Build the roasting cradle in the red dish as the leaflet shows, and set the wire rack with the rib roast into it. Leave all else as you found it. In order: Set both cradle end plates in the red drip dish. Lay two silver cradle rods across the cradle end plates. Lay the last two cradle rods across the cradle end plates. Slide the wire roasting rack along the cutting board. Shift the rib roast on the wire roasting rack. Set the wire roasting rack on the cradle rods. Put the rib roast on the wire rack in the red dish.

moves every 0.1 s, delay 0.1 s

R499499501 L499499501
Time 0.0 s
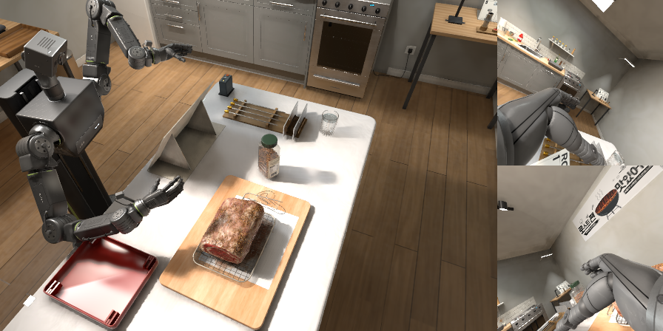C548 R426729445532503595587459472080t513490603i518589604m503590605r489590602l476588586e323766418 L433682577596522485484503401081t513510603i518411604m503411605r489410602l476412586e342650613

R499498500 L499498501
R499494500e501494500 L499494501e501494499
R499488500e501488501 L499488500e502488499
R499481501e501481501 L498481500e502480499
R499475501e501476500 L498475500e501476499
R499469501e502472499 L499469501e499474500
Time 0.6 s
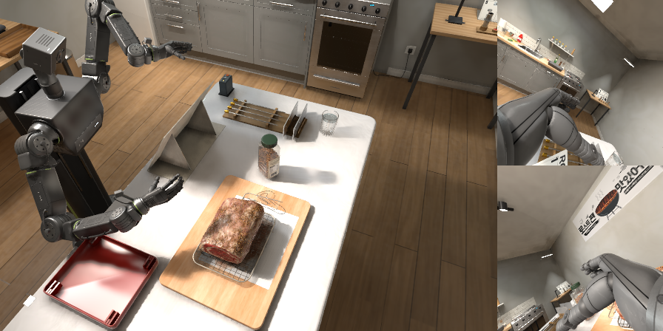C548 R426724445532503595587459472080t513490603i518589604m503590605r489590602l476588586e323760418 L433677577596522485484503401081t513510603i518411604m503411605r489410602l476412586e342645613

R499467500e502471498 L499467501e499473500
R499469500e501472499 L499470501e500473500
R499472501e501473500 L498472500e501473499
R499473501e501474500 L499473500e501473499
R499473501e501474500 L499473500e501474499
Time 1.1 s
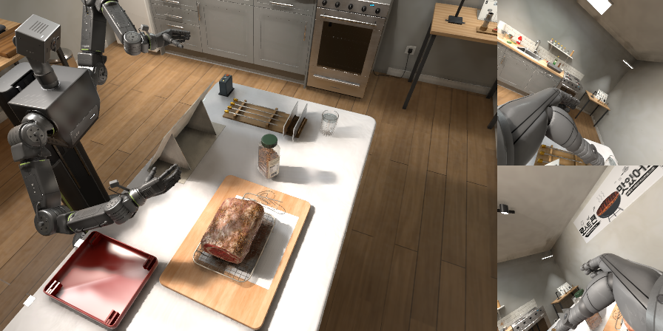C548 R426711445532503595587459472080t513490603i518589604m503590605r489590602l476588586e324748418 L433664577596522485484503401081t513510603i518411604m503411605r489410602l476412586e341633613

R498474500e501475500 L499474501e501475499
R498475500e500476501 L498476501e501475500
R498475500e501475501 L498475501e501475500
R499474501e501474501 L499474501e502474499
R499473501e501474500 L499473501e502473499
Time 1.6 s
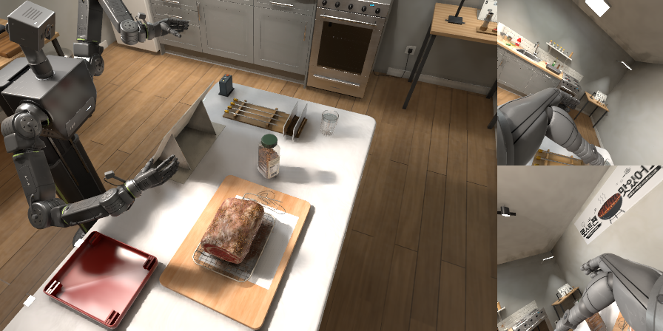C548 R426700445532503595587459472080t513490603i518589604m503590605r489590602l476588586e324737418 L433653577596522485484503401081t513510603i518411604m503411605r489410602l476412586e341622614

R499472501e501473500 L499473500e501473499
R499473501e501474500 L499474500e501474499
R499474500e501475500 L498474500e501475499
R499476500e501476501 L498476501e502475500
R499475500e501475501 L498475501e502474500
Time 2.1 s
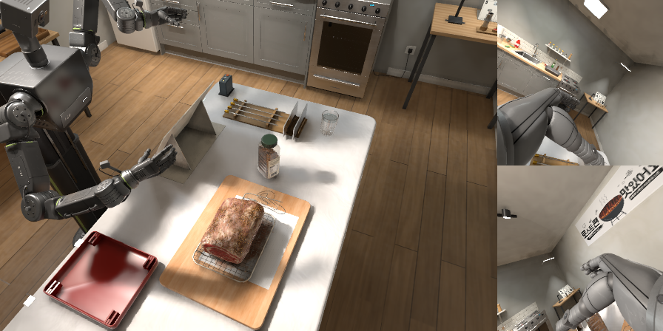C548 R426689445532503595587459472080t513490603i518589604m503590605r489590602l476588586e324726418 L433642577596522485484503401081t513510603i518411604m503411605r489410602l476412586e341611613

R499475501e500475501 L499476501e503474499
R499479501e500476502 L499479501e504474499
R499485501e500483502 L499485501e504480499
hold
hold
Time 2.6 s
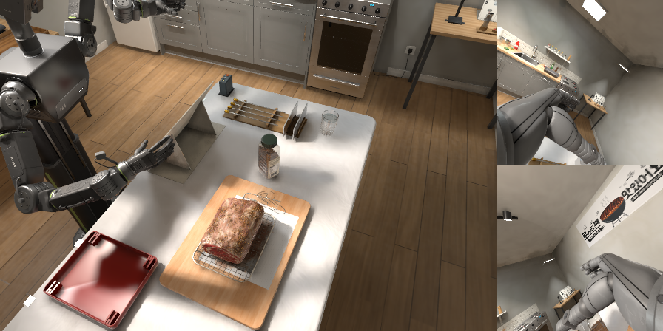C548 R426680445532503595587459472080t513490603i518589604m503590605r489590602l476588586e323717419 L433633577596522485484503401081t513510603i518411604m503411605r489410602l476412586e342601613

hold
hold
L498499501499500500500
L498504502496500502500
L499512504490500505500e501503506
L499523507482500509500e500506510
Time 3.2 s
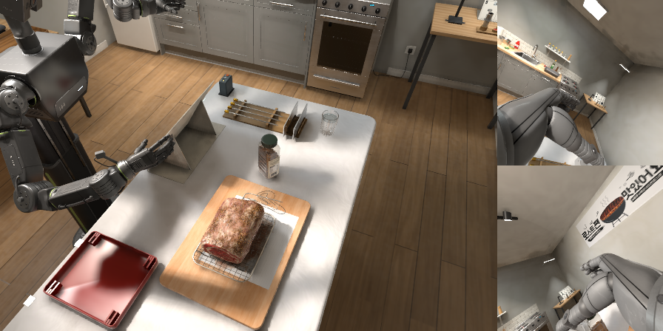C548 R426680445532503595587459472080t513490603i518589604m503590605r489590602l476588586e323717419 L433634577596523484484500401081t513510603i518411604m503411605r489410602l476412586e342602614

L498533508473500513500e500511516
L495543505464499517500e500516522
L491550499455499520500e500521527
L487553489445498523500e501526530
L484550477436496524500e501531533
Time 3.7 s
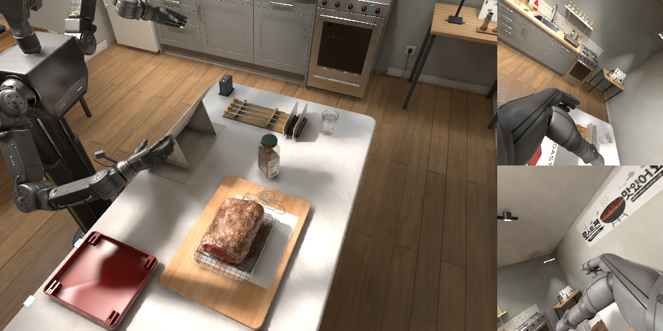C548 R426680445532503595587459472080t513490603i518589604m503590605r489590602l476588586e323717419 L431651578590533471490450414081t513510603i518411604m503410605r490410602l476412586e342609624

L481541465427494526500e502537534
L480527455419491527500e503543535
L482508450413487530500e505549535
L488488452408483532500e508554533
L498471461405480535500e511560530
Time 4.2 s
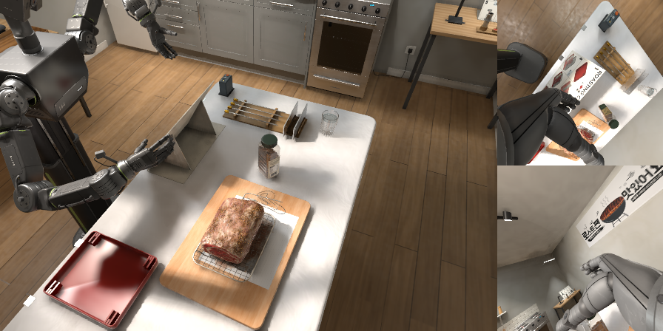C548 R426680445532503595587459472080t513490603i518589604m503590605r489590602l476588586e323717419 L423664560584519449529405512081t513510603i518411604m503410605r490410602l476412586e343627638

L509462475404476539500e513564526
L521461493406473545500e517568520
L531470509409472550500
L538487519414472555500e521568508
R498499500 L541510523421473559500
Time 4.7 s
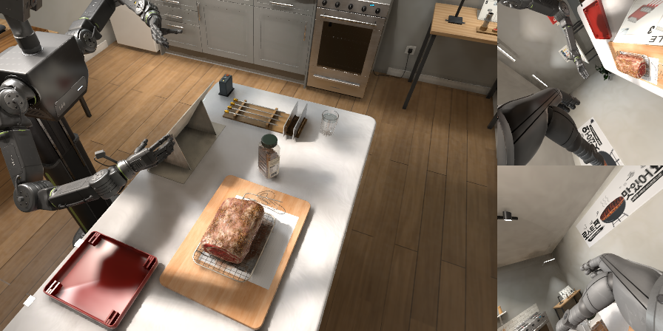C548 R426680445532503595587459472080t513490603i518589604m503590605r489590602l476588586e323717419 L431650554592517466530524592081t513510603i518411604m503410605r490410602l476412586e350654647

L539534520430475563500
L530553511439478565500
L518565497448483566500
L504571484457487564500
L491570474465492561500
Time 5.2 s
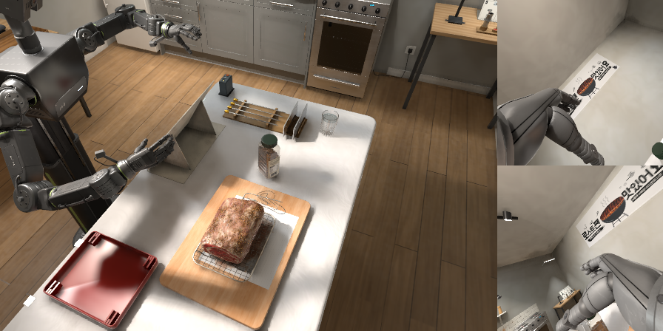C548 R426680445532503595587459472080t513490603i518589604m503590605r489590602l476588586e323717418 L445670559564563455443578528081t513510603i518411604m503410605r490410602l476412586e359678643

L480563468473496556500
L473553467480499550500
L471542468486501542500e516526482
L472531473491503534500e514522483
L476521479494503525500
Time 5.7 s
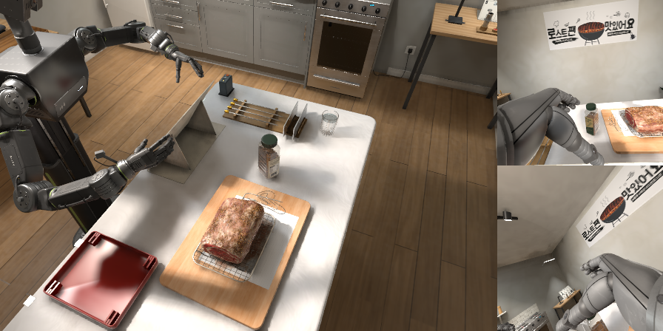C548 R426680445532503595587459472080t513490603i518589604m503590605r489590602l476588586e323717418 L434695545511573433402519505081t513510603i518411604m503410605r490410602l476412586e366691636

L483512486496502516500
L490506493498501509500
hold
L498500500
hold
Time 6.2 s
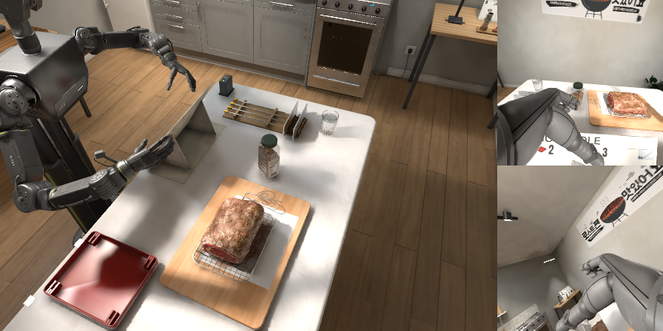C548 R426680445532503595587459472080t513490603i518589604m503590605r489590602l476588586e323717418 L428699540495571429400500507081t513510603i518411604m503410605r490410602l476412586e368693634

hold
hold
hold
L498499500
hold
L498499501
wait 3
R492502508495498505500
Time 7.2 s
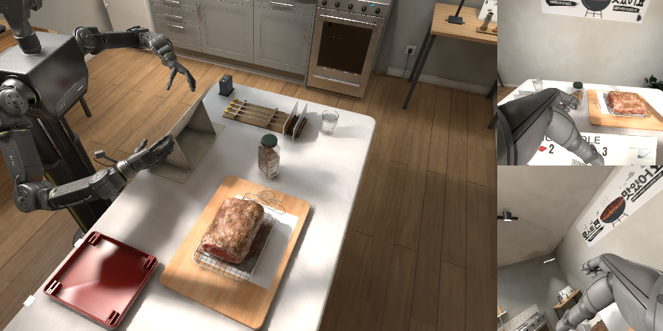C548 R426680445532503595587459472080t513490603i518589604m503590605r489590602l476588586e323717418 L428699541495571429400500507081t513510603i518411604m503410605r490410602l476412586e367693634

R486506516489496510500
R481509520485496514500 L498499500
R480511520484497516500
R480513518484498517500
R481515515485500517500
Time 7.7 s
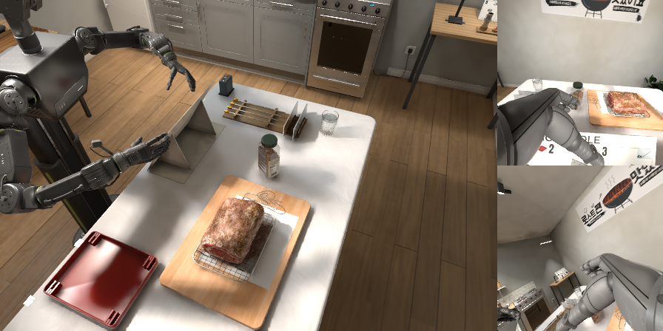C548 R419685452525527593595473482080t513490603i518589604m503590605r489590602l476588586e316706408 L428699541495571429400500507081t513510603i518411604m503410605r490410602l476412586e367693634

R482516511485502516500
R483516508485504515500
R483516505485507515500
R483516502485509514500
R483515499485511512500
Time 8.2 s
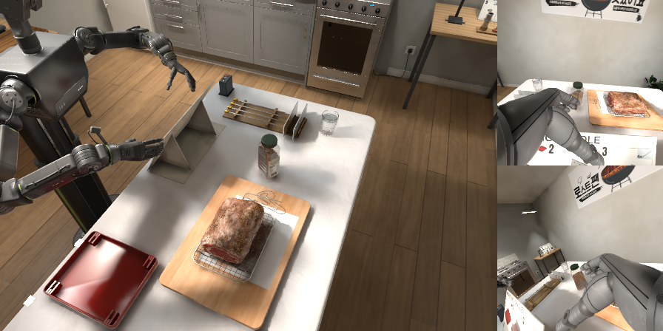C548 R412693456522552583597492479080t513490603i518589604m503590605r489590602l476588586e311692400 L428699541495571429400500507081t513510603i518411604m503410605r490410602l476412586e367693634

R483513496486513511500
R484511494486515510500
R485509493487515508500
R490505495491511505500
hold
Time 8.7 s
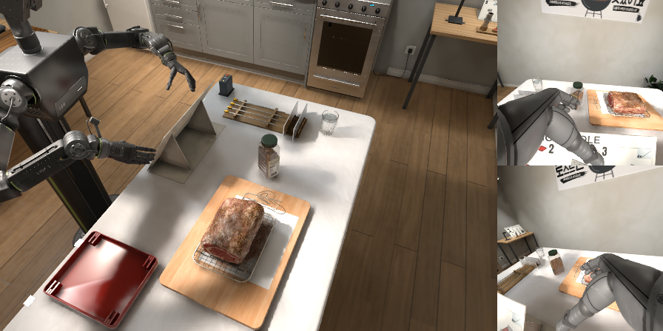C548 R406699453529570566592500460080t513490603i518589604m503590605r489590602l476588586e307686398 L428699541495571429400500507081t513510603i518411604m503410605r490410602l476412586e368693634

hold
hold
hold
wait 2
R497499501
hold
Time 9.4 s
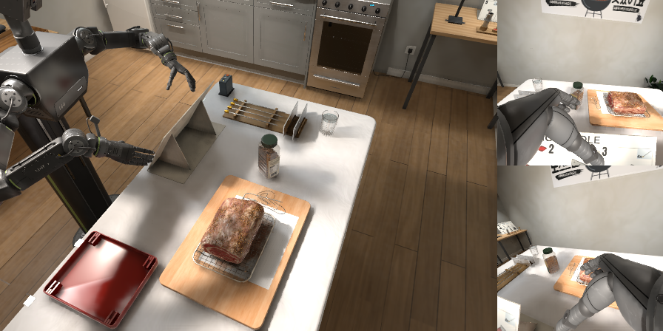C548 R406699453529571565591500459080t513490603i518589604m503590605r489590602l476588586e307686398 L428699541495571429400500507081t513510603i518411604m503410605r490410602l476412586e368693634

hold
hold
hold
B500501500
B500505499
B501511498
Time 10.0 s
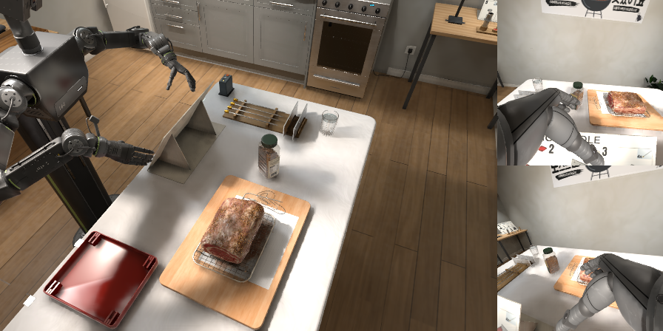C548 R405699453529570565591500459080t513490603i518589604m503590605r489590602l476588586e307686399 L428699541495571430400500507081t513510603i518411604m503410605r490410602l476412586e368693635

B501517497
B501522496
B501528495
B502533493
B502538492
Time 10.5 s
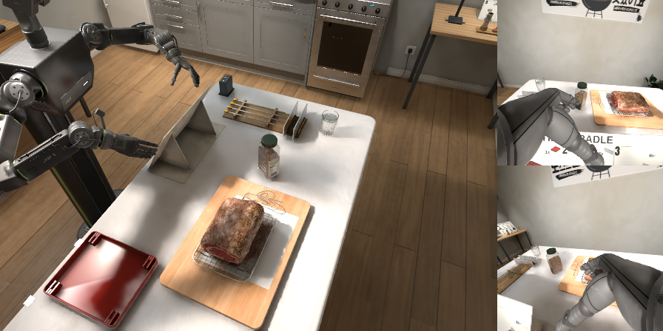C548 R408699464530571564590500457080t513490603i518589604m503590605r489590602l476588586e309686411 L432699551493571430400500509081t513510603i518411604m503410605r490410602l476412586e374693646

B502542492
B503547492
B503551491
B503555489
B503558489
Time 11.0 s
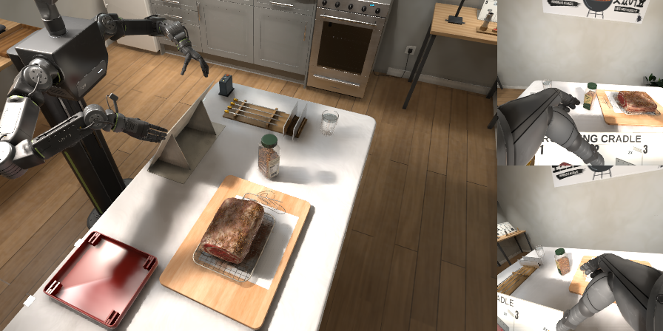C548 R414699485533571563589500454080t513490603i518589604m503590605r489590602l476588586e313686436 L441699572491571430401500513081t513510603i518411604m503410605r490410602l476412586e386693668

B504561488
B504563488
B504566488
B503567488
B504568487
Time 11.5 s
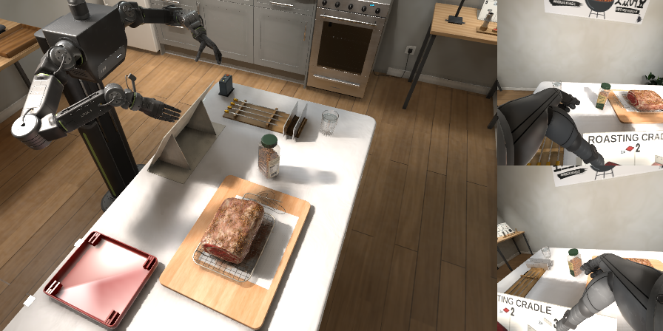C548 R423699514535571561587500450080t513490603i518589604m503590605r489590602l476588586e320686469 L455699599488571430402500517081t513510603i518411604m503410605r490410602l476412586e404693698

B504569487
B504569487
B504568487
B504567487
B504566487
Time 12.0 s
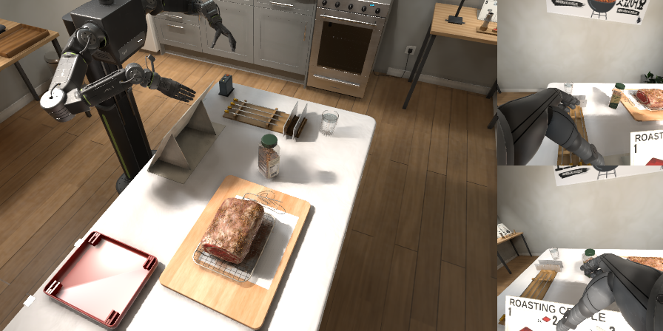C548 R434699543538571559584500446080t513490603i518589604m503590605r489590602l476588586e328686504 L470699627484571431402500522081t513510603i518411604m503410605r490410602l476412586e424693728

B504565487
B504563488
B503560489
B503556490
L498499499 B503552490
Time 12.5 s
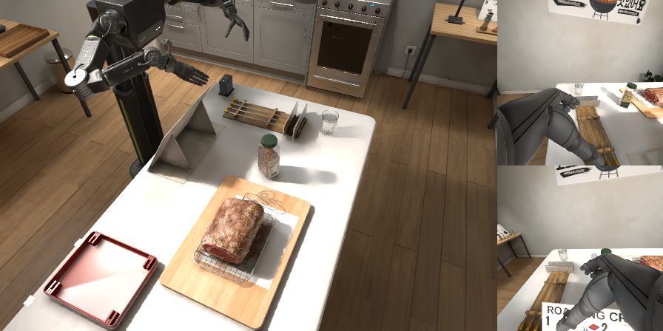C548 R446699570541571558582500442080t513490603i518589604m503590605r489590602l476588586e338686534 L485699651481570432404500527081t513510603i518411604m503410605r490410602l476412586e443693754

B503549490
B502545491
B502540493
B502535494
B502530494
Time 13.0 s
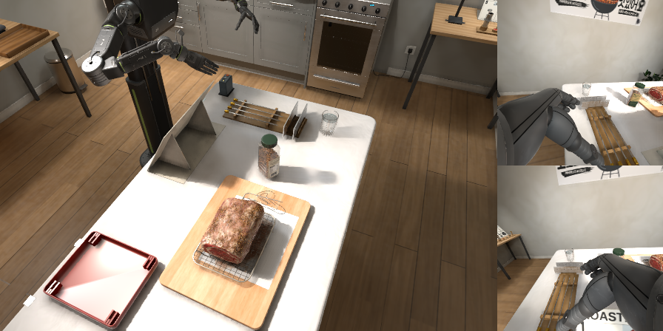C548 R454699588543571556580500440080t513490603i518589604m503590605r489590602l476588586e345686556 L496699668479570432404500530081t513510603i518411604m503410605r490410602l476412586e458693772

B501525495
B501520496
B501514497
B500508499
B500504499
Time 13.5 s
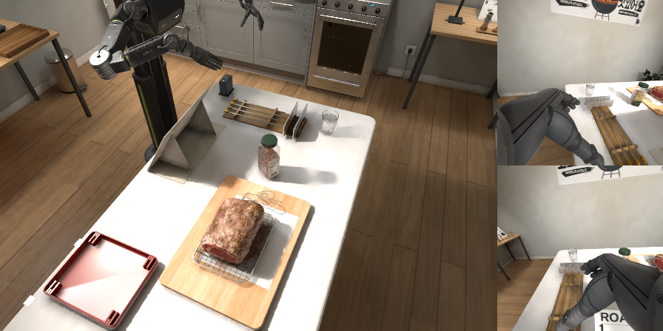C548 R458699595544571556579500439080t513490603i518589604m503590605r489590602l476588586e349686564 L501699675478570433405500531081t513510603i518411604m503410605r490410602l476412586e464693779

B501507497
B502515493
B503525488
B504535483
B505543480
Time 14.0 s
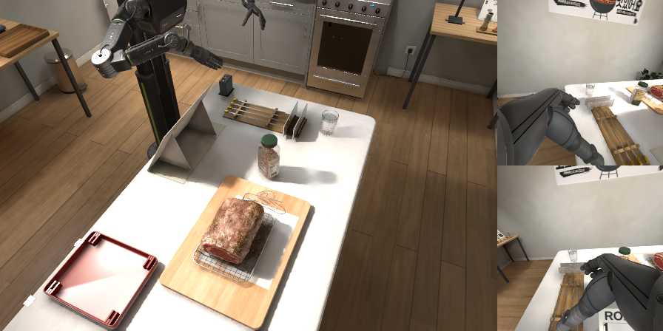C548 R460699599546570554577500436080t513490603i518589604m503590605r489590602l476588586e351686574 L505699677476571434406500534081t513510603i518411604m503410605r490410602l476412586e473692785

B505550477
B506555474
B507559472
B508562471
B508563471
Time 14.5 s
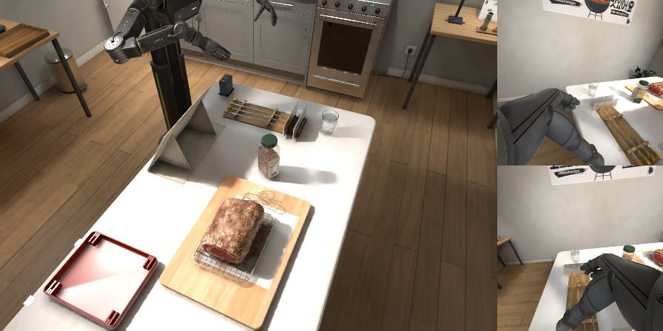C548 R468699616551570549570500428080t513490603i518589604m503590605r489590602l476588586e357686601 L521699690469571436410500543081t513510603i518411604m503410605r490410602l476412586e500693799

B507562471
B507559472
B506555474
R497500499 B506550477
B505543480
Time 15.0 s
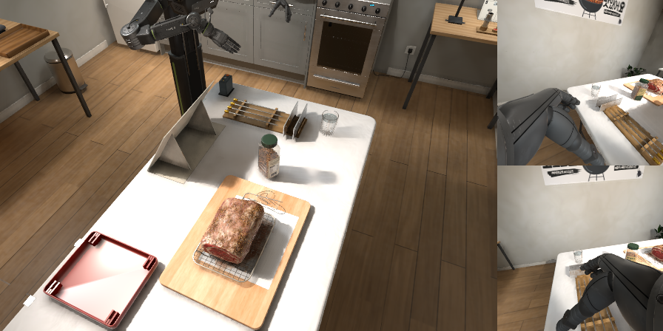C548 R480699633555571544562500422080t513490603i518589604m503590605r489590602l476588586e366686629 L540699700463570440415500552081t513510603i518411604m503410605r490410602l476412586e529693811

B504535484
B502526488
B501516492
hold
hold
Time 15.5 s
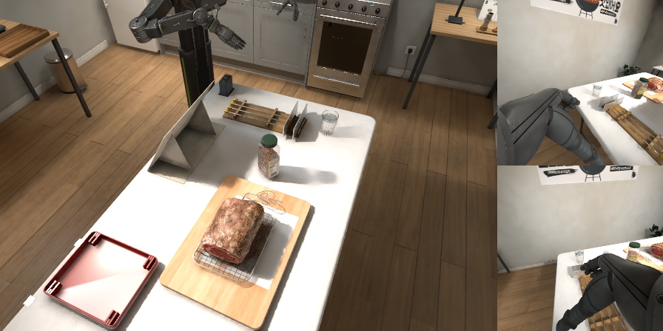C548 R484699639557571542559500419080t513490603i518589604m503590605r489590602l476588586e370686639 L547699704460570441417500556081t513510603i518411604m503410605r490410602l476412586e540693814

hold
hold
hold
hold
hold
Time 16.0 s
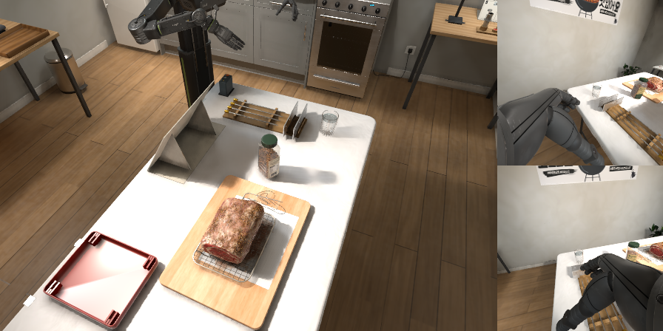C548 R484699638557571542559500419080t513490603i518589604m503590605r489590602l476588586e370686639 L547699703460571441417500556081t513510603i518411604m503410605r490410602l476412586e540693814

hold
hold
hold
hold
hold
hold
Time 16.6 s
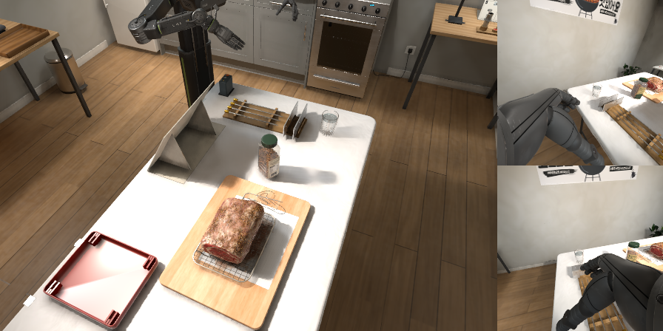C548 R483699638557571542559500419080t513490603i518589604m503590605r489590602l476588586e370686639 L546699703460571441417500556081t513510603i518411604m503410605r490410602l476412586e540693814

B505502498
B513506494
B522510490
B530514487
B538517484
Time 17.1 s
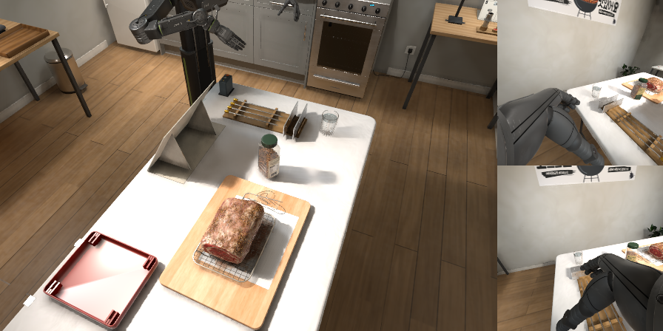C548 R487699635558570540557500418080t513490603i518589604m503590605r489590602l476588586e376686637 L551699698459571442418500557081t513510603i518411604m503410605r490410602l476412586e551693808

B545520481
B550522478
B553524476
B555525476
B556525476
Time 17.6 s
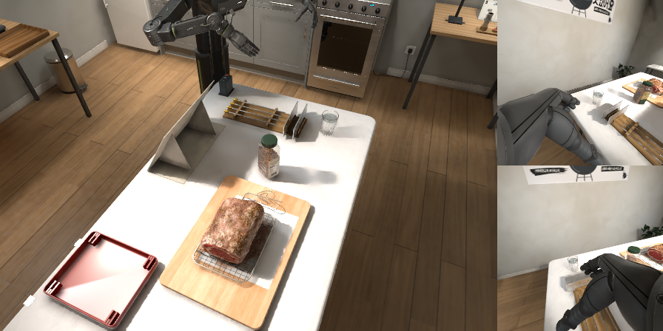C548 R505699619561571536550500414080t513490603i518589604m503590605r489590602l476588586e395686631 L574699678455571446423500564081t513510603i518411604m503410605r490410602l476412586e583693786

B555524476
B552523477
B547521479
B542519482
B535516485
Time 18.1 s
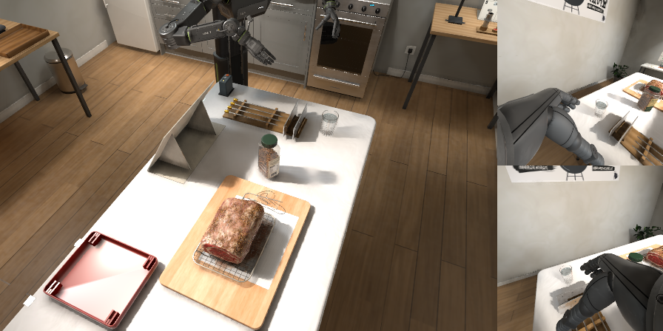C548 R522699602564571530543500410080t513490603i518589604m503590605r489590602l476588586e412686624 L596699654450571450429499570081t513510603i518411604m503410605r490410602l476412586e612692763

B527512488
B518508492
B509504496
hold
hold
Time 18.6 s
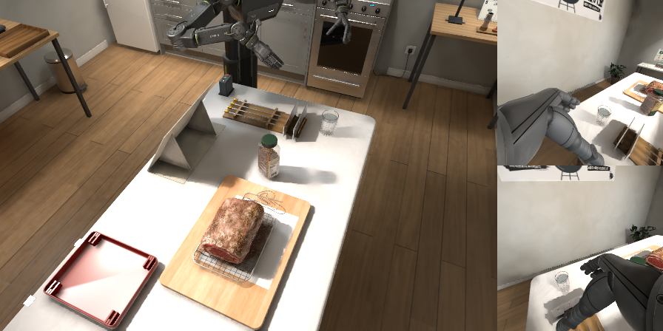C548 R528699595565571528540500408080t513490603i518589604m503590605r489590602l476588586e417685621 L604699645448571451431499573081t513510603i518411604m503410605r490410602l476412586e621692755

hold
hold
hold
hold
hold
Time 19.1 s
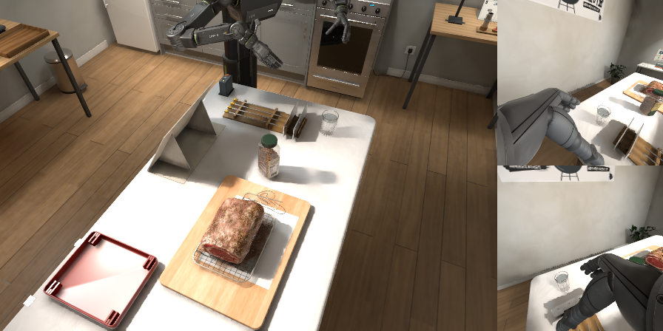C548 R528699595565571528540500408080t513490603i518589604m503590605r489590602l476588586e418686621 L604699645448571451431500572081t513510603i518411604m503410605r490410602l476412586e621693755

hold
R498503496500500501500t500503501i500497501m500497500r500497500l500498501 L500504500501499500500t500497501i500503501m500503500r500503500l500502501
R499508489501499502500t500509501i500491501m500491500r500491500l500494503 L503510497502497501500t500492501i500509501m500509500r500509500l500506503
R500516480501498504500t500512501i500488501m500488500r500488500l500492504 L506518492503494501500t500488501i500512501m500512500r500512500l500508504
R500523472502497505500t500512500i500488500m500488500r500488500 L509525489504492502500t500488500i500512500m500512500r500512500
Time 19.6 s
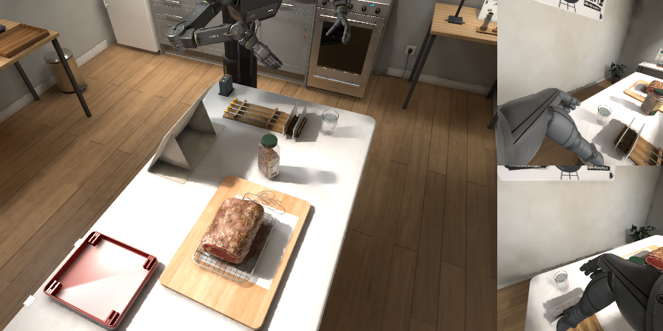C548 R527701593564571529541501409074t513496605i518582606m503583605r490583602l476584588e419687620 L604701644449571451430498571075t513505605i518418606m503417605r490416602l476416588e621695753

R500531465502496506500t500511500i500490500m500488500r500488500l500494503 L509533486505489502500t500489500i500511500m500512500r500512500l500506503
R501537461502494507500t500511500i500489500m500488500r500488500l500490502 L508540484506488502500t500489500i500511500m500512500r500512500l500509502
R503542462502492507500t500513500i500489500m500488500r500488500l500486501 L505543482507487501500t500487500i500511500m500512500r500512500l500514502
R506546467503489507500t500511500i500489500m500488500r500488500l500487500 L502544482507488500500t500489500i500511500m500512500r500512500l500513500
R510547474502486506500t500509500i500494500m500495500r500495500l500490500 L495544481507488500500t500491500i500506500m500505500r500505500l500511500
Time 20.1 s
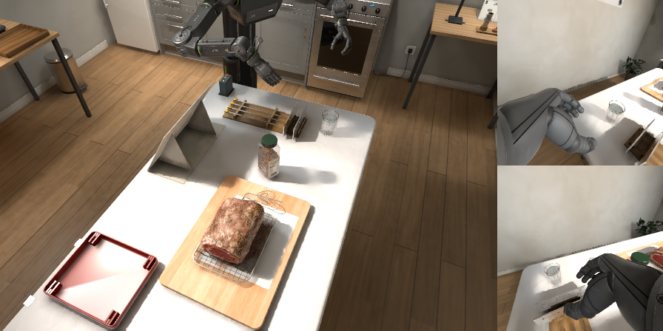C548 R528716577554576538548509413037t513514605i518564606m503564605r490564602l477567592e428694617 L608717637455574450419490558037t513486605i518436606m503436605r490436602l477432592e617705745

R513547481502483504500t500503500i500495500m500496500r500496500 L489543481506489499500t500497500i500504500m500504500r500504500l500504500
R516544490500481502500t500499500i500498500m500499500 L482540480504490498500m500501500l500503500
R518541497500480500500t500504499i500495499m500497499 L476536480503492496500t500496499i500504499m500503499
R521535503498480498500t500502500i500499500m500499500 L470530480501493496500t500498500i500501500m500501500
R523530507498480497500 L464523480500494495500e476523472
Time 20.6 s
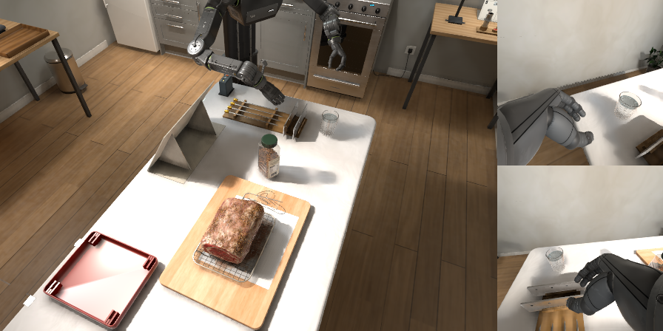C548 R534736571538576552570513430024t513521604i518556605m503558605r490558602l477560592e446702614 L602735628464579450411489545024t513479604i518443605m503442605r490442602l476440592e608717733

R524526511497480495500 L459516480497495495500i500499500e475522473
R525523514496480494500i500501500 L456511481496497495500e474520475
R524523517496483494500 L457510481495498496500e473519477
R522524519496485494500 L461510481495499497500e474517479
R518527519497489495500 L468513482495499498500e477514482
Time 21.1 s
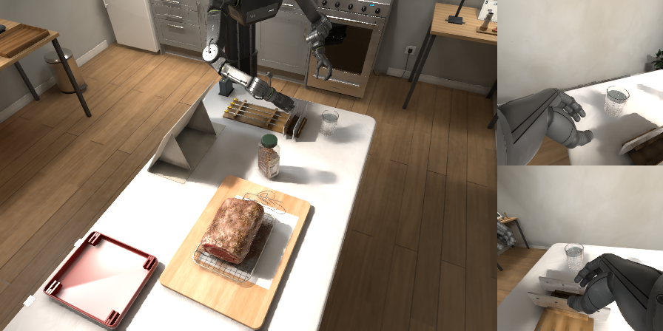C548 R544747576528576559588505452024t513521605i518558606m503558605r490558602l477560592e461708615 L585742619473578444409497540024t513479605i518442605m503442605r490442602l476440592e597726723

R514527518498493497500 L475514484
R509524514498496498500 L484514488498500499500
R506519511 L491512492
R502512507 L496508496
hold
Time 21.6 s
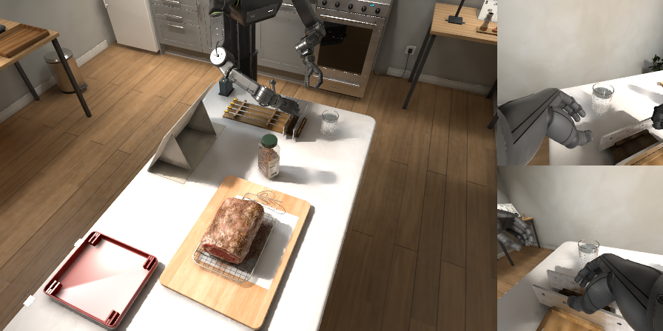C548 R549758582526577559592499461024t513521605i518558606m503558605r490558602l477560592e466712617 L576748613474577441408500540024t513479605i518442605m503442605r490442602l476440592e591729718

hold
L500500501
hold
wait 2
R500507501
R500515501
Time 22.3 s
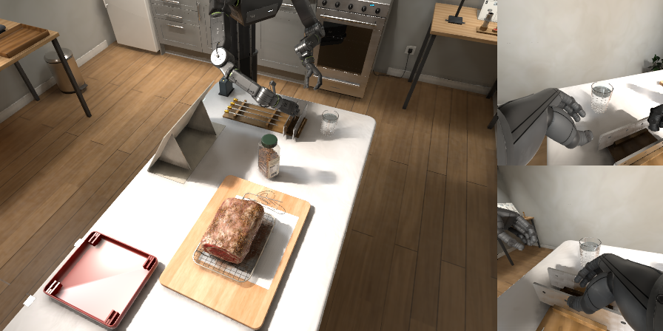C548 R549759582526577559592499461024t513521605i518558606m503558605r490558602l477560592e466712618 L576749612474577441408500540024t513479605i518442605m503442605r490442602l476440592e591729718

R500520501
R500520501
R500518501
R500515502
R499510502
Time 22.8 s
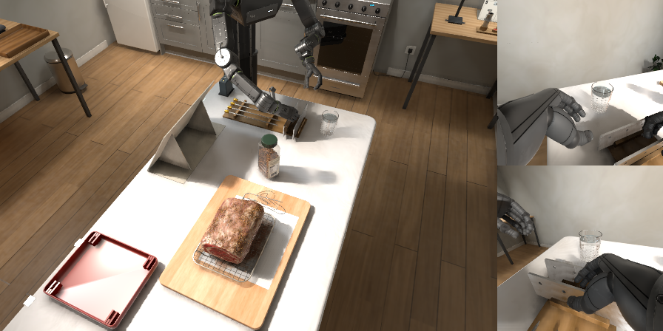C548 R549768582526576559592499461024t513521605i518558606m503558605r490558602l477560592e472714619 L576749612474577441408500540024t513479605i518442605m503442605r490442602l476440592e591729718

hold
hold
hold
Rt501507500i500496500m500496500
Rt501511499i501492498m500493497
Rt501511498m500493497
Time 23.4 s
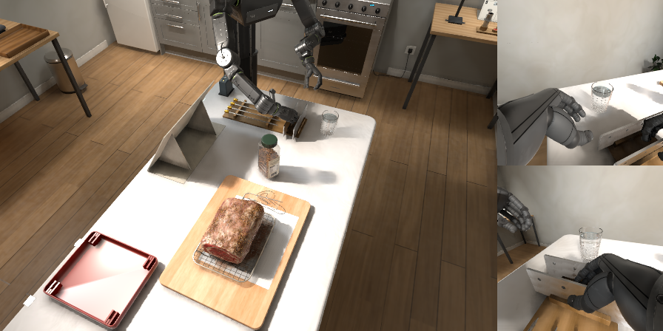C548 R549769582526577559592499461015t513527605i518554605m503554605r490558602l477560592e472714620 L576749612474577441408500540024t513479605i518442605m503442605r490442602l476440592e591729718

Rt501512498i500493498m500493497
Rt501511498i499494498m500494498
Rt501508498i499494498m500494498
Rt502512496i499493497m500494497
Rt502515494m500494497
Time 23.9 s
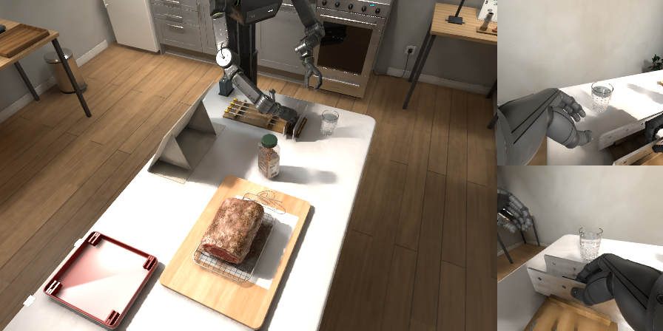C548 R549769582526577559592499461000t514535604i518548603m503548602r490558602l477560592e472714620 L576749612474577441408500540024t513479605i518442605m503442605r490442602l476440592e591729718

Rt501515494
Rt501516493m501494497
hold
Rt500517492
hold
hold
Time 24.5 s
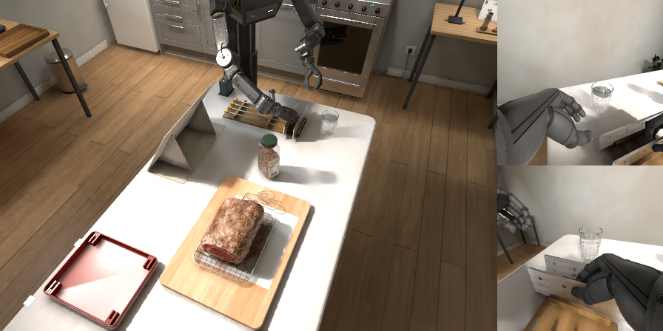C548 R549769582526577559592499461000t514537603i517548603m504548602r490558602l477560592e472714620 L576749612474577441408500540024t513479605i518442605m503442605r490442602l476440592e591729718

R500491501
R500482501
R499475501
R498472502
R498469502
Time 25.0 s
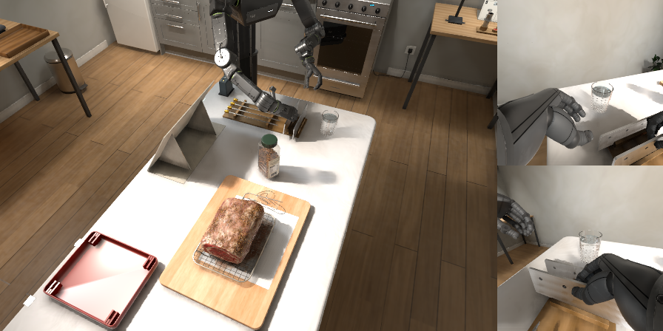C548 R549764582526577559592500460000t513537603i517549603m504548602r490558602l477560592e468713618 L576749612474577441408500540024t513479605i518442605m503442605r490442602l476440592e591729718

R497466501e486489492
R497462500e486487490
R495458500501500500500
R491455501501502500500 L499500500
R486453501500504500500 L499500498
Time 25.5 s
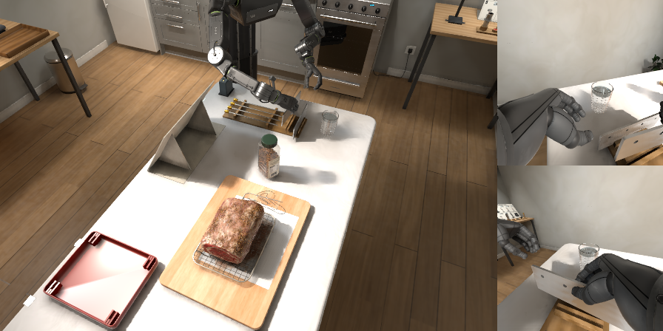C548 R548748582526577559592500460000t513537603i517549603m504548602r490558602l477560592e460708615 L576749612474577441408500540024t513479605i518442605m503442605r490442602l476440592e591729718

R480451501500507500500 L497501496
R474451502500510500500 L496502494
R467450503501513499500 L495503491
R462451504501516499500 L494504488
R460451504501517500500 L493505485
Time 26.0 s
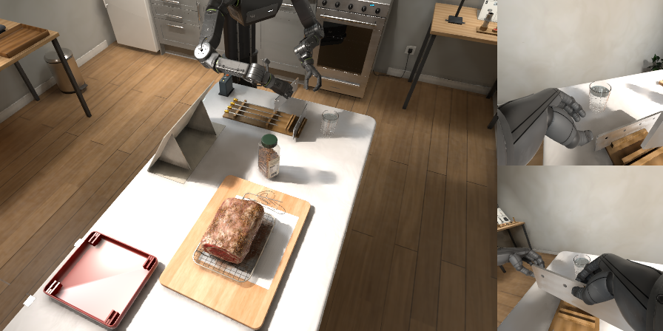C548 R538727582534577554585499447000t513537603i517549603m504548602r490558602l477560592e441702615 L575750609474577441408500540024t513479605i518442605m503442605r490442602l476440592e588730715

R460453505501517500500e448469508 L491506481
R462455505501517500500 L489507474
R464458504500516500500 L486509468
R467461504500514500500 L483511460e477492461
R470464504501513500500 L480513455e473488456
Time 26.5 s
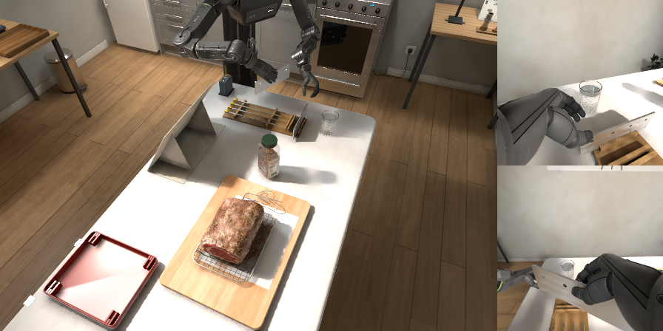C548 R521708583547577544569500427000t513537603i517549603m504548602r490558602l477560592e420688620 L570754598474577441408500540024t513479605i518442605m503442605r490442602l476440592e581728704

R474468503501511499500 L481512455e472484456
R478473503501510500500 L482510459e476480458
R484479503500507500500 L486507469e484479465
R489485503500505500500 L491505479e491480473
R495491503 L495502489e496486483
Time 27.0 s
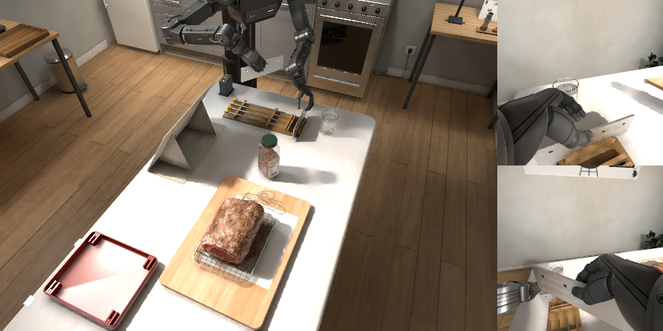C548 R511697584553577536557500418000t513537603i517549603m504548602r490558602l477560592e410676624 L562759580474577441408500540024t513479605i518442605m503442605r490442602l476440592e572721687

hold
hold
hold
hold
hold
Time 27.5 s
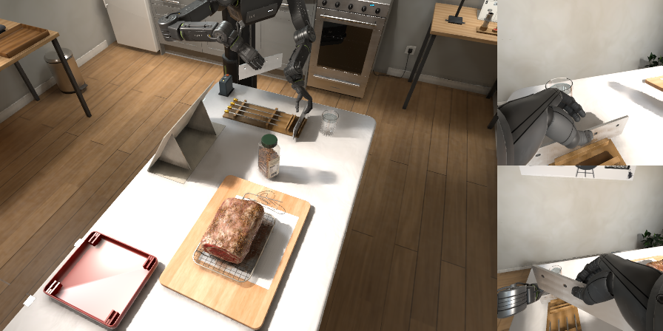C548 R511695584554576536555500417000t513537603i517549603m504548602r490558602l477560592e410676625 L561760578474577441408500540024t513479605i518442605m503442605r490442602l476440592e572719686

hold
L501499502
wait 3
L501506502e500497497
L501514502e500495495
L501518502e500494493
L500518502e500494493
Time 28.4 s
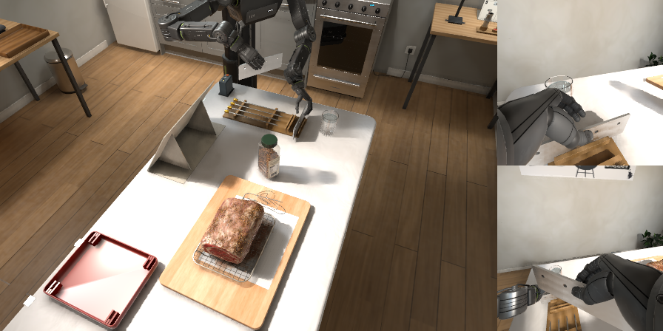C548 R511695584554576536556500417000t513537603i517549603m504548602r490558602l477560592e410675625 L561764578474577441408500540024t513479605i518442605m503442605r490442602l476440592e572718685

L500517502e498494493
L500514502e497495494
L500509502e497497495
L501504502
hold
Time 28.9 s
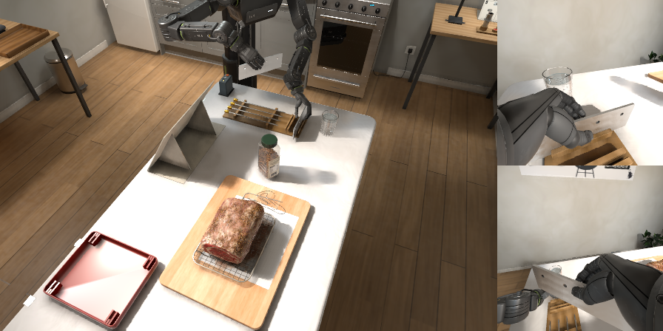C548 R511695584554576536556500417000t513537603i517549603m504548602r490558602l477560592e410676625 L561769578474577441408500540024t513479605i518442605m503442605r490442602l476440592e572717683

R500498502
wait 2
Lt500492500i501504500m499504501
Lt501489499i501507498m500507497
Lt501489498i500508498m500507497
Lt502488498i500507498m501507497
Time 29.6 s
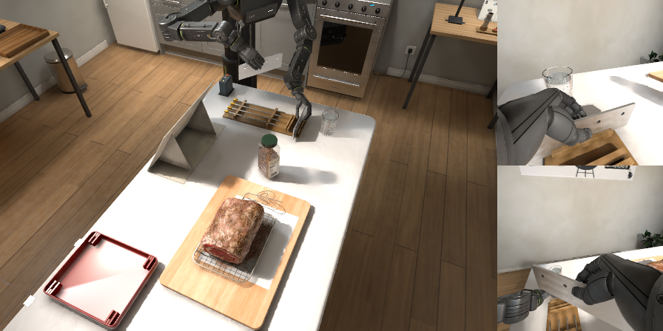C548 R511695584554576536556500417000t513537603i517549603m504548602r490558602l477560592e410676625 L561769578474577441408500540011t513471604i518448604m503447604r490442602l476440592e572717683

Lt502490498i500506499m500506498
Lt501492498i500506498m500506497
Lt501488496i499506498m500507497
Lt501485494m501507496
hold
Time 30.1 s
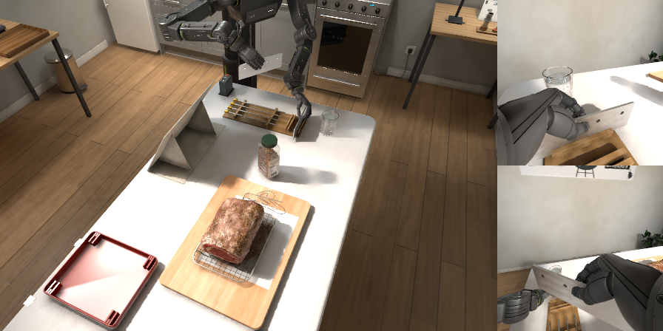C548 R511695584554576536556500417000t513537603i517549603m504548602r490558602l477560592e410676625 L561769578474577441408500540000t514464604i518452603m503453602r490442602l476440592e572717683

Lt500484493
hold
Lt500483492
hold
hold
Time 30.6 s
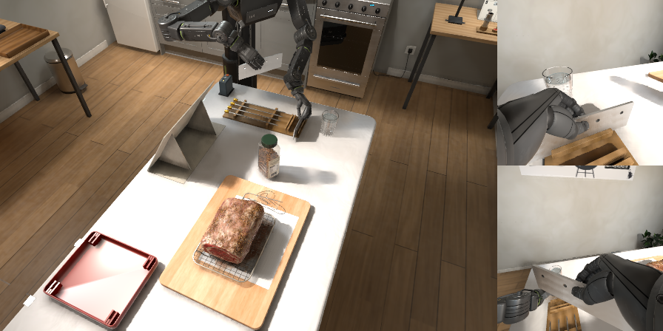C548 R511695584554576536556500417000t513537603i517549603m504548602r490558602l477560592e410676625 L561769578474577441408500540000t514463603i518451604m504452602r490442602l476440592e572717683

L500490501e505495497
L500481501e511491497
L500474503e515490498
L500472505e515492500
L500470508e516494503
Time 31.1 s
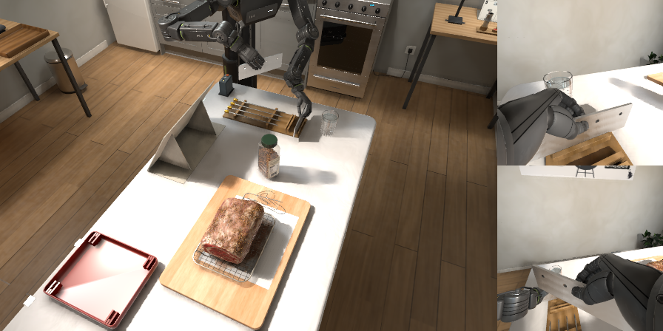C548 R511695584554576536556500417000t513537603i517549603m504548602r490558602l477560592e410675625 L561764578474577441408500540000t514463603i518451604m504452602r490442602l476440592e577714683

L500467511e517496504
L500464515e521495508
L502461520500501500500e524495510
L506459525500503500500e530493515
L511457529500506500500e535491519
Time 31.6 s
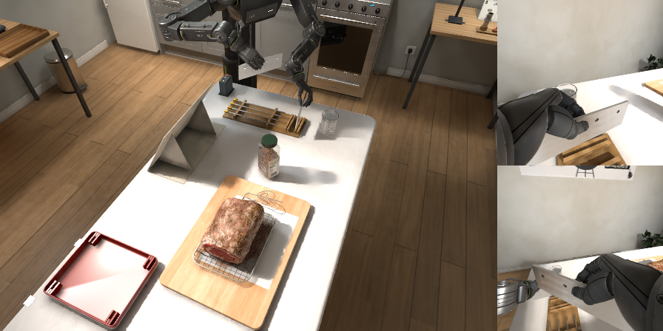C548 R511695584554576536556500417000t513537603i517549603m504548602r490558602l477560592e410675625 L561749583474577441408500540000t514463603i518451604m504452602r490442602l476440592e587712687

L517456533500509500500e540488525
L522456536500511500500e544485530
L527456538500513501500e545481534
L529456540500514501500e545477538
L531455540500515500500e543473541
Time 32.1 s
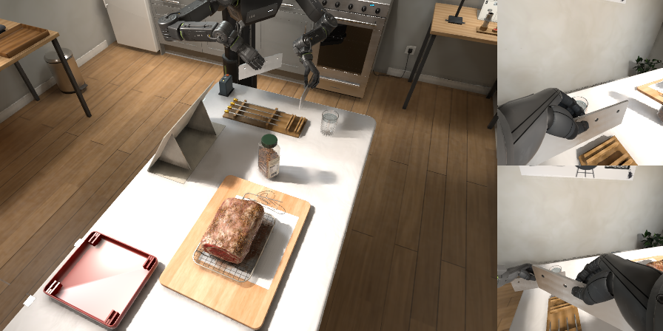C548 R511695584554576536556500417000t513537603i517549603m504548602r490558602l477560592e410675625 L570731598466577446415500553000t514463603i518451604m504452602r490442602l476440592e606706700

L531456541500515500500
L531455540500516500500
L531455541500516501500
L531455541500516501500
L531455540499515501500
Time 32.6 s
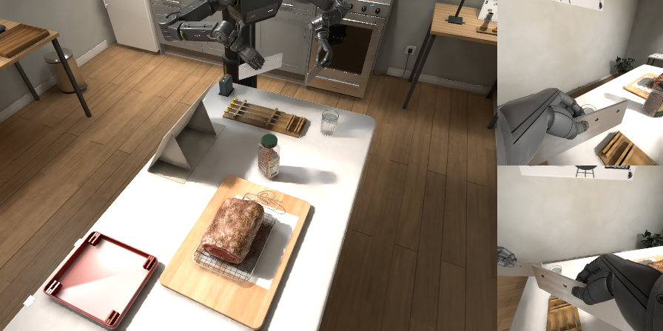C548 R511695584554576536556500417000t513537603i517549603m504548602r490558602l477560592e409675625 L583712615455577455429500570000t514463603i518451604m504452602r490442602l476440592e621692720

L528459536499514500500
L524464532499512500500
L518472525500509500500
L514479518500507500500
L508487510
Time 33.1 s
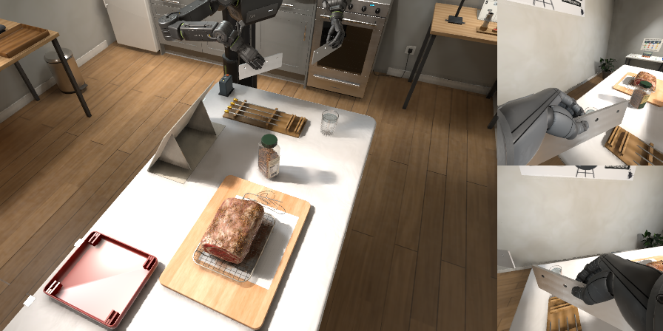C548 R511695584554576536556500417000t513537603i517549603m504548602r490558602l477560592e410676625 L593697629448577463443500582000t514463603i518451604m504452602r490442602l476440592e626682735

hold
hold
hold
hold
hold
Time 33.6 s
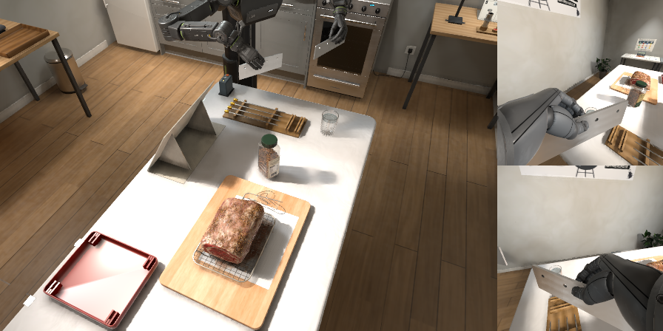C548 R511695584554576536556500417000t513537603i517549603m504548602r490558602l477560592e410675625 L595695630447577465445500583000t514463603i518451604m504452602r490442602l476440592e627681736

hold
L499500502
hold
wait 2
B499500500
B494496502
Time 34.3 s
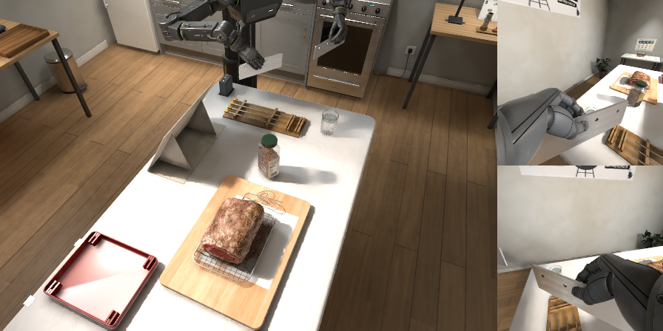C548 R511695584554576536556500417000t513537603i517549603m504548602r490558602l477560592e409675625 L594695630447577465445500583000t514463603i518451604m504452602r490442602l476440592e627681736

B485490507
B475483511
B465477515
B457472518
B452468521
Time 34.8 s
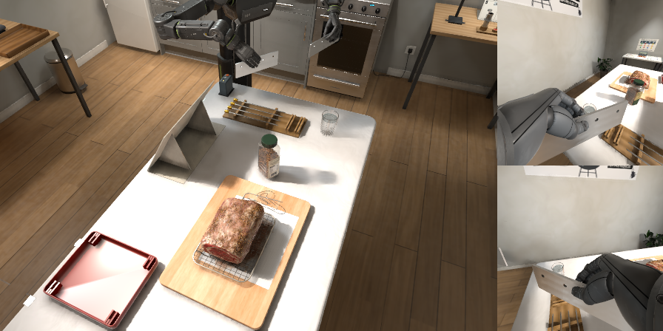C548 R503695591552577538559500419000t513537603i517549603m504548602r490558602l477560592e397675629 L584695640448577463442500581000t514463603i518451604m504452602r490442602l476440592e609681749

L499499500 B449466522
B448465522
B449466522
B453468521
B458472518
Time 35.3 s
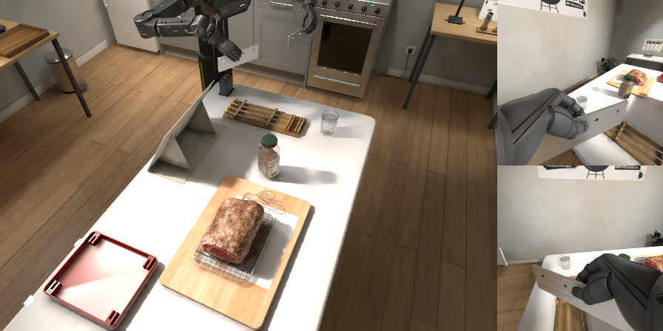C548 R482695604549576542565500424000t513537603i517549603m504548602r490558602l477560592e375676632 L559695659451577458435500576000t514463603i518451604m504452602r490442602l476440592e576682770

B466477514
B475484510
B486491506
L504501501500500501500 B495495503
B499492504
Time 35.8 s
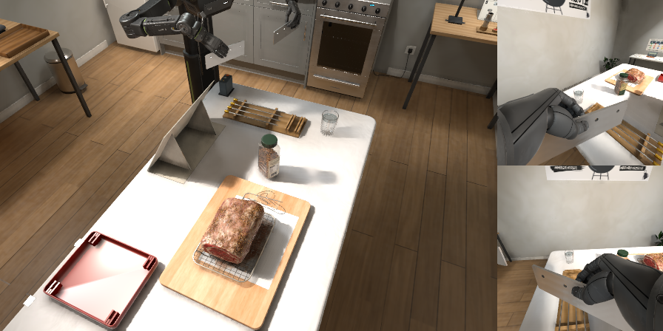C548 R470695610547576544568500427000t513537603i517549603m504548602r490558602l477560592e365676633 L545695669453577456432500573000t514463603i518451604m504452602r490442602l476440592e561682778

B498484508
B496473512
B494464516
B493456520
L496498499 B492449523
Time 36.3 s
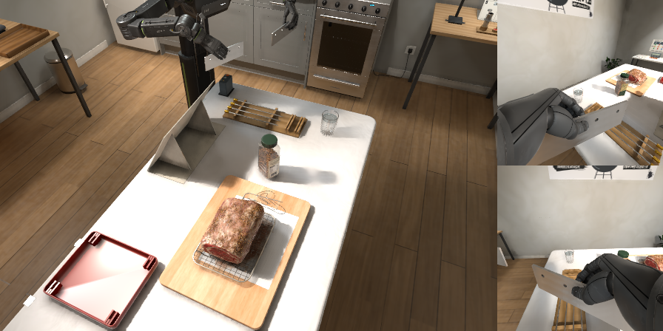C548 R466695604545577546571500430000t513537603i517549603m504548602r490558602l477560592e357675621 L539695666455576454429500570000t514463603i518451604m504452602r490442602l476440592e546681775

B492444525
B492441527
B491440528
B491440527
B492442526
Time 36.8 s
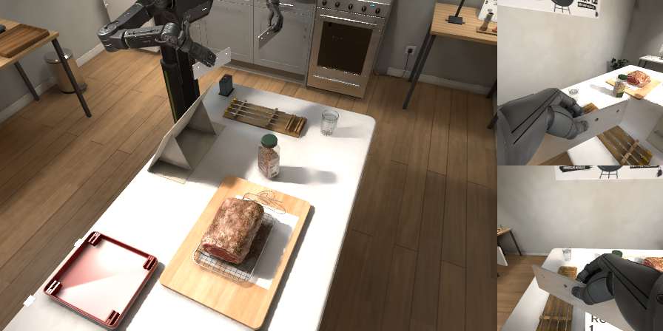C548 R454695588540576550578500437000t513537603i517549603m504548602r490558602l477560592e344676594 L520695657459577450422499563000t514463603i518451604m504452602r490442602l476440592e516682767

B492446524
B493452522
B494459519
B495467515
B496476511
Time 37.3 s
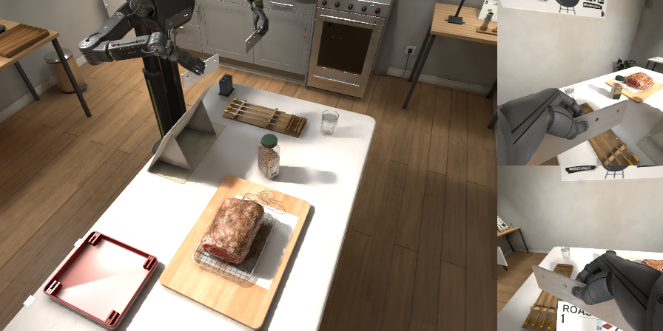C548 R445695574536576554583500444000t513537603i517549603m504548602r490558602l477560592e336676573 L505695648464577447417500556000t514463603i518451604m504452602r490442602l476440592e493682759

B498486506
hold
B500498500
B501495500
B501490501
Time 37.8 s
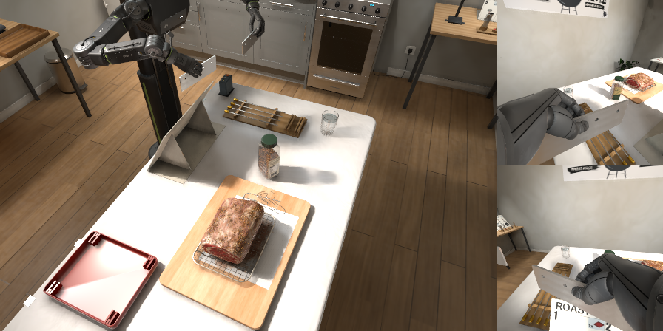C548 R444695572535577554584500446000t513537603i517549603m504548602r490558602l477560592e334676568 L503695647464576446416500555000t514463603i518451604m504452602r490442602l476440592e490682756

B501487501
B502483502
B503479502
B503476502
B503473502
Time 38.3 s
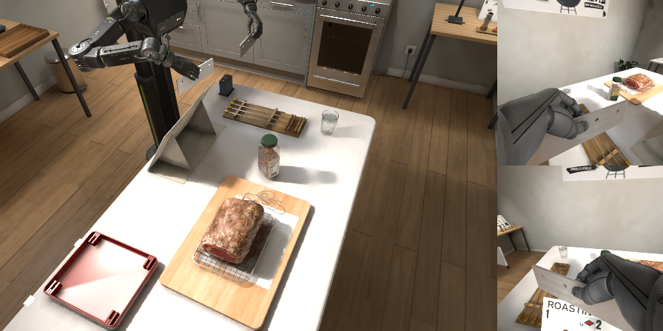C548 R440695564535576554584500446000t513537603i517549603m504548602r490558602l477560592e330676559 L498695639465577446416500554000t514463603i518451604m504452602r490442602l476440592e485682748

B504470502
B504467503
B504463503
B505460503
B505457504
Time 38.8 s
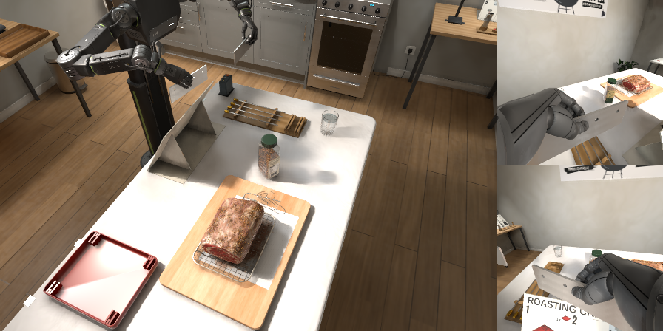C548 R434695548534577554585500447000t513537603i517549603m504548602r490558602l477560592e323676542 L491695624465576446415500553000t514463603i518451604m504452602r490442602l476440592e476682732

B505455504
B506452504
B506449504
B506447504
B507445505
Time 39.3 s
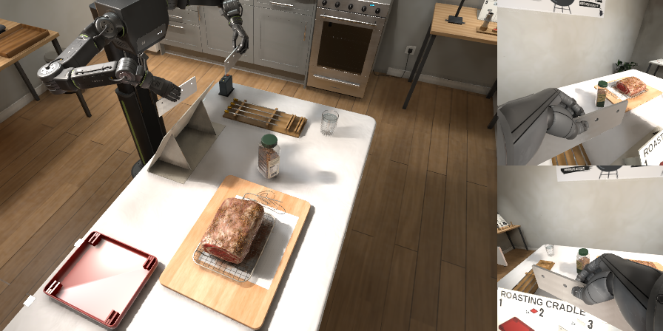C548 R424695525533577555586500448000t513537603i517549603m504548602r490558602l477560592e314676517 L481695602466576445415500552000t514463603i518451604m504452602r490442602l476440592e463682709

B507443505
B507441505
B507439505
B508437505
B508436505
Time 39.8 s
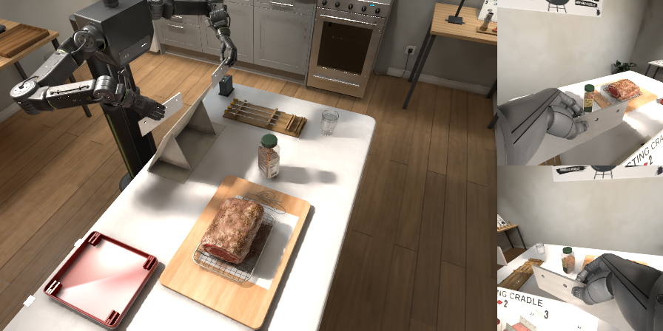C548 R413695497532576556586500450000t513537603i517549603m504548602r490558602l477560592e303676485 L468695575467576445414500550000t514463603i518451604m504452602r490442602l476440592e448682681

B508435505
B508434506
B508433506
B508432506
B509431505
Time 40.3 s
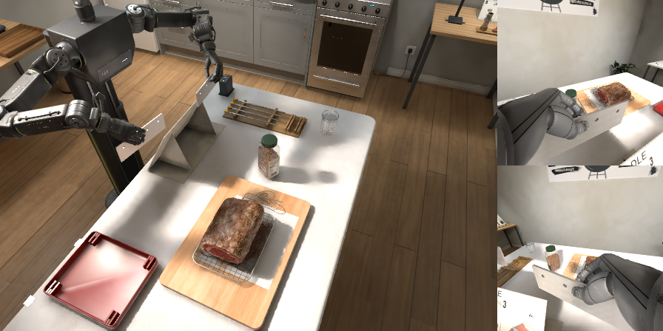C548 R401695465531576556588500452000t513537603i517549603m504548602r490558602l477560592e291676451 L454695544468577444413500549000t514463603i518451604m504452602r490442602l476440592e433682649

B509431505
B508431506
B508432506
B508432506
B508432506
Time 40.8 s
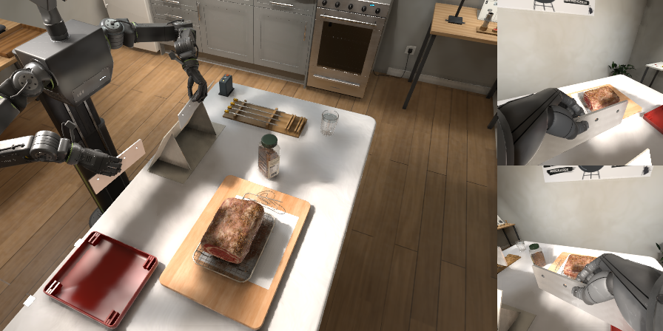C548 R389695431530576557589500454000t513537603i517549603m504548602r490558602l477560592e280675415 L441695511470577443412500547000t514463603i518451604m504452602r490442602l476440592e417682616

B508432506
B509433505
B508435505
B508436505
B508437505
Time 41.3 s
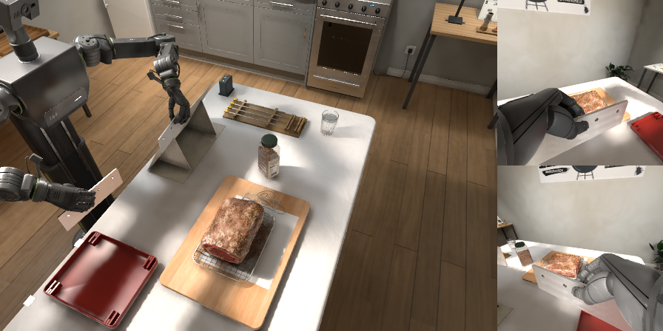C548 R379695397529576558590500455000t513537603i517549603m504548602r490558602l477560592e270676380 L429695479471577443411500545000t514463603i518451604m504452602r490442602l476440592e403682584

B508438505
B507440505
B507442505
B507445505
B506447505
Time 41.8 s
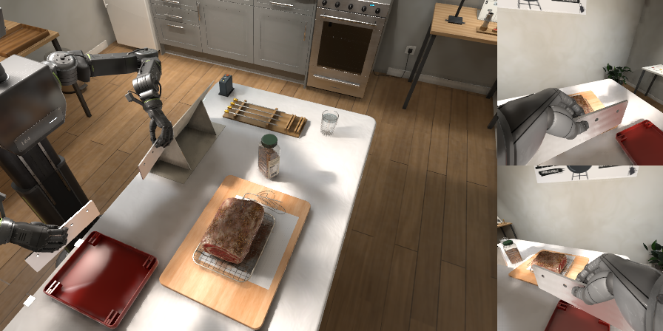C548 R370695368528576558590500457000t513537603i517549603m504548602r490558602l477560592e261675348 L418695450472577442410500543000t514463603i518451604m504452602r490442602l476440592e390682555

B506449504
B506451504
B506454504
R499499501 B505456504
B505459503
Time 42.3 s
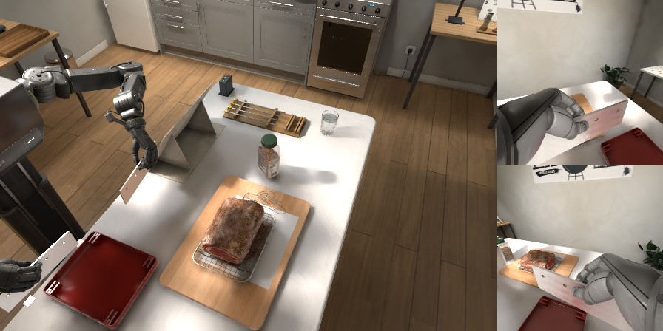C548 R363695343527576559591500459000t513537603i517549603m504548602r490558602l477560592e255675323 L410695426473577442409500542000t514463603i518451604m504452602r490442602l476440592e381682531

B504462503
B504466503
B504469503
B503472502
B503475502
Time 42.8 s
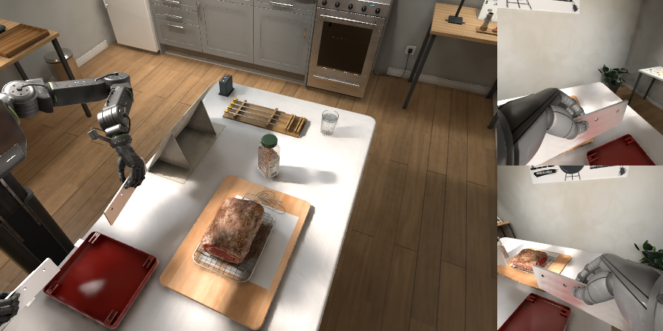C548 R358695326526576559592500460000t513537603i517549603m504548602r490558602l477560592e251675305 L404695409474577441409500541000t514463603i518451604m504452602r490442602l476440592e374681515

B503479502
B502482501
B501485501
B501489501
B501493501
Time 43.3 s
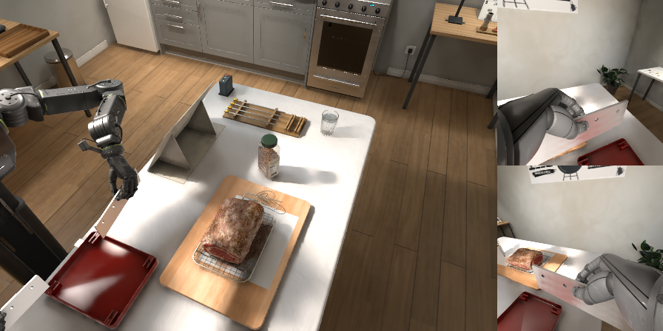C548 R356695316526576559592500460000t513537603i517549603m504548602r490558602l477560592e248675296 L401695400474577441408500540000t514463603i518451604m504452602r490442602l476440592e371681506

hold
hold
hold
hold
hold
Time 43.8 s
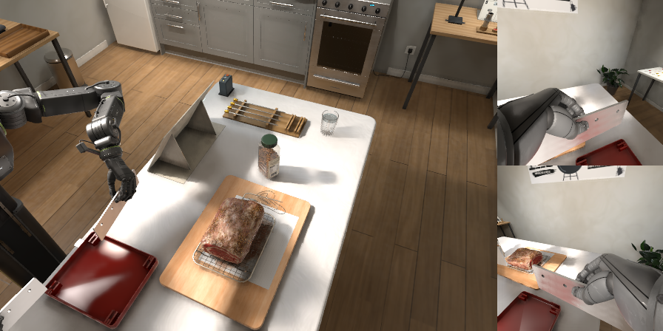C548 R356695316526576559592500460000t513537603i517549603m504548602r490558602l477560592e248675295 L401695400474577441408500540000t514463603i518451604m504452602r490442602l476440592e371682506

hold
R497503505 L498502499
R496507512 L498507497
R494513522500499500500 L498514494499501500500
R492518530500499499500 L498519491499501499500
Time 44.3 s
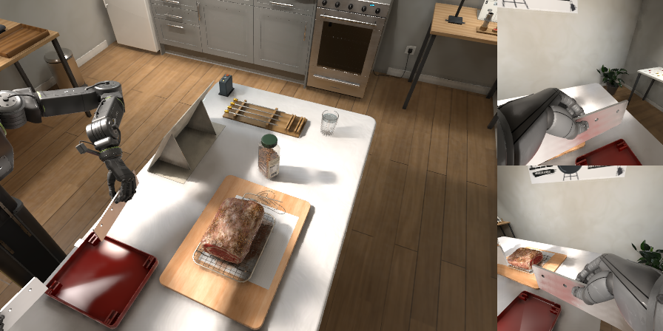C548 R355697317526576559592500460000t513537603i517549603m504548602r490558602l477560592e247675295 L401697399474577441408500540000t514463603i518451604m504452602r490442602l476440592e371683505

R490525538500498499500 L497526487499502499500
R489530544 L496530484499501499500
R488533547500498499500 L495533482498502499500
R487533549500498499500 L496534482
R487533549500498499500 L496534483499502499500
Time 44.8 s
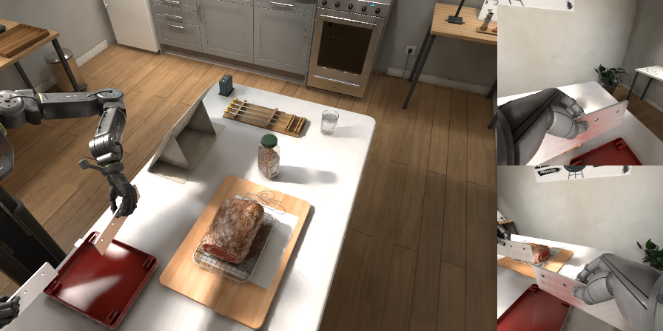C548 R352709335525576559593499462000t513537603i517549603m504548602r490558602l477560592e246678296 L400709392473576441410501543000t514463603i518451604m504452602r490442602l476440592e371690500

R487533550499498499500 L496534483499502499500
R487534549499498499500 L496534483499502498500
R487533549499498499500 L496534482498501498500
R488533549500498499500 L495535482498501499500e498518484
R488533549500498499500 L495534483498501499500
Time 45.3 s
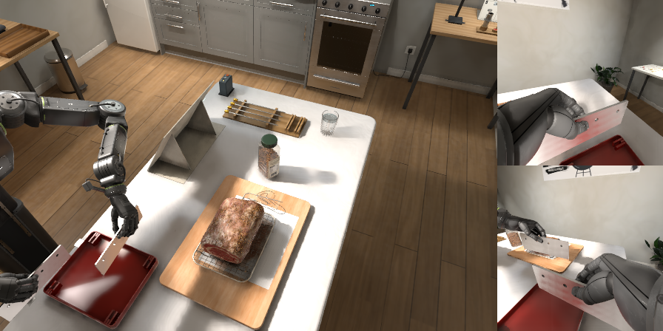C548 R347724356524577559594497465000t513537603i517549603m504548602r490558602l477560592e249694299 L398725384473575440411504545000t514463603i518451604m504452602r490442602l476440592e370699493

R488534549500498499500 L496534483499502499500
R487534549499498499500 L496534483499502499500
R487533549499498499500 L496534482499502499500
R487533548 L496534482499501499500
R488536545500498499500 L496536484499501498500
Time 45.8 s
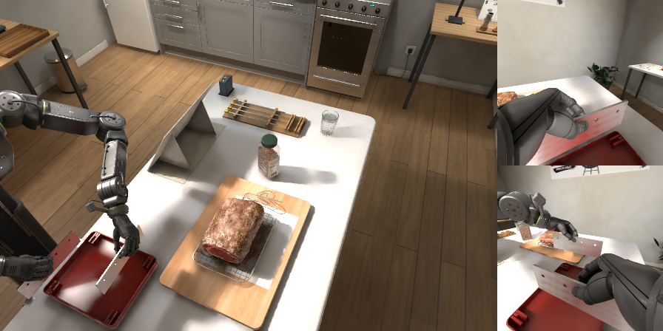C548 R342740377524577560595496468000t513537603i517549603m504548602r490558602l477560592e250715313 L397740376471574439412505548000t514463603i518451604m504453602r490442602l476440592e369707485

R490538540 L496537486499501499500
R491537532 L497537489499501499500
R493533524 L497534492
R495527515e496511515 L498527495499500499500
R496520508499499500500e499506508 L499520498
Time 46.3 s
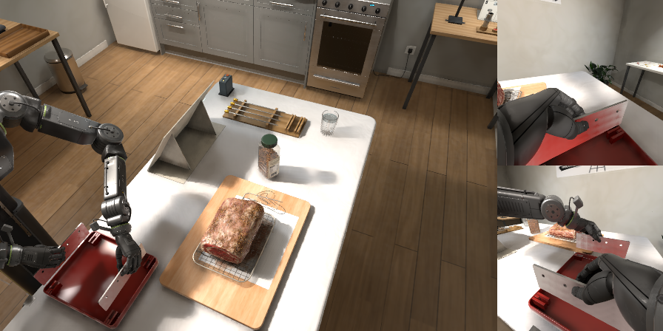C548 R339756392523576560595495469000t513537603i517549603m504548602r490558602l477560592e247726326 L396756370471574439413507549000t514463603i518451604m504452602r490442602l476440592e365714479

R498512504e500502503 L499511500
Re500501501
L499500501
hold
R499499500
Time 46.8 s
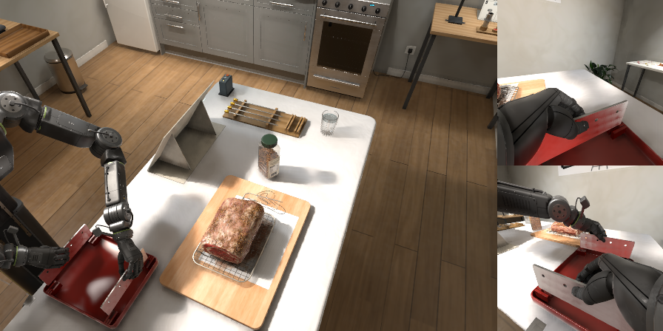C548 R338760393523577560595495470000t513537603i517549603m504548602r490558602l477560592e247727327 L396760370471574439413507549000t514463603i518451604m504453602r490442602l476440592e364715478

hold
hold
L499499500
R500499500
hold
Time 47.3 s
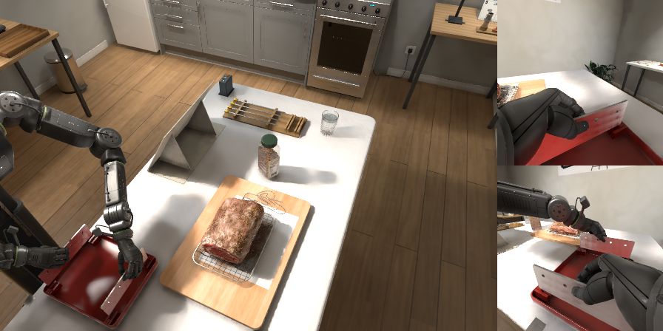C548 R338760393523577560595495470000t513537603i517549603m504548602r490558602l477560592e247727327 L396760369471574439413507549000t514463603i518451604m504453602r490442602l476440592e364715478

hold
R499499500
L499498500
R499499500
hold
R500500500501500499500 L500500500499500500500
R501502499503500497500 L500502501497500501500
R501504498505500496500 L501504501495500502500
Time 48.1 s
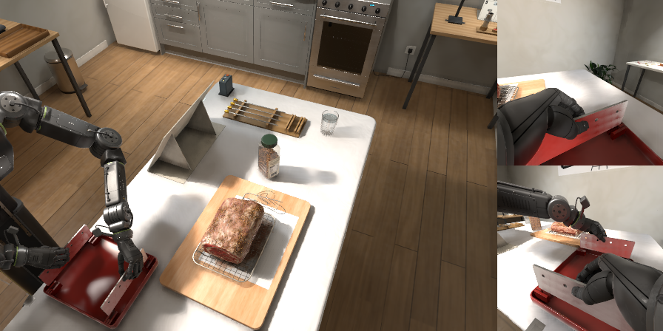C548 R339760393523576560595494470000t513537603i517549603m504548602r490558602l477560592e247727326 L396760369471573438413507549000t514463603i518451604m504453602r490442602l476440592e364715477

R500506498506499496500 L500506502494500503500
R498508499 L500507502495500502500
R498510499502500499500 L500509502
R499509500 L500508502
R499507499 L500506502
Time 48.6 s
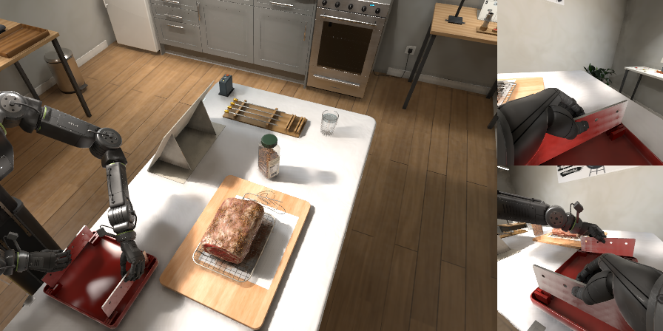C548 R339763392526572565595493470000t513537603i517549603m504548602r490558602l477560592e245726327 L396764369469568434413508549000t514463603i518451604m504453601r490442602l476440592e364715477

R498504499 L500504503
R498503498 L500503503
R498503498 L500503503
R498504499 L499503502
R499504501499500500500 L499504500501500499500
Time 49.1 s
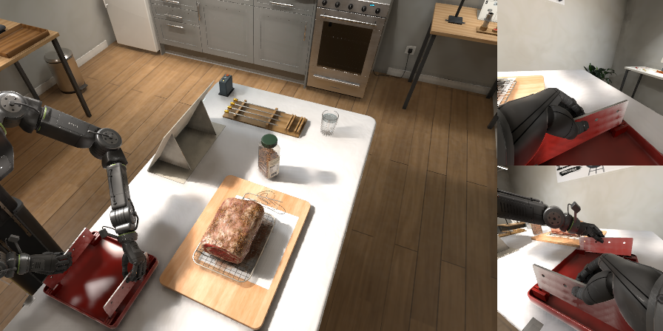C548 R339766391526572565595493470000t513537603i517549603m504548602r490558602l477560592e244726327 L397766370469568433413508549000t514463603i518451604m504452602r490442602l476440592e364715477

R500505502498500501500 L498505499502500499500
R500506502497500501500 L498505499503500499500
R500506503496500501500 L498505498504500498500
R500506504496500501500 L498505498504500498500
R500505503496500502500 L498506498504500498500
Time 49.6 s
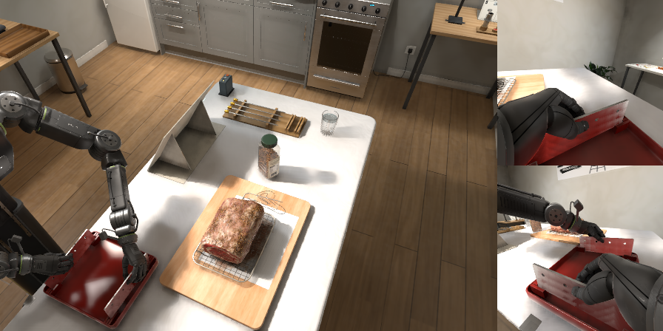C548 R339769392525574562595493470000t514537603i517549603m504548602r490558602l477560592e245728329 L396769369470571436413508549000t514463603i518451604m504452602r490442602l476440592e363717475

R500504502 L498505499
R500502502498500501500
hold
R499499501
hold
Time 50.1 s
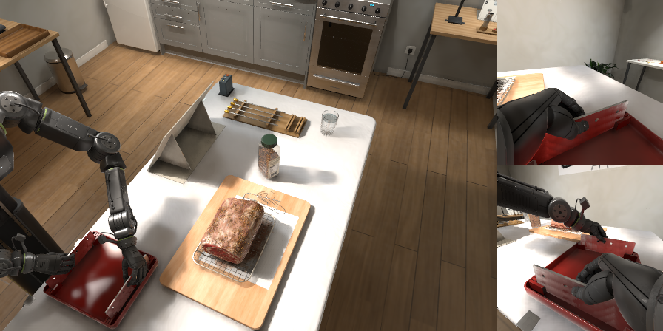C548 R340770393524577560595494470000t514537603i517549603m504548602r490558602l477560592e246729330 L396771369471573438413507549000t514463603i518451604m504452602r490442602l476440592e363718474

hold
Rt499504498i500494498m500495498 Lt499496498i500505498m500505497
Rt500501499i500498499m500498499 Lt500499499i500502499m500502499
R499500501t500500499i500501500m500501500r500501500l500501500 Lt500500499i500499500m500499500l500499500
Rt500501499i500502500m500502500r500502500l500502500 Lt500499500i500498501m500498501r500498500l500498500
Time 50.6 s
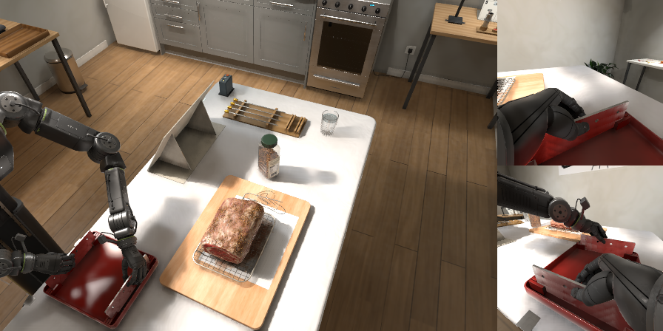C548 R339770393524577560595493470001t513534604i517549603m503548602r490558602l477560592e246729330 L396771369471573438413507549002t514466604i518451604m504452601r490442602l476440592e363718474

Rt501500500i500503500m500503500r500503500l500503500 Lt501500500i500497501m500497501r500497500l500497500
Rt500499500i500503500m500503500r500503500l500503500 Lt500501500i500497500m500497500r500496500l500497500
Rt500498500 Lt500502500i500497500r500498500
Rt500494500i500503501m500502501r500499500l500499500 Lt499507500m500497501r500501500l500501500
Rt500492501m500501502r500497500l500497500 Lt499508501m500497503r500503500l500503500
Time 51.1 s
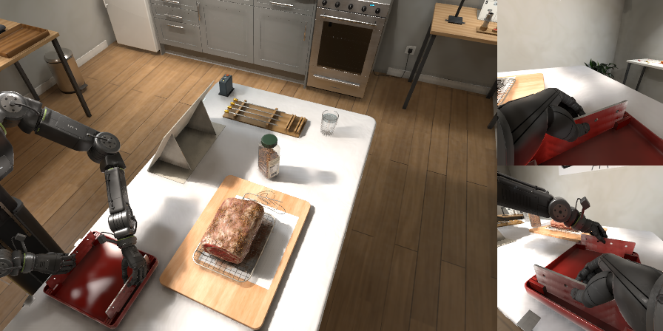C548 R339770393524577560595493470008t513532603i517553604m503552602r490561602l477563592e246729330 L396770369471573438413507549008t514468604i518447604m504448602r490438602l476437592e363718474

Rm500501502r500496500l500496500 Lt499507501i500500501m499498503r500504500l500504500
R499499500t499495501i500500501m500501502r500496500l500496500 Li500500501r500504500l500504500
R499495500m500502501r500496500l500497500 L499496500t500502500i500500501r500504500l500504500
R499491500l500498500 L499491500m500499500
R499484500e505496491 L499484501t500501500i500499500
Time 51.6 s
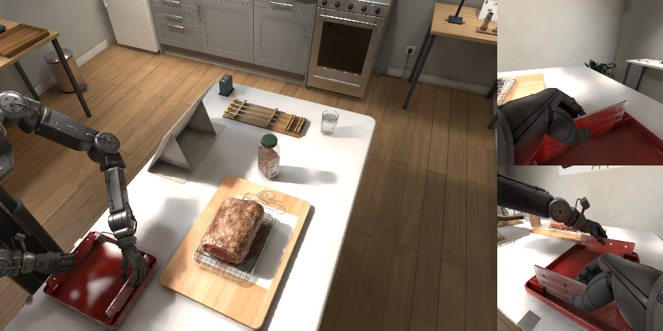C548 R339769393524577560595493470017t513525605i517554605m503554605r490555602l477558592e246729329 L396769369471573438413507549017t513475604i518446606m503446605r490444602l476443592e363717474

R500479499499499500500e508494487 L498478503501501499500
R502472496497497501500e513491482 L497472505502502498500e510486511
R503468493495494501500 L496468508502504498500e512482514
R504467490492491502500 L494467511503506497500e513478517
R505468487490488503500 L493468515504508496500
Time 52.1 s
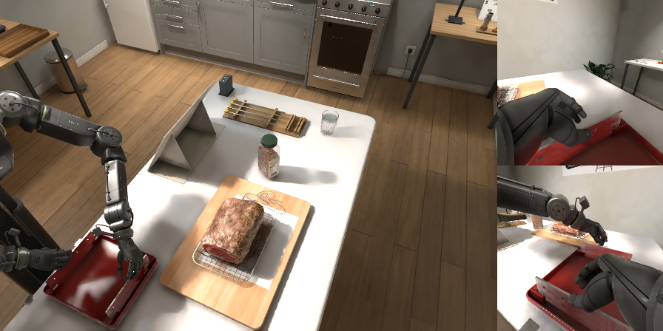C548 R340758390519580557597493476017t513524605i517554605m503554605r490555602l477557592e252724322 L395758371471576441415508553018t512476604i518445605m503445605r490445602l476443592e366712480

R506469484488486503500 L491469519505510495500
R507470482487484503500 L490470521505512494500
R507470481487483502500 L489470523505513493500
R507470480488481502500 L489470523505515492500
R507470480490480501500 L489470524504516492500
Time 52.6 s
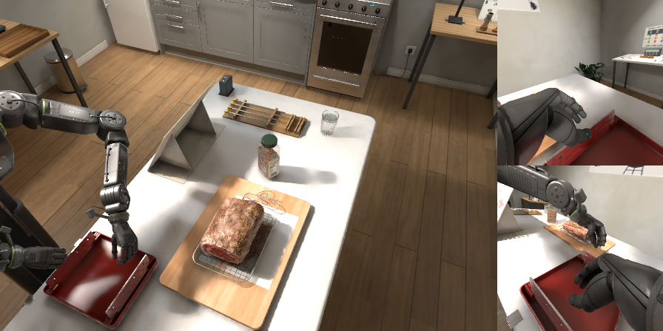C548 R343745382504590543600495501017t513524605i517554605m503554605r490555602l477557592e265713309 L392745381470583452426512567018t512476605i518445605m503445605r490445602l476443592e371700490

R508470480491480500500 L489470523503518492500
R508471480492480499500 L489471523502519492500
R507471480494479497500 L489471522501519491500
R507472481495479496500 L490472522500519491500
R506473481497480495500 L490473521499520491500
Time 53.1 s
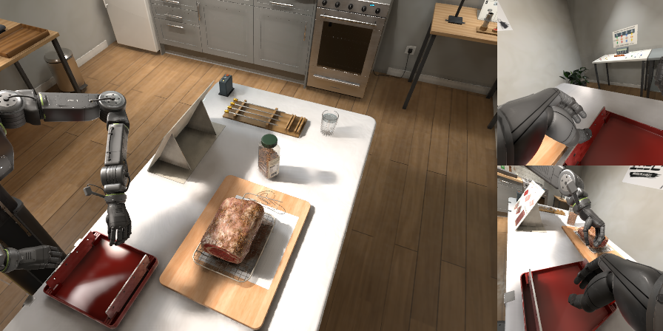C548 R346733373494595532595495532017t513524605i517554605m503554605r490555602l477557592e271699301 L388733391471588463449519584018t512476605i518445605m503445605r490445602l476443592e373687499

R506474482498480494500 L490474521498520490500
R505475482499480492500 L490474520497520490500
R505476483500481491500 L491475519496520490500
R504477483501481491500 L491476519496520490500
R504478483501482490500 L491477518496520489500
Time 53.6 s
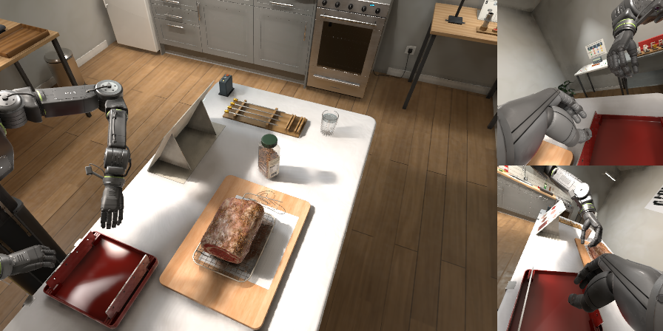C548 R349722365496596529580486558017t513524605i517554605m503554605r490555602l477557592e270691297 L384722400474591467479528594018t512476605i518445605m503445605r490445602l476443592e370682506

R504478484501482488500 L491478518495520489500
R504479485502483487500 L492478517494520489500
R504479485503483486500 L492479517494519489500
R503480485503483486500 L492480517493519489500e495495508
R503481485503483485500 L492480517493519489500
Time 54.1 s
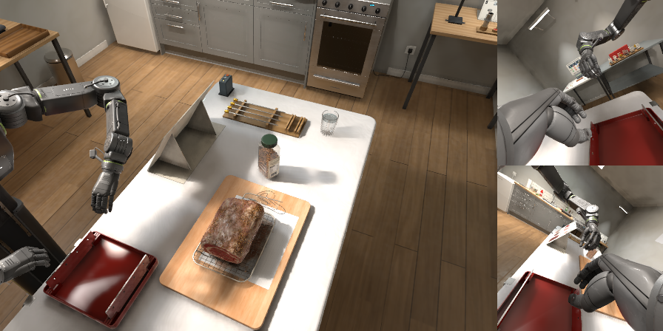C548 R351713358507595532558470576017t513524605i517554605m503554605r490555602l477557592e269689296 L381713407480592466511536593018t512476605i518445605m503445605r490445602l476443592e367681512

R503481485503484485500 L493480517493519489500
R503482485503485486500 L493481516494518490500
R502487490502489491500 L495486511496512493500
R500494495501494495500
L499497502499502499500
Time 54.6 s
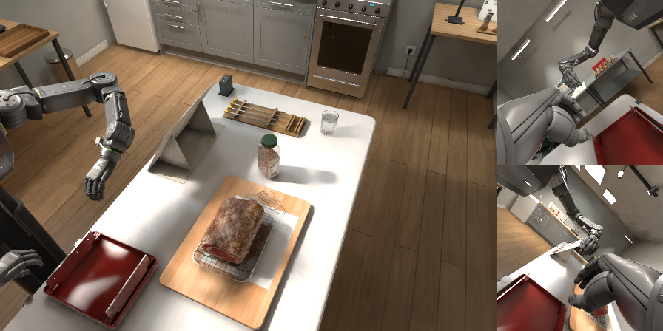C548 R353706353516591537536459584017t513524605i517554605m503554605r490555602l477557592e270690297 L379707413484592463536540584018t512476605i518445605m503445605r490445602l476443592e365679514

hold
L499500500
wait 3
R499500501
L499500500
hold
hold
Lt501490499i499496500m500495500r500507498l500507499
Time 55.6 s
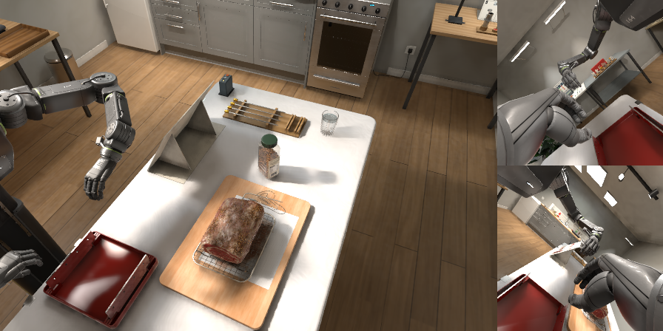C548 R353707353517591537536459584017t513524605i517554605m503554605r490555602l477557592e270690297 L379707412484591463536540584018t512476605i518445605m503445605r490445602l476443592e365679514

Lt502488498
Lt502488497i500496500m500495500r500507497l501506499
Lt502488496i500495500m500495500r500507497l502506498
Lt501491497i500495500m500495500r501507497l503506498
Li500496500m500497500r501507497l502506498
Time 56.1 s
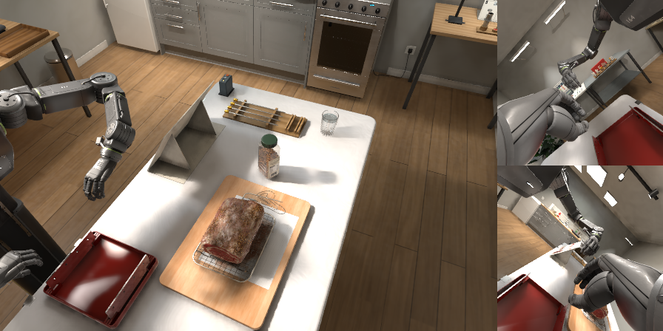C548 R353707353516591537536459584017t513524605i517554605m503554605r490555602l477557592e270690297 L379707412484591463536540584009t515460601i517439605m503438605r490455599l478453590e365679514

Lr501506496l502505498
Lr501506496l502505497
Lr501506496l502505497
Lr501506496l502505497
Lr500506495l502505497
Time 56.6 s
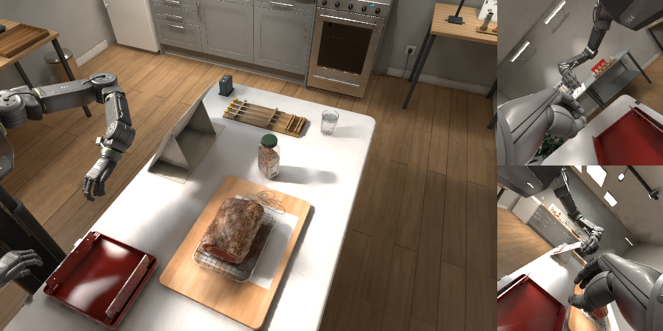C548 R353707353516591537536459584017t513524605i517554605m503554605r490555602l477557592e270690297 L379707412484591463536540584008t515456600i517436605m503436605r492465593l481462586e365679514

Lr500505495l502505497
Lr501505495l502505496
Lr501505495l503504496
Rt501510499i500504500m500505500r500493498l500493499 Lr501505495l503504496
Rt502512498 Lr501504495l503504496
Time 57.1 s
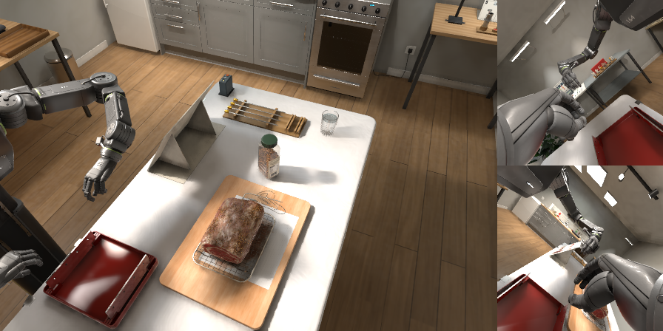C548 R353707353516591537536459584017t513525605i517554605m503555605r490555602l477557592e270690297 L379707412484591463536540584008t515456600i517436605m503436605r492474585l483469580e365679514

Rt502513497i500505500m500505500r500493497l501493499 Lr500504495l503504496
Rt502512496i500505500m500505500r500493497l502494498 Lr500503495l503503496
Rt501509497i500506500m500505500r501493497l502494498 Ll502502496
Rr501493497l502494498 Lr500501497
Rr501494496l502495498 Lr500500498l502501497
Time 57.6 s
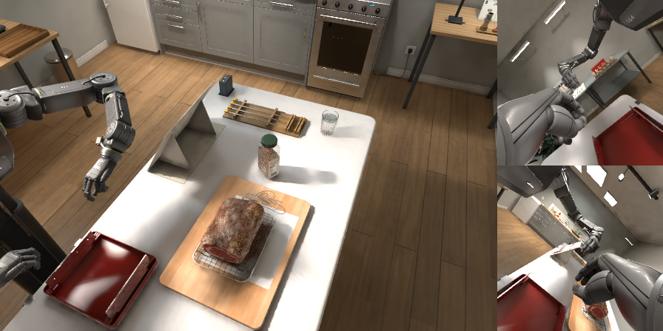C548 R353707353516591537536459584008t515543600i517563605m503563605r490542598l478545589e270690297 L379707412484591463536540584008t515456600i517436605m503436605r493479578l484474575e365679514

Rr501494496l502495497 Lr500500498l503501497
Rr501494496l502495497 Lr500500498l503501497
Rr501494496l502495497 Ll503501497
Rr500494495l502495497 Lr500499498
Rr500495495l502495497 Ll502500497
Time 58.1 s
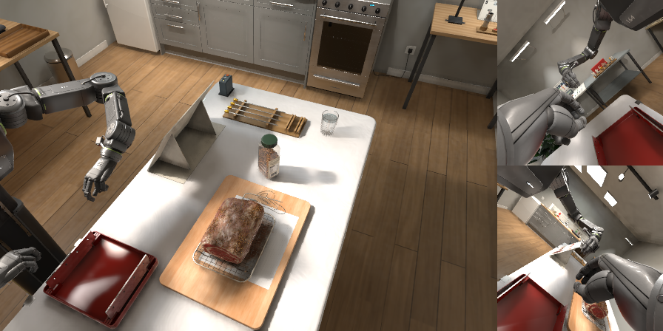C548 R353707353516591537536459584007t515544600i517564605m503564605r491533591l482537585e270690297 L379707412484591463536540584008t515456600i517436605m503436605r493479574l484475572e365679514

Rr501495495l502495496 Lr500499498
Rr501495495l503496496 Lr500499498l502500498
Rr501495495l503496496 Lr499500498l502500497
Rr501496495l503496496 Lr499500498 B500502500
Rr501496495l503496496 Lr499499498l502500497 B500506500
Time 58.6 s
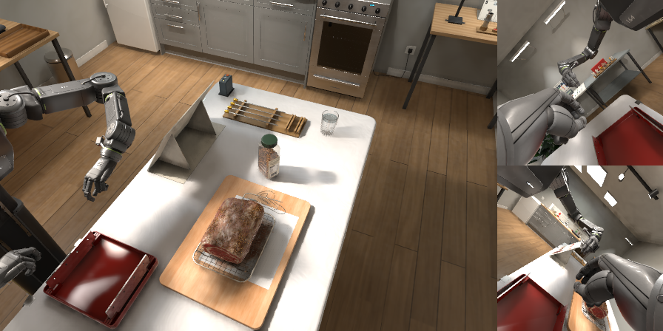C548 R353707353517591538536459584007t515544600i517564605m503564605r493525583l484530579e270690297 L379707412484591463536540584008t515456600i517436605m503436605r493479570l484476568e365679514

Rr500497496l503496496 Lr500499498l502500497 B499510499
Rr500499497l502497496 Lr500499498 B499514499
Rr500500498 Lr500499498l502500497 B498519498
Rr500500498 Ll502500497 B498523498
Rr500500498l502500498 Lr499499498 B498527498
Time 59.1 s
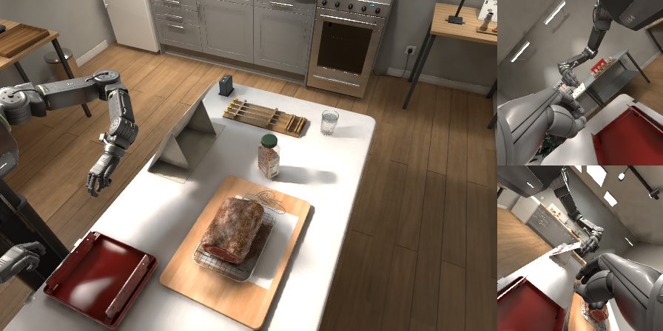C548 R355707359517591538536459584007t515544600i517564605m503564605r493521577l484525574e272690305 L381707419484592463537540584008t515456600i517436605m503436605r493478566l484476565e369679522

Rr500500498l502500498 Ll502500497 B498531498
Rr500500498l502500498 L500500502r500499498 B497534497
Rr500500498l502500497 Lr500499498l502500498 B497538497
Rr499500498 Ll502499498 B497542497
Rr499500498l502500497 Lr499499498l502499498 B496545497
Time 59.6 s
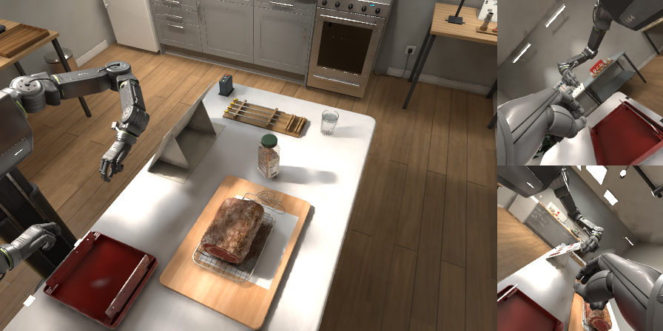C548 R360707376517591537537459583007t515544600i517564605m503564605r494521574l484525571e277690324 L388707435484592463537540584008t515456600i517436605m503436605r493476563l485476562e376679540

Rr500501498l502500497 Ll501499498 B496548496
Rr500501498 Lr499499498l501500498 B496551496
Rr500501498l502500497 Ll501500498 B496554496
Rr500501498l502500497 Lr500499498l502499498 B496556496
Rr500501498l502500497 Lr500499499l502499498 B495559495
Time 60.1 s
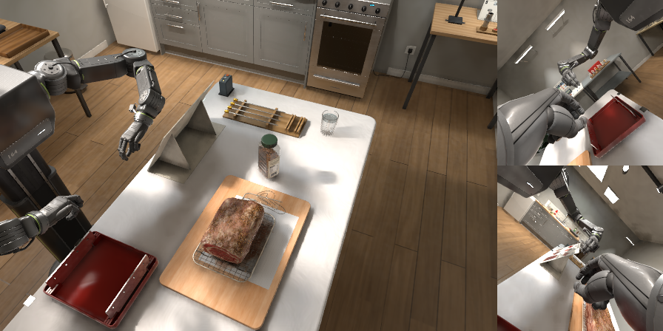C548 R369707401518591537538459583007t515544600i517564605m503564605r493522570l484525568e285690351 L397707460483592463539540583008t515456600i517436605m503436605r493475560l484475559e387679565

Rr499501498l502500497 Lr500499499l501499498 B495562495
Rr499501498l502500497 Lr499499499l501499498 B495564495
Rr499501498l502500497 Lr499499499l501499498 B495565495
Rr500501498l502500497 Lr500499499l501499498 B495566495
Rr500501498l502500497 Lr500499499l501499498 B495568495
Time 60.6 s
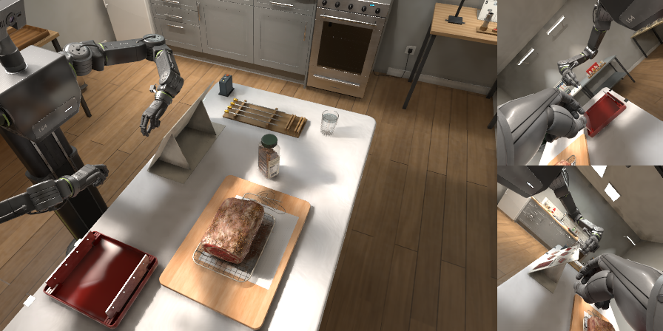C548 R380707432518591537540459582007t515544600i517564605m503564605r493523566l484525564e295690384 L409707491482591464540540582008t515456600i517436605m503436605r492474557l484474556e402679596

Rr500501498 Lr500499499l501499498 B495569495
Rr499501498l502500498 Ll501499498 B494569494
Rr499501498l501501498 Ll501499498 B494570494
Rr499501498l501501498 Ll501499498 B495571495
Rr500501498l501501498 Ll500499498 B495571495
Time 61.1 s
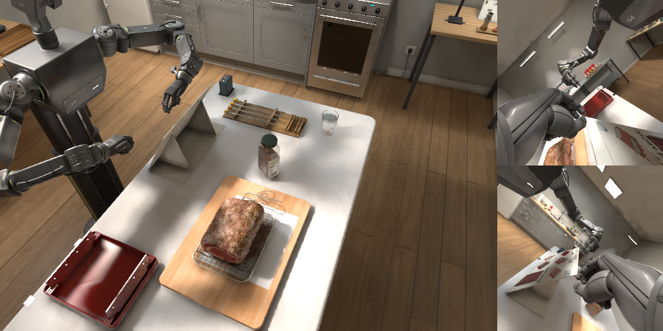C548 R393707466519591536541459581007t515544600i517564605m503564605r493524562l484525560e307690420 L423707524482592464542540581008t515456600i517436605m503436605r493473556l484472553e418679630

Rr500501498l502500497 Ll500499498 B495570494
Rr500501498l502500497 B495569494
Rl501501498 B494569495
Rr499501498l501501498 B494568495
Rl501501498 B495567495
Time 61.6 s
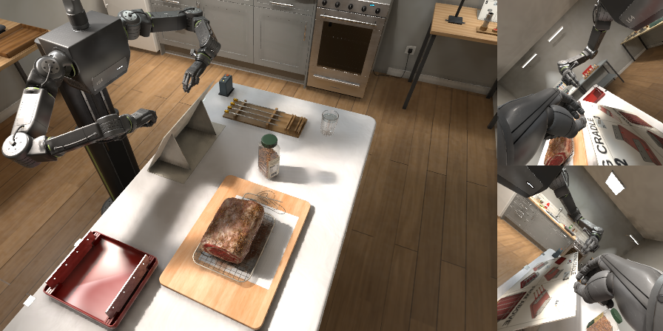C548 R407707500520591536543459580007t515544600i517564605m503564605r493525560l484526557e320690455 L438707557481591465543540581008t515456600i517436605m503436605r493473556l483471551e435679663

Rr499501498l501501498 B495565495
Rr500501498l501501498 B495563495
Rr500501499l501501498 B495561495
Rr500501499l501501498 B496560495
B496557496
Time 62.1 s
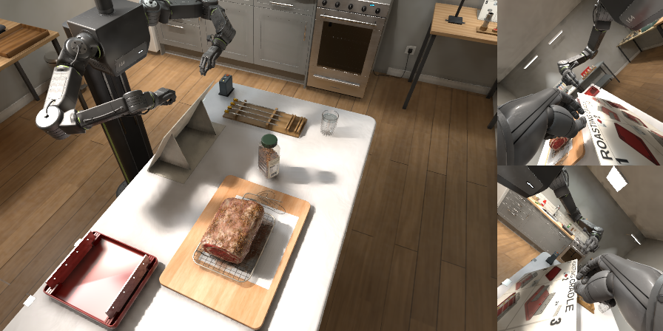C548 R420707530520591535545459580007t515544600i517564605m503564605r493527557l484527554e332690487 L453707587480591465545540580008t515456600i517436605m503436605r493473556l483471551e451679692

Rl501501498 B496554496
Rl500501498 B496551496
B496549496
B496545496
B497542497
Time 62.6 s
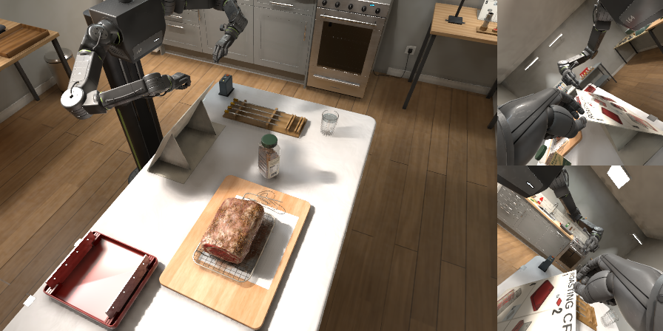C548 R431707555521591535546459579007t515544600i517564605m503564605r493527556l483528551e342690512 L465707611480591465546540579008t515456600i517436605m503436605r493473556l483471551e464679715

B497538497
B497535497
B497531498
B498527498
B498523498
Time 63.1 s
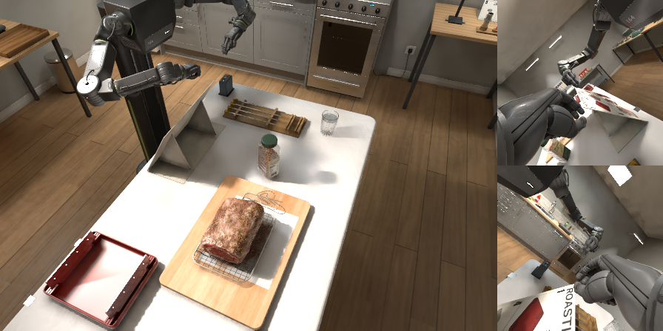C548 R439707572521591535547459579007t515544600i517564605m503564605r493527556l483528551e349690529 L473707628479591465547541578008t515456600i517436605m503436605r493473556l483471551e473679731

B498519498
B499515499
B500510499
R498500499 B500506500
B499503500
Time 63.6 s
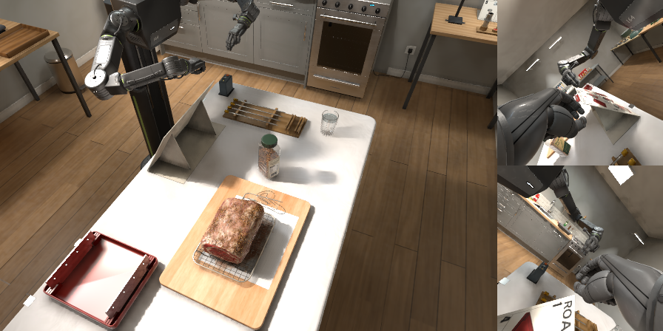C548 R442707579521591535547459578007t515544600i517564605m503564605r493527556l483528551e352690535 L477707635479591465547541578008t515456600i517436605m503436605r493473556l483471551e477679737

B499507497
B500517492
B500528487
B499538483
B499547480
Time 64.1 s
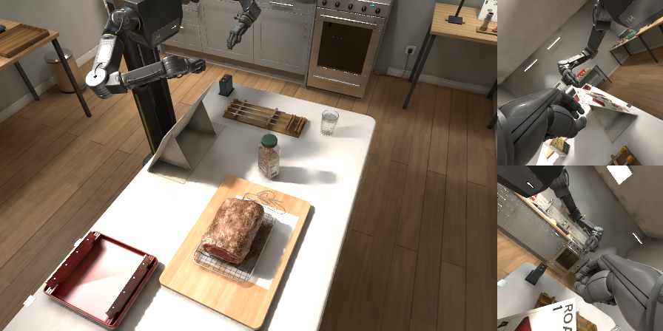C548 R444707584523591535549459577007t515544600i517564605m503564605r493527556l483528551e354690546 L480707638478592466550540577008t515456600i517436605m503436605r493473556l483471551e485679743

B499553477
B499558474
B499560473
B499560473
B499558474
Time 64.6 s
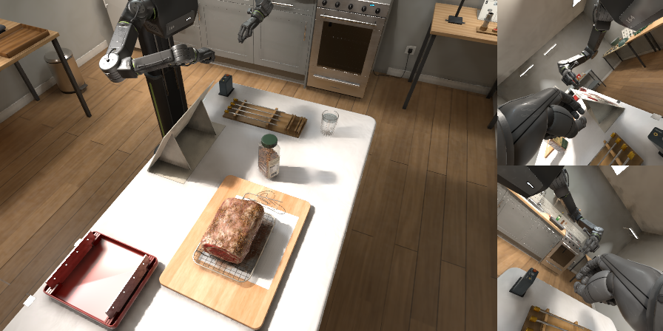C548 R453707604526591532556459572007t515544600i517564605m503564605r493527556l483528551e359690575 L494707655475591468557540572008t515456600i517436605m503436605r493473556l483471551e509679758

B499554476
B499547479
B499539483
B499529487
B500518491
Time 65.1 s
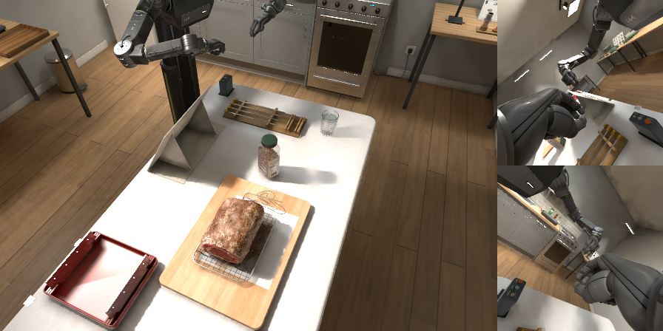C548 R462707620528591530562459567007t515544600i517564605m503564605r493527556l483528551e365690596 L507707668472591470562541567008t515456600i517436605m503436605r493473556l483471551e529679768

B500508496
hold
hold
hold
hold
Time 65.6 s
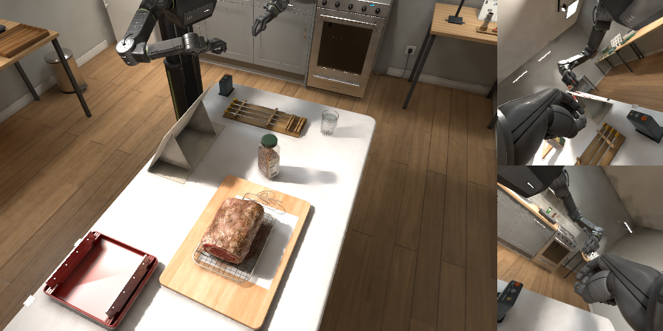C548 R462707621529591530563459566007t515544600i517564605m503564605r493527556l483528551e365690598 L508707668472592471563540566008t515456600i517436605m503436605r493473556l483471551e530679769

hold
R504505501498499501500 L500503500500499500500
R507511500496498502500 L500508498500498500500
R513520500494496504500 L501515495500496500500
R520528500491495506500 L502521494500495500500
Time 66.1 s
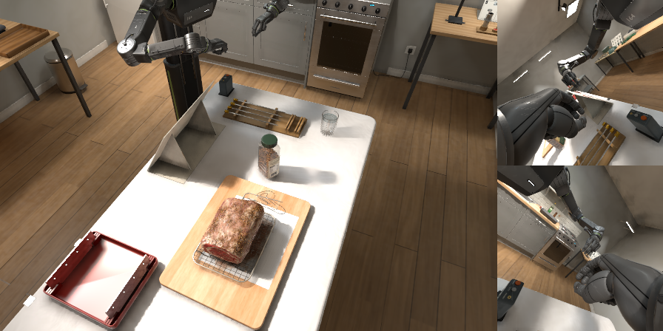C548 R464709621527592527562462568007t515544600i517564605m503564605r493527556l483528551e369692598 L509708668473591470562540567008t515456600i517436605m503436605r493473556l483471551e530680768

R527538500488493508500 L503528492500494500500
R532544500485492509500 L504533491500492500500
R534548500484491509500e553509502 L504536490499491500500
R535549500483491510500e554501502 L503536490499491499500
R535550500483490510500e556496504 L503536490500491499500
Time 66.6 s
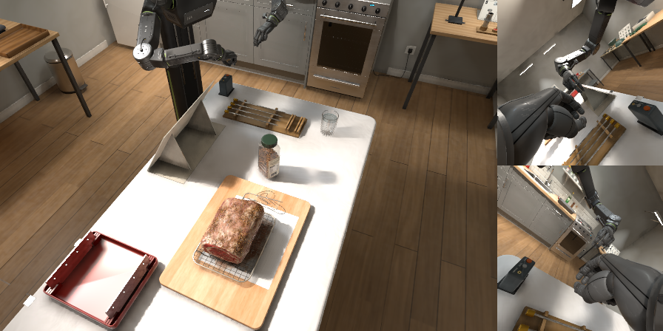C548 R477727620512598513557483580007t515544600i517564605m503564605r493527556l483528551e389696598 L511722664475591468554541573008t515456600i517436605m503436605r493473556l483471551e529685767

R534550500483490510500e557492506 L503536490500491499500
R534550500483491509500e557495511 L504537489500491500500
R533550499483491509500 L504536489500491500500
R529551499485492508500 L503535490500492500500
R524552499487493506500 L503533491500492499500
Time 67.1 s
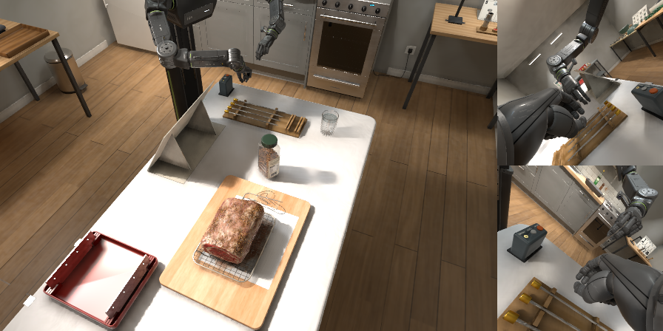C548 R491750619496599490545511589007t515544600i517564605m503564605r493527556l483528551e414696603 L513738658480591465544541580008t515456600i517436605m503436605r493473556l483471551e528692763

R517549498490495504500 L502531491499492499500e497513490
R511543498493497503500 L501528492500493499500
R504534498495498501500 L500518494500495499500
R501525498
R499514499 L499502499
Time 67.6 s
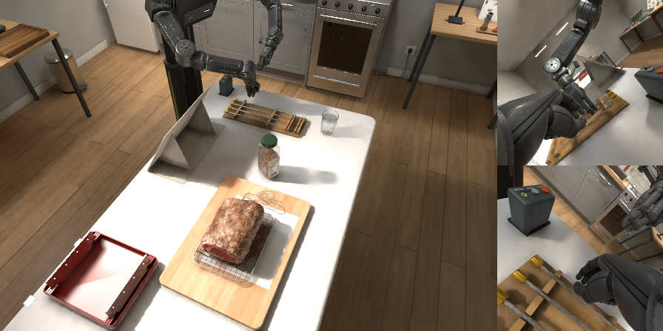C548 R498769617490597478538524589007t515544600i517564605m503564605r493527556l483528551e425701612 L514750655484591463536540584008t515456600i517436605m503436605r493473556l483471551e527697760

hold
R498501500
hold
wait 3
R498498500 L498498500
hold
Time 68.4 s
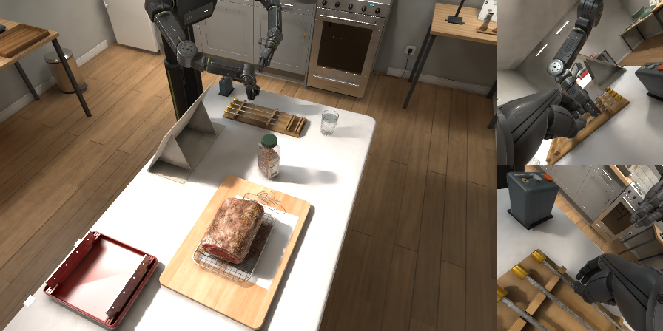C548 R498772617491597477538525589007t515544600i517564605m503564605r493527556l483528551e425702612 L514750655484591463536540584008t515456600i517436605m503436605r493473556l483471551e527697760

hold
hold
R499506501
R499512501 L499499500
R498514499
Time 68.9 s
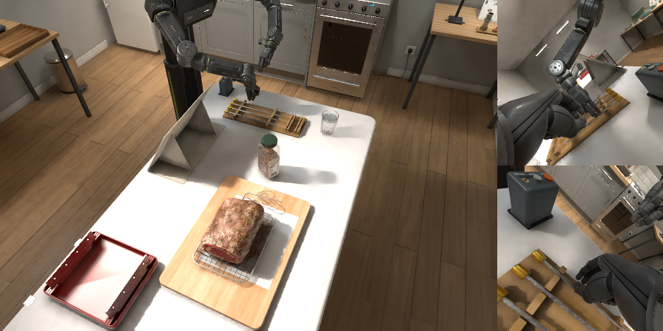C548 R498773617491597477538525589007t515544600i517564605m503564605r493527556l483528551e425702613 L514750655484591463536540584008t515456600i517436605m503436605r493473556l483471551e527696760

R497512497
R497509496
R497507497
R498504499
R499503501
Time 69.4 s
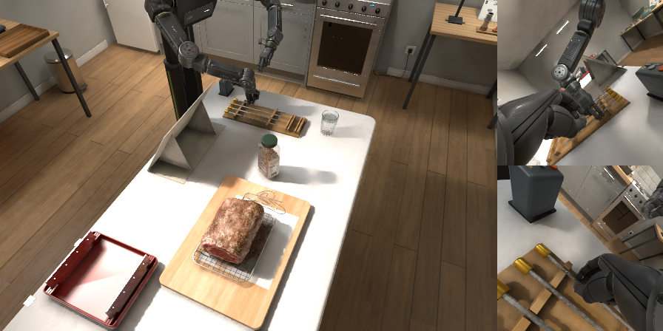C548 R497778616491597477538524589007t515544600i517564605m503564605r493527556l483528551e426704615 L514750655484591463536540584008t515456600i517436605m503436605r493473556l483471551e527696760

hold
R499500502
hold
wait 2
Ri501498501m500498501
hold
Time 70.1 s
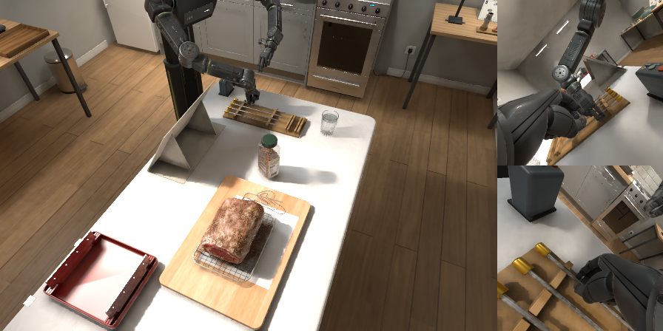C548 R497778616491597477538525589007t515544600i518564605m503564605r493527556l483528551e426704615 L514750655484591463536540584008t515456600i517436605m503436605r493473556l483471551e527696760

Rm500498501
Rt499501500i500498501m500497501
Ri500498500m500497500
Rt499502499i500497500m500496500
Ri500497500m500496500
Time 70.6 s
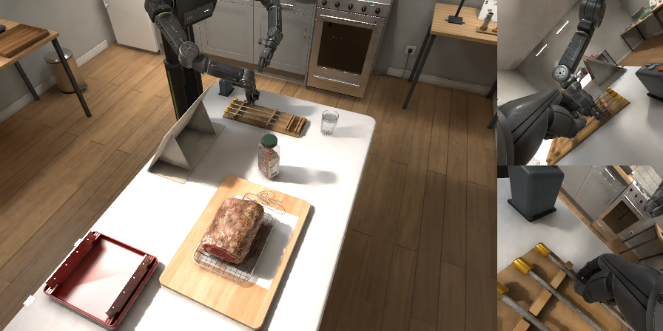C548 R497778616491597477538525589003t514544600i518561606m503560606r493527556l483528551e426704615 L514750655484591463536540584008t515456600i517436605m503436605r493473556l483471551e527696760

Rt499501499i500497500m500496499
Ri500497500m500496499
Ri500496500m500496499
hold
Rt500502499i499496499
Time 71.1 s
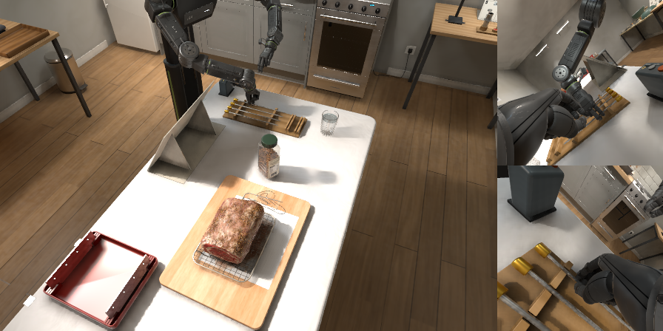C548 R497778616491597477538525589001t514543600i518558607m503557606r493527556l483528551e426704615 L514750655484591463536540584008t515456600i517436605m503436605r493473556l483471551e527696760

Rt500503498
hold
R499496501t500502499
R498490501t500503499
R498484501501501500500t501505499 L498499500
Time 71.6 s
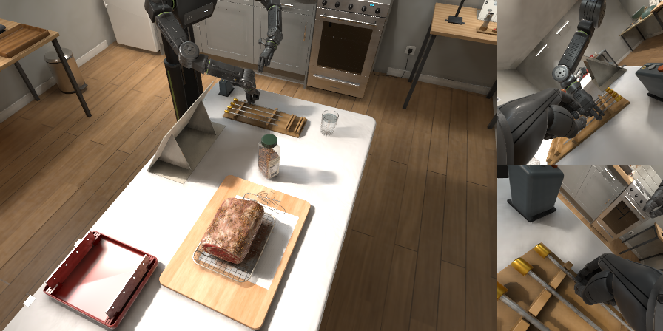C548 R498777617491597477538525589001t513543600i518557606m503557606r493527556l483528551e426704615 L514750655484591463536540584008t515456600i517436605m503436605r493473556l483471551e527696760

R496478501502501499500
R495471502504502498500t501506499e487490485
R492465505506503496500t501507498e482489481
R490459507508505495500e476489479
R488453508510506494500e472489479
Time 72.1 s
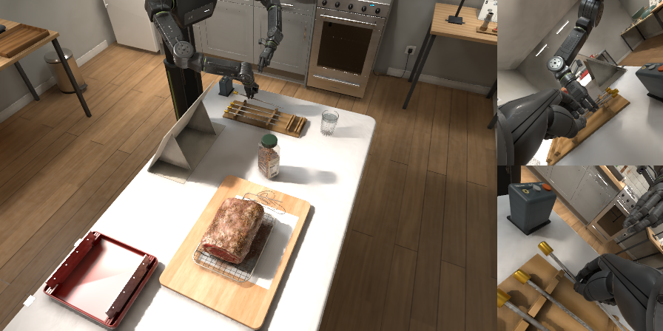C548 R496765618494598483542518589001t514545601i518559606m503557606r493527556l483528551e419700608 L514750655484591463536540584008t515456600i517436605m503436605r493473556l483471551e527696760

R487450508511506493500 L497500497
R485450507512506493500 L496501492
R483453506512506493500 L492504484
R480456504511507494500 L488507475
R477459502511506494500 L484510465
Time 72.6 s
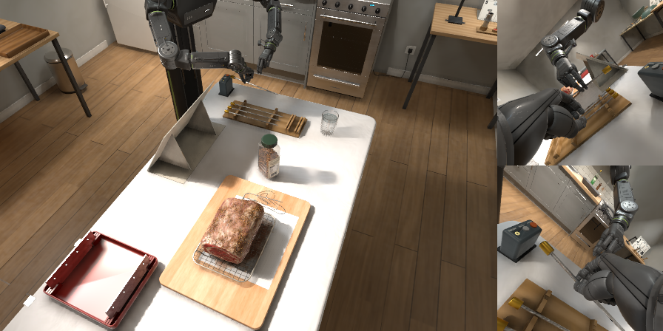C548 R490744622504600499552499586001t514545601i518559607m503557606r493527556l483528551e405696600 L512752650484591463536540584008t515456600i517436605m503436605r493473556l483471551e527698755

R474461500510506494500 L480512456e499511454
R473463499510506494500 L477514450e496512448
R472464499510506495500 L476514446e492512443
R472465499511505495500 L476515446e487513443
R471464499511505494500 L477516447e482514444
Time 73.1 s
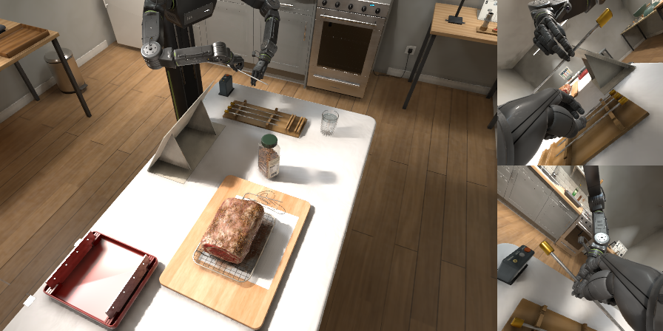C548 R479728622514598512558482579001t514545601i518559607m503557606r493527556l483528551e388693596 L503758628483592463536540584008t515456600i517436605m503436605r493473556l483471551e525704734

R471463499510505494500 L478520451e476518447
R470462499510506494500 L479524455e470521451
R471463499510506494500 L482526462e466522458
R474466499510505494500 L486526469e465521464
R478472500509504495500 L490524478e469517472
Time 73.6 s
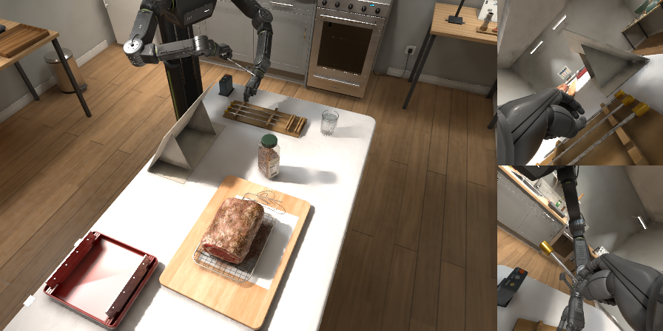C548 R467712621525594524562466571001t515545601i518559607m503557606r493527556l483528551e371688596 L494768609484592463536540584008t515456600i517436605m503436605r493473556l483471551e512712714

R484479501507503497500 L493519486
R490486501504502498500 L496513493
hold
R498497502
hold
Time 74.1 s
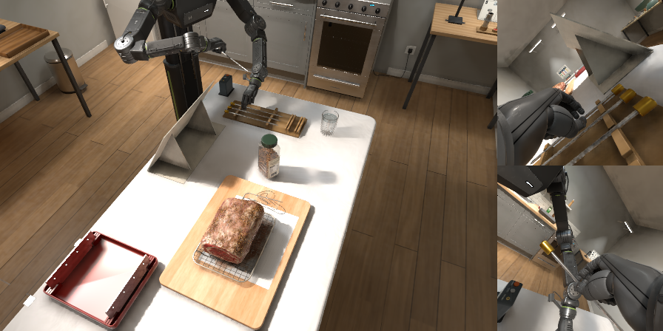C548 R463706621529591529563459566001t515545601i518559607m503557606r493527556l483528551e365686597 L493774605484592463536540584008t515456600i517436605m503436605r493473556l483471551e506715709

L499499501
hold
R500499501
hold
L501498503
hold
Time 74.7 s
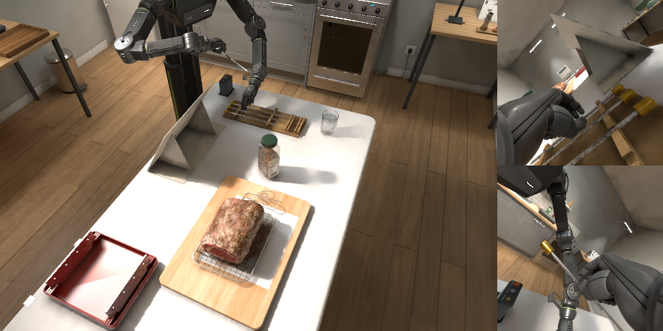C548 R463706621529591529563459566001t515545601i518559607m503557606r493527556l483528551e365686597 L492774605484592463536540584008t515456600i517436605m503436605r493473556l483471551e506715709

hold
L500499502
hold
hold
hold
L500505504
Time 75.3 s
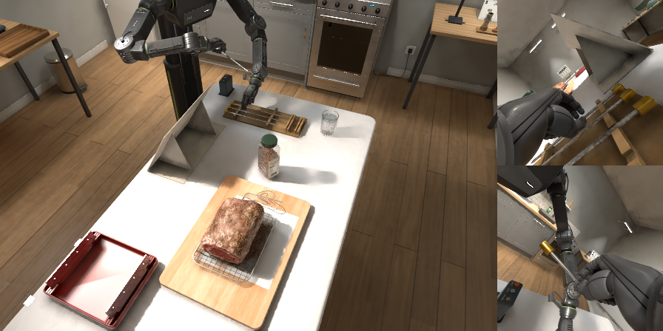C548 R463706621529591529563459566001t515545601i518559607m503557606r493527556l483528551e365686597 L493774605484592463536540584008t515456600i517436605m503436605r493473556l483471551e506715709

L501511505
L501514505
L500513503
L500510502
L499508501
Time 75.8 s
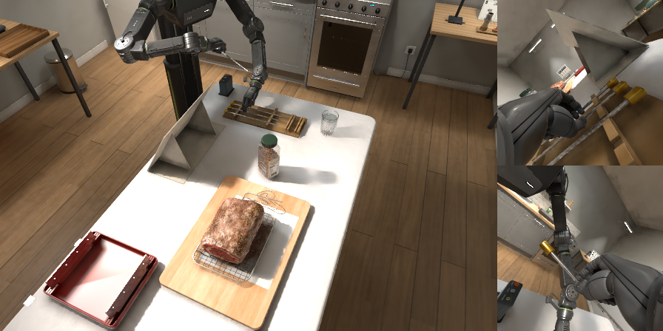C548 R463706621529591529563459566001t515545601i518559607m503557606r493527556l483528551e365686597 L493779606484591463536540584008t515456600i517436605m503436605r493473556l483471551e502718708

L499504500
L499501499
hold
L499499500
hold
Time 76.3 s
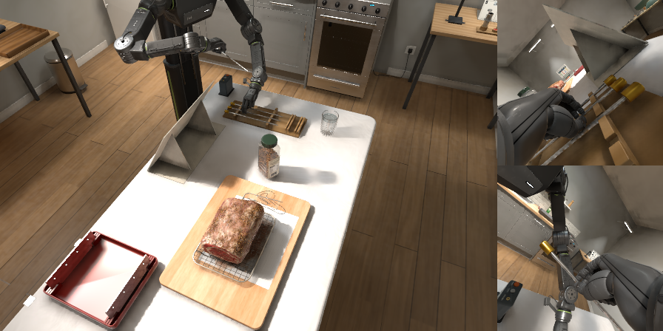C548 R463706621529591529563459566001t515545601i518559607m503557606r493527556l483528551e365686597 L493780605484592463536540584008t515456600i517436605m503436605r493473556l483471551e500719707

hold
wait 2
Lt499499501i501503501m500504501
hold
Lt499498500i501503501m500504501
Lt500499499i500504500m500505500
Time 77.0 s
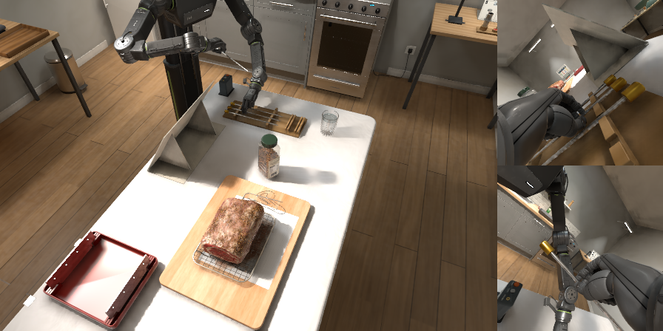C548 R463706621529591529563459566001t515545601i518559607m503557606r493527556l483528551e365686597 L493780605484592463536540584005t514456601i518438606m503439606r493473556l483471551e500719707

Lt500501499i500505500m500505500
Lt499503500i499505500m500506499
Lt499503499i499505499m500507498
Lt499501499i499506499m500506498
Lt500498498i500507498
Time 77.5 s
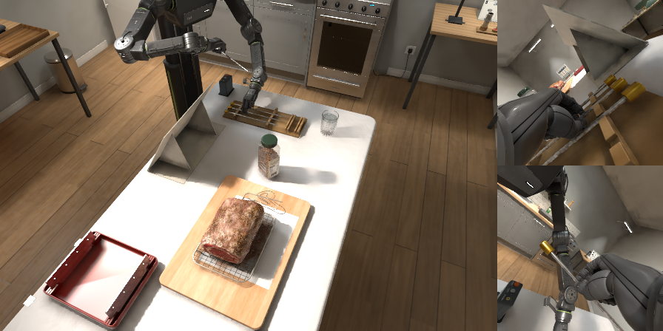C548 R463706621529591529563459566001t515545601i518559607m503557606r493527556l483528551e365686597 L493780605484592463536540584002t514458600i518444606m503444606r493473556l483471551e500719707

Lt500495499i500506499
Lt501494499i500506499
hold
hold
Lt501497499
L500495502t501495498
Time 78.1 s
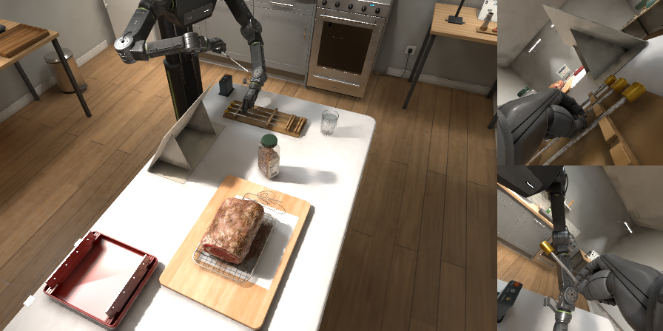C548 R463706621529591529563459566001t515545601i518559607m503557606r493527556l483528551e365686597 L493780605484592463536540584000t514457601i518445606m503444606r493473556l483471551e500719707

L500489503t501494497
L501482506499501500500t502492496
L502475511499502500500t502491495
L504470518500503500500t502490495e529485520
L506465525500504500500e535479526
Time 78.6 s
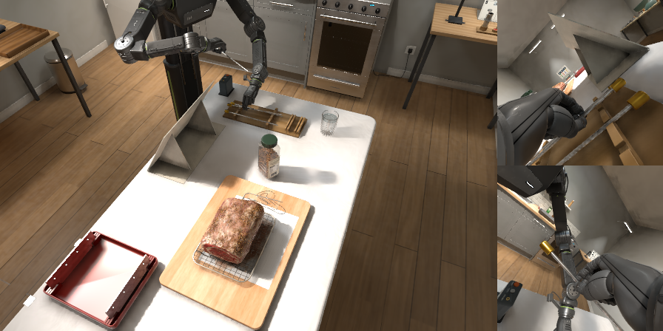C548 R463706621529591529563459566001t515545601i518559607m503557606r493527556l483528551e365686597 L493773608484591463538540583000t515457600i518445607m503446605r493473556l483471551e508716712

L507460533500505501500e538476532
L508455540500506501500e537474538
L509452544500507501500e533473541
L510451546500508501500e529472542
L510450546500508501500
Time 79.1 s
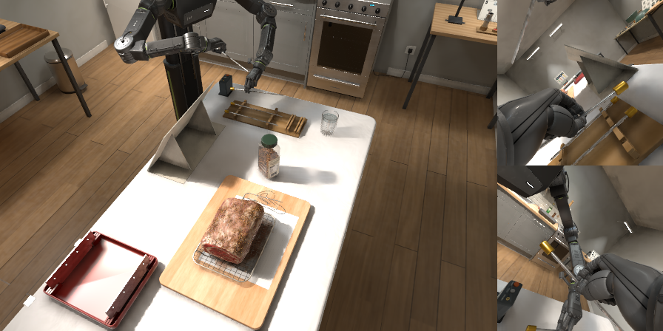C548 R463706621529591529563459566001t515545601i518559607m503557606r493527556l483528551e365686597 L497755624481591464544541580000t515456600i518444607m503446605r493473556l483471551e524704728

L510450546500508501500
L510450545500508501500
L510451545500508501500
L510451545501508500500
L510451545501508500500
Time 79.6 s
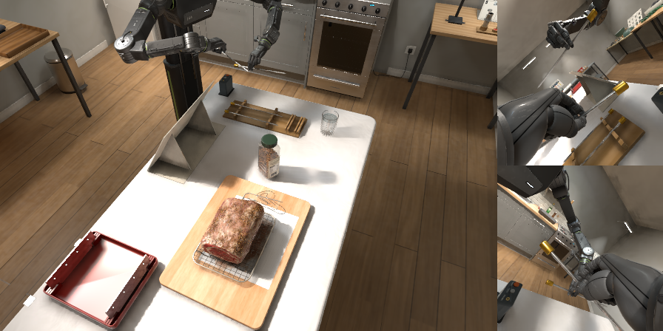C548 R463706621529591529563459566001t515545601i518559607m503557606r493527556l483528551e365686597 L502734643477591466553541575000t515456600i518444607m503446605r493473556l483471551e531693747

L510450545500509500500e504474537
L510450545500509501500e502473536
L510453543500508501500
L508458539500507501500
L506466531500506501500
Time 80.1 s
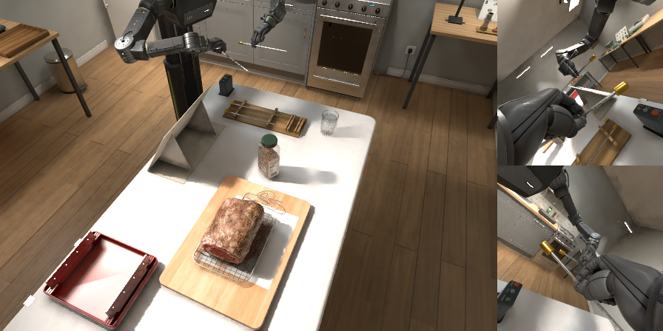C548 R463706621529591529563459566001t515545601i518559607m503557606r493527556l483528551e365686597 L507713662474591469561541568000t515456600i518444607m503446605r493473556l483471551e531682763

L505474523
L503483515500503500500
L501490508
hold
hold
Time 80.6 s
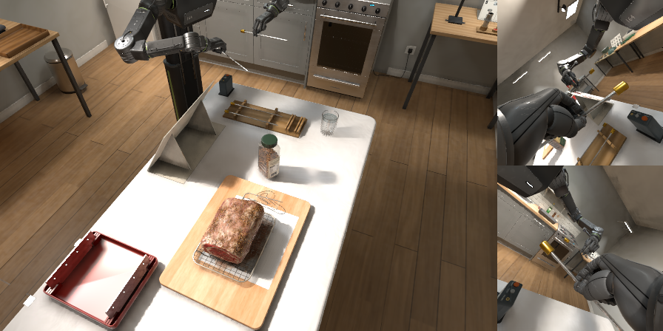C548 R463706621529591529563459566001t515545601i518559607m503557606r493527556l483528551e365686597 L508706668472591470563541566000t515456600i518444607m503446605r493473556l483471551e531679768

hold
hold
hold
hold
L499500500
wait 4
B500494503
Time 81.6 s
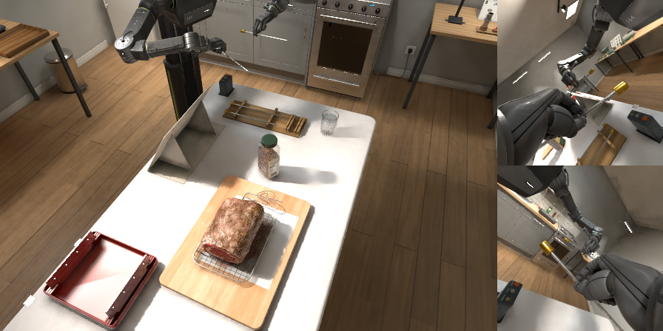C548 R463706621529591529563459566001t515545601i518559607m503557606r493527556l483528551e365686597 L508707668472591470563541566000t515456600i518444607m503446605r493473556l483471551e531679768

B501484507
B502473512
L495498496501500500500 B503463516
B503454520
B504448523
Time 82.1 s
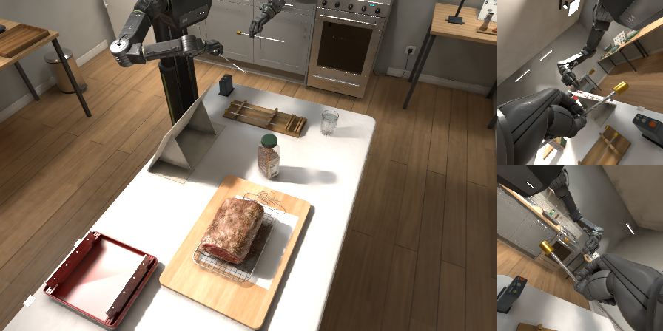C548 R458706612527591530559459570001t515545601i518559607m503557606r493527556l483528551e360686582 L501706660473591469560541569000t515456600i518444607m503446605r493473556l483471551e518679761

B505443526
B505439527
B505439527
B505440527
B504443525
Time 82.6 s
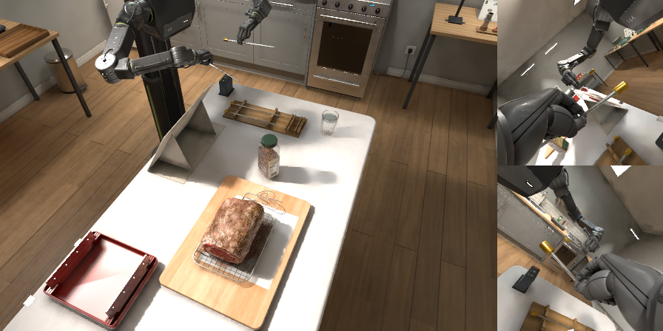C548 R448706591524591533552459575001t515545601i518559607m503557606r493527556l483528551e355686552 L486706644477591467553541575000t515456600i518444607m503446605r493473556l483471551e493679746

B503449523
B503457519
B503465515
B502475511
B501486507
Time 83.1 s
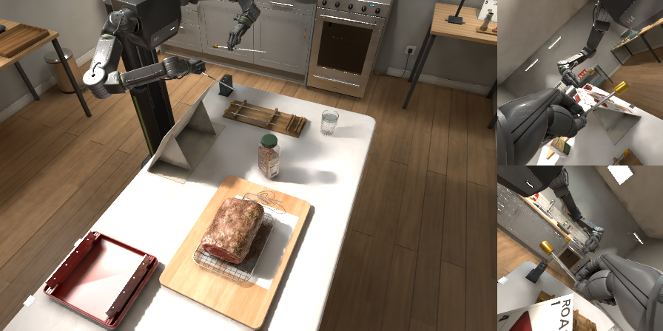C548 R442706576522591535547459578001t515545601i518559607m503557606r493527556l483528551e353686532 L477706631479592466547540578000t515456600i518444607m503446605r493473556l483471551e477679735

hold
B500497500
B500493500
B501488501
B501484501
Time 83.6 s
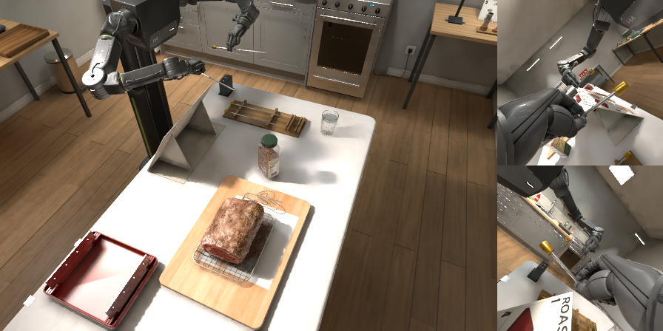C548 R442706575521592534546460579001t515545601i518559607m503557606r493527556l483528551e351686528 L476707630479591465547541578000t515456600i518444607m503446605r493473556l483471551e475679732

B502480502
B502476502
B502472502
B502468503
B503464503
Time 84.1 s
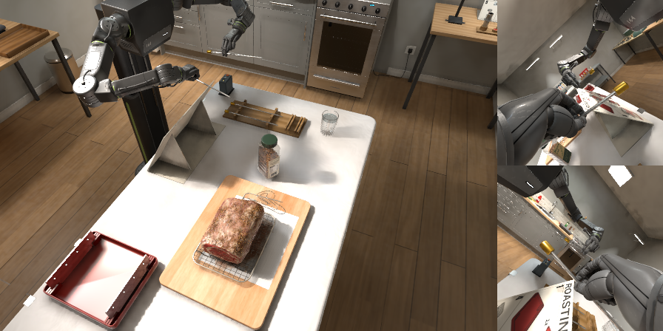C548 R436706562521591535546459579001t515545601i518559607m503557606r493527556l483528551e346686515 L469707618479591465546541579000t515456600i518444607m503446605r493473556l483471551e468679720

B503460503
B503457503
B504454504
B504451504
B504448505
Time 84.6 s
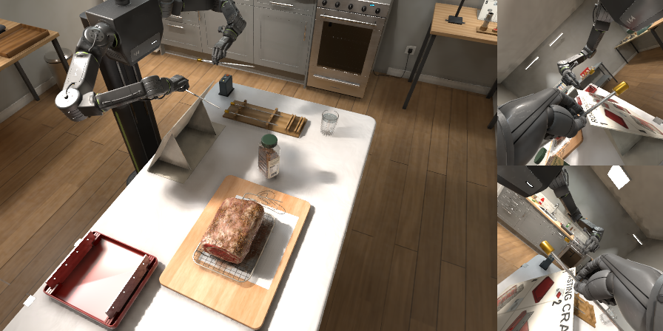C548 R426706541520591535545459580001t515545601i518559607m503557606r493527556l483528551e337686493 L459706597480591465545541579000t515456600i518444607m503446605r493473556l483471551e456679699

B504445505
B505443505
B505441505
B505438505
B505436505
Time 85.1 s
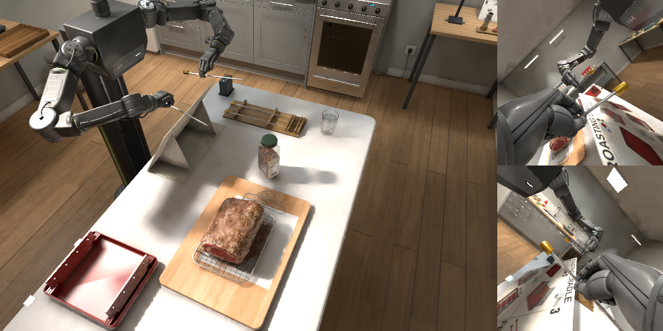C548 R415706514520591535543459581001t515545601i518559607m503557606r493527556l483528551e326686464 L446707570480591464544541580000t515456600i518444607m503446605r493473556l483471551e441679672

B505435505
B505433506
B505432506
B505431506
B506430505
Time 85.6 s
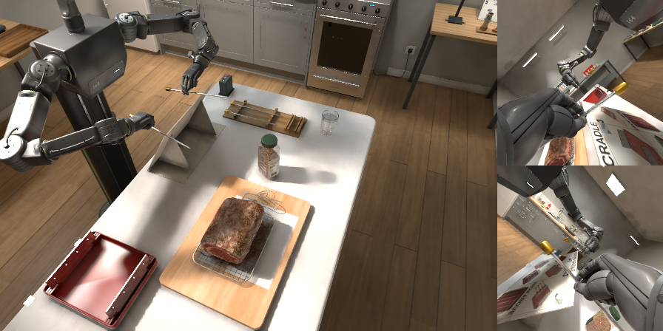C548 R401706481519591536541459582001t515545601i518559607m503557606r493527556l483528551e314686430 L431706539481591464542541581000t515456600i518444607m503446605r493473556l483471551e424679641

B506430506
B505430506
B505430506
B506430506
B506431506
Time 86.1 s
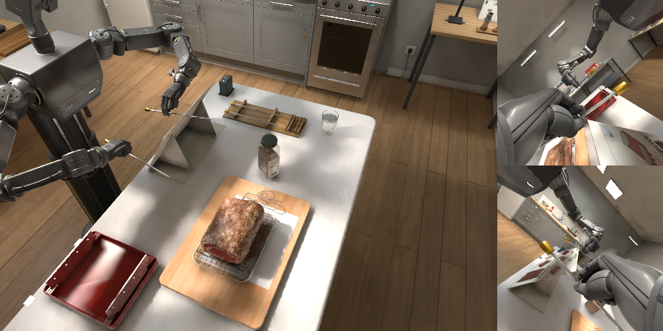C548 R388706447518591536539459582001t515545601i518559607m503557606r493527556l483528551e302686394 L417706505482591464540541582000t515456600i518444607m503446605r493473556l483471551e408679607

B505432505
B505433505
B505435506
B505436506
B505438505
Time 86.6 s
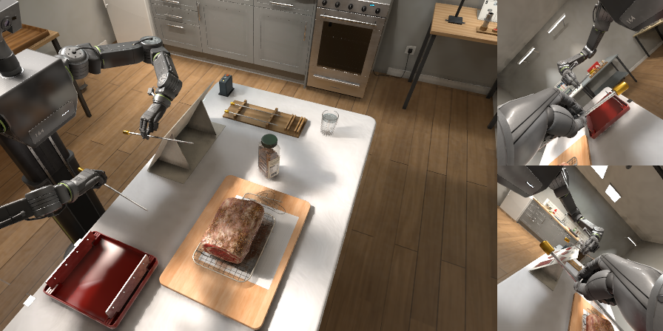C548 R376706415518591537538459583001t515545601i518559607m503557606r493527556l483528551e291686360 L404706473483591463538541583000t515456600i518444607m503446605r493473556l483471551e392679575

B505440505
L499500501 B505442505
B504444505
B504447504
B504451504
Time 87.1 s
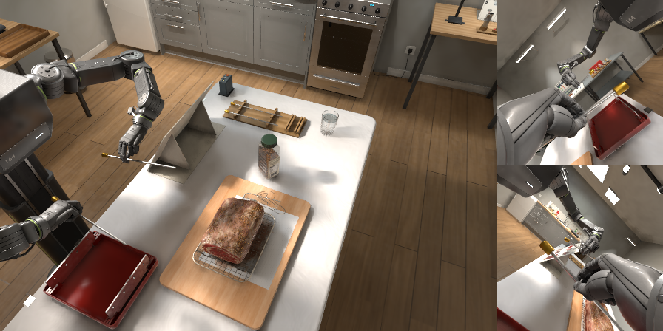C548 R367706386517591537536459584001t515545601i518559607m503557606r493527556l483528551e283686330 L393707446484591463537540584000t515456600i518444607m503446605r493473556l483471551e380679547

B504454504
B503457504
B503460503
B503463503
B502467503
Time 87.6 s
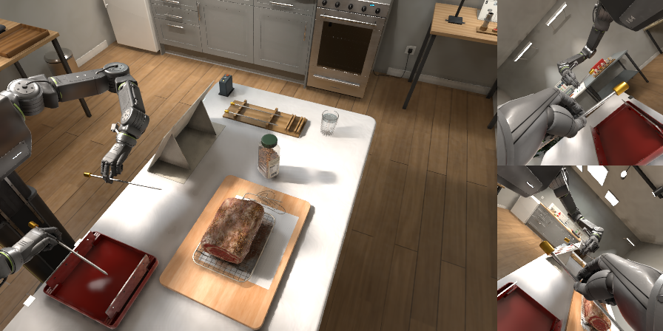C548 R360706365516591537535459584001t515545601i518559607m503557606r493527556l483528551e277686308 L386707425484591463536540584000t515456600i518444607m503446605r493473556l483471551e371679527

B502471502
B502475502
B502479502
B501484501
B501488501
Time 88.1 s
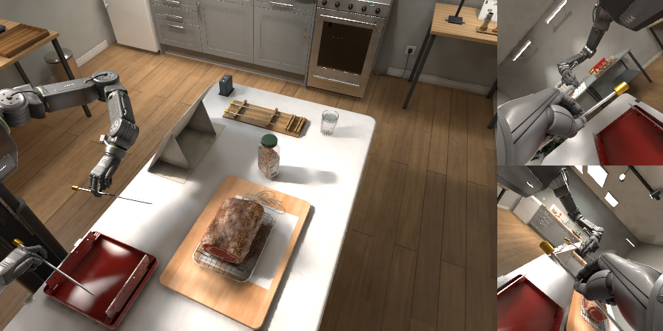C548 R356706354516591538534459585001t515545601i518559607m503557606r493527556l483528551e274686296 L382707413484591463535540585000t515456600i518444607m503446605r493473556l483471551e366679515

B501491501
hold
hold
hold
hold
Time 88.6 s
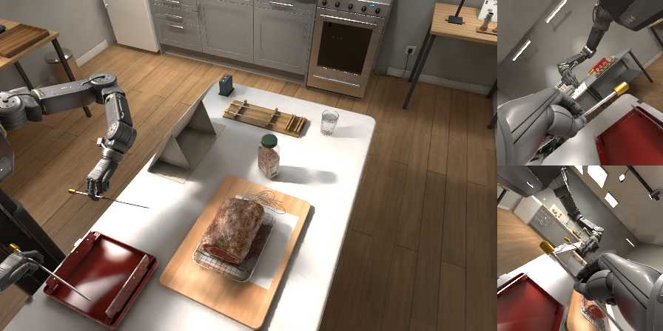C548 R356706352516591537534459585001t515545601i518559607m503557606r493527556l483528551e273686293 L381707412484591463535541584000t515456600i518444607m503446605r493473556l483471551e365679513

hold
hold
R498500500 L498500500
R494503504 L493503502
R488507508 L487507504
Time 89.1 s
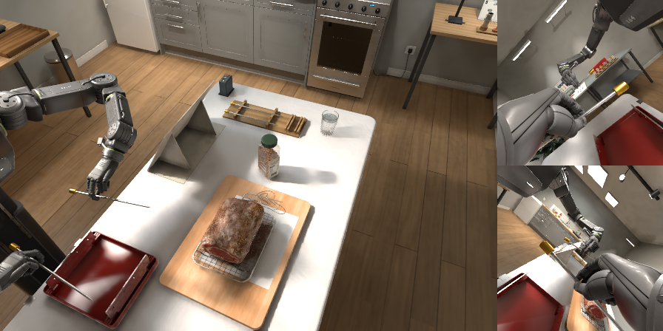C548 R355707352516591538534459585001t515545601i518559607m503557606r493527556l483528551e273686293 L381707412484591463535541584000t515456600i518444607m503446605r493473556l483471551e365679513

R480513514500499499500 L477513507500501501500
R471518520 L468518509
R463525526500498499500 L458525511501501502500
R457530530500498499500 L451530513501501502500
R454533532499497499500 L447533514501502502500
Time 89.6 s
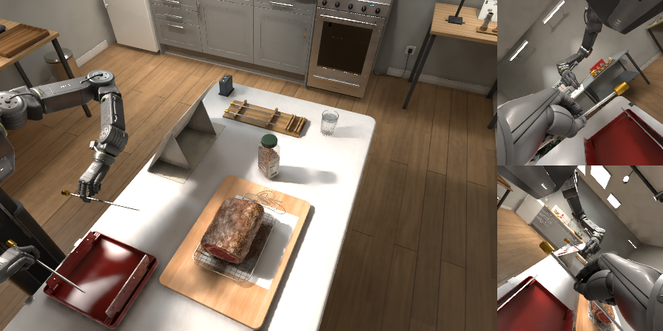C548 R343716361517591537532459585001t515545601i518559607m503557606r493527556l483528551e264686293 L367716416482591463535541585000t515456600i518444607m503446605r493473556l483471551e359680520

R453533533 L446533515501502502500
R453533534500497499500 L446533515501502503500
R453533533 L446533515
R453533533500497499500 L446533514501502503500
R453533533 L446533514
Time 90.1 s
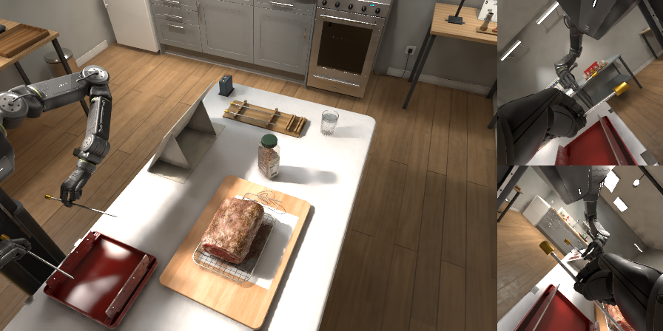C548 R324731376517591537529459587001t515545601i518559607m503557606r493527556l483528551e254687294 L343731422479591465535541584000t515456600i518444607m503446605r493473556l483471551e351680526

R462528527500498500500 L446534514501502502500
R477516516 L449531514501502502500
R490506506500499500500 L464521510
L482510505
R499500500
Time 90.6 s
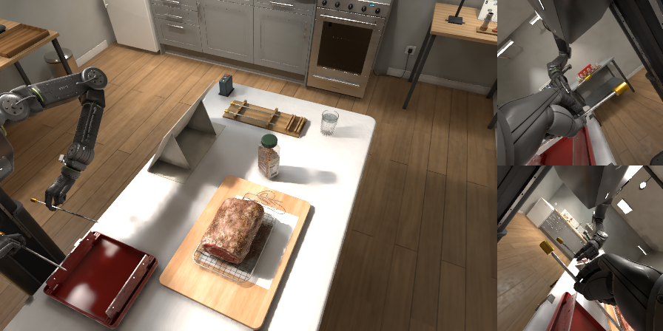C548 R314738383517591538527459587001t515545601i518559607m503557606r493527556l483528551e252689296 L325743427476591466536541584000t515456600i518444607m503446605r493473556l483471551e347683528

L498500501
hold
hold
hold
L499499500
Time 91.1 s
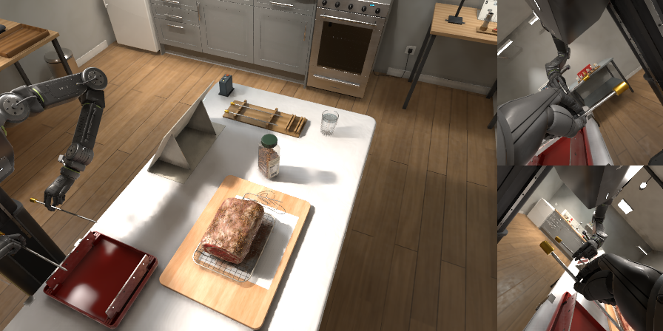C548 R314738383516591538527459587001t515545601i518559607m503557606r493527556l483528551e252689296 L325743428476591467536541584000t515456600i518444607m503446605r493473556l483471551e347683528

R499500501
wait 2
R499499501
Re503498499
Le503497499
hold
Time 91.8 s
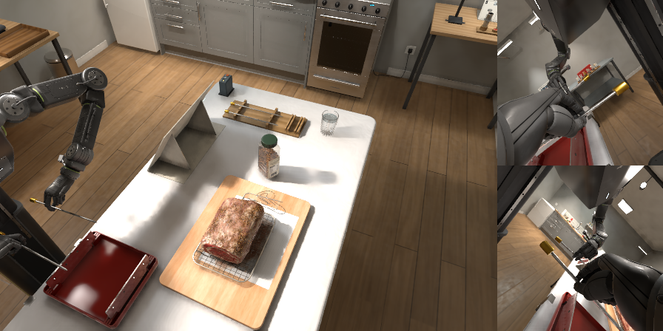C548 R314738383516591538527459587001t515545601i518559607m503557606r493527556l483528551e252689296 L325743428476591467536541584000t515456600i518444607m503446605r493473556l483471551e347683528

R498502502 L499501500
R496506505 L497505500500500501500
R493513511500499499500 L495510499500501501500
R490521516 L494516498501501502500
R486527522499498498500 L490521498501501502500
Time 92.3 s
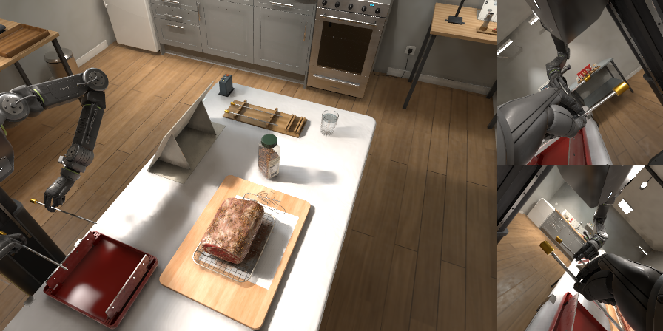C548 R313741385517591538526459587001t515545601i518559607m503557606r493527556l483528551e253693297 L324745427475591467536541584000t515456600i518444607m503446605r493473556l483471551e349685527

R480531526499498498500 L485525499501502502500
R473531528 L478525503501502502500
R466528527500498499500 L471523507
R461523525 L463520511501501501500
R457520523 L459518515
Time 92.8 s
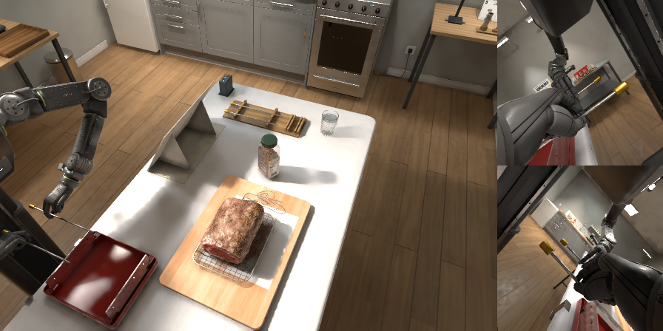C548 R303755396517591538523459588001t515545601i518559607m503557606r493527556l483528551e250703302 L316756428471590468537541583000t515456600i518444607m503446605r493473556l483471551e348692525

R459520519 L460519516
R464523516 L465523514
R473526511 L474526511
R483529507 L483528507
R492527503 L492527504
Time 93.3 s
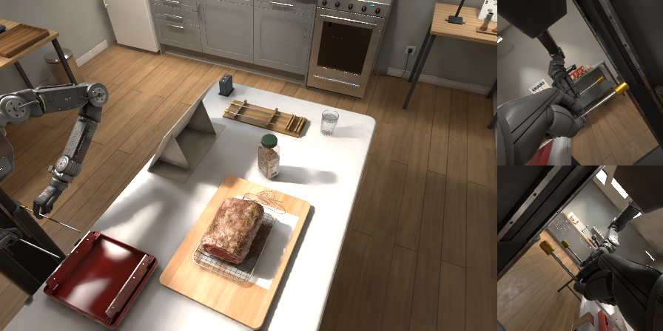C548 R288765404518591538523459588001t515545601i518559607m503557606r493527556l483528551e243707307 L301766434471590469537541584000t515456600i518444607m503446605r493473556l483471551e343697525

R498523500 L498523501
R501515499 L501515500
R501508499 L501508500
hold
hold
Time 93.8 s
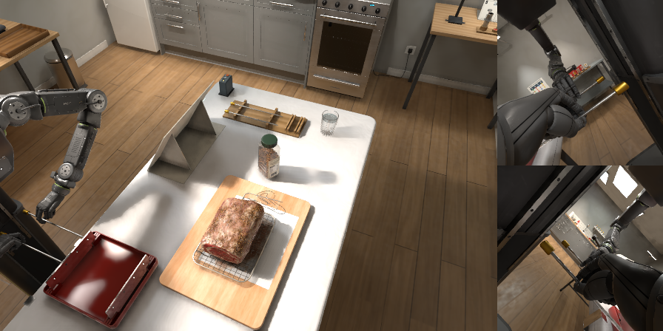C548 R287773404517591538523459588001t515545601i518559607m503557606r493527556l483528551e246710308 L300773434470590469537541584000t515456600i518444607m503446605r493473556l483471551e341701524

hold
hold
hold
L500500500
R500500500
L500500500
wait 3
Le489502505
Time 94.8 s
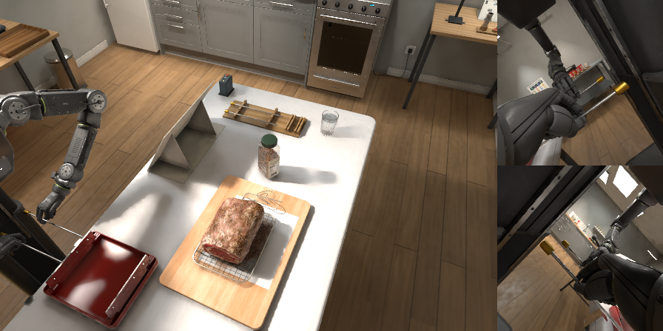C548 R287773404517591538523459588001t515545601i518559607m503557606r493527556l483528551e247710308 L300774434471590469537540584000t515456600i518444607m503446605r493473556l483471551e341701524

Le479505508
Le472506510
Le470506509
Le468507507
Le465507507
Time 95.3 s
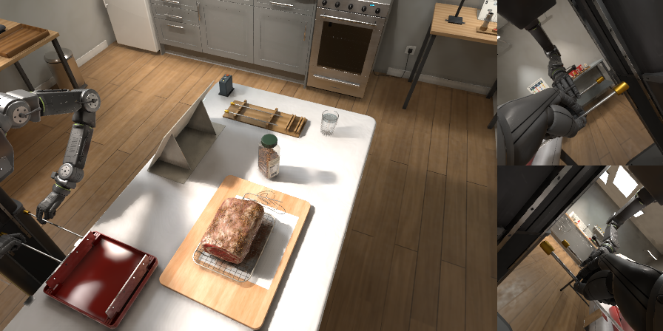C548 R287773404517591538523459588001t515545601i518559607m503557606r493527556l483528551e247710308 L300774434470590469537541583000t515456600i518444607m503446605r493473556l483471551e330704527

L500500500e462508505
Le458509503
Le453511501
Le448512497
Le443513493
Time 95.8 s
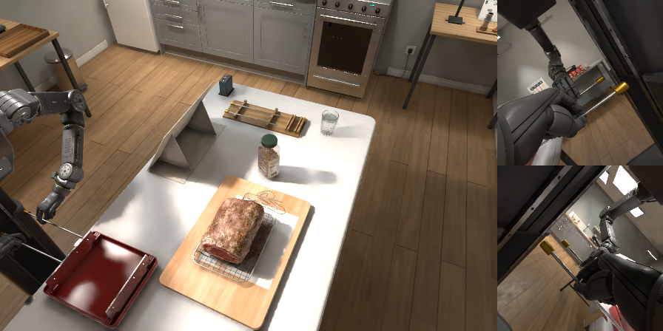C548 R287773404517591538523459588001t515545601i518559607m503557606r493527556l483528551e246710308 L300774434470590469537541583000t515456600i518444607m503446605r493473556l483471551e312708529

Le447511489
hold
L500500500
hold
hold
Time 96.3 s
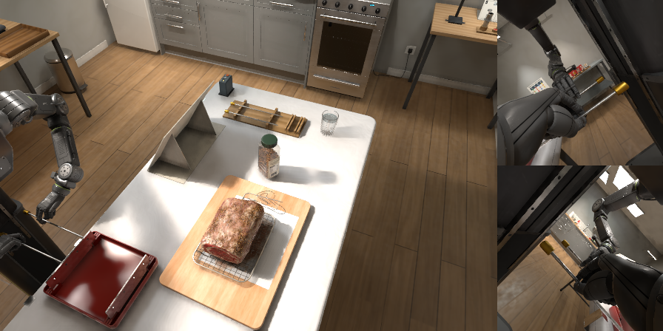C548 R287773404517591538523459588001t515545601i518559607m503557606r493527556l483528551e247710308 L300774434471591469537540584000t515456600i518444607m503446605r493473556l483471551e298711526

hold
hold
hold
Re489502505
Re479503510
Re472504514
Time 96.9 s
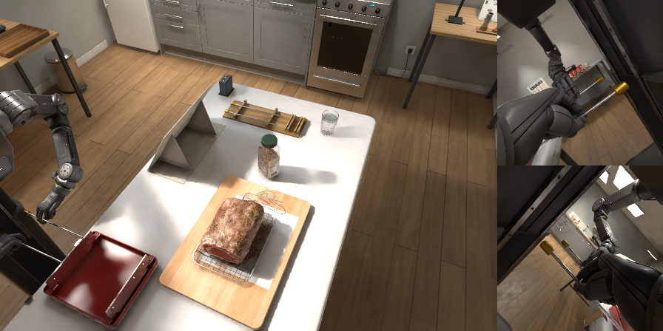C548 R287773404517591538523459588001t515545601i518559607m503557606r493527556l483528551e244710309 L300774434471591469537540584000t515456600i518444607m503446605r493473556l483471551e298711526

Re469504518
Re467505522
Re464505526
Re463505531
Re462505536
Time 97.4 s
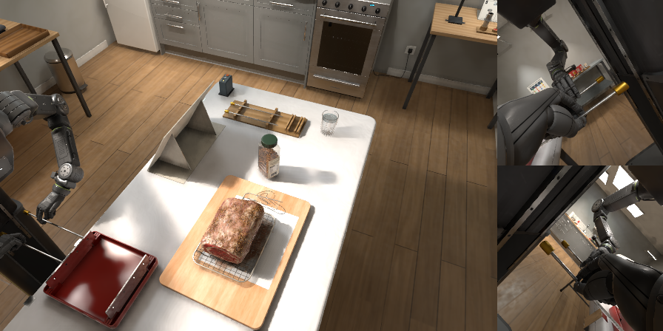C548 R287773404517591538522459588001t515545601i518559607m503557606r493527556l483528551e230712319 L300774434471591469537540584000t515456600i518444607m503446605r493473556l483471551e298711526

Re464505539
hold
hold
hold
hold
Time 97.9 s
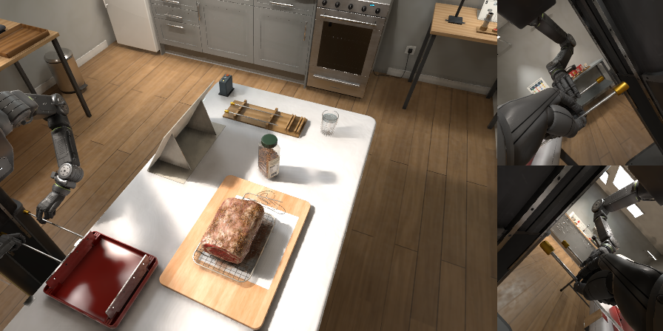C548 R287773404517591538523459588001t515545601i518559607m503557606r493527556l483528551e221714329 L300774434471591469537540584000t515456600i518444607m503446605r493473556l483471551e298711526

R503499498e499501503 L503500498
R505499497 L505500498500500501500
R506500497 L506499497
R507500497 L507499497
R507500497 L507500497
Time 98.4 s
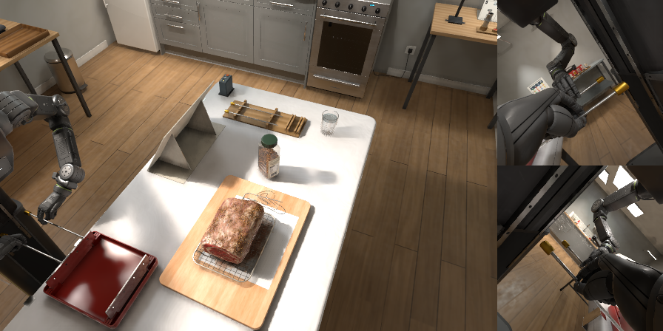C548 R289773403517591538523459588001t515545601i518559607m503557606r493527556l483528551e221715329 L302774433470590469537541584000t515456600i518444607m503446605r493473556l483471551e300712525

R507499497 L507500497
R507499496 L507500497
R508499496 L507500497
R508500496 L508500497
R508500497 L508499497
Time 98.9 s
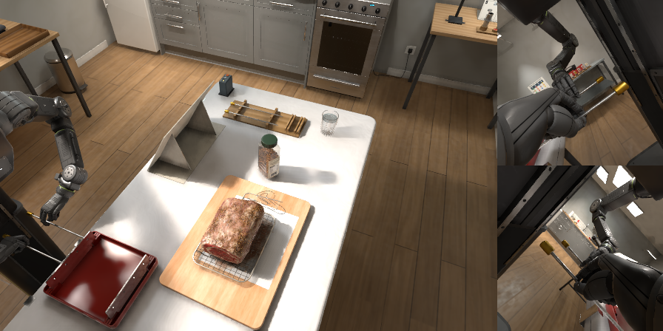C548 R292773402517591538523459588001t515545601i518559607m503557606r493527556l483528551e223716329 L305774432470590469537541584000t515456600i518444607m503446605r493473556l483471551e301714524

R506500498
L503499498
hold
hold
hold
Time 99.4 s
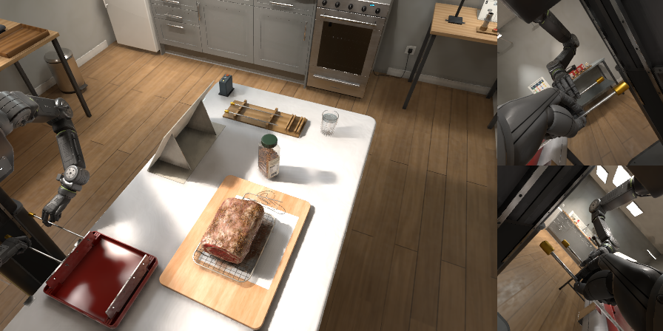C548 R294773401517591538523459588001t515545601i518559607m503557606r493527556l483528551e224717329 L307774431470590469537541584000t515456600i518444607m503446605r493473556l483471551e302715524

hold
hold
hold
hold
R504500498499500499500 L503501499
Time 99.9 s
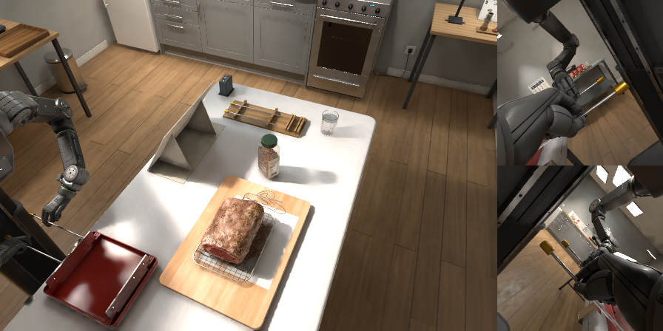C548 R294773401517591538523459588001t515545601i518559607m503557606r493527556l483528551e224717329 L307774431470590469537541584000t515456600i518444607m503446605r493473556l483471551e302715524

R508501496499500498500 L508502497499500499500
R516503493499500497500 L516503493499500497500
R523505491498500495500 L524505490498500495500e505512489
R532507488497500493500 L532506487497500493500
R538508485496501490500 L539507485496500490500
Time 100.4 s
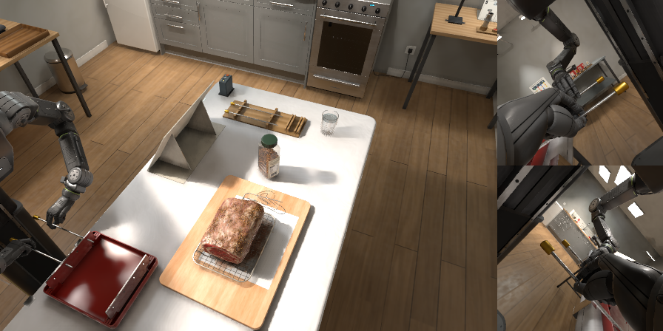C548 R301775398522591535520460589001t515545601i518559607m503557606r493527556l483528551e228720329 L314775428474591467539541583000t515456600i518444607m503446605r493473556l483471551e304719520

R542507483495501488500 L543507483495499488500
R543505482495501487500 L544506482495499487500
R543503482494500486500 L543503482494500486500
R540501483494500486500e518512503 L540500483494500486500
R535499485494500487500 L535498486495500487500
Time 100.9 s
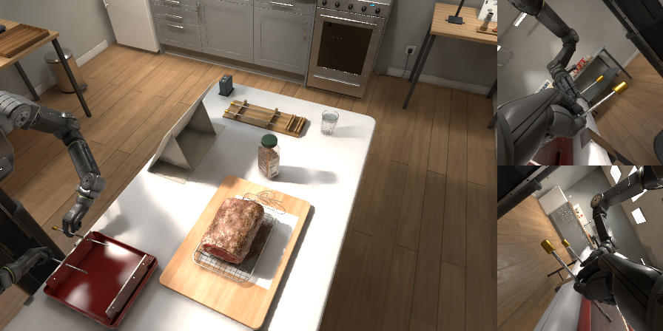C548 R320777390539587528514464592001t515545601i518559607m503557606r493527556l483528551e237725329 L334778420491591459546540579000t515456600i518444607m503446605r493473556l483471551e311725513

R529497488495500489500 L529497488496499488500
R522497491496501491500 L522497491497500491500
R515497494498501493500 L515497494497500493500
L508498497
R502499498499500498500
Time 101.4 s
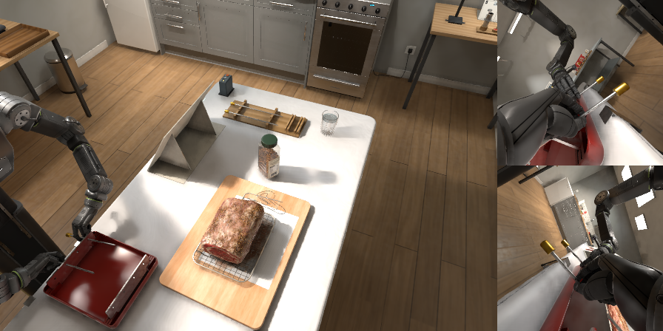C548 R330776386550583523510467594001t515545601i518559607m503557606r493527556l483528551e241728330 L343777416503589455551537577000t515456600i518444607m503446605r493473556l484471551e314728509

Lt499500500l501500500
hold
Lt499500499
Lt500497498
Lt500495497i500496500m500496499l500501500
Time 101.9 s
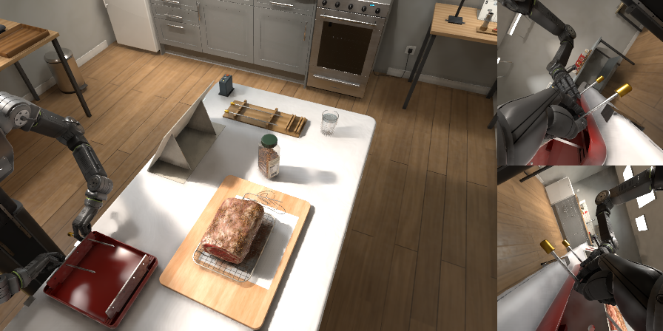C548 R330776386551583523509468594001t515545601i518559607m503557606r493527556l483528551e241728330 L343777416504589455551537577000t514459601i518447606m503447605r493473556l484471551e314728509

Lt501492496
Lt501490496i499496500m501496499
Lt501492497i499496500m501496500
Li499495500m501495501
Lt500498500i500495500m500493501l500499500
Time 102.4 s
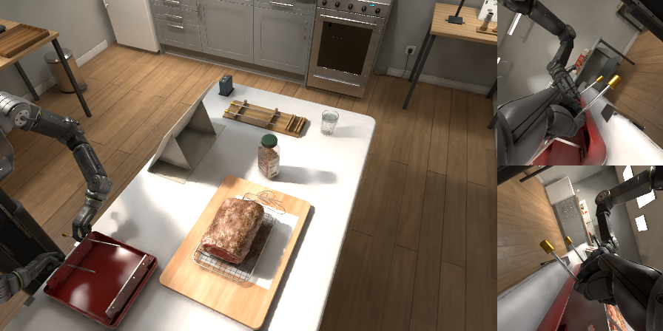C548 R330776386551583523509468594001t515545601i518559607m503558606r493527556l483528551e241728330 L343777416504589455551537577000t515451598i517437607m504440605r493473556l484472551e314728509

hold
Lt499506502i501502500m499499500
Lt498508502
Li501505500
Lt500501500i501505500l500501501
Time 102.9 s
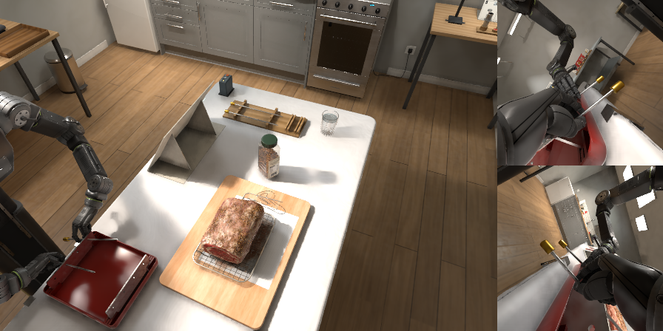C548 R330776386551583523509468594001t515545601i518559607m503557606r493527556l483528551e241728330 L343777416504589455551537577009t513458600i518436607m503436605r493473556l484471550e314728509

hold
Li501503500
Li500501500l501500501
Rt500499498i500504500m500505500 Lt500499500i499500500
Rt499497499i500505500 Li498498500
Ri500505500m500504499 Li498497500l500499501
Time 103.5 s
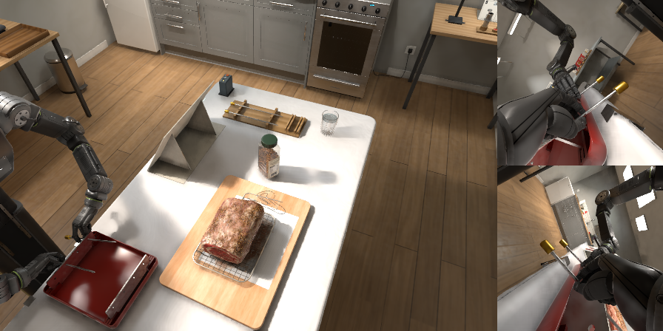C548 R330776386551583523510468594003t515545600i518561607m503560606r493527556l483528551e241728330 L343777416504589455551537577006t514456600i519439607m503436605r493473556l484471551e314728509

Rt499498500m500504500 Ll500499500
Ri500501500m500502500 Li500499500
R500500500i500500499 Li501501500
Ri500501499m500500499 Ll499500500
Ri500500499 Ll499501500
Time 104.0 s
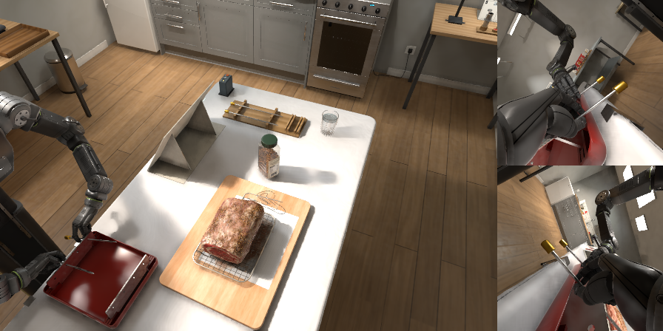C548 R330776386551583523510468594009t514542600i518564606m503564606r493527556l483528551e241728330 L343777416504589455551537577007t514456600i518437607m503436605r493473556l484471551e314728509

Ll499502501
Ll500502501
Ll501501501
hold
Ll501499500
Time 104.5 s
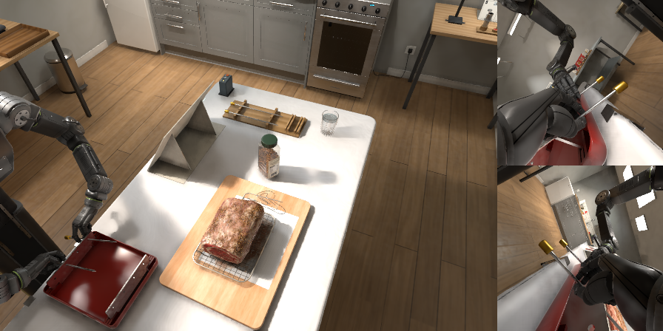C548 R330776386551583523510468594009t514542600i518564605m503564605r493527556l483528551e241728330 L343777416504589455551537577006t514456600i518438607m503436605r493473556l484472551e314728509

Ll501498500
Ll500498500
R499496500 L500497501
R496490499 L499490503
R494483499 L497483504l500500501
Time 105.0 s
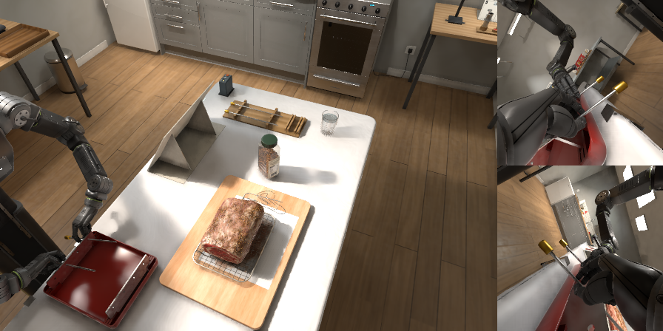C548 R330775386551583523510468594009t514542600i518564605m503564605r493527556l483528551e240727329 L344776416504589455551537577006t514456600i518438607m503436605r493473556l484470551e314727510

R494477501 L496476503i500499500l500501501
R498472501 L498472501499500499500i500498500l500501500
R505469499501501499500 L503469498498499497500m500499500
R515467496501503499500 L511468493497498495500i500498500
R525468492502504498500 L521468489495498492500i500498500e508502496
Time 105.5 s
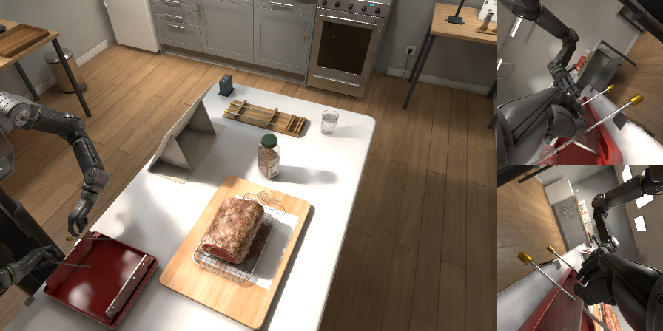C548 R330765385551583523510468594009t514542600i518564605m503564605r493527556l483528551e240725326 L344765417506589454551537577007t514456600i518436607m503436605r493473556l483471551e315724514

R535471488502505497500e520508501 L532471486494497490500i500498500
R543476483502506497500e527511502 L541476483493497489500i500498499
R545483482502506497500 L544483482494497489500
R543489482501505497500 L542489483495498491500
R535495485 L535494486496498493500i500501500
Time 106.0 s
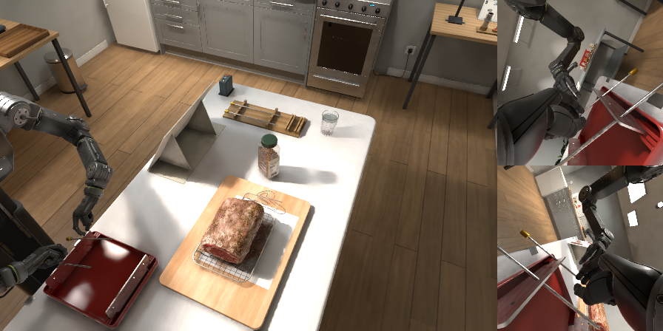C548 R346754379556580521516465592009t514542600i518564605m503564605r493527556l483528551e251729326 L360754409520582447554536576009t514456600i518433606m503436605r493473556l483471551e323728507

R526499489500502498500 L526498489i500502500
R516501493 L516501494
L507501497
R502500499
L499499500500500499500
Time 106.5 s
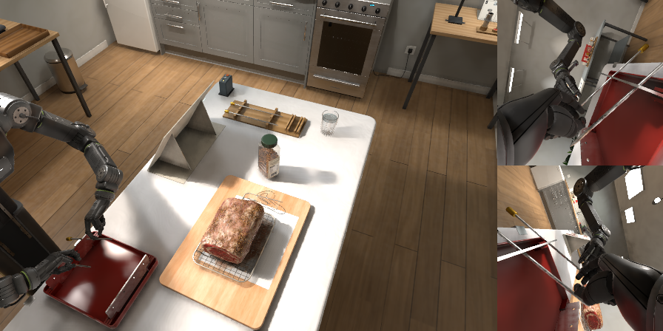C548 R356754375558579520518465592009t514542600i518564605m503564605r493527556l483528551e257730326 L369754405524580445554536576008t514456600i518435606m503436605r493473556l483471551e327729503

hold
hold
R501505499500498501500 L500507505500496500500
R503510498500496501500 L501513510499493500500
R504512498500496500500 L502515508499493499500
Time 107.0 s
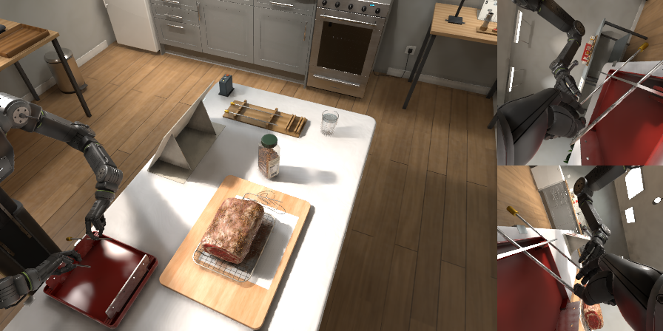C548 R356755374557580521516465592009t514542600i518564605m503564605r493527556l483528551e258730326 L369756407527580446552536578008t514456600i518435606m503436605r493473556l483471551e325729504

R504511499 L503512504500496499500
R504509499 L503509499
R504507500 L502507498
R503504501 L501504498
R501501502 L500502498
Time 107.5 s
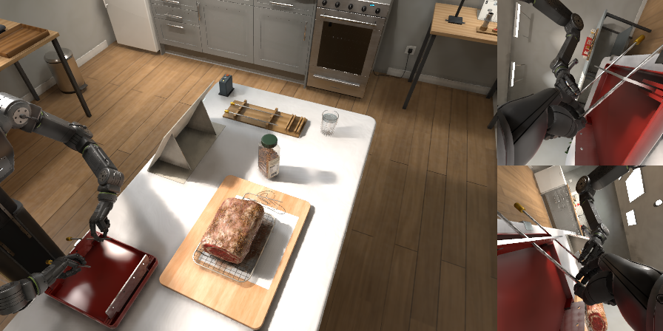C548 R359759374557579522514464592009t514542600i518564605m503564605r493527556l483528551e261731327 L371760407529579447549535579008t514456600i518435606m503436605r493473556l483471551e323730503

R500500502 L499500498
R499499502 L498499498
hold
hold
hold
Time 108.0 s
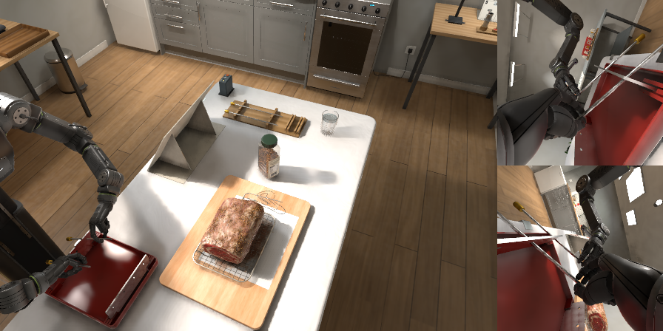C548 R359759375557579522514465592009t514542600i518564605m503564605r493527556l483528551e261731327 L371760406529579447549535580008t514456600i518435606m503436605r493473556l483471551e323730503

hold
hold
hold
R498500501
L499499500
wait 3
Li500503500m500502501
Li500502501
Li500502501m500502501
Li500502500m500503500
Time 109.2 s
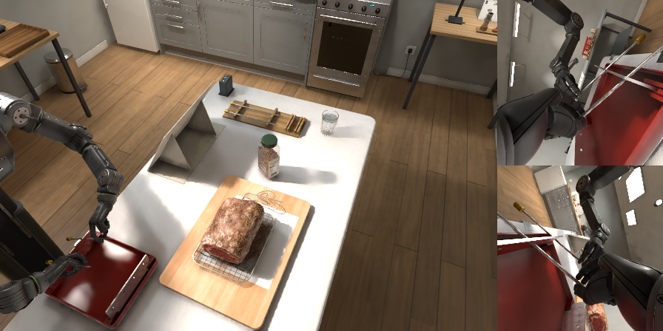C548 R358759375557579522514465592009t514542600i518564605m503564605r493527556l483528551e261731327 L371760406529579447549535580006t514456600i518437607m503437606r493473556l483471551e323730503

Li500504500m500503500
Li500504500m500504500
Li500503500m500504500
Li500504499m500504499
Lt500499499i500505499m500505499
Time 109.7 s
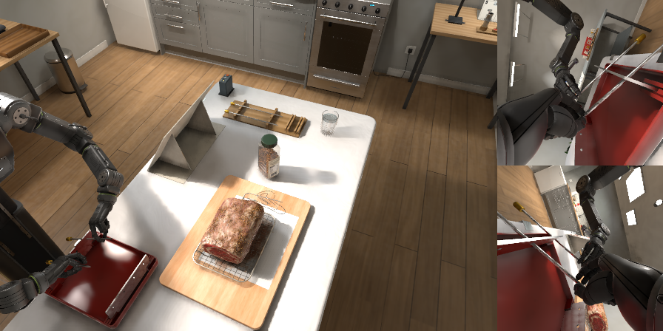C548 R358759375557579522514465592009t514542600i518564605m503564605r493527556l483528551e261731327 L371760406529579447549535580003t514457600i518442607m503442606r493473556l483471551e323730503

Lt500498498
Lt501496498
Lt501494498
hold
Lt501494498
Ri501498501m500498501
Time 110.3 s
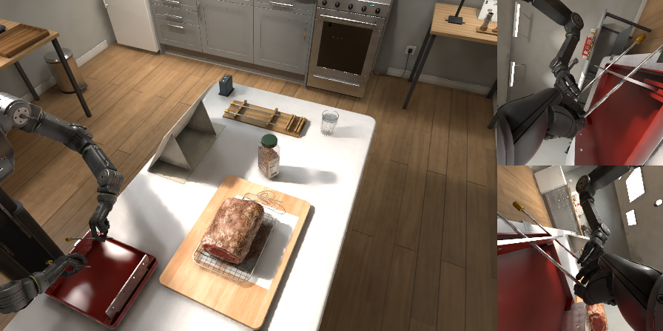C548 R358759375557579522514465592009t514542600i518564605m503564605r493527556l483528551e261731327 L371760406529579447549535580001t514456600i518443606m503443606r493473556l483471551e323730503

hold
Rm500498501
Ri500498500m500497500
Ri500498501m500496500
Ri500498500
Ri500497500m500496500
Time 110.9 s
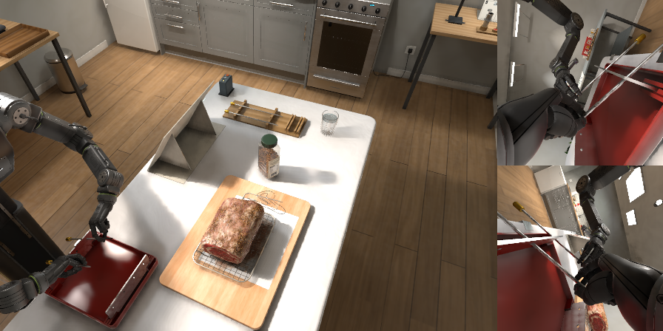C548 R358759375557579522514465592005t514542600i519561607m503559606r493527556l483528551e261731327 L371760406529579447549535580001t514456601i518443606m503443606r493473556l483471551e323730503

Ri500496499m500496499
Rm500495499
Ri499497500m500495498
Rm500495498
Ri500497500m500495498
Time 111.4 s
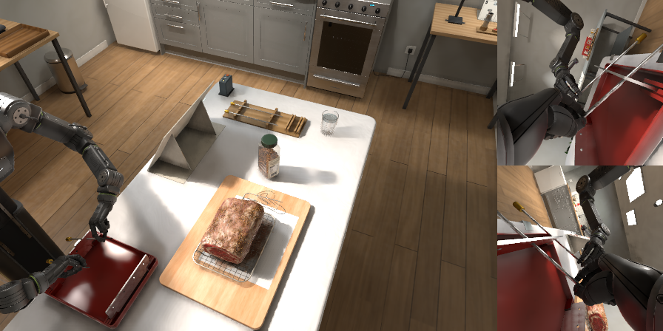C548 R358759375557579522514465592002t514541601i518556606m503555606r493527556l483528551e261731327 L371760406529579447549535580001t514456601i518443606m503443606r493473556l483471551e323730503

Ri500496499
Ri500496499m501496499
Rt501505497i500503500m501502499
Rt501508497
Rt501506498i499503500m500502499
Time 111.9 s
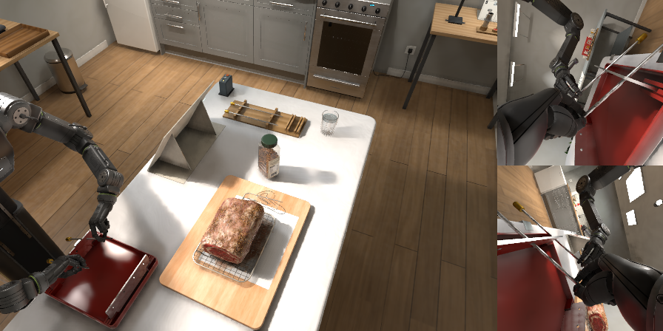C548 R358759375557579522514465592002t514542600i518557606m504557605r493527556l483528551e261731327 L371760406529579447549535580001t514456601i518443606m503443606r493473556l483471551e323730503

Ri500504500m499503499
Rt500504499i500504500m498503500
Ri501504501m498504501
Rt501504499i500503500m499505501
Rm500505501
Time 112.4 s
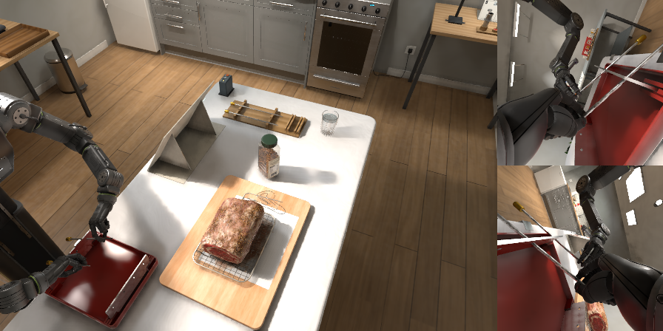C548 R358759375557579522514465592004t514546600i518563607m502563605r493527556l483528551e261731327 L371760406529579447549535580001t514456601i518443606m503443606r493473556l483471551e323730503

Rt501501500m501502500
Rt500498501m501499500
Rt499496501
Rt499496501
Rt500498500
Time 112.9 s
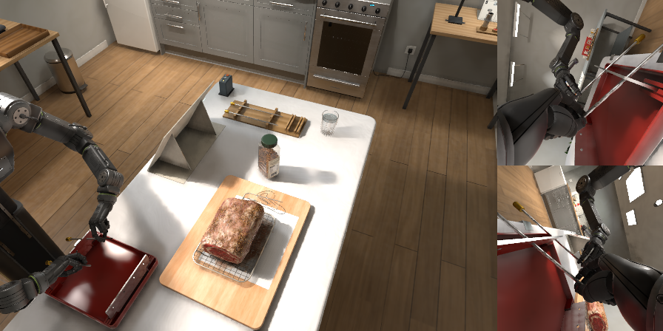C548 R358759375557579522514465592008t514543601i518563606m503564605r493527556l483528551e261731327 L371760406529579447549535580001t514456601i518443606m503443606r493473556l483471551e323730503

Rt500500499
Ri500501500m500501500
R499499500t500501500
R499498500
R498497500i500501499
Rm501500500
hold
R499500500i500499500
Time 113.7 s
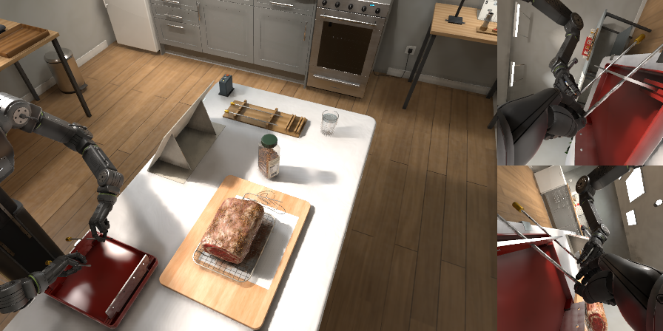C548 R358759375557579522514465592008t514544600i518565605m503564606r493527556l483528551e260731327 L371760406529579447549535580001t514456601i518443606m503443606r493473556l483471551e323730503

Ri500499500
hold
Ri500497500m500496500
Ri501498501m499498501
Ri501498501m499498501
Ri500498500m500497500
Ri500498501m500496500
Ri500498501m500496500
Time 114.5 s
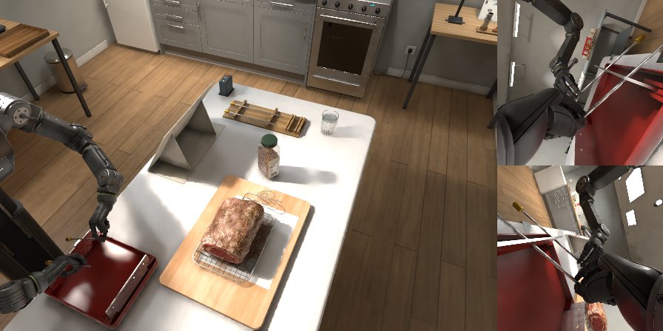C548 R358759375557579522514465592004t514544600i518561606m503561606r493527556l483528551e260731327 L371760406529579447549535580001t514456601i518443606m503443606r493473556l483471551e323730503

Ri500498500m500496499
Ri500495499m500495498
Rt500502499
hold
Rt501504497i499498500
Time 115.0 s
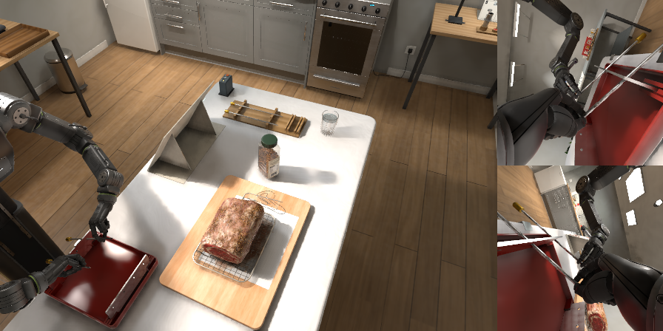C548 R358759375557579522514465592001t514543601i519557606m503557605r493527556l483528551e260731327 L371760406529579447549535580001t514456601i518443606m503443606r493473556l483471551e323730503

Rt501505497
Rt501506497
Rt500501500
Rt499498502i500499500m500499500
Rt499497502
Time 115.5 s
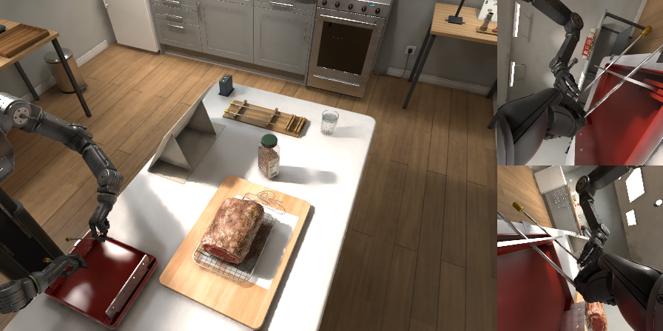C548 R358759375557579522514465592000t515548598i518556606m503555605r493527556l483528551e260731327 L371760406529579447549535580001t514456601i518443606m503443606r493473556l483471551e323730503

Rt499497502
Rt500496502
Rt500494502
Rt500494502
Rt500497500
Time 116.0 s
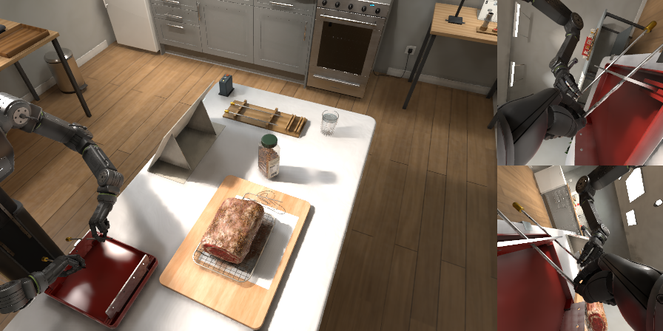C548 R358759375557579522514465592000t514542601i518555606m503554605r493527556l483528551e260731327 L371760406529579447549535580001t514456601i518443606m503443606r493473556l483471551e323730503

Rt500502499
Rt500501500i499502500m501503500
hold
Ri500502500
Ri500502500m500503500
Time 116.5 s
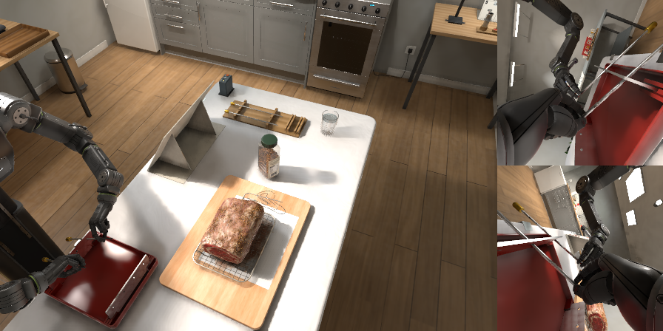C548 R358759375557579522514465592004t514541602i517557606m504557605r493527556l483528551e260731327 L371760406529579447549535580001t514456601i518443606m503443606r493473556l483471551e323730503

Rt500501500i500502500m500503500
Ri500502500m499504501
Ri500502500m500504501
Ri500502500m500504501
Ri500502500m500503500
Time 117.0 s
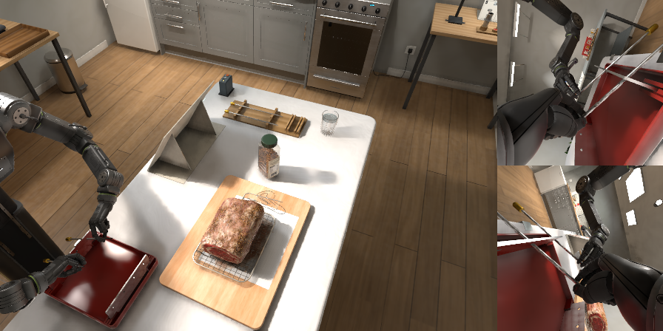C548 R358759375557579522514465592007t514541602i517560606m504562606r493527556l483528551e260731327 L371760406529579447549535580001t514456601i518443606m503443606r493473556l483471551e323730503

Ri500502500
Ri500502500
Ri501502500
Ri501502500
Ri500502500
Ri500502500
R497501500500501499500
R494502500500502499500
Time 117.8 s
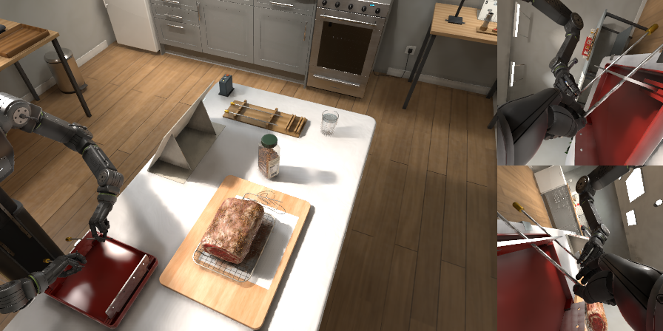C548 R358759375557579522514465592011t514541602i518565606m503564606r493527556l483528551e260731327 L371760406529579447549535580001t514456601i518443606m503443606r493473556l483471551e323730503

R489505501500502499500
R486508503
R485509505
R486508506
R490505505
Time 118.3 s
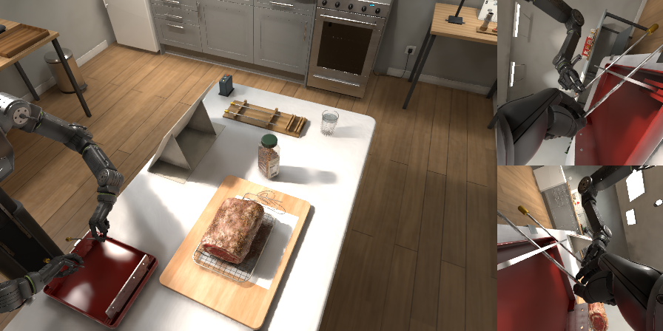C548 R353762376558579521516464592011t514541602i518565606m503564606r493527556l483528551e255731328 L371760406529579447549535580001t514456601i518443606m503443606r493473556l483471551e323730503

R494503503
R497501502
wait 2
Rt500503499
hold
Rt500502499
Rt500501499
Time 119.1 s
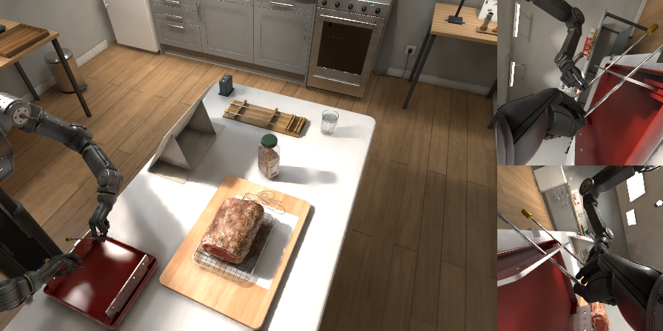C548 R352763377558579521516464592008t514544601i518565606m503564606r493527556l483528551e254731328 L371760406529579447549535580001t514456601i518443606m503443606r493473556l483471551e323730503

Rt500500499
Rt500499500
Rt500500499
hold
Rt500501500
Rt500501500
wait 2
Ri500495500m500498501
Ri501497500
Ri501497500m500497500
Ri500497500m500496500
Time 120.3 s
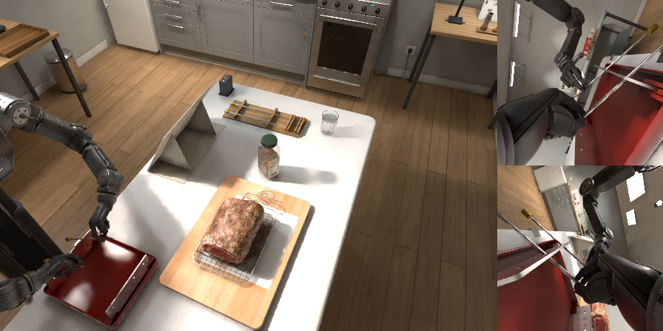C548 R352763377558579521516464592006t514544600i519562606m503562606r493527556l483528551e254731328 L371760406529579447549535580001t514456601i518443606m503443606r493473556l483471551e323730503

Rm500496500
Ri500497500m500496500
Rt500501500i500497500m500496499
Ri500496500m499495499
Rt500502499
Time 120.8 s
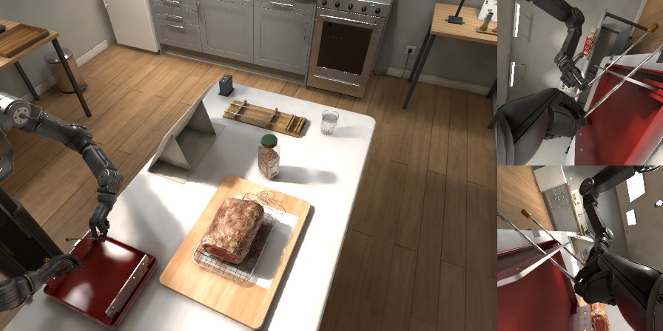C548 R352763377558579521516464592002t514543601i518558607m503558606r493527556l483528551e254731328 L371760406529579447549535580001t514456601i518443606m503443606r493473556l483471551e323730503

Rt500503498i499495499m500496499
R499500500t501505498
Rt501506497
Rt501507497
hold
R501501499501500503500t500501499 L501502499501501503500t500499499
R505504498503500508500t500501499 L504506496503503508500t500499498
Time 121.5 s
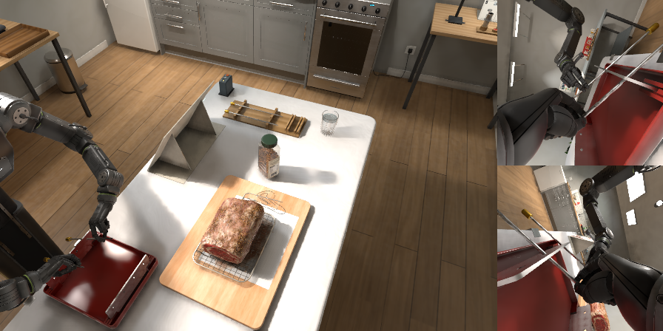C548 R352763377557579521516464592001t514544600i518557607m503557606r493527556l483528551e254731328 L371760406528580447549535579001t514456601i518443606m503443606r493473556l483471551e324730502

R510506496504500512500 L507509493504504512500
R515506495505500514500t501504498 L510510492505505513500t501497497
R519504493505500513500t501506497 L512509493505504512500t501495497
R522501492504500511500t501507497 L512507494504502511500t501493497
R523501490503500510500 L513506494504501510500
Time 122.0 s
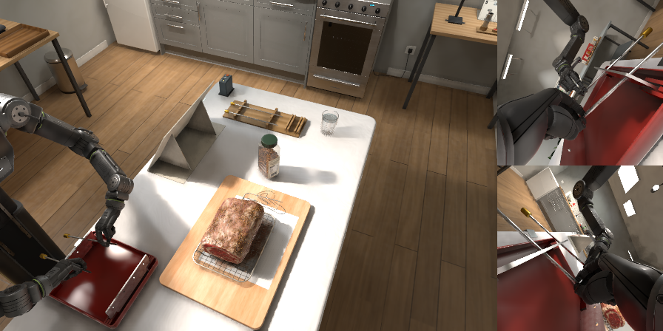C548 R358766375542587527522461589001t514544600i518557606m503557606r493527556l483528551e264732328 L375765403511587451547539579001t515456599i518443606m503443606r493473556l483471551e333731495

R524503490504500510500 L513507494504500510500
R524506490504500511500 L516509493505500511500
R525508490505500512500 L518511493505500512500
R524510490505500513500 L520513492506500512500
R523512490505501512500 L521513491505500512500t499500501
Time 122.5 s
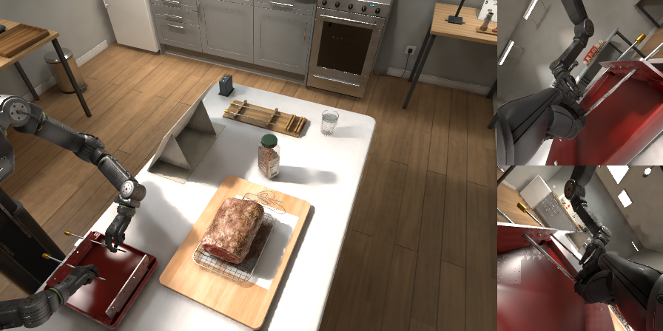C548 R368769370526590534529459587000t514544600i518557606m503557606r493527556l483528551e280731329 L381769400495590458541541582000t515456599i518443606m503443606r493473556l483471551e342731486

R522511491504501511500 L521511491505500511500e527492475
R522510491503500509500 L521509491504500509500t500498501e529488478
R518506492502500506500 L518506493e524488484
R511503496 L511503496501499502500t501494498e515492490
Lt501493496
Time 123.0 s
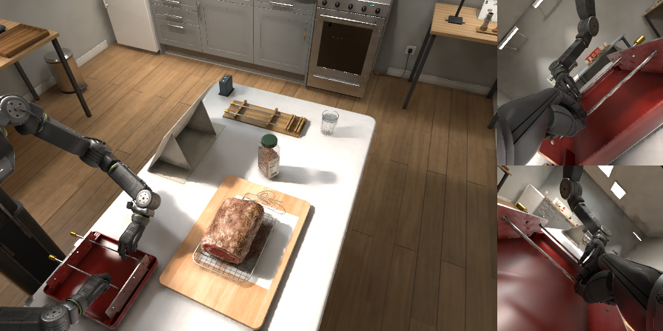C548 R377773367515591539534459584000t514544600i518557606m503557606r493527556l483528551e292729331 L390774397484591462536541584002t514458602i518443606m503443606r493473556l483471551e352727477

hold
hold
hold
hold
R501499499 L502499499500501500500
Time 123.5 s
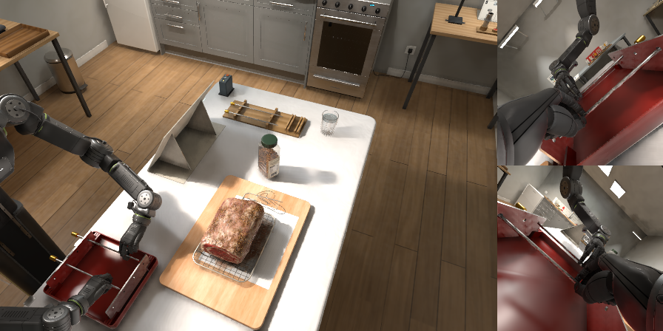C548 R377773367515591538534459584000t514544600i518557606m503557606r493527556l483528551e293729331 L390774397484591462536541584001t514456601i518442606m503443606r493473556l483471551e352727477

R502499498 L504498497
R503499497 L505498496500501500500
R504499497 L506498496e509494493
R505499497 L506499497500501500500e510493494
R505499498 L506499497e510493495
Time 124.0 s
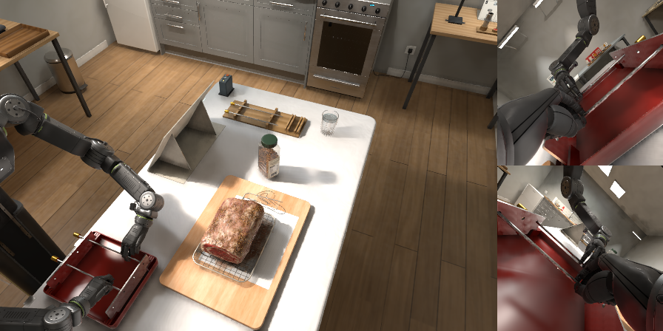C548 R379773365515591538534459584000t514544600i518557606m503557606r493527556l483528551e295728332 L392773395483591462537541583001t514456601i518442606m503443606r493473556l483471551e355725475

R506499498 L506499497
R507499497 L507498497
R507498497 L507499497
R508499496 L508499497
R508499496 L509499496500500499500
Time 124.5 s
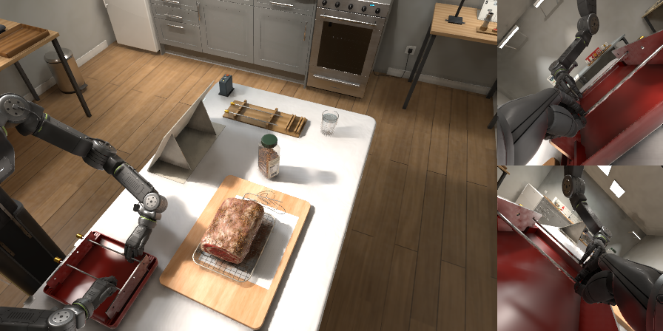C548 R382773364515591538534459584000t514544600i518557606m503557606r493527556l483528551e298727332 L396773394483591462537541583001t514456601i518442606m503443606r493473556l483471551e358723471

R509499496 L509499496
R510499496 L510499496
R510499496 L510499496
R507499497 L507499497
hold
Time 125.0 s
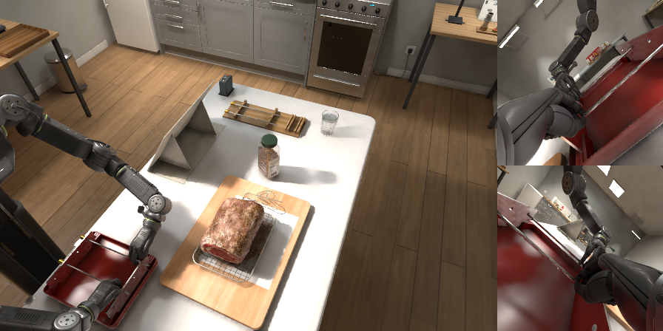C548 R386773362515591538534459584000t514544600i518557606m503557606r493527556l483528551e304724333 L400773392483591462538541583001t515456601i518442606m503443606r493473556l483471551e361721466

hold
Lr499499500
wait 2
Lt499500499i500495500m500495500r499500501
Lt498499498m500496499
Li500495500m500496499r500500502
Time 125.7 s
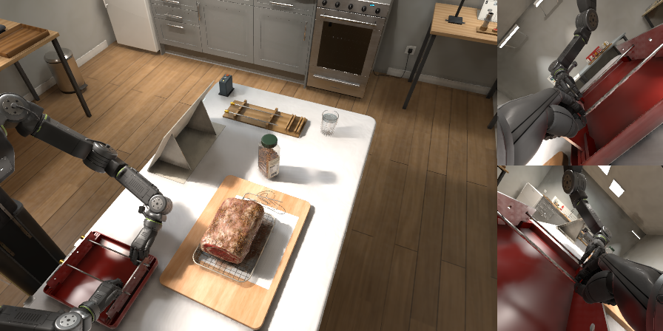C548 R387773362515591538534459584000t514544600i518557606m503557606r493527556l483528551e304724334 L400773392484591462538541583004t514456600i518439606m503439606r492472556l483471551e361721466

Lm500496500l501500500
Lt500500501i500499500m500498501r501500502
Li500501500r501500501
hold
Lm500501500r500500499
Lr499500499
Lr498500499
Lr498500499
Lt501500500
Lt501501500
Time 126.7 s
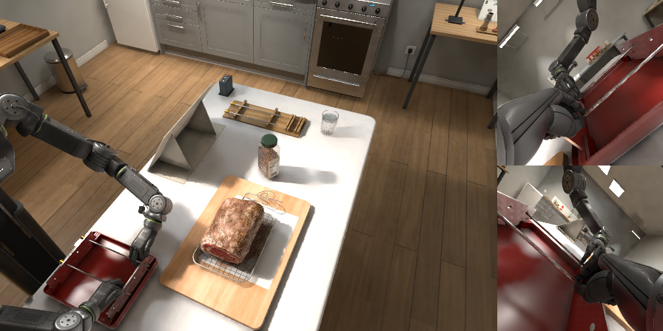C548 R387773362515591538534459584000t514544600i518557606m503557606r493527556l483528551e304724334 L400773392484591462538541583006t514456600i518438606m503437607r491473556l483471551e361721466

Lr500500501
Rt500501500i500505500m500505500 Lr501500501
Rm500504500 Lr502500501
Ri499504500m500504499 Lr502499501
Rt500500499i500504500m500504500 Lt500499500r501499501
Ri500502500m500502500 Lr499499501
Ri501500500 Lr498500501
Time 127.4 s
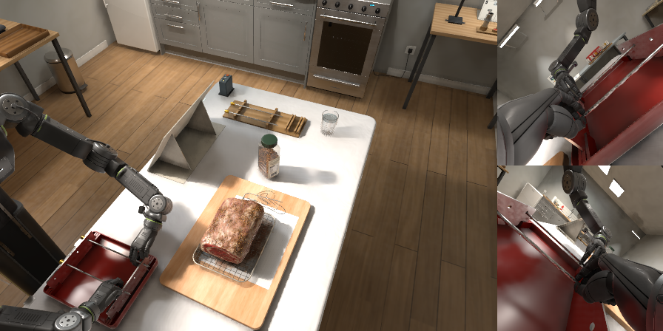C548 R387773362515591538534459584007t514544600i517564607m503563606r493527556l483528551e304724334 L400773392484591462538541583006t514456600i518438606m503437607r494472556l484471551e361721466

Rt500501499i500499500
Rt501502499 Lr498501501
hold
Rt501503500
hold
Rt500503501 Lr501500500
Rt500502500 Lr502499500
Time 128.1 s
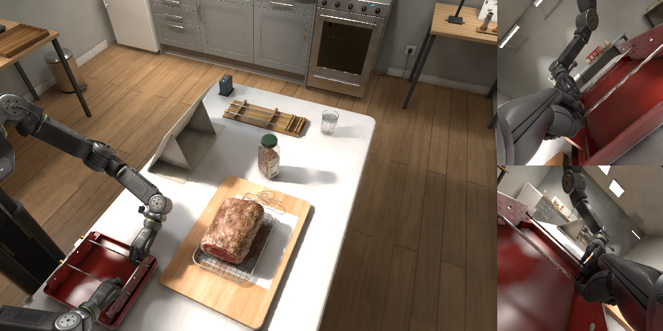C548 R387773362515591538534459584005t515545600i517563607m503563606r493527556l483528551e304724333 L400773392484591462538541583006t514455600i518438606m503437607r492473556l483471551e361721466

Rt499501500
R500499501t499500499 L499499500r501499500
R499493500t499497499 L500493501t499501500r500499500
R498485499t499496499 L500485503r499500501e505494509
R496477497500501500500t499496499 L499476504e506492517
R493470498t500500499e489494481 L496469505500499500500i500499500m500499500r499501500e505492522
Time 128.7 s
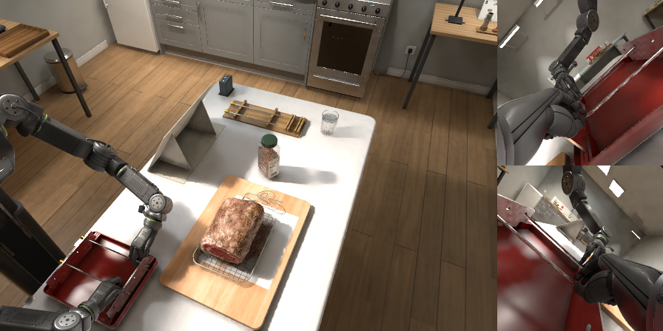C548 R387770362515591538534459584008t514542600i517563607m503563606r493527556l483528551e302724332 L401770392484591463538541583006t514456600i518438606m503437607r493472557l484471551e362720470

R489463498500502499500t501502500i500501499e484494477 L492462506499499500500t500499500i499499499m500499499
R485456497501502498500i500502499m500501499e479494475 L488457508498498500500i499498499
R479452495501502497500 L485452512498497499500
R474448493501503497500i500501500 L482448516498497499500
R470446491501502497500t500501500 L481445518497497499500
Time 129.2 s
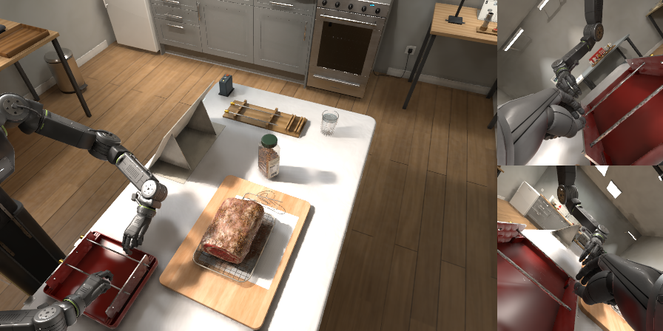C548 R381752360519591537536458583008t514544600i517565606m503564605r493527556l483528551e292722321 L397753395486591461536541584007t514455600i517436605m503436606r492473557l483471551e361717484

R468444490 L479445520
R468444489 L479444520
R468445489 L479444521
R468444489501499501500e480471470 L480444521501501502500e503477527
R468445489501498502500e483466469 L480445520e504475523
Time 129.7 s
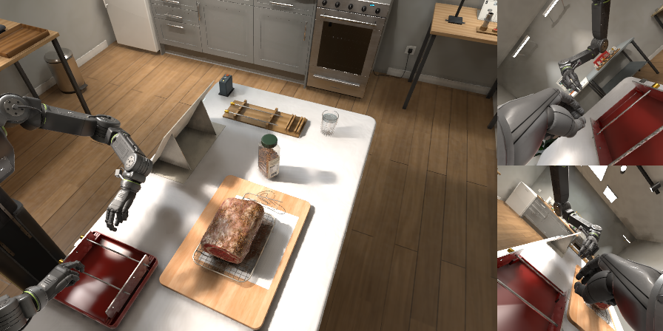C548 R368729356522590537537457583007t514544600i517565606m503564605r493527556l483528551e280715310 L389729404488590459534543584007t514455600i517435605m503436606r492473557l483471551e360710499

R471450490500497503500e486461470 L482449518502502502500
R475456491500497503500e490466476 L484456516502502502500
R481466493500497503500 L488466513502502502500
R486475495 L492476509
R492486497 L495486505
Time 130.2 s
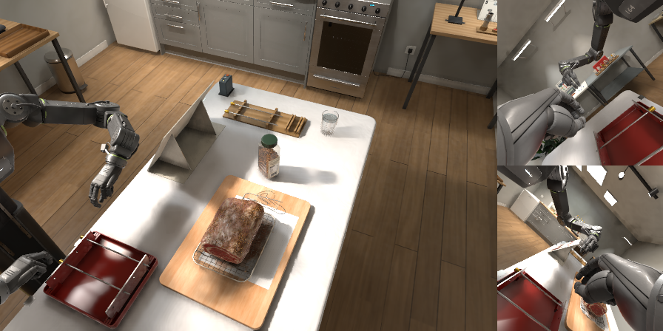C548 R357709352517591537535459584007t514544600i517565606m503564605r493527556l483528551e275702300 L382709411485591462535541585007t514455600i517435605m503436606r492473557l483471551e361702506

L497494503500501501500
hold
L499499501
hold
hold
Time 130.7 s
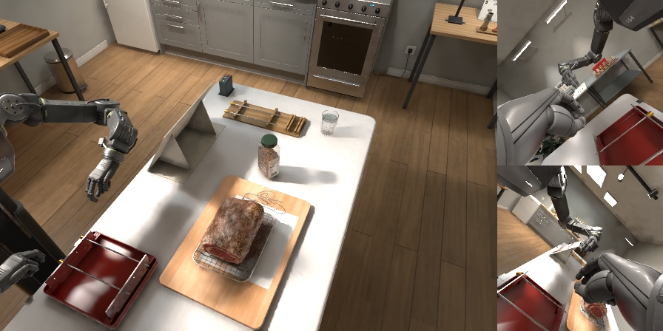C548 R356707351516591538535459584007t514544600i517565606m503564605r493527556l483528551e275701299 L381707412484591462535541584007t514455600i517435605m503436606r492473557l483471551e362701506

B500501500
B500504500
B499508499
B499512498
B498516498
B498521498
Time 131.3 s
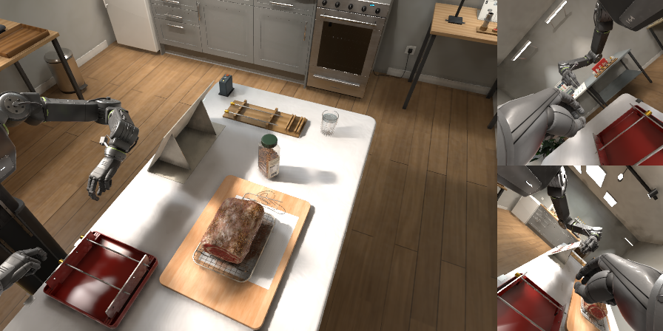C548 R357707354516591538535459584007t514544600i517565606m503564605r493527556l483528551e276701304 L382707415484591463535541584007t514455600i517435605m503436606r492473557l483471551e363701510

B498525498
B497529497
B497532497
B497536496
R499499502 B496540496
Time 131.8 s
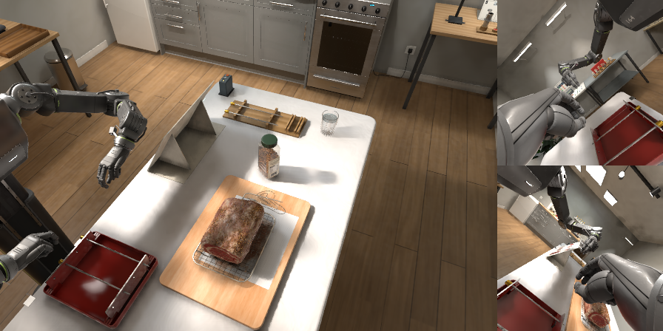C548 R361707368517591538536459584007t514544600i517565606m503564605r493527556l483528551e279701320 L387707429484591463536541584007t514455600i517435605m503436606r492473557l483471551e369701525

B496543496
B496546495
B495549495
B495553495
B495556494
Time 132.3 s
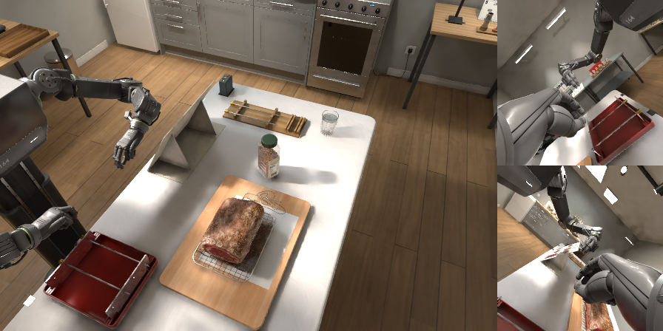C548 R367707391517591538538459583007t514544600i517565606m503564605r493527556l483528551e285701345 L395707451483591463538541583007t514455600i517435605m503436606r492473557l483471551e379701548

B495558494
B495560494
B494562493
B494564493
B494566493
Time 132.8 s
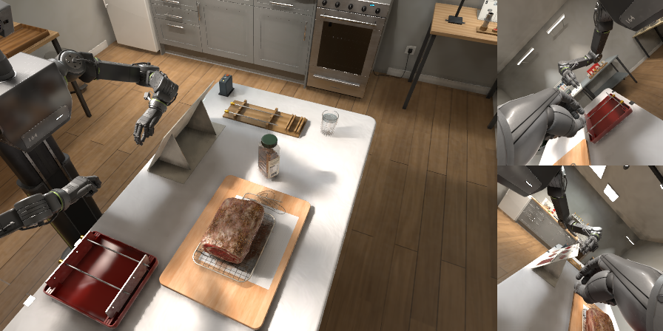C548 R377707420518591537540459582007t514544600i517565606m503564605r493527556l483528551e294701377 L406707479482591463540541582007t514455600i517435605m503436606r492473557l483471551e393701578

B494567493
B494568493
B494570493
B493571493
B493571493
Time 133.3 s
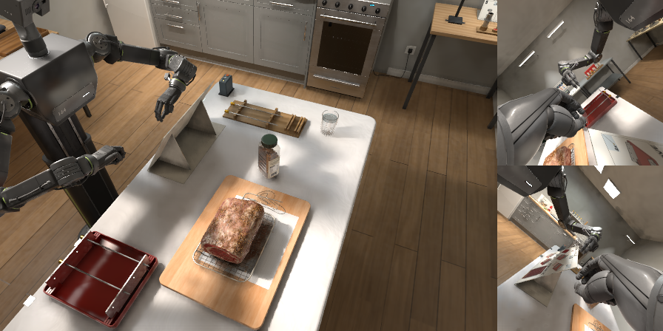C548 R388707453519591537542459581007t514544600i517565606m503564605r493527556l483528551e304701412 L419707512481591464542541581007t514455600i517435605m503436606r492473557l483471551e408701610

B494571493
B494571492
B494570492
B494569493
B494569493
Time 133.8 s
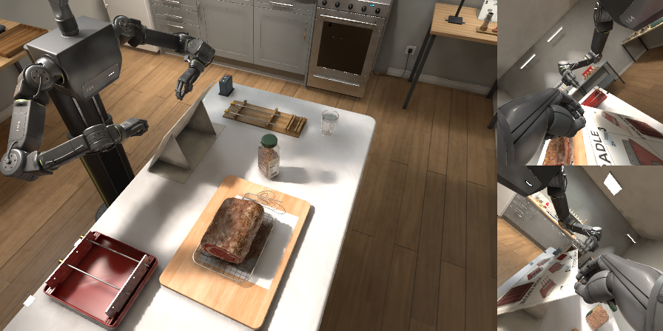C548 R401707487520591536544459580007t514544600i517565606m503564605r493527556l483528551e316701448 L433707545480591464544541580007t514455600i517435605m503436606r492473557l483471551e426701643

B493568493
B494567493
B494565493
B494564494
B494562494
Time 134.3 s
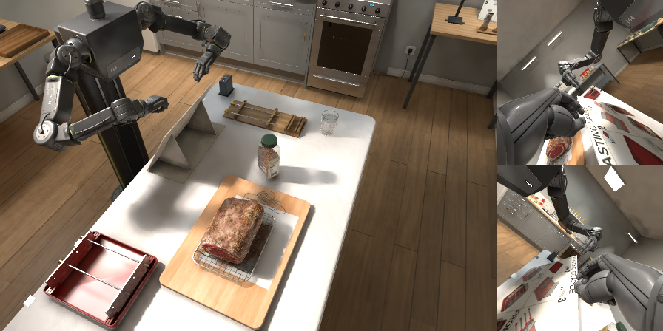C548 R414707519521591535546459578007t514544600i517565606m503564605r493527556l483528551e328701482 L448707576479591465546541579007t514455600i517435605m503436606r492473557l483471551e442701674

B495559494
B495556494
B495554494
B495552494
B496548495
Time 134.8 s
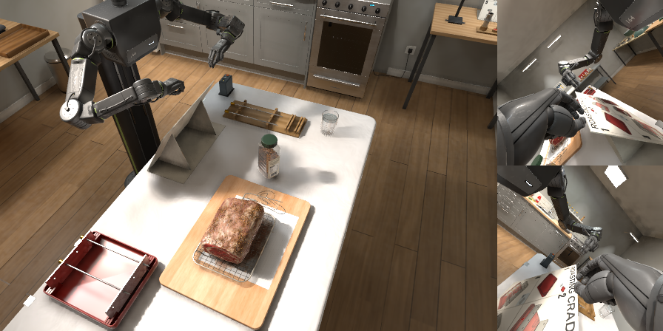C548 R426707546522591535548459577007t514544600i517565606m503564605r493527556l483528551e338701510 L461707602478591465548541577007t514455600i517435605m503436606r492473557l483471551e457701700

B496545496
B496542496
B496538496
B497534496
B497531497
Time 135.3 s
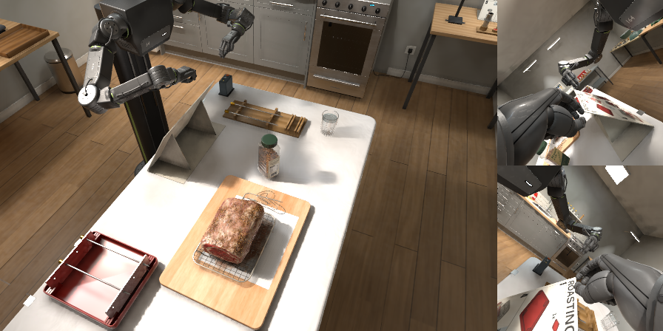C548 R435707566523591534549459577007t514544600i517565606m503564605r493527556l483528551e346701530 L471707621478591466549541577007t514455600i517435605m503436606r492473557l483471551e469701718

B497527497
B498523498
B499519498
B499515498
B499510499
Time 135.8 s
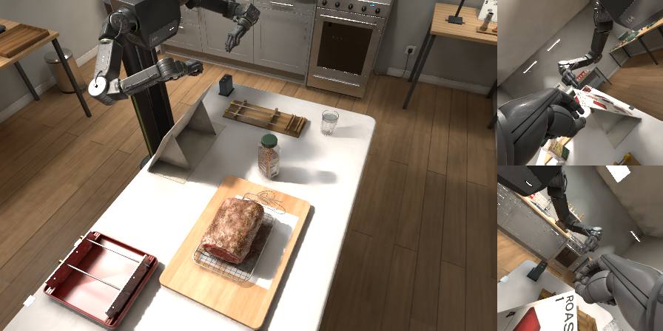C548 R440707577523591534550459576007t514544600i517565606m503564605r493527556l483528551e351701541 L477707632477591466550541576007t514455600i517435605m503436606r492473557l483471551e475701728

R498500499500500500500 B499506500
B499504499
B499507496
B499516492
B499528486
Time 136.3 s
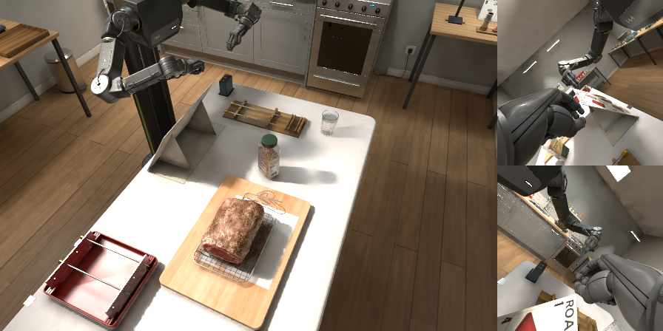C548 R441707579523591534551459576007t514544600i517565606m503564605r493527556l483528551e352701546 L477707634477591466551541576007t514455600i517435605m503436606r492473557l483471551e478701731

B499539481
B499547476
B498554473
B498558471
B498560469
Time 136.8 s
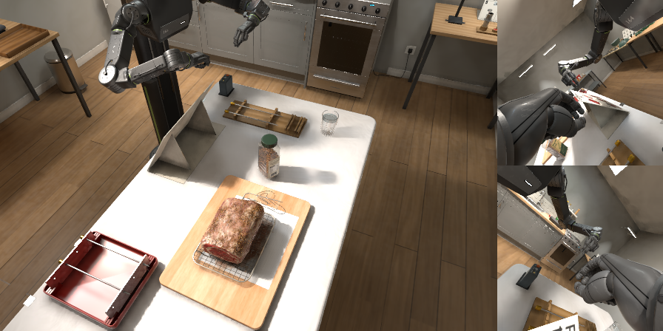C548 R447707595526591532557459571007t514544600i517565606m503564605r493527556l483528551e355701570 L488707646474591468557541571007t514455600i517435605m503436606r492473557l483471551e498701743

B498561469
B498559470
B499554473
B499548476
B498541480
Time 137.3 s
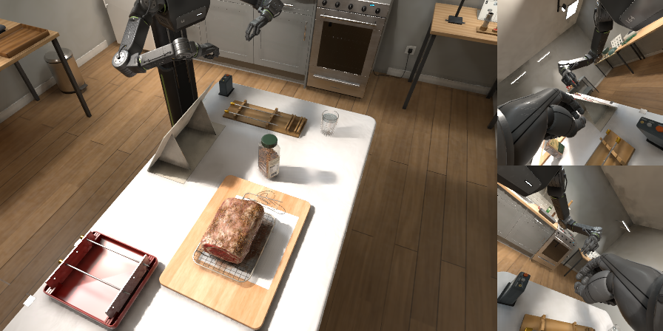C548 R456707614529591529565459564007t514544600i517565606m503564605r493527556l483528551e362701598 L503707660471591471565541564007t514455600i517435605m503436606r492473557l483471551e522701754

B498531484
B499519490
B500508496
hold
hold
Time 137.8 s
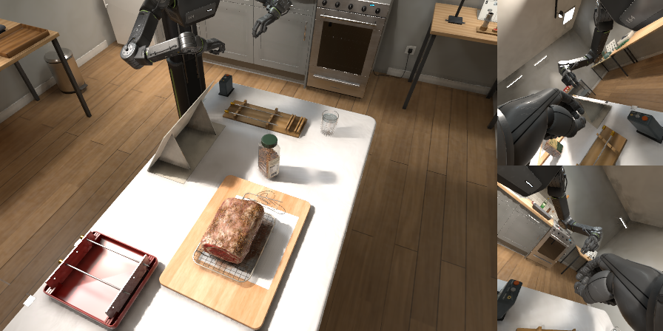C548 R460707620530591527567459562007t514544600i517565606m503564605r493527556l483528551e364701607 L509707664470591472567541562007t514455600i517435605m503436606r492473557l483471551e530701757

hold
hold
hold
hold
hold
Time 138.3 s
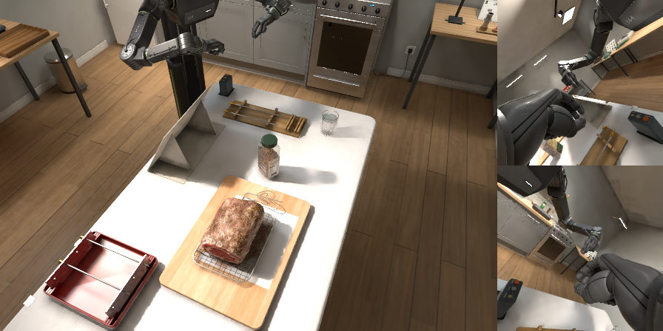C548 R460707620530591527567459562007t514544600i517565606m503564605r493527556l483528551e365701607 L509707664470591472567541562007t514455600i517435605m503436606r492473557l483471551e530701757

hold
R502504500498499501500 L499510497500497500500
R506509500496498502500e509497496 L500521494500494500500
R512517499493497504500e515495493 L501529491500492500500
R517523497490495505500e521492491 L502531490500491500500
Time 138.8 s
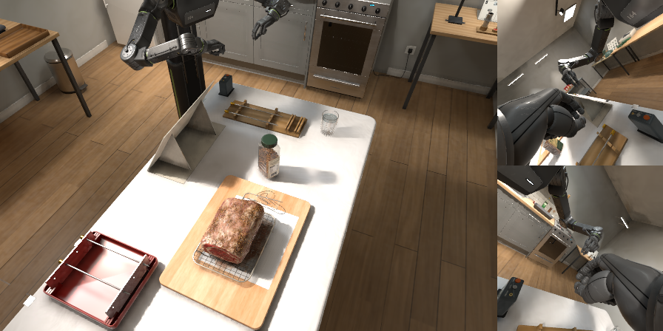C548 R461709619529592526567462564007t514544600i517565606m503564605r493527556l483528551e367700605 L509711662471591471565541565007t514455600i517435605m503436606r492473557l483471551e529703758

R523531496487494507500e528490489 L502532490500491500500
R527537495484492508500e535489489 L501532490500491499500
R528541494482492508500e539491491 L501531490500491499500
R529542494482492508500e541492493 L501531490500491499500
R529542495482492508500e543493496 L501531490499491500500
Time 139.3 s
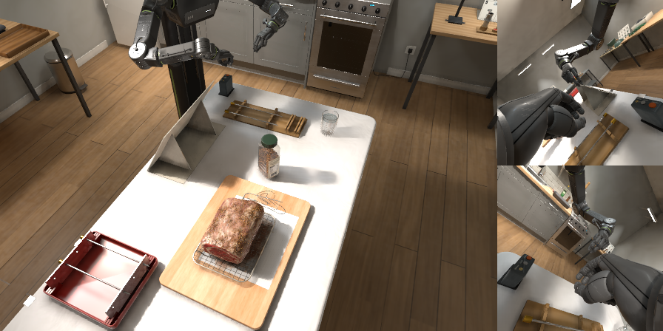C548 R472725616516598508563484576007t514545600i517565606m503564605r493527556l483528551e382697601 L510726657475591468556540573007t514455600i517435605m503436606r492473557l483471551e525708759

R529542495482492509500e546491497 L501531490499491500500
R529542494481491509500e547495502 L501531490500490500500
R529542494481491509500e549500507 L501530489500490499500
R529542495482492508500e549503511 L501530490500491499500
R528543495483492508500 L500529490500492499500
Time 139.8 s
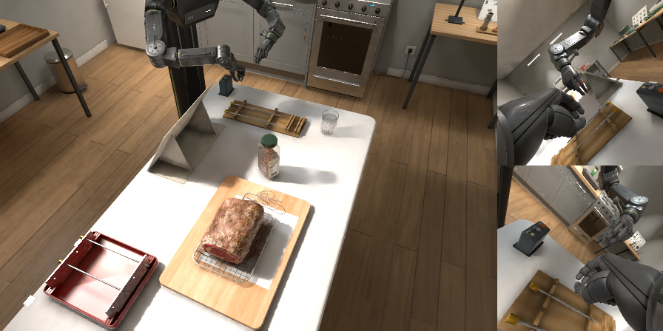C548 R484744612502599484552513584007t514545600i517565606m503564605r493527556l483528551e402695602 L511740652479591465545541580007t514455600i517435605m503436606r492473557l483471551e521714758

R525545495485493509500 L500528491500492500500
R521547495488493509500 L500525492500492500500
R515545496492495509500 L500517494
R509541497495496508500
R504532498498498507500
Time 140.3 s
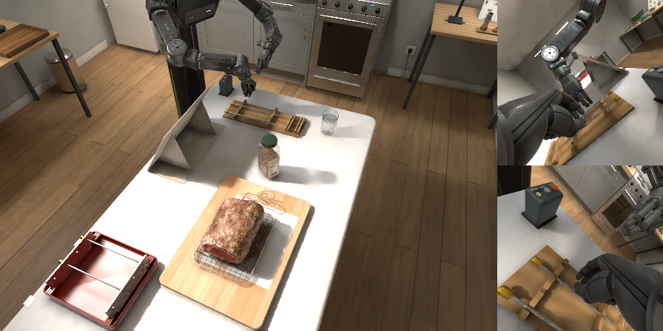C548 R494763609491594467540534585007t514545600i517565606m503564605r493527556l483528551e420699611 L512750648483591463536541584007t514455600i517435605m503436606r492473557l483471551e518718756

R501524499500499505500
R499513500
hold
hold
hold
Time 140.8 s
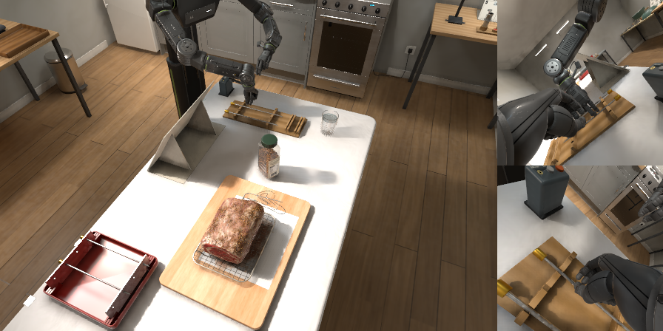C548 R495771608486593466537537585007t514545600i517565606m503564605r493527556l483528551e425701615 L512750648483591463536541584007t514455600i517435605m503436606r492473557l483471551e518718756

R499506503
R500512505
R499514503
R497511499
R496508496
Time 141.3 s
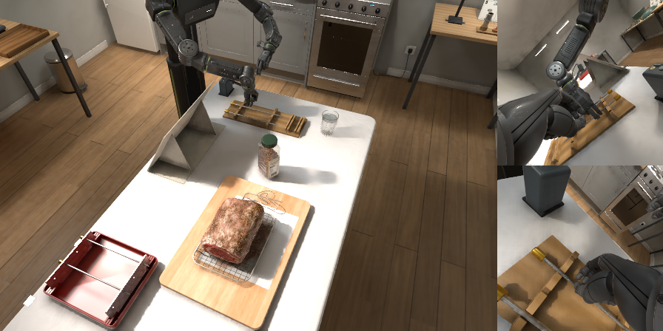C548 R495776609486593466537537585007t514545600i517565606m503564605r493527556l483528551e426703617 L512750648483591463536541584007t514455600i517435605m503436606r492473557l483471551e518718756

R496506496
R497504498
R499503500
hold
R499501502
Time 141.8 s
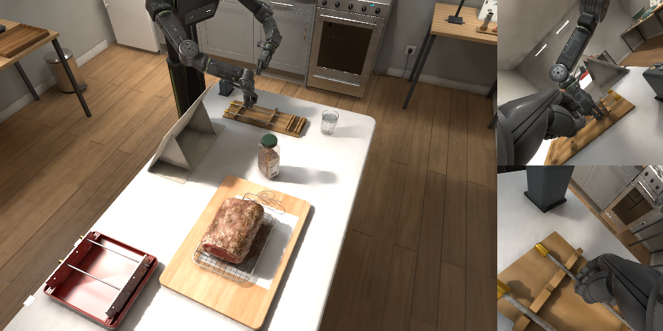C548 R494778608486593466537537585007t514544600i517565606m503564605r493527556l483528551e427704618 L512750648483591463536540584007t514455600i517435605m503436606r492473557l483471551e518718756

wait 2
Rt500501500
Rt500502500
hold
Rt500503499
Rt500502499i501498501m500498501
R499499501t500501499
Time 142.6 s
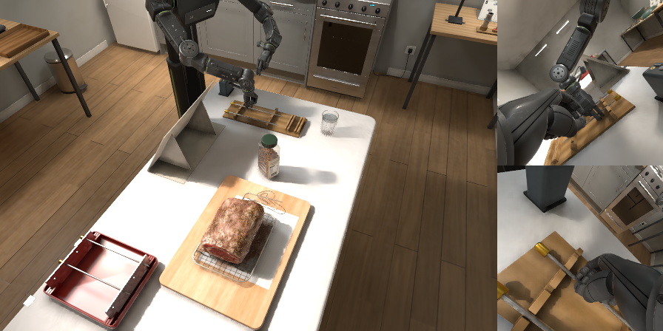C548 R494778608486593466537537585007t514545600i518564606m503564605r493527556l483528551e427704618 L512750648483591463536540584007t514455600i517435605m503436606r492473557l483471551e518718756

Rt499499500m500498501
Rt499498500i500497500m500497500
Rt499498500i500496500m500497500
Rm500497500
Rt500501500i500496500m500497500
Rt501502500i500496500m500496500
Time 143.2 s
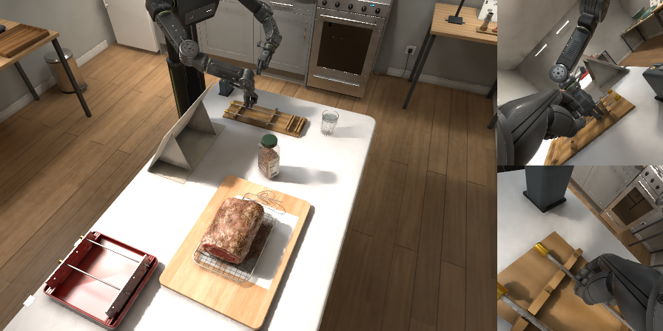C548 R494778608486593466537537585004t513542600i518559607m503559606r493527556l483528551e427704618 L512750648483591463536541584007t514455600i517435605m503436606r492473557l483471551e518718756

Ri500496499m500496499
Rt501502499i500495499m500496499
Rt501504498i499495499m501495499
Rt501506497m501495499
Rt502508496m501495498
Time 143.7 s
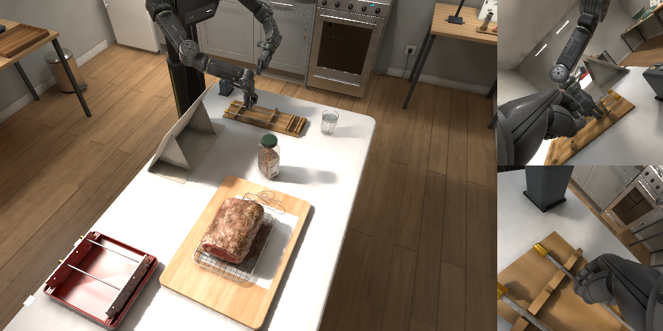C548 R494778608486593466537537585000t514543601i518556606m504556606r493527556l483528551e427704618 L512750648483591463536541584007t514455600i517435605m503436606r492473557l483471551e518718756

Rt502509495m500495498
Rt502510494
hold
hold
R498498500
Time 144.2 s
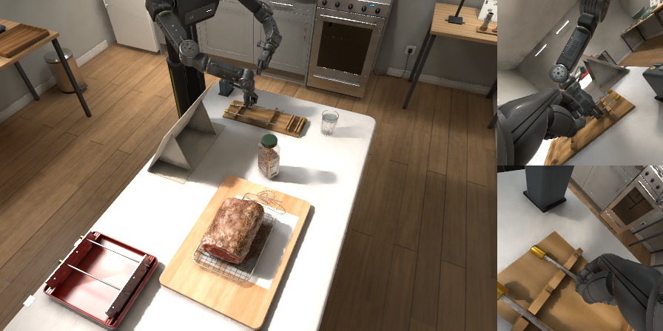C548 R494778608486593466537537585000t515547598i518557607m504554605r493527556l483528551e427704618 L512750648483591463536540584007t514455600i517435605m503436606r492473557l483471551e518718756

hold
hold
hold
Rt500498502i500503500m500502500
Rt500499501
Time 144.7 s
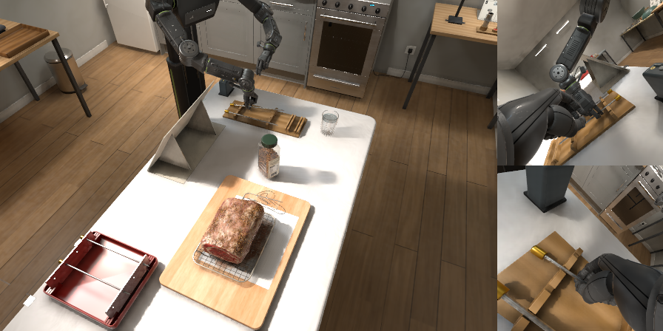C548 R494778608486593466537537585000t515546599i518558607m504554605r493527556l483528551e426704618 L512750648483591463536541584007t514455600i517435605m503436606r492473557l483471551e518718756

Rm501502500
Rt500498501i500503500m501502499
Rt500499501i500503500m501502499
Rm500502499
Rm499502499
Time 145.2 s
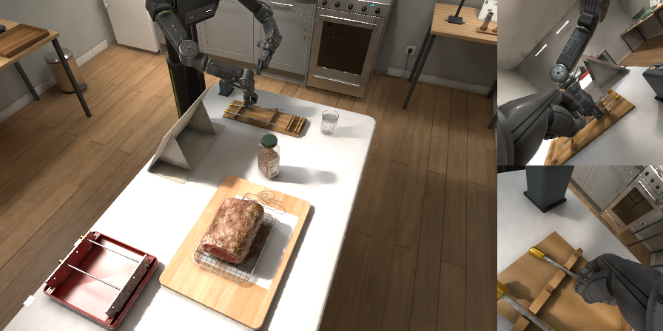C548 R494778608486593466537537585003t515544600i518562607m505559605r493527556l483528551e426704618 L512750648483591463536541584007t514455600i517435605m503436606r492473557l483471551e518718756

Rm499503500
Rm498503500
Rm499504500
Rm499504501
Rm500504501
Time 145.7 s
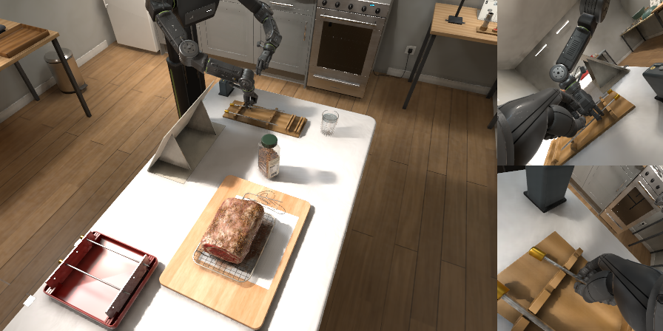C548 R494778608486593466537537585006t515544600i518563607m503564605r493527556l483528551e426704618 L512750648483591463536541584007t514455600i517435605m503436606r492473557l483471551e518718756

Rm501501501
Ri500502500m501499500
hold
R499498501i500502500
R499497502i500502500
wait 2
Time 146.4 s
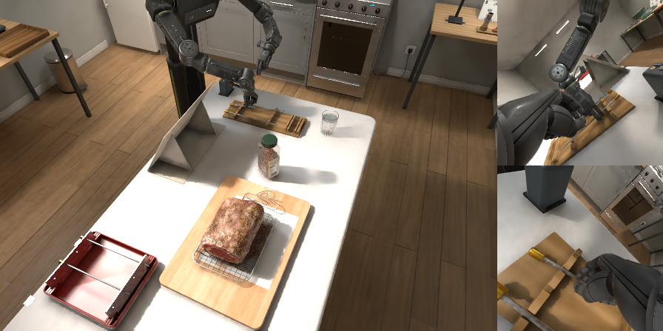C548 R494777609486593466537537585008t515544600i518566607m503565605r493527556l483528551e426704618 L512750648483591463536541584007t514455600i517435605m503436606r492473557l483471551e518718756

Ri500501500
R498499500
hold
Ri500497500m500496500
Ri501496500m500498501
Rm499498501
Ri500496500m499498501
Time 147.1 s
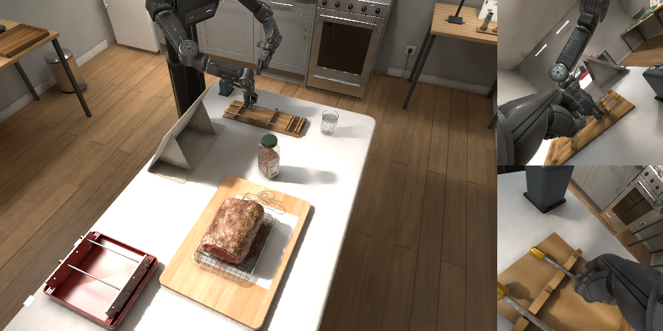C548 R494777608486593466537537585006t515544600i518563607m503563606r493527556l483528551e426704618 L512750648483591463536541584007t514455600i517435605m503436606r492473557l483471551e518718756

Rm500497500
Ri500496500m500496500
Ri500496500m500495499
Ri500496500m500495499
Rt500500499i500495499m501495498
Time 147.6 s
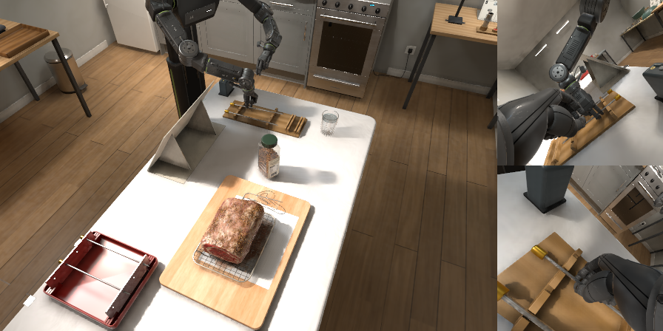C548 R494777608486593466537537585002t515544601i518559607m503558606r493527556l483528551e426704618 L512750648483591463536541584007t514455600i517435605m503436606r492473557l483471551e518718756

Ri500495499m501495498
Rt499501498m501495498
Rt499503498
Rt500506498m500496499
Rt500506498
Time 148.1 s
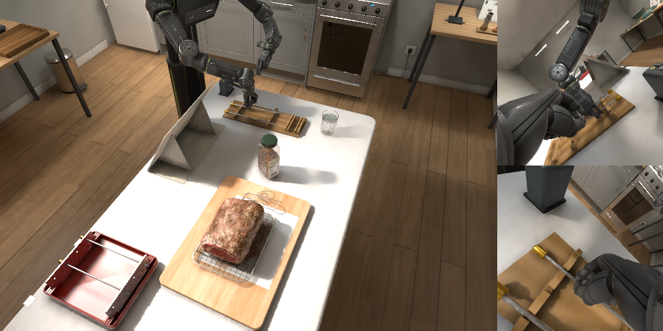C548 R494777608486593466537537585001t514543600i518556606m504555605r493527556l483528551e426704618 L512750648483591463536541584007t514455600i517435605m503436606r492473557l483471551e518718756

hold
R499496501t499502499
R498490501t499503499m500494498
R497483501501501499500t500504499
R496477501502502498500t500506498m499494498
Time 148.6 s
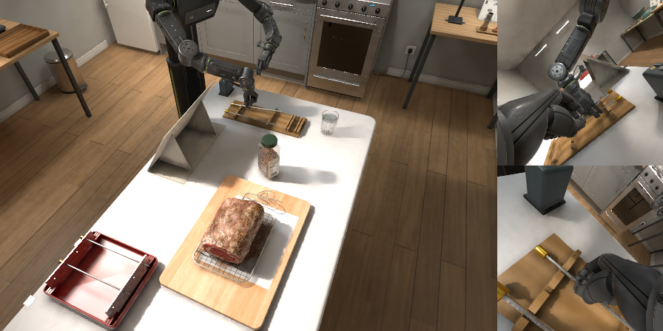C548 R494775609486593466537537585000t514543601i518557606m503554605r493527556l483528551e425703616 L512750648483591463536541584007t514455600i517435605m503436606r492473557l483471551e518718756

R495470502505503497500t500508497m500494498e486489484
R493464504507504495500t500508496e481484479
R490458506510505494500e476481476
R488452508512506492500e470482476
R486450508513507492500 L497500498
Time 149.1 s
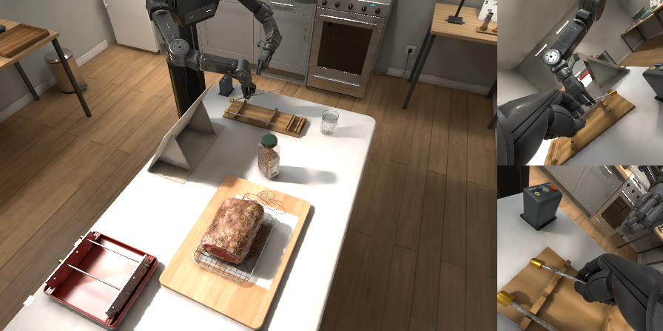C548 R492759611492597477545525586000t514546600i519558607m503550604r493527556l483528551e415697607 L512750648483591463536541584007t514455600i517435605m503436606r492473557l483471551e518718756

R484449508514508491500t499498500m500504501 L495502492
R482453507514507492500t499496500m501506501 L491504483
R480456506513507492500t499495501m501507502 L487507473
R478460505513507493500m500502501 L483510463
R476464505512507493500t501501500m500498500 L480512454
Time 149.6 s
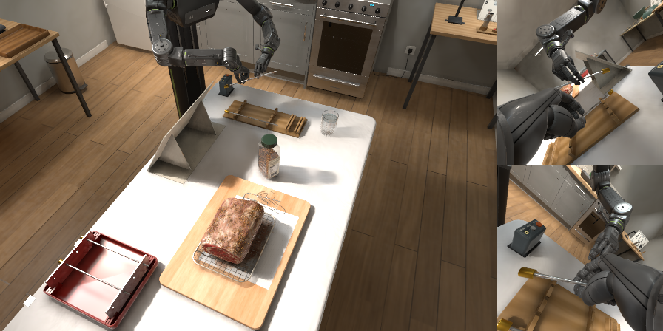C548 R485739614503600495556502583003t513540601i518555606m504557606r493527556l483528551e399693601 L508753640483591463536540584007t514455600i517435605m503436606r492473557l483471551e516721748

R475466505512506493500t503505499m499495499 L477513448
R474467504512506493500 L475514445
R474466504512506493500 L475515445
R473466505512506493500m500498499 L476516446
R473465505512506492500t500506497 L477519449
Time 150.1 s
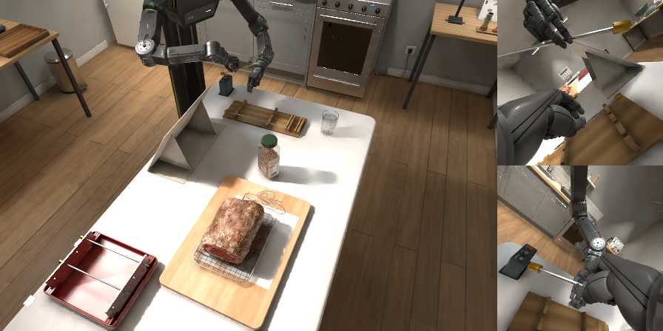C548 R474725617514598511563482576000t515542601i519557606m503552605r493527556l483528551e382691599 L498760616483591464536540584007t514455600i517435605m503436606r492473557l483471551e509725725

R472464506512507492500t500508496 L479523453
R472465505512507492500t500510495m500499500 L482526460
R474467505512506493500t500510495 L485527468
R478473505510505494500 L489523477
R484479504508504495500 L493519485499499499500
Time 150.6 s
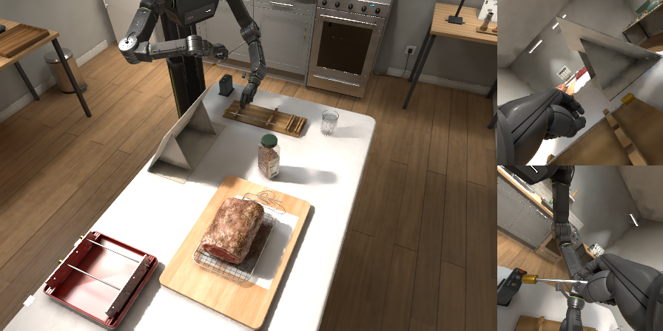C548 R463710619527593525566463565000t514546599i519558607m503553606r493527556l483528551e365688601 L490771599483591464536540584007t514455600i517435605m503436606r492473557l483471551e497724705

R490486504 L497513492
hold
L500502500
R500499502501500500500
hold
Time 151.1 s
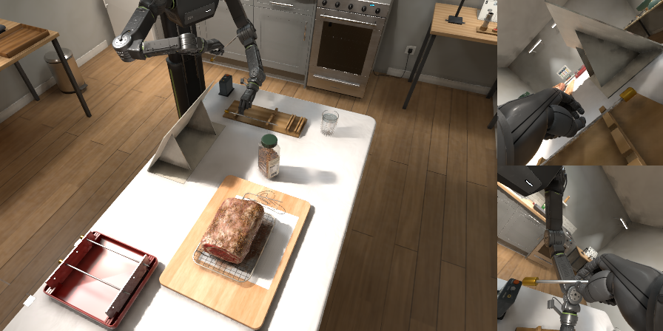C548 R461707620530591528567459562000t514546599i519559607m503553606r493527556l483528551e362687602 L489775597484591463536541584007t514455600i517435605m503436606r492473557l483471551e494723701

hold
hold
hold
R501499502
L500498503
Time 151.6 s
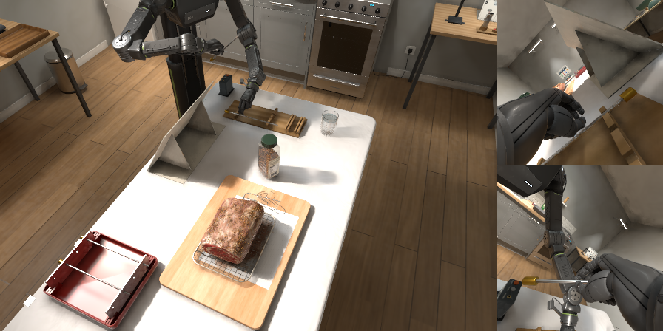C548 R461707620530591528567458562000t514546599i519559607m503553606r493527556l483528551e362687602 L489775596484591463536541584007t514455600i517435605m503436606r492473557l483471551e494723701

R501499503
hold
R500499502
hold
hold
L501504504
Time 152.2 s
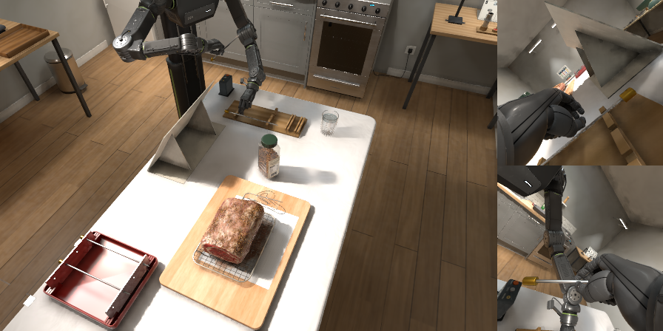C548 R461707620530591528567458562000t514546599i519559607m503553606r493527556l483528551e362687602 L489774597484591463536541584007t514455600i517435605m503436606r492473557l483471551e495723702

L502508507
L501511506
L500511504
L499510501
L499507500e498495492
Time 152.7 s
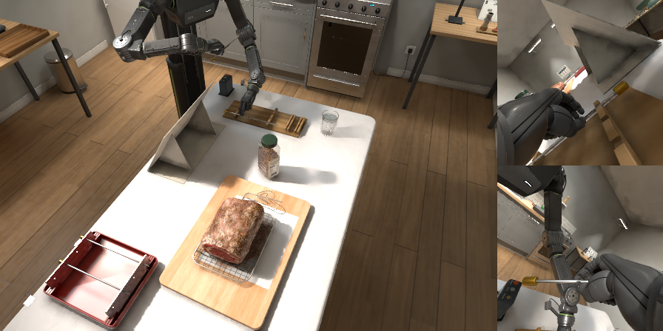C548 R461707620530591528567459562000t514546599i519559607m503553606r493527556l483528551e362687602 L490779598483591463536541584007t514455600i517435605m503436606r492473557l483471551e493724701

L499504500e501494493
L499501500e502495494
Le502496495
L500498500
hold
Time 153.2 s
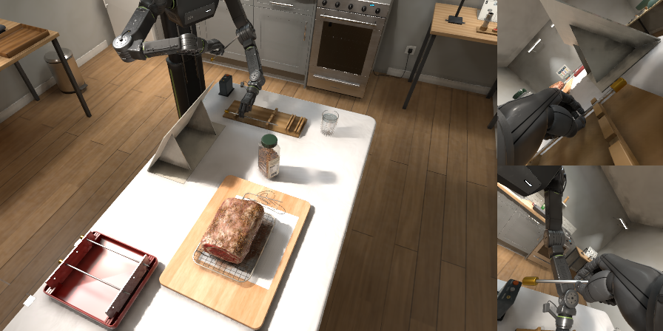C548 R461707620530591528567459562000t514546599i519559607m503553606r493527556l483528551e362687602 L489780597484591463536541584007t514455600i517435605m503436606r492473557l483471551e493722700

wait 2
Lt501500499
hold
R500499502 Lt500501499
Lt500500499i501503501m500504501
Lt500500501
Li501504501m500505500
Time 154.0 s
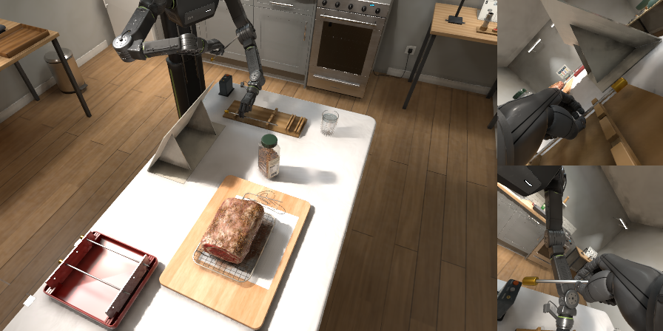C548 R461707620530591528567459562000t514546599i519559607m503553606r493527556l483528551e362687602 L489780597484591463536541584005t514456599i518437606m503439606r492473557l483471551e493722699

Li500504500m500506499
Li500505500m500506499
Lt500499499i500506499m500507498
Lt500498499i500505500m501507498
Lt500497498i499506499
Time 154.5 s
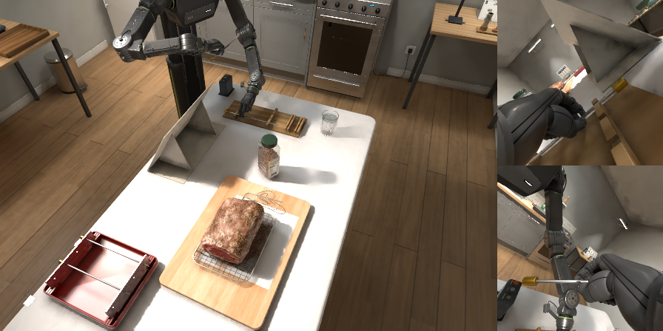C548 R461707620530591528567459562000t514546599i519559607m503553606r493527556l483528551e362687602 L489780597484591463536541584002t514457601i519443606m503443606r492473557l483471551e493722699

Lt501495497i499506499
Lt501494497i499507499
Lt501492497
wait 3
L500494502t500499499
L500488502t500498498
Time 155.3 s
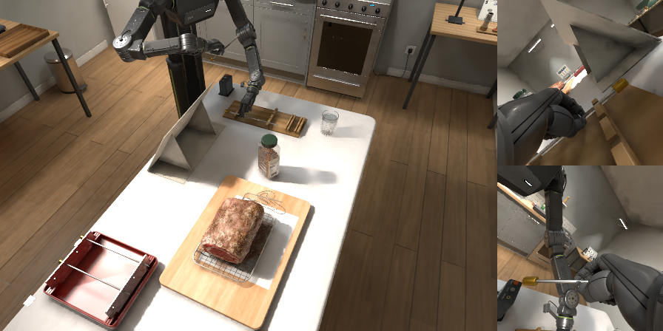C548 R461707620530591528567459562000t514546599i519559607m503553606r493527556l483528551e362687602 L489780597484591463536541584000t514456601i518444607m504443606r492473557l483471551e494722699

L501481506500501500500
L502477511t501494497
L504473518500503500500t501491496
L505469525500504500500e529499528
L508465532500506500500e533496533
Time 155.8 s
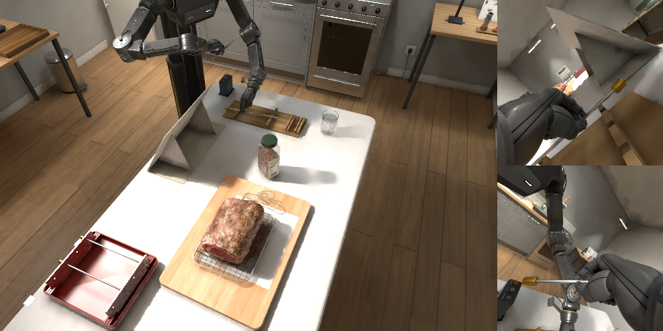C548 R461707620530591528567458562000t514546599i519559607m503553606r493527556l483528551e362687602 L490772601484592463538540583000t514458601i518445607m504446606r492473557l483471551e502722708

L509462536500506501500e533494536
L510461539500507501500
L510461540500507501500
L511460540500508501500
L511460540500508501500
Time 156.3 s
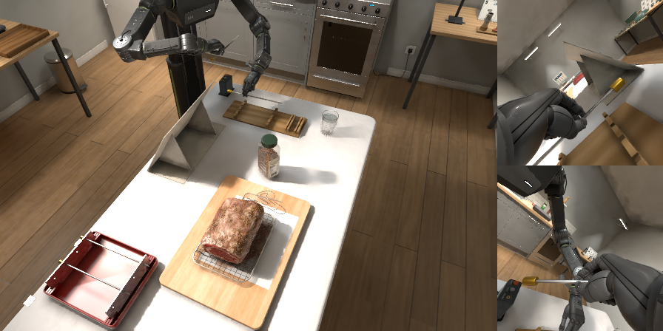C548 R461707620530591528567458562000t514546599i519559607m503553606r493527556l483528551e362687602 L495756616481592465545540580000t514458601i518445607m504445606r492473557l483471551e516719724

L511460540500508501500
L511460540500507501500
L511460540500507501500
L511460539500507500500
L511461539500508500500
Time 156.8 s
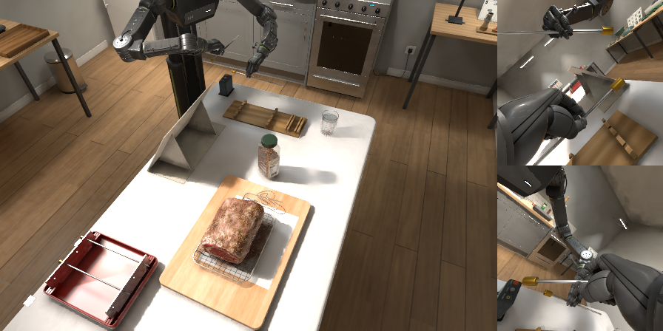C548 R461707620530591528567458562000t514546599i519559607m503553606r493527556l483528551e362687602 L500739633477592467553540575000t514458601i518445607m504445606r492473557l483471551e524712739

L511460539500508500500
L511460539500508501500
L510460539500507501500e512477527
L510460540500507501500
L511461539500507501500
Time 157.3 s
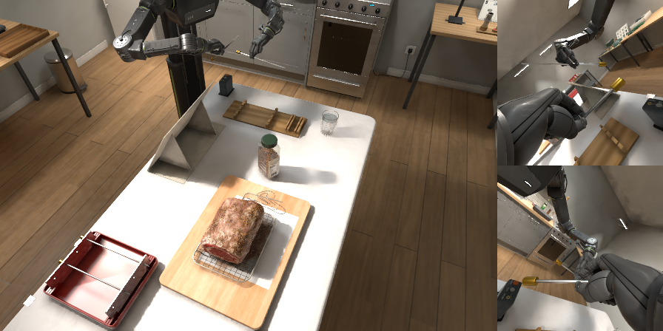C548 R461707620530591528567458562000t514546599i519559607m503553606r493527556l483528551e362687602 L504722650474592470561540569000t514458601i518445607m504445606r492473557l483471551e530703751

L510464536500507501500
L508469531500506501500
L506476523500505500500
L504482517
L502489510
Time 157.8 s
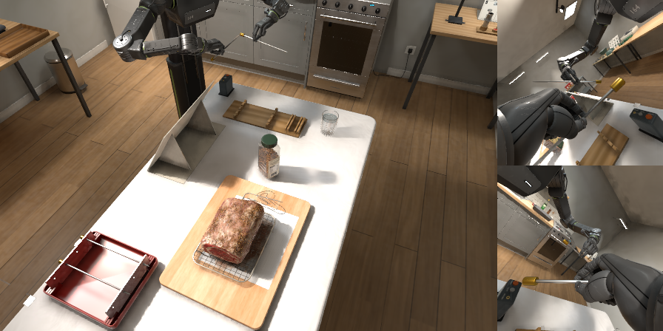C548 R461707620530591528567459562000t514546599i519559607m503553606r493527556l483528551e362687602 L508709663471592472566540563000t514458601i518445607m504445606r492473557l483471551e532696760

L501494505500501501500
hold
hold
hold
hold
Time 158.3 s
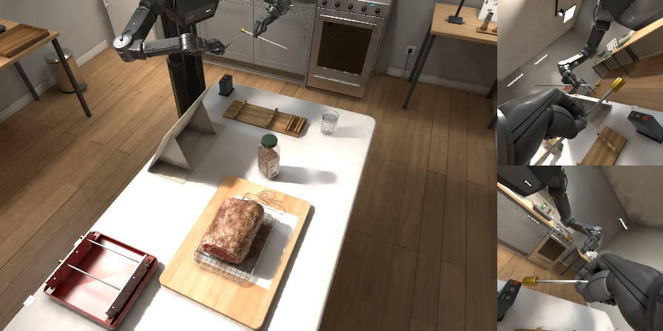C548 R461707620530591528567459562000t514546599i519559607m503553606r493527556l483528551e362687602 L509707665470591472566541563000t514458601i518445607m504445606r492473557l483471551e532695761

hold
hold
L499500500
hold
hold
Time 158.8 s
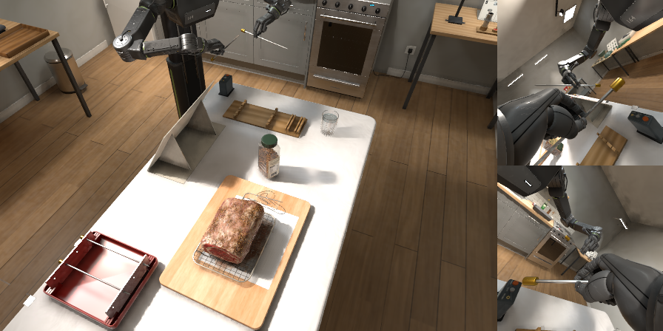C548 R461707620530591528567459562000t514546599i519559607m503553606r493527556l483528551e362687602 L509707665470591472566541563000t514458601i518445607m504445606r492473557l483471551e532696760

hold
hold
B500494503
B500484508
B499473513
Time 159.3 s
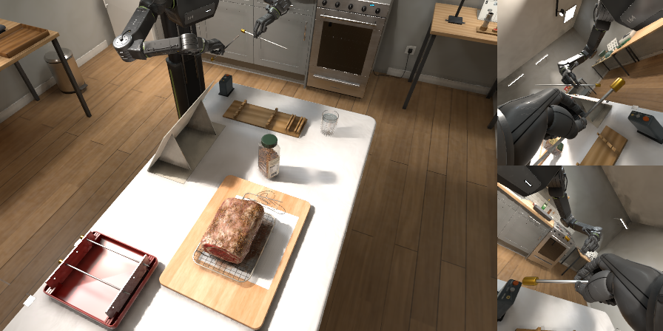C548 R461707619530591528566459563000t514546599i519559607m503553606r493527556l483528551e361687599 L508707664470591472566541563000t514458601i518445607m504445606r492473557l483471551e529696759

B499463517
B499455521
B499448525
B500442527
B500439528
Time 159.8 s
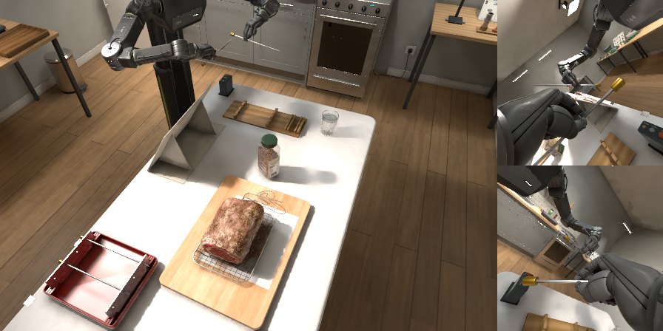C548 R450707606527591531560459568000t514546599i519559607m503553606r493527556l483528551e352687578 L493707654473591470560541569000t514458601i518445607m504445606r492473557l483471551e507696752

B500439529
B499441529
B499444527
B499449524
B500456521
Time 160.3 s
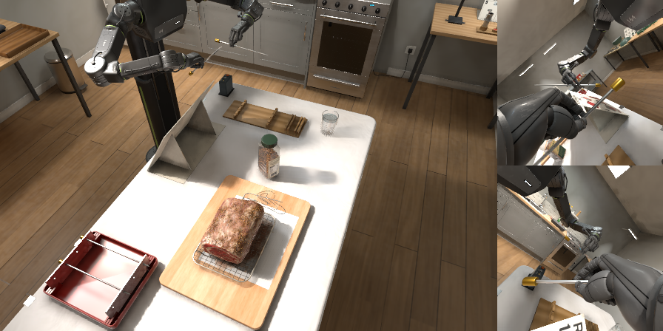C548 R438707588524591534553458574000t514546599i519559607m503553606r493527556l483528551e345687551 L476707641476591467553541575000t514458601i518445607m504445606r492473557l483471551e480696740

B500465516
B500475511
B499486507
hold
B500497500
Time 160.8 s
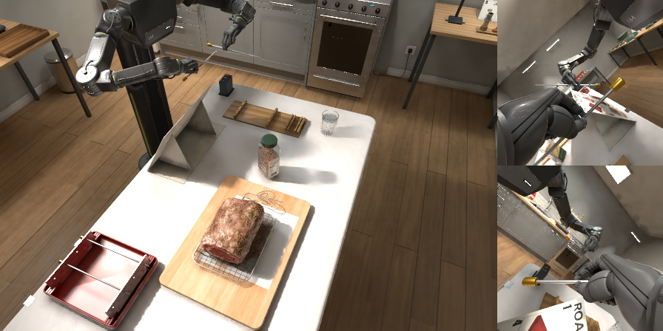C548 R435707581523591535550458576000t514546599i519559607m503553606r493527556l483528551e343687540 L470707635478591466550541577000t514458601i518445607m504445606r492473557l483471551e471696735

B501493500
B502488501
B502484502
B503480502
B503476502
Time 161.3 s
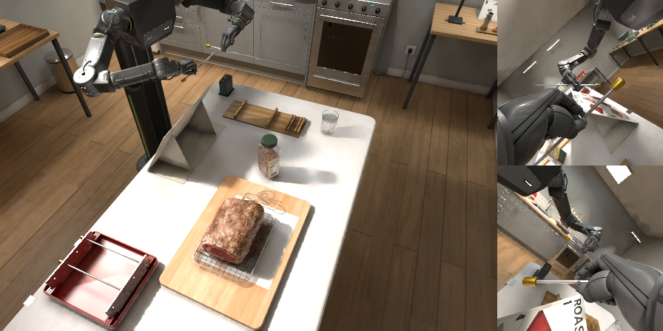C548 R432707575523591535550459576000t514546599i519559607m503553606r493527556l483528551e340687534 L468707630477591466549541577000t514458601i518445607m504445606r492473557l483471551e467696728

B503472503
B504469503
B504465503
B505461504
B505458505
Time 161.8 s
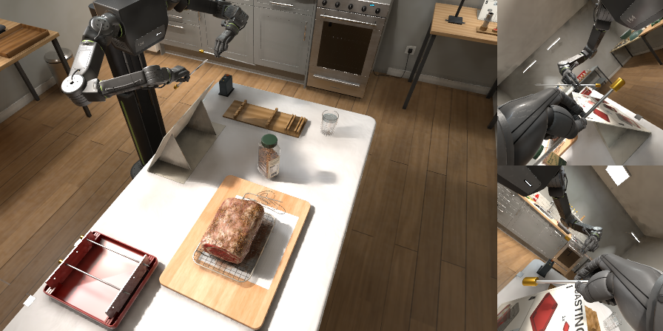C548 R425707560522591535549459577000t514546599i519559607m503553606r493527556l483528551e334687517 L460707615478591466548541577000t514458601i518445607m504445606r492473557l483471551e458696714

B506455504
B506451504
B506448505
B507446506
B507444506
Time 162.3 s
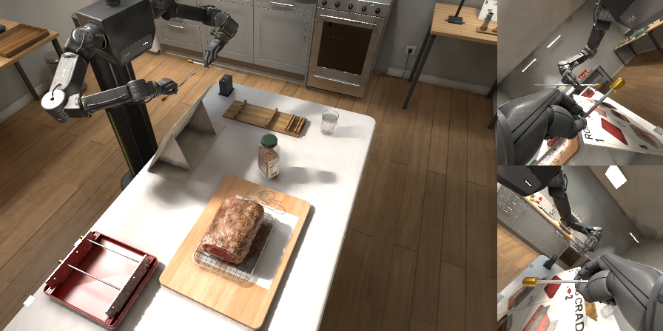C548 R415707537522591535547459578000t514546599i519559607m503553606r493527556l483528551e324687492 L449707592479591465547541578000t514458601i518445607m504445606r492473557l483471551e445696691

B507441506
B508438506
B508437506
B508435506
B508433507
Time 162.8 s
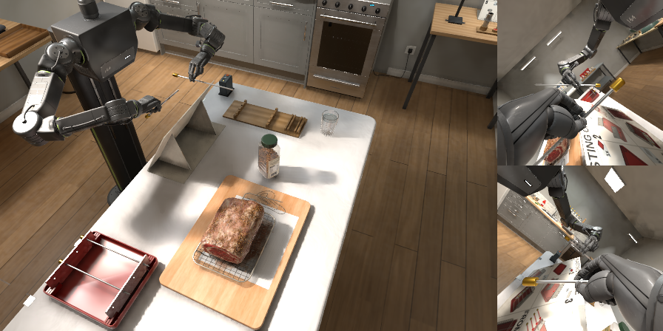C548 R403707507521591536546459579000t514546599i519559607m503553606r493527556l483528551e313687460 L435707563479591465545541579000t514458601i518445607m504445606r492473557l483471551e429696662

B509432507
B509432507
B509431507
B509430507
B509430507
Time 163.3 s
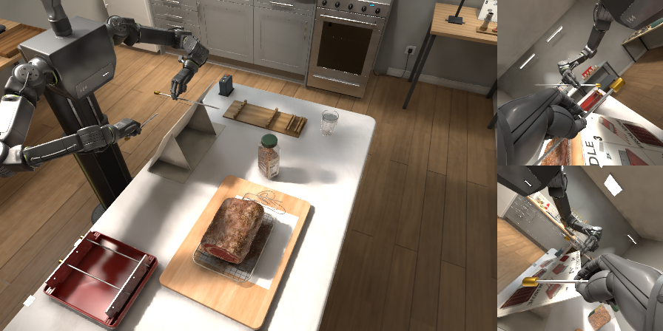C548 R390707474520591536543459580000t514546599i519559607m503553606r493527556l483528551e302687425 L421707531480591464543541581000t514458601i518445607m504445606r492473557l483471551e413696629

B509430507
B508430507
B508431507
B509432507
B509432506
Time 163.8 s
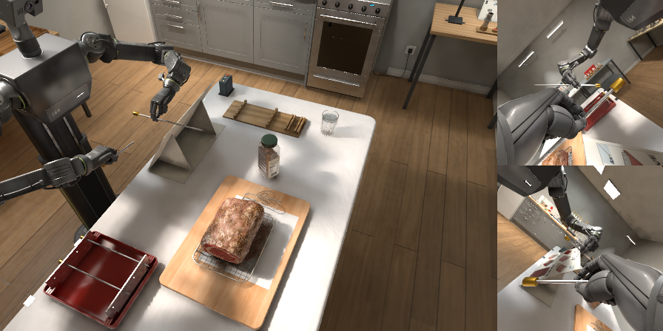C548 R378707440519591537541459581000t514546599i519559607m503553606r493527556l483528551e291687389 L408707498481591464541541582000t514458601i518445607m504445606r492473557l483471551e397696596

B508433506
B508435507
B508437507
B508439506
B507441505
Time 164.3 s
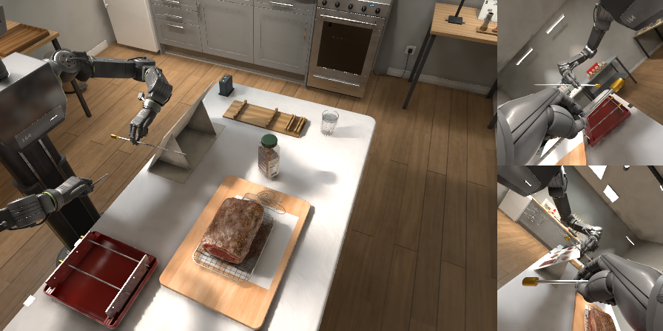C548 R368707408518591537539458582000t514546599i519559607m503553606r493527556l483528551e282687355 L396707467482591463539541583000t514458601i518445607m504445606r492473557l483471551e383696565

B507443505
B507446506
B507449506
B506452505
B505454504
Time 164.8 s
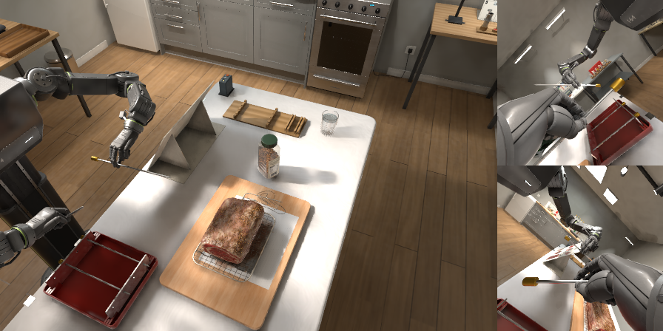C548 R360707382517591538537458583000t514546599i519559607m503553606r493527556l483528551e276687327 L387707441483591463537541584000t514458601i518445607m504445606r492473557l483471551e372696539

B505458504
B505461504
B504465503
B504468503
B504472503
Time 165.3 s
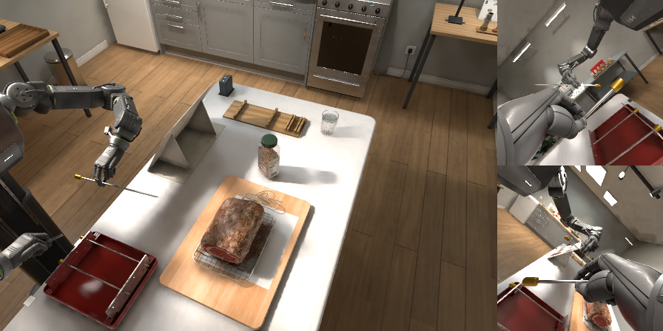C548 R355707363517591538536458583000t514546599i519559607m503553606r493527556l483528551e271687307 L381707423484591463536541584000t514458601i518445607m504445606r492473557l483471551e364696520

B503476503
B502481502
B502485501
B501488501
B501492501
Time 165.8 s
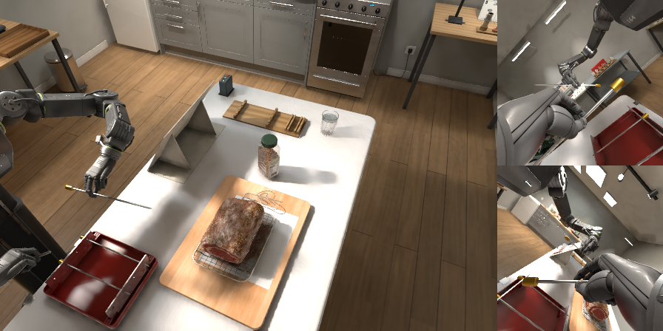C548 R352707354516591538536458584000t514546599i519559607m503553606r493527556l483528551e269687297 L378707414484591463535541584000t514458601i518445607m504445606r492473557l483471551e360696511

hold
hold
hold
hold
hold
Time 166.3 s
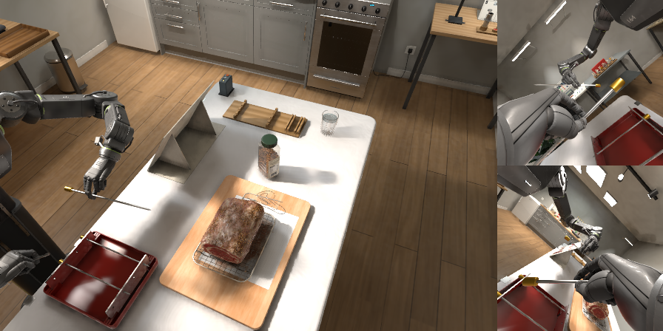C548 R353707354516591538536459584000t514546599i519559607m503553606r493527556l483528551e269687296 L378707414484591463535541584000t514458601i518445607m504445606r492473557l483471551e360696510

hold
R495504502500500501500 L494503499
R491509505500501504500 L488508499
R485518510501501507500 L479516499501501500500
R480525514501502509500 L470523499502502499500
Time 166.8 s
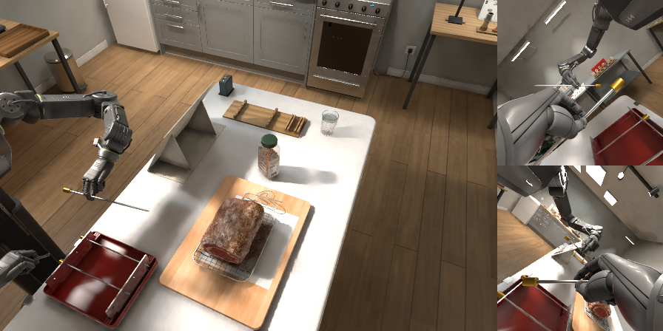C548 R350710355513592538538460583000t514546599i519559607m503553606r493527556l483528551e267688296 L375710413484591463535540584000t514458601i518445607m504445606r492473557l483471551e359696512

R473533517501502512500 L462530498502503499500
R469538519501502514500 L455535496502503499500
R466542521501502516500 L452538496502503499500
R466544522501502516500 L450538496502503499500
R466544522501503516500 L450539496502503499500
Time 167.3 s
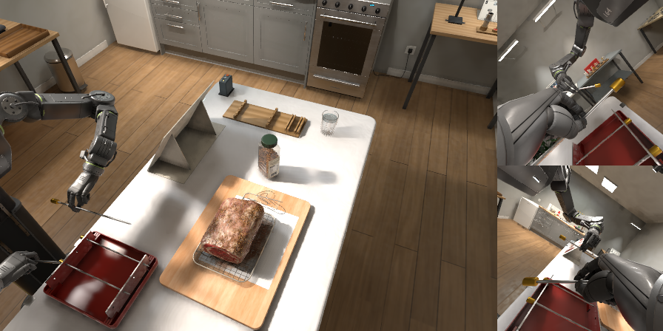C548 R337727363495592540548467581000t514546599i519559607m503553606r493527556l483528551e262691297 L356725412484593467540537584000t514458601i518445607m504445606r492473557l483471551e353701515

R466544522501503516500 L450539496502503499500
R465544522502503516500e494510504 L450539496503503499500
R465544522502502516500 L451538496503503499500
R464542522501502516500 L451537497502503500500
R462539522501502515500 L450535499502503500500
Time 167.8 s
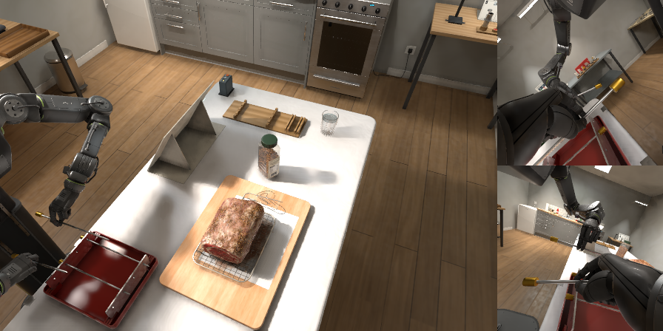C548 R322747373475587543558478578000t514546599i519559607m503553606r493527556l483528551e259696299 L335743410484594471544533584000t514458601i518445607m504445606r492473557l483471551e347709514

R458533523501502514500 L449531504
R455526523502501512500 L448527508501502499500
R451519523502501511500 L447522513
R448513523503500510500 L447518516
R446509524503500509500 L448516519501501500500
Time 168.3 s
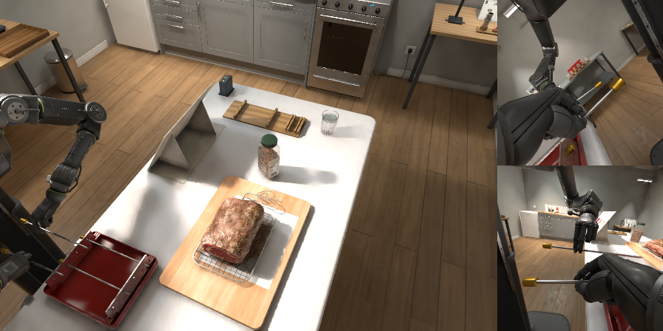C548 R302758383460579546563487577000t514546599i519559607m503553606r493527556l483528551e253699301 L313755414484595473546532583000t514458601i518445607m504445606r492473557l483471551e336714517

R447509523503500508500 L451516519
R454513519503500507500 L457520518
R463519515502500506500 L465524514
R474525511502500504500 L476527510
R485527507 L486528506
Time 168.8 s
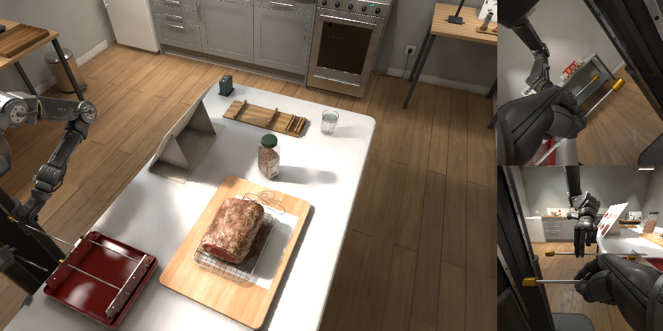C548 R283765391453573549564490576000t514546599i519559607m503553606r493527556l483528551e247701303 L295764421484595473546531583000t514458601i518445607m504445606r492473557l483471551e326715522

R494525503e504512506 L495525503
R500521500 L500520501
L502512500
R501506500
hold
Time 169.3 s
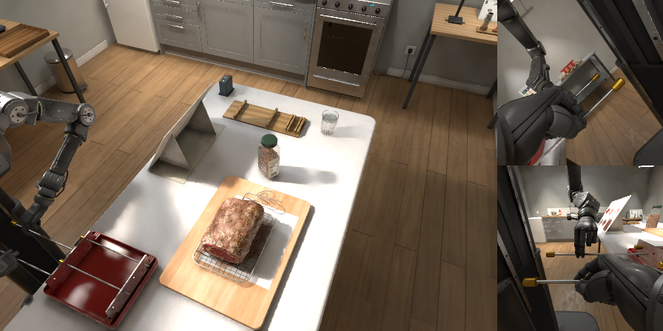C548 R282773392452572550564490576000t514546599i519559607m503553606r493527556l483528551e248705305 L295772421484595474546531583000t514458601i518445607m504445606r492473557l483471551e326716520

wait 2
R499499500
hold
R500499500500500501500
R502499499 L503500500
R504499498 L505500500500501499500
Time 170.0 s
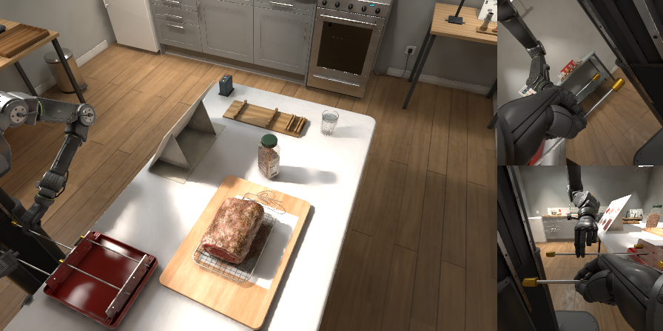C548 R282773392452572550564491576000t514546599i519559607m503553606r493527556l483528551e248705305 L295772421484595474546531583000t514458601i518445607m504445606r492473557l483471551e326716520

R505499497 L507500499
R506499497 L507499499
R506499497 L507499498
R506499497 L506499498499500500500
R506500497 L507500498
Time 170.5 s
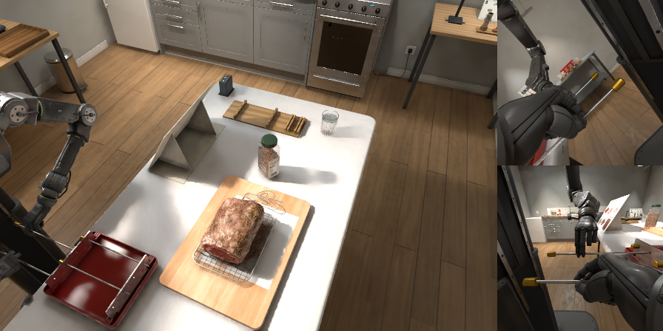C548 R285773390452572550564491576000t514546599i519559607m503553606r493527556l483528551e249705305 L298772420484595474547531583000t514458601i518445607m504445606r492473557l483471551e328716520

R507500497 L507500497
R508500497 L508500497
R507499497 L507499497
hold
hold
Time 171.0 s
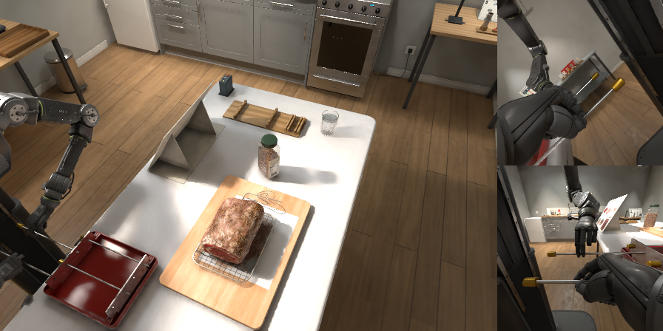C548 R288773389452572550564491576000t514546599i519559607m503553606r493527556l483528551e251706305 L301772419484595473547531582000t514458601i518445607m504445606r492473557l483471551e330716518

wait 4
R500500500
hold
R499500500
R499500500
hold
hold
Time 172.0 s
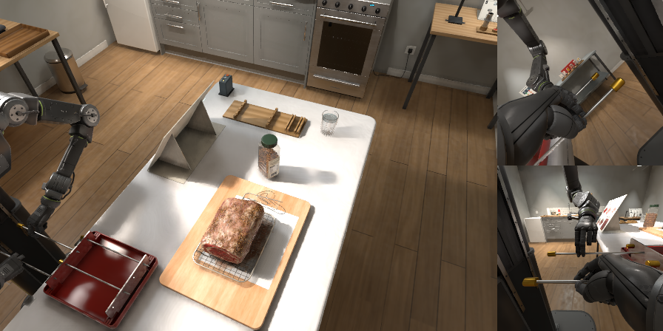C548 R288773389452572550565491576000t514546599i519559607m503553606r493527556l483528551e251706305 L301772419484595473547531582000t514458601i518445607m504445606r492473557l483471551e330716518

R509503497499500497500 L503501499
R519506493498500495500 L507502497500500499500
R527509490497500492500 L515503494499500497500
R531509488496500490500 L523505491498500495500
R531510487495501487500 L531507487497500492500
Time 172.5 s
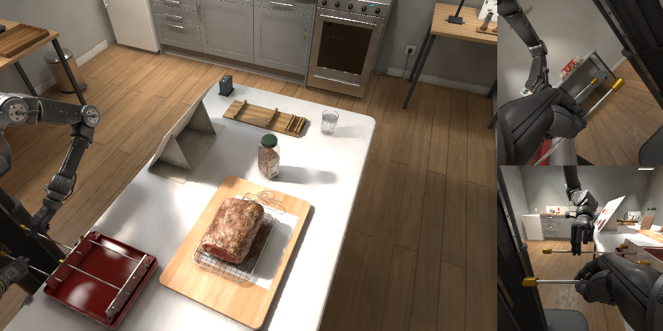C548 R296776385457577547564488576000t514546599i519559607m503553606r493527556l483528551e253707306 L306774417487595472548531582000t514458601i518445607m504445606r492473557l483471551e332717517

R531509487494501486500 L537507485496500490500
R530508488494501485500 L541507483495499488500
R529507488493500485500 L542505483494499487500
R528505489493500485500 L541503484494500486500
R525503490494500486500 L539500485494500486500
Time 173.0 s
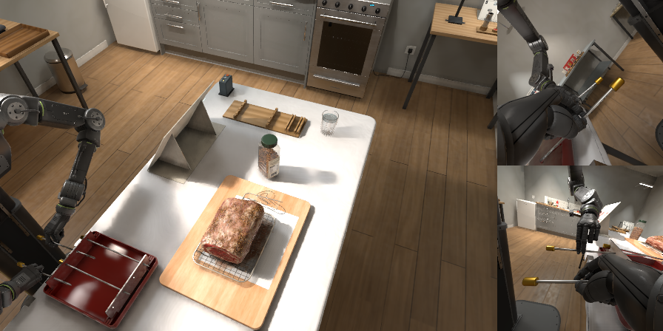C548 R310780379475588540561482577000t514546599i519559607m503553606r493527556l483528551e256709307 L324776409503594465553528580000t514458601i518445607m504445606r492473557l483471551e338718512

R516502494496500490500 L535499486495500487500
R508500497 L529497488495499488500
L521497492496500491500
L514497495497500493500
L508498497
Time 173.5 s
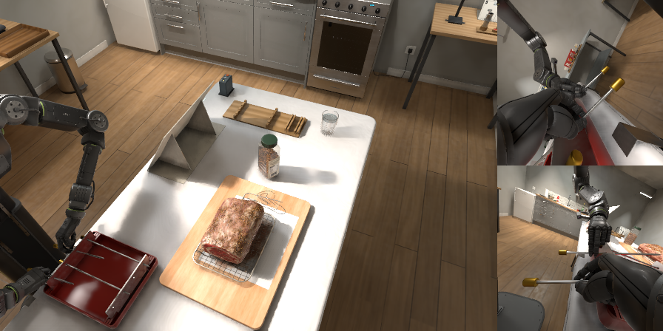C548 R315781377483592537559480578000t514546599i519559607m503553606r493527556l483528551e257709307 L336776404517590459557525578000t514458601i518445607m504445606r492473557l483471551e342718509

hold
hold
hold
hold
R500500500499500498500 L499500501500500499500
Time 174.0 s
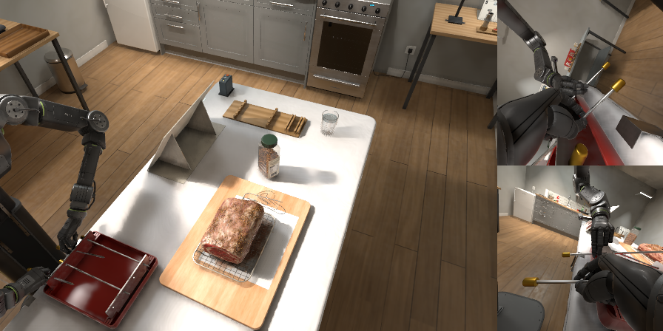C548 R315781377483592537559480578000t514546599i519559607m503553606r493527556l483528551e257709307 L338776403519589458558524578000t514458601i518445607m504445606r492473557l483471551e342718509

R502501499499500497500
R503501499498500496500 L499500500499500499500
R504501499498500496500 L499500500499500499500
Re503498499
hold
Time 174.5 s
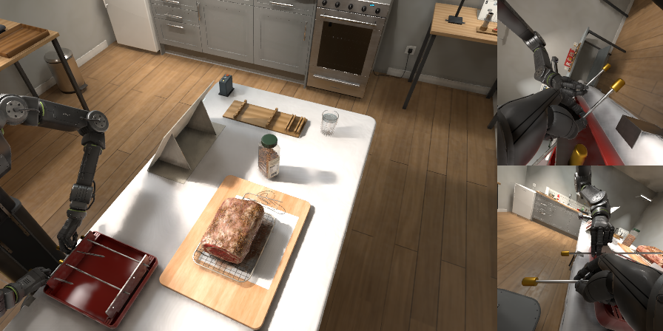C548 R316781377487593535558479579000t514546599i519559607m503553606r493527556l483529551e257709307 L337776403520588458558524578000t514458601i518445607m504445606r492473557l483471551e341718509

R502499499500500499500 L500500500
hold
hold
hold
Rt499496501m500504499
Rt498494502m500505500
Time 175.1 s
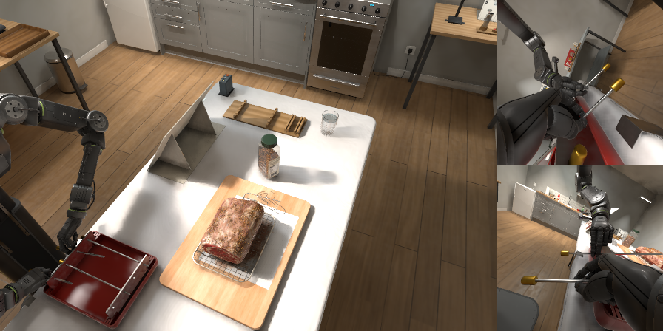C548 R316781377488593535558478579000t514546599i519559607m503553606r493527556l483529551e257709307 L338776403520588458558524578000t514458601i518445607m504445606r492473557l483471551e342718508

Rt498493502
Rm500506501
R500500500t500501500m500506501r499501501
Rt501504499m500506501r498502502
Rm500506500
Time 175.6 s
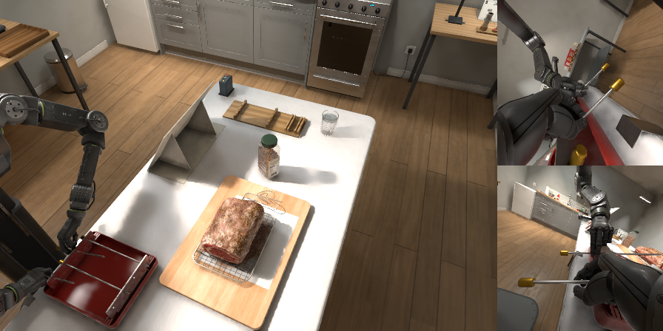C548 R316781377489593535558478578006t513540601i519557606m503562606r492527556l483528551e257709307 L338776403520588458558524578000t514458601i518445607m504445606r492473557l483471551e342718509

Rt500503499m500506500r499502503
Rt500502499m500506500
Rm500506500r500501503
Rm500506500r501501503
Rm500506500
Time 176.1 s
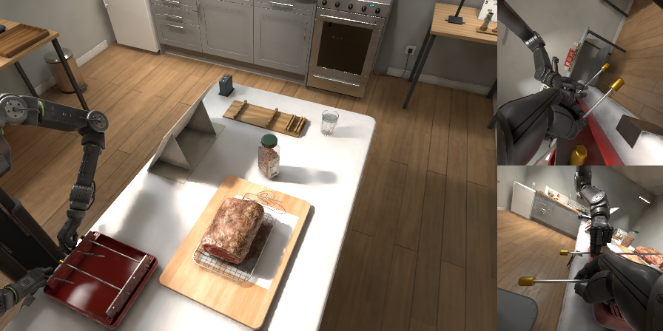C548 R316781377489593535558478578007t513544600i519557607m503571606r492528557l483529551e257709307 L338776403520588458558524578000t514458601i518445607m504445606r492473557l483471551e342718509

hold
hold
Rt500498501i500506500
Rt500497502i499507501
Ri499508500
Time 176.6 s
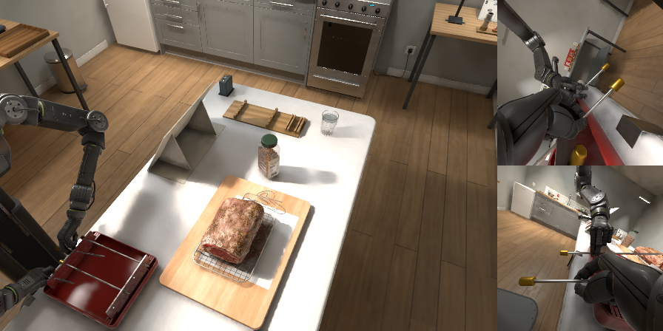C548 R316781377489593535558478578014t513543601i518562607m503576606r493528558l483529551e257709307 L338776403520588458558524578000t514458601i518445607m504445606r492473557l483471551e342718509

Rt500499500i500507500
Rt500501499r500501502
Ri501504500
Ri501502500
Rr500501502
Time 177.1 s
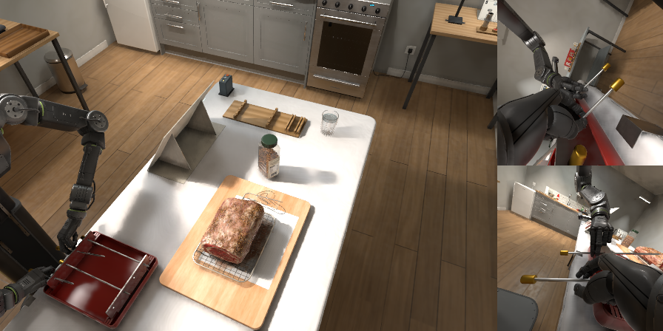C548 R316781377489593535558478578018t513542601i519570607m503576606r493528559l484529551e257709307 L338776403520588458558524578000t514458601i518445607m504446606r492473557l483471551e342718509

hold
hold
Rr500501502 Lt500496499i500497500m500497500
Lt501495498
Rr500501502 Lt501493497m501497499
Lt501493497i499497500m501497499
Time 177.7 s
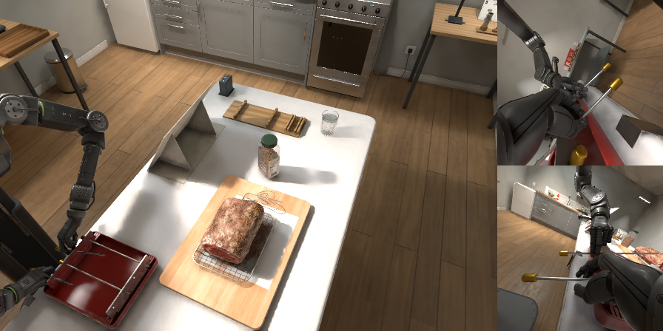C548 R316781377489593535558478578018t513542601i519570607m503576606r493528560l484529551e257709307 L338776403520588458558524578002t515456600i518441607m504442606r492473557l483471551e342718508

Rr500501502 Lt500494497i499497499m501497499
Lt499497498i499497500m500496500
Rr500501502
hold
Lt498506503i501503500m499499501
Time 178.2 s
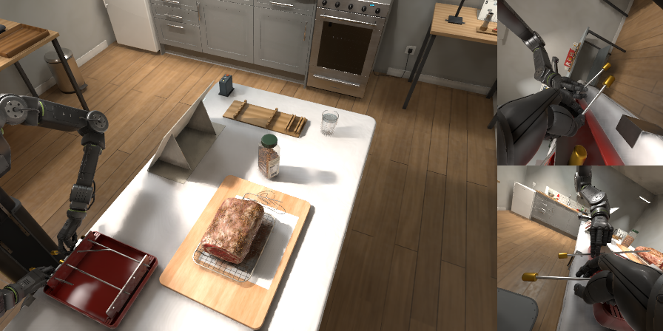C548 R316781376489593535558478578018t513542601i519570607m503576606r493529561l484529551e257709307 L338776403520588458558524578003t515452598i516436607m505438605r492473557l483471551e342718508

Rr500501502 Lt498510504i501502500
Lt498511504i501502500
Rr500501502 Lt499503501
Lt501497499
Lt501494498
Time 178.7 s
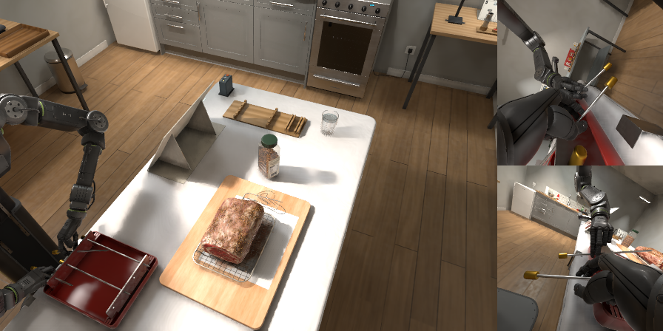C548 R316781377489593535558478578018t513542601i519570607m503576606r493529563l484529551e257709307 L338776403520588458558524578012t512461602i518438607m504437606r492473557l483471551e342718508

Rr500501502
Rl501501499
L500500501
hold
Rr500501502
hold
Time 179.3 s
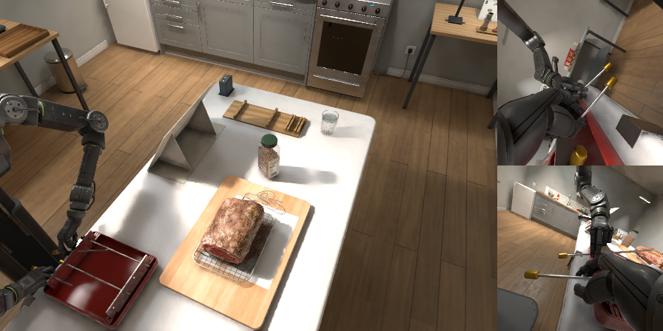C548 R316781377489593535558478578018t513542601i519570607m503576606r493530565l485530550e257709307 L338776403520588458558524578006t513456600i518438607m504437606r492473557l483471551e342718508

Rl499499501
hold
Rr500501502l499499502
R499498502 L499498502
R496494502r500502502 L499495503i500501500
R494490502l501501499 L498491504
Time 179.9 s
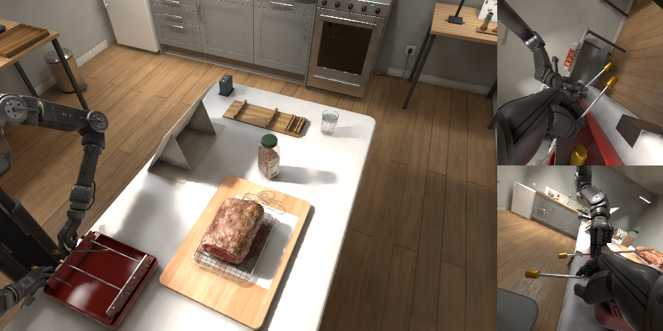C548 R316781377489593535558478578018t513542601i519570607m503576606r494530567l483528552e257709306 L338776403520588458558524578006t513456600i518438607m504437606r492473557l483471551e342718509

R492486502 L497489504
R493482502499500498500r500500501l501500498 L497487504500499499500i500499500
R495479501499499496500i499501499m500500499l500500499 L497486503i500498500m500499500
R497484501i499502499 L498489502
R499491500 Li500498500
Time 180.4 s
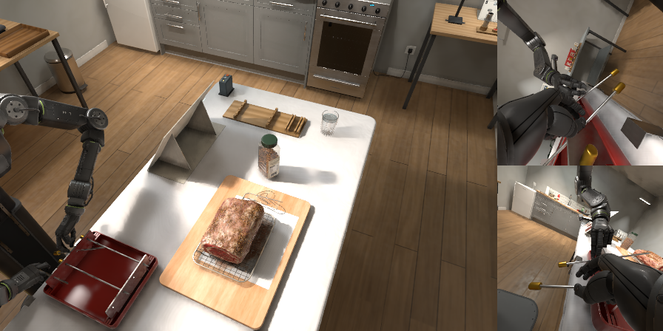C548 R314774377491594533557477579018t513542601i519570606m503576606r494531568l484529550e254704304 L337770404521588458558524578007t513456600i518437607m504436606r492473557l483471551e341717511

Li500498500
Li500498500
Rt500502499i499499500m501498500r500498500 Li500498500
Ri500495500m500495500r500499497 Li500498500
Ri500495500m500495500r500499497 Li500498500
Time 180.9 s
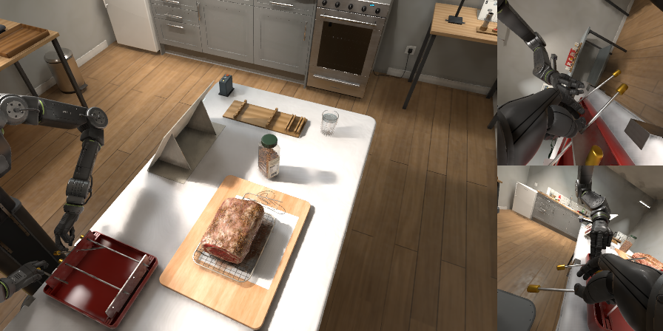C548 R314773377492594534557477579016t513544600i518570606m503574605r494530568l484529550e254704304 L337770405521588458557524578009t513456600i518434607m504436606r492473557l483471551e341717511

Ri500495500m500495500r500499497 Li500498500
Rm500496500r500499497 Li500498500
Rm500496500r499499497 Li500498500
Rm500496500r499499497 Li500498500
Rm500496500r499499497
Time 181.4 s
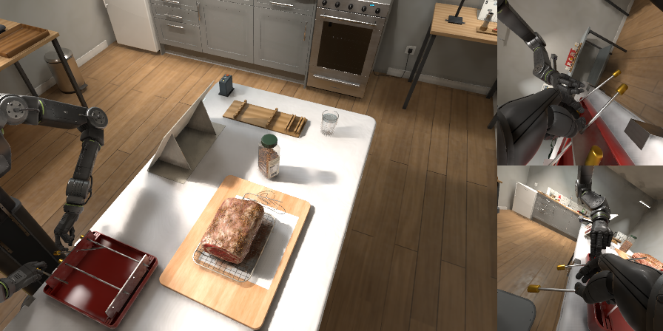C548 R314773377491594534557477579009t513544600i518565606m503567605r493529563l484529550e254704304 L337770405521588458557524578010t513456600i518431607m504436606r492473557l483471551e341717511

Rr499499497 Li500498500
Rr500499497
Rr500499497
Rr500500497
hold
Rr500500498
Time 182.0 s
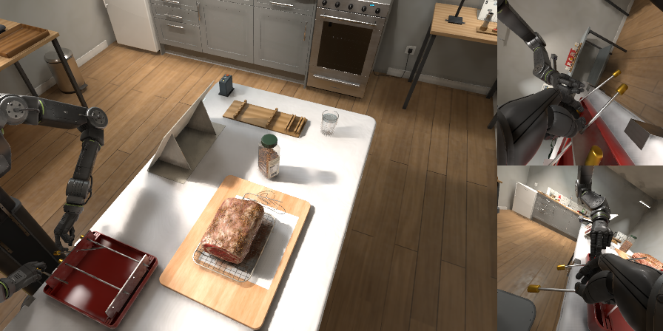C548 R314773377491594534557477579008t513544600i518565606m503564605r492528557l484529550e254704304 L337770405521588458558524578011t513456600i518429607m504436606r492473557l483471551e341717511

hold
R500497500499500498500 L499498500
R503487499497499491500 L500492500499498500500
R507478497496498485500 L500487500498497499500
R509472497495498481500 L501483501497496499500
R510471496494498480500 L501482500497496499500
R511472496494498479500 L502482500497495499500
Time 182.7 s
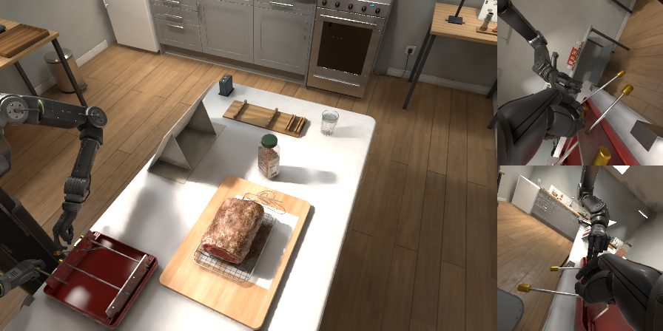C548 R317766376507596528551472581008t513544600i518565606m503564605r492528557l484529550e251699302 L338765405523587457555525580011t513456600i518429607m504436606r492473557l483471551e339716513

R512474495494497479500 L504482499496495499500
R514478495494497479500 L509482498496495499500
R517482494494497479500 L516482497495494499500
R521489493494498479500 L523482496495493499500
R524494492494498479500 L529483495494492499500
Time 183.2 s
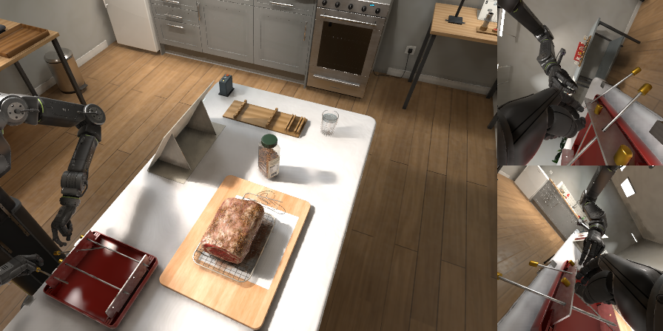C548 R324756373536591520537466586008t513544600i518565606m503564605r492528557l484529550e249695300 L342757403527584454549529582011t513456600i518429607m504436606r492473557l483471551e338715515

R526501491494498481500 L535486493495492499500
R527505490495498484500 L538491492495493498500
R526508490496499487500 L537495491496494498500
R522509491498499490500 L533499491497496499500
R516509492 L526502493498497499500
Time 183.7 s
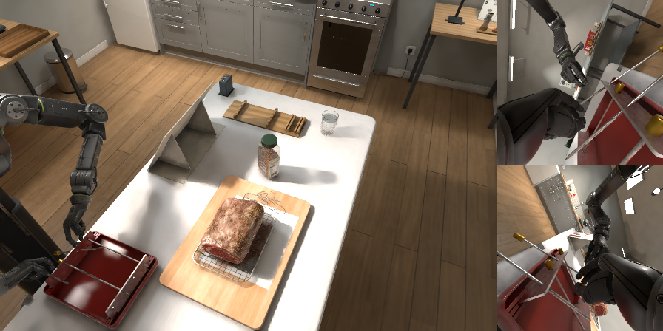C548 R337757368557581515526465590008t513544600i518565606m503564605r492528557l484529550e252699302 L357753400534581451541534585011t513456600i518429607m504436606r492473557l483471551e343714512

R510507495499500497500 L518503495
R505504497 L509502498
R502501499
R500500500 L501500500
hold
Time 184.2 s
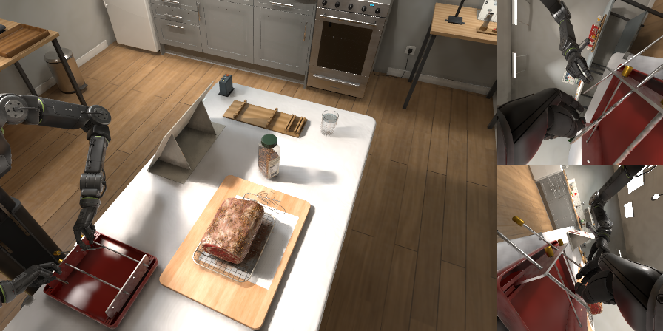C548 R341759366560579514525465590008t513544600i518565606m503564605r492528557l484529550e253702303 L364754398535580451539535585011t513456600i518429607m504436606r492473557l483471551e345714510

hold
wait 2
L498500501
hold
hold
L498499500
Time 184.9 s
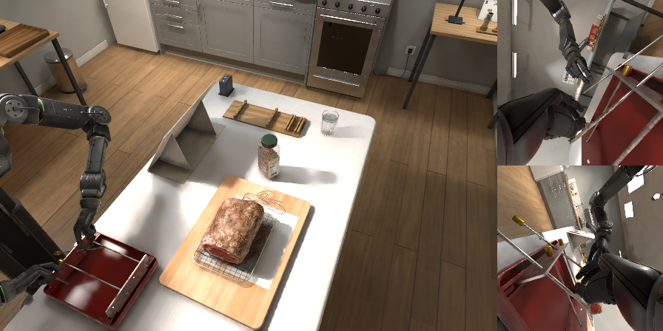C548 R341759366560579514525465590008t513544600i518565606m503564605r492528557l484529550e253702303 L364754398535580451539535585011t513456600i518429607m504436606r492473557l483471551e345714510

hold
hold
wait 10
R500505497 L503505503
R500510495 L506510505
R502513495 L507512504
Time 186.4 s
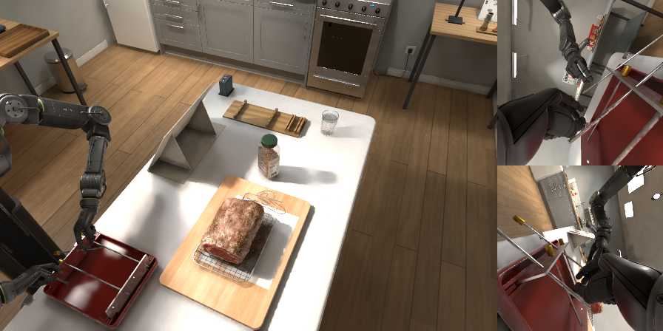C548 R341760365560579514525465590008t513544600i518565606m503564605r492528557l484529550e252703304 L364756398535580451539535585011t513456600i518429607m504436606r492473557l483471551e346714510

R503512497 L506511502
R504509498 L504509499
R504506499 L502507498
R502504501 L501504498
R501502502 L500501498
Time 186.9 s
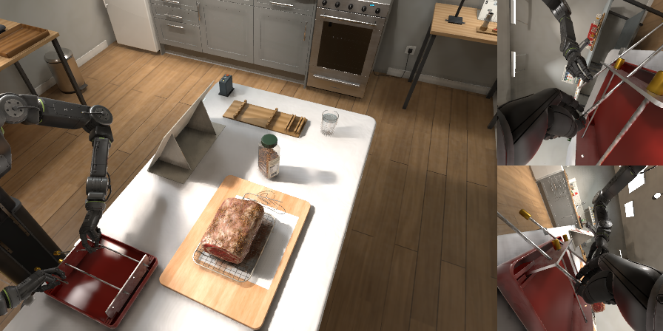C548 R343764364560579514525465590008t513544600i518565606m503564605r492528557l484529550e252707306 L366760398535580451539535585011t513456600i518429607m504436606r492473557l483471551e348713509

hold
R500499502 L499499499
hold
hold
hold
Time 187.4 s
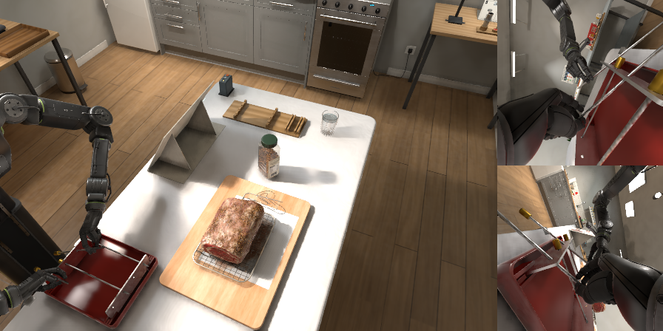C548 R343765365560579514525465590008t513544600i518565606m503564605r492528557l484529550e253707306 L367760397535580451539535585011t513456600i518429607m504436606r492473557l483471551e348714508

hold
Li500498500m500504500
Li501505500m499503501
Lm499503500
Li501505500m500504500
Li500505500
Li500505500m500504500
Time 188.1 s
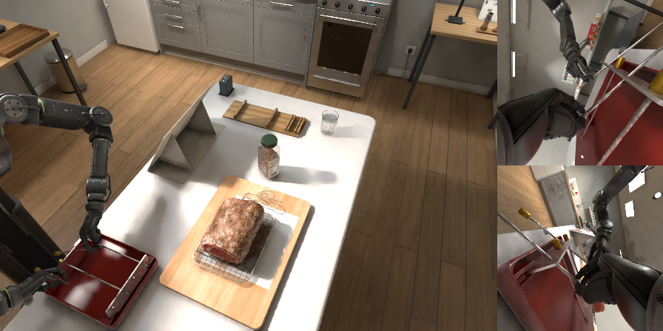C548 R343765365560579514525465590008t513544600i518565606m503564605r492528557l484529550e253707306 L366760397535580451539535585006t513456600i519435607m503441606r492473557l483471551e348714508

Li499505500m500505499
Lt501498499i499505500
Lt501498499i500505499
R499500501 L499500500i500505499
Li500505499
Lt501497498i500505499
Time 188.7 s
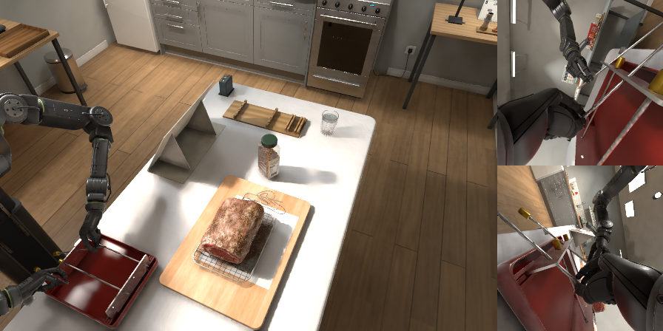C548 R343765365560579514525465590008t513544600i518565606m503564605r492528557l484529550e253707306 L366760397535580451539535585002t514457601i518442607m503443606r492473557l483471551e348714508

hold
Rt501501501
Rt501502500i500497500m500498501
Ri501498501
Ri501498501m500497501
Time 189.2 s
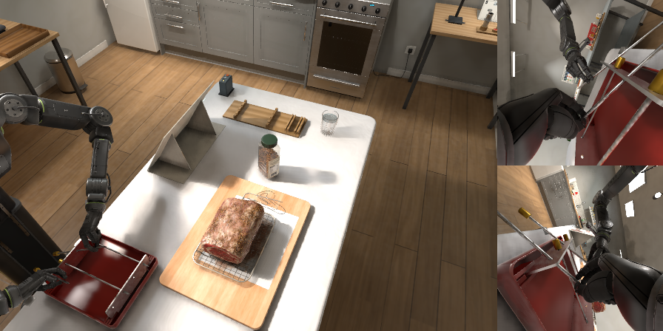C548 R343765365560579514525465590006t514545600i518563606m503563606r492528557l484529550e253707306 L366760397535580451539535585001t514457600i518444607m503443606r492473557l483471551e347714508

Rt501499500i500498500m500496500
Rt500497501i500496500m500496500
Rt500496501i500496500m500496499
Rt500496501i500496500m500495499
Rt500500499i500496499m500495498
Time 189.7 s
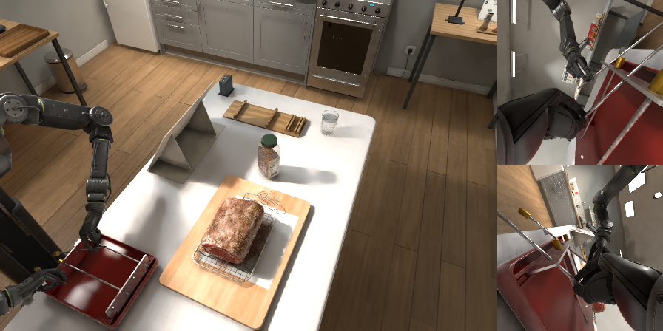C548 R343765365560579514525465590005t514541601i518559607m503558606r492528557l484529550e253707306 L366760397535580451539535585001t514457600i518444607m503443606r492473557l483471551e347714508

Rt500503498i500496499m501495498
Rt500505498i500496499m501495498
Rt500506498i499498500m501496499
Rt500505499m500497500
Rt500505498
Rt500507497m499497500
Rt501508496m499494499 L499500500500501501500t500498500
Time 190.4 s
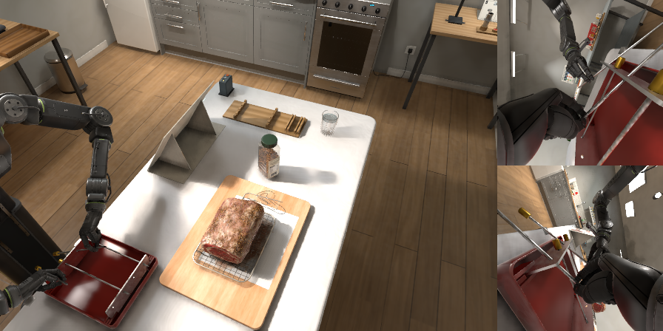C548 R343765365560579514525465590001t514543601i518557606m504557606r492528557l484529550e253707306 L366760397535580451539535585001t514457600i518444607m503443606r492473557l483471551e347714508

R500500501501499502500t501509495 L499501498500503502500t501496499
R502501501501497504500t502510495 L500502496501505503500t501495499
R503502501502496505500t502510494m500494498 L501504494502507504500t501493497
R503502501502496506500 L502504494502507505500t502492496
R503502501502496506500t502508495i500496500m500495498 L502504494502507506500t502492496
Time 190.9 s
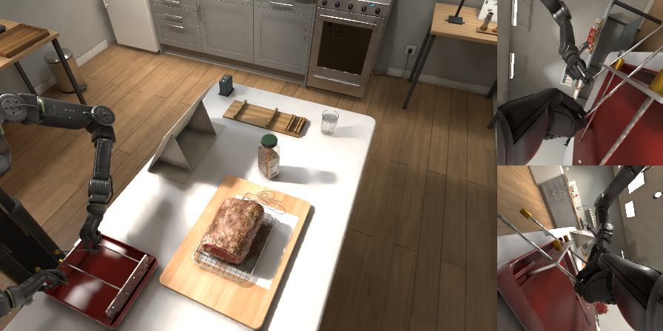C548 R343765365556581518523464590000t514546599i518558607m502556607r492528557l484529550e255708306 L366761395529582450543536583001t514456601i519443607m503443606r492473557l483471551e354710505

R503502501502496506500 L502503494502507506500
R504502501502497506500e513500499 L502503493502508505500
R505501500502497506500 L502503493502507505500
R509501498502497506500t499496502m500497499 L503503494502506505500
R513500497502498506500t498493503 L505504495502504505500
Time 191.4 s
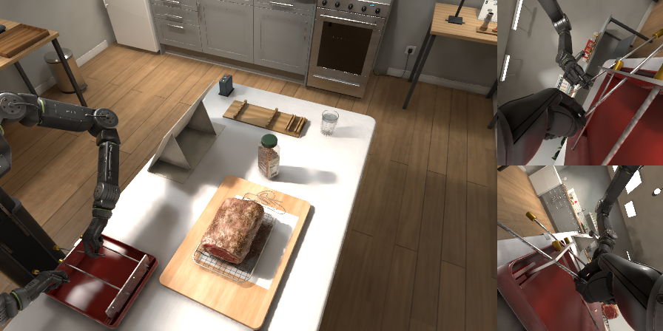C548 R345767365547585523522463591000t515548598i518558607m502552605r492528557l484529550e260708306 L367763392516585450549537579000t515455600i519443607m503442606r492473557l483471551e357712500

R517499494502499506500t498493504m500498500 L507503495502503506500
R519498492503499506500t499497502 L507503495502502506500
R521497491503500506500t500501500 L508503495502501506500
R519497492502500505500t501503499 L508503497502500505500
Ri500499500
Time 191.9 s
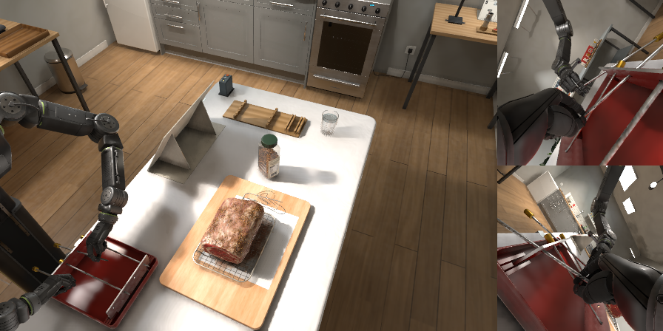C548 R353766362539588528523462589000t514542601i518554607m502550605r492528557l484529550e268710307 L370765390507588453549539578000t515455600i519442607m503442606r492473557l483471551e358713494

R505499498t500502499
Rt500501499
Ri500499500
Ri500502500m501502500
Ri500504500m501504500
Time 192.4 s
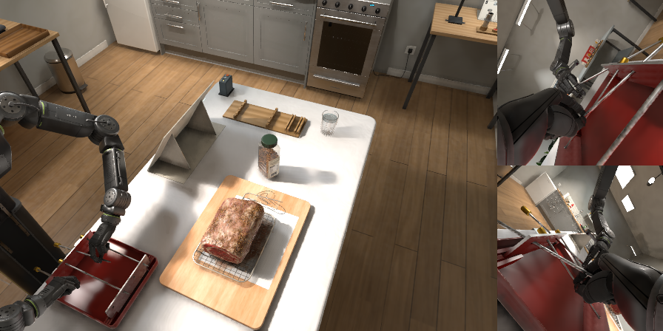C548 R355766361537589528524462589000t514544600i518554607m502550605r492528557l484529550e270710307 L371765390505588453548539579000t515455600i519442607m503442606r492473557l483471551e358714494

Ri499504500
Ri500504500m501504499
Ri500503500m501504500
Ri500503500m500505500
Ri500503499m500505500
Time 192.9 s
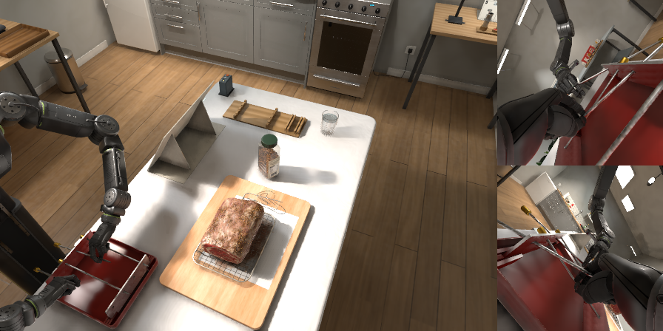C548 R355766361537589528524462589001t514545600i517560607m504556605r492528557l484529550e270710307 L371765390505588453548539579000t515455600i519442607m503442606r492473557l483471551e358714494

Ri500503499m500505500
Ri500503499m500506500
Ri500504499m500506500
hold
Rm500502501
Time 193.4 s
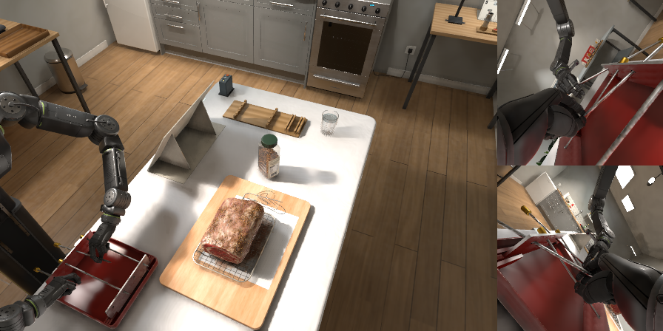C548 R355766361537589528524462589007t514544600i517564605m504565605r492528557l484529550e270710307 L371765390505588453548539579000t515455600i519442607m503442606r492473557l483471551e358714494

hold
hold
R498498500497501499500
R497496500495503498500
R497494499493504497500
R497494499493505496500
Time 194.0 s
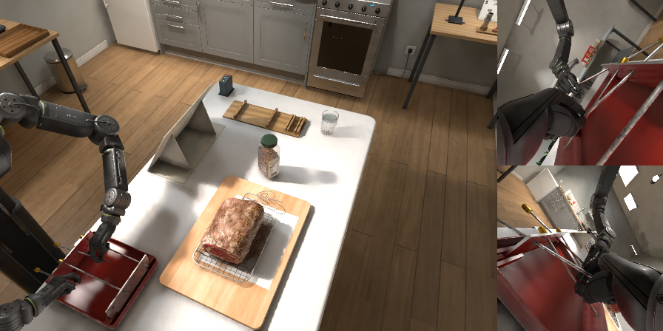C548 R355765361539589523526466590009t514544600i517566605m504566606r492528557l484529550e269708306 L371765390505588453548539579000t515455600i519442607m503442606r492473557l483471551e358714494

R496494499492505496500
R495493500492506496500
R495493500491506496500
R494492500491505495500
R493493502491505495500
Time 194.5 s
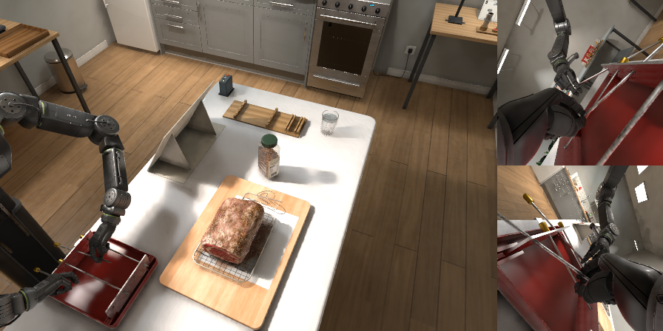C548 R353763360546589507532476592009t514544600i517566605m504566606r492528557l484529550e267702303 L371765390505588453548539579000t515455600i519442607m503442606r492473557l483471551e358714494

R492493503492505495500e494494496
R492494505492505496500e492500500
R492494505492505496500e489506503
R491496505491505498500e489511506
R491498505491506501500
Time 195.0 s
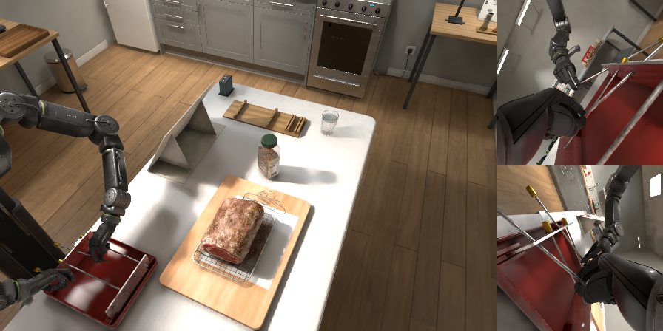C548 R350760361551586493538485592009t514544600i517566605m504566606r492528557l484529550e262703303 L371765390505588453548539579000t515455600i519442607m503442606r492473557l483471551e358714494

R491499505491506503500
R492499505491506504500
R492500506491506504500
R492501506491506504500
R493501506491506504500
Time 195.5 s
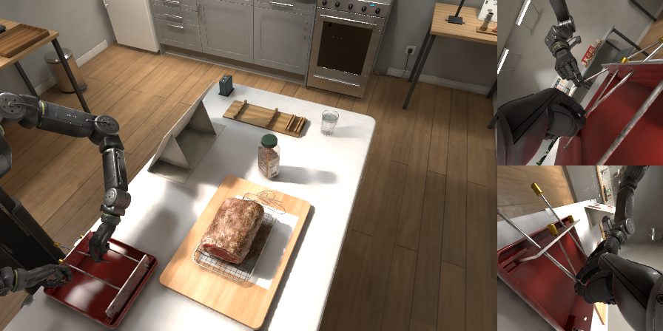C548 R347760362544587477546500589009t514544600i517566605m504566606r492528557l484529550e261709306 L371765390505588453548539579000t515455600i519442607m503442606r492473557l483471551e358714494

R493502506491506504500
R494501505491506504500
R495501505492505504500
R496501504493505504500
R497501504493504504500
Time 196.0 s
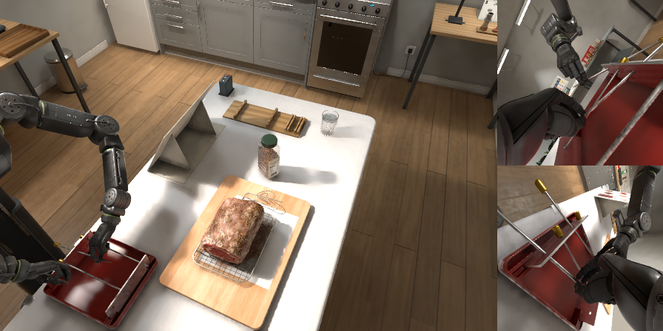C548 R344761364536586463553514584009t514544600i517566605m504566606r492528557l484529550e263714310 L371765390505588453548539579000t515455600i519442607m503442606r492473557l483471551e358714494

R498500504494504503500
R498499503495503502500
R499499502497502501500
hold
R499500501
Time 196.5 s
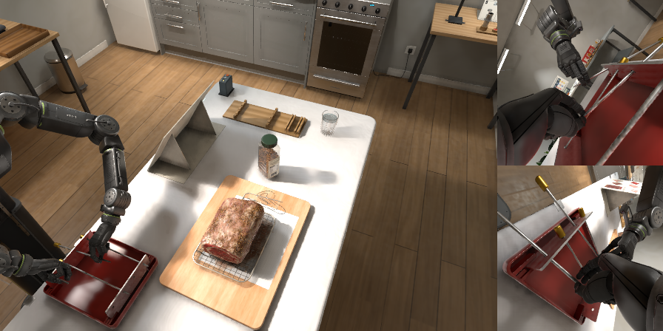C548 R344761365532584456556521580009t514544600i517566605m504566606r492528557l484529550e266717313 L371765390505588453548539579000t515455600i519442607m503442606r492473557l483471551e358714494

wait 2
Ri501498501m499498501
hold
Rm500497500
Ri500498500m500496500
Ri500498500
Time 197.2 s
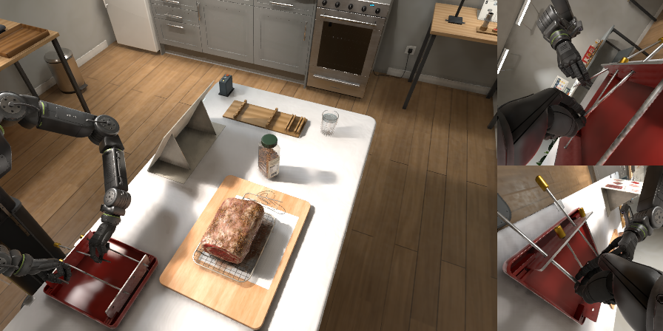C548 R344761365532584456556521580006t514544600i518564606m503562606r492528557l484529550e266717313 L371765390505588453548539579000t515455600i519442607m503442606r492473557l483471551e358714494

Ri500498500m500496500
Ri500498500m500496499
Ri500498500m500496499
Ri500498500m501496499
Ri500498500m501496499
Ri500498500
Rt500501500i500498500
Ri500498500
Ri500498500
R499500500501499500500t501502499i500497500
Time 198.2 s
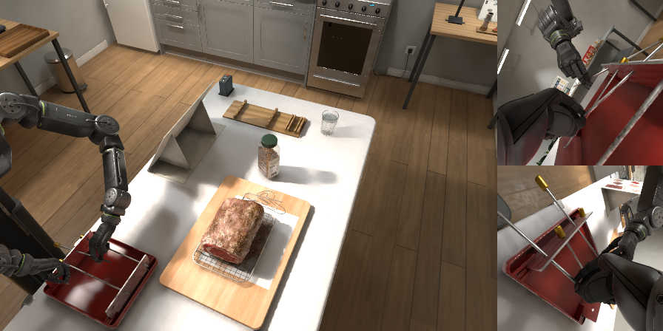C548 R344761365532584456556521580002t514544600i518559606m504558606r492528557l484529550e266717313 L371765390505588453548539579000t515455600i519442607m503442606r492473557l483471551e358714494

R499500499502497499500
R499500499503497499500t501503498i500497500
R499500499i499497500
R499500499502499500500i499496500
R500500500
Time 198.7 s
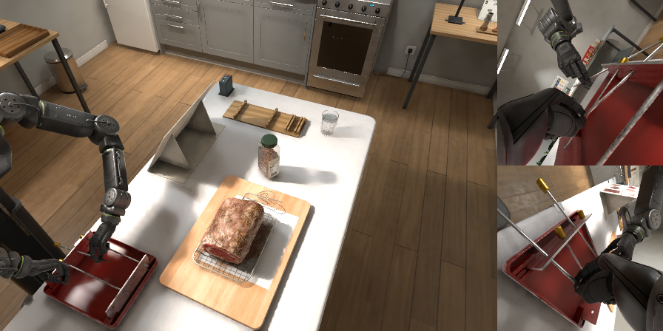C548 R344762365534585460553518583000t515545599i518558607m504558606r492528557l484529550e265715311 L371765390505588453548539579000t515455600i519442607m503442606r492473557l483471551e358714494

hold
hold
hold
R500502499502499502500
R502503499505498504500
R504503498507497505500 L500500500500500501500
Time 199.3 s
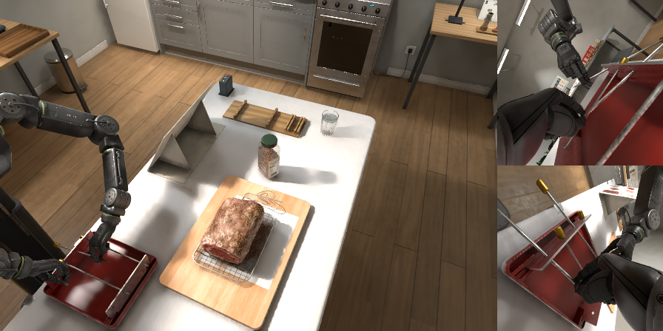C548 R344762365533586462552517584000t515545600i518557607m504557606r492528557l484529550e265715311 L371765390505588453548539579000t515455600i519442607m503442606r492473557l483471551e358714494

R505502498508496504500
R506502496508496503500 L500500500501501501500
R508500495508496502500
R510500495508496502500 L500500500
R512499494509495501500t499499501
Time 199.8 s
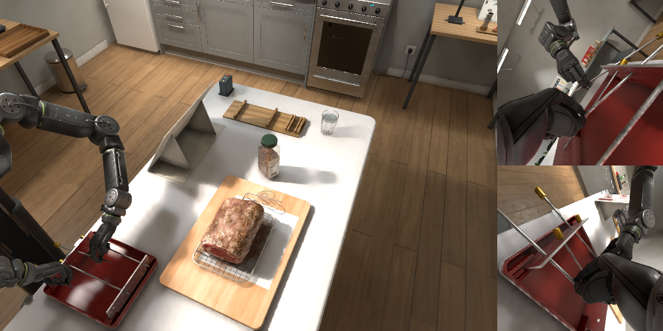C548 R347763364530592474547510588000t515545599i518557607m504556605r492528557l484529550e267711308 L371765390504589454548539579000t515455600i519442607m503442606r492473557l483471551e358714493

R513499494509495501500t499498502m500498500 L501500499500500501500
R514498493510495500500i500498500 L502500499
R515499493510496500500t499497502i500497500 L502501499501500502500
R515500492511496500500t499498501 L503501499501500502500
R515502492512496501500t499499500 L504501498501500503500
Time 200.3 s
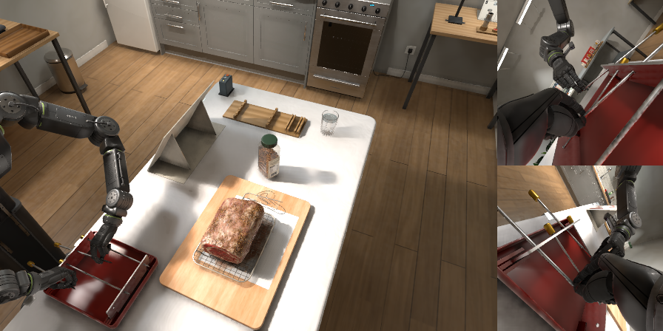C548 R353763361530595490540497592000t514542602i518553607m504554605r492528557l484529550e271708306 L372766389502589455547539579000t515455600i519442607m503442606r492473557l483471551e359714492

R515503492514495502500t500501499 L505502498501499503500
R516505493514496502500t500502498i499498500 L506503498502500504500
R515507493515496503500t501503497 L507504497502500505500
R514509493515497504500t501503497i500497499 L508505496502500506500
R514510494515498505500t501503498 L509507496503500506500
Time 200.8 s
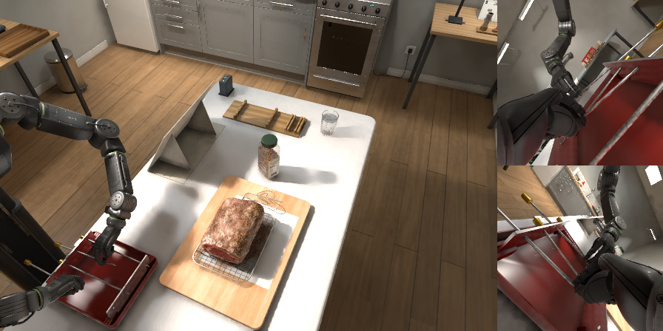C548 R360765358527596511534479592000t514545599i517552607m504554605r492528557l484529550e276710308 L375767388497590457545540580000t515455600i519442607m503442606r492473557l483471551e360715488

R513511494514499505500t500501500i500498500 L510508496503500507500
R512512494513499505500t500500501 L511508496503500507500
R508508496t500499502 L508506497
Rt500500501
R501500500501500500500i500498499 L500500500501499500500
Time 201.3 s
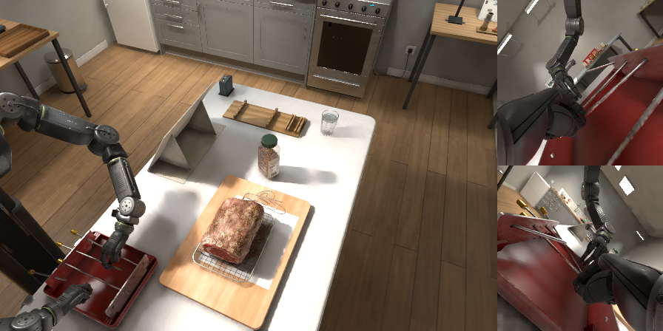C548 R365770356520593530534465587000t514544600i517551607m504554605r492528557l484529550e281715314 L379771386488591460541541581000t515455600i519442607m503442606r492473557l483471551e361716482

hold
L499499501
L499500501500500500500
hold
hold
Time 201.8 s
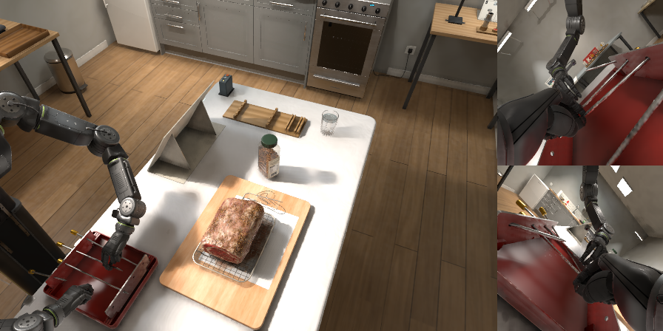C548 R366770356520593530534464587000t514544600i517551607m504554605r492528557l484529550e281715314 L379771386488591461541540582000t515455600i519442607m503442606r492473557l483471551e361716482

Ri500502500m499504500
Ri500504500
Rm500504500
Ri500504500m500505500
Rm500505500
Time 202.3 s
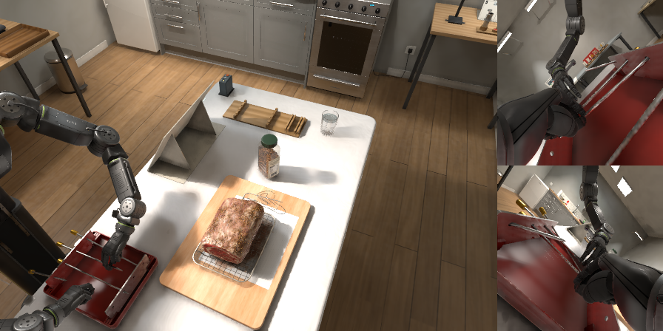C548 R366770356520593530534464587000t514545600i517555607m503558605r492528557l484529550e281715314 L379771386488591461541540582000t515455600i519442607m503442606r492473557l483471551e361716482

Ri500503500m500505500
Ri500503500
Ri500503500
Ri500503500
Ri500503500
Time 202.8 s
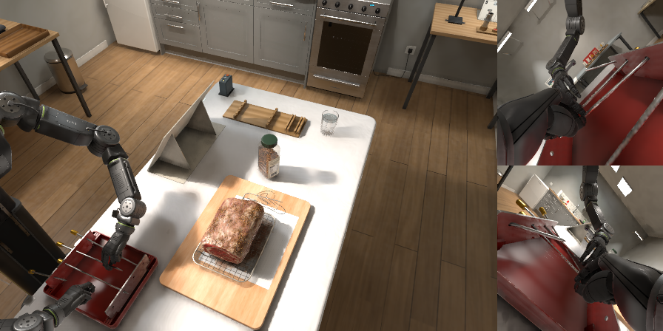C548 R366770356520593530534464587005t514545600i517561607m503564605r492528557l484529550e281715314 L379771386488591461541540582000t515455600i519442607m503442606r492473557l483471551e361716482

Ri500503500
Ri500503500
Ri500503499
Ri500503499
R498496501500500499500 L500500500500500501500
R497491501500500498500i500499499 L503501499501500502500
R495483502499500496500 L505502498501500503500
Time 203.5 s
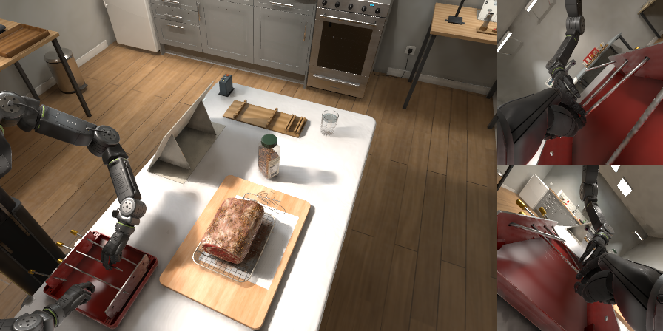C548 R365769356521593530534464587008t514545600i517566606m503564605r492528557l484529550e281714313 L379771386488591461541541582000t515455600i519442607m503442606r492473557l483471551e361716481

R492474503498500494500 L506502497501500503500
R486467506498500492500 L506502498501500502500
R478463508497499490500 L506502498501500502500
R469465512497499489500 L506501498
R461471516497499489500 L507501497501500501500
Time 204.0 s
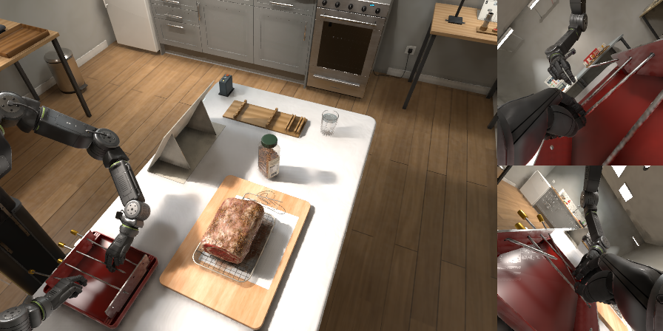C548 R360757358531591527530464588007t514545600i517564605m503564605r492528557l484529550e270709307 L382772385484591462539541582000t515455600i519442607m503442606r492473557l483471551e362716477

R453481520497499488500e458481486 L507500497
R446492523497499488500e456481489 L507500497
R442502525497499488500e456482493 L505500498
R441510526498499488500e458485497
R442518526498499488500 L501499500500500500500
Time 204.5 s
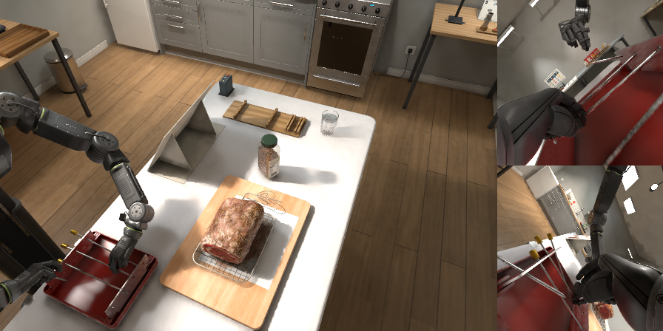C548 R340752367547586522523465591007t514545600i517564605m503564605r492528557l484529550e251701302 L385773384483591463539541583000t515455600i519442607m503442606r492473557l483471551e362716473

R445525525497499489500
R448531523498500492500
R451536522498500494500
R456540519
R462542517499500498500
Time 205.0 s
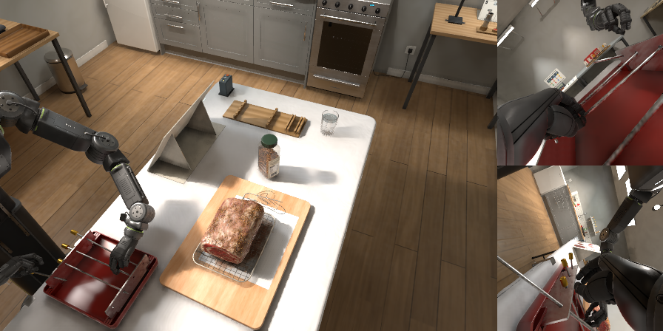C548 R317764377558579519518464592007t514545600i517564605m503564605r492528557l484529550e236703309 L385773384483591463539541583000t515455600i519442607m503442606r492473557l483471551e362716473

R470541513
R478539509 L499500501
R486530506
R493518503
R497507502
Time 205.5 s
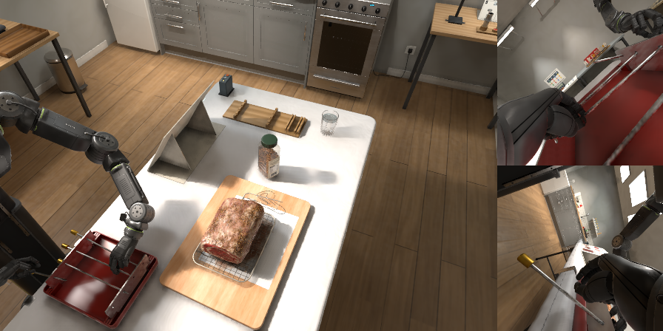C548 R307780382559578519517464592007t514545600i517564605m503564605r492528557l484529550e226712321 L385773384483591463539541583000t515455600i519442607m503442606r492473557l483471551e362716472

hold
hold
hold
R500503497 L501499500t500501500
R502507494e502503500 L504500499500500501500t499502500
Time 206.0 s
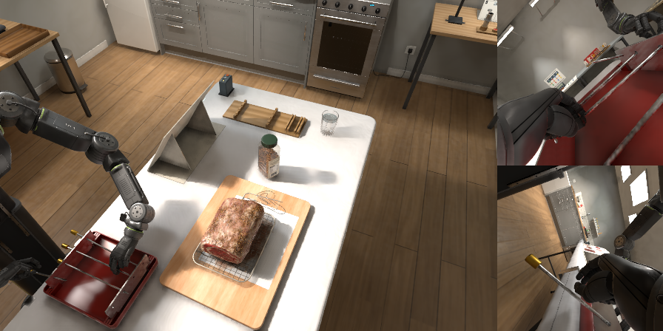C548 R307781381559579519517465592007t514545600i517564605m503564605r492528557l484529550e226712321 L385773384483591463539540583001t515456600i519442607m503442606r492473557l483471551e362716472

R503509493 L506500498t499502500
R504509496 L507500498t500499498
R504508498 L507499498t500496497
R504507500 L507499498t501493497m500502499
R503505500 L508499498
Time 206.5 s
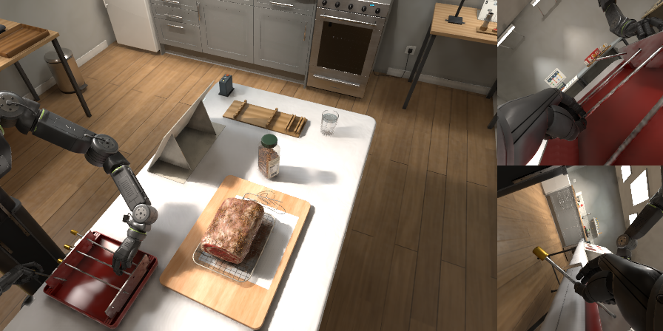C548 R309785379559579519517465592007t514545600i517564605m503564605r492528557l484529550e227715323 L388773382482591463539541583001t514458600i518444606m503444606r492473557l483471551e363716469

R502504501 L508499497
R501502502 L509499496t500498500
R501501502 L509499496t500497500
R500500502 L509499497
R500500502 L509499497t500495499
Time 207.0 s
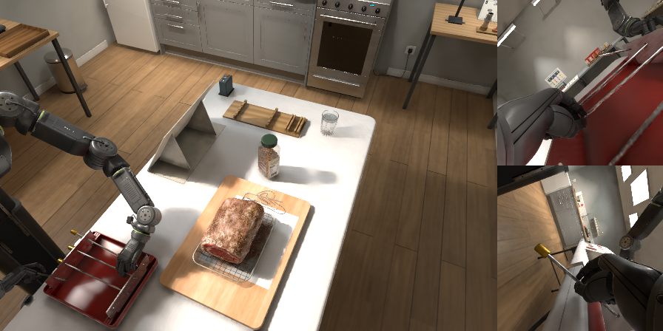C548 R310786380559579519517465592007t514545600i517564605m503564605r492528557l484529550e228716323 L392773380482591463539541583001t514457601i519444607m503443606r492473557l483471551e364715463

Lt501494498
Lt501494497
R500499501
L500500501
hold
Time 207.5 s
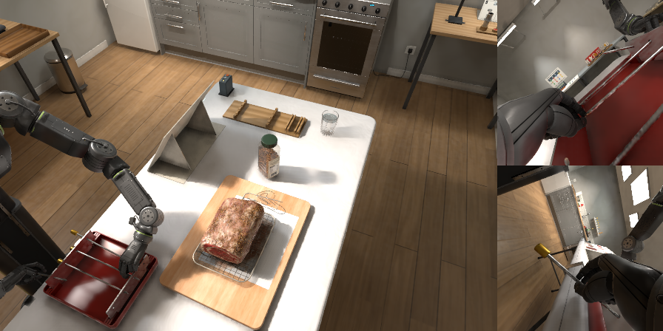C548 R310786380559579519518465592007t514545600i517564605m503564605r492528557l484529550e228716323 L394773380482591463539541583001t515456601i519443607m503443606r492473557l483471551e364714461

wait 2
Ri501498501m500498501
hold
Rm500497501
Ri500498501m500497500
Ri500498501m500496500
Ri500498500m500496499
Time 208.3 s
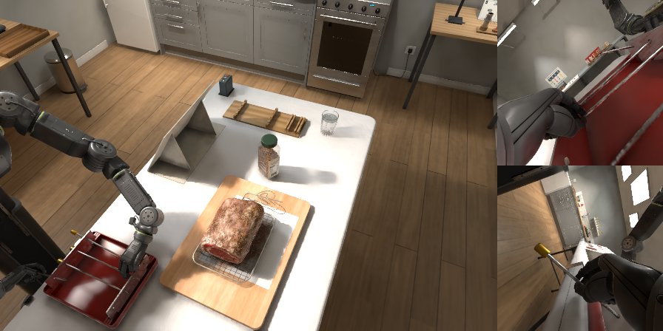C548 R310786380559579519517465592004t514544600i518562607m503561606r492528557l484529550e228716323 L394773380482591463539541583001t515456601i519443607m503443606r492473557l483471551e364714461

Rt500500499i500496499m500496499
Ri500496500m500495499
Rt500500499
hold
Rt500502499i500495499m500497499
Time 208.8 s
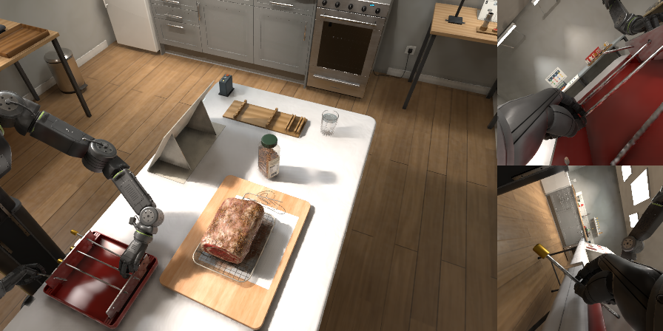C548 R310786380559579519517465592002t514543600i518558607m503558606r492528557l484529550e228716323 L394773380482591463539541583001t515456601i519443607m503443606r492473557l483471551e364714461

Rt501504499i500496499
hold
hold
Rt500502499 Lt500499500i500497500m500497500
Lt500499500
Rt501503498 Lt500500499i500497500
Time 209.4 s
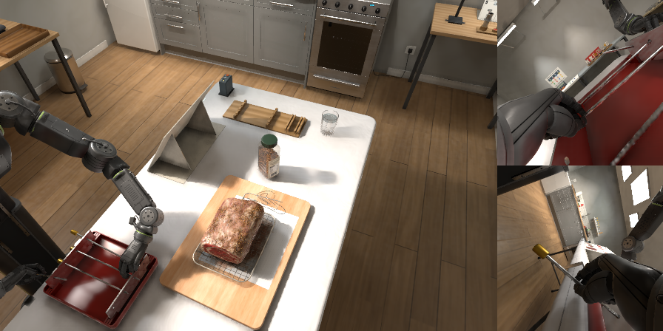C548 R310786380559579519517465592001t514543600i518557607m503558606r492528557l484529550e228716323 L394773380482591463539541583004t515456601i519440607m503440606r492473557l483471551e364714461

Rt501505498 Lt500500499i500497500m501498499
Lt500501500m500497500
Lt500500501i500499500m500497500
hold
Li499499500
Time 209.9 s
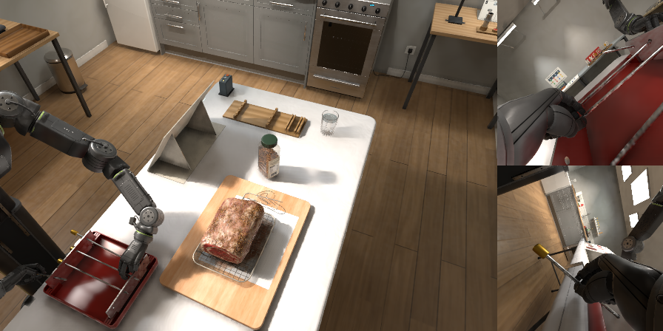C548 R310786380559579519517465592001t514544600i518557607m503558606r492528557l484529550e228716323 L394773380482591463539541583007t515457601i519438607m503437606r492473557l483471551e364714461

Lm500499500
hold
hold
R498497501501500503500t500501499 L499497502
R498494501502500505500 L499494503
R499492501503500507500 L499492505501500500500
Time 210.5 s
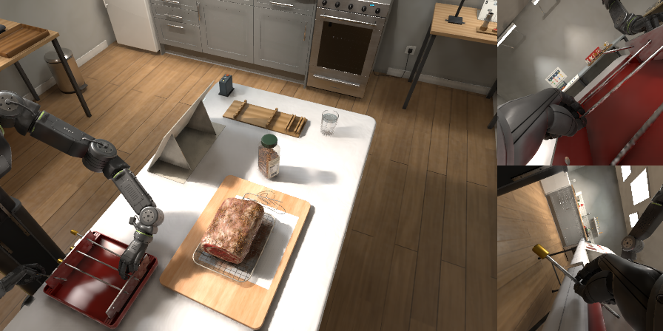C548 R310786380557580520518464592002t514543600i518557607m503558606r492528557l484529550e229715322 L394772380482591463539541583008t515456601i518437607m503436606r492473557l483471551e365714462

R501491500504500507500t500504498 L498491506i500498499
R504491499503500506500t501505497 L497489508502500501500i500497499
R507490498503500506500t501507497 L496488511504500501500i500498499m500500499
R510490496502500504500 L494488513506500502500i500501499
R513489495502500503500 L493490516508500502500e507489518
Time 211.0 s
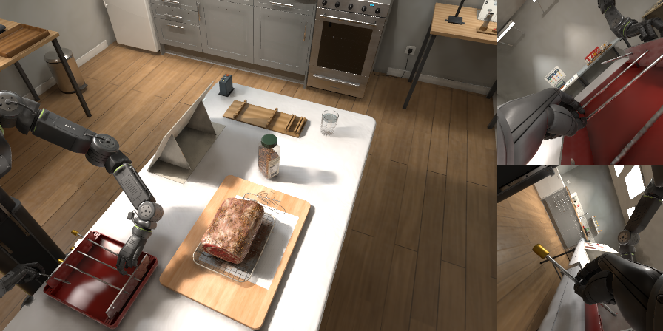C548 R312782379549584523522462590001t514544600i518557607m503558606r492528557l484529550e234713316 L393768384481593468538537585008t515456601i518435605m503436605r492473557l483471551e366712468

R515490494501500502500 L494493518510500503500i500501500
R517491493 L494496520512500504500
R517492493e515498492 L495501521514500504500
R516492494 L496507521514500504500
R515493494500500498500 L496512518512500503500
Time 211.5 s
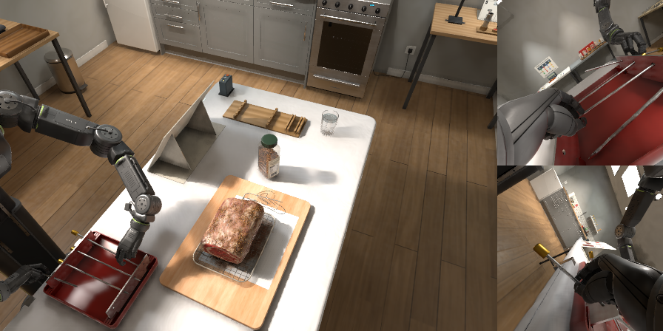C548 R319778376548585524523462590001t514544600i518557607m503558606r492528557l484529550e240712313 L391768393477596485536523590008t515456601i518436605m503436605r492473557l483471551e369708474

R513494495499500497500 L495516514510500503500
R512494495499500496500 L494519510
R511495496498500496500 L494520506503500501500
L496515504
hold
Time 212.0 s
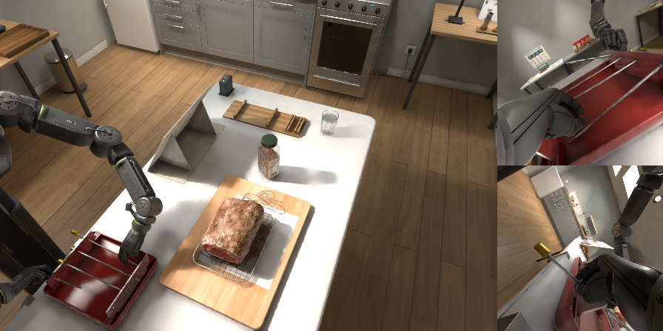C548 R324776374551583523521462590001t514544600i518557607m503558606r492528557l484529550e242712312 L389776397474596494536516592008t515456601i518436605m503436605r492473557l483471551e368709473

hold
hold
hold
R500499501t499500500 L499503501
R501499501 L499507502
R502499501499499499500 L499510503
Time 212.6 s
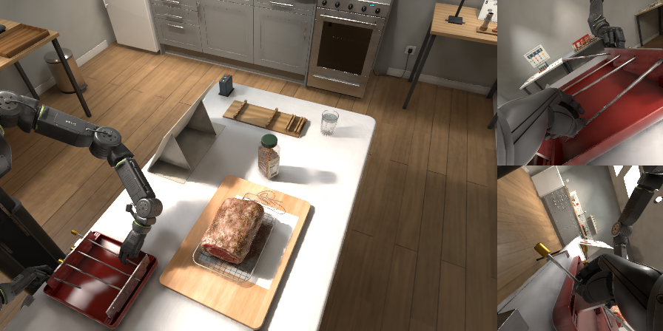C548 R325776374552583522521463590002t514543601i518557607m503558606r492528557l484529550e242712312 L389777397474596494536515592008t515456601i518436605m503436605r492473557l483471551e367710472

R502499500t500503498 L499511504
R502499500t500504498 L498510503
R502499500500500498500t500506497 L498508502
R501499500499500498500 L498505500
R500499500499500498500 L498502499
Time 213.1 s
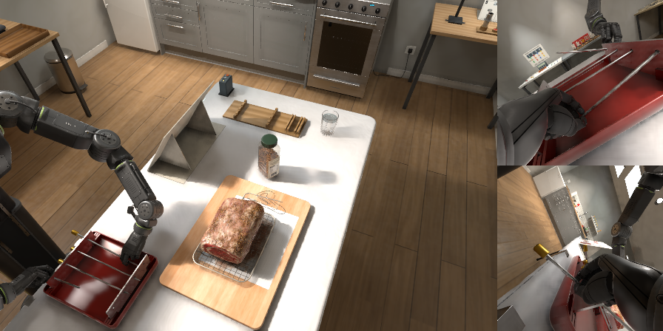C548 R326776374553582522519463591001t514543600i518557607m503557606r492528557l484529550e242713313 L389781398474596494536516592008t515456601i518436605m503436605r492473557l483471551e366712471

R500499500499500498500 L498500499
R500500500499500498500
hold
L499499500
R499499501
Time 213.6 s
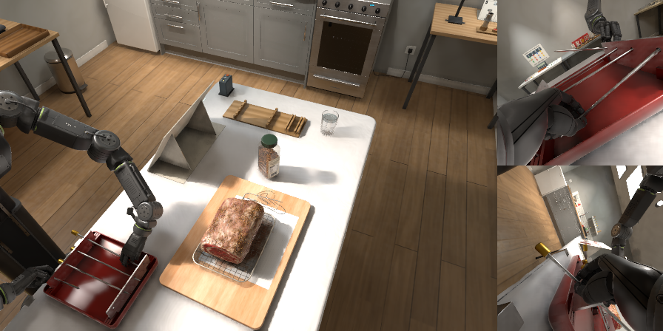C548 R326776373555581521518464591001t514544600i518557607m503557606r492528557l484529550e242713313 L388782397474596494536515592008t515456601i518436605m503436605r492473557l483471551e366712470

hold
hold
Li500503500m500503501
Li501502501m500502501
Li501502501m500502501
Li500502500m500503500
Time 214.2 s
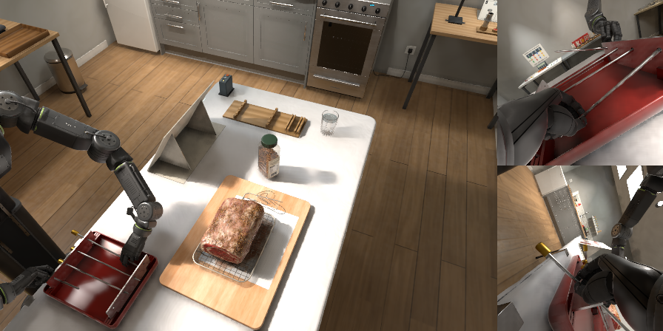C548 R326776374555581521518464591001t514544600i518557607m503557606r492528557l484529550e242713313 L388782397474596494536515592006t515456601i519438606m503438606r492473557l483471551e366712470

Li500502500m500503500
Li500502500m500503500
Li500502500m500503500
Li500502500m499503500
Li500502500m499504499
Lt500499499i500503500
Lm500502500
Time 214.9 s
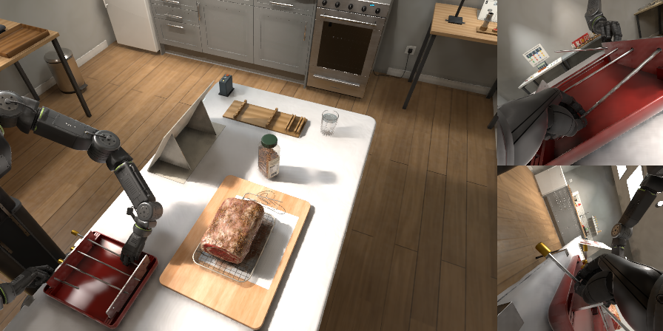C548 R326776374555581521518464591001t514544600i518557607m503557606r492528557l484529550e242713313 L388781397474596494536515592003t514457602i518441606m502442606r492473557l483471551e366712470

L499500501i499502500
Li499502500
hold
Rt500501500i500503500m500503500
hold
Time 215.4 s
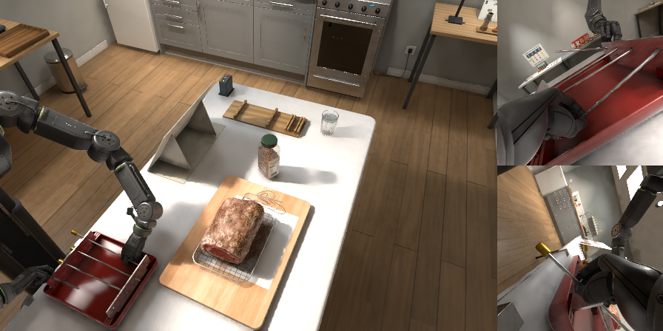C548 R326776374555581521518464591001t514544600i518557607m503557606r492528557l484529550e242713313 L388782397474596494536515592003t514458601i518442607m502442607r492473557l483471551e366712470

Rt500502500i499502500
Rt500503499i499503500m500503500
Ri500503500m500503500
Rt500502499m500503500
Rt500500499
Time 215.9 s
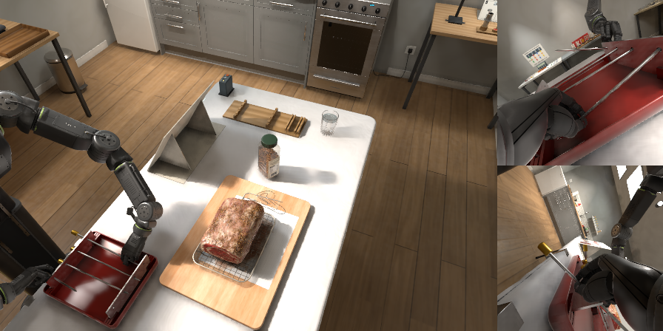C548 R326776374555581521518464591004t514545600i518563607m503562606r492528557l484529550e242713313 L388782397474596494536515592003t514458601i518442607m502442607r492473557l483471551e366712470

Rt500499499
Rt499498500
hold
Rt500499501
hold
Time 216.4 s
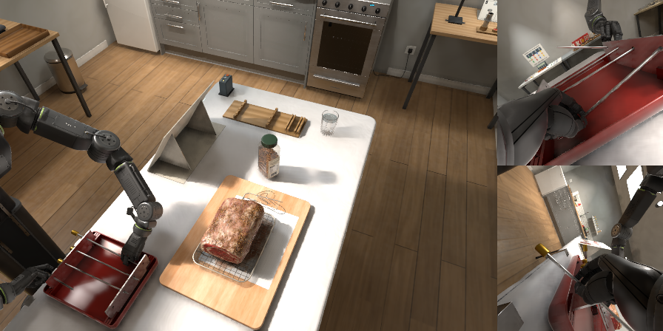C548 R326776374555581521518464591007t514544600i518563607m503563606r492528557l484529550e242713313 L388782397474596494536515592003t514458601i518442607m502442607r492473557l483471551e366712470

Rt501501500i500502499
Rt500501500
Rm500501499
R497494500i499500500 L499498500499500499500
R495487500 L499496500498500499500
R493479501i500499500 L499494500496500498500
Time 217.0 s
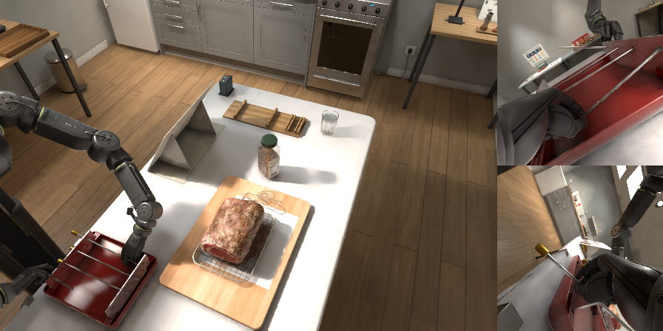C548 R326775373555581521518464591008t514544600i518565606m503564605r492528557l484529550e241711312 L388781397475597493536516592003t514458601i518442607m502442607r492473557l483471551e366712471

R495474502500501499500 L499493501495500498500
R500470500 L499492501493500497500
R507468497500503499500 L499491502491500497500
R516467493500504499500e513480484 L499490501490499496500
R525468488500506498500 L499490501490499496500
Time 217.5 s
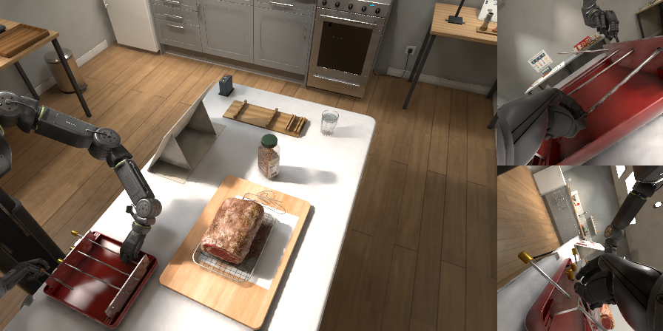C548 R326763373556581519520464591007t514544600i518564606m503564605r492528557l484529550e243703306 L388778397479596484537523590003t514458601i518442607m502442607r492473557l483471551e365713476

R534472482499507498500 L500490502490499497500e497500513
R540478478499508498500 L500490502490500497500
R541485479499507498500 L500490502490500497500
R537491481499505498500 L500491501491499497500
R529496485 L500494501494499498500
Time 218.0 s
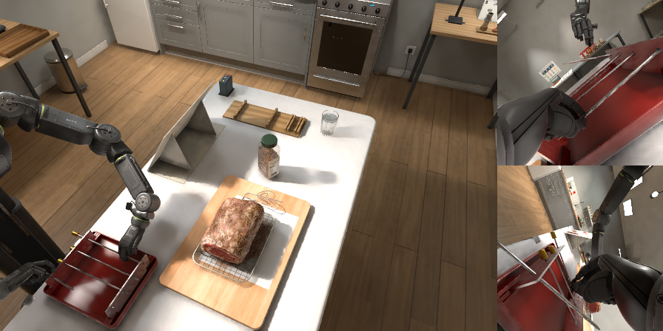C548 R341753364559579513528465589007t514544600i518564606m503564605r492528557l484529550e250701303 L389774397484594470537534586003t514458601i518442607m502442607r492473557l483471551e363713482

R520499490500502499500
R511501495
hold
hold
R499499500
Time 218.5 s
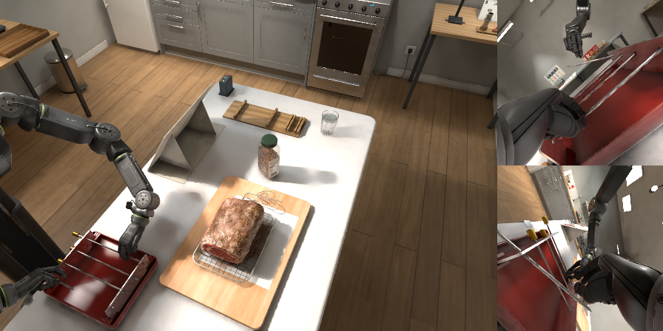C548 R349753360560579511530464589007t514544600i518564606m503564605r492528557l484529550e253704304 L389773397485593466537537585003t514458601i518442607m502442607r492473557l483471551e363714483

hold
hold
R500505498500500501500 L500499500
R501509495500499501500 L501499498500501500500
R502511494 L504499497
R503510496 L505499497
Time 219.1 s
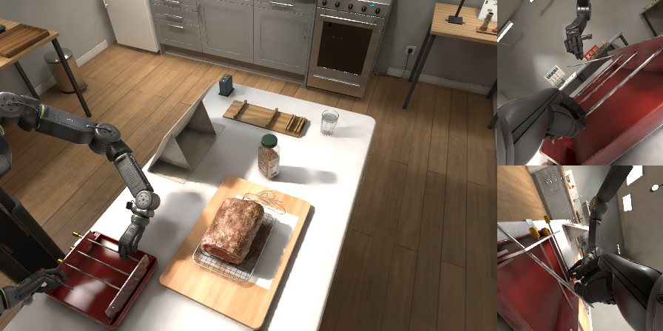C548 R349756359560579512529465589007t514544600i518564606m503564605r492528557l484529550e253705305 L389773396485593466538537585003t514458601i518442607m502442607r492473557l483471551e363714481

R503509498 L507499498
R503507499 L507499498
R503505500 L507498497
R502503501 L507499497
R501502501 L509499497
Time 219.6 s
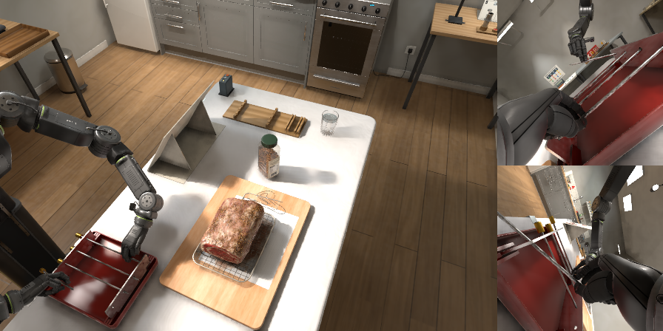C548 R351759358560579512529465589007t514544600i518564606m503564605r492528557l484529550e254708306 L393773395484593466538537585003t514458601i518442607m502442607r492473557l483471551e364713478

R501501502 L509499496
L510499496
R500499503 L510499496
L507499497
hold
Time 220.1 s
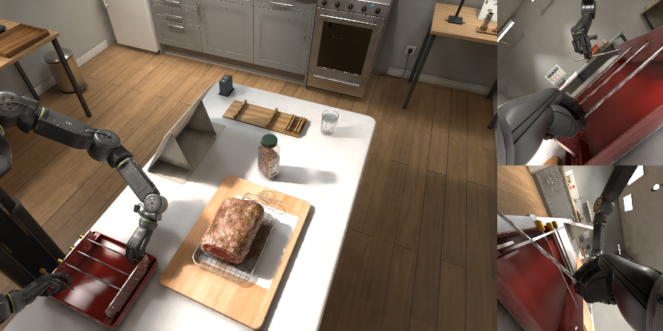C548 R351759359560579512529465589007t514544600i518564606m503564605r492528557l484529550e255708306 L397773393484593466538537585003t514458601i518442607m502442607r492473557l483471551e365713472

hold
hold
hold
Ri500498501m500498501 L499499501
hold
Rm500498501
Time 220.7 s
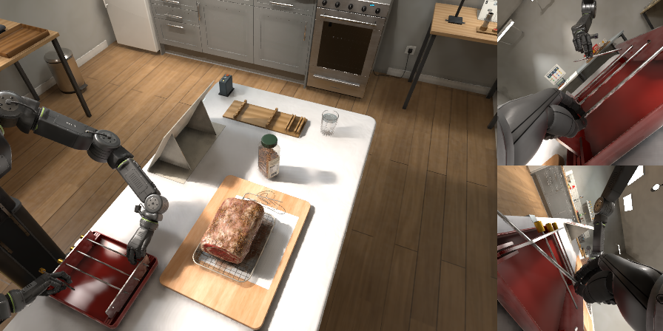C548 R351759359560579512529465589006t514544600i518563607m503563606r492528557l484529550e255708306 L397773393485593466538537585003t514458601i518442607m502442607r492473557l483471551e365713472

Ri500497500m500497500
Ri500496500m500497500
Ri500496500m500497500
Ri500496500m500497500
Ri500495500m500496500
Ri500495499
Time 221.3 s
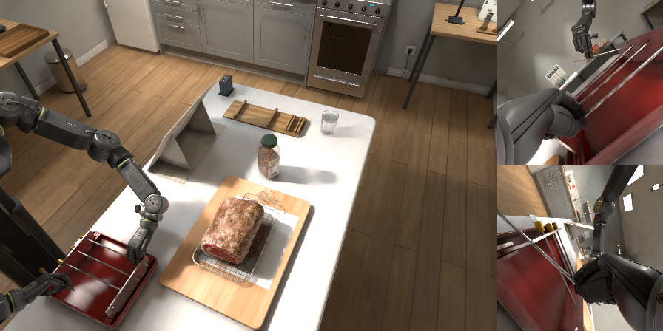C548 R351759359560579512529465589001t514544600i518558607m503558606r492528557l484529550e255708306 L397773393485593466538537585003t514458601i518442607m502442607r492473557l483471551e365713472

Rt500501499i500495499m500496499
Rm500497499
hold
Ri500498499
Ri500497499
Ri500502500m500502500
hold
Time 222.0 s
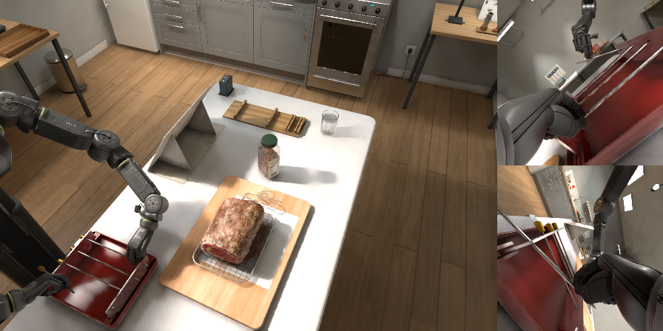C548 R351759359560579512529465589000t514544600i518553606m503554605r492528557l484529550e255708306 L397773393485593466538537585003t514458601i518442607m502442607r492473557l483471551e365713472

Ri499502500m500502500
Ri499502500m500503500
Ri500502500
Ri500502500m500503500
Ri500502500m500503500
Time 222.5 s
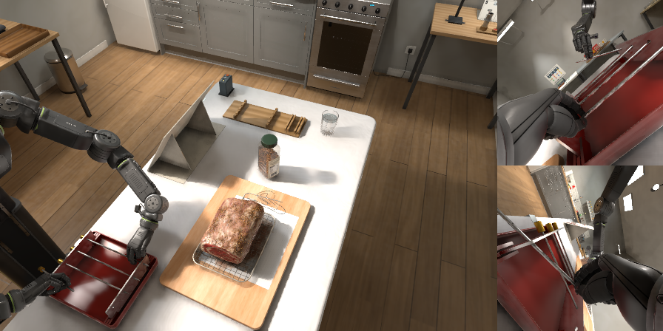C548 R351759359560579512529465589000t514545599i517557606m503558605r492528557l484529550e255708306 L397773393485593466538537585003t514458601i518442607m502442607r492473557l483471551e365713472

Ri500502500m500503500
Ri500502500m500503500
Ri500502500m500504500
Ri500502500
Ri500503500
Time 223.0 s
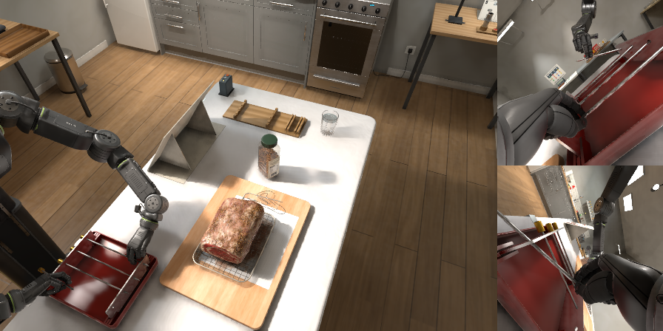C548 R351759359560579512529465589005t514545599i517561606m503564605r492528557l484529550e255708306 L397773393485593466538537585003t514458601i518442607m502442607r492473557l483471551e365713472

hold
Ri500503500
hold
R500501500
R501503500
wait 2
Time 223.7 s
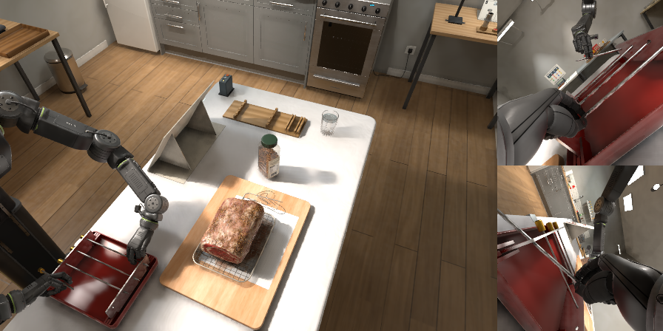C548 R352760358560579512529465589007t514545599i517564606m503564605r492528557l484529550e255709307 L397773393485593466538537585003t514458601i518442607m502442607r492473557l483471551e365713472

hold
Ri500495499m500497500
Ri501498501m500498501
Ri501498501m500498501
Ri501498501m500498501
Ri500496500m500497500
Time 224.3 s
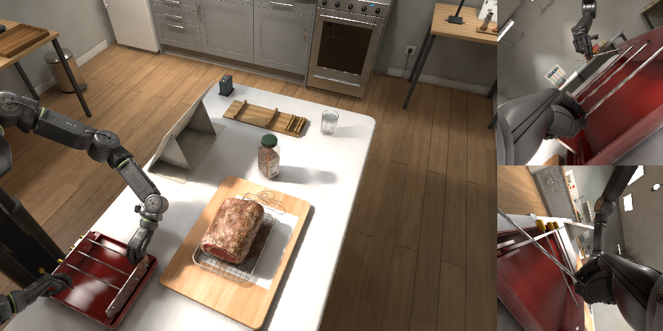C548 R352760358560579512529465589004t514545599i518562607m503562606r492528557l484529550e255709307 L397773393485593466538537585003t514458601i518442607m502442607r492473557l483471551e365713472

Ri500496500m500496500
Rt500500501i499495500m500496500
Rt500500501i499495499m500496499
Rm500495499
Rt501502499
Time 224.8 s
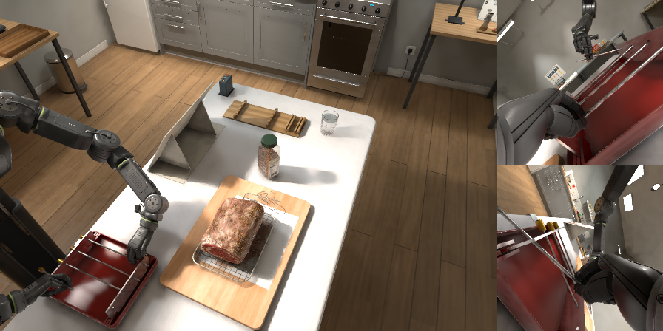C548 R352760358560579512529465589002t514542601i518557607m503557606r492528557l484529550e255709307 L397773393485593466538537585003t514458601i518442607m502442607r492473557l483471551e365713472

Rt501504497m500497499
Rt501505497
Rt501506496
hold
Rt500501500i500503500m500502500
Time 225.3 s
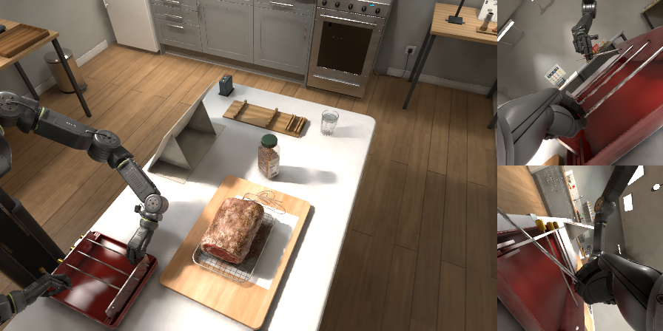C548 R352760358560579512529465589000t514544599i518557606m503556606r492528557l484529550e255709307 L397773393485593466538537585003t514458601i518442607m502442607r492473557l483471551e365713472

Rt500502501
Rt501503500i499502500m501502500
Ri499503500m500502500
Rt500501499i500504500m500503500
Rt500499500m500503500
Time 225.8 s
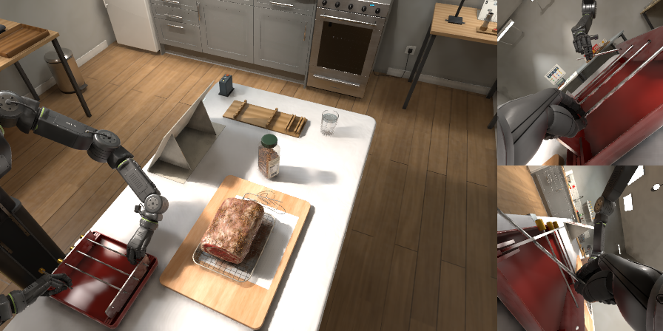C548 R352760358560579512529465589002t515546600i517562606m503560606r492528557l484529550e255709307 L397773393485593466538537585003t515458601i518442607m503442607r492473557l483471551e365713472

Rt499498500m500503500
Rt499497500m500503500
hold
Rt500500499
Rt500501500
Rt500502500i500501500
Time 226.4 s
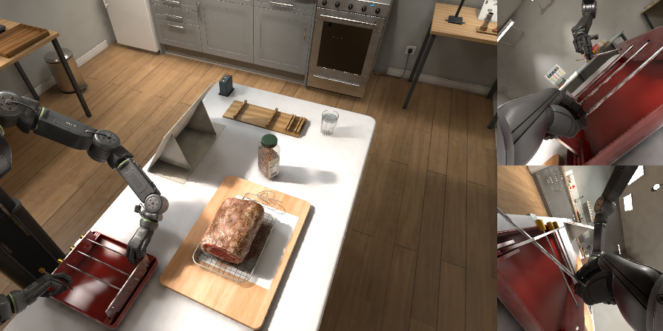C548 R352760358560579512529465589007t514544600i517564606m503564606r492528557l484529550e255709307 L397773393485593466538537585003t515458601i518442607m502442607r492473557l483471551e365713472

Rm500500499
hold
hold
R499499501
R499498501
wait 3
R499499501
hold
hold
R499499501
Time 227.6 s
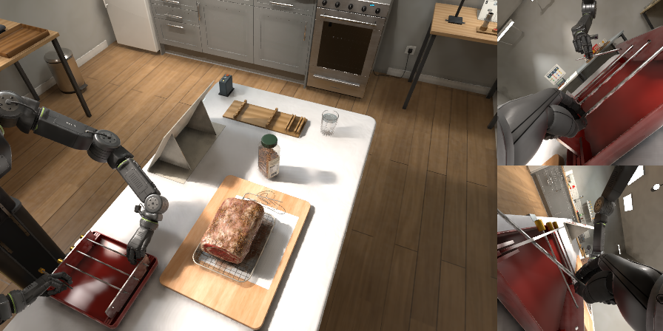C548 R351759358560579512529465589007t514544600i517564606m503564605r492528557l484529550e255709307 L397773393485593466538537585003t515458601i518442607m502442607r492473557l483471551e365713472

hold
R499498502
hold
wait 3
Ri500496500m500497501
Ri501497501m500498501
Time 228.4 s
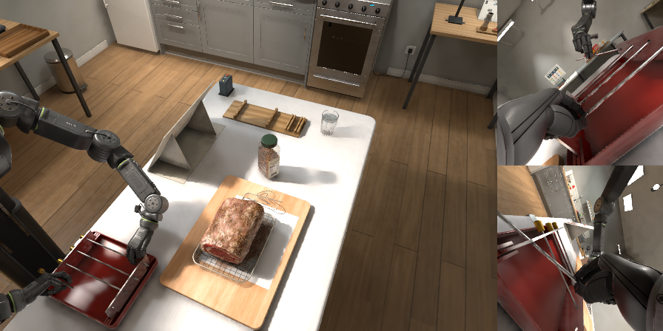C548 R351759359560579512529465589007t514544600i517563606m503563605r492528557l484529550e255708307 L397773393485593466538537585003t515458601i518442607m502442607r492473557l483471551e365713472

Ri501497500m500498501
Ri501496500m500497500
Ri500495499m500497500
Rm500496500
Ri499496499
Rt501502499m500496500
Rt501503498m500495499
Rt501504498i500497500
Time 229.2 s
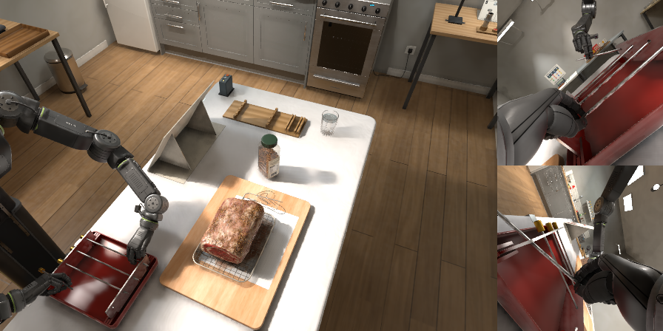C548 R351759359560579512529465589002t514543601i518558606m503558607r492528557l484529550e255708307 L397773393485593466538537585003t515458601i518442607m502442607r492473557l483471551e365713472

Rt501505497
Rt501506497
hold
hold
R501502501501499503500t500501500
R503504501503498505500t500502500
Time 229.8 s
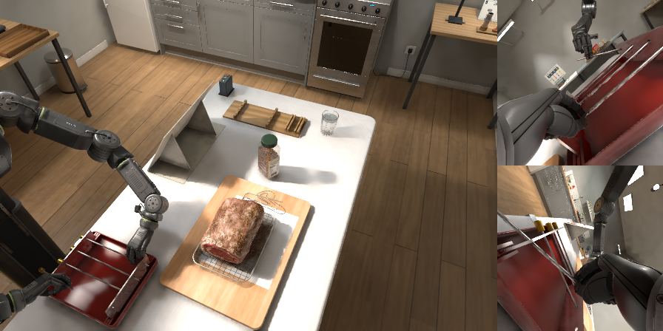C548 R351759359559580512529465589001t514544600i518557607m503557607r492528557l484529550e255708307 L397773393485593466538537585003t515458601i518442607m502442607r492473557l483471551e365713472

R505506501503497507500
R506506500504497508500t501505498
R508506500504497509500t501507497
R510507499505497510500t501507496
R513508498505497511500
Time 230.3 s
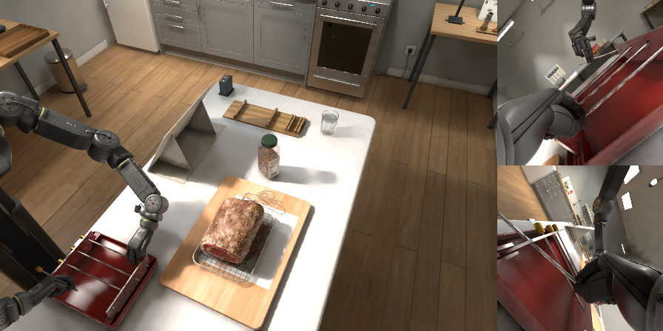C548 R354762359549585519530463588001t514544601i518557607m503557607r492528557l484529550e261711308 L397773393485593466538537585003t515458601i518442607m502442607r492473557l483471551e365713472

R516510497505496512500
R518511496506496513500e533506508
R520512495506497514500
R521513494506497514500
R521513495505498512500
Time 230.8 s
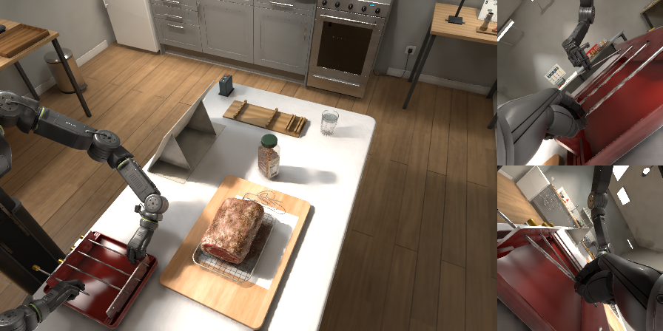C548 R361768357531590530532461586000t514545600i518558607m503557607r492528557l484529550e275714312 L397773393485593466538537585003t515458601i518442607m502442607r492473557l483471551e365713472

R520511495504498510500
R519509495503499509500
R519507494502499507500
R518505494502499505500
R512502496
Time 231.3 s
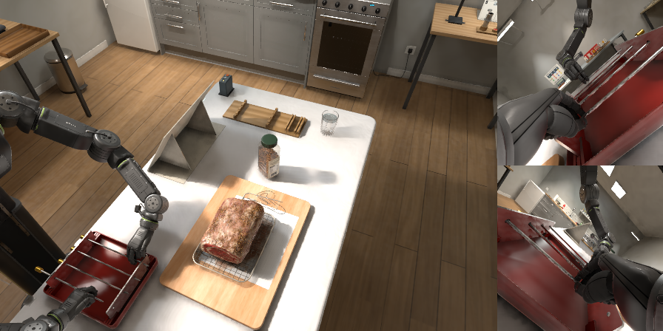C548 R370772355517592536535460585000t514545600i518558607m503557607r492528557l484529550e288716318 L398773393485593466538537585003t515458601i518442607m502442607r492473557l483471551e365713472

hold
hold
hold
hold
hold
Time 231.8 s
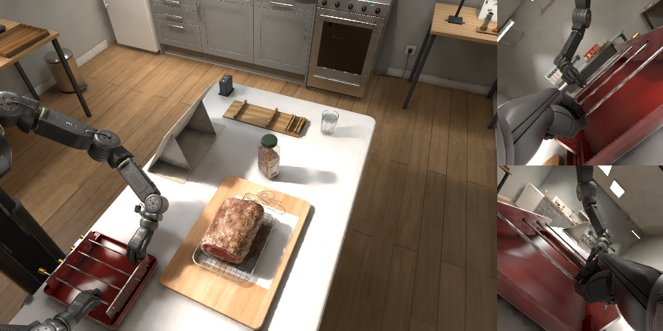C548 R372773354515592537535460584000t514545600i518558607m503557607r492528557l484529550e290716319 L397773393485593466538537585003t515458601i518442607m502442607r492473557l483471551e365713472

R500500500
hold
hold
R499500500
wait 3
Lt499500500i500497500m500497500
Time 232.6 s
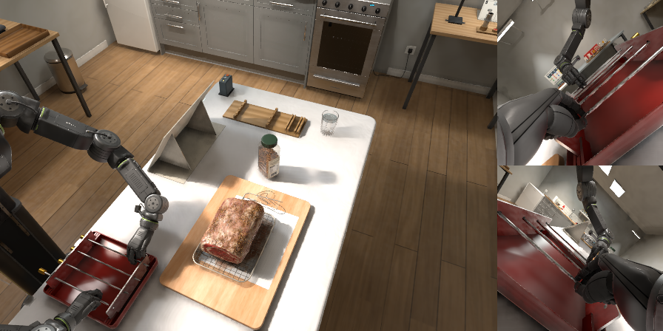C548 R372773354515592537535460584000t514545600i518558607m503557607r492528557l484529550e291716319 L398773393485593466538537585003t515458601i518442607m502442607r492473557l483471551e365713472

Lt499500500
Lt501500500i500497500
Lt501500500i500497500m500497500
Lm500497500
Li500499500
hold
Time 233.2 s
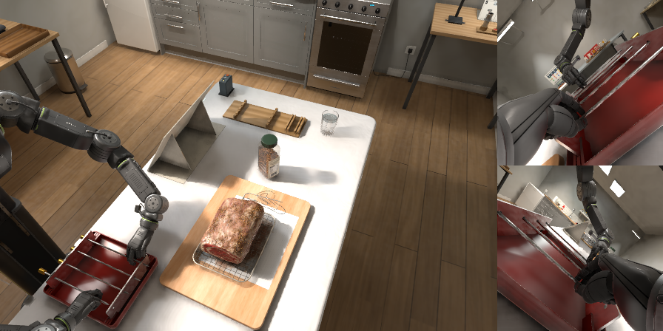C548 R372773354515592537535460585000t514545600i518558607m503557607r492528557l484529550e291716319 L398773393485593466538537585008t515458602i518438607m502437607r492473557l483471551e365713472

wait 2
R501499499 L498493502
R503499498 L497486504
R505499497 L495479505
R506499497 L491475506i500499500
R507499498 L484474504499500498500i500498500m501499499
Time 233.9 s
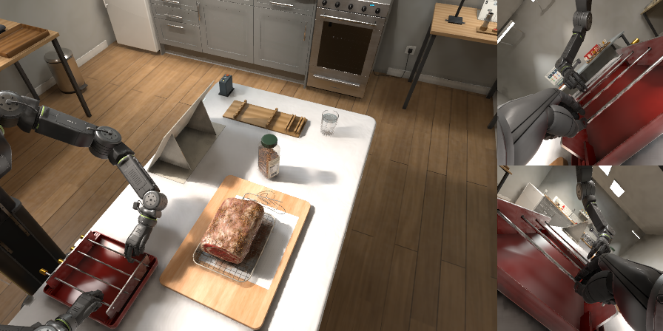C548 R374773352515592537535460585000t514545600i518558607m503557607r492528557l484529550e293716320 L396767394485593466538537585008t515458602i518437607m502437607r492473557l483471551e366711478

R507499498 L475476503498500497500e498492531
R506498498 L464480503497500494500i500498500
R506499497 L455485503495500491500i500498500
R507499497500500500500 L446490502494500488500i500498500
R507499497 L439494502493500486500
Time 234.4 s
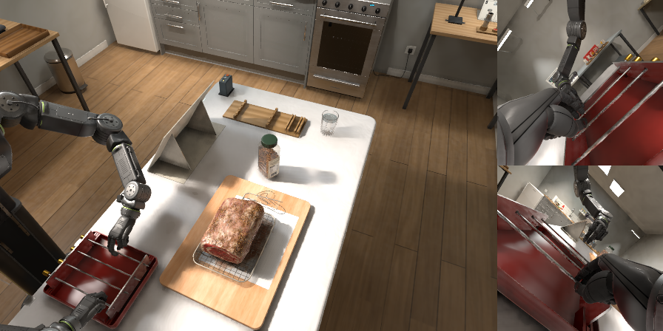C548 R377773351515592537535460584000t514545600i518558607m503557607r492528557l484529550e297715322 L381759395496592462541536584010t515458602i518434607m503436606r492473557l483471551e363708494

R508499496 L436497502493500485500i500499500e485496531
R509499496 L434498502493500485500
R509499497 L434498502493501485500
R507499497 L433498501492501485500
R504499498 L434498501492501485500
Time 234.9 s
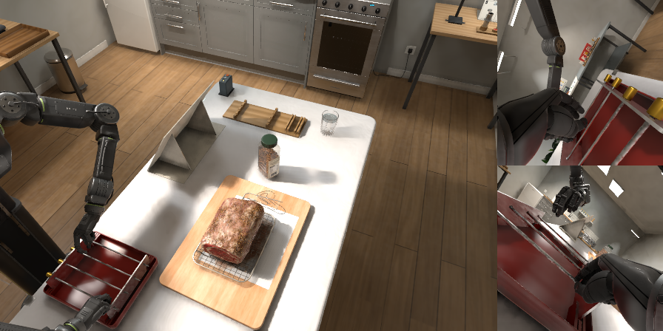C548 R381773350515591538535460584000t514545600i518558607m503557607r492528557l484529550e302714325 L355759396517587453550534580011t515458602i518434607m503436606r492473557l483471551e356708505

L437500501492501485500
L445504501493500486500
Rt500499501r499500499 L454511502495500488500
L465519502497500491500
L474525503498500494500
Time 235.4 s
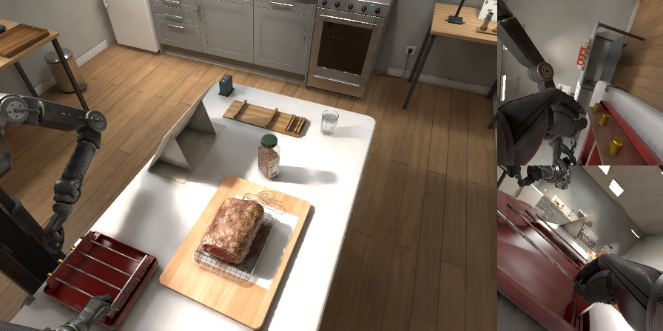C548 R382773349515592537535460584002t514543601i518557607m503557606r492528557l484529550e303713325 L332761397532577445556531577011t515458602i518433607m503436606r492473557l483471551e336721510

Rt500502499r500500499 L482528503
Rt500503498 L488527503
Rt501505497r501500499 L493522503
L495516502
L497509501
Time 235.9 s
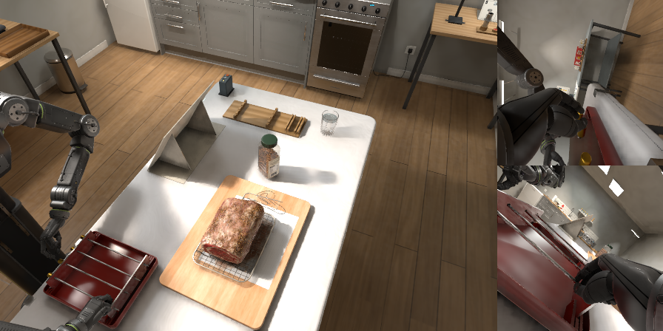C548 R382773349515592537535460585001t514543600i518557607m503557606r493528556l484529550e303713326 L327772398534576445557530576011t515458602i518433607m503436606r492473557l483471551e330724510

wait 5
L500499500
hold
hold
hold
Rt500502500i500505500m500505500r498500501
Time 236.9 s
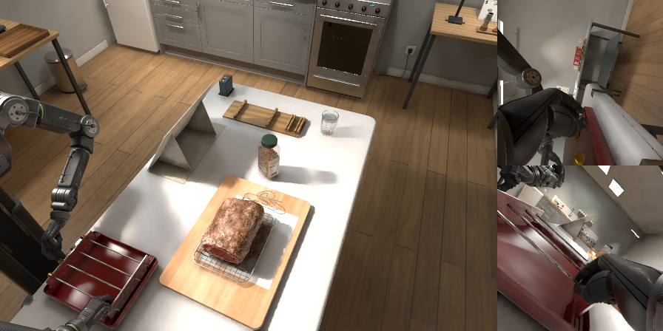C548 R382773349515592537535460584001t514543600i518557607m503557606r493527556l484529550e303713325 L327773398534576445557530576011t515458602i518433607m503436606r492473557l483471551e330724510

Rm500504499
Rt500503499i499504500m500504499r498501502
Rt500503498i500504500m501504499
Ri500502500m500504500r500501501
Rt500500499i501500500m500502501
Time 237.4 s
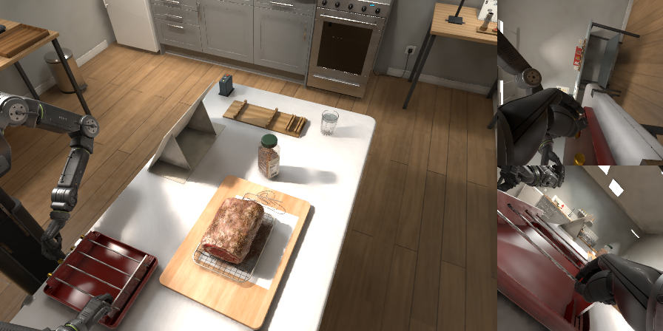C548 R381773349515592537535460584005t514546599i518564607m504564605r491528557l483529550e303714325 L327773398534576445557530576011t515458602i518433607m503436606r492473557l483471551e330724510

Rt500498500m500500501r502500500
Rt500497501i500499500m500499501r502500499
hold
Rt500499501r500499498
Rr499499498
Rt500501500r498499499
Rr498499500
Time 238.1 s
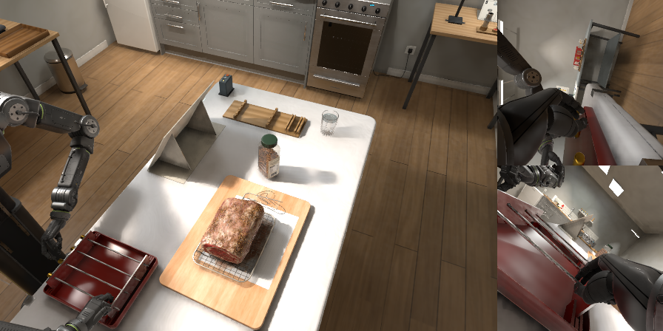C548 R382773349515592537535460584006t514544600i518563607m503564607r492527555l484529550e303714325 L327773398534576445557530576011t515458602i518433607m503436606r492473557l483471551e330724510

Rm500500499r499500501
R498496500r499501502 L501501500i500502499
R496489499r500502503 L504504499
R494482500i500501500r500501502 L506505498
R493478501500500501500i500501499r501500500 L506504497
R492476503500501502500r500500499e487492482 L505503497
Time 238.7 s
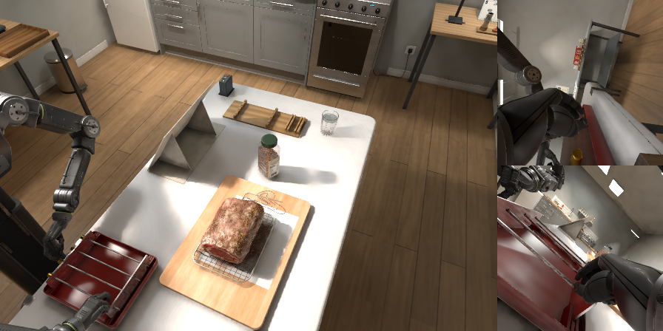C548 R380768349515592537536460585006t514544600i518563606m503564606r492528558l484529550e299713322 L329774397534576445557530576010t515458602i518436606m503436606r492473557l483471551e332724509

R492475504501503504500i500501499 L506501498
R491477503501505506500m500501499r500500499 L505500498
R491481503502507509500 L504499498
R491485502502508511500 L503500499
R491488501503510512500
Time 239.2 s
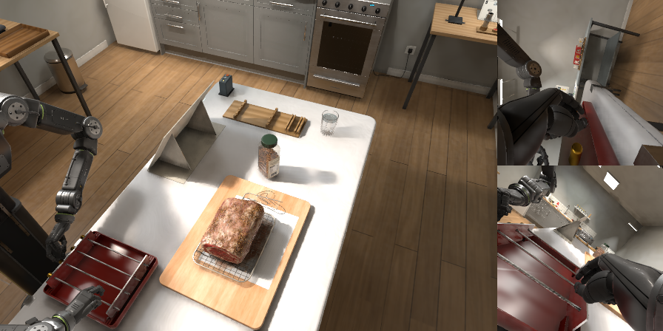C548 R377759350509592537546463581007t514544600i518564605m503564605r492528557l484529550e293709315 L331775396534576445557530576010t515458602i518436606m503436606r492473557l483471551e334724507

R491490501503511513500 L498499501m500500499
R490491501502512513500 L494497503
R490492500502512513500 L492493503
R490492500502512512500 L494490503
R490491500503512512500 L497486502500499500500
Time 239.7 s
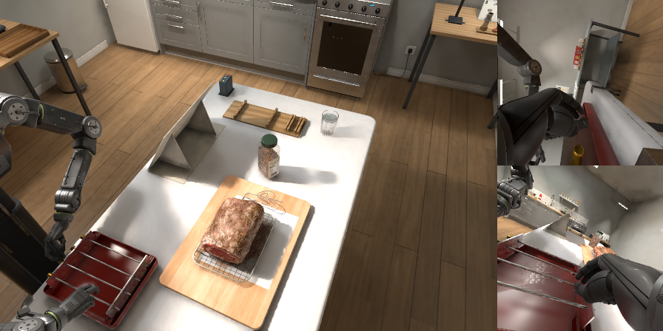C548 R373756350497592540566472570007t514544600i518564605m503565605r492528557l484529550e289706310 L330773397534576445557530576010t515458602i518436606m503436605r492473557l483471551e332724509

R490491500503513512500 L499481502500499501500
R489492501503513512500 L501477502501497503500
R489492500502513511500 L504475503502496505500
R489492500502514511500 L508476504503493507500e495498505
R489491500503514510500 L512479505504491510500e496499504
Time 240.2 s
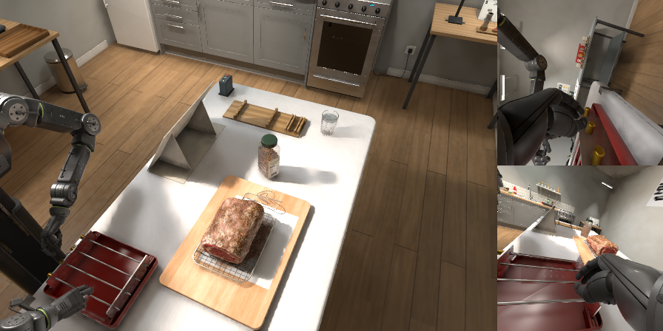C548 R368752350490589545582482554007t514544600i518564605m503565605r492528557l484529550e283703306 L331764398532579448551531580010t515458602i518436606m503436605r492473557l483471551e331722511

R489492500503514510500e488487489 L516483505505489513500
R489491501503514509500 L519486506505487515500
R489491501503515509500 L521488506506486516500
R488491500504515509500 L522490506506485516500
R488491500504515508500 L522490506505485516500
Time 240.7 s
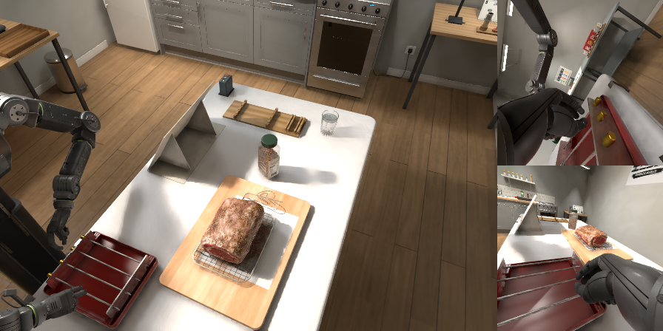C548 R364748351488585551594493533007t514544600i518564605m503565605r492528557l484529550e277697301 L339758400522589461528533590010t515458602i518436606m503436605r492473557l483471551e331722512

R488492500504515508500 L522490507505485516500
R488491500504515507500 L523490507504485516500
R488491500504516507500 L523490507504485516500
R487491500505516507500 L523490507503485516500
R487491500505516506500 L523490508503485517500
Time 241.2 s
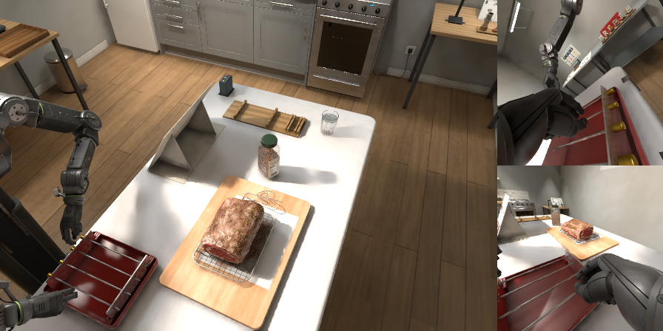C548 R359745350492581559599502510007t514544600i518564605m503565605r492528557l484529550e270692298 L349754403507595470499530595010t515458602i518436606m503436605r492473557l483471551e333722511

R487491501506516506500 L523490508503485517500
R487492501505516506500 L523491508502485516500
R490493501504513504500 L523491508502484516500
R494495501 L523491508501484516500
R497497501502503501500 L523491508501485517500
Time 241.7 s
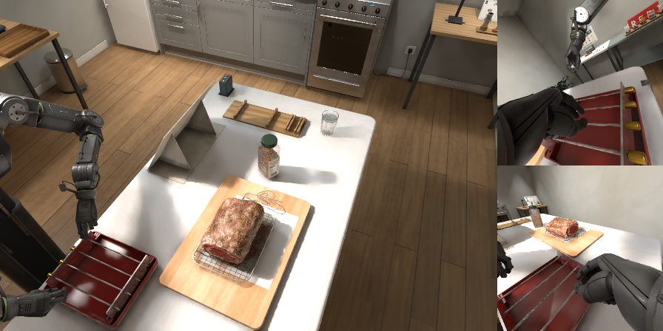C548 R355742351500576565599509490007t514544600i518564605m503565605r492528557l484529550e264689297 L359750406489596473470522593010t515458602i518436606m503436605r492473557l483471551e336720511

L523491508500485517500
L523491508500485517500
L523491508500485517500
L523491509500485517500
L523491509499485517500
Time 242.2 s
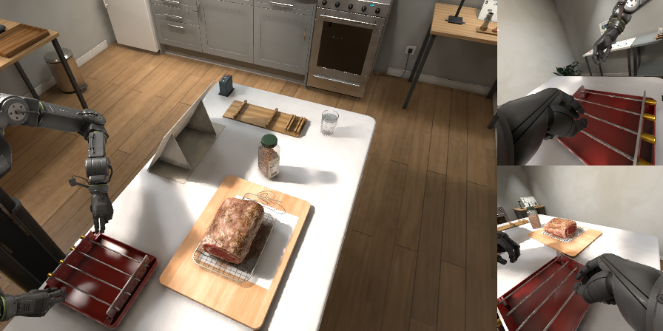C548 R354741351500575566599510489007t514544600i518564605m503565605r492528557l484529550e264689297 L369746409470590469445510583010t515458602i518436606m503436605r492473557l483471551e339719510

L523491509499485517500
L523492509498485517500
L523492509498486517500
L523491509498486517500
L518493508499488514500
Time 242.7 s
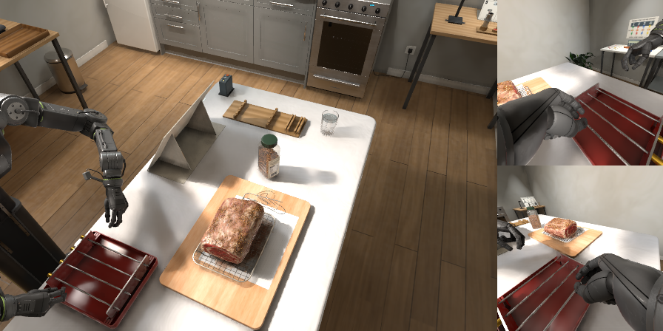C548 R354741351500575566599510489007t514544600i518564605m503565605r492528557l484529550e264689297 L379743413455579459428495569010t515458602i518436606m503436605r492473557l483471551e341718510

L511495505
hold
hold
hold
Ri500501500
Rt508502500i501510500m500504501r500499500
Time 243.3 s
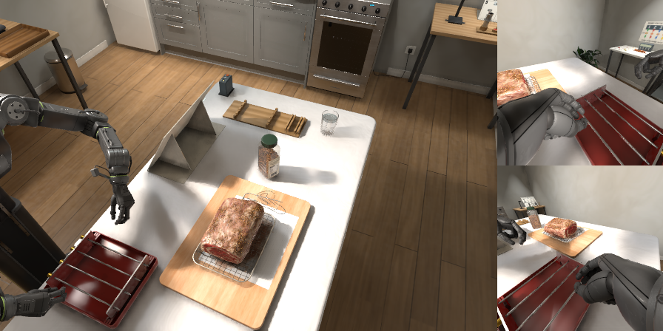C548 R354741351500575566599510489007t514544600i518564605m503565605r492528557l484529550e264689297 L382741414453576456424490564010t515458602i518436606m503436605r492473557l483471551e342717509

Rt523507497i504528496m500521503r499502515l501499505
Rt534516488i508546484m500542497r496530542l495510528
Rt533524476i509543477m501552483r491578534l482545537
Rt521522476m501541478r490590503l472568515
Rt508515483i503511488m501525480r493560483l478559492
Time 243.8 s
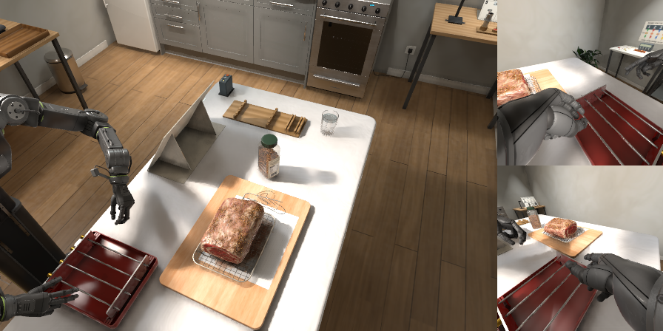C548 R354741351500575566599510489040t557567580i527617585m504621593r484598599l466570590e264689297 L382741414453576456424490564010t515458602i518436606m503436605r492473557l483471551e342717509

Rt501507493i501506493r497523483l492532481
Rr499509491l500513488
hold
hold
Ri500499501m500498502r500498503l501498502
Ri499494506m500493508r501493508l501494507
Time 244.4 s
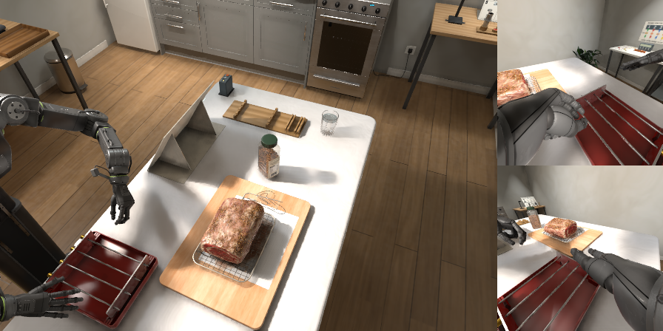C548 R354741351500575566599510489041t558574573i528622579m504632583r481624579l459604569e264689297 L382741414453576456424490564010t515458602i518436606m503436605r492473557l483471551e342717509

Ri499492509m500491510r501491510l502492509
Rm500489510r501491508l502492508
Ri500495504m500496504r500497503l501497503
Rm500496503r500496503l501498502
Rt499500500i501504496m500497502
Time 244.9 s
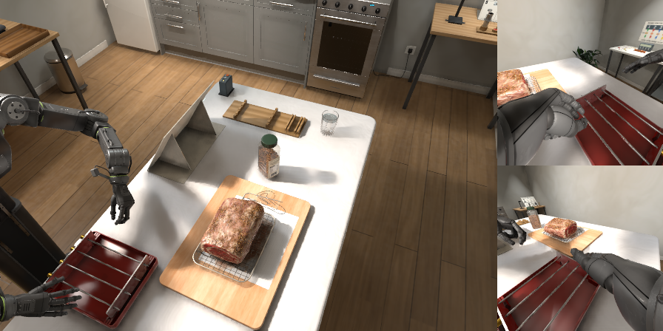C548 R354741351500575566599510489029t558574573i527610592m504620594r482614590l461595579e264689297 L382741414453576456424490564010t515458602i518436606m503436605r492473557l483471551e342717509

Rt498502500i500502498m500493505r501494505l501496503
Rt496503499i499497501m500487508r502489507l502494504
Ri499495503m500486508r502489507l502494504
Rt502498500i500501498m500506496r499504497l499503498
Rr499509494
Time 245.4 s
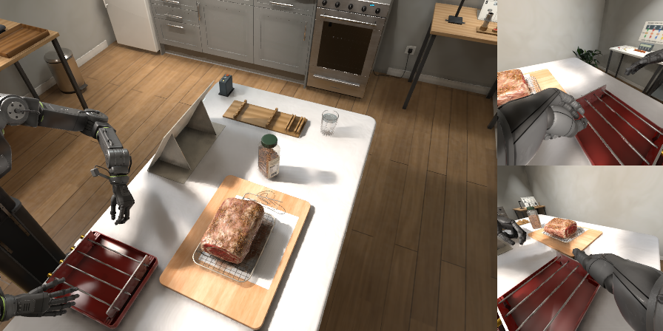C548 R354741351500575566599510489016t554577572i526605596m504606604r484602598l463589584e264689297 L382741414453576456424490564010t515458602i518436606m503436605r492473557l483471551e342717509

Ri501505495
Rl499501499
hold
hold
Rt500501500i500503497
Rt498504497i499505495m500502498r500501499
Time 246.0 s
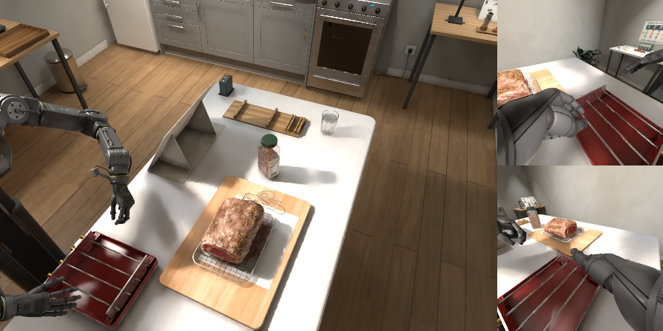C548 R354741351500575566599510489027t558573573i527608594m504618596r483611592l461594580e264689297 L382741414453576456424490564010t515458602i518436606m503436605r492473557l483471551e342717509

Rt495508494i498511490m500505495r501504497l501502498
Rt495509491i497511490m499507493r502507494l503504497
Rt492509493i497507493m499508492r502507493l505506496
Rt495506496i498503496r502506494l504506495
Rt495504498m500503497r501504496l502505495
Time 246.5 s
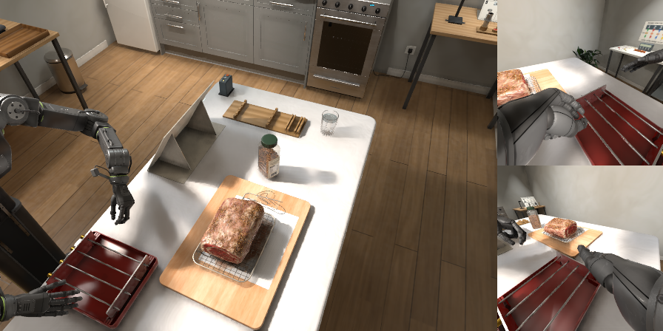C548 R354741351500575566599510489025t550585563i523618584m504627587r485619584l466600575e264689297 L382741414453576456424490564010t515458602i518436606m503436605r492473557l483471551e342717509

Ri499499501l501502498
Rt500500501i499486509m500492507r500497502l500502497
Rt502497503i498466511m500471514r501482511l501494504
Rt504496503i498458504m500454510r503462512l504477509
Ri498467495m500457500r503456503l506464504
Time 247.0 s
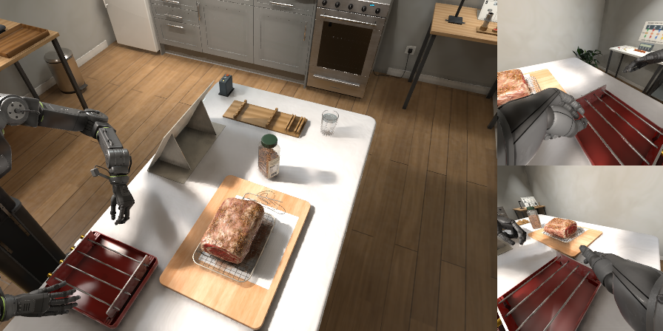C548 R354741351500575566599510489000t550584565i520585595m504598600r487601594l468592582e264689297 L382741414453576456424490564010t515458602i518436606m503436605r492473557l483471551e342717509

Rt504496502i499484495r502465495l505466495
Rt501498501i500494496m500490497
Rt502498501m500495497
Ri500499499l501498499
Rt506487507i499493504m500492504r500492504l500494503
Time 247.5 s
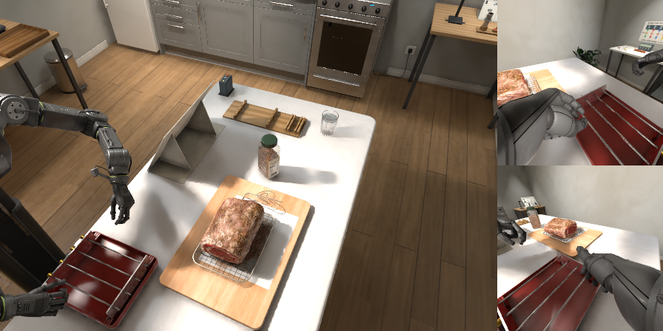C548 R354741351500575566599510489000t554581567i520568588m504571593r489566589l474559577e264689297 L382741414453576456424490564010t515458602i518436606m503436605r492473557l483471551e342717509

Rt504487509m500492504
Rt506485507i499492504m500492504r500492504l500494503
Rt509483506i499492503m500491503r501492503l501494503
Rt511482504i499492503m500491503r501492503l501494502
Rt510485502i499492502m500491503r501492502l501495502
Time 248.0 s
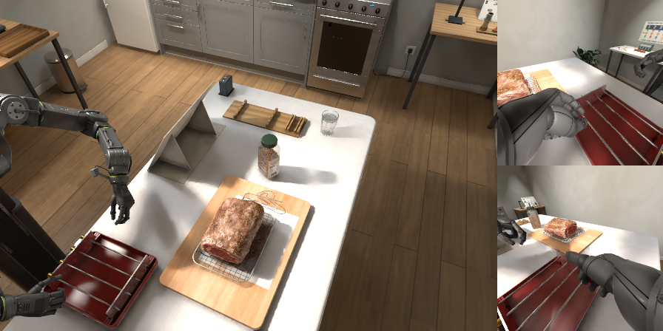C548 R354741351500575566599510489000t565557578i518556595m504558600r489553596l474549582e264689297 L382741414453576456424490564010t515458602i518436606m503436605r492473557l483471551e342717509

Ri499493502m500495503r500496503l500499503
Rt504496499i500497503m500500504r500500503
Ri500500503r500503504l499503503
Ri500503504r500504503l499503503
Rt501500499i500504504l499504503
Ri500504503r500501501l499504503
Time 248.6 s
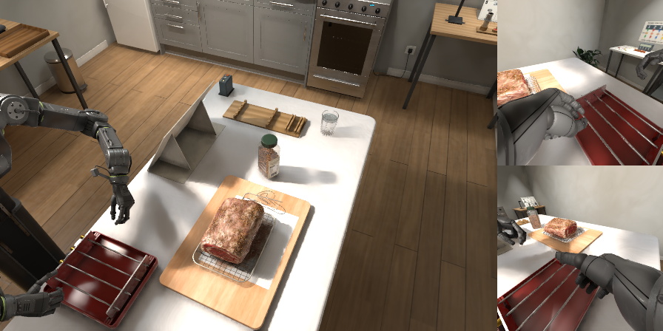C548 R354741351500575566599510489000t572549577i517555602m504555605r490554602l473553589e264689297 L382741414453576456424490564010t515458602i518436606m503436605r492473557l483471551e342717509

Ri500505503l499504502
Rt500500499i500505503l499504502
Ri500505502l499505502 Lt504508503i500503500m500506501r500500508l501500507
Ri500503501 Lt515513503m500509501r499497512l500497510
Lt515512502r499496512l499497510
Lt515507500r499494512l498496510
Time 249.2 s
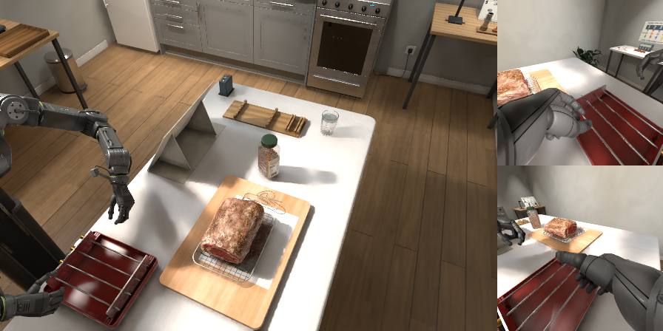C548 R354741351500575566599510489000t572549576i517561605m504555605r490554602l472559592e264689297 L382741414453576456424490564015t527469604i518438606m503443606r492470568l483469560e342717509

Lt514502498r499493512l498494510
Rt501501500 Lt513500497r499491511l499493509
Lt513499496r499492510l499492509
Lt512499495r500494508l499493507
Rt500500499 Lt512499495r500496506l499494506
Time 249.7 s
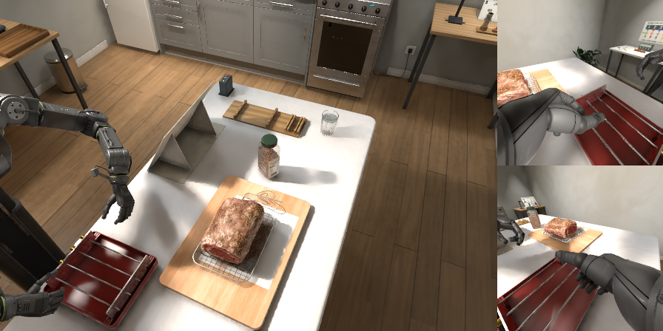C548 R354741351500575566599510489000t573549576i517561605m504555605r490554602l472559592e264689297 L382741414453576456424490564016t548470600i518438606m504445606r490459585l481460575e342717509

Rt500500499 Lt511499494r500497506l499496505
Lt511498494r500497505l500497504
Lt510498493r500497505l500497504
Lt510497493r500497505l500497504
Lt509497493r499497505l499497504
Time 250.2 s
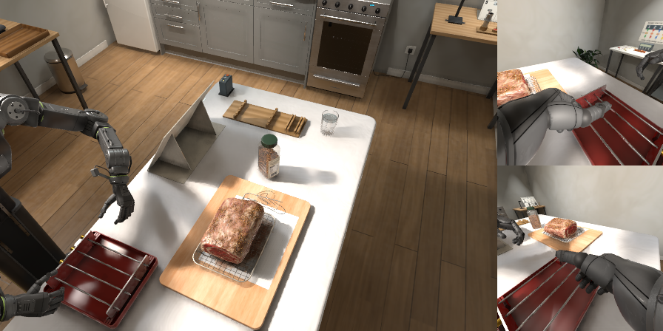C548 R354741351500575566599510489000t573549575i517561605m504555605r490554602l472559592e264689297 L382741414453576456424490564013t565467590i518438606m504445606r490454594l480453583e342717509

Lt509497492r499496504l499496504
R499497501 L499497501t508497492r499496504l499496503
R499491501e502490500 L499491501t508496491r500495504l499496503e498495497
R499481500e502481500 L499481500t507496491r500496504l499496503e498486497
R499473500e501474500 L499473500t507495490r500498502l499496503e499477498
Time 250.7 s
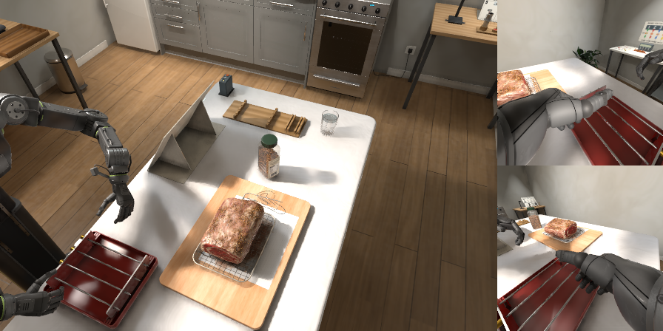C548 R355738351500575566599510489000t573549575i517561605m504555605r490554602l472559592e264686296 L382738414453576456424490564008t579462576i518438606m503445606r489447601l479447589e342716509

R498470501e501472500 L498470500t507494488l498495503e501473499
R499471501e501473500 L499471501l498495502e501473500
R499476501e502475500 L499476501t502498495e500475499
Re502483501 L499485501e499482499
R499494501
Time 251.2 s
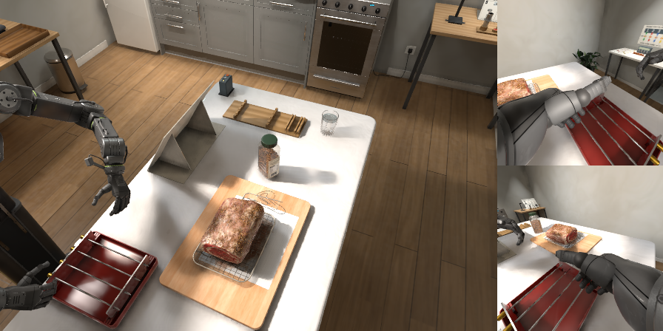C548 R354728351500575566599510489000t573549575i517561605m504555605r490554602l472559592e264675296 L382727414453576456424490564002t586456565i518438606m504445606r489446602l477440592e342705509

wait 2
Rt502498500
Rt501500500i501507501m500503501
Rt497507500i503523499m499518503r499509502l499502500
Rt490517499i507545488m500547499r497526502l496514499
Rt486521498i509549477m501560487r494550493l492527493
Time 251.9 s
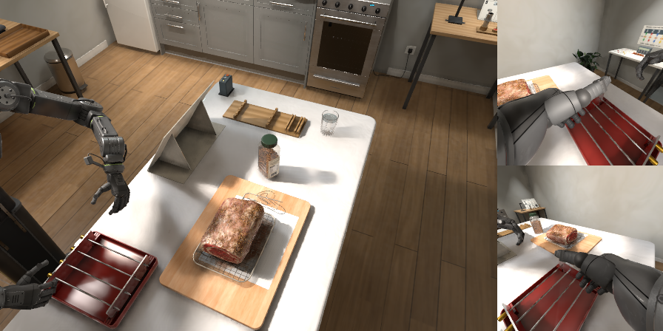C548 R354727351500575566599510489007t572553575i519577605m503568608r489559604l471561592e264674296 L381727414453576456424490564002t585456565i518438606m503445606r489446602l477440592e342704509

R499499500t491514498i508535476m502550478r493554480l490535483
Rt494507499m501525482r495541476l492527483
Rt496504499i502506492m500514486r497521481l495515487
Rt496504499l498508491
Rm500504495
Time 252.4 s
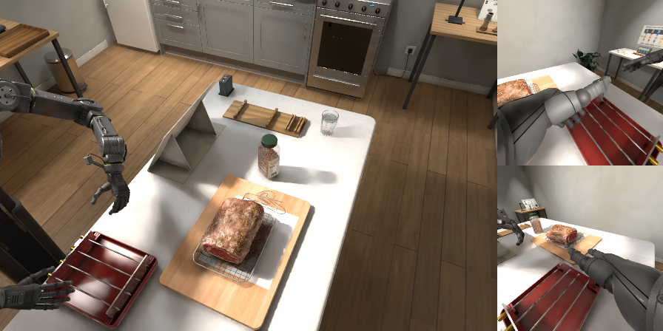C548 R354727351500575566599510489042t560571573i529622579m504630585r481623580l459601573e264674296 L381727414453576456424490564002t585456565i518438606m504445606r489446602l477440592e342704509

Ri493496505m499496505r505496505l505501500
Ri492493509m499491510r507485515l511492510
Ri493495507m499486514r506485514l511494508
Ri496484513m499483514r503483512l505494506
Ri498484512m499481513r501482510l500485510
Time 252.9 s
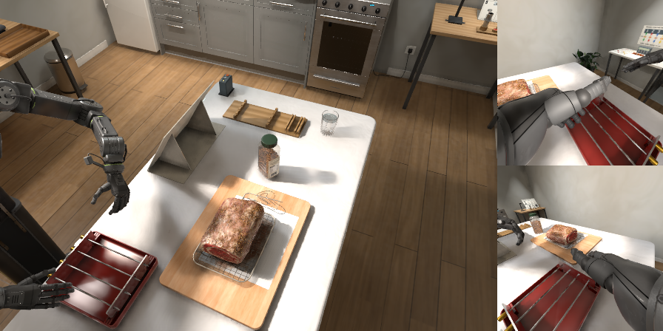C548 R354727351500575566599510489031t557574573i521616586m503618597r488610593l470598578e264674296 L381727414453576456424490564002t585456565i518438606m504445606r489446602l477440592e342704509

Ri500483511m499480511r498481509l496484509
Ri500481508m499479509r499480506l498484508
Ri499481507m500478507r500480504l501484505
Ri499481505m500482504r501480502l503484504
Ri499481503m500488502r502480500l503484502
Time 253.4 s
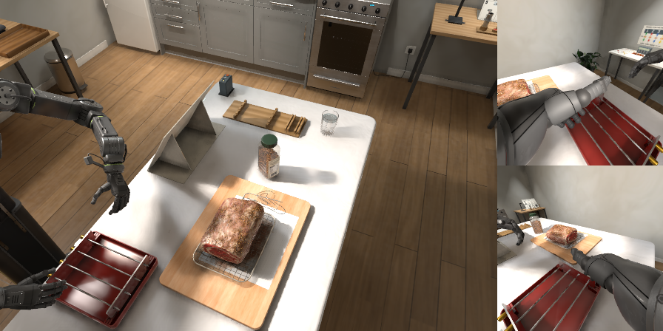C548 R354727351500575566599510489000t557574573i519585604m502585613r487578604l469573590e264674296 L381727414453576456424490564002t585456565i518438606m504445606r489446602l477440592e342704509

Ri499481501m500493500r502480498l502488501
Ri499485500m500494499r501485498
Rm500495499l501497500
Rm500494499
Rm501493498
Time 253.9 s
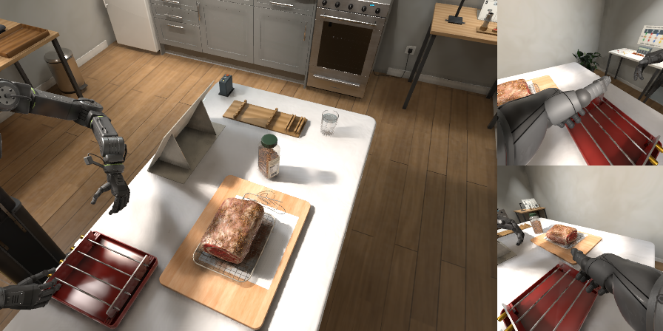C548 R354727351500575566599510489000t557573573i518562605m502572613r489554603l471559592e264674296 L381727414453576456424490564002t585456565i518438606m504445606r489446602l477440592e342704509

Ri500499500m501494498 B501501500
Rm500494498 B504506500
Rm500494497 L500500501 B510514500
Rm500494497 B516523500
Rm500495497 L504501504499500501500 B521531500
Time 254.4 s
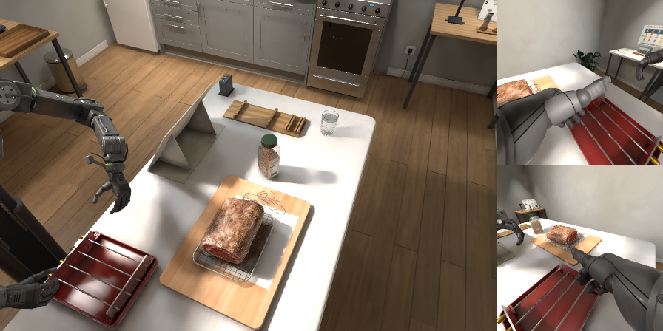C548 R358727352500575566599509489000t557573573i518561605m503561609r489554603l472559592e270674300 L385727415453577456424490564002t585456565i518438606m504445606r489446602l477440592e348704512

Rm500495497 B526538500
B530543500
B533548499
B535552499
B537554500
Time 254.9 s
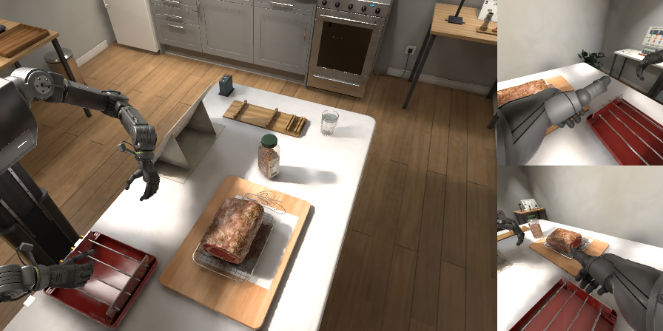C548 R382727368500575566599510489000t557573573i518561605m503555606r489554603l472559592e295674316 L409727431452576456424490564002t585456565i518438606m504445606r489446602l477440592e373704528

B538555500
B538555500
L499500501 B537553500
B535550500
B531546500
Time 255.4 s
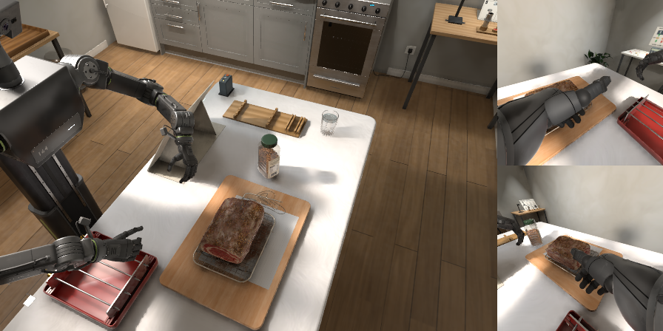C548 R413727387500576566599510489000t557573573i518561605m503555606r489554603l472559592e325674335 L441727450452576455424490564002t585456565i518438606m504445606r489446602l477440592e403704547

B528540500
B524534499
B518527499
B512519500
B507510500
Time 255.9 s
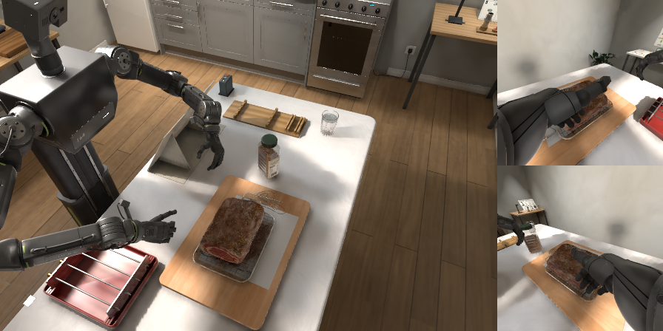C548 R433727399500576566599510489000t557573573i518561605m503555606r489554603l472559592e342674346 L460727462452576455424490565002t585456565i518438606m503445606r489446602l477440592e420704558

hold
hold
hold
hold
hold
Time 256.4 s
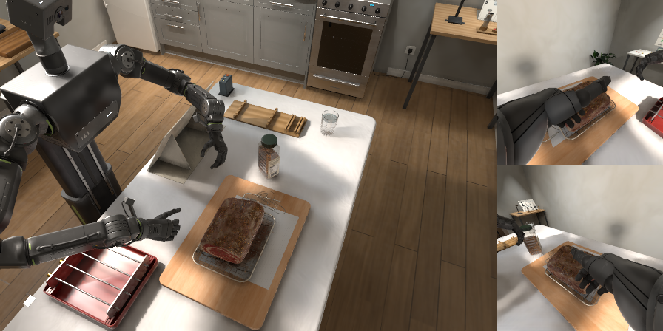C548 R433727400500575566599510489000t557573573i518561605m503555606r489554603l472559592e343674346 L461727463452576456424490565002t585456565i518438606m504445606r489446602l477440592e421704558

hold
hold
hold
hold
hold
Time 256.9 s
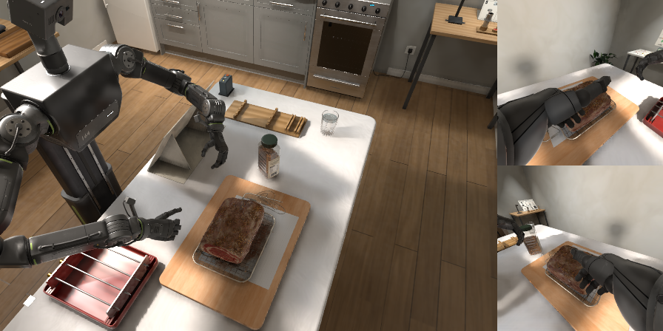C548 R434727400500575566599510489000t557573573i518561605m503555606r489554603l472559592e343674346 L461727463452576456424490565002t585456565i518438606m504445606r489446602l477440592e421704558

hold
hold
Le505494503
Le513480511
Le520468516
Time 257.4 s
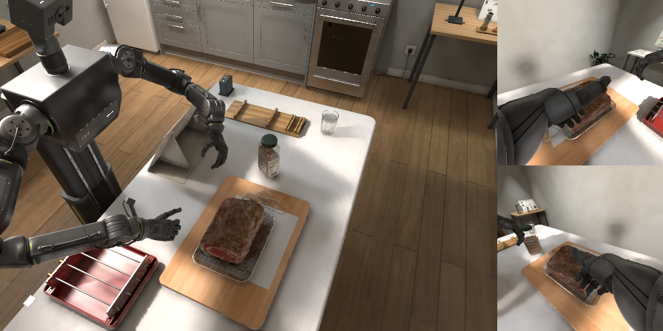C548 R434727400500575566599510489000t557573573i518561605m503555606r489554603l472559592e343674346 L461727463452576456424490565002t585456565i518438606m503445606r489446602l477440592e423702560

L499499501e524461517
Le523461514
Le521464510
Le519466507
Le518468504
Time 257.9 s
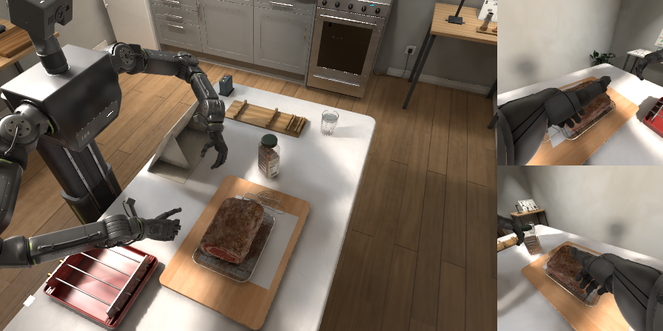C548 R434727400500575566599510489000t557573573i518561605m503555606r489554603l472559592e343674346 L461727463452576456424490565002t585456565i518438606m503445606r489446602l477440592e433686565

Le515473502
hold
hold
hold
hold
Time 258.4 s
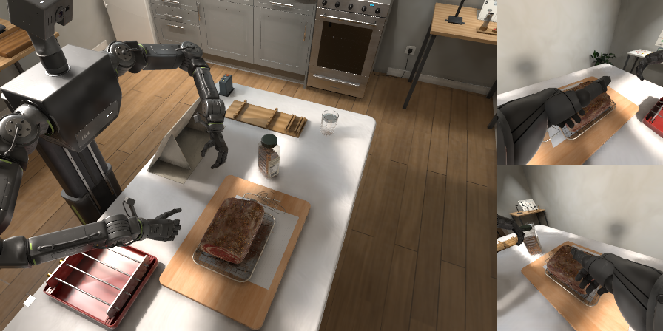C548 R434727400500575566599510489000t557573573i518561605m503555606r489554603l472559592e343674346 L461727463452576456424490565002t585456565i518438606m503445606r489446602l477440592e436679566

R504503496501507503500 L505503500501493503500
R508507492502514506500 L511507500502486505500
R512509489503519508500 L516509499503481507500
R513510488503520508500 L517510499503480507500
R513510488503520508500 L518510499503479508500
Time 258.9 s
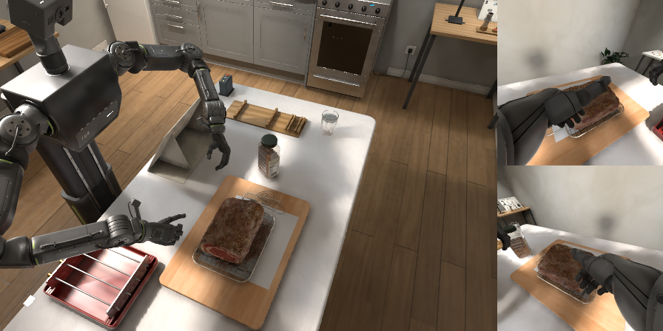C548 R438730397506573568594519471000t557573573i518561605m503555606r489554603l472559592e345676347 L466730462456574449415482549002t586456564i518438606m503445606r489446602l477440592e436681565

R513509488503520508500 L517509499503479508500
R512509488503521508500 L517509499503479508500
R512510488503521508500 L516510498503479507500
R513510488503521508500 L516510498503479507500
R513510489503520508500 L516510498504480507500
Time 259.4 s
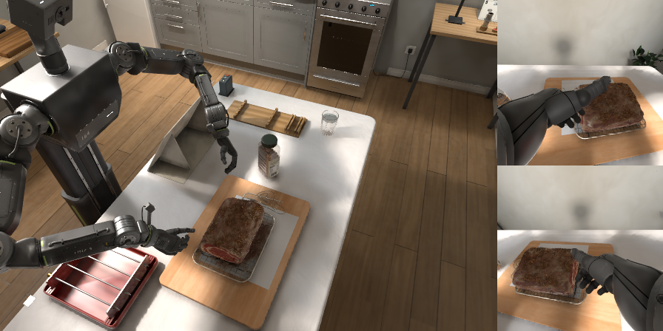C548 R444735391518571568578532446000t557573573i518561605m503555606r489554603l472559592e348680348 L474734461464571440407470519002t586456564i518439606m503445606r489446602l477440592e437686561

R513510489502520508500 L517510499504480508500
R512510489502520509500 L517509498503479508500
R512509489503520509500 L516509498503479507500
R513509488503521508500 L516509498503479507500e506509483
R513509489503520508500 L516509498504479507500
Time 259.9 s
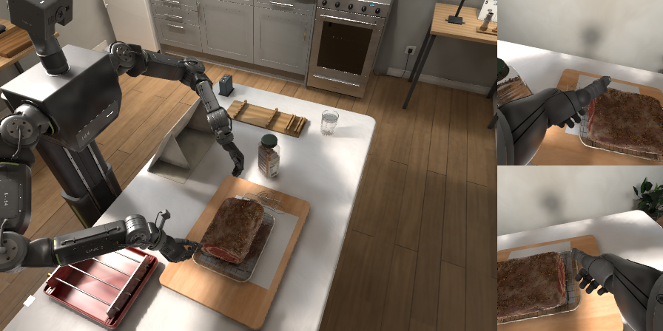C548 R450739386529571564553544427000t557573573i518561605m503555606r489554603l472559592e354685351 L482739460475571434410458489002t586456564i518439606m503445606r489446602l477440592e438691554

R513510489503520508500e520506508 L516509498504480508500
R513509489502520509500 L516510498504480508500
R513510489502521509500 L517510498503479507500
R513512490503521509500 L516511497503479507500
R513514491503520508500 L516514496503479507500
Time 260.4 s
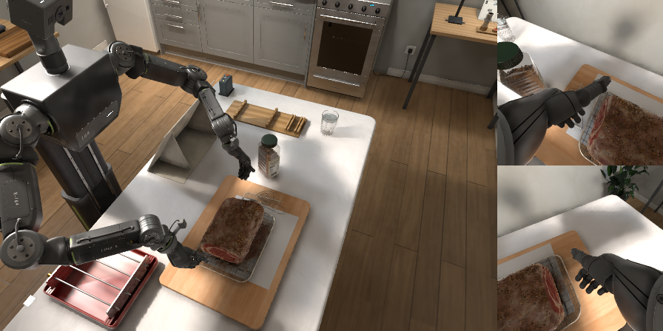C548 R457744380538573557522553418000t557573573i518561605m503555606r489554603l472559592e362688355 L491743459488572432424449460002t586456564i518439606m503445606r489446602l477440592e441694546

R514519492503520508500 L515519495503480508500
R515524494502520508500 L514525493504480508500
R516531496502521509500 L513531491504479508500
R517536498502520509500 L513535489504479507500
R516536500502518508500 L512536489503481506500
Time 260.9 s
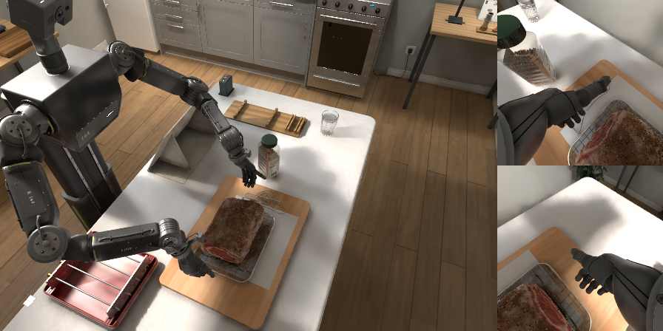C548 R464756377544575548490558419000t557573573i518561605m503555606r489554603l472559592e373693363 L498755455500575434447444437002t586456564i518439606m503445606r489446602l477440592e442700531

R513533500502516506500 L509533490503484505500
R509526501501513505500 L506526492502488504500
R506518501501509503500 L503518495502491503500
R503509501500505502500 L501509497
hold
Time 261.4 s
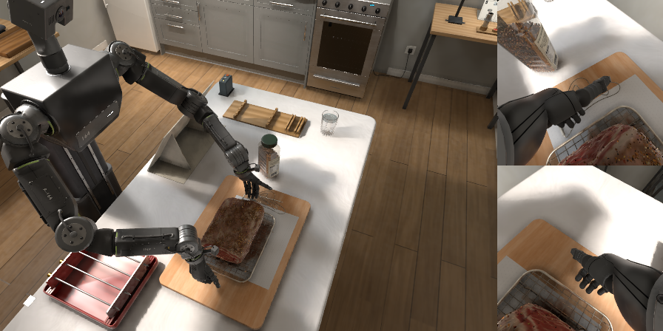C548 R469767377547578542472558424000t557573573i518561605m503555606r489554603l472559592e382697372 L501766452506577436463443427002t586456564i518439606m503445606r489446602l477440592e441703519

hold
hold
Lt497500506i500504500l501505500
Lt491504514l501506500
Lt491504513l501505500
Lt492504511l501502500
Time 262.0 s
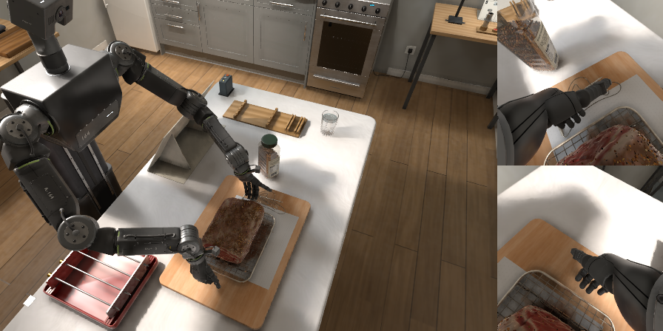C548 R469767377547578542471558424000t557573573i518561605m503555606r489554603l472559592e382697373 L501766452506577437463443427003t580459574i518442606m503445606r489446602l477445592e441703519

Lt494503507
hold
L499500501t497501503
hold
hold
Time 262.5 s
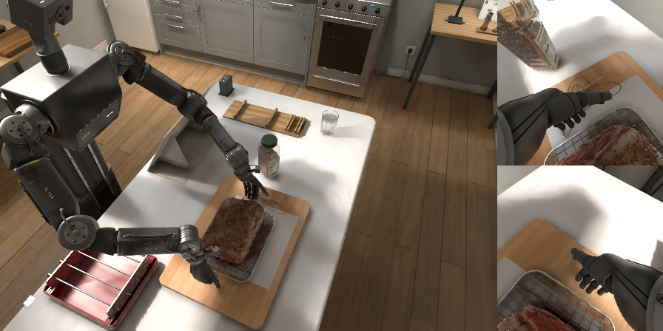C548 R469767377547578542471558424000t557573573i518561605m503555606r489554603l472559592e382697373 L501766452506577437463443427007t572463584i518442606m503445606r489446602l478446592e441703519

hold
Rt506494500i500497500l499494500
Rt508483507
Rt509482507l500495500
Rt509480506
Rt509481503
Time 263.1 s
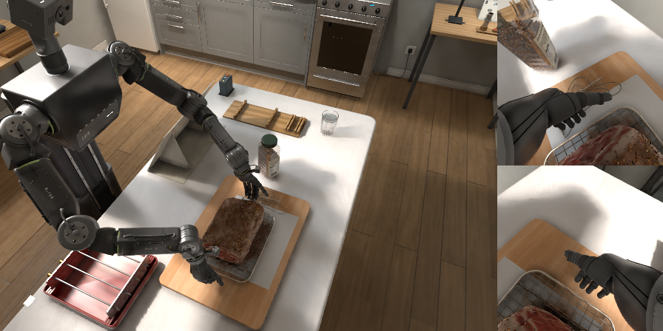C548 R469767377547578542471558424000t566557579i518558605m503555606r489554603l471553592e382697373 L501767452506577437463443427007t572463584i518442606m503445606r489446602l478446592e441703519

Rt508484501
hold
Rt502495500
hold
Rt499499501
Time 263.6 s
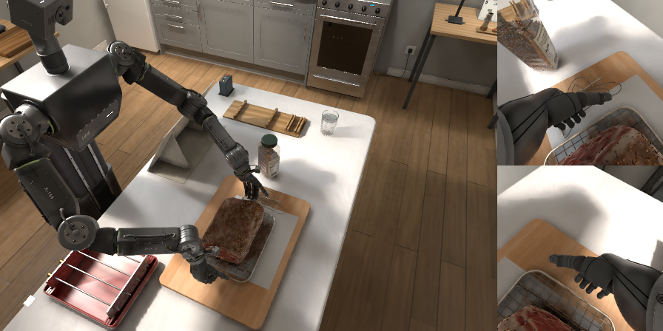C548 R469767377547578542471558424006t574538581i518558605m503555606r489554603l472552592e382697373 L501767452506577437463443427007t572463584i518442606m503445606r489446602l478446592e441703519

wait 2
R503506498505498495500 L504505498493501500500
R506512496510495490500 L508511497486503501500
R506516497514496488500e497506503 L507516496481502503500e498503500
R503516499517498489500 L503516497480501505500
R501514501517500490500 L500514498481500506500
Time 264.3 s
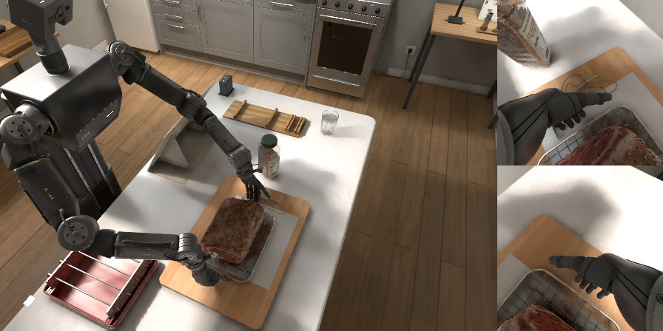C548 R471771376552567553481569430006t574538582i518558605m503555606r489554603l472552592e381699374 L503770450503566425463431438007t572463584i518442606m503445606r489446602l478446592e440704519

R500511502516500492500 L499512499483500506500
R499509502511500494500 L499509500489500504500
R499506501 L498506500
R499504502 L498504500m500498500
L498505499m499495500
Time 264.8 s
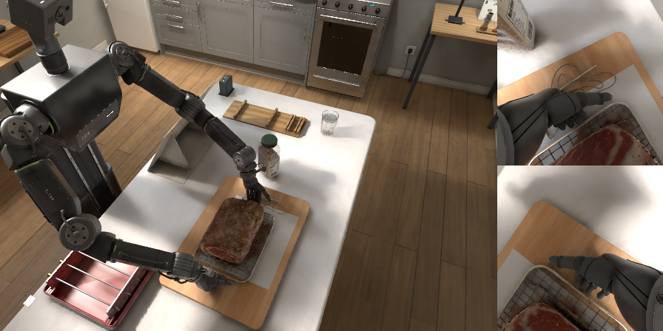C548 R472775377558552563488582444006t574538582i518558605m503555606r489554603l472552592e381702376 L503774449499552415468419451006t572463584i518442606m504447605r489446602l478446592e439705518

R500502501m500501499 Lm499493500
Rm501503499 Lm498490500
Rm501505500r501500499 Lm498487501
Rm501507502r501501499 Lt499500500m498486501
Rm500509503r501502499 Lm498484502
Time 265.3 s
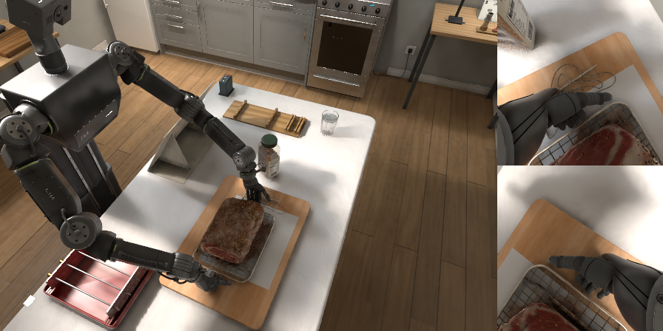C548 R472775377558552563488582444005t574538582i518558605m504554604r490553602l472552592e382702377 L503774449499553415467420450006t572463584i518442606m503446604r489446602l478446592e440705517

Rm499511504r500502500 L498506501498500501500m498484503
Rm497511504r499502501 Lt500501501m498484503
Rm497512504r499502502 Lm499487503
R500502500500500501500m497511503r500500501 Lm499490501
R500501501498501504500m497509501r500498500 L498504501502500501500t499500501m499493500
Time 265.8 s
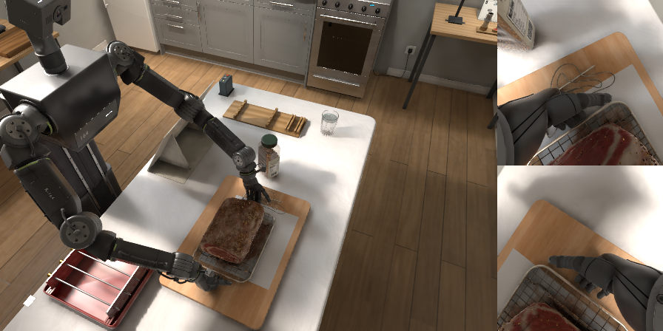C548 R472775377558552563488582444006t574538582i518558605m503557607r489555603l472552592e382701377 L503773448499553415467420450010t571464585i518442606m503440608r489446602l478446592e440705517

R501498502494504509500m498508499 L498499500508499502500m499494499
R501497503489505511500m500507498 L498497498514498500500t499500501
R501498504484504511500m501506498 L497498498517498496500t499500501
R500500504481502510500m503503499 L496500498519499493500t499500501m500496500
R500500504480501509500m503500501 L496502496520500491500t497501502m500497500
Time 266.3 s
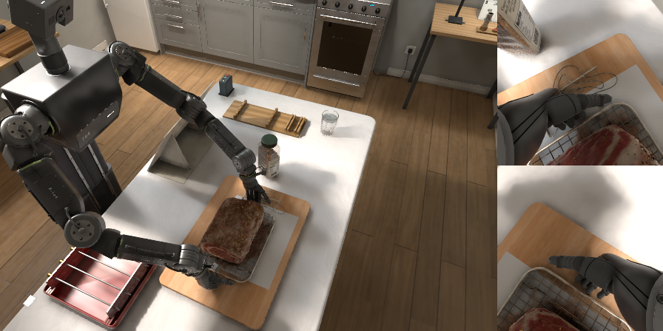C548 R473775378553567552475571434007t574538582i518558605m503559604r489553602l472552592e386699378 L503774448501567425467430437012t569463587i518442606m502435607r489446602l478446592e441704514

R500501504484500506500m503496502 L497503496518500492500t495502504
Rm500494502 L498503497512500495500
R500500502496500501500m498497500 L499503499506499497500t497501502
L499502500t493502504
Lt484504509m500495501l499500500
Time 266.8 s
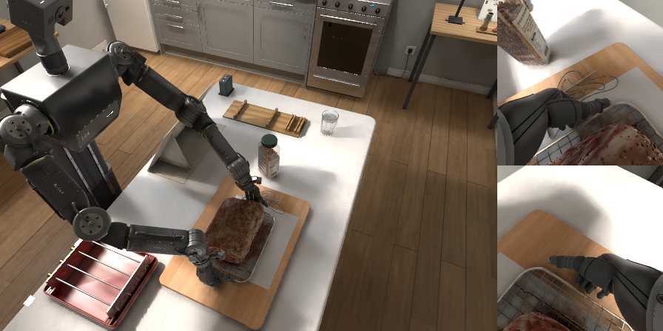C548 R473776378548578540471557423005t574538582i518558605m504555606r489553602l472552592e389698381 L503775447508580440462447424013t564465591i518442606m503436606r489446602l478447592e441703508

L499501500500500500500t483503509m500494501l499500500
Lm500494500
hold
Lm499493500
hold
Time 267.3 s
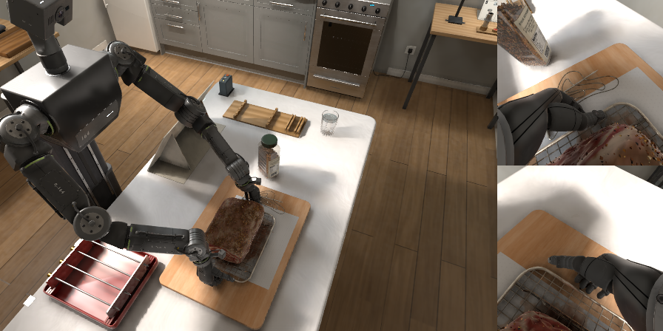C548 R473776378548578540471557423006t574538582i518558605m504555605r489553602l472552592e389698381 L503776447508580441462447424017t546468601i518442606m503436605r489446602l477447592e441703508

hold
Li500497500m500493500l500494500
hold
Ll500495500
hold
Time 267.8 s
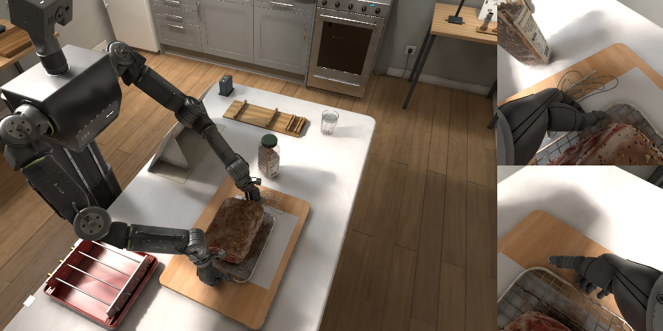C548 R473776378548578540471557423006t574538582i518558605m504555605r489553602l472552592e389698381 L503776447508580440462447424019t546468601i518440606m503435604r489446602l477441592e441703508

Lm499493500
hold
hold
L499500502
hold
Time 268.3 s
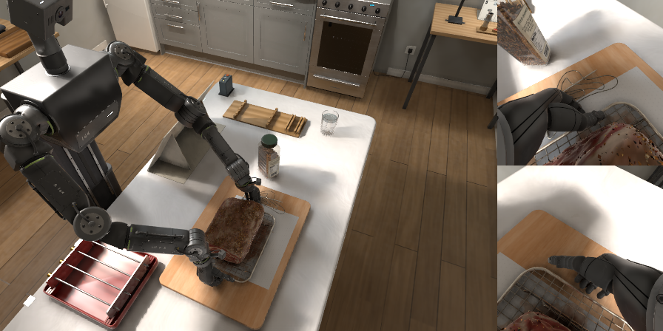C548 R473776378548578540471557423006t574538582i518558605m504555605r489553602l472552592e389698381 L503776447508580440462447424019t546468601i518440606m502434603r489446602l477440592e441703508

hold
hold
hold
Ri500502500l500502500
Ri500503500l500506500
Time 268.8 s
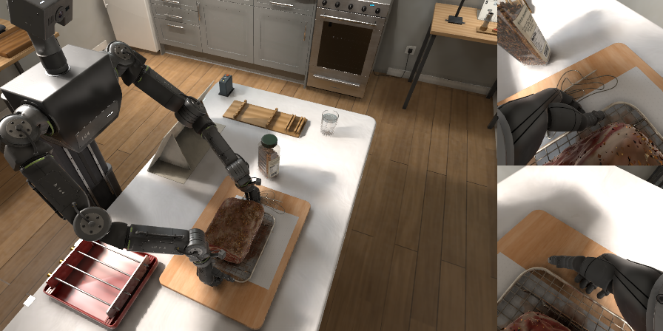C548 R473776378548578540471557423006t574538582i518558605m504555605r489553602l472552592e389698381 L503776447508580440462447424019t546468601i518440606m502434603r489446602l477440592e441703508

Rl500506500
hold
hold
hold
hold
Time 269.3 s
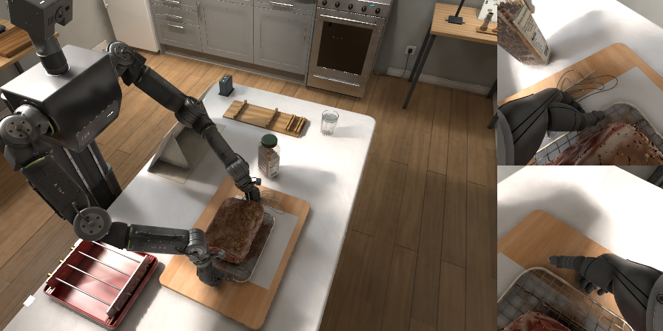C548 R473776378548578540471557423007t574538582i518561605m504555605r489553602l472558592e389698381 L503776447508580440462447424019t546468601i518440606m502434603r489446602l477440592e441703508

hold
hold
hold
hold
hold
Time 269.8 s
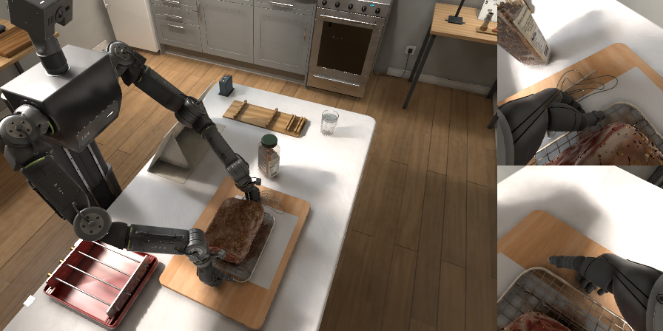C548 R473776378548578540471557423007t574538582i518561605m504555605r489553602l472559592e389698381 L503776447508580440462447424019t546468601i518440606m502434603r489446602l477440592e441703508

hold
R498499502
hold
hold
hold
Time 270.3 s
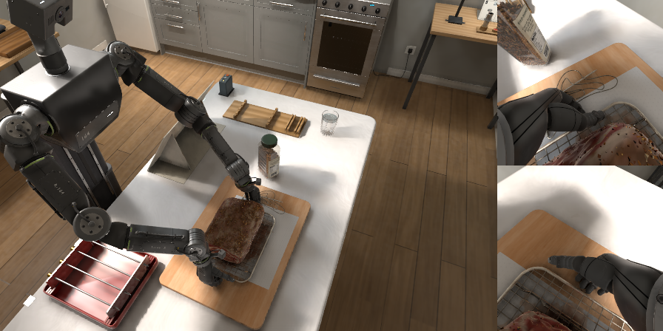C548 R473776379548578540471557423007t574538582i518561605m504555605r489553602l472559592e389699381 L503776447508580440462447424019t546468601i518440606m502434603r489446602l477440592e441703508

hold
hold
hold
hold
hold
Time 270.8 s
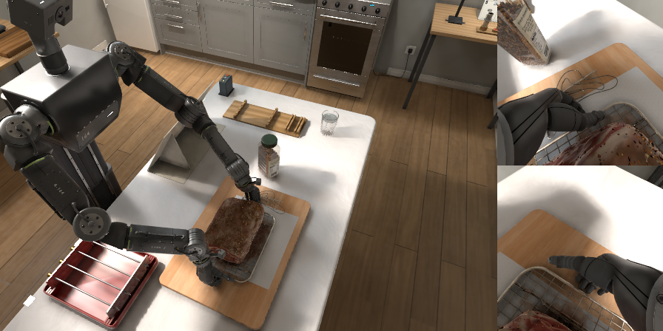C548 R473776379548578540471557423007t574538582i518561605m504555605r489553602l472559592e389699381 L503776447508580440462447424019t546468601i518440606m502434603r489446602l477440592e441703508

hold
hold
hold
hold
hold
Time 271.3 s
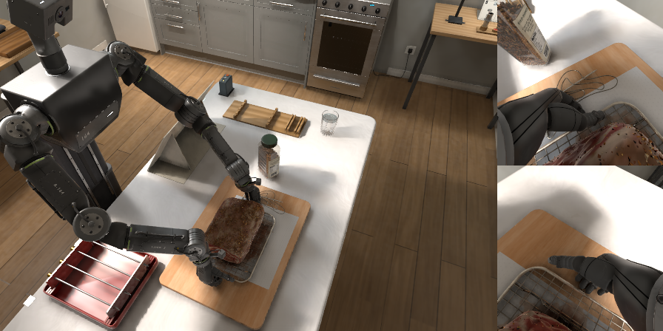C548 R473776379548578540471557423007t574538582i518561605m504555605r489553602l472559592e389699381 L503776447508580440462447424019t546468601i518440606m502434603r489446602l477440592e441703508

hold
hold
hold
hold
hold
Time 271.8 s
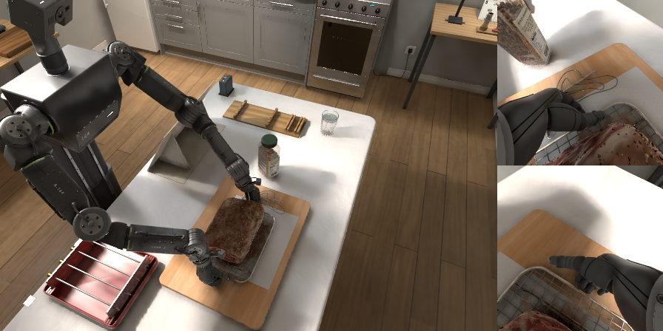C548 R473776379548578540471557423007t574538582i518561605m504555605r489553602l472559592e389699381 L503776447508580440462447424019t546468601i518440606m502434603r489446602l477440592e441703508

hold
hold
hold
hold
hold
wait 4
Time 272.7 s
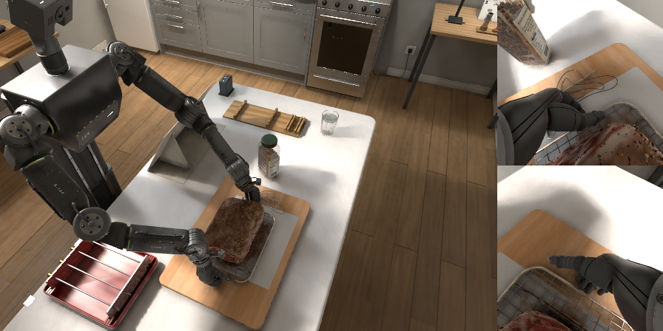C548 R473776379548578540471557423007t574538582i518561605m504555605r489553602l472559592e389699381 L503776447508580440462447424019t546468601i518440606m502434603r489446602l477440592e441703508

hold
hold
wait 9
Lt503502498m501503503
Lt513501494m501509503
Lm501509502
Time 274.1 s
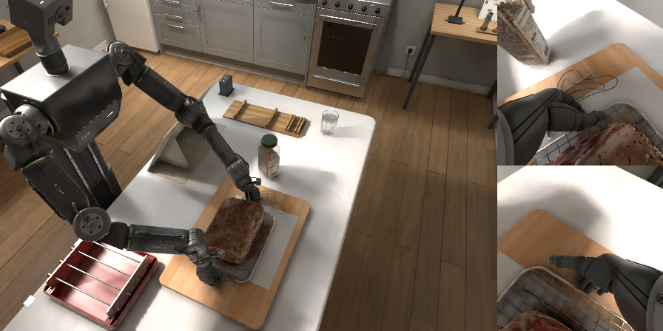C548 R473776379548578540471557423007t574538582i518561605m504555605r489553602l472559592e389699381 L503776447509580441462447424019t548469600i518440606m503436605r489446602l477440592e441703508

Lt511499494m500507500
R499499500 Lt510498493
Lt510497493
Lt510497493
Lt509497492
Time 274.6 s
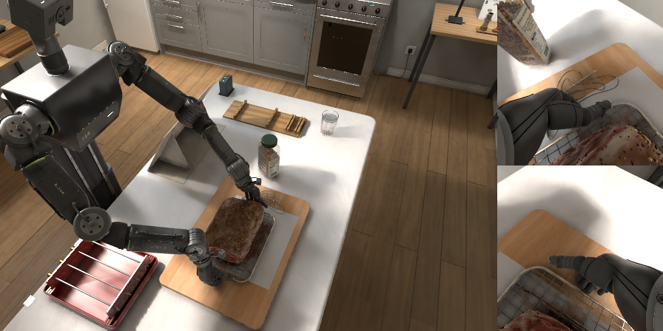C548 R473776379548578540471557423007t574538582i518561605m504555605r489553602l472559592e389699381 L503776447508580440462447424013t567467589i518440606m503444605r489446602l477440592e441703508

Lt508496491
Lt508496491
Lt507496491
Lt506496491
Lt506495490
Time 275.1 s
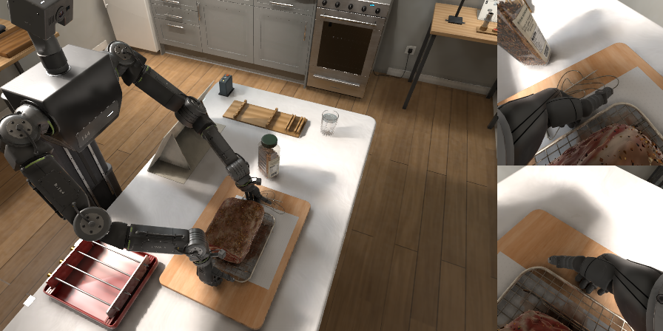C548 R473776379548578540471557423007t574538582i518561605m504555605r489553602l472559592e389699381 L503776447508580440462447424006t580461575i518440606m503444605r489446602l477440592e441703508

Lt505496491
hold
hold
L498499501
hold
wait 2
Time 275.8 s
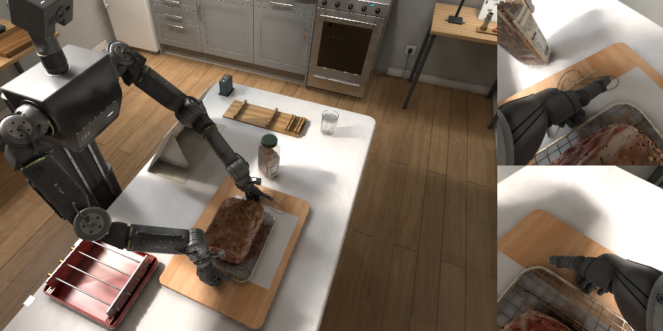C548 R473776379548578540471557423007t574538582i518561605m504555605r489553602l472559592e389699381 L503776447508580440462447424002t586456565i518440606m503444605r489446602l477440592e441703508

hold
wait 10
R498499502499500500500 L497500500499500501500
R498500503 L496501499498499502500
R499500506499499499500 L495501497497499502500
R501500508 L494500494497499501500
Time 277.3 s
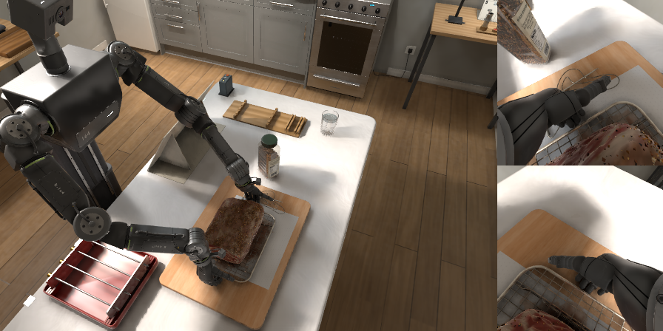C548 R473776379548579539471556423007t574538582i518561605m504555605r489553602l472559592e389699381 L502776447507579439463445425002t586456565i518440606m503444605r489446602l477440592e441703508

R502500509 L494499491497500501500
R503499509502500499500 L494499490497500501500
R502498508506500498500 L495498492494500503500
R502497507510500496500 L496497494490500504500m501500500
R501496505512500495500 L497496495487500505500i500501499
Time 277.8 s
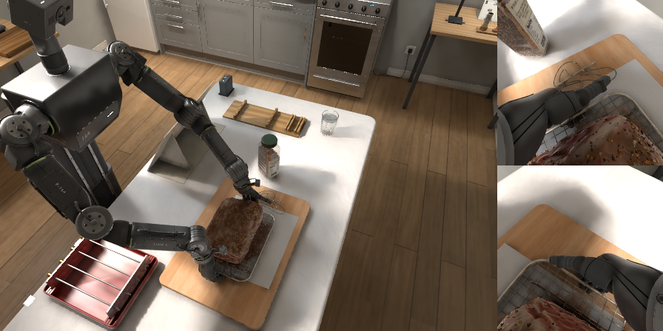C548 R474776383549575544473561426008t574538582i518562605m504555605r489554603l471559592e389700382 L500776443505574433466438429002t586456565i518438606m503445605r489446602l476439592e440704508

R500496504512500494500 L497495496487500505500i500502499l500503500
R500495504510500495500i500497500l501497500 L497494497489500504500l500503500
R499495503508500496500m499501500l501495500 L497493498492500503500i500503500m499500500l500505500
Rm499502501r501498499 Li500504500l501507499
Ri500496499l501494500 L498493499498500501500i500505500r501503499l501509499
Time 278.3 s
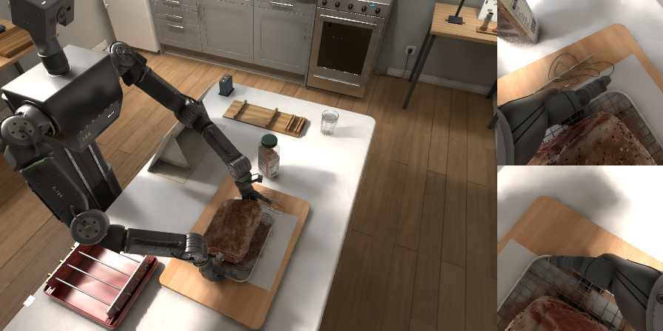C548 R475776384554565554477573435008t574538582i518564606m503555605r489555603l471562592e385701380 L500775442501564423469427439004t586456564i518436606m503444606r489444603l477437591e439706511

Ri500495499m499503501l501493500 L497494499i500506499l501510499
Ri500494499m500504501r500498499 Li500506499m500501499r501504499l502511499
Ri500495500m500505501 Lr500504499l501509500
Ri500496500m501505501r499498500 Ll501508500
Rm501506500 Li500503500m501500500r499501500l500506500
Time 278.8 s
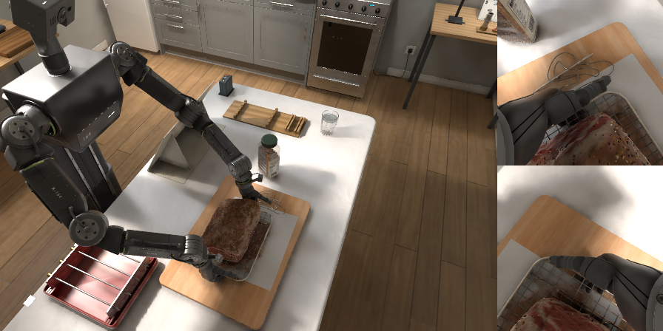C548 R475776384554564554478573435007t574538582i518562606m503555605r489554602l472561592e385701379 L500775442500563422469426440002t586456564i518439605m503445605r490446602l478440591e439706512

R499495503500501501500i500497500 Li500502500l500504500
R499495503m500507501r501500500 Lr500501500
Ri500496499l501491499 Ll500506500
Ri500495499m499506503l502489499 Li500505500m499501500r501503499l501508499
Ri500494498m498505503r501499500l502487498 Li499506499m498501500r501504499l501510499
Ri500494498m497504503l502487498 Li499508499r501505499l502512498
Rr500499499l502487498 Li500509498r501505499l502513498
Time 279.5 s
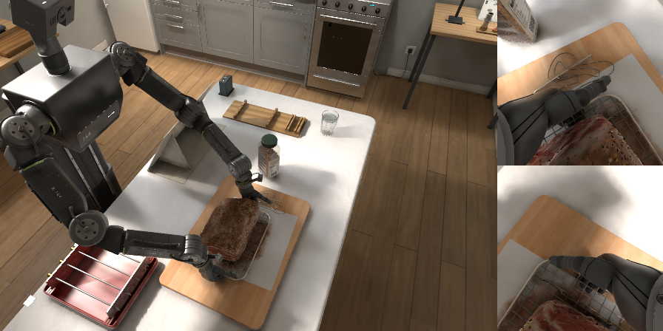C548 R475775384555564554478573435007t574538582i518560605m503556606r490554602l472558591e385701379 L500775442500563423469426440002t586456564i517438605m503445605r490446602l478439591e439706512

Ri499497500m498503501r499500500l502489499
Ri499500502m500502499l502491500 Lm501499500l502511499
Ri499501502m501503498l502493501 Li500504500m502498500r499501499l502509500
Ri500503502m502503497l503494501 Li500501501r499499499l501507501
Ri501503501m502505499l502493500 Li500499501m500499500r498498499l501506501
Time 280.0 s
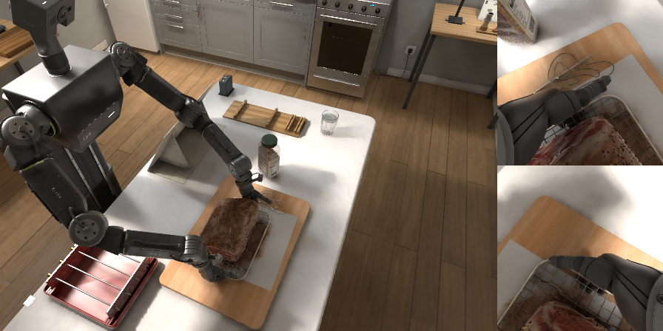C548 R475776384554564554478573435007t574538582i517561606m503554604r489554602l472560592e385701379 L500775442500563423469426440001t586456564i518441605m504445605r490448602l478441592e439706512

Ri502501500m502506501l502491499 Li500499500r498497500
Ri502499498m501505503l500491499 Ll500508499
Ri502500498m500503504l499492499 Li499503499m499501500r500501501l500505499
Ri500499498m498500503r500499499l498491498 Li499506498r501502501l500504499
Ri499496498m497500503 Li499507498m500502500l500505499
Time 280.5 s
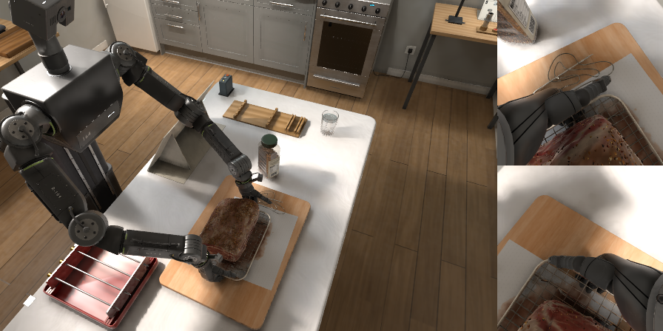C548 R475775384555564554478573435009t574538582i519564605m505557606r489555603l472561592e385701379 L499775442500563423469426440004t586456564i517436605m503444606r488444602l477437592e439706512

Ri498494500m496499502r501498499l500489498 Li500509498m501503499r502504499l501508499
Ri498495501m497500500l503489499 Li501510499r501505499l502511499
Ri498494501m499502498r501498500l504489500 Li501510500r501506498l502513498
Ri499494501m501506498r500498501l505492501 Li501509501m501502499r501506498l502514498
Rm504509498r500500501l506492501 Li501507500m500501499r501505498l502513499
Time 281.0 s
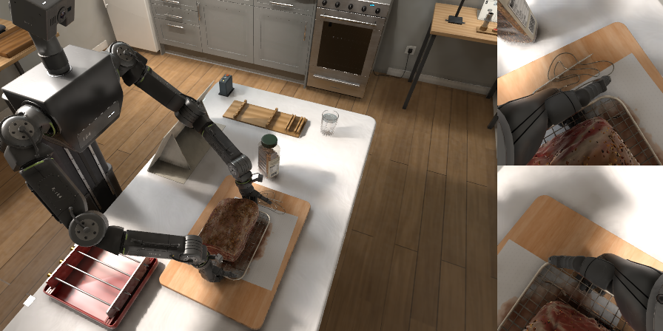C548 R475776383554564554478573435006t574538582i517561606m501553605r490553602l471558591e385701379 L500776442500563423469426440000t586456564i518441605m504446605r490447602l478441591e439706512

Ri501495500m505510498r499501500l505492500 Li500505500m500499500r500503498l502510500
Ri502495499m506509500 Li499503498r499500499l501508501
Ri502497498m503507503l500491498 Li498500498r498498501l500506501
Ri502501498m499501504l496493499 Li497496498r498496502l500505500
Ri500502498m495495503l495494498 Li498496498r498496502l500505499
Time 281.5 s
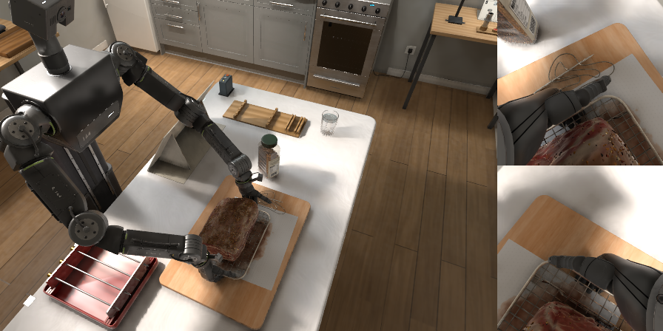C548 R475775384554564554478573435008t574538582i519560605m507559604r489554602l475559592e385701379 L500775442500563423469426440001t586456564i517440605m504445605r489446602l478439592e439706512

Ri499501498m496492502l496492498 Li499497499m499500500r500499501l499503499
Ri497498499m496493501r501498500l498490498 Li501501501m499501500r501502499l499503499
Ri497495501m497495500r501497500l501490499 Li503505502m499503500r502504498l500506499
Ri498491501m498497498r502497500l504491500 Li504509502m499504499r502508497l501508499
Ri499491501m500502497r501497499l506494502 Li504509501m500505498r502510497
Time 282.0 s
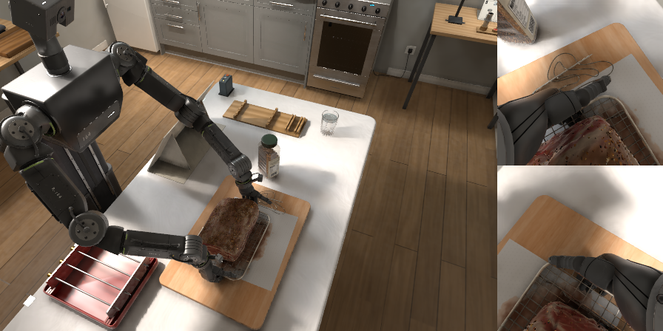C548 R475776384554564554478573435006t574538582i516562605m501552607r490554602l469558590e385701379 L500775442500563423469426440004t586456564i518436606m503444606r489444602l477437591e439706512

Ri501491501m504509498r501498499l506494502 Li501512500m501505498r502511497
Ri503493501m504510498r500500499l506495501 Li498513498m502504498r501510498
Ri504494499m505511499r499502500l505494500 Li496512497m502502498r500508499l500505499
Ri504498498m505509501l502494499 Li494505497m501499499r498505499l500505499
Ri502505499m503507504l497497499 Li495501498m500496501r497502500
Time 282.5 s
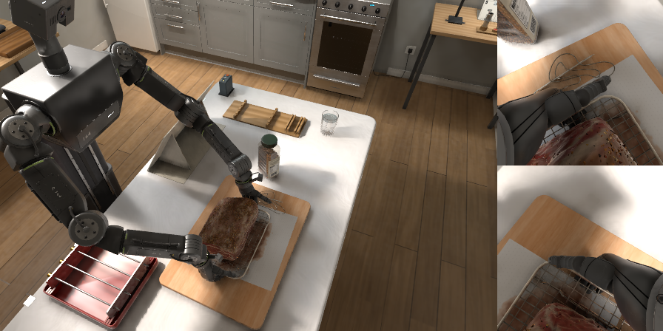C548 R475775384554564554478573436008t574538582i520559607m505558602r490553602l476560593e385701379 L500775442500563423470426439000t586456564i518442606m505447604r490450602l478441590e439705512

Ri499507498m499499503l494499499 Li495498497m498494502r497498500
Ri494505498m495493502l493498499 Li498498498m498496502r498497499
Ri493499498m495491501r500498500l494494498 Li502498500m498498502r501497498
Ri494494499m496490501r501495500l497490499 Li506500502m499500502r503499498
Ri500495501m498491499r501493500l500490499 Li506504502m500501501r505502499
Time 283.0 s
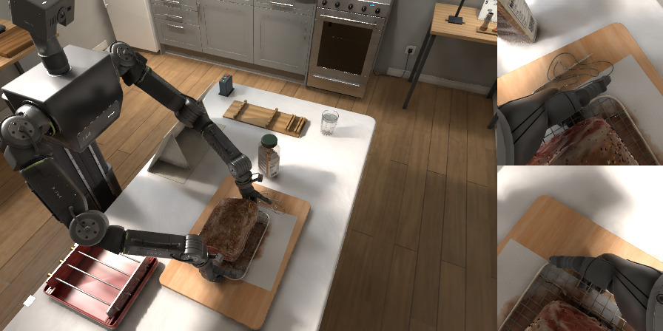C548 R475775384554564554478573435009t574538582i515565604m502555607r489556602l468561591e385701379 L500775442500563422469426440004t586456564i515436604m503443606r488443601l477438590e439706512

Ri503497502m500494497r502492499 Li505509501m501503499r504506500
Ri506496502m502500497r501493498 Li503510501m501503498r502509501
Ri506495502m504508498r501495497 Li501511500m501503497r500509501
Ri505494501m504510498r500497497 Lm501502497r498510500
Ri502494499m505509498r500500497 Lm500501497r497509498
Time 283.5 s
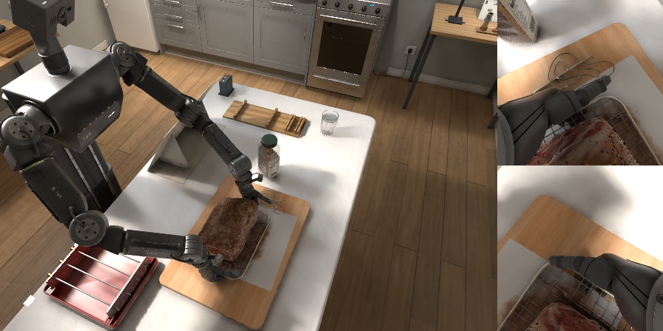C548 R475776384554564554478573435007t574538582i521562607m503554604r490551602l468557590e385701379 L500775442500563423470426440001t586456564i522439607m504446605r492447604l478440590e439706512

Ri498496498m505509500r499503499 Lm499499499r497508496l500505499
Ri494501498m502507503r499505501 Lm499498501r497503497l501504499
Ri494502498m497501504r499506503 Lm498497503r497498497l501504499
Ri494500497m495494503r500502502 Li499507499m499498503r499495498
Ri496498498m495491502r500498501 L498494498m500498503r502494498
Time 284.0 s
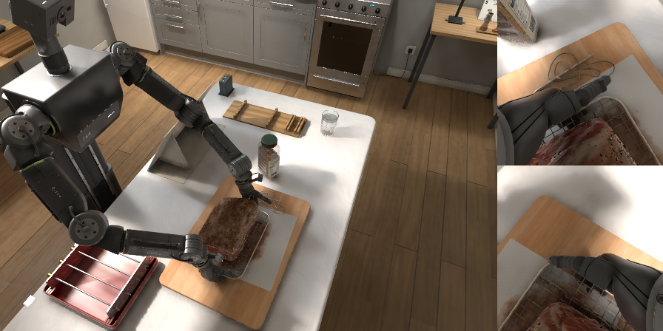C548 R475775384554564554478573435010t574538582i517563605m505559605r489557602l466559590e385701379 L500775442500563423470426440002t586456564i522439607m503444605r487448601l477441589e439706512

Ri500498500m497490500 Lr504494500
Ri504497502m499496499 Lm502498502r505497502
Ri505493502m501500497r501498499 Lm502499500r504503502l500506500
Ri505491501m503507498r501498499 Lm502499498r501509502
Ri504492501m505509498 Lm500499497r498505501
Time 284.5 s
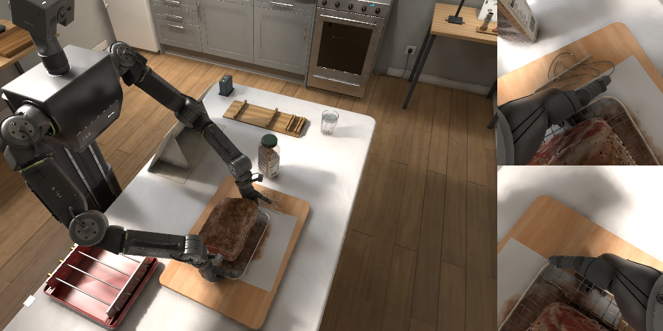C548 R475776384554564554478573435006t574538582i519561606m502553605r490554602l467558590e385701379 L500775442500563423470426440003t586456564i523438607m505444607r493444602l477440590e439706512

Ri501492500m505510498 Lm499500497r496503500
Ri498492498m505509500 Lm499500500r496502499
Ri494495498m501507503r500501500 Lr496502498
Ri494499498m496501504 Lr497501497
R501496503i494500498m495494502 L499494497m499501501r499500497
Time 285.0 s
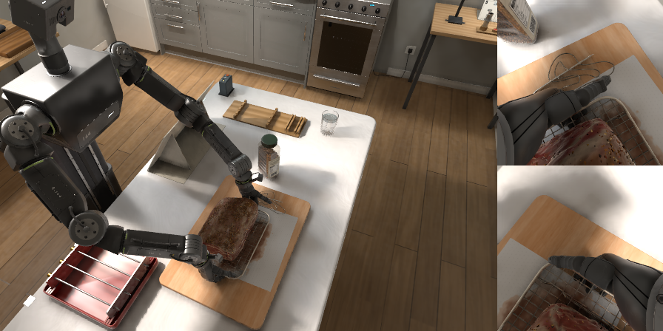C548 R475775384554564554478573435009t574538582i518561606m507559604r490554602l467558590e385701379 L500775442500563423470426440002t586456564i522439607m504444605r487447602l477441590e439705512

R502496503i495500497m496491501 L500494497r502499499
R504496502i498499498m497491501r499499500 L503493496i499508499r504499502
R507495501i503498500m498496501 L505492495m500499500r505500503
R509494499i506497502m500499499r499498501 L507493494r505503502
R510494499i505495502m503504498r500498501 L508493493m501498499r503503502l501506499
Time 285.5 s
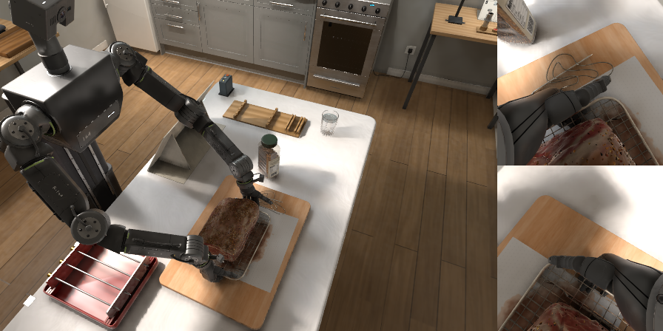C548 R477776383554564554478573436006t574538582i515561604m501552607r489554602l466559590e388700381 L501775441500563423470426440002t586456564i523438607m503445605r491445603l477440590e440704509

R509495499i505493502m505510498r501498500 L507493493r500504500
R507495500i504493501m505509498r502498499 L506493494m500499500r497505498
R505494501i501493500m504507499r502499498 Lm499500501r495504497
Ri497492498m501506501r501500498 Li498508499r495501497
Ri494497498m498503503r500502498 L499493497r495500497
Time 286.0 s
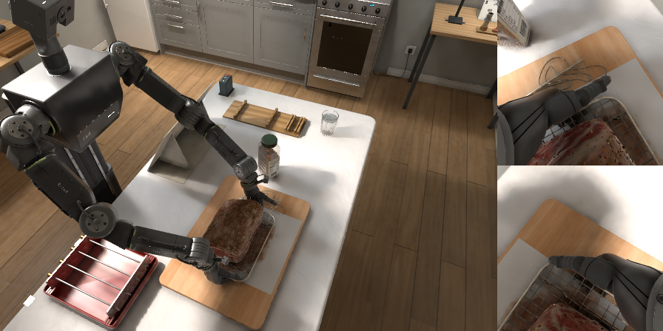C548 R480775381554564554478573436009t574538582i522562607m506558603r491553602l467558590e392698385 L505775440500563422470426440002t586456564i523439607m503444605r489447602l477441589e441702504

Ri494500498m495498503r499503500 Lr497499497
R499496504i494501498m496494502r498503501 Lr501499500
Ri495499497m496493502r498500502 Li499508499r503499502
Ri499497498m498495501r500499501 Lr505501503
Ri504496500m500499499r501497501 Lm501499500
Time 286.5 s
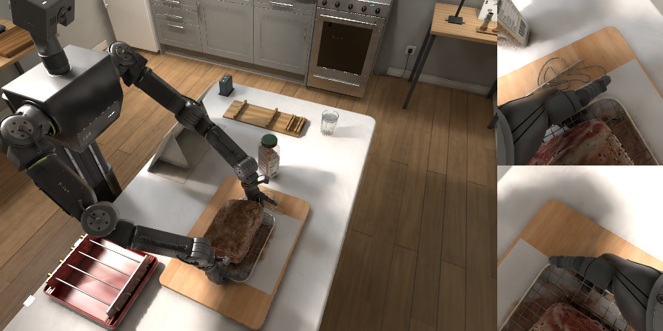C548 R481776381554564554478573435006t574538582i513562603m501553607r489555602l466559590e392698385 L505775440500563423470426440002t586456564i522438607m503445605r489445602l477440589e441702504

Ri506496502m503503498r501498500
R498495503499501501500i505494502m505509498 L497494498502500499500r500503500
R498497501495502503500i505492501m505509498r500499499 L497496497506501497500r498504498
R498498500490503505500i503493501m505507498r500499499 L497499497510502496500r497505497
R497499498485502507500i501493500m502507500 L498500498515502494500m499499500r496504497
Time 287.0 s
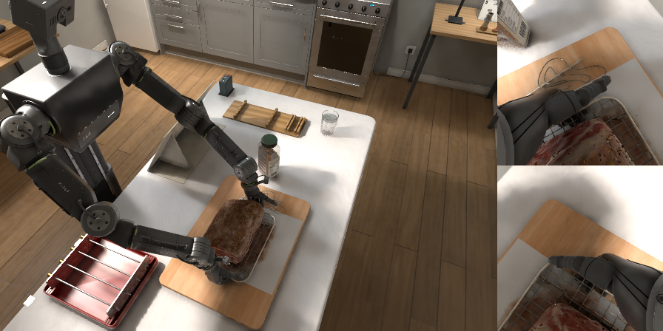C548 R480776381554567552476571434007t574538582i521561606m506555603r490553602l467558590e393698386 L505776440501566425468429437002t586456564i522438607m504445605r490447602l477441589e441702502

R497499497484501507500i496493498m498507503 L499500501516501494500r497502497
R495498493488501505500i494496498m495503504r500501500 L500498506513500495500m498494502r499498499l501503500
R491498492492501504500i494501498m495499503 L500497511m498491503r501497502
R485497494i494503498m496498503e493499487 L496496513504500498500m498486504r502496503e504500511
R481497499i497503498m496500503 L491497513502500499500m499484504
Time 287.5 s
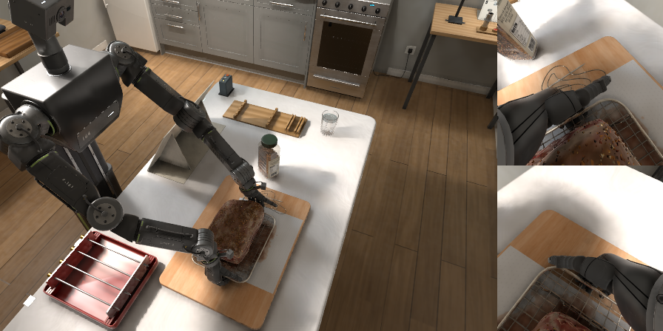C548 R479777378549578539470557423006t574538582i515560605m502554605r490554602l468554590e394697386 L506777442505577436463442427000t586456564i522442607m503446605r488447601l477443590e441701500

R479498504i501502500m498502502 L486498511m501485503
R481498507i504500501m501502500 L484500510m501495501
R485499507m505502497r500499501 L486501507m501500499r500501500
R491499506i502499501m505504497 L489501504m500504498
Rm503500498
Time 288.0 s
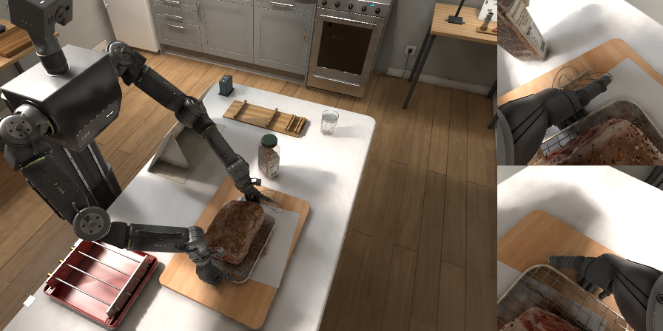C548 R472776380549579538470556423008t574538582i517562605m503556605r489554602l469553590e388699379 L501776445506578437462444426000t586456564i521444607m504442606r489446602l478446589e441703509

R497499502m500499500 Lm499502500
Rm499498501r500500499
Rm498499501
hold
hold
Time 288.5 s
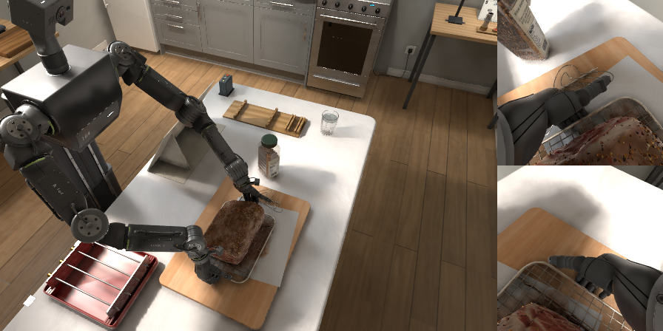C548 R471776381548579538470556423008t574538582i517561605m503556605r489554602l468553590e387699379 L500776446506578437462444426000t586456564i521444607m503444605r490446602l478446589e441703509

hold
hold
hold
hold
hold
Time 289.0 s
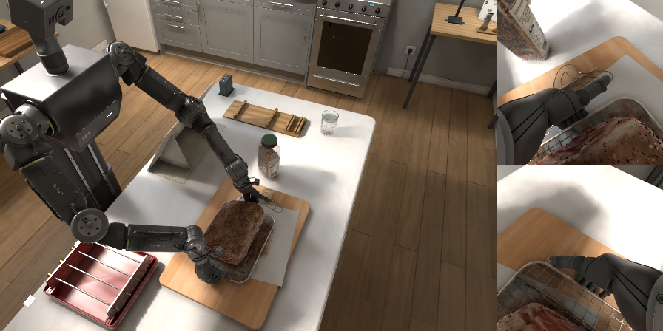C548 R471776381548579538470556423008t574538582i517561605m503556605r489554602l468554590e387699379 L500776446506578437462444426000t586456564i521445607m503444605r489447602l478446589e441703509

hold
hold
hold
hold
Rm501500500
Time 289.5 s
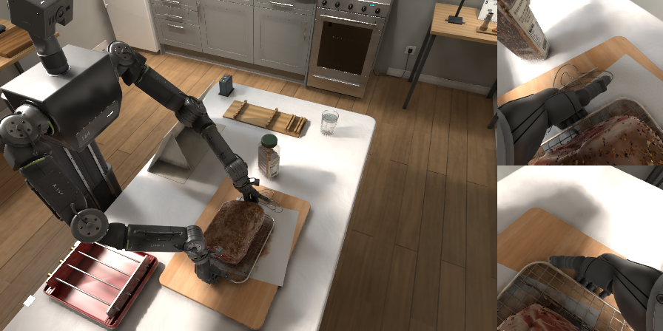C548 R471776381548579538470556423008t574538582i517561605m503556606r489554602l468554590e387699379 L500776446506578437463444426000t586456564i521445607m503444605r489447602l478446589e441703509

hold
hold
hold
Rm499499499r501500501
hold
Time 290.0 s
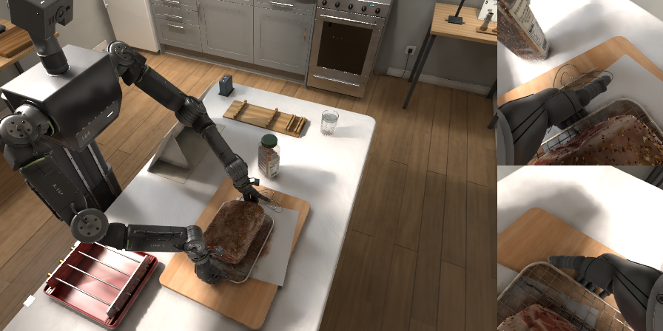C548 R471776381548579538470556423008t574538582i517561605m504556606r489554602l468554590e387699379 L500776446506578437463444426000t586456564i521445607m503444605r490447602l478446589e441703509

hold
Rr500500499 Lr500499500
Rm501500500r499500499
hold
Rm501500501
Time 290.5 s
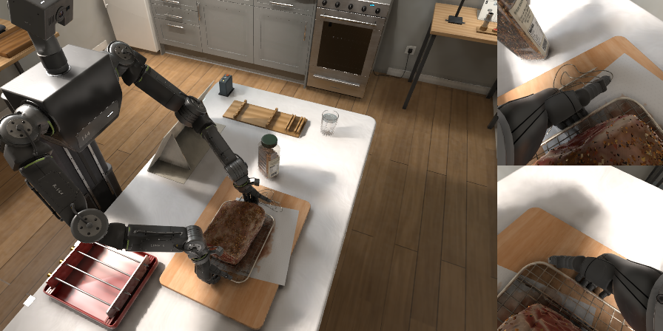C548 R471776381548579538470556423008t574538582i517561605m503556605r490554602l468554590e387699379 L500776446506578437463444426000t586456564i521445607m503444605r490447602l478446589e441703509

hold
Rm500499500
hold
hold
Rm499500500
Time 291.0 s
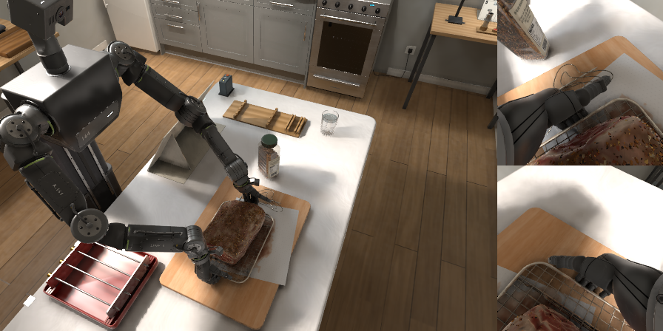C548 R471776380548579538470556423007t574538582i517561605m504556606r489554602l468554590e387699379 L500776446506578437463444426000t586456564i521445607m503444605r490447602l478445589e441703509

hold
Li502504500l500499501
Li502500500l500496502
Li501496500l499495502
Li498493499
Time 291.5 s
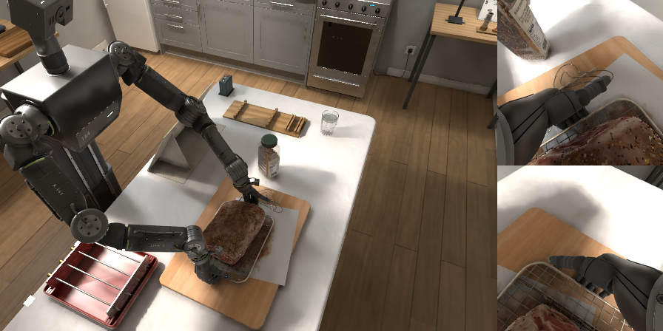C548 R471776380548579538470556423008t574538582i517561605m503556606r489554602l468554590e387699379 L500776446506578437463444426000t586456564i523444607m503444605r490446602l478443591e441703509

Li496494499
Li496497499
Li497500500
Li498501500
hold
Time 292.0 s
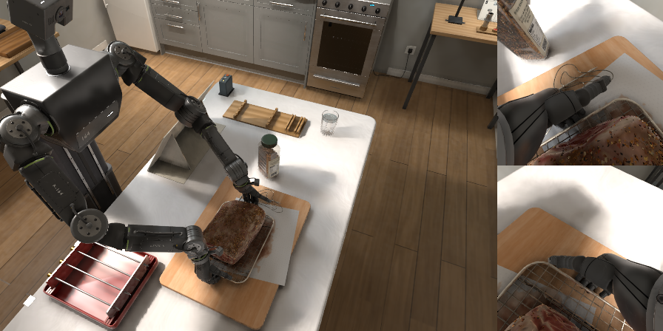C548 R471776380548579538470556423008t574538582i517561605m503556606r489554602l468554590e387699379 L500776445506578437463444426002t586456564i518439606m503444605r490446602l477441592e441703509

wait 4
Rl498500498
Rl497503499
Rl498505499
Rl500506501
Rl503502502
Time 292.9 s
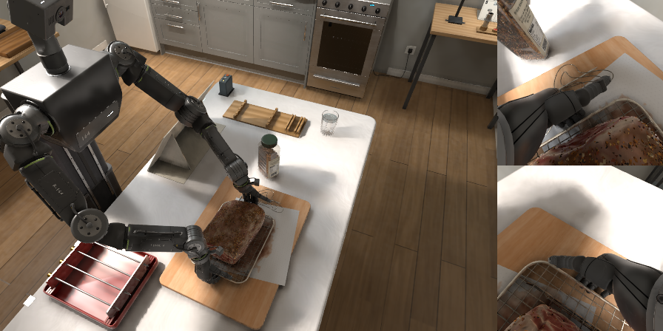C548 R471776381548579538470556423008t574538582i517561605m503556606r489554602l466560589e387699379 L500776446506578437463443426002t586456564i518439606m503444605r490446602l477441592e441703509

Rl504499502
Rl504498501
hold
hold
Rl501500500
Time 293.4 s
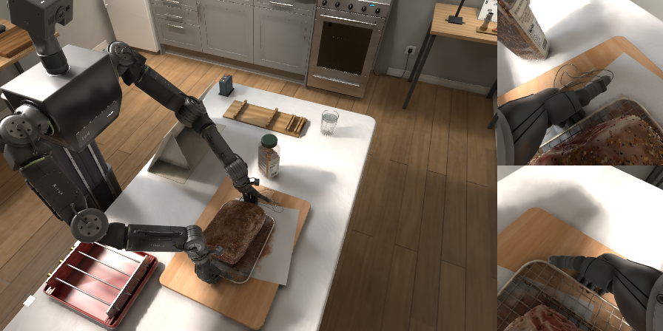C548 R471776381548579538470556423008t574538582i517561605m503556606r489554602l470559591e387699379 L500776446506578437463444426002t586456564i518439606m503444605r490446602l477440592e441703509

hold
hold
Rm501499499r501499500
hold
Rr500499500
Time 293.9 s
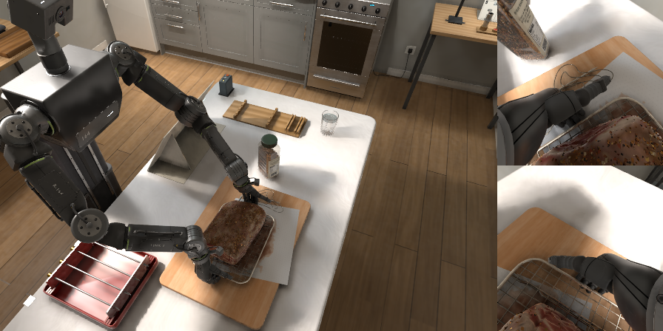C548 R471776381548579538470556423008t574538582i517561605m504556605r490554602l471559591e387699379 L500776446506578437462444427002t586456564i518439606m503444605r490446602l477440592e441703509

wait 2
Rm499499500
Rm499499501
hold
Rm500499500
hold
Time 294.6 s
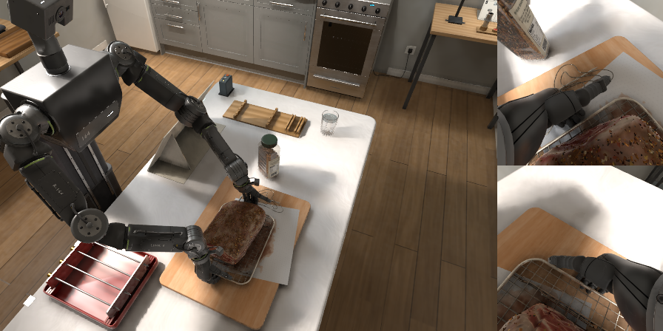C548 R471776381548579538470556423007t574538582i517561605m503555606r489554602l471559591e387699379 L500776446506578437462444426002t586456564i518439606m503444605r490446602l477440592e441703509

Rm501500499
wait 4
Rm499500500
Rm499499500
hold
hold
hold
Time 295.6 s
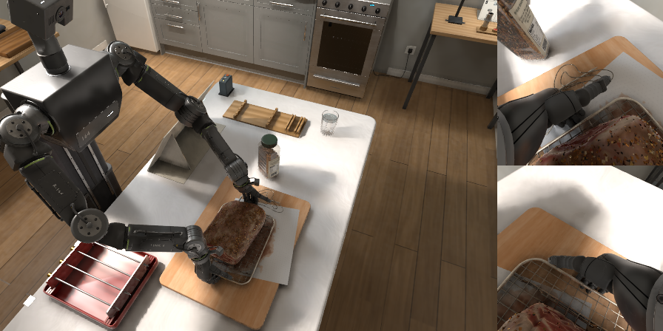C548 R471776381548579538470556423007t574538582i517561605m503556605r489554602l471559591e387699379 L500776446506578437462444426002t586456564i518439606m503444605r490446602l477440592e441703509

Rm501500500 L498499500
R501499498499498500500 L497499499501498500500
R503499497499497500500 L495500497501497499500
R504499500 L494500494
R503499505501499499500 L493500492499499501500
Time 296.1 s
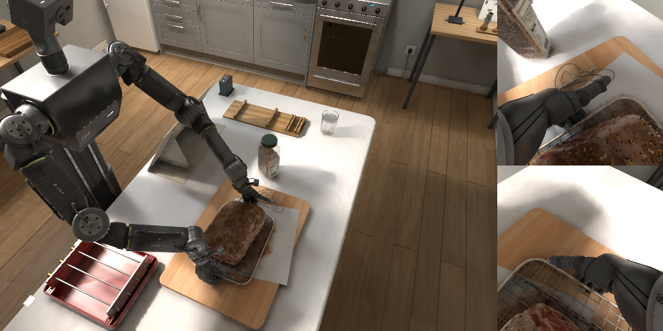C548 R472777380547579539471555422008t574538582i517561605m504556606r489554602l471559591e388698380 L499777445508578438464445425002t586456564i518439606m503444605r490446602l477439592e440704508

R502498508506499497500 L494499491493499503500
R502497508511500496500l501499500 L494497491488499505500
R502495507514500494500i500498500l501498501 L495496492486499505500
R501494506514500494500i501496499m499500500l501496501 L496494493486500505500i500500499
R501492506512500495500i501494499r501497499l502493500 L496492495487500505500l499502500
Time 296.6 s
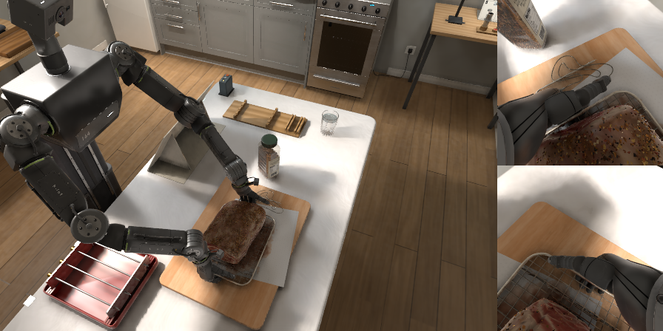C548 R473776382552570549476567430008t574538582i518563605m504555605r489555603l471562592e386700379 L498776442504570429468433433004t586456564i518436606m503443606r490442603l477438592e440705510

R501489506510500496500i500492499m499500499l502490499 L497489496489500504500i500504499m500503499l499504500
R500488504m499501499l502489499 L497488497492500503500i500506499m501506497l500506500
R499487503i499493499m500501500l500492499 L497487497i500507499m501507497l500507500
Ri499496500r499501500l499496499 Li500509499m500507498l501507499
Ri499498500m501500501l498501500 L497489498i500511499m500508498l501507499
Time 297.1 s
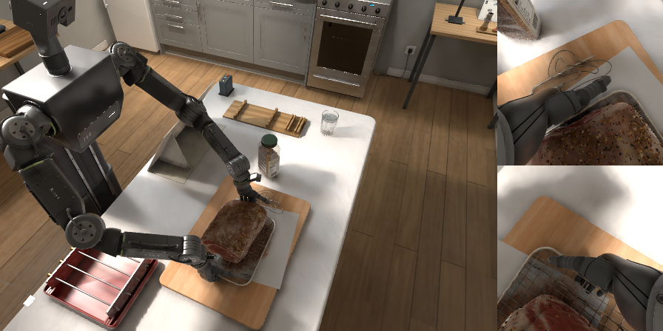C548 R474774383554563556479574436007t574538582i517560605m503556605r490553602l472555591e383700376 L498774441500563422471425440006t586456564i518435605m504441606r489441603l476439592e439706514

R498493503500501500500i500499500l499504501 Li500512499m500508498l501505499
Rl500506501 Lm500509498
Ri501494500l501504501 Li500511498l500502500
Ri501490499l501500501 Li500510498m500507498l500500501
Ri501488499l501494500 Li500509498m500506498
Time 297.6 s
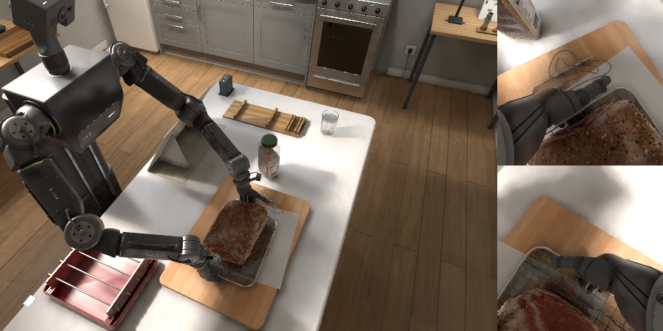C548 R474773383554563556478575437010t574538582i518566606m503556606r489554602l471565592e383700376 L497773441500562422472425440004t586456564i518436606m503442606r489442603l477440591e439706514

Rl501489499 Li500510498m500505498l500500501
Rl501489499 Li500509498l500501500
Rl501489498 Li500510498m500506497l500503499
Ri500492499 Li500511498l500503499
Rl500498500 Li500511499l500503499
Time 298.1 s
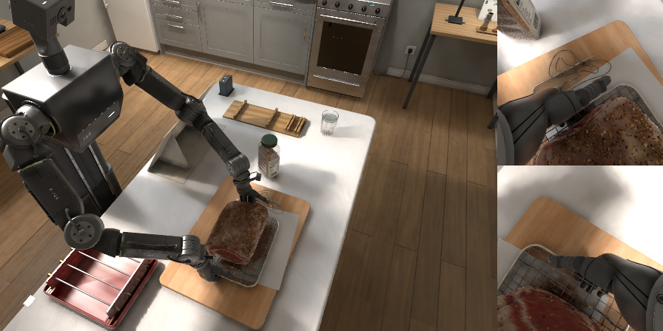C548 R474773383554563556479575437007t574538582i519561606m503556606r489554602l472552590e383700376 L497773441500562422472425440005t586456564i517436605m503442605r489443603l476440591e439706514

Rl499505501 Li501511499m501506498
Ri500492499l499509502 Lm501505499l500502500
Rl499510501 Li500510499l500501501
Rl500506500 Lm500505499
Ri500491499l501501500 L498493499i499510498
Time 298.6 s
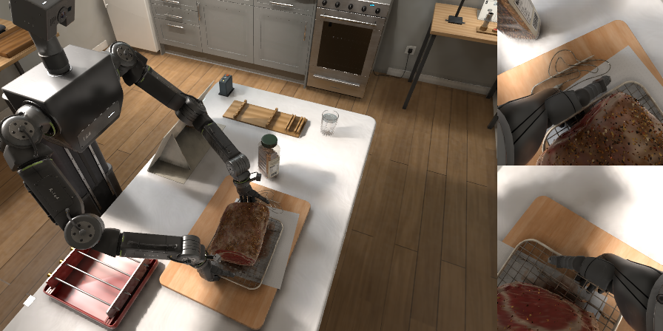C548 R474773383554563556478575437008t574538582i519561606m503556606r489554602l471564592e383700376 L497773441500562422472425440005t586456564i518436606m504442606r489445603l476440592e439706514

Ri500490499l501495500 Li500509498r500502500l500502500
Rl500494500 Li500510497m500506498
L499493500500500499500i501510498l500502499
Li501509499r500501499
L498494500i500510499m500505499
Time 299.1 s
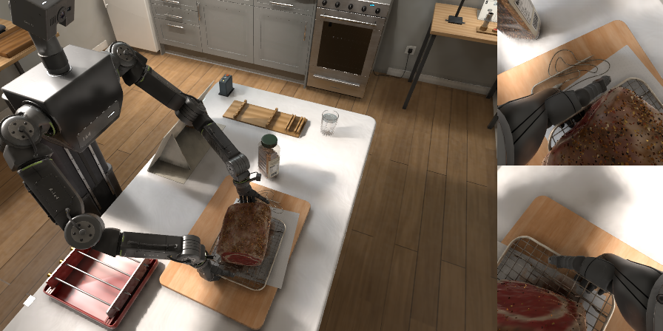C548 R474773384554563556478575438007t574538582i520560606m503556606r489554602l472559592e383700376 L497773441500562422472425440004t586456564i518437605m503443606r489446602l476441591e439705514

Ri500491498 Ll499500500
Li499511499l499499501
Ri500490498 Li500512498
Li500513498r500502500
Ri499491499 Li501510497m500504498l501500500
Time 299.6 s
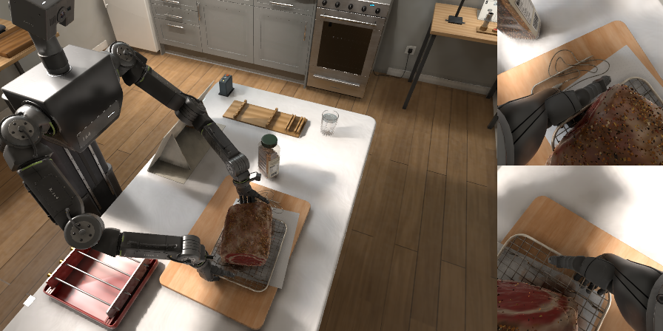C548 R474773383554563556478575438006t574538582i521558605m503556606r489554602l472559592e383700376 L497773440501562422472425440003t586456564i517438606m503443606r489446602l475440592e439705514

Lr500501500l502500500
Li501510497m500503499
Li500509498m500503499
Li500508499r501500500
Li499507500m500503499
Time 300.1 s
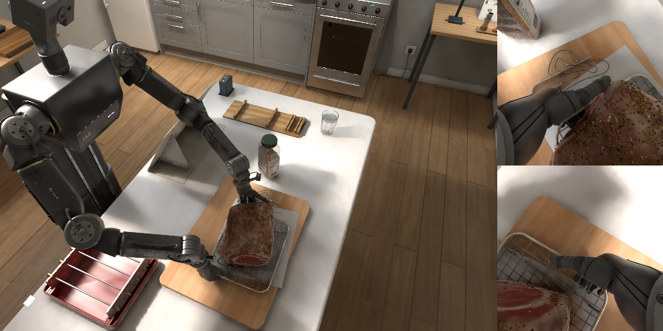C548 R474773383554563556478575438006t574538582i520558606m503556606r489554602l472559592e383700376 L497773440501562422472425440005t586456564i518437605m503441606r489446602l477440592e439705514

hold
Li500510499r500501499
Li500513498r499502499l499501500
Li500514498m500505499l500501499
Lr500503500l500501499
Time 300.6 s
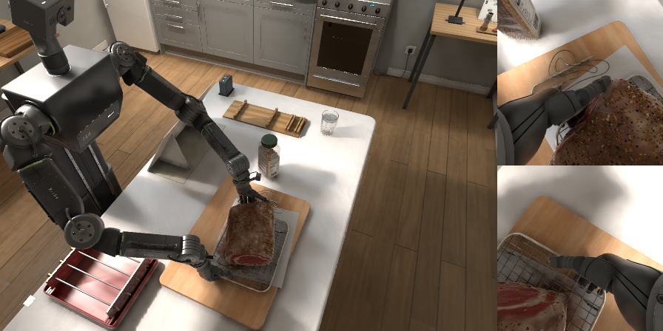C548 R474773383554563556478575437006t574538582i520559606m503556606r489554602l472559592e383700376 L497773440501562422472425440005t586456564i517436606m503441606r489446602l476440592e439705514

Lr500502500l499500500
Ll499500500
Lm500503499r501500500l500500501
Ll501500500
Lr501500499
hold
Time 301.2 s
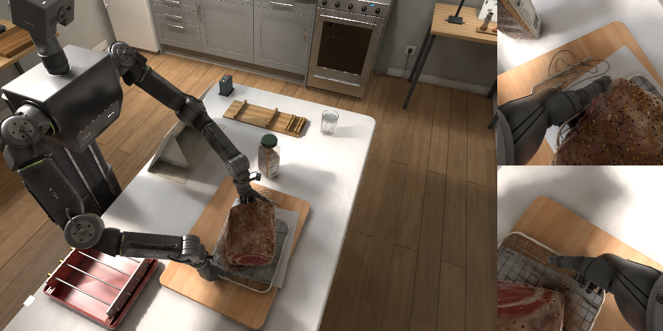C548 R474773383554563556478575438006t574538582i520558606m503556606r489554602l472559592e383700376 L497773440501562422472425440004t586456564i517437606m503442606r490446602l477441592e439705514

Lm500504499r500501499
Li500513498r499501500
Lm500503500
Lm500503499
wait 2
Lm500503499
Lr501500500
Lm500504499
hold
Lr500501500
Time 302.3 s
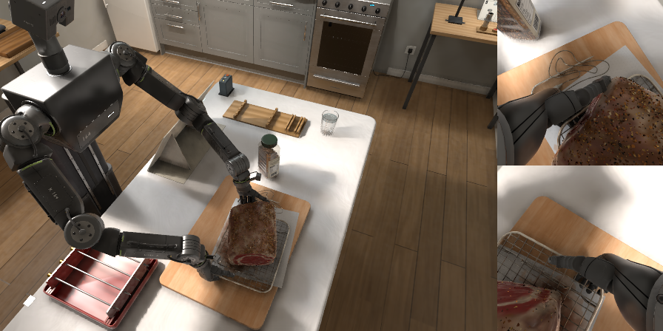C548 R474773383554563556478575438006t574538582i520558606m503556606r489554602l472559592e383700376 L497773441501562422472425440004t586456564i517437606m503443606r490445602l477441591e439705514

Lm501504499
hold
hold
Lm500506499
Lr500502499
R500498503498499500500 L497498498500500499500m499506498
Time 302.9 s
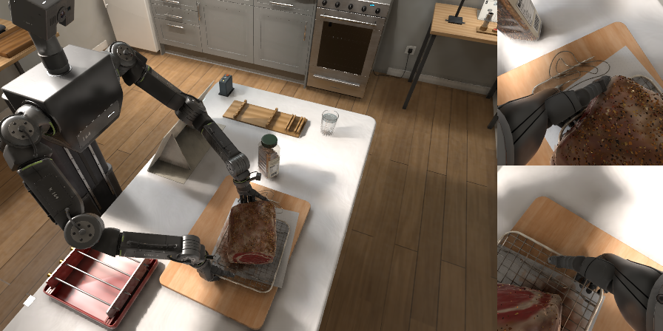C548 R474773383554563556478575437006t574538582i520558606m503556606r489554602l472559592e383700376 L498773441501563422472425440004t586456564i517437607m504442606r490445603l477441591e439705514

R499500502497499501500 L497501498501500499500m499507497
R499502502494499502500 L497504498503500498500m499509496r500503499
R499503501491500503500 L497504499504501498500m500510496r500505498
R498503499487500504500 L498504501508501496500
R497501495484500506500 L499503503511501495500m502507498
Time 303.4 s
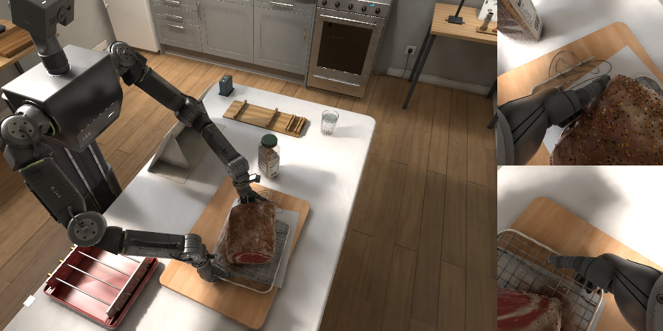C548 R473776383552569551476569431005t574538582i520557605m503555605r489554602l472559592e385700379 L498775441503567425469430436000t586456564i517441606m502446604r489448601l477441591e439705512

R494499489486500505500 L501501507511500495500i500510498m502503500r501500500
R492497483490500503500m500503500e504494497 L503499513509500497500m502499501r501498501
R490492479498500500500m500505501e496493487 L505492517504500499500m500497501
R490485478504500498500m499506501e489493481 L506485519498500501500m499496501r500498501e507494518
R490478480508500497500m500502501e484493477 L505480518494500502500m499498500l500499500
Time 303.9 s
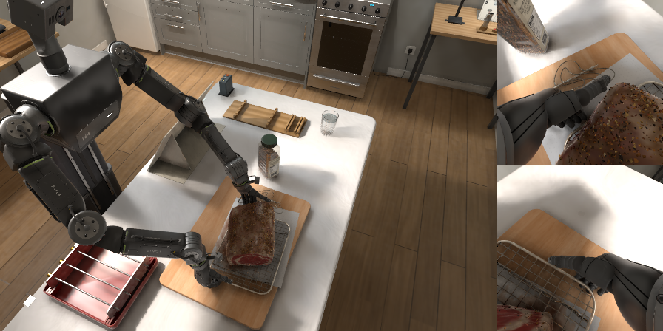C548 R470775375549575544474561425004t574538582i520553605m503558606r489554602l472559592e385698375 L500774446505573432467437430000t586456564i517450604m504445605r490447602l477441591e440704513

R491475484509500496500m500499500 L504477515493500503500i500501500
R494480490507500497500m500497500 L502482510494500503500
L501490505
R499495498
R499498500
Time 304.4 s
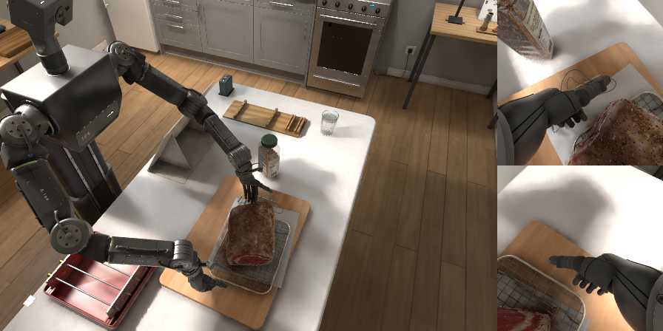C548 R468768371552569550476568431002t574538582i519550604m503556606r489554602l472559592e380696369 L501768450503568427469431435000t586456564i517451604m503444605r490446602l477440591e442703520

hold
hold
hold
R499493500 L499492501
R499486500 L500485501
R499475499500499499500 L500475501
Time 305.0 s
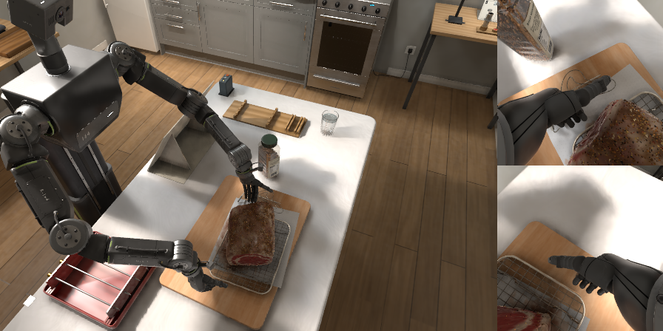C548 R468766371552569550476568431002t574538582i519550604m503556606r489554602l472559592e379695368 L501766450503568427469431435000t586456564i517451604m503444605r490446602l477440591e442702521

R499467499500498497500 L499467501499501500500
R500460500501495494500 L499460499498501500500
R501456501501493492500 L499456497497501501500
R503456502501491489500e488486483 L499455494496502501500e511484508
R505458503502489487500 L499457491494503501500e515478508
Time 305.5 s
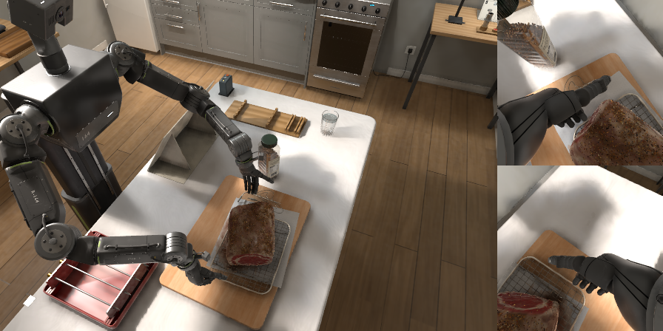C548 R469750371554564554487570430002t574538582i519550604m503556606r489554602l472559592e374691361 L501749449502566425469429437000t586456564i517451604m503444605r490446602l477440591e445698526

R506461504502487485500 L498460489494503501500e517474507
R508464506502486484500 L498463487493503502500e514478503
R511469507502486483500 L498468483493503502500e511484496
R514474509502486483500 L497473478493503502500e510487490
R518482511502486483500 L496481471493503502500e510488483
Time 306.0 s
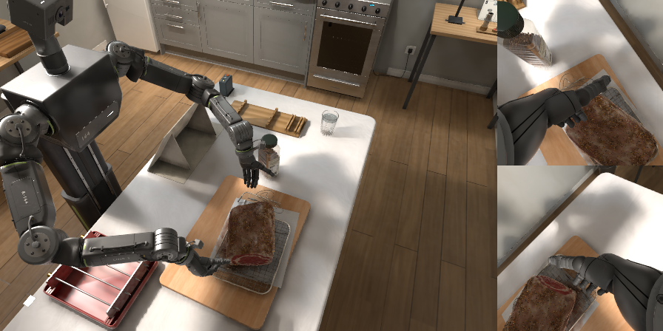C548 R474734374555550567518571432002t574538582i519550604m503556606r489554602l472559592e369687357 L500734442497558419468423445000t586456564i517451604m503444605r490446602l477440591e450690527

R522488513502486483500 L496487466494503502500
R525494515503486483500 L497493465494502502500
R526498515502487484500 L497496467495502501500
R518500512501491489500 L497498473496501501500
L497499481497501500500
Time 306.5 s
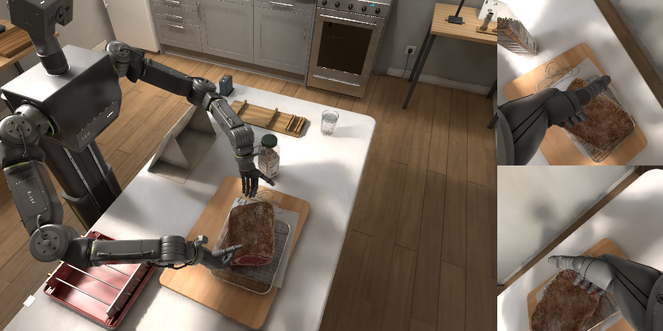C548 R484731380550536579547565440002t574538582i519550604m503556606r489554602l472559592e375691362 L499731427493552415468418453000t586456564i517451604m503444605r490446602l477440591e452688517

L498499490
R499499501
hold
hold
hold
hold
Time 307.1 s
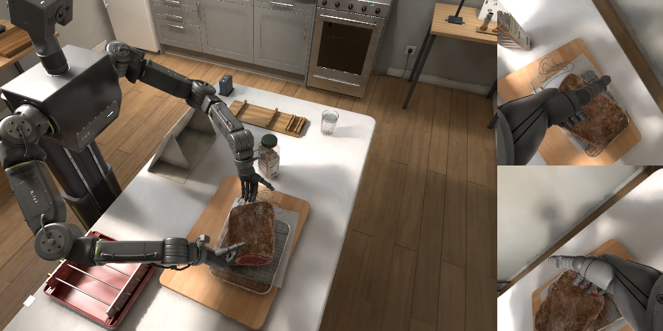C548 R485731380550535579548565441002t574538582i519550604m503556606r489554602l472559592e376691363 L499731424493550414468417454000t586456564i517451604m503444605r490446602l477440591e452689514

Lt500500501i500496501l502500500
L498499501t495494504i502475502m500488503r499495501l501499500
Lt485483507i507449493m500464503r497478503l496491500
Lt477475506i510440479m501439489r494453495l490476495
Lt477476504i508457477m501445480r493445483l486465485
Li505479483m501463475r494456476l488470482
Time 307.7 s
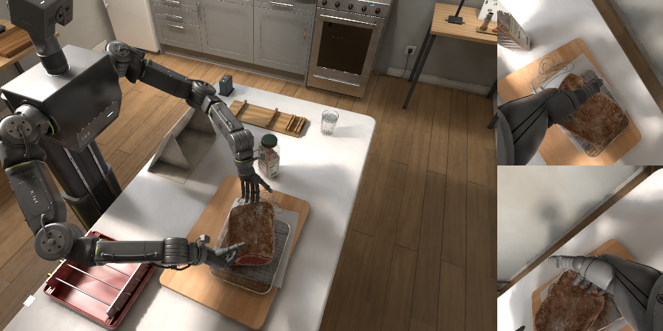C548 R485731380550535579548565441002t574538582i519550604m503556606r489554602l472559592e376691363 L499731424493550414468417454031t569436571i526393594m504393604r485410603l471422589e452689514

Lt493494501i502490489m501483483l491481483
Lt497498500r499490489l495491490
hold
Rt492521497i502519499m501521504r498517503l498504498 Ll499499498
Rt485534492i504533498m501530503r497526503l496513497
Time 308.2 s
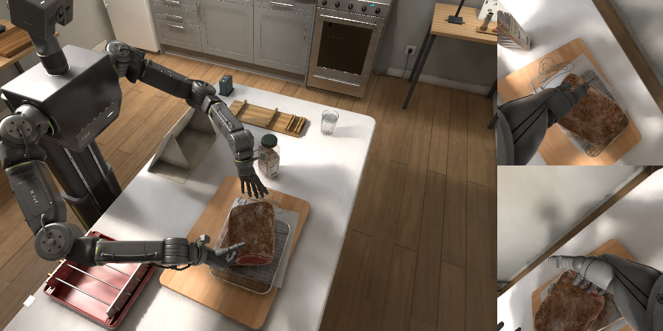C548 R485731380550535579548565441002t574539582i520551604m503557606r489554602l472559592e376691363 L499731424493550414468417454041t558426573i529378579m505368582r481376579l459397570e452689514

Ri505537496m501533500r496530500l494519496
Rt490516495i504531494m501531494r496535491l494522494
Rt494507498i503524491m501529490r497527491l494520493
Rt498503498i503523487m501524488r497523488l495517491
Ri502518487m500521486r498519486l496514489
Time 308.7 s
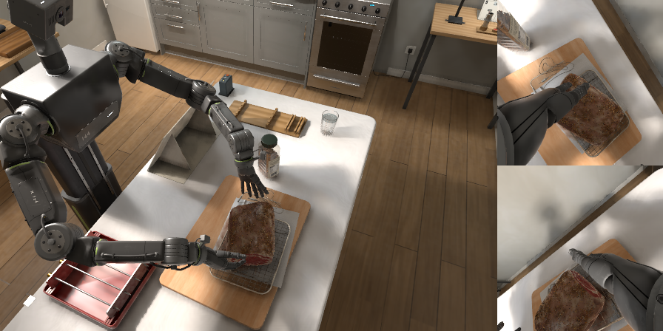C548 R485731380550535579548565441020t558573574i526602597m505609602r483604597l463588584e376691363 L499731424493550414468417454041t558426573i529378579m505368582r481376579l459398571e452689514

Ri502515487m500515488r498516486l497513487
Ri501510489m500512488r499511489l498509490
Ri501506493r499506493
Rm500505494
B501497505
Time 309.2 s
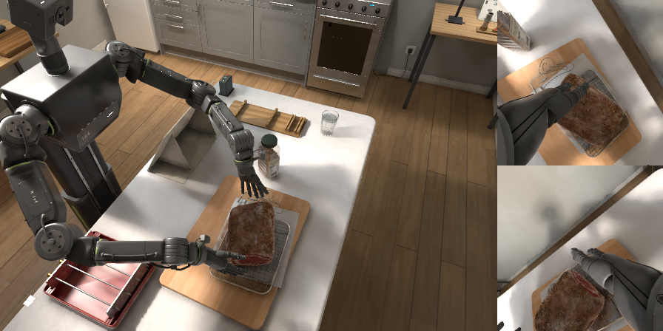C548 R485731380550535579548565441040t558574572i529622579m505630584r481624579l459604569e376691363 L499731424493550414468417454041t558426573i529378579m505368582r481376579l459398571e452689514

B503489519
B505480537
B507473549
B508472551
B507477542
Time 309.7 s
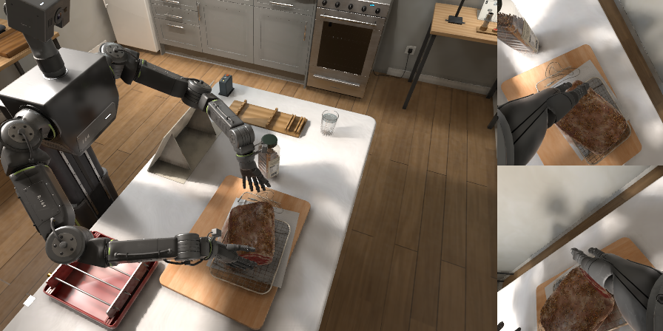C548 R494731388541535584555564447041t558574572i529622579m505632582r481624578l459604569e389691357 L503731433503550414474417451041t558426573i529378579m505368582r481376579l459398571e444689517

B504487525
hold
hold
hold
hold
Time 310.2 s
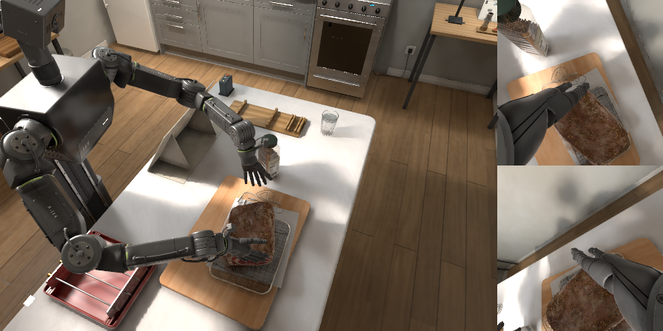C548 R498731392535535587558564450041t558574572i529622579m505632582r481624578l459604569e394691355 L504731439508550414477417449041t558426573i529378579m505368582r481376579l459398571e442689518

hold
hold
hold
hold
hold
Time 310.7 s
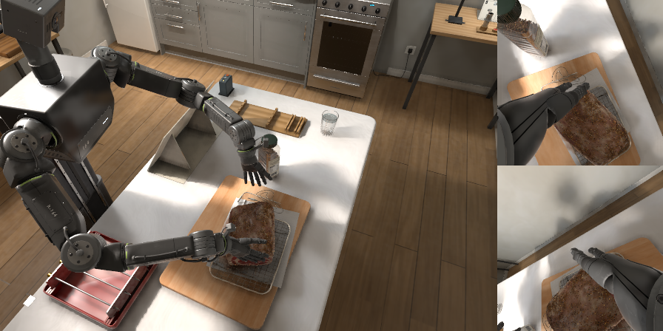C548 R498732391535535587558565450041t558574572i529622579m505632582r481624578l459604569e394691355 L504731438508551414477417449041t558426573i529378579m505368582r481376579l459398571e442689518

R498503502 L498505501
R497510503 L498512499
R498522504 L498524496
R498532505 L499533495
R498540506 L498539495
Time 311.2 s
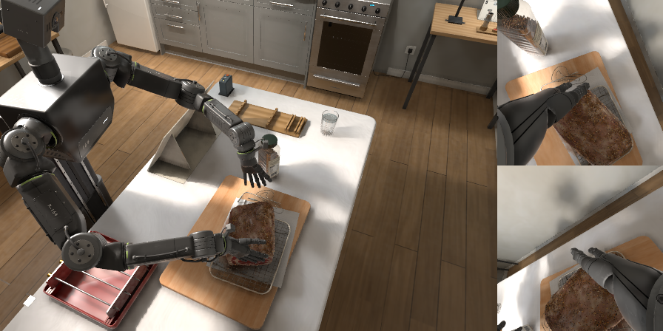C548 R498736393535535587558565451041t558574572i529622579m505632582r481624578l459604569e394694358 L504736437508550414477417449041t558426573i529378579m505368582r481376579l459398571e441691516

R499541506 L498541496
R498538507 L498537495
R498531507 L498532495
R498524507 L499523494
R499517508 L498517493
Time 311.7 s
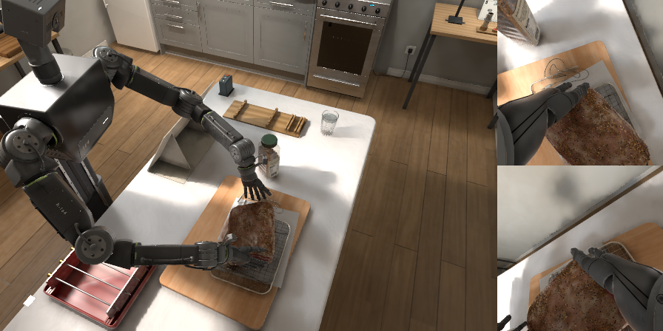C548 R498753395535535587558565451041t558574572i529622579m505632582r481624578l459604569e396700366 L504753435508550414477417450041t558426573i529378579m505368582r481376579l459398571e438696508

R499511509 L498511492
R499506510 L498506492
R499502510 L498502491
R499500510 L498500492
R499499509 L498499493499500500500
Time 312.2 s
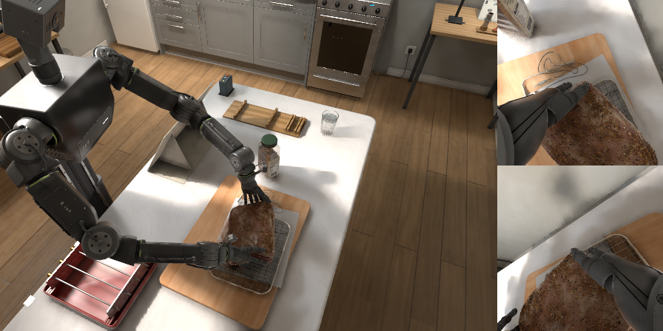C548 R498757399535535587558564450041t558574572i529622579m505632582r481624578l459604569e397701370 L504757431508550414477417449041t558426573i529378579m505368582r481376579l459398571e437697503

R498498508501501500500 L499498493
R498498507 L499498494498500500500
R498499506502500500500 L499498494l499499498
R499499505l500498503
Rr500498502 Li500502503l500500499
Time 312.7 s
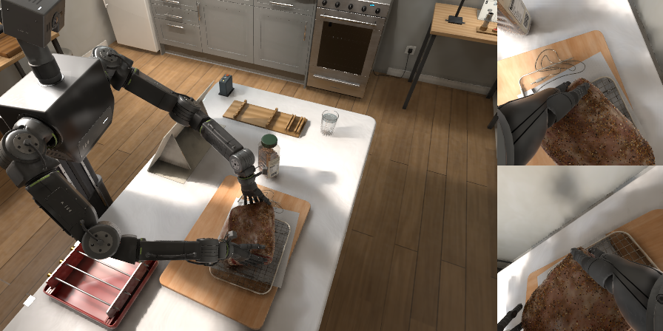C548 R498757401536535587558565450041t558574572i529623577m505632582r481626577l459606566e397702370 L504757429508550414477417450042t558426573i529375576m505368581r481376578l458396568e438696501

Rl500497505 Li500503504m500501501
Rr500498503l500496505 Li500504505
Rr500498503l500496505 Li500504505l500501500
Li500504505l500501500
Ll500501499
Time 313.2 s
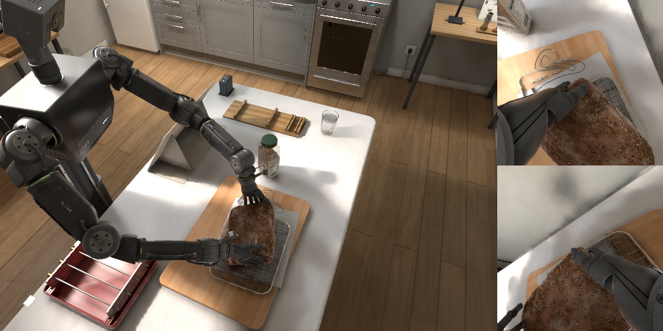C548 R498757400536535587558565450041t558574572i529623578m505632582r481624578l459604569e397702370 L504757429508550414477417449042t558426573i529376576m505368582r481375578l458395568e438696501

Rr500498502 Li500504506l500500499
Rl499498502 Ll500500498
Li500505506l500500498
Li500505506l500499497
Li500505506l500499497
Rl500498501 Ll500499497
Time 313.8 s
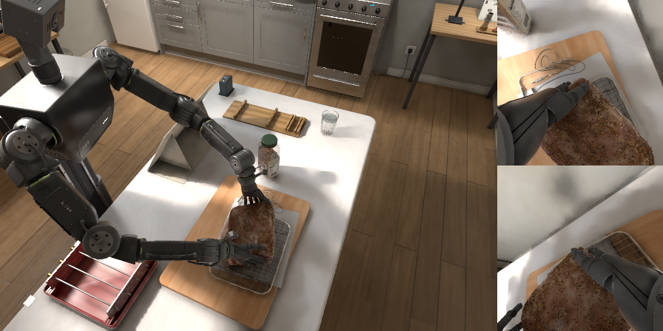C548 R498757401535535587558564450041t558574572i529623578m505632582r481624578l458604569e397702370 L504757429508550414477417449042t558426573i529377577m505368582r481375578l458394566e438696501

Rl500498501 Li500505506l499499497
Rl500498501 Lr499501500l499499497
Ri500499501l500499500 Li499505507l499499497
Rl500499499 Ll500499497
Rl499500499 Ll500499496
Rl499500498 Ll500499497
Rr500498503l499500498 Li500505506r500500499l500501501
Rl499500498 Lr500500499l500502503
Rl500500498 Lr500500498
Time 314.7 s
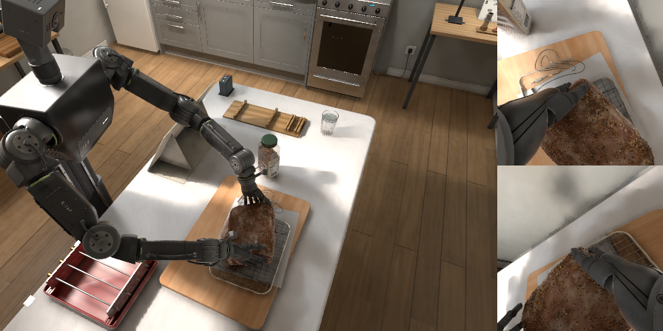C548 R499757401536535587558565450041t558574572i529623578m505632582r481625578l458605567e397702370 L504757429508550414477417449041t558426573i529378579m505368582r481377580l458395568e438696501

Rl500500498 Lr500500498
Rl500500498 Lr499499497
Ri499499502l500500498 Lr499498496l501501501
Ri499498502l499500498 Lr499498494
Ri499498503r501497504l499500498 Li500504505r499497494l501501501
Rl499500498 Lr500499498l500501501
Ri499498503l500500498 Lr501500502
Ri499497504l500500498 Li499505505l500501500
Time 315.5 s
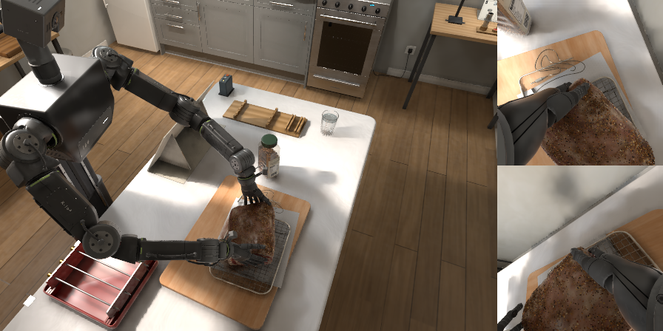C548 R499757401536535587558565450041t558574572i529623578m505632582r481625578l458606565e397702370 L504757429508550414477417449041t558426573i529377578m505368582r480374575l459396569e438696501

Rl500500498 Ll500501500
Rr500497505l500500498 Lr500501502l500501499
Rl500500498 Ll500500498
Rr500496505l500500498 Li499504505l500500498
Rl500500498 Ll500499497
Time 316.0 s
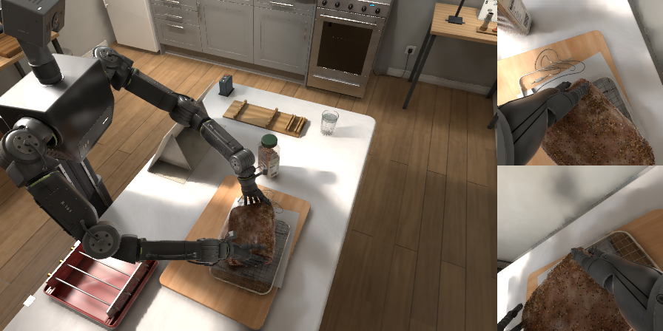C548 R499757401536535587558564450041t558574572i529622579m505632582r481624579l458606565e397702370 L504757429508550414477417449041t558426573i529378578m505368582r481376579l458396568e438696501

Ri500498502l499500498 Li499504505l500499497
R498498506503500500500l499500498 L497498496496500500500l500499496
R498497508505500500500 L497497495495500500500l500499496
R498497509507500500500 L498496493493500500500l500499497
R498497510508499500500r499498503 L498496491492500500500i499505507l499500497
R498496511508499500500i499498503 L497496490492500500500l499500498
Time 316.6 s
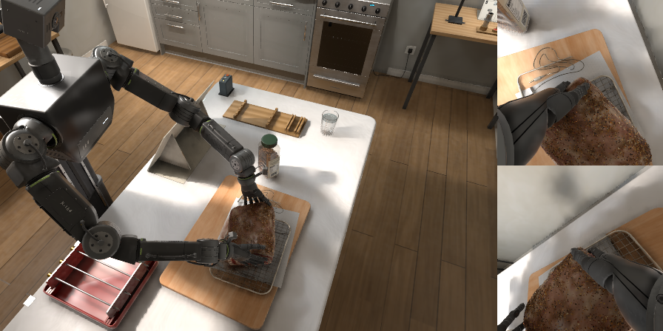C548 R499756401536532587558566452041t558574572i529622579m505632582r481625578l458607564e397702370 L504756428508547412477415452042t558426573i529376576m505367580r481374576l458393565e437697502

R498496512508499499500 L497495489491501500500r500503504l500500499
R498496512509499500500i498497504l500499500 L497495488491501500500i500508510m499503504l500501500
R499494512509499500500m500498502r500494507l500498501 L497494487491500500500m499504505r500505506l500501500
R498493513i500495506r500494508l500498502 L496493487i499509512m500505507r500506508l500502501
R498492513m500497504r500493509l500497503 L496492488m500505508r500507509l500502502
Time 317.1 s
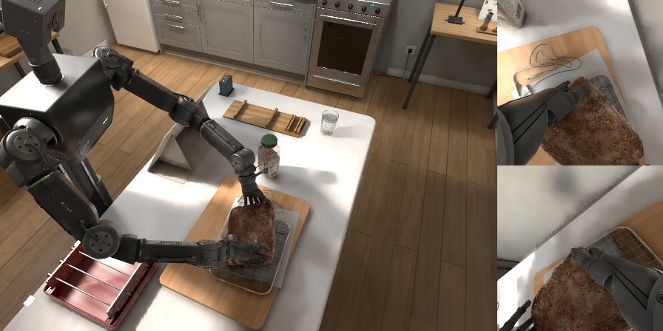C548 R499755401537526589557569456042t558574572i528623578m504634580r481627574l458608562e397703371 L504755427508543410477413457044t558426573i529375574m505365577r481372573l458392562e437697502

R498491513r500492510l500497504 L496490488493501500500i499511513m500506509r500508510l500503503
R498490513i500495506r500491511l500496504 L496489488i499511514m500507510r500508511l500503503
R498489513m501497504r500491512l500496505 L495489488m500508511r500509512l500503503e502497497
R498489513m502496504r501490512l500496506 L495488489i499512514m500508511r501510513l500503503e502497497
R498489513i501495506m502496504r502489513l501495506 Lm500508511r501510513l501503503
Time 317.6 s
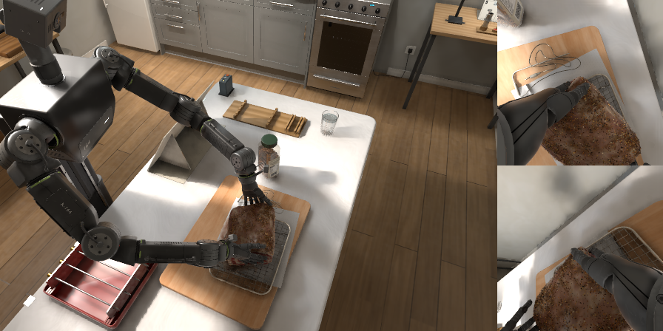C548 R499754401537526589557570456042t558574572i528623578m503633580r479627574l457608562e396703369 L504754427508542410478412457043t558426573i528376577m504366579r480373574l457393563e437697504

Rm503496504r503489513l501495506 L495490488m500509511r501510513l501503503
Ri502495506m503496503r503489513l502495506 Li500511512m501509511r501511513l501503503
Rm503497502r504489514l502495507 Lm501509511r501511513l500503503
Rm503496503r504488515l503494509 Li500511512m501509511l500503502
Rr505486517l503494509 Lm501509511r502511513l500502502
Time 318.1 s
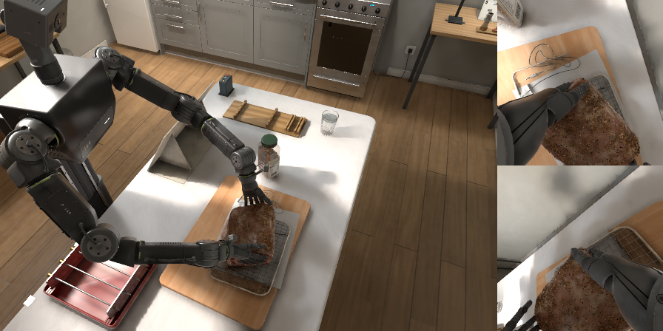C548 R499753401537526589557570456042t558574572i528623578m505633579r478627574l456608561e396702369 L504753427508541409478412458042t558426573i528377578m504367580r480374577l458394565e437697505

Ri503494507m502496506r505486517l503494510 Lm501510511l500502502
R498492515r505485517l503493511 Lr502512513l500502501
R498491516m501495507l503492512 L495491487m501510511l500502501
R498489517r505484518l503492512 L495489486i500511511l500502501
R499487518m500495507r505484517l504490513 L495486485r502512513l500502501
R498484518505498498500i503495505r505483518l504489515e505497503 L495484485l500502501
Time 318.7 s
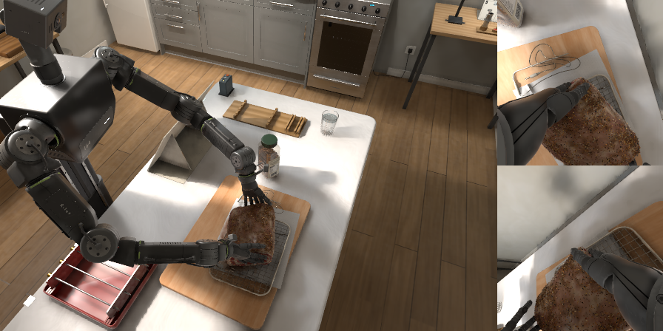C548 R499753401537526589556570456041t558574572i528622579m506632580r480626576l458608562e395702368 L504753427508542409478412458042t558426573i529377578m504367581r480375577l458394565e438697505

R497482518505499498500r506483518l504488515 L494482486494501499500m502510512r502513514l500502501
R494480518505500498500i503496504m499495507r506483518l504488516 L492481487494503499500m502511513l500502501
R491481518505501498500i503498502r505482518l504487516 L490481487494504499500r502514515l500502501
R488483519505503498500i503498502r505482518l504486517 L489482487493506500500i500512513l500501501
R485485519505505499500i503499501l504486516 L487484487493508500500m501512514r502515516l500501500
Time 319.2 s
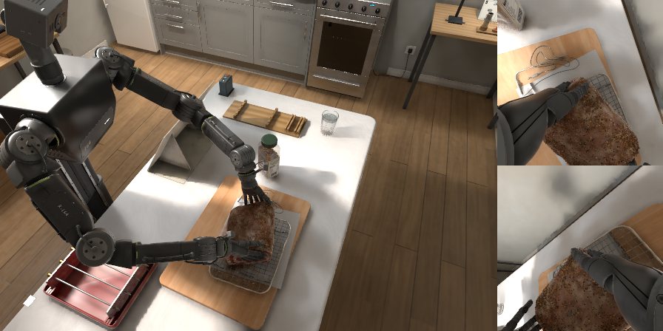C548 R497750401540526588556569454040t558574572i529621581m506631583r481625578l459606565e392701363 L503749426506542410476413458042t558426573i529377577m505367580r481374576l458394565e438696507

R483486520505506499500m498496505l504485516 L485486488494509500500r501515516l500501500
R481488521505506499500i503499500m498496504 L484488488494510500500i500513514m500513515l500500499
R480490522506506498500r504483516e487508498 L483490488494510500500i500513514m500513514r500516517l499500497
R481490522506507498500m498497503l504485514e486510501 L483491488494510500500m500514515l499499497
R482490521506507497500i502500498m499498502e487512504 L483491488494510501500r500517517l499499496
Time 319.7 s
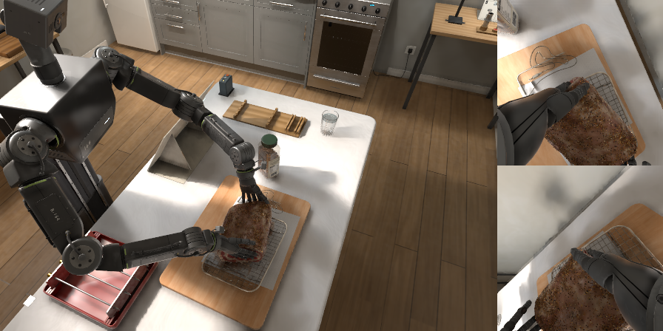C548 R490748403550527582549569447039t558574572i529620581m505630584r481623580l459604568e384703358 L499748427495542409471413461042t558426573i529376577m505367580r481374576l458395567e438696509

R484491521506506497500i502501497m499499501e488513507 L484491488494509501500i500514515m500515515r500517518l500499496
R487491520506504497500i501502496m500499500r504485514e491512508 L485492488494508501500r500518518l500499496
R491491518506502497500i501502496m500499499 L487492488494506501500l501500500
R495491517507501497500i501502496m501499499r504486514 L488492488494505501500m499515515l500501502
Ri500502496m501500499l504487514 Li500514514m499515515r500518518
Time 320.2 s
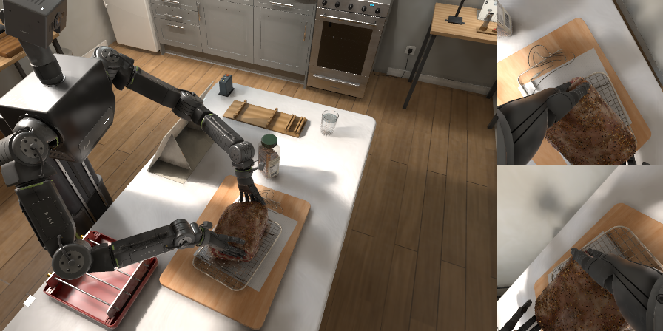C548 R484748404558528576544569442040t558574572i530622579m503631583r480623579l458604569e377707359 L496748427486542410468412464042t558426573i529377578m505368581r481375577l458395568e438696509

Ri500502496m502500498 Lr500518517
Ri500502495m502501497r505485515 Lr500519517
Ri500502495m502501497 Lm499514515l500501501
Ri500502495m503501497l504485515
Ri500502495m503501497 Lm499514515r500518517
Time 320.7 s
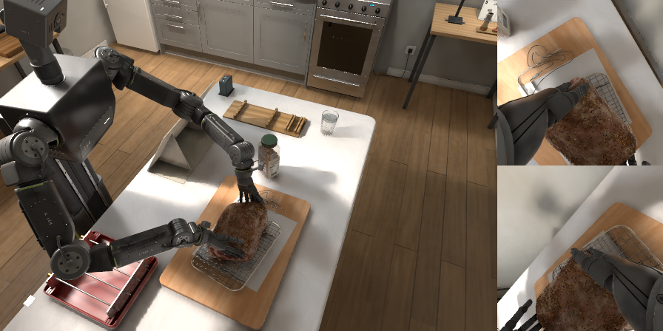C548 R484748404559527576543569442042t558574572i529624577m503633580r480625578l459605568e377707359 L496748427484542411467412465041t558426573i529378579m505368582r481376578l458396569e438696509

R502493515i500502495m503501496 L492494488
R502496515i500502495m503501496r505484516 L492497488
R502499515i500501497m503501496 L492500488l501500500
R502502515i500499501m502501496 L491503488r499518517
R502503515i500498502m502501496r506484517 L491504488
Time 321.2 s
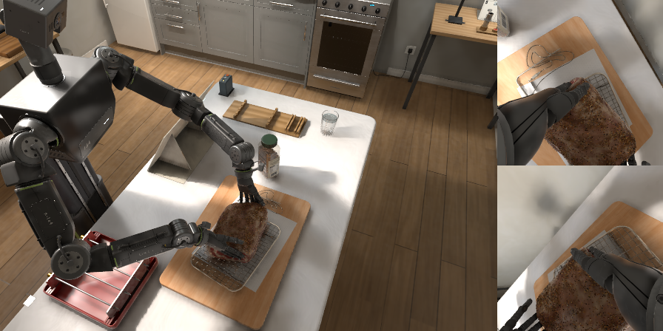C548 R484749404559527576543569442043t558574572i529625575m505634579r480625577l459604569e377708360 L496749427484542411467412465041t558426573i529378579m505368582r481376578l459396569e438696508

R502504515m501501496 L491505489r499518517
R501504514504499497500i500499502m501501496 L492506491495500501500l499499500
R501504511503499497500m500501496r507483517l503485514 L493507493496500501500l498499499
R500504508502499498500i500498502m499500500 L494507495497500501500i499512512
R500504505502499498500i499497503m498499502l501486512 L495507497498500501500r498516514l497500499
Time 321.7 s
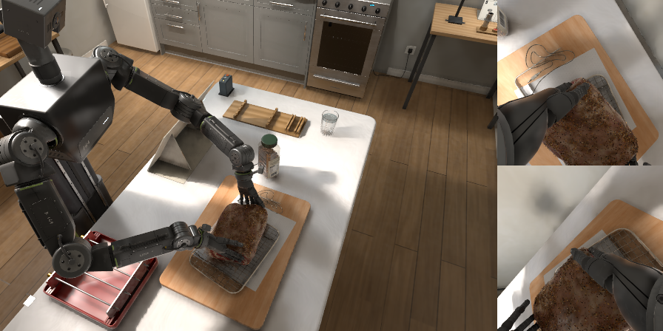C548 R483753404558529576543568441043t558574572i530624577m506634579r481623580l461603571e377709361 L496752427484544412466414463039t558426573i530379580m505370585r482378582l460396569e437697506

R499503502501499499500m499499502 L496506499498500500500i499510510m498511510r498514512
R498502499500499499500m499499501r504487512l500489509 L496504502499500500500i499508508m498508508r497511510
R497501497500499499500i499499501r503489510l499491507 L497503504499500501500i499506506m498506506r497508507
R497501495501499499500i500500501r503492507l499493505 L497502506499500501500i498504504m498503504r496506505
R497500495501499499500r502495505l498495503 L498502506i498502503m497501501r496503502l501500500
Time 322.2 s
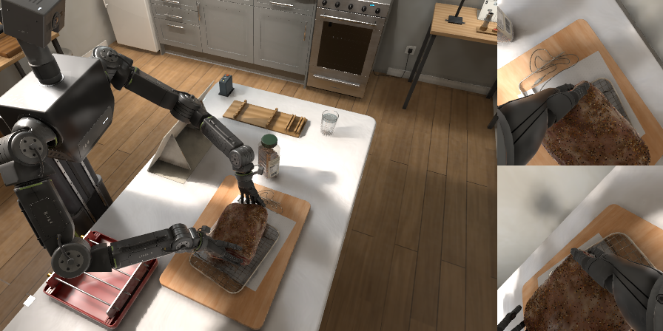C548 R482755401558533575543565438040t558574572i528621580m505632582r483617587l461597577e377708360 L496755430485549414464416459035t558426573i529383585m505376591r482384588l457396568e438697507

R497500495i500501499r501498502l498498501 L498501506i499501501m498499499r496500500
R497499497i500501498r501501499l497501499 Li499499499m499497496r497498498l501500500
Rr500503497l498503498 Li499498497m501493492r498497496
Ri500501499r498507493l499505495 L499499502i499495495m501493492r501494493
Rr497508492l500507493 Li499494493r502493492
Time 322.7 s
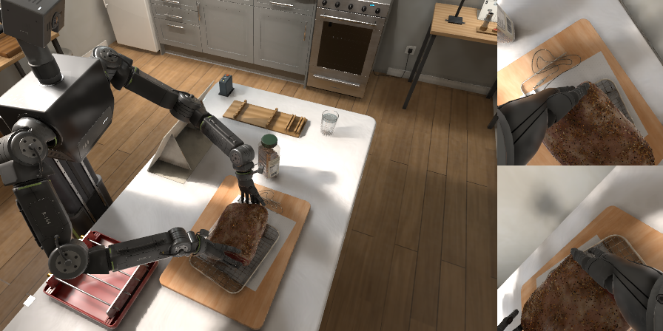C548 R481756399557532575544566438041t558574572i529622578m505632582r484617587l458597576e376707359 L496756432484547413465415460036t558426573i528384586m504371586r478383587l459396569e437697508

Rr497505493l500506493 Li501495493m501498498r502493492
Li501496495
R497499501500501500500 L497499501
R492501504500502500500r500503496l500502498 L492500502500502500500
R489502506500503500500r500503496 L488502502500503500500
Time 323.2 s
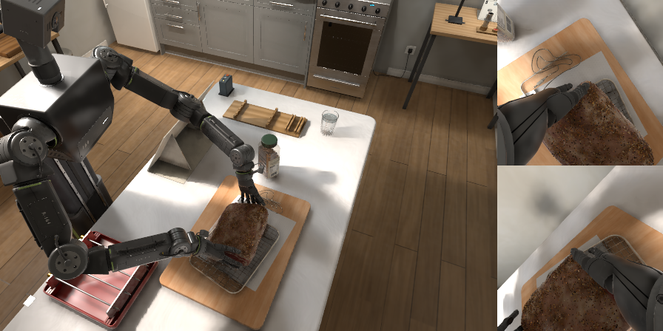C548 R481756399558532575543566438041t558574572i529623578m505632582r481622582l459602571e375708359 L496756432484547413465415460041t558426573i528378579m505369583r480376579l459396569e437698508

R492502508 L489502500
R498500510r500501498 L492501497
R501500512501501499500 L495499494499500500500
R503499512502500499500e506502506 L496499492498500501500
R503498513504500499500e506501505 L495498490496500501500
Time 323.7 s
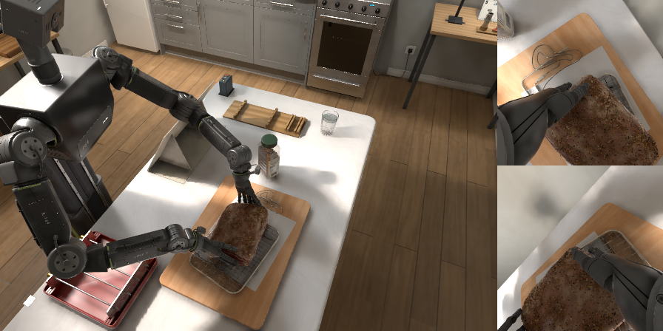C548 R480757402560532574542566438041t558574572i529623578m505632582r481623580l458604569e374711362 L493757431482547413464415462041t558426572i528377578m505369583r480376578l459396568e436699509

R504497515505500498500r499502498e507501506 L494497489495500501500
R505497517507500498500e506503508 L494497487494500502500
R505497519507499497500m500499502l500497504 L494497485493501502500i500502503l500503504
R505496520508499497500r499497504 L493496483492501503500t499500501i500504505r500503504l500504506
R505495520508499497500i500497504m500496506r499495507l500494508 L493495482i501505507
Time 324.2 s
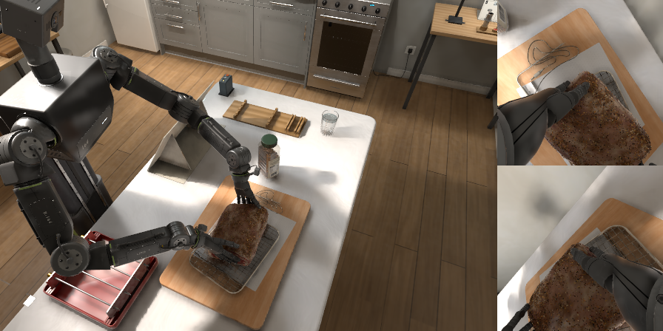C548 R481756405561529574542568439044t558574572i529625574m505635577r481629572l459608563e375711363 L492756428482543412465413465044t558426572i528374573m505366579r480373574l458393564e436699508

R506493520509499497500i500496506m500495508r499494509l500493509 L492493483492500502500i501507509m500504505r501506508l501506509
R505490520m500494509r499492510l500492510 L493490484i501508511m500506507r501507510l501507510
R505486520i500495508m500493510r499491512l500492511 L493486485492501502500i501510513m500507509r501509512l501508511
R504483519i500494508m500492510r499490513l500491512 L493482485t499500501i501511514m500508510r501510513l501509512e502497498
R503479519i500494508m501492511r500490513l501490513 L492478486i501512515m500509511r501511514l501510513
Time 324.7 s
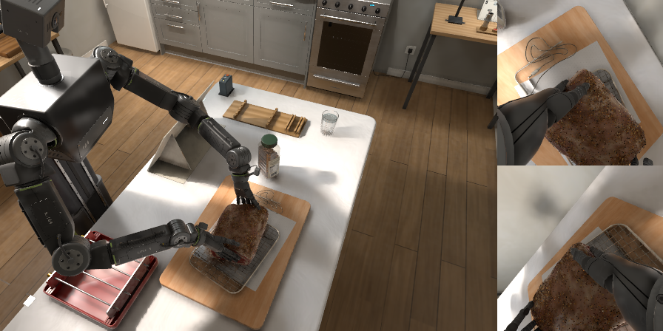C548 R482754406562528574541569440044t558574572i528625575m504635577r480628572l458608563e375712364 L492754427481542411466412465045t558426573i528373571m504364576r480371572l458393564e436699509

R502475519m502491511r501489514l502489513 L491475486t500500499i501513516m501510512r501511515l501510513
R501473519i502495506m503491512r502488515l502490512 L489475485t500500499i501514517m501511512r501512516l501511513
R501474519m503490512r502487516l502490512 L489476485i502515517r502513517l502511513
R501478518i503495506m504490512r503487516l503491511 L490479484i502516518r502514517l502511513
R503482518i503495506r503487516l503491511 L492482484i502517519m502510512r502515517
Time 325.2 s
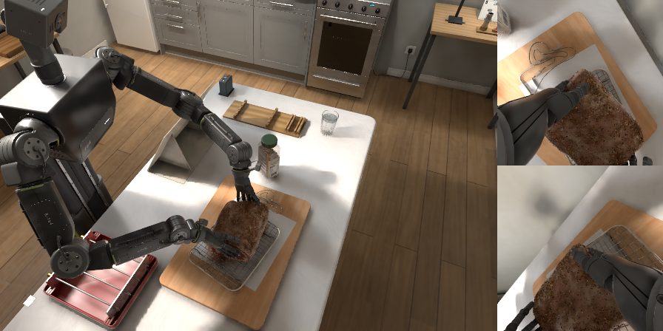C548 R481748406562528574540569440042t558574572i527623578m503633580r479627574l457606565e374711362 L492748428481542411466412466044t557426572i528374573m504366577r480373574l458395567e437697512

Ri503495505m504490511r503486516l503491510 Li502517519m502510513r502516517l502511513
Ri503495504m504490511r503486516l502492510 Li502518519m502511513r502516518l502511512
Rm504490511r503485517 Li502519520m502511514r502517518l502511512
Ri503496503m504490511l502492509 Ll502510510
Ri503496503r503484517 Li501519519m501511513r502517517l501509508
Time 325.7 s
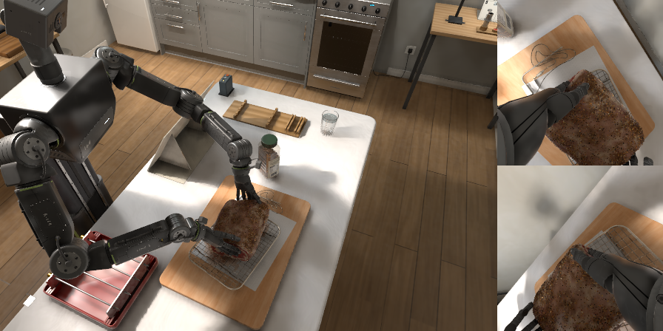C548 R482747406562528574540569440041t558574572i528622579m504632581r480626576l458606566e374710361 L492746428481542412467412465043t557426572i529376576m505367580r480374576l459398572e438696513

Ri503497502m503490512l501492509 Lr502517517l501508507
Ri503498501r503483518l501492509 Li501519518m501511512l501506505
Ri503499500l501493509 Ll501505504
R503492520i503499499m503489511l501493508 L491493482i502519518l501504503
R503494520i503499498r503483518l501493508 L491495482r503516517l500502501
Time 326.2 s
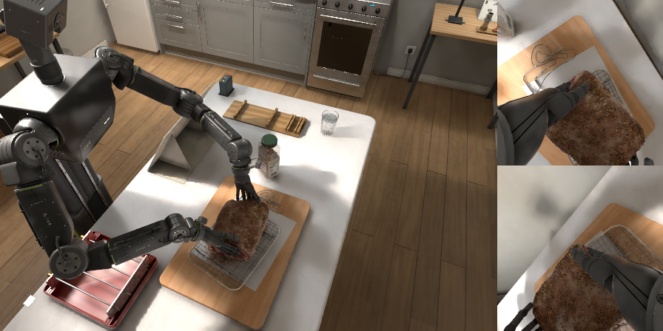C548 R482747406562528574540569440041t558574572i529623578m505632582r481626576l458606566e374710361 L492746428481543412466413465041t557426572i529377578m505368582r480375578l459399572e438696512

R502498519i503500498r503482518l501493508 L490499482l500502500
R502501519i503498500m503489512l501493508 L490502483i501519518r502517517l500501500
R503503519i502497503r503481519l501493508 L490505484i501520518m501511512l500503502
R503504519m503489513l501494507e510502509 L490506484r501518518
R503504519i501497504m504488513r504481519l501494507 L490505484m500511512l500504505
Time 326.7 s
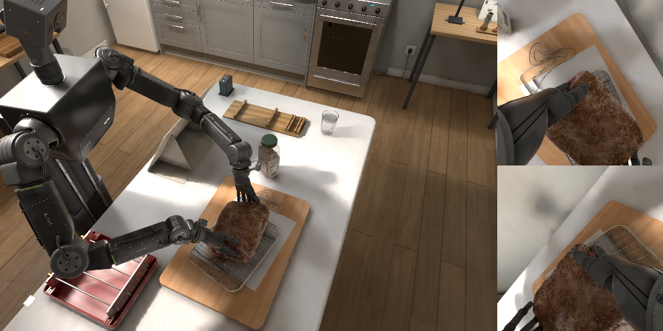C548 R481751406562528574540569440042t558574572i531624575m504633581r480625577l458606566e374711363 L492750428481542411466413465041t557426572i529377578m505368582r481374577l459395566e437698511

R503503518i500497505l501494507 L490505483r501519518l500504506
R503502517506497495500i500496506m504488513r504480519l501494507 L491503485493501501500i500520517l500505507
R501502515505497496500i499496506r504480519l501494507 L492503488494501501500r501520519
R501503511504497497500i498497505r503480519l501494507 L494503490495501501500l500506507
R501503507503497498500l501495506 L495503493497501501500l500505507
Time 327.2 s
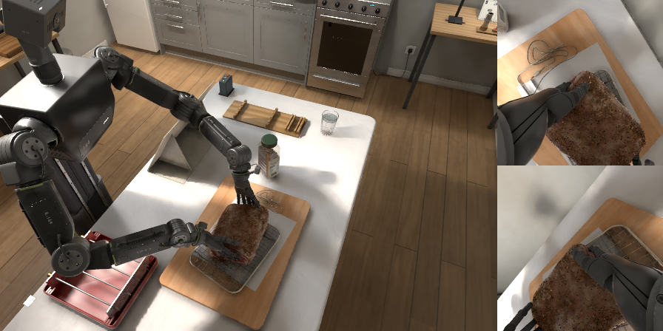C548 R481754406562529573541568439040t558574572i532623577m506631583r482624579l458605567e374712363 L492754429482543412465413464040t557426572i530379579m506369584r482376579l459395567e436698509

R500502504503498499500i497498504l500496505 L496503496498501500500i500517515m499508509l500505506
R498502500502498499500i497498503m501492509r501484515l500497503 L497502499498500500500r500516514
R497501497501498499500i498499502m500493507l499498501 L498502501499500500500i499514513m498505505r500514512
R496500495500498500500i500502498m500495505r500488511l499500499 L498501502499500500500i499511510m498502502r499511509l500501501
R496499494500498500500m499498502r500491508l499501497 L498500503499501500500i499508508m498499499r499508507
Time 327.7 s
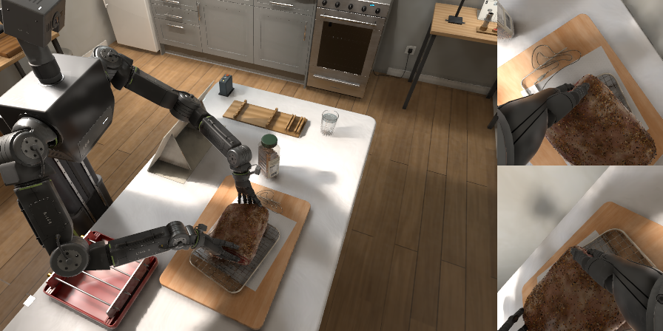C548 R480756403561533572541566436037t558574572i528621581m507625590r483617587l459601572e374711362 L493756431483548414464416460034t558427573i530384586m505376591r482383587l459400573e436698509

R495498493i500502498m499501499 L498499504i499506505m499496496r499505504l500497497
R496498494i500501498m499504496r500494505 L498498504i499504503m500494493r499502502l500496496
Rm499506493r500497502l500503497 Li499501501m501494493r498500500
Rm499506493r500500499 Li499500499r498497497
Rr500502497 Li499498497r499496496
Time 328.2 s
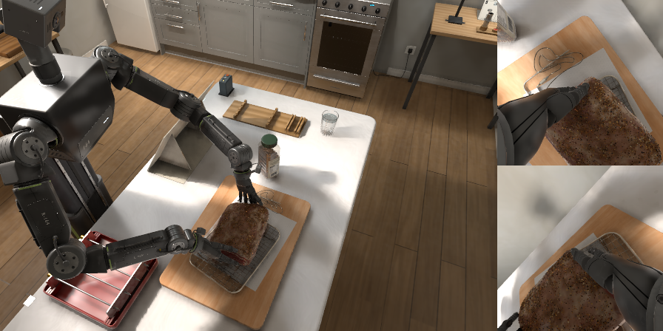C548 R479756400560533573541566437039t558574572i529622578m505629586r482614590l459603570e373710360 L494757433482548414463416461037t558427573i529386588m504369583r481385588l459396569e436698511

Rr499506494 Li499496495r500494494
Rr499508492 Li499495493r501494493
Rr499508492 Li500495493r501495494
Li500495491
R498499499r500502497 Li500495493
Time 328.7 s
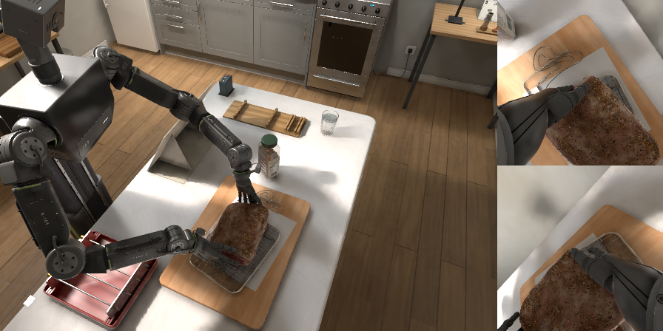C548 R479756400560532574542566437041t558574572i529623578m505632582r480623580l459604569e373709360 L493756432482547414463415462039t558427573i528381583m505368582r481377581l459396569e436698510

R497498494502502500500 L500499501500500499500i500497496
R496498487504505500500 L502499500500500498500
R494497479506508500500 L503499500499500497500
R493496472508509501500e490494489 L505499499498500495500
R491496467510511502500e489492486 L506499499497500494500
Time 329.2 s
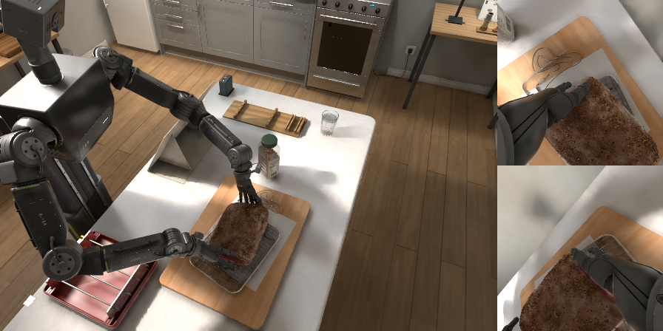C548 R478756395564529571538569438041t558574572i529623578m505632582r480624578l459604569e370709358 L494756432483547413461416462042t558427573i528377578m505368582r481376579l459396569e436698510

R492495464510512501500 L508499499497500493500
R492496465510512501500 L508499499497500493500
R492497468509511501500 L508499499497501493500
R493500473507509501500 L507500499497500494500
R494504481505506501500 L506500499497500494500
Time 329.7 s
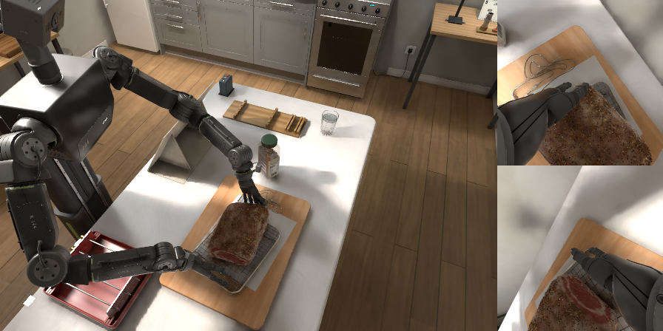C548 R475754380575520563526579444041t558574572i529623578m505632582r481624578l459604569e364706353 L498756431486544411453418466042t558427573i528377578m505368582r481376579l459396569e436699509

R497509490 L504499499
R499511497 L503499499499500497500
R501511503 L500499497
R503508506 L498499495499500499500
R503504507501501499500 L496499494498500500500
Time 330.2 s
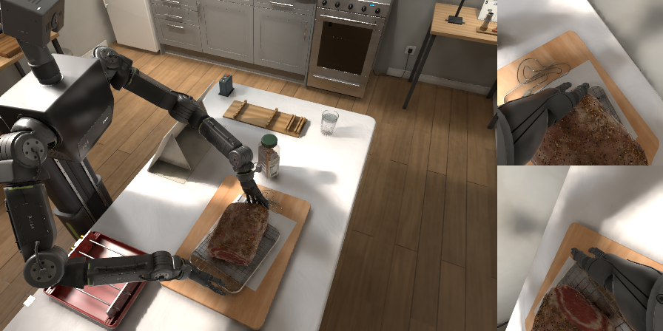C548 R474758376577518561524581446041t558574572i529623578m505632582r481624578l459604569e365707354 L500756430489543410449420468042t558427573i528377578m505368582r481376579l459396569e435699508

R503500507502501499500 L496498493
R503499506502500499500 L495498492498500501500
R503498506502500498500 L495498491497500501500
R503498507503500498500m500500499r500499501 L494497488
R503498507503500498500 L494497486496501500500i500501502
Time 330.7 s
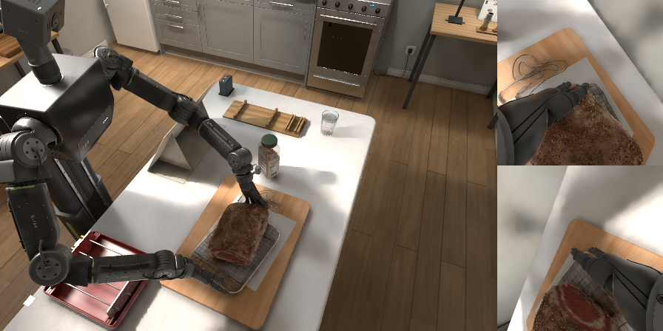C548 R476759378578516561524581447042t558574572i529623578m505633580r480626576l459606567e366708355 L499756428489541409449419470043t558427573i529376576m505367580r481375577l459395567e435700507

R503498507m499498502r500498504 L493498485496503500500r499502502
R503499507l499497504 L492498484496504499500i500503504m499503504l500503504
R503499507l499496505 L492499483496505499500i500504505m499504505r500504505l500504505
Rm499497504r500496507 L491499481496506498500i499504506m500505507l500505506
Rr500495507l500494507 L491498480495507499500i499504506m500506507r500505506l500505507
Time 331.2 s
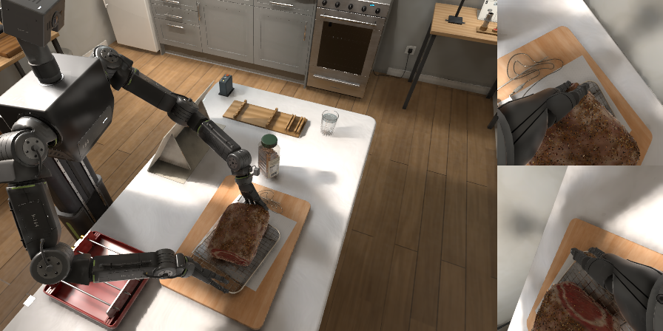C548 R476759379578517560523581446042t558574572i529623578m506634579r481627574l459607565e366709356 L499756426486541410446421472044t558427573i530375575m504366578r480373575l458393565e435700505

Rm498496504l499494508 L490498479494507499500i499505506m500506508r501506507l501506508
Rm498496504 L490498478493507499500i499506507r501506507
Rm498496504l499493508 L489498478493507499500i499507509m501507509r502507508l502507509
Rm497496505r499495507l499492509 L489497478493507499500m501508510r502507508
Rm497495505r499494508 L489497479492507499500i498508511m501509511r502507508l502507509
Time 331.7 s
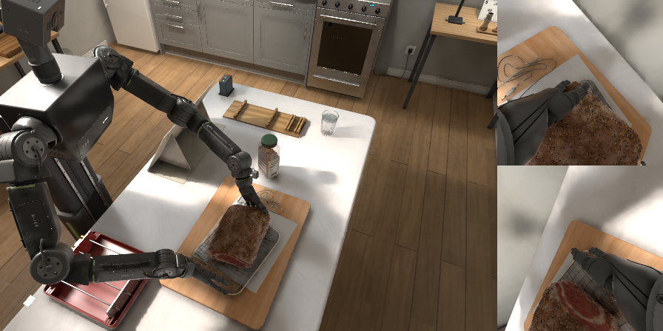C548 R476759378578519560523580445042t558574572i529623578m506634579r481627575l459607565e366708356 L498757423481542411441423476044t558427573i529374573m504365578r479373575l458395566e435700502

Rm497495505l499492509 Li498509512m501509512r503507507
Rm497495505r499493509 Li498510512m502509512r503506507l503507509
Rm496495505r499492510l498492510 Li498510513m502510513l503507509
Rm496496504r499491511l498491510 Li498510513m502511514r504508510l504507510
Rm496496504r499490511l499490511 Li498511513m502512514r504508511l504508510
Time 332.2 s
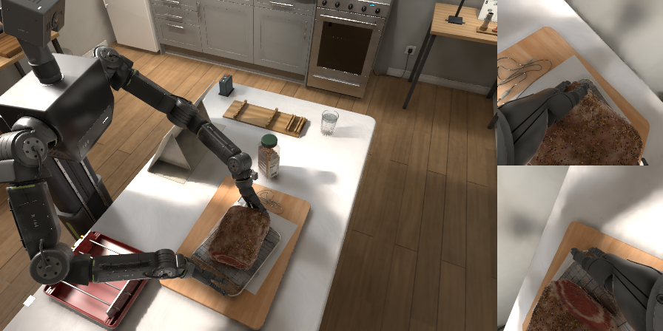C548 R476759377578520560522580444042t558574572i529623578m506634579r481627575l459606566e366708356 L498756422479542411438424479044t558427573i529375575m504366579r479373573l457395567e435700501

Rm496496504r500490512l499490511 Lm502512514r504509512
Rm496496503r500490512l499489512 Li498511512r504509512
Rr500490512 L489497483493503503500i498510512r504509513l503507509
Rm496496503r500489513 Lm501511512r503510513
Rm497496505l499488513 Li497511512
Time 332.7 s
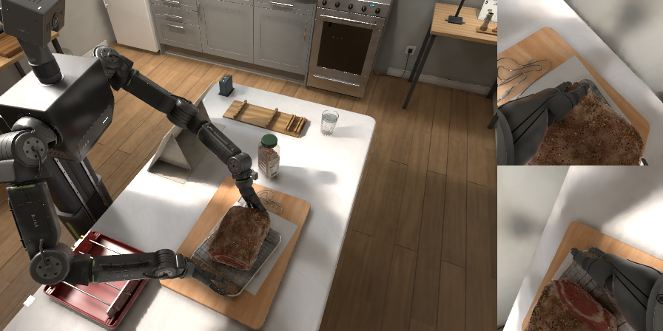C548 R476760377577520560522580444042t558574572i529623578m504634577r480626575l458606566e366708355 L498756422479542412438424478042t558427573i530377577m505367581r481373575l459396568e435699501

Rm498496506r500488514 Lr503511514
Rm499495507r501487515l500487513 Lr503511513
Rm499495508r501487515l500488513 Lm500510511r503512514
Rr501487515l500487513 Lr502512514
Rm499494508r501486515l500487513 Li496509510r502513514l502506507
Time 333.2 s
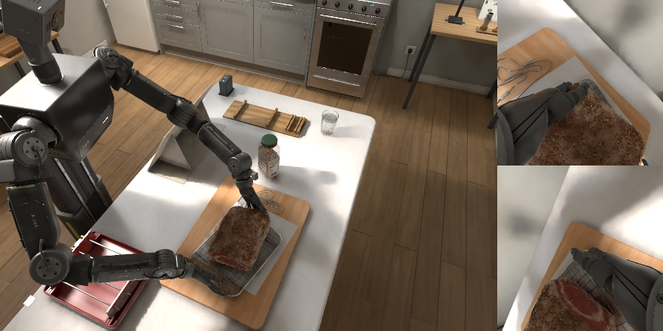C548 R476760377577521560522580444042t558574572i529623578m503634578r480626576l458605568e366708355 L498756422479543412438425478041t558427573i530378579m506369582r482374576l459397570e435699501

Lr502513515
Rm500494509 Lm499510511r502514515
Rr502487514 Ll502506507
Rm500493509r502487514 Lr502515516l502506507
Li497508510r501516517l502506506
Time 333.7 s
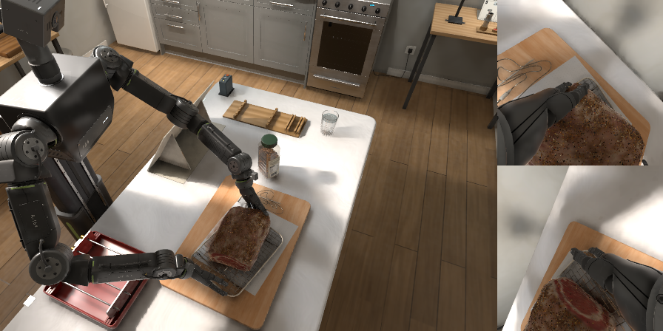C548 R476760377577521560522580444042t558574572i529623578m504634580r480624578l458604569e366708355 L498756422480543412438425478041t558427573i529378579m505368582r481374576l459396569e435699501

Rm500494508
Lm499510511
Rr502488512 Ll502505506
Rl501490510 Li496509510
Rm500494507l501490509
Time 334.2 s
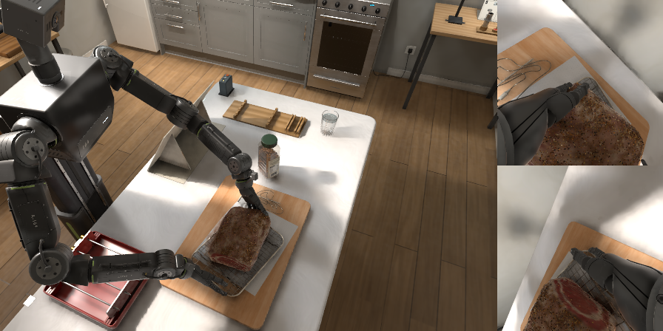C548 R476760377578521559521580444041t558574572i529623578m505633581r480623579l458603570e366708356 L498756421479542412438425479041t558427573i529377579m505368582r480377579l459397569e435700501

Ll502504506
Rm499494507l500491509 Li497509510r503512513
Rm499494507r503489511l500490509 Lr503512512
Rm499494507r503490511l500491509 Lr503512512l501505506
Rm498494506r503490511l500492508 Lm500509510l501504505
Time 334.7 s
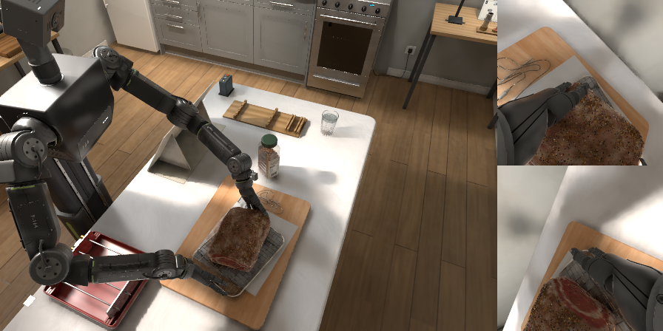C548 R476760377578520559521580444041t558574572i529623578m506633581r480623580l459602571e366708356 L498756421479542412438425479041t558427573i528377578m504368582r481377580l459397570e435700501

Rm498495506l499492508 Lr502511511l501504504
Rm497495505r503490511l499492508 Lr502510511
Rm497496504l499493507 Li498509511r502510510
Rm497496504r504491510 Lr502510511l501503504
Rm497497503
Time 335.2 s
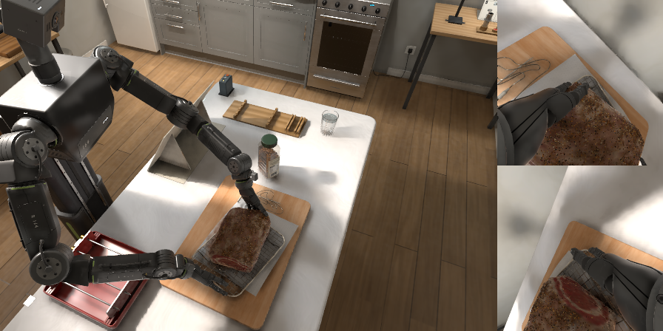C548 R476760377578520560522580445042t558574572i529623578m506633580r480624579l459603570e366708356 L498756421479541411438424479042t558427573i529377578m505368582r481377580l459397569e435700501

Rm497497503l499493507 Lm500509510r502509510
Rm497497503
Rm496497503l499493507 Li497510510
Rm496497502 Lr503509510l501503504
Rm496498502l499493506 Lr503509509
hold
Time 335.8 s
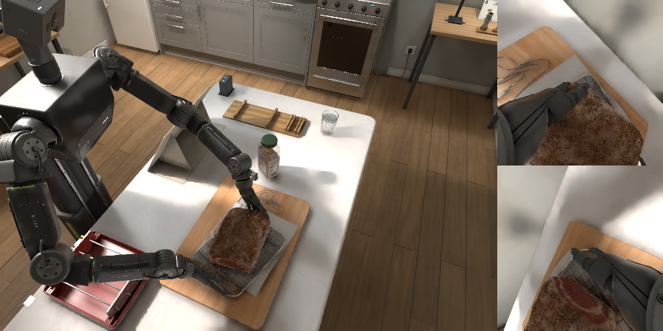C548 R476760377578520560522580445042t558574572i529623578m505634579r480624578l459603569e366708356 L497756421479541411438424479041t558427573i529377578m505368582r481376579l459396569e435700501

Rm496498502 Lr502508509
Rm496498502l499492508
Rm496498502 Li497510511
Rm496498501
Rm496498501l499493508 Li497510512
Rr504490512
Rm497498501l499494507 Lm499510511
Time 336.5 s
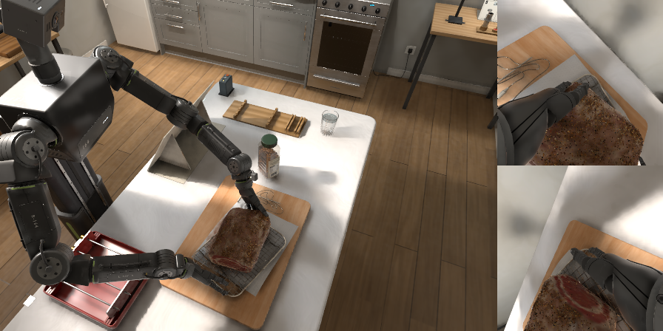C548 R476760378578519560522581445042t558574572i529623578m504635578r480625578l458604569e366708356 L497756421479541411438424480042t558427573i529377577m505368581r481376579l459396569e435700501

Rm497498501 Lr502508509
hold
Rm498499501 Lm499510512
Rm498499500l499494506 Ll500504504
Rm498499500r504489512 Lm498510512
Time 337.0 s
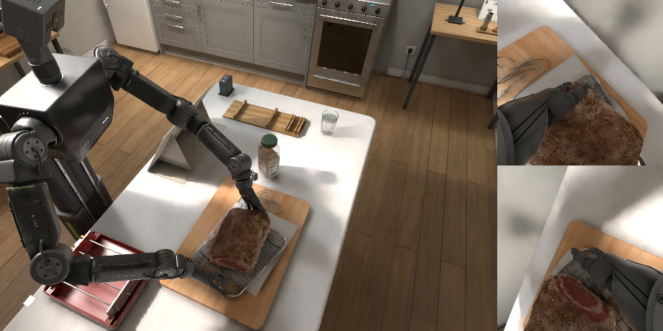C548 R476760378578520560522581445042t558574572i529623578m504635578r480625578l459603570e366708356 L497756421479541411438424480042t558427573i529377578m505368582r481376579l459396569e435700501

Rm499499500
Rm499499500r504490511l499494506 Lr502507508
Rm499499500r504490511
Rm500499500l499494505 Ll501503504
Rm500499499l499495505 Lm498510511
Rl499495504 Lr501506508l501502504
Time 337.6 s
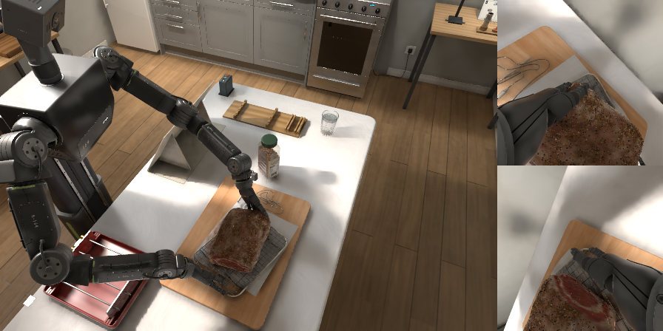C548 R476760378577519560522581445042t558574572i529623578m504635578r481624579l459602571e366708356 L497756421479541411438424480042t558427573i529377578m505368582r481376579l458397569e435700501

Rl499495503
Rl499496502
Rm500499500l498498500 Lm498511512
Rm500499500l499499500 Li497511512
Rm500499501l499500499
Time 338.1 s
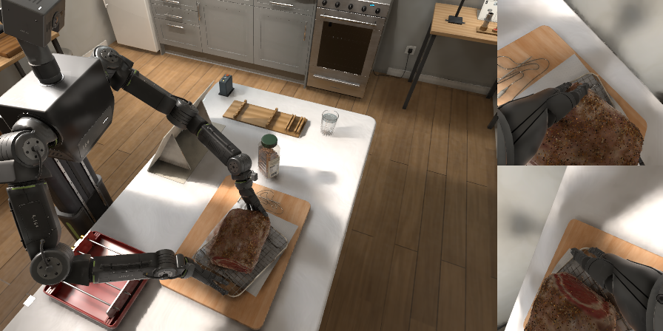C548 R476760378578519560522581446043t558574572i529623578m504636576r481625577l458603568e366709356 L497756420479541411438424480041t558427573i529377578m504368582r481376579l459396570e435700501

Rm500498502l500498502 Lr502506507l500502502
Rr503488514l499500500
Rm499497503r502487514l501498504 Lm499509510
Rm499497503r502487515 Li497510511r501505506
Rm499497504r501486515l501497505 Ll500501501
Rm498497504r501486515l501498504
Rm498497504r501485516l501497504 Lr502505506
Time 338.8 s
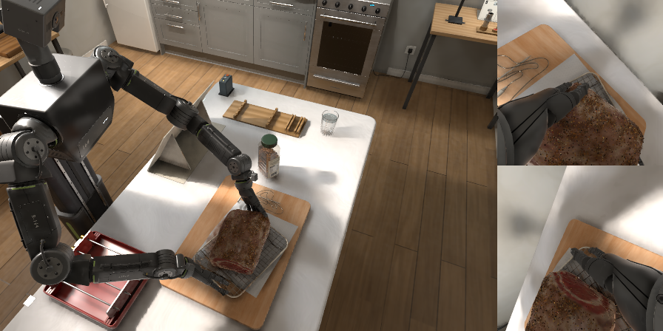C548 R476760378578518560522581446043t558574572i529623578m506636576r482626577l458604568e366709356 L497756420479540411438424480041t558427573i528377578m504368582r481376579l458397569e435700501

Rm498497504r501486515l501497505 Lm500509510
Rm498497504r500486515 Lr502505505l501501501
Rm498496504r500485515
Rl502497504 Ll500500501
Rm498496504r500485515 Li498510511r501505506
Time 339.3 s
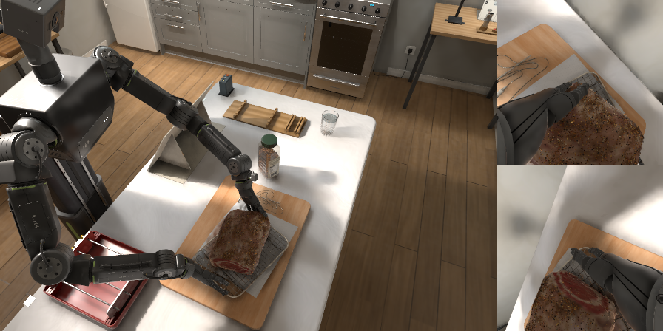C548 R476760378578518560522581446043t558574572i529623578m505635577r481624578l458604569e366709356 L497756420479540411438424480041t558427573i529377578m505368582r481376578l459396568e435700501

Rr500486515
Rm498497504 Lm500508509
Lr501505506
Rl502498503 Ll500501502
R503495509 L492498492
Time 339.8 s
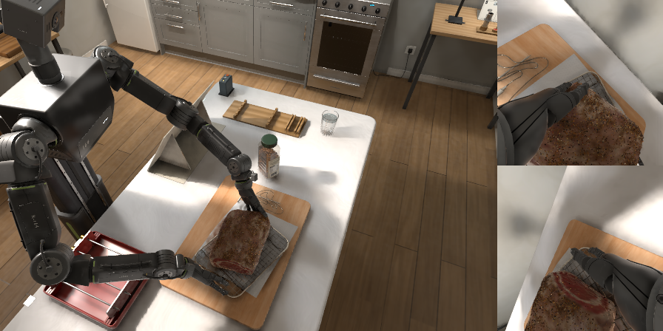C548 R476760378578518560522581446042t558574572i529623578m505635577r481625578l459603570e366709356 L497756420479540411438424481041t558427573i529377578m505368582r481376578l459396569e435700501

R502495508l502499502 L493498494
R501495506l501499502 L494498498496502502500
R499495503m499497503 L496498501497502502500
R497495501m499497503r501486514 L498498505498502501500r501504506
R495495498m500498502l499500499 L501498508499502500500i497509509l500500499e504496501
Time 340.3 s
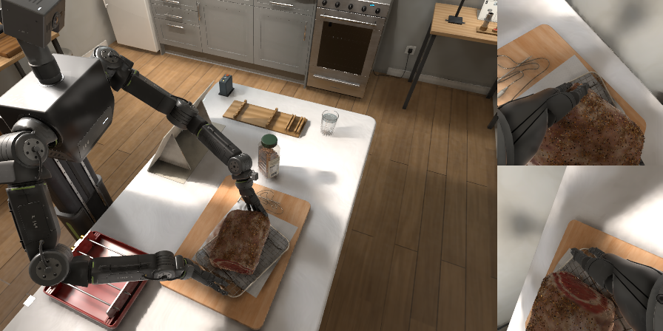C548 R475760377578517560523582447042t558574572i529623578m503633580r479622581l460602571e365708355 L498756421479540411439423481039t558427573i529379581m505370585r481378581l459397570e435700502

R494494496m500499500l499501498 L502498510500502500500i497507508r501502503l500499499
R493492495m501500498r503491509l499502497 L502499511i498505506m500503504r501500500
R493491494m501501498r503493506e498490489 L502498511500501500500i499503503m500501501r499497496
R493490494r504495505e498490490 L502499511i500501501m500498498r499496495
R495492496e499492492 L502499509i500499499m500495494r499496495
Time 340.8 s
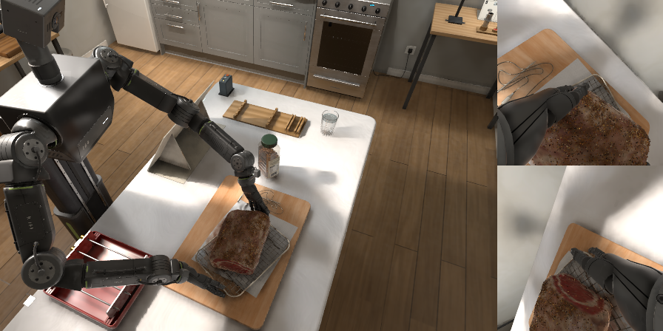C548 R473757374578514561525582449040t558574572i529623578m504630584r481613590l459603570e363705351 L499756425477541411438424481035t558427573i527384586m504375590r481378582l459396569e436699503

Rr500507493 Li502495494m501493492
Rr499510490 Li502495493
Rr499509490 Li502496494
Rr499505494 Li501497497m500499498
hold
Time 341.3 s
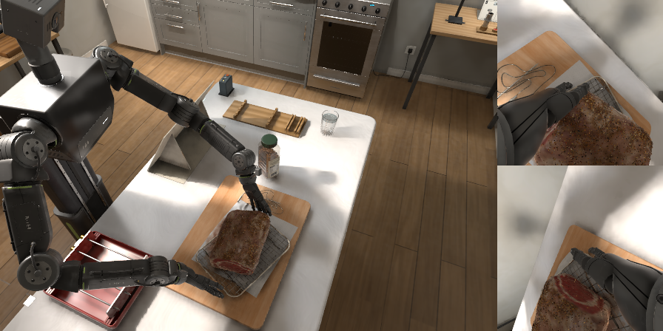C548 R472756373578514561525582449040t558574572i529623578m504630584r481623581l459604570e363704350 L500757426477540411438424481041t558427573i529378578m505369584r481376579l459396569e436699503

R498498501i500496505m500499500r500499500l500499501 L499498502i499504506m500501501r500502502l500502502
R498492500i499492510m500495506r501495506l501495505 L499492502i498509510m500505505r501506507l501505506
R498485499i498488512m500492508r501492508l502493507 L500485503m500508508r501509509l502507508
R498474498i499490509m500494506r501494506 L500474504i500503503r501504505l501503504
R498465498i499489508m500494505r500494504l501496503 L500464506500501499500i500503503m500499499r501505505l501503503
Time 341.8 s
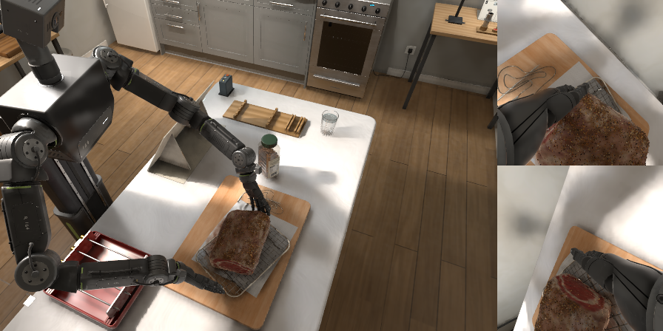C548 R472752372578514561525582449029t558574572i527611590m504621595r482613591l461595579e361703348 L501752427477541411438424481031t558427573i527385587m505380596r482383587l460402576e437698506

R498458499498498499500i499494504m500495503r500496503l501496502 L500457507501501498500m500497497
R498457501495497498500i499491505m500495503r500495503l501496502 L501455508502502497500r500502502
R499463505492494497500m500494502r501494502l501495502 L502461507504504496500r500501501l500501501
R500471510489493497500m500494502r501494502l501495502 L503469506505505495500l500501501
R501481514485491496500t499500500i499498501m500506495r500506495l499505496e506493496 L504478505507506493500
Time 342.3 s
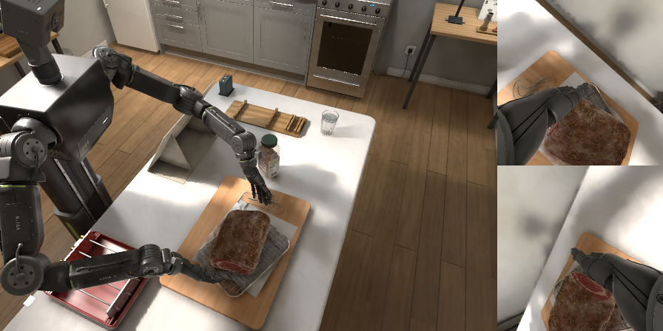C548 R472736373575518564530577444018t558574572i526600597m504609602r483602598l463586585e359697344 L502736430476546414434428480030t558427573i527388590m505380595r482387591l461404578e440693514

R501488518483489496500t498501500i499494503m500496502r500496501l501499500 L504485505508507491500
R502493520482488495500t496502499i499491504m500489505r501490505l502494502 L503489505508508490500i500498498m500493493r499498498l500499498
R502494521482488495500t495503499i499489504m500485507r502486506l503491504 L502491504508508490500i500501500m500496495r500501500l500500499
R501495521482488495500t502499501i501505498m501500500r501500500l500499500 L503491504509508490500t498498500i499504503m500501500r500505503l501504503
R501495520481488496500m500505498r499505498l499502499 L503492504509508491500t496497499i499509507m500507506r501510507l502508506
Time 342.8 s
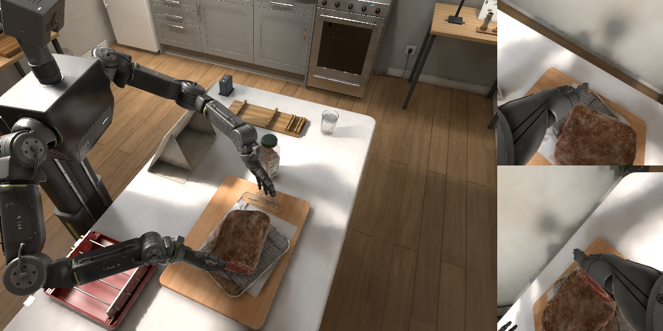C548 R473733381565531569545558432007t555576572i525591601m505600606r485594601l465582586e362697344 L504731432475559423422441480030t557426573i527389590m505378594r482388591l461405579e442689515

R501496518481488496500i501508497m500505497r499505498 L503493504509508491500t495497499i499510507r501511507l502508506e506488499
R501496517481488496500 L503494505509508490500t502501500i501496497m500496496r500496497l499497497
R501496516482488495500 L503496506509507490500
R500497515482488495500 L503497506509507490500
R500497514482488495500 L503497506509508490500i500498498
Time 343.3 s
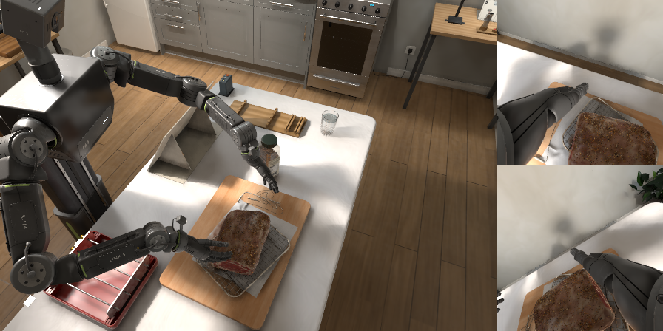C548 R473732388555547569561534428016t558574573i526599598m505605603r484599599l464584585e366697345 L505730434477572435412456482029t558426572i527388590m505381596r482388591l461406579e444685516

R500498514481488496500 L503498505509508490500r500499499l500499500
R500498514481488496500 L503498506508508490500
R500498514481488496500 L503498506508507491500
R500498514482488495500 L502498506509507491500
R500498514482488495500e512496501 L502498505509508490500
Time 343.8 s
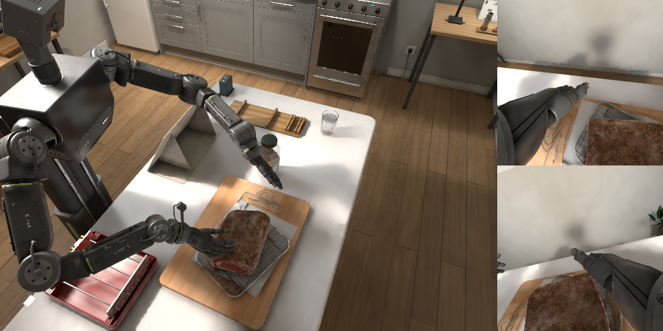C548 R474732394546563562575510434016t558574573i526599598m505605603r484599599l464584585e370696345 L507729436481583448405471488029t558426572i527388590m505381596r482387590l461405578e445683516

R500498515482488495500 L502498505509508490500
R500498515481488496500 L502499505509508490500
R500498515481489496500 L503499506509507490500
R499498515482489496500 L503499506509507490500
R499498514482488495500 L502498506509507490500
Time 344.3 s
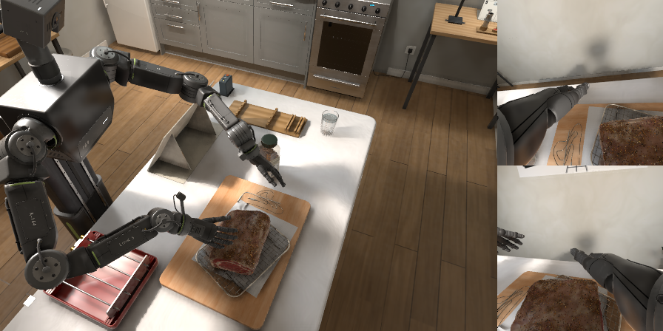C548 R474732400541576550585488449016t558574573i526599598m505605603r484599599l464584585e374695346 L509729439489592462401487497029t558426572i527388590m505381596r482387590l461405579e446681517

R499498514482488495500 L502498506509508490500
R500498514481488495500 L502499506509508491500
R500499515481488496500 L502499506509508491500
R500499515481488496500 L502499506509508490500
R499498515482488496500e514494503 L502499505509508490500
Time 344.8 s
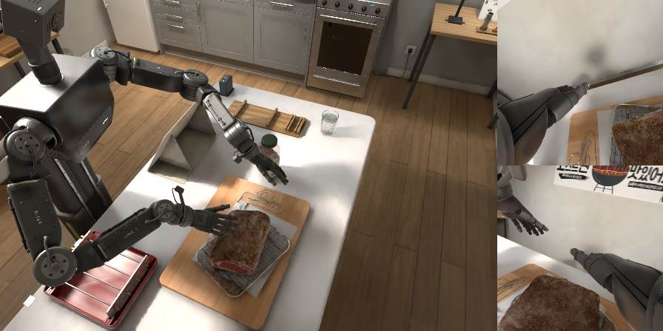C548 R474732405538586534591471471016t558574573i526599598m505605603r484599599l464584585e379694347 L511729442499597475400501508029t558426572i527388590m505381596r482387590l461405579e446680518

R499499515482488496500e514494503 L502499505508507490500
R499499515482488495500e514495504 L502499505508507490500
R499499515482488495500 L502499506509507490500
R499499515481488495500 L502499506509508490500
R499499515481488496500 L502499506509508491500e501495502
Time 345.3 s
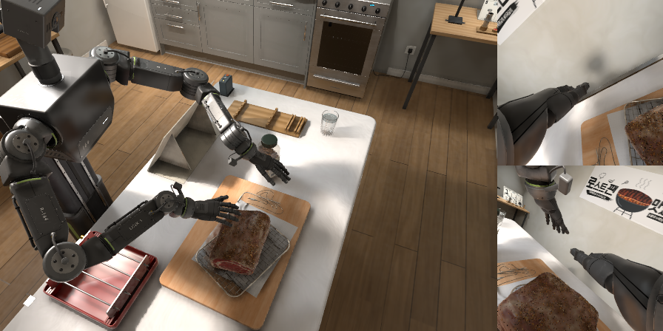C548 R474732411540590516592460497016t558574573i526599598m505605603r484599599l464584585e384692349 L513729444512598488403515520029t558426572i527388590m505381596r482387590l461405579e446679519

R499499514482489496500 L501500505508507491500e501495502
R499499510488493497500 L501499504506505494500e501497500
R499499505 L499500502e501499499
L499499501501501499500
hold
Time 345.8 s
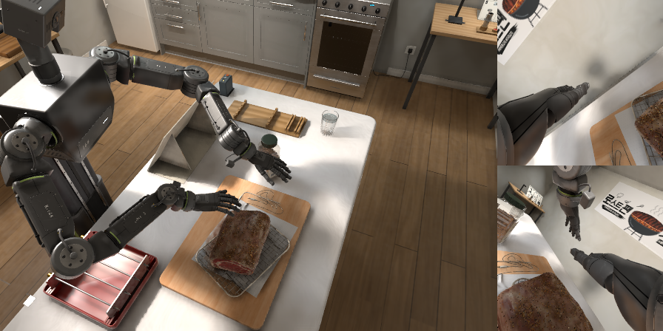C548 R474732414542591505590458513016t558574573i526599598m505605603r484599599l464584585e387692350 L514729446520598494406521528029t558426572i527388590m505381596r482387590l461405579e446678520

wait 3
Rt500501499i500501499
Rt498504497i499507496m500505498r500502499
Rt494508494i498511493m500512493r500508495l500504498
Rt492510492i497514490m499513492r501512492l501510495
Rt493509492i497511492m499515488r502515490l502513492
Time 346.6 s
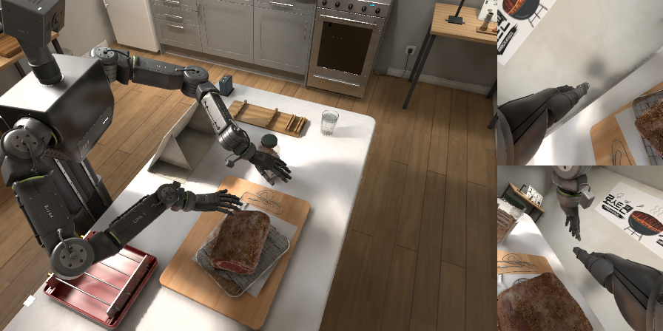C548 R474732414542591506590458513019t553581567i524610591m504616597r484607595l464589583e387692350 L514729446520598494406521528029t558426572i527388590m505381596r482387590l461405579e446678521

Rt494506495i498508493r502510493l503513490
Ri500506494m500507493r501508493l502509491
Rt497501501i500499500m500502498l501505495
Rt501494506i498465516m500484511r500495504l500501499
Rt500485514i496427504m500437516r502455517l501485511
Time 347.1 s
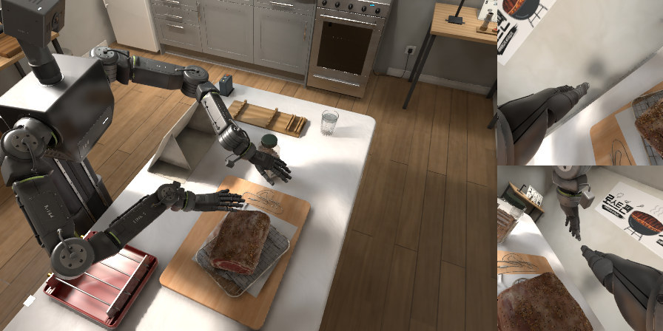C548 R474732414542591506590458513017t547586565i522608592m504623592r486618586l467603572e387692350 L514729446520598494406521528029t558426572i527388590m505381596r482387590l461405579e446678521

Rt493477518i496425468m501412485r505419497l509446512
Rt483475516i497456454m501431455r506426461l514432483
Rt484481511m501471455r501460451l511451463
Rt489491504r501493467l508483466
Rt497497501i500501497
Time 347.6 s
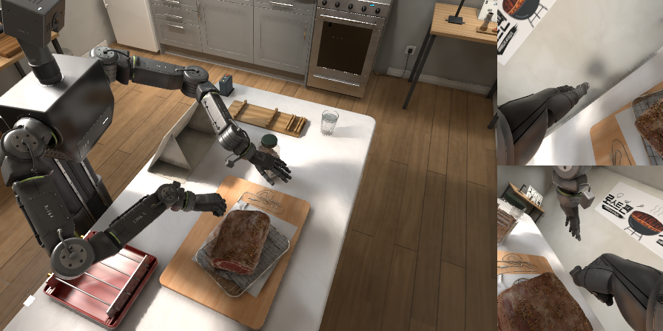C548 R474732414542591506590458513000t530556586i517535554m505533558r491531554l481531552e387692350 L514729446520598494406521528029t558426572i527388590m505381596r482387590l461405579e446678521

Rt499498500m500501495r500501495l501500495
Rl500501496 B500501497
Rt499499500l500500498 B500503487
Rl500500499 B500506472
B501510458
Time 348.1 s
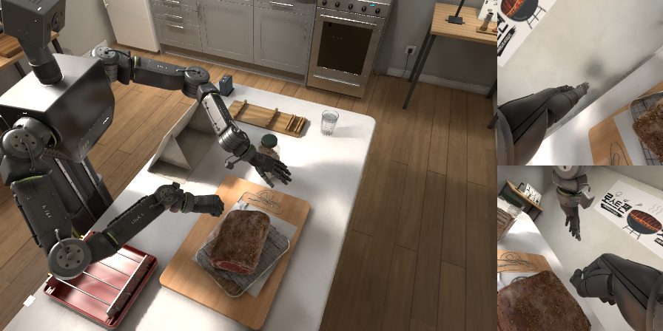C548 R473732410542591504590458509000t529555586i517536553m505534553r491532549l481531546e383692350 L514729440520598493408521532029t558426572i527388590m505381596r482387590l461405579e449678518

Rt500500499 B501512447
B501514438
B501516432
B502517428
B502516428
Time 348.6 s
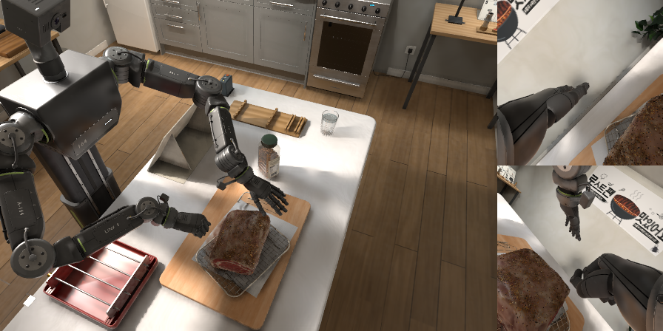C548 R460732389542591494590458487000t529555585i517536553m505534553r491532549l481531546e359692352 L507729408518598489418521553029t558426572i527388590m505381596r482387590l461405579e463678499

B502515432
B501514439
B501512448
B501509459
B500506473
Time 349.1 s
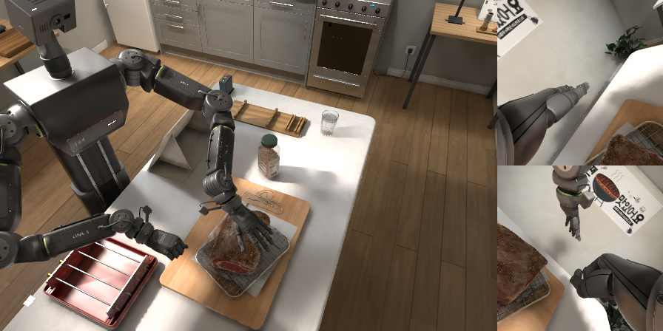C548 R445732372539591485585458468000t529555585i517536553m505534553r491532549l481531546e338692358 L495729381515598485431521570029t558426572i527388590m505381596r482387590l461405579e471678479

B500503488
hold
hold
B500500500
R499503501e501504500 L499503501e499504498
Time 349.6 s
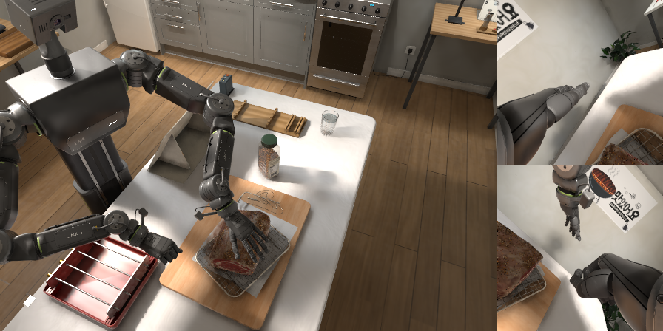C548 R443732371539591484584458467000t529555585i517536553m505534553r491532549l481531546e336692359 L493729379514598485433521571029t558426572i527388590m505381596r482387590l461405579e472678477

R499511501e501511500 L499510501e499512498
R499520501e501520501 L499520501e499520498
R499527501e501526501 L499527501e498526498
R500530501e501528502 L499530501e498528498
R500527501e501526501 L499527501e499527498
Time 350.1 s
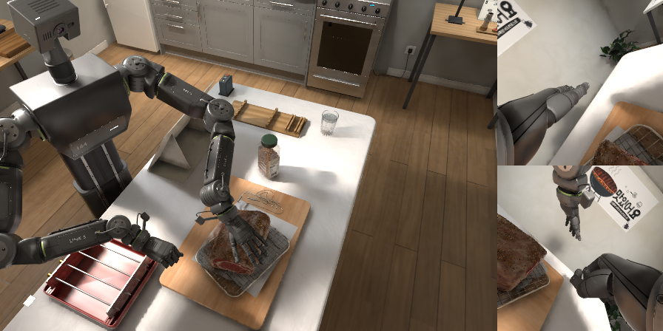C548 R443741371539591484584458466000t529555585i517536553m505534553r491532549l481531546e335700360 L493738379514598485433521571029t558426572i527388590m505381596r482387590l461405579e471686477

R499522501e501524499 L499522501e500524498
R499513501e501518498 L499514501e501518499
hold
hold
R499500501
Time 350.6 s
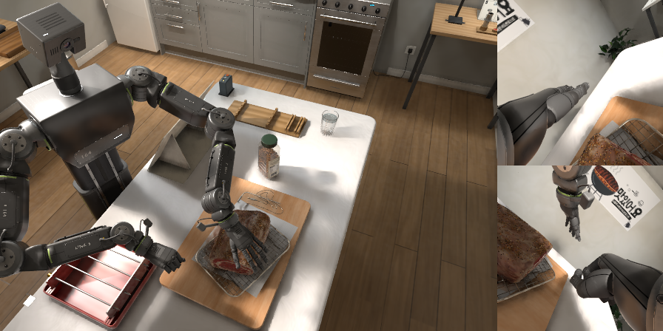C548 R443747371539591484584458467000t529555585i517536553m505534553r491532549l481531546e336707359 L493744379514598485433521571029t558426572i527388590m505381596r482387590l461405579e472693477

hold
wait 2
R501500507 L507500509501500500500i500503502m500495495r500505504l501502502
R503500515500499501500 L515500517502500501500i499505504m500497497r501508506l501504503
R506500527501498502500 L522501524502500501500i499506504m500497497r501508506l501504503
R508500537501496504500 L524501526502501501500i499508505m500497497r501510505l501505503
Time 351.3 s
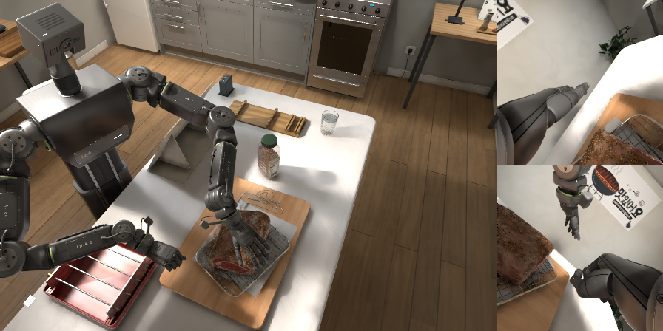C548 R444747375538591485585459467000t529555585i517536553m505534553r491532549l481531546e338708360 L497745383514598487433519571027t558426572i527393593m505380596r483394596l462408581e473692481

R511500548501495505500e529507509 L524501526503501501500i499509505m500497497r501509504l502507504
R513500556501495505500e535508513 L524501525i499509505r501509504l502507504
R514500561501495505500 L523501524503500501500i499509504m500493493r501511504l502508504
R514500563502495506500 L523501525503500501500i499509503r501511504l502508503
R513500563502495506500 L523500525503500501500i499509502m500494493r501510503l502507502
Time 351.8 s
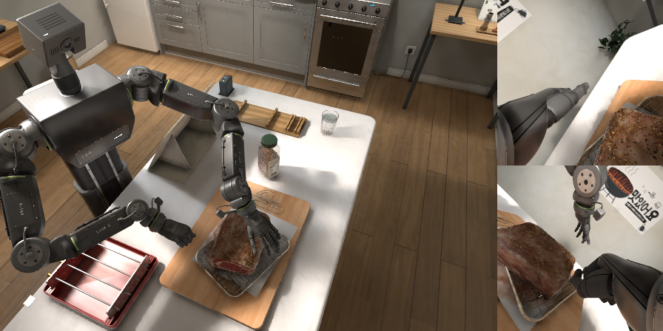C548 R450748398532594489590466473000t529555585i517536553m505534553r491532549l481531546e352712366 L508746393512599491433515573022t558426572i525407600m505375591r485411602l465420587e476690488

R513500563502494506500e541508526 L523501525503501501500i499509502m500496495r501510502l502508502
R513500562501494506500e541506528 L521504523503501501500i498510502m500496495r501509501l502508502
R514500561501494506500e541505531 L519508520503500502500i498510502m500495494r501509500l502508501
R513503557501495505500e536505533 L516515515504500503500i498510501r501509500l502508501e500498497
R512507552502495504500e530505533 L513522511505500503500i499510500m500496495r501510500l502508500
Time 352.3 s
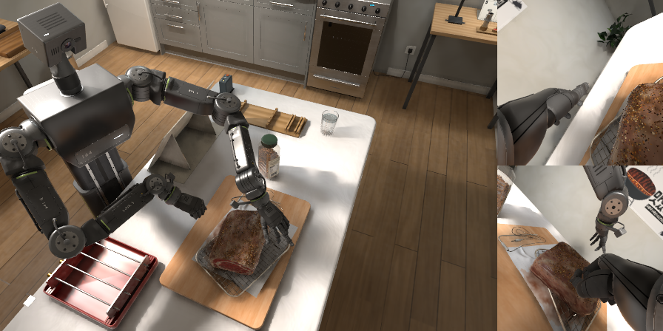C548 R456749425524597493595475480000t529555585i517536553m505534553r491532549l481531546e369716379 L518749403509599495433510574017t558426572i522423603m505371586r486426604l468432590e477689493

R510514542502496503500e522506529 L509529505505500504500i499509500m500497496r501510499l502508500
R508522531501497503500 L506535501505500504500i499510499r501510499l502508499
R506530519 L503537499505499504500i499509499r501510498l502508499
R505536510 L501536498505499504500i499509498r502510498l502508499
R504539504 L500532498i499509498r501509497l502508498
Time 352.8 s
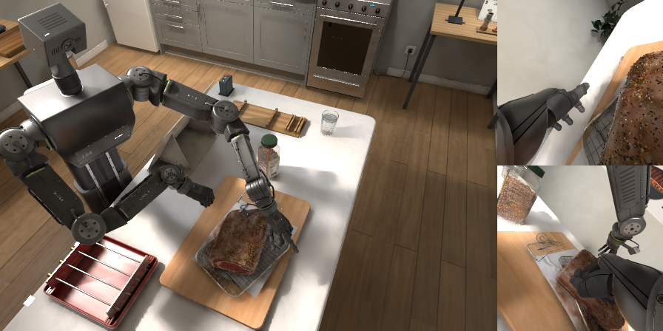C548 R461759438520598495596479483000t529555585i517536553m505534553r491532549l481531546e376719390 L521764404502600503433499574010t558426572i521438602m505370584r488442602l471445589e473693484

R504539501 L499528499503500502500i499509497r501509497l502507498
R503535499e498506510 L499522500i499508497l502507497
R503531498 L499518501i500501500m500499499r500501500l500501500
R504525497 L499511500t499499500i499503499m500502502r501503499l501502499
R504521498 Lt497499500i499506498m500506506r501505498l502504499
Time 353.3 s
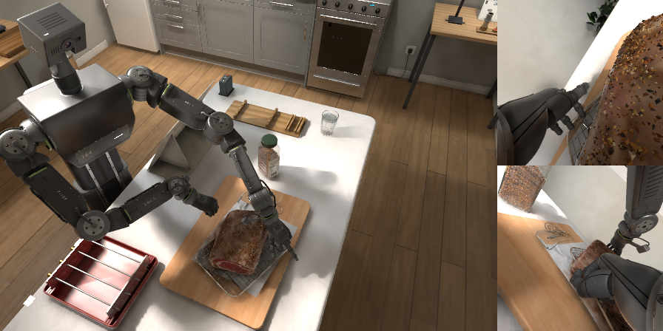C548 R463774438520598495596479483000t529555585i517536553m505534553r491532549l481531546e375723395 L521774404500600506433496574005t558426572i519447599m505370584r489450600l473453586e469698477

R503513498 Lt498499500i499508497m500509510r501508497l502506498
Li499507497m500513511r501507497l502505498
Lt497498499m500512510r500504498l501503498
Lt498498499m500511508r500501499l501502498
Lt498498499m500514508l500501499
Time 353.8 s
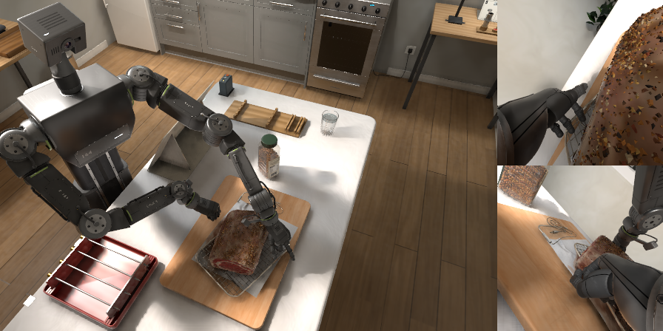C548 R464778438520598495596479483000t529555585i517536553m505534553r491532549l481531546e375723397 L521774404501600506433496574000t554423572i518456595m505387600r490459596l476460583e469699476

Lt498499499m500513506
Li500499500m500513505
Lt498499499m500514504
R498499499 L497498500m500515504
Lt498499500m500515503
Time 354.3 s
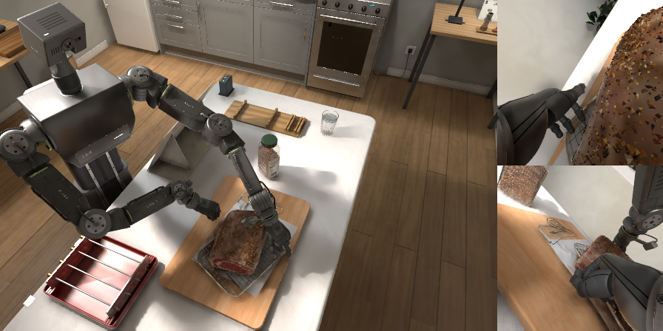C548 R464778438520598495596479483000t529555585i517536553m505534553r491532549l481531546e375724397 L521774404501600506433496574000t551422570i518456595m505410609r490459596l476460583e469699476

Lm500515501
Lm500514500
Lm500513499
Lm500512499
Lm500511499r500499501
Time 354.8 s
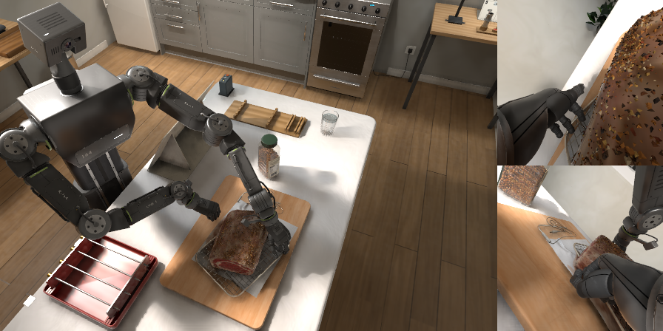C548 R464778437520598495596479483000t529555585i517536553m505534553r491532549l481531546e375723396 L521774403501600505433497574000t550421571i518456595m505429609r490459596l476460583e469698477

Lm500511499
Li500499501m500510499l500499501
L497500501m500509499r500499500
Lm500508499
R498499500 Lm500507499
Lr500499500
Lm500506499
Li501499500
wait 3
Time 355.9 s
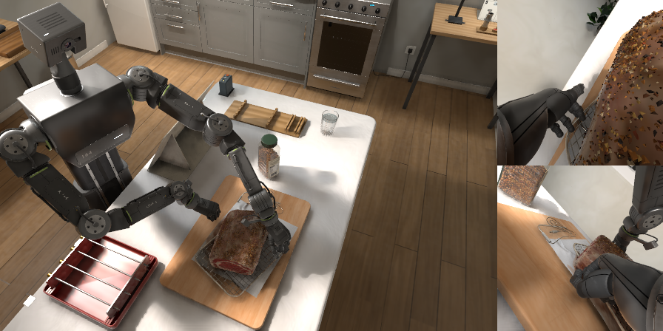C548 R464778437520598495596479483000t529555585i517536553m505534553r491532549l481531546e375724396 L521774403501600505433497574000t550421571i519454596m504431609r490456597l476459584e469698477

hold
hold
hold
hold
hold
Lm500505499
hold
hold
hold
hold
Lr500499501
hold
hold
Lm500504500l499499500
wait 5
L496499502t501500499i500497502m500502500r499497501l500498501
L495498503t504502500i502481507m500489501r498482506l496485506
R499500500 L495498504501500501500t507504501i505462506m500478500r496463506l492469505
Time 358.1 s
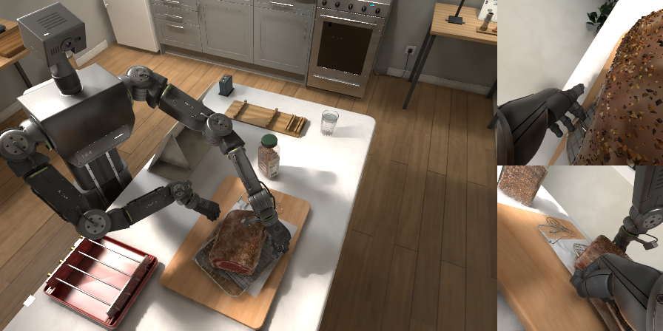C548 R464778437520598495596479483000t529555585i517536553m505534553r491532549l481531546e375724396 L521774403501600505433497574000t550421570i519451598m504431609r490453598l475457585e469698477

R500500500 L496498503i505464502m500471496r495458502l492471502
L496497502t505503501m500478495r496470497
R500500499 L496497502i502486496r498485496l497488497
R500501499 L496497502501500500500t501501501l498493498
hold
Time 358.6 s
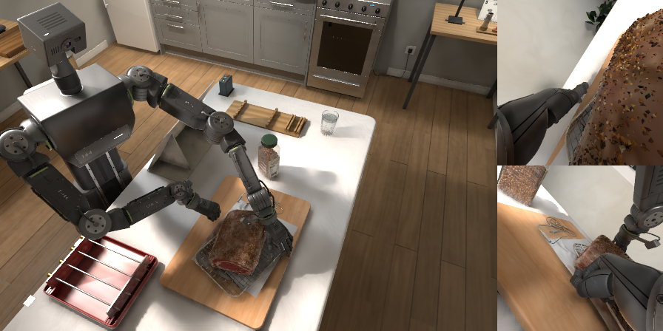C548 R465778437520598495596479483000t529555585i517536553m505534553r491532549l481531546e375723397 L520773405500600506433495574009t558426572i525409601m504399605r484407601l465422588e470698479

R501501500
hold
R501501499
R501501499
L498500500
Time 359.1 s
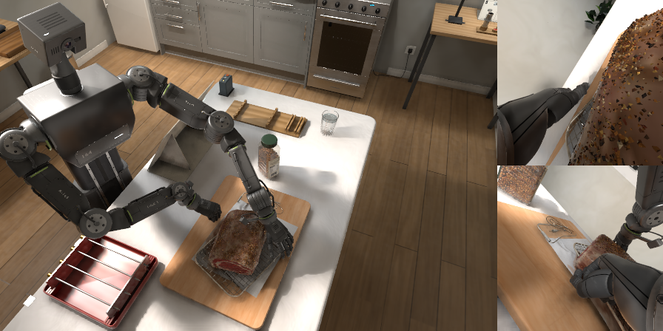C548 R465779437520598495596479483000t529555585i517536553m505534553r491532549l481531546e375723397 L520773405500600507433495574011t558426572i525406600m504399605r484406601l465420587e470698479

R500501500 L498502500
R500501499 L498505501
R500501499 L498508501
R500500499 L498509501
R500500500 L497509500
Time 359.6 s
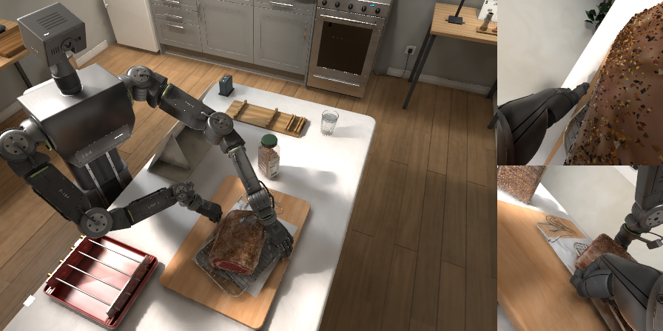C548 R466779437520598495596479483000t529555585i517536553m505534553r491532549l481531546e376723398 L520776405500600507433495574011t558426572i525406600m504399605r484406601l465420587e469699478

L497506501
L497503501
L497501502
hold
hold
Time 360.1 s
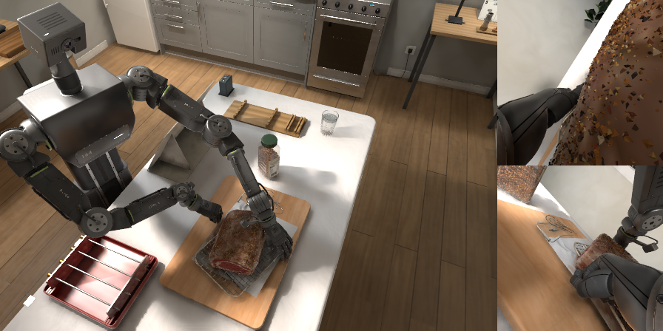C548 R466780437520598495596479483000t529555585i517536553m505534553r491532549l481531546e376723398 L519778405500600507433495574011t558426572i525406600m504399605r484406601l465420587e468700477

hold
R499499499
R501499499 L497498501500499501500
R504499498 L496498501501499501500
R505499498 L495498501501499501500
R505499498 L495498501502499501500
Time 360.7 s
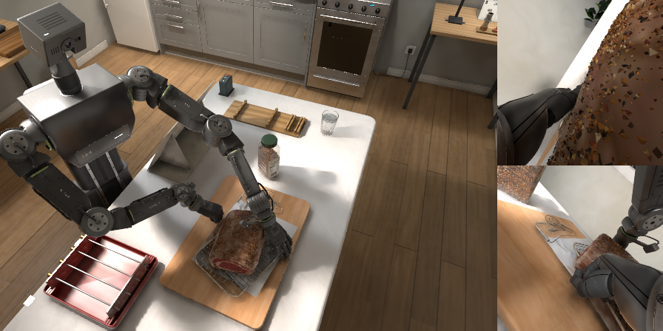C548 R468780436520598496596479483000t529555585i517536553m505534553r491532549l481531546e377723398 L519778405499600508432493573011t558426572i525406600m504399605r484406601l465420587e468700477

R505499498 L496497502
R506499498 L496497502502500501500
R506499498 L496498503501500501500
R506499498 L495498503501500502500
R505499497 L495498503
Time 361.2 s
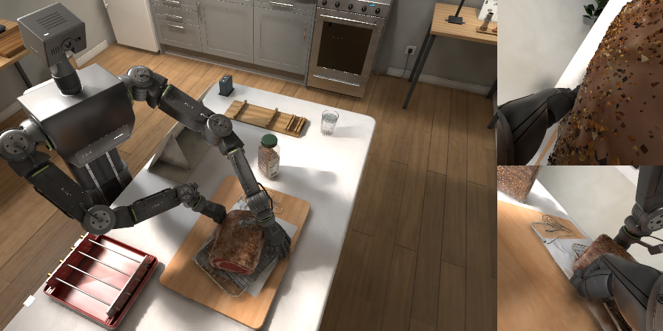C548 R471780435520598496596479483000t529555585i517536553m505534553r491532549l481531546e378722400 L518778406497599510432491573011t558426572i525406600m504399605r484406601l465420587e469700478

R505499497 L495498503502500501500
R506499497m500500501 L496499503502500501500
R507499498m500500502r500500501 L495499504502499502500
R507499498 L495499505i499505502r500502501
R507500498 L494499505502499502500r500504502
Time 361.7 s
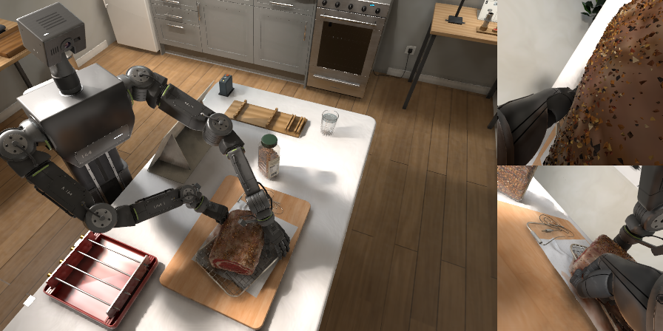C548 R473779435521598495596478483000t529555585i517536553m505533552r492531548l481531546e380721401 L517777407494599512432487572015t558426572i525399597m504398605r484401599l465420587e469699478

R507500497m500502503r500501502 L494499506503498502500i499509504r500506503
R506500498501501501500 L493498507503497503500i500511505m501502501r500508504
R506500498 L493498508504496504500i500514506m501504502r501511505
R506500499t499501500m500502504l501501500 L494498509504496504500i500516507r501513506
R506500499500501502500i500500501 L494498509504496504500i499519507m501507503r501516506
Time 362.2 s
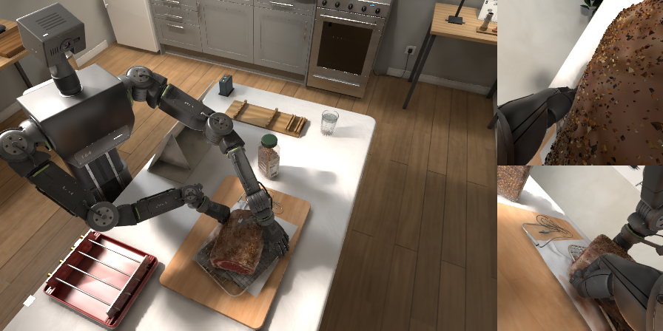C548 R475779435522597496596478481000t529554586i517535553m505533552r492531548l482531545e381721402 L516776409490598516430481569018t558426572i525396595m505394603r484396597l465420587e469698478

Rm500503504r500502503 L493498509504495504500i499521508m500508503r501518507
R506501498500501502500m500503504 L492499510504495504500i499523508m500509504r501520507
Ri500500501m500503505 L492499510504495504500i499524508m500510504r502521507
R506500497500501502500t499502499m500503505l500500501 L492499510504496504500i499526508m501511504r502523508
R506500496t499503499r499502504 L491499509504496504500i499528508m501512505r502525508
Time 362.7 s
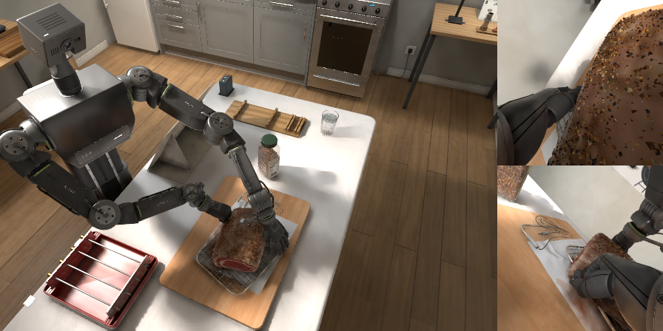C548 R476779436522597494595477480000t529553586i517535553m505533553r492531548l482532545e381721404 L515775411483597520426474563018t558426572i525397595m504394603r484396597l465420587e470697477

R499499501500500500500 L498499501500500500500i499529508m501513505r502527508
Rm500503505l499500501 Li499531508m501514505r503529508
R499500499t499504498 Li498531507m501513504r503528507
Rm500503505r500502504 Lr503525506
Rt499503497 Li498526505m500506502
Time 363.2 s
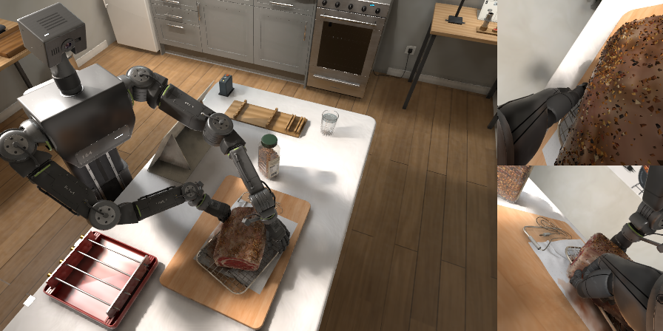C548 R475779437524597494595475480000t529554587i517535554m505534554r492532550l481532546e380722404 L517775410484597519426475563009t558426572i525406599m505404607r484406601l465420587e469697476

Rt499503497
Lm500503501
Rr499501503 Lm500502501
Li499524505m500501500r503520504
Ri500501500 Lm501500500
Rt499504497m500503503r500501502 Lm500499499
Li499523505m500498499r503519504
Lm500498499
Li499523504m500497499r503518504
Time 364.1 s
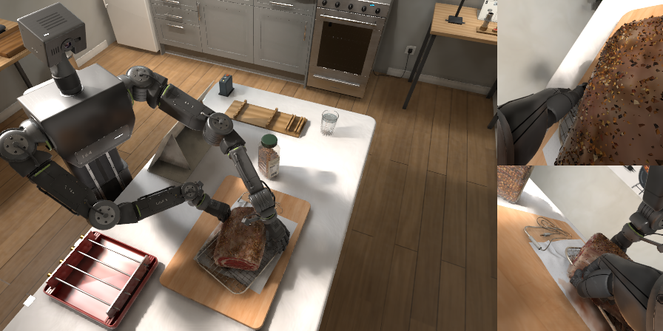C548 R475779437524597494595476480000t529555586i517536553m505535554r492532550l481532546e380722404 L516775411484597519426475563010t558426572i525406600m505401606r484407602l465420587e469697476

Rt499503497r500501502 Lm500497499
R503499496i500499500m500502504 Li499522504r503517504
R504499496 L493501503
R505498496r500501502 L492501503r503516503
R506498496m500502503 L492501503i499521504r503515503
R507497496t499504496 L492501504
R507497495m500502503 L492501504i499521504r502515504
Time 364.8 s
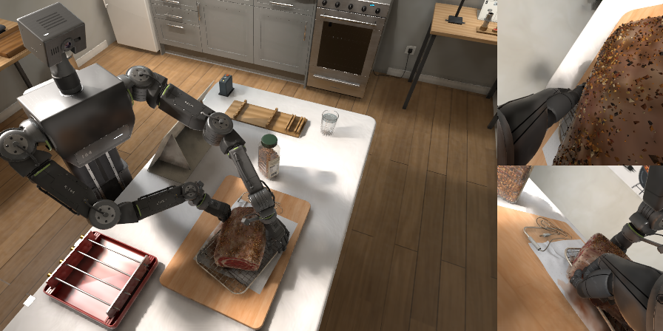C548 R476779437524597494595476480000t529554586i517535553m505534554r492531549l481532546e381722405 L516775411484597519426475563011t558426572i525406600m505399605r485407601l465420587e469697477

R507496495 L492502504r502515504
R507496495i501500500r499502502l501500499 L492502504
R507496495m500502504 L492502504
R508496495t499505495 L491502505
R508496494r500502503 Lt500501501i499525505r502518504
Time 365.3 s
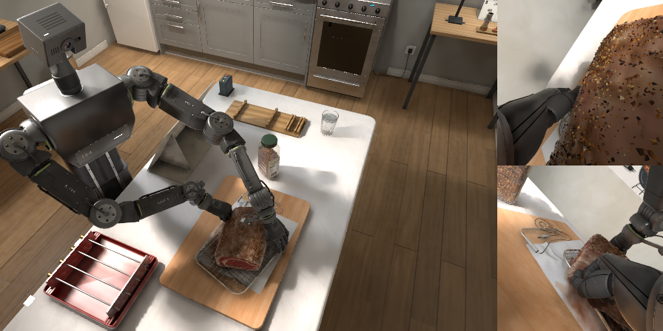C548 R477778437524597494595476480000t529554586i518535553m505533553r491532548l482532545e382721405 L516775411484597519426476563012t557426572i525403599m505399605r485404600l465420587e470697478

R508495494t499506495i500501501r500502504 L491502505
R507495494t499506494m500503505 L491502505r502520505
Rt499507494l500500501 Lt502502501i499528505
Rr500502505 Lr502522505
Ri499500501m500504505 Li499529506m499501501
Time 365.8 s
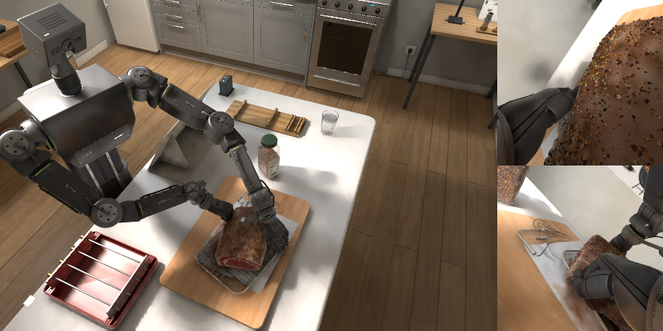C548 R478777437524597494595475480000t530554586i517535553m505534553r492532549l482531546e382721405 L516775411484597519426475563014t557426573i525402598m505398605r485402599l465420587e470697478

Rt498507494 Li499530506m499502501r502523506
R505497494r499502505 Lr502524506
Rm500503506 Li498531506
Lr502525506
Rt498508494m500504506 Li498532506m500502501r502526506
Ri501501501 Li498533506
Lt502502500r502527506
hold
Lr502528506
Rt498507493r500503505 Lm501502500
hold
Lr502528506
Rt497507493 Lt503503501
Ri499500500 Lr502528505
Li497532505m500500501
Rm500503505 Lr502529505
hold
Ri501500500 Lm500500499
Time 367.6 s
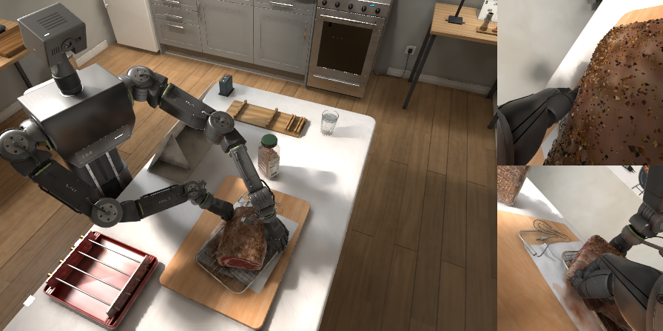C548 R478777437524597494595475480000t529555586i517536553m504534554r492532550l482531546e382721405 L516775411483597519426475563012t557426573i525404599m505400606r484405601l465420587e470697478

Lt503503500
Rt498508493
Ri500499500r499502504 Lt504503501r502528504
L490503504t504503501
hold
Rr500502503 Lr502526504
Li498529504r502525504
Rt498508492
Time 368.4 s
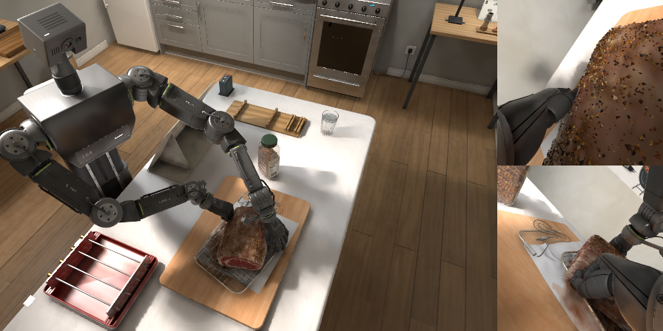C548 R478777437524597494595475480000t529554586i517535553m504534554r491532550l482531546e383721405 L516775411483597519426475563011t558426572i525406600m505400605r484407601l465420587e470697478

Ri500501500r500501502 Lr502524504
Rt498509491
Rm500503504 Lr502523504
Ri500500501 L491503504i498528504
Rt498509491 Lr502522504
Lt504503501i498527504r502521503
Li497526503r502520503
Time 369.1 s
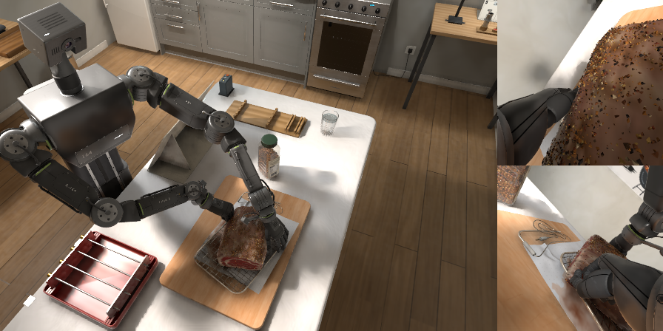C548 R478777436524597494595476480000t529555585i517535554m504534554r492532550l482531546e383720405 L516775411483597519426475563010t558426573i525408600m505400605r484409602l465420587e470697479

R502498495r500501502 L492503503r502519503
R499500496 L493502502t503503501i498525503r502518503
R494501497 L495502501i498524503r502517503
R490503499 L497501499t502503501i498522503r502515503
R486503500m501502503 L498499498i498520503r501513503
R483503502t498506495 L499498497t501502501i498517503r501509502
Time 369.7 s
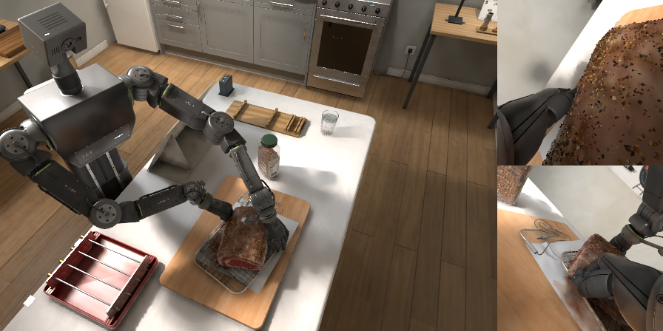C548 R476778437523597494595476480000t529558583i517536554m504535555r492532551l482531546e381722404 L516775411483597519426475563009t559427573i525413602m505400605r485414603l465420587e469697477

R480501502t499504497i500499500 L499496497i498514502r501505501
R478498503t500499501m500500501r500500499e491504489 L499493497t500501500i499510502r501501500
R477491503t500498502m500499498 L499488498i499506501r500497499
R478484501t500497502m499498497r500499499 L500480499t499500499i500501500r499490498
R480477497t500498502r500499499 L501473501t500499499i500494499r499488497
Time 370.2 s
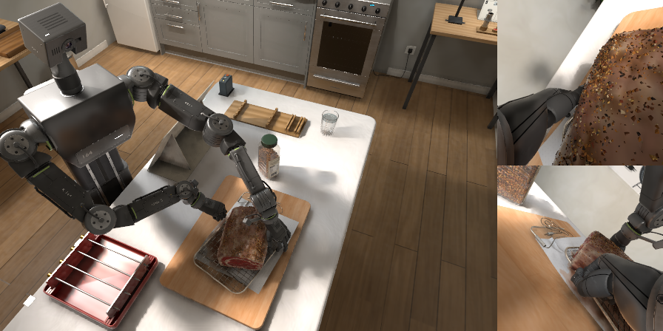C548 R468777438523597494595477480000t529556584i517535554m505535556r492533551l482531546e376724399 L517772410483597520426474563005t558428574i524423604m505400605r485417604l465420587e470696475

R482469491m500499498 L502465502i501486497r499491497
R482464485r500500499 L503460504t499498500i501486496
R482461480r500500499e490488469 L503457505i501490497r500498499
R482461476e490486468 L504457506t499499500
R482463474e489485468 L503460509
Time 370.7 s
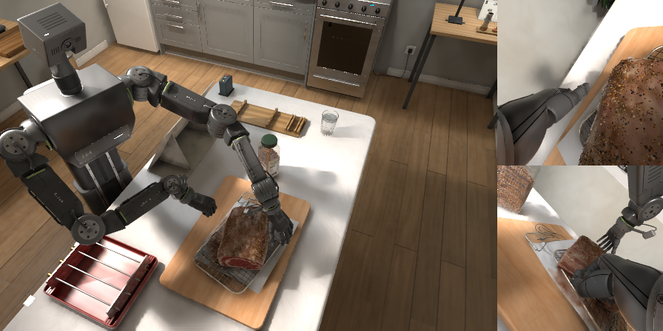C548 R460763433523597495595477480000t529554586i517535554m505534554r492532549l482531546e371721387 L519757411484597520426475563011t558427573i525406600m505400605r484406601l465420587e474689482

R484468474 L503466510500500500500
R487474477 L503473510
R490482483 L502482508e504489506
R494490490 L500490505
L499495502
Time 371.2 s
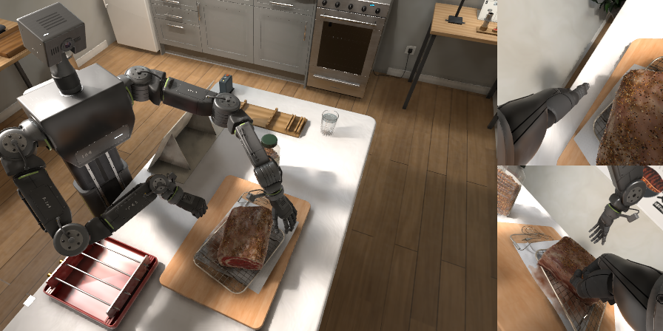C548 R455751423522597495595477480000t529554586i517535554m505534554r492532549l482531546e366717378 L521745414484597520426475563011t558426573i525405600m505400605r484405601l465420587e477683487

hold
hold
hold
Lt503505503i499500500
Lt504527517i497502502m499502501l501499500
Lt488555530i495504504m499506501r502502501l503498500
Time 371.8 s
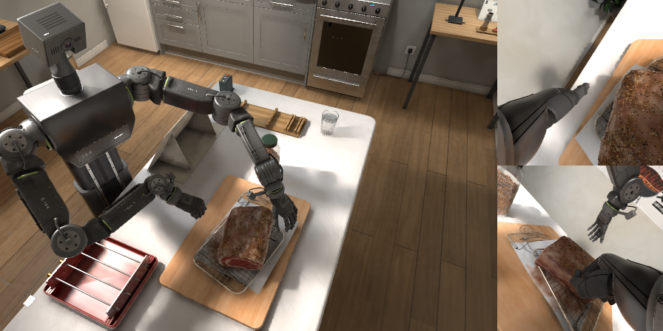C548 R454751422522597494595477480000t529554586i517535554m505534554r492532549l482531546e366717378 L521744415484597520426475563015t559430575i524405600m505400605r484405601l465420587e477683487

Lt463570526i494507504m499509500r504503501l507497501
Lt458556514i496504503m499508500r504504501l509494499
Lt470534501i498502501m499504499r503503501l508498500
Ll505497499
Lt491506498
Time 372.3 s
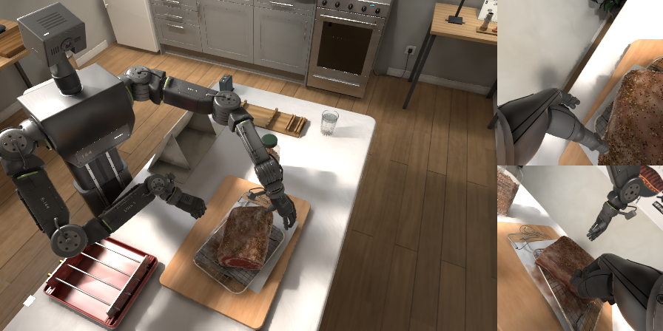C548 R454751422522597494595477480000t529554586i517535554m505534554r492532549l482531546e366717378 L521744415484597520426475563081t520507605i518411604m503410605r489410602l474414587e477683487

Lt499498500i500503501m500503500r500503500l502502501
Lt496482501i500504501m500516500r500511501l501512505
Lt497474501i500514503m500520500r500520503l497513506
Lt497479500i500514503m500517501r499520501
Li500514502m500514501r500520499
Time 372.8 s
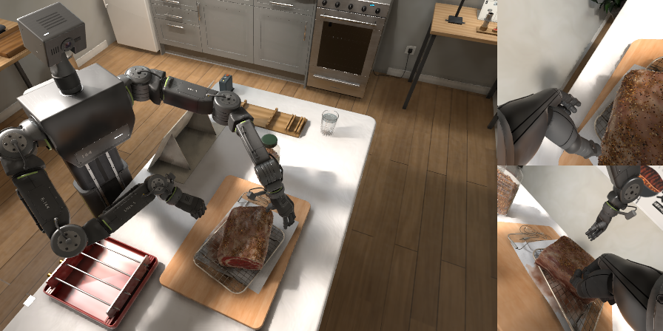C548 R454751422522597494595477480000t529554586i517535554m505534554r492532549l482531546e366717378 L521744415484597520426475563054t513490605i518421607m503427605r489425605l475426592e477683487

Li500508500m500513500r500517497l499501500
Lt500498500m500511499l500501500
Li500504499m500507499
Li500505499l499497499
Li500506499
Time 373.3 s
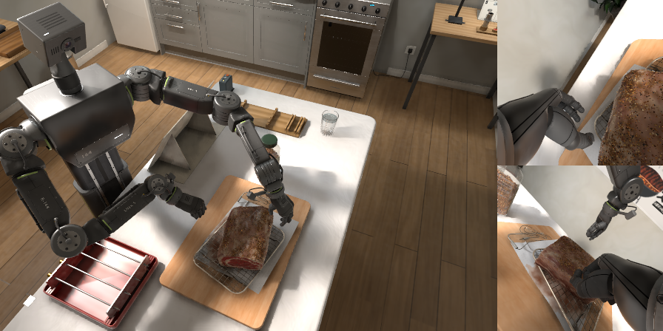C548 R454751422522597494595477480000t529554586i517535554m505534554r492532549l482531546e366717378 L521744415484597520426475563032t513483605i518433607m503444605r489446602l474431593e477683487

Li500505499
Li500503499
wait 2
Ri500499501
Rt499492507i500495516m500499507r500499502
Rt498472518i500506540m499503527r500497518l501496507
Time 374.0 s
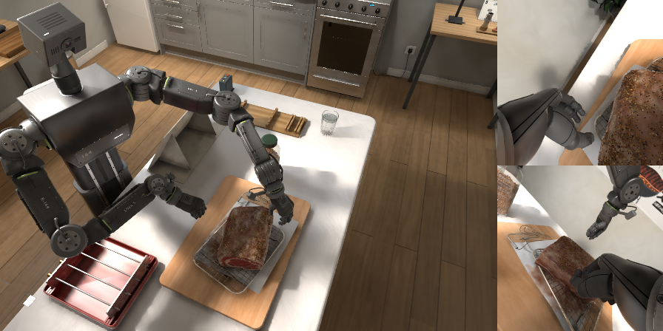C548 R454751422522597494595477480000t529553588i517532558m505533555r492532550l482531546e366717378 L521744415484597520426475563028t513482605i518439605m503444605r489446602l474430593e477683487

Rt490452519i502536550m499526546r499514544l500501529
Rt485447509i503558533m499554541r497547549l497527543
Rt488462500i500545509m499551522r498559531l493553532
Rt492480496i499521498m499528505r499539509l494552510
Ri499508498m500511499r500517498l499529496
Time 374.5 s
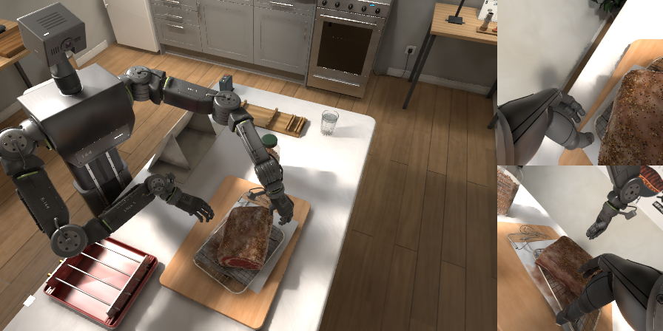C548 R454751422522597494595477480080t515492604i518585605m503585606r489582604l476575591e366717378 L521744415484597520426475563028t513482605i518439605m503444605r489446602l474430593e477683487

Rr500508498l500513495
hold
Rr500503500
hold
Rt500516501i500497500m500488500r500491501l501490505
Rt500528502i500488503m500480501r500481503l499486506
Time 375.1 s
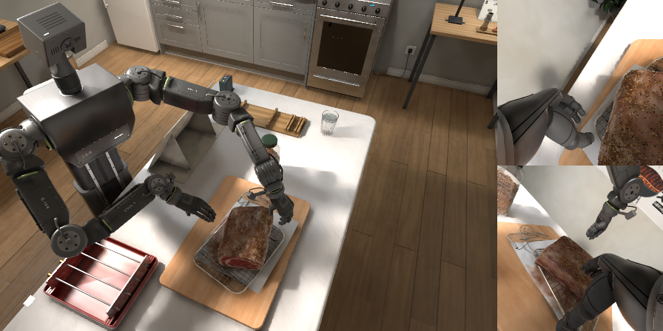C548 R454751422522597494595477480080t513490603i518589604m504589605r489590602l476587586e366717378 L521744415484597520426475563028t513482605i518439605m503444605r489446602l474430593e477683487

Rt500524501i500483503m499483501r499480502l498485506
Ri500483502m499485501r499480500l498490503
Rm500486499r500481498l500493501
Ri500493499m501487499
Ri500494499l501496500
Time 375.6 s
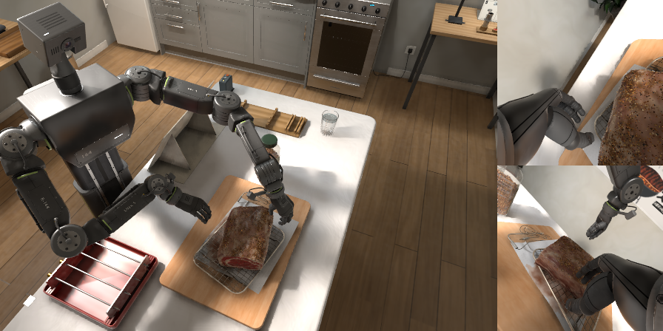C548 R454751422522597494595477480035t513517605i518568607m503561606r489558603l475568593e366717378 L521744415484597520426475563028t513482605i518439605m503444605r489446602l474430593e477683487

Ri500495499l501495500
Ri500496499m500499500l501495499
Rl501496499
Rl501497499
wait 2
R499498494504506500500 L500499502498494502500
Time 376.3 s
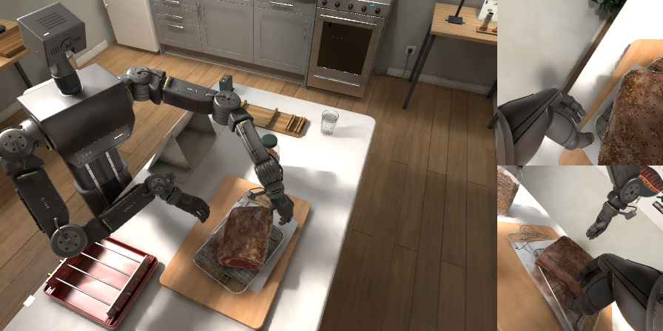C548 R454751422522597494595477480028t513518605i518561606m504556605r489554603l477560592e366717378 L521744415484597520426475563028t513482605i518439605m503444605r489446602l474430593e477683487

R500497488508513500500 L501499505497488504500
R500497483512518501500 L502499506496484505500
R500497482513519501500 L501499507496482505500
R500497481512520501500 L501499506495482505500
R501497481512520500500e498503502 L501499506495482505500
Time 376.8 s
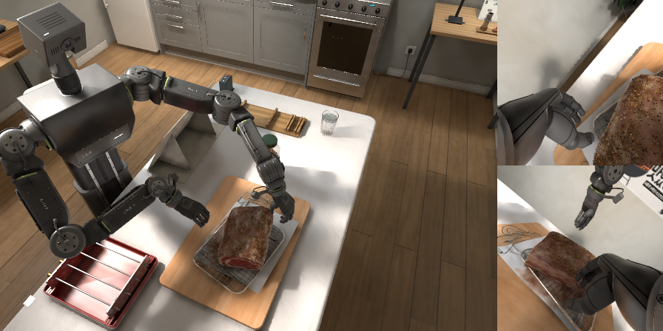C548 R455750417521598504589483458028t513518605i518561606m504556605r489554603l477560592e364719379 L522744416475596511417473549028t513482605i518439605m503444605r489446602l474430593e477683489

R500497481512520500500 L502499506495482505500
R500497481512519501500 L502499507496482505500
R500497482512519501500 L501499507496482505500
R500497482512519501500e505489491 L501499507495482506500
R500497482512519501500e509475479 L501499507495482506500
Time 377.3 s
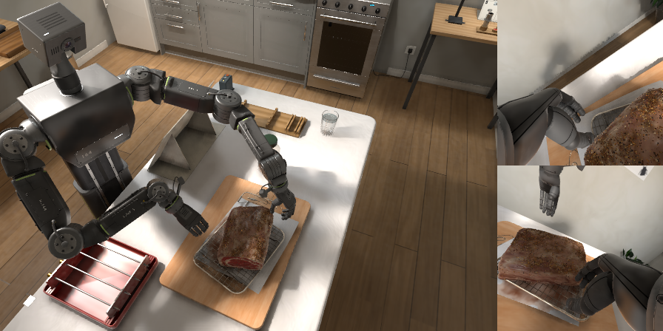C548 R456749409523596516573494432028t513518605i518561606m504556605r489554603l477560592e363720379 L523744419466594496409468527028t513482605i518439605m503444605r489446602l474430593e478684492

R500497481512520501500e511468475 L501499507495482505500
R500497481513520501500e510470479 L501499506496482505500
R500496481513519501500e507475483 L501499506496483505500
R499496481512519501500e505479486 L500499507495483505500
R499496481512519501500e504483489 L500499507495482505500
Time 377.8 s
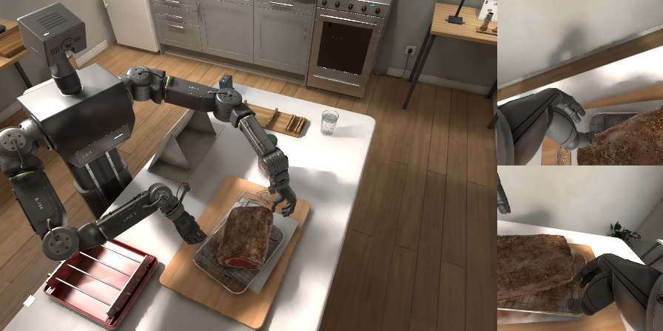C548 R456748402528592526550510414028t513518605i518561606m504556605r489554603l477560592e367708370 L524744421461590480408462504028t513482605i518439605m503444605r489446602l474430593e478685495

R499497482512519501500e503485491 L501500507495482506500
R500497482513519501500e502487493 L501500507496482506500
R500497482513519501500e502487493 L501499507496482506500
R500497482512519501500e503484492 L500499507495482505500
R499497482512519501500e503482491 L500499507495482505500
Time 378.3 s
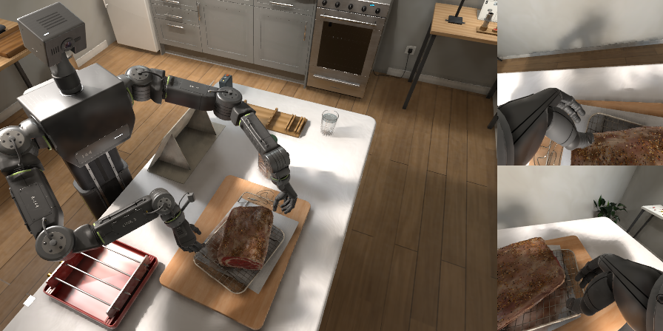C548 R457747394536587534523528407028t513518605i518561606m504556605r489554603l477560592e368702367 L525744423462585463413453483028t513482605i518439605m503444605r489446602l474430593e478686499

R499497482512520501500e503479490 L500500507495482505500
R499497482513520501500e503478490 L500500506496483505500
R499497482513519501500e503477491 L500499506496483505500
R499497482512519501500e503477492 L500499506495482506500
R499497482512519501500e504477493 L500499507495482506500
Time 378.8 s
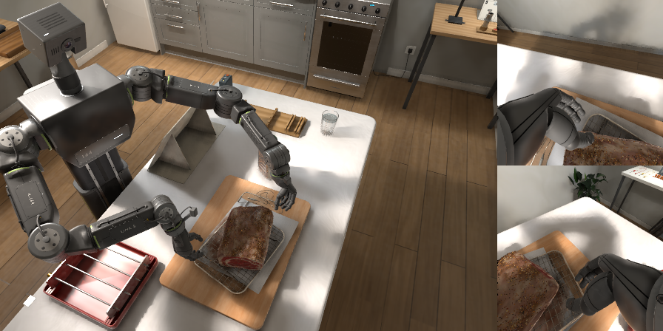C548 R458746386546580538495545411028t513518605i518561606m504556605r489554603l477560592e368692362 L526744425468579448425445464028t513482605i518439605m503444605r489446602l474430593e478686502

R499497482512519501500e502481494 L499500507495482506500
R499497482513519501500e500489496 L500500507496482505500
R499499483512519501500 L500501506496483505500
R499502484511518501500 L499504505496484505500
R499510486509516501500 L499511505497486504500
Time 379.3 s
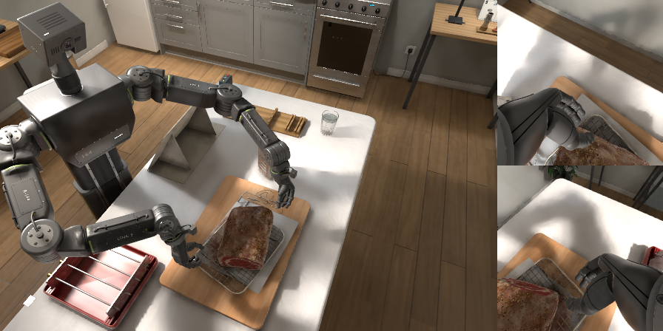C548 R458745379556574538470560426028t513518605i518561606m504556605r489554603l477560592e368688361 L527745428477572435441436450028t513482605i518439605m503444605r489446602l474430593e477688506

R499518489507513501500 L499519504498488503500
R499528494505509502500 L499529502499491501500
R500535497502506502500 L497537500501494500500
R500541501499504502500 L496541498502496498500e496515484
R501542504497502502500 L494542496504498497500
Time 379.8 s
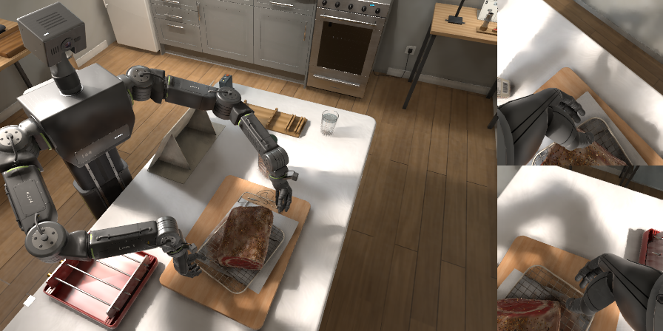C548 R459756375560572535458565437028t513518605i518561606m504556605r489554603l477560592e370695364 L528756429485570431452433443028t513482605i518439605m503444605r489446602l474430593e476693503

R502540506495501503500 L493539494504499496500
R503535508495500503500 L492534493505500496500
R502523506 L494522495
R500511503498500501500 L496510497
hold
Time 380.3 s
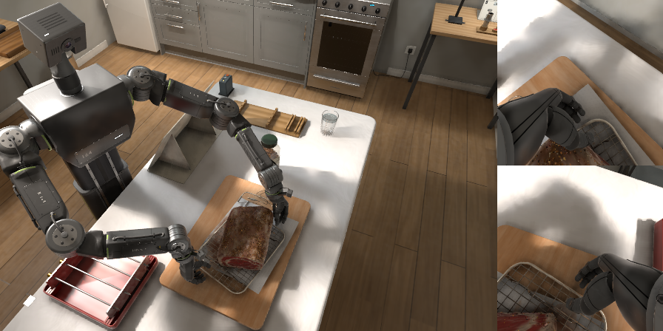C548 R460771377557576530455560434028t513518605i518561606m504556605r489554603l477560592e374701371 L526771426489575434449439439028t513482605i518439605m503444605r489446602l474430593e473698497

hold
hold
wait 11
Ll498502501
hold
Ll499503500
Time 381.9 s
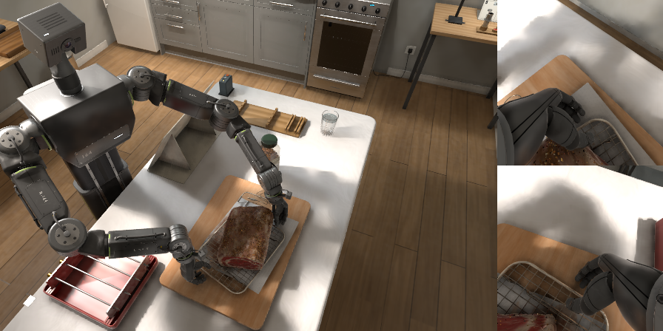C548 R460771377557576530454560434028t513518605i518561606m504556605r489554603l477560592e374701371 L526771426489575435449439439028t513482605i518439605m503444605r489446602l473431594e473698497

Ll501504500
Ll502505500
Ll503507500
Ll502506499
Ll502505499
Ll501505499
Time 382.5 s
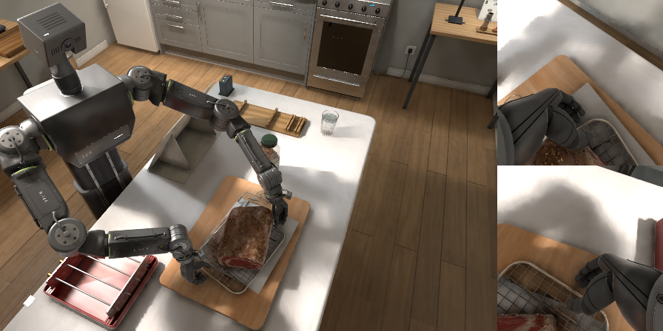C548 R460771377557576530454560434028t513518605i518561606m504556605r489554603l477560592e374701371 L526771426489575435449439439028t513482605i518439605m503444605r489446602l476443593e473698497

Ll501504499
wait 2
R496502505498501499500 L500502499501502496500
R494505509496502499500 L501505498503504493500
R495509510495502500500 L499509496504504493500
R498511508495501501500 L496510494504502495500
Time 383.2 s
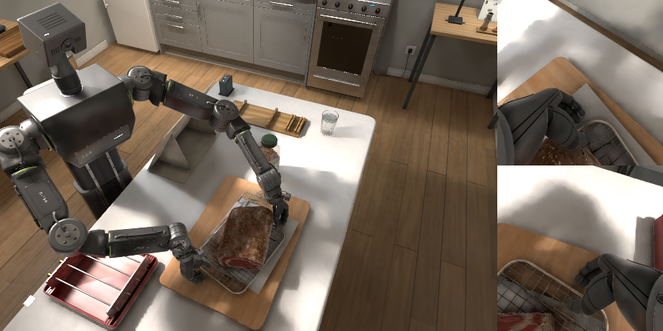C548 R459773379558577526454558433028t513518605i518561606m504556605r489554603l477560592e374702372 L526773426491577437444444439028t513482605i518439605m503444605r489446602l477446592e473699495

R502510508 L493510493503500497500
R504508509 L492508492
R506504510 L491504490500500500500
R506501510501500499500 L491501490498500501500
R505499509505500496500 L491499490495500504500
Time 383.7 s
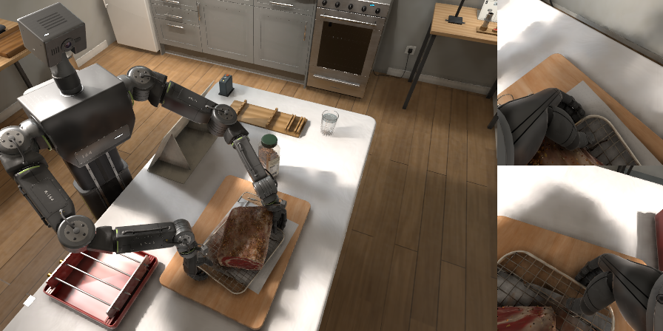C548 R462776383557578524453556432028t513518605i518561606m504556605r489554603l477560592e378704376 L524777423492578438443446438028t513482605i518439605m503445605r489446602l477445592e472701492

R504499507508500494500 L491499491491500506500
R502498505510500492500i499498499r501499499 L492499491490500507500
R502498505510500493500i499496499m499500500l501496500 L493499493490500507500
R502498505507500495500i499494498r501498499l501494500 L494499495
R501498505504500497500i500492499m499502501r501497499l502492499 Lm500499501r500501501
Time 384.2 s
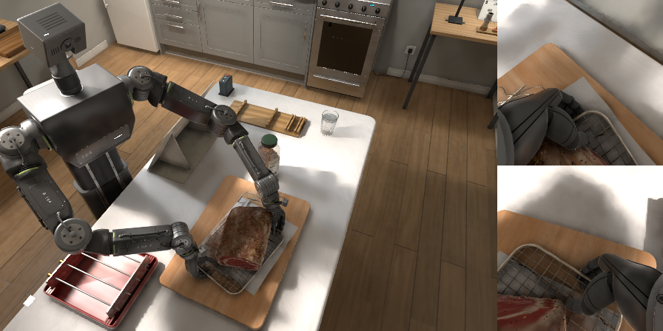C548 R463776385564570533458567439028t513518605i517563605m503554605r490554602l477561592e374706374 L522776420485570430448434446027t513482605i518438606m503445605r489446602l478441592e471702493

R501498504i501491499m499504502r500497500l502492499 L496499497498499501500m500498501r501501501
Ri501491500m499506502r499498501l502492499
Ri501491500m499509502r499501501l502495500 Lm499497501
Ri501492500m499511502l501498501 Lm499497500r500500499
Rm500513503r500502500l500503501 Lm499498499
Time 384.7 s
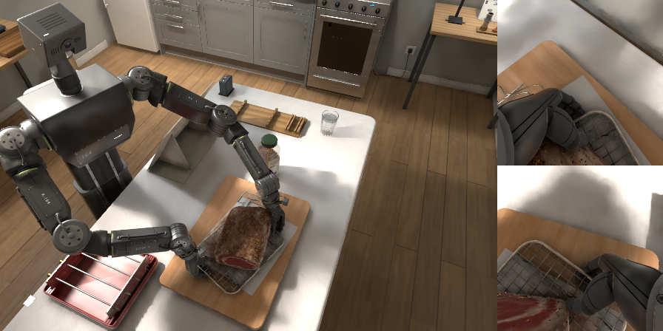C548 R463776385565568534459569440027t513518605i518560606m503554605r489553602l478556592e374706374 L522776420485569429448433447028t513482605i518439606m503444606r490446603l478442592e471702493

Ri500494499m500513502l498506501 Lr499500499l499505499
Ri499495499m500513503l497507500 Lm499498499
Ri498494497m500513502l497505499 Lm500499499r500501500
Ri498492497l499500498 Ll500507500
R500499501i498489497m500512502l500497498 Lm500499501
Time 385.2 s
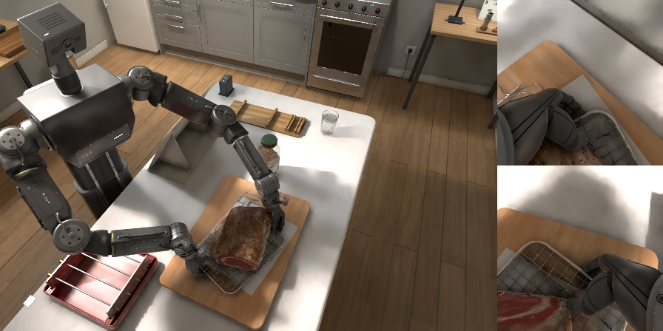C548 R463776386565568534459569440030t513518605i517564604m504556605r489554602l475563591e374706374 L522776420485569429448433447028t513482605i518439606m503445604r489446602l478442592e471702493

Ri500486498m499511502l502496500 Ll500505500
Ri501487499m499510502r500498499l502497501 Lm500499502l499505499
Ri503489500m499509502
Ri503490501m499508502r500499500l501498501 Lm500498501l499506499
Ri503490500m499507502r500501500 Ll499505499
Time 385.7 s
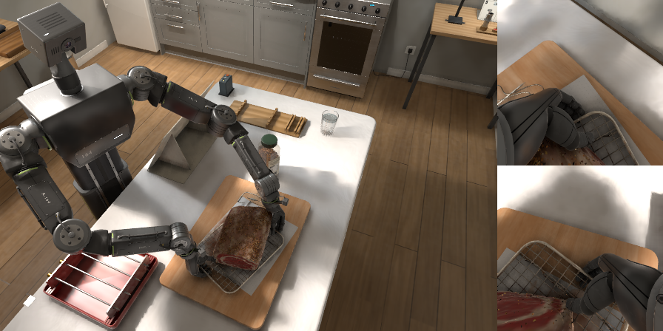C548 R463776385565568534459569440029t513517605i519562606m503556605r489553602l477560592e374706374 L522776420485569429448433446028t513482605i518439606m504445606r490446602l478443592e471702493

Lm499497499l500506499
Ri499488498l499500500 Lm499496498l500505500
Ri496490497m500508502 Lm499496498
Ri494492497m500509502l499501499 Ll500506499
Ri495493497m500510502 Lm499496500l500507499
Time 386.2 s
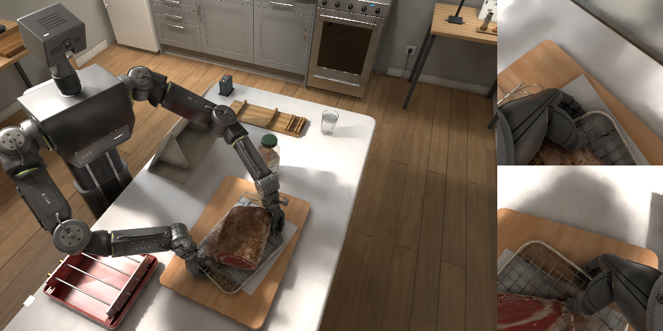C548 R463776385565568534459569440028t513517605i517562605m503554605r489554602l476560592e374706374 L522776419485569429448433447028t513482605i518439606m503444604r490446602l478443592e471702493

Ri496492497m500511502 Lm500497501
Ri500490497l501499500 Lm500497503
Ri503488499m500511502l502497500
Ri505488500r500499501l502496501 Lm500497503
Ri505491502l501496501 Ll500505499
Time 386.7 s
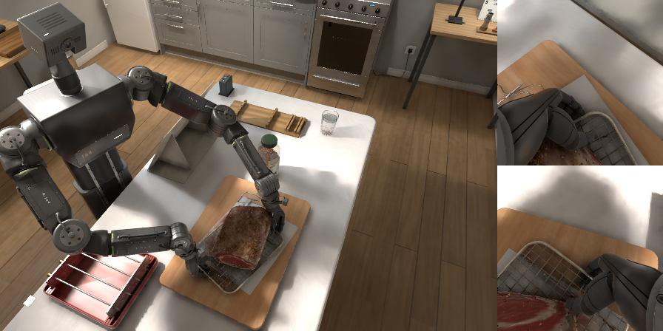C548 R463776386565568534459569440028t513517605i516561605m504556605r489554602l478560592e374706374 L522776420485569429448433447028t513482605i518439606m503445606r490446602l478443592e471702493

Ri504491501 Lm500497501l500506499
Ri503491500m500510502l499498500 Lm499497499l500506499
Ri500491498m499509502l499500499 Lm499496498l500507499
Ri497492498m499509502l498503499 Lm499495497l499506499
Ri494495498m499509502l499504499 Lm499495497
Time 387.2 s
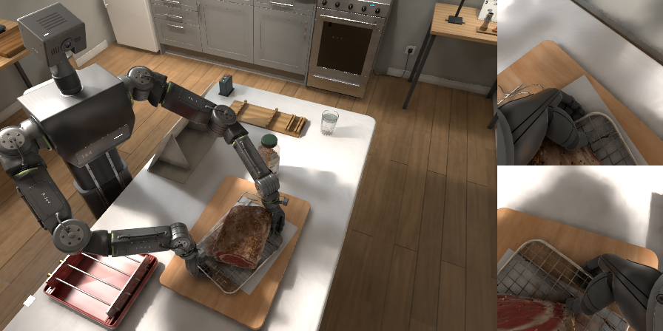C548 R463776385565568534459569440028t513517605i521562606m503555605r489553603l477559591e374706374 L522776420485569429448433447028t513482605i518439606m503445605r489446602l478443592e471702493

Ri494495497m499509502l499504499
Ri495493497l501501500 Lm500496501
Ri498490497l501499501 Lm500497504l499503500
Ri502488499r500500499l501497501 Lm501501503l499503500
Ri505488500m500508502l501496501 Lm501503503
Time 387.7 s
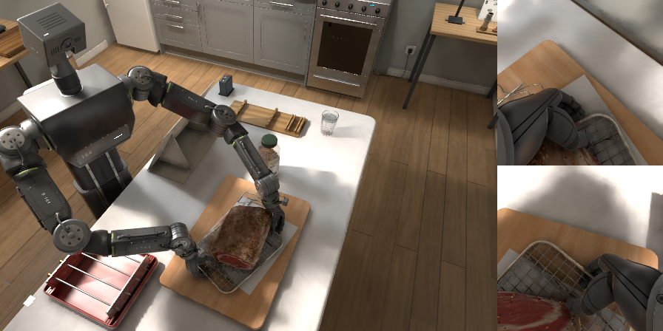C548 R463776385565568534459569440029t513517605i514562604m503556605r489554603l477562592e374706374 L522776420485569429448433446028t513482605i518439606m503444605r490446602l478444592e471702493

Ri505491502l501496500 Lm501503503l500503500
Ri505491501m500508502l501497500 Lm500502502
Ri503490500 Lm499501500l499503500
Ri501488499l499501500 Lm498499498r500499500
Ri497487497 Lm498496498l498503499
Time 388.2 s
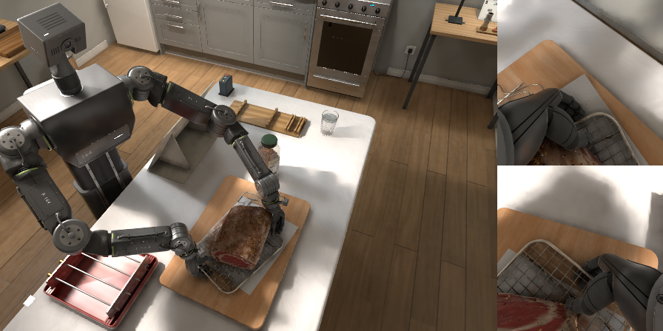C548 R463776385565568534458569440028t513517605i522562607m504555605r489554602l478558592e374706374 L522776420485569429448433447027t513482605i518439606m503446607r490447602l479444592e471702493

Ri495491498 Lm499493498r499499501l498504499
Ri494495498l500501500 L497499499m500492498r499499501
Ri495497498m499509502 Lm501492497l499505499
Ri496496498 Lm501493499r500501500
Ri500493497m499510501 Lm501494502l500504500
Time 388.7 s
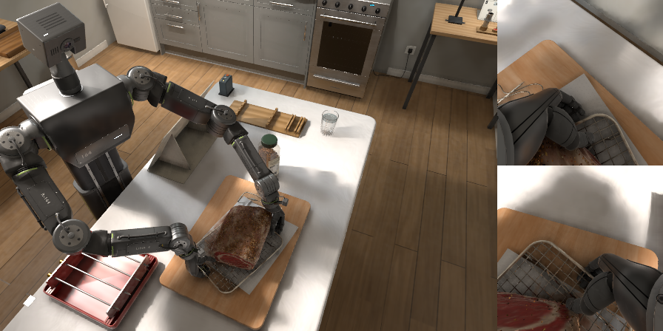C548 R463776385565568534459569440029t513517605i513564605m503556606r489554602l477561592e374706374 L522776419485569429448433447028t513482605i518439606m504444602r489446603l478444591e471702493

Ri504491498 Lm501498504l500505500
Ri505488499l501497499 Lm500503503r501500499l499504500
Ri505489501m500509502l501496499 Lm500505502
Ri504491502m500508503 Lm499504502
Ri503490501l500499500 Lm498503502
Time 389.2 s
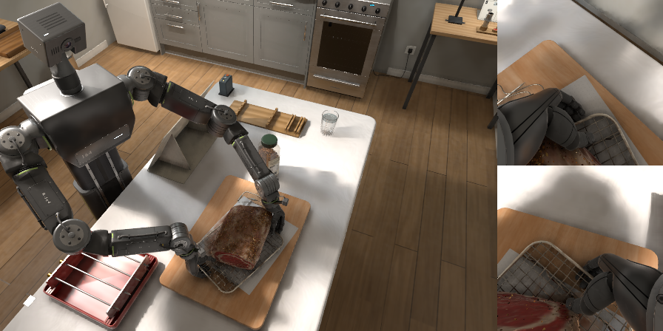C548 R463776385565568534459569440029t513517605i520563606m503556605r489554602l477558591e374706374 L522776420485569429448433446027t513482605i518439606m504446607r490447602l478444592e471702493

Ri500488500m500508504l500501501 Lm498500500r499499501
Ri497487498l499502501 Lm499498498
Rm499508502 Lm500492498l499503500
Rm499508501 Lm501492498r499499501l499504500
Rm499508499 Lm502493498l499505499
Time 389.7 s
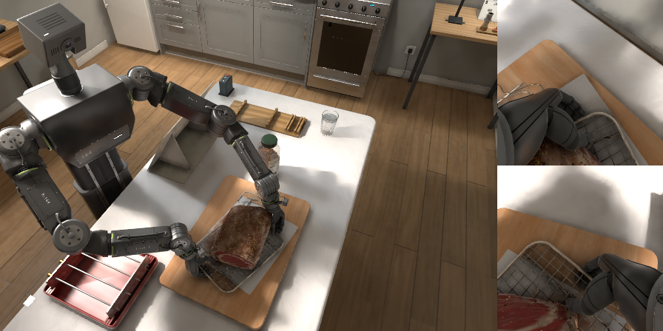C548 R463776385565568534458569440028t513517605i519561606m503555606r489554602l477560592e374706374 L522776419485569429448433447028t513482605i518439606m503445605r489446603l478442592e471702493

Rm499509498 Lm503494498r500499500l500506499
Lm503495500r500500499l500506499
Rm499511501 Lm502496502l500506499
Rm499513504 Lm500499504l499506499
Rm500509504 Lm497502503r501500500
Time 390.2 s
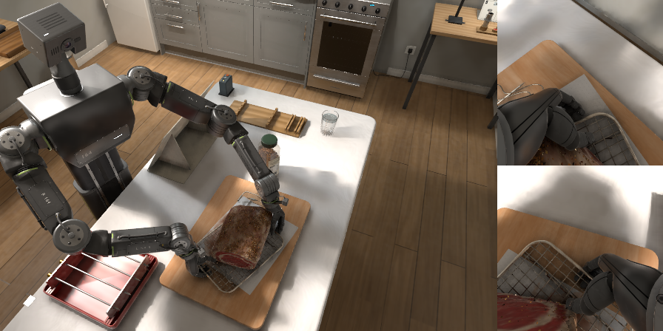C548 R463776385565568534459569440028t513517605i519559606m503556603r489554602l477560592e374706374 L522776420485569429448433447028t513482605i518439606m505444605r489446602l479444591e471702493

Rm500506504 Lm496503503l498505500
Rm500503504 Lm496503502
Rm500502503 Lm496502500l499505500
Rm500503503 Lm498500497r500501500
Rm500504502 Lm500493498r499501500l500505499
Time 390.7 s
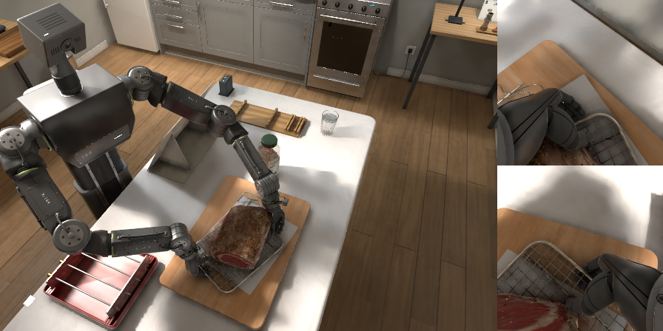C548 R463776385565569534458569440026t513517605i519559606m504554606r489554602l477560592e374706374 L522776419485569429448433447026t513482605i518439606m501448606r490447602l478444592e471702493

Rm499506501 Lm503490498l500504499
Rm499507499 Lm504490498r499500500
Ri499489498m499510498r500501501 Lm505490499r500499500
Rm499509498 Lm506492501
Rm499511499r501501501 Lm504494504r501500500l499505499
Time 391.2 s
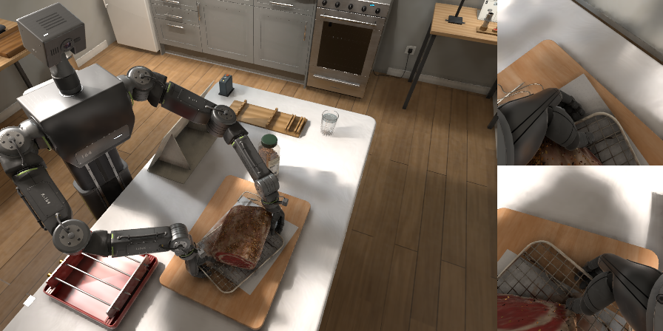C548 R463776385565568534459569440027t513517605i519560606m503554603r489554602l477560592e374706374 L522776420485569429448433447029t513482605i518439606m506443603r489446602l479443592e471702493

Rm499512502 Lm500499504
Rm499510504 Lm495503503l498505500
Rm499505504r499499499 Lm495505502
Rm500500504r499499499 Lm496505501l499506500
Rm500498503 Lm496504499l500507499
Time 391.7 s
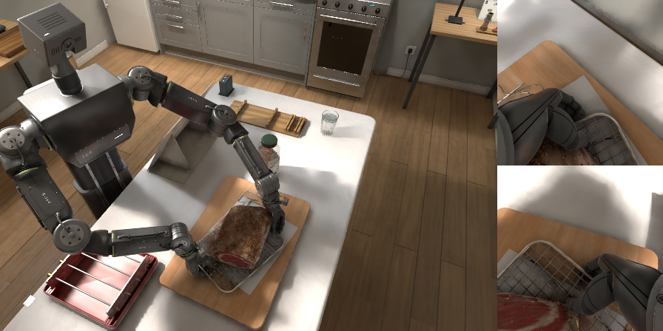C548 R463776385565569534458569440026t513517605i518558606m503555604r489554602l477560592e374706374 L522776420485569429448433447027t513482605i518439605m503447607r490446602l478444592e471702493

Rm500498503 Lm497501497r500500499l500506499
Rm500502503 Lm498494498r499499499l500504499
Rt500504499i499496499m500498499r500499500l500498500 Lm502490498r499498500l500503499
R499497503499504499500t500507499i499496499m500492498r500496501l500495500 L499498496501503499500m504490498r499497501
R498496504499510500500t500506500i499496499m500492499l500494500e504498502 L502499492503508497500m505489499r500497502l500505499
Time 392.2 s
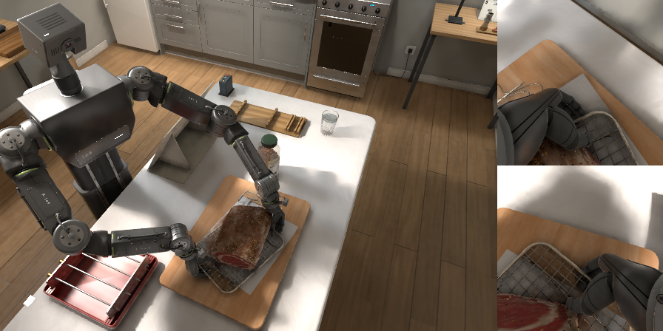C548 R463776385565568533458569441022t513521604i518561606m503550606r489551602l476558592e374707374 L522776419484569429447434447028t513482605i518439605m502445603r489446602l478443592e471702493

R498496504499513500500t500504501i500498500m500499500r500495500l500499500e505498503 L504499488504512496500m506490501
R498495503500513500500t500504500r500500499 L505499486505513496500m505493504r501499502l500506500
R499495502500510500500t500505500 L502500487504510497500m502501503r501500500
R499495502t500506500 L498499489m497507502r500500499l501507499
R500494502500502500500 L494499492500502499500m495509502r500500499l502505499
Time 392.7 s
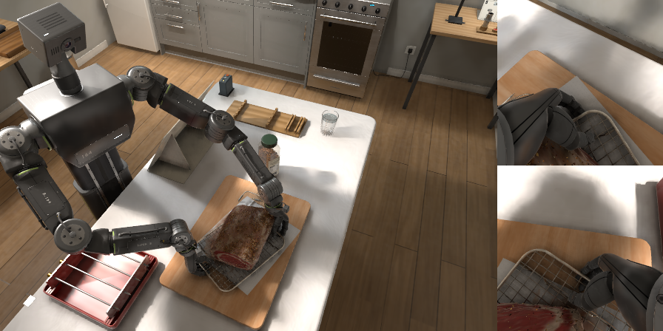C548 R462776386570568522449569448016t513528605i518562606m503551606r489551602l476559592e374707375 L524776415477574437436440452029t513482605i518439606m506443606r490447602l476444592e470701484

R500494502501500499500t500505500m500498499r501500500e499502501 L491497493498501501500m496510501
R499494502502500498500t500505500l501499500e497505502 L490497494497500502500m497505500l503504499
R499494501502500498500t499505500e497506503 L490496494497500503500m499499498
R499494501t500504498i500495499m500496498r500499500e499504503 L491495494496499504500m500491499r499497502l502506498
Rt502521489i500484496m501491496r500497499l501498500 L491495494496499504500i499503499m503490498r499497502l502509498
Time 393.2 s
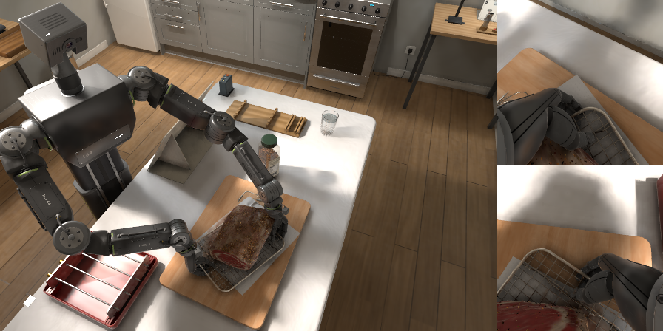C548 R463776386571566523451571449011t513534605i518564606m503552606r490553602l476561592e372709375 L522776413474571435438436455028t513482605i518437606m502447606r490446602l477442592e469702484

Rt505534477i499475492m501486493r500494498 L492496495497499503500i499505499m505491498r499497502l502512497
Rt506537472i499472490m501484492r500492497l501496499 Li499506498m505491498r499499500l502514498
Rt504534475 Li500506499m505492500r499500499l502513499
Rt501531478m502483492r501492497l501495500 L494496496i501506499m501493503l502511499
Rt501530477i502475492m503485493r501494498l501497500 Li502505500m497499504r500499499l502511499
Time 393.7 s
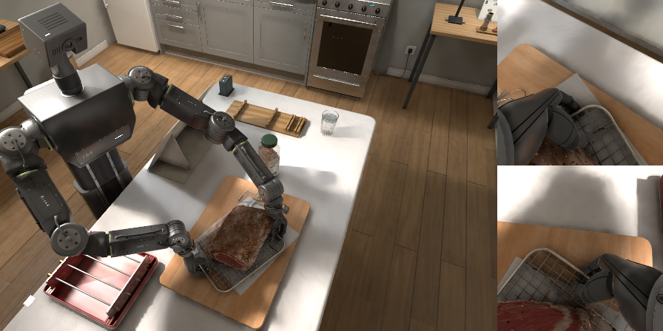C548 R462775385573565524452572450000t520543600i515560604m500551606r489551602l476560591e371709374 L521776413472569433439433457029t513482605i517440605m507442603r489447602l477443592e469702484

Ri502475492 Lm495504503r500498499l503513498
Li501504501m496507502r501499500
Li499504500m496505502r501499501l505515496
Li498504500m496501502r501497503
Li497503498m498496500r500496503l503514496
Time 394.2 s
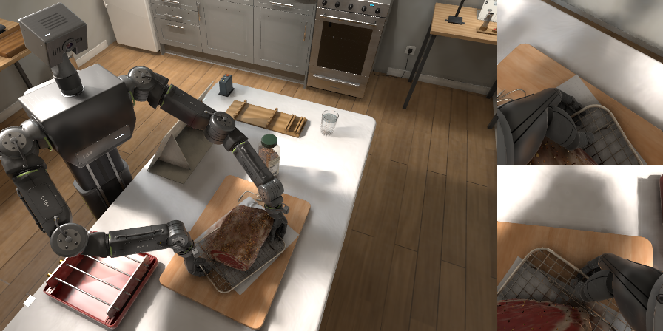C548 R462775385573564524452572450000t523545600i518560604m503551606r489551602l477560591e370710374 L521776413472569433439433457025t513482605i518440606m501449607r490448602l479445591e469702485

Li497501498m501492499r499494503l502514496
Li498499498m503493499r499493502l501514496
Li500498498m504492499r498493502l501513497
Li503498500m505491500r498493500l501513498
Li504499502m505490501r497493500l501511499
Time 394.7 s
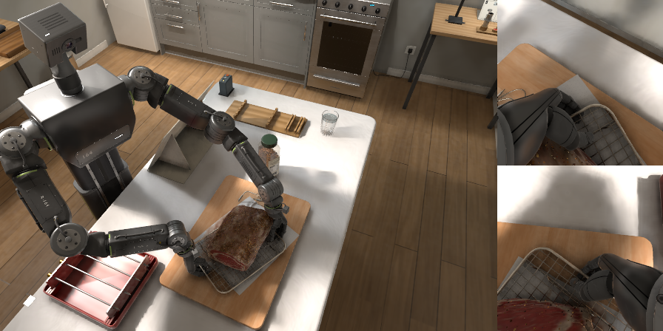C548 R462775385573564523452572450000t524545599i517560604m503551606r489551602l477559591e370710374 L521776413472568432439433458028t513482605i516438604m505445604r489446603l477445591e469702485

Li503501502m502490503r498493499l502510499
Li501502502m498492504
Li499504501m495497504r499494500l505512498
Li498506499m495500503r500495501l505514497
Li497508498m495503502r502497503l505515496
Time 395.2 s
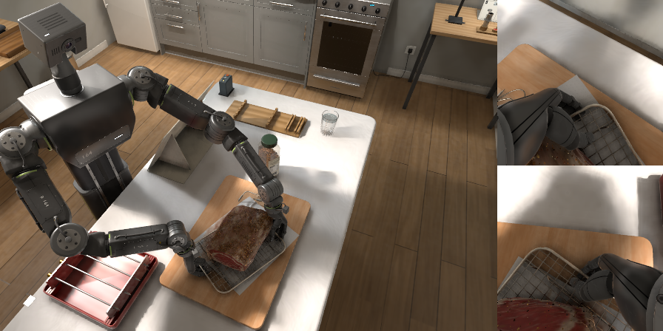C548 R462775385573564523452572450000t525546599i517560604m503551606r489551602l477559591e371710374 L521776412473568432439433458029t513482605i518437607m504444607r489445601l478442592e469702485

Lm496503500r502499503l504516496
Lm496501498r502501502l502516496
R500495502500500503500 Li500504499m498496497r501499502
Lm500490498l500514497
Lm504490499r499495501l500513498
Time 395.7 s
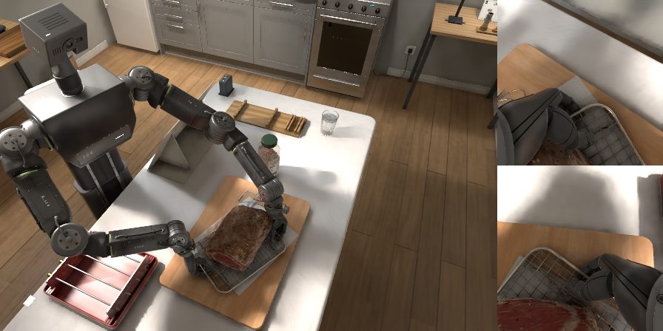C548 R462775385573564523452572450000t525546599i517560604m503551606r489551602l477560591e370710374 L521776413472568432439433458024t513482605i516442605m501449603r491448603l479447591e469702485

Lm504487501r499497499l500511499
Lm506485504r499498499l501510499
Lm505488505r499499499l503510499
Lm502492504r499498499l505511498
Lm498495504r499499500l505513496
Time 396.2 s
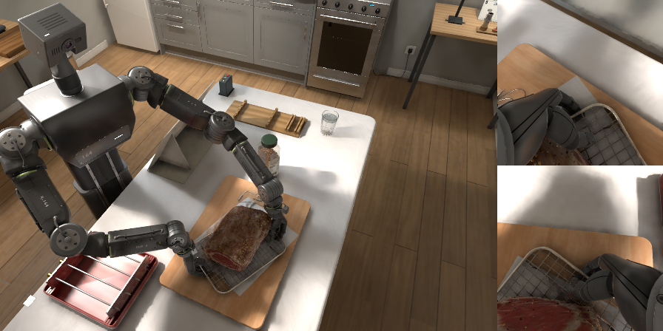C548 R462775385573564523452572450000t525546599i517560604m503551606r489551602l477560591e370710374 L521776413472568432439433458027t513482605i517442605m507443604r490447602l478443593e469702485

Lm495498504l504513497
Lm495500503r500499501l502512497
Lm495500502l501513497
L493496496500500501500t500493500i501499501m500506499r500504500l497499500
L492495496500502502500m501509498r500504500
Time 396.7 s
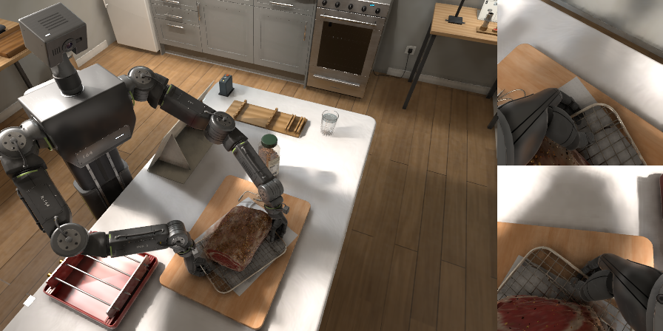C548 R463775385573564523452573450000t525546599i517560604m503551606r489551602l477559591e371710374 L521776412472568432439433458024t513481605i516440605m502448607r489448602l478443592e469702485

L491494495499503502500t500493500i501500500m501509499r500504500
L491493495499504502500t500494499m500503498r500499500l499501500
L491492495499505502500t500494500l499501500
L491492495
L492493495500502501500t500496500i500502500l499501501
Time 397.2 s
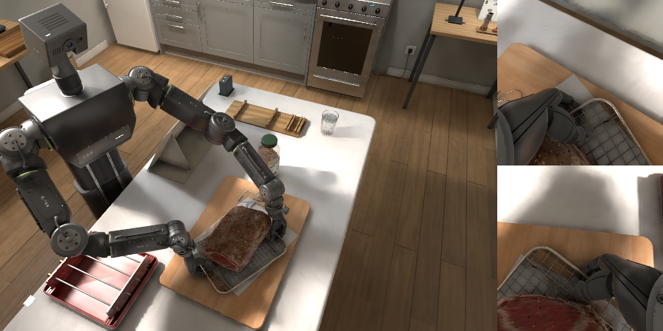C548 R463775385573564523452573450000t525546599i517560604m503552606r489552602l477560591e370710374 L520776412465566434438431463016t513471605i517436606m503448606r489447602l478437591e469703484

Lt499495500i500502500m501502499
L494494496500500500500t499495500
Lt500495500l499501500
Lt500497499m500502499r500501500
Lt502483493i500512498m500508497r501503499l499502500
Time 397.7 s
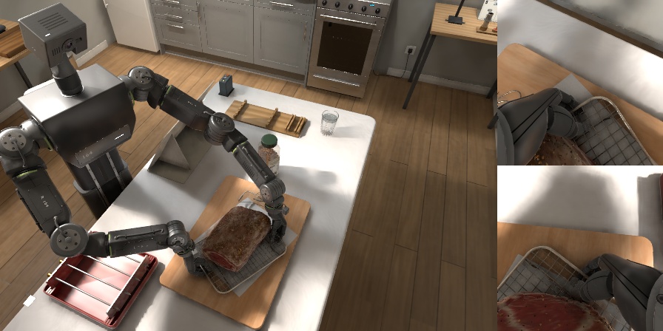C548 R462775385573564523452573450000t525546599i517560604m503552606r489552602l477560591e370710374 L519775411464566434438430465012t513465605i517434606m503447606r489445603l478435591e469702483

L494494497t504469481i500522494m501513494r501506498l499504501
R501493502 L494493497500499501500t507460470i499529491m501517493r501508497
R501490502500499503500 L494491497t506462471m501516493r500507498
R501487502501499504500 L494489497501498501500i500526492
R501485502501498504500 L494487497502498502500t504465472l500504500
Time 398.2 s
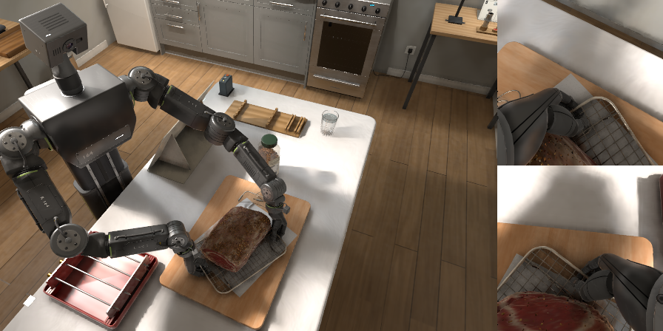C548 R462775385573564524452573450000t525546599i517561604m503552607r489553602l477560591e370709374 L519775411462564433440428466004t516459603i516438604m503447606r489446602l477434592e469702484

R501483502502498505500 L494485497502498502500r501506498
R502483501 L495484496503498502500
R502484501502499505500 L495484496504498502500
R502486502502499505500t495525480r502492497l501497500 L495486496504498501500
Lr501506498
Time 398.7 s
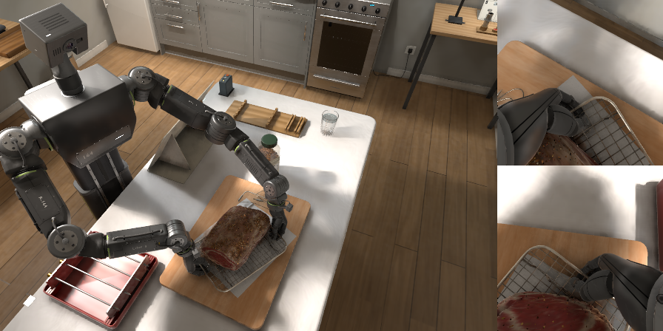C548 R463771384572565526452573451000t525546599i517561604m503553607r489555602l476563592e370708372 L519771411459561432444425465003t516458602i518439604m503447606r489445602l477433591e470701483

L494491497
R500493504r501493498l501496500
L494492497
Lr501506499
hold
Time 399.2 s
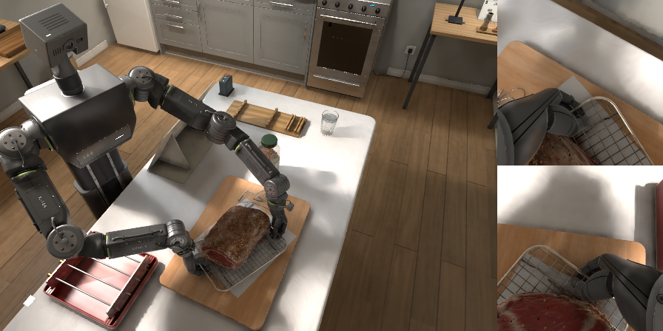C548 R463770384571565527452573452000t525546599i518561604m503554607r489556603l476565592e370707372 L519771411459561432445424465003t516458602i518439604m503447606r490444602l477432591e470701483

Rl501496500
hold
hold
hold
hold
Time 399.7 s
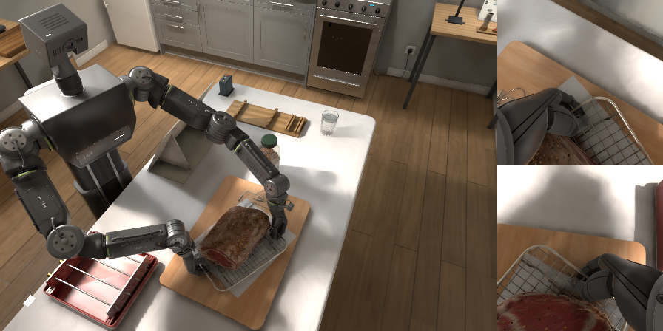C548 R463770384571565527452573452000t524546599i518561604m503554607r489557603l476566591e370707372 L519771411459561432445424465003t516458602i518439604m503446606r490443602l477432591e470701484

hold
hold
hold
hold
hold
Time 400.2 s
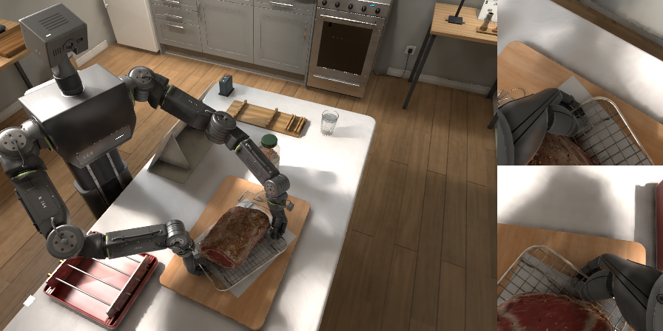C548 R463770384571565527452573452000t524546599i518561604m503554607r489557603l476567591e370707372 L519771411459561432445424466003t516458602i518439604m503446606r490442602l477432591e470701484

hold
hold
Rr501491497l501495500
hold
hold
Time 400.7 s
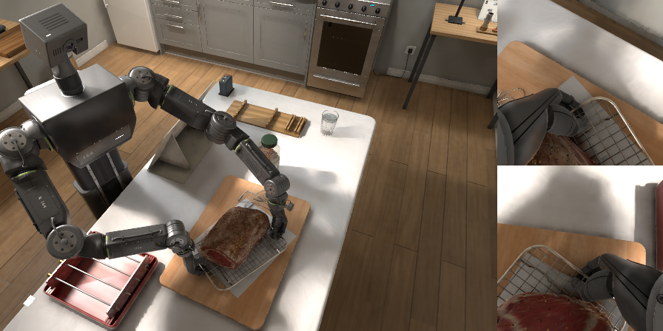C548 R463770384571565527452573452000t524546599i518561604m503555607r490558603l477567591e370707372 L519771411459561432445424466003t516458602i518440604m503446606r490442603l477431591e470701484

Rr500492498
hold
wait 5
R501490502500499504500 L493491497504497499500
R502487500500498505500 L492488497504496499500
R503481496501496505500 L491482497505495500500r500508498l500506501
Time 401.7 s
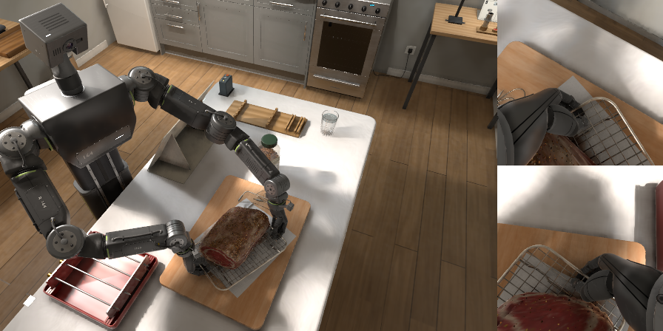C548 R463770384571565528452573452000t523546599i518561604m502555607r489559603l477568591e370707372 L519770411459561432445424465003t516459602i518440604m503446606r490441603l477431591e470701484

R503477493501494505500m502480491l500495501 L489477497505493500500e507488504
R504472491502493505500 L488472497505491501500
R504469489502492506500 L487470498505490501500r500508498l500506501
R505466488502491506500t497526479r501491497l500495501 L486468497505490501500
R505466488502491506500e517476498 L486468497506490501500
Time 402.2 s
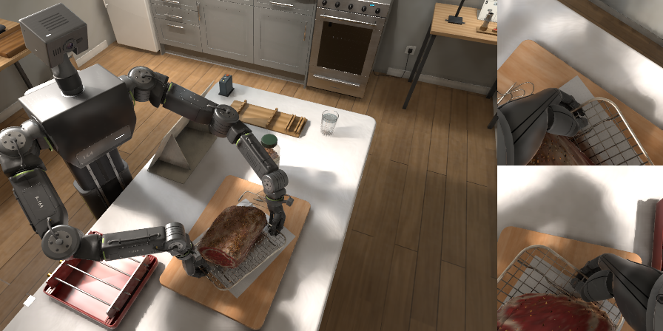C548 R463762379566566536455573449000t523545599i518560604m507556608r489560603l476570591e370702368 L517762412465560429451423459003t515458602i518440604m504445606r489440602l477428591e473697492

R505468489501491505500r501491497l501495501e518474498 L486470497506491502500i499523493r501507498l500507501
R504471492501492505500r501492498l501496501e519473499 L487472497505492502500
R503476495500494505500e518475501 L488477497505494501500
R503480498500496504500e517480503 L490481497505495500500r500506499
R502486501t501526479r500492498l500496501e515485504
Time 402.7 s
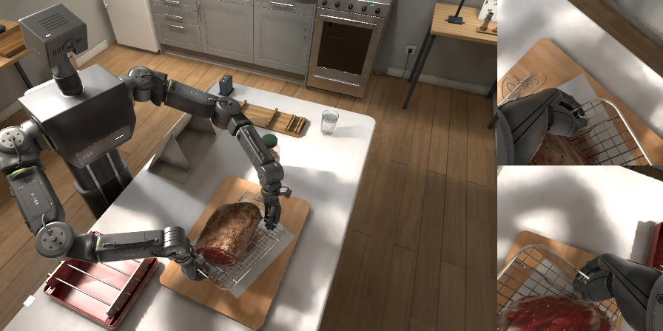C548 R464752373560566545459573446000t517546599i519560604m507557608r489563603l477574591e372693365 L515753412470560426458422454004t514458602i518441604m504444607r490437602l478425590e475694497

Re514492506
hold
R501492504499500503500r501492498 Lr500507499l499509502
Rt509525480m496478490r501492498 Lm500521491r500507499
Rt514523482i498483494r499494499 Lt516468476r499505499l498509502
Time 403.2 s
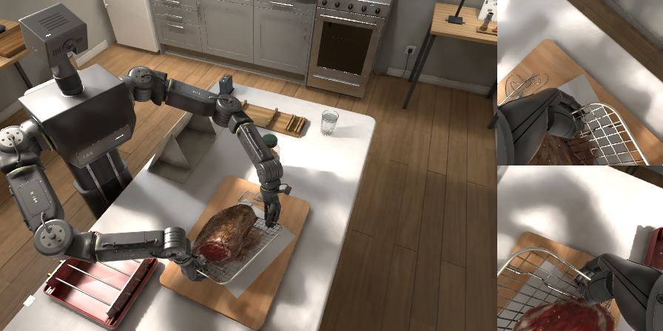C548 R465751372558567546459573445000t501550595i518549602m508555607r492573603l476576591e373692365 L515752412471560425458422453000t499452597i518450602m505444607r492427603l478428591e475693497

Rt517520486i499488495r498494500 Lt521479485i499510496m499519492r498504499l499504501
Lt522485491r498505499l500503500
L495498498t522490496
hold
Ll500503500
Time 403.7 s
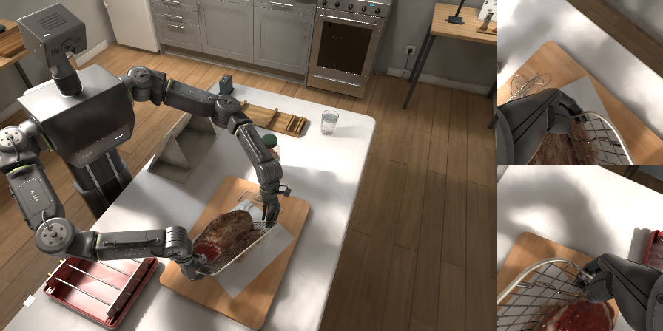C548 R465750372556569546458571444000t497552593i519545601m503556607r492573602l474576591e374691366 L514751411472564428459425449000t495438586i517456601m503447606r491427602l477435592e476692495

hold
hold
Lt522491496l500502500
hold
Ll500502500
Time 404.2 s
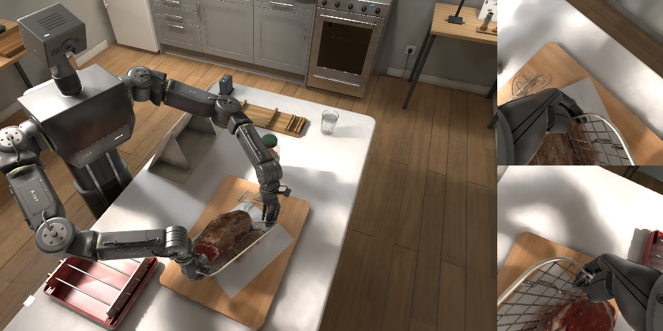C548 R465750372556569546458571444000t497553593i519544601m503556607r492573602l475576591e374691366 L514751411472564429459425449000t494438586i517457600m503448606r491427602l477439592e476692495

hold
Ll500502500
hold
Ll500502500
Lt522489495i500507497m501518492l500502500
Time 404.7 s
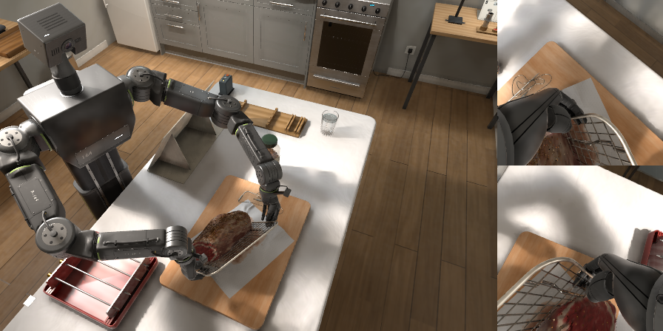C548 R465750372556569546458571444000t497553593i519544601m503556607r492573602l475576591e374691366 L514751411472564429459425448000t495438586i517457600m503448606r491427602l477441592e476692495

hold
Ll500502500
Lt517492496r499507500l500502500
Lr499506499l500502500
Lt516492496r499506499l500502500
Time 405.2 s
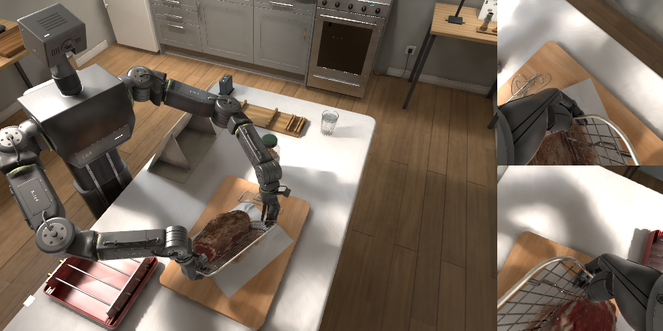C548 R465750372556569546458572444000t497553593i519544601m503556607r492573602l475576591e374691366 L514751411472564428459425449000t501435587i517463598m506452605r490432602l478444592e476692495

Li500501500r500506499l500502500
Lr500506500l500502500
Ll500502500
Lt517492495r499506499l500502500
Lt517493495r499506499l500502500
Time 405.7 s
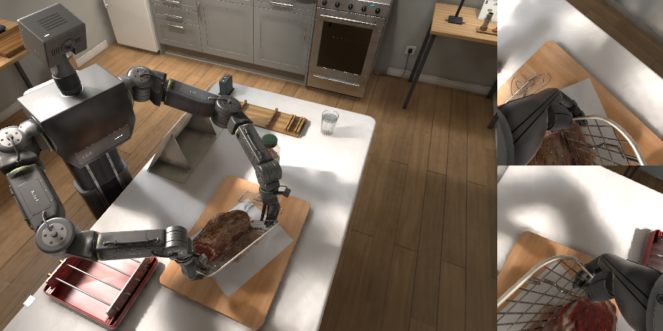C548 R465750372556569546458572444000t496553593i518543601m503555607r492573602l476575591e374691366 L514751411472564428459425449000t501434587i517464598m506452605r491435602l478447592e476692495

Ll500502499
Lr499506499l500502499
hold
R502497505 L495498498
R503498505499501499500 L495499497499499500500
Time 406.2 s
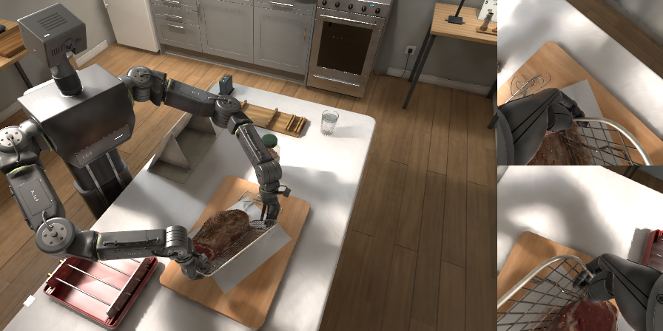C548 R465750372557569546458572444000t496553593i518543601m503555606r492573602l476574591e374691366 L514751411472564428459425449000t501435587i517464598m506452605r491437602l478450591e476692495

R504499505498501498500 L495500497498499500500
R505499505 L494501496498499499500
R506498505498501498500 L493500495498498499500
R506498506498501498500 L493500495498498499500t516494496
R507499506498501498500 L493500494
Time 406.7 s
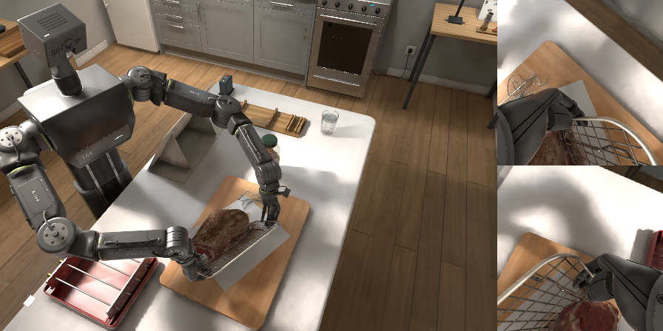C548 R466751372557569545459571443000t496553593i519544601m503555606r491573602l475575591e375692366 L515752411474563427458424450000t501434586i517464598m507451605r491436602l478450591e475693496

R507499507498501498500 L493500494498499500500t516493497
R507499507498500498500 L492500493497499500500
R507499507498500497500 L493501494497499499500
R507499507498501497500 L493501494m497516493
R507499507498501497500 L493501494498498499500t516494497
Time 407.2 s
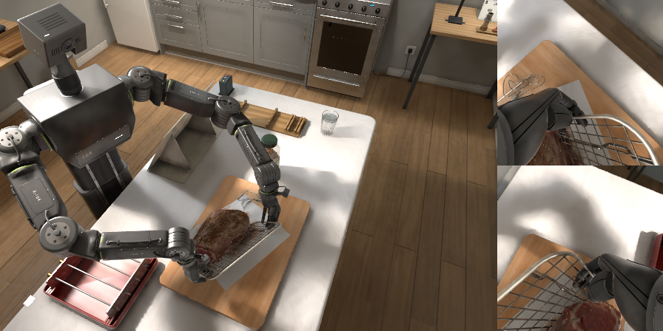C548 R467752371558569544462570440000t496553593i519544601m503555606r491572602l474575591e375692367 L515753410476561425456424452000t502432586i517463598m507450605r491436601l478450591e475694496

R506500507497501497500 L493501494498498500500
R506500507 L493501494497498500500r499506500
R506500507497501497500 L494501494497499500500
R507500507i498492497r499494499 L494501494497499499500
R507499507497501497500 L494501494
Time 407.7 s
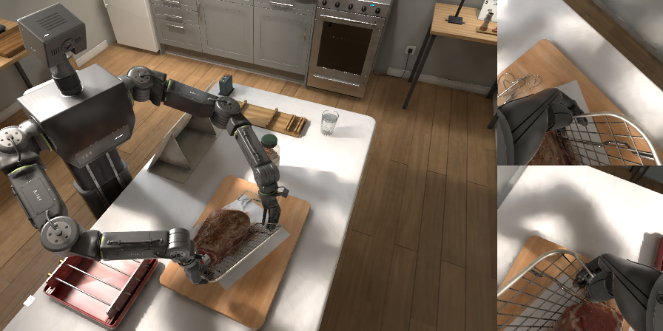C548 R468753370559569543463570438000t496553593i519545601m503555606r491571602l472574591e376693368 L516754409478560423455423454000t504431586i517462599m509451605r491436602l478450591e475695497

R507499506497501496500i498491496r499493500 L493501494498498499500r499506499
R506500506 L493501494498498499500
R506500506497501496500 L493501494r499506499
R507500507 L494501494497499500500
R507501506497501497500 L495501494497499499500
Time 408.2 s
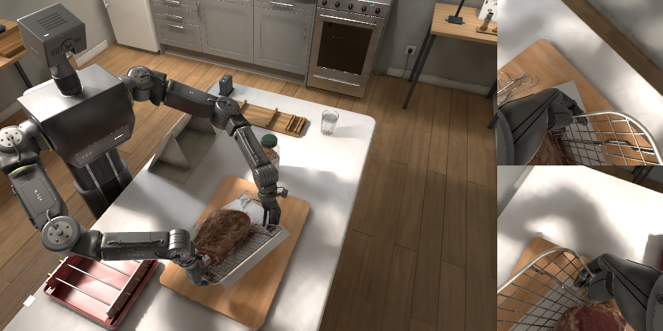C548 R469754369560568542466569437000t495552593i517547601m503555606r490570602l473566593e376693368 L516755409480558421454424455000t503431586i517461599m509451605r490437602l478450591e474696497

R507501506496501497500t522519487l504503499 L494501494497499499500i499504498
R506501506496501497500 L494500494
R506500506496501497500r500493499l503503499 L494500494498499499500r500506499
R506500506l503501499 L494500494498499499500
R506499506496501497500t523521486l503500500 L494499494497498499500
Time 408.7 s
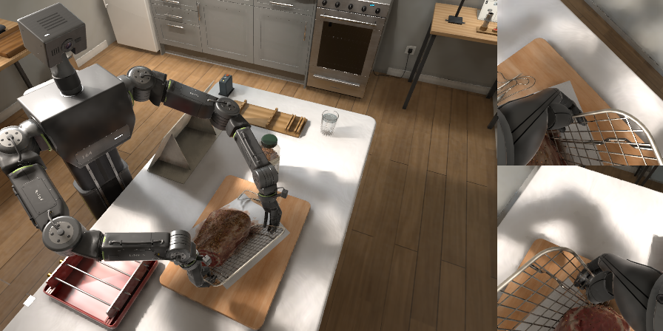C548 R470755368561568541468569435000t494550594i517548601m502554606r490568602l474562592e376694368 L517756408481556420452423457000t503431586i516460600m509451605r490439601l478451591e474697497

R506499506r499494500l503498500 L494498494r500505500
R506499506496501497500 L494498494497499499500l500499501
R506499506t523522485m502483493r500494500l501498500 L495498494498499499500i501505497
R506498506496501497500 L495498494498499499500r499506499l500499501
R506498506r500494499l500498500 L495497494498499498500l500500501
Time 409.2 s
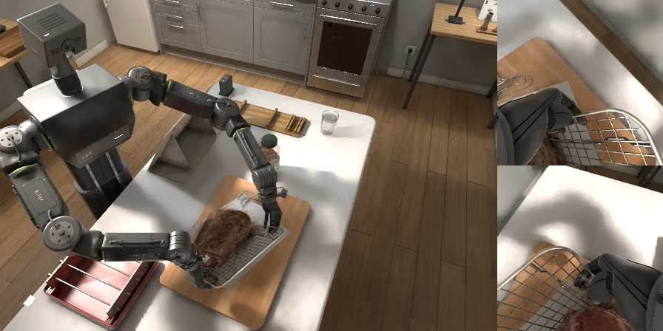C548 R471755367563567539470568433000t494549594i517548601m504551605r490567602l477558592e376694368 L518757408483555418451423459000t503431586i517460600m509451605r491440602l477452591e474697497

R506498505496501497500 L495497493497499498500
R506498505l501497499 L495497493l501501500
R506498505496500498500 L496497493497498499500l501501500
R507499506496500498500
R507499506496500497500 L496497494497499499500
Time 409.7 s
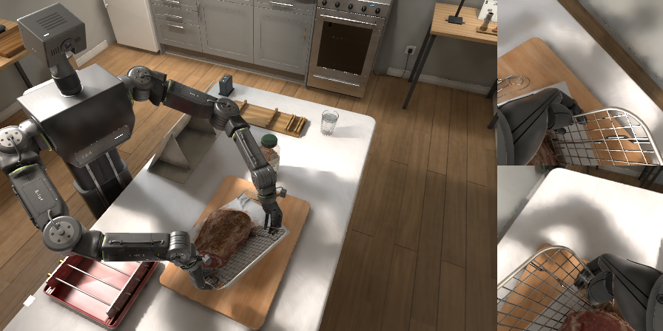C548 R472755366564566538472567431000t494549594i517549601m506551605r490566601l477555591e376694369 L518757407485553416450423460000t503431586i518460600m509451605r490441602l477454591e474698498

R507499506496501497500 L496497494497499499500l500499500
R506498506496501497500 L496497493497499498500
R507498506496501498500 Lr500505499
R507498505496501498500 L496497493498499499500r500505499
R507499505496501497500r500494500l500499500 L496498494498499499500l500499500
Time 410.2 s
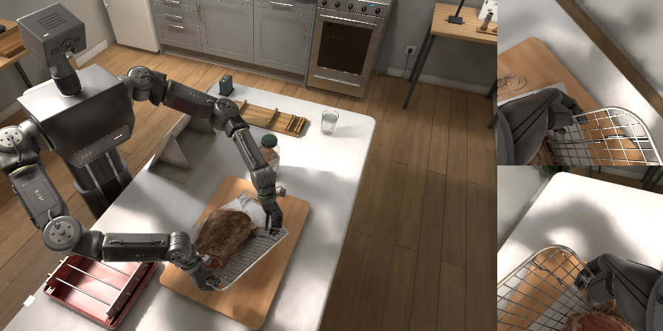C548 R473755365565566537474566429000t494548594i517550602m506551605r490566601l477555591e376694369 L519757406487551415448423462000t503431586i518459600m509451605r490442602l477454591e473698498

R507499506495501497500 L496498494497499499500
R507499506495501497500 L496497494497499498500r500505499
R507499505 L496497493
R507499505496501497500 L496497493497499499500
R507499505496500497500 L496498493497499499500
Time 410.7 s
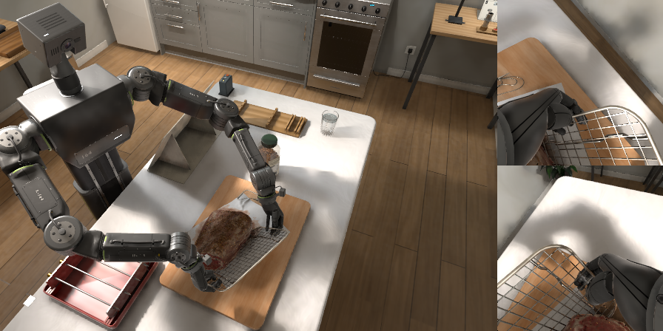C548 R474755364567565536476565428000t493547595i518550602m506550605r490565602l477554591e377695369 L520757406489549414447424463000t503431586i518459600m509451605r490443601l477455590e473699498

R507498506495500497500 L496498493497499499500
R507498506 L497497493497499498500l500499501
R507498506495501498500
R507499506 L497497494498499499500r500504499
Rt524525483r500494499 L496498494l500497501
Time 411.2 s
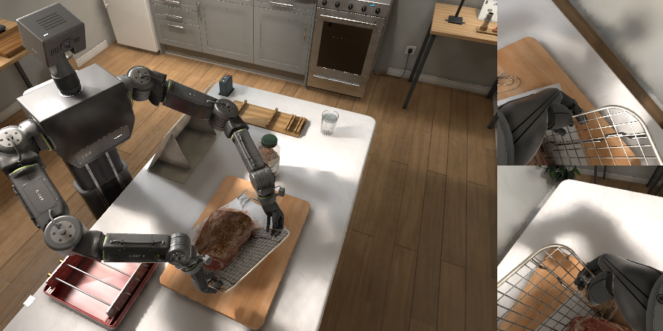C548 R475755364568564536479564426000t493547595i518551602m506550605r490564602l477554591e377695369 L520756405491547412446424465000t503431586i518458600m509451605r490444601l477456591e473699499

R505499507497502498500
hold
hold
hold
hold
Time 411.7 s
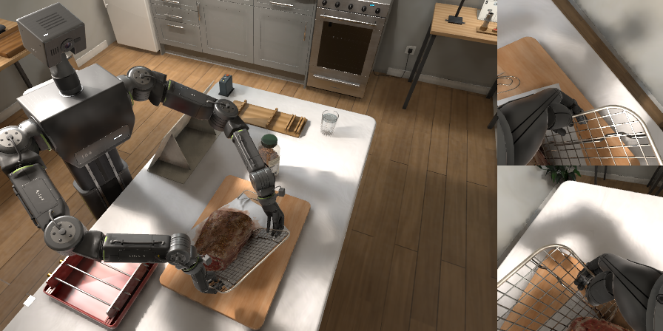C548 R475755363568564535479564426000t493547595i518551602m506550605r490563601l477554591e376695369 L520757405491547412446424465000t503431586i518458600m509451605r490444601l477456591e473699499

Ll500498501
hold
Ll500497501
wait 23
R505499507497501499500 L495498495498499499500
R506499506496501498500
R507498506 L495497494498499499500
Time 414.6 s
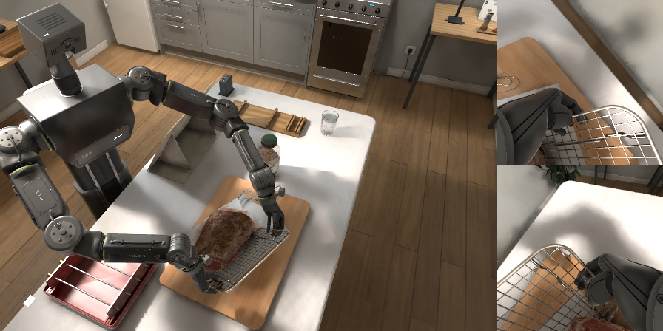C548 R476755363568564535480563425000t493547595i518551602m506550605r490563601l477554591e376695369 L521756405492546412445424465000t503431586i518458600m509451605r490444601l477456591e473700499

R507498505496500498500 L496497494498499499500
R507498505496500498500 L496497494497499499500
R507499505495500498500 L495498494497498499500
R506499505495501498500 L495498494
R506499505495501498500 L495498494498498499500e500499494
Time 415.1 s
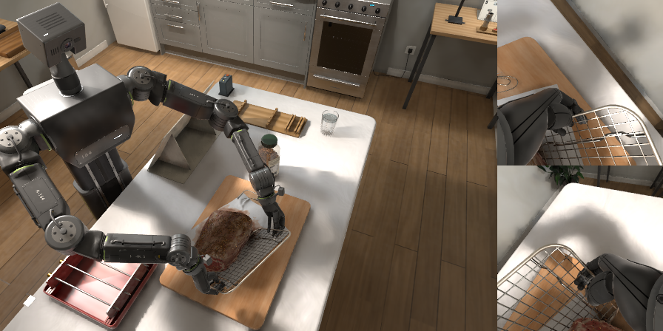C548 R477755363569563535482562424000t493546595i517551602m506550605r490563601l477553591e377695369 L521756405494545411445424466000t503431586i518458600m509451605r490444601l477456590e473700499

R507499504496501497500 L496498494498499498500
R507499504496501497500 L496497494497499498500
R507499505496501497500 L496497494
R507498505495501498500 L496497494498499499500
R507498504495501498500 L497497493498498499500
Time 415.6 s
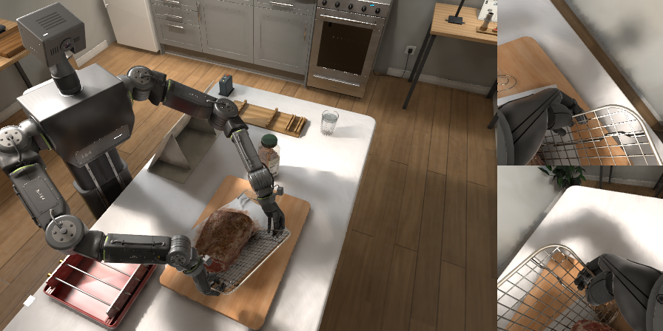C548 R478755362570562535484561423000t493546595i517551602m506550605r490563601l477553591e377695370 L521756405496543410443425467000t503431586i518458601m509451605r490445601l477457590e473700500

R507499504495500498500 L497498493497498498500
R507499504
R507499504495501497500 L496497494
R507499504495501497500e508498506 L496497494498499499500
R507499504 L496497494498499498500
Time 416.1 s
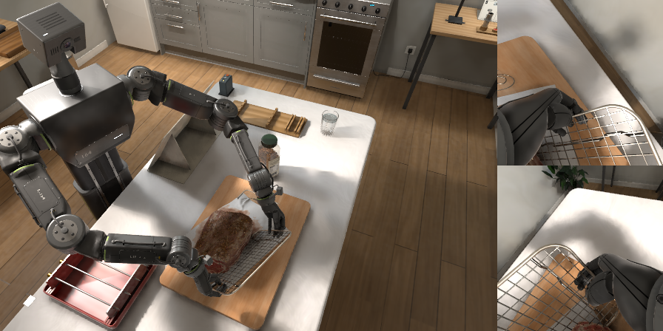C548 R479754361570562535486560421000t493546595i517551602m506550605r490562601l477552591e377695370 L522756404498542409443425467000t503431586i518457601m509451605r490445601l477457590e473700500

R507499504496501497500 L496497493497499498500r500503500
R507499504496501497500 L497497493497499498500
R507499504495501497500r500495500l500500501 Lr500504499
R507499504495501497500 L497497493498498499500
R507499504495500497500 L497497493498498499500
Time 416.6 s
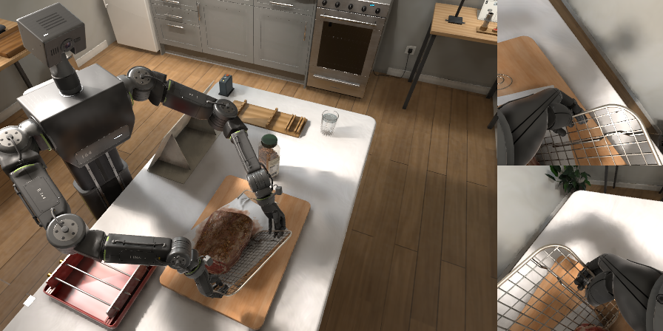C548 R480754360571561535488559420000t493546595i517552602m506550605r490562602l477552591e378694370 L522756404500540408441426468000t503431586i518457601m509451605r489445601l478457590e472701500

R507499503l500499500 L496497493497499498500
R507499503495501497500 L496497493497499498500
R507500503r500494499l500498500 L496497494497499498500
R507500504495501497500 L497497493
R507500504 L497497493498499498500
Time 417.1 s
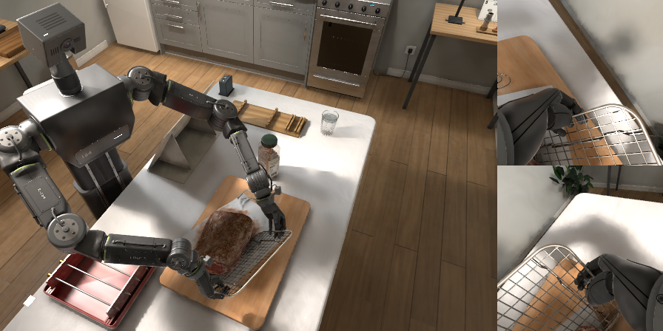C548 R481754359572560535491558419000t493545596i517552602m506550605r490561601l477550592e378695370 L523756404502538408440426468000t503431586i518457601m509451605r489446601l478458590e472702500

R507499504495501497500 L497497493498499498500
R507499503 L497497493497498498500
R507499503495501497500
R507500503 L497497494497499498500
R507500503495501497500 L497497494497499498500
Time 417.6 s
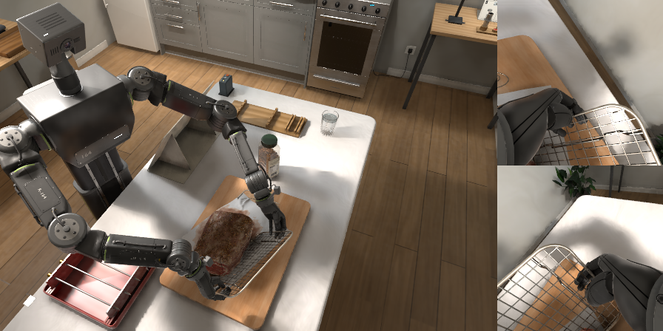C548 R481754358573559534493556417000t493545596i517552602m505550605r490560601l477549592e378695371 L523756403504536407439427469000t503431586i518457601m509451605r489446601l478458590e472702500

R507500503 L497497493
R507499503495501497500 L498497493498499498500
R508499503495501497500 L498497493498499498500
R508500503495501497500 L498497493497499498500
R508500503495501497500 L498497493497499498500r501503500
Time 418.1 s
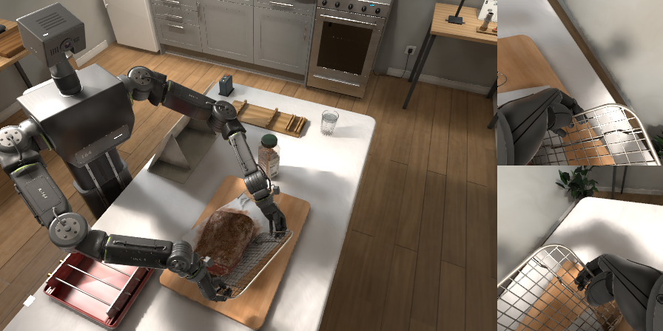C548 R482754357573559535496555416000t493544596i517552602m505550605r490560601l477549591e379695371 L523755403506535406438427469000t503431586i518456601m509451605r489447601l478459590e471703500

R507500503495501497500 L497497494497499498500
R507499503495501497500 L497497493497499498500
R507499503 L497497493498499498500r500504499
R507499502495501497500 L497498493498499498500
R508499502 L498498493498499498500
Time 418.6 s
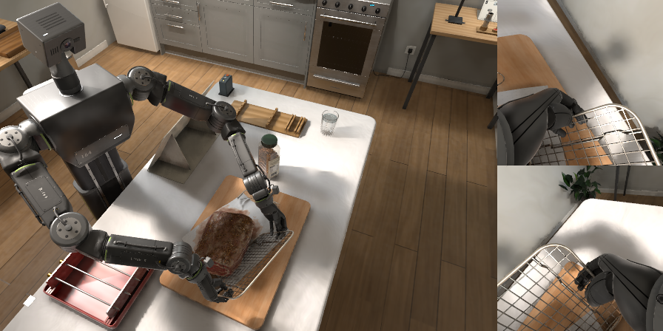C548 R483753357574558535498554416000t493544596i517553602m505550605r490560601l477549591e379695372 L524755403508533406437428470000t503431586i518456601m509451605r490447601l478459590e471704500

R508500502495501496500 L498498493497499498500
hold
R506500503
hold
L496498494
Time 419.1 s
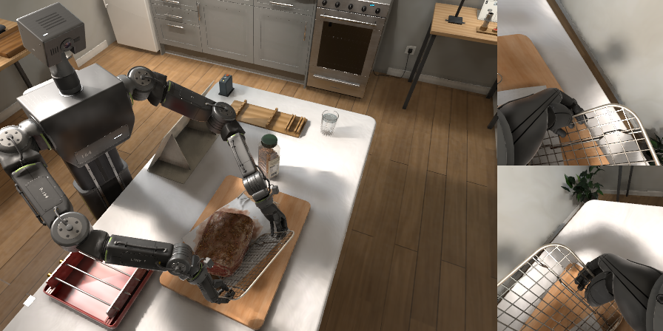C548 R484753356575557535500553415000t493544596i517553602m505550605r490559601l477548591e379696372 L524755403509531405437429470000t503431586i518456601m509451605r490448601l478459589e470704500

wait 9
R506499503 L496498493
R506499502 L497498492499499499500
R507498501 L497497491
R507498501 L497496491
R507497501 L497496491498499500500
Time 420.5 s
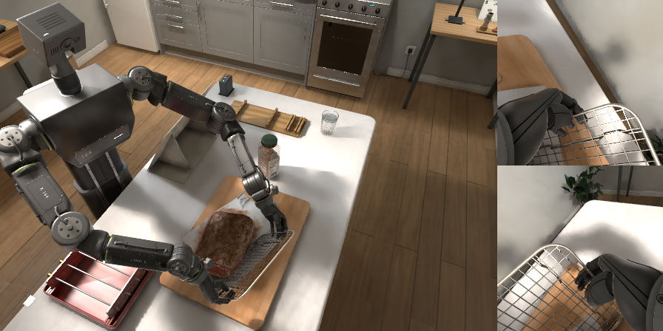C548 R484753356575557535500553415000t493544596i517553602m505550605r490560601l477549591e380695372 L524755402510532406437429470000t503431586i518456601m509451605r490448601l478459589e470705500

R506496500 L496495491
R506496500496501498500 L496495490
R506496500 L496494490
R506496500 L496494490
R506495500 L496494490499499499500
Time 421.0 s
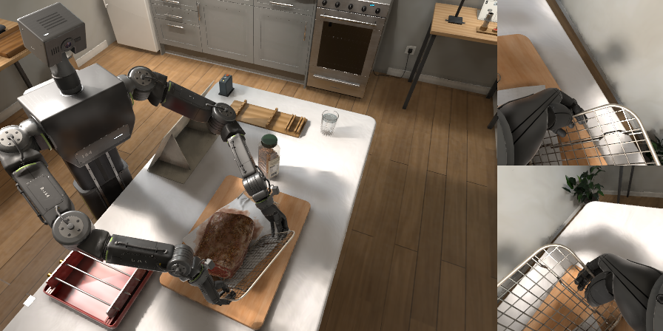C548 R485752354574557535501552415000t493544596i517552602m505549605r490560601l477549591e380695372 L525754401510531406437429470000t503431586i518457601m509451605r490447601l478458590e470704499

R506495500 L496494490
R506495500497501499500 L496494491
R506495500 L495493491
R505495500 L495493491
R505494501 L496493490499499500500
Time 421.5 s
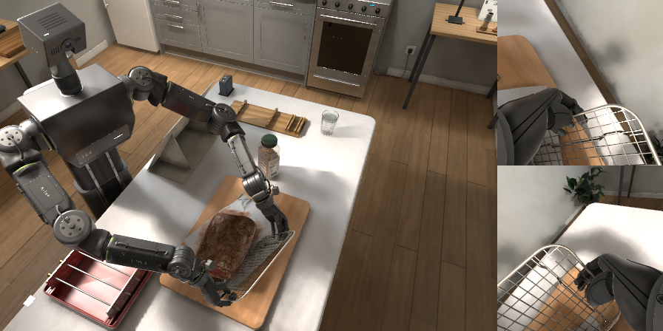C548 R486751353574557535501552415000t493544596i517551602m505549605r490560601l477549592e381694373 L525753400511531406437429469000t503431586i518457601m509451605r490447601l477458590e470704498

R505494500 L496493490
R505494500r500494499 L496493490
R505494501 L495493491
R505494501 L495493491
R505494501 L495492491499499500500
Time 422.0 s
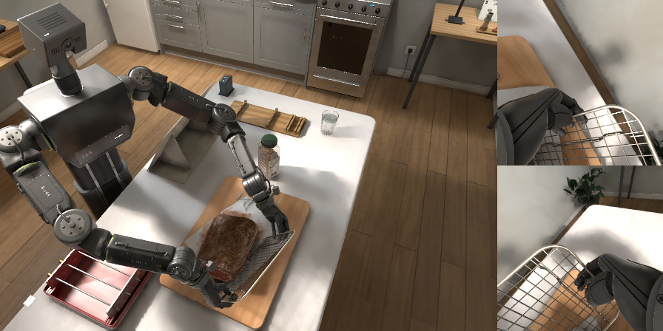C548 R486750351574557535501552414000t493544596i517550602m505549605r490560601l477549592e382693373 L525751399512531406437429468000t503431586i518458601m509451605r490446601l477457590e471704497

R505493501498500498500 L496492491
R505493501 L496492491
R505493501 L496492490
R505493501497501499500 L495492490
R505492501 L495491491r500505499
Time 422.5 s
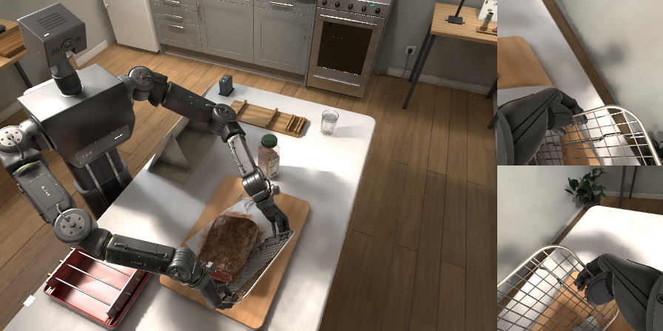C548 R487748350574557536502552415000t493545596i517549601m505549605r490560601l477549592e382693373 L526749398513531406437429468000t503431586i518458600m509452605r490445601l477457590e471704497

R505492501 L495491491499499500500
R505492502 L496491491
R504492502 L496491491
R504492502498500499500 L495491491
R504491501 L495491491
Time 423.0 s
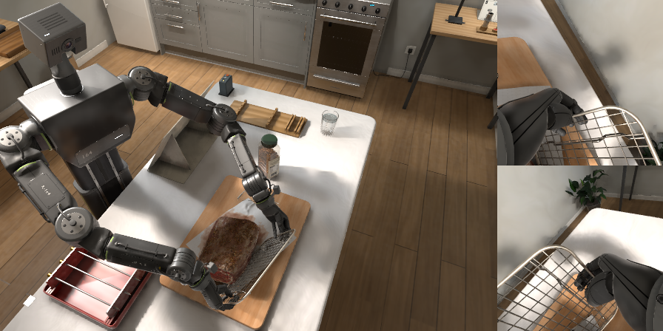C548 R488746349574557536502551414000t493545596i517548601m505549605r490561601l477549592e383692373 L526747397513531406437429468000t503431586i518459600m509452605r490445602l477456591e471703496

R504491502 L495491491
R505491502 L495491491499499500500
R504492502 L495491491
R504492502 L495491491
R503492502 L495491491
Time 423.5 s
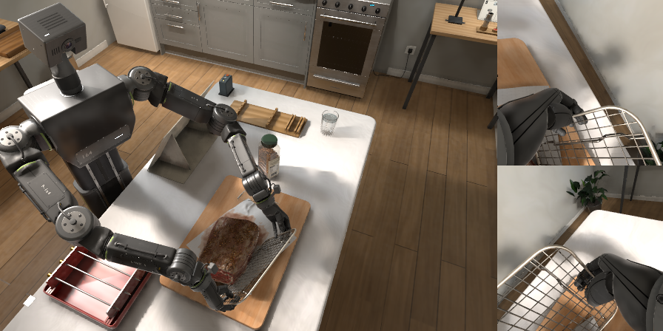C548 R489744347574557536503551414000t494545596i517547601m506548605r490562602l477549592e384691374 L526745396514531406437429468000t503431586i518460600m509452605r490444602l477455591e471702495

R503492503499500499500i500491497r500493499 L495491492i499504498
R503491503 L495491491
R504491502 L495491491499499501500
R504491502 L495491491
R504492502 L494491491
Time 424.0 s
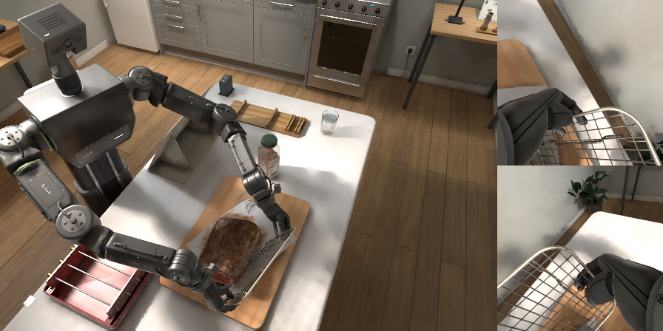C548 R489741346574557537504551414000t494546595i518546601m506548605r491563602l477549592e385689374 L527743395514530406438429468000t503431586i517461599m509452605r490444602l477455591e471702494

R502495504
L495495493
L495496494
hold
R502499507
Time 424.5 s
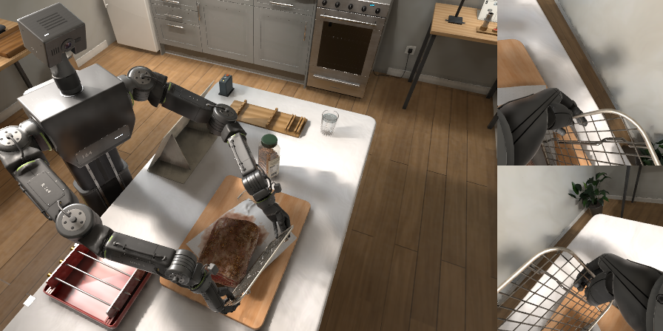C548 R490740345574557537504551414000t494546595i518546601m506548605r491564602l477549592e385689374 L527741394515530406438429467000t503431586i517462598m508452604r490444602l477455591e472701494

hold
Rt523525483i499493498r498491498 Lm496514494
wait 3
R502497506e508495508 L495495495
R502490506e508489508 L495489495e499490492
R502481506499501500500e507480507 L495480495e499481492
R501472507e505475505 L495471495e500476493
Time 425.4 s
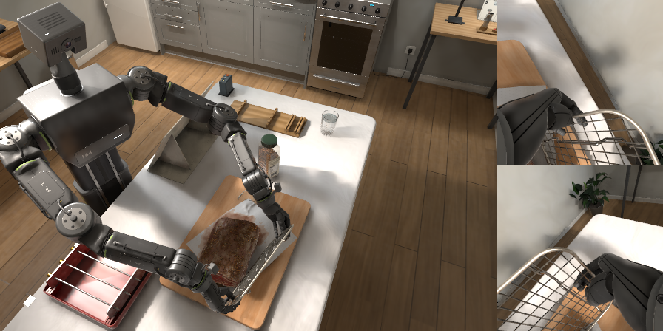C548 R490738345574557537504551414000t494546595i517546601m506548605r491563601l477549592e385686374 L527740394514530406438429467000t503432586i517463598m508452605r490444602l477455591e472698494

R501469507e505473504 L494467495e500474493
R501470506e505474505 L494468495r500506498e500475493
R501474506e506476507 L495472495e499476492
R501479506e508478510 L495477494e498478491
R501487506e508484511 Lr499505499e497484490
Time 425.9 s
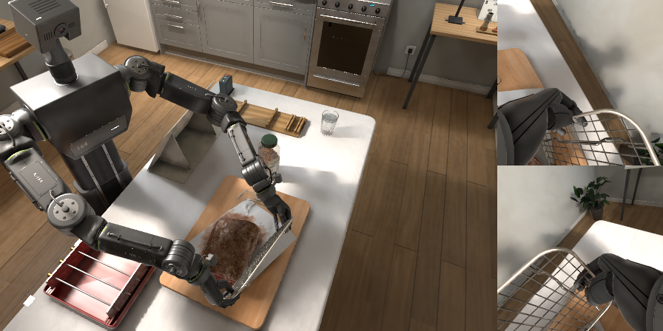C548 R490726345573557537504550414000t494546595i517546601m506548605r491564601l477549592e385674374 L527728394515530406438429467000t503432586i517463598m508452605r491444602l477455591e472688494

L495492495
hold
hold
hold
R500498508500502500500 L494497496500500501500
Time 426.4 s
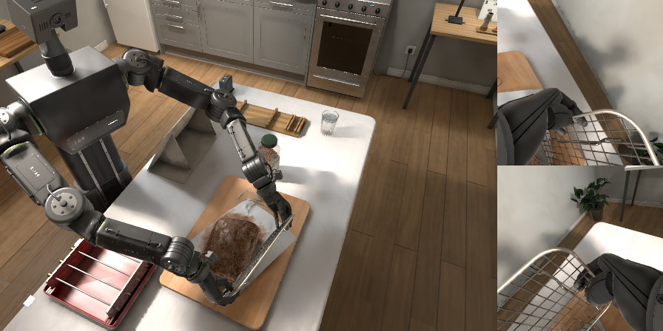C548 R490724345573557537504550414000t494546595i517546601m506548605r491564601l477549592e385672374 L527726394514530406438429468000t503432586i517463598m508452605r490443602l476455591e472685494

R497498510501503501500 L493497497501501502500
R493498513503505504500 L492497498503502505500
R490498516504506506500 L491496499504504507500
R487498519506507507500 L490496500506506508500
R484498522507508509500 L489496501507507509500
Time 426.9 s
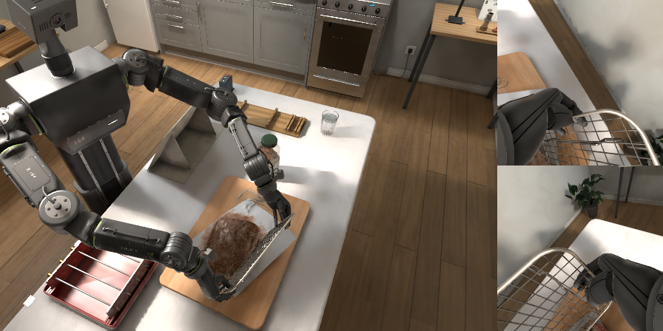C548 R486724348572560536496555416000t494546595i517546601m506548605r491564601l477549592e382672370 L525726395508536407440427467000t503432586i517463598m508452605r490443602l476455591e473683495

R481498524508510510500 L489496501508508510500
R480498525509510510500t523525484 L488496501509508511500
R480498526510510510500 L487496501510509512500
R480499526510510511500 L486496501510509511500
R481499525510510510500e499494498 L486496501510509511500
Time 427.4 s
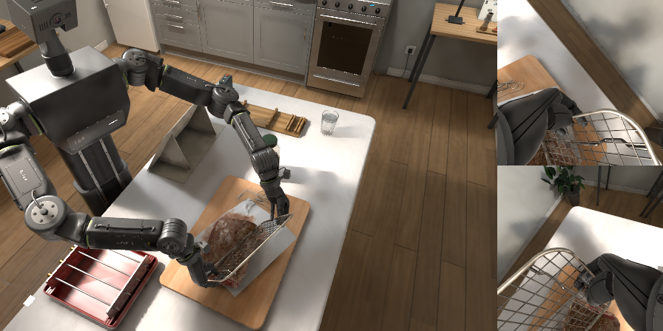C548 R477724357567565535477564427000t494546595i517546601m506548605r491564601l477549592e377670366 L522726398490549413447424463000t503432586i517463598m508452605r490443602l476455591e474679493

R482499524510509509500e501496499 L486496500510508510500
R484499522509508508500 L486497499509507509500
R487499519508507507500 L487497498508506507500
R491500516506506506500t523525483i500490496r499495500 L489498498506504505500
R495500513504504504500 L490498497504503504500
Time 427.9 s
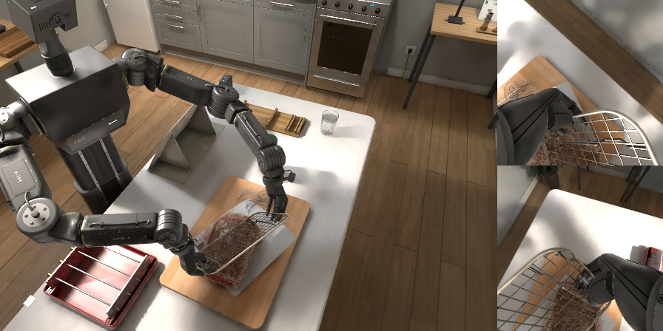C548 R469724364564567537463570439000t494546595i517546601m506548605r491564602l477549592e374669364 L518726400475558422451423459000t503432586i517463598m508452605r490443602l476455591e475676488

R498500510
Ri500492497 Lt514496497
Lt514496496
hold
Lt514497497
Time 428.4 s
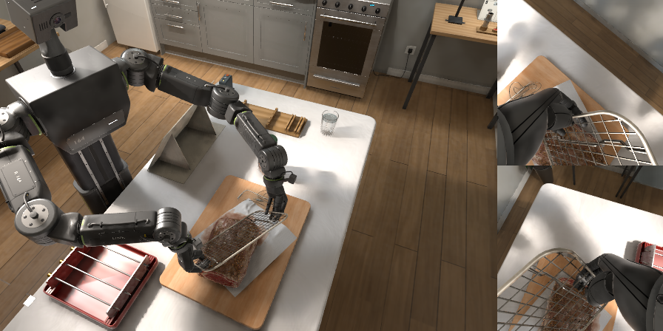C548 R468724365563567538461570441000t494547595i518544601m506548605r492566602l477549592e374670363 L518726401472558424452423458000t503432586i517464598m508453605r490443602l476455591e475676487

Lt514497498
B499497504
B495490514
Rt523524484i499494498r498492499 L492497495501499500500 B489479529
L490496495 B484467544
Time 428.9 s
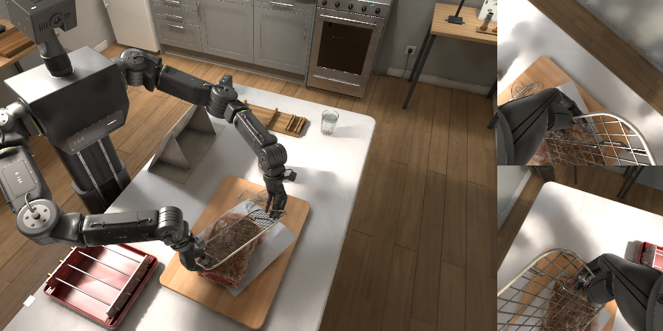C548 R469724369561568541463570439000t494547595i518544601m506548605r492566602l477549592e374670362 L517726406475558423454423456000t503432585i517464598m508453604r490443602l476455591e469676491

R497497504i499493497r498494499 B480458556
B477453564
B476449569
B476448570
B477451567
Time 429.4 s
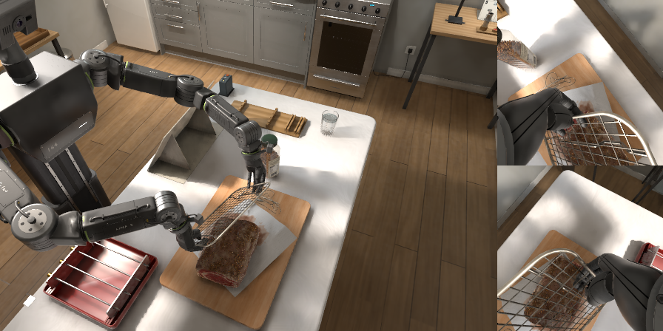C548 R464724387550567555479571432000t495547595i518544600m506548605r492566602l477549592e375670358 L502725435495559419466423446000t503432586i517464597m508453604r490443602l476455591e436676506

B479456559
B483464549
R502499506499501500500 B487474536
B492485521
hold
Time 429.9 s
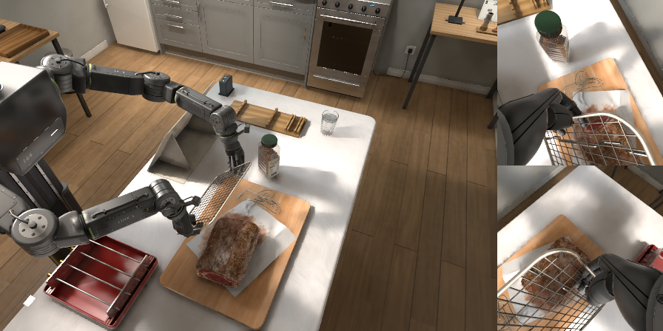C548 R459724398541567562490571430000t495547595i518544600m506548605r492567602l477549592e376670356 L488725451509559420475423441000t503432586i517464597m508453604r490443602l476455591e412676511

hold
hold
hold
hold
hold
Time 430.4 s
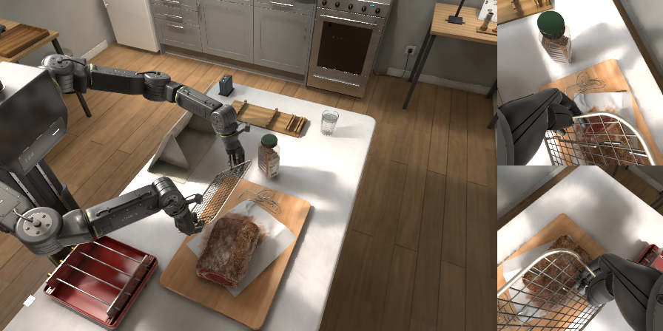C548 R460724399540568562490570430000t495547595i518544600m506548605r492567602l477549592e376670356 L489726452509559420475423441000t503432586i517464597m508453604r490443602l476455591e412676511

hold
hold
hold
hold
Le504490496
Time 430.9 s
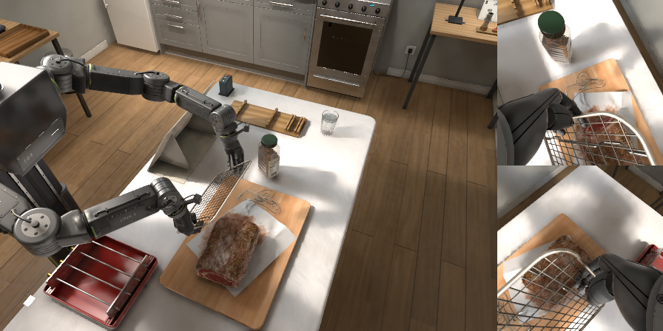C548 R460724399540568562490570430000t495547595i518544600m506548605r492567602l477549592e376670356 L489726452509559420475423441000t503432586i517464597m508453604r490443602l476455591e412676511

Le506481498
Le508477497
Le508477495
Le508476493
R500500505 L496498493e507479492
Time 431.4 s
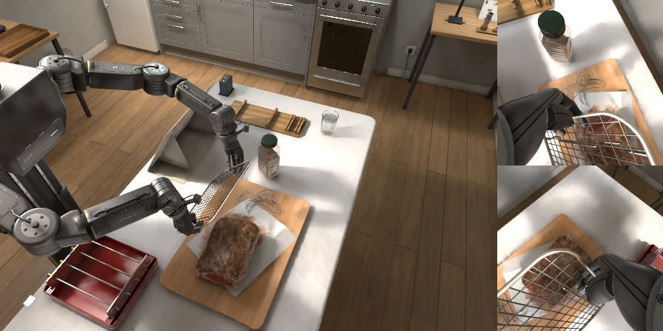C548 R460724399540568562490570430000t495547595i518544600m506548605r492567602l477549592e376670356 L489726452509559420475423441000t503432585i517464597m508453604r490443602l476455591e415667512

R498500505 L494498493e504486494
R495499503 L491498491
R491499501 L487498489
R487500500500501501500 L483499487
R483501497 L479499485500500502500
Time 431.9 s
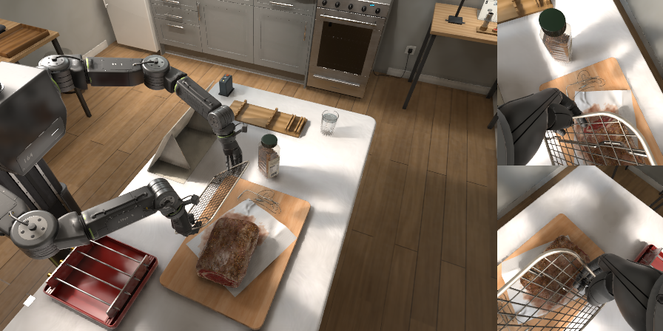C548 R457724397540568562490570430000t495547595i518544600m506548605r492567602l477549592e374670353 L486726451509559420475423441000t503432585i517464597m508453604r490443602l476455591e415663514

R480502495500501502500 L475500483501500503500
R476503493500501502500 L471502481501499503500
R473504492501500503500e488500483 L468503480502499503500
R469504490501500503500e487493480 L464504478502499504500
R467505489501500504500e485492479 L462505477502499505500
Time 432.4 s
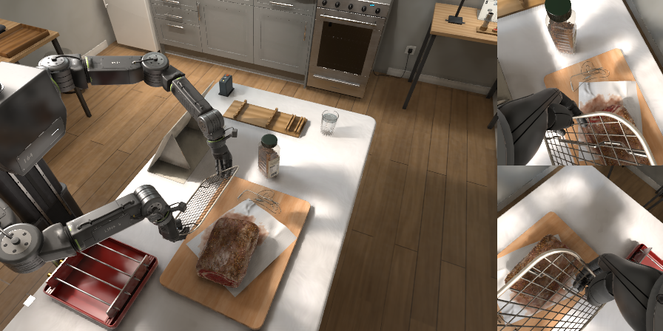C548 R446725392538568563488571431000t495547595i518544600m506548605r492567602l477549592e367670344 L475727446507561421478423440000t503432585i517464597m508453604r490443602l476455591e414662517

R464507488501500505500e483496480 L459507476502499506500
R462509487502500506500e480500480 L457508474502499507500
R460510485503500507500 L455509473503500508500
R459512484503500508500 L453511472504500508500
R458513484503500509500 L452512472504499509500e505502483
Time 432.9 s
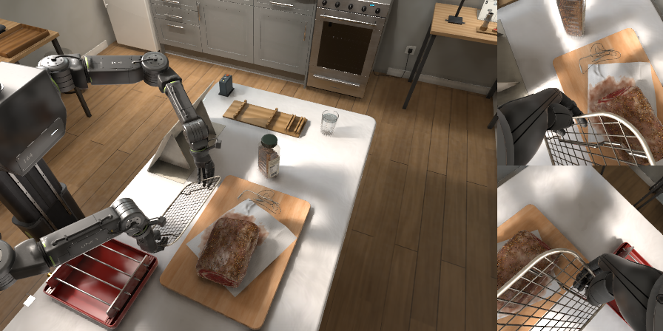C548 R429729384532568566482573434000t495547595i518544600m506548605r492567602l477549592e356669333 L458731438501564423485424437000t503432585i517464597m508453604r490443602l476455591e414663517

R457514484503500509500 L451513472504499510500e505504481
R456516484504500510500 L450515472504499510500e506505477
R456517483504500510500 L449516471505499511500
R456518483504500511500 L448517471505499511500
R456518483504500511500 L448518471505499512500
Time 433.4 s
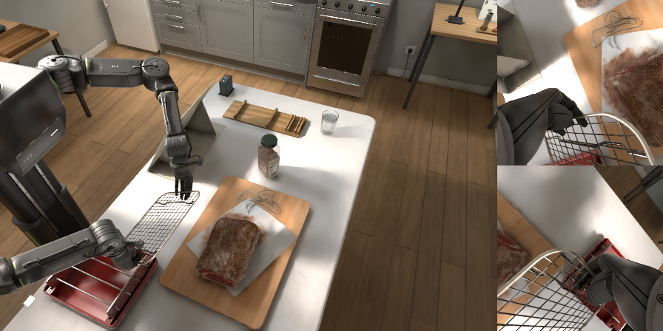C548 R410736375522567571472574439000t495548595i518544600m506548605r492567602l477549592e342670324 L438738429492569428496427431000t503432585i517464597m508453604r490443602l476455591e416665510

R456519484504499512500 L449519472505498512500
R457520484504499512500 L450519472506499513500e502513466
R457521485504499512500 L450520472506499513500e502511463
R459521485504500512500 L452520473506499513500e500513463
R460521486505500512500 L453520474505498512500e499513463
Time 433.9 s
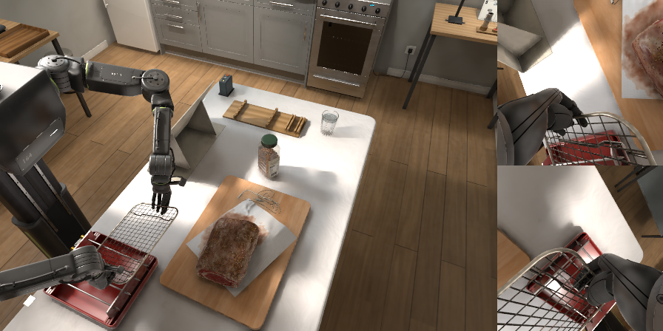C548 R390744365510564576460572444000t495548595i518544600m506548605r492567602l477549592e330670320 L418747419481572433508433426000t503432585i517464597m508453604r490443602l476455591e416670498

R462521487505500512500 L454520475505498512500e501499456
R464520489504499511500 L457519477505498512500e500495454
R466520490503499511500 L460517478506499511500e497499456
R469519492503499510500r498494500 L463516479505499510500e494508463
R471518493503500510500 L465516480505499510500e491517469
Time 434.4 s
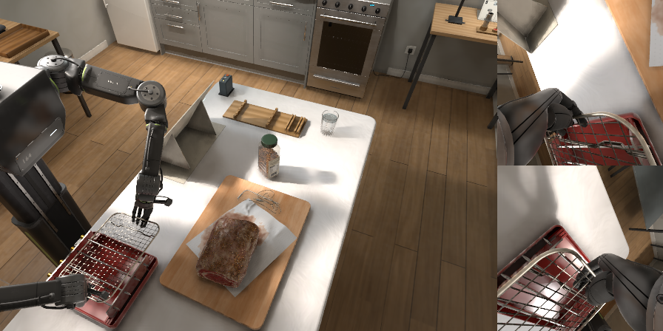C548 R374753357499558581449569449000t495548595i518544600m506548605r492567602l477549592e323671319 L401756412469573439519441421000t503432585i517464597m508453604r490443602l476455591e416671483

R475515495503500509500 L469514482504498509500e489522475
R478513497502499508500e502502501 L472512484504498508500e489521478
R482511499501499506500e505500501 L476510486503498507500e490517480
R486510500501499505500e506500501 L479508488503499506500
R490507502 L484506490l501499500
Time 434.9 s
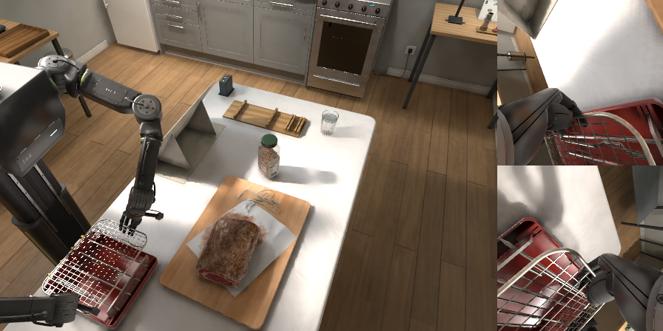C548 R364758353493554584441566453000t495548595i518544600m506548605r492568602l477549592e322672319 L391762407462572442526448419000t503432585i517464597m508453604r490443602l476455591e412678477

R494505504500500502500 L488503491
L492501493501499501500
hold
hold
hold
R502502509499499501500 L495501497501498501500
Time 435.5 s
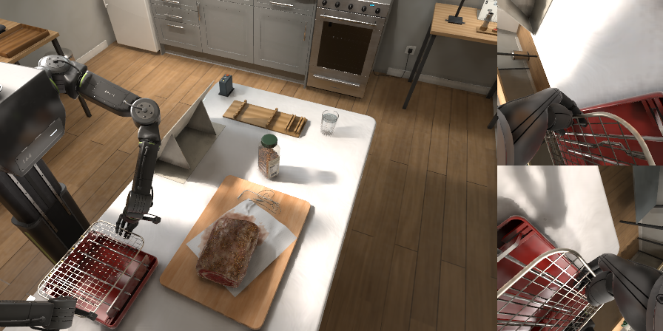C548 R362760352492553585440565454000t495548595i518544600m506548605r492568602l477549592e321672319 L388763406460572443526449418000t503432585i517464597m508453604r490443602l476455591e411679475

R502505509 L495504498502498502500
R502509509499499501500e515504504 L495507498
R502511509499499501500e515504504 L496509497501498501500
R502514508e514506505 L496512496
R501516508e512510506 L496515495
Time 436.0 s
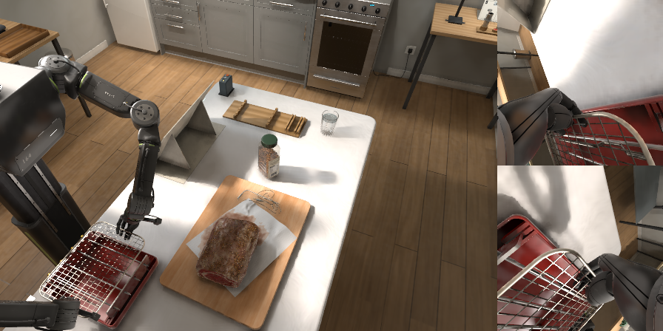C548 R363763352490552585440565453000t495548595i518544600m506548605r492568602l477549592e325673320 L388766407460572443528450418000t503432586i517464597m508453604r490442602l476455591e410682475

R501516508e511510506 L496515495
R501516508 L496515495
R501514508 L496513496
R501512508 L497510495
R501509507 L497508496
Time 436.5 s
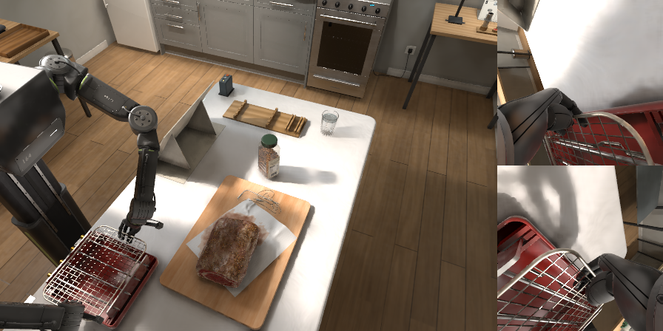C548 R362770352490552585440565453000t495548595i518544600m506548605r492568602l477549592e328677322 L388773407460572443528450418000t503432586i517464597m508453604r490442602l476455591e407686473

R501507506 L497506496
R500505506 L497504497
R500504505 L498502498
hold
hold
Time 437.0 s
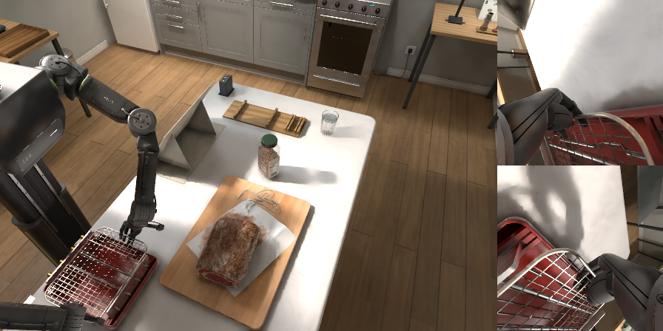C548 R362772352490552585440565453000t495548595i518544600m506548605r492568602l477549592e328678323 L388775407460572443529450418000t503433586i517464597m508454604r490443602l476455591e407687473

hold
hold
Lt512506505i500497504m497498501r500496500l505506496
Lt514509503r500493500l507510494
Li501496504r500491500
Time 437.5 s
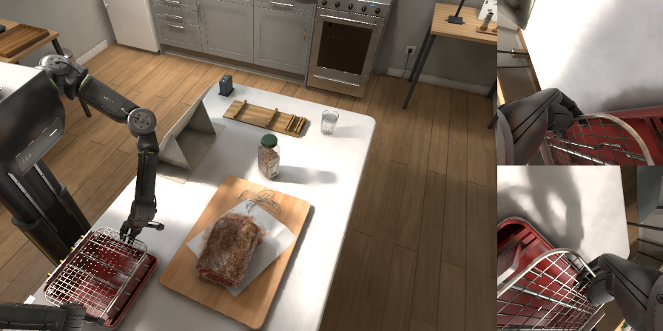C548 R362772352490552585440565453000t495548595i518544600m506548605r492568602l477549592e328678323 L388775407460572443529451418000t503434585i517462601m508451606r490440602l480461587e406687473

Li501495504r500495500
L497499496i501494503r500501500
Li500496502r500504500
Lr500504500
Lm496503499
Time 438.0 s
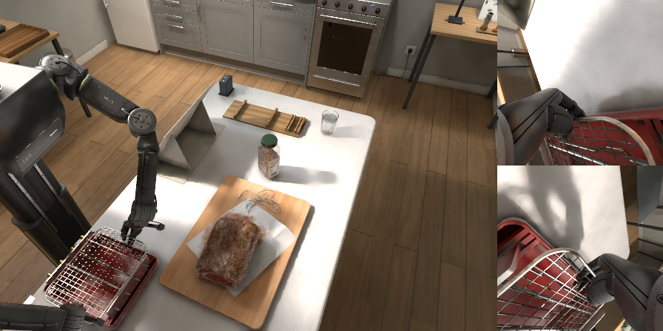C548 R362772352490552585440565453000t495548595i518544600m506548605r492568602l477549592e328678323 L388775408460572443529451418000t505436584i517455605m509449606r490439602l483465585e406687473

Lt512506505
Lr500501500
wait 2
L497499497
L498499499
L499499501
L500499504
L501499506m496503499
L502499509
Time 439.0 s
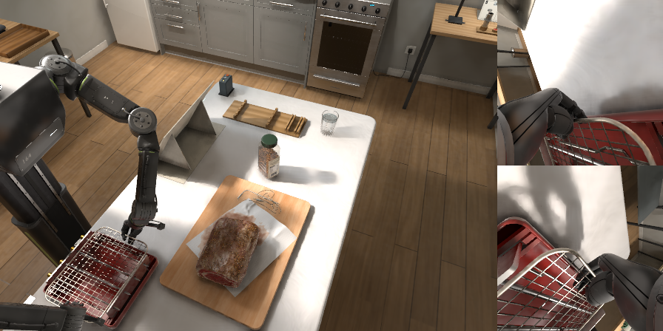C548 R363772352490552585440565453000t495547595i518544600m506548605r491568602l477549592e329678323 L389775409460572443529451418000t504438586i517455605m508450606r490440602l483465585e407687474

L504498512t513505503
L505498514t513505502m496502499
L506497516t513504501i500499500
L506494517t507501499
Rt523525483i499495498m498489494 L506489516m500503499r500499500
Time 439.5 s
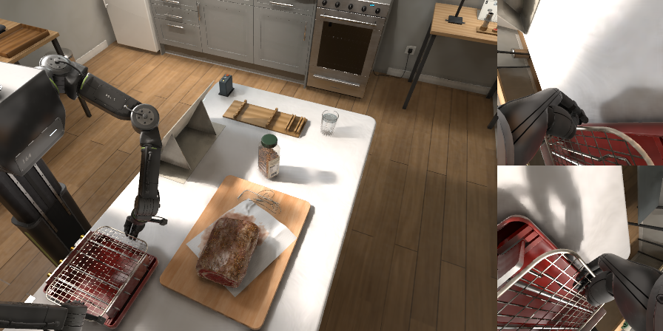C548 R363772353490552585440565453000t495547595i518543600m506548605r491567602l477549592e329678323 L391774414461572443529451418000t511445589i518456605m503450606r490440602l483465585e409686479

L505485514
L503479511
L502476508e509482510
L501482506
L500490503
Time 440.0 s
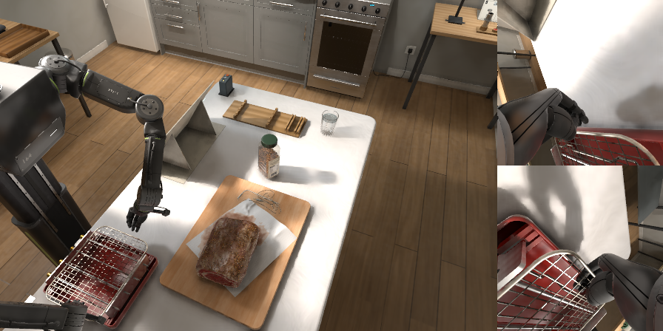C548 R363772353490552585440565453000t494547595i517543600m503548605r491567602l477549592e329678323 L393767418461572443529451418000t511445589i518456604m503450606r490439602l483465585e413680485

hold
hold
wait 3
L500500502
L500501503
hold
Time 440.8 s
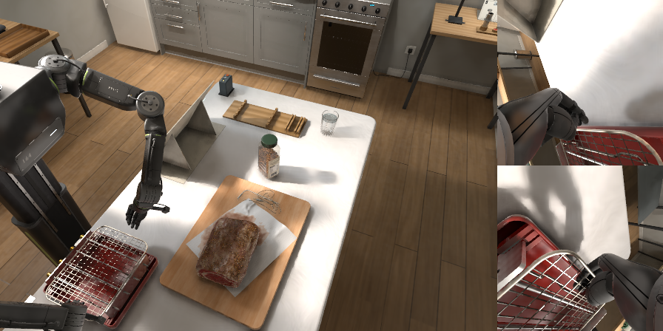C548 R363772353490552585440565453000t494547595i517543600m503548605r491567602l477549592e329678323 L393766419461572443529451418000t511445589i518456604m503450606r490439602l483465585e413679485

L500500502
hold
hold
Rt509501502i500513503m500510500r500509500l502493497
Rt500472506i499513503m501509499r501516499
Rt498465506i498513502m501509498r501518498
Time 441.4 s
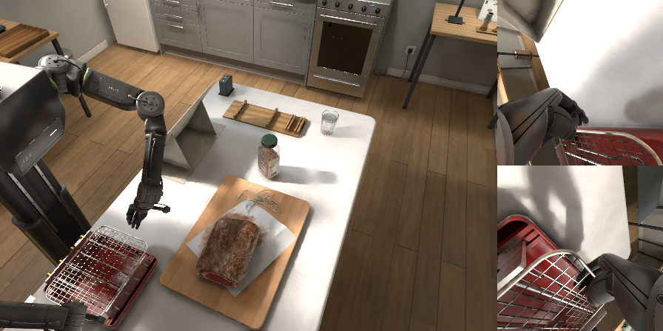C548 R363772353490552585440565453000t495541598i517552602m504555605r491575602l478544589e329678323 L393766419461572443529451418000t511445589i518456604m503450606r490439602l483465585e413679485

Rt493460501i499511500m501510498r500508499
Rt499475500i501503501m500506500r499496501
Rt505487501i502498502m499501502r499491501
Rt508498502i501494502r499493501
Rt507501502r499496500
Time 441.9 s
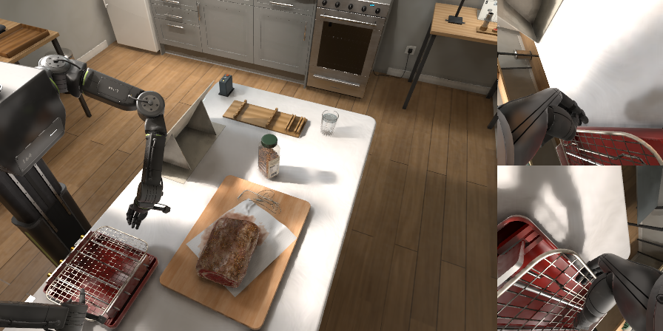C548 R363772353490553584440564452044t496502602i518557605m504561605r490576602l479542589e329678323 L393766419461572443529451418000t511445589i518456604m503450606r490439602l483465585e413679485

Rt504502501
Rm500499500
Rt501501500
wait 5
R500499503
hold
hold
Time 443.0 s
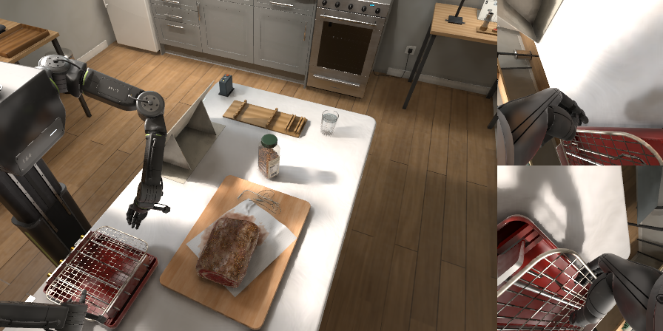C548 R363772353490553584440564452040t500505603i517555605m503560605r490575602l479542589e329678323 L393766419461572443529451418000t511445589i518456604m503450606r490439602l483465585e413679485

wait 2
R498499500 L499498502
R498499499 L499497502
R497498496 L499496502
R496498493 L500495502
R495497490 L500493503
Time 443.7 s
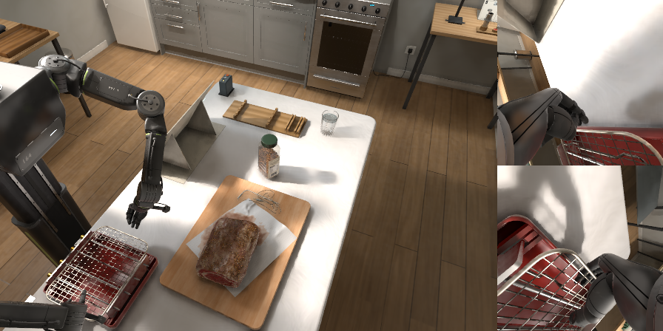C548 R362772352490553584440564452040t500505603i517555605m503560605r490575602l479542589e328678323 L393765419461572443529451418000t511445589i518456604m503450606r490439602l483465585e413679486

R494498488 L500491503
R493498486 L500489504
R492498485 L500487505
R491497483 L501486506
R491495482 L501485506
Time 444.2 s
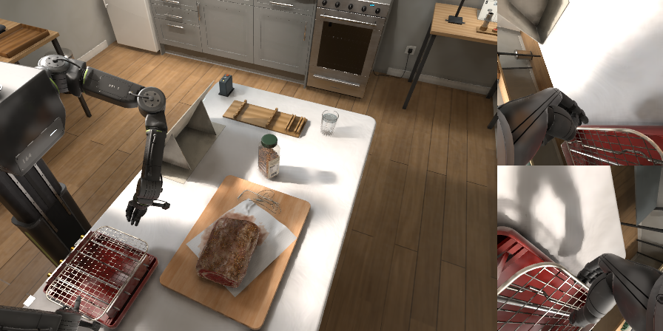C548 R360771346490553584440564452040t500505603i517555605m503560605r490575602l479542589e326677322 L394761420461572443529451418000t511445589i518456604m503450606r490439602l483465585e414676488

R492491483 L502483507
R493487486 L503481507499500499500
R495485491500500498500 L506479509497501496500
R497483497499500495500 L509478510494503491500e507473514
R498478500499499491500 L513477510492503488500e508463511
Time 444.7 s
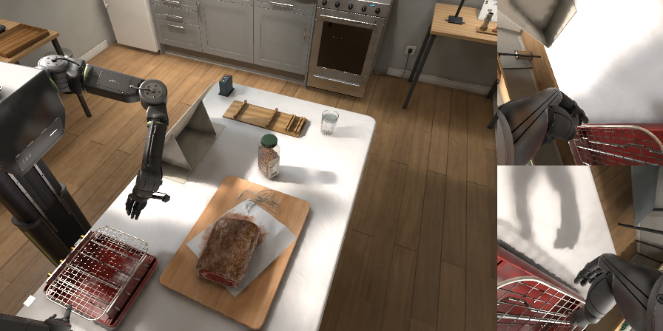C548 R357767340490553584441565452040t500505603i517555605m503560605r490575602l479542589e321673319 L396753423463572441527448419000t511445589i518456604m503450606r490439602l483465585e417669494

R498471501499499488500 L515478510491503487500e507457509
R500464501499499484500 L518479508491503488500e505462508
R503460503499499482500e465471493 L521482507492503489500
R510462507498499480500e469476496 L526485505492503490500
R518465510499499480500 L530488503493503490500
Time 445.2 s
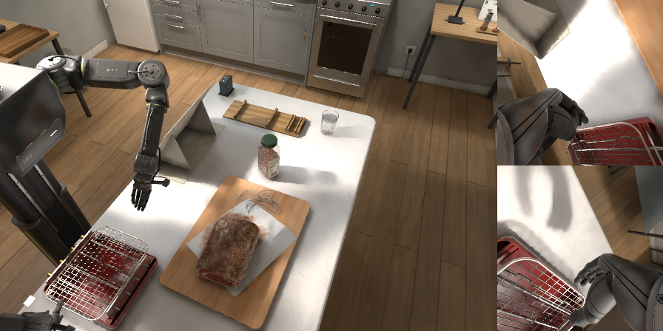C548 R358754340501556583457575450040t500505603i517555605m503560605r490575602l479542589e307662316 L404744426473570434513434426000t511445589i518456604m503450606r490439602l483465585e419654499

R528473515499499481500 L533492502493502491500
R538479518499499481500 L535493501494502491500
R546485522499499482500 L536493500494502491500
R551489524499499482500 L536493500494502491500
R554491526499499482500 L536494500494502491500
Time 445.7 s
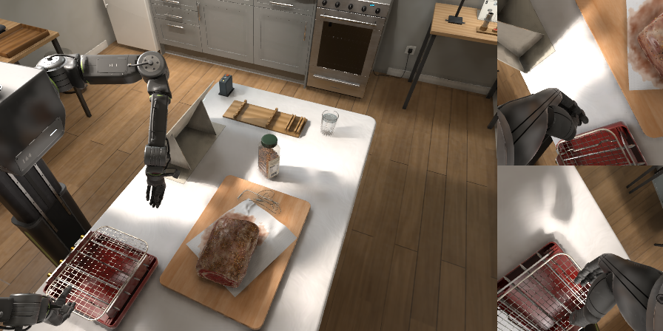C548 R373744346515556581480582447040t500505603i517555605m503560605r490575602l479542589e307661316 L419740426479566428501426432000t511445589i518456604m503450606r490439602l483465585e418653503

R555491526498499482500 L536494500493502491500
R554491527498499482500 L536494500493502491500
R554491527498499481500 L536494501493502491500
R555492527499499481500 L536494501494502491500e499501503
R555492526499499481500 L536493500494501490500
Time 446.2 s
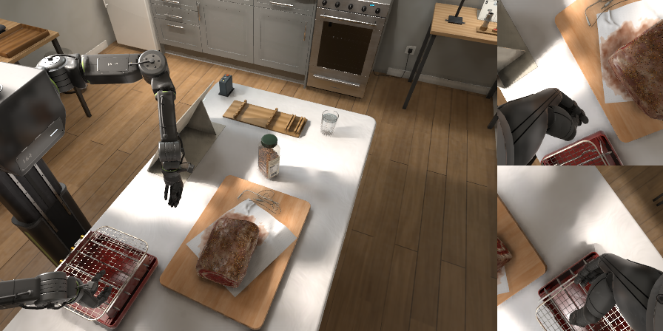C548 R398740357528553580504583444040t500505603i517555605m503560605r490575602l479542589e320665317 L435738425484561422489421440000t511445589i518456604m503450606r490439602l483465585e418654506

R555492526499500482500 L536493500494501490500
R555493526498500482500 L536494500494501491500
R555492526498500482500e537513513 L536494500493502491500
R555492526498500482500e537513515 L535494500493502491500
R555492526498499482500e537514518 L532494500494502491500
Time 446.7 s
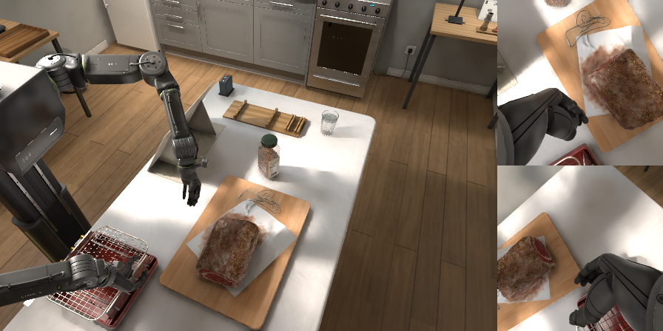C548 R423737367540545580527578443040t500505603i517555605m503560605r490575602l479542589e335671322 L452735424490555417477418448000t511445589i518456604m503450606r490439602l483465585e418657506

R554492526498499482500e536516521 L528495500495501493500
R549493523498500483500e533516522 L521496500496501494500
R542494520499500485500 L514497501
R532496516499500489500 L507497501
R522497511499500492500
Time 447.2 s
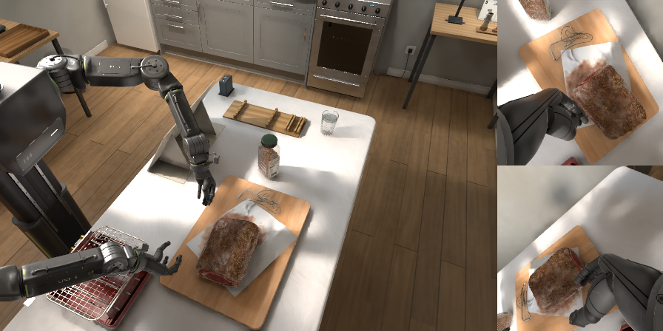C548 R445733377548536580546567442040t500505603i517555605m503560605r490575602l479542589e348677330 L462734423493550414468417454000t511445589i518456604m503450606r490439602l483465585e417659505

R512498506 L499499500
hold
R501500501500501499500
hold
hold
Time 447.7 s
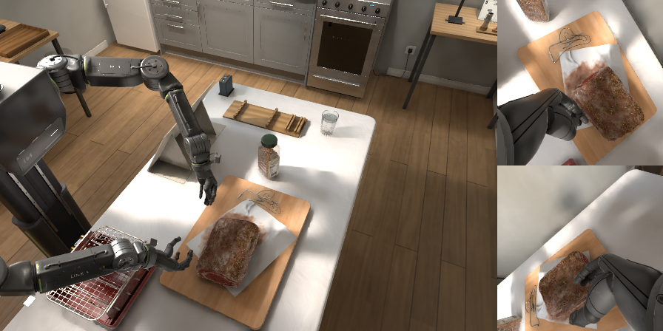C548 R450733379550534579549565441040t500505603i517555605m503560605r490575602l479542589e350678332 L463733423493550414468417454000t511445589i518456604m503450606r490439602l483465585e417659505

hold
hold
hold
L498499500
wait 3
Lt504499500i500494502m500501500
Lt514498501i503474503m500489504r499496501
Lt528495500i508444494m499460503r497480502l496492505
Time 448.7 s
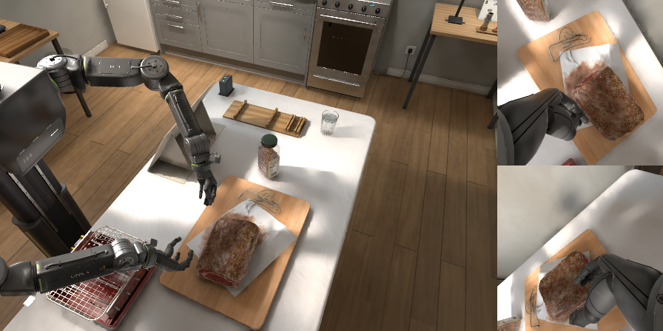C548 R450733379551534579549565441040t500505603i517555605m503560605r490575602l479542589e350678332 L463733423493550414468417454000t511445589i518454605m503449606r490439602l483465585e417659505

Lt537491494i510431478m501434489r494454492l485466507
Lt534485482i507451475m502434472r492446478l478445495
Lt520487483i504477481r494460475l481445480
Lt509491488l490467481
Li501495494l498487489
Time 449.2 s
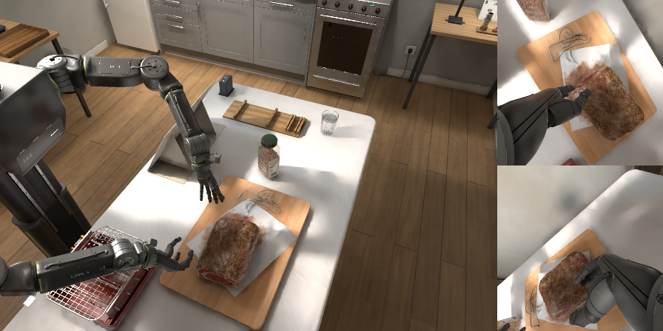C548 R450733379551534579549565441040t500505603i517555605m503560605r490575602l479542589e350678332 L463733423493550414468417454041t556429575i529381583m505371585r481378582l459405579e417659505

Lt501498499i500496495l500494493
Rt504501501i501504501m500501501 Lt499498500m500499499
Rt525512503i502516502m500512503r499504500l500501501 Lt500499500l500498497
Rt547532496i506545493m500535502r498515499l495511503
Rt550550481i510558477m501558486r495531493l486534501
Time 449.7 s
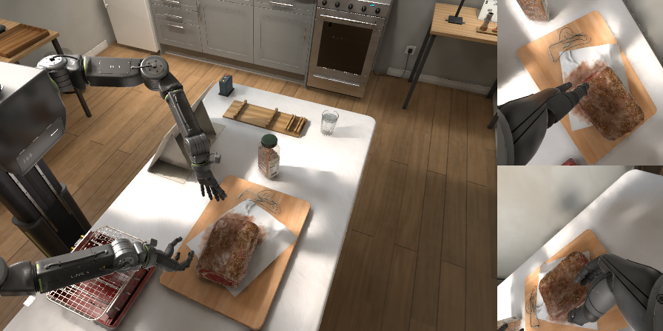C548 R450733379551534579549565441044t517511606i519566607m503568608r489577602l478543589e350678332 L463733423493550414468417454041t558426573i529377578m505368582r481376579l459397570e417659505

Rt529558467m501554476r493541479l482548490
Rt510541473i505521483m501531480r494532479l486544480
Rt500519485i502508491m501512488r496516486l493526481
Rt499507494i501505494m501506493r498506494l498513488
Rt499502499l500506494
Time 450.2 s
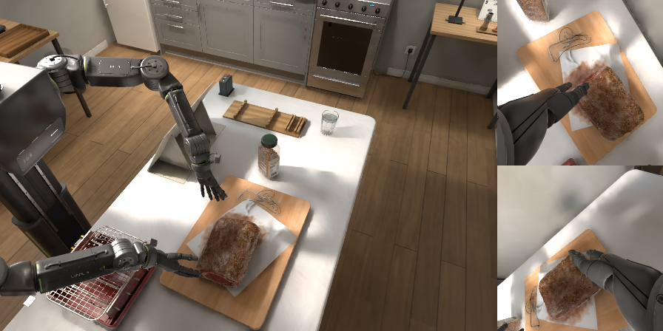C548 R450733379551534579549565441040t558572574i529620581m505629586r481623580l459600573e350678332 L463733423493550414468417454041t558426573i529377578m505368582r481376579l459398572e417659505

Rt499501500l500503497
B503503498
B510512492
B521523484
L503501503499500500500 B530533477
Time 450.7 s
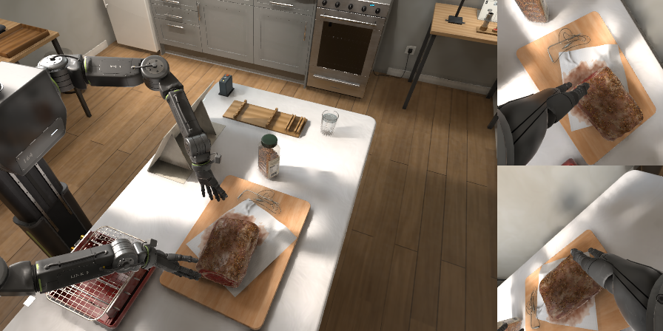C548 R451732378552533578548565441041t557573573i529623578m505632581r481623580l459604569e353678335 L465733422492551414467417454041t558426573i529377578m505368582r481376579l459398572e425659506

B535538474
B535539473
B531534476
B524526482
B513515490
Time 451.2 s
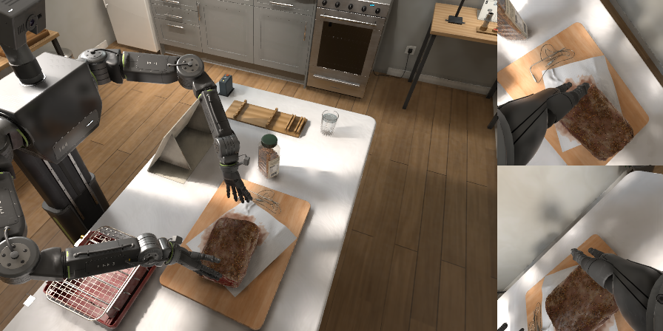C548 R470733380559535573542565436041t557573573i529623578m505632582r481623580l459604569e364678343 L488734422483549415464417459041t558426573i529377578m505368582r481376579l459398572e452659508

hold
L494497499
hold
hold
hold
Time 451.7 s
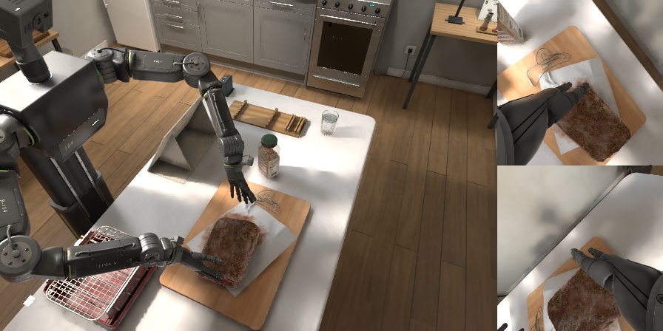C548 R469732378560534573542564436041t557573573i529623578m505632582r481623580l459604569e365678344 L487733421483550415462417459041t558426573i529377578m505368582r481376579l459398572e453659508

hold
hold
hold
hold
hold
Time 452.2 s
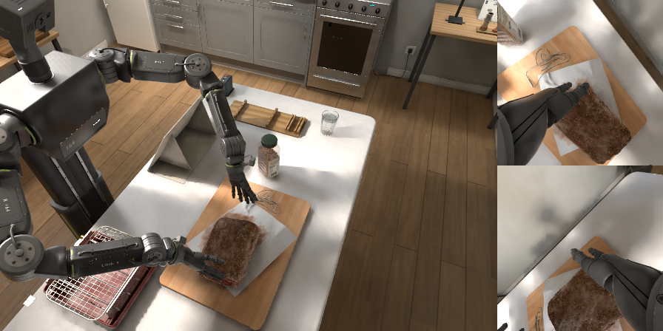C548 R470733379560534573541564436041t557573573i529623578m505632582r481623580l459604569e365678344 L488733421483550415463417459041t558426573i529377578m505368582r481376579l459398572e453659508

hold
hold
R503506498 L502506497
R505513496 L505513493501500500500
R504522497 L504523492
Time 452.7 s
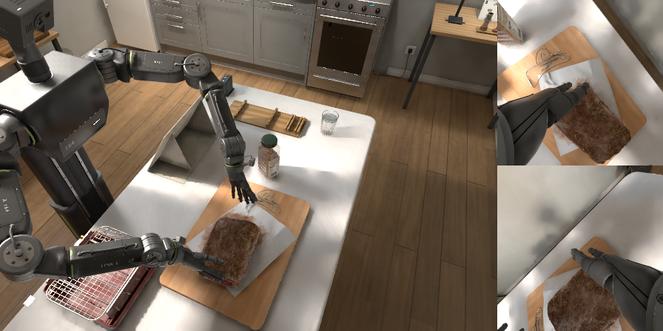C548 R471734378560534573541565436041t557573573i529623578m505632582r481623580l459604569e366679345 L489734420483550415463417459041t558426573i529377578m505368582r481376579l459398572e453661506

R503529501 L501530494
R501535504 L498535495
R501537506 L497537496
R500537507 L496537496
R501535508e516512519 L496535495
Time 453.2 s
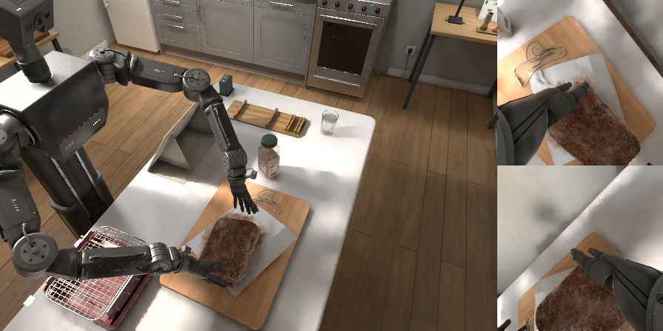C548 R473748378560534573542565436041t557573573i529623578m505632582r481623580l459604569e370686351 L490749417482551416463417458041t558426573i529377578m505368582r481376579l459398572e451672499

R501530508501501500500e517508518 L496530494499499500500
R502524510 L496524492498500501500
R502516510502500499500 L496516491497500501500
R502509511502500499500 L495510491
R502503511502500499500 L495504491497499500500
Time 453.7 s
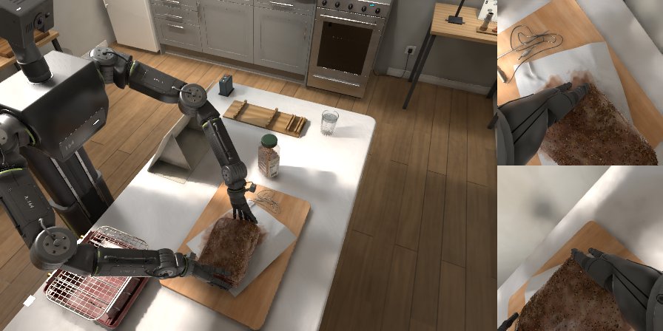C548 R474760382560532574542566438041t557573573i529623578m505632582r481623580l459604569e377688357 L488760414481548414464416460041t558426572i529377578m505368582r481376579l459398572e446681493

R502500513502500499500 L494500491497499500500
R502498516504500499500e511496507 L494498489496500501500l499498497
R503497517505500499500e517490508 L493498487495500502500t498500502l500498497
R503497518506500498500e519487509 L493498485494500503500l500499498
R504496521507500498500m499499502l500497504 L492498483493500503500t497501503
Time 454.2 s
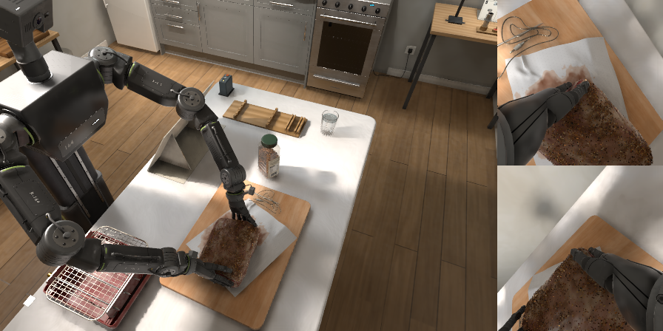C548 R476760385561529574542567439042t557573573i529624577m505633580r481626576l459606565e381685359 L488760411482545413464414463042t559425571i529376576m505367580r481374576l459395567e446682491

R503495523508499497500i499498502r499497504 L491498482492501503500t497502504m500502503r500503504
R502495524509499497500i499498503m499497504r499496505l500495507 L490497482492501503500i499503504m500503504r500504506l500502502
R501495524i499497504r499495506l500493509 L490497482492501503500t497502505i499504505m500504506r500506507l500503503
R501495523508499497500i499496505m499496505r498494507l499492510 L490497483t497503505i499505507m500506508r500507509l500504505
Ri499496506m499495506r498494508l499491511 Lt497503506i499506508m500507509r501508510
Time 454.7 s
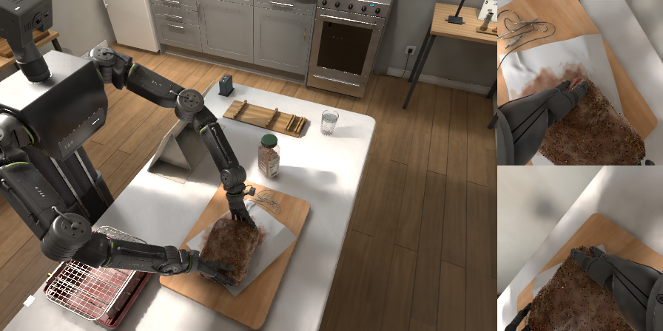C548 R477759386562527574542569441043t557573573i529625575m505634579r482627574l459608563e384684361 L488759409482543411466413465043t558425571i529374573m505364576r480372573l458393564e445683490

Ri499496506r498493508l499491512 Li499506509m500508510r501508511l501505506
Rm499495506r498493508l500490512 L489498485i499507509m500508510r501509512l501505506
Ri498495506r498493507l500490513 Lt497503505i499507509m500508510r501509512l501505506
Rm499495505r498494506l500489512 Lt497503505i499507509m501508510r502510512
Rm499496504r498495505l500489512 Li499507509m501508511r502510512l501504505
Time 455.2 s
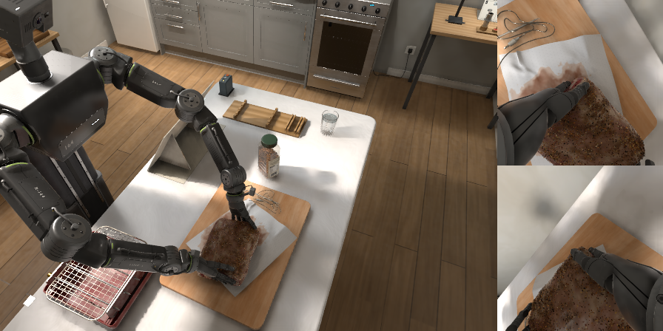C548 R477759386562527574542568440042t557573573i529623578m505632581r481626576l458606566e384684361 L488759409482543411465413465043t558426572i529376576m504366579r480374575l458394565e445683491

Ri499496505m499496503r498495504l500489512 Li499508509m501508511r502510512
Rm499497503r498496504l500489512 Li499508509r502510512l501504504
Rr498495505 L489497484492501503500i499507509m500509510l501503504
Rr499494507l501488513 Lr501510512l501503503
Ri499495507m499495506r499493508l501488514 Ll501503503
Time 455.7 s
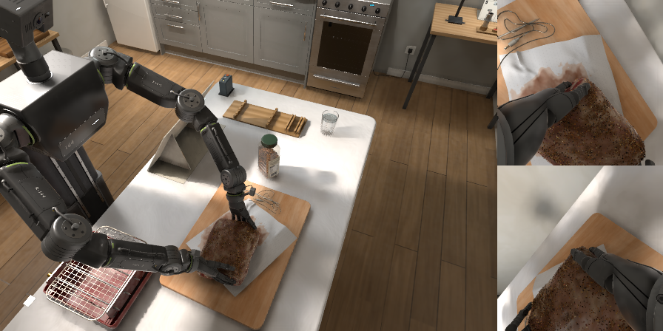C548 R477759386561527574542568440043t557573573i529624576m504634579r480627574l458606566e384684361 L488759409482543411466413465042t558427573i529377578m505368582r481375577l458394566e445683491

R499494523509499496500r499492509l502487514 L488497483492501503500l501503503
R500493524i498494508m500494507r499492510l502487515 L488495483491501503500i499507508l501503503
R500491524m500494508l502487514 L488493482t496501504r501511512l501502502
R500489524509499497500m500493509r499492511l502486514 L488491482m501508509l500502502
R500486524i499494508r500491512l502486514 L488488483
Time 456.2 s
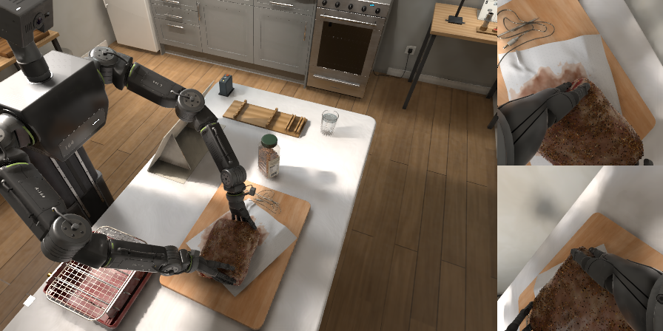C548 R477759386562526574542569441042t557573573i529623577m504633579r480626575l458605568e383683360 L488758409482542411466412466042t558427573i529377578m505368581r481375578l458394565e446682491

R499481525 L487484484t497501503m501508510
R499476525m500493509r501490512e498496496 L487479484i499508509l500503503e503495500
R498471525507498495500m501493509r501490512l503486514e504486495 L487474484m501509511r502512513l500503503e503492500
R498465526r502489513e510474495 L488470485t499502503m501510512l500503503e504490501
R497461527i501495505m502493510l504486515 L488466486i500509511r502513515l500503503e505489502
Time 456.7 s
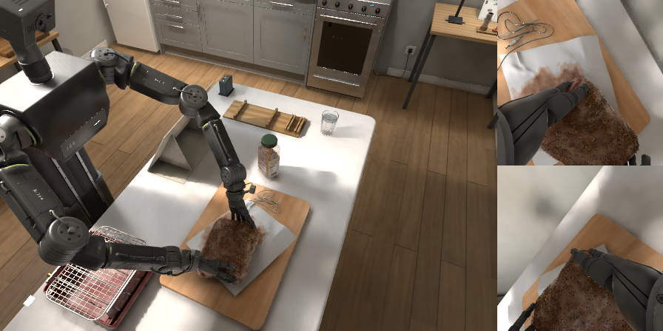C548 R478754386562524575542570442041t557573573i527622580m503633581r478626576l457605567e384677357 L487754408482541411466412467043t556427575i528376576m504366579r481374576l458393565e448677495

R496459527r503489514 L489462486t501500500i501510512m501511513r501514516e505488503
R497458526i502496503m502492509r503488514 L490460486493501502500t501499499i501511513m501512514r501515517e504487503
R498459526i503499500m502493508r503487515l504485516 L490460486t502499497i501512514m501514516r501517518l500502501e504487501
R499461525507497498500i503499499m502495506r503487515 L490462487i502513514m501515517r500517519l500501500
R500465524i502500498l504485516 L490465487i503513515m501516518r500518519l500500498
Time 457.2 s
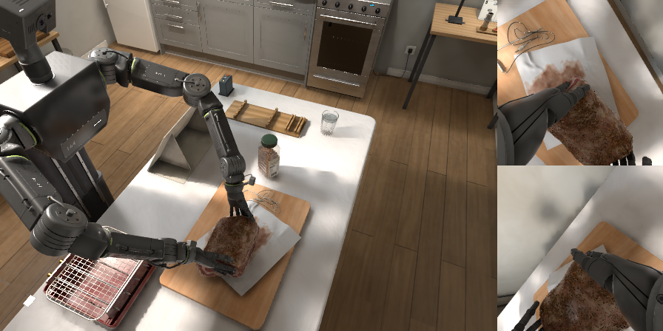C548 R477741387563524574543569442038t557573573i528618585m504630584r480626576l458605568e389659355 L487741408482540410467411467044t557427574i527375575m506365577r482373575l458396569e452668498

R500470523i501502496m502496504r503486515l504485515 L490470487t501500499i503513514m500517519l500499497
R500474523i501504494m504496504r503486515 L491474488i503514514r499519520l500498497
R500479522i501505492r503486516 L490480488m498518520r499520520l500499498
Ri500505494 L491486489i503514514m498518519
Ri499504495m505495505r503485516l503488510 Lm498517518r500517516l500499499
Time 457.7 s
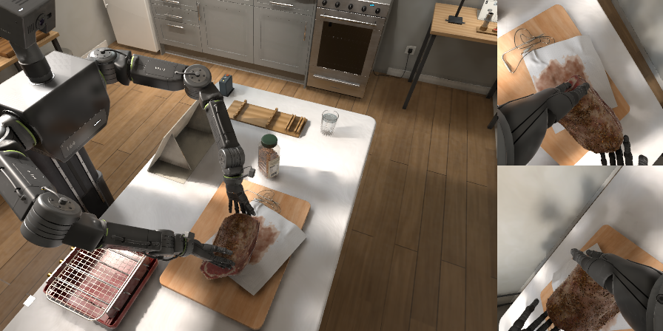C548 R477733388562523575542570443040t557573573i530620582m503632582r480625577l459602572e389652355 L487733407482540410467411467042t558427573i528378578m506367581r481377580l458397570e452663500

Ri499502497m505495505l503489510 Li503512512m498517517r501516514
Rm505495504l503490509 Li503512512
Rm505496503r503485515l503491508 Lm498518518r501515513
Rm505497502l502492507 Li502511511r501513512
Rm505497502r503484516l502493507 Li502510510r501512511
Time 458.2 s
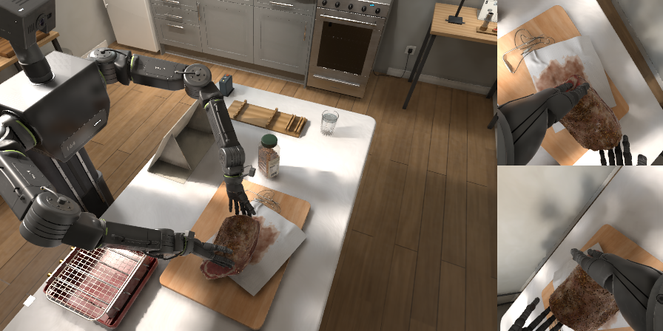C548 R477732388562523575542571443041t557573573i528621581m504633581r481626576l459601572e389652355 L487732407482539410467411468041t558427573i530379580m505368582r481379582l458396568e452663500

Rm505497501l502493507 Lr501511511
Rm505497501r502483517l502494507 L491493490m498518517r500511510
Rm505496503l501494507 Li501509509r500510510
Rm503495506r503481519 Lr500509508
Rm500496505r503480520l501494506 Li499507508r500506506
Rm498497505r502483516l499501498 Li498497497m499507507r500494494
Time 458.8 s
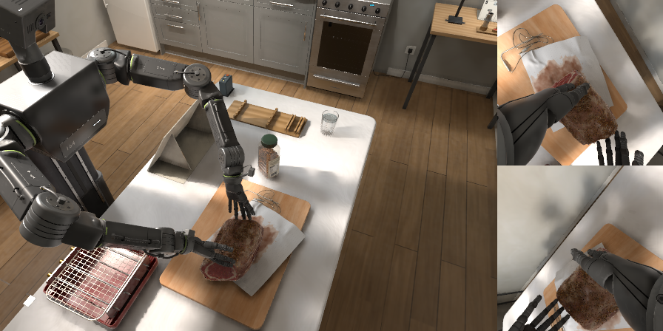C548 R477731390562521576544571445040t557573573i528621581m509630582r483616587l460598577e389653355 L485731404481537409467410470031t558427573i531386588m504380594r481387590l458396568e452664499

Rm496500502r499506495l498506493 Li498493492m501489490r500490490
Rr498512490l498507492 Li499493492m501487488r500491490
Rm498502499r498511489 Li500493492m501489488
Rm499502498r498508491 Li500496495
Rr499505494
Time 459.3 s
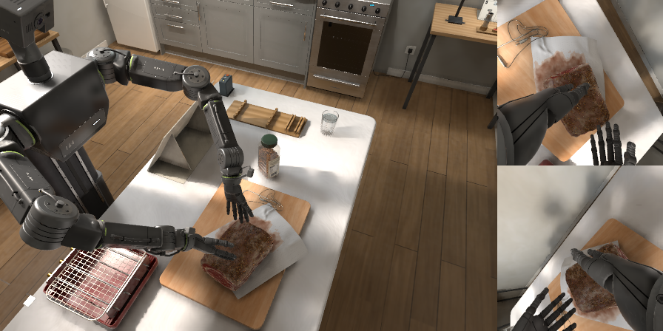C548 R478731392561518577545572447040t557573573i529621581m505631583r481620583l458604569e388656354 L485731404480535408468409472040t558427573i529378579m504370584r481376579l458396568e452665499

R498498502
hold
hold
R501495501 L502495502499500499500
R504489501500501500500 L506490504498500498500
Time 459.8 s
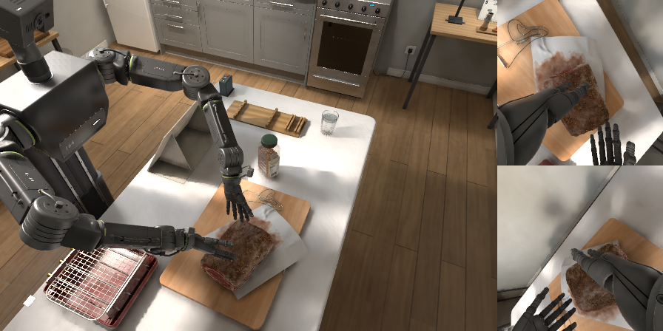C548 R478730392561518577545572447040t557573573i529621581m505632582r481624579l458604569e388656354 L485731404480535408468409473041t558427573i529378579m505368582r481376579l458396568e452665500

R509480500 L513481508497501496500
R514473500501502500500 L519473512496501494500
R520464500501503500500 L526465517494501492500
R524457500502503499500 L531458519493501490500
R526453500502503499500 L535454521492501489500
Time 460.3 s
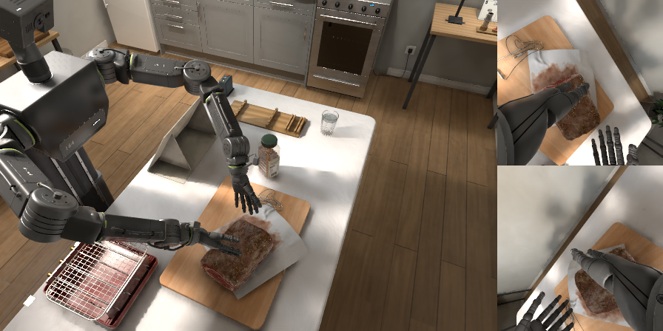C548 R485718392563517575544573447040t557573573i528621581m505632582r481624579l458604569e390648356 L495719409482530406459411479041t558427573i529378579m505368582r481376579l458396568e453662506

R526451498502504500500 L536452522492501489500e500490517
R527450498502504500500 L536452521492501489500e500491513
R527450499502503499500 L536452521492501489500
R527451499502503499500 L536452521491500489500
R526452499502503499500 L536452521491500489500
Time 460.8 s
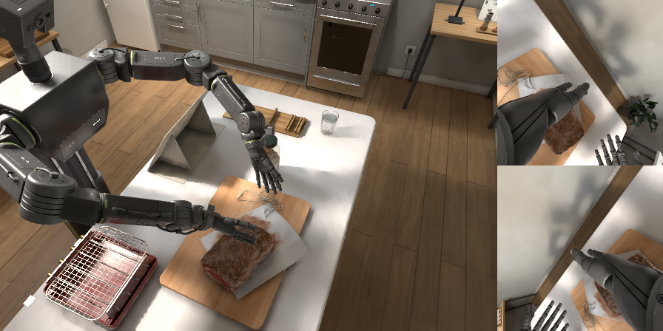C548 R497697391567514573542574447040t557573573i528621581m505632582r481624579l458604569e392639360 L511698418485521403445417491041t558427573i529378579m505368582r481376579l458396568e453658513

R524455499502503500500e506495510 L533456519492500490500
R521460499501503499500e507499509 L529461517493501491500
R516469498501503499500 L521469512495501493500
R510477498 L515477509496500495500
R505486499 L508486505
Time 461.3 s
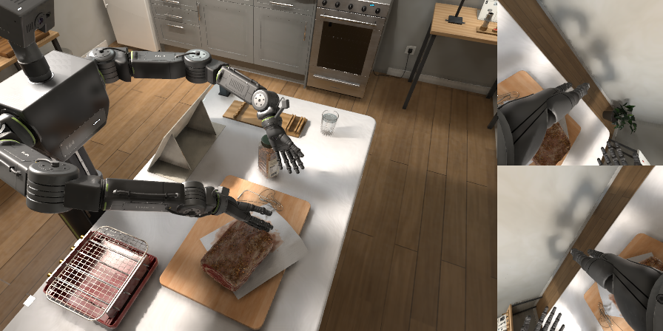C548 R507682390570512570540575447040t557573573i528621581m505632582r481624579l458604569e395636364 L524682425486514402435424499041t558427573i529378579m505368582r481376579l458396568e453657513

hold
L499497500499500499500
hold
hold
hold
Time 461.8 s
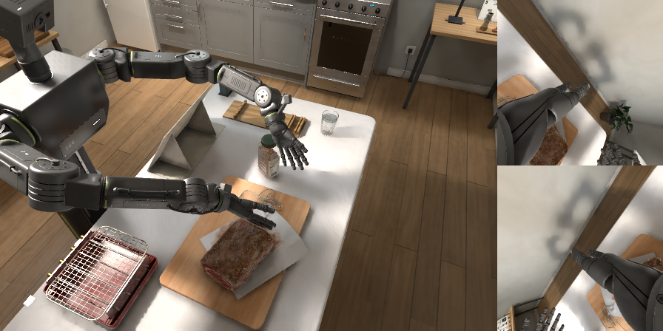C548 R508680390570512570540575447040t557573573i528621581m505632582r481624579l458604569e395636364 L525681425486512402434425500041t558427573i529378579m505368582r481376579l458396568e453657512

hold
hold
R497499499 L497499500
R496499499
hold
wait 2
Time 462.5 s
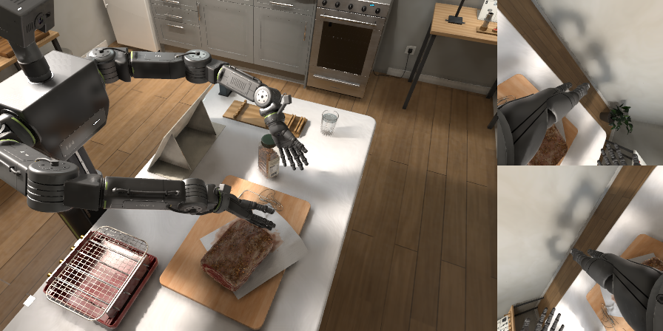C548 R507680389570512570540575447040t557573573i528621581m505632582r481624579l458604569e395636364 L525681425486512402434425500041t558427573i529378579m505368582r481376579l458396568e453657513

hold
B499498501
B495494504
B491490509
B488485512
B484480515
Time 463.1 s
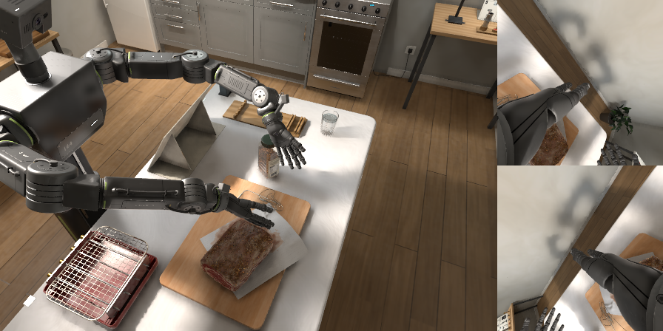C548 R505680391569512572541575448040t557573573i528621581m505632582r481624579l458604569e392635362 L522681427488512401434425498041t558427573i529378579m505368582r481376579l458396568e447657513

B480476519
B477472523
B474467526
B471463529
B469460531
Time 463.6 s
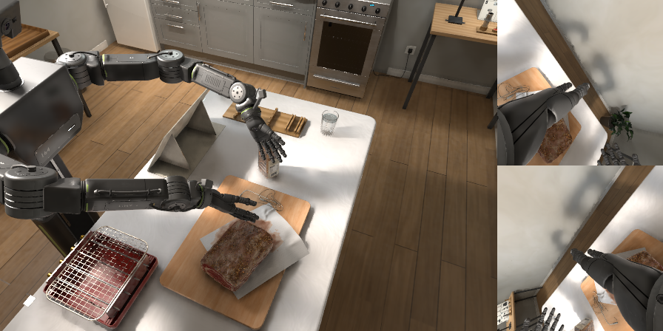C548 R492680396562512578546575452040t557573573i528621581m505632582r481624579l458604569e382635358 L506681434497512401435425493041t558427573i529378579m505368582r481376579l458396568e424657513

B466457534
B463454536
B461451539
B460448541
B459446542
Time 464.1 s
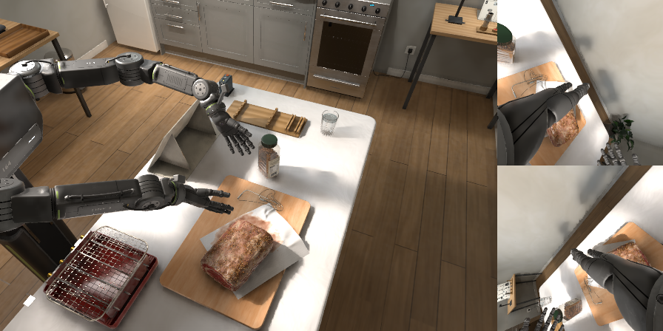C548 R471680403550512586552575459040t557573573i528621581m505632582r481624579l458604569e368635349 L479681442511512401436425483041t558427573i529378579m505368582r481376579l458396568e387657508

B457445543
B456443544
B456442544
B456442545
B456443545
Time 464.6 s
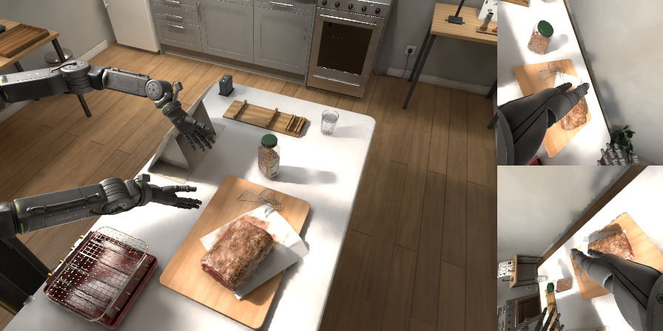C548 R446680405535512593558575468040t557573573i528621581m505632582r481624579l458604569e354636335 L447681445528512405440425473041t558427573i529378579m505368582r481376579l458396568e346657495

B456443544
B456444544
B457445543
B459447541
B460449540
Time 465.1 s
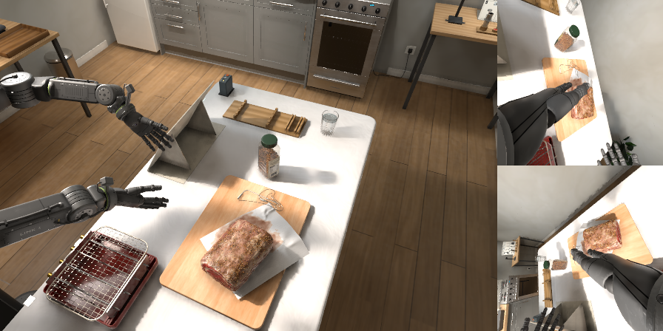C548 R420680404519512597563575478040t557573573i528621581m505632582r481624579l458604569e342636320 L415681443543512411445425463041t558427573i529378579m505368582r481376579l458396568e307657475

B462451538
B464454536
B467457534
B469460531
B472464528
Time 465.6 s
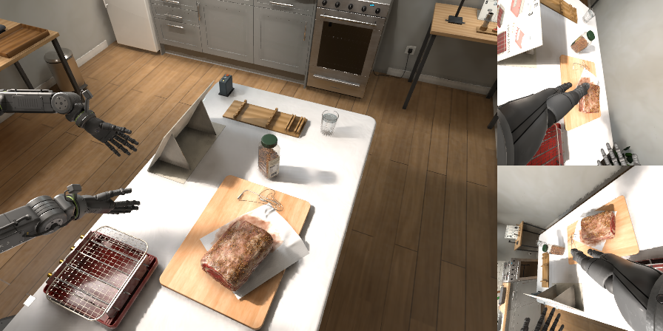C548 R401680399506512599565575487040t557573573i528621581m505632582r481624579l458604569e334636306 L391681438555512417451425456041t558427573i529378579m505368582r481376579l458396568e279657455

B475469525
B478473522
B481477518
B484481515
B488486511
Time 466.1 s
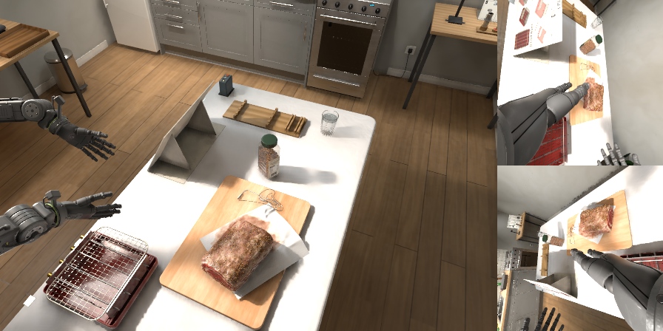C548 R389680396498512599566575492040t557573573i528621581m505632582r481624579l458604569e330636297 L376681433561513422454425452041t558427573i529378579m505368582r481376579l458396568e263657442

B492491508
B496495504
B500497502
B503495502
B505490504
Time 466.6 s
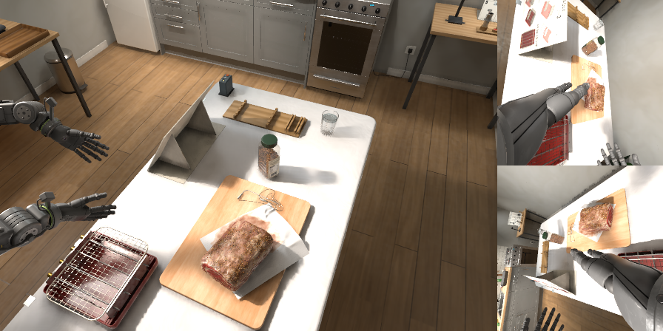C548 R388680395496512599566575493040t557573573i528621581m505632582r481624579l458604569e330636295 L374681433563512423455425452041t558427573i529378579m505368582r481376579l458396568e261657439

B507485506
B510480509
B512475511
B514470513
B516465515
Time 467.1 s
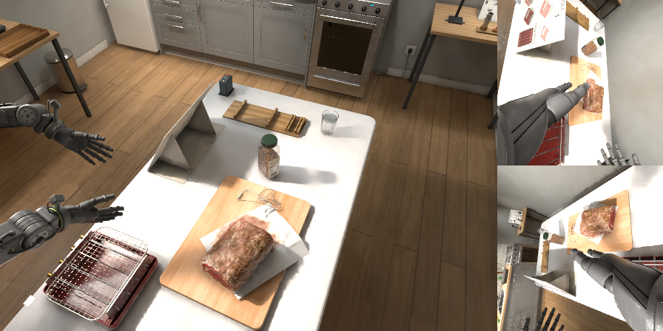C548 R395680392493512599566575496040t557573573i528621581m505632582r481624579l458604569e341636290 L380681429565512425457425450041t558427573i529378579m505368582r481376579l458396568e267657432

B518461517
B520457518
B522454520
B524450522
B526447523
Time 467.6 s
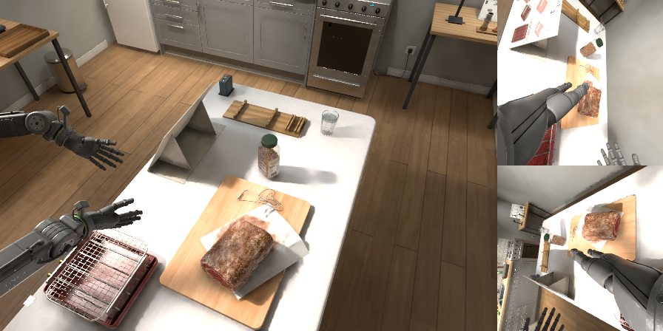C548 R410680388486512598566575501040t557573573i528621581m505632582r481624579l458604569e364636282 L392681423571512430461425447041t558427573i529378579m505368582r481376579l458396568e279657417

B527444524
B529441525
B530439527
B530438528
B531436528
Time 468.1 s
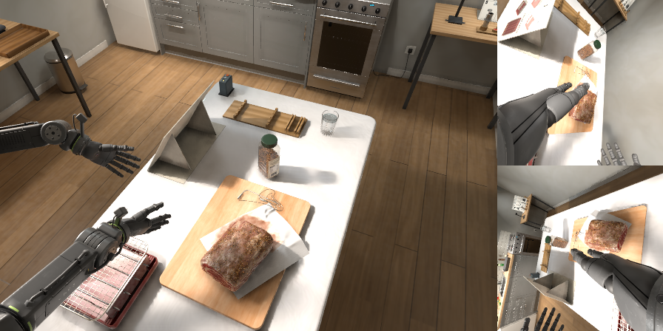C548 R430680383476512596566575507040t557573573i528621581m505632582r481624579l458604569e395636274 L409681417577512438466425443041t558427573i529378579m505368582r481376579l458396568e297657400

B532435528
B532435529
B532434529
B532434528
B532435528
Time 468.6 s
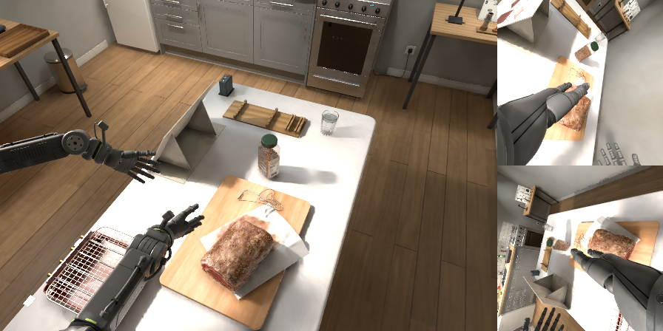C548 R454680381466512593565575514040t557573573i528621581m505632582r481624579l458604569e430636268 L429681412583512446473425440041t558427573i529378579m505368582r481376579l458396568e319657382

B532436528
B531437528
B530438527
B529440526
B527443525
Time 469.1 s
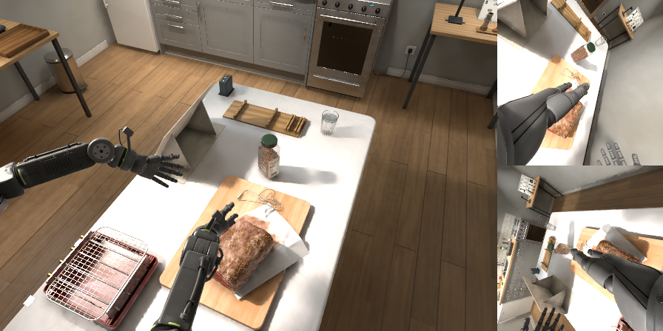C548 R476680380456512589563575521040t557573573i528621581m505632582r481624579l458604569e464636266 L448681409589513455479425437041t558427573i529378579m505368582r481376579l458396568e342657368

B526446524
B525449522
B523452520
B521456519
B519460518
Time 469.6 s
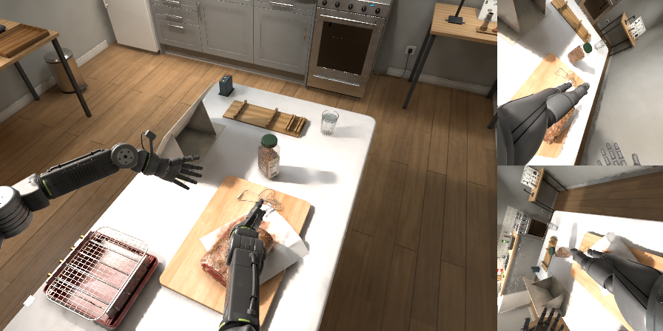C548 R494680382449512585561575526040t557573573i528621581m505632582r481624579l458604569e491636267 L464681408592513463484425436041t558427573i529378579m505368582r481376579l458396568e361657359

B517464516
B515468514
B513473512
B510478509
B508483507
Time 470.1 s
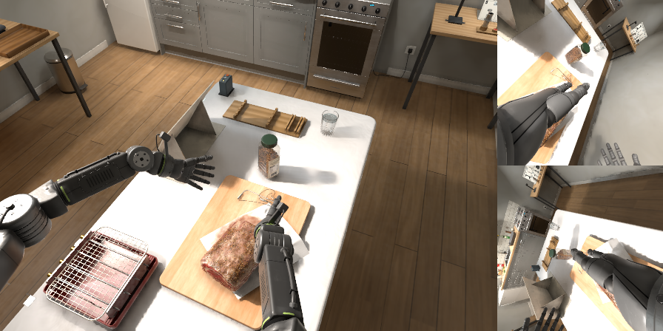C548 R504680384444512582559575529040t557573573i528621581m505632582r481624579l458604569e508635268 L473681408594513468488425435041t558427573i529378579m505368582r481376579l458396568e372657354

B506488506
B503493504
hold
hold
hold
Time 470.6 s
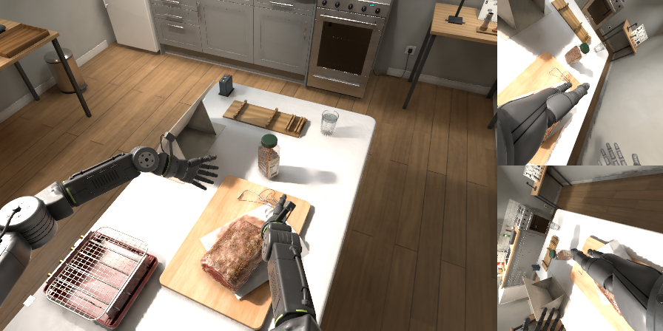C548 R506680384443512582559575530040t557573573i528621581m505632582r481624579l458604569e511635269 L474681408594512469488425435041t558427573i529378579m505368582r481376579l458396568e375657353

hold
hold
hold
hold
hold
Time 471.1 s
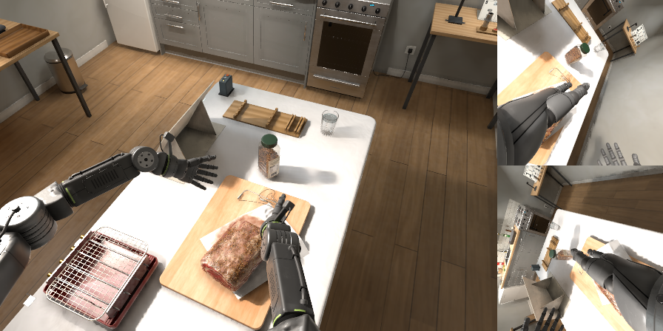C548 R506680384444512582559575530040t557573573i528621581m505632582r481624579l458604569e511636269 L474681408594512469488425435041t558427573i529378579m505368582r481376579l458396568e375657353

hold
R499500498
R499503498e499508502 L500503498e505505500
R500508498e499513502 L500508498e505510500
R500514498e500519501 L500514498e505517500
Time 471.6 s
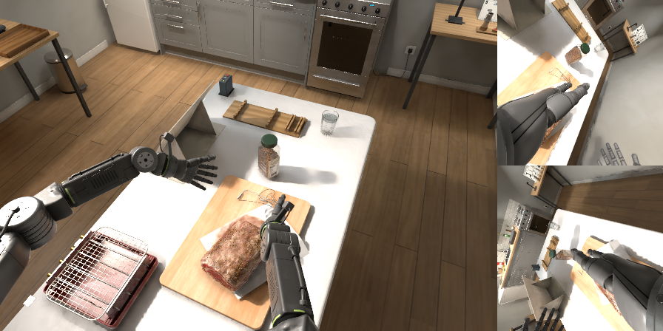C548 R506681384443512582559575530040t557573573i528621581m505632582r481624579l458604569e511637269 L474682408594512469488425435041t558427573i529378579m505368582r481376579l458396568e375658353

R499520498e500525502 L500520498e505521499
R499526498e500529502 L500526497e505526499
R499526498e500529502 L500526497e504526500
R499525498e499529502 L499525498e504526500
R499525498e499530502 L499525498e505526500
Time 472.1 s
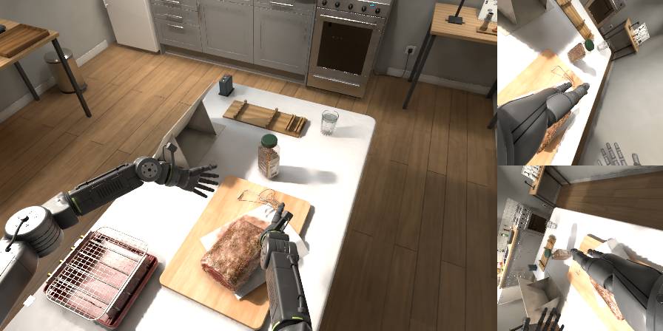C548 R506692384444512582559575530040t557573573i528621581m505632582r481624579l458604569e511647269 L474693408594512469488425435041t558427573i529378579m505368582r481376579l458396568e375668353

R499524497e500529501 L499523498e505526500
R499522498e500528501 L500522498e505525500
R500523498e500528501 L500523498e505525500
R500521498e499527502 L500521498e505523500
R499523498e499528501 L500522498e504525500
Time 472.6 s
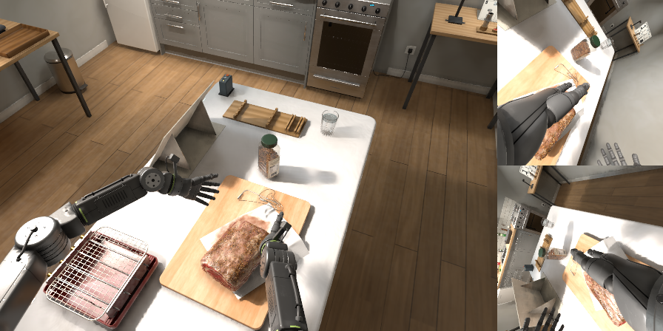C548 R506703384444512582559575530040t557573573i528621581m505632582r481624579l458604569e511658269 L474703408594512469488425435041t558427573i529378579m505368582r481376579l458396568e375679353

R499524498e499530501 L500523498e504527500
R499527498e500532502 L499527498e504529500
R499525498e500531501 L499526498e504528500
R500525498e500530501 L499526498e504527500
R499524498e499529501 L500524498e504526500
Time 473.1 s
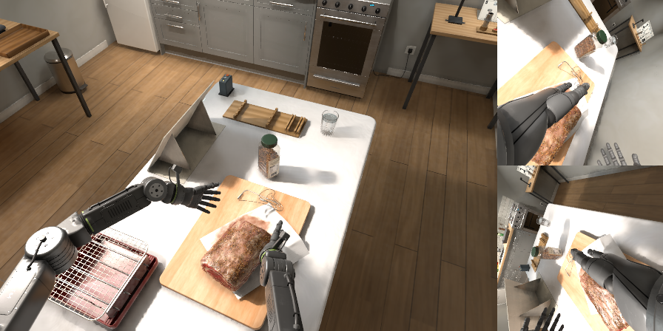C548 R506714384444512582559575530040t557573573i528621581m505632582r481624579l458604569e511669269 L474715408594512469488425435041t558427573i529378579m505368582r481376579l458396568e375690353

R499525498e499530502 L500525497e504527500
R499527498e499531502 L500526497e504529500
R500526498e500531501 L499526498e504528500
R500524498e500530501 L499524498e504527500
R499523498e500529501 L500523498e504526500
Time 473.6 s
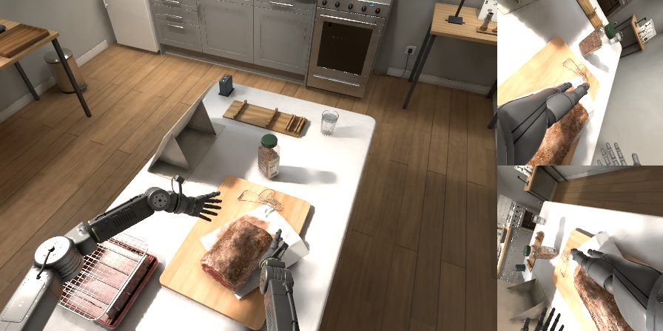C548 R506726384444512582559575530040t557573573i528621581m505632582r481624579l458604569e511681269 L474726408594512469488425435041t558427573i529378579m505368582r481376579l458396568e375702353

R499521498e499527501 L500521498e504525500
R499517498e499524501 L500517498e504521500
R499511498 L499511498e503514500
Le504509500
hold
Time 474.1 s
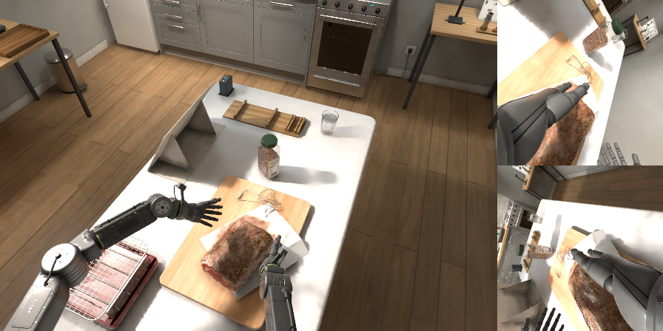C548 R506732384444512582559575530040t557573573i528621581m505632582r481624579l458604569e511688269 L474733408594512469488425435041t558427573i529378579m505368582r481376579l458396568e375709353

L500499498
hold
hold
hold
R493505496 L494506495
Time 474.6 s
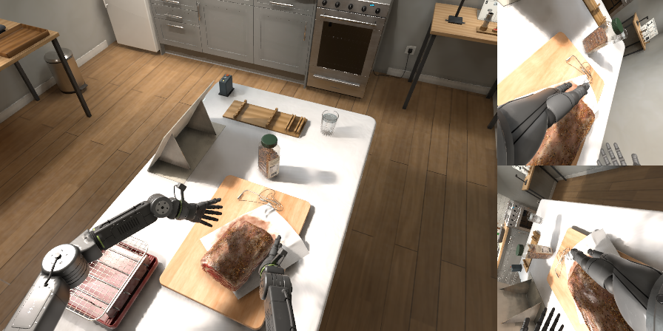C548 R506733384444512582559575530040t557573573i528621581m505632582r481624579l458604569e511688269 L474733408594512469488425435041t558427573i529378579m505368582r481376579l458396568e375710353

R487511494 L489513492
R484522494501501501500 L489523491500501499500
R485531495 L492531491499501498500
R490537498501501502500 L497537493498501498500
R493538500501500502500 L502539494498500498500
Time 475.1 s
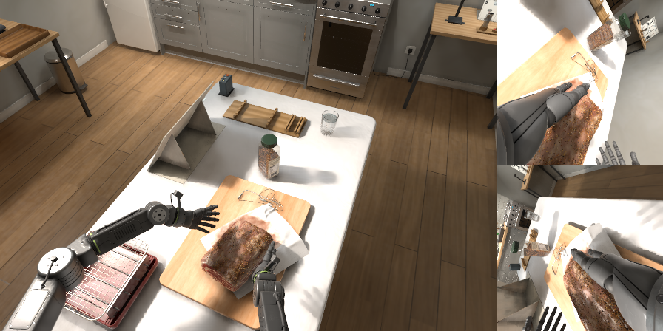C548 R500743383444510582559575530040t557573573i528621581m505632582r481624579l458604569e509689271 L471743406594511468487424436041t558427573i529378579m505368582r481376579l458396568e371716352

R495536501502500503500 L504536494498500498500
R495533501 L505533494499500498500
R494527502502500502500 L506526493499500498500
R492520503502500502500 L507520492498500498500e511512496
R490512505 L509513491e511506498
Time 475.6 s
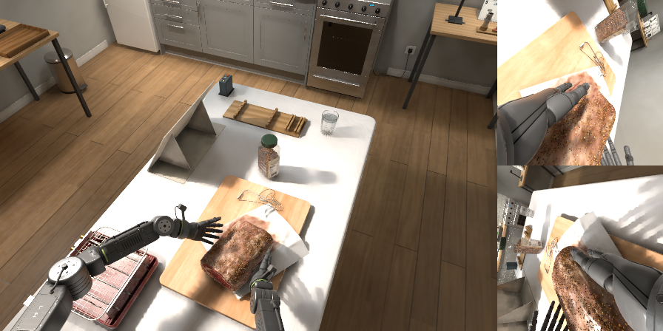C548 R498756385443506582556576532040t557573573i528621581m505632582r481624579l458604569e508703273 L473757404594507467484423438041t558427573i529378579m505368582r481376579l458396568e374724350

R488506506 L510507491
R488502507 L511502490
R488500506 L511500489
R488499506 L513498488l500501501
R486498507i500502497 L515498487
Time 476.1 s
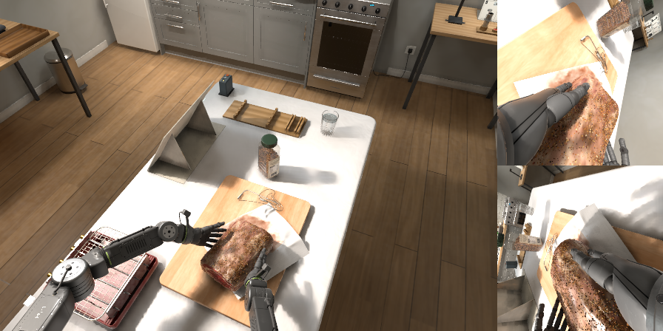C548 R494758388444507583556576532041t557573573i529622580m506633580r481626576l458605567e505704277 L476759401595508468485423438043t558427573i529377578m506366579r481373575l459394566e376724350

R484498508 L516498487m499503504r499503504l500503504
R483497509i500501498m499497503r499497504l500497503 L516497487m499504506r499504506l499504506
R483497508m498496505r499496505l500496505 L516497487498501497500m498505508r499506508l499506508
R483497507r499495507l500495507 L515496487i499503504m498506509r499507510l499507509
Rr499494508l500494509 L514496487i499504505m498507511r499508511l500508510
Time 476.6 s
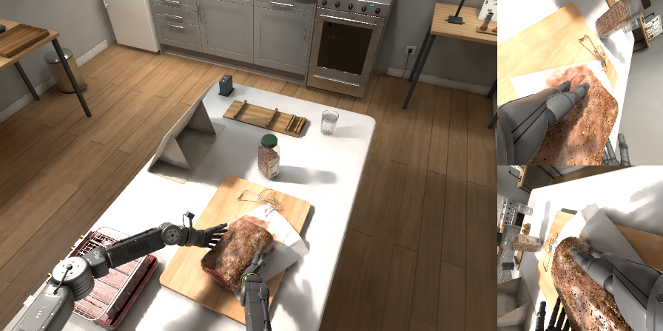C548 R493758390446510583559576529043t557573573i529624576m505634578r481628573l458608563e500702280 L479759399595511470488424436044t558427573i530375575m505365577r481372573l459393564e376722350

Rm498494507r499493509l501493510 Li499504506m498508511r499508511l500508510
Rm498494507r499493510l501492511 Li498505507m498509512r499509512l500508510
Ri500499500m498494507r500493510l501492511 Lr499510512l500508510
Ri500499500m498494507r500492510l501491511 Li499505507m499510512r499510512l500509510
Ri500499500m498494506r500492510l501491511 Li499505507m499510512r499510512l500509510
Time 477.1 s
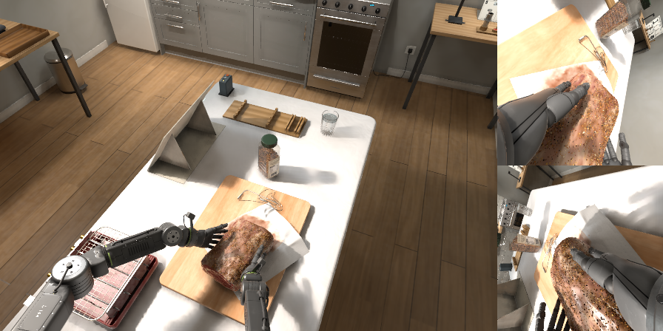C548 R493758391446512583560575528042t557573573i529623577m505633581r481626576l458606566e499701280 L479759399595512471489425435043t558427573i529376576m505366579r480374576l458395567e376722351

Ri500500499m498496504r500492510l501491511 Li499506507l500509510
Ri500500498m498497503l501491510 Li499506507m499510512r500510512l500509510
R482495503i500501497m498497502r500492510 L513495488r500510512
R482494503i500501496m498498502l502491510 L514493487r500510512
R481492503i500501496m499498501r500492510l502491510 L514491486i499505506
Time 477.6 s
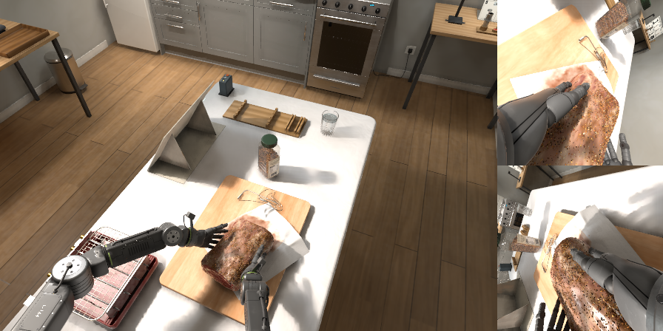C548 R493758391446512583560575528042t557573573i528624577m504633580r480625577l458605567e499701281 L479759400595512471489425435042t558427573i529377578m504368581r480375578l458396568e376722351

R481490503i501501496m499498501 L514489486r500510511l501508509
R481486503i501501496m499498501r501491510l502491511 L514485486r501510511
R481483503i501501496m499498501r501491511l502490511 L514482485m500510511
R482479502m500498501r501490512 L513478485
R482475502i502500497m500498502r502489513l502489513 L513474485i500505506r502511512l501509511
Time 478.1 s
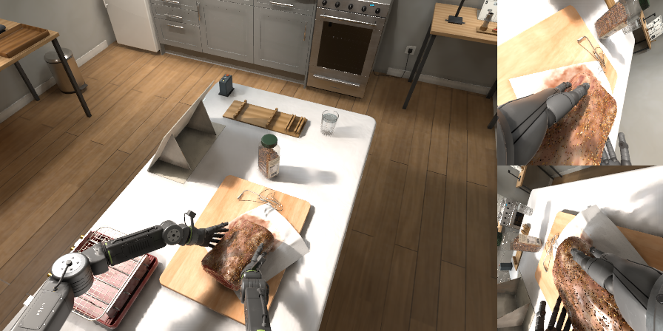C548 R493755391445512583559576528044t557573573i528626574m503635577r479626575l458606566e499698280 L480756400595512471490424436042t558427573i528377578m504367581r480375577l458395567e375719351

R482472501m501497502r502488514l502488514 L512471485
R482471501i502500498m502497503 L511471485m502511513r502512514
R482473501i501500498m503495506r503486516l503486516 L511473485i499502503r503513514l502510512
R482475502i501500498m503495506r504485517 L512476485i500500501m503512514r503513515l502511512
R483480503i501500498m503495507r504484517l503485516 L512480486i500499500m504513515r504514515
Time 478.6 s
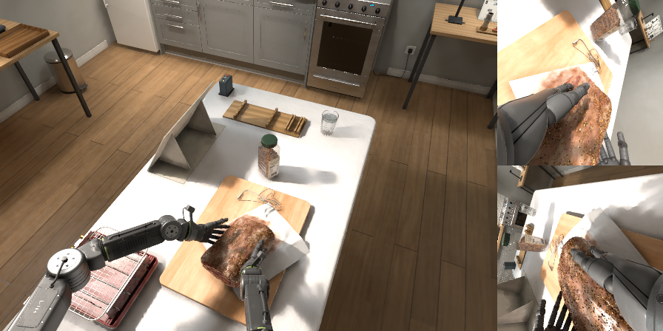C548 R492748391445512583559576528045t557573573i529626573m503636574r479627574l458606566e500692279 L480749399595512470489424436041t558427573i529381583m502366579r479374576l458395567e374716352

R484484503i501500499m503495508r504484518 Li500499499m504514515r504514515l502511512
Ri501500499m503494510r504483518l503485516 Li500498498r504515516
Ri500500499m503493510l503485515 Li499497497m504514515r504515516l502512513
Ri500500499m503490513r504482519 Li499497497m504514515
Ri500500498m504490514r504482519l503484515 Li500498497r503515516
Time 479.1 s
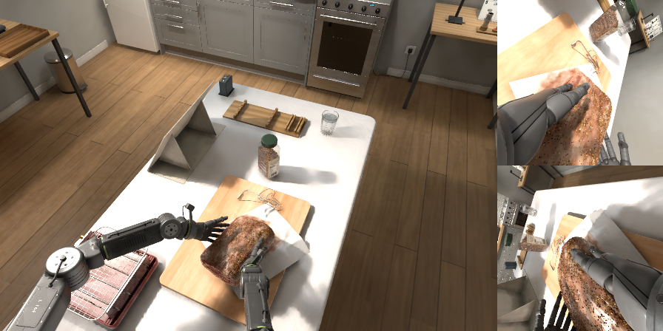C548 R492747391445512583559576528044t557573573i530625574m504635577r480626576l459604568e500690279 L480748400595512470489424436041t558427573i528378580m504367580r481375576l459395567e373715352

Ri500500498m504489514r505482519 Lm504515516r503516517l501513513
R483487503m503489514 L513487485l501513514
R482484503i500500498m503489513r504482518l502486513 L513484485
R482479503i500499501m503489513 L514479485r503516517
R481474503i499499502l501486513 L514474484m504515516l501513512e511497500
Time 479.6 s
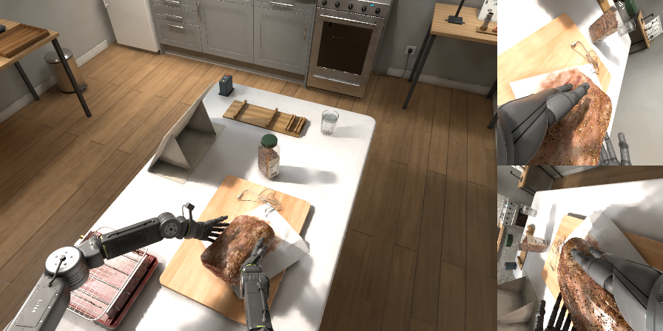C548 R493745391445512583559575528043t557573573i530624576m505633580r481625578l460604569e500689279 L480746400595512470490424436041t558427573i528379581m505367581r481375578l459396569e373714352

R481469503m503488513 L514469484r503516516
R481466503i499499501r503482518 L513464484m504516516
R481464503m503488513r503481518 L513462485l500513512
R481463503i499498502 L513462485
R482466503m503488513l501486513 L513464485
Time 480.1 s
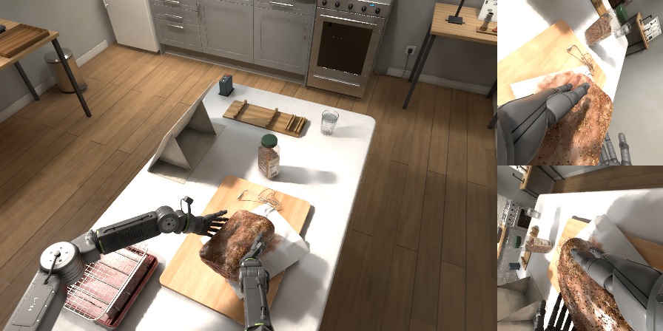C548 R492735391446513583560575528042t557573573i529623577m505633581r481624579l459604569e499682277 L480736400595513470490424436041t558427573i528379581m505368582r481376578l459396569e372707353

R482469503 L513468485l501512512
R482474503e506512500 L514473485m503515515r502516516
R482478504i499499503 L514478485
R483483504 L513482484
Rm502488513 Ll501513513
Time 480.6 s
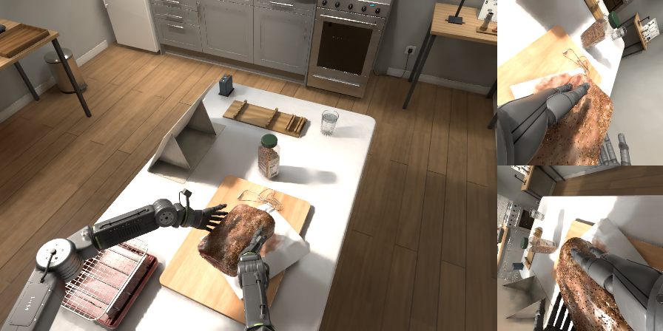C548 R492728391446513583560575527042t557573573i529623577m505632581r481624579l459604569e500679276 L480729400595513470490424436041t558427573i528379580m505368582r481375578l458396568e372704353

Ri499498503l501487513
Rr502483516 Lr503517516
Rm502488513
hold
Ll501513513 B498502501
B492507505
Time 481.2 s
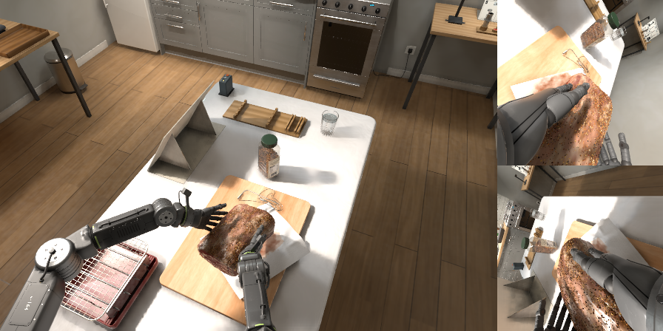C548 R492728391445513583560575528041t557573573i529623578m505632582r481624579l459604569e500679276 L479729400595513471490424436041t558427573i528379580m505368582r481376578l458396568e371704353

Ri499498502 Lr502517517 B484513510
B475520514
Rl501486513 B467527519
R475488501 L508488485 B460532523
B455535526
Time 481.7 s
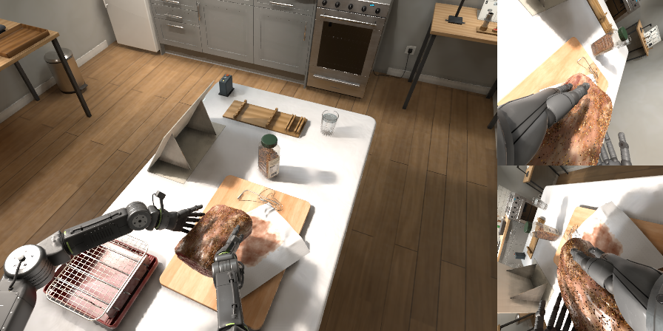C548 R465728390441513579558575531041t557573573i529623578m505632582r481624579l459604569e479678275 L451729398596513476494424435041t558427573i528379580m505368582r480376578l458396569e345704345

Rm503488514 Lm503515514l501513513 B451538528
Ri500498503 B449540529
Lr503517517 B449541530
Rl501487512 B450540530
R482491501 B452538528
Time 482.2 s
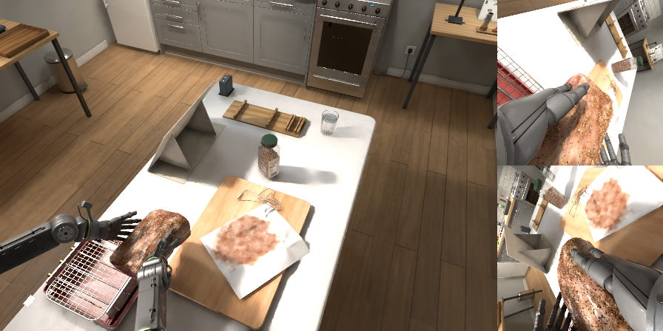C548 R413728385432513572554575537041t557573573i529623578m505632583r481624579l459604569e440679272 L398729391598513487501424435041t558427573i528379580m505368582r480375578l458396568e301704327

B455535525
Rm503488512 Lm503515515l502514514 B461531522
B468526519
Rr502484516l501488512 Lm503515516 B476520514
B484513509
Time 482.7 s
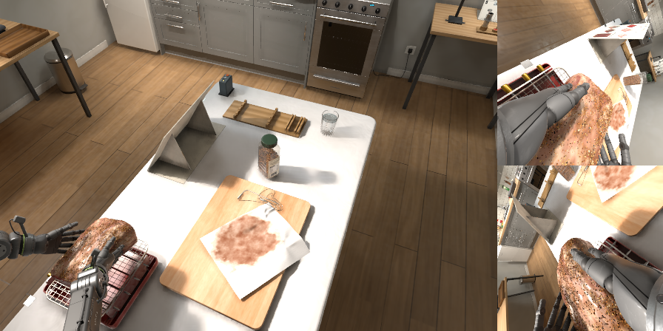C548 R376727377427513567551575542041t557573573i529622579m505632582r481624579l458604569e413679267 L361729382599513495507424435041t558427573i528379580m505368581r480375578l458396569e270704311

Lr504518517 B493506504
Ri499499502r501483517
R486491500
Ll502514513
Rl501486514
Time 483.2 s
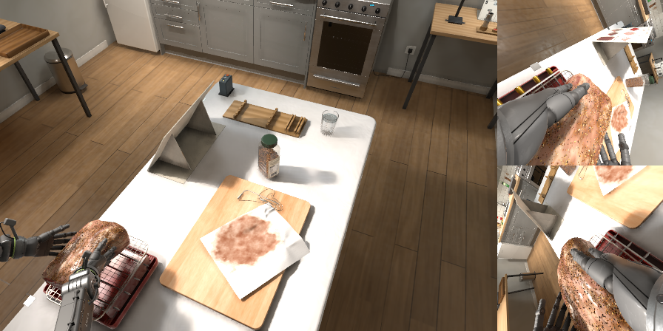C548 R375728377426513566551575542042t557573573i529623578m505632581r480625578l458605568e411679267 L360729382599513495507424435041t558427573i528378580m504368582r481376579l459396569e267704309

Rr502482517
hold
Rl502486514 Ll502513512
Ri500498502 Lm504515515
hold
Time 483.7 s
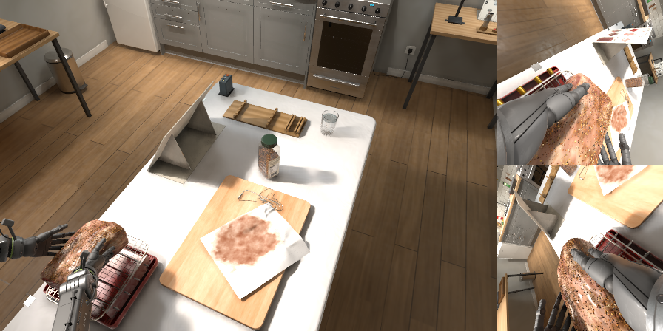C548 R373728376426513566551575542041t557573573i529623578m505632582r480624578l458604569e410679267 L359729382599513496507424435041t558427573i528378580m505368582r481376579l459396569e267704309

Lr503517516
Rl502487513
Rm503488513
R482491498 L517490488l501513512
R483494499505498508500 L517492488
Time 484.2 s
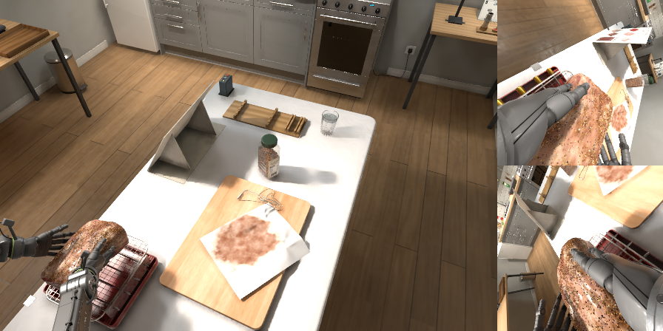C548 R373728376426513566551575542041t557573573i529622578m505632582r481624579l458604569e410679267 L359729382599513496507424435041t558427573i529378580m505368582r481376579l459396569e267704309

R483497499505498509500 L517495488499503493500
R482502498506498509500r502483516 L517499487500503493500
R482506497506498509500 L517504487501503494500m503515515r502516516l501512513
R482510496507498509500i499499502 L517508486501503494500
R482513496507498510500 L517511486501503494500l501513513
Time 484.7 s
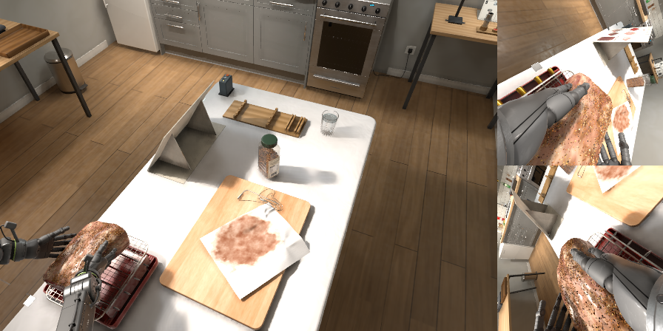C548 R374733376426510567549575543041t557573573i529623578m505632582r481624579l459604569e410681267 L359734381599515495508426434041t558427573i529378580m505368582r481376578l459396569e267706309

R481514496 L517512486
R481513497506497509500r502484516 L517513487500502494500
R481512498 L517511488
R481510498 L518509488l501512512
R481507497i500499502r502483517l502486513 L518508488m503515514
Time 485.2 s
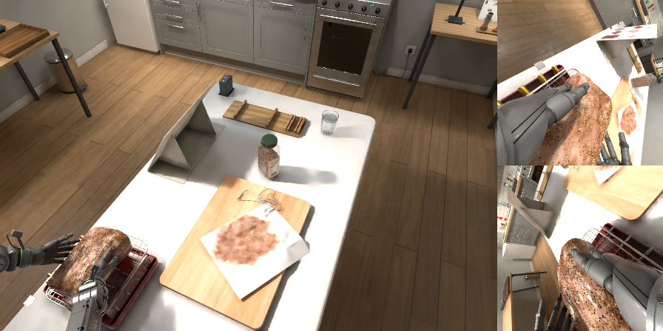C548 R374743376426507567548575545041t557573573i529623578m505632582r481624578l459604569e411688269 L359743381599516496510427432041t558427573i529378580m505368582r481376578l459396569e267710309

R480505497 L517506488
R479504497 L517505488
R479503498 L517503489l500512511
R480502498i498500500m500489511r500485514l500488511 L518501490i499499498
R480501498m499490510r499485514 L518500490m502514514l500510509
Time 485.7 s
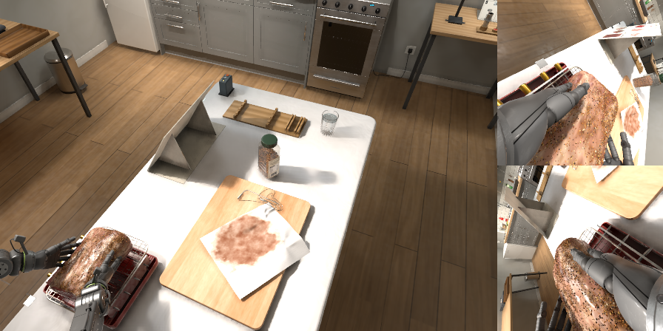C548 R374746376426507567549574546040t557573573i530621580m508630584r483623581l460603571e410691270 L359747380599517497510428432041t558427573i530378579m506369582r481377580l459398571e268713309

Ri497500499r498486513l499489510
Ri497501498m498492509r498487512 Lm501513514r502515514
Ri497502497m497492508l499490509 Li498499498r502514514l500509508
Ri497502497m497493508r498488511 Li498499497l500508508
Ri497502496r497488511l499491509 Li498499497r501513513
Ri498502496r497489511 L517495490r501513513l499508508
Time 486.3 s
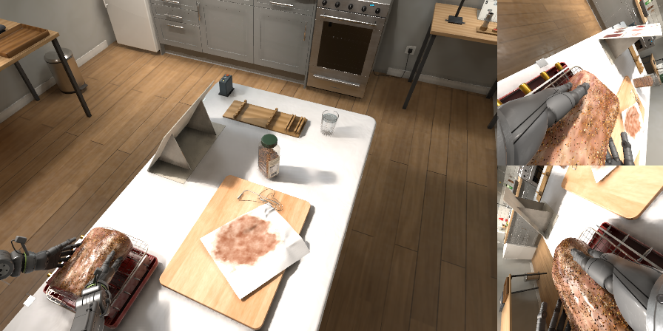C548 R374746376426507567549574546041t557573573i529623578m506631583r481623580l459604570e410692270 L359747380599516497510428431041t558427573i530378578m506368582r481377580l459397570e268713309

R480498497i498502496m497493508r498489511l499491509 L516495491i497498496m500513514l499508508
R482499496i498502495r498489511 L514496491i497498496r501513513
R485499495i499502495 L512496492i497498495m501513514l500508508
R488499494i499502495 L509496493i498497494r502513512l500507508
R492500493i501501498m497493508r497489510l499491509 L505496495i498497494m501513513r502512512
R495500492i502500500r497490510 L502496496i498497494r501511511
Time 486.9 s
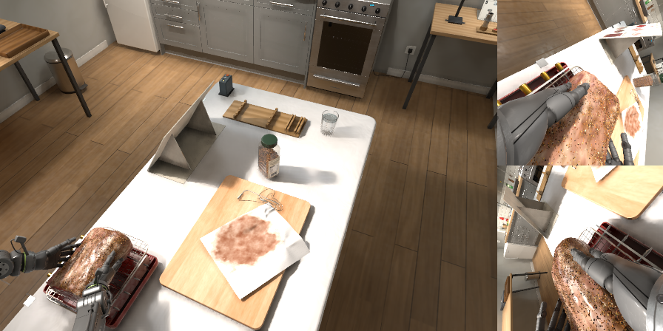C548 R375747375425506566548574547041t557573573i527624577m506631583r481623580l459603570e412693269 L358748380599516496509427432042t558427573i528376577m505369584r481378581l458397570e268714308

R498500491i502499501r497491509l499492507 L499496497i500498496m501511511r501510510l500506506
R501499489m497495505r497492508 L496495498i502501501m501509509r501508508l500504504
R504498489m497497504r497494506l499495504 L494494499i502502502m500508508
R507498488m497499502r497496504l499497502 L492493500m500506506r501505505l500500499e501504500
R509496488m497500500r498497502l499499501 L489492501m500504504r501503503l500499498
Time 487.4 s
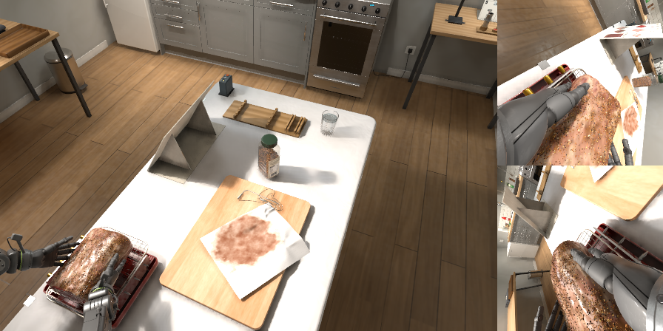C548 R378747373425502566545575549039t557573573i529623578m504627588r480619585l458599574e418696267 L354748382599513495506426433038t558427573i528378579m505374589r481382585l458402576e266716308

R512493488500500503500m500502497r498499501l499500500 L487489502499501497500m501502502r501501501l500497496
R513487490m502504495r499501498l500503498 L486485503m501500500r501499499l500496494
R513480492499500500500r501506494l501505495 L485481505499501498500m500496496r500496495l500494493
R511472494498500499500m502504495r502505495l501505495 L487474505499500498500m499493492r499494493
R508464494m501504495r502506493 L489467504498500498500r499495494l500497497
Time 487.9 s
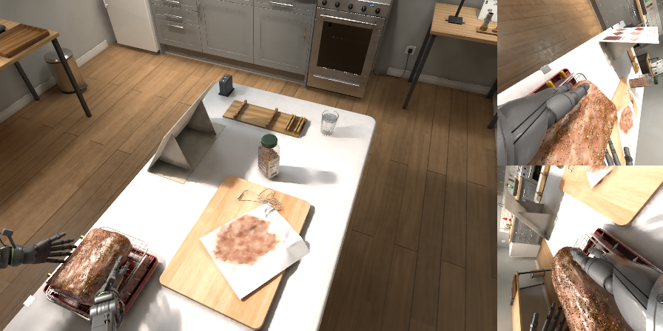C548 R384743370425501566543576548040t557573573i529623578m504628587r479620584l458602572e424693263 L349742384599509493502425434038t558427573i529379580m505373588r482380584l459398572e264715307

R505458495499500499500 L492461502498500498500m500497495l500498498
R503455496499500498500 L494457501
R502457497 L496460500499500499500m500499499r500499499
R501462498499499499500 L498465500499500499500
R499471499499499499500 L499473500499500499500
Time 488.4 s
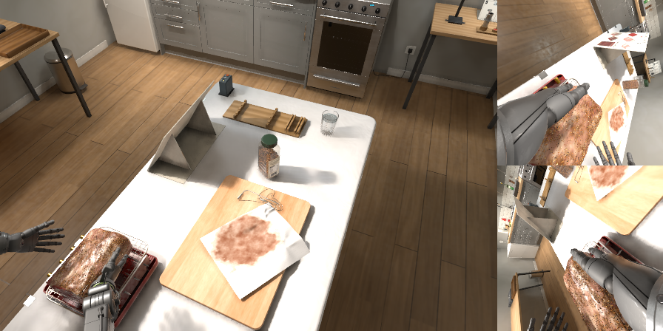C548 R386725369425504566545576546041t557573573i529623578m505632582r480624578l459604569e426683259 L346726385600507493501423436041t558427573i529379580m505368582r481376578l459396570e262708308

R499479499 L501480499
R499487498 L501488498
R500494498 L500494498
hold
hold
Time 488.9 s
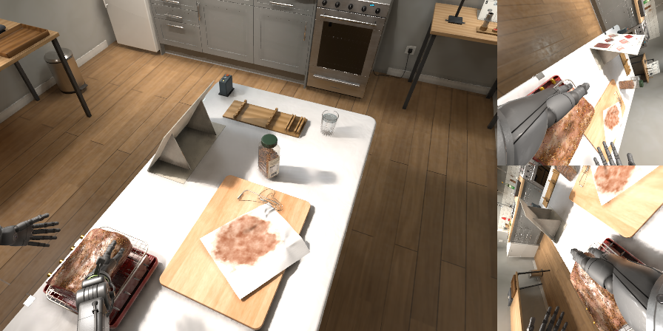C548 R385719369424505565545577546041t557573573i529623578m505632582r480624578l459604569e426681259 L346719386600506493500423436041t558427573i529379580m505368582r481376578l459396570e263706308

hold
B501499500
B504494499
B509486498
B515478497
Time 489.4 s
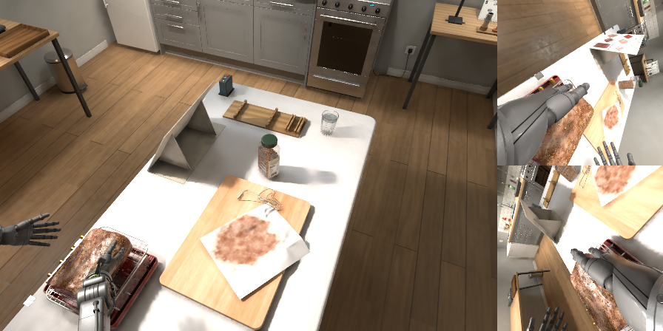C548 R388718370424506565545576546041t557573573i529623578m505632582r480624578l459604569e430681259 L348719386600506493500423436041t558427573i529379580m505368582r481376578l459396570e267706309

B520470496
B525463495
B529457495
B532452494
B534448493
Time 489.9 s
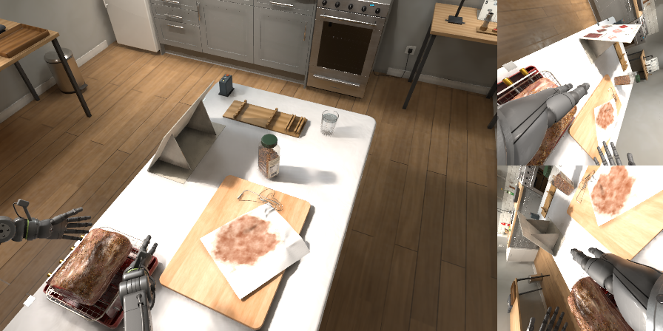C548 R417719375426505567546577545041t557573573i529623578m505632582r480624578l459604569e456681263 L377719392599506491499423436041t558427573i529379580m505368582r481376578l459396570e293706316

B536445493
B537444493
B537444492
B537445492
B536447493
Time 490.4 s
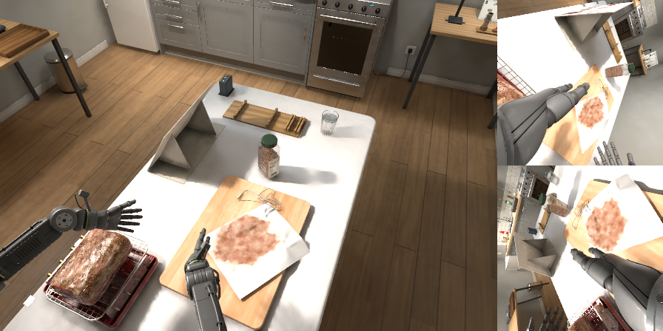C548 R458719381428505569547577544041t557573573i529623578m505632582r480624578l459604569e493681268 L419719399599506488497423436041t558427573i529379580m505368582r481376578l459396570e332706326

B533450494
B530455494
B526461495
B522468496
B517475497
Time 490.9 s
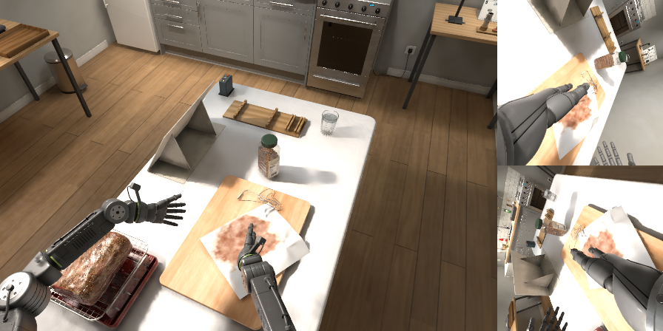C548 R489719385429505570548577543041t557573573i529623578m505632582r480624578l459604569e521681271 L450719404599506486496423436041t558427573i529379580m505368582r481376578l459396570e361706332

B512482498
B506490499
hold
hold
hold
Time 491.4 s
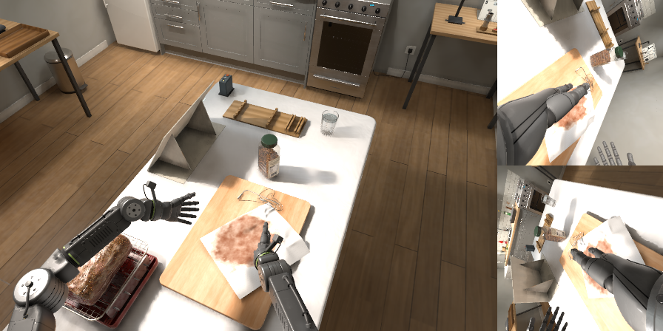C548 R495718385429505571548576543041t557573573i529623578m505632582r480624578l459604569e528681272 L456719405599506486495423436041t558427573i529379580m505368582r481376578l459396570e368706334

hold
hold
hold
hold
hold
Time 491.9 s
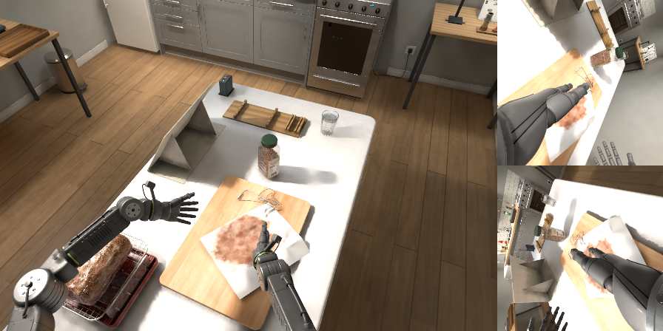C548 R495719386429505571548577543041t557573573i529623578m505632582r480624578l459604569e527681272 L456719405599506486495423437041t558427573i529379580m505368582r481376578l459396570e368706334

hold
hold
hold
R500506495499495494500 L500506497504505504500
R499513491499490488500 L500512495508510509500
R500518488498487484500 L500517495511513512500
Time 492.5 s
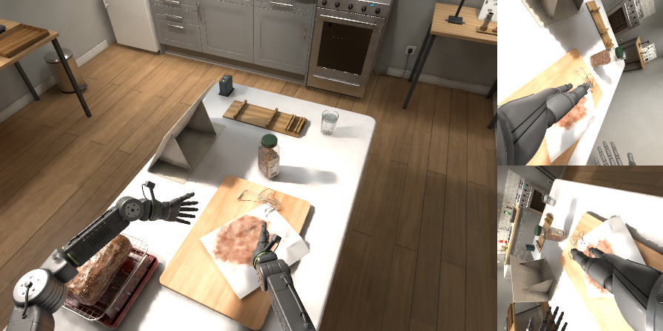C548 R495720385427508568550575544041t557573573i529623578m505632582r480624578l459604569e528683272 L456721405598509483495424435041t558427573i529379580m505368582r481376578l459396570e369706334

R500519488498486483500 L501519494512514513500
R499519488498485482500 L501520494512514513500
R499519488498485482500 L500519494512515513500
R499519488498485482500 L500519493512515512500
R498519488498485483500 L500519494513515512500
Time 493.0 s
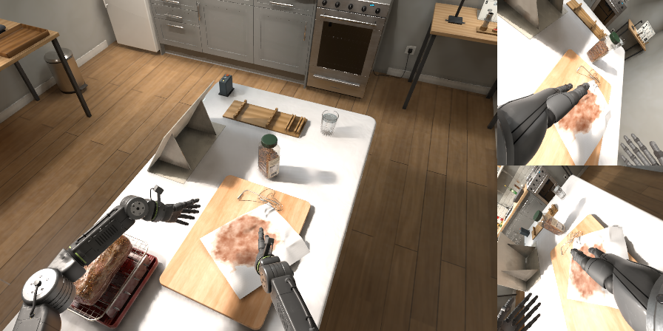C548 R494729380420531551558562553041t557573573i529623578m505632582r480624578l459604569e531688272 L456730402589531466493436423041t558427573i529379580m505368582r481376578l459396570e374707335

R498520488498485483500 L501519493513514513500
R498519488498485483500 L501519493512514513500
R498519488498485482500 L501519493512514513500
R498520488498485482500 L501519493512514513500
R497520489498485482500e493502506 L500519493512514513500
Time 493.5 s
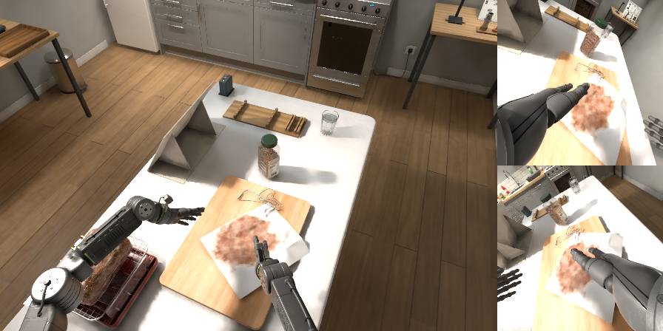C548 R494739375422553531559549564041t557573573i529623578m505632582r480624578l459604569e530690273 L456740400572554456486450415041t558427573i529379580m505368582r481376578l459396570e379708335

R497519489498485482500e492501507 L501519493512515513500
R497519488498486482500e492499507 L501519493512515513500
R497519488498486482500e492499506 L501519493513515513500
R497520488498486483500 L501519492513514513500
R497520488498485483500 L501520492512514513500
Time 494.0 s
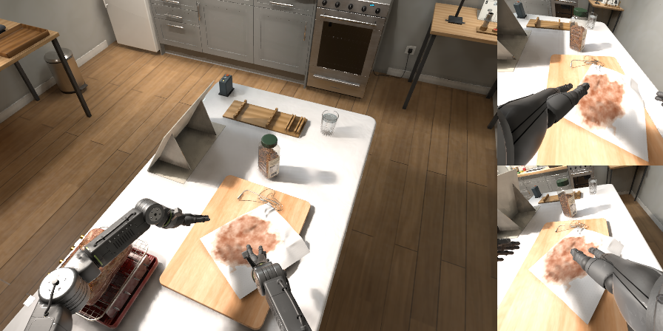C548 R493748370434574513555536576041t557573573i529623578m505632582r480624578l459604569e528689275 L455749398550574455475462411041t558427573i529379580m505368582r481376578l459396570e382708335

R496520488498485482500 L501520492512514513500
R496520488498485482500 L501520492512514513500
R496520488498486482500 L502519491512515512500e506499499
R496520488498486482500 L502519491512515512500
R496520488498485482500 L502520491512515513500
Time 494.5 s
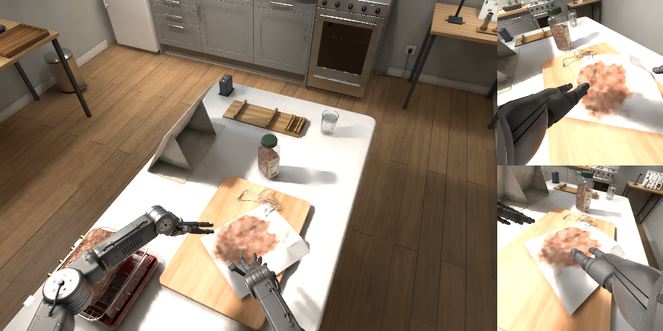C548 R492758365455589498545525586041t557573573i529623578m505632582r480624578l459604569e524689277 L455759395525589462462473412041t558427573i529379580m505368582r481376578l459396570e384708335

R496520488497485482500 L501520492513514513500
R496520488497485482500e491507507 L501520492512514513500
R496521487498486482500e494511506 L501520492512514512500
R496521487498486483500e495514506 L501520491512514512500
R496521488498486484500e495514505 L501521491512514512500
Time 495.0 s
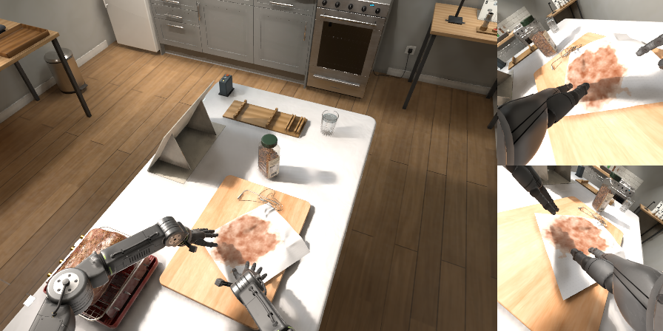C548 R491768360482598487531518594041t557573573i529623578m505632582r480624578l459604569e521691280 L455768393501597476447480417041t558427573i529379580m505368582r481376578l459396570e385709335

R497521491499490488500e496519506 L501521493508510509500
R498520495e498520504 L500520496
R499519498e498520504 L500518498
R500517499e499518502 L500516498
R500513499e501517500 L499513498
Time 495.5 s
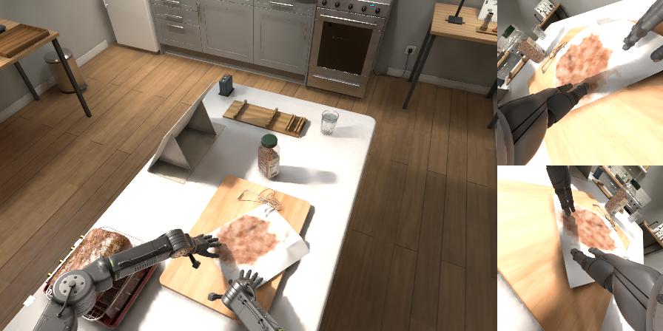C548 R491777357496599484522516596041t557573573i529623578m505632582r480624578l459604569e520698281 L455777391489598485440482422041t558427573i529379580m505368582r481376578l459396570e387712335

R500510498e501517501 L500510498
R500507498 L500507498
R500505499 L500505498
hold
hold
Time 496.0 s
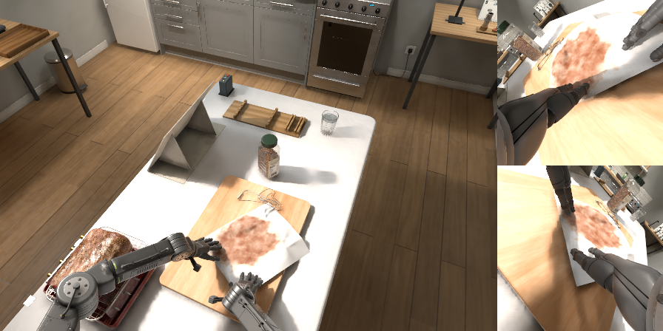C548 R491781357496599484522516596041t557573573i529623578m505632582r480624578l459604569e521702281 L455781391489598486440482422041t558427573i529379580m505367581r481376578l459396570e388714334

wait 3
L500500499500500500500m500501502
hold
Lm500502502
Lm500502502
hold
hold
R500501500 L499501498m500501500
R500502499 L499502498
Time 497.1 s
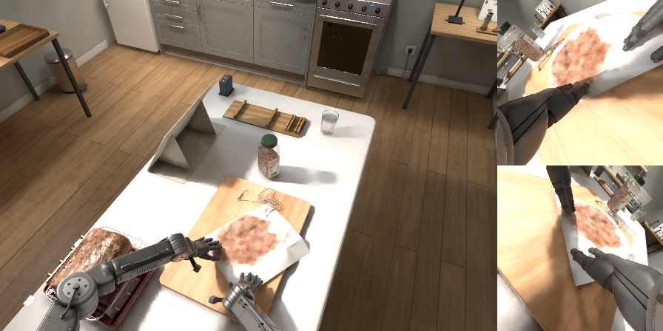C548 R491781357496599485523516596041t557573573i529623578m505632582r480624578l459604569e521702281 L455781391490599486440483422040t558427573i529379580m505368582r481376578l459396570e388714334

R500503498 L499502497m500500499
R499502496 L498502496m500500499
R499502493 L496502492m500500499
R498501490499499500500 L493502487499499501500m501501499
R499500486499498500500m500498502 L491501480499498501500m501501499
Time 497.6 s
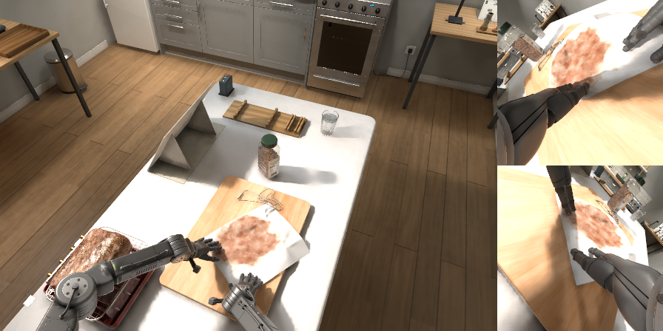C548 R490782356496599485522515596042t557573573i529623578m505633580r480624578l459604569e521702280 L454782390490599487440484422041t558427573i529379580m504367581r481376578l459396570e385714334

R500500483499496500500 L491500474499496501500m500500499
R503500484499495500500m500497503 L492500471499495501500m500500498
R507501487499494501500 L494500472499494501500m500500498
R506501491 L496500480m500499497
Rm499499501 Lm500499496
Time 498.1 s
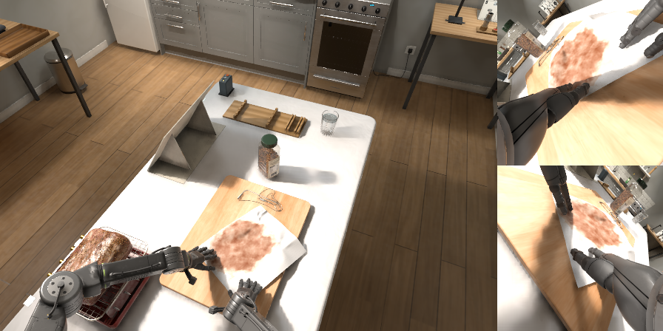C548 R491782351497599485516515598041t557573573i529623578m506632582r480624578l459604569e526701277 L451782380491599487445484418041t558427573i529379580m505367580r481376578l459396570e377712334

R501501497499499500500 Lm500499496
Lm499499496
Rm498499500 Lm499499496
Rm498499499 Li500499498m499499496
Rm498500499 Lm499499496
Rm498500498 Lm499499495
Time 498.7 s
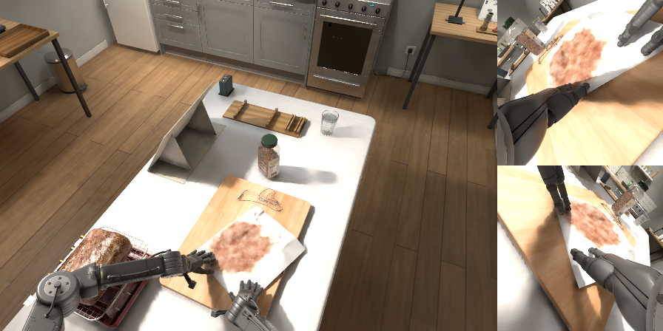C548 R492782350498599485515515598042t557573573i529623578m505632581r480624578l459604569e527701277 L451782379490599486446483418042t558427573i528379581m505366579r481376578l459396570e377711334

Rm498501497 L500500500m499498495
Rm498501497 Lm500501501
R501501499m498501496 Li500497496m500502504
Rm498501496 Lm500503505
Rm498502496 Lm500502504
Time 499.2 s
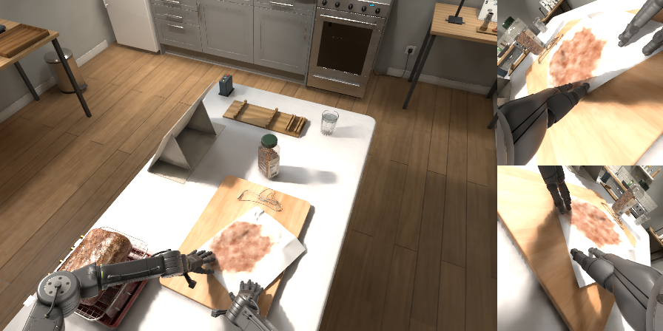C548 R492782350498599485515516598042t557573573i529623578m504634580r480624578l459604569e527701277 L451782379490598486446483418042t558427573i529378579m504366578r481376578l459396570e377712334

Rm499502496 Li500499499m500503505
Rm499501496
Rm499501496 Lm500504505
Rm499501495 Lm500504505
Rm500502495 L500500497499499500500m500504506e504498501
R502499499500499500500m501499501 L500501494499498500500
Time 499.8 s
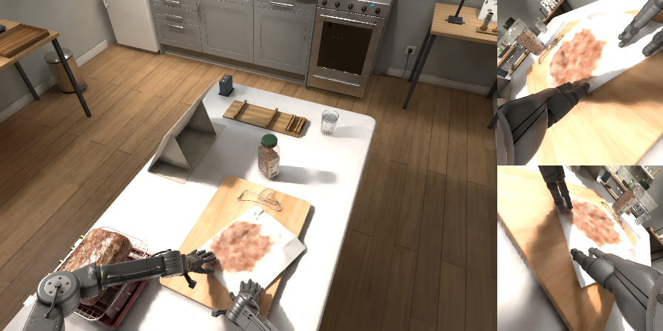C548 R492782350497599484515516598043t557573573i529623578m503635577r480624578l459604569e527701277 L451782379491599486446483417042t558427573i529377578m505367580r481376578l459396570e377711334

R505499499500497500500m501498504 L500501491499497500500
R510499500500495500500m501497505e502500499 L501500487499495500500m501505507
R513499502500494500500m500498504e503499497 L502500485499494501500
R516500506500493500500m500498504 L504501485499493501500
R519500511500493500500m500498504 L507502487499492501500m501505506
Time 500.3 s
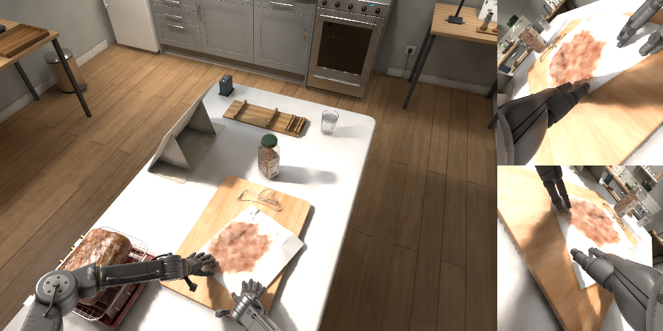C548 R496782351498599484509516598042t557573573i529623578m505634579r480624578l459604569e528701276 L451782375492599486452484414042t558427573i529377578m505368581r481376578l459396570e376710335

R520500515500493500500m500497505 L510501491499492501500
R521500518500493500500m500497505 L512501495499493501500
R520501519500493500500m499497504 L512502498499494501500
R518501519499494500500m498497504 L512502501498495500500
R514501517499496500500m498497504 L510502503498496500500
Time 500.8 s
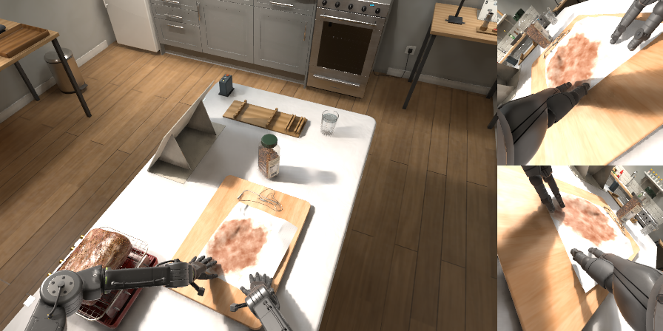C548 R504782358500599485498515599042t557573573i529623578m506633581r480624578l459604569e527706277 L456782373493599485461484409042t558427573i529377578m504368582r481376578l459396570e381711335

R510501512 L507502504
R505501507m497497504 L504502503
R502500503 L502501502
R501497501 L501499500
R500492499m498497504 L501495499
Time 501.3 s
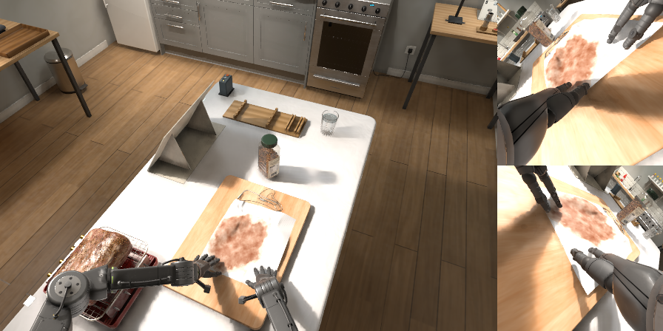C548 R508782363501599484495516599041t557573573i529623578m505632582r480624578l459604569e525709278 L458781374494599485464484408041t558427573i529377578m505369583r481376578l459396570e384711335

R500487499m498497503 L500490499m500503504
R499481498m499500500e501487501 L500483498e500489500
R499474498m501502497 L499475498m500499498
R499467496 L499467498m499497496
R498461495m501502498 L499461496
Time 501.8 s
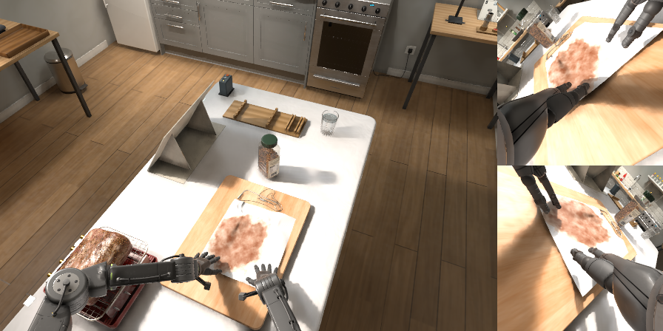C548 R508775363501599484495516599041t557573573i529623578m504631583r480624578l459604569e526702277 L458775374494598484464483408040t558427573i529377578m505371586r481376578l459396570e382707335

R497457493 L498456494
R497454491 L497454492m500499499
R496455489e506474491 L496455490e493478500
R496458488 L495458489e492477498
R495465488 L495465489
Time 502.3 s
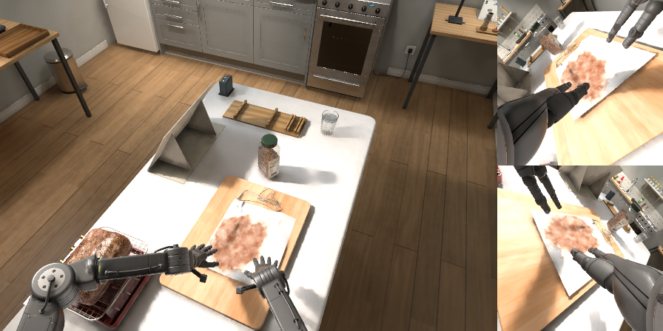C548 R507756360501599484495516599042t557573573i529623578m504632582r480624578l459604569e530691273 L457756372494599484464483408042t558427573i529377578m505368582r481376578l459396570e378697335

R496473490 L496473490
R497482493 L497482493e498486498
R498490495 Le501491499
R499496497 L499496498
hold
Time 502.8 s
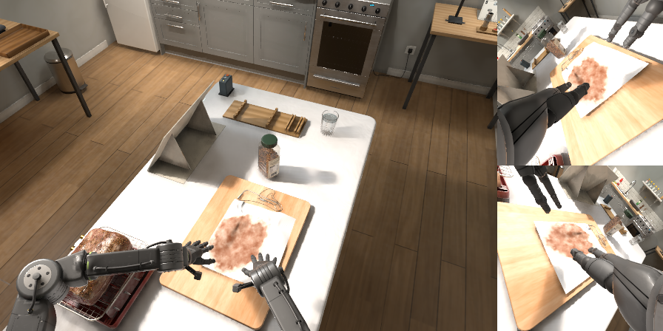C548 R505747357501599484495516599041t557573573i529623578m504632582r480624578l459604569e531687271 L456747369494598484464482408042t558427573i529377578m505368582r481376578l459396570e376692334

hold
hold
hold
hold
hold
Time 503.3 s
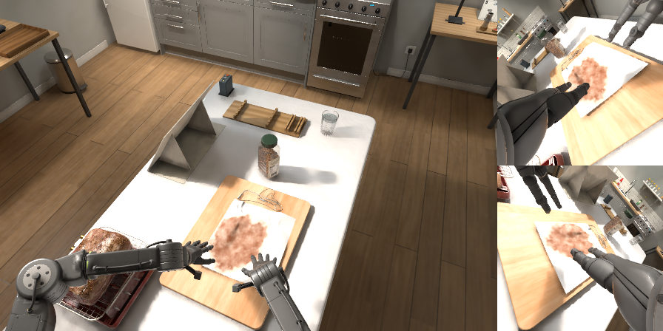C548 R505747357501599484495516599041t557573573i529623578m504632582r480624578l459604569e531687271 L456747369494598483464482409042t558427573i529377578m505368582r481376578l459396570e376692334

hold
hold
hold
hold
hold
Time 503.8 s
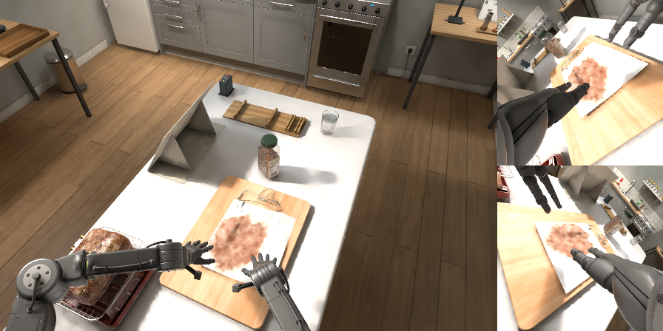C548 R505747357501599484495516599041t557573573i529623578m504632582r480624578l459604569e531687271 L456747369494598483464482409042t558427573i529377578m505368582r481376578l459396570e376692334

done
